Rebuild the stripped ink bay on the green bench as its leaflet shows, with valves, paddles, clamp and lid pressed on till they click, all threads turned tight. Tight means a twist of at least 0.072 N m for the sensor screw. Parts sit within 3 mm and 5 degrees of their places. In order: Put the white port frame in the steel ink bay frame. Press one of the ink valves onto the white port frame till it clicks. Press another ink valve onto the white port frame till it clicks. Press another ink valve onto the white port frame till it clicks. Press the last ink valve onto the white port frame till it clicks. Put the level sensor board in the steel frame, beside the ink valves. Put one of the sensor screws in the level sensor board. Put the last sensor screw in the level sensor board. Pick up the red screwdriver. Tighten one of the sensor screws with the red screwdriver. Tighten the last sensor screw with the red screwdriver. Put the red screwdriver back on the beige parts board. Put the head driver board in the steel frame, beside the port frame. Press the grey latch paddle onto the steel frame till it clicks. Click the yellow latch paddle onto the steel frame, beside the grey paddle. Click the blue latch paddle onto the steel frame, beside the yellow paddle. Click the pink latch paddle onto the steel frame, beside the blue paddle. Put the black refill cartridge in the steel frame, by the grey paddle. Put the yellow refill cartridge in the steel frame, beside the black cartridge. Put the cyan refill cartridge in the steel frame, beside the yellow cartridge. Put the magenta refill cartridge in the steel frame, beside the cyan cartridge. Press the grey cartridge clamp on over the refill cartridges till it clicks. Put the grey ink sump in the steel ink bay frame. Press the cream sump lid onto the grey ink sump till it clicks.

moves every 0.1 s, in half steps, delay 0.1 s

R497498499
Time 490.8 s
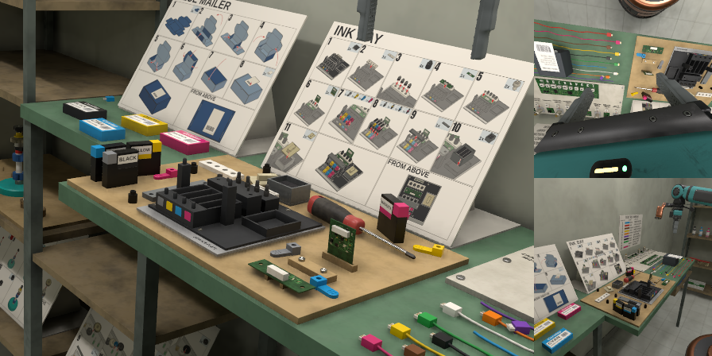C518 R543527453500600500412500547110

R493504511
R484512528
R470528559500502500500
R456544591500504500500
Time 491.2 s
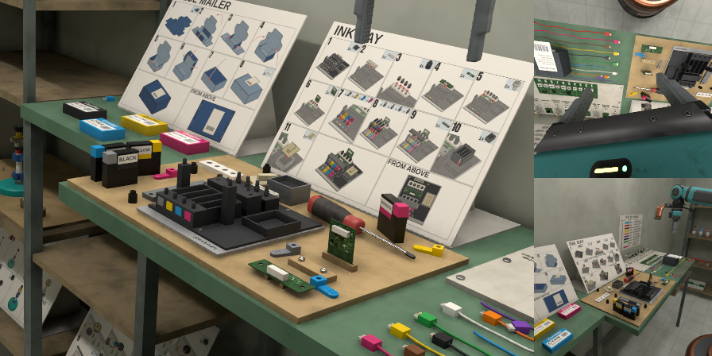C518 R542528455500600500412500547110

R443558617500508500500
R436568632502508499495
R431572640502510499500
R429574645502512499500
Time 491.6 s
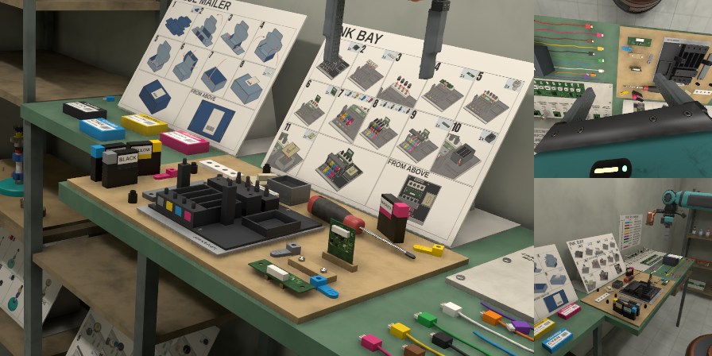C518 R534537473500600499413500550105

R429574645502512499500
R430574647503512501500
R429576645503512501500
R429576645503514501500
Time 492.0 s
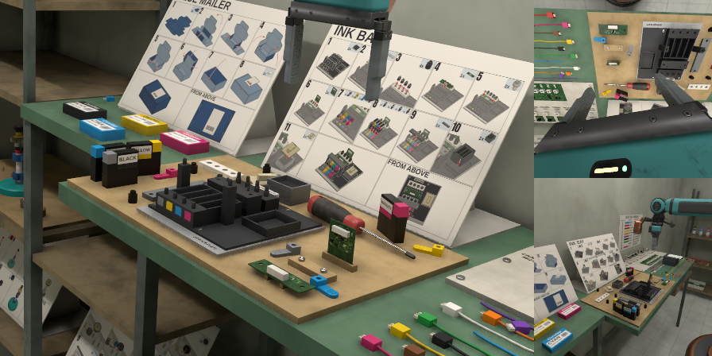C518 R524549496500600499417501556105

R429576645503514501500
R430576647503514501500
R430574647503514501500
R430574647501514502500
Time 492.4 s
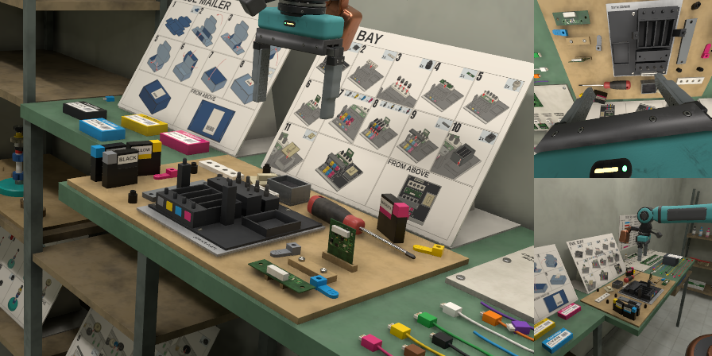C518 R513562519500600499421501562105

R430574647501514502500
R430576647502514499500
R430576647502514499500
R430576647503512501500
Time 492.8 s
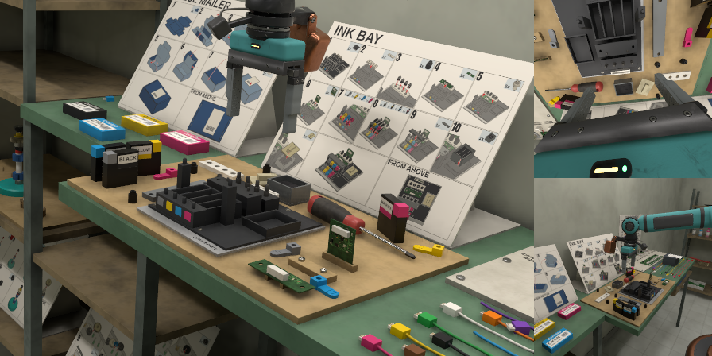C518 R503573542500600499426501567105

R433574643503512501500
R435572639503510501500
R443570621501510502500
R454568596
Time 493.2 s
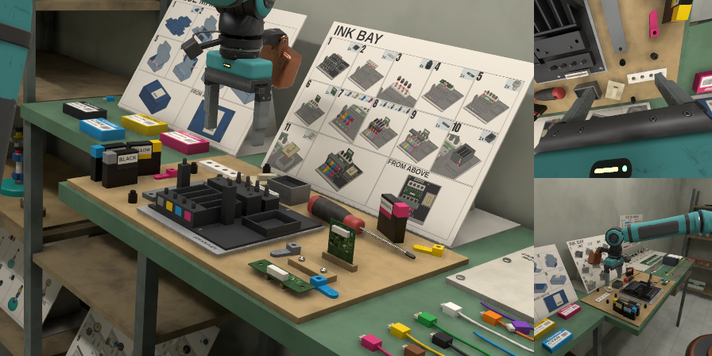C518 R491587567500600499431501572105

R470562564501506502500
R483552535
R492540514
R498524504
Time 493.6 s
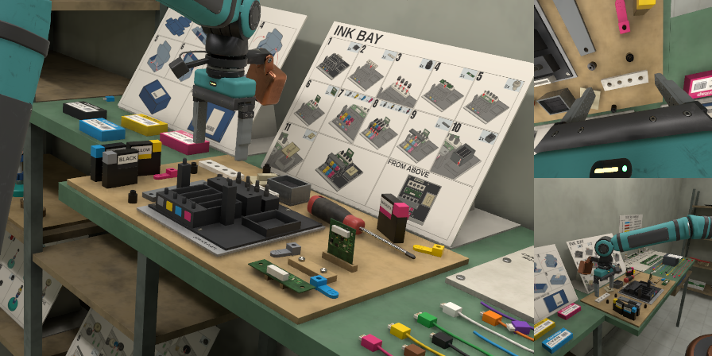C518 R488595575500600499433500574105

R500512500502500499500
hold
hold
hold
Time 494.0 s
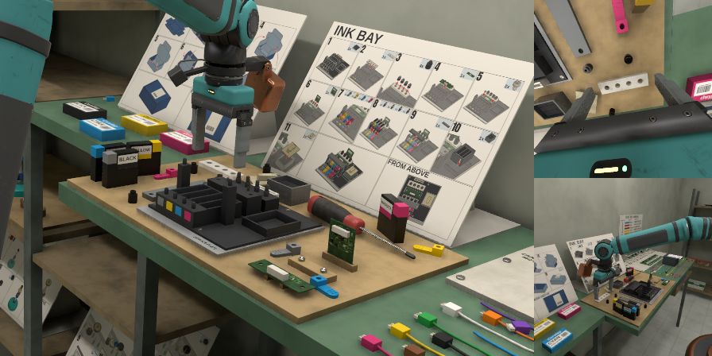C518 R488598575500600500433500574105

hold
hold
hold
R501496497
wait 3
R501506497
R501516497
R501526497
R501528497
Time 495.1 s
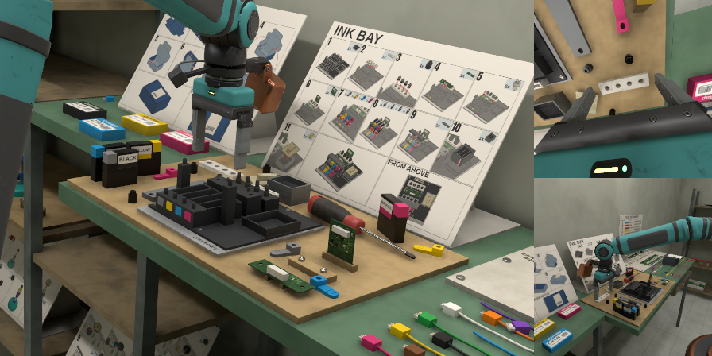C518 R488599575500600500433500574105

R501524497
R501518497
hold
R499506498500500500481
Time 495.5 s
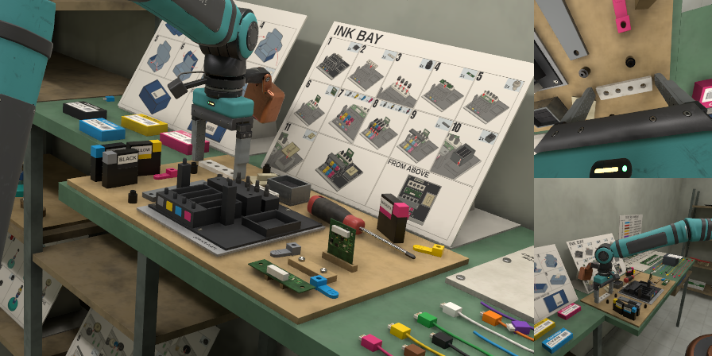C518 R488603575500600500433500574105

hold
hold
hold
hold
hold
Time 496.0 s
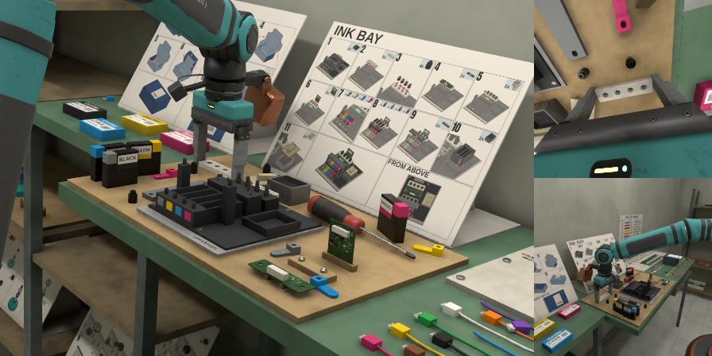C518 R488604575500600500433500574095

R501478497
R501456497
R501432497
R501420495
R510424469
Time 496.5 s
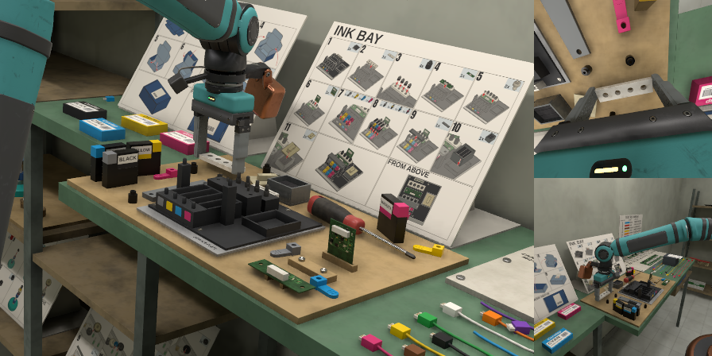C518 R488599575500600500433500574095

R521438437
R536458396
R544476365
R548488352
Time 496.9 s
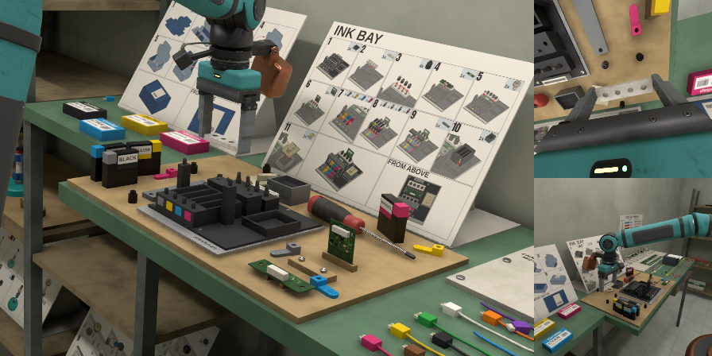C518 R490589567500600500433500574095

R548494352
R544498368
R537500388
R527504419
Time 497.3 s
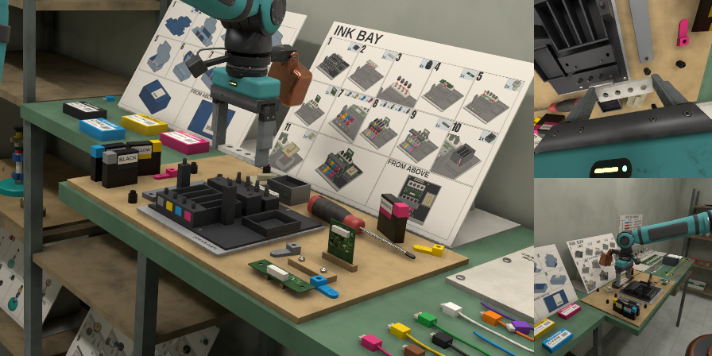C518 R499588543500600500433500574095

R517508446
R510508469
R503508485
hold
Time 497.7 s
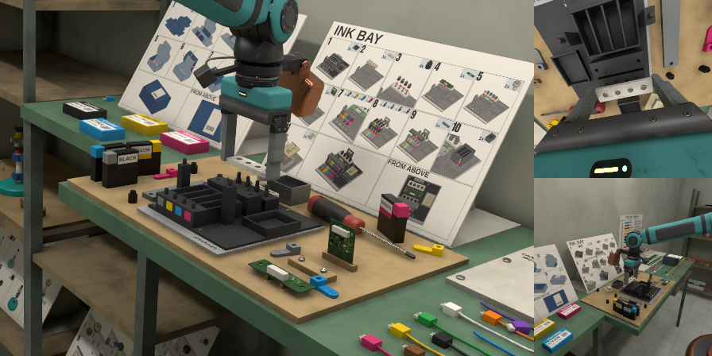C518 R502589534500600500433500574095

hold
R499500498
hold
hold
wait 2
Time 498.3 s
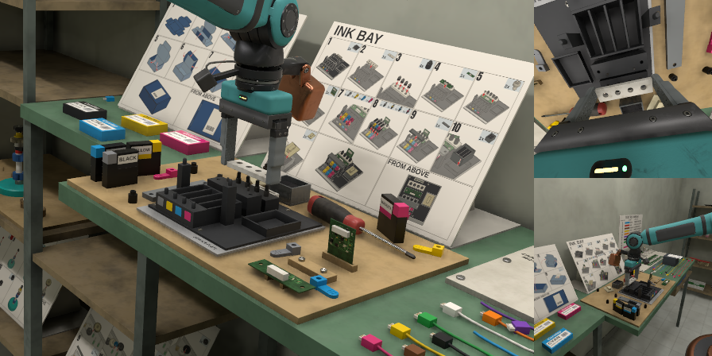C518 R502590534500600500433500574095

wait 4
R499500498500502500500
R499502498
R499506498
R499508498
R499512498
R499514498
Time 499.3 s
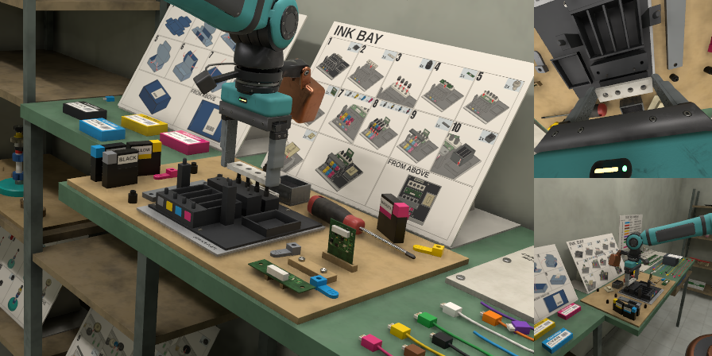C518 R502591534500600500433500575095

R499516498
R499514498
R499514498
R499512498
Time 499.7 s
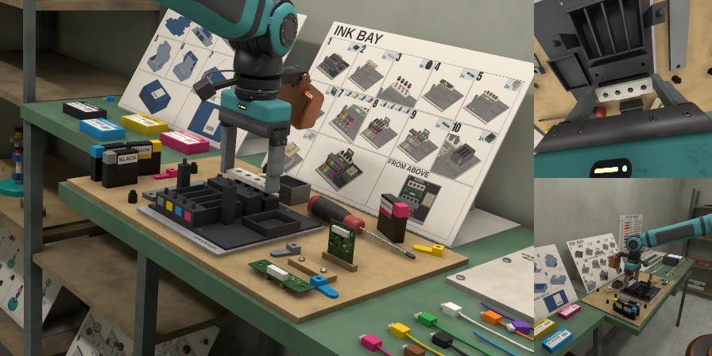C518 R502594534500600500433500575095

R499510498
R497508499
hold
hold
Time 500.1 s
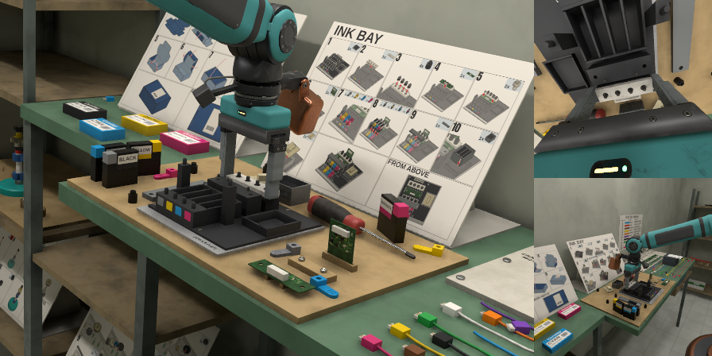C518 R502596534500600500433500574095

hold
hold
R499498498500500500510
R499498498500500500507
hold
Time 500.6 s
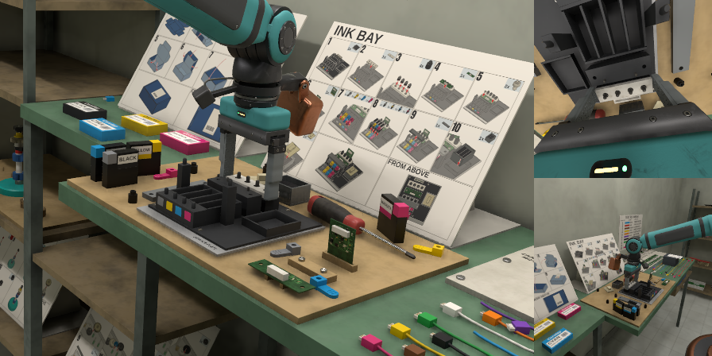C518 R502596534500600500433500574101

R499498498
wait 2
R499476498
R499452498
R499426498
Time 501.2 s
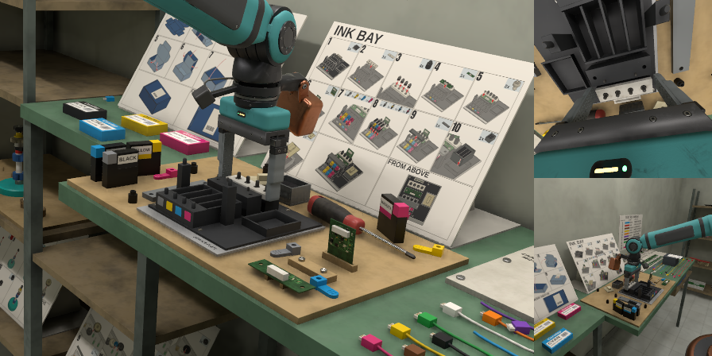C518 R502596534500600500433500574102

R499412498
R499406498
R495402499500498500460
R474406495500488500460
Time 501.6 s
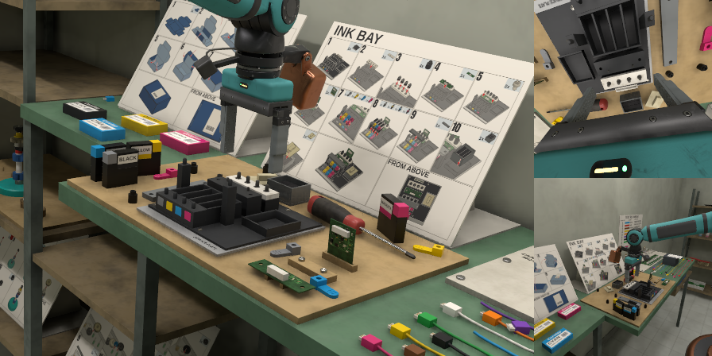C518 R502584534500600500433500574102

R445416493500474500460
R399440489500452500460
R359466485500434500462
R334484481500422500500
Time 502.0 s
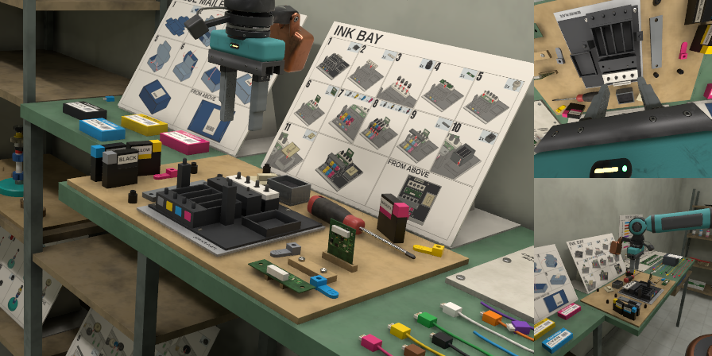C518 R495571533500600500425500566039

R328498480501420502500
R346514481501430502500
R374532486501442502500
R416554491499462503500
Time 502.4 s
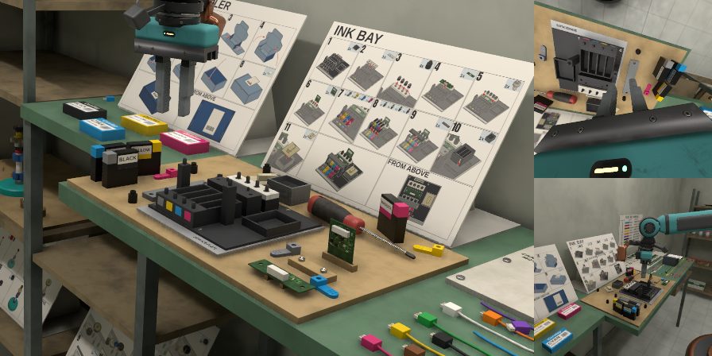C518 R467570530501600500404501526023

R455570494
R482580497
R494584497
R498584497
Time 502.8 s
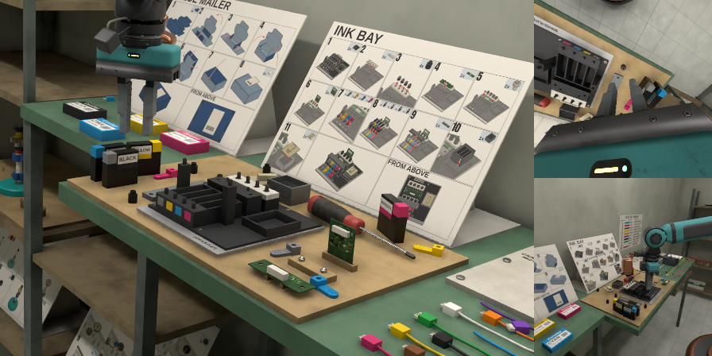C518 R459579530500600500401500514023

R499580498
R499570498
R499556498
R499536498502500499500
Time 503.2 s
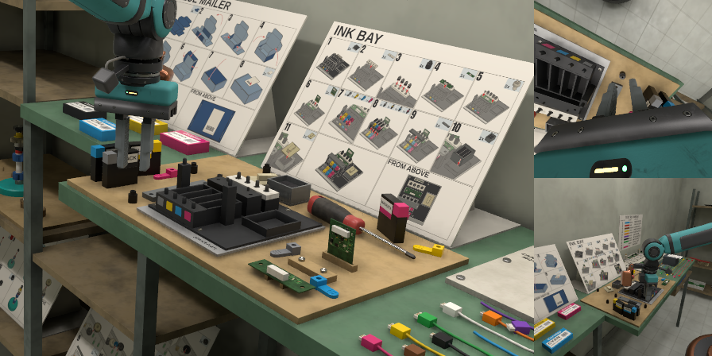C518 R459593530500600500401500514023

R501522497
hold
R501504497
hold
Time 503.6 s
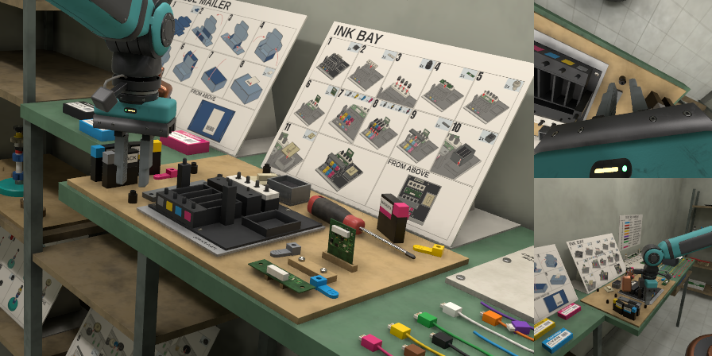C518 R459597530500600500401500514023

hold
R499498498
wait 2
R499506498
R502514499
R502524499
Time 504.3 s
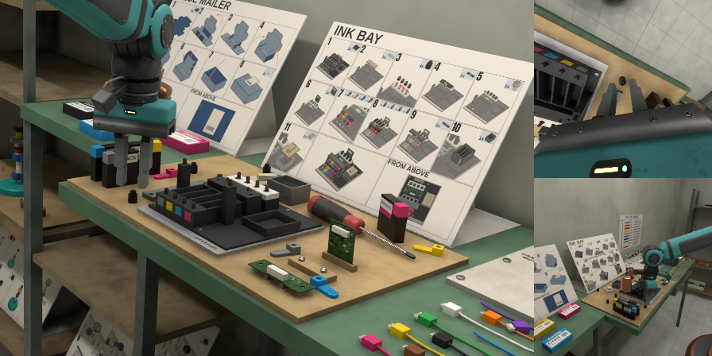C518 R459598530500600500401500514023

R502528499
R499526498
R499518498
R499510498
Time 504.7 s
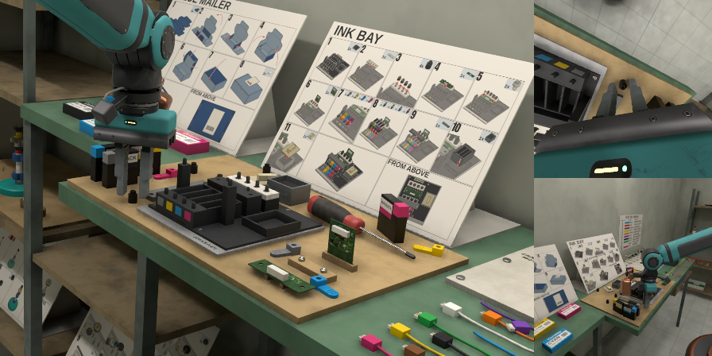C518 R459602530500600500401500514023

R499504498500500500484
hold
hold
hold
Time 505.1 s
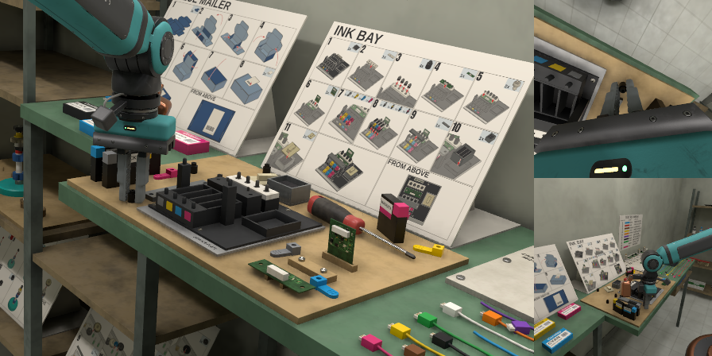C518 R459604530500600500401500514012

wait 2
R501476497
R501454497
R501428497500498500500
R504414500500494500500
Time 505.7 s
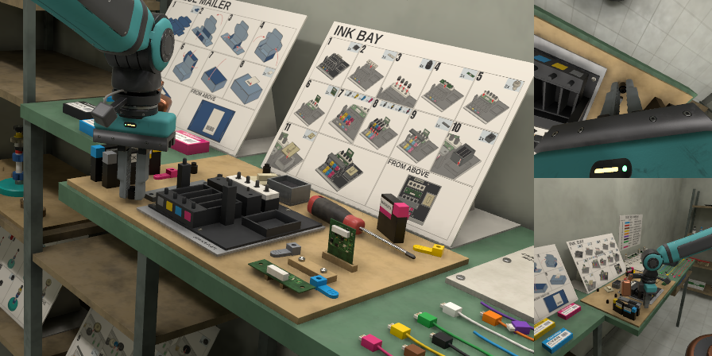C518 R459601530500600500401500514013

R522410506500480500500
R550412515500464500500
R592436527500440500500
R631462537500420500500
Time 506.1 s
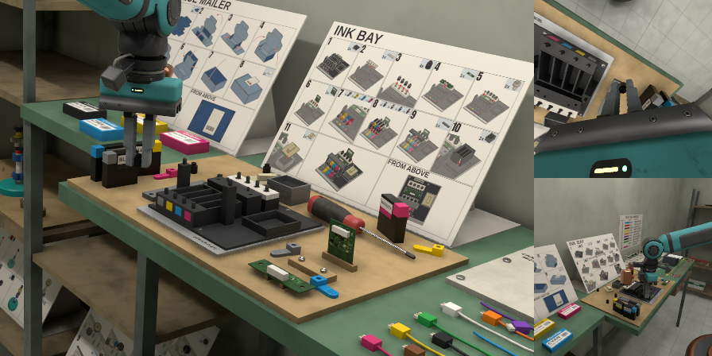C518 R462588531500600500400500505013

R652484543500408500500
R655496544499408498500
R636508539499420498500
R610520531501436497500
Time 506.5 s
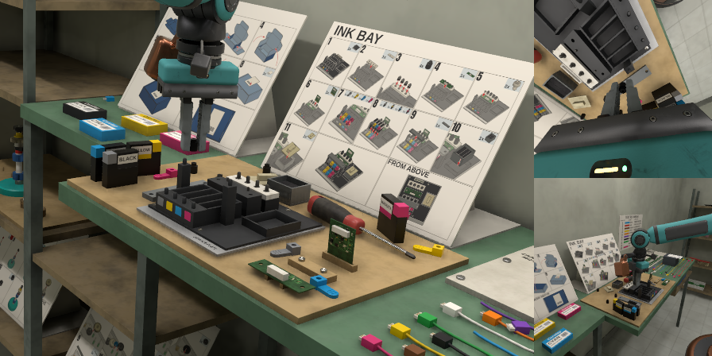C518 R483583537499600500408499461013

R571530519501454497500
R537534508501470497500
R514528501
R504518500500492500500
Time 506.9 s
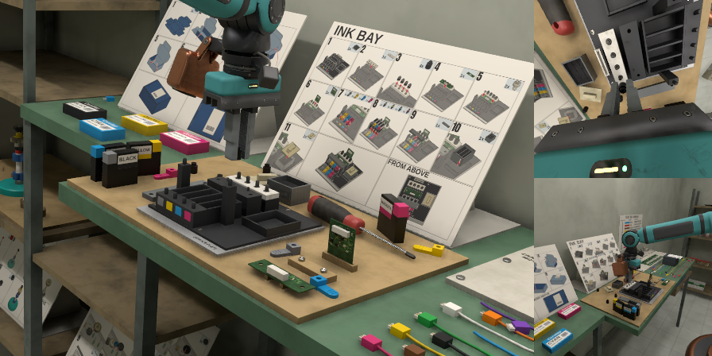C518 R497588541500600500424500435013

R500508500
R500504500
hold
R499500498
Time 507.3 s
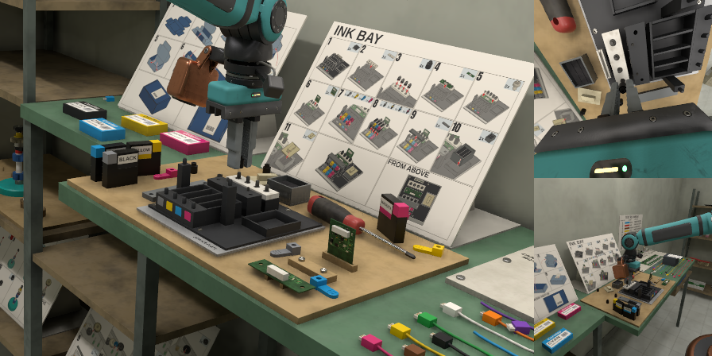C518 R498590541500600500426500433013

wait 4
R497498499
hold
hold
hold
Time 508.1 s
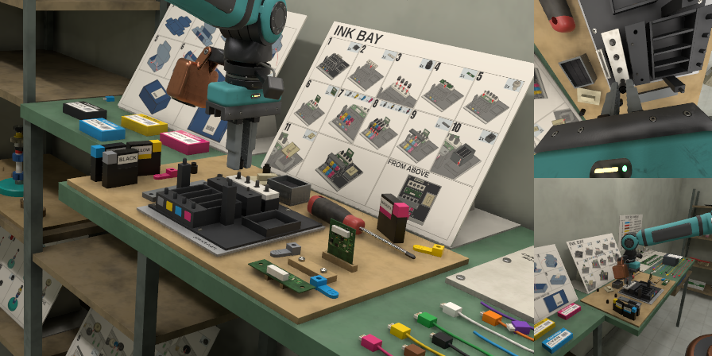C518 R497590541500600500426500433013

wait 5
R501500497
R502502496
R502506496
R501508497
R499510498
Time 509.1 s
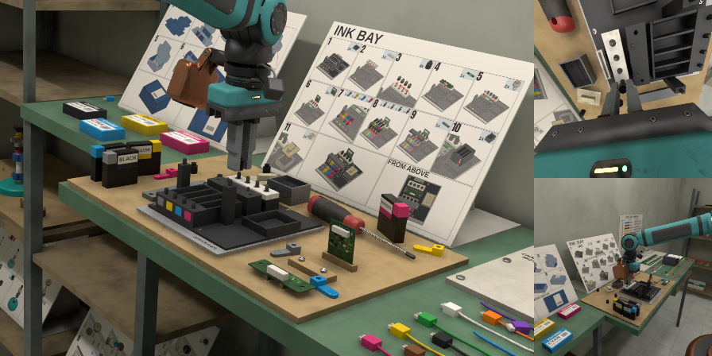C518 R498591541500600500426500433013

R499510498
R499512498
R498516497
R498518497
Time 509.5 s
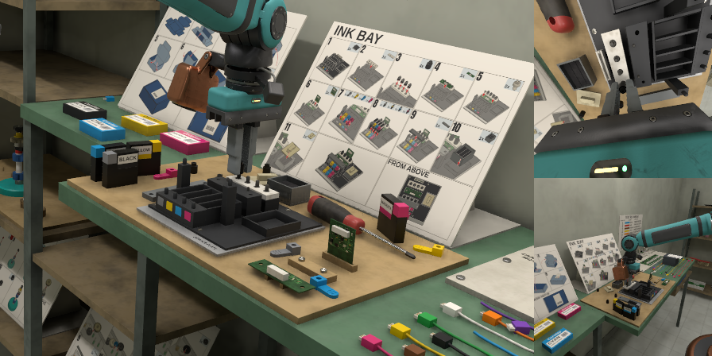C518 R498592541500600500426500433013

R498518497
R498516497
R498516497
hold
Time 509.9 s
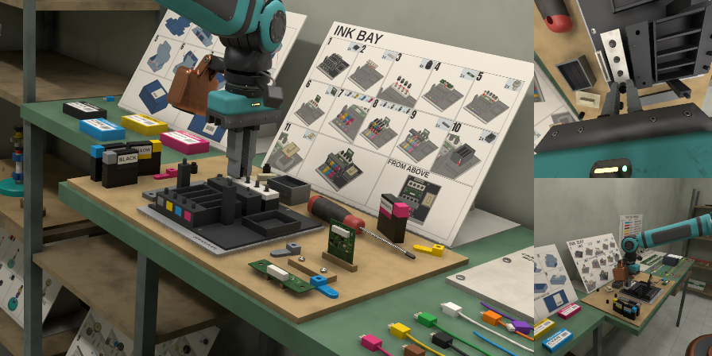C518 R498594541500600501426500433013

hold
R498502497
R498498497
R498494497
R498492497
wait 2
R498492497500500500510
R498492497500500500507
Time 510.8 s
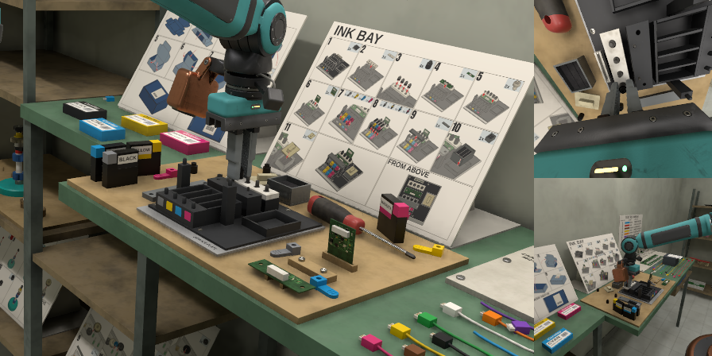C518 R498594541500600500426500433013

hold
hold
hold
hold
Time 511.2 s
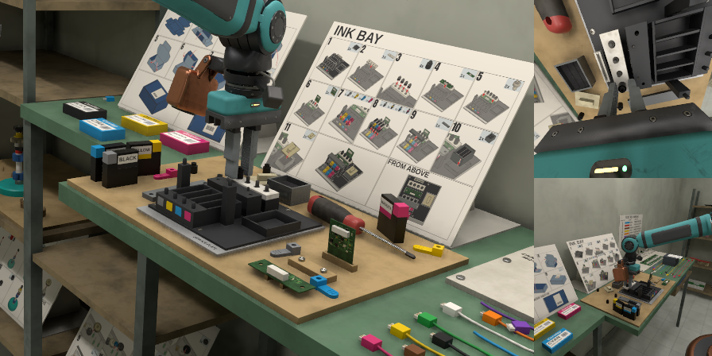C518 R498594541500600500426500433020

R497476499
R494456506
R474450538
R451460575
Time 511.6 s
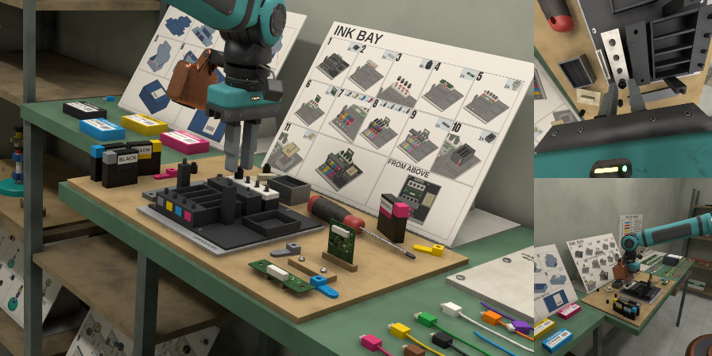C518 R497590542500600500426500433020

R425478610
R413490629500500500503
R410496628
R420504616
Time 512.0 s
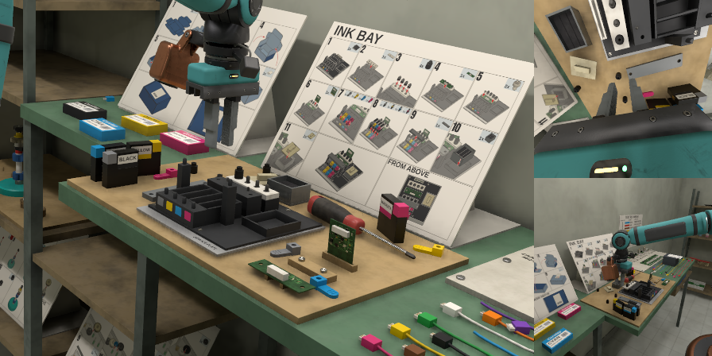C518 R487587558500600499426500433023

R441526585
R465548551
R484556521
R494552506
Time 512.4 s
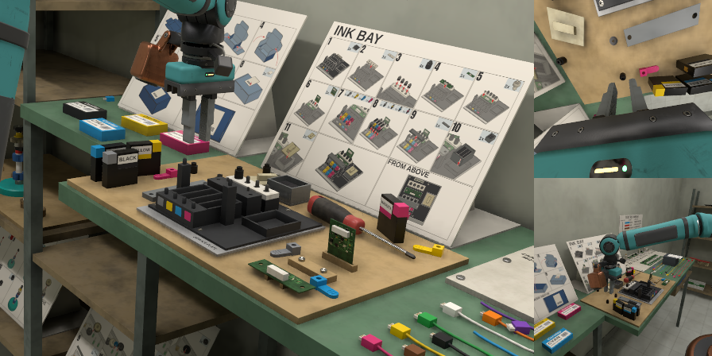C518 R478591572500600499426500433023

R498534501
R499520498
R499508498
R499504498
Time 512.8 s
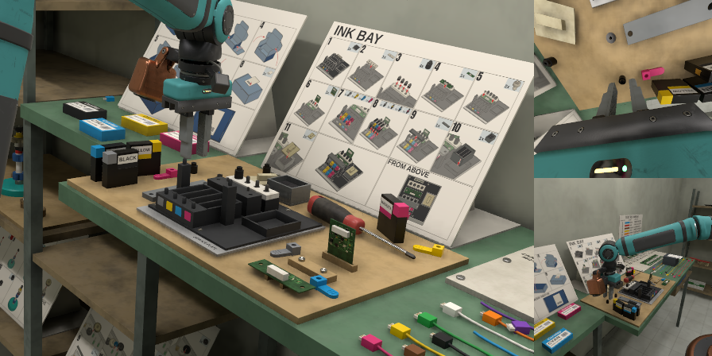C518 R477597572500600500426500433023

hold
hold
hold
R501496497
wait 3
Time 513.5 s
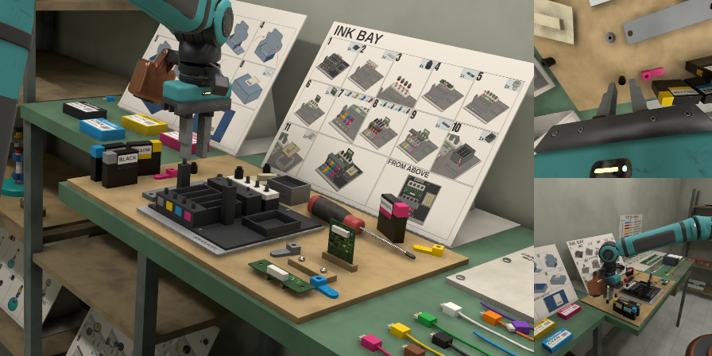C518 R477598572500600500426500433023

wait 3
R502504499
R502514499
R502524499
R501528497
R501524497
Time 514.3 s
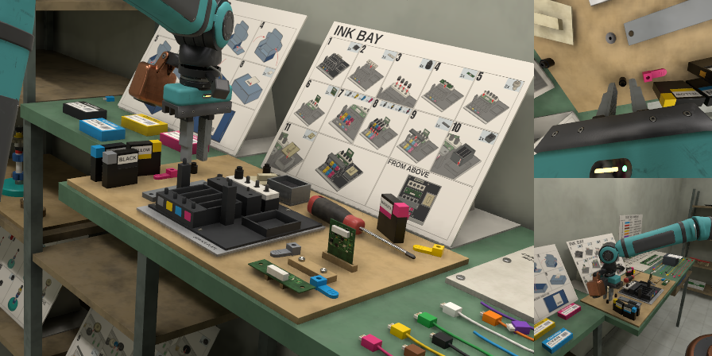C518 R477600572500600500426500433023

R501518497
R501510497
R499504498500500500484
hold
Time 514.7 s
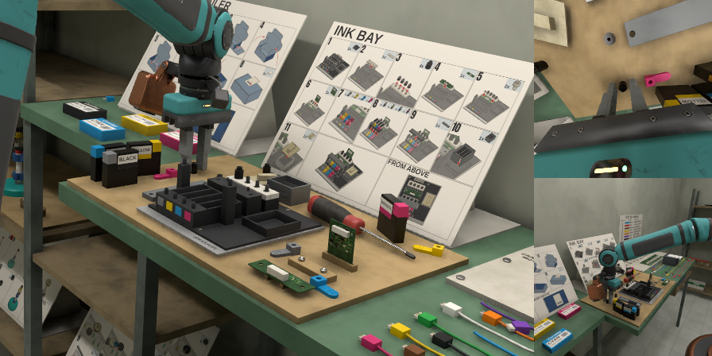C518 R478603572500600500426500433023

hold
hold
R501498497
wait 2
R501478497
R499456498
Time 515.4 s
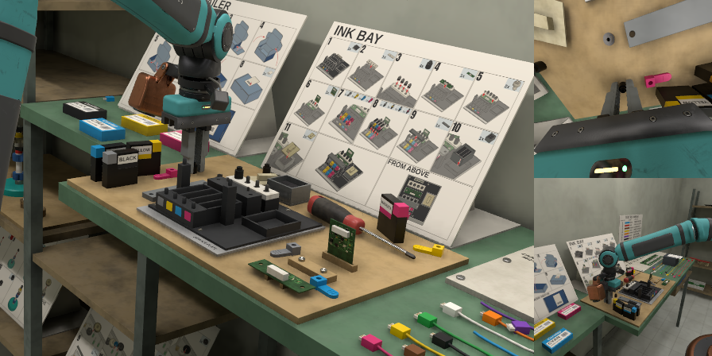C518 R477604572500600500426500433013

R499432498
R503420494
R519422473
R538432446
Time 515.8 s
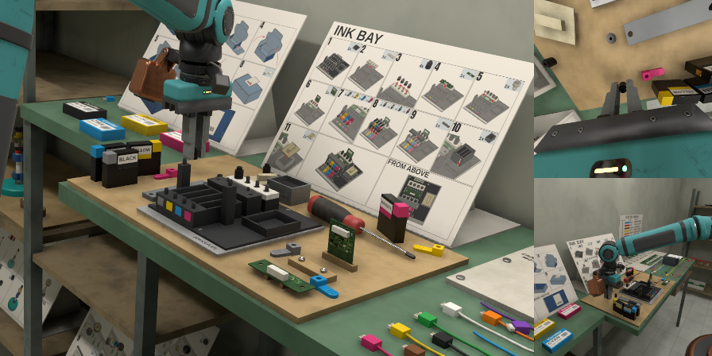C518 R478594572500600500426500433013

R561454409
R579474382
R587488371
R587494371
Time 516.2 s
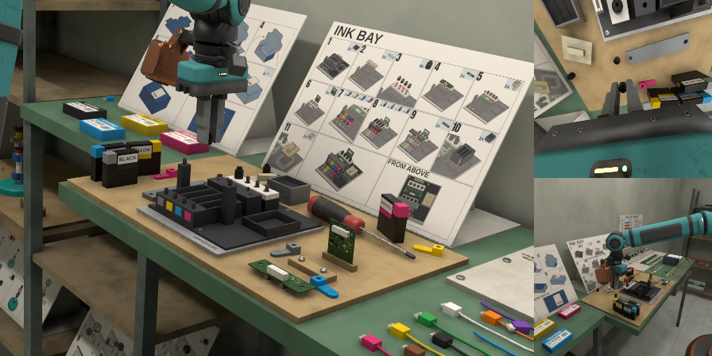C518 R485587561500600500426500433013

R577498386
R564500403
R546508432
R529516458
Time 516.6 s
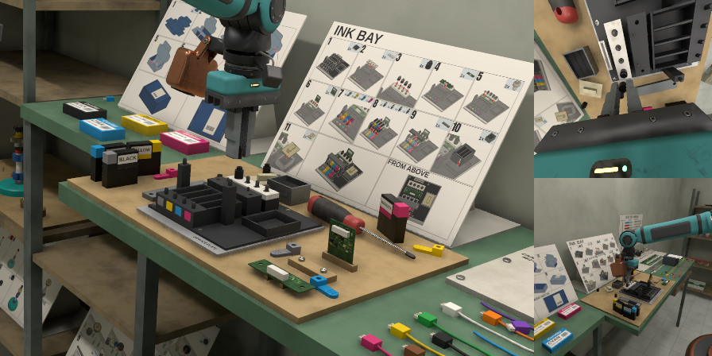C518 R498587543499600500426500433013

R513518479
R506514490
hold
hold
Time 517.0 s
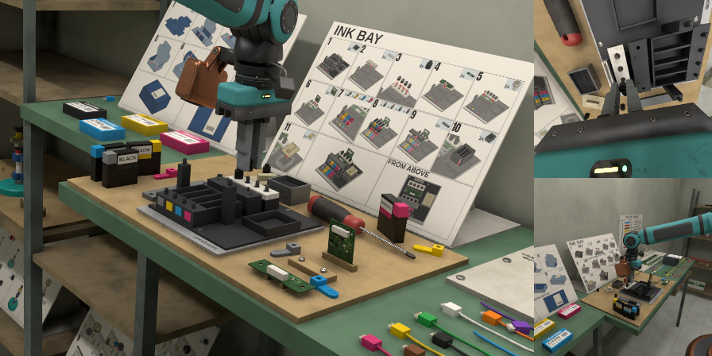C518 R501590537500600500426500433013

R499500498
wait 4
R497498499
hold
hold
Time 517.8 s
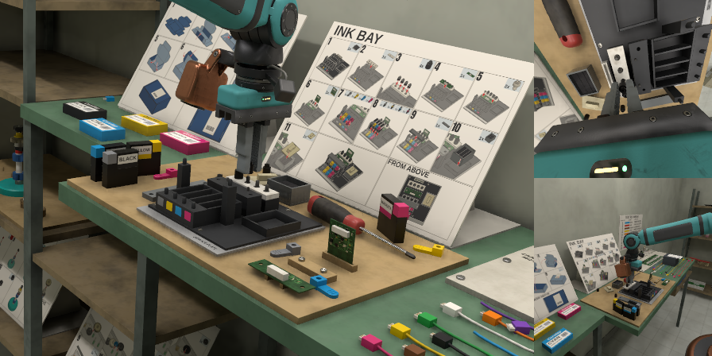C518 R501590537500600500426500433013

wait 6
R499502498
R500504496
R500508496
R499508498
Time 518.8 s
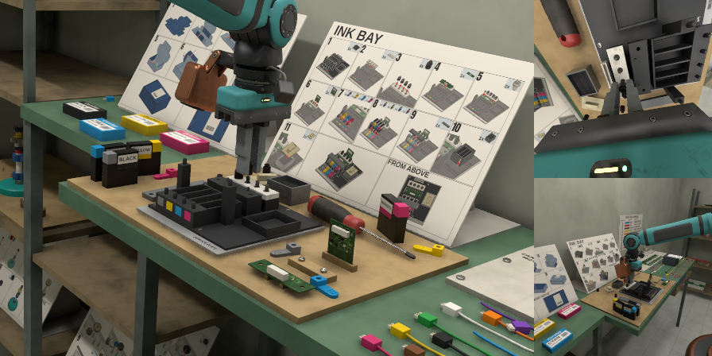C518 R501591537500600500426500433013

R499510498
R500510500
R498514497
R499516498
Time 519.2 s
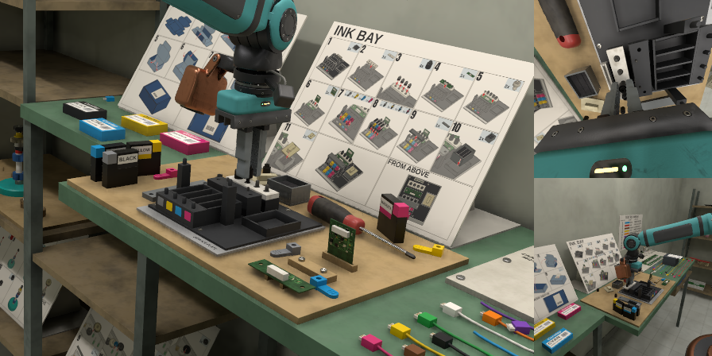C518 R501592537500600500426500433013

R498516497
R498518497
R498518497
hold
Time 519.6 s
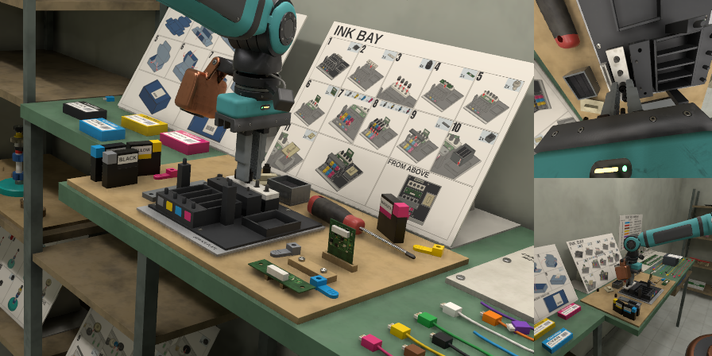C518 R501594537500600500426500433013

R498510497
hold
R498506497
R498500497
R498498497
R498496497
R498494497
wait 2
R498494497500500500510
R498494497500500500507
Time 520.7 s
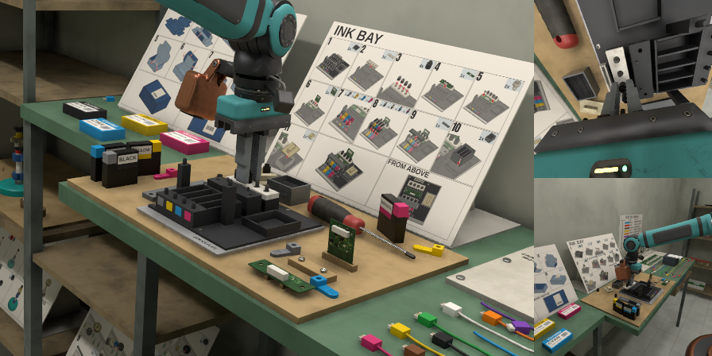C518 R501594537500600500426500433013

hold
hold
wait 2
R499478498
R500456504
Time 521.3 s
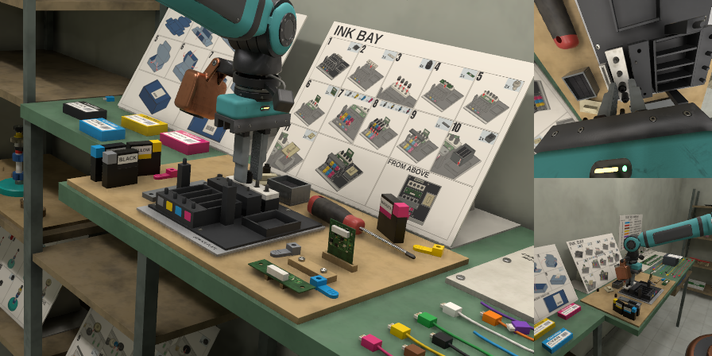C518 R501594537500600500426500433020

R504442530
R509442564
R517460608
R523478639500500500503
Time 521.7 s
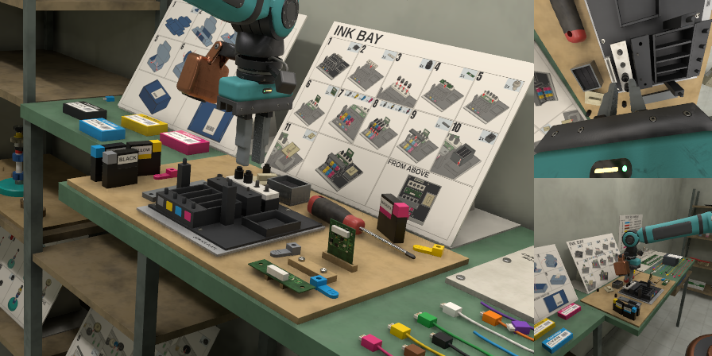C518 R502586541500600500426500433020

R527490658
R527498662
R524510645
R518526619
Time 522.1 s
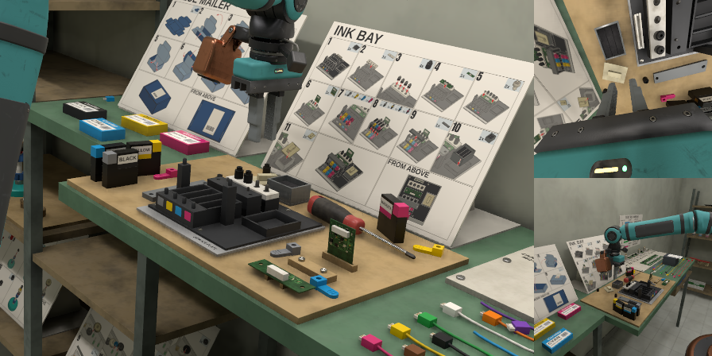C518 R506584564500600500426500433023

R510546577
R505560541
R502560515
R501552502
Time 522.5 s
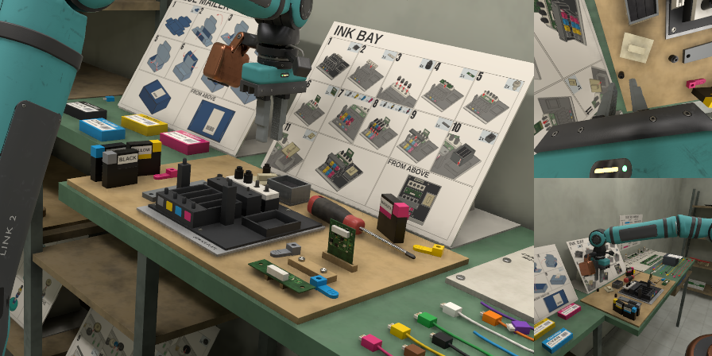C518 R508590579500600500426500433023

R500536500
R499520498
R499508498
R499504498
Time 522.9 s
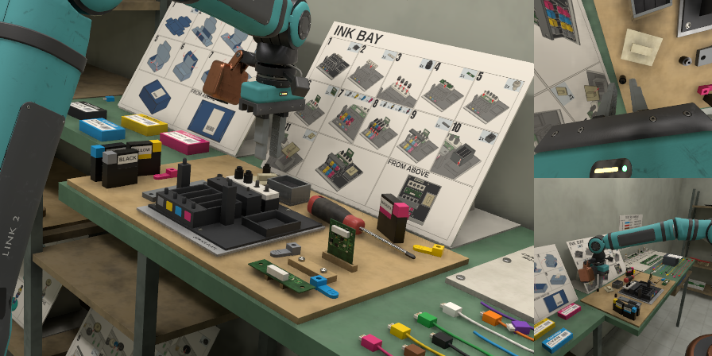C518 R509597580500600500426500433023

hold
hold
hold
hold
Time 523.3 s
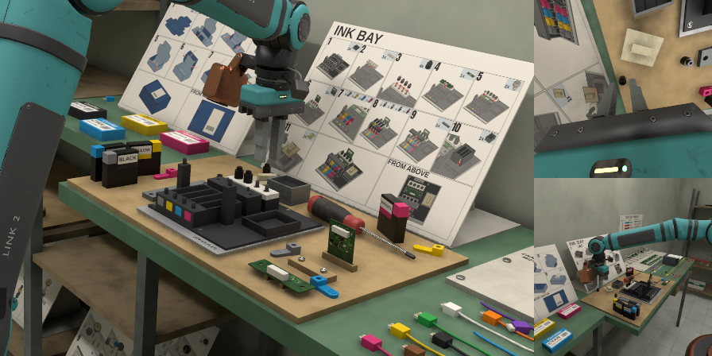C518 R509598580500600500426500433023

R499504498
R499512498
R499522498
R500526500
R502524499
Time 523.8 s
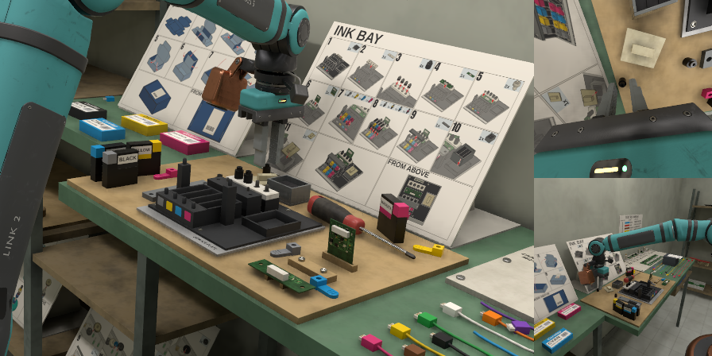C518 R509601580500600500426500433023

R501518497
R501510497
R499504498500500500484
hold
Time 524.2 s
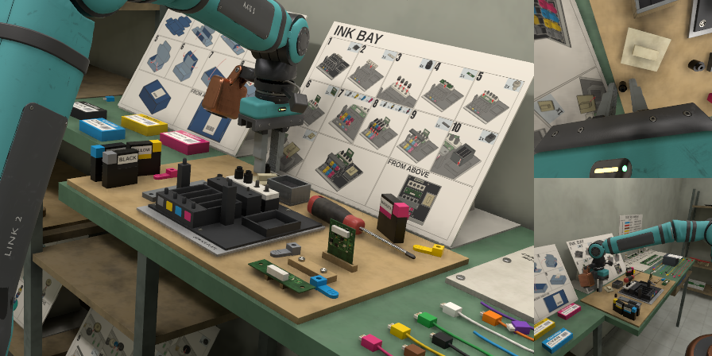C518 R509603580500600500426500433022

hold
R499498498
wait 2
R499476498
R499454498
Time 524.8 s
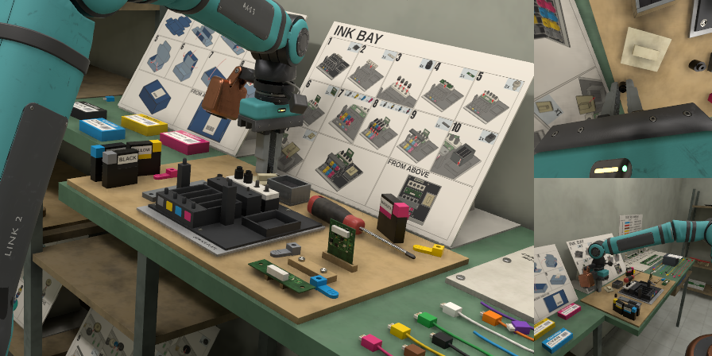C518 R509604580500600500426500433013

R499428498
R499416491
R496422458
R494438418
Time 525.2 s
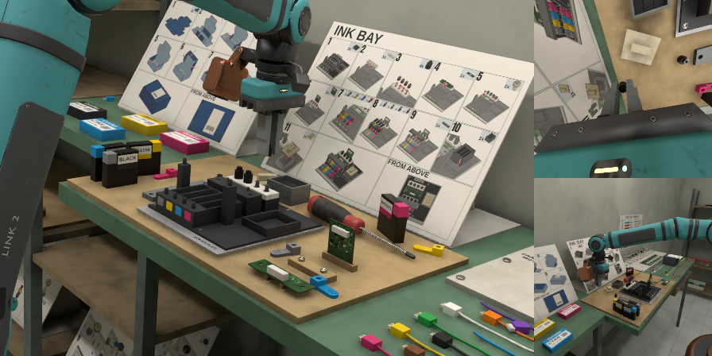C518 R509594579500600500426500433013

R489460374
R487476346
R485490335
R488496336
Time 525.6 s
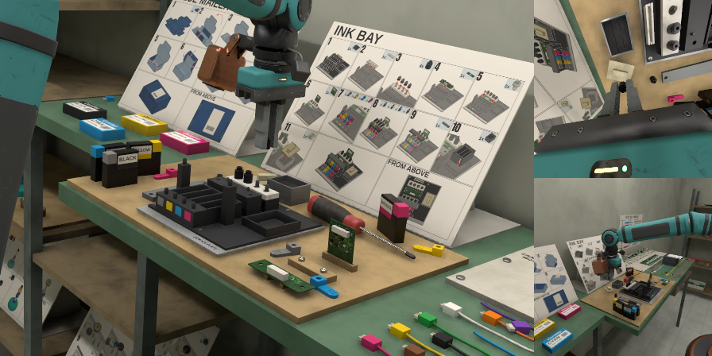C518 R507587561500600500426500433013

R488498352
R489500374
R490508411
R494516446
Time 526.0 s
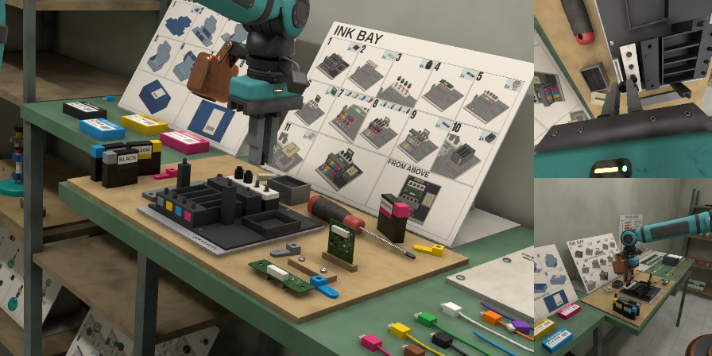C518 R505588537500600501426500433013

R497518471
R499512487
R499506494
R499502498
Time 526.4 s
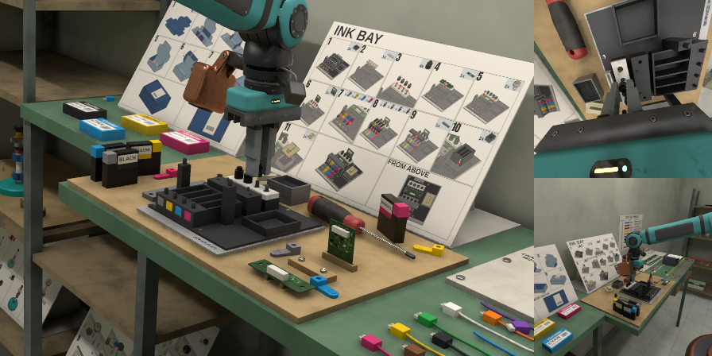C518 R505590533500600500426500433013

hold
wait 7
R499500498
R498504497
R498508497
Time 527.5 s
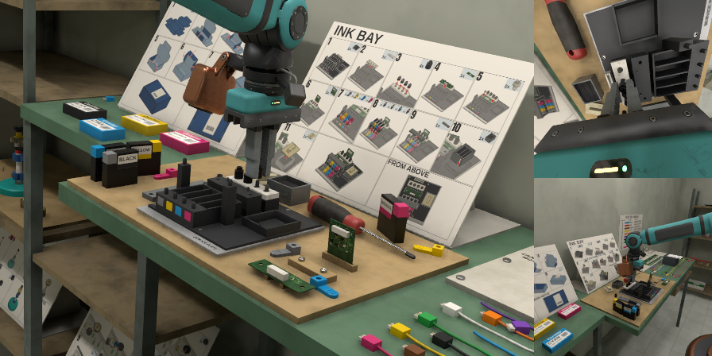C518 R505591533500600500426500433013

R499510498
R499510498
R499510498
R499514498
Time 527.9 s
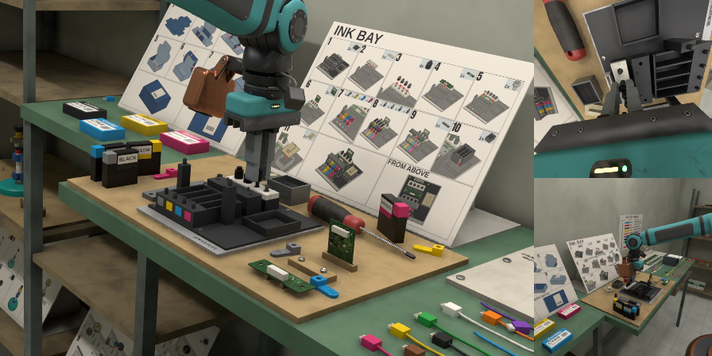C518 R505592533500600500426500433013

R499516498
R498518497
R498518497
R498518497
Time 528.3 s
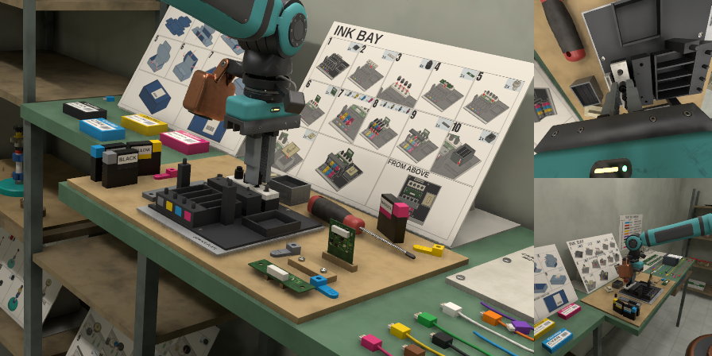C518 R505593533500600500426500433013

R498516497
hold
hold
R498506497
R498502497
R498498497
R498496497
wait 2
R498496497500500500510
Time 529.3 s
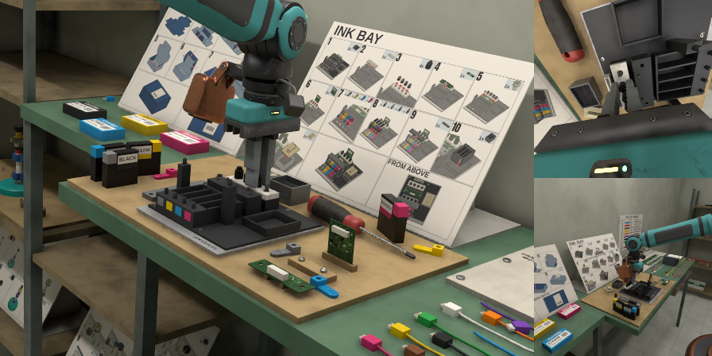C518 R505594533500600500426500433013

R498496497500500500507
hold
hold
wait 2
R499474498
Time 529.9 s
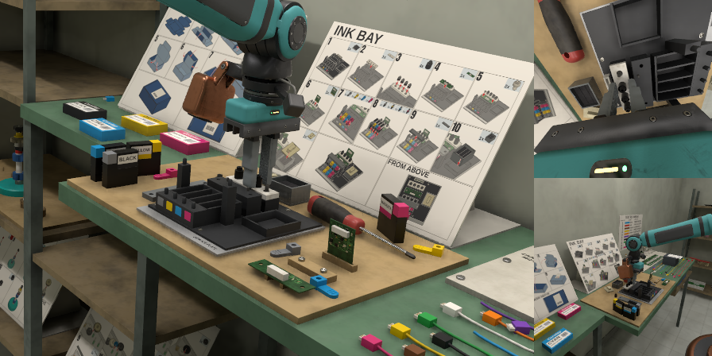C518 R505594533500600500426500433020

R497454502500494500500
R485440522500468500500
R472444544500438500500
R459460565500410500500
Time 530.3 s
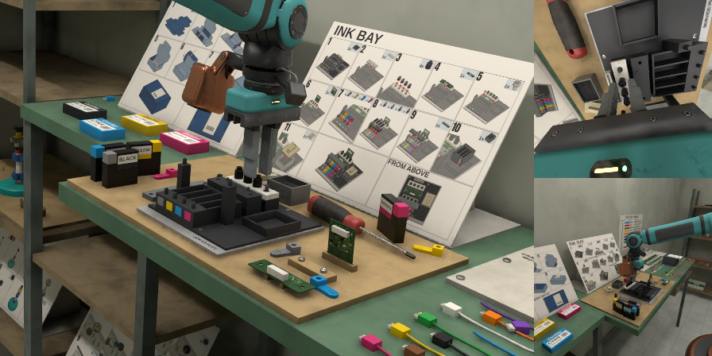C518 R504589534500600500429500430020

R454478576500394500503
R449490579500388500500
R448496581500386500500
R448508581500388500500
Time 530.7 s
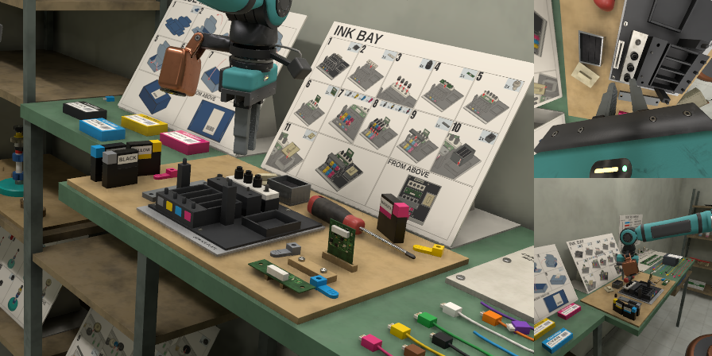C518 R498584545500600500474500404023

R451520579500396500500
R464542558500424500500
R478558534500454500500
R491562512
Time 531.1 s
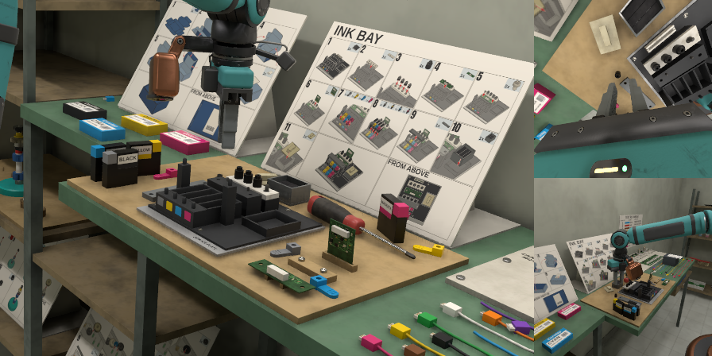C518 R491587557500600500529500404023

R497552502
R499534498
R499520498503500501500
R499510498
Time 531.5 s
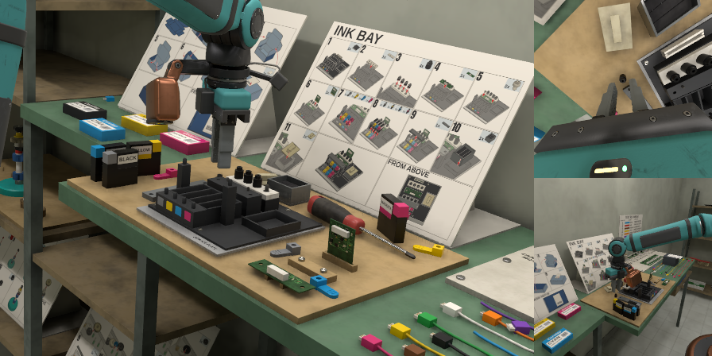C518 R489597559500600499538499408023

hold
hold
hold
hold
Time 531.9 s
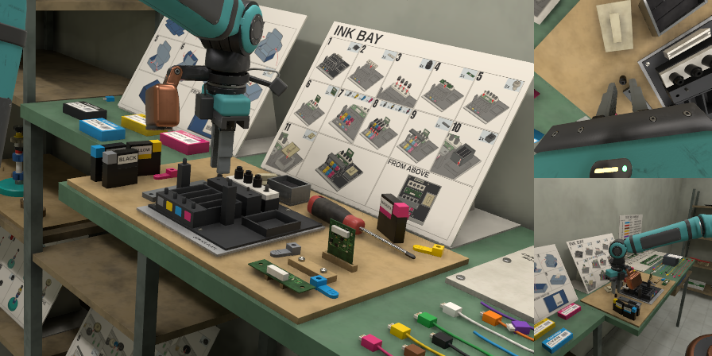C518 R489598559500600500538501407023

R499506498
R499514498
R499524498
R499528498
R499524498
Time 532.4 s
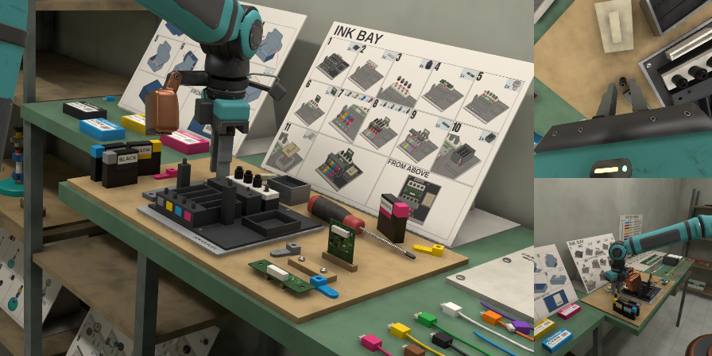C518 R489600559500600501538501407023

R499518498
R499510498
R499506498500500500484
hold
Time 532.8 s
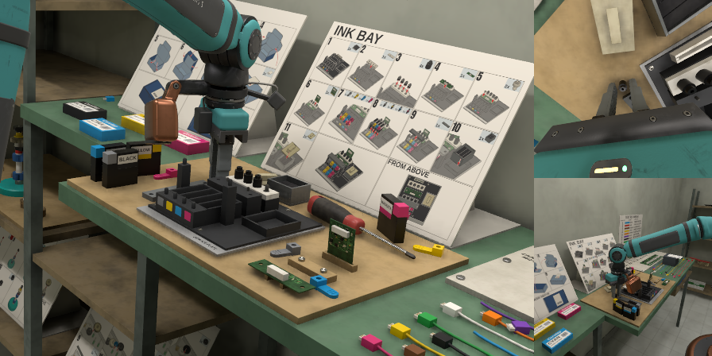C518 R489603559500600500538501407023

hold
hold
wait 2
R501476497
R501452497
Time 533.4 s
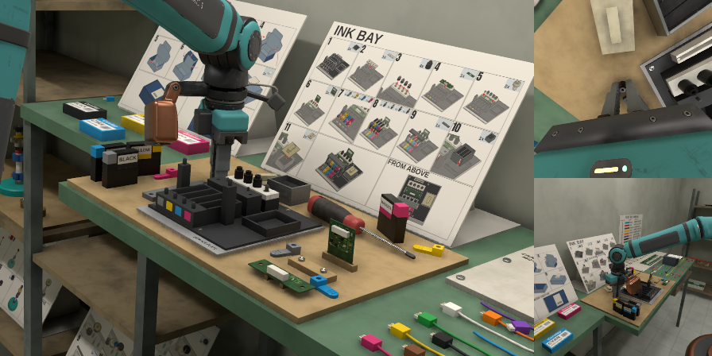C518 R489604559500600500538500407013

R501428497500502500500
R503416494500510500500
R518424471500536500500
R535438445500564500500
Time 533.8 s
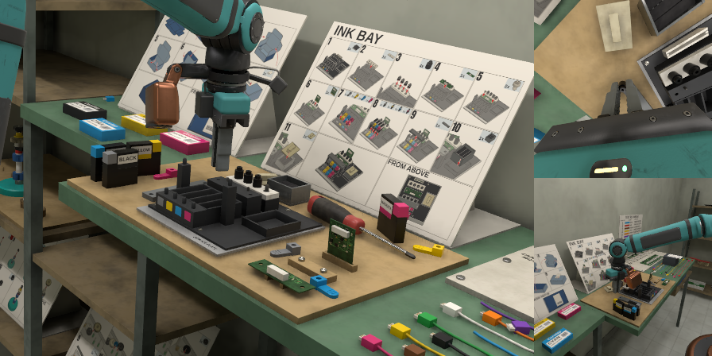C518 R489595559500600500537500407013

R550460422500588500500
R557478411500602500500
R558490408500610500500
R559496406500610500500
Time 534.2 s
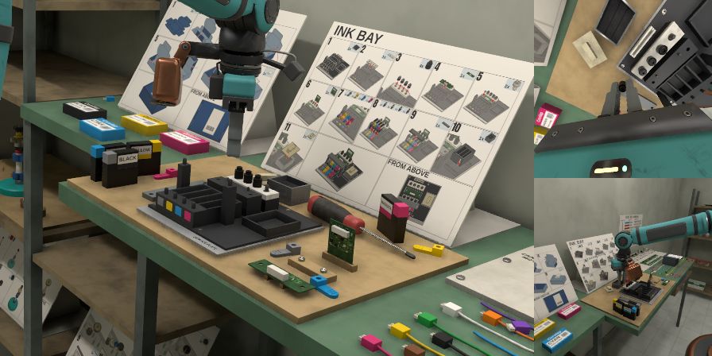C518 R496588549500600500497500400013

R558498408500604500500
R554498413500592500500
R541508435499572498500
R527514454499550498500
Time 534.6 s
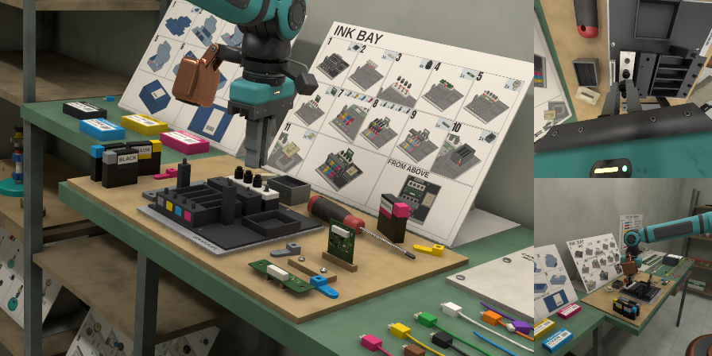C518 R505588535500600501443500418013

R514518476499528498500
R505512488
R500506496
hold
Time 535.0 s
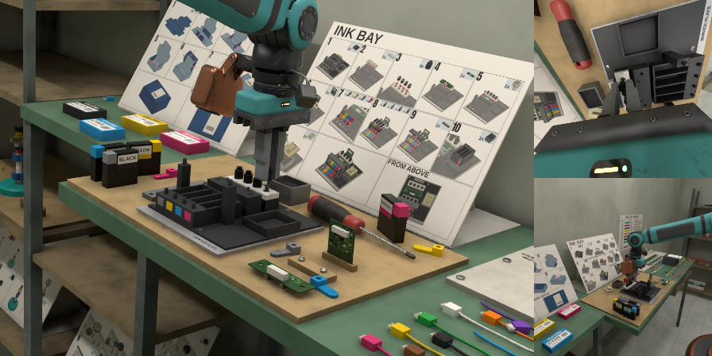C518 R508590529500600500426500433013

hold
R499500498
hold
hold
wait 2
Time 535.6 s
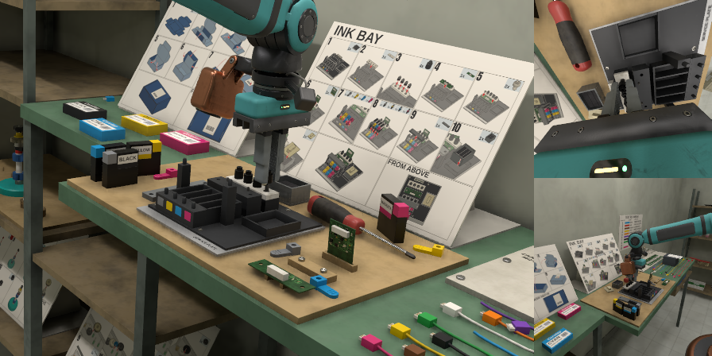C518 R508591529500600500426500433013

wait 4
R500500500
R498504501
R498506501
R497508499
R499510498
R499510498
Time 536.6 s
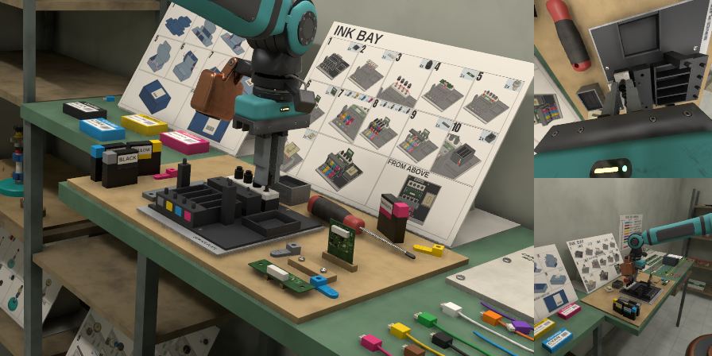C518 R508592529501600500426501433013

R499514498499500503500
R499516498
R499518498
R499518498
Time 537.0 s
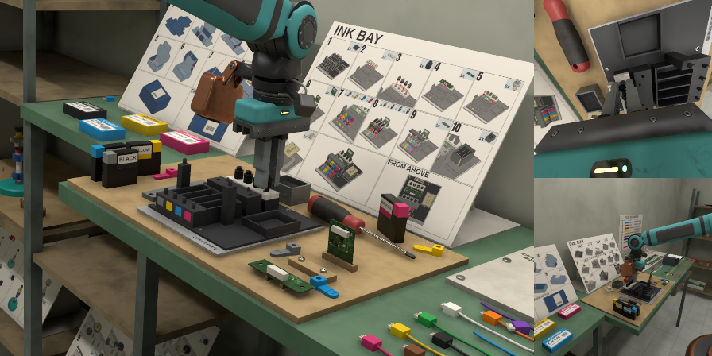C518 R508593529500600500426500433013

R499518498
R499516498
hold
hold
R499506498
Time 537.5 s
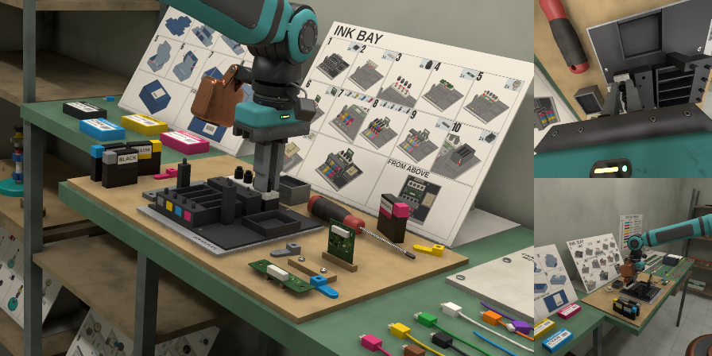C518 R508594529500600500426500433013

R499502498
R499498498
R499496498
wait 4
R499496498500500500510
R499496498500500500508
hold
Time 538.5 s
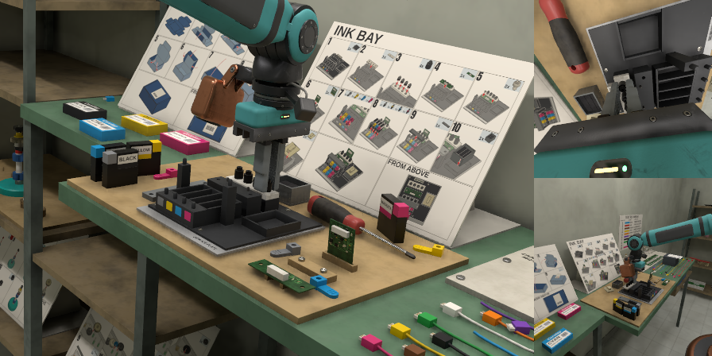C518 R508594529499600500426499433021

hold
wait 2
R497476499
R499456494
R500436472
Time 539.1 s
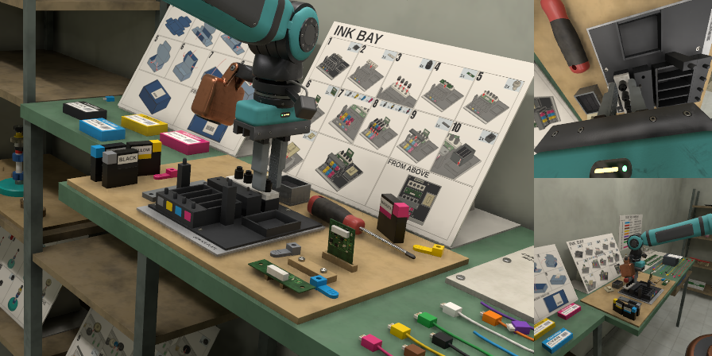C518 R508593529499600500426499433021

R505434444
R507448401
R511468364500502500497
R512486338
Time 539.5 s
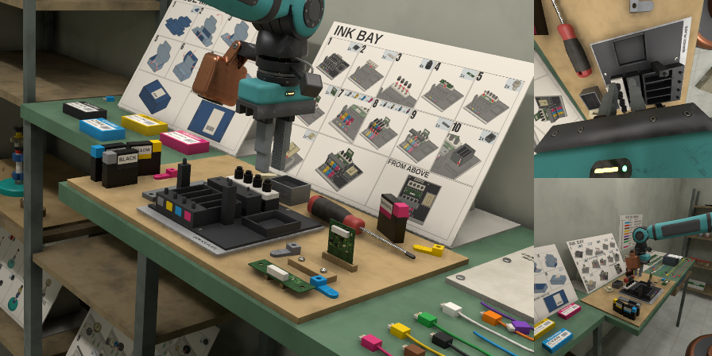C518 R510583517499600500426500433017

R513494328499500498500
R514498325499500498500
R514500325
R513506335
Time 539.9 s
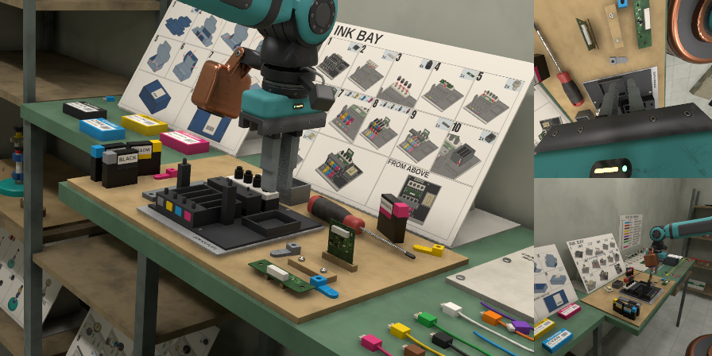C518 R512583494499600501426500433018

R511514355
R509536395
R505556437
R502560471
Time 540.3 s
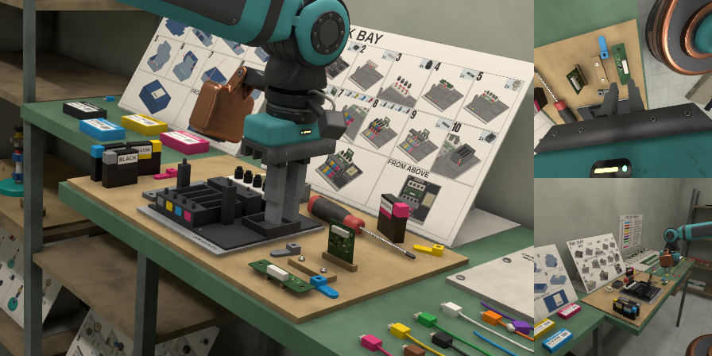C518 R513586473499600501426500433018

R500552488
R499536494
hold
R499510498
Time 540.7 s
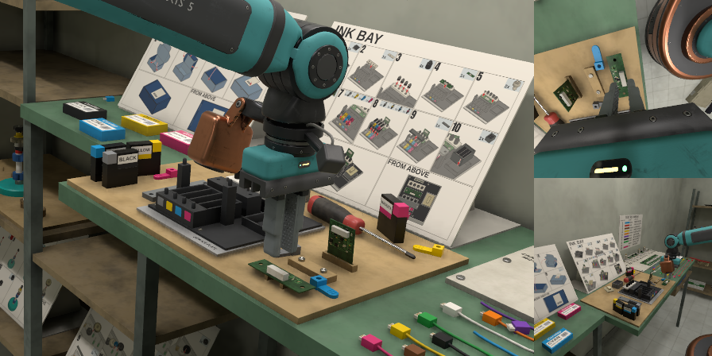C518 R514594470500600500426500433018

hold
hold
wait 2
R497506499
R497514499
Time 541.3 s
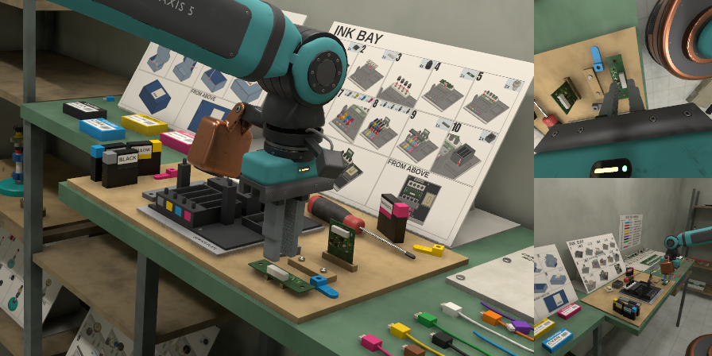C518 R514595470500600500426500433018

R497524499
R499528498
R499524498
R499518498
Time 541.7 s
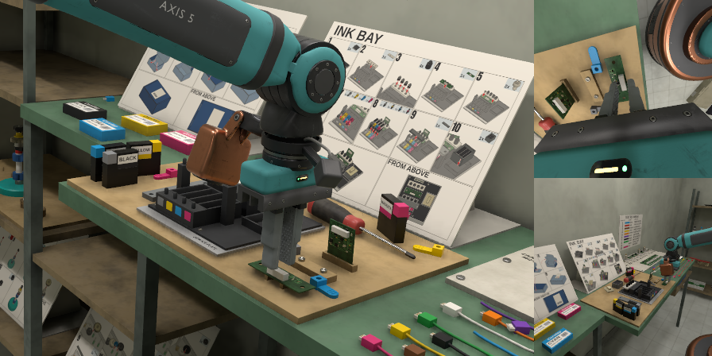C518 R513598470500600500426500433018

R497512499
R498506501500500500483
hold
hold
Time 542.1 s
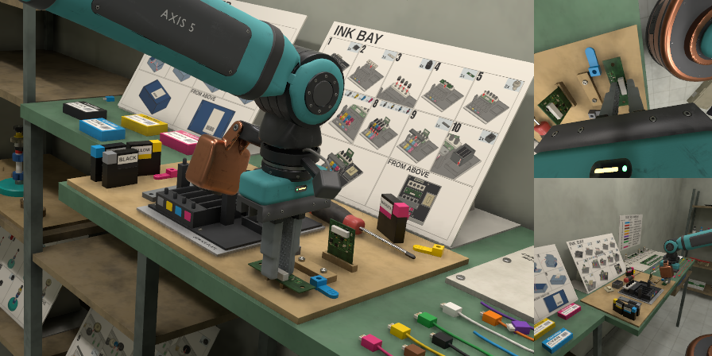C518 R513601470500600500426500433009

hold
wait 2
R499476498
R499452498
R499426498
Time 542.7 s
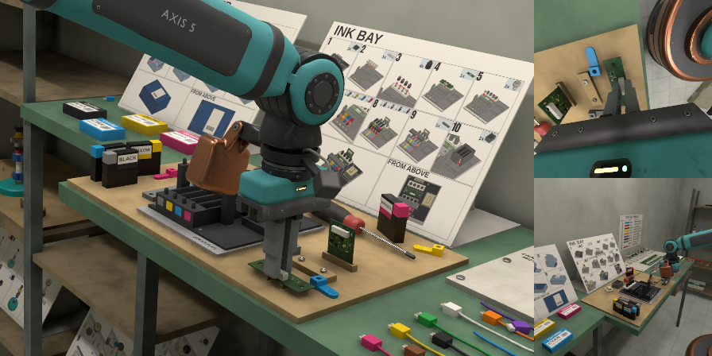C518 R513601471500600500426499433008

R496412505
R486412536
R473422573
R461446615
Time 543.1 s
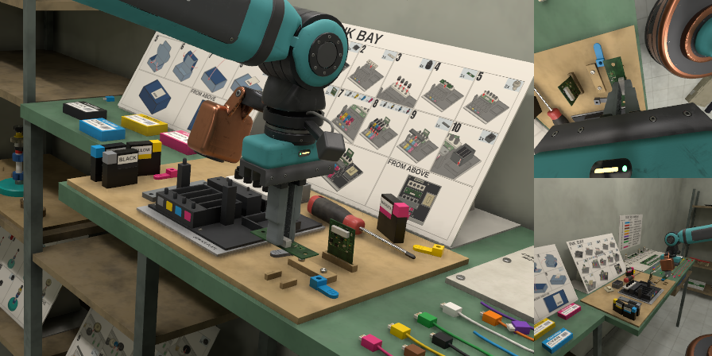C518 R513589472500600500426500433008

R451470647
R446486666
R442496675
R441498673
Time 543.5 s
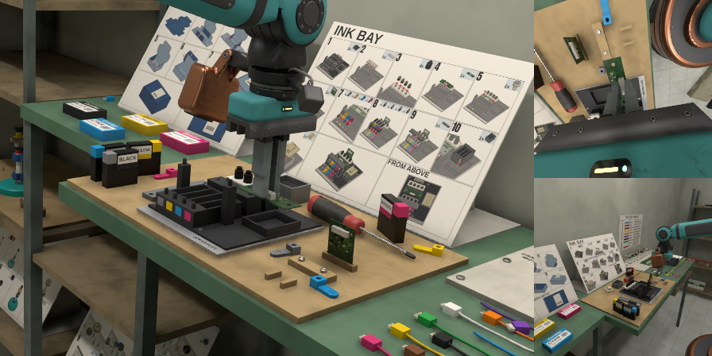C518 R507582492500600499426499433008

R443500668
R448510646
R458520619
R473532576
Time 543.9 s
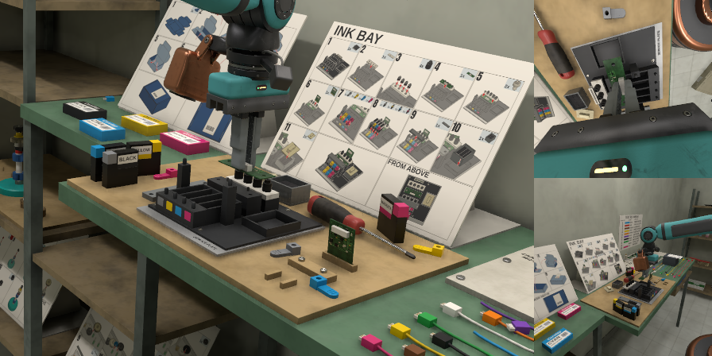C518 R498582518500600499426499433008

R485536541
R493530516
R496520505
R498512501
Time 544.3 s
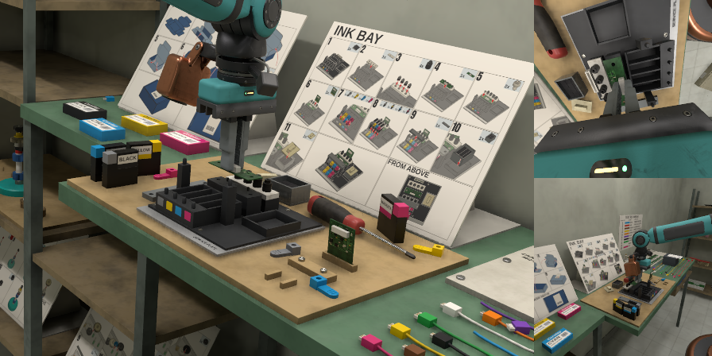C518 R495588528500600500426500433008

hold
hold
hold
hold
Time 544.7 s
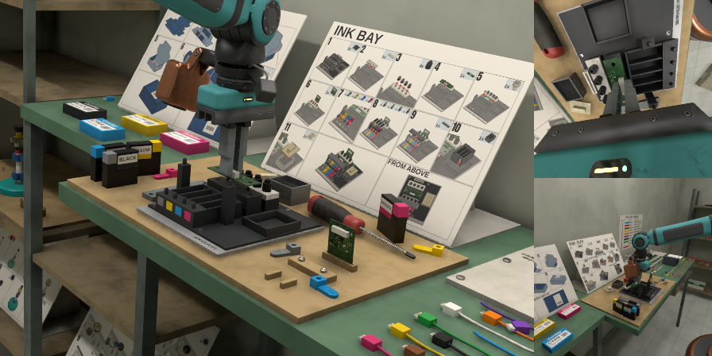C518 R495589528500600500426500433008

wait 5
R501502497
R501508497
R501510497
R501512497
R501510497
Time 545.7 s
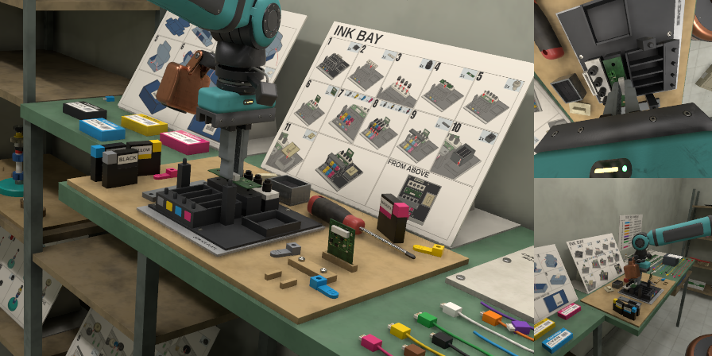C518 R495590528500600500426500433008

R499508498
R499508498
R499506498
R499506498
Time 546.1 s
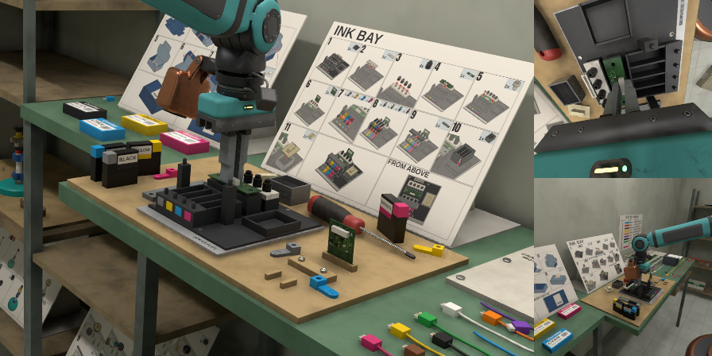C518 R495592528500600500426500433008

R499504498
hold
hold
R499500498
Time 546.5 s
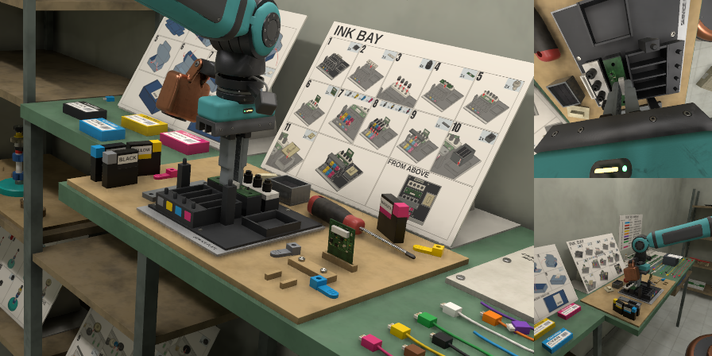C518 R495593528500600500426500433008

hold
hold
R499500498500500500510
R499500498500500500507
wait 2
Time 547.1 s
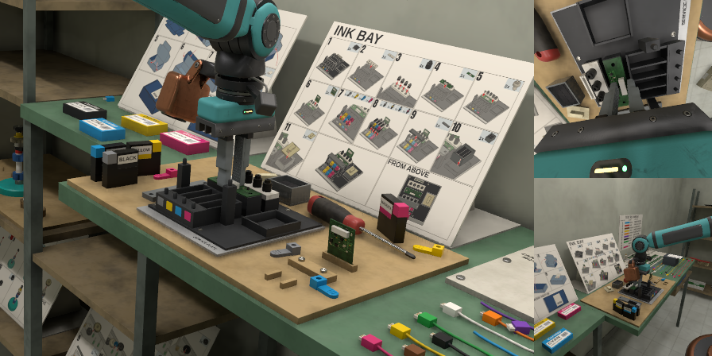C518 R495594528500600500426500433015

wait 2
R499474498
R504456491500506500500
R523450456500524500500
R548462416500544500500
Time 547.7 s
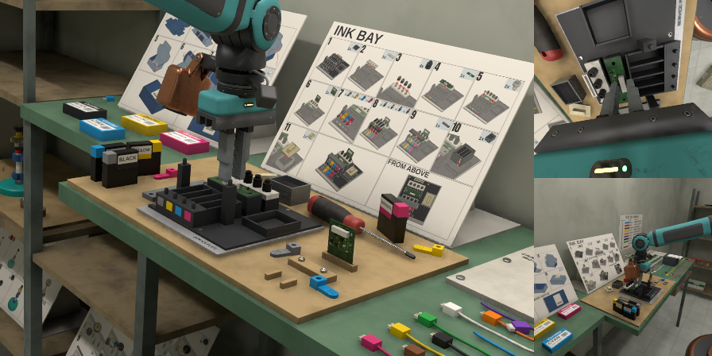C518 R496590527500600500425500434015

R571476380500566500500
R584486358500582500503
R590494348499590498500
R589498346499592498500
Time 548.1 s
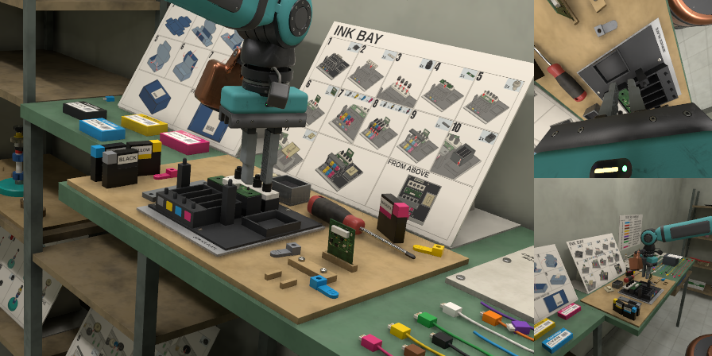C518 R506586510499600500407499464018

R583504357499582498500
R571512375499566498500
R549534414499544498500
R528554449
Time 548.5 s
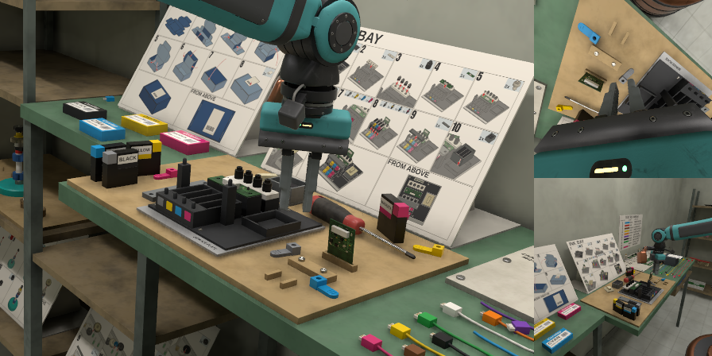C518 R519587488499600501400499506018

R512560477
R504554491499504498500
R500536496
R499522498
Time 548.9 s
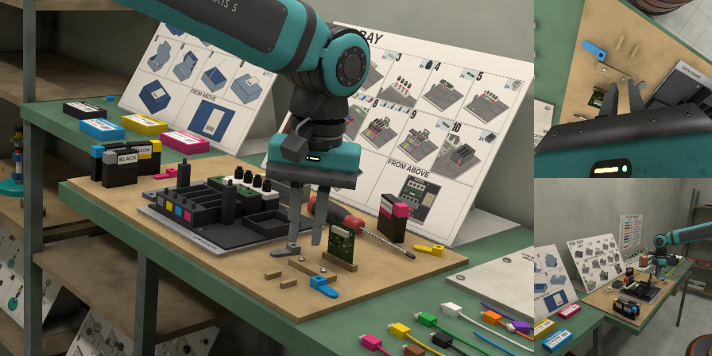C518 R522596484500600500401500513018

hold
R497504499
hold
hold
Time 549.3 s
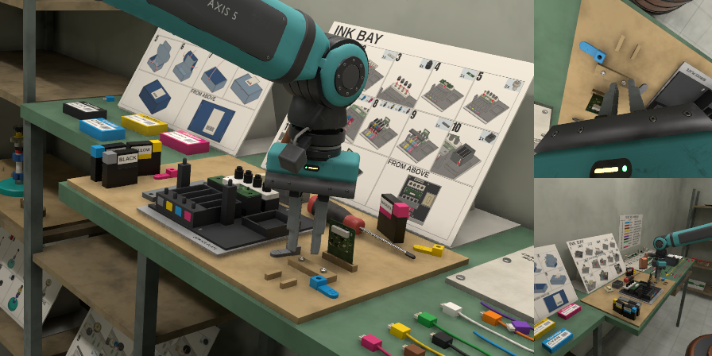C518 R521598484500600500401500514018

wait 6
R498502501
R498508501
R498514501
R497516499
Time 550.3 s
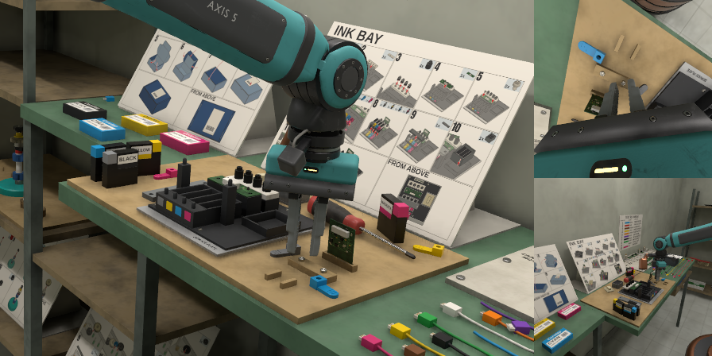C518 R521599484500600500401500514018

R497512499
R497508499
R499504498
R499502498500500500482
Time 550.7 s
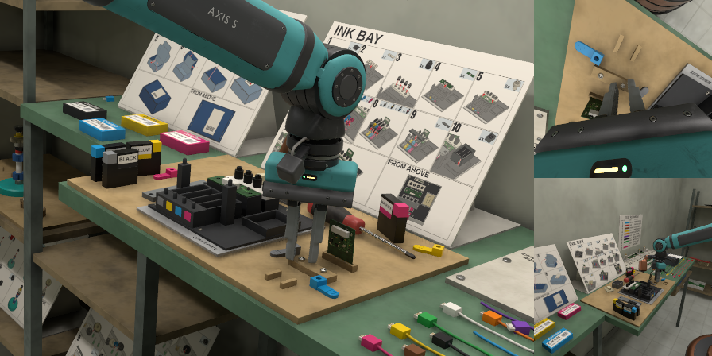C518 R521602484500600500401500514018

hold
hold
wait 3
R499478498
R497456499
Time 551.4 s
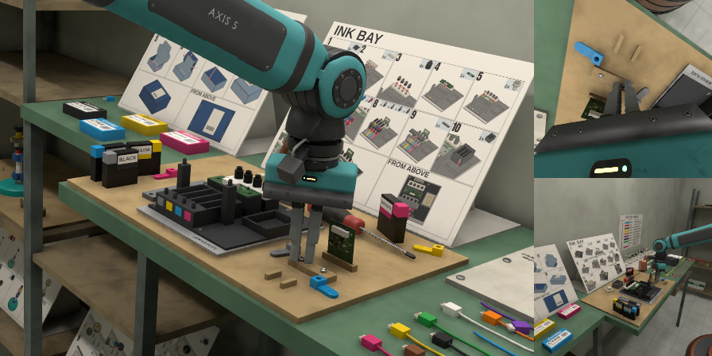C518 R521602484500600500401500514008

R498430501500502500500
R493418508500506500500
R475424540500516500500
R450442578500528500500
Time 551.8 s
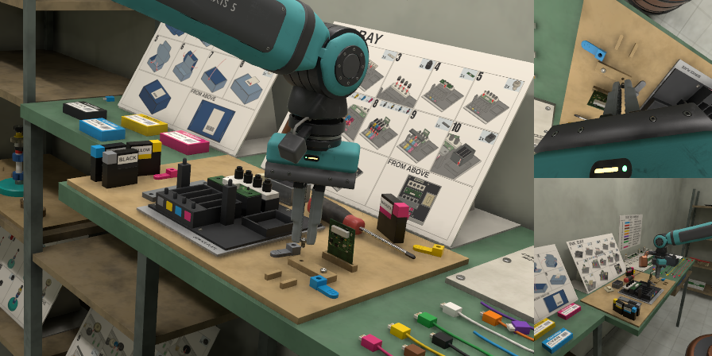C518 R521594485500600500401500515008

R429464613500542500500
R415482633500550500500
R410492643501556502500
R407496647501560502500
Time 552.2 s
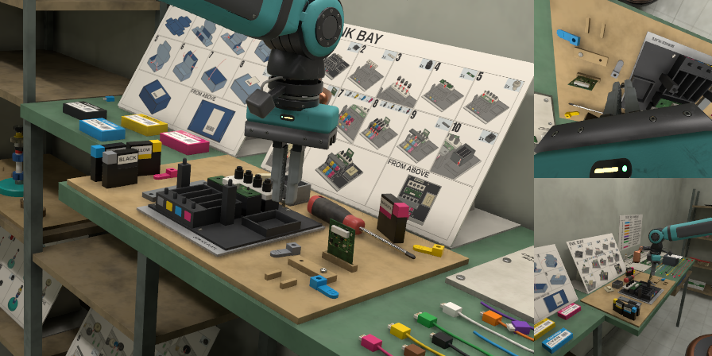C518 R513586499500600499406501533008

R409496646503558501500
R412500639503554501500
R421502622503546501500
R435506603501536502500
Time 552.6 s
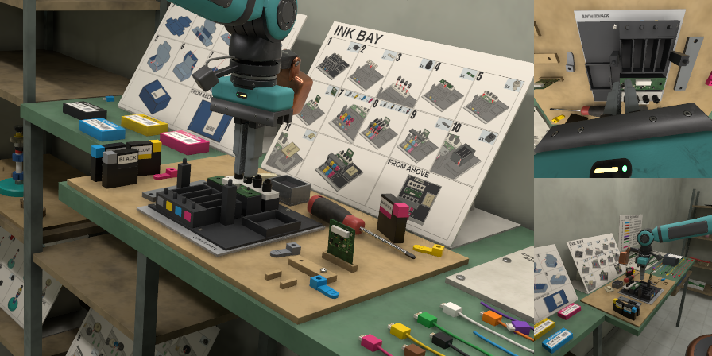C518 R499586522500600499420501561008

R455514570501524502500
R475524540501516502500
R488522516
R496516505
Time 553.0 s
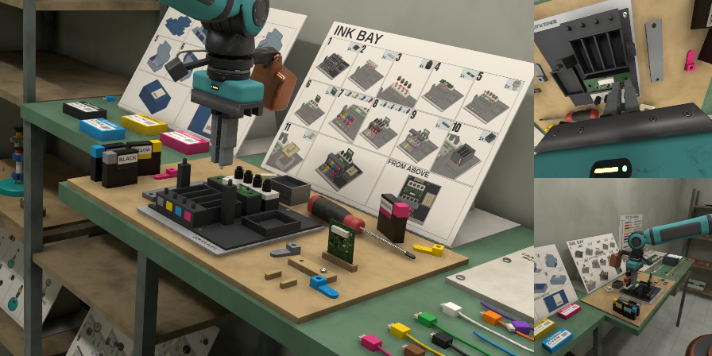C518 R491588535500600499431500573008

R498508501
hold
R499502498
R499500498
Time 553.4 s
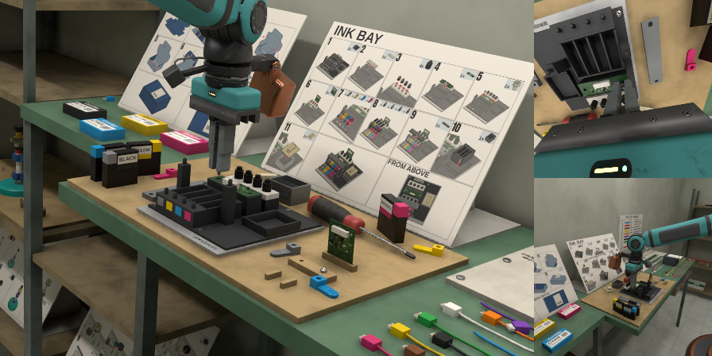C518 R490590536499600500433500574008

hold
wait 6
R499500498501500497500
R499502498
R499504498
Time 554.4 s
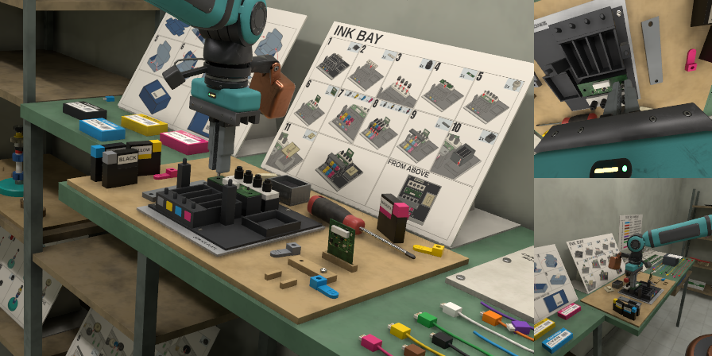C518 R490591536500600500433500574008

R499506498
R499506498
R499506498
R499504498
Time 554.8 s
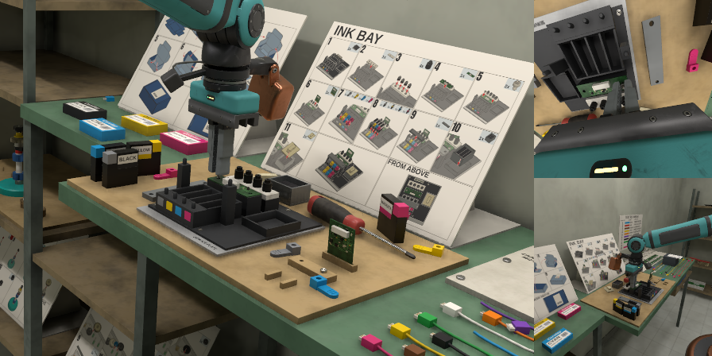C518 R490592536501600500433500574008

R499504498
hold
hold
hold
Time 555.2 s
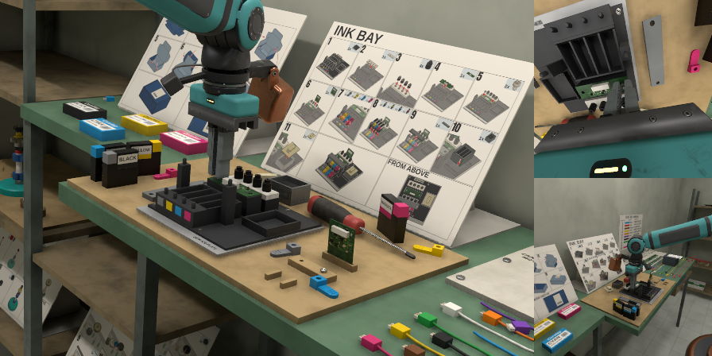C518 R490593536501600500433501574008

R499498498501500502510
R499498498501500502507
hold
hold
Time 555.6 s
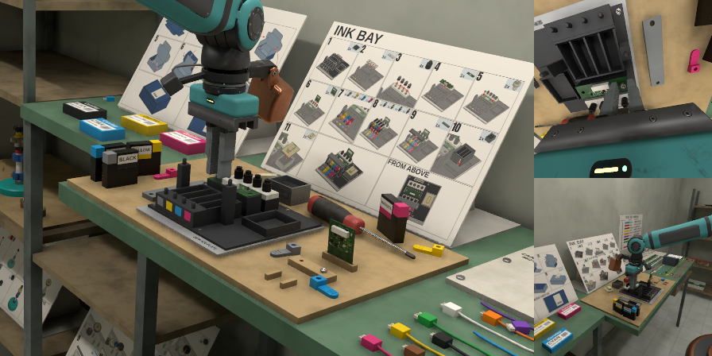C518 R490593536501600500433500574015

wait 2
R501478495
R509458483
R533456446
R559468406
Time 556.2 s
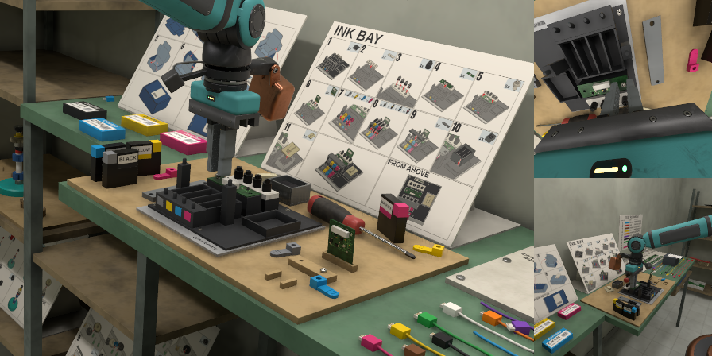C518 R490591536500600500433500574015

R581484372
R593492353500500500504
R598496346
R598498343
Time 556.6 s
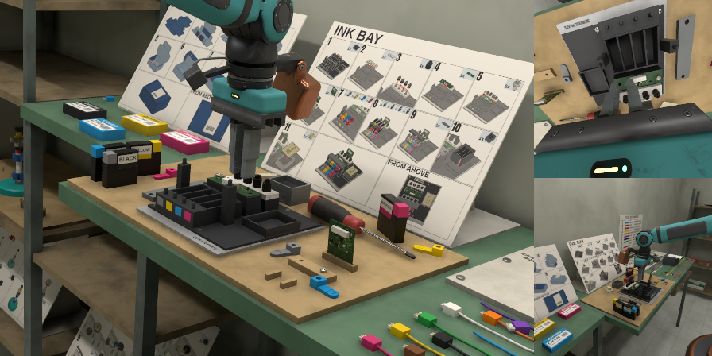C518 R501587519500600501433499574019

R600498342
R598500343
R592500352
R580506368
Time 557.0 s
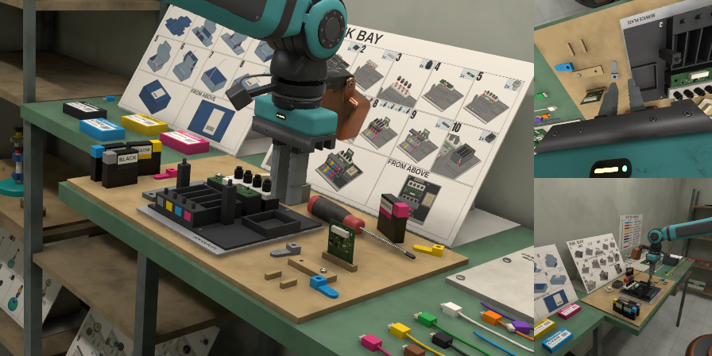C518 R517587495499600501433499574019

R558528404
R536550442
R516558472
R506554487
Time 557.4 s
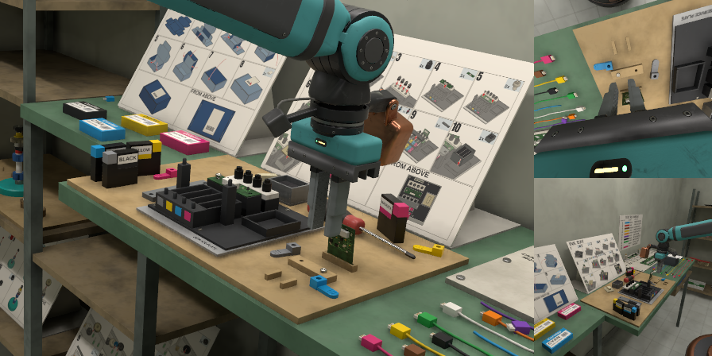C518 R527590478499600501433499574019

R501536495
R498522497
R499510498
hold
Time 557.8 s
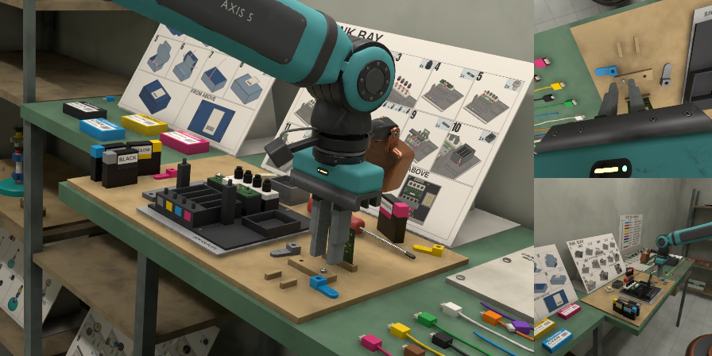C518 R528598477500600500433500574019

hold
hold
hold
R497498499
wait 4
R497504499
R498508501
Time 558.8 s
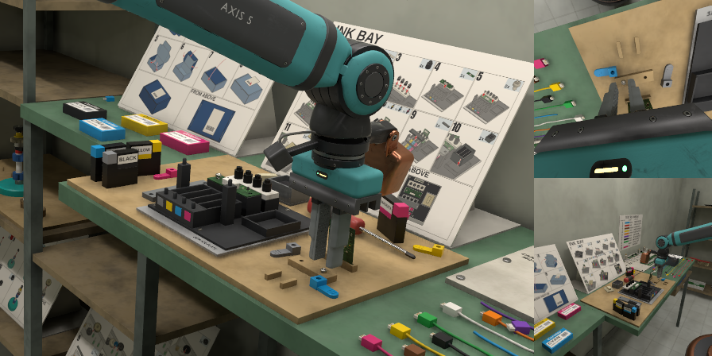C518 R528598477500600500433500574019

R498514501
R497514499
R497512499
R497508499
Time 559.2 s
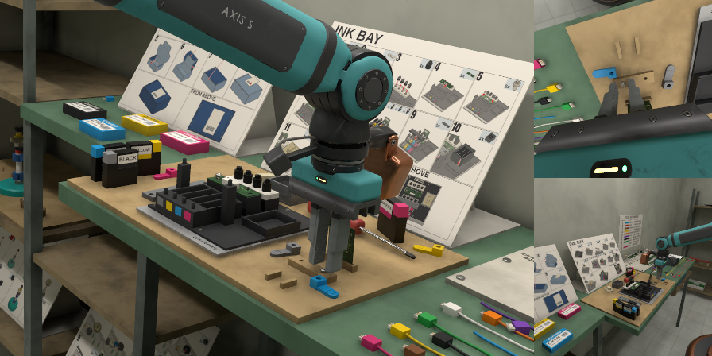C518 R528600477500600500433500574019

R497506499
R497502499500502500481
hold
hold
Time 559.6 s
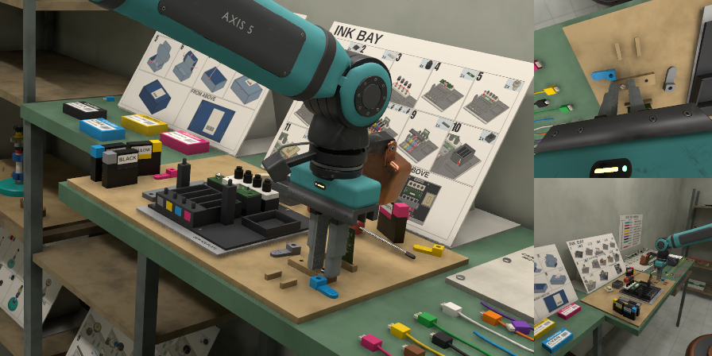C518 R528602477500600500433500574013

hold
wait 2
R499476498
R497454499
R495430503
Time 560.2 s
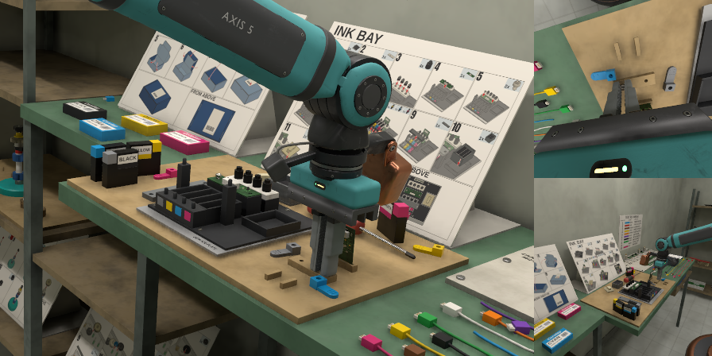C518 R528601477500600500433500574008

R488422516
R468436553
R446460594
R427482628
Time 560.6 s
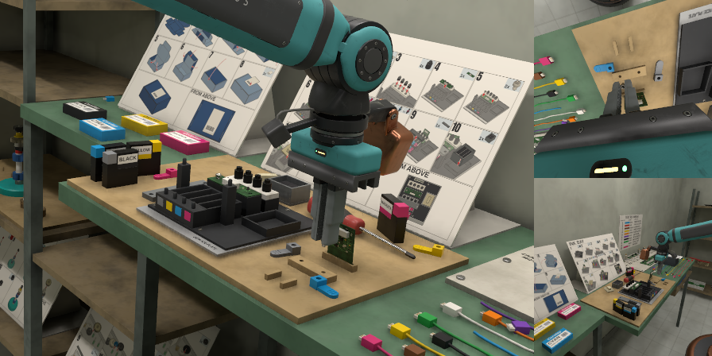C518 R527591479500600500433500575008

R417494643
R414496647
R416498642
R426498627
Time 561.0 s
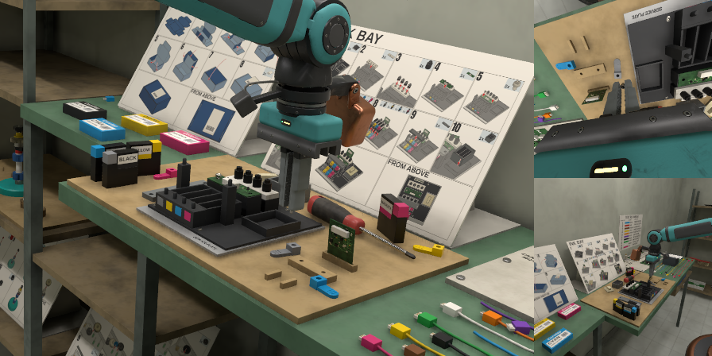C518 R515589500501600499433501574008

R437500606
R453504578
R467508551
R480510530
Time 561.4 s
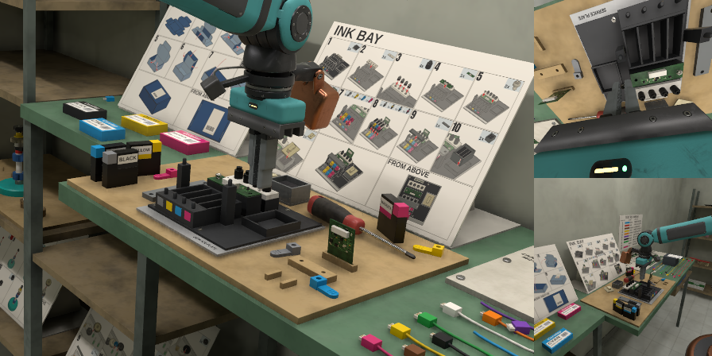C518 R505589518501600500433501574008

hold
R496504505
hold
R499502498
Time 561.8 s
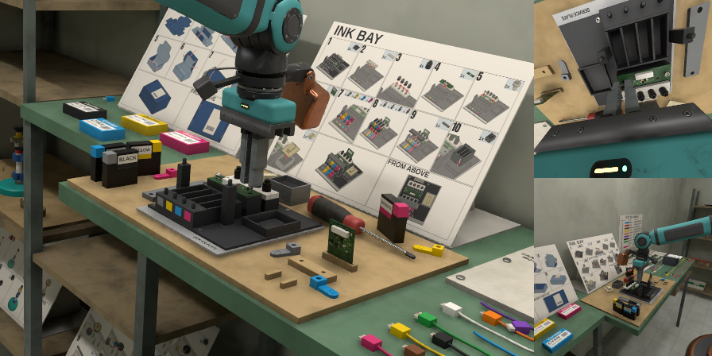C518 R503590522500600500433500575008

R499500498
hold
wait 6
R499500498
R497502499499498498500
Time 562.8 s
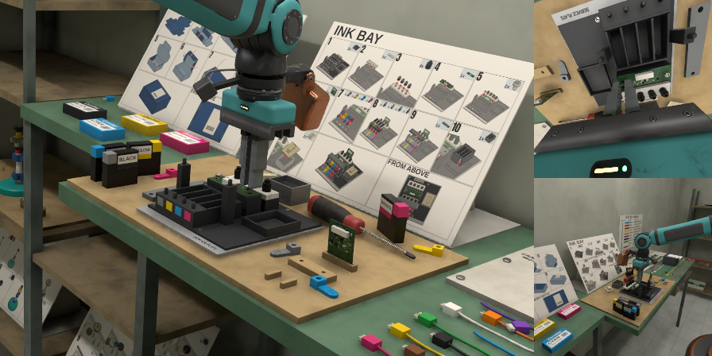C518 R503591522500600500433500575008

R497504499
R497506499
R499506498
R499506498
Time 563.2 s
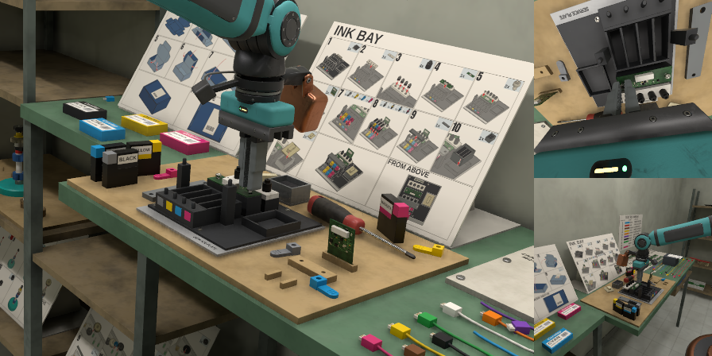C518 R503592522501600500433501574008

R499504498
R499504498
hold
hold
R499500498500500500510
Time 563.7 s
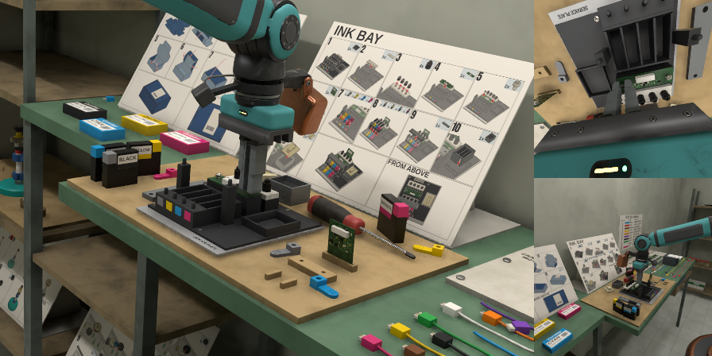C518 R503593522501600500433501574008

R499500498500500500507
hold
hold
hold
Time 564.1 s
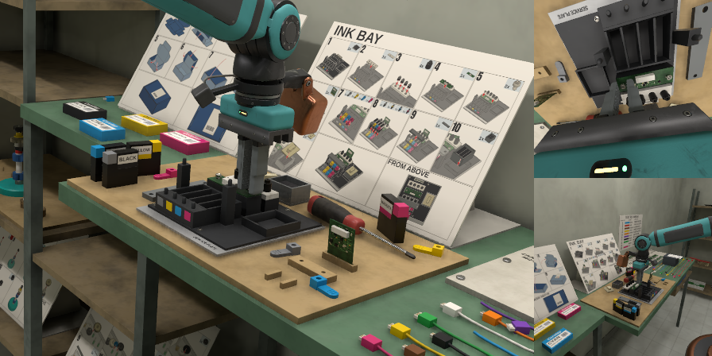C518 R503593522501600500433501574015

hold
R499478498
R502456499500508500500
R519442505500536500500
R540444509500570500500
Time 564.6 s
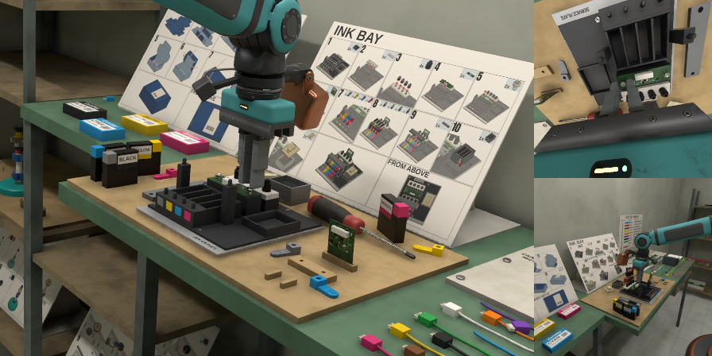C518 R503589522501600500434501575015

R558460517500596500500
R569478520500610500522
R571490519500614500500
R571494519500616500500
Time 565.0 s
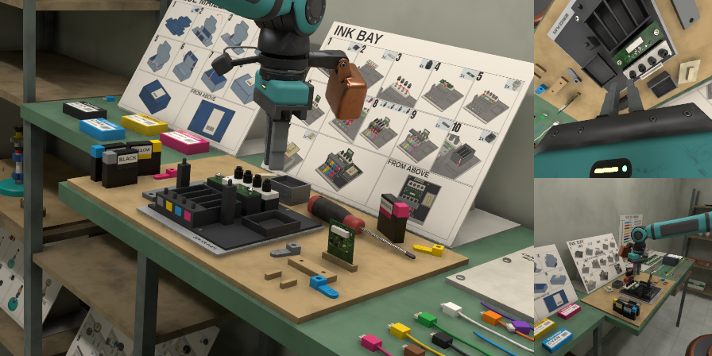C518 R512583525500600500479500598025

R571498519500618500500
R572500521500618500500
R572512521500614500500
R568526521500606500500
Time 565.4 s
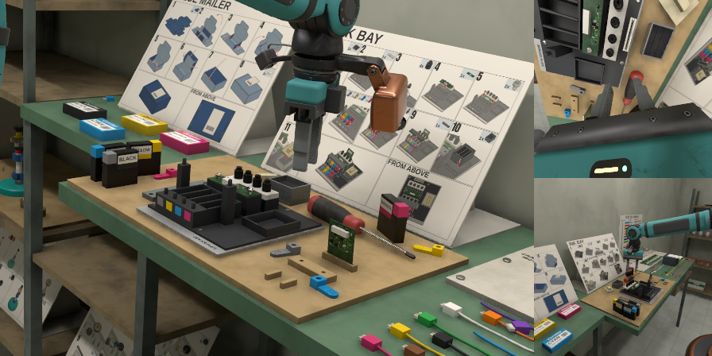C518 R523583528500600500542500591037

R550548515500576500500
R527564507
R510564501
R502554499
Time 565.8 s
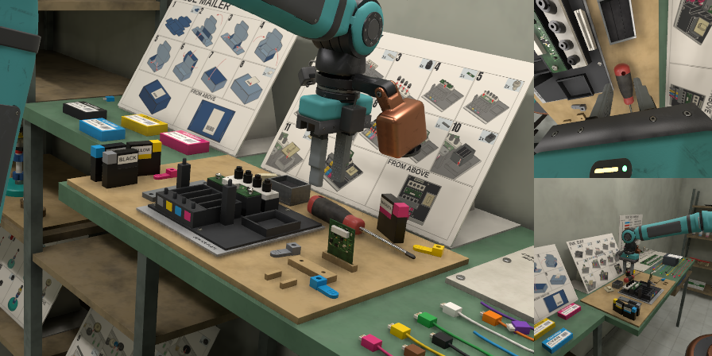C518 R531591530499600500574501568037

R499536498
R499522498
R499510498
hold
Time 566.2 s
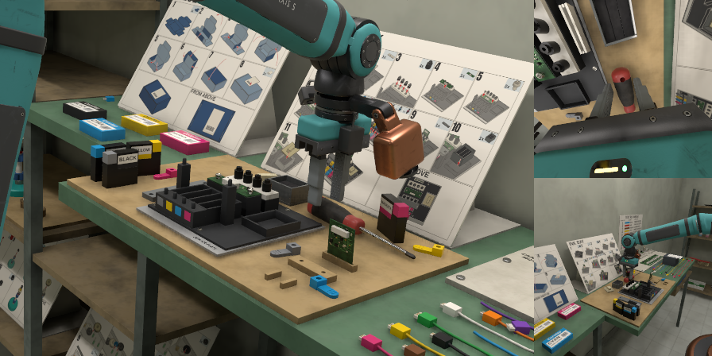C518 R531597530500600500574501567037

R497500499
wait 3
R497498499
R497500499
R497504499
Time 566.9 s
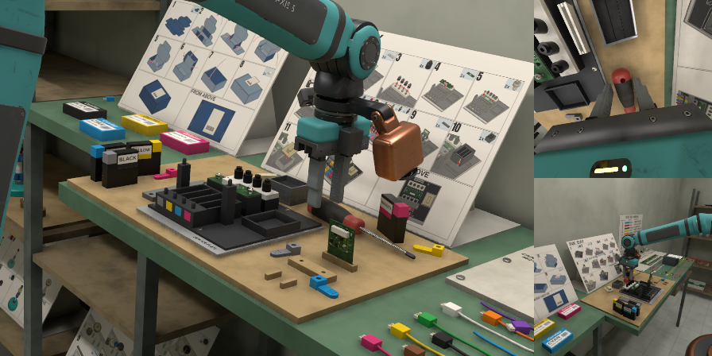C518 R531598530500600500574500567037

R497508499
R497512499
R497516499
R497518499
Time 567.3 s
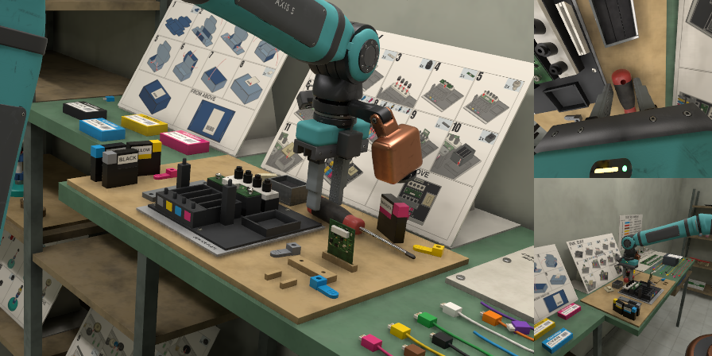C518 R531600530500600500574500567037

R497518499
R499516498
R499512498
R499508498
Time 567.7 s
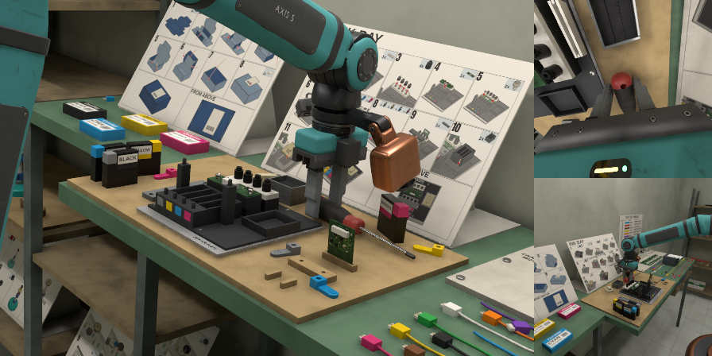C518 R531603530500600500574501567037

R500504500500502500494
hold
hold
R497498499500500500494
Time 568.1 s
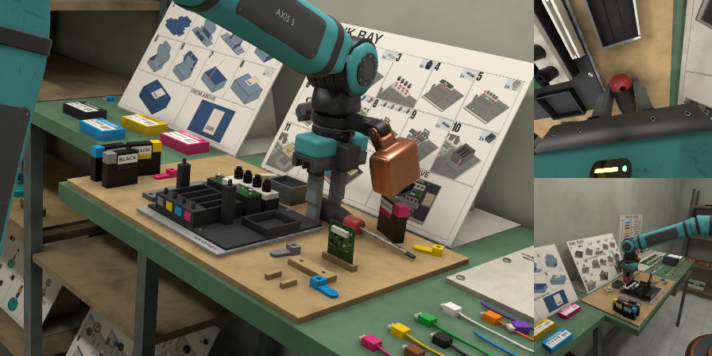C518 R531604530499600500575501567033

hold
hold
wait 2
R497484499504500502500
R499466498508500507500
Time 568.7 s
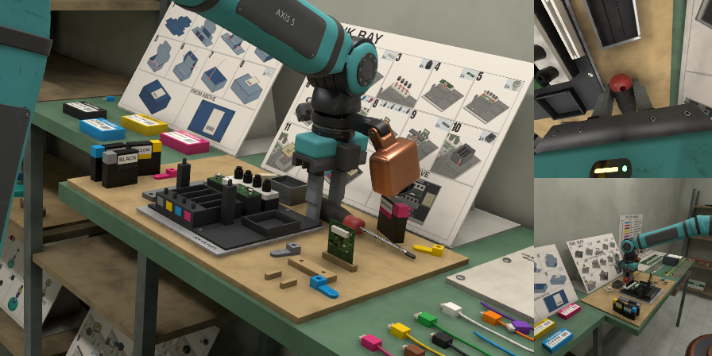C518 R531604530499600500575501567033

R501438497518500515500
R503416494528500525500
R508392486543500538500
R519376477556500548500
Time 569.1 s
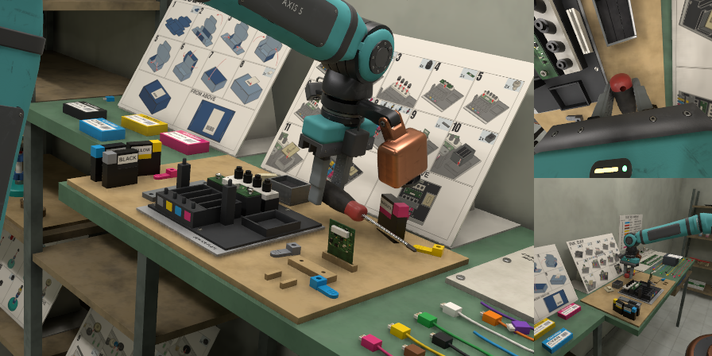C518 R531595530490599510575501566033

R532366463565500557500
R544366452572500564500
R556376437575500565500
R566392427575500565500
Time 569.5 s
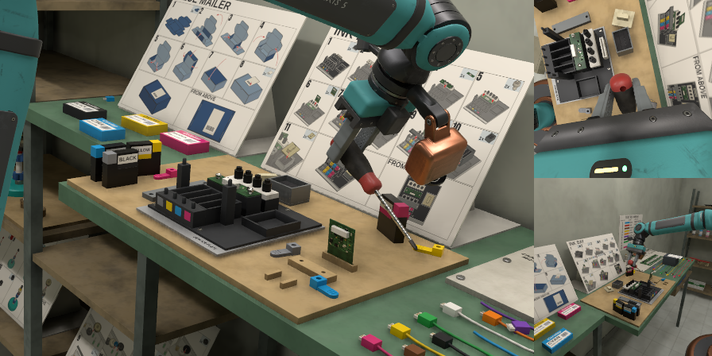C518 R536575525462583542575501566033

R572412421571500563500
R573432418565500557500
R563456426556500548500
R553474437545500538500
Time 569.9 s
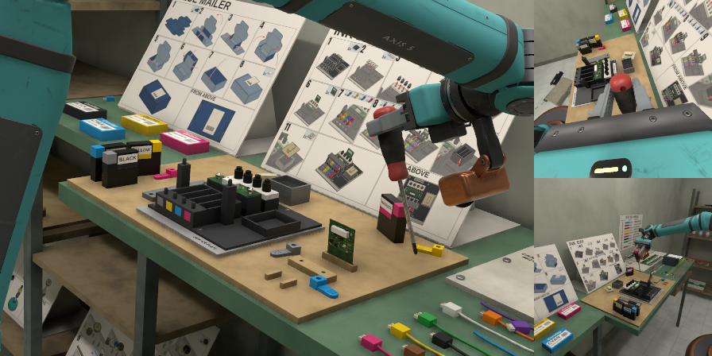C518 R547562513441546566575501566033

R537490456532498528500
R522500471520498518500
R510506485
R502508492504500502500
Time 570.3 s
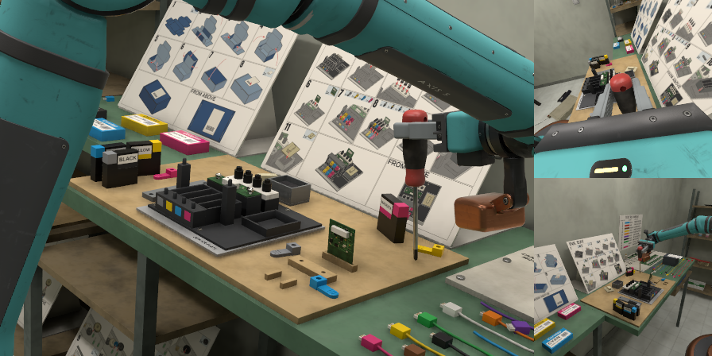C518 R553561506435524572574500567033

R501510495495500496500
R502512492488500491500
R507516489477500481500
R511518487467500471500
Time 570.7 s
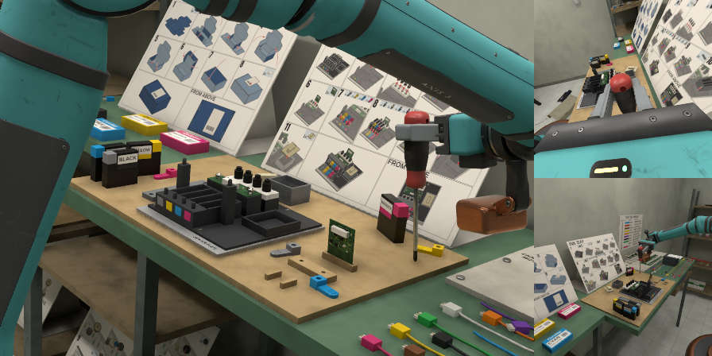C518 R553561505435526572574500567033

R514520485456500461500
R515522482448502454500
R517524478444502447500
R519524477439502443500
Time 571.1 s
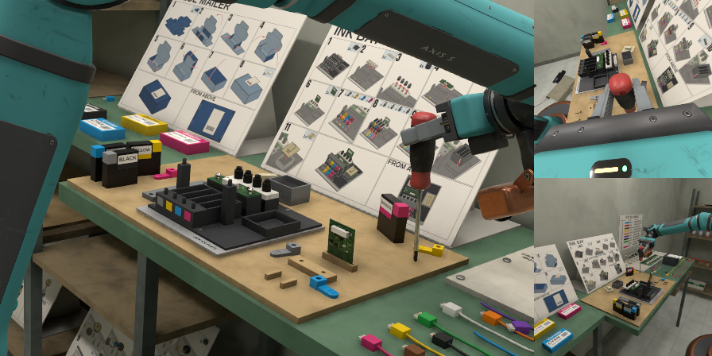C518 R556563502445557561574501567033

R521524476435500440500
R519520477435500440504
R516518479434502441500
R512516484435502443500
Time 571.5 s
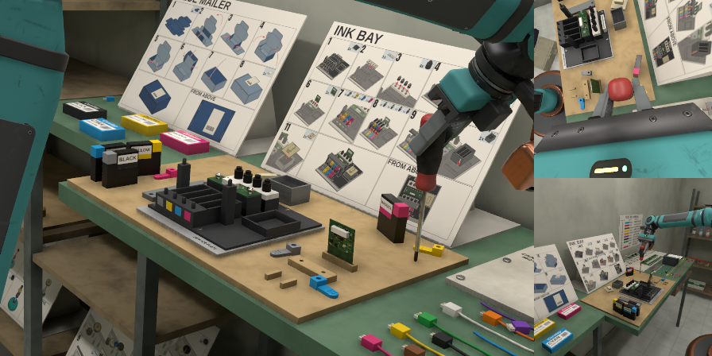C518 R558565499463584541574500567032

R507514489438500446500
R506512490445500453500
R505510493456500461500
R503508494466500469500
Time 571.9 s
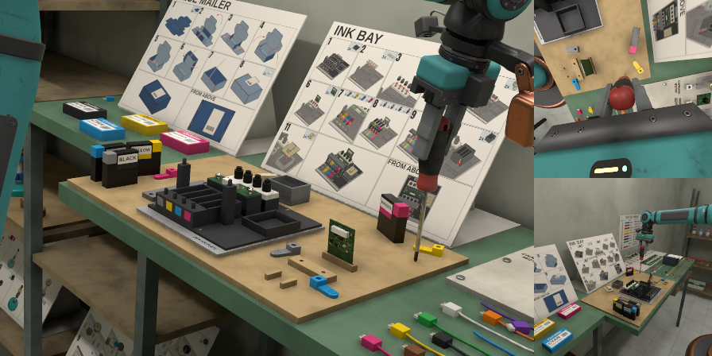C518 R560567498489599512575500567032

R501506495477500481500
hold
hold
hold
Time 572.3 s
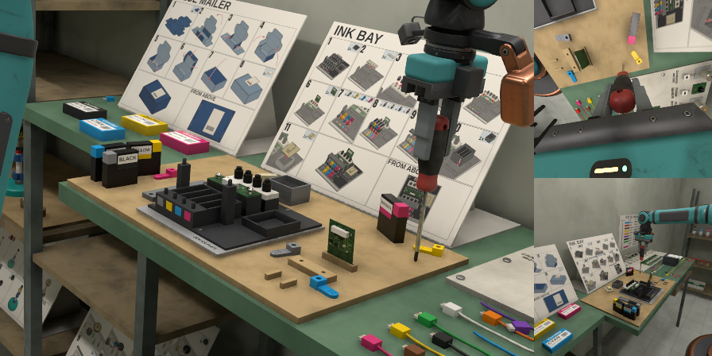C518 R560567497499600502575500567032

R499506498496500498500
hold
hold
R499506498497500499490
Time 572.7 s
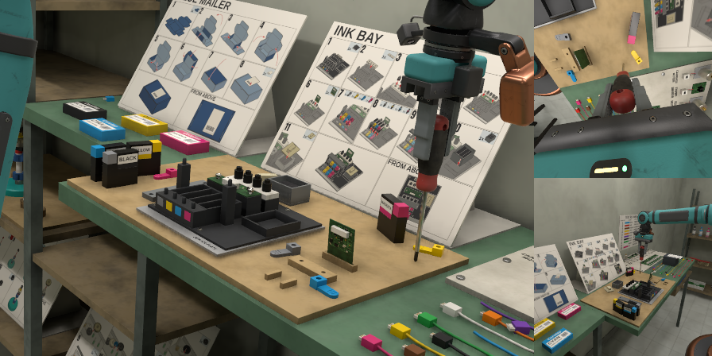C518 R560567497499600501575500567032

hold
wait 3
R498484497
R498460497
R498430497
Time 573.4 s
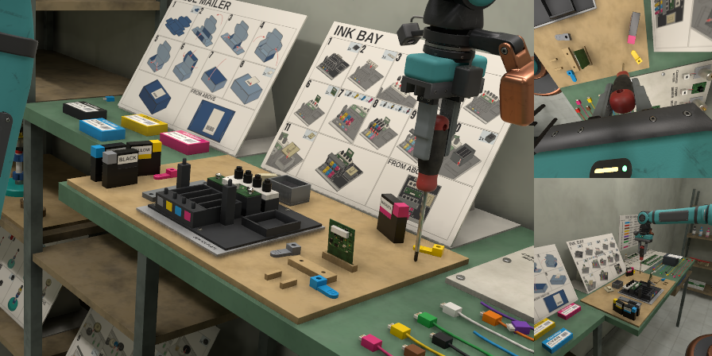C518 R560567497499600501575500567032

R494410501499494498500
R481418507500466500500
R466434513500432500500
R453458518500404500500
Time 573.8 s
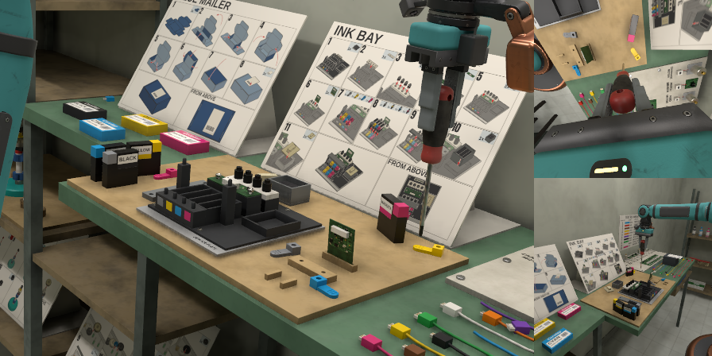C518 R560556497500600500572500570032

R443478522500390500500
R441490523503384501500
R441494523501382502500
R445496521501382502500
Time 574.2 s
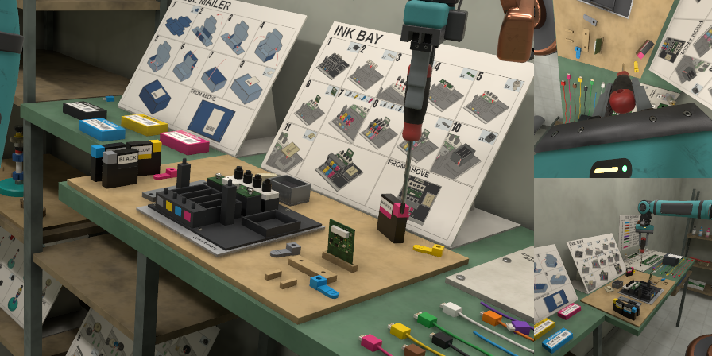C518 R552551501500600499524501597032

R447496520501382502500
R447496520501380502500
R448496519501380502500
R450496518500380500500
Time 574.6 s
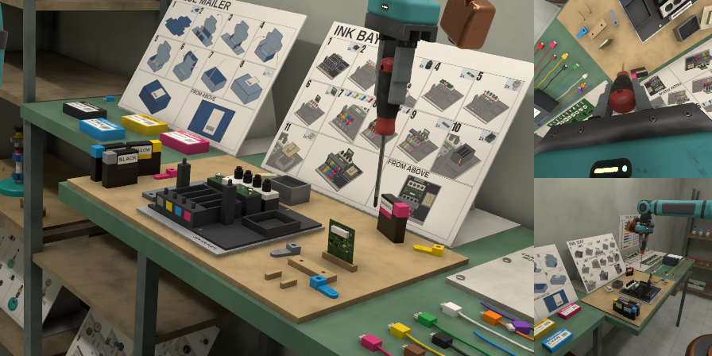C518 R543551504499600499453501588032

R453498518500382500500
R453496518500382500500
R453496518500382500500
R453496516498382501500
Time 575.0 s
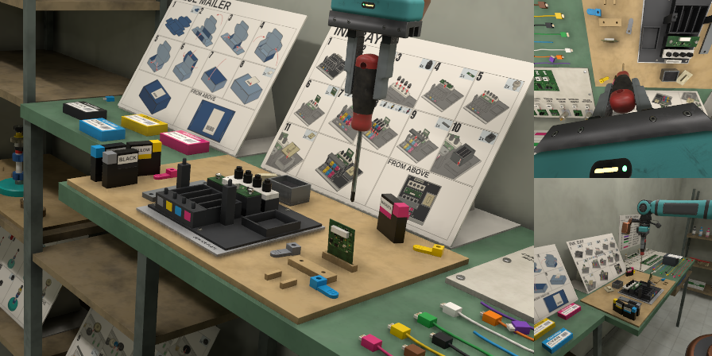C518 R537551507500600498413501548032

R453498516498382501500
R454498517498380501500
R454498517498380501500
R453496518500380500500
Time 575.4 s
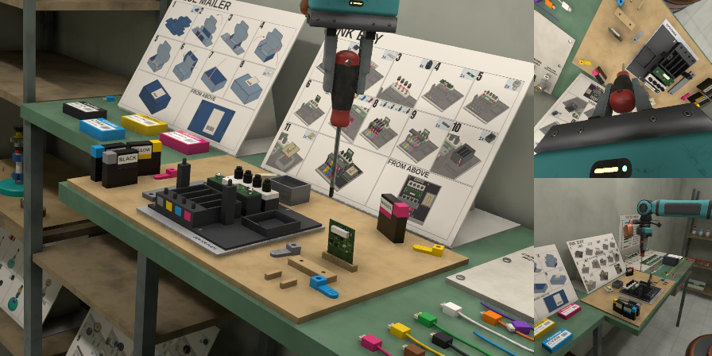C518 R530551510501600498401501486032

R453496518500382500500
R453496518500382500500
R453498518500382500500
R451498519500382500500
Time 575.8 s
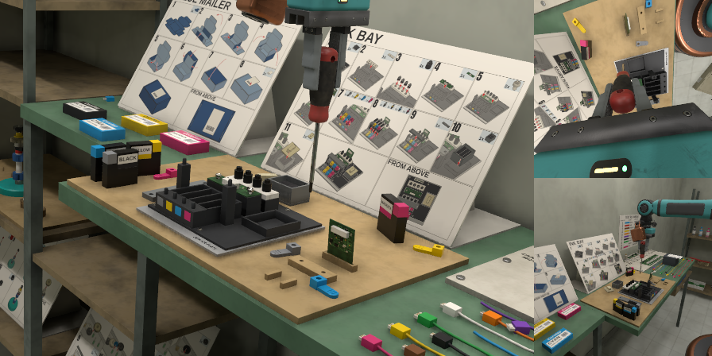C518 R523551513502600498430501428032

R448498521499382498500
R446496522499382498500
R443496522499380498500
R440496524499380498500
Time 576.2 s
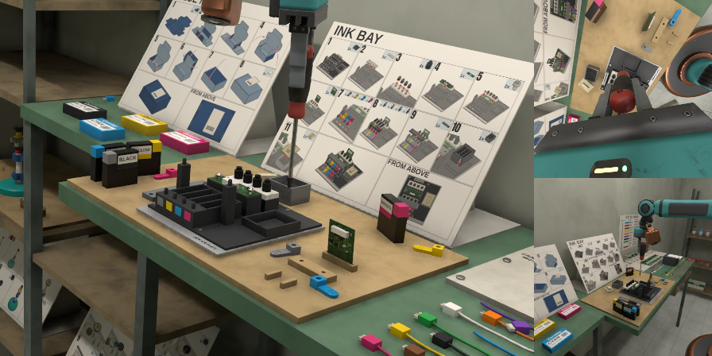C518 R515551516503600500488500401032

R438498525500384500500
R446502522500398500500
R456506516500418500500
R471508510500448500500
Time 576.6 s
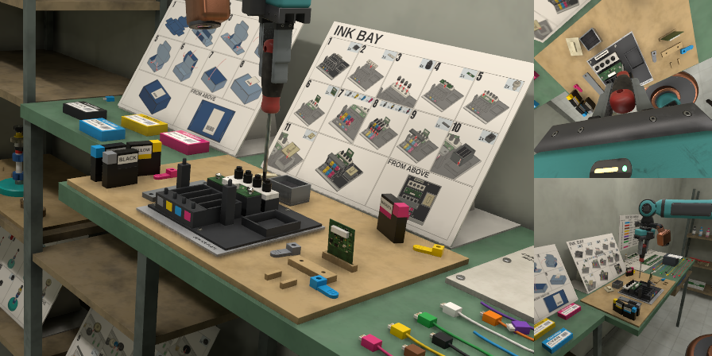C518 R506551520503600502549500413032

R484506505
R494504501
R497502499
R499500498500498500500
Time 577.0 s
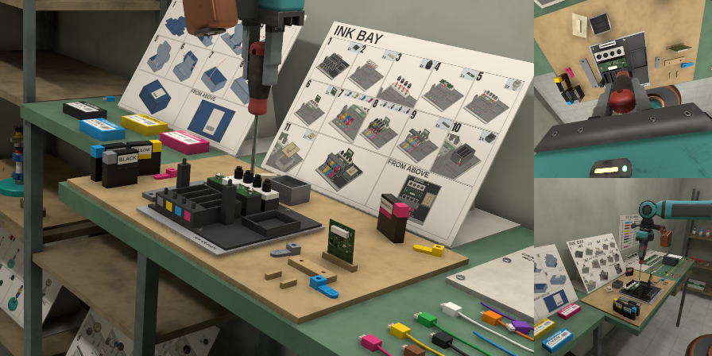C518 R503553522503600503567500426032

hold
hold
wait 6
R498500497
R498502497502500499500
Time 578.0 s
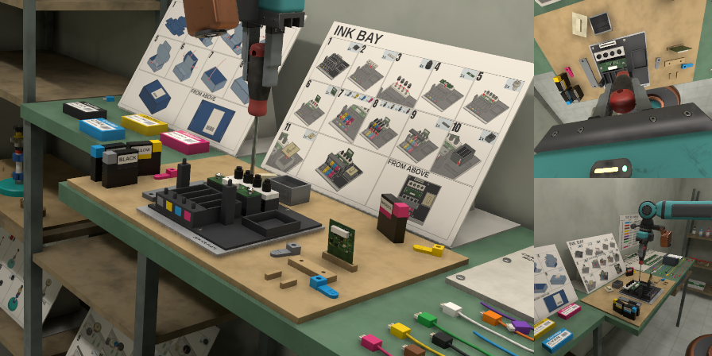C518 R503553522502600502568500426032

R498506497
R498506497
R497508499
R497508499
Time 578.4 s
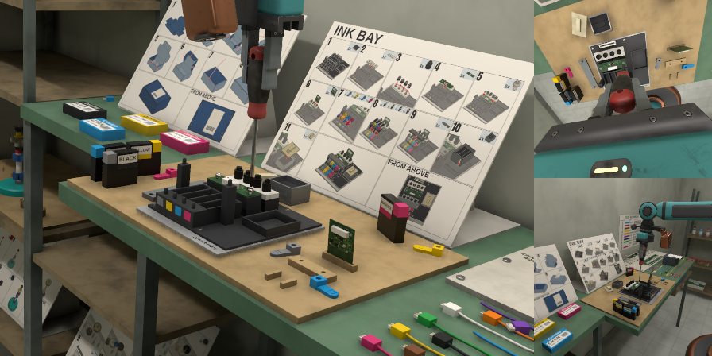C518 R502554522503600503568500426032

R499508498
R499508498500506500500
R499504498500544500500
R497502499500586500500
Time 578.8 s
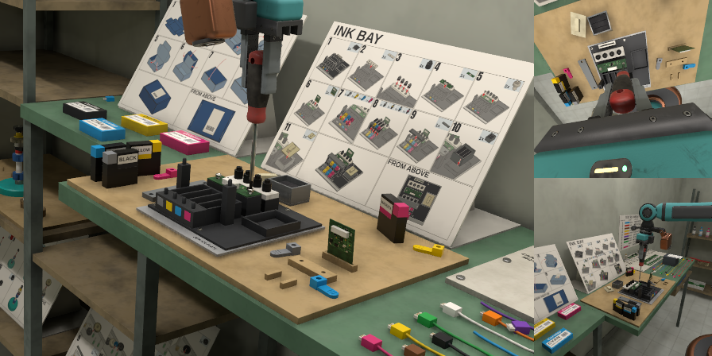C518 R502555522503600503566500425032

R498502501500620500500
R498502501500636500500
R500502500501644502500
R500502500501648502500
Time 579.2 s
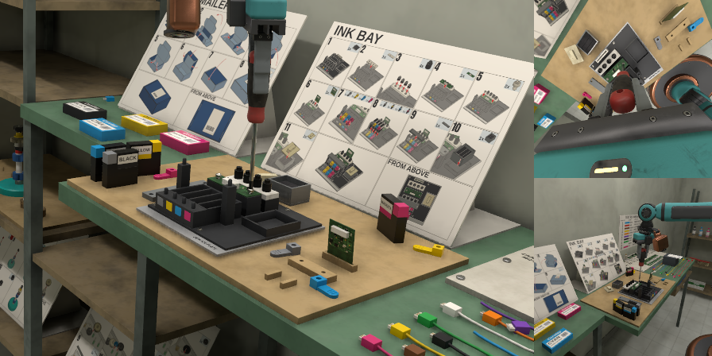C518 R502556522504600500511500401032

R500502500501650502500
R500502500500652500500
R499502498500652500500
R501502497500652500500
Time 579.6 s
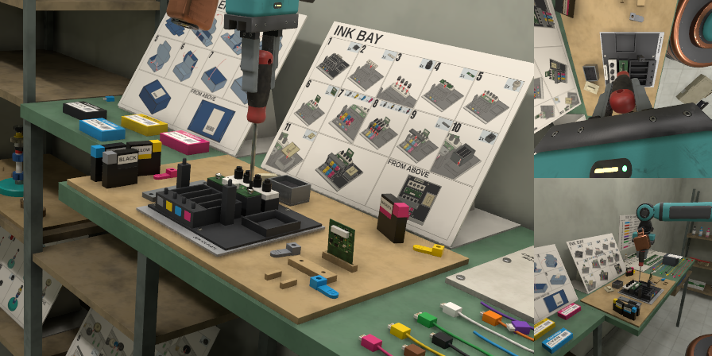C518 R502556522503600498435500424032

R501502497500652500500
R501502497498652501500
R501502497498654501500
R501502497498654501500
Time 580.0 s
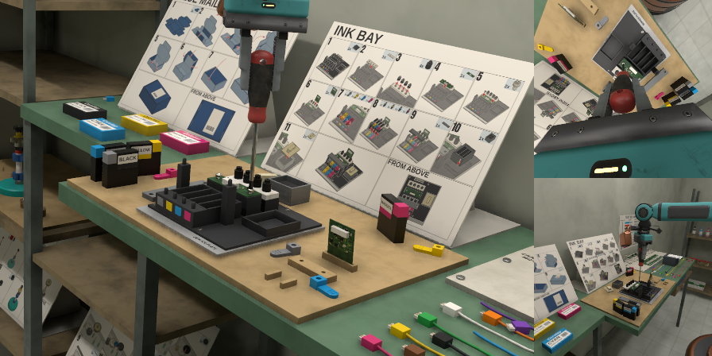C518 R503556522500600497400500496032

R500502496498652501500
R500502496498652501500
R498502497498652501500
R498502497498652501500
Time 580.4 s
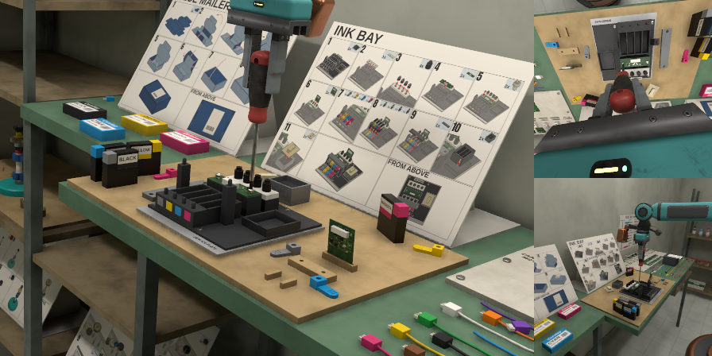C518 R503556522497600498430500571032

R498502497498652501500
R498502497499652503500
R498502497499654503500
R498502497499654503500
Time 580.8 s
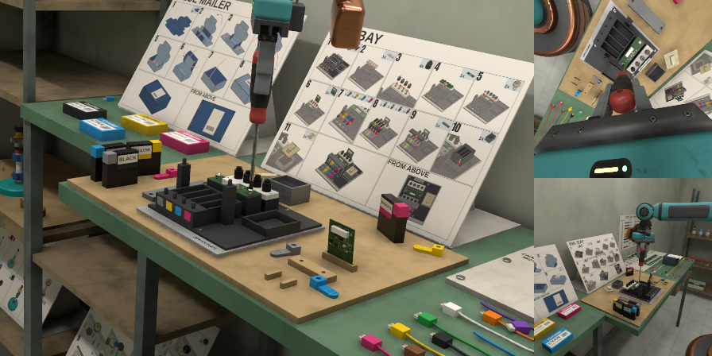C518 R503556522496600501505499600032

R496502498499652503500
R496502498499652503500
R496502498499650503500
R496502498499648503500
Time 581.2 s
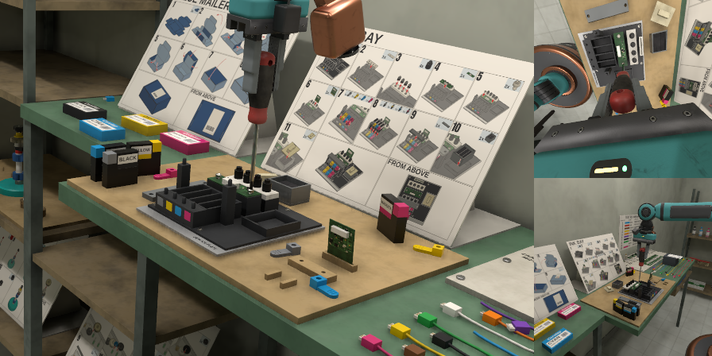C518 R503556522498600503577499564032

R496502498499646503500
R496502498499646503500
R497502499501618502500
R497502499501576502500
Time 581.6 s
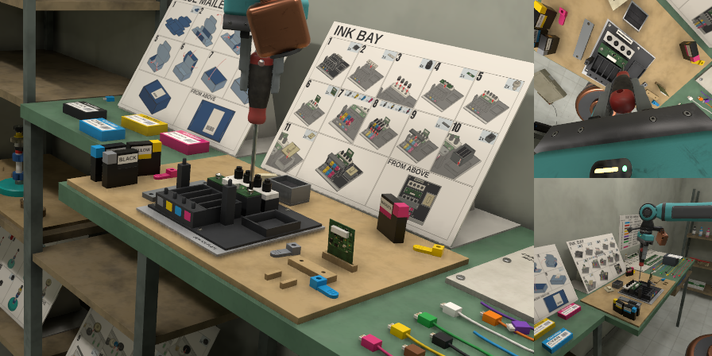C518 R503556521501600504600500490032

hold
hold
hold
hold
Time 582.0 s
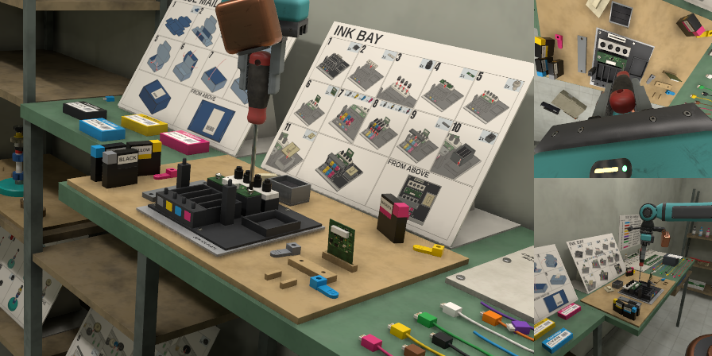C518 R503556521501600504595500468032

hold
R497498499500494500500
R497494499500490500500
R497488499500488500500
R499486498500482500500
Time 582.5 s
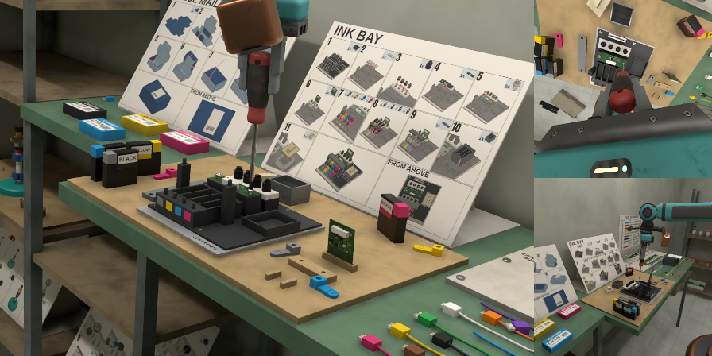C518 R503555522501600504596500471032

R499486498501448502500
R501492497500408500500
R502496499500376500500
R501496497499360498500
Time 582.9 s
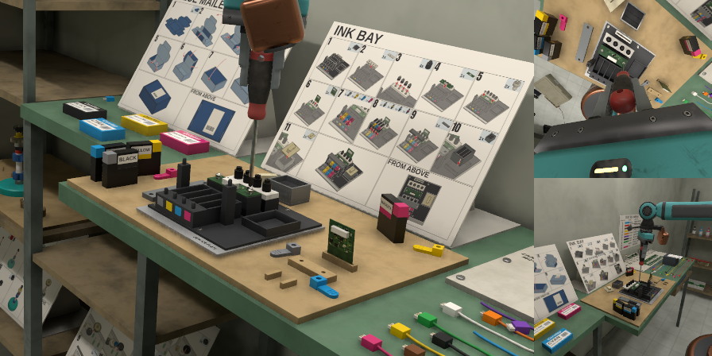C518 R503554522499600504600500501032

R500496500499356498500
R500496500502354499500
R500498500502352499500
R500498500502352499500
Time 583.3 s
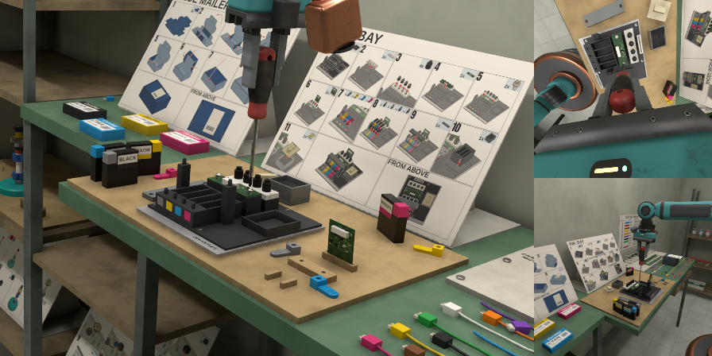C518 R503554522497600503570500572032

R500498500500352500500
R500498500500352500500
R498498501500352500500
R497498499502350499500
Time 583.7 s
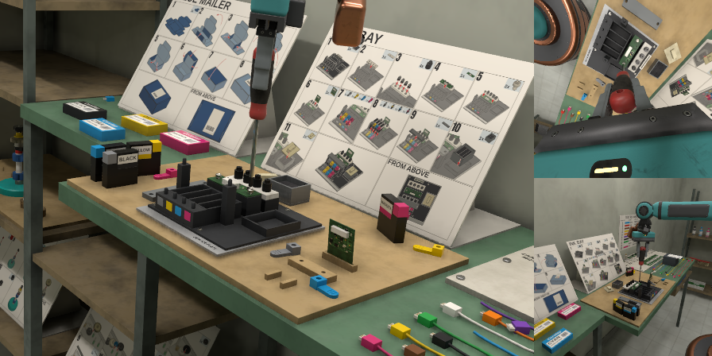C518 R503554522496600499496501600032

R497496499502350499500
R497496499502348499500
R497496499500346500500
R497498499500348500500
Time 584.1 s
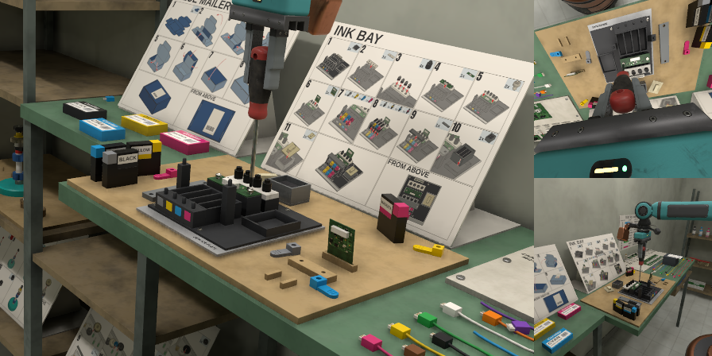C518 R503554522498600497424500565032

R497498499500350500500
R496498498500350500500
R496496498500350500500
R496496498500350500500
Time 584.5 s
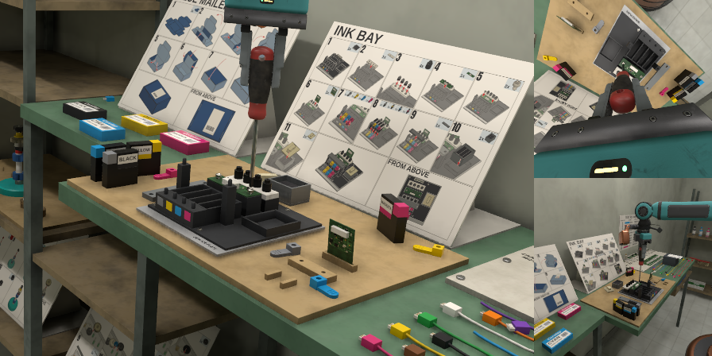C518 R503554522501600496401500488032

R498496497500352500500
R498498497500352500500
R498498497500358500500
R499502498498396501500
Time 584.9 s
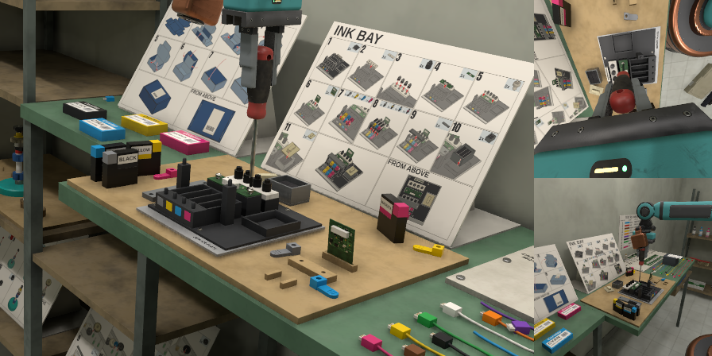C518 R502554522503600498441501420032

R499504498
R500510500499480498500
R499510498499506498500
R499508498500548500500
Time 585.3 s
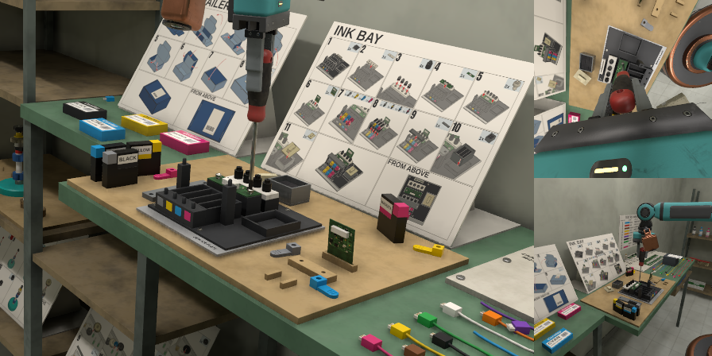C518 R502555522504600499471500404032

R499504498500592500500
R500502500498626501500
R500502500498642501500
R499502498498648501500
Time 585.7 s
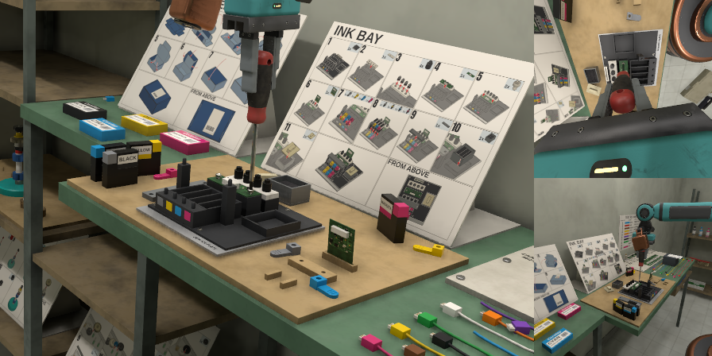C518 R503556522503600497430500428032

R499502498500650500500
R500502496500652500500
R501502497500652500500
R501502497498652501500
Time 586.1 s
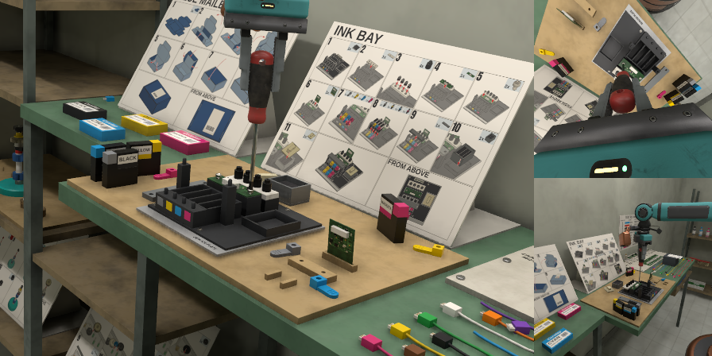C518 R503556522500600496400500501032

R501502497498652501500
R500502496498652501500
R498502497498652501500
R497502495498652501500
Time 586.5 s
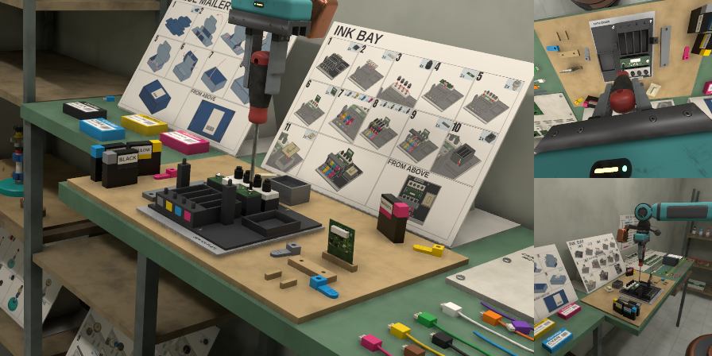C518 R503556522497600498441500581032

R497502495498652501500
R497502495498652501500
R498502497498652501500
R496502498498652501500
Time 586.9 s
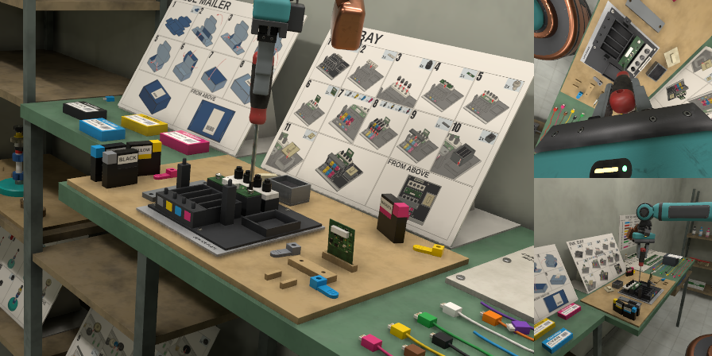C518 R503556522496600501519499598032

R496502498499652503500
R496502498499652503500
R496502498499652503500
R496502498499650503500
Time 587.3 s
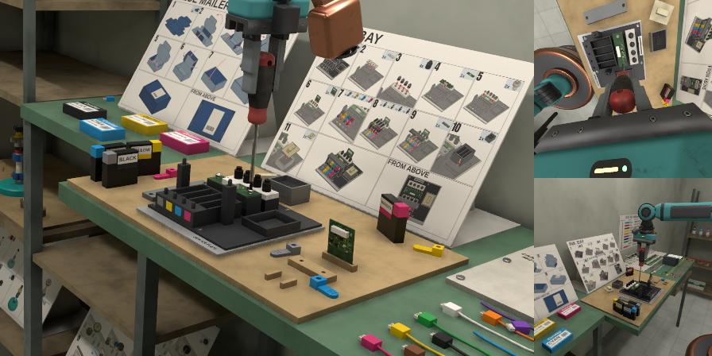C518 R503556522498600504579499561032

R496502498499650503500
R496502498499644503500
R497502499499610503500
R497502499499568503500
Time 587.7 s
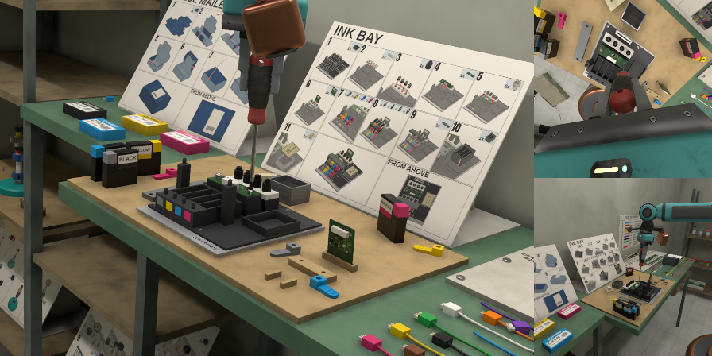C518 R503556522501600504599500486032

hold
hold
hold
hold
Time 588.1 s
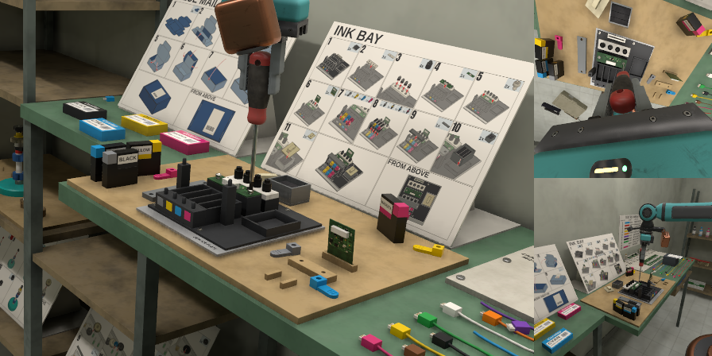C518 R503556522501600504594500467032

R498498497500494500500
R498494497500488500500
R498488497500488500500
R499486498500482500500
R499486498500448500500
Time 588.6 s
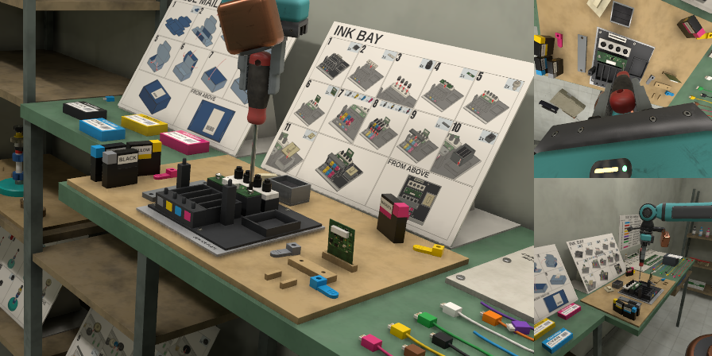C518 R503556522501600504596500471032

R499492498500408500500
R499496498500376500500
R501496497500360500500
R500496500500354500500
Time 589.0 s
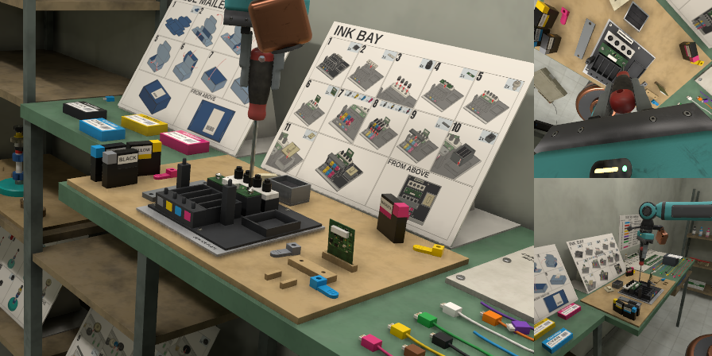C518 R503554522499600504600500510032

R500496500502352499500
R500498500502352499500
R500498500502352499500
R500498500501352497500
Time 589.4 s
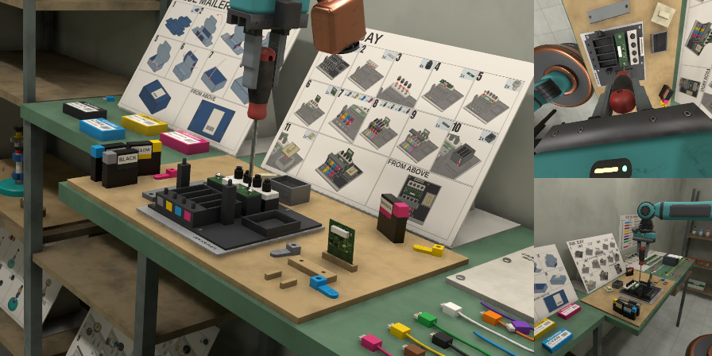C518 R503554522496600502562501578032

R500498500502352499500
R500498500502352499500
R497498499500350500500
R497496499500350500500
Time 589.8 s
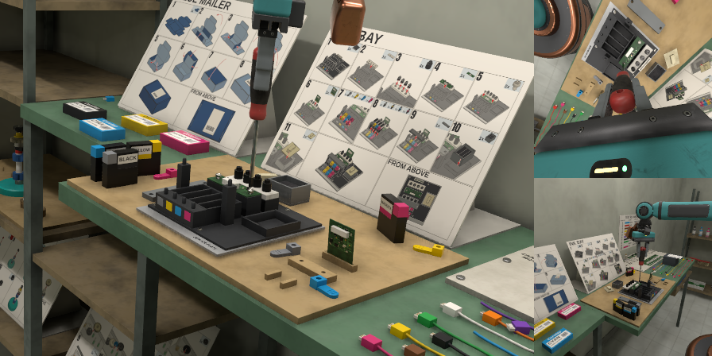C518 R503554522496600499476500597032

R497496499500348500500
R497496499500346500500
R497498499500348500500
R497498499500350500500
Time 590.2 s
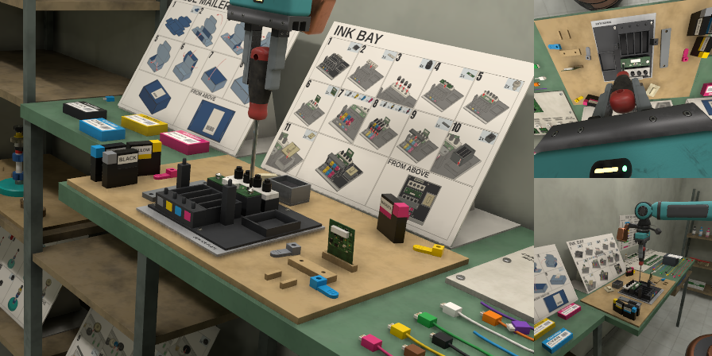C518 R503554522498600496418500557032

R497498499500350500500
R496496498500350500500
R496496498500350500500
R496496498500352500500
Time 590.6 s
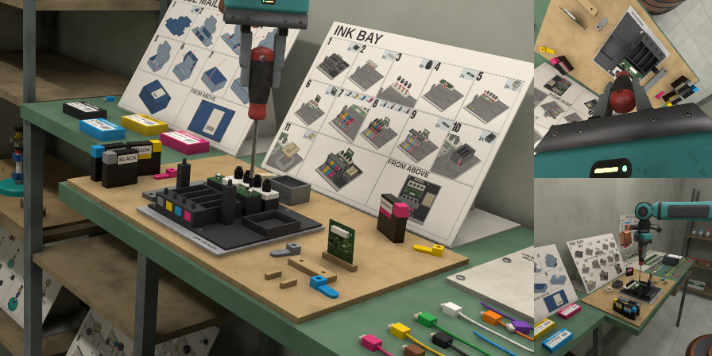C518 R503554522501600496403500478032

R498498497500352500500
R499498498500358500500
R499502498498396501500
R499504498
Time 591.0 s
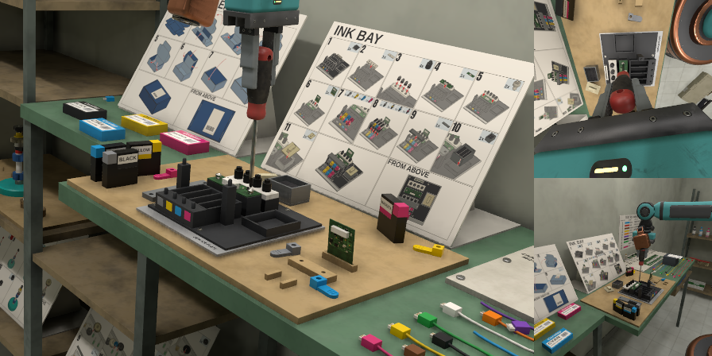C518 R502554522504600498449501414032

R499510498500478500500
R499510498500506500500
R499508498500548500500
R499504498500594500500
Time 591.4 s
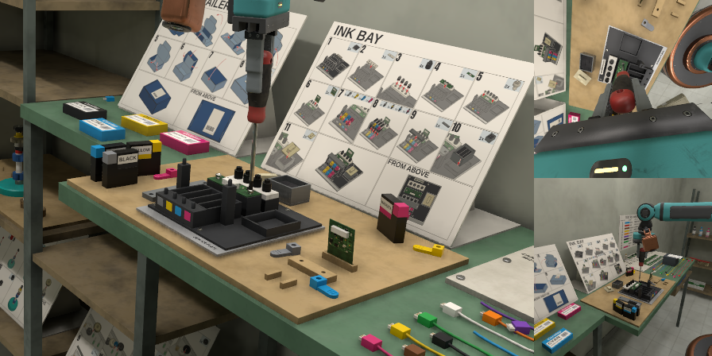C518 R502556522504600499471500404032

R500502500498626501500
R500502500498642501500
R499502498498648501500
R499502498500650500500
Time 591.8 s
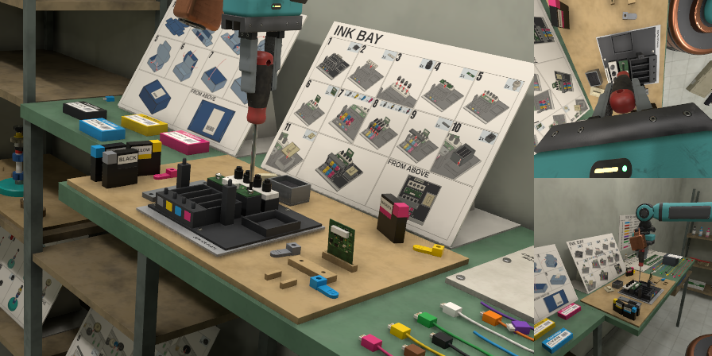C518 R503556522503600497424500435032

R500502496500652500500
R501502497500652500500
R501502497498652501500
R501502497498652501500
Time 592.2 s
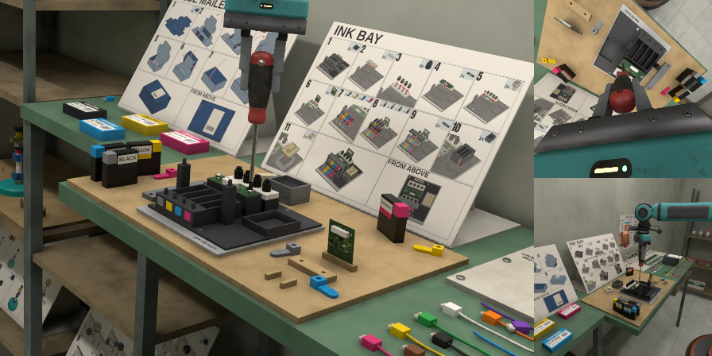C518 R503556522499600496402500522032

R500502496498652501500
R498502497498652501500
R497502495498652501500
R498502497498652501500
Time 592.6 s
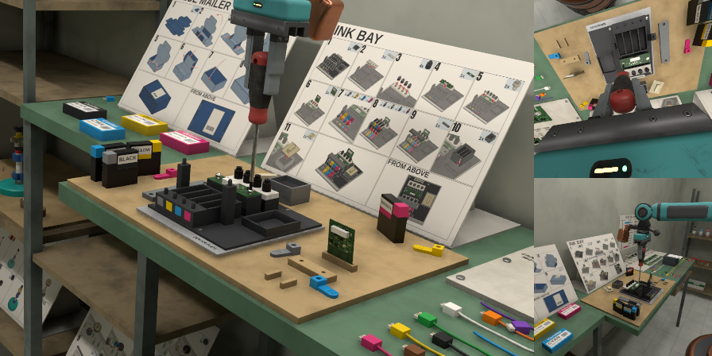C518 R503556522497600498441500581032

R498502497498652501500
R498502497498652501500
R498502497498652501500
R495502496498652501500
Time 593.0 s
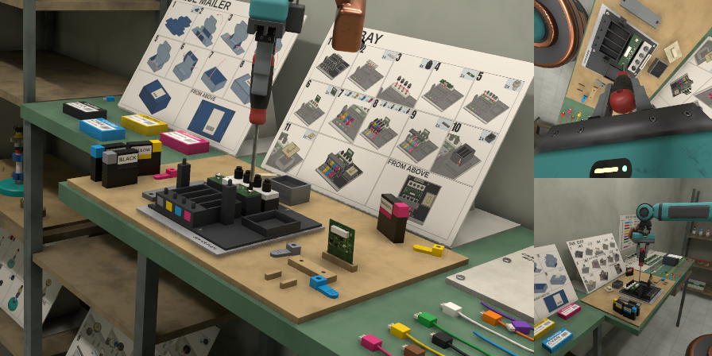C518 R503556522496600501519500598032

R496502498498652501500
R496502498499652503500
R496502498499650503500
R496502498499650503500
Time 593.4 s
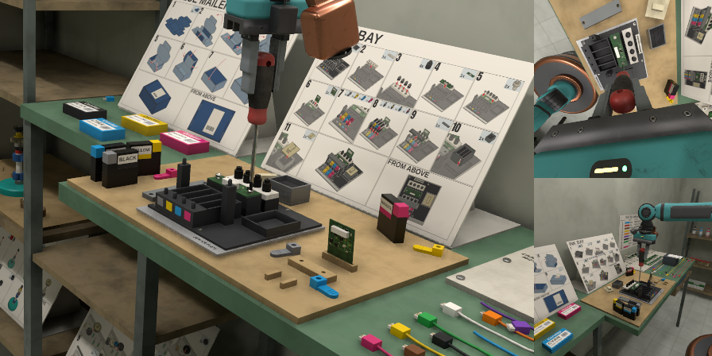C518 R503556522498600504585499553032

R496502498499644503500
R496502498499610503500
R498502497499568503500
hold
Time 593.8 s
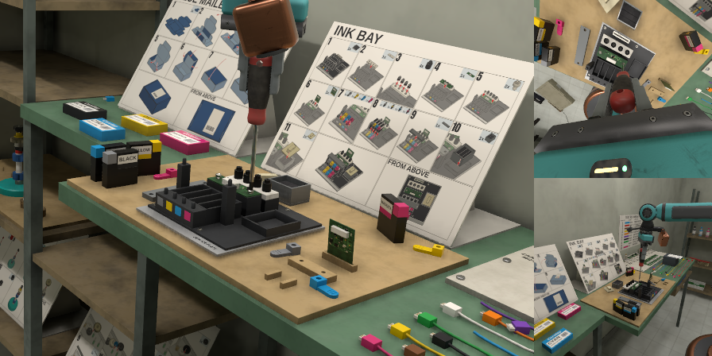C518 R503556522501600504598500480032

hold
hold
R497502499
hold
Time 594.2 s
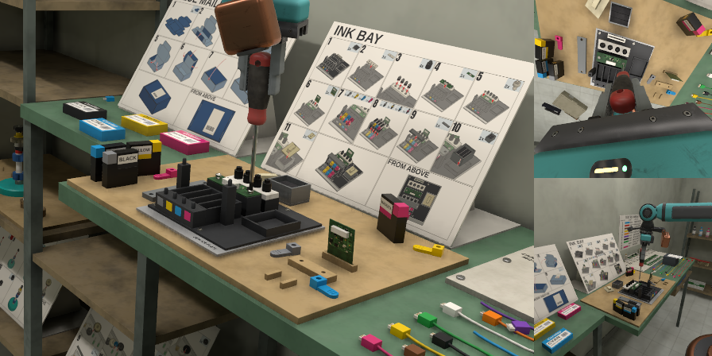C518 R503556522501600504594500467032

hold
R496498498500496500500
R498494497500490500500
R498490497500488500500
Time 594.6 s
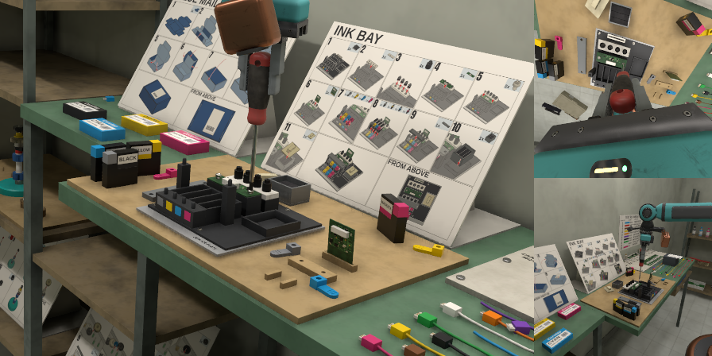C518 R503556522502600504594500467032

R499486498498486501500
R499486498498456501500
R499490498500414500500
R501494497500380500500
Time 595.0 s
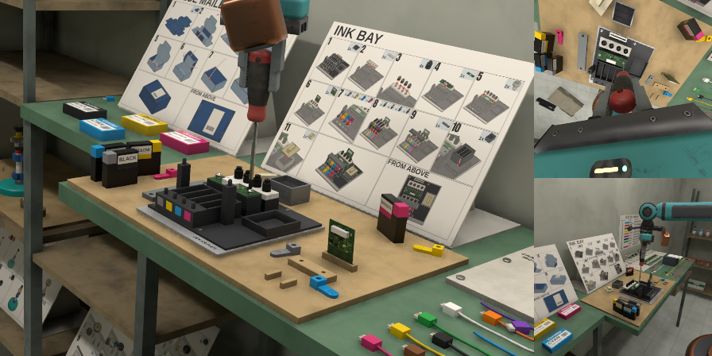C518 R503555522501600504597500476032

R501496497502362499500
R500498500502356499500
R500498500502352499500
R500498500502352499500
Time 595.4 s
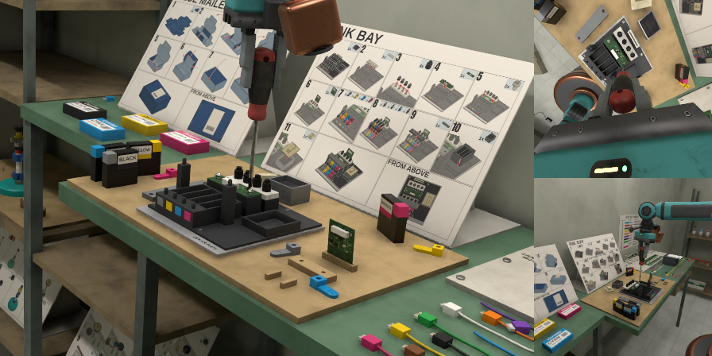C518 R503554522498600503590501544032

R500498500499352498500
R500498500499352498500
R500496500500350500500
R498496501500350500500
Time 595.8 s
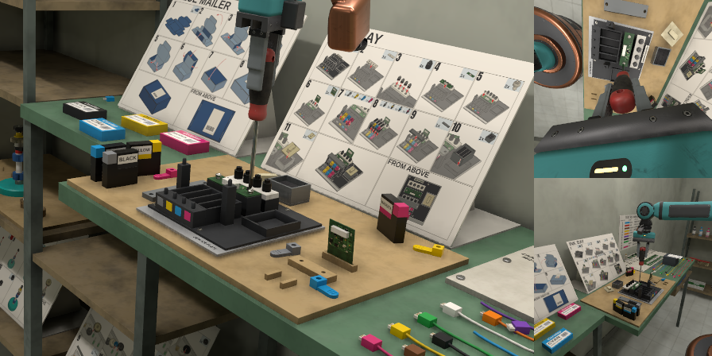C518 R503554522496600501530501595032

R497496499503352501500
R497498499502352499500
R497498499500348500500
R497498499500346500500
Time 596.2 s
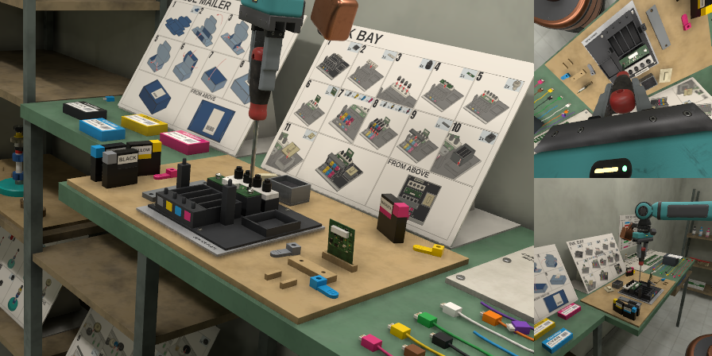C518 R503554522497600498451500587032

R497498499500346500500
R497496499500350500500
R496496498500350500500
R496496498500352500500
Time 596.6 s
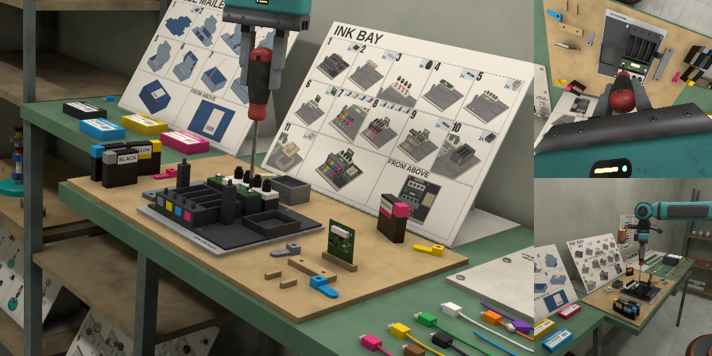C518 R503554522500600496401501512032

R496498498500352500500
R499498498500352500500
R499498498500350500500
R499498498498354501500
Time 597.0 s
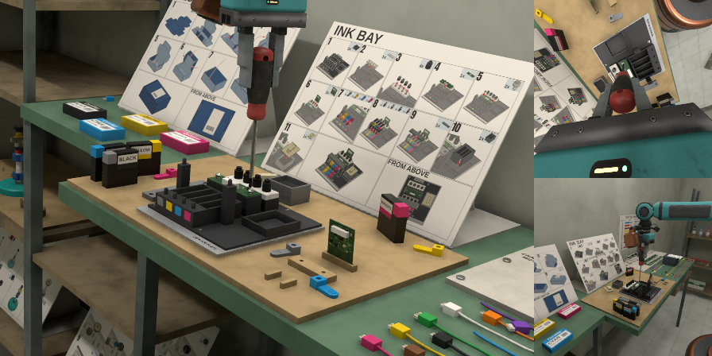C518 R502554522503600497417501445032

R498500497498388501500
R498504497500432500500
R499508498500472500500
R499510498500498500500
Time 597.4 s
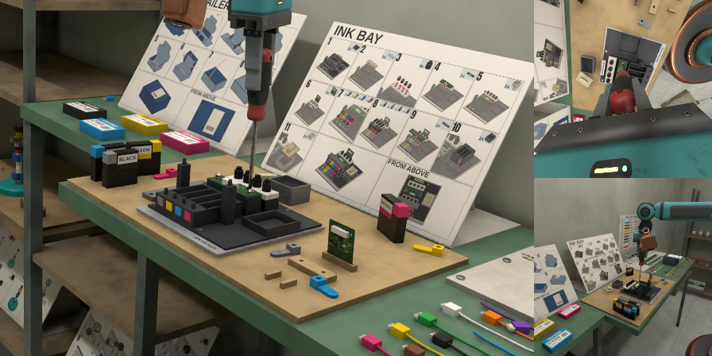C518 R502555522503600499468500405032

R500508500500540500500
R497506499500586500500
R499502498498622501500
R500502500498640501500
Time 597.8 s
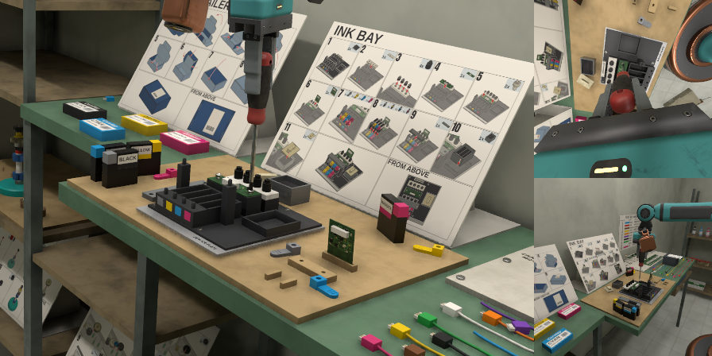C518 R502556522504600499455500411032

R500502500498648501500
R499502498500650500500
R499502498500652500500
R500502496500652500500
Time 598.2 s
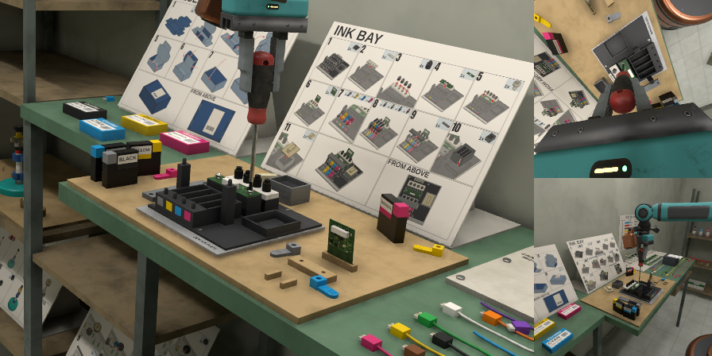C518 R503556522501600496406500467032

R501502497500652500500
R501502497498652501500
R500502496498652501500
R500502496498652501500
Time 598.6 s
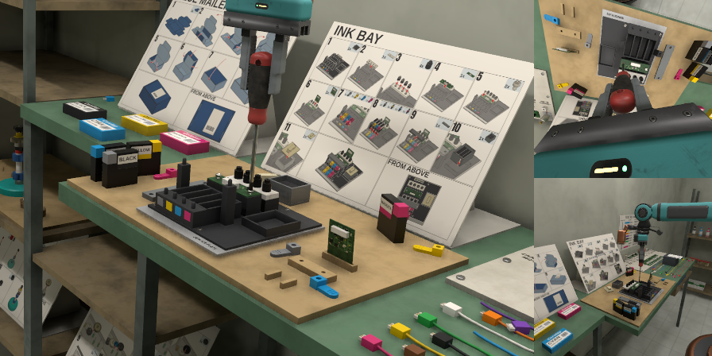C518 R503556522498600497412500547032

R498502497498652501500
R498502497498652501500
R498502497498652501500
R498502497498650501500
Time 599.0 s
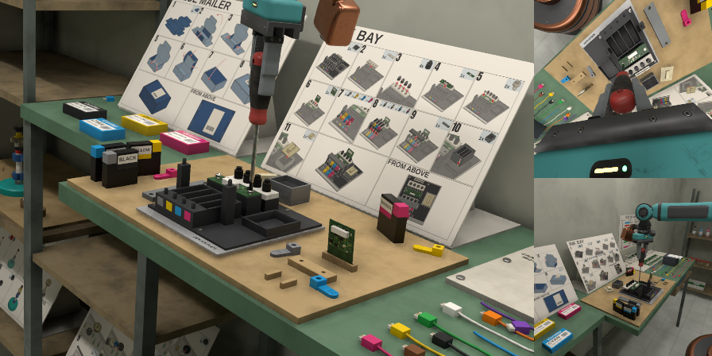C518 R503556522496600499474499597032

R497502495498650501500
R496502498498652501500
R496502498498652501500
R496502498499652503500
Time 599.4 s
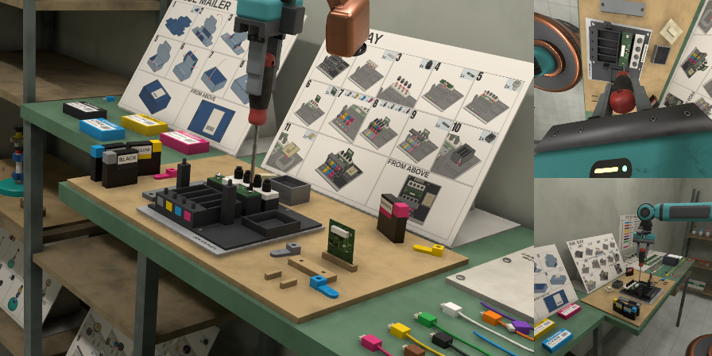C518 R503556522497600503553499585032

R496502498499652503500
R496502498499650503500
R496502498499648503500
R496502498499618503500
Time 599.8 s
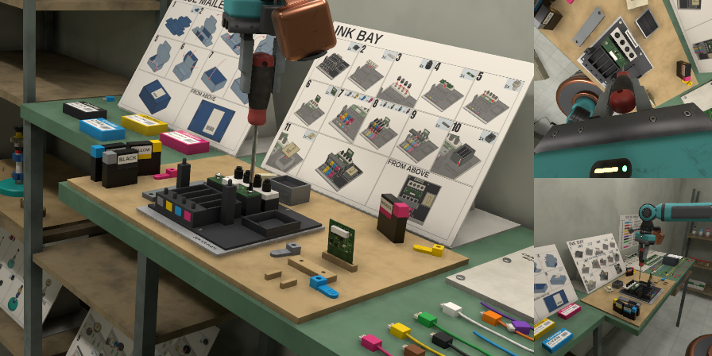C518 R503556522500600504598499519032

R496502498499576503500
hold
hold
hold
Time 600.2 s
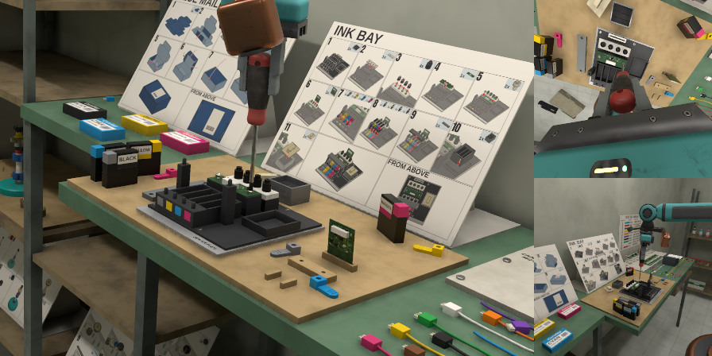C518 R503556522502600504595500469032

hold
hold
R499498498498494501500
R499494498498490501500
R499488498498488501500
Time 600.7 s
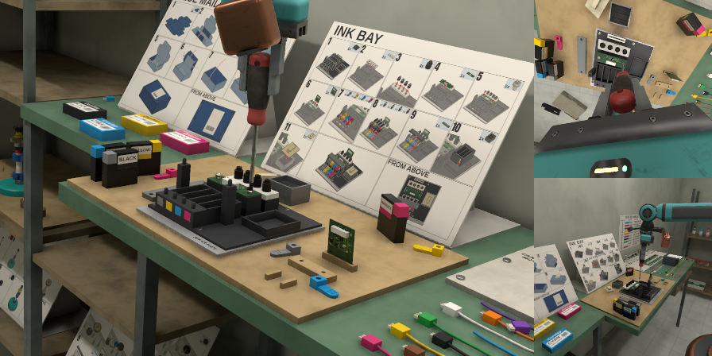C518 R503556522502600504594500467032

R498486497500482500500
R498486497500448500500
R499492498500408500500
R500496500500376500500
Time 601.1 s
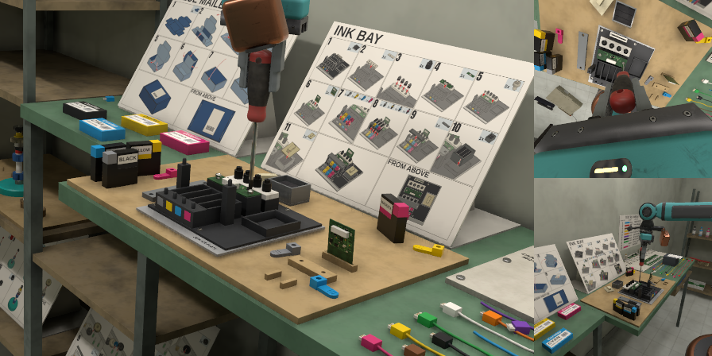C518 R503555521501600504598500479032

R502498499500360500500
R501496497502354499500
R499496498502352499500
R500496500502352499500
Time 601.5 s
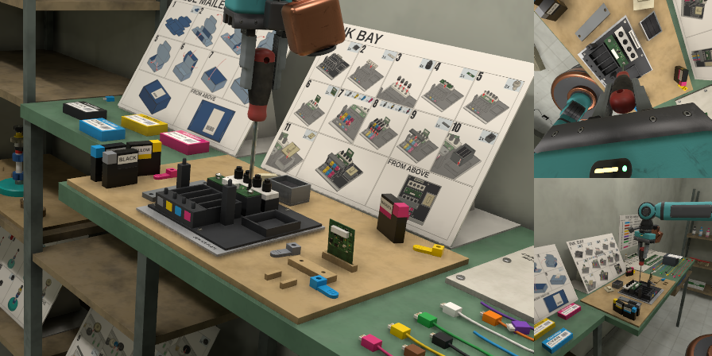C518 R503555522498600503588501547032

R500498500500352500500
R500498500500352500500
R500498500502352499500
R498496501502352499500
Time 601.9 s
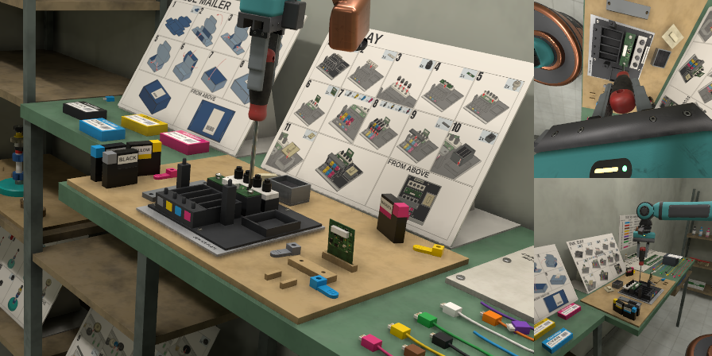C518 R503555522496600500526501597032

R497496499502350499500
R497498499500350500500
R497498499500348500500
R497498499500346500500
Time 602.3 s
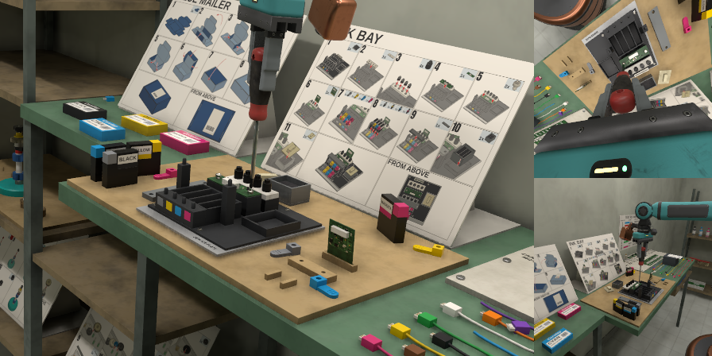C518 R503554522497600498448500585032

R497496499500348500500
R497496499500350500500
R497496499500350500500
R496498498500350500500
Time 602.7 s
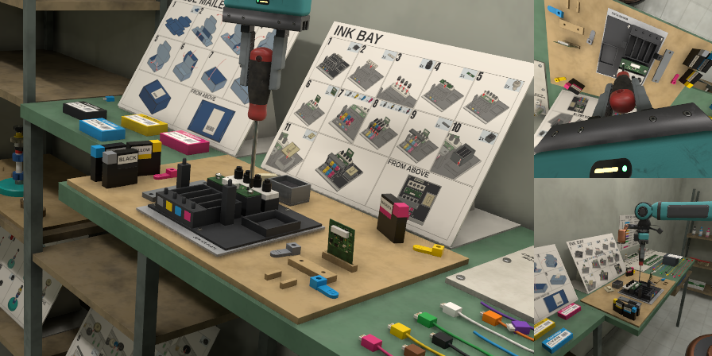C518 R503554522500600496402500519032

R496498498500350500500
R496498498500352500500
R498498497500352500500
R498498497500358500500
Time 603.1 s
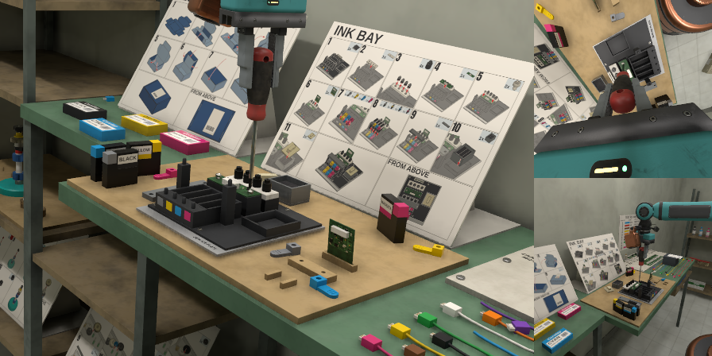C518 R502555522503600497419501441032

R499500498498396501500
R499504498
R500510500500478500500
R499512498500506500500
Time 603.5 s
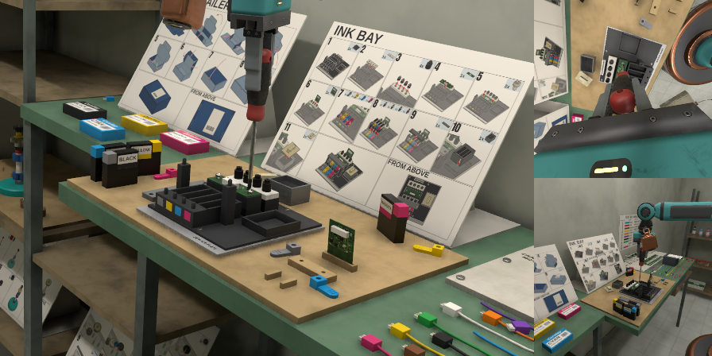C518 R502555522503600499471500404032

R499508498500550500500
R500510500500594500500
R500510500500626500500
R500510500500642500500
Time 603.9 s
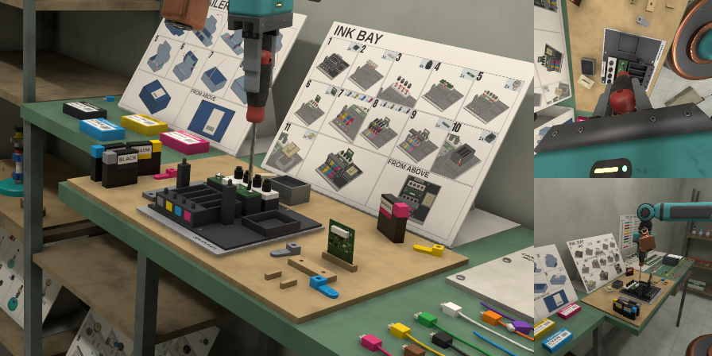C518 R502555522503600498453500412032

R502510499500650500500
R502510499498652501500
R502510499498652501500
R501510497497652499500
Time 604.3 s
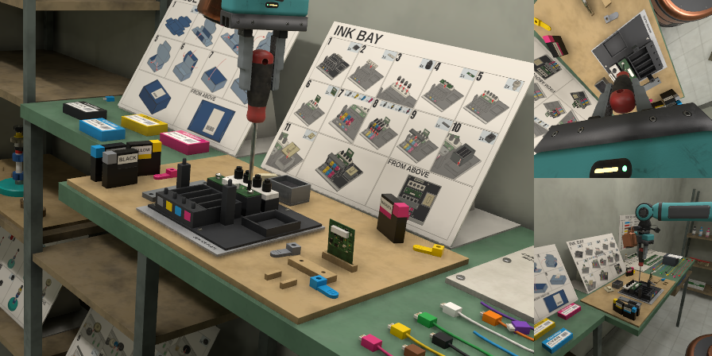C518 R503555522501600497404500471032

R500510496497652499500
R500510496497652499500
R500510496498652501500
R500510496498652501500
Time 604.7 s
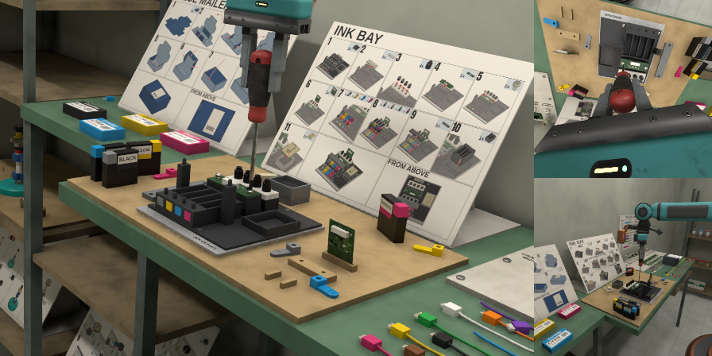C518 R503555522498600497413499550032

R499510494497652502500
R497510495497652502500
R497510495497652502500
R497508495497652502500
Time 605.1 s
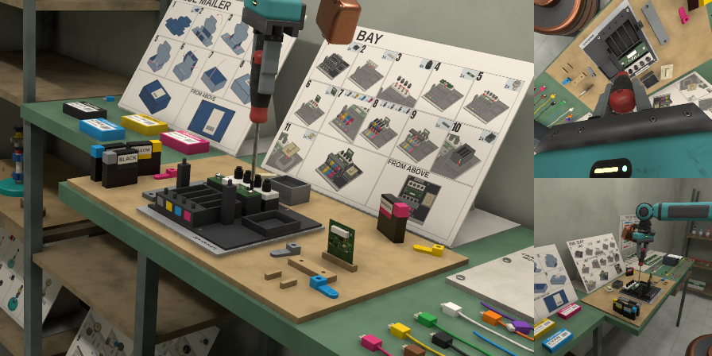C518 R503555522496600500478499597032

R498508497498654504500
R496508498498654504500
R496508498498652504500
R496508498498652504500
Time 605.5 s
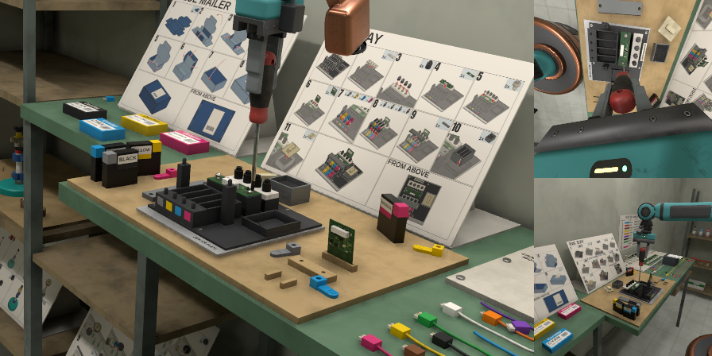C518 R503555522498600503557499582032

R496508498499652503500
R496508498499650503500
R495508499499646503500
R496508498499612503500
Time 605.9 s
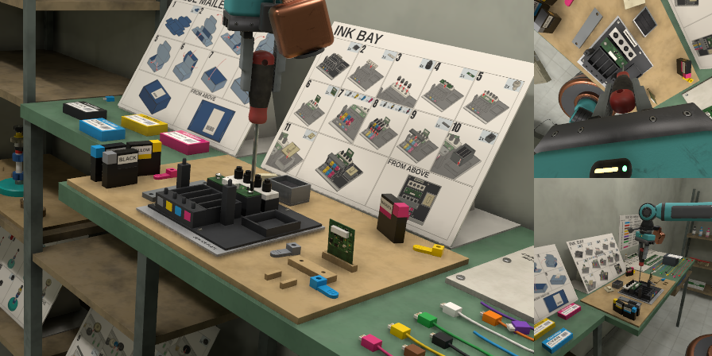C518 R503555522500600504599499515032

hold
hold
R497508499501512502500
hold
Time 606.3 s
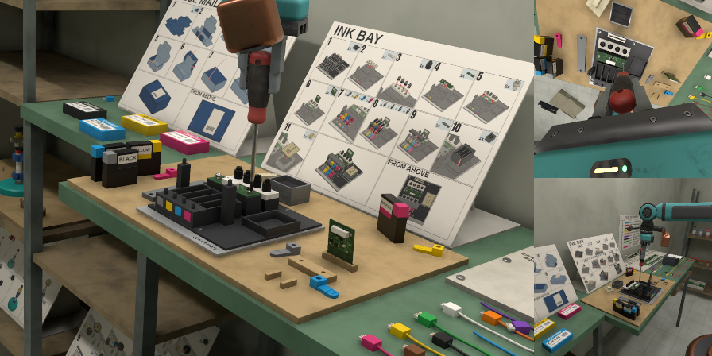C518 R503555521502600504595499468032

hold
hold
R497504499501496502500
R497500499501490502500
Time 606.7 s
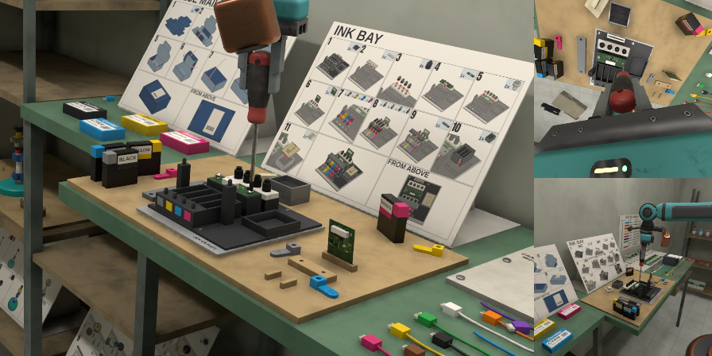C518 R503555521502600504594499467032

R497496499501488502500
R497490499501490502500
R498484497
R501478497
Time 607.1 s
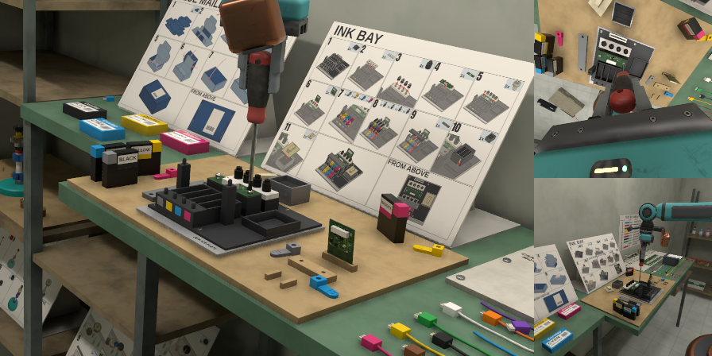C518 R503555522501600504596500472032

R509470504500498500500
R523466516
R555472539500500500500
R586482561500502500500
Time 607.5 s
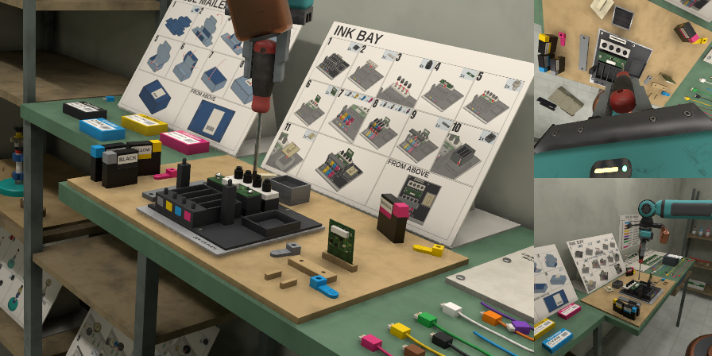C518 R505551523501600504596500473032

R603498574500504500500
R600512569
R570534549
R540552525
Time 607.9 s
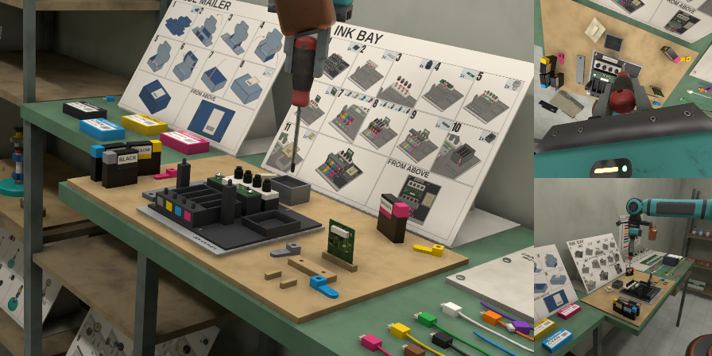C518 R520551534500600503596501472032

R515556510
R503550501
R499534498
R497520499
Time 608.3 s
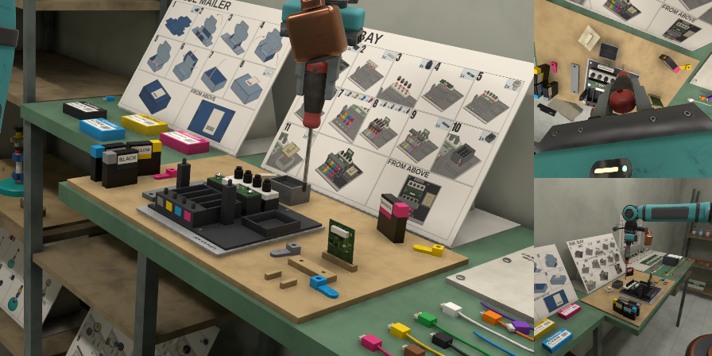C518 R523560536501600504596500472032

hold
hold
R499500498
hold
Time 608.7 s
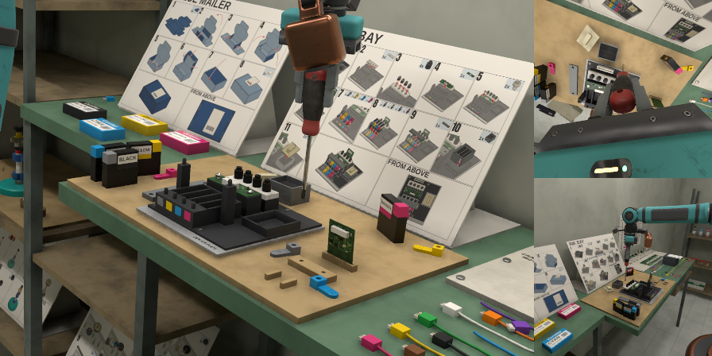C518 R523562536501600504596500472032

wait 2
R497502499
R497508499
R497514499
R499516498
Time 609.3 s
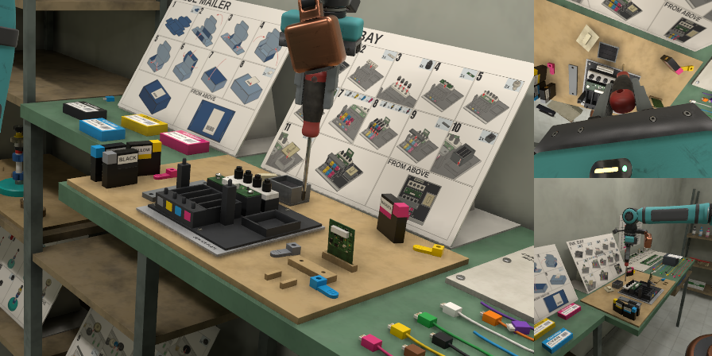C518 R523563536501600504596500472032

R499514498
R499512498
R499510498
R499510498
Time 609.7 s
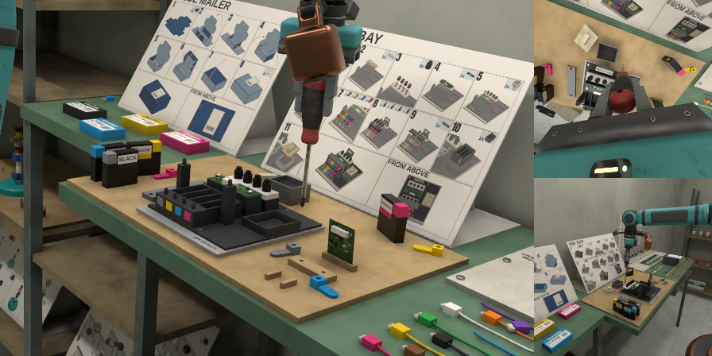C518 R523565536501600504596500472032

R499508498
R499506498
R497504499
hold
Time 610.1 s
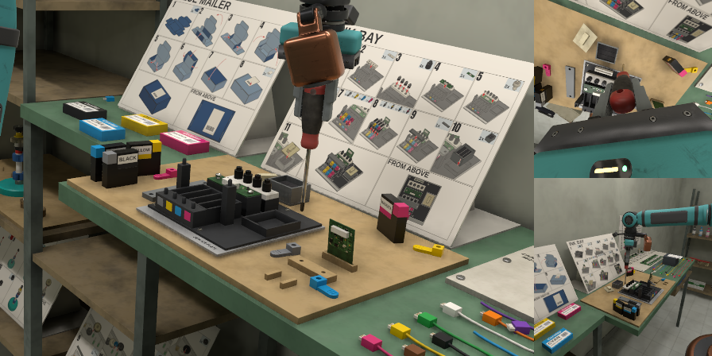C518 R523567536501600504596500472032

hold
R499480498
R499458498
R499432498
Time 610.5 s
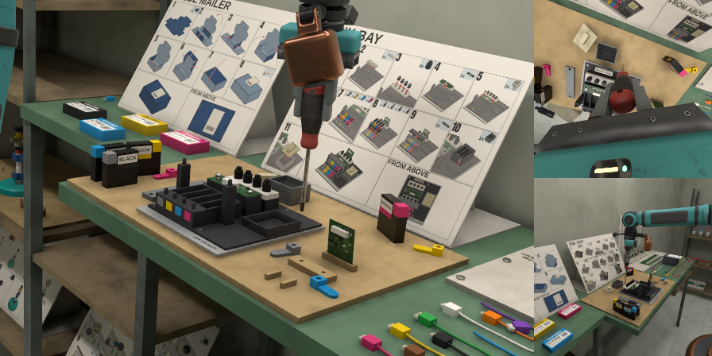C518 R523567536501600504596500472032

R496420498500496500500
R496428498500474500500
R496444498500446500500
R492460493500418500500
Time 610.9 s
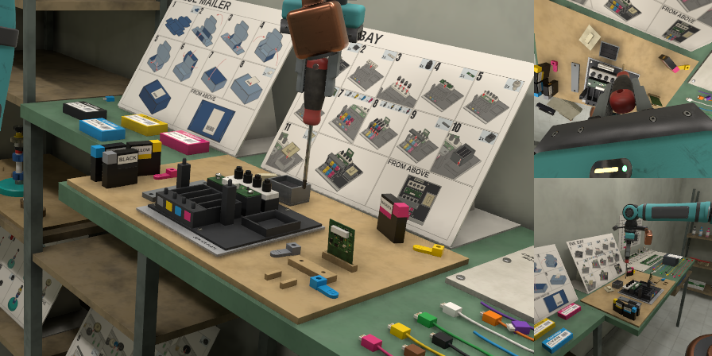C518 R523556536501600504597500475032

R486472492502398499500
R481482488502388499500
R480488486502384499500
R480494486502384499500
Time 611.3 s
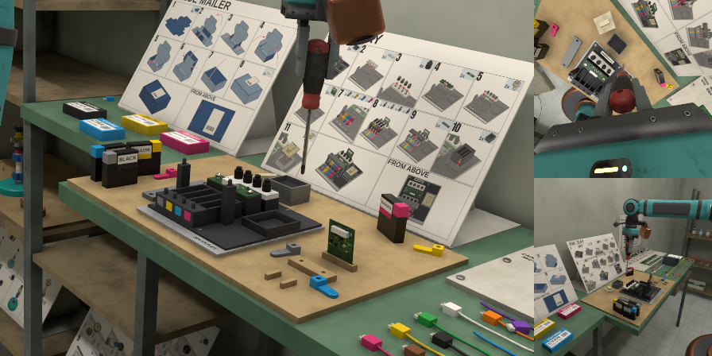C518 R522551535499600504597501524032

R481496488500382500500
R481498488499382498500
R481498488499382498500
R483498487502382499500
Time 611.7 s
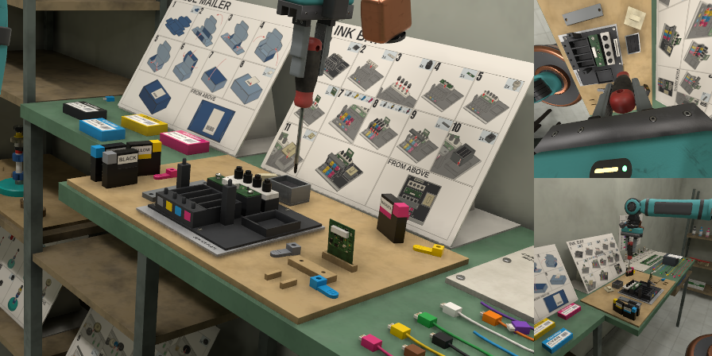C518 R519551533496600502563500577032

R483496487502382499500
R483496487500382500500
R483496487500382500500
R483496487500382500500
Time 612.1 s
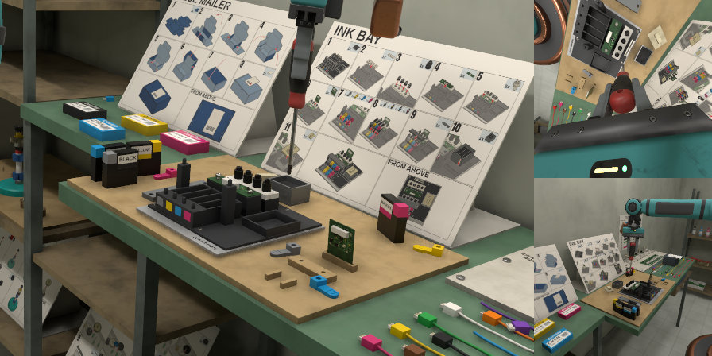C518 R516551531496600500504500600032

R485496486501382502500
R486496487500382500500
R486498487500380500500
R486498487500380500500
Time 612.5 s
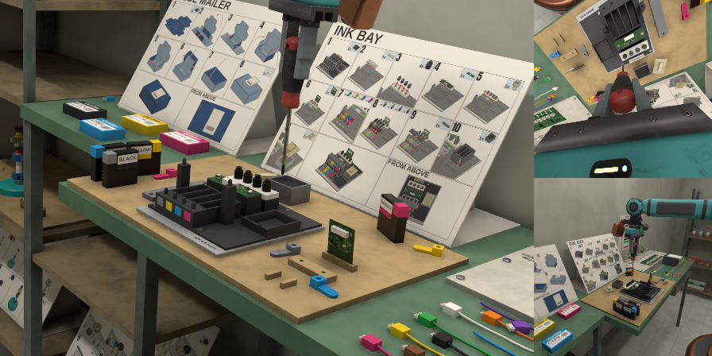C518 R514551530496600497443500582032

R486498487500380500500
R487498489500382500500
R487496489500382500500
R487496489500382500500
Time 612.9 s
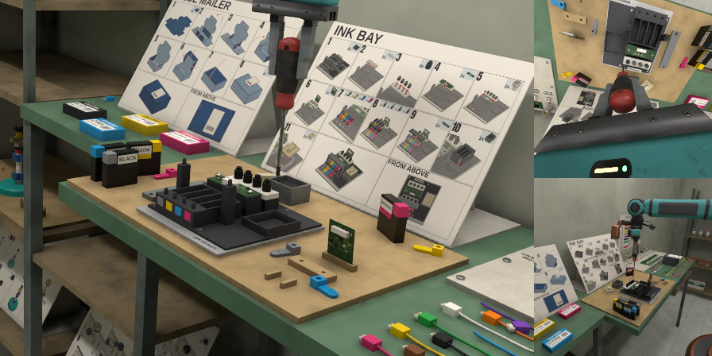C518 R512551528499600496405500530032

R486496487500382500500
R484498488498382501500
R484498488498382501500
R485498490500382500500
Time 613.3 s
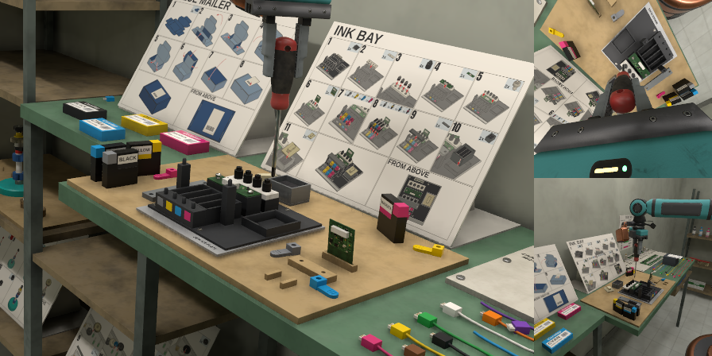C518 R510551526502600496406500466032

R485496490500380500500
R484496488500380500500
R484496488500380500500
R484498488500382500500
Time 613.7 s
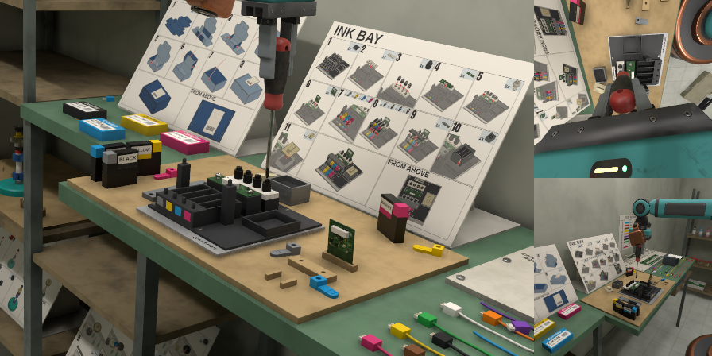C518 R508551525504600498446500416032

R482498489500382500500
R480498486499382498500
R479498487499382498500
R481500488499384498500
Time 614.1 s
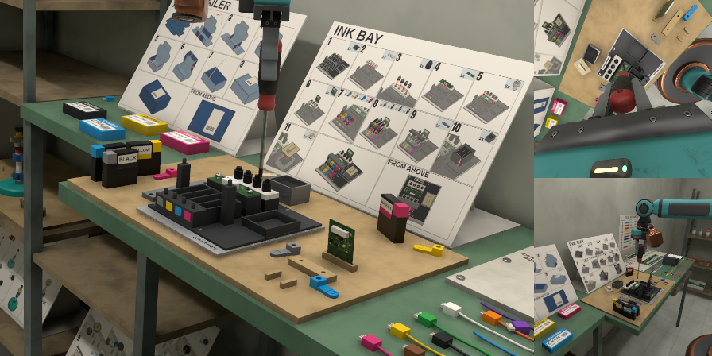C518 R505551523505600501516500401032

R485506490500394500500
R489508493500424500500
R493506495500456500500
R495504496
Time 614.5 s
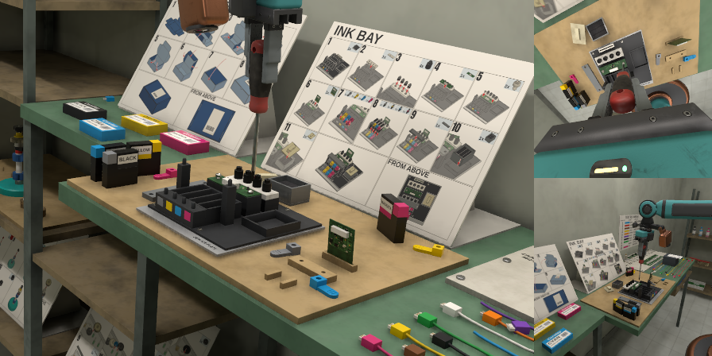C518 R503552522504600503561500421032

hold
hold
hold
hold
hold
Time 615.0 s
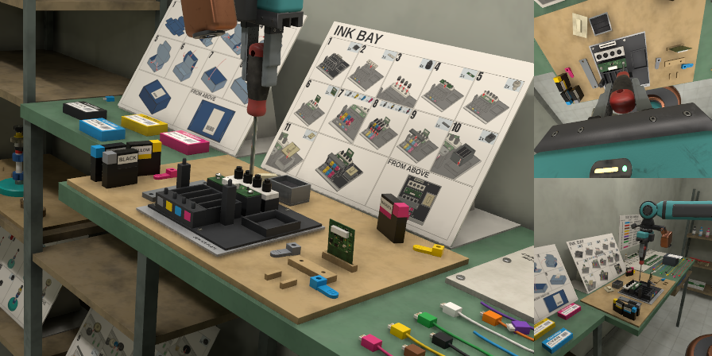C518 R502553522503600503568500426032

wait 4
R499502498
R499508498502498499500
R499510498
R499510498
R499508498500500500500
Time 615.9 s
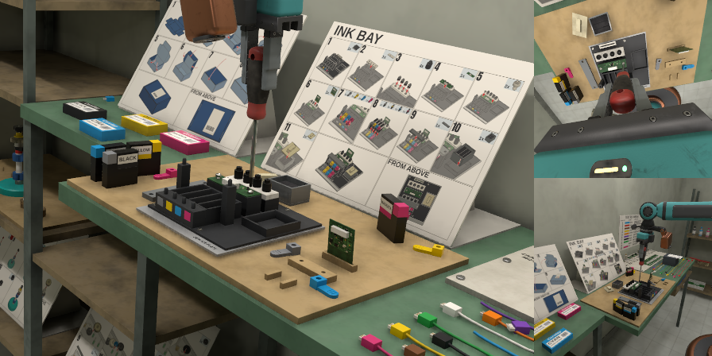C518 R502554522504600504568500427032

R500508500
R500508500
R499508498500508500500
R499504498500544500500
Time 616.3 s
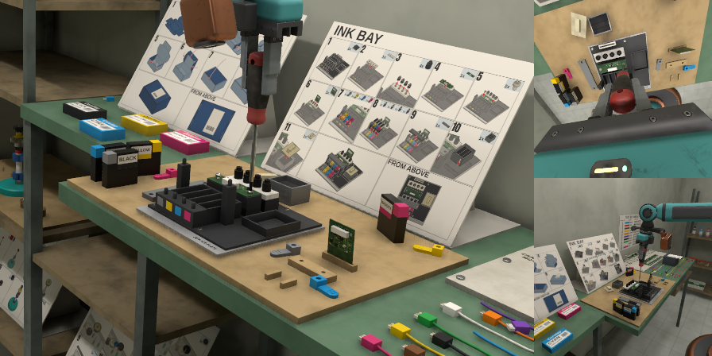C518 R503556522504600503568500427032

R497504499500586500500
R498504501500620500500
R500504500500636500500
R499504498500644500500
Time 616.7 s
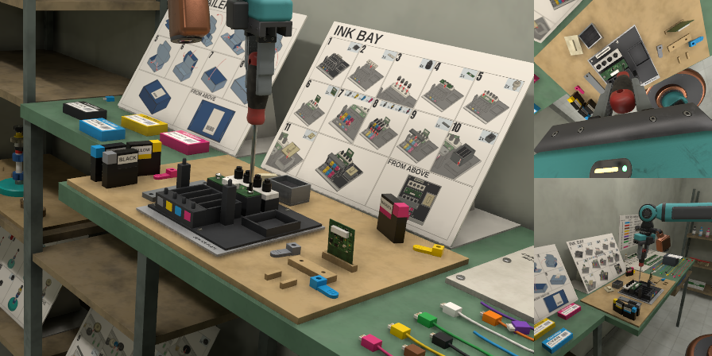C518 R502556522505600501530500404032

R499504498500648500500
R499504498500650500500
R499504498500652500500
R501502497500652500500
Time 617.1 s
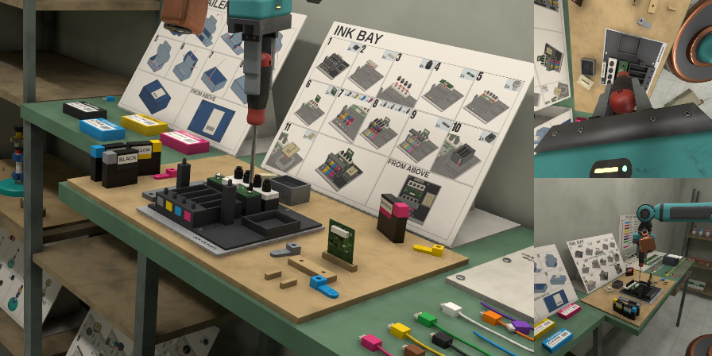C518 R502556522504600497443500418032

R501502497500652500500
R501502497498652501500
R501502497498652501500
R499502498498654501500
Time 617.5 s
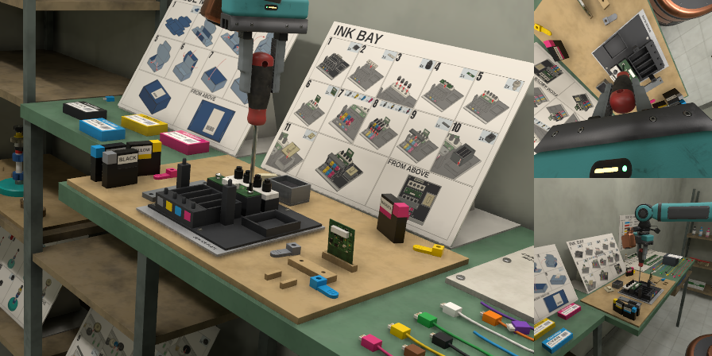C518 R503556522501600496403500475032

R498502497498654501500
R498502497498656501500
R500502496498656501500
R498502497498656501500
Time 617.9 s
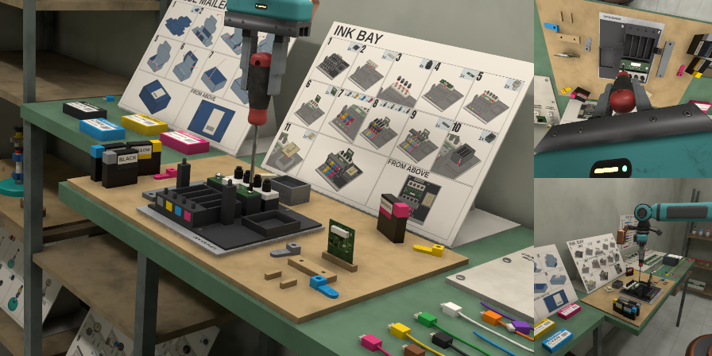C518 R503556522497600497422500562032

R498502497498656501500
R498502497498658501500
R498502497498658501500
R498502497498660501500
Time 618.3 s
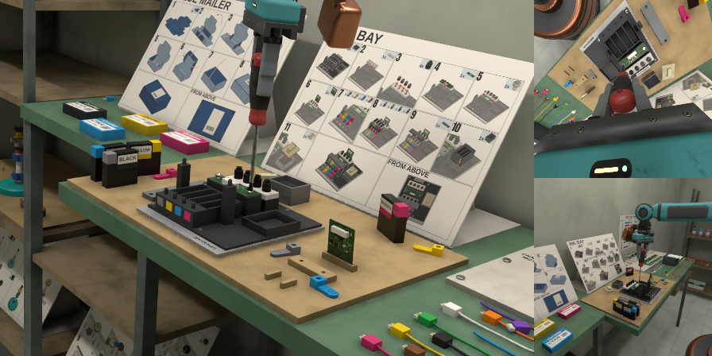C518 R503556522495600500481499598032

R498502497498660501500
R498502497498660501500
R498502497498658501500
R498502497499656503500
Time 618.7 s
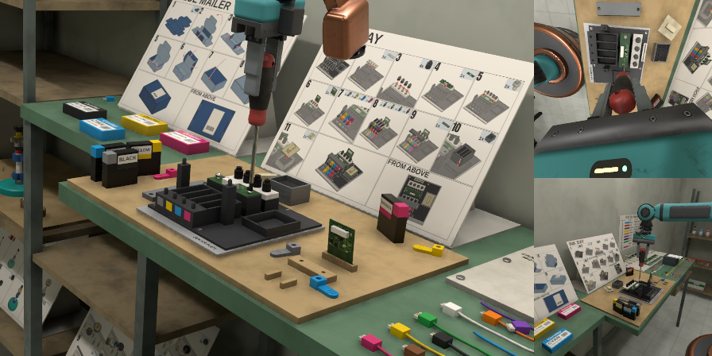C518 R503556522496600504560499580034

R498502497499654503500
R498502497499652503500
R497502499498652501500
R497500499498624501500
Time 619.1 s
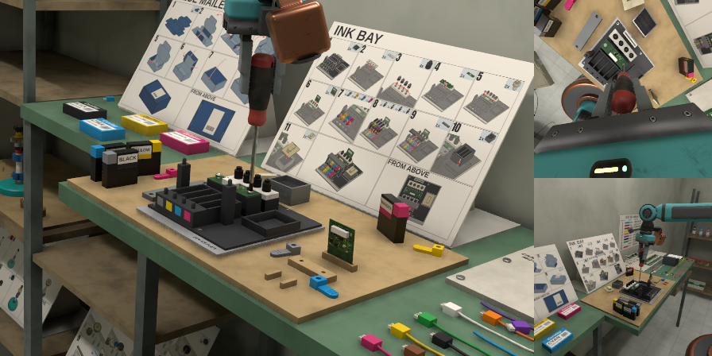C518 R503556522500600506599500511033

R497500499500578500490
R499500498500538500490
R499500498501516502490
R499500498500506500490
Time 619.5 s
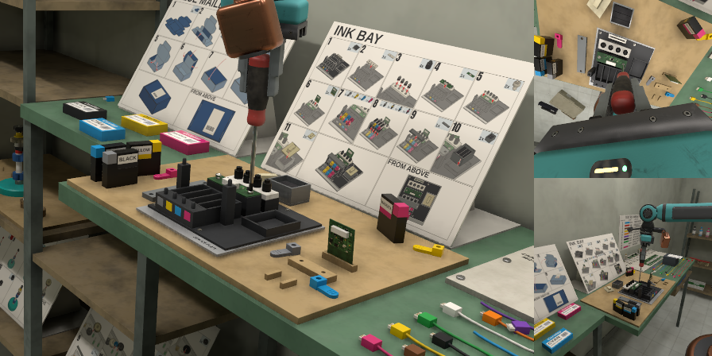C518 R503557522502600505595500469030

R499500498500504500500
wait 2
R499496498500498500500
R499492498500492500500
R499486498500490500500
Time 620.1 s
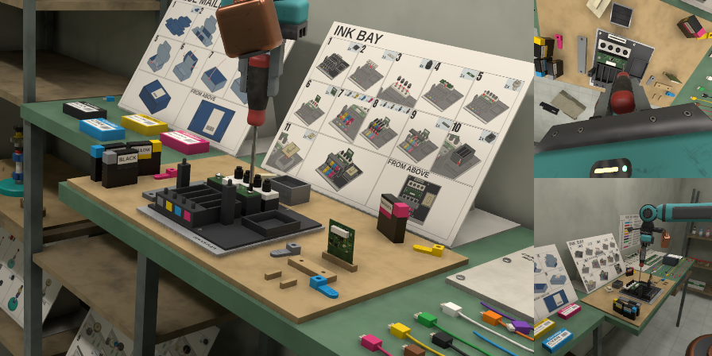C518 R503557522502600505595500469030

R499482498500490500500
R498476497
R497478499500492500500
R497478499500470500500
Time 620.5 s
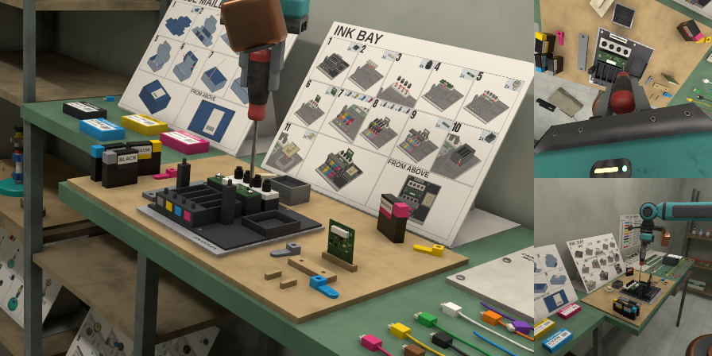C518 R503554522501600505597500474030

R496476500500440500500
R494478501500412500500
R491480505500394500500
R491484508500386500500
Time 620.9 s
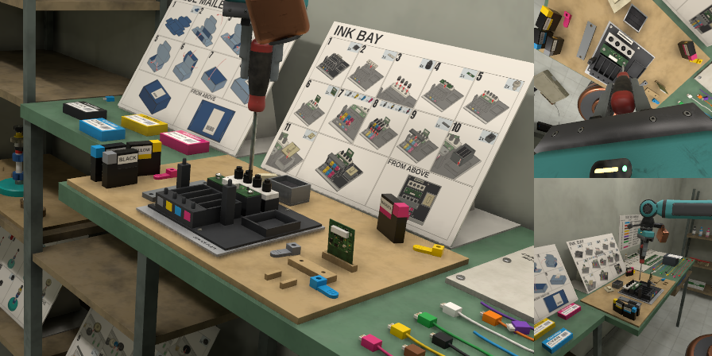C518 R502551522500600505600500506030

R487488510502382499500
R486492508502380499500
R486496508502380499500
R487496510500380500500
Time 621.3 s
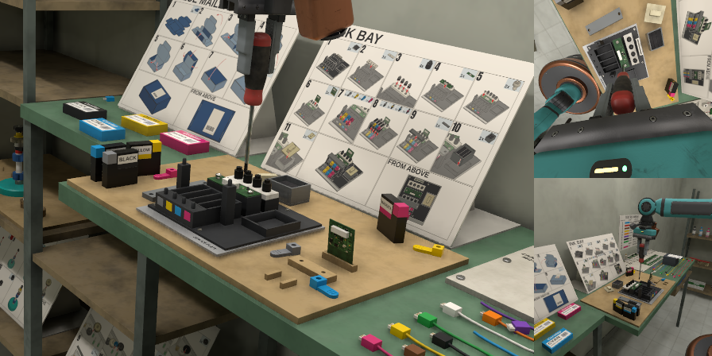C518 R500550523497600504576500565030

R487498510500380500500
R489498509500380500500
R488498507502380499500
R490498506502380499500
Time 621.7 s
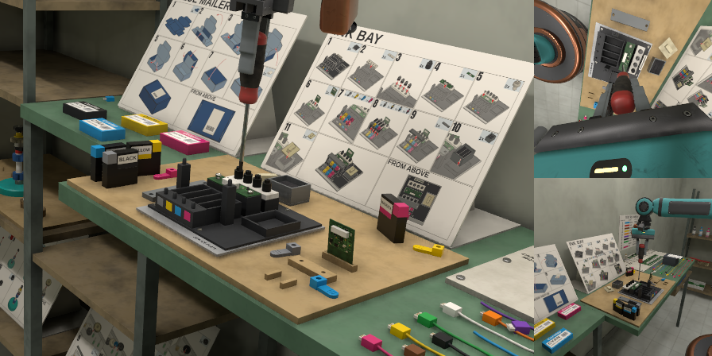C518 R499550525495600501521500598030

R490496506502378499500
R490496506500378500500
R490496506500378500500
R491498508500380500500
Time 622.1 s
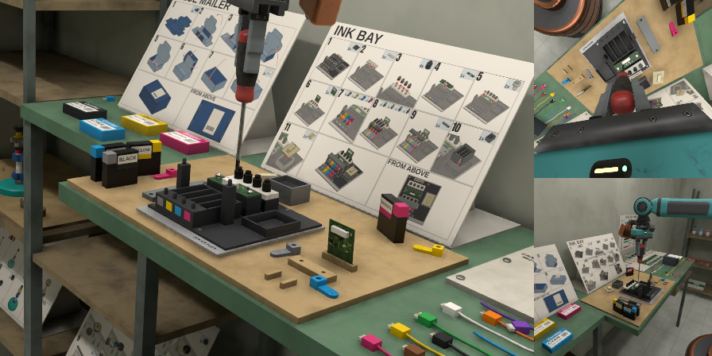C518 R497550526496600498456500590030

R491498508500380500500
R491498508500380500500
R491498508500380500500
R491498508500380500500
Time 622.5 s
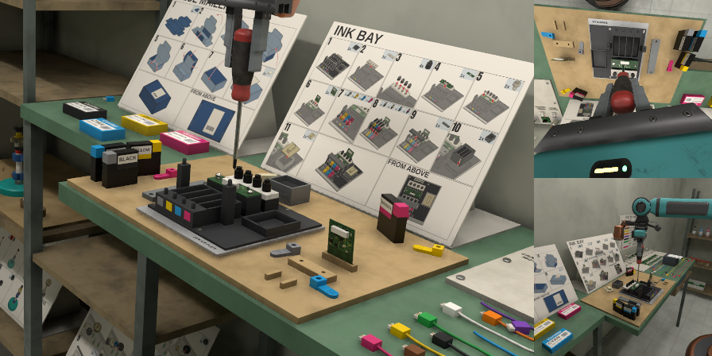C518 R496550528499600495407500536030

R491496508500380500500
R492496509500380500500
R492496509500378500500
R490498510500378500500
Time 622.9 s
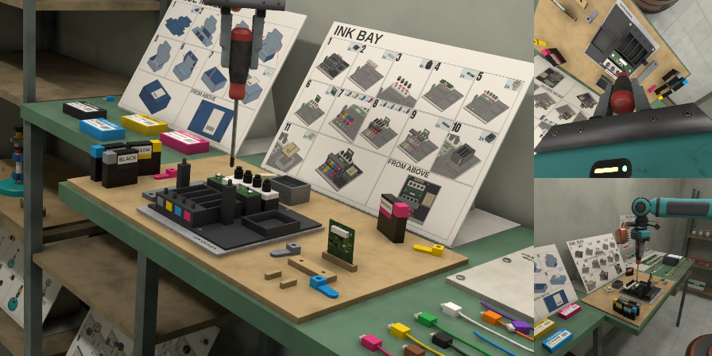C518 R495550529502600495402500479030

R490498510500378500500
R490498510500380500500
R492496509500380500500
R490496510500380500500
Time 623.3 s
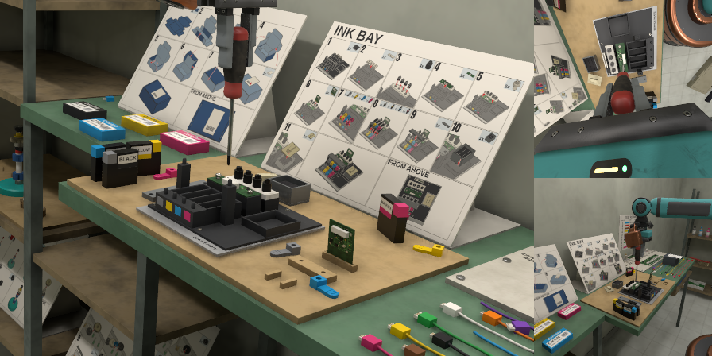C518 R493550531504600497436500423030

R490496510500380500500
R488498512500380500500
R488498512499380498500
R486500513499378498500
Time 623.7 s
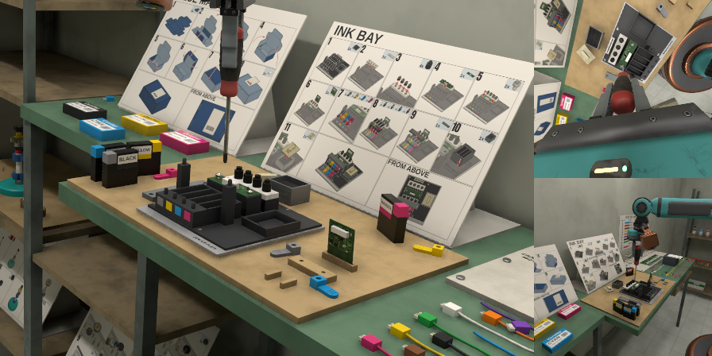C518 R492550533505600500496500400030

R485502511499380498500
R489508509500384500500
R491514505500396500500
R497514502500426500500
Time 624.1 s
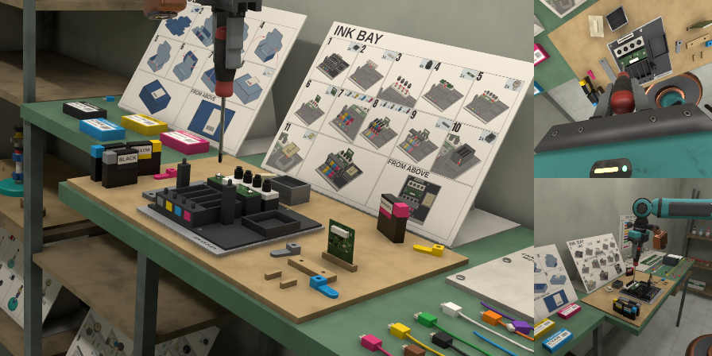C518 R490551535504600503557500418030

R497510499
R499504498500482500500
hold
hold
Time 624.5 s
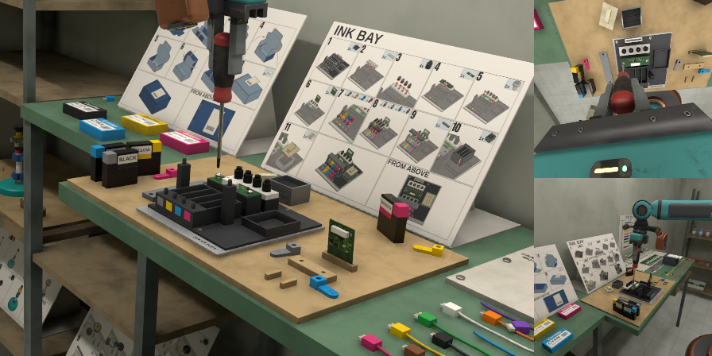C518 R490553536503600504576500435030

R499498498
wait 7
R499500498
R501504497
R501506497500498500500
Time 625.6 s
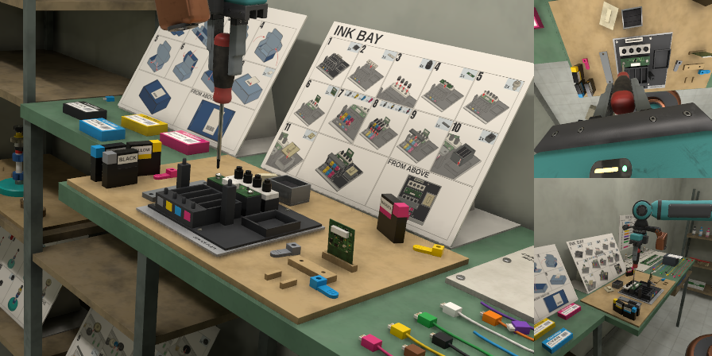C518 R490553536503600504576500435030

R502506499
R499508498
R499508498
R499508498
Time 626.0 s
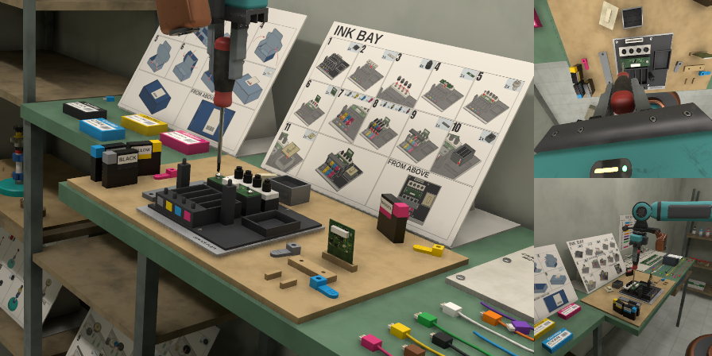C518 R490555536503600504577500436030

R499506498500508500500
R499504498500544500500
R497502499500586500500
R497502499500620500500
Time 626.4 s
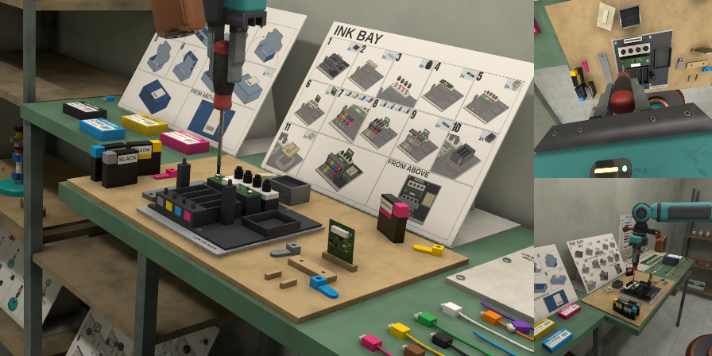C518 R490556536504600503564500423030

R500502500500636500500
R500502500500644500500
R500502500501648502500
R499502498500650500500
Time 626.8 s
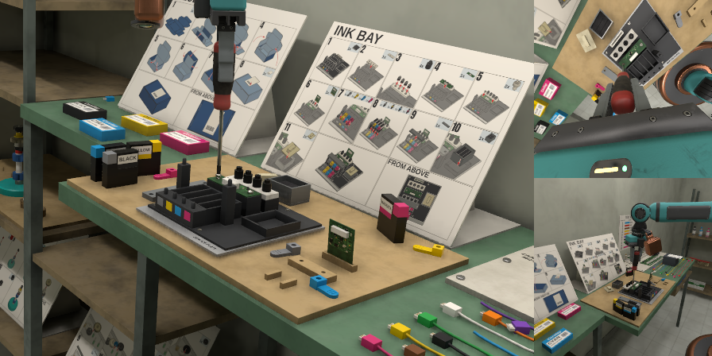C518 R490556536505600500503500400030

R499502498500652500500
R499500498500652500500
R501500497500652500500
R501500497500652500500
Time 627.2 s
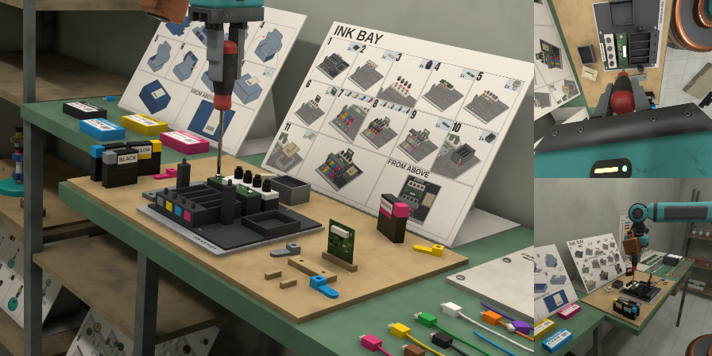C518 R490556536504600496429500430030

R501500497500652500500
R501500497500652500500
R501500497498652501500
R501500497498652501500
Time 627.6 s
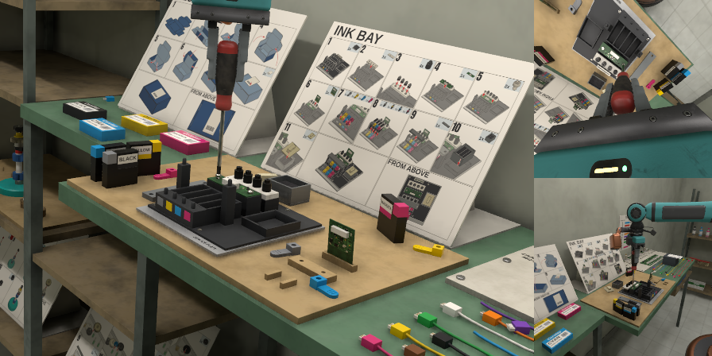C518 R490556536500600495400500505030

R501500497498652501500
R498500497498652501500
R498500497498650501500
R498500497498650501500
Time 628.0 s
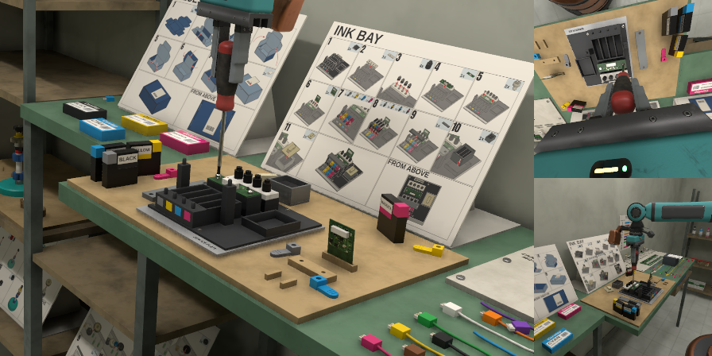C518 R490556536496600498445499583030

R498500497498650501500
R498500497498652501500
R498500497498652501500
R498500497499652503500
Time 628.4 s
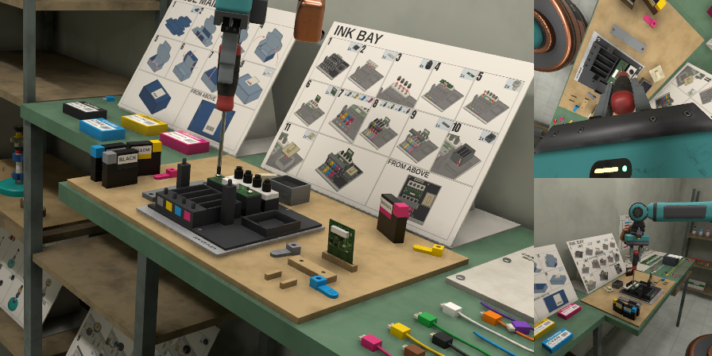C518 R490556536496600501513499599030

R498500497499650503500
R498500497499650503500
R499500498499646503500
R497500499499646503500
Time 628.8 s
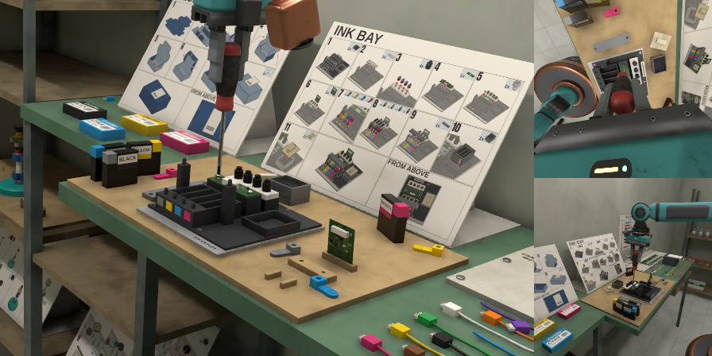C518 R490556536498600505582499558030

R497500499499644503500
R496500498499616503500
R498500497501574502500
hold
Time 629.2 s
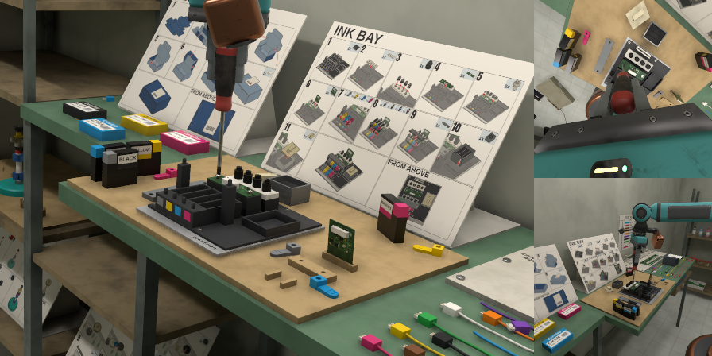C518 R490556536501600505599499489030

hold
hold
hold
hold
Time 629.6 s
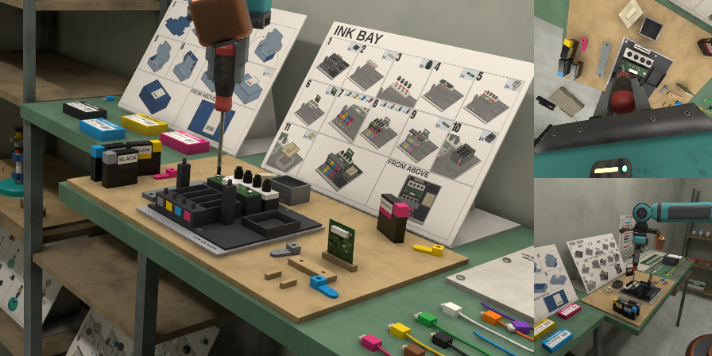C518 R490556536501600505598500479030

R497496499498494501500
R497492499498488501500
R499486498500486500500
R499482498500488500500
R498480497
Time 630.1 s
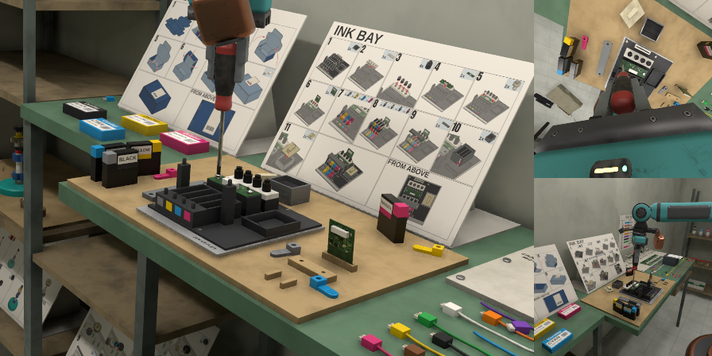C518 R490555536501600505599500483030

R500478500
R501472509500498500500
R502466524500496500500
R506472559500494500500
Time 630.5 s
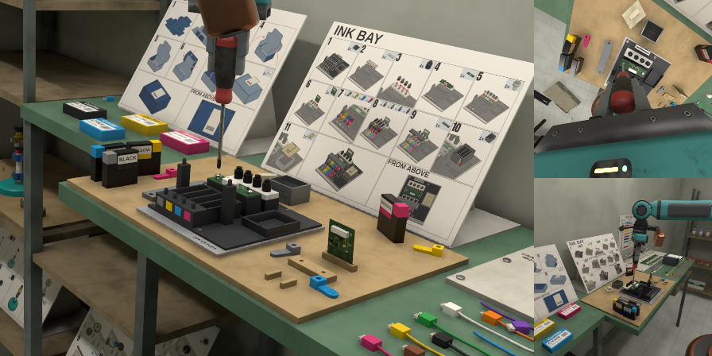C518 R490552536501600505599500486030

R510484589500490500500
R511504602500490500500
R509522592500490500500
R506540561
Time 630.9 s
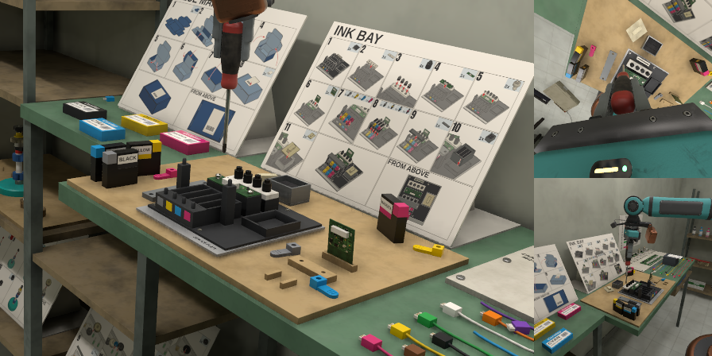C518 R492550550500600504600500491030

R502554531
R502554511
R500546500
R499530498
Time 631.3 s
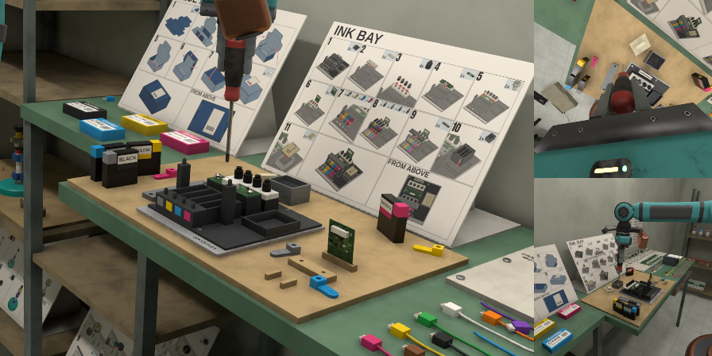C518 R492557555500600504600500493030

R499518498
R499508498
hold
hold
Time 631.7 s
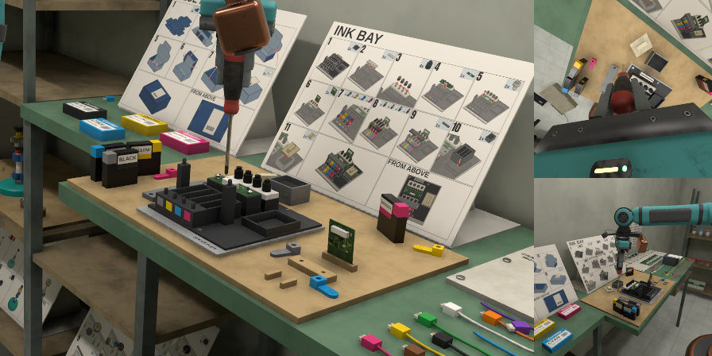C518 R492561555500600505600500493030

hold
hold
R499504498
R499508498
R499514498
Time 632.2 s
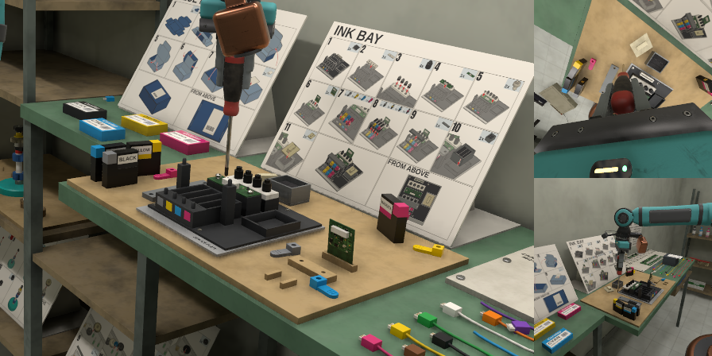C518 R492562555500600505600500493030

R499516498
R501514497
R501514497
R501510497
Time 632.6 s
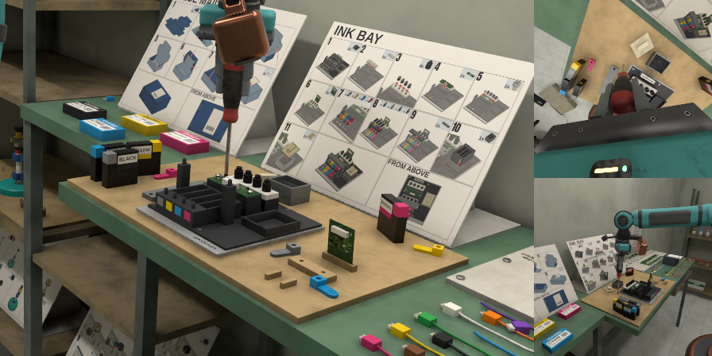C518 R492565555500600505600500493030

R499510498
R499508498
R499506498
R499504498
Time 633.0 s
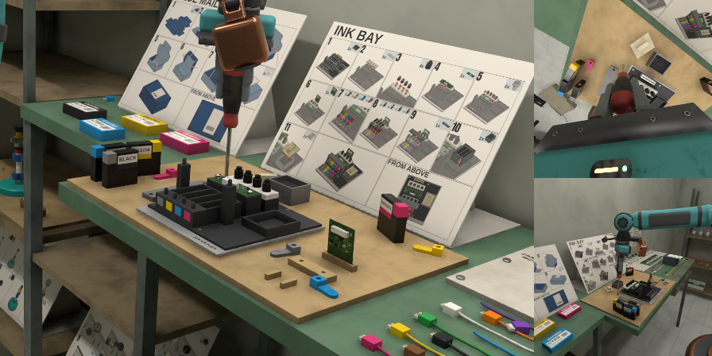C518 R492567555500600505600500493030

hold
hold
R499478498
R499456498
R499432498
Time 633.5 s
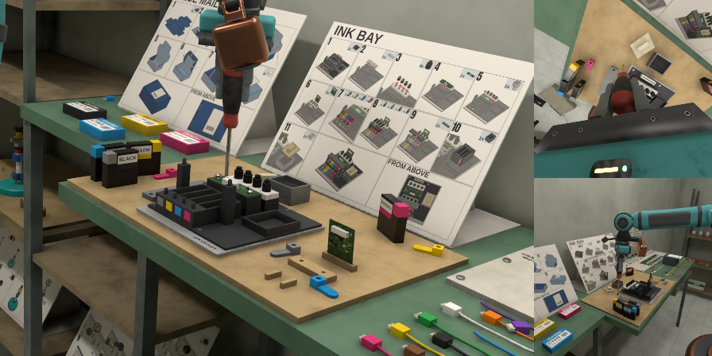C518 R492566555500600504600500493030

R499422498502496499500
R499432498502474499500
R498446497500448500500
R498464492500420500500
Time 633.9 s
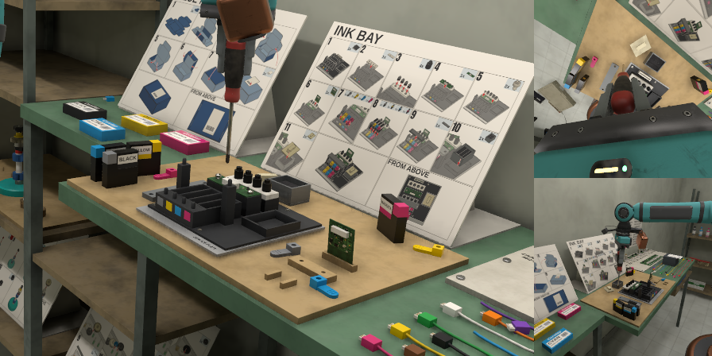C518 R492555555500600505600500504030

R498474489500402500500
R496482486500392500500
R495486484500388500500
R496490481500386500500
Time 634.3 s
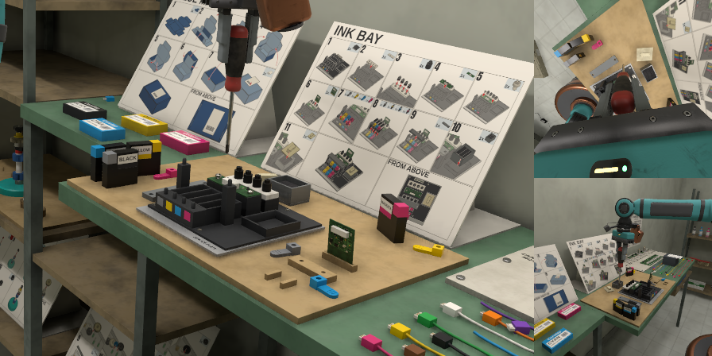C518 R492552554498600504587500550030

R496494481502384499500
R498496480502384499500
R496496481500384500500
R496498481500384500500
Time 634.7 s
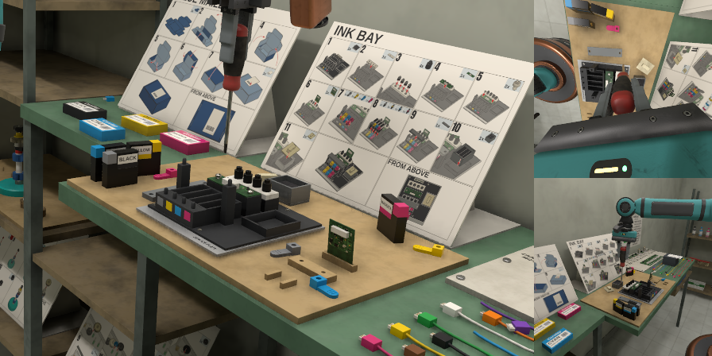C518 R491551551496600502540500591030

R497498483500384500500
R499498482500384500500
R499496482500384500500
R499496482500382500500
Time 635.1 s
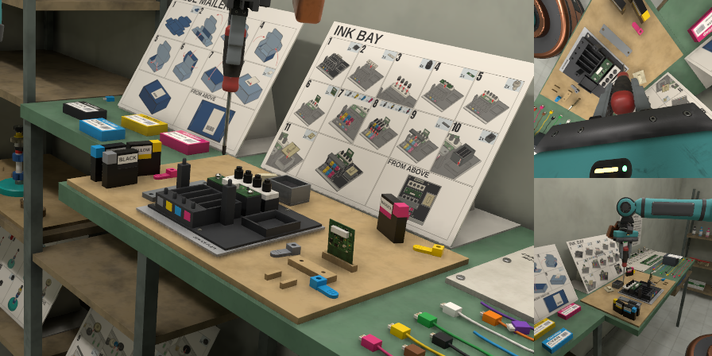C518 R491551549495600499478500598030

R497498483500382500500
R497498483500382500500
R497498483500384500500
R500498484501384502500
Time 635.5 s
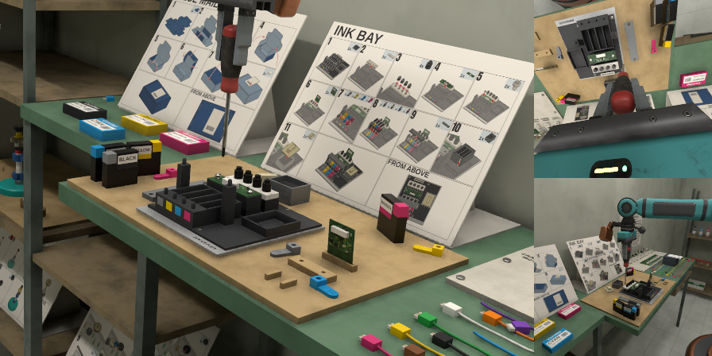C518 R491551547497600496424501565030

R500496484501384502500
R500496484501384502500
R498496485500384500500
R498496485500384500500
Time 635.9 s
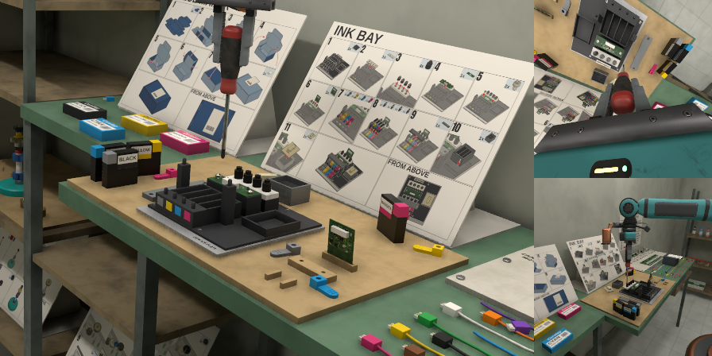C518 R491551544499600495400500507030

R498498485500382500500
R498498485500382500500
R498498485500382500500
R499496487500384500500
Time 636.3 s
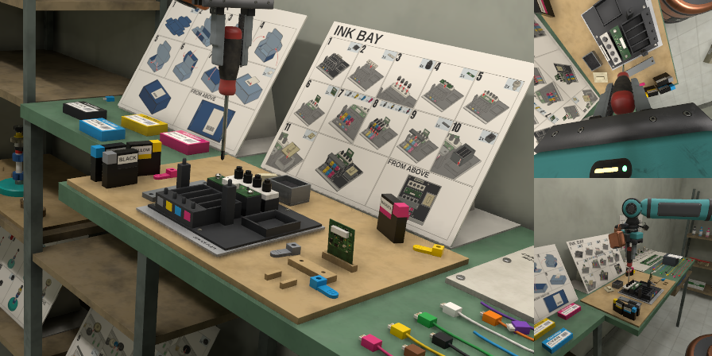C518 R491551542503600496416500445030

R499496487500384500500
R498496485500384500500
R497498483500384500500
R497498483500384500500
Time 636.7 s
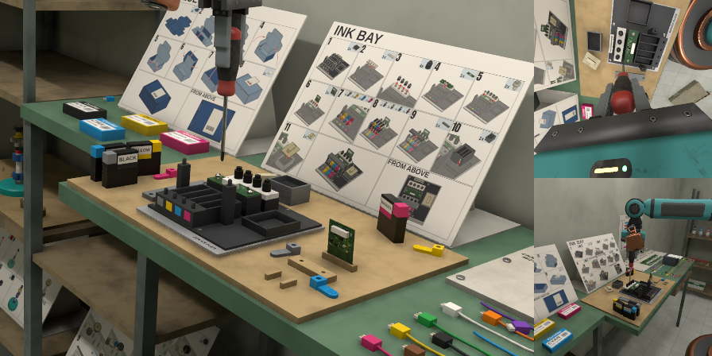C518 R491551540504600499473500404030

R497498483500384500500
R499498482500384500500
R498498480500384500500
R497500483500384500500
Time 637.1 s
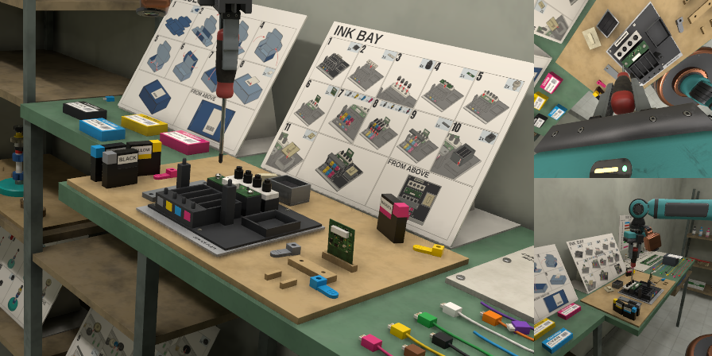C518 R490551538504600501528500404030

R496504486499392498500
R498508492499422498500
R499508494
R498504497500482500500
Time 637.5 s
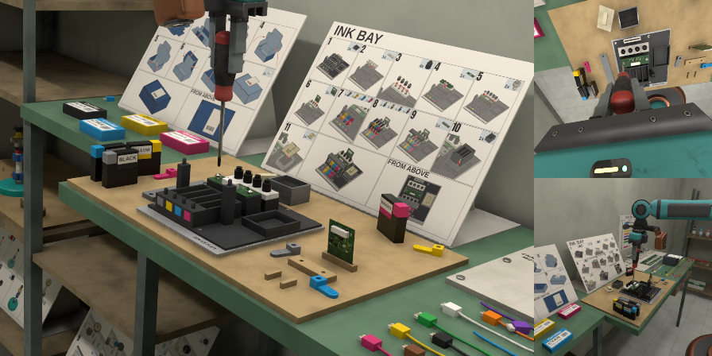C518 R490552536503600503573500432030

R498502497
hold
R499498498500498500500
hold
hold
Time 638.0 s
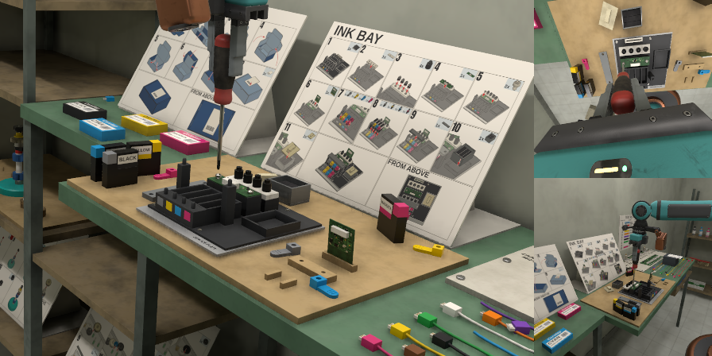C518 R490553536503600503576500435030

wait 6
R501500497
R501502497
R501506497
R499506498
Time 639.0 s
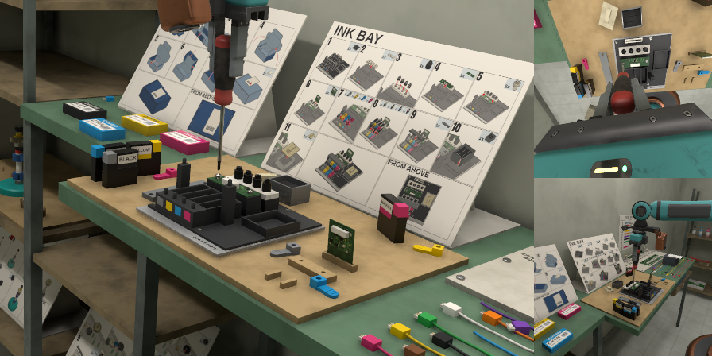C518 R490554536503600503577500436030

R499508498
R499508498
R499508498
R499508498502506499500
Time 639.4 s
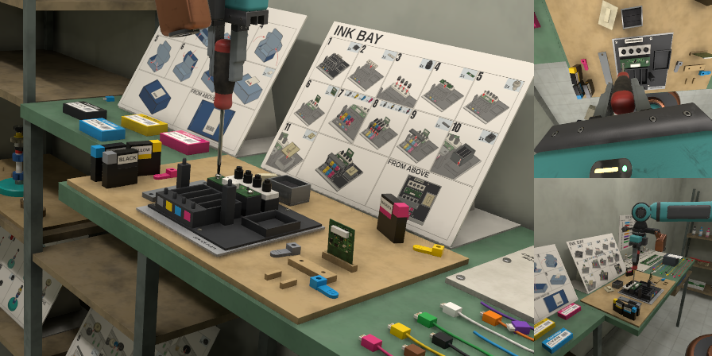C518 R490555536503600503577500436030

R499504498500544500500
R499504498500586500500
R499504498500620500500
R499504498500636500500
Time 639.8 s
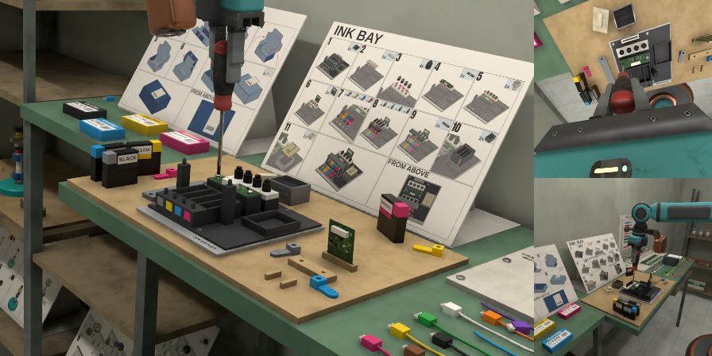C518 R490556536504600503557500418030

R501504497500644500500
R501504497500648500500
R501504497500650500500
R501504497500652500500
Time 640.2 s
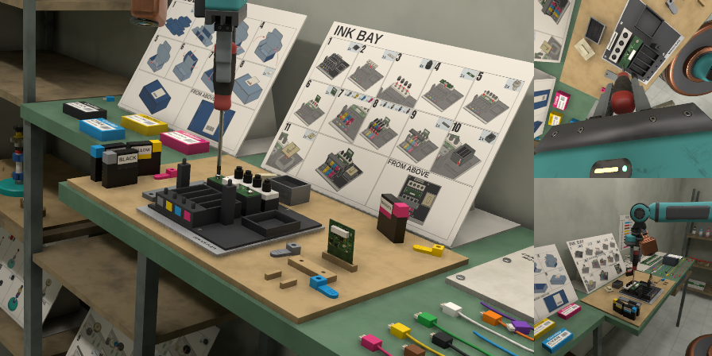C518 R490556536505600499483500401030

R501504497498652501500
R501502497498652501500
R498502497500652500500
R498502497500652500500
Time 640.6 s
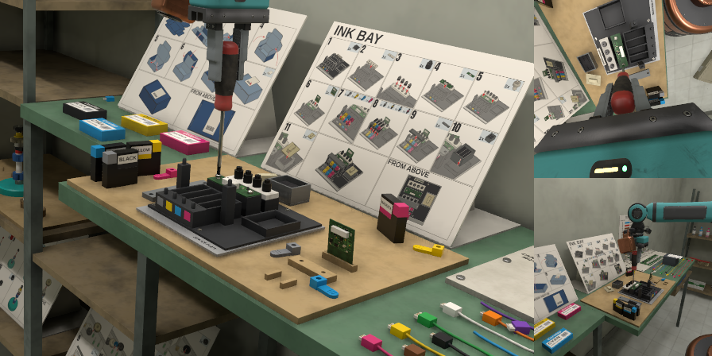C518 R490556536502600496416500445030

R498502497500652500500
R498502497498652501500
R498502497498652501500
R498502497498652501500
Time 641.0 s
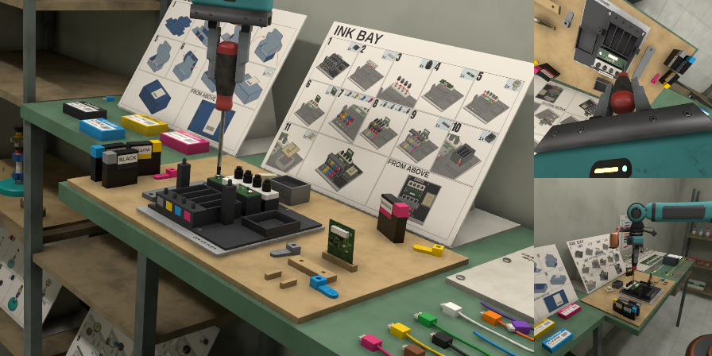C518 R490556536499600496403500525030

R498502497498654501500
R499502498498654501500
R497502499498652501500
R497502499498652501500
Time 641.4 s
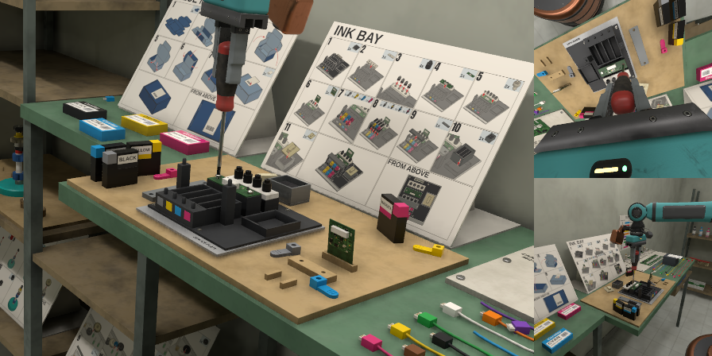C518 R490556536496600499462499593030

R497502499498652501500
R498502497498652501500
R499502498499652503500
R499502498499652503500
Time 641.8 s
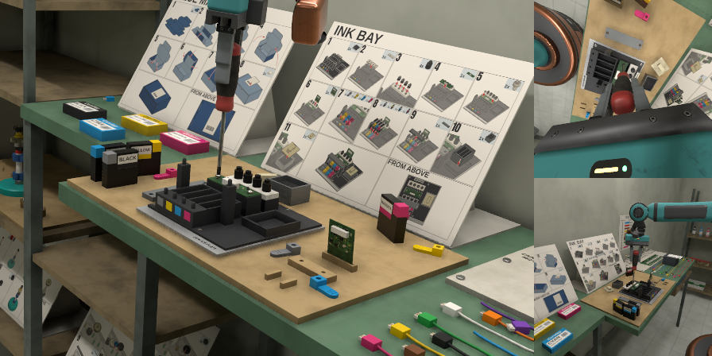C518 R490556536496600502533499594030

R499502498499650503500
R499502498499648503500
R499502498500648500500
R499502498498646501500
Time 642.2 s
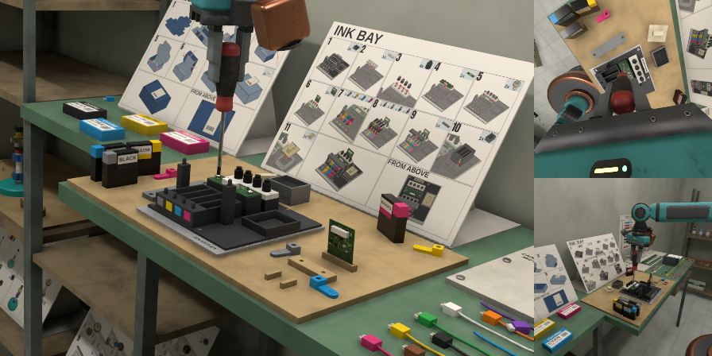C518 R490556536499600505595499532030

R499502498498618501500
R499502498501576502500
hold
R499502498500514500500
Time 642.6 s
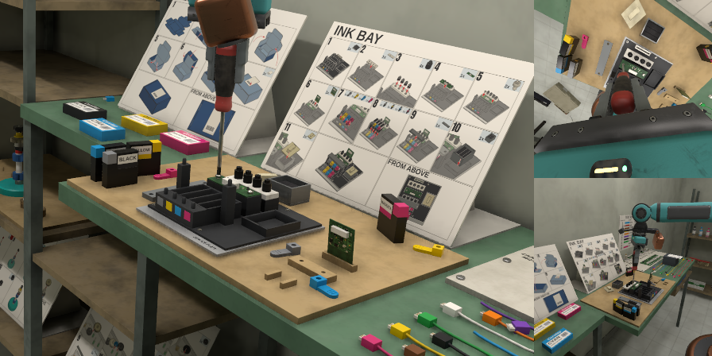C518 R490556536501600505598500483030

hold
hold
hold
R499498498500494500500
R499494498500488500500
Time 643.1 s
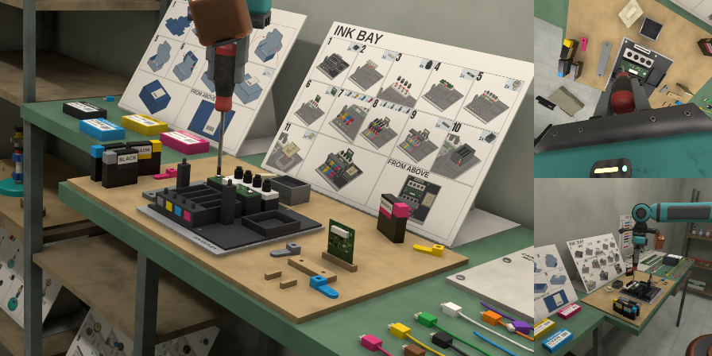C518 R490556536501600505598500479030

R499490498500488500500
R498486497500482500500
R498486497500448500500
R499490498500408500500
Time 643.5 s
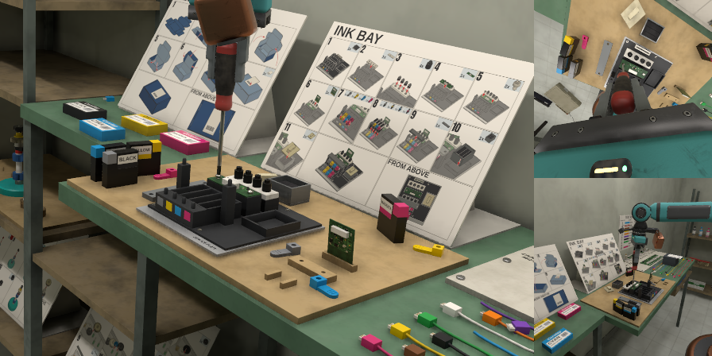C518 R490555536501600505599500485030

R499494498500376500500
R499498498500360500500
R499498498502354499500
R499498498502352499500
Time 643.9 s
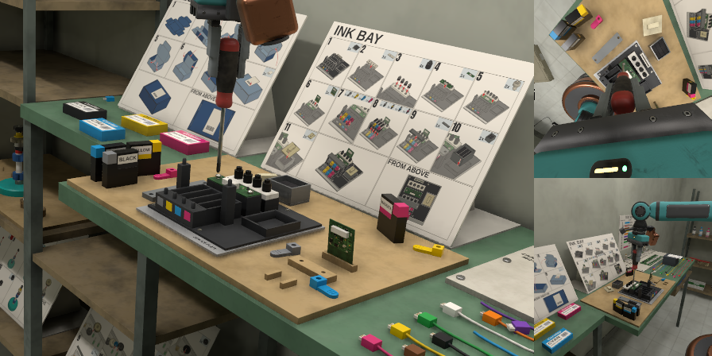C518 R490554536498600504591500541030

R499496498502352499500
R499496498502352499500
R499498498502352499500
R499498498500352500500
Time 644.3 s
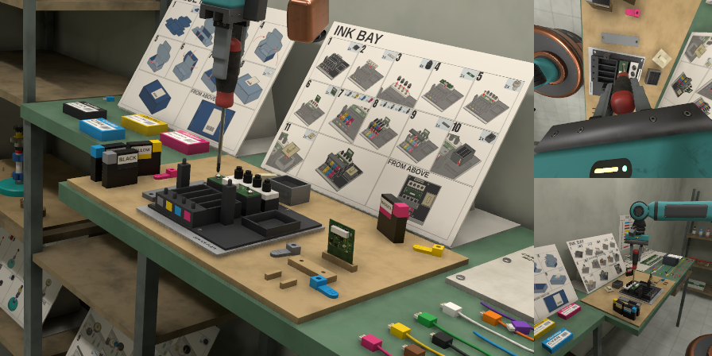C518 R490554536496600502533500594030

R499498498500352500500
R499496498500352500500
R499496498500352500500
R499496498502352499500
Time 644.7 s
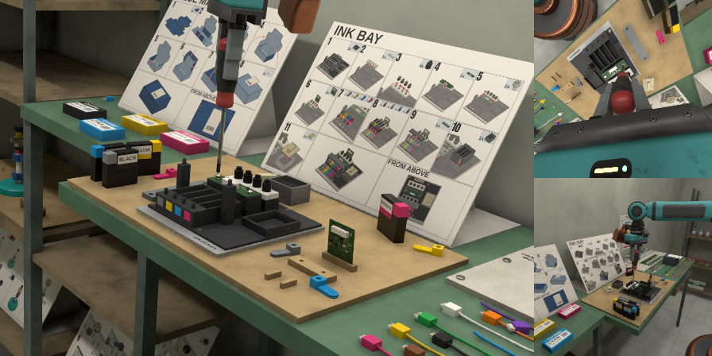C518 R490555536496600498454500589030

R499498498502350499500
R499498498500350500500
R499498498500350500500
R499498498500352500500
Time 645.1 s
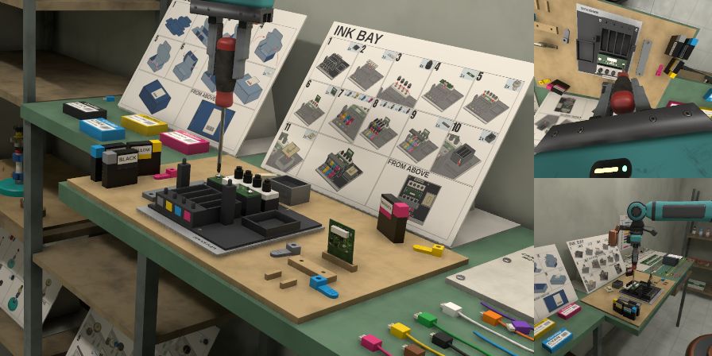C518 R490555536499600496404500528030

R501496497500352500500
R501496497500352500500
R501496497498350501500
R499498498498350501500
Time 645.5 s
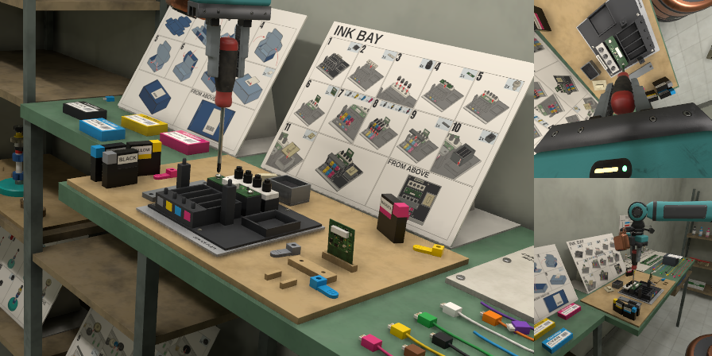C518 R490554536503600497419500441030

R499498498500356500500
R499500498500392500500
R499504498
R499508498499476498500
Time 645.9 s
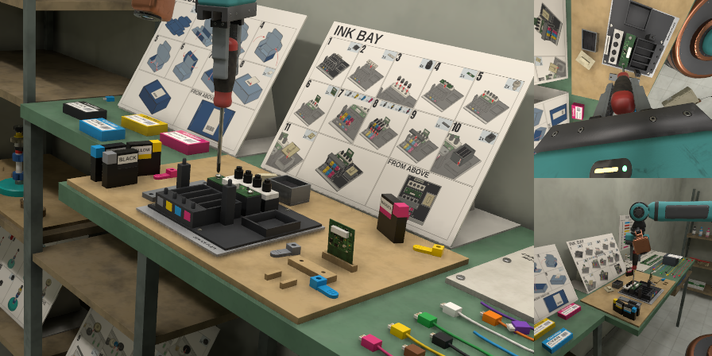C518 R490555536504600499473500404030

R499512498499502498500
R499508498500544500500
R499504498500588500500
R499504498498624501500
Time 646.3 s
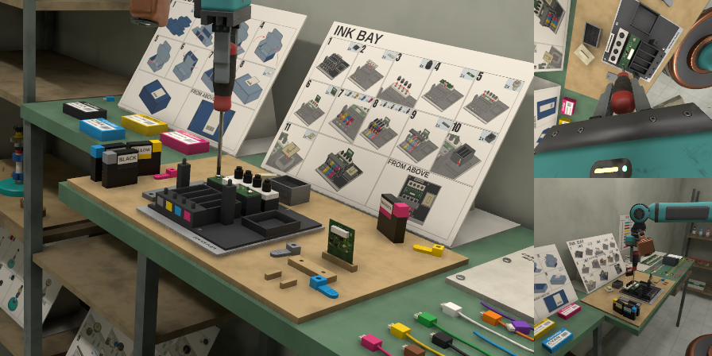C518 R490556536505600499473500404030

R499504498498642501500
R500504496500648500500
R500504496500650500500
R500504496500652500500
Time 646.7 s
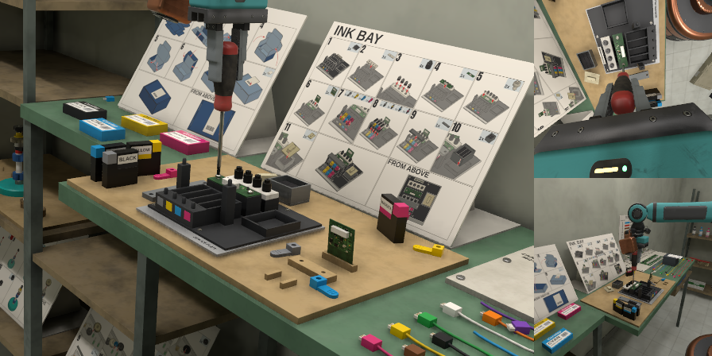C518 R490556536503600496420500440030

R498504497498652501500
R498504497498652501500
R498504497498652501500
R498504497498652501500
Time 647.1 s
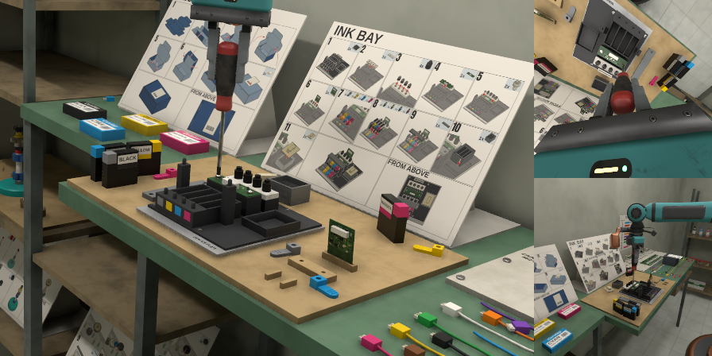C518 R490556536499600496401500517030

R498504497498652501500
R496504498498652501500
R497504499498652501500
R497504499498652501500
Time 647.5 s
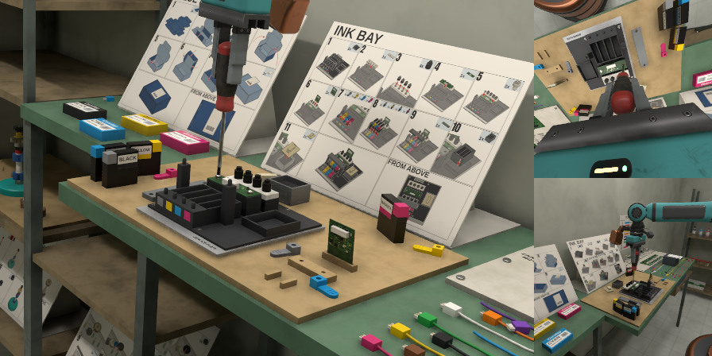C518 R490556536496600498446499584030

R499504498498652501500
R499504498498652501500
R499504498499652503500
R499504498499652503500
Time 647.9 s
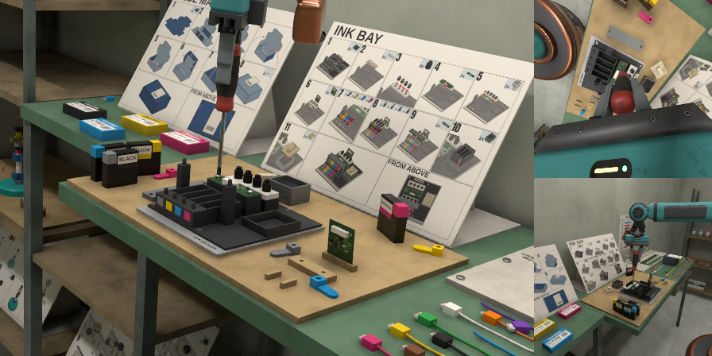C518 R490556536496600502524499597030

R499504498499652503500
R499504498498652501500
R497504499498650501500
R499504498498646501500
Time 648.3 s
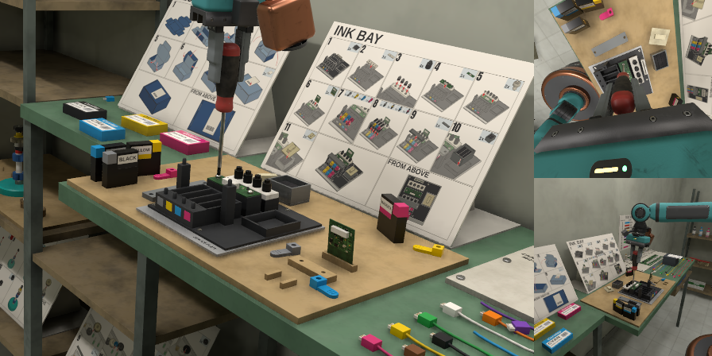C518 R490556536499600505592499539030

R499504498499614503500
R499504498501572502500
hold
hold
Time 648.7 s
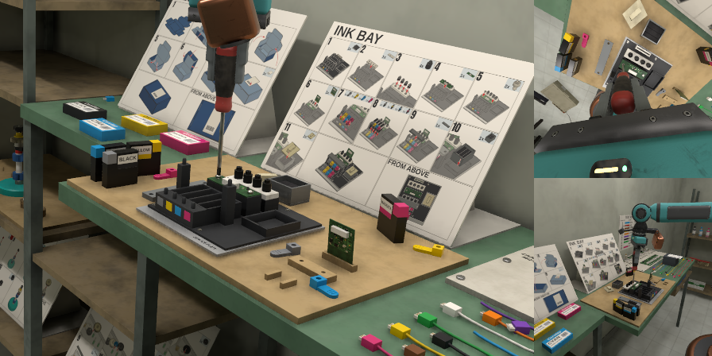C518 R490556536501600505599500484030

hold
hold
R499498498500494500500
R499494498500490500500
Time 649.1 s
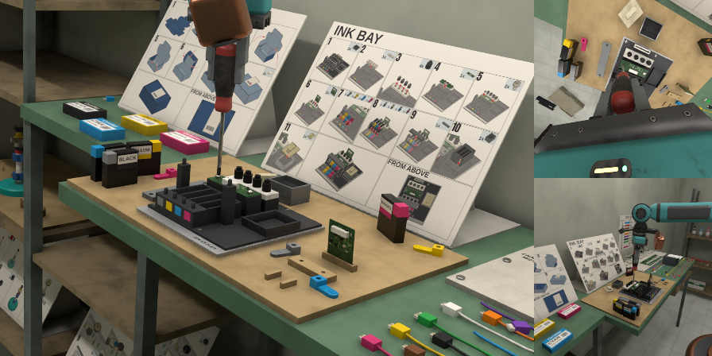C518 R490556536501600505598500479030

R499490498500488500500
R498486497500482500500
R498486497500448500500
R498490497500408500500
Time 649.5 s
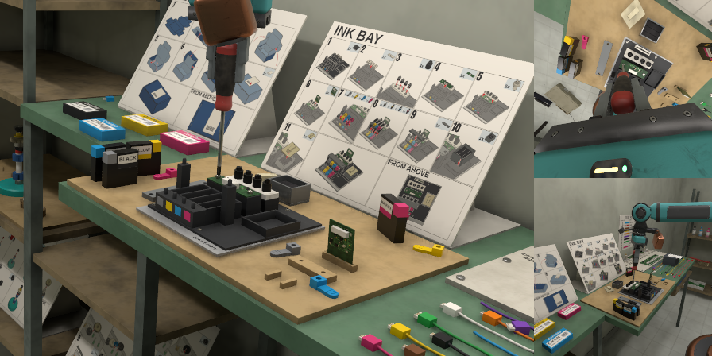C518 R490555536501600505599500487030

R499494498500376500500
R499496498502360499500
R499498498502354499500
R499498498502352499500
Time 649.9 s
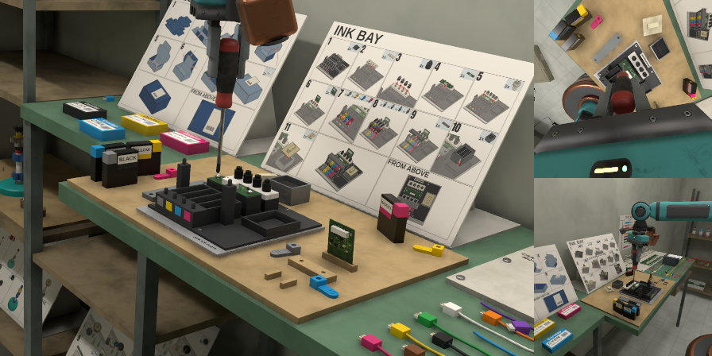C518 R490555536498600504591500541030

R499498498502352499500
R499498498502352499500
R499498498500352500500
R499496498499352498500
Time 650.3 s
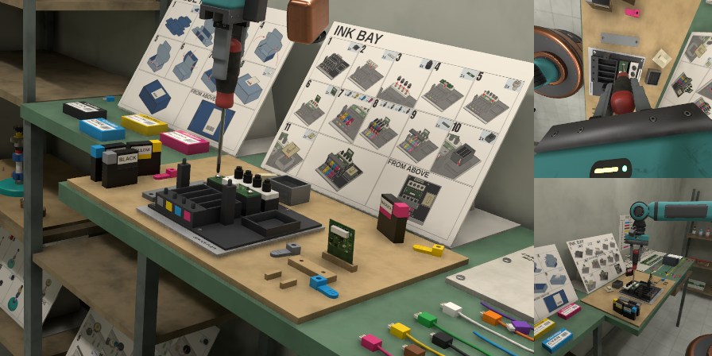C518 R490555536495600502533500594030

R499496498500352500500
R499496498502350499500
R499496498500350500500
R499498498500350500500
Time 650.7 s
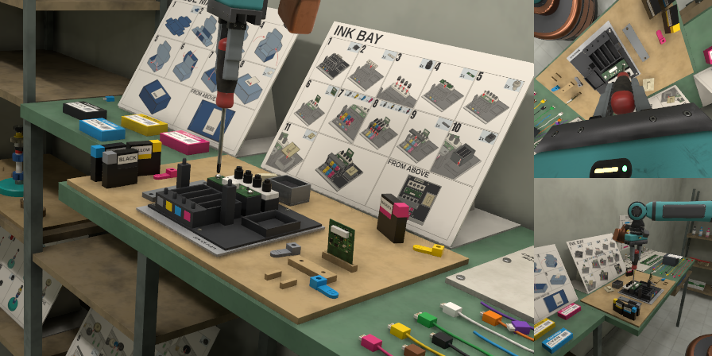C518 R490555536496600498455500589030

R499498498500352500500
R499498498501352502500
R499496498501352502500
R501496497500350500500
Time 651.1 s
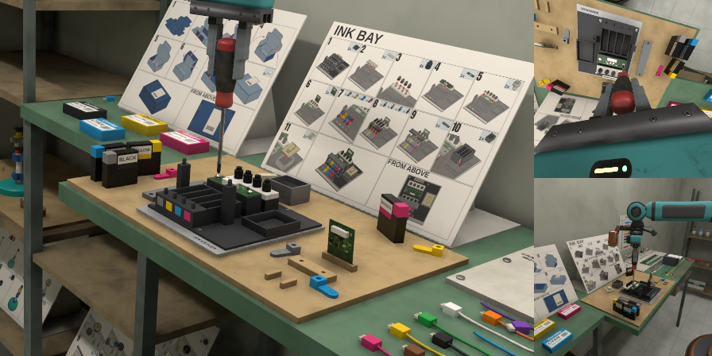C518 R490555536499600495402500518030

R501498497500350500500
R501498497500350500500
R499498498500352500500
R499496498500352500500
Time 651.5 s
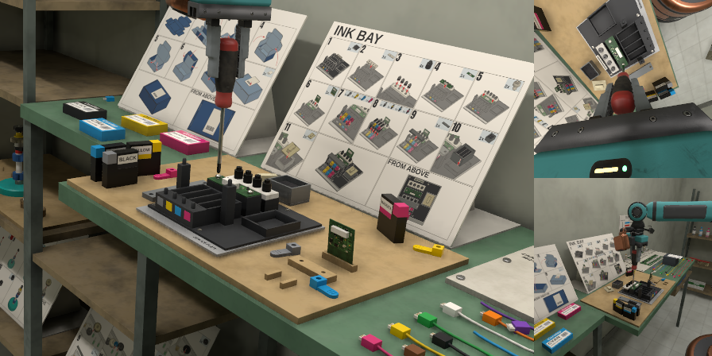C518 R490555536503600496420500440030

R499496498500356500500
R499500498500392500500
R499506498
R499510498499476498500
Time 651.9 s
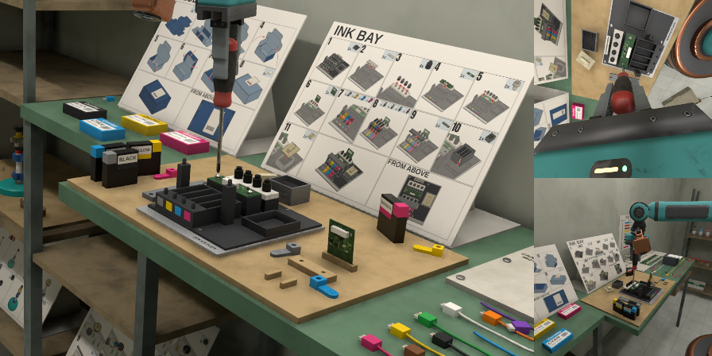C518 R490555536504600499478500402030

R499510498499502498500
R499508498500544500500
R499504498498588501500
R499504498499624503500
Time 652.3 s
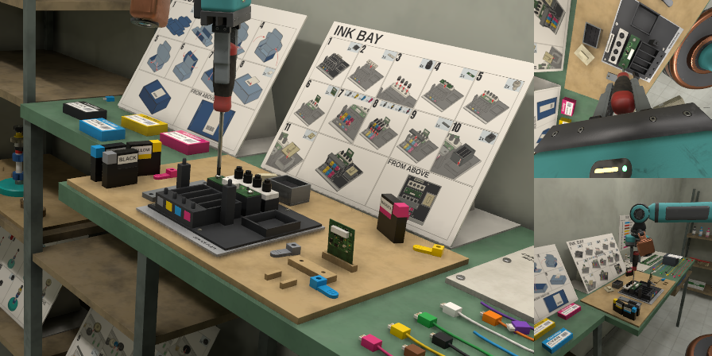C518 R490556536505600499478500402030

R499504498498642501500
R498504497500648500500
R498504497500650500500
R498504497500650500500
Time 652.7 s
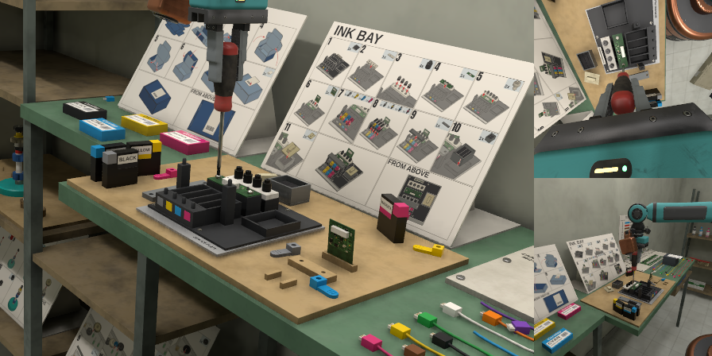C518 R490556536503600496420500440030

R498504497500652500500
R498504497500652500500
R498504497500652500500
R499504498498652501500
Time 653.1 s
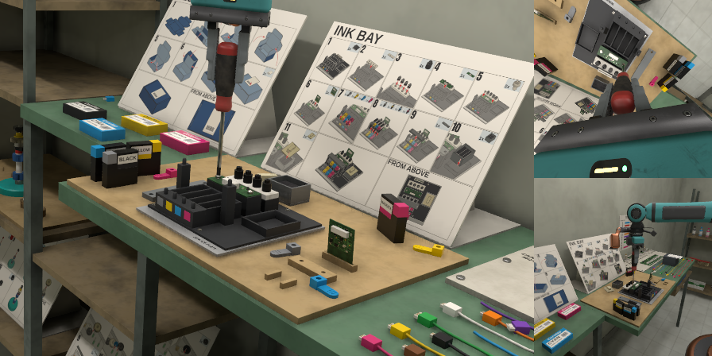C518 R490556536499600496401500517030

R499504498498652501500
R499504498498652501500
R498504497498652501500
R498504497498652501500
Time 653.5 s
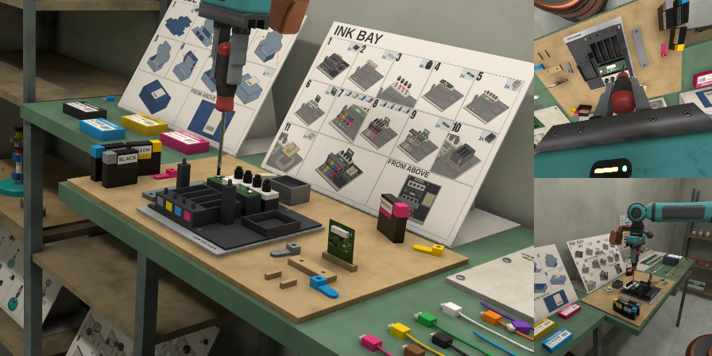C518 R490556536496600498446499584030

R499504498498652501500
R499504498498652501500
R499504498498650501500
R499504498498650501500
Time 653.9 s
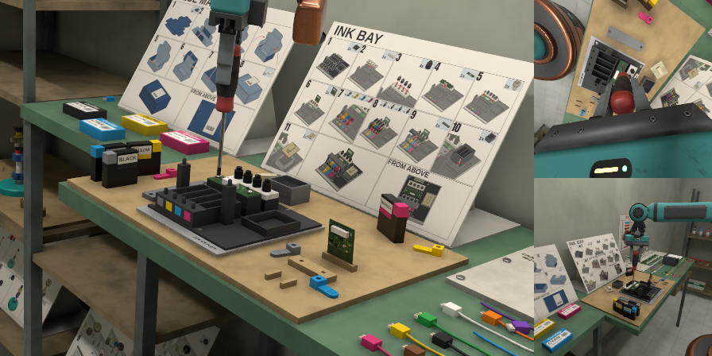C518 R490556536496600502525499597030

R499504498498652501500
R499504498498652501500
R499504498498650501500
R499504498499646503500
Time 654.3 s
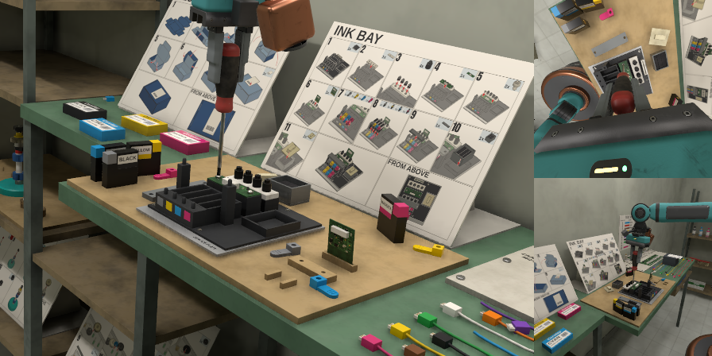C518 R490556536498600505588499548030

R499504498499614503500
R498504497498572501500
hold
hold
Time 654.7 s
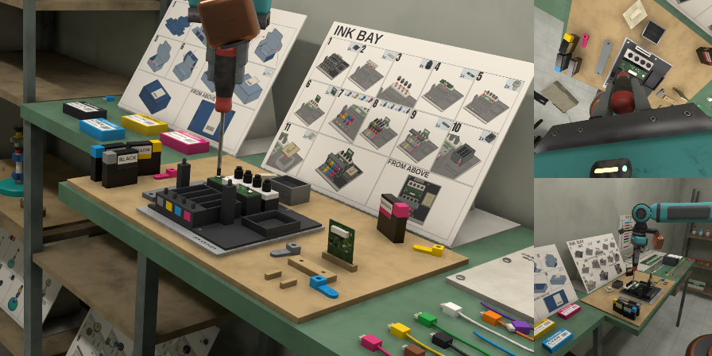C518 R490556536501600505599499484030

hold
hold
R499498498498494501500
R499494498498490501500
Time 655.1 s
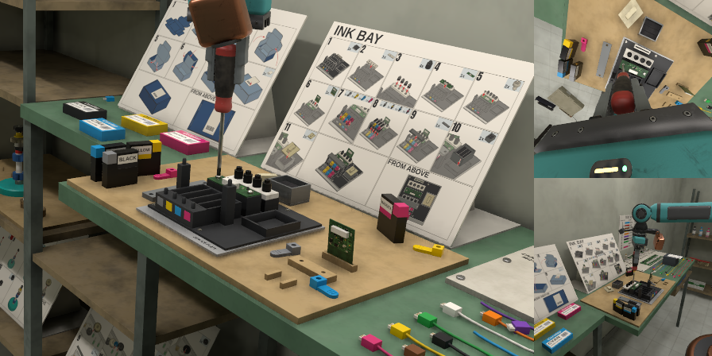C518 R490556536502600505598499479030

R499490498498488501500
R498486497500482500500
R498486497500448500500
R498490497500408500500
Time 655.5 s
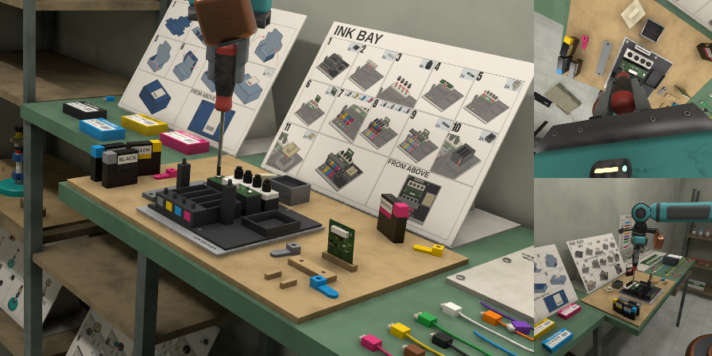C518 R490556536501600504599500485030

R499496498500376500500
R499496498500360500500
R499498498502354499500
R499496498502352499500
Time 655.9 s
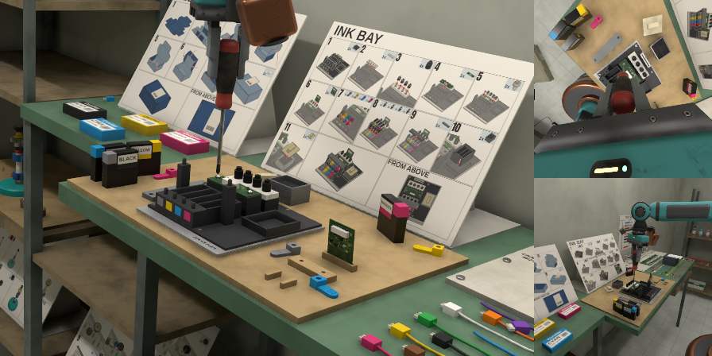C518 R490555536498600504591500541030

R499498498502352499500
R499496498502352499500
R499498498500352500500
R501498497500352500500
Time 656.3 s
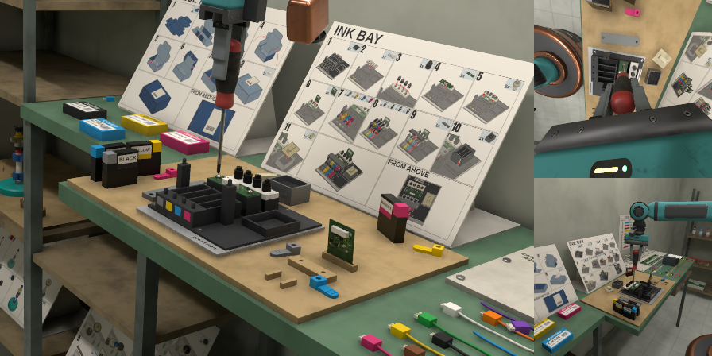C518 R490555536496600501524500597030

R501498497500352500500
R499496498500352500500
R499496498500350500500
R499496498500350500500
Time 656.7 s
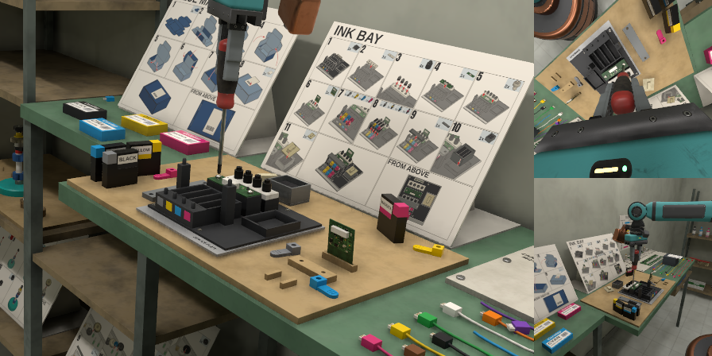C518 R490555536496600498455500589030

R499498498501350502500
R499498498501352502500
R499498498501352502500
R499496498500352500500
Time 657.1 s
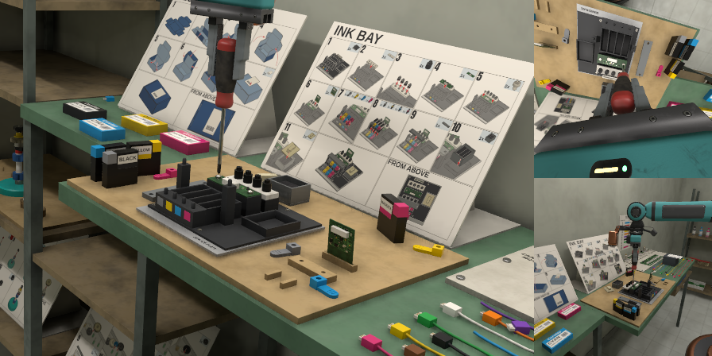C518 R490555536499600495404500528030

R499496498500350500500
R499496498500350500500
R499498498500350500500
R501498497500352500500
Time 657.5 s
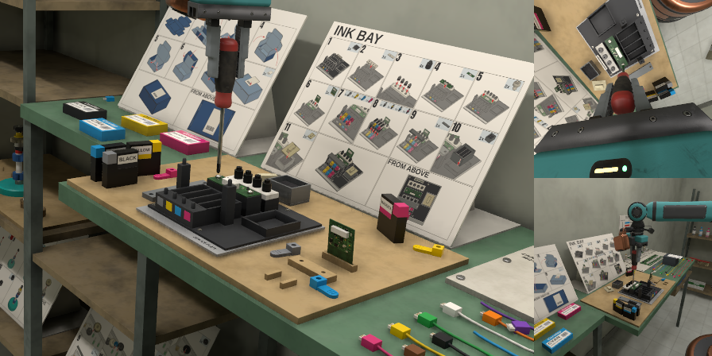C518 R490555536502600496414500449030

R501498497500356500500
R499500498500392500500
R499504498
R499508498500476500500
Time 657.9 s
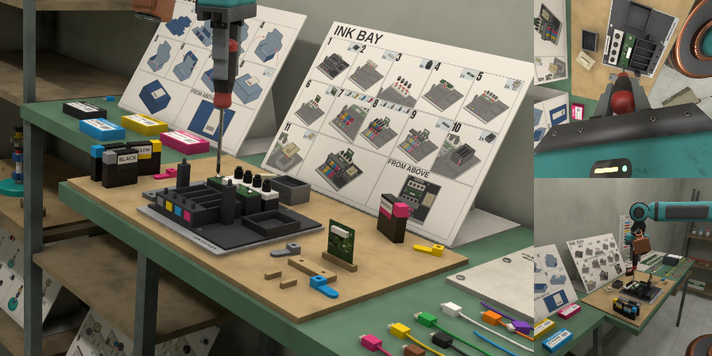C518 R490555536504600499474500404030

R499510498500502500500
R499508498500544500500
R499506498500590500500
R499504498498624501500
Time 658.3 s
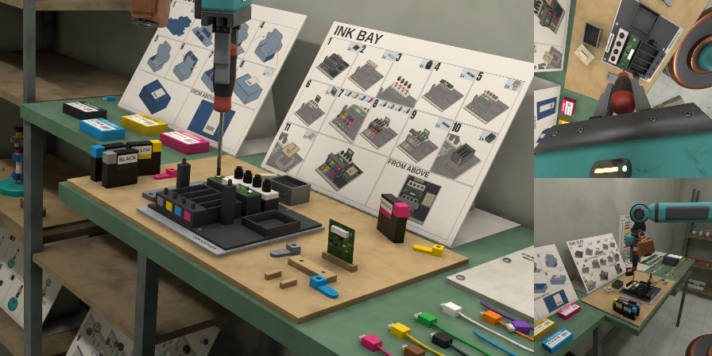C518 R490556536505600499473500404030

R499504498498642501500
R499504498500648500500
R498504497500650500500
R498504497500652500500
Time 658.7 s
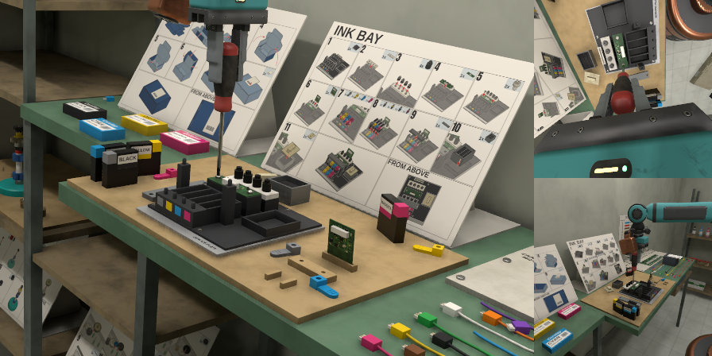C518 R490556536503600496420500440030

R498504497500652500500
R498504497500652500500
R498504497500652500500
R499504498498652501500
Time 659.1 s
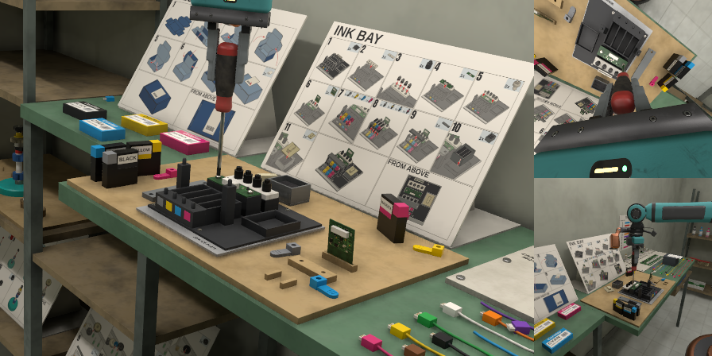C518 R490556536499600496402500517030

R499504498498652501500
R499504498498652501500
R498504497498652501500
R498504497498652501500
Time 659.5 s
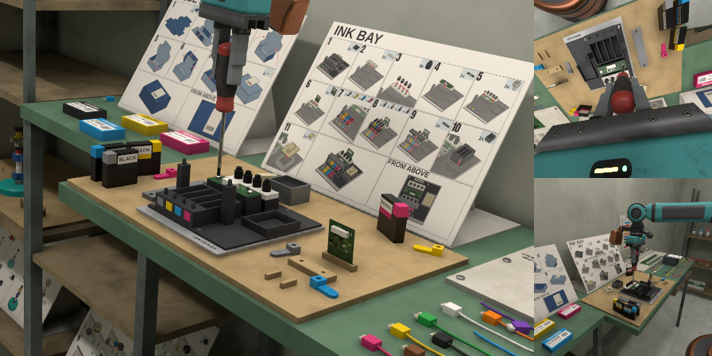C518 R490556536496600498446499584030

R499504498498652501500
R499504498498650501500
R499504498498650501500
R499504498498652501500
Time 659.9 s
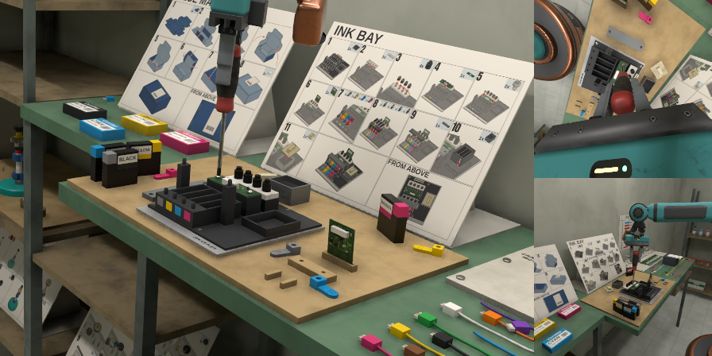C518 R490556536495600502525499597030

R499504498498652501500
R499504498498652501500
R499504498498650501500
R499504498499646503500
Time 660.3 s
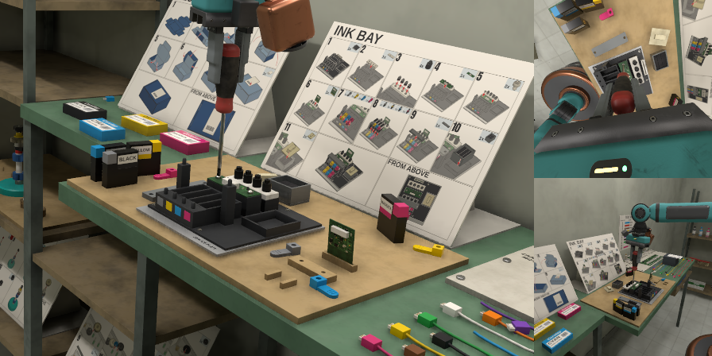C518 R490556536499600505592499539030

R499504498499614503500
R498504497498572501500
hold
hold
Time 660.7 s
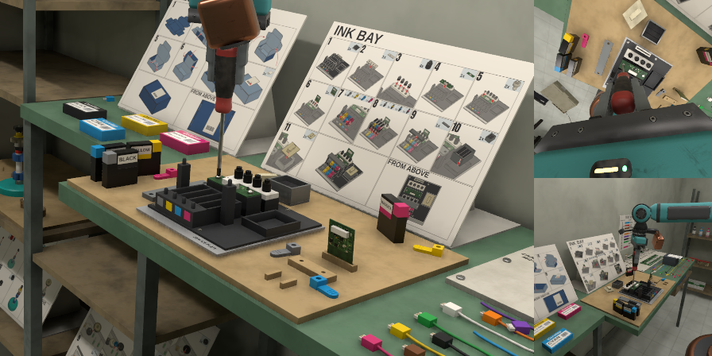C518 R490556536501600505599500484030

hold
hold
R499498498498494501500
R499494498498490501500
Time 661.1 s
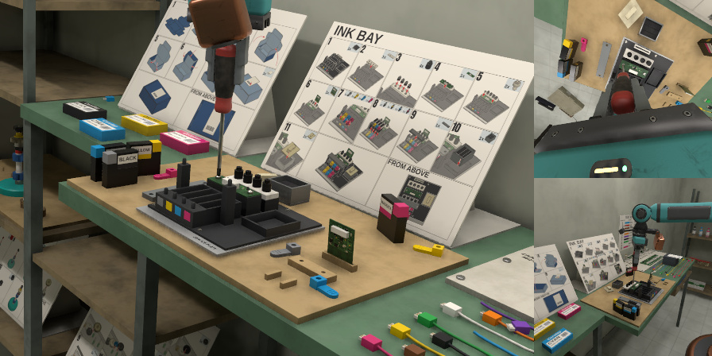C518 R490556536502600505598499479030

R499490498498488501500
R498486497500484500500
R498486497500450500500
R498490497500410500500
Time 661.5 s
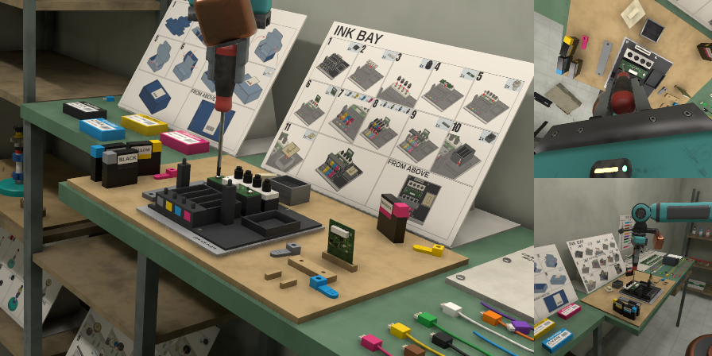C518 R490556536501600504599500485030

R499496498500378500500
R499498498500364500500
R499498498502360499500
R499496498502360499500
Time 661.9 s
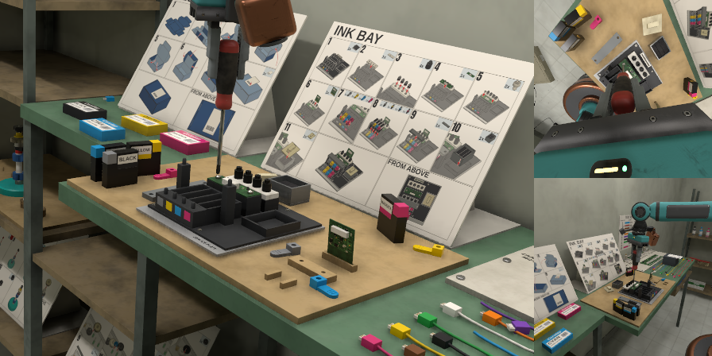C518 R490555536498600504592500539030

R499496498502358499500
R499496498502358499500
R499498498500356500500
R499498498500358500500
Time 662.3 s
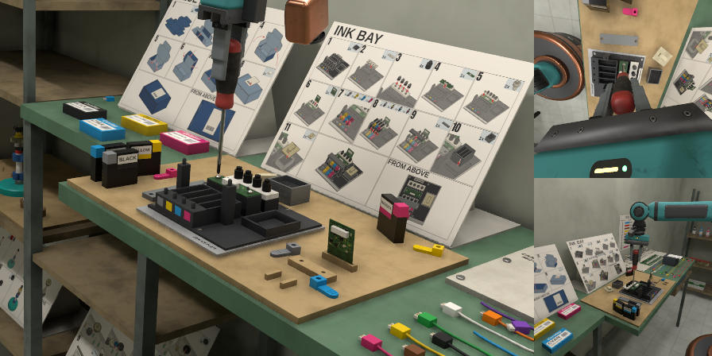C518 R490555536496600502538500592030

R499498498500356500500
R499496498502358499500
R499496498502356499500
R499496498500356500500
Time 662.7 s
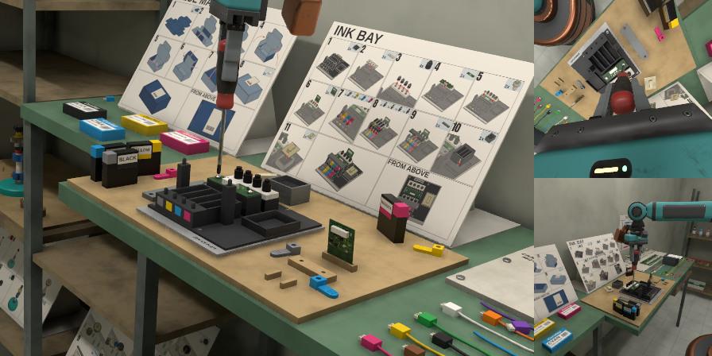C518 R490555536496600498453500588030

R499498498500356500500
R499498498500364500500
R499502498501400502500
R499504498
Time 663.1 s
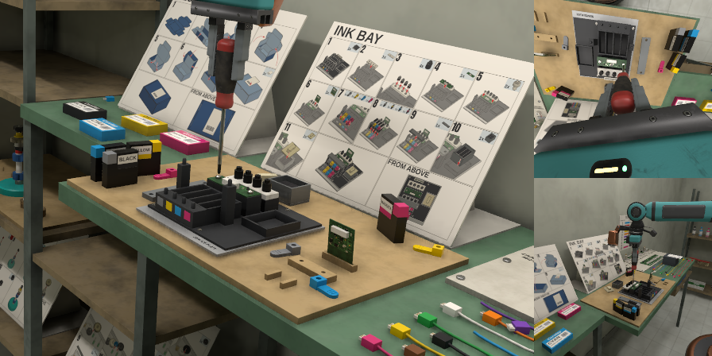C518 R490555536498600496408500539030

R501508497500480500500
R501510497500506500500
R501508497500546500500
R499504498500586500500
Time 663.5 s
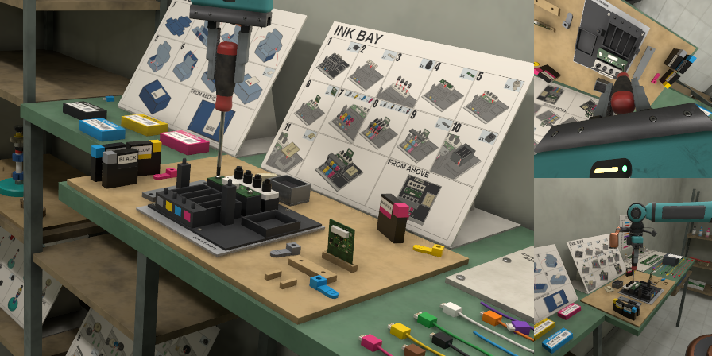C518 R490556536499600495401500517030

R499504498500616500500
R499504498498630501500
R499504498500636500500
R499504498498638501500
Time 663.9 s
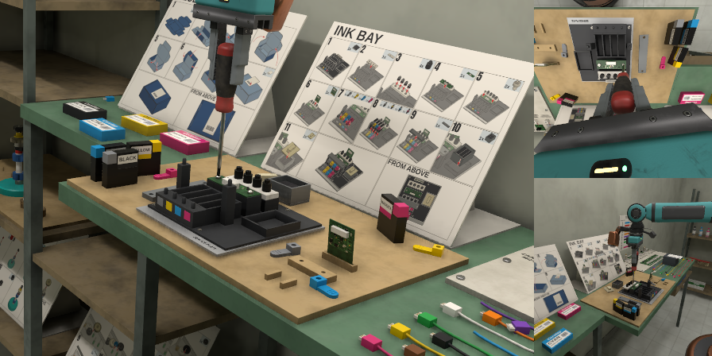C518 R490556536496600497423499564030

R499504498498640501500
R499504498498640501500
R499504498498640501500
R499504498498640501500
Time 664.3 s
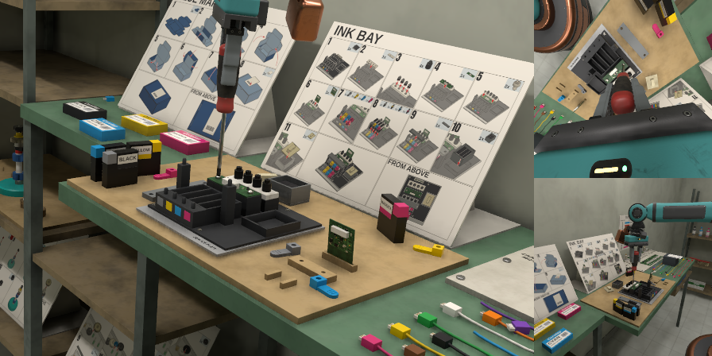C518 R490557536495600500488499599030

R499504498498640501500
R499504498498634501500
R499504498498598501500
R499504498498558501500
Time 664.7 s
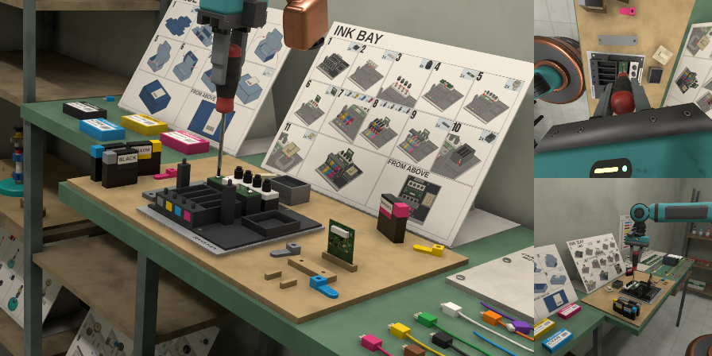C518 R490557536497600504565499576030

hold
hold
hold
hold
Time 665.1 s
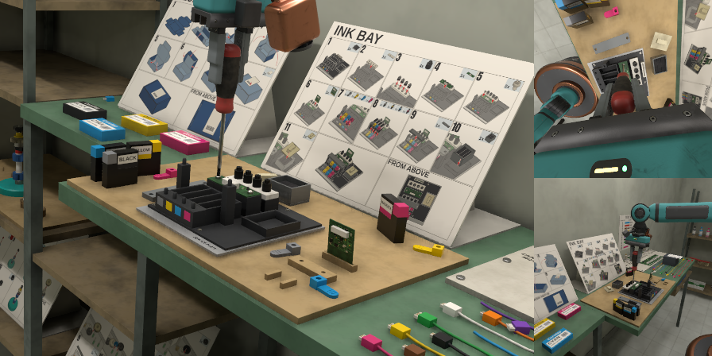C518 R490557536497600504576499565030

R499504498498548501500
R499504498498592501500
R498504497498626501500
R498504497498640501500
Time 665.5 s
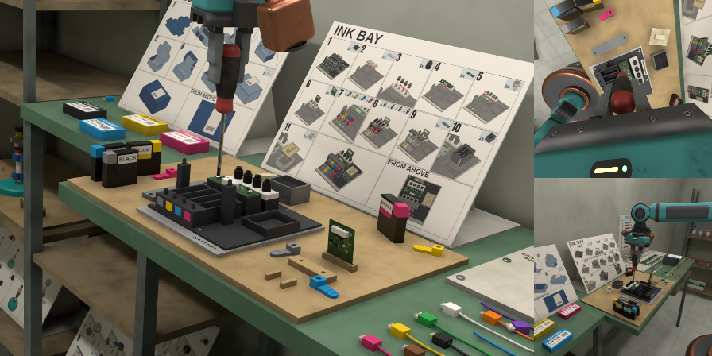C518 R490557536498600505587499550030

R499504498498618501500
R499504498499580503500
hold
hold
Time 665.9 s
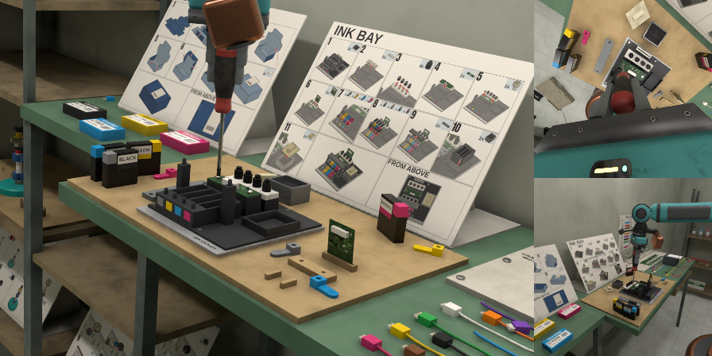C518 R490557536501600505600499490030

hold
hold
R499502498500504500500
R499500498500500500500
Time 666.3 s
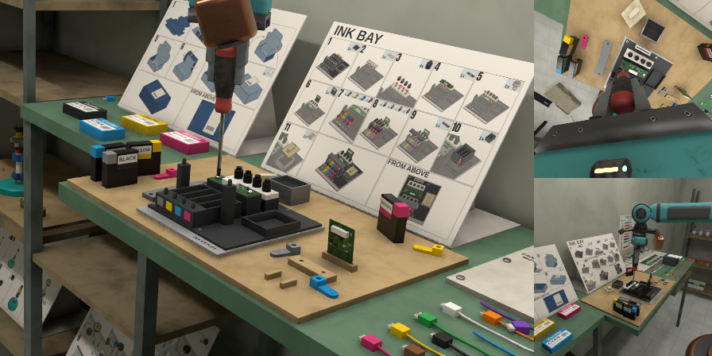C518 R490557536501600505599500484030

R499494498500492500500
R499490498500490500500
R499484498
R498478497500494500500
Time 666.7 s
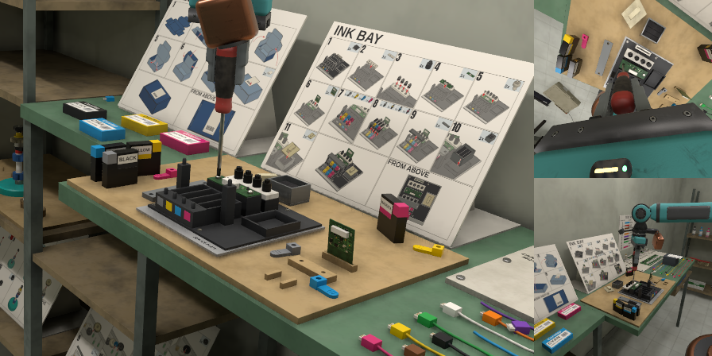C518 R490556536501600504599500486030

R500478496
R511472491500494500500
R529466483500488500500
R570470461500478500500
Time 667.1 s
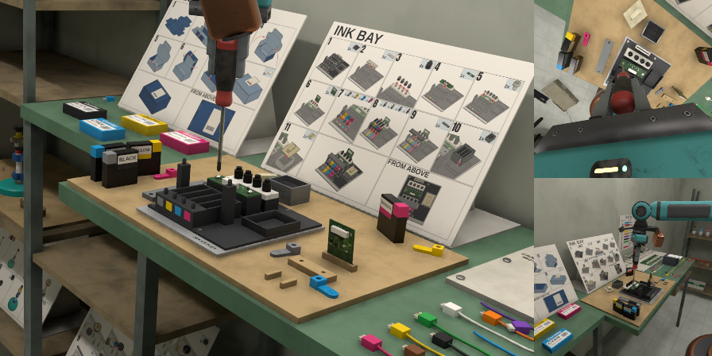C518 R490553536500600504599500489030

R609480441500466500500
R640492423502456499500
R656496414502448499500
R663496410501442497500
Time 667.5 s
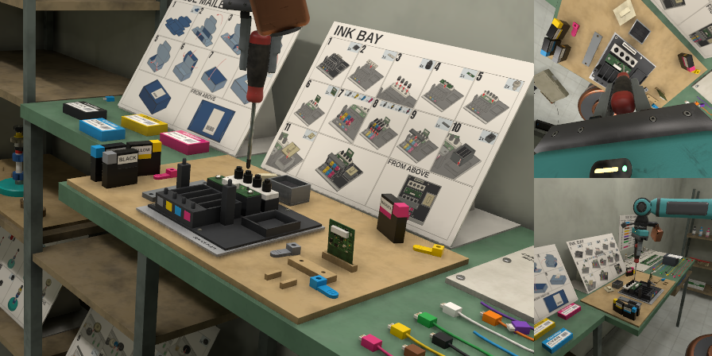C518 R504550528499600505600501505030

R664498409499438498500
R664498409498438497500
R664498409499440498500
R661498411499444498500
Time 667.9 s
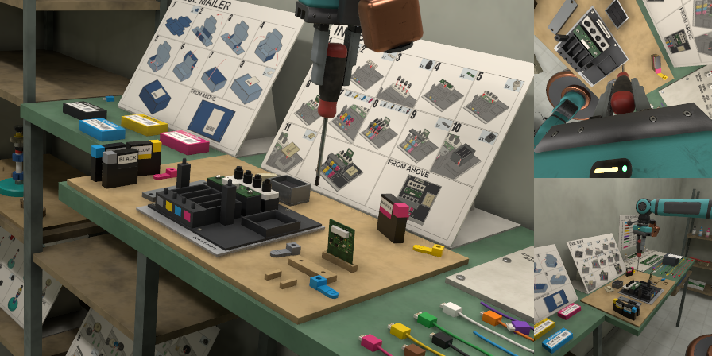C518 R530550515497600505593501537030

R651500414499450498500
R625516429499462498500
R593532446501472497500
R555554468
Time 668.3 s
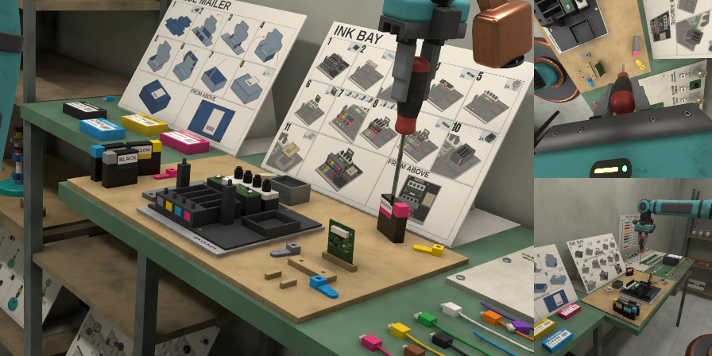C518 R556551501496600504578501563030

R525566483
R508566493
R501556497
R499538498
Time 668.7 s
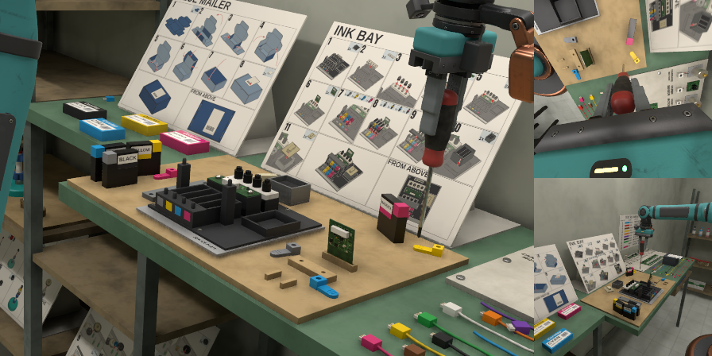C518 R561560498496600504575500567030

R497522499
hold
hold
R497500499
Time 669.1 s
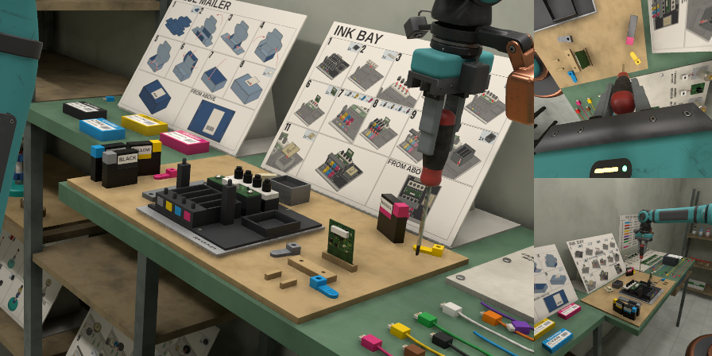C518 R561565498497600504575500567030

hold
hold
hold
hold
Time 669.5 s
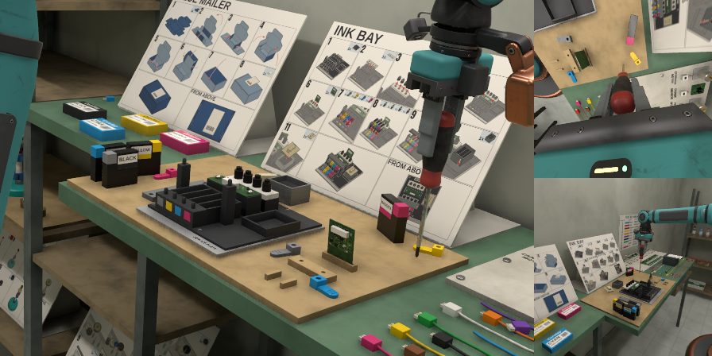C518 R561566498497600504575500567030

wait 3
R496496500
hold
hold
R497496499
hold
hold
R497498499495500496505
R497502499492500493500
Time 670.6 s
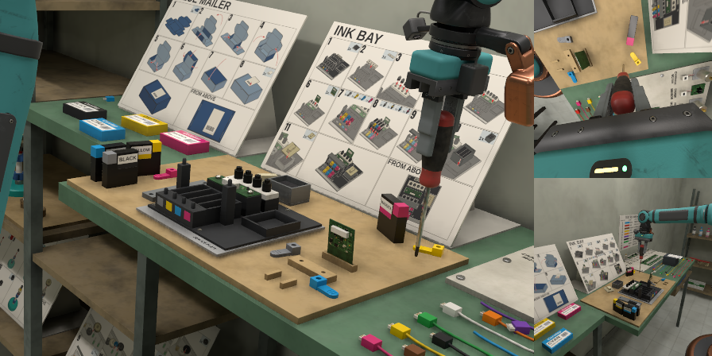C518 R561566498497600504575500567030

R497506499
R497510502
R489510509
R479508519
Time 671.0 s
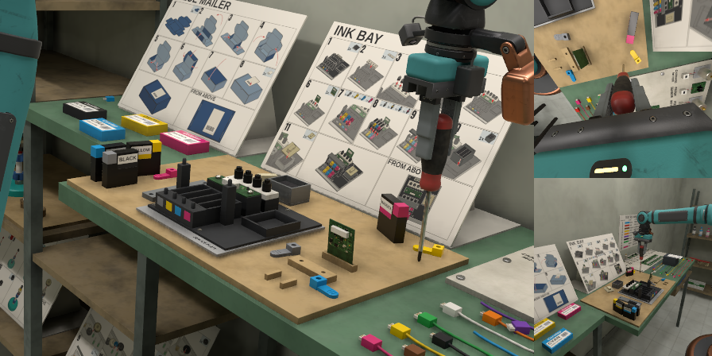C518 R561567498499600500575500567030

R465510535
R454516548
R446524559501500502505
R440532565
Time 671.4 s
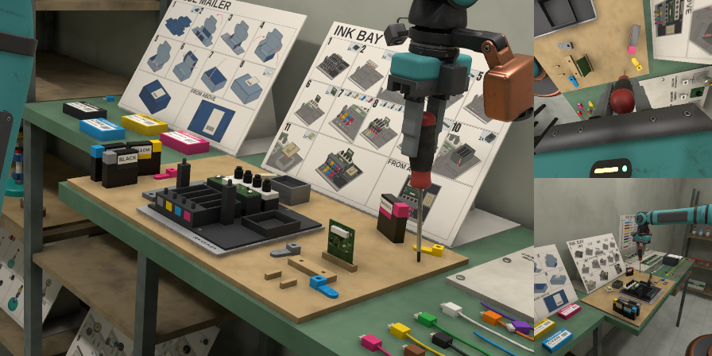C518 R555568504501600499575500567030

R437542567
R435550568
R438560564
R441568562
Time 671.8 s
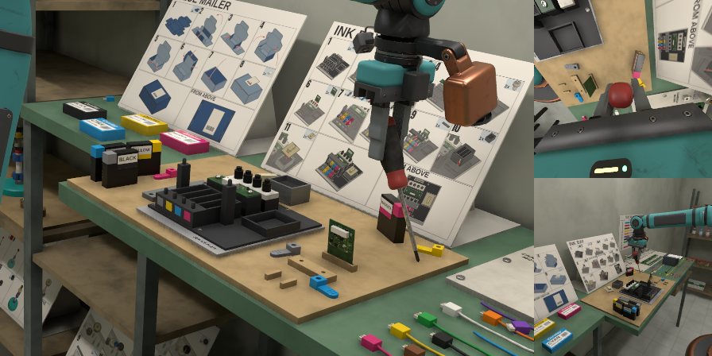C518 R547574514500600499575500567030

R445574557
R450582552
R456584544
R463586536503500501505
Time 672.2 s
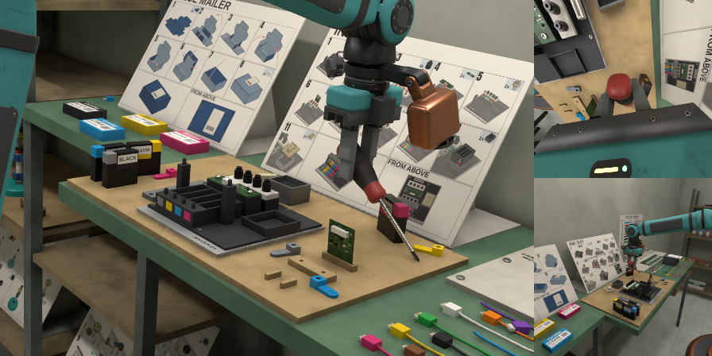C518 R539586523500600499575501567030

R470580529
R477576520
R483562515
R489550509
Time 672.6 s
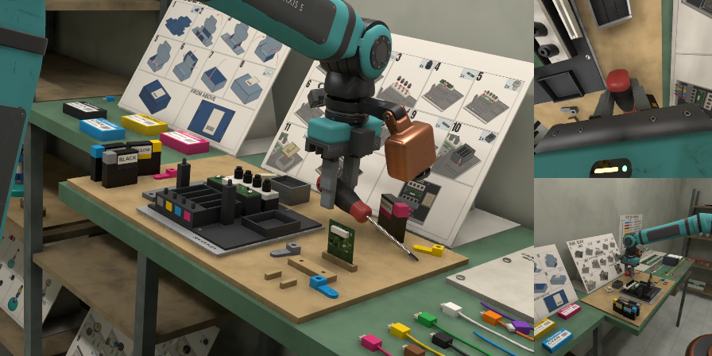C518 R535599527500600499575500566030

hold
hold
R498500501
hold
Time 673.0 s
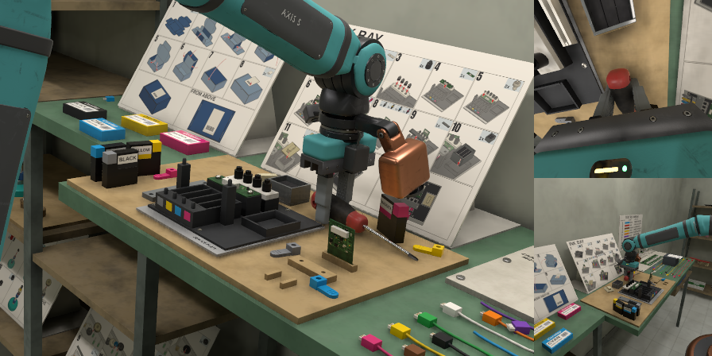C518 R534604528500600499575500567030

hold
hold
R497498499501498502511
hold
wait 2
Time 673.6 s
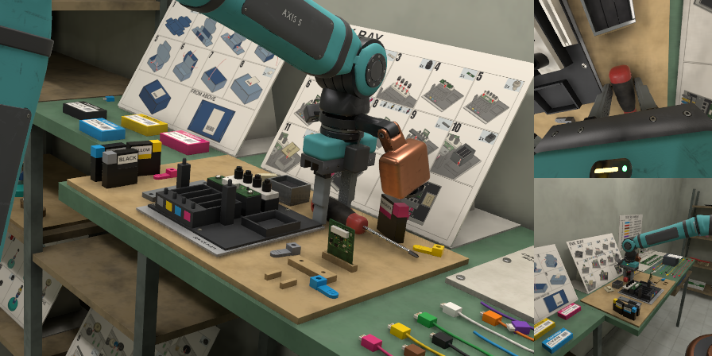C518 R534604528500600500574501567041

hold
hold
R497476499
R497456499
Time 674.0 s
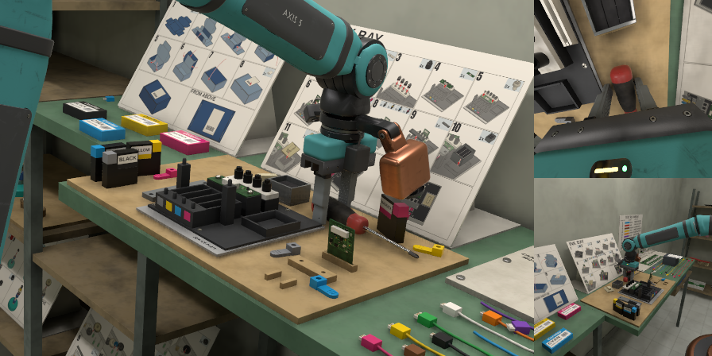C518 R534604528499600500574501567041

R499432498
R497420495
R500420479
R497428455
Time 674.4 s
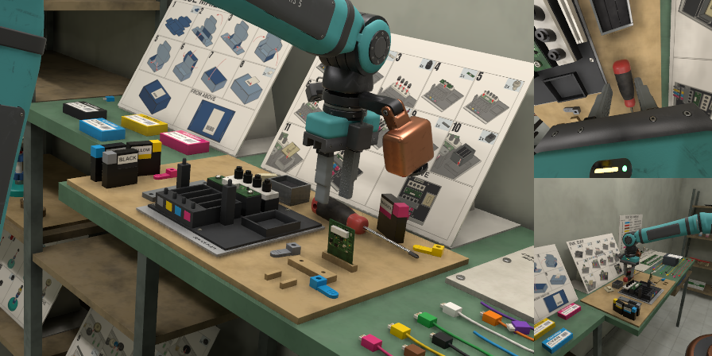C518 R534594528499600500574500567041

R498450413
R499470375502500499475
R498486353
R498494349
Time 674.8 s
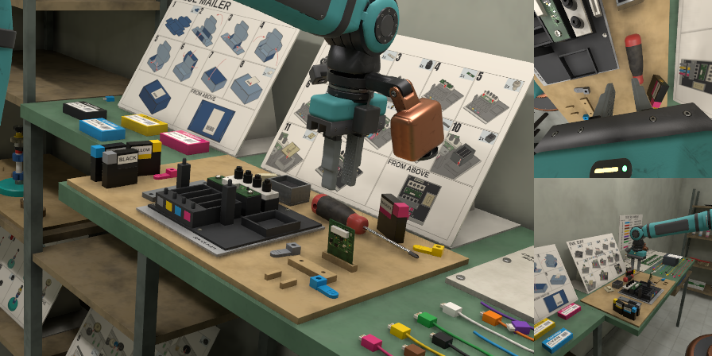C518 R534586511499600501574500567015

R496496366
R496498386497502499500
R497504416
R497508444
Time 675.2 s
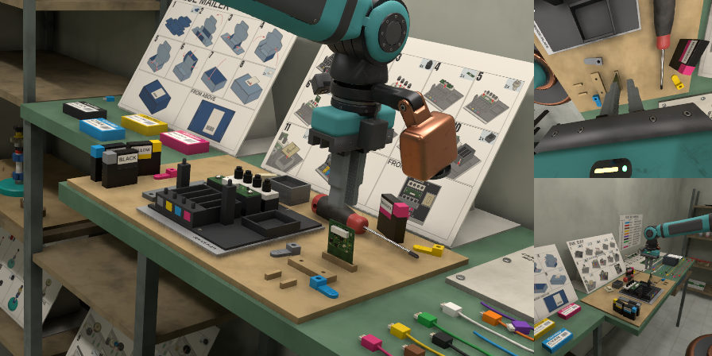C518 R534586494499600501575500567016

R498508469
R498508485
hold
R498502497
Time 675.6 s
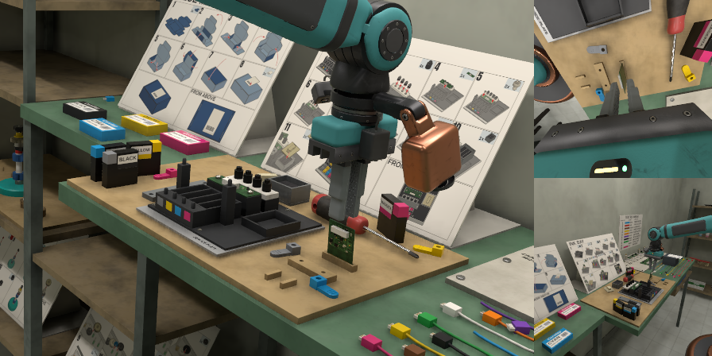C518 R533588489500600500575500566016

hold
hold
R499506498500498500500
R499514498
R499524498
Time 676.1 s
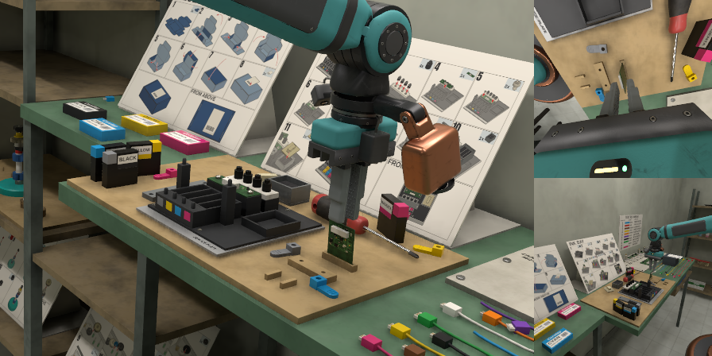C518 R534588488500600500575500567016

R499528498
R497524499
R497518499
R497510499
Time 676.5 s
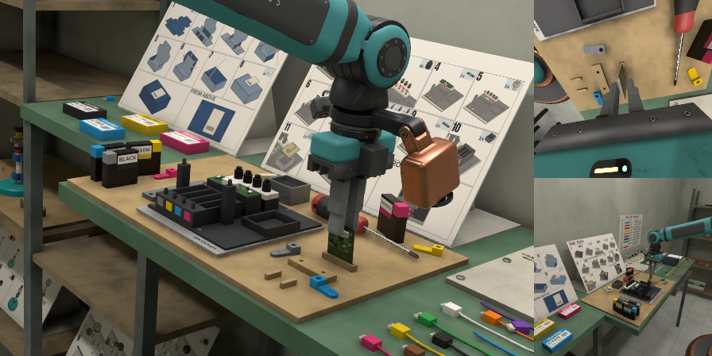C518 R534593488499600500574500567016

R497504499502500499485
hold
hold
R499500498500500500500
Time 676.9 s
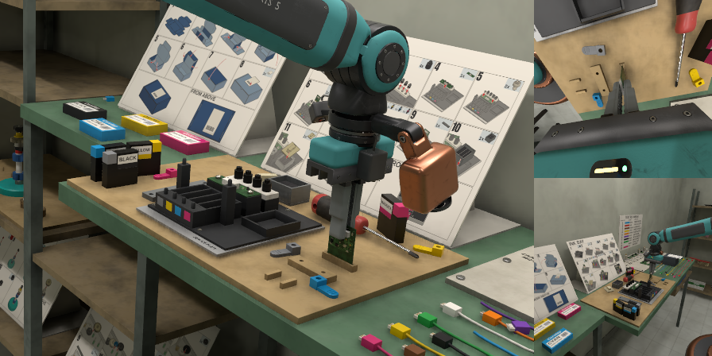C518 R533594488500600500574500567006

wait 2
R499480498
R497458499
R496432505
R489418513
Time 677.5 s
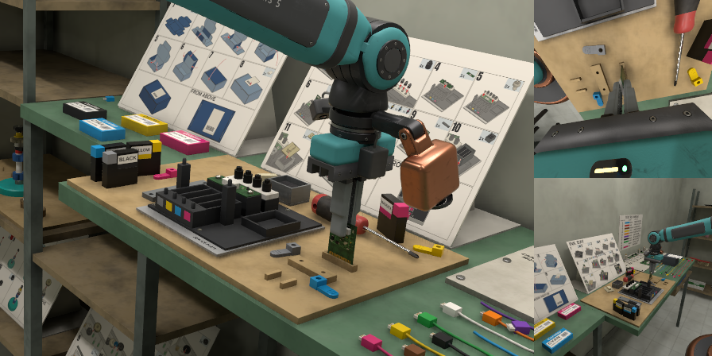C518 R534592488500600500574500567006

R474424547
R454442584
R437464618
R426482636
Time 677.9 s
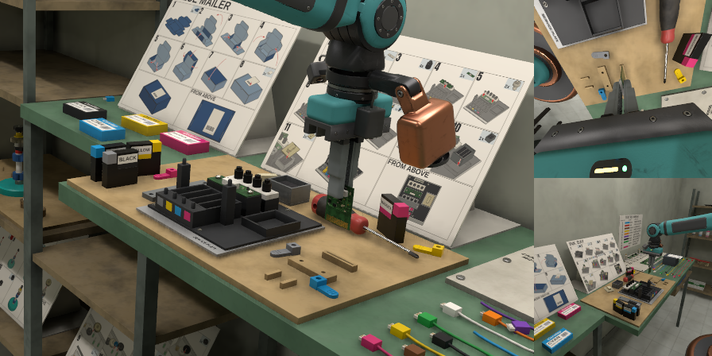C518 R530580496500600500574500567006

R421492646
R419496647
R420498644
R426500636
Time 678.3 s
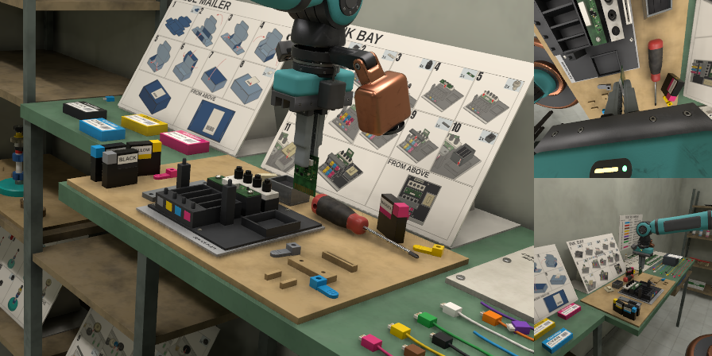C518 R518579519500600499574500567006

R437510615
R452522588
R468532556
R484534528
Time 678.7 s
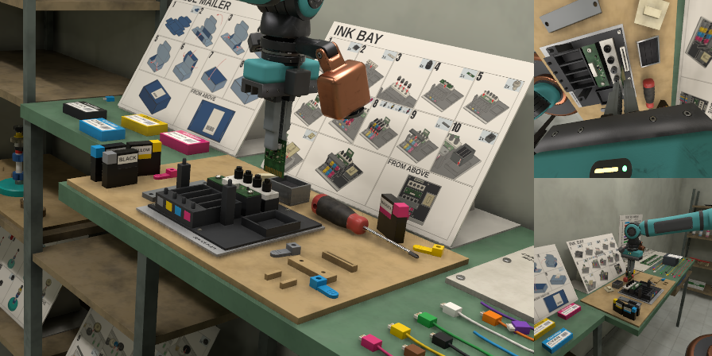C518 R509580535500600500574500567006

R493526511
R497518502
hold
R499504498
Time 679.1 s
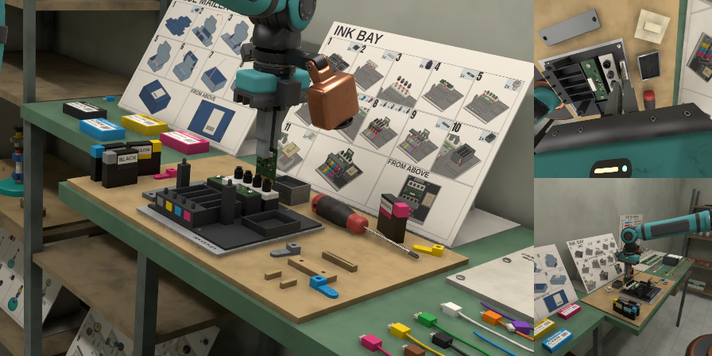C518 R507585539500600500574500567006

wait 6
R499498498
hold
R501498497
hold
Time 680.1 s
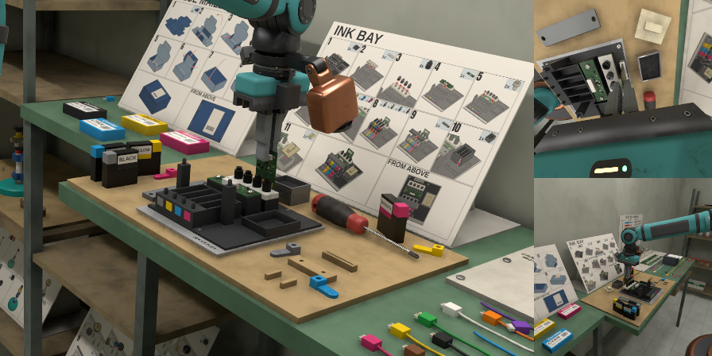C518 R507585539500600500574500567006

hold
R499498498
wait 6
R500500500
R500504500498500501500
R498508501
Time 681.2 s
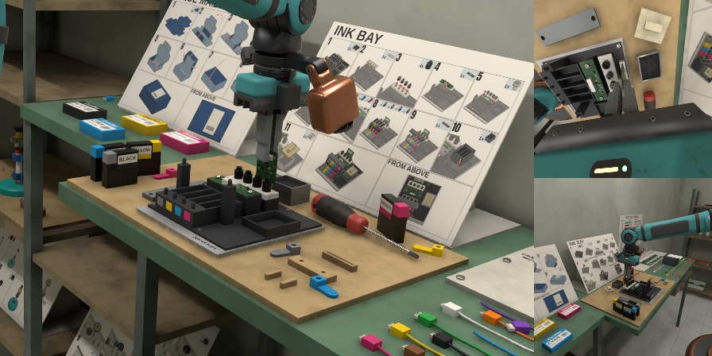C518 R508586539500600500574500567006

R498510501
R499512498
R499512498
R499514498
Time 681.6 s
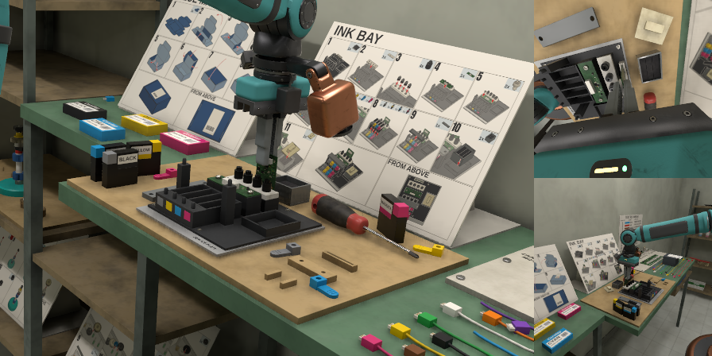C518 R508587539499600499574501567006

R499516498
R499516498
R499514498
hold
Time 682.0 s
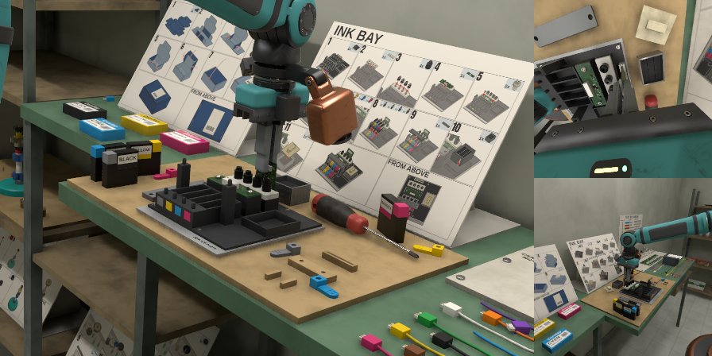C518 R508591539499600499574501567006

hold
hold
R499500498500500500510
R499500498500500500507
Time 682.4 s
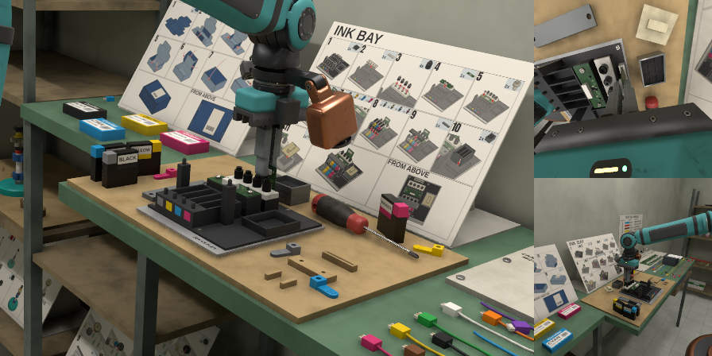C518 R508591539499600500574501567006

hold
hold
hold
hold
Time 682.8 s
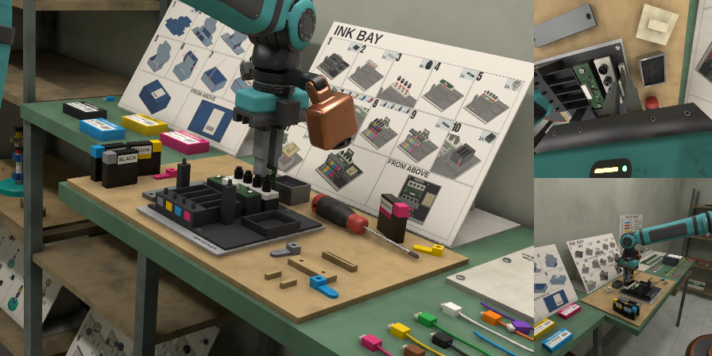C518 R508592539499600500574501567013

R499474498
R499450498502500499500
R501422490
R505412474502504499500
R518428427500508500500
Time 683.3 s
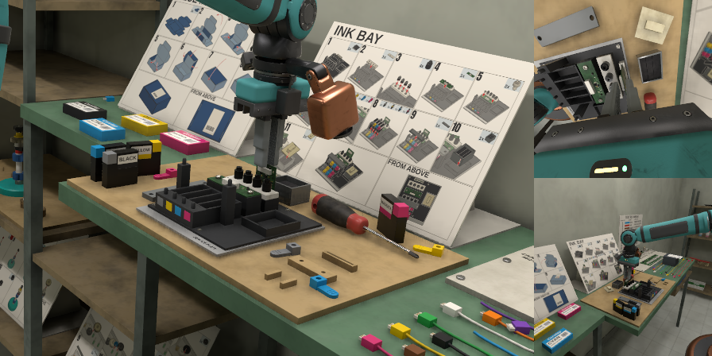C518 R508586539500600500574500567013

R530454381500514500511
R539476341500520500500
R543490324500522500500
R543502327499522498500
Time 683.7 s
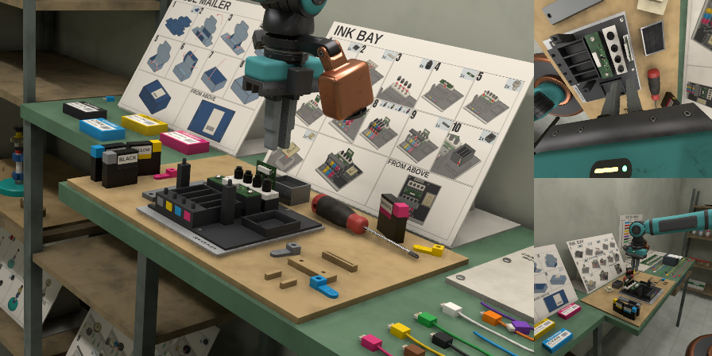C518 R512577524499600501578500562013

R539512341499518498500
R528536382497514499500
R518560427
R508580465
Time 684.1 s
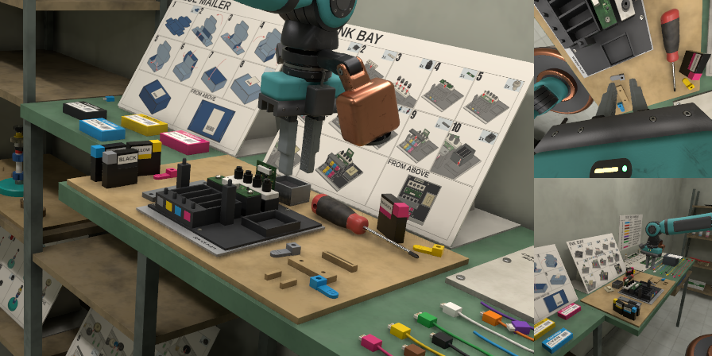C518 R518579499500600501584500554024

R503586485499502498500
R499574494
R498560497
R499540498
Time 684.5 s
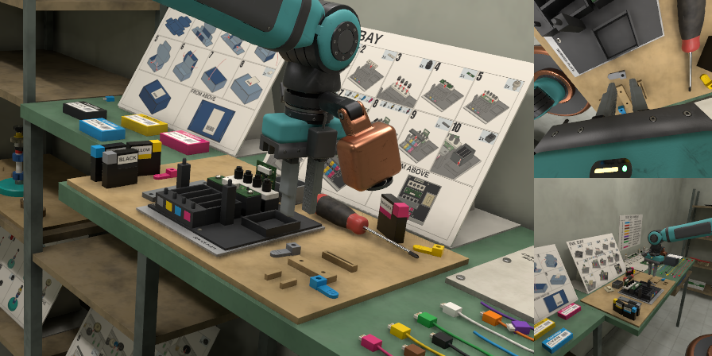C518 R519591495500600500585500552024

R499522498
R499510498
hold
hold
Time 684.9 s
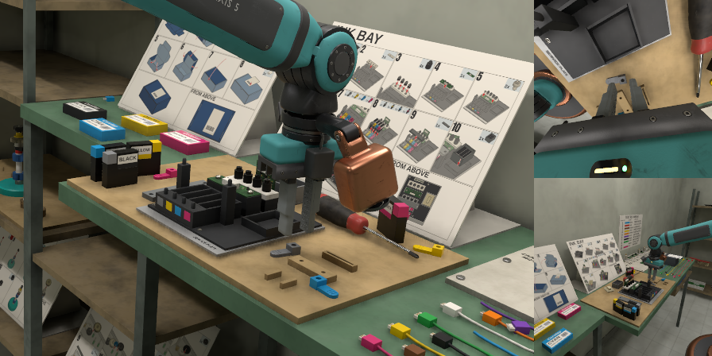C518 R519597495500600500585500552024

R497500499
hold
hold
hold
R497504499
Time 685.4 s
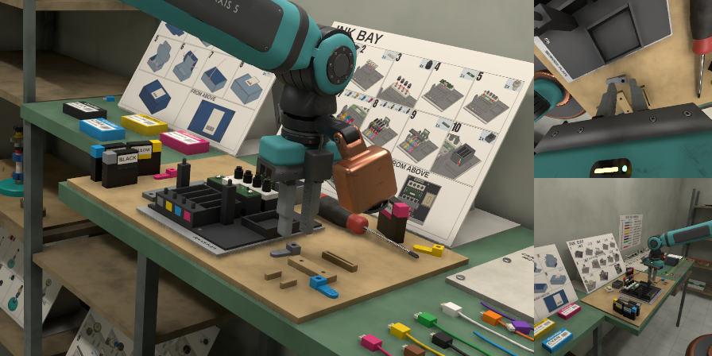C518 R519597495500600500585500552024

R497512499
R497522499
R497526499
R497524499
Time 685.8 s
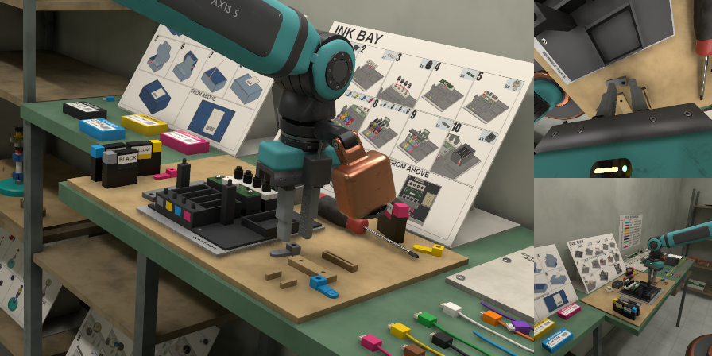C518 R519599495500600500585500552024

R499520498
hold
R499506498500500500483
hold
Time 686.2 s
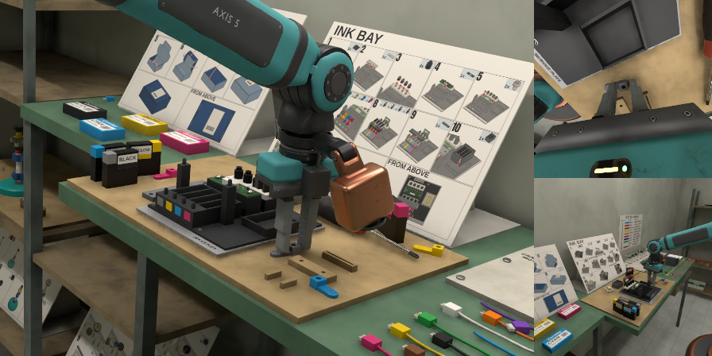C518 R519603495500600500585500552021

hold
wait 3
R497476499
R497454499
R499428498
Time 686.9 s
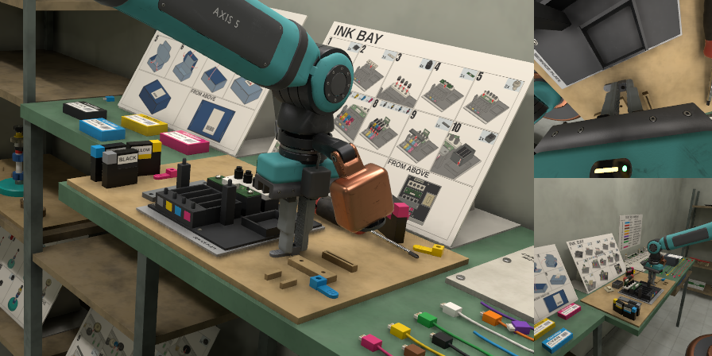C518 R519603495500600500585500552014

R496414500
R482406508500498500500
R460406519500494500500
R420426537500490500500
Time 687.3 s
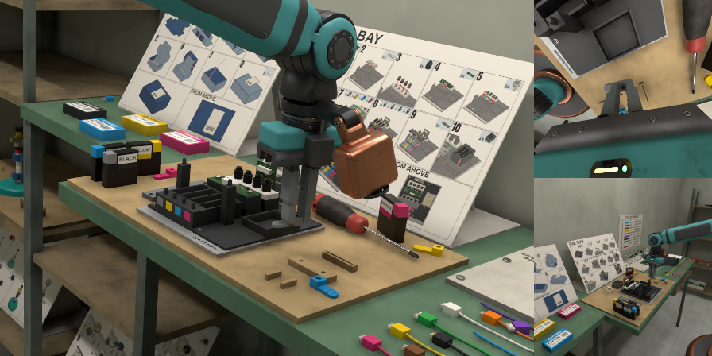C518 R518591495500600500585500552014

R383454557500486500500
R354478571500484500500
R342492578501482502500
R342496578501482502500
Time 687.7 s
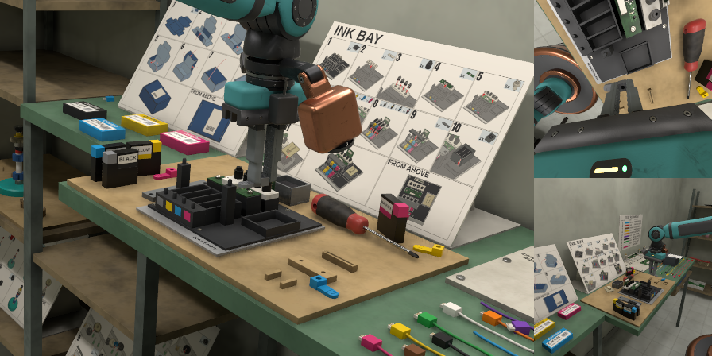C518 R503582503501600500582499557014

R349502574501484502500
R373520560501486502500
R403540545501490502500
R441550525502492503500
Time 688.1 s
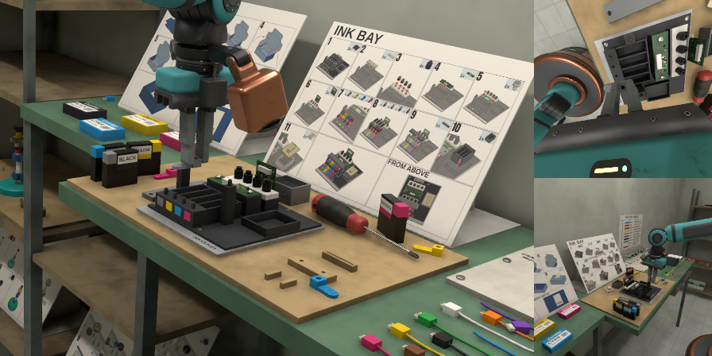C518 R480582515501600500577499564014

R469548514
R489534504
R496522500
hold
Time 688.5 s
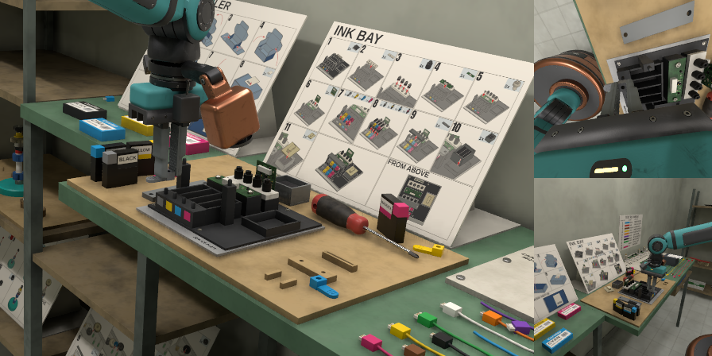C518 R473589518500600500574500567014

R499504498
hold
hold
hold
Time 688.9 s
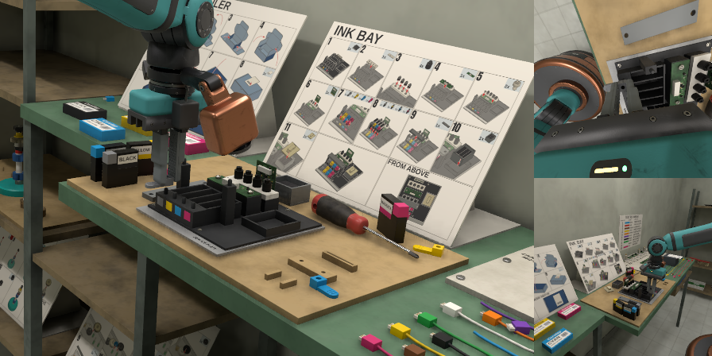C518 R473591518500600500574500567014

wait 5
R498500501
R497504502
R497506502
R497508499
R499510498
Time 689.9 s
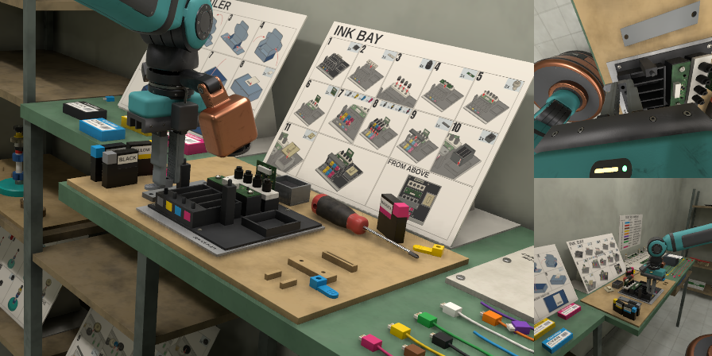C518 R472592519500600500574500567014

R499512498
R499514498
R499516498
R499514498
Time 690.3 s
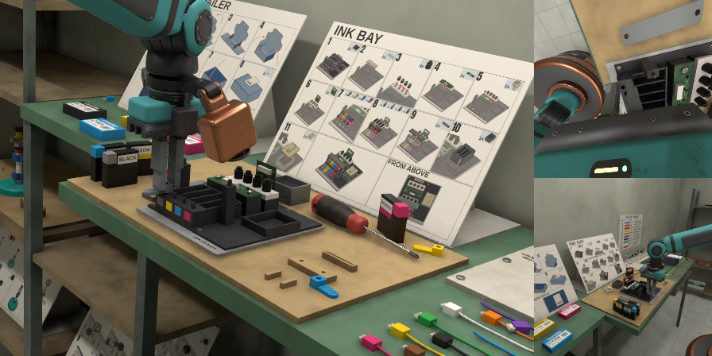C518 R473594519500600500574500567014

R499510498500500500500
R499514498
hold
R497514499
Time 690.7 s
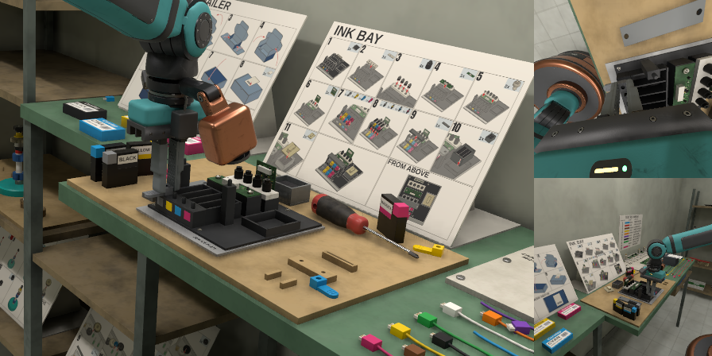C518 R473594519500600500574500567014

hold
R497508499
R497502499
R497500499
R497496499
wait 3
R497496499500500500510
R497496499500500500507
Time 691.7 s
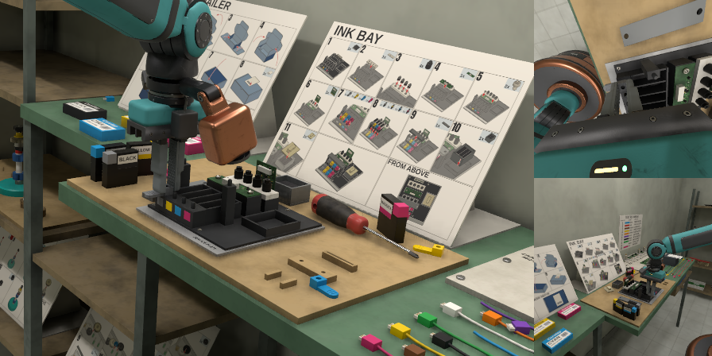C518 R473594519500600500574500567014

hold
hold
hold
hold
R499478498
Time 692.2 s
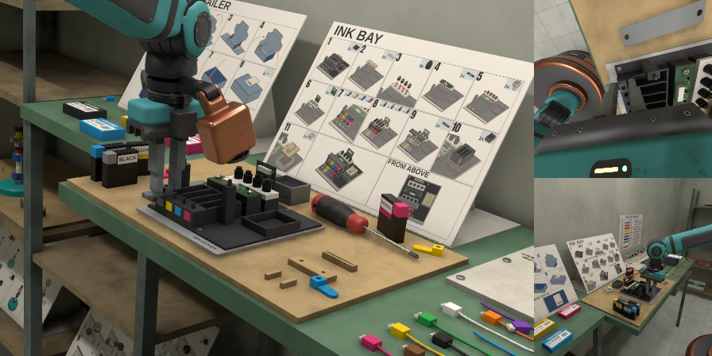C518 R472594519500600500574500567021

R499462498
R499460498
R499472498
R499488498
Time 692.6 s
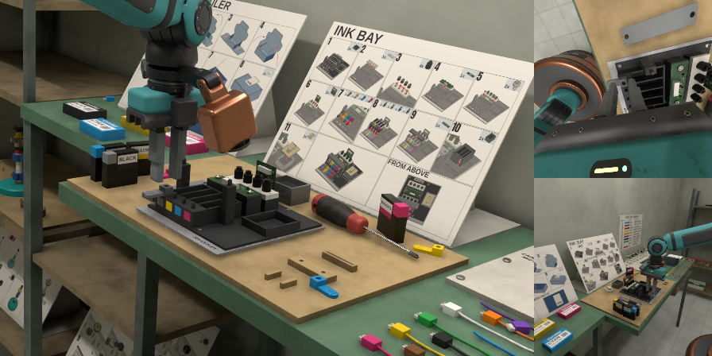C518 R472590519500600500574500567021

R499496498500500500480
R499500498
hold
R499500498
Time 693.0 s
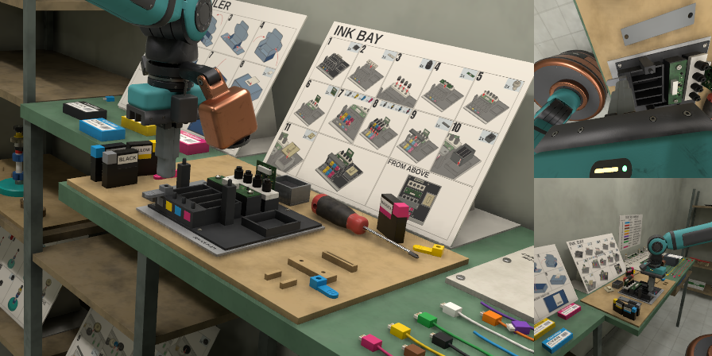C518 R472589519500600500574500567000

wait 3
R499500498
hold
R499504498
R499506498
R499510498
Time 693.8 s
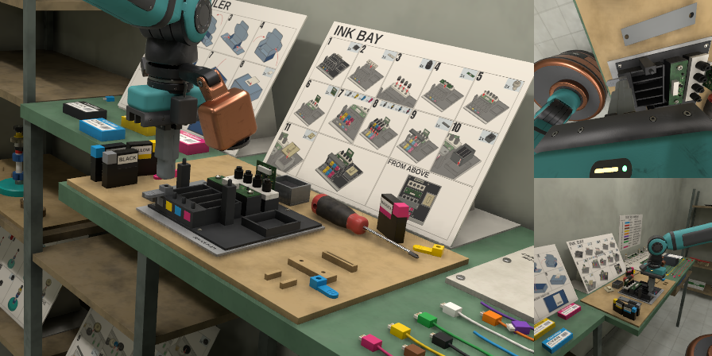C518 R472590519500600500574500567000

R500510500
R500512500
R499512498
R499512498
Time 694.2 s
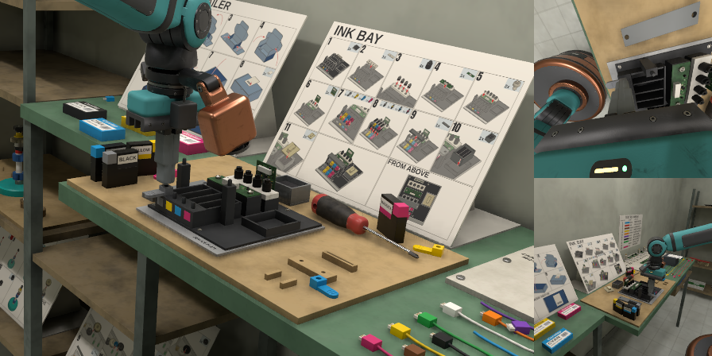C518 R472592519500600500574500567000

R501512497
R501512497
R501514497
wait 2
R499508498
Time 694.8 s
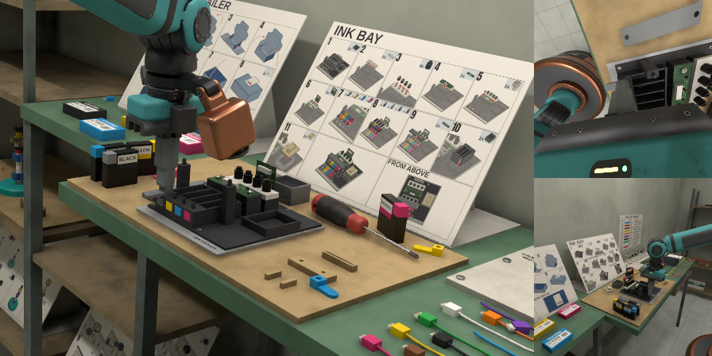C518 R472593519500600500574500567000

R499502498
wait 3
R502478496500502500500
R511456496500506500500
R548440491500516500500
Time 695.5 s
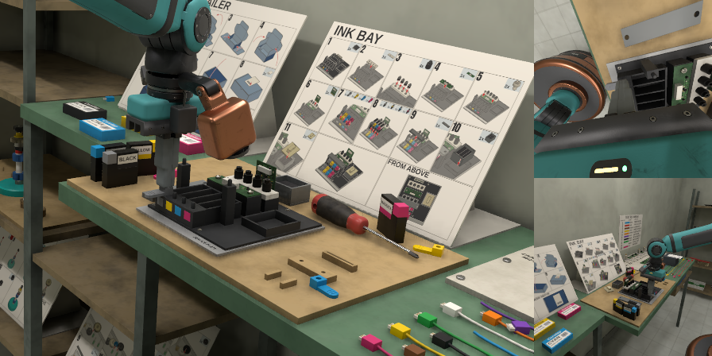C518 R472592519500600500574500567000

R589442485500528500500
R632462481500540500500
R661478478500548500523
R677490474500556500500
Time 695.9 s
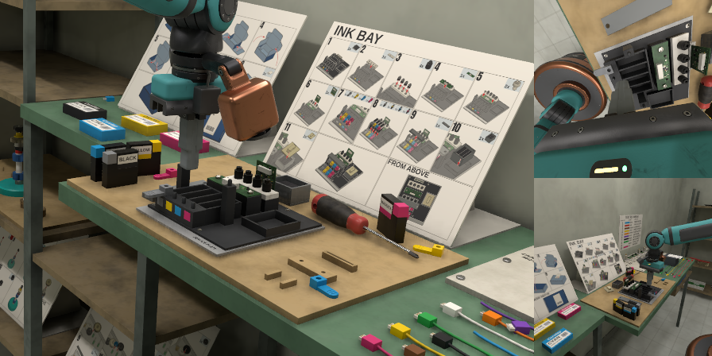C518 R483584517500600500582500557000

R685496471499562498500
R686498470499566498500
R686500470499566498500
R687500472499566498500
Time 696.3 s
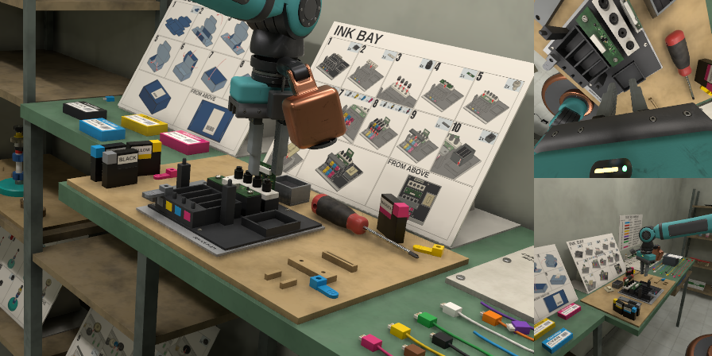C518 R511583514499600500596501529023

R687498472499566498500
R687498472499564498500
R685500471499562498500
R675506475499554498500
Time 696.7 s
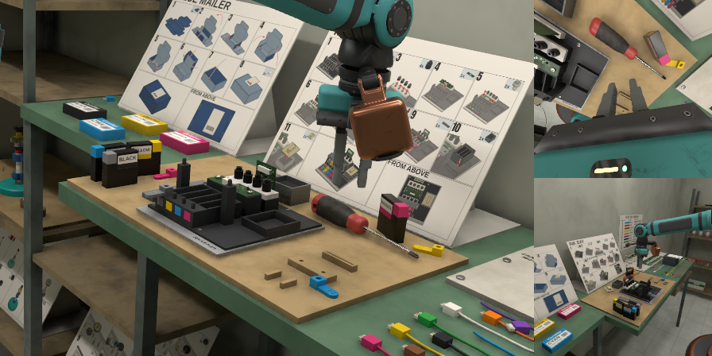C518 R540583509499600500600501493023

R657518476499546498500
R617542483499534498500
R572562488501524497500
R534566494
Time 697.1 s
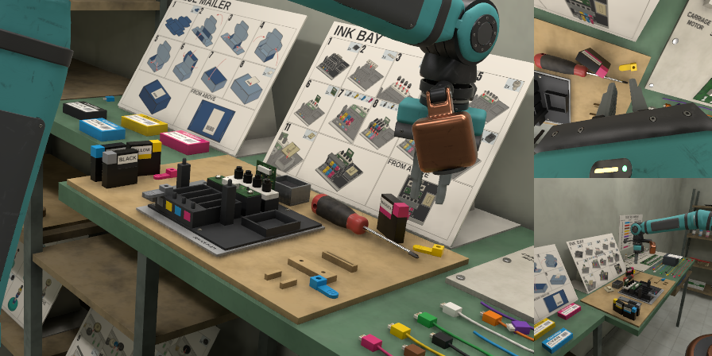C518 R567587506499600500594501466023

R511556496
R503538498499502498500
R500522500
hold
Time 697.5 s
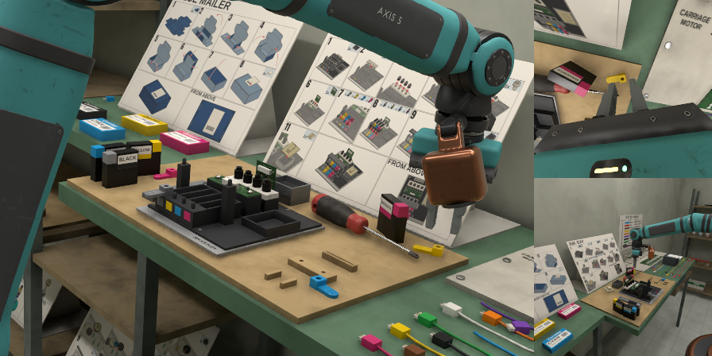C518 R570596505500600500593500462023

hold
R497500499
hold
hold
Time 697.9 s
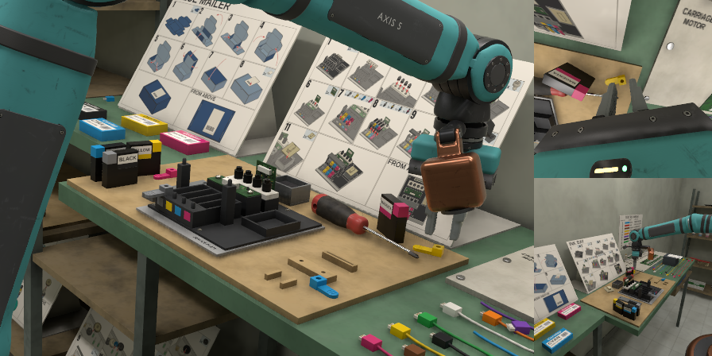C518 R570597505500600500592500462023

hold
hold
hold
R497496499
R496496500
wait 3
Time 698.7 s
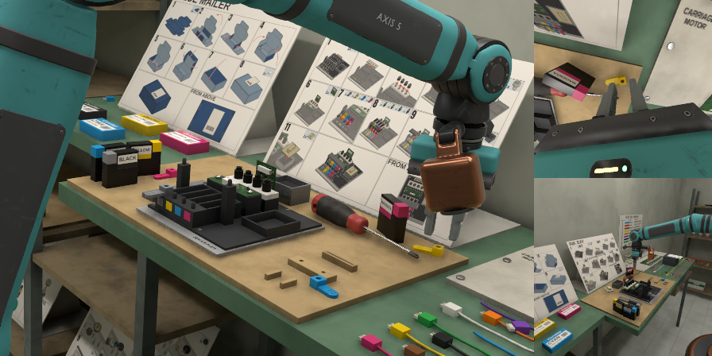C518 R570597505500600500593500462023

hold
R497504499
R496512500
R496520500
R496524500
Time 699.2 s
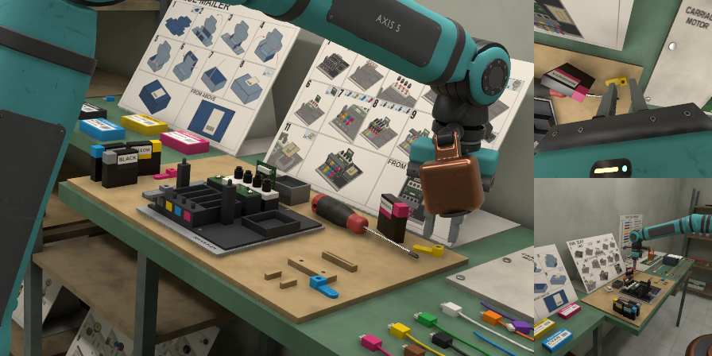C518 R570598505500600500593500462023

R497522499
R496518498
R497512499
R497506499500500500484
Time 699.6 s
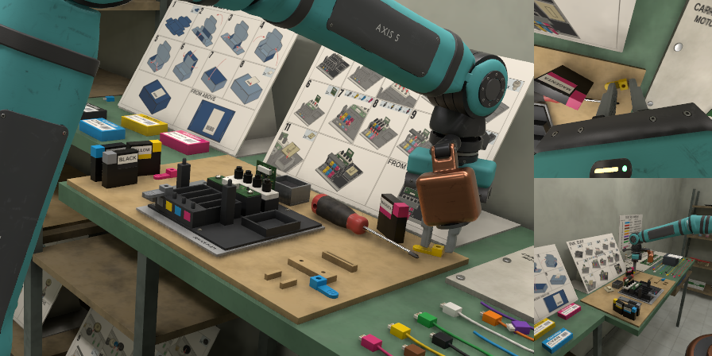C518 R569602505500600500593500462023

hold
hold
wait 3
R497476499
R497452499
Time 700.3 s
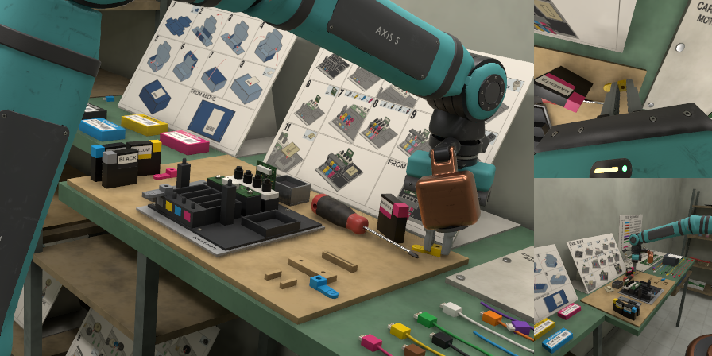C518 R569603505500600500593500462014

R497426499
R495412499500498500500
R479404500502490499500
R455406503500482500500
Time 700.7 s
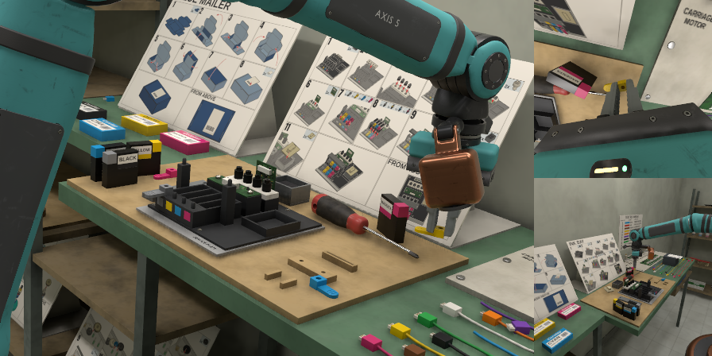C518 R569594505500600500593500462014

R410426508500470500500
R370454511500460500500
R338478516500450500500
R324490517500444500500
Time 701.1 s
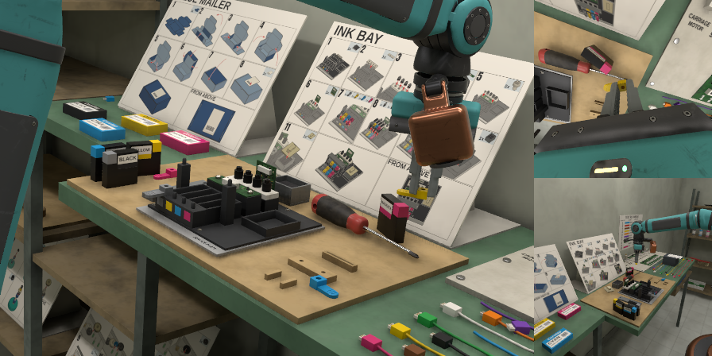C518 R559582506500600500597500475014

R320494517500440500500
R319496515501436502500
R316498514501434502500
R316498514501434502500
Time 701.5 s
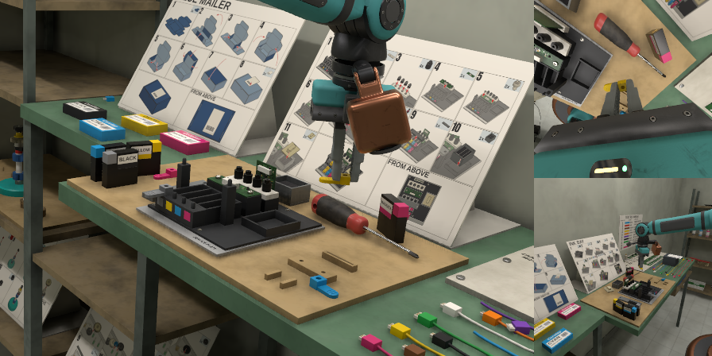C518 R531581509501600500600499506014

R317498516501436502500
R317498516501438502500
R322500516501442502500
R332502514501448502500
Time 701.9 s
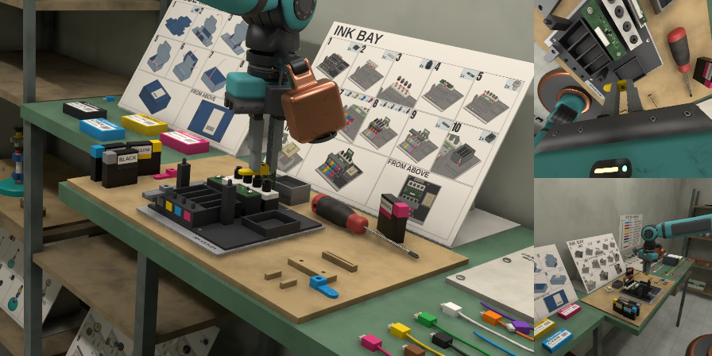C518 R503581512501600500591499540014

R361520512501458502500
R396538508501468502500
R438548504501478502500
R469546502501486502500
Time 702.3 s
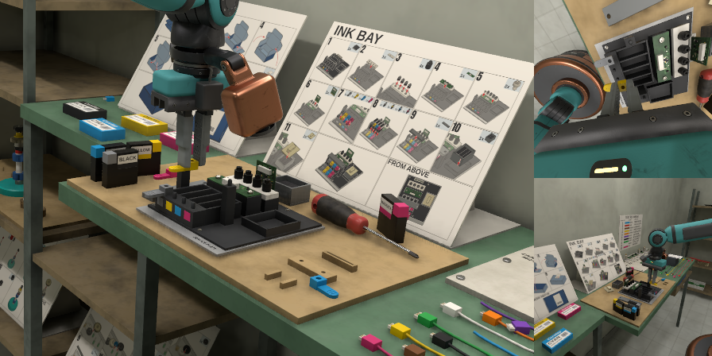C518 R480584514501600500578499562014

R488532500500492500500
R496520500
hold
R499504498
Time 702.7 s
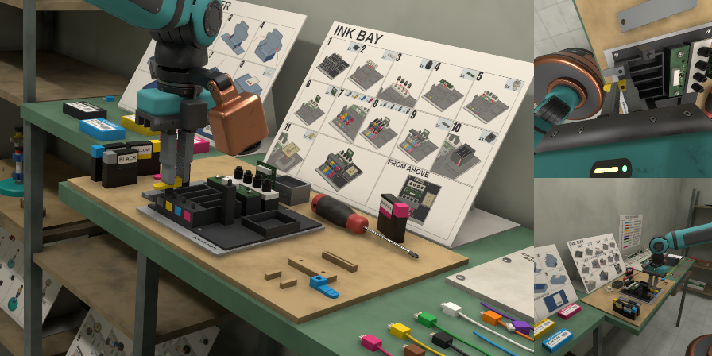C518 R476590515500600500574500567014

hold
R499500498
hold
hold
hold
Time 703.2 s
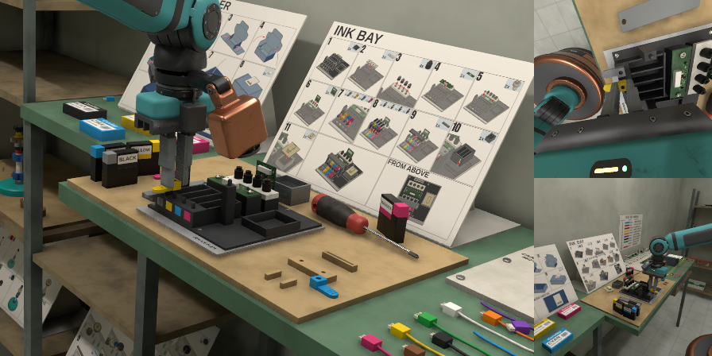C518 R476591515500600500574500567014

hold
R501498497
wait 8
R502502499
R502504499
R501508497498500501500
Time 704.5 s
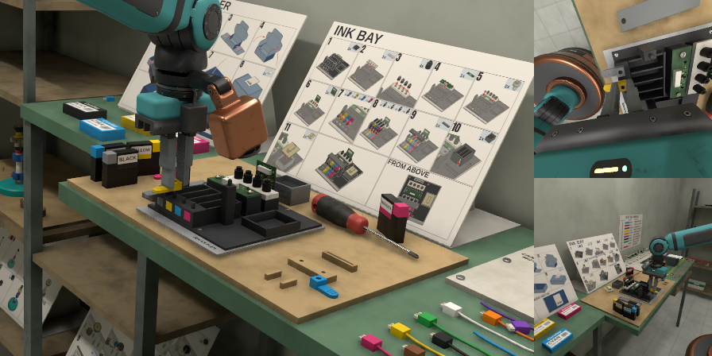C518 R476591515500600500574500567014

R501508497
R499510498
R499510498
R499512498
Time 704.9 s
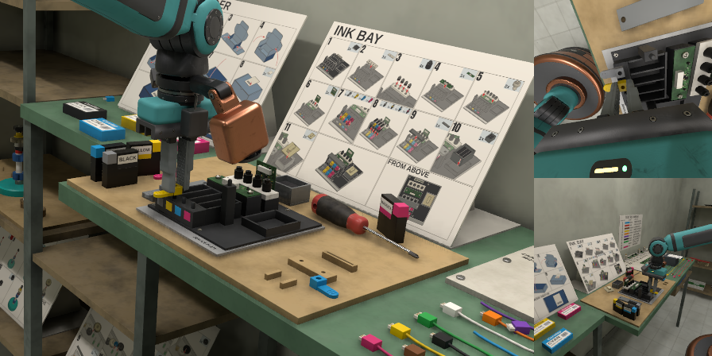C518 R476593515500600499574501567014

R499512498
R499512498
R499512498
R499514498
R499516498
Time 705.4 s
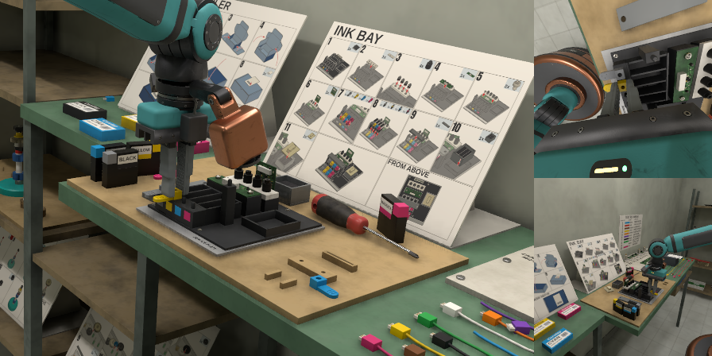C518 R476594514500600500574500567014

hold
R499514498500500500500
R499508498
R499502498
R499500498
R499498498
R499496498
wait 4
R499496498500500500510
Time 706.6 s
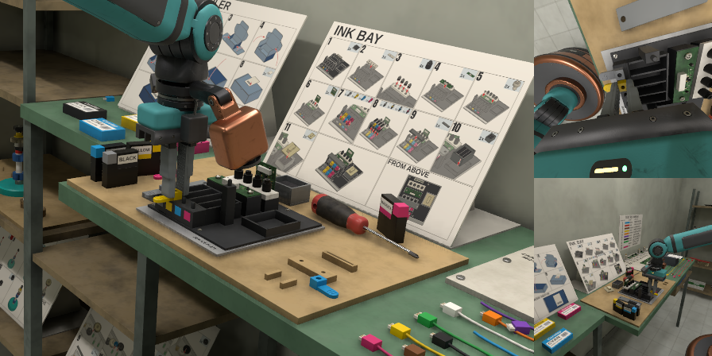C518 R476594515500600500574500567014

R499496498500500500507
hold
hold
hold
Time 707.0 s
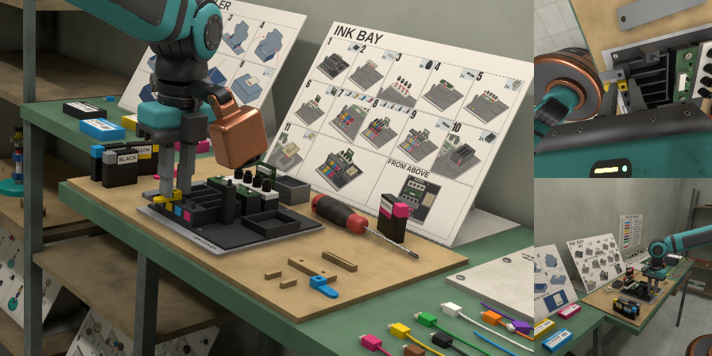C518 R476594515500600500574500567021

hold
R501478497500496500500
R508458491500488500500
R537452464500468500500
R570460434502444499500
R598476406500420500500
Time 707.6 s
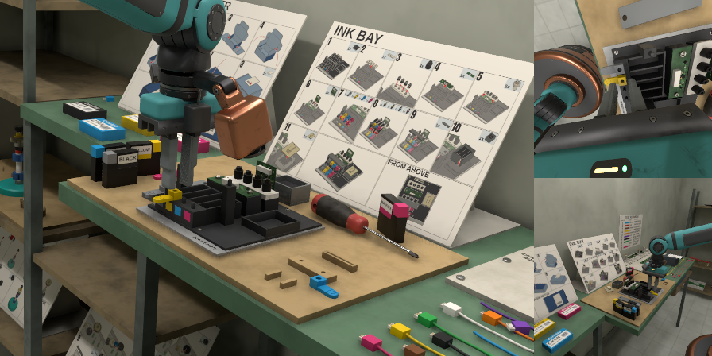C518 R478590513500600500570500571021

R613486392500404500503
R618494389499394498500
R620498388501390497500
R619498387501388497500
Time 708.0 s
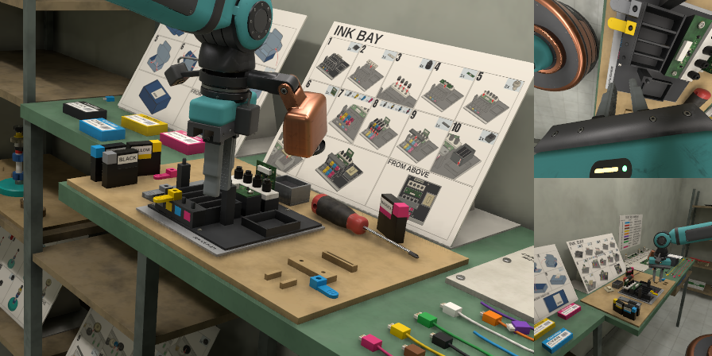C518 R494587498499600500530500595024

R619498387501390497500
R617498388499396498500
R612502393499408498500
R589522414499428498500
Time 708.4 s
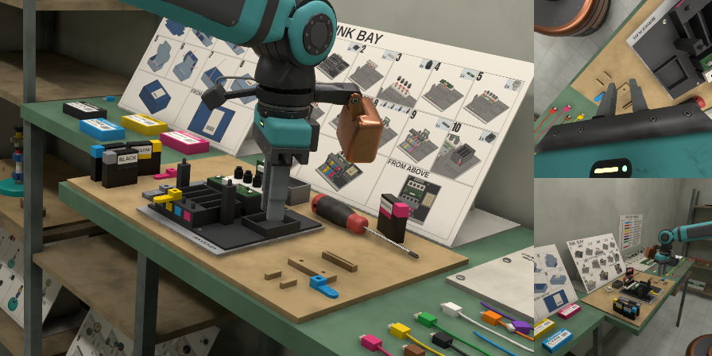C518 R513587481499600501471499596024

R562544439499450498500
R535554465
R516548484499486498500
R505532493
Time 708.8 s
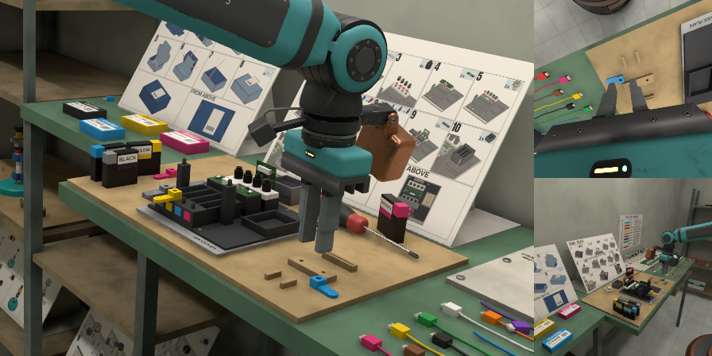C518 R524592470499600500442499581024

R500518496
R499508498
R499504498
hold
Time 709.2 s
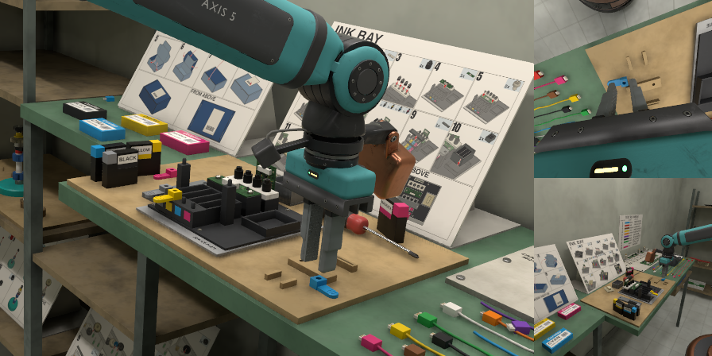C518 R525597469500600500440500580024

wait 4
R497498499
hold
hold
R496504500
R496512500
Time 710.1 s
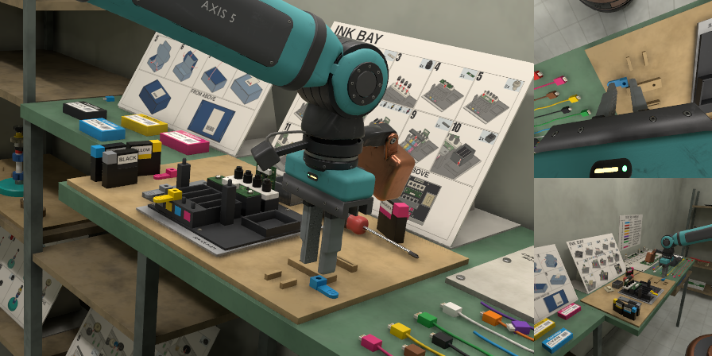C518 R525597469500600500440500580024

R496522500
R497526499
R497524499
R500518500
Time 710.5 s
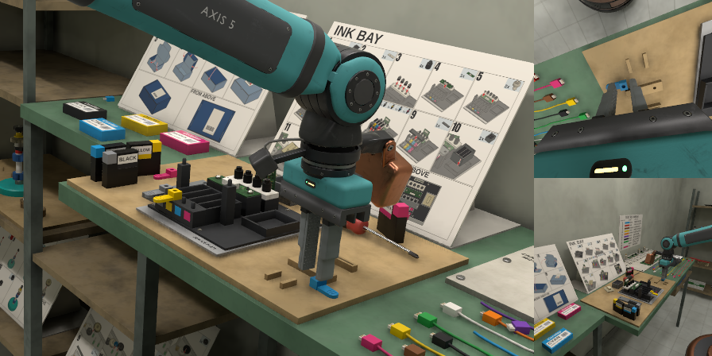C518 R525600469500600500440500580024

R500512500
R499506498500500500484
hold
hold
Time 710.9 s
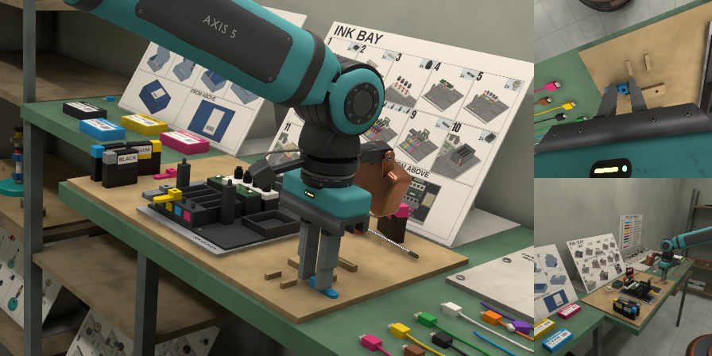C518 R525603470500600500440500580014

hold
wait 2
R498476501
R498452501
R495426503499504498500
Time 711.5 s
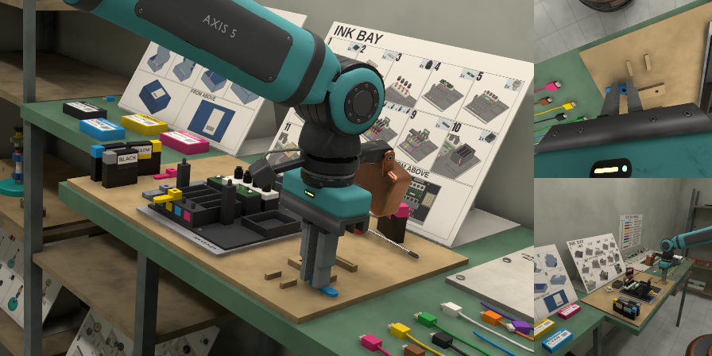C518 R525602470500600500440500580014

R487416510499514498500
R455432538500538500500
R420456570500566500500
R394480592500588500500
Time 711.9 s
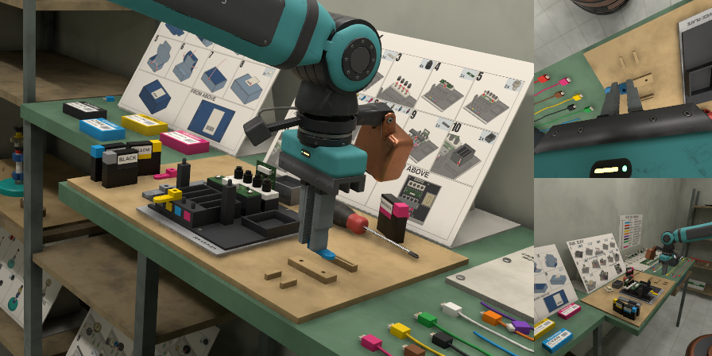C518 R522590473500600500449500586014

R384492600500602500500
R386496599503608501500
R388498598503610501500
R388498598503612501500
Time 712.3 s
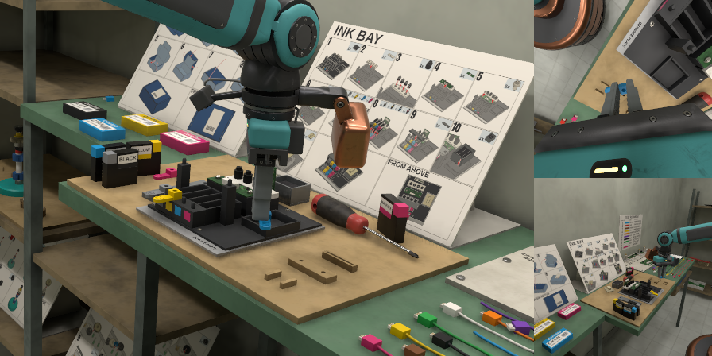C518 R505589488501600499501501600014

R384498600501610502500
R391498596501600502500
R401498585501584502500
R423502566501562502500
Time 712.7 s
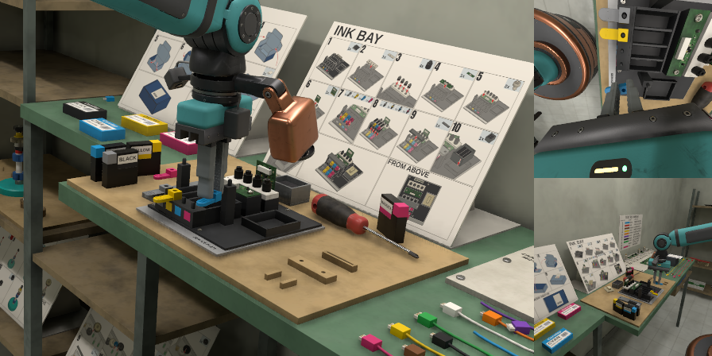C518 R488589504501600499556500583014

R446508546501542502500
R468510528
R485508514501512502500
R493506504
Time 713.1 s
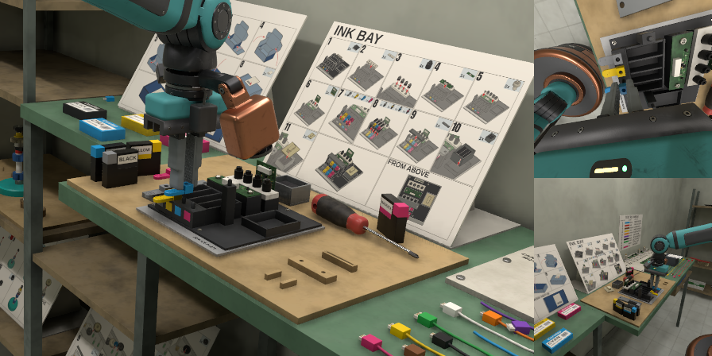C518 R479590511500600499573500568014

hold
hold
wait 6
R499500498
R500504500
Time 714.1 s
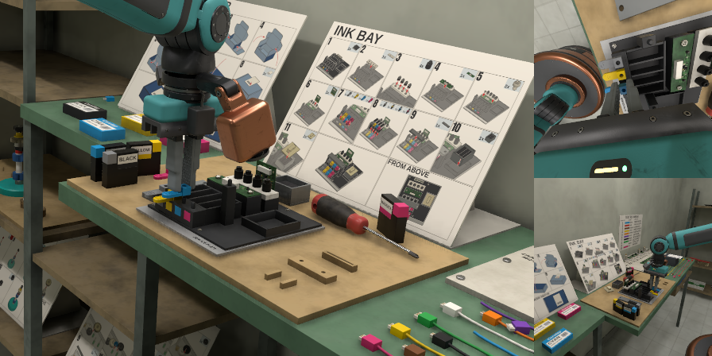C518 R479591512500600500574500567014

R500506500
R500508500
R501510497
R501512497
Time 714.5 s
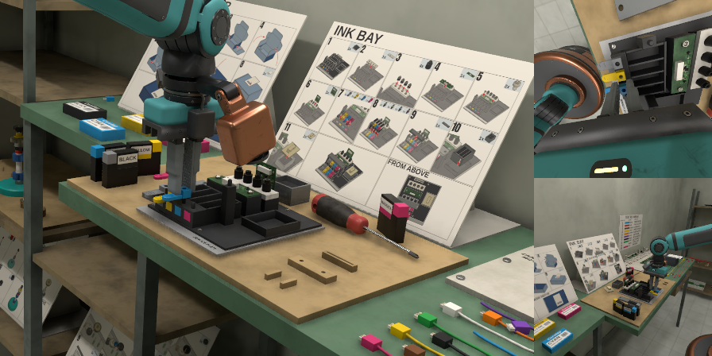C518 R479592512500600499574500567014

R499512498
R499514498
R499518498
R499522498
R499524498
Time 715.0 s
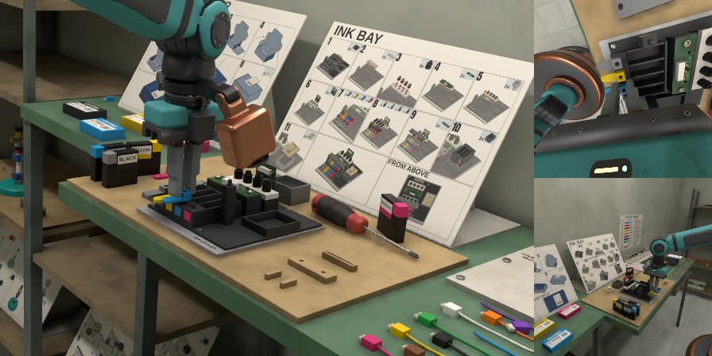C518 R479593512500600500574500567014

R499524498
R499524498
R499522498
R499516498
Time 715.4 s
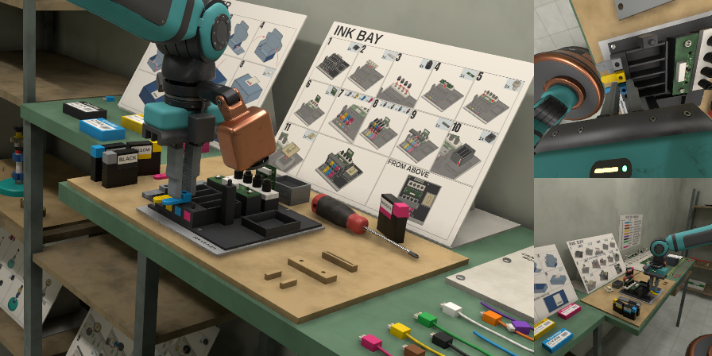C518 R479593512500600500574500567014

R499508498
R499504498
R499502498
R499500498
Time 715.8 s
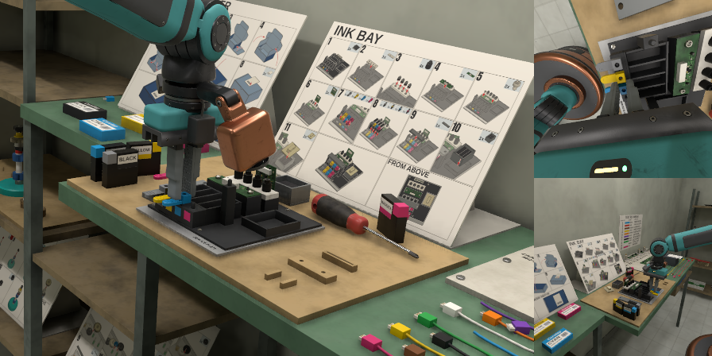C518 R479594512500600500574500567014

hold
hold
R499500498500500500510
R499500498500500500506
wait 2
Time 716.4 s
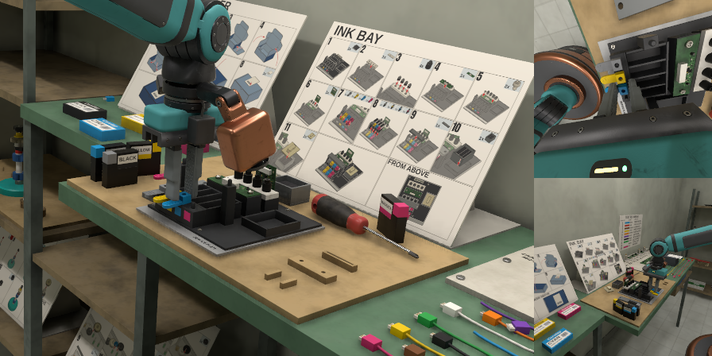C518 R479594512500600499574501567020

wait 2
R499478498
R499460498
R503458494
R506472490
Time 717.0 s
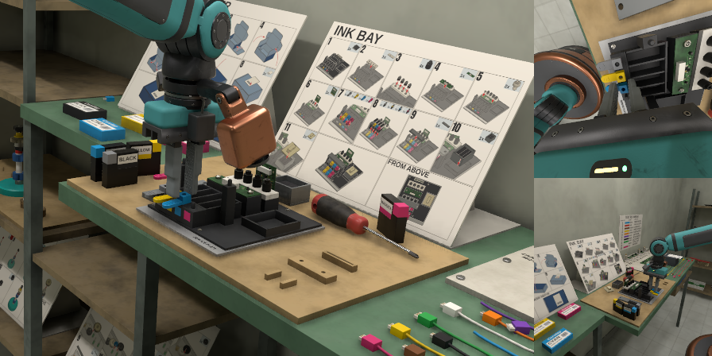C518 R479591512500600499574501567020

R506488490
R503498494502500499480
R501502497
hold
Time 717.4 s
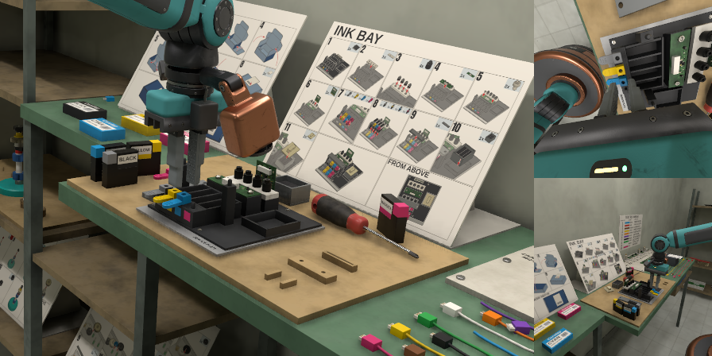C518 R480589511500600500574500567020

R499500498500500500500
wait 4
R501498497
hold
hold
hold
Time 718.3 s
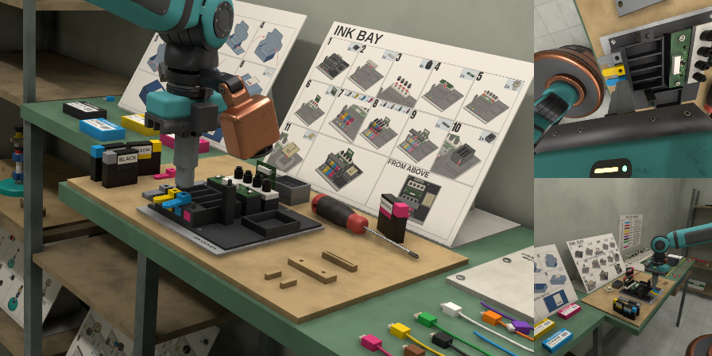C518 R480589510500600500574500567000

R499500498
hold
R499504498
R499506498
R499510498
R500510500
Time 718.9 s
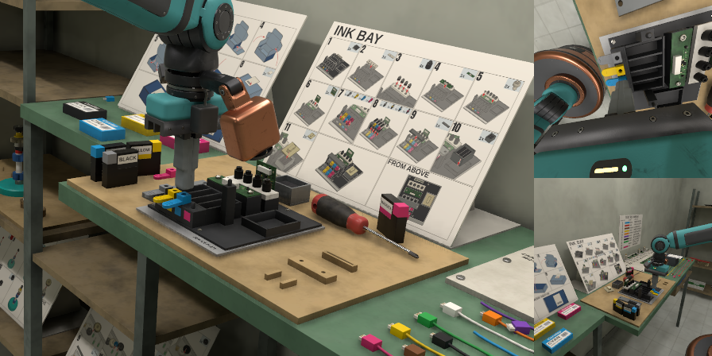C518 R480590510500600500574500567000

R500512500
R500512500
R499514498
R499512498
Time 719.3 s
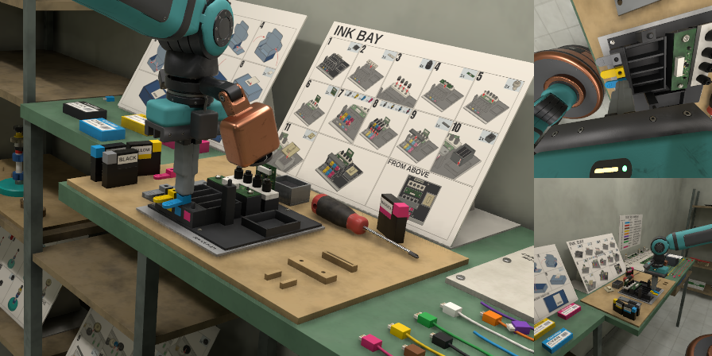C518 R480592511500600500574500567000

R498514497
R498516497
hold
hold
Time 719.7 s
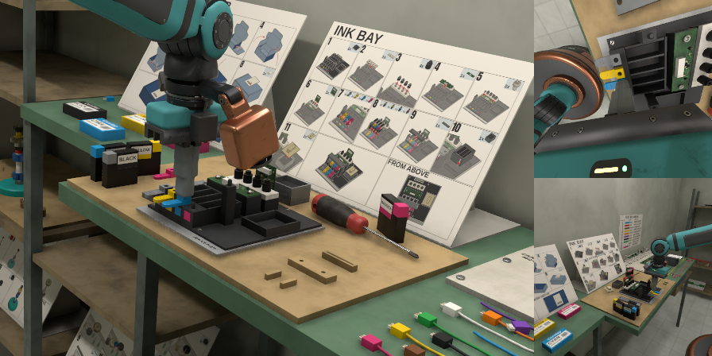C518 R480593511500600500574499567000

R498508497
R498502497
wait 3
R499478498
R497456506
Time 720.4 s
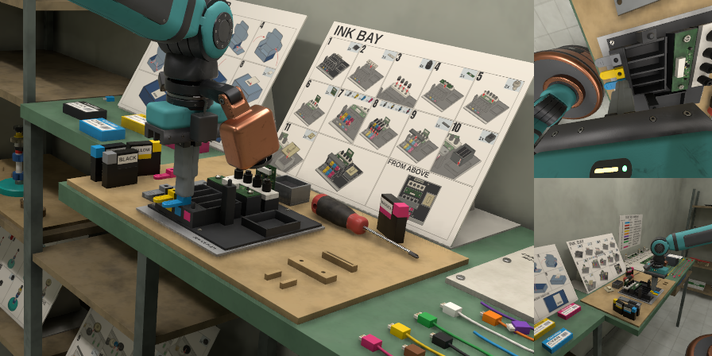C518 R480592511500600500574500567000

R489440545
R481444590
R472462634
R466480661500500500523
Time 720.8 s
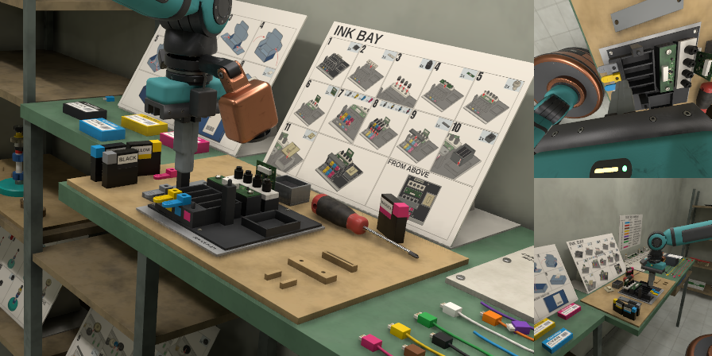C518 R478585519500600500574500567000

R463492674
R461498680
R462506673
R467516658
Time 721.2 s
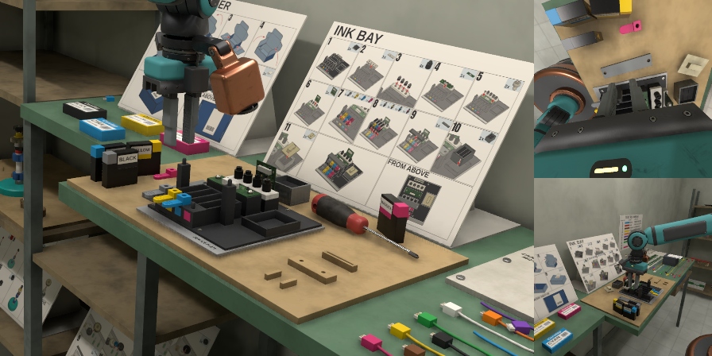C518 R473583546501600499574500567023

R475540616
R484562572
R491566533
R497556511
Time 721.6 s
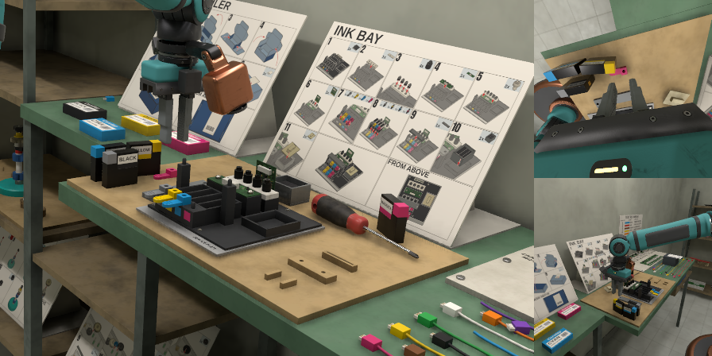C518 R469590564501600499574500567023

R499538503
R500522500
R502510499
R501504497
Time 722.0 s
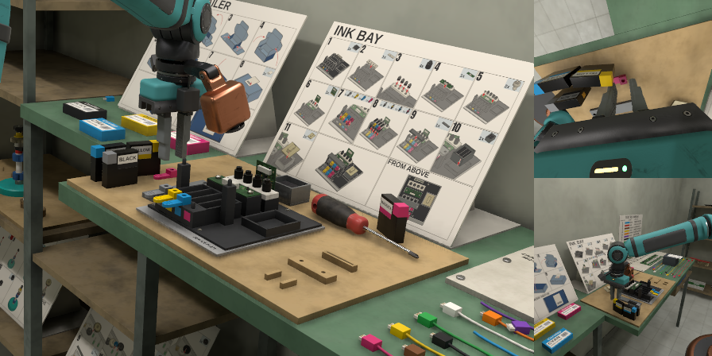C518 R469597565500600500574500567023

hold
hold
hold
R501504497
R501512497500498500500
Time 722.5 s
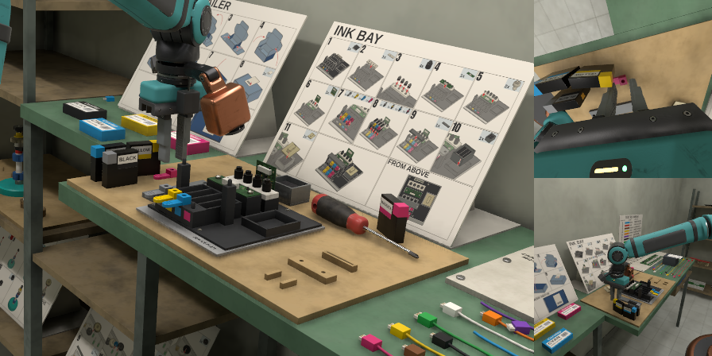C518 R469597565500600500574500567023

R501522497
R501526497
R499524498
R499518498
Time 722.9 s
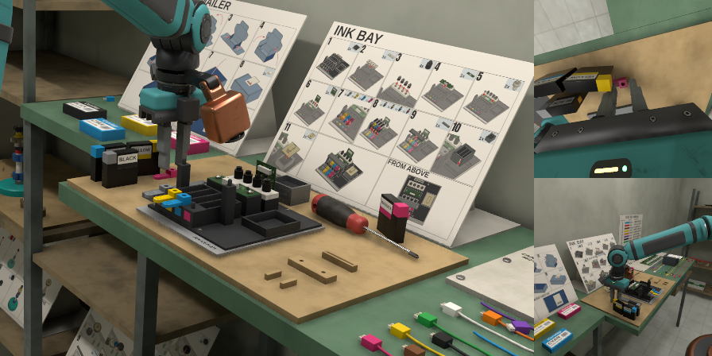C518 R469601565500600500574500568023

R499510498
R501506497500500500484
hold
hold
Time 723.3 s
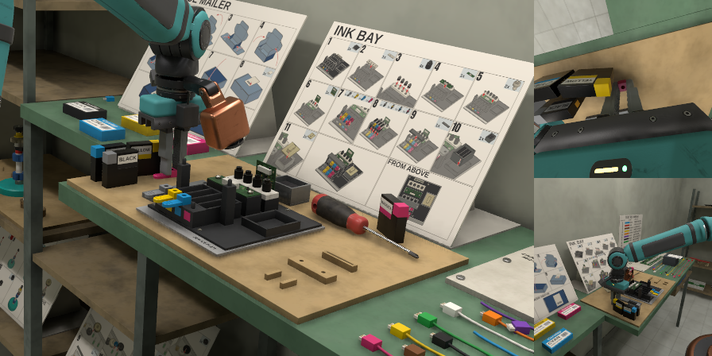C518 R469603565500600500574500568014

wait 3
R501478497
R501458497
R499432498
R500416496
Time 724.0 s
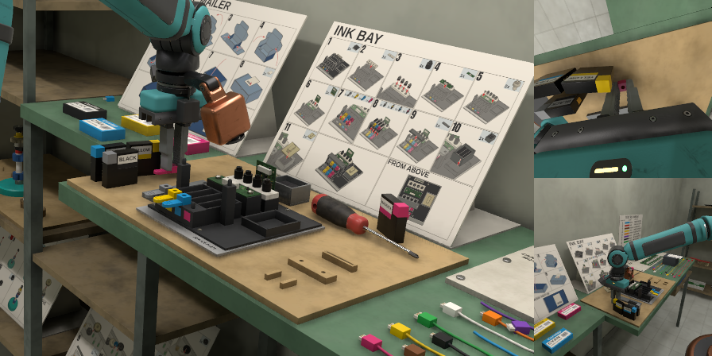C518 R469600565500600500574500568014

R504406486
R509406467
R518424427
R527450387
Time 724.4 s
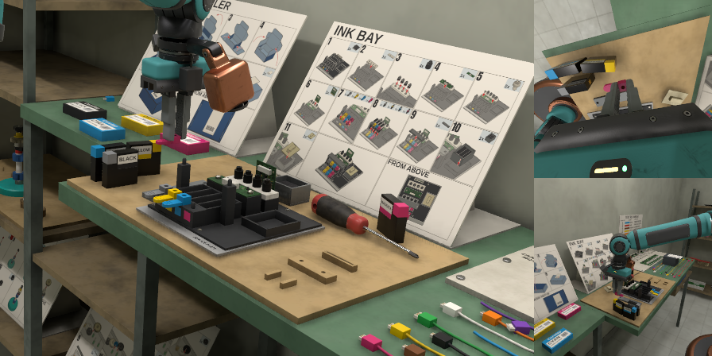C518 R470586562500600500574500568014

R536472354
R540486338
R541494332
R541498332
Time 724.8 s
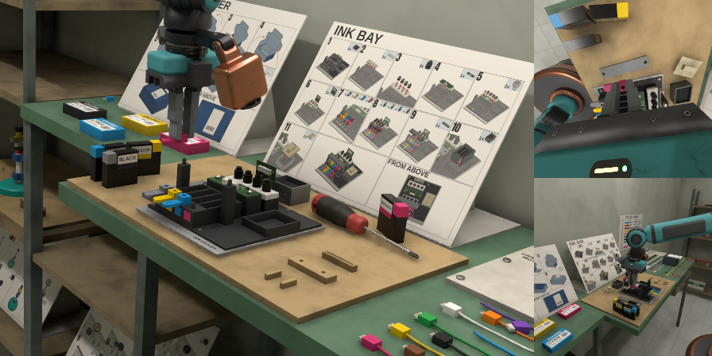C518 R475581540500600501574500568014

R541500335
R538504346
R530520373
R523540408
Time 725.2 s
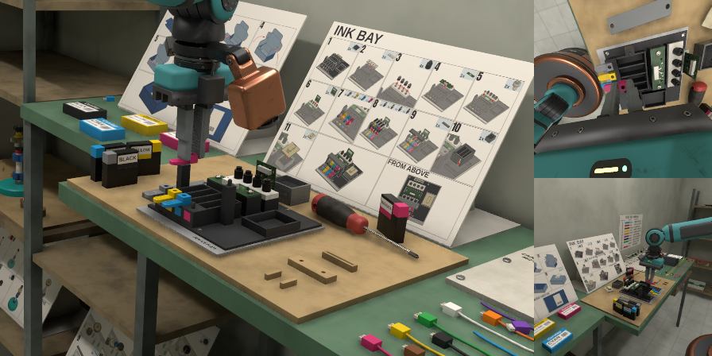C518 R481581515500600501574500568014

R513548446
R504546472
R502532487500502500500
R500520496
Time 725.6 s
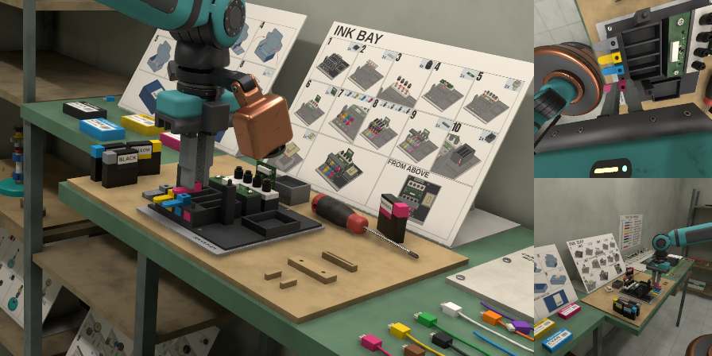C518 R484589507500600500574500568014

hold
R499504498500500500500
hold
hold
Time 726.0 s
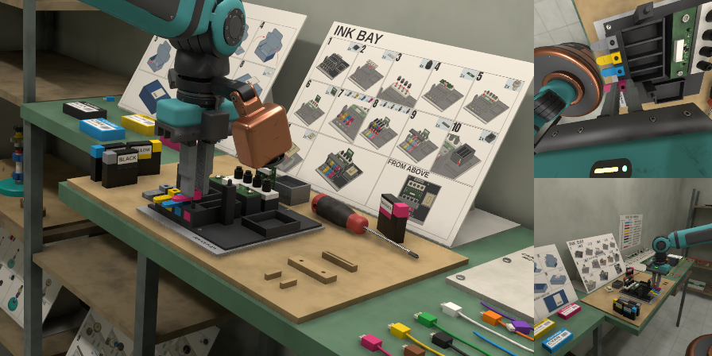C518 R484591506500600500574500567014

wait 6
R499500498
R499502498
R499506498
R500508500
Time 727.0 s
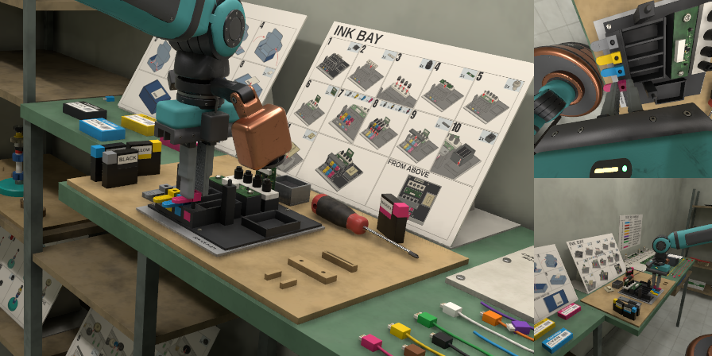C518 R484591506500600500574500567014

R500510500
R499512498
R499512498
R499514498
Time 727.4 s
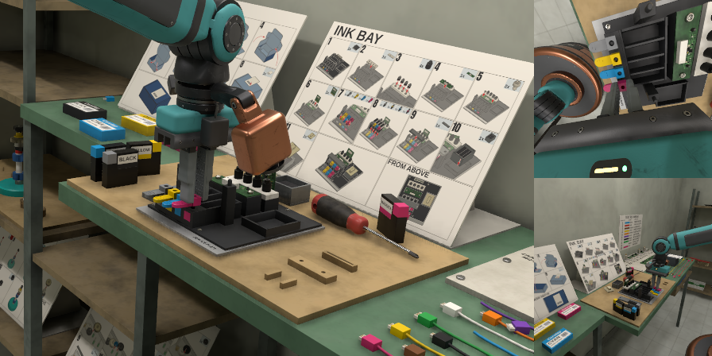C518 R484593506500600500574500567014

R499512498
R499512498
R499514498
hold
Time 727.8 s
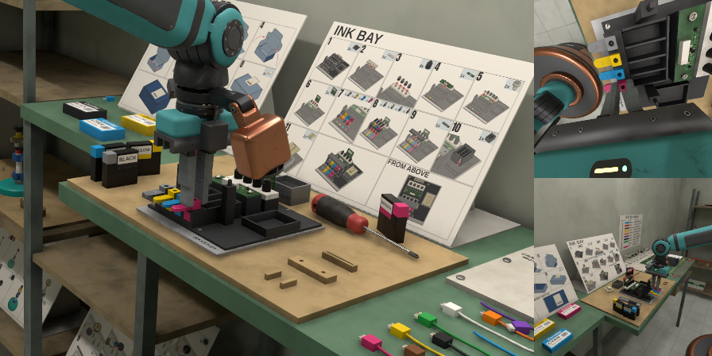C518 R484594506500600500574500567014

R499514498
R499512498
R499508498
R499502498
R499498498
R499496498
hold
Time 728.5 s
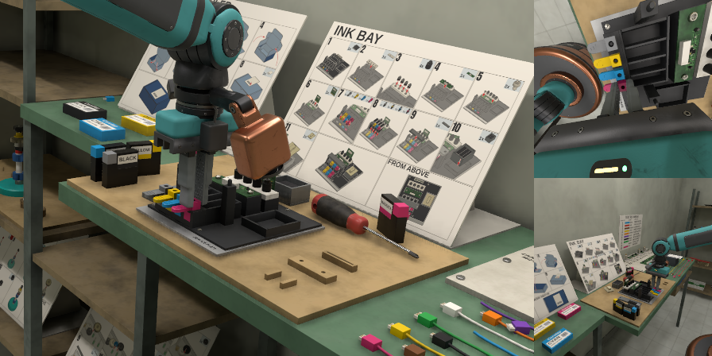C518 R484594506500600500574500567014

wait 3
R499496498500500500510
R499496498500500500507
hold
hold
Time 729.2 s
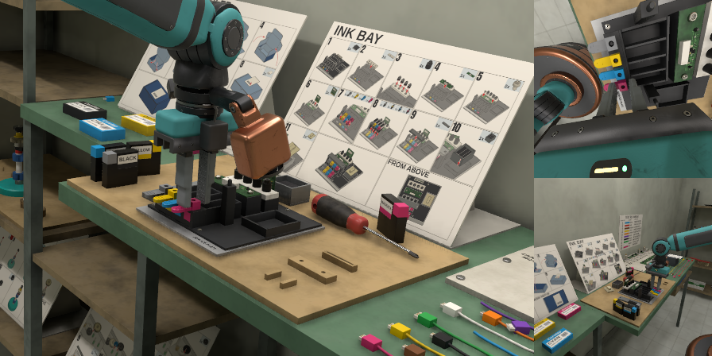C518 R484594506500600500574500567021

hold
hold
R499478498
R497458502
R483440519
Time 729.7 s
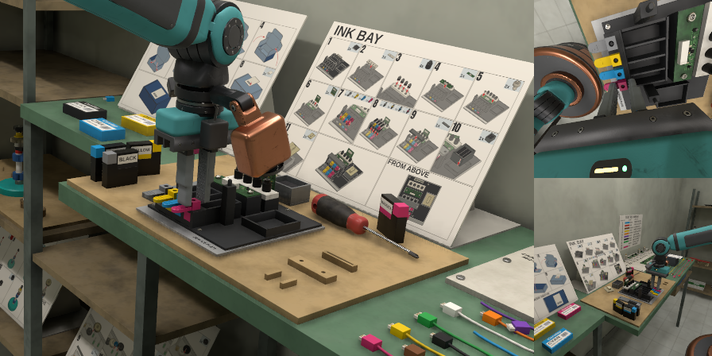C518 R484593506500600500574500567021

R464436542
R438452576
R416472602
R401488620
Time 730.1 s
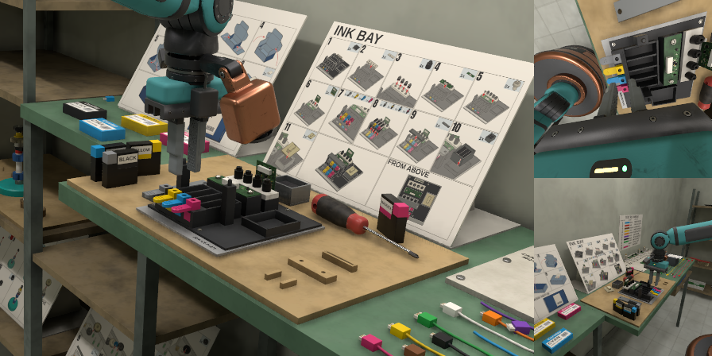C518 R478584514500600500574500567021

R393494627501498502540
R395498626501498502540
R401498620501498502540
R413502604501500502524
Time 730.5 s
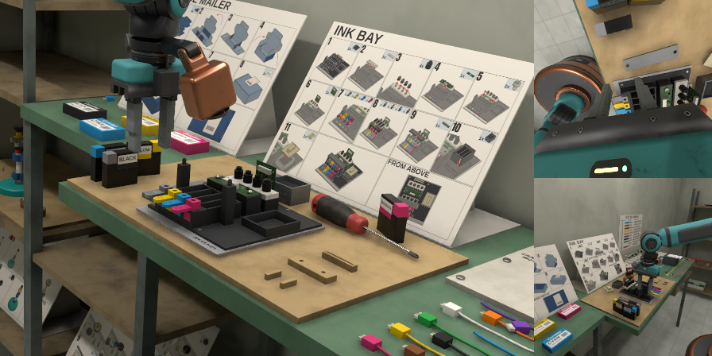C518 R462583534501600499574500568052

R428506586
R450516557
R471522533
R486522513
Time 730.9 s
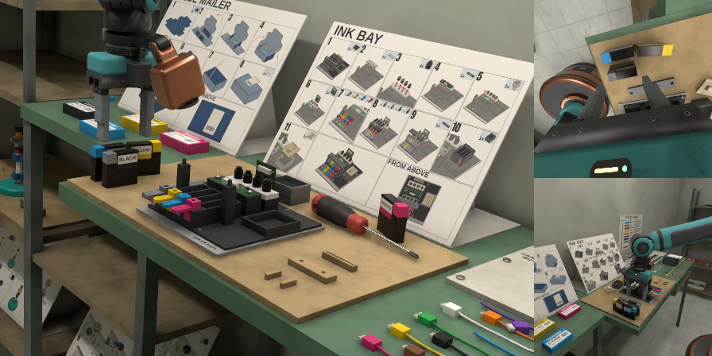C518 R451585547500600499574500567065

R495516503
hold
hold
hold
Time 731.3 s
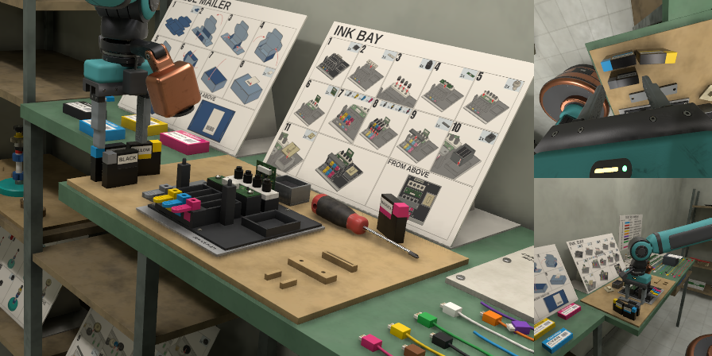C518 R450588548500600500574500567065

hold
R501506497
R501514497
R501522497
R501526497
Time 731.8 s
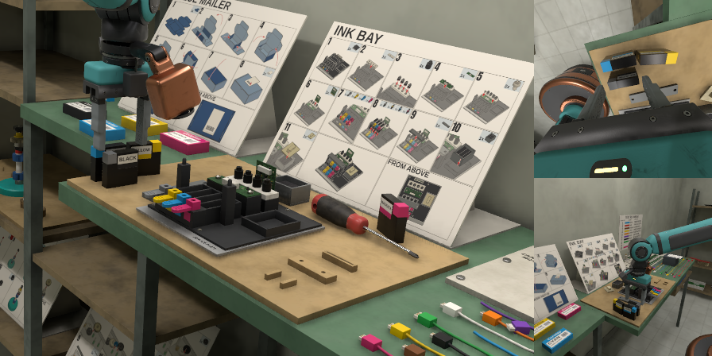C518 R450589548500600500574500567065

R501524497
R501520497
hold
R499506498502500499481
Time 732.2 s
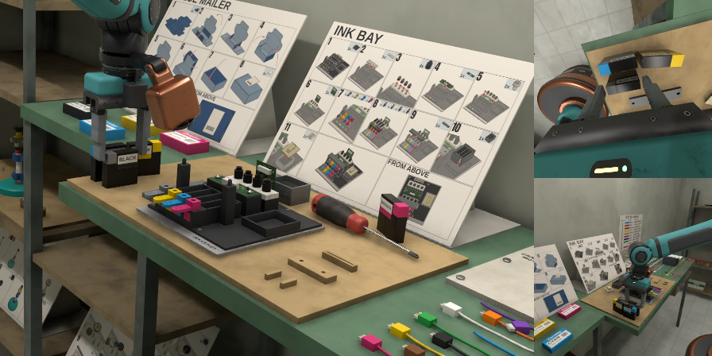C518 R451593548500600500574500567065

hold
hold
R499500498500500500500
hold
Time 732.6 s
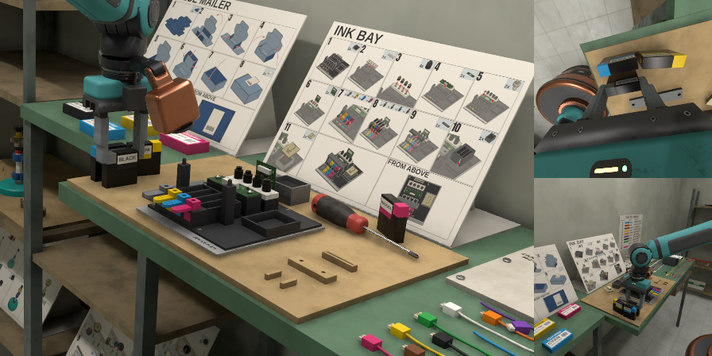C518 R451594548500600500574500567055

hold
R499478498
R501454497
R501426497
R501412497
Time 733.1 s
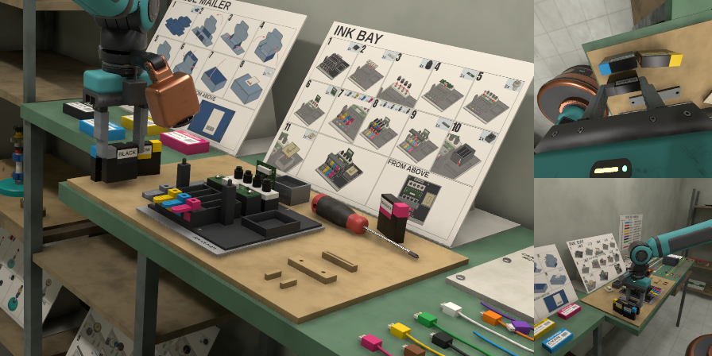C518 R450590548500600500574500567055

R500404500
R502402496
R517404485
R540414470
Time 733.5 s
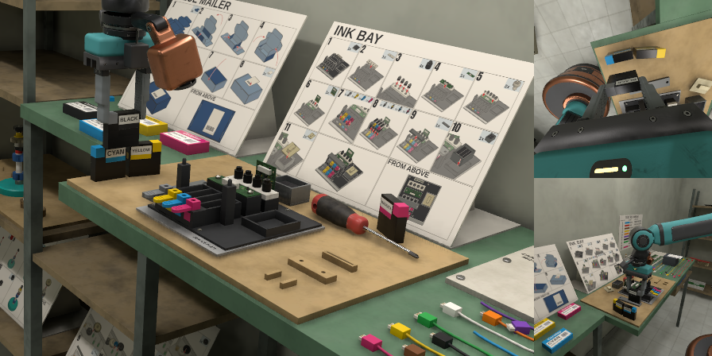C518 R451574548500600500574500567055

R578438443
R610464419
R629484404
R630498401
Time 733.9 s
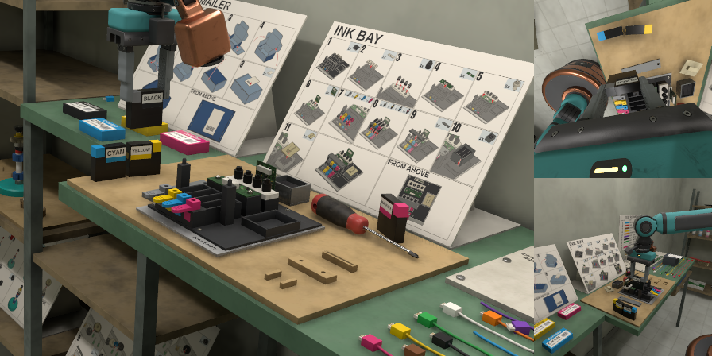C518 R463567539499600500574500568055

R609522418
R579546440
R547566466
R522574482
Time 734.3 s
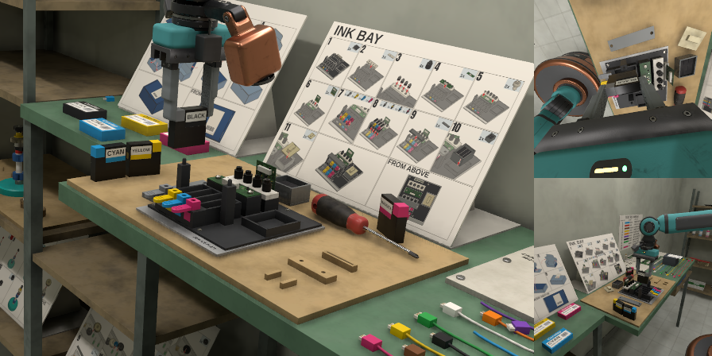C518 R479570527499600501574500567055

R508568491
R501556495
R499538498
R499522498
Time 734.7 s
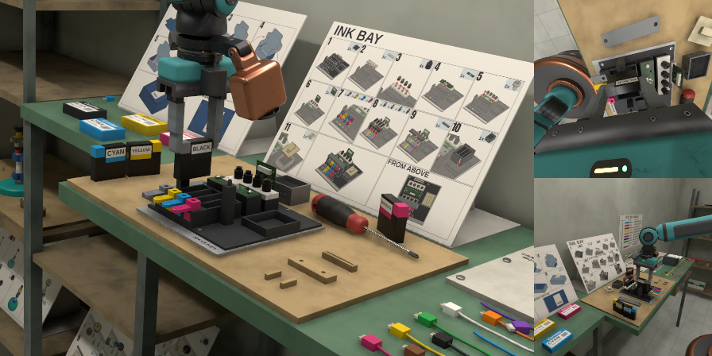C518 R481582526500600500574500567055

hold
R499504498
hold
hold
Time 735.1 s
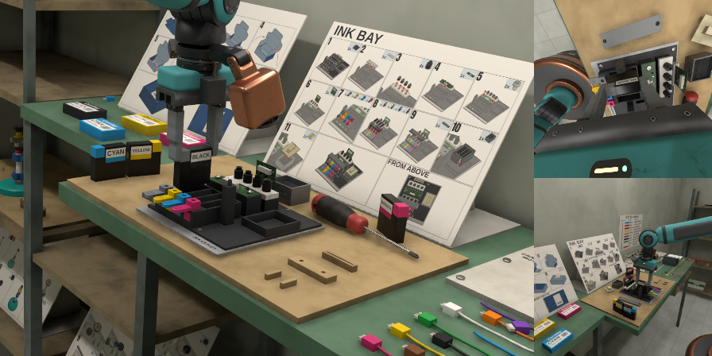C518 R481583526500600500574500567055

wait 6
R499500498
R497504499499500503500
R497508499
R499512498
R499516498
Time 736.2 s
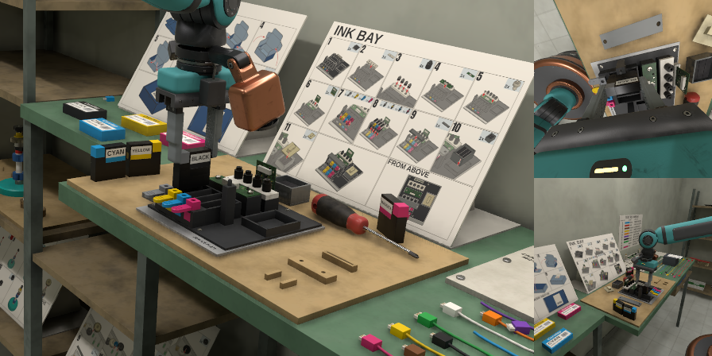C518 R481584526499600500574501567055

R499520498
R499524498
R499524498
R499520498
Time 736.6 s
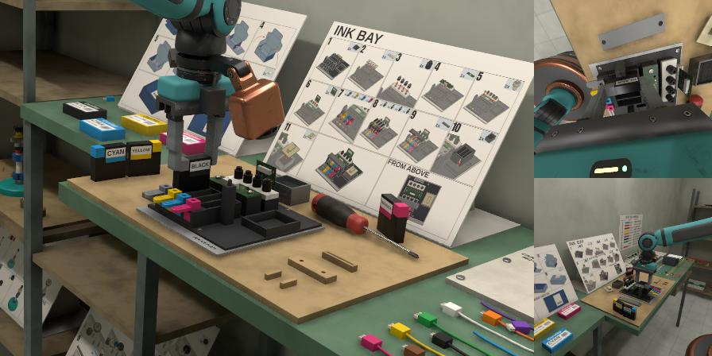C518 R481587526499600500574501567055

R499516498
R499510498
R499506498
hold
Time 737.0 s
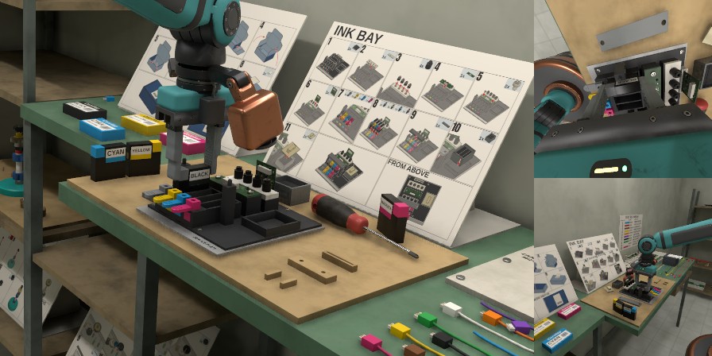C518 R481591526499600500574501567055

hold
hold
R499500498500500500510
R499500498500500500507
hold
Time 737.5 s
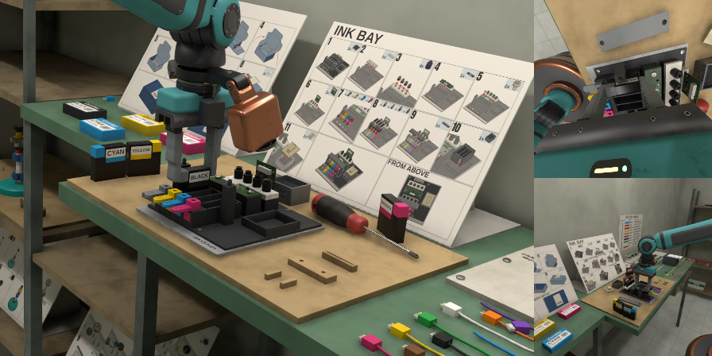C518 R481591526499600500574501567061

hold
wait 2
R499474498
R499452498502500499500
R495426503502490499500
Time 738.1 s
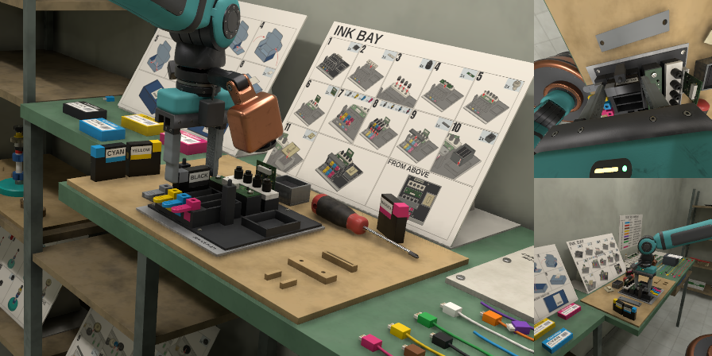C518 R481591526499600500574501567062

R489416513502476499500
R471428545500448500500
R451452575500420500463
R438476596499400498500
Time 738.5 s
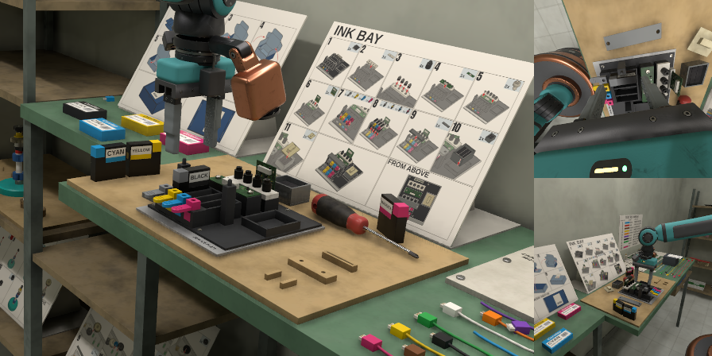C518 R479579528500600501566500575062

R431490605500390500500
R431496605500386500500
R431498605501384502500
R430502606503386501500
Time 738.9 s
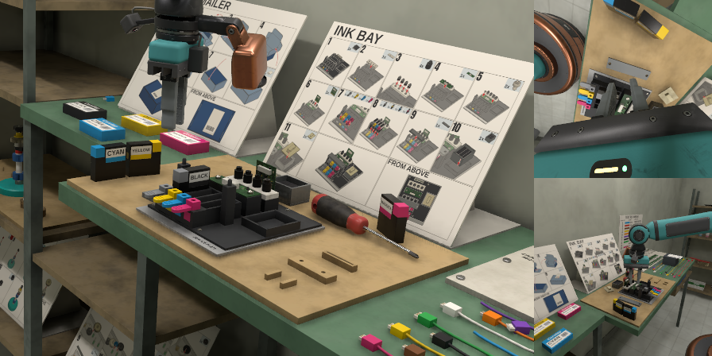C518 R470577544500600499515501599025

R431510605503394501500
R445532581503416501500
R464556553503442501500
R482562524
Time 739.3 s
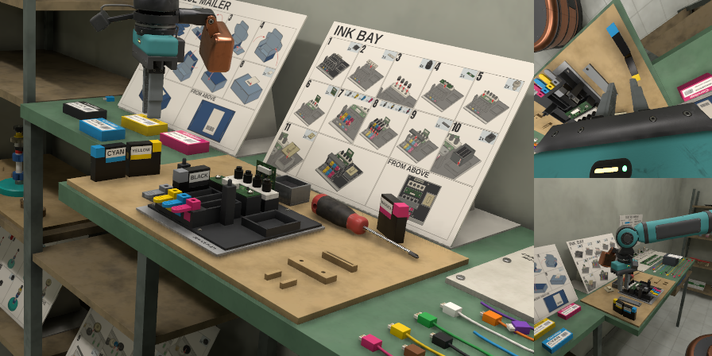C518 R459578560500600499458501591025

R493554508501486502500
R498536501
R500522500
hold
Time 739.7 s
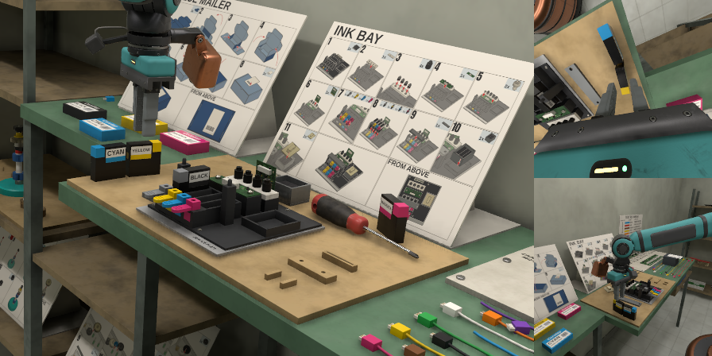C518 R457587564500600500446500584025

R501504497
hold
hold
hold
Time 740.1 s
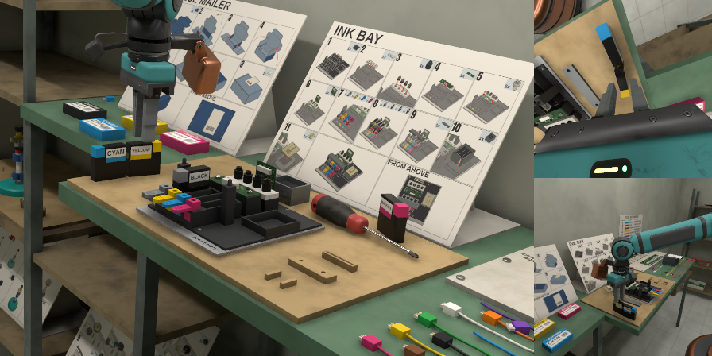C518 R457589564499600500446500584025

R501504497
R501512497
R501522497
R501526497
R501524497
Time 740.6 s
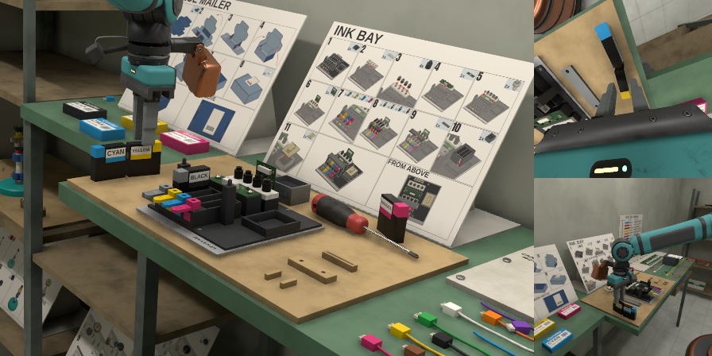C518 R457591564499600500446500584025

R501518497
R501510497
R501504497502500499483
hold
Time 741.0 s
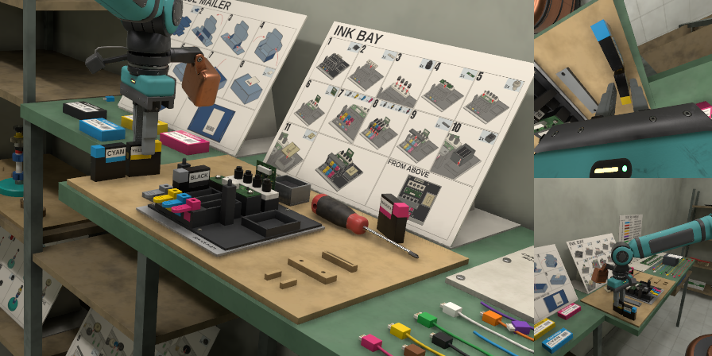C518 R457594564499600500446500584025

hold
hold
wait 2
R499478498
R499458498
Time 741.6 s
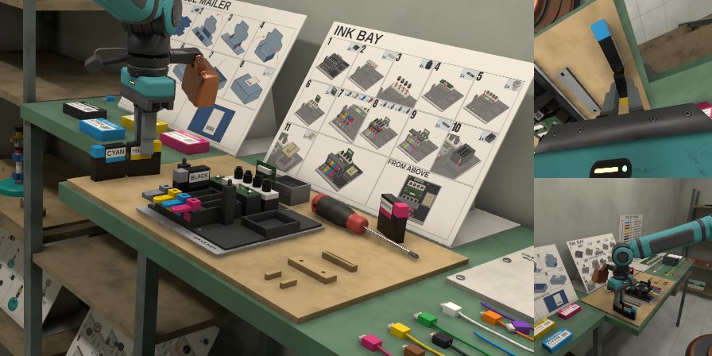C518 R457595564500600500446500584015

R499434498
R501422497500504500500
R501420497500526500500
R502428499500550500500
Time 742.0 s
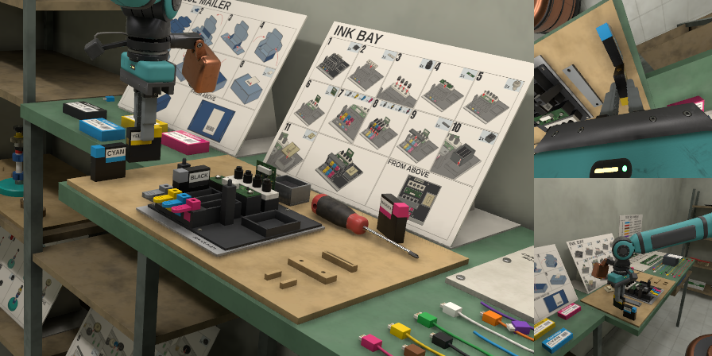C518 R457587564500600500446500584015

R502452499500576500500
R502482499498588501500
R500518500498578501500
R499544498500558500500
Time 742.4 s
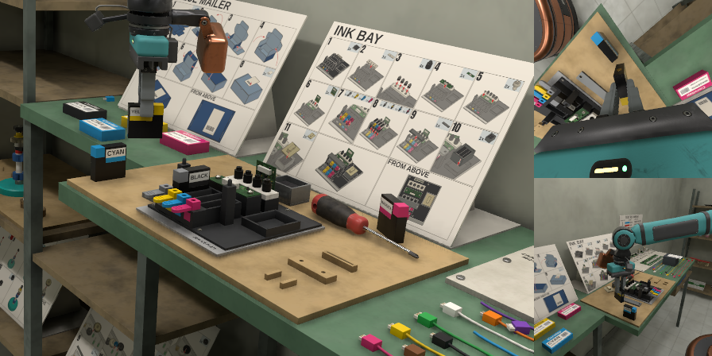C518 R457578564500600500478500597015

R499562498500534500500
R501568497
R501560497
R501548497
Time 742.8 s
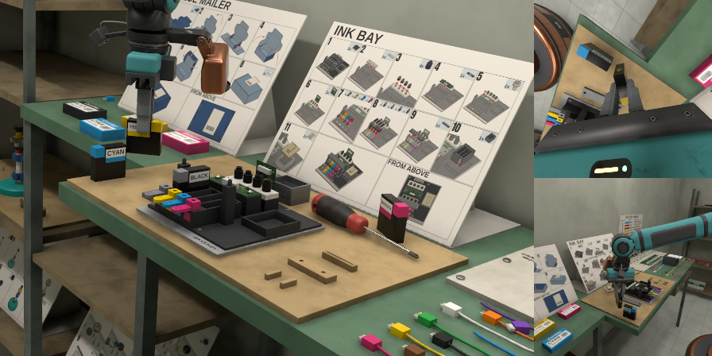C518 R457587564500600500503500600015

R501530497
R501518497
R501510497
R501506497
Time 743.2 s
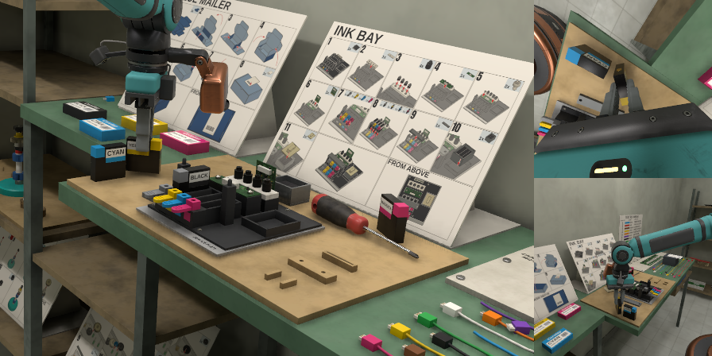C518 R457594564500600500504500600015

R499504498
hold
hold
R499500498500502500510
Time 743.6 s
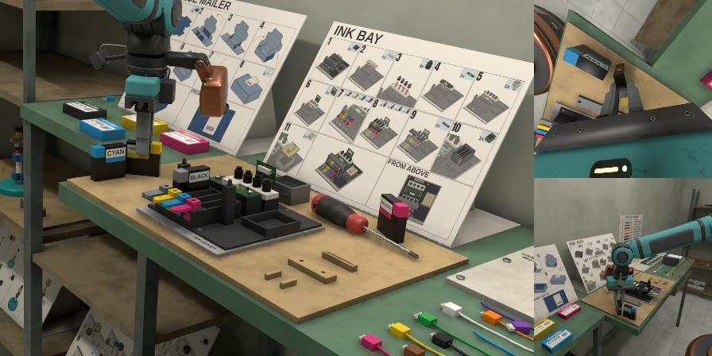C518 R457595564500600500504500600015

R501500497500502500507
hold
R501496497
hold
hold
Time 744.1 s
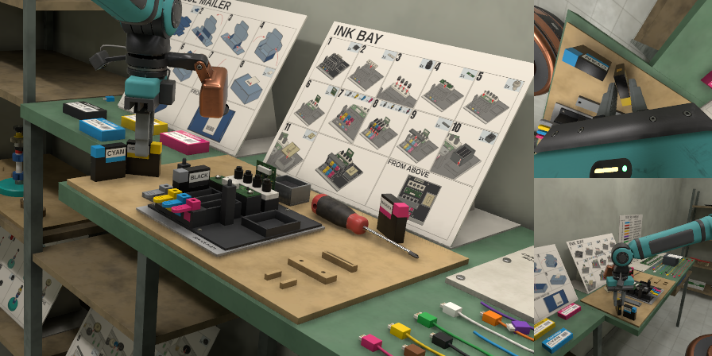C518 R457595564500600500505500600022

hold
R501476497
R501456497500498500500
R501444497500488500500
R501446497500472500500
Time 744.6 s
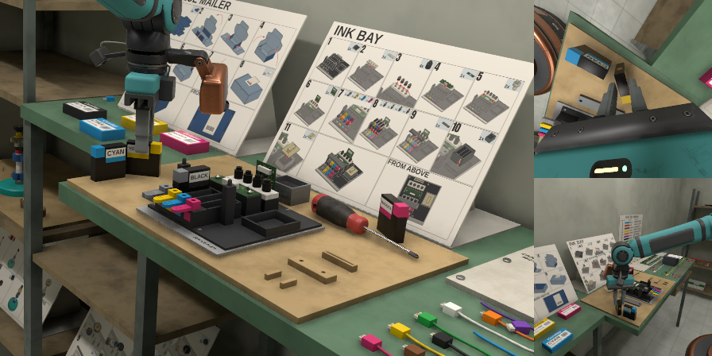C518 R457592564500600500504500600022

R500458500500442500500
R500468500500416500500
R499478498500396500500
R501482497500388500540
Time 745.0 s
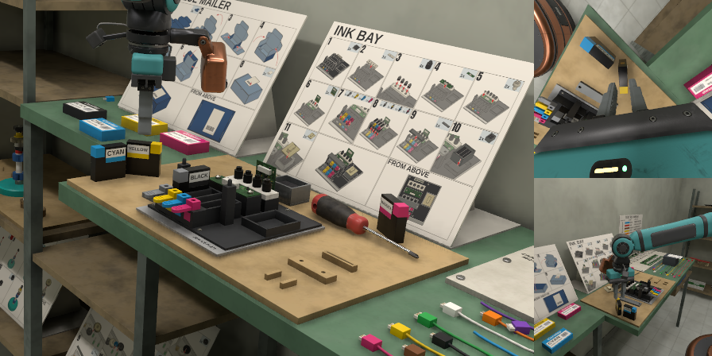C518 R457585564500600500479500598022

R501488497500384500540
R499494498500382500540
R499502498501382502520
R499508498501384502500
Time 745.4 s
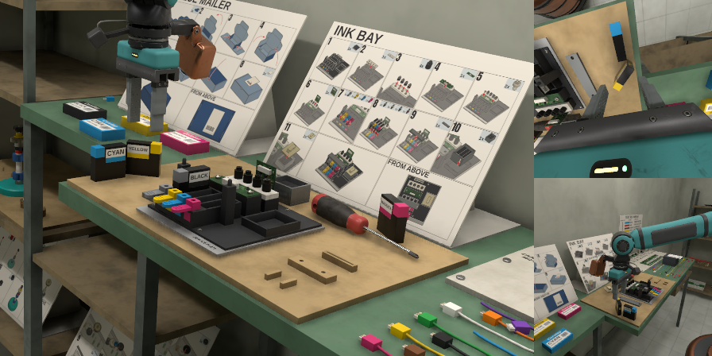C518 R457583564500600500426501567064

R501514497501400502500
R501516497502420499500
R501514497502448499500
R501510497
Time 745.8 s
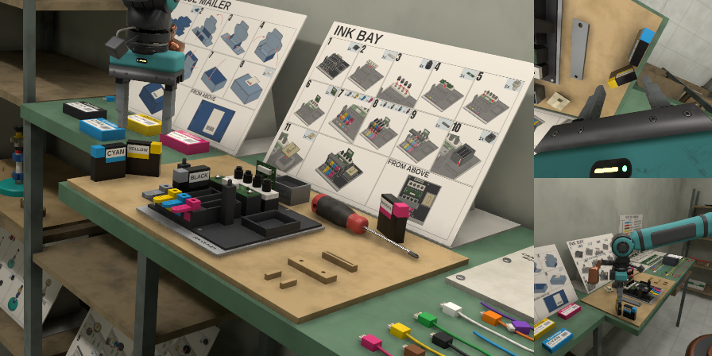C518 R457586564500600500401500517065

R501506497
hold
hold
hold
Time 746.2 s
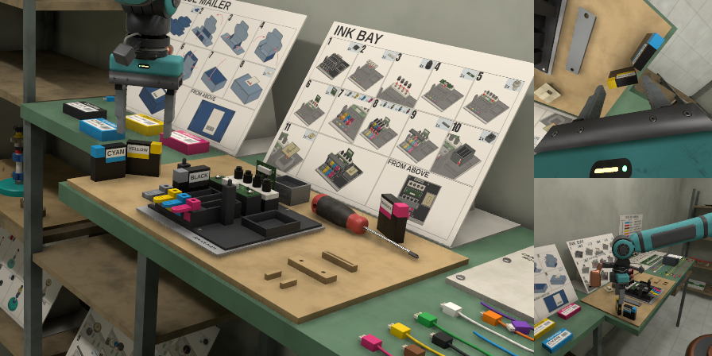C518 R457587564500600500400500505065

hold
R501508497
R502516499500498500500
R502526499
R502528499
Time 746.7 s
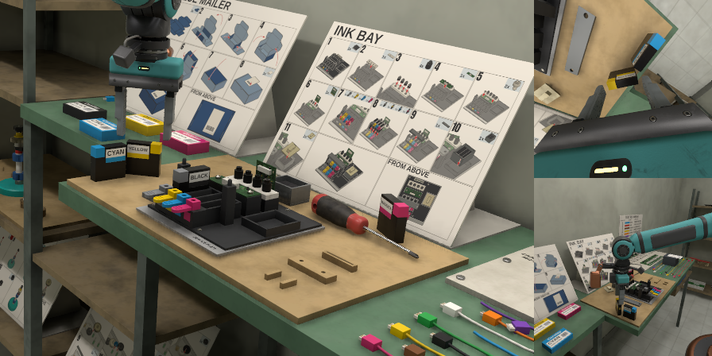C518 R457589564500600500400500504065

R501524497
R501518497
hold
R499504498500500500481
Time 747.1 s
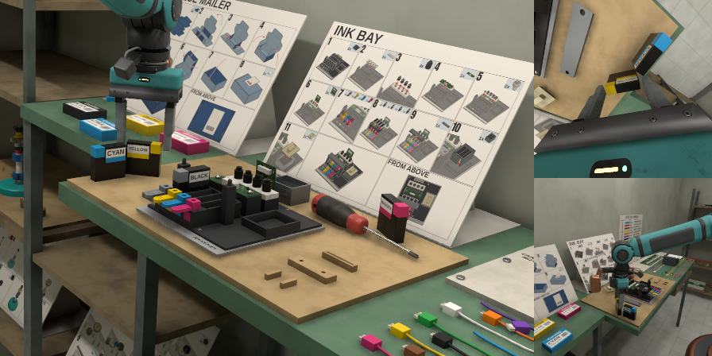C518 R457593564500600500400500504065

hold
hold
hold
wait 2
R501476497
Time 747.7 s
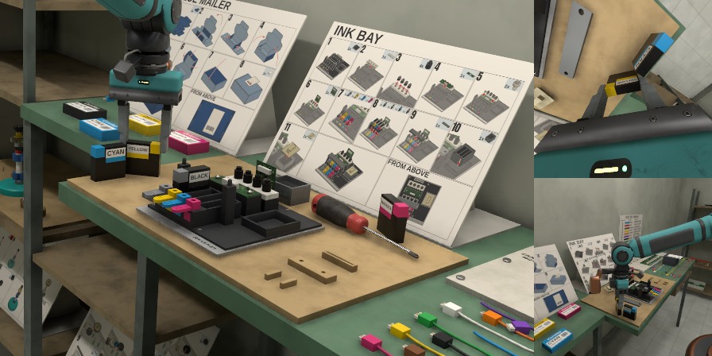C518 R457594564500600500400500504055

R501452497
R501424497
R501410497
R502400499
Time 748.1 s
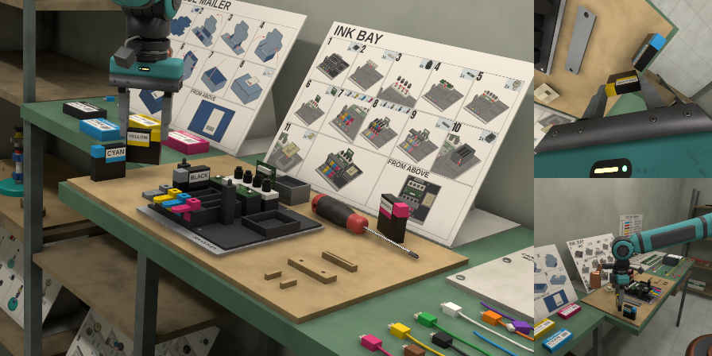C518 R457586564500600500400500504055

R502400496500504500500
R510402485500526500500
R517410469500552500500
R531434450501582502500
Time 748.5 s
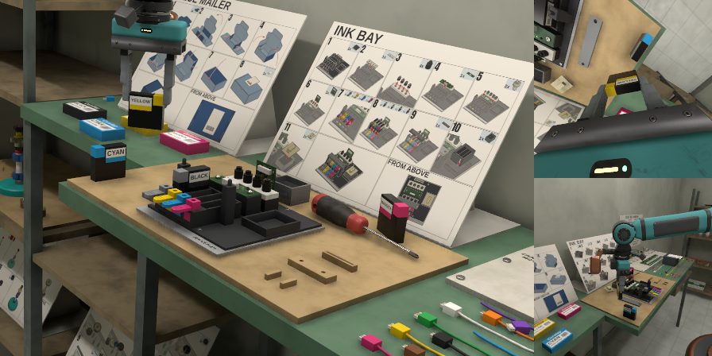C518 R458571563500600500401500510055

R541460432501600502500
R548482423500612500500
R550492422498616501500
R547496426497618499500
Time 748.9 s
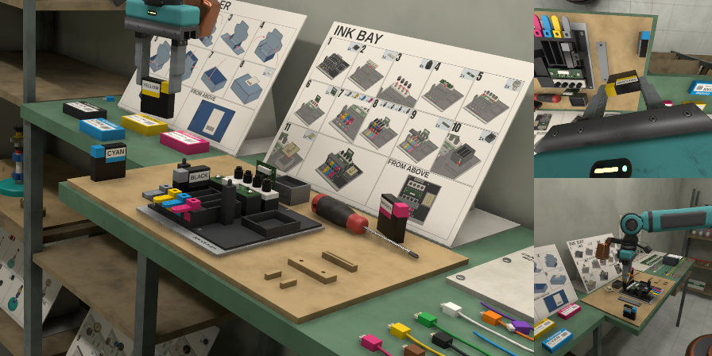C518 R465565552500600501425499566055

R546498427500618500500
R546498427499618498500
R546498427499618498500
R546496427499620498500
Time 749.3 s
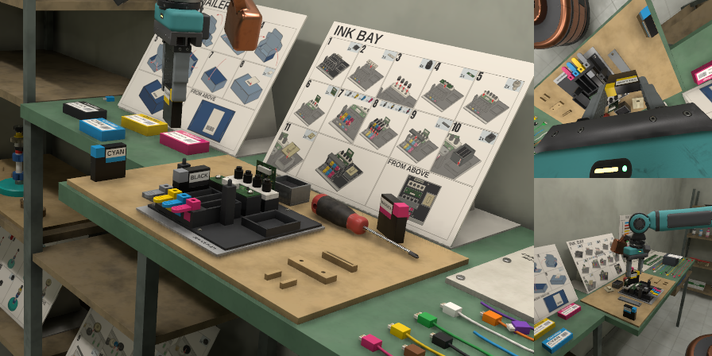C518 R471565542500600501472499596055

R547498426500620500500
R550498422500620500500
R550504420498616501500
R545526430498602501500
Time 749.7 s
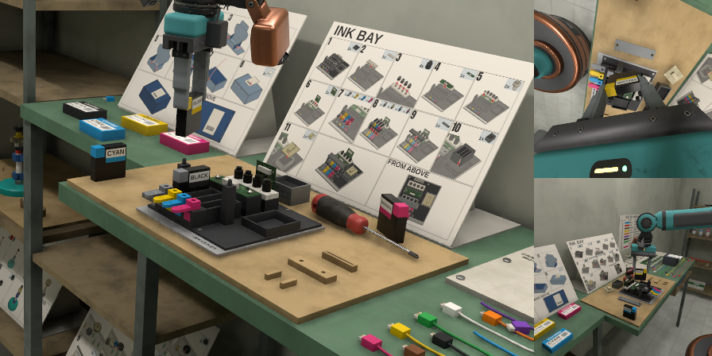C518 R479565531500600501537499593055

R535552445497582499500
R519572466499552498500
R510578481499528498500
R502570492
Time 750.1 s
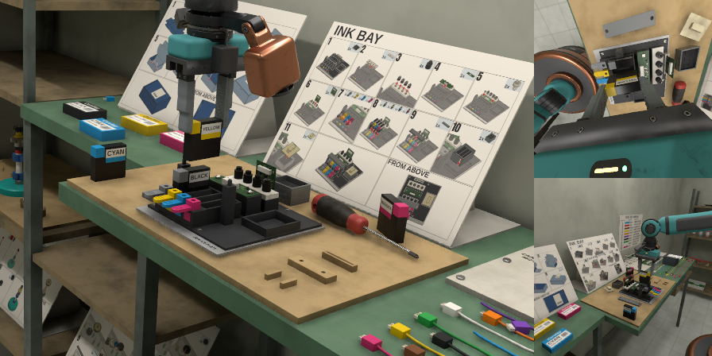C518 R484573522500600500572500569055

R501556497
R499538498
R499522498
hold
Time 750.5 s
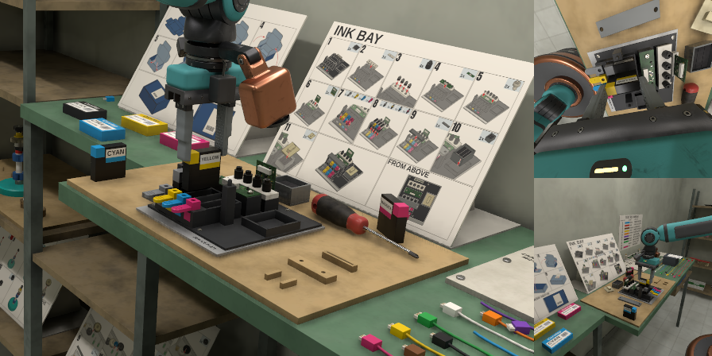C518 R485582522500600500574500567055

R499504498
R499500498
hold
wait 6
R502496496509500508500
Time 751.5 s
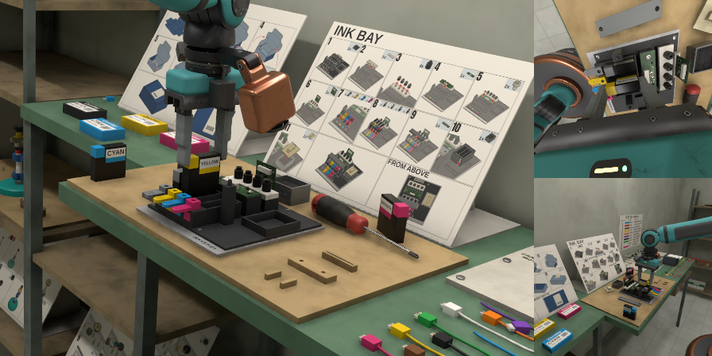C518 R484583522500600500574500567055

R505492493520500518500
R507490489528502525500
R509488488532502528500
R510490490532502528500
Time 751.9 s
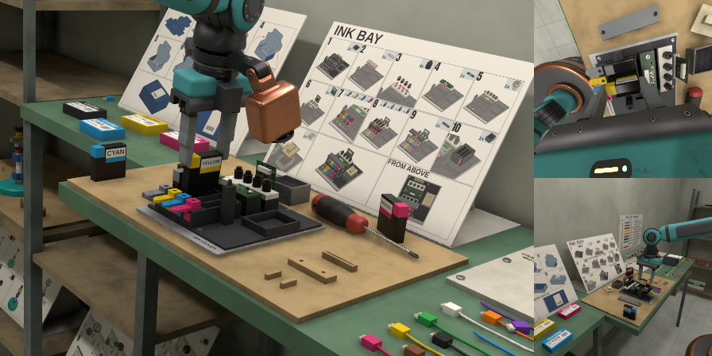C518 R485583521491599510574500567055

R508490491529500527500
R508494493523500519500
R504500495
R501504497
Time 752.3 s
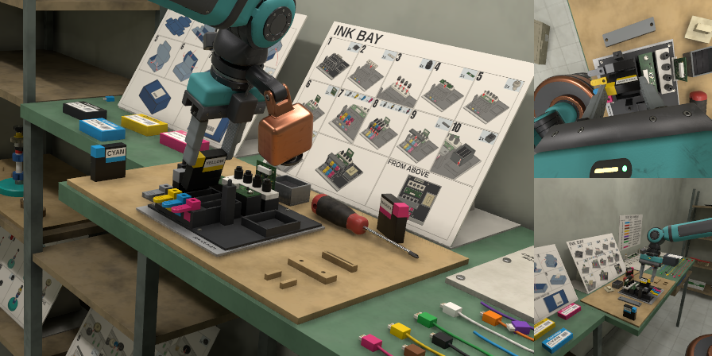C518 R487582520478594525575500567055

hold
hold
hold
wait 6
R491502505475500480500
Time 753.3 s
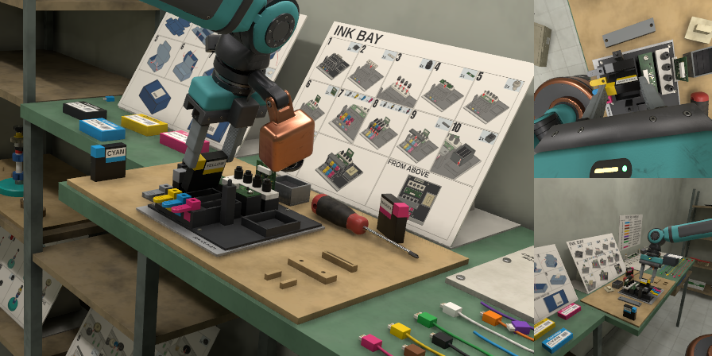C518 R487583520477594526575500567055

R484504512451500459500
R483506515447498452500
R488508512464498466500
R494512506
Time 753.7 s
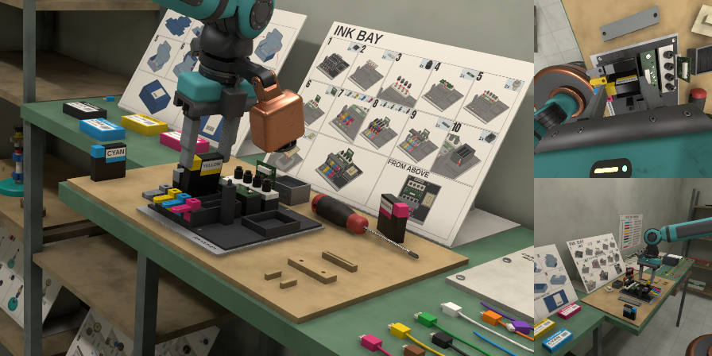C518 R485583521492599508574501567055

R498518501494500494500
R499522498
R499526498
R499522498
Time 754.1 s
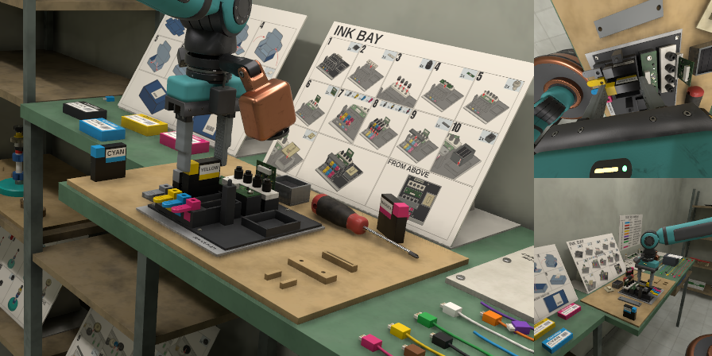C518 R485586522499600500574500567055

R499518498
R499512498
R499508498
hold
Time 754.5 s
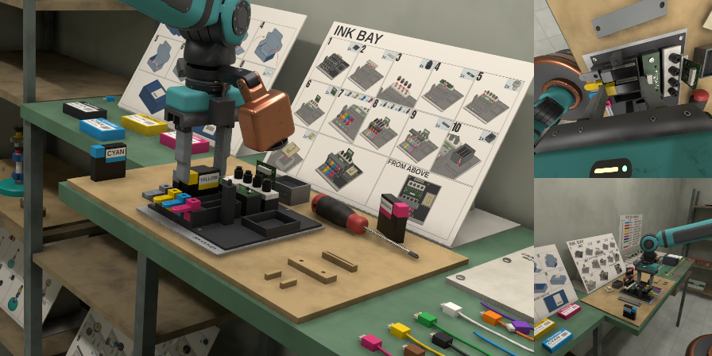C518 R485590522499600500574500567055

hold
R499500498
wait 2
R499500498500500500510
R499500498500500500507
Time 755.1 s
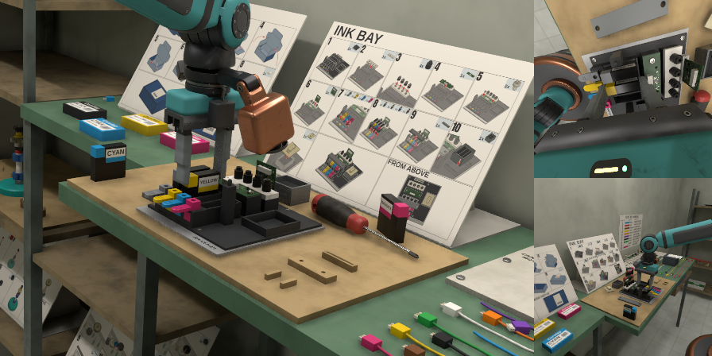C518 R485590522499600500574500567055

hold
hold
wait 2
R496472500
R488452507
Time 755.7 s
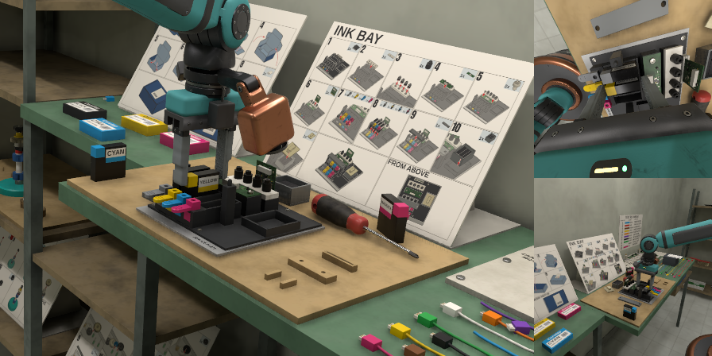C518 R485591522499600500574501567062

R455444533
R419452563
R385472592
R365484606500500500503
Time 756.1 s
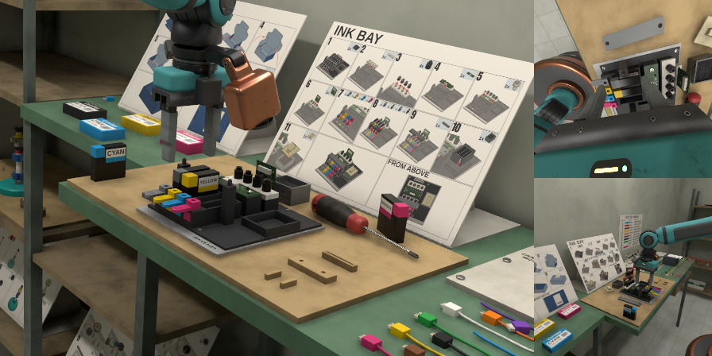C518 R477583528500600500574500567062

R357494611
R358496610
R375504598
R395510582
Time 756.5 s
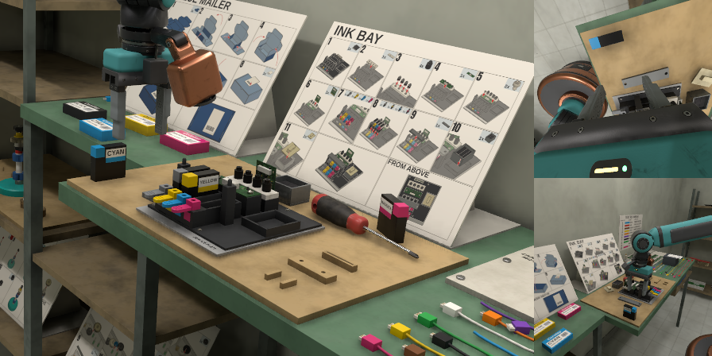C518 R454582547501600500574500567065

R429522553
R459530529
R483528510
R495518503
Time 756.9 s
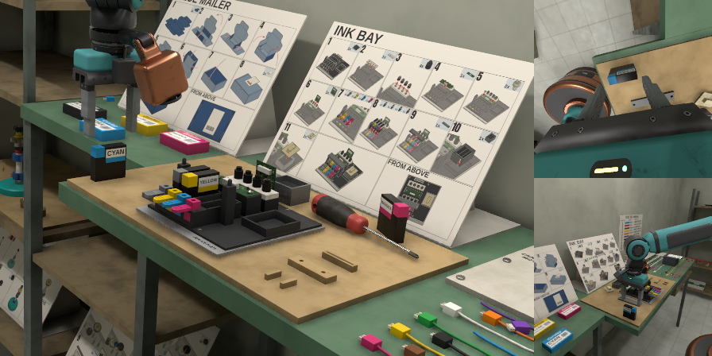C518 R445586554500600500574500567065

hold
R500504500
hold
hold
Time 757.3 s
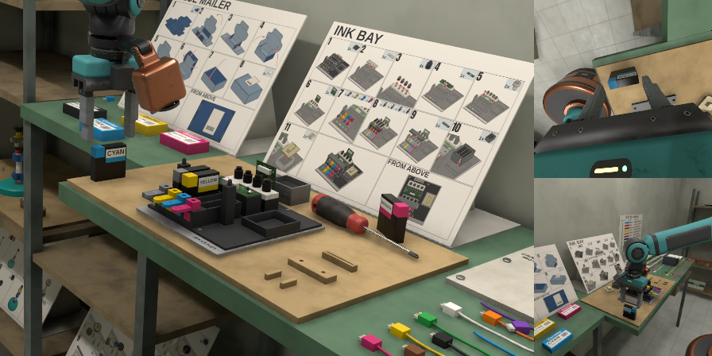C518 R444588555500600500574500567065

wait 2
R501506497
R501512497
R501522497
R501526497
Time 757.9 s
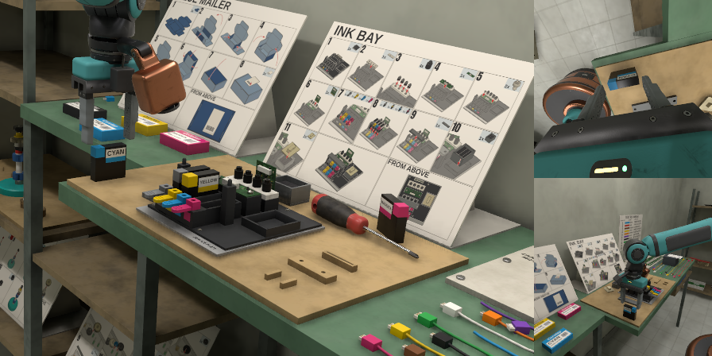C518 R444589555500600500574500567065

R501524497
R501518497
R501510497
R501504497500498500481
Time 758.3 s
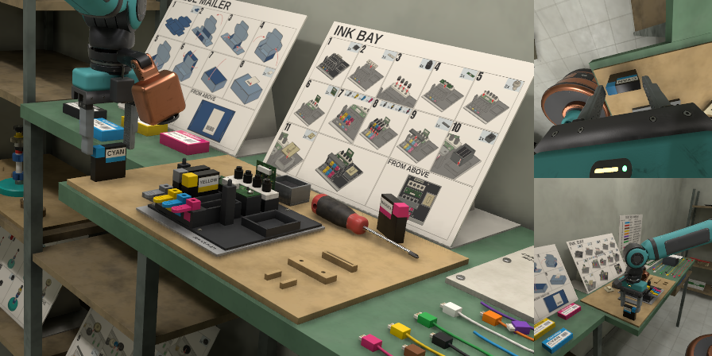C518 R444593555500600500574500567065

hold
hold
hold
hold
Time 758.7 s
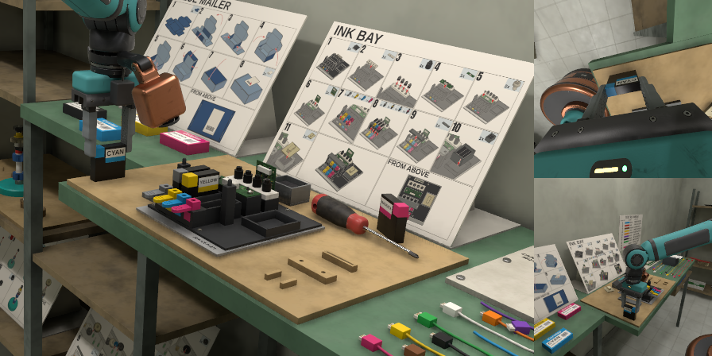C518 R444594555500600500574500567055

hold
R501478497
R501456497
R501430497
R499414498
R499406498
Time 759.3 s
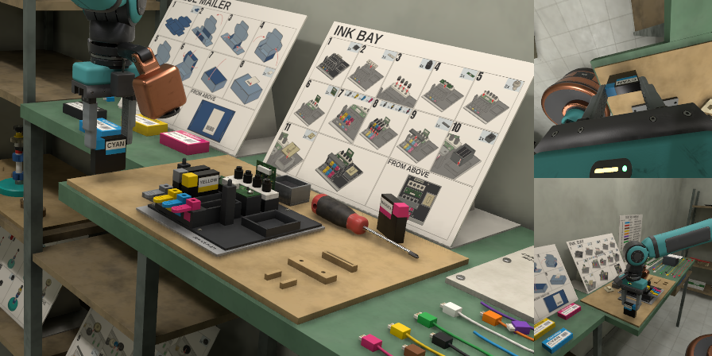C518 R445589555500600500574500567055

R501404497
R507402492
R519406482
R553426455
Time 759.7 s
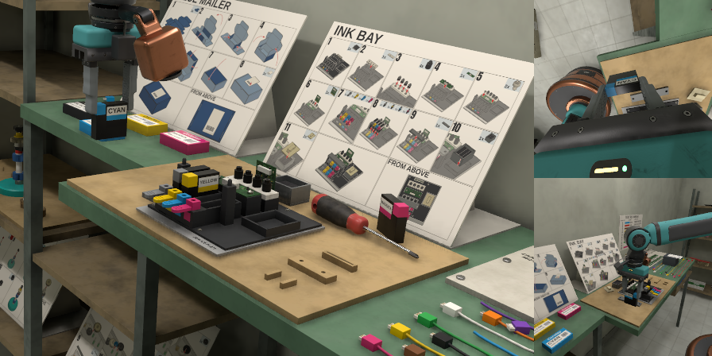C518 R445574554500600500574500567055

R588454425
R616478400
R629490388
R634496385
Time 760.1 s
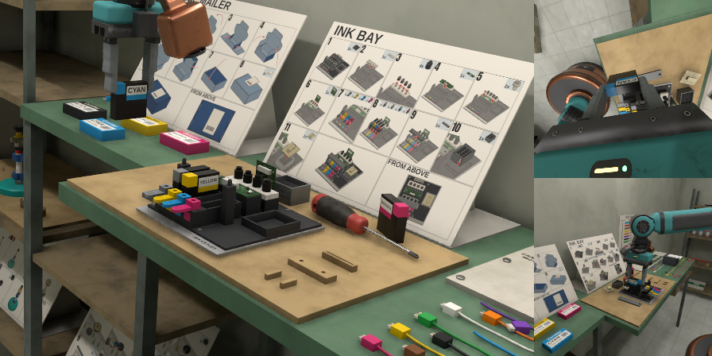C518 R456565545499600500574501568055

R636498384
R630502390
R619508398
R587532424
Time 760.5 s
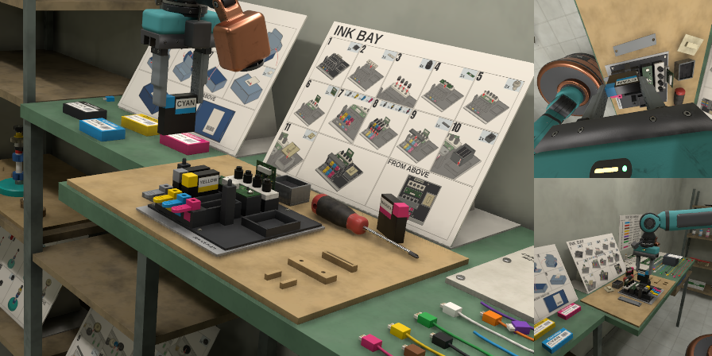C518 R476565528499600500574501568055

R556554449
R527574475498502497500
R512578488
R504568495
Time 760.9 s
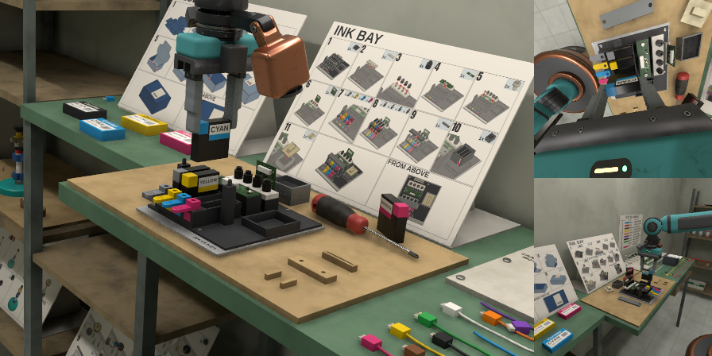C518 R488572518499600500574501567055

R501554497
R499534498
R499520498
R499508498
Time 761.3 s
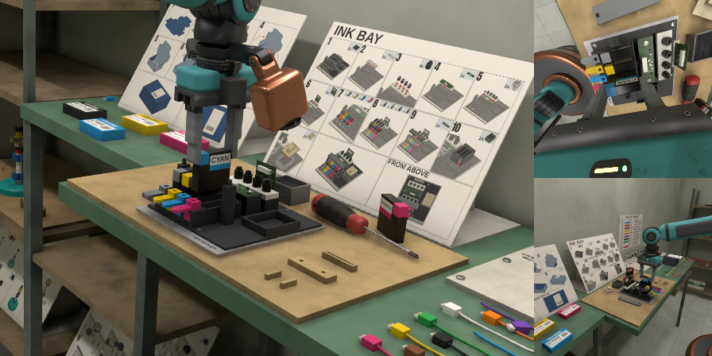C518 R488582518500600500574500567055

R499504498
hold
hold
hold
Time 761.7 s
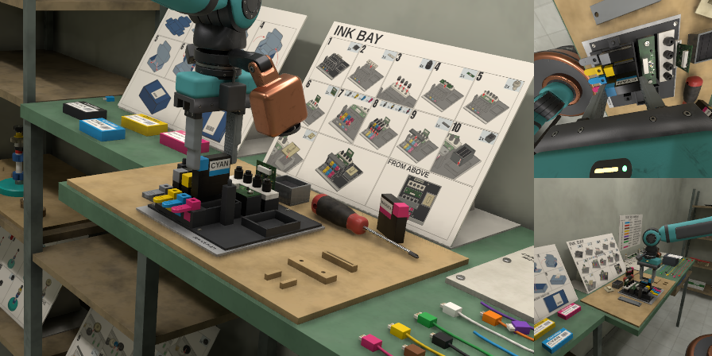C518 R488583518500600500574500567055

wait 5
R499502498
R498506501
R498510501
R497512499
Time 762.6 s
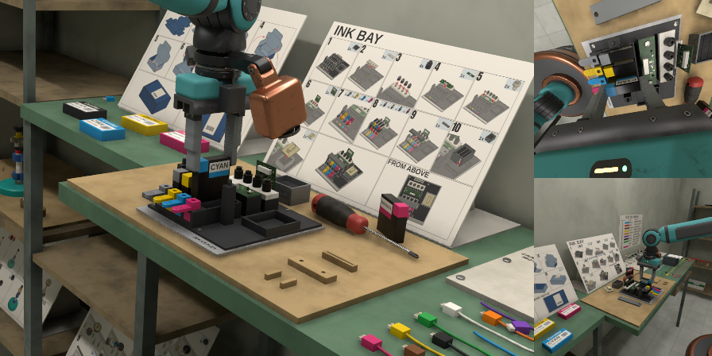C518 R488584518500600500574500567055

R499516498
R499520498
R499522498
R499522498
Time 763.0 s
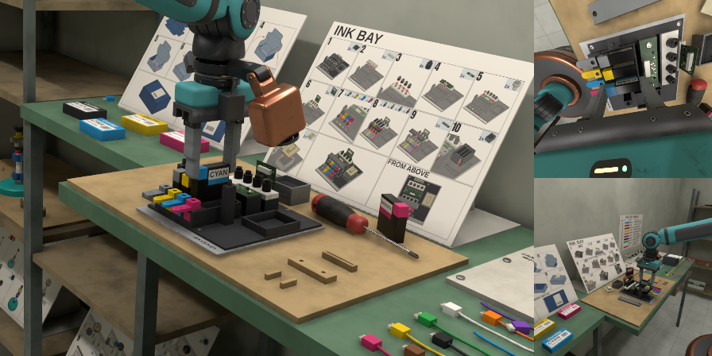C518 R488587518500600500574500567055

R499518498
R499516498
R499510498
R499506498
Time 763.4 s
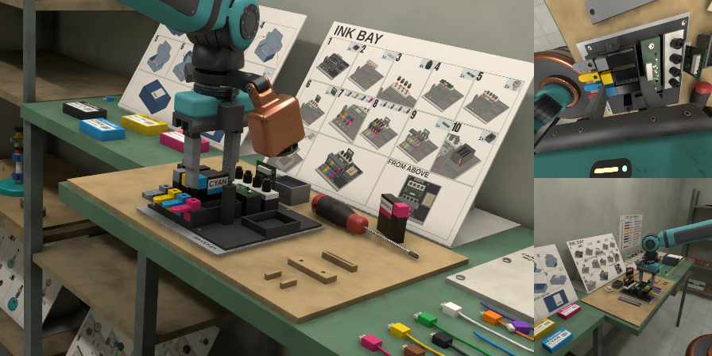C518 R488591518500600500574500567055

R499502498
hold
hold
R499500498500500500510
R499500498500500500507
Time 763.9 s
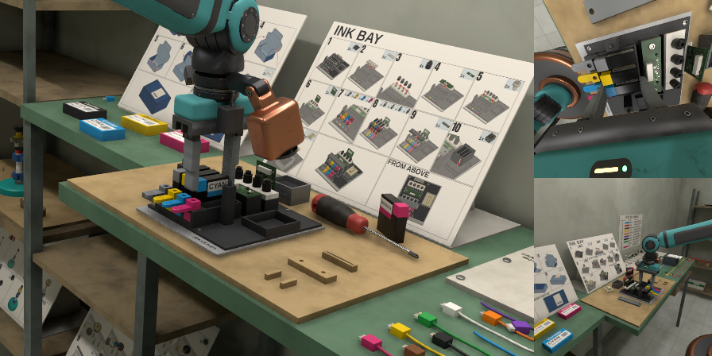C518 R488591518500600500574500567055

hold
hold
hold
hold
R499476498
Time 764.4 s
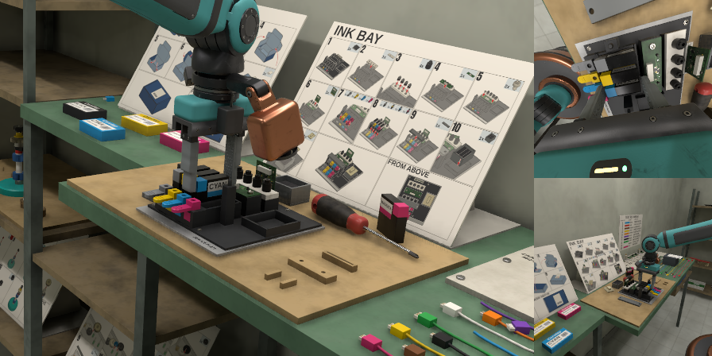C518 R488591518500600500574500567062

R499454498
R502428499502496499500
R508418498500490500500
R546424499499476498500
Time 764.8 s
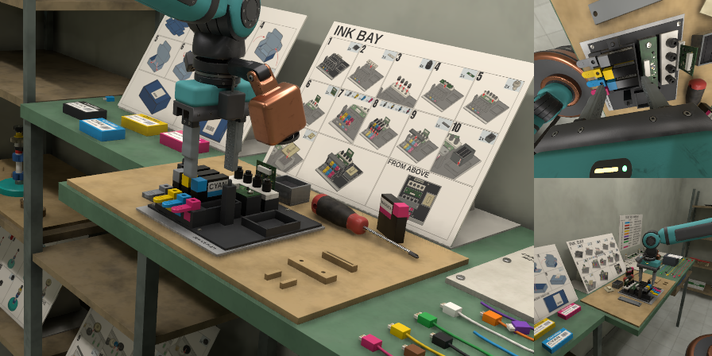C518 R488584518500600500574500568062

R590442499495458496503
R633464499496438493500
R660482500495422491500
R673492499496410489500
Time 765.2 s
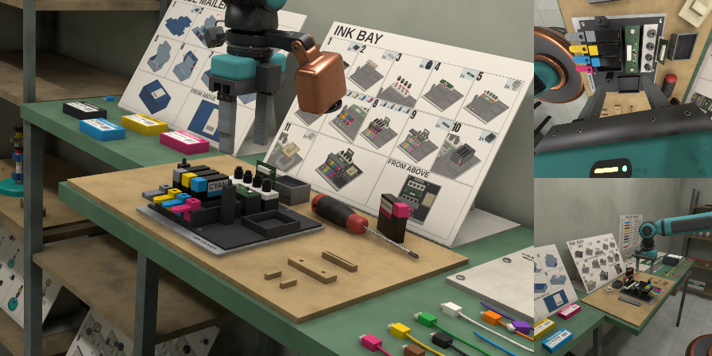C518 R502576518502600499556500583065

R678496500496406489500
R680498499497404488500
R680500499499408487500
R671504500500416488500
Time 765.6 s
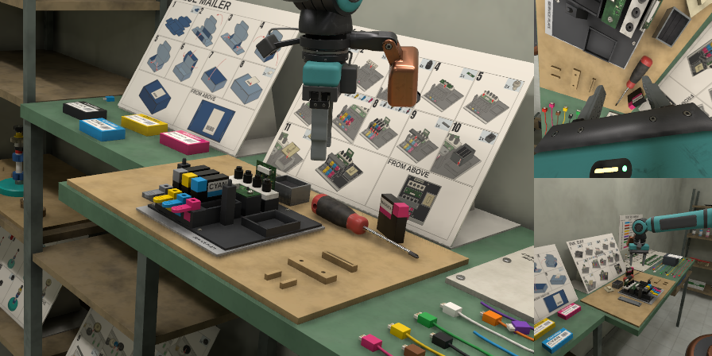C518 R530575518508600499508500600065

R653512501503430489500
R611534500502450492500
R567554500501468495500
R530560499500482496500
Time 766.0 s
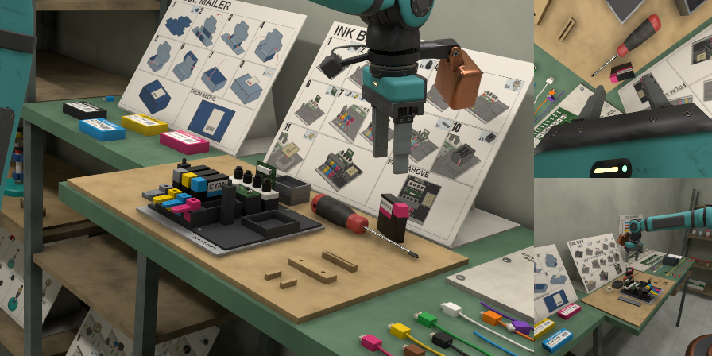C518 R553578519511599504472500596065

R511552498
R502534499
R499520498
R498510501
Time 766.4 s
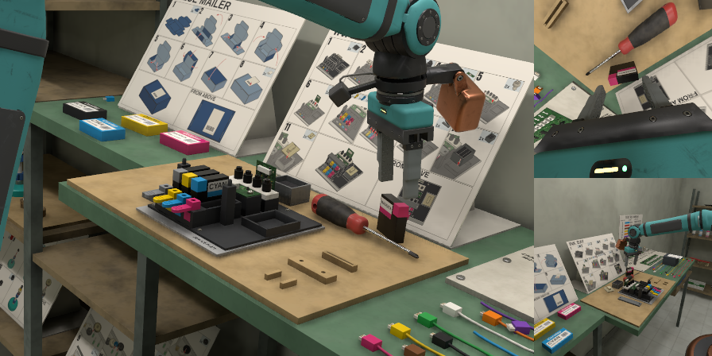C518 R555586519513599504467500594065

R498504501
hold
hold
hold
hold
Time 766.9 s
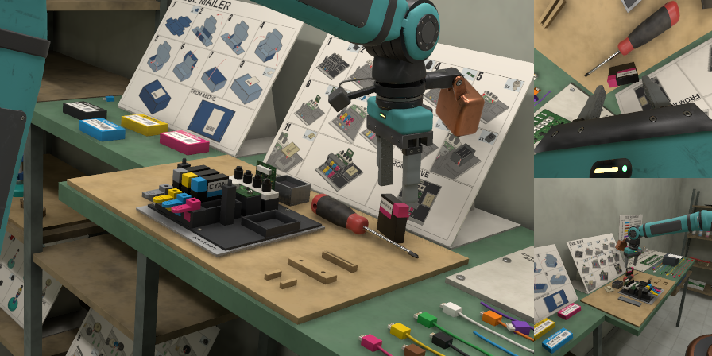C518 R555588519513599504467500594065

hold
hold
R495496499
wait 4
R497506499
R496512500
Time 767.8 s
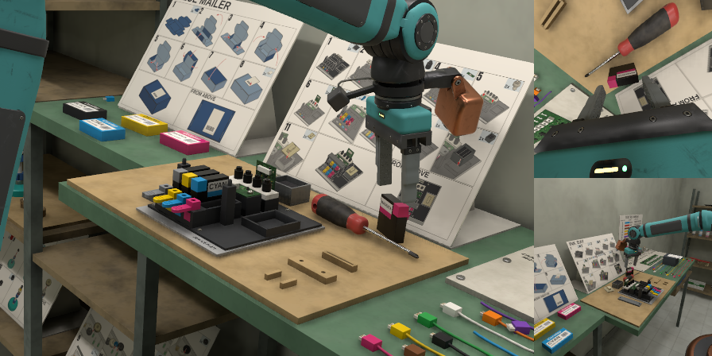C518 R555587519513599504467500594065

R496522500
R497526499
R497524499502500499500
R497518499
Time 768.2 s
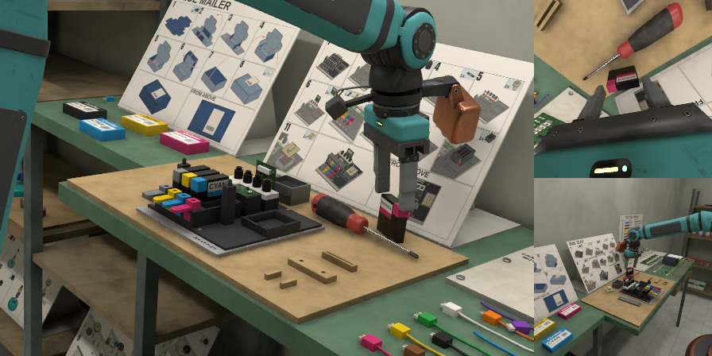C518 R555591519513599504467500594065

R497510499
R497504499500500500481
hold
hold
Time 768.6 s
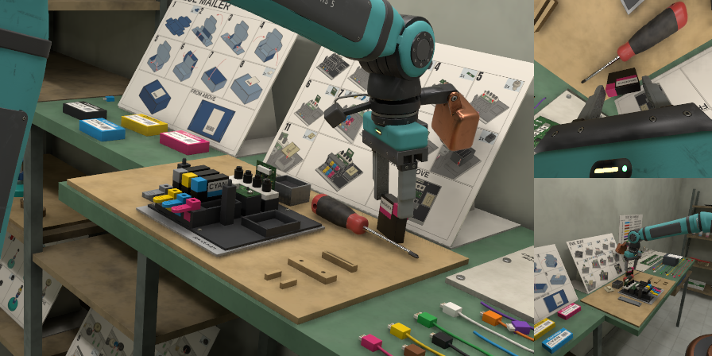C518 R555593519513599505467500594057

hold
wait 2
R499476498
R499452498
R499424498
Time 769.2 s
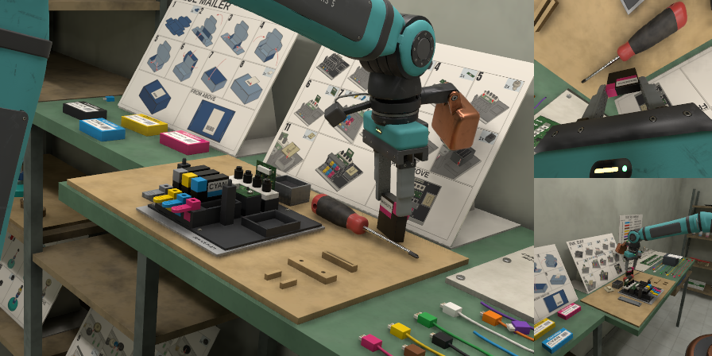C518 R555592519513599505467500594055

R496408498
R497400499
R490398499500504500500
R459408496500522500500
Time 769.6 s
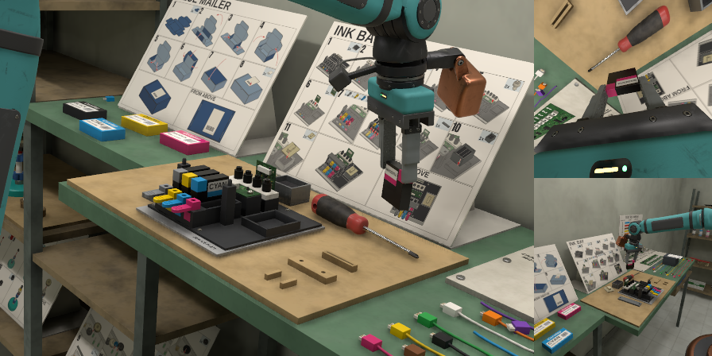C518 R555579519513599505467500594055

R417426493500542500500
R370452488500566500500
R337474486500584500500
R319488483500598500500
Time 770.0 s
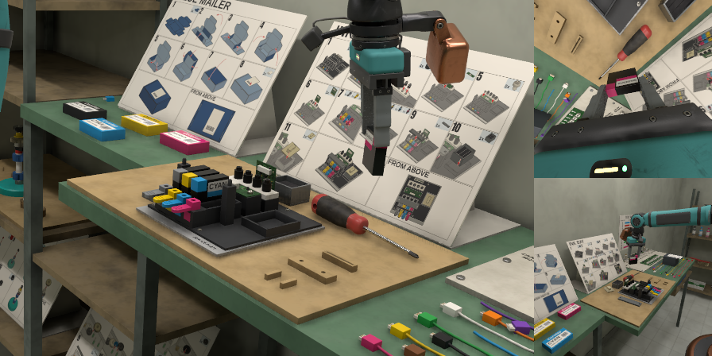C518 R542568518514599502490500600055

R312494482500604500500
R309496482498604501500
R314500483499598503500
R336516484499584503500
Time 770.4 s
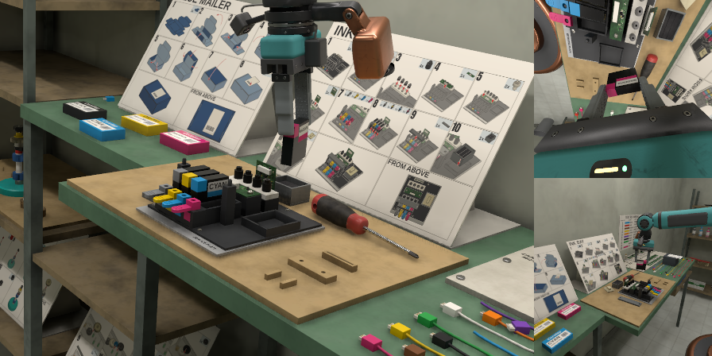C518 R513567515513599494545499590055

R367534487499566503500
R414556492499544503500
R453570495
R482570497
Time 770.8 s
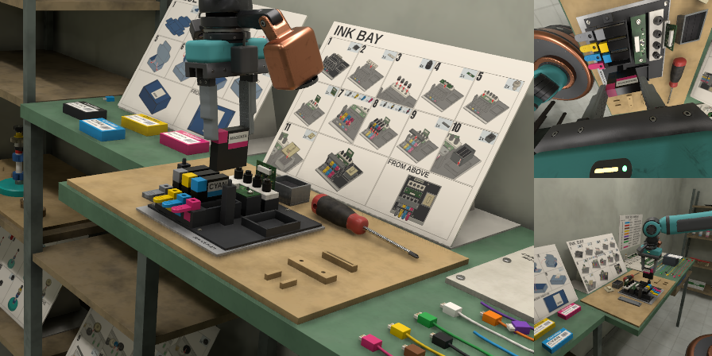C518 R493573514510599490573499569055

R493560500
R497538499
R499522498
R499508498
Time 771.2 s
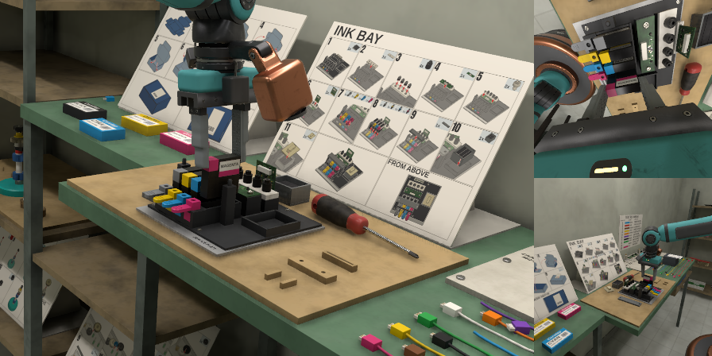C518 R492582514509599490574500567055

R499504498
hold
hold
hold
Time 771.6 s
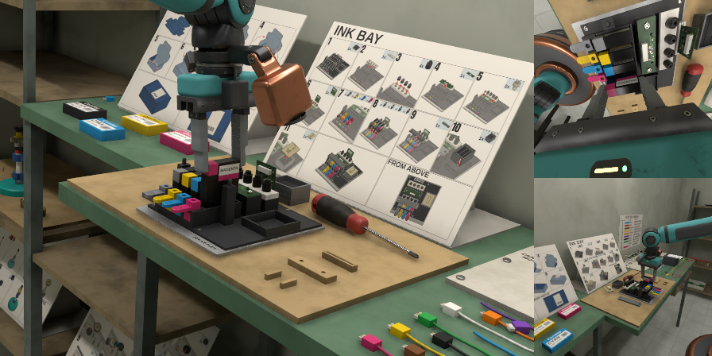C518 R492583514509599490574500567055

hold
hold
hold
R501498497
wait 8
R498500501
R497506502
R497510502
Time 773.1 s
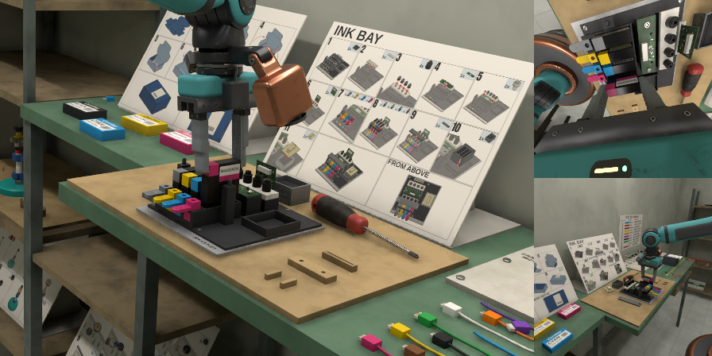C518 R492583514509599490574500567055

R497512499
R499516498
R499520498
R499524498
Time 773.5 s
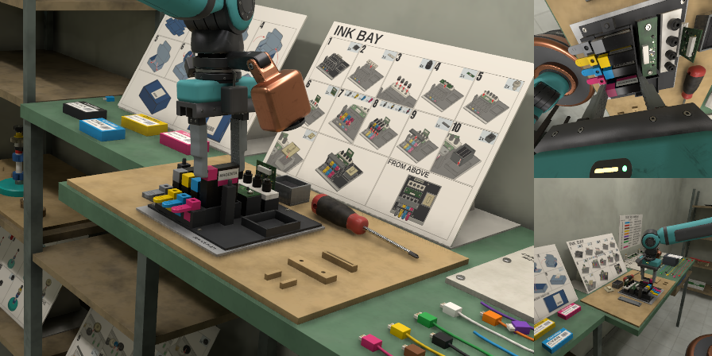C518 R492586514509599490574500567055

R499524498
R499518498
R499514498
R499510498
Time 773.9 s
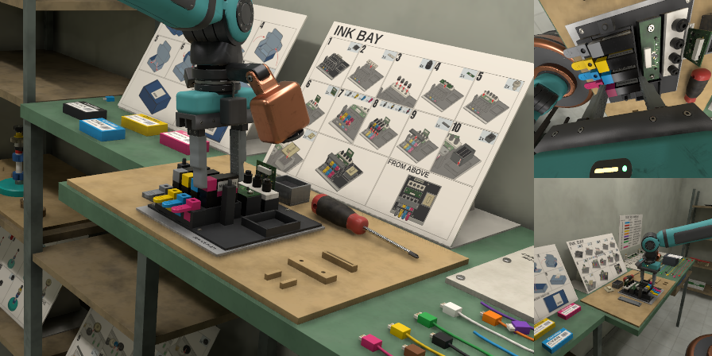C518 R492589514509599490574500567055

R499508498
hold
hold
hold
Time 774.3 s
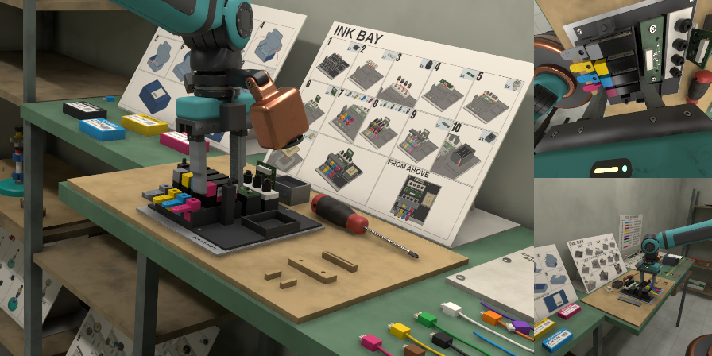C518 R492591514509599490574500567055

R499500498500500500510
R499500498500500500507
hold
hold
hold
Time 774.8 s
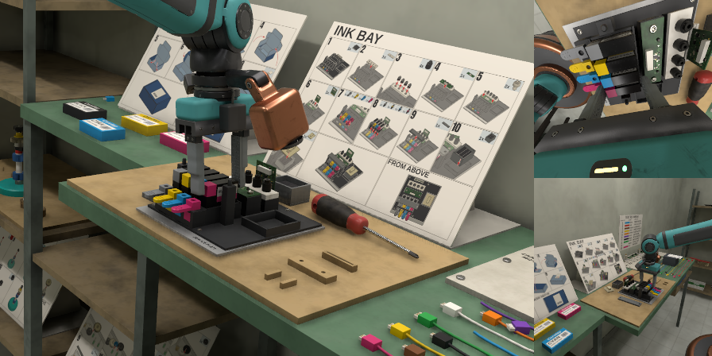C518 R492591514509599490574500567062

hold
R499474498
R498450501500496500500
R493426511501476502500
R485420525504452502500
R474436547503422505500
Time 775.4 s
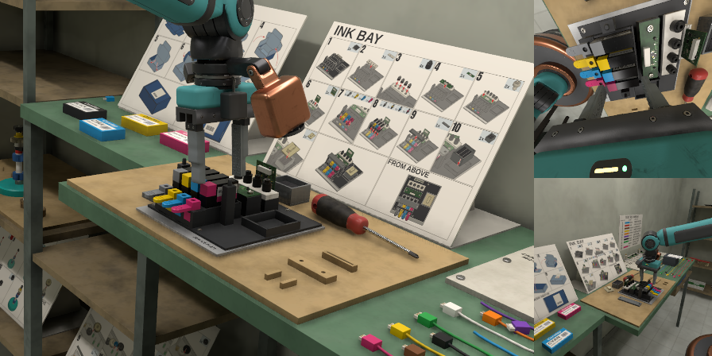C518 R491585515509599490572500569062

R464460565504402507475
R456482576503388510500
R454494580503382510500
R453498578502380511500
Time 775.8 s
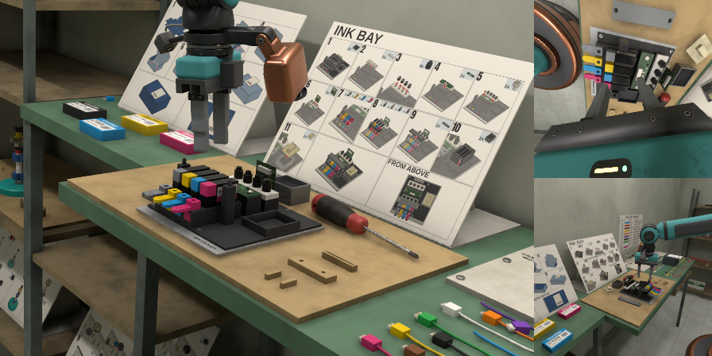C518 R487578524509599496533501595038

R453500578502380511500
R451504579500380512500
R450514578499384510500
R462538562498406508500
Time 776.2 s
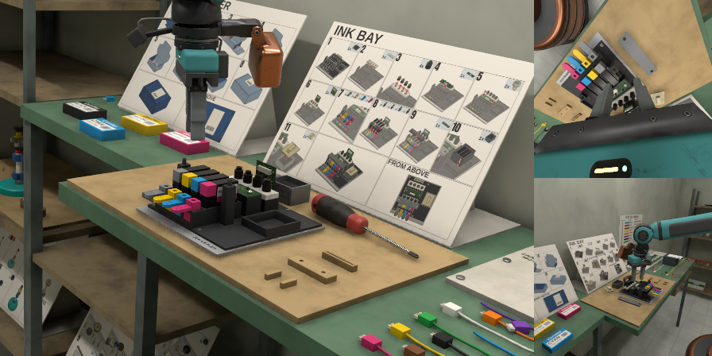C518 R480578536504600500468501595037

R474562538499434505500
R488580519499462503500
R494584506
R498574501501494502500
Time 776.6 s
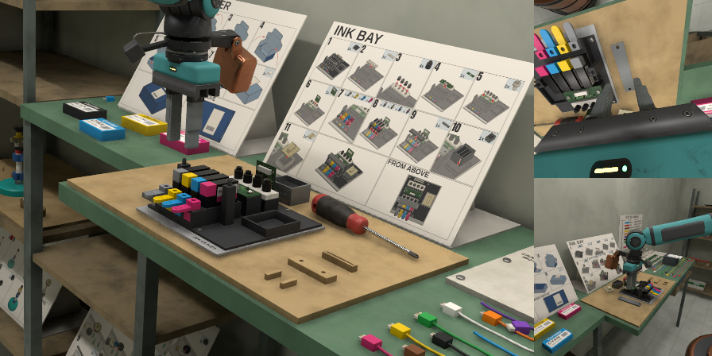C518 R475586544501600500431501572037

R499560498
R499538498
R499522498
R499510498
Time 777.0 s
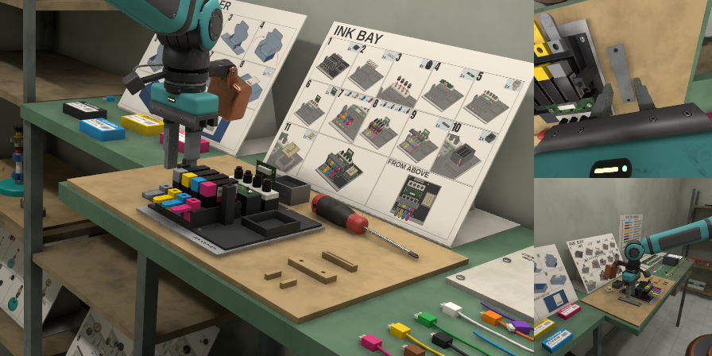C518 R474596545500600500429500571037

R499504498
hold
hold
hold
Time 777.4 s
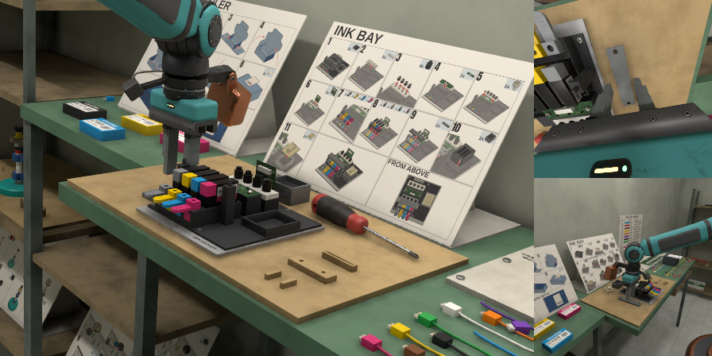C518 R474598545500600500429500571037

R500506500
R500514500
R499522498
R499526498
R499524498
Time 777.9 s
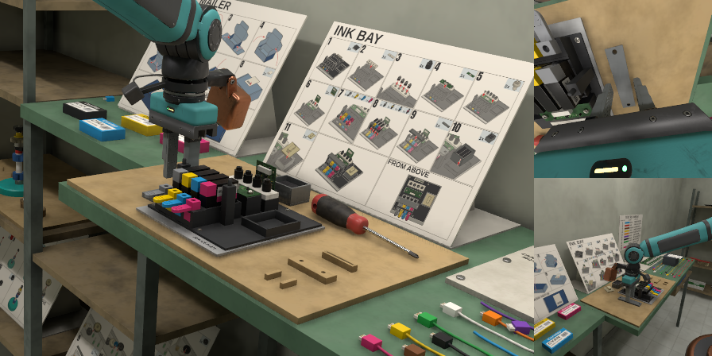C518 R474600545500600500429500571037

R501520497
hold
R501504497500500500481
hold
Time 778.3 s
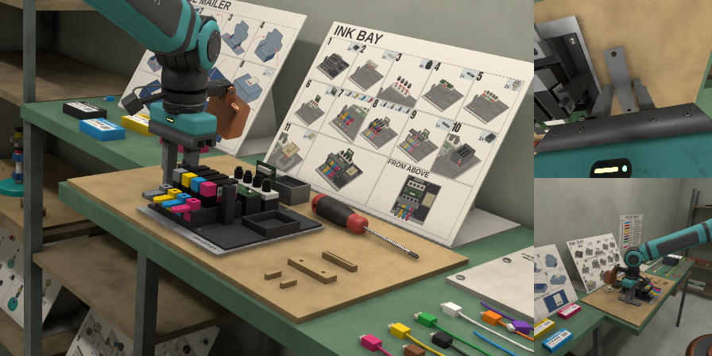C518 R474604545500600500429500571037

hold
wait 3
R499476498
R499452498
R499424498
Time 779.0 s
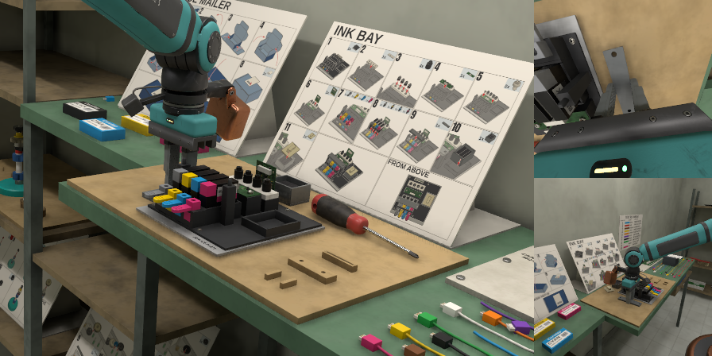C518 R474602545500600500429500571027

R499410498500498500500
R501402497500490500500
R504404491500478500500
R513424471500448500500
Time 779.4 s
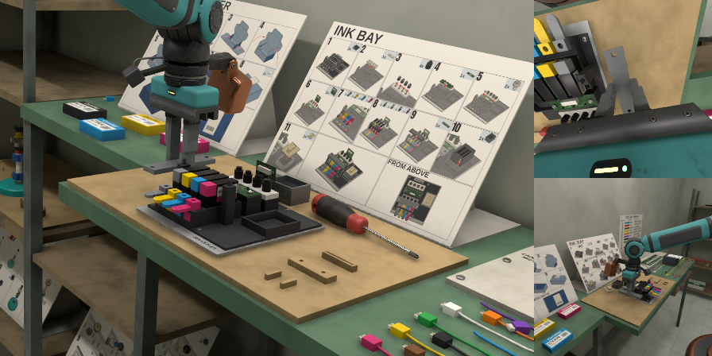C518 R474589545500600500427500569027

R522452450500420500500
R530476436500396500500
R532488433500386500500
R531494434500382500500
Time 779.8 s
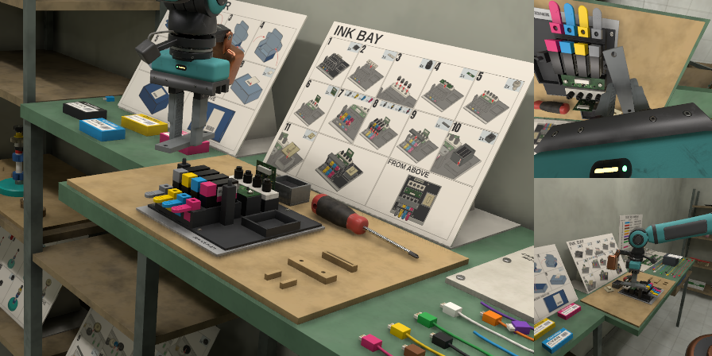C518 R477582539500600500408500540027

R531498434499382498500
R531498431499382498500
R532498433499386498500
R528502440500404500500
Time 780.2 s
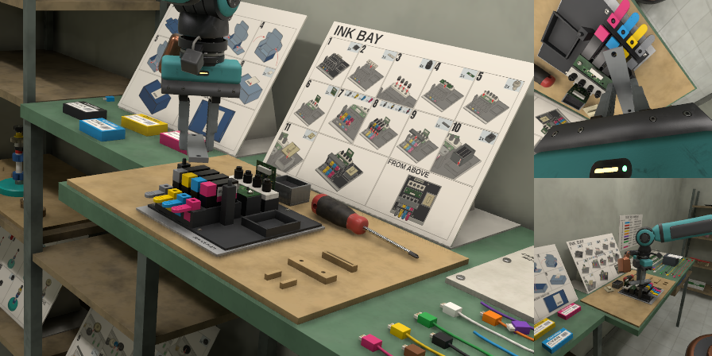C518 R482581529500600500403500476027

R521506453500426500500
R512510470498454501500
R507508484
hold
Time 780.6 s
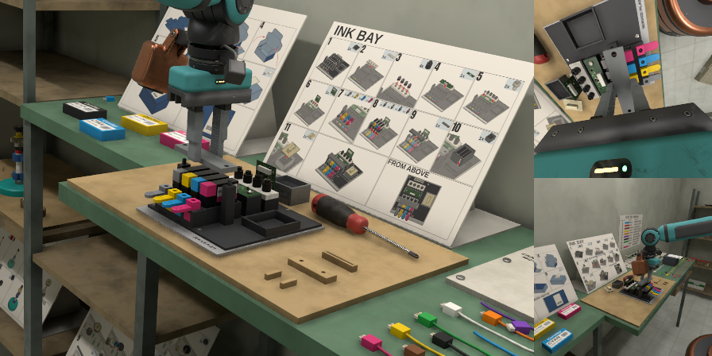C518 R486582521500600500423500436027

R501502497
hold
hold
hold
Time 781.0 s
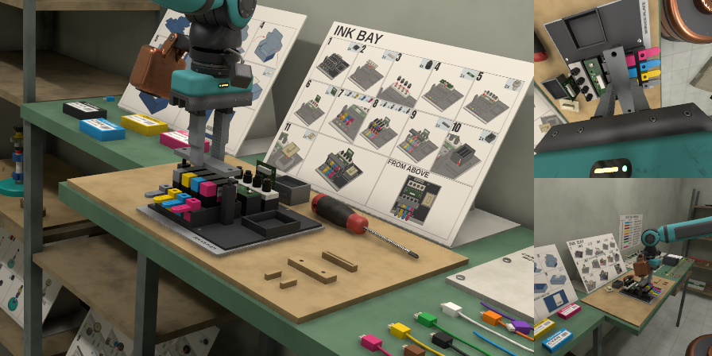C518 R486583520500600500426499433027

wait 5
R499500498
R501502497502500499500
R501506497
R501508497
R499512498
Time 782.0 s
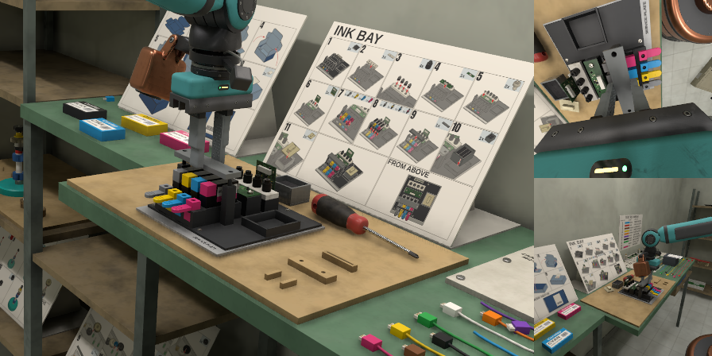C518 R487584520500600500426500433027

R499514498
R499514498
R499514498
R499516498
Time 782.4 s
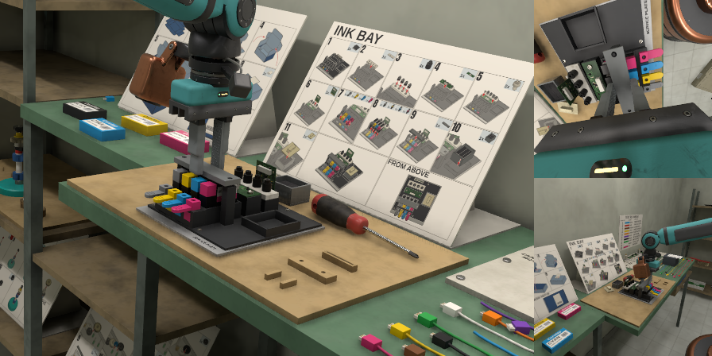C518 R487587520500600500426500433027

R499518498
R499520498
R499522498
hold
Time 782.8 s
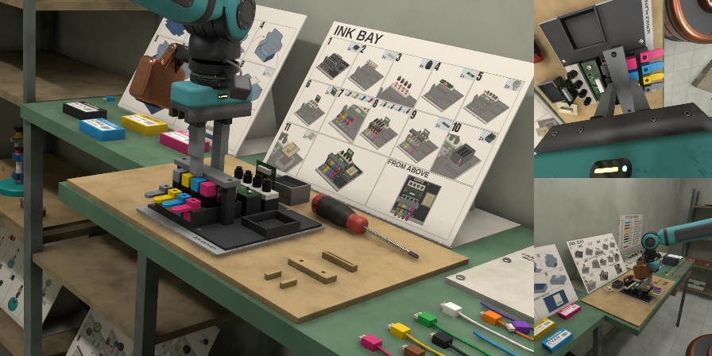C518 R487587520500600500426500433027

hold
R499512498
R499504498
R498500497
R498496497
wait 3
R499496498498500501510
R499496498498500501507
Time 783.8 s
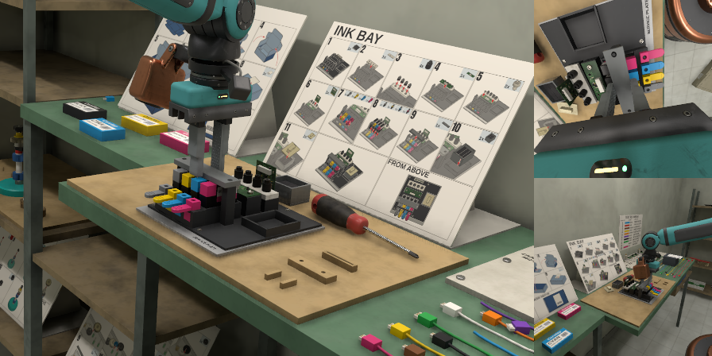C518 R487587520500600500426501433027

R499496498
hold
hold
hold
R500478500
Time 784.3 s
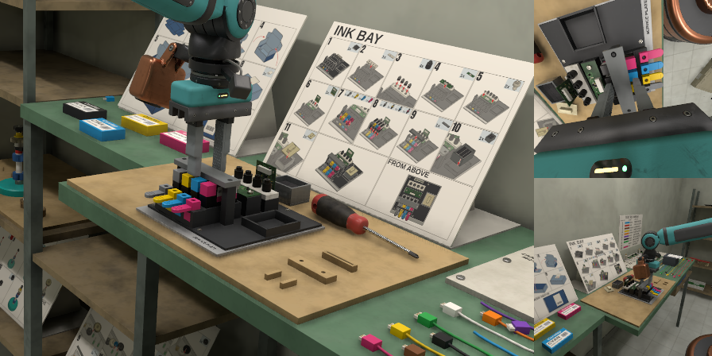C518 R486587520500600500426500433034

R508460507
R535458533502498499500
R567470563
R594484591500496500500
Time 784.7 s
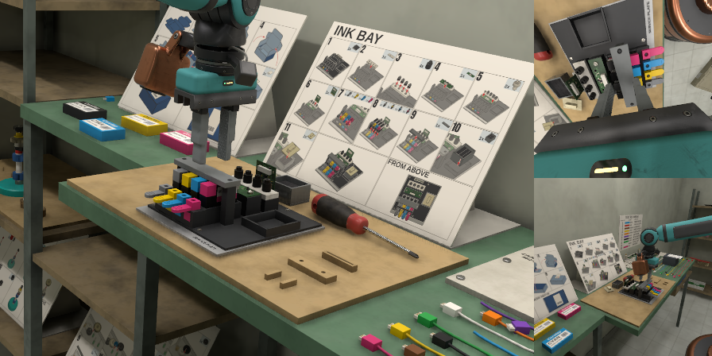C518 R489582522500600500426500433034

R611494604500496500519
R615496606500496500500
R610500602500496500500
R592512587
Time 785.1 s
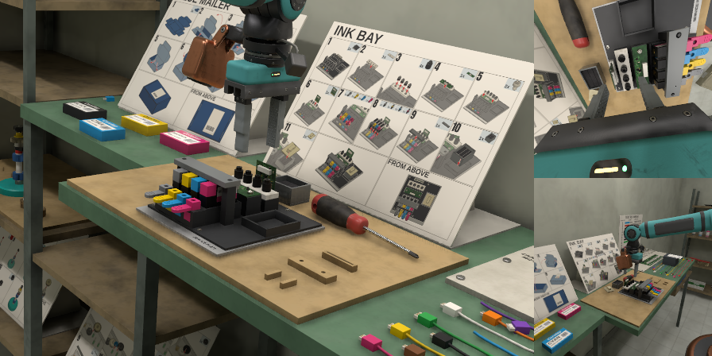C518 R506581538499600500427499431053

R570528565
R542546540501498497500
R523558519
R508556507
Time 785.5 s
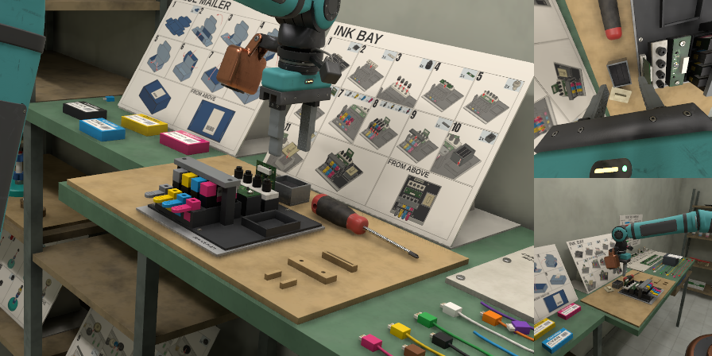C518 R517586549499600500428499430053

R503548501
R499534498
R499518498
R499508498
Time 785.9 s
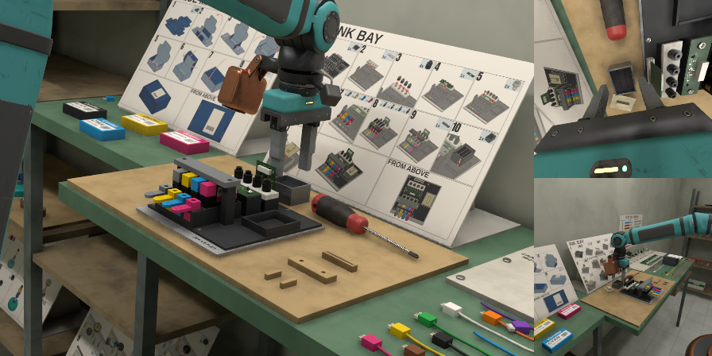C518 R518593549500600500428500430053

hold
hold
R497500499
hold
hold
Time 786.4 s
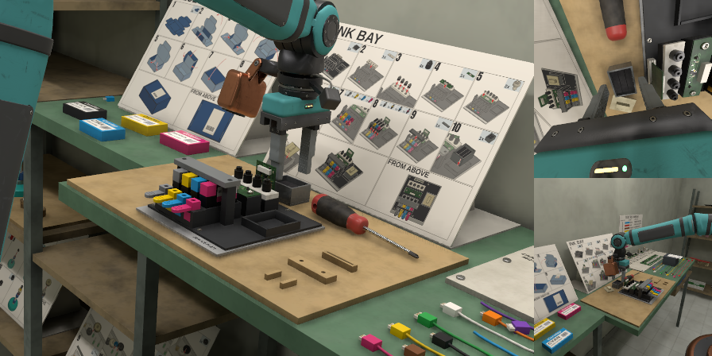C518 R518594549500600500428500430053

R499498498
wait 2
R499504498
R497512499
R497522499
R497526499
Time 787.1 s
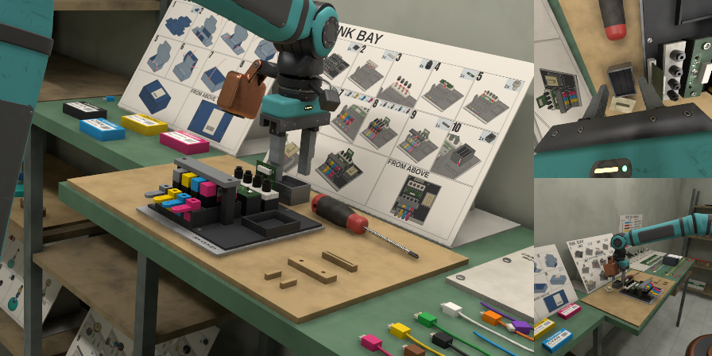C518 R518596549500600500428500430053

R499524498
R499518498
R499510498
R499504498500500500481
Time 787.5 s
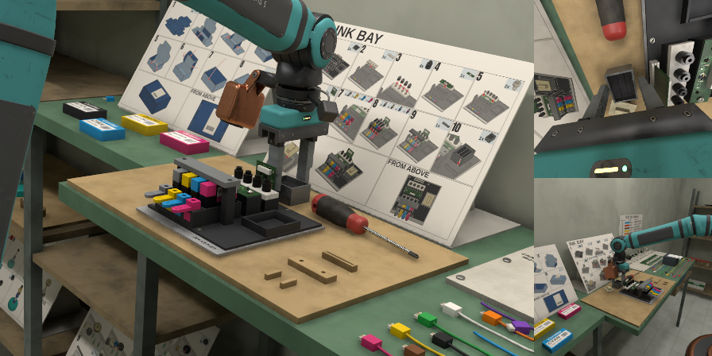C518 R518599549500600500428500430053

hold
R499500498
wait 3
R499480498
R499458498
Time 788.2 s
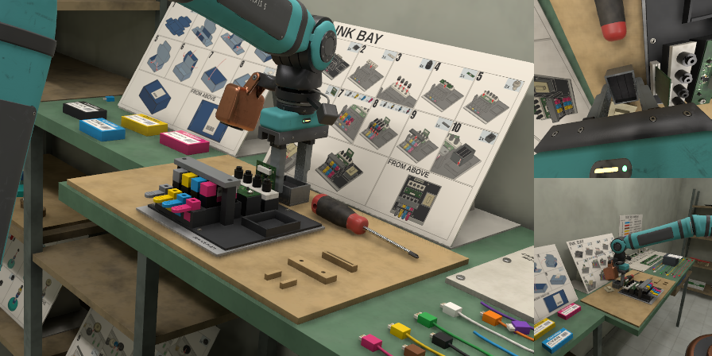C518 R517600549500600500428500430043

R499432498500502500500
R498416497500508500500
R497408483500530500500
R492410463500556500500
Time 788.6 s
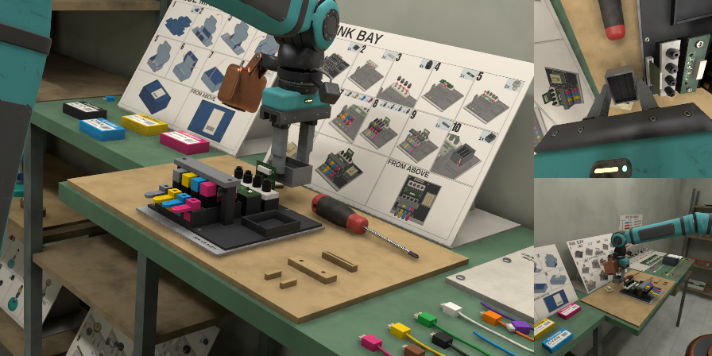C518 R517590549500600500427500432043

R488430435500582500500
R485456414500596500500
R483478403500604500500
R484490401500606500500
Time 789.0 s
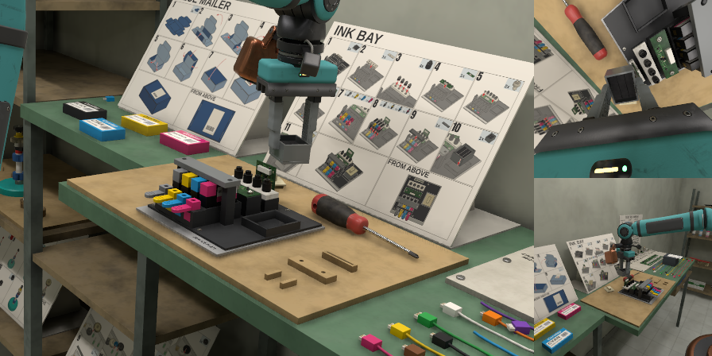C518 R516580539500600500405500469043

R484496401500608500500
R483498399500610500500
R482506397500610500500
R482518397499606498500
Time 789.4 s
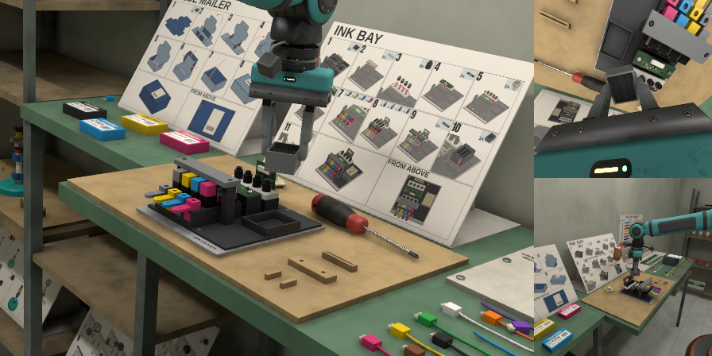C518 R513580524500600500404500527043

R484540417499592498500
R487558443499572498500
R494562469500546500500
R496554486
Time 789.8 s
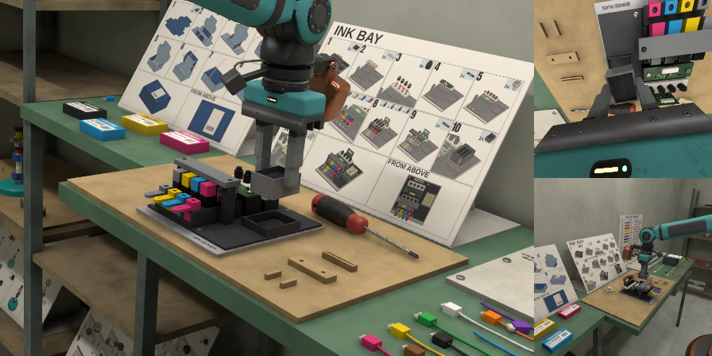C518 R511586512500600500428500569043

R498534492500510500500
R498518497
R499508498
R499504498
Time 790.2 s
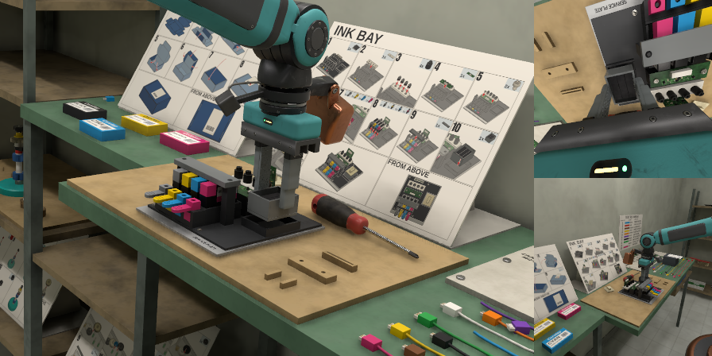C518 R511592510500600500433500574043

hold
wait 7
R497500499
R497504499498500501500
R498506501
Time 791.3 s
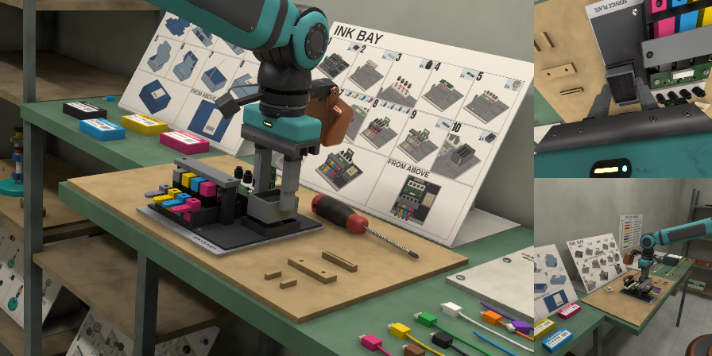C518 R511593510500600500433500574043

R500510500
R499512498
R499514498
R497512499
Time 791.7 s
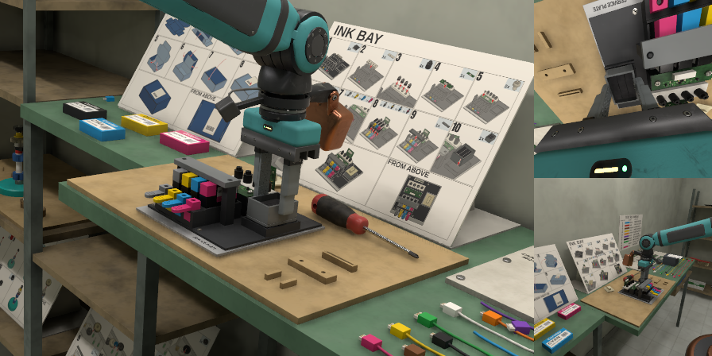C518 R511595511499600499433500574043

R499512498
R499508498
R499506498
hold
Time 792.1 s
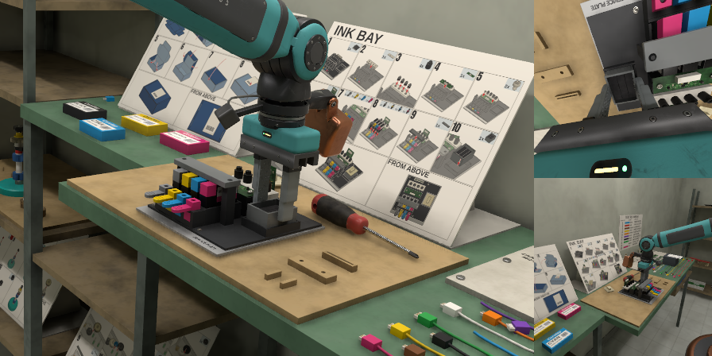C518 R511597511500600499433500574043

hold
hold
R499500498500500500510
R499500498500500500507
hold
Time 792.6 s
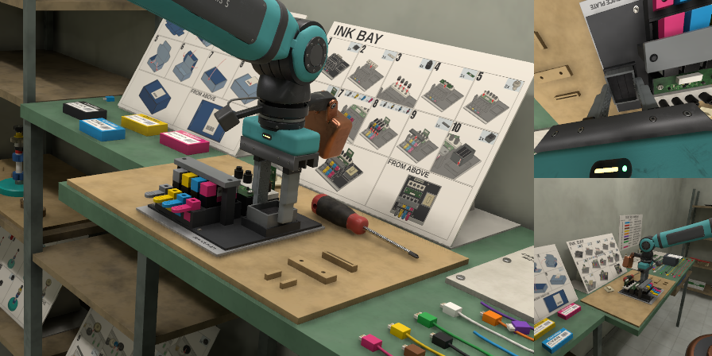C518 R511597511500600499433500574051

hold
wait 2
R497478499
R498456501
R497430506500492500500
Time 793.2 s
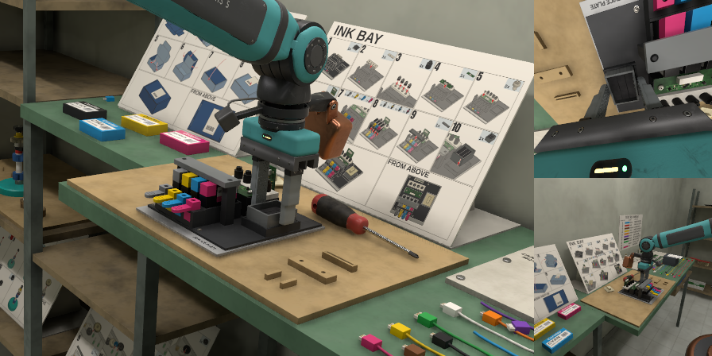C518 R511597511500600499433500574050

R498420520500482500500
R496434560500462500500
R494456605500440500500
R495480642500420500500
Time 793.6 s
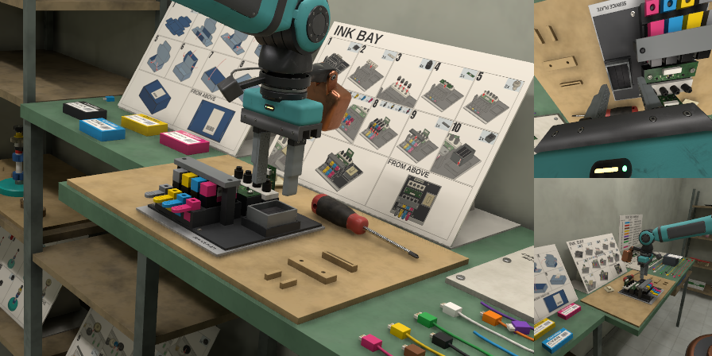C518 R511586514500600499427500568050

R491492660500406500491
R491496667503398501500
R491498667503398501500
R490502658503406501500
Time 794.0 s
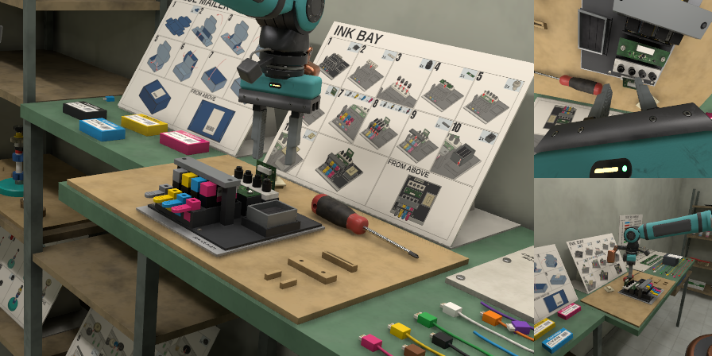C518 R510584537500600499404501528041

R491512644503420501500
R494532605503440501500
R496552565502460499500
R498556532
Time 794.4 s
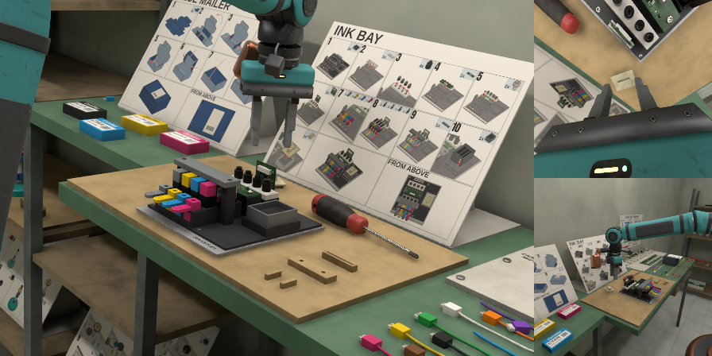C518 R509586560500600500402500482041

R497548511
R499534503
R500520500
hold
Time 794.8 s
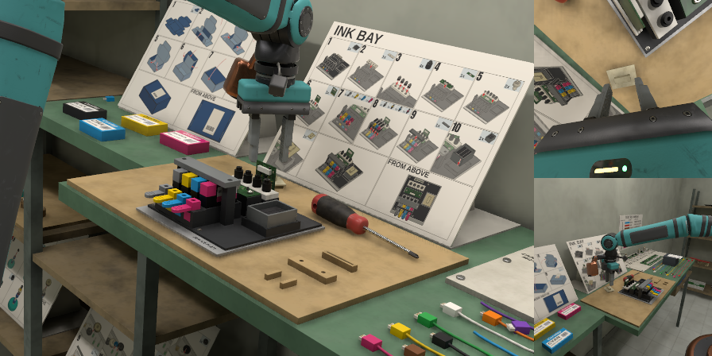C518 R509594564501600500404500473041

hold
R499500498
hold
hold
hold
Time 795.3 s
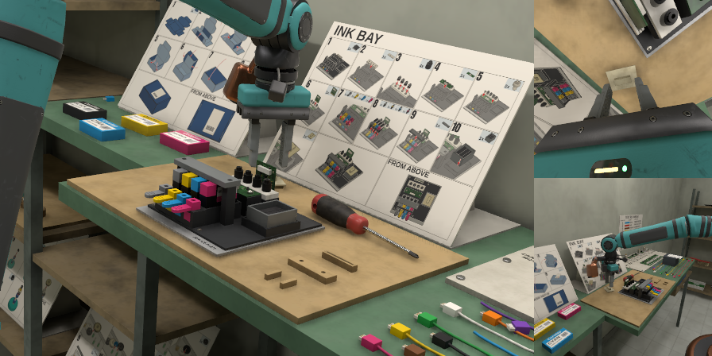C518 R509596564501600500404501473041

R499506498
R499514498
R499522498
R499526498
R499522498
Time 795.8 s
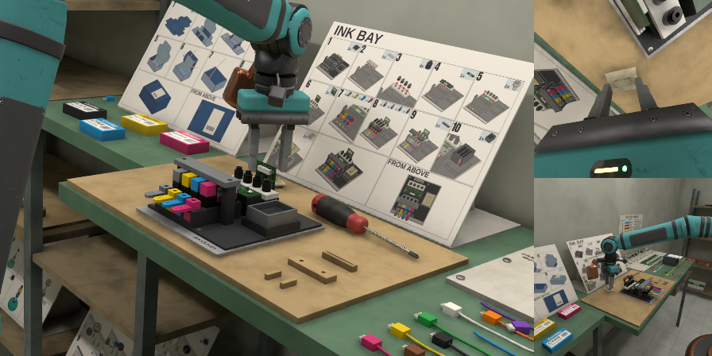C518 R509598564501600500404500473041

R500518500
hold
R499506498501500502481
hold
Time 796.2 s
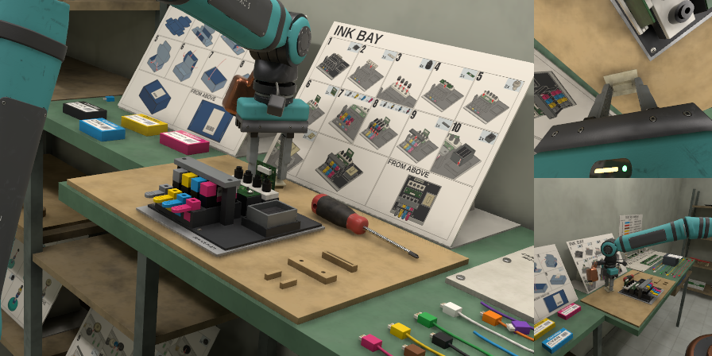C518 R509601564501600500404501473041

hold
hold
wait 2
R499478498
R499454498
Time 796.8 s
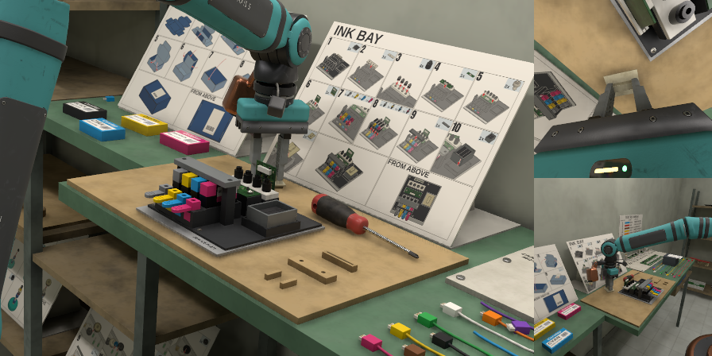C518 R509601564500600500404500473031

R499428498500498500500
R500412493
R500408472500492500500
R502412443500484500500
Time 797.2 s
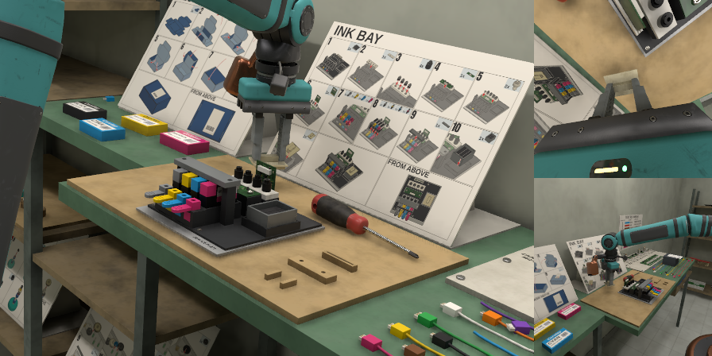C518 R509589563500600500404500471031

R503434399500476500500
R505460361499468498500
R506482335499462498500
R507494325497460499500
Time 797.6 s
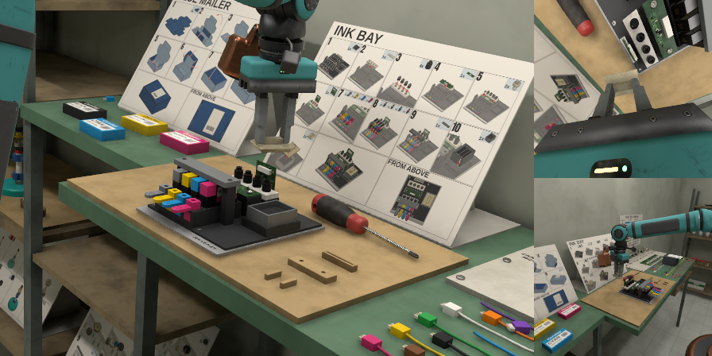C518 R510582548500600501409500459031

R505496326498460501500
R506502335498462501500
R504514359498468501500
R504530391497476499500
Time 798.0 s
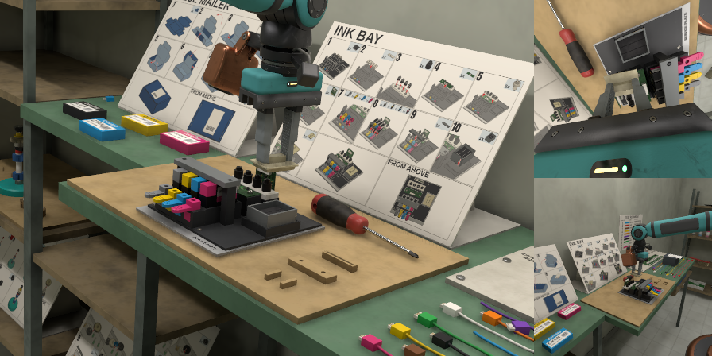C518 R511581522500600501420500441031

R502540432497484499500
R500542465499490498500
R498532485
R499520494
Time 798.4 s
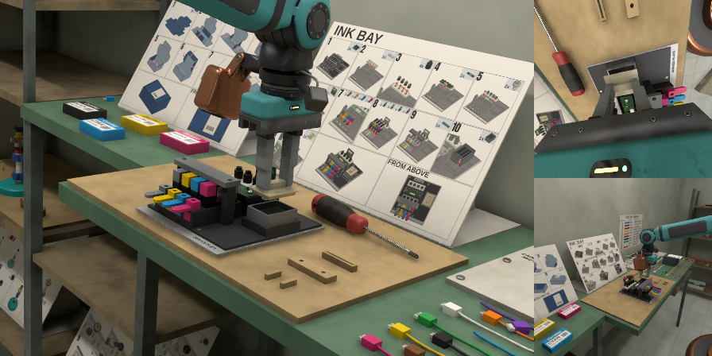C518 R511588511500600500425500434031

R498508497500498500500
R499502498
hold
hold
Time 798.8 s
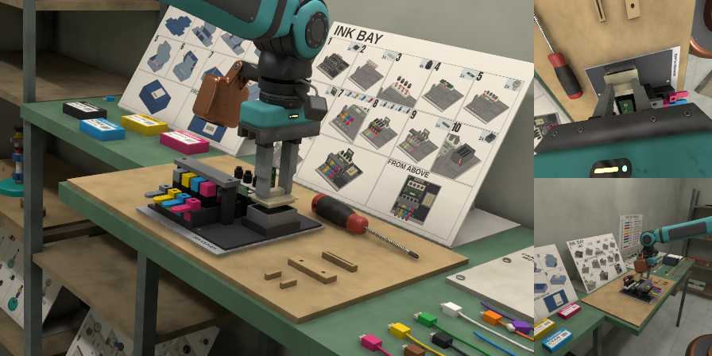C518 R511590511500600500426500433031

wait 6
R499502498
R499506498
R499508498
R499508498
R499510498
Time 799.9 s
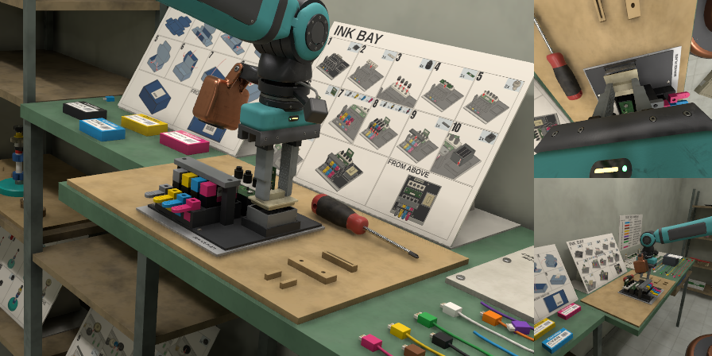C518 R511591511500600500426500433031

R499510498
R499510498
R497510499
R497510499
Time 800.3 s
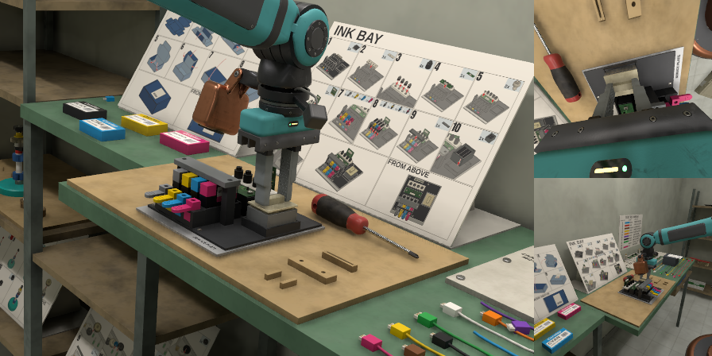C518 R511592511500600500426500433031

R497510499
R499512498
R499514498
R499514498
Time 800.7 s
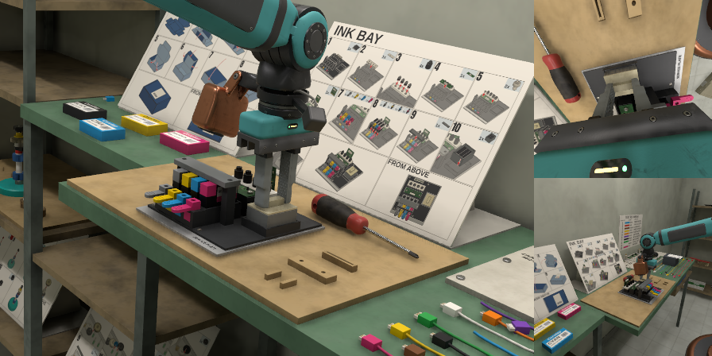C518 R511593511500600500426500433031

hold
R499510498
R499506498
R499502498
R499498498
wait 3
R499498498500500500510
R499498498500500500507
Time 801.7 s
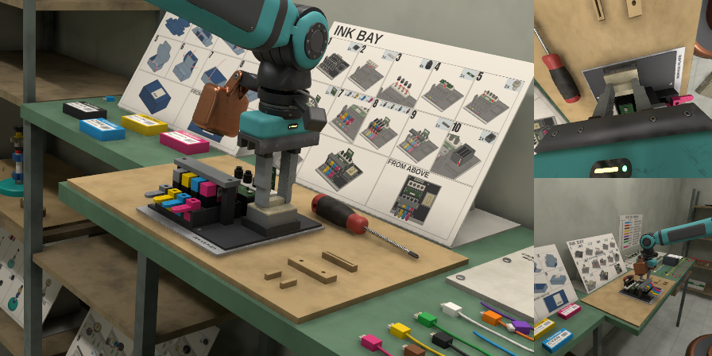C518 R511593511500600500426500433031

hold
hold
hold
hold
R497478499
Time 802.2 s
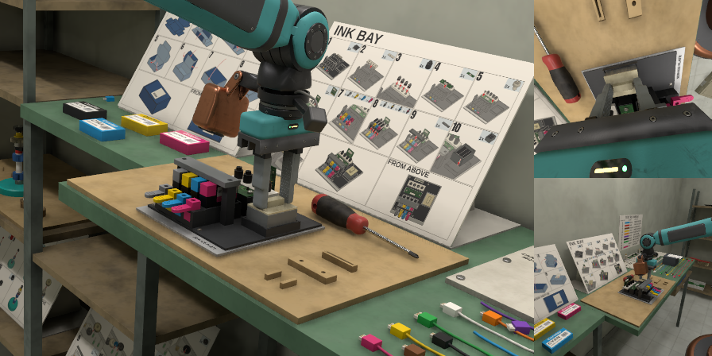C518 R511593511500600500426500433038

R497454499
R495426496
R493410492
R487396482
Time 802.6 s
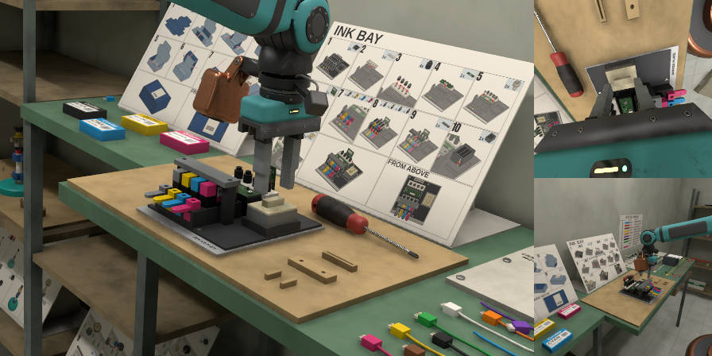C518 R511586510500600500426500433038

R477390469
R467388455
R456394445500500500540
R455406443500500500540
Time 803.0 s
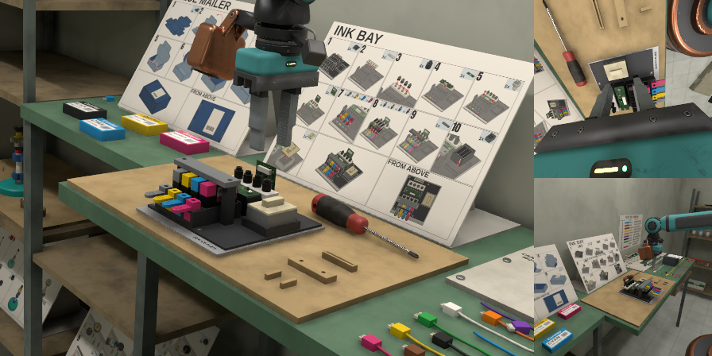C518 R507569506500600500426500433038

R458422448500500500539
R469442458
R478458471
R487476482
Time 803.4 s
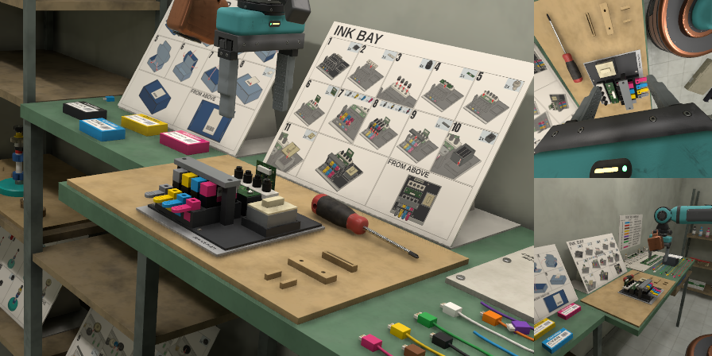C518 R501558498500600501426501433080

hold
hold
hold
hold
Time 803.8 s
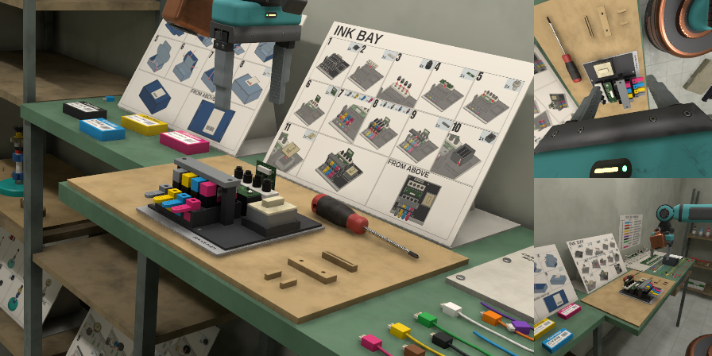C518 R500556497500600500426500433080

hold
hold
hold
hold
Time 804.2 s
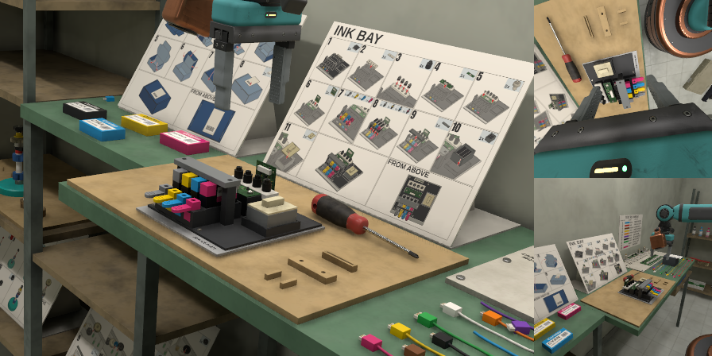C518 R500556497500600500426500433080

hold
hold
hold
hold
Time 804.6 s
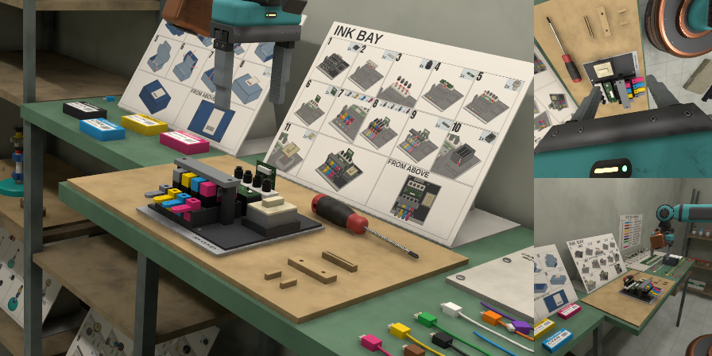C518 R500556497500600500426500433080

done
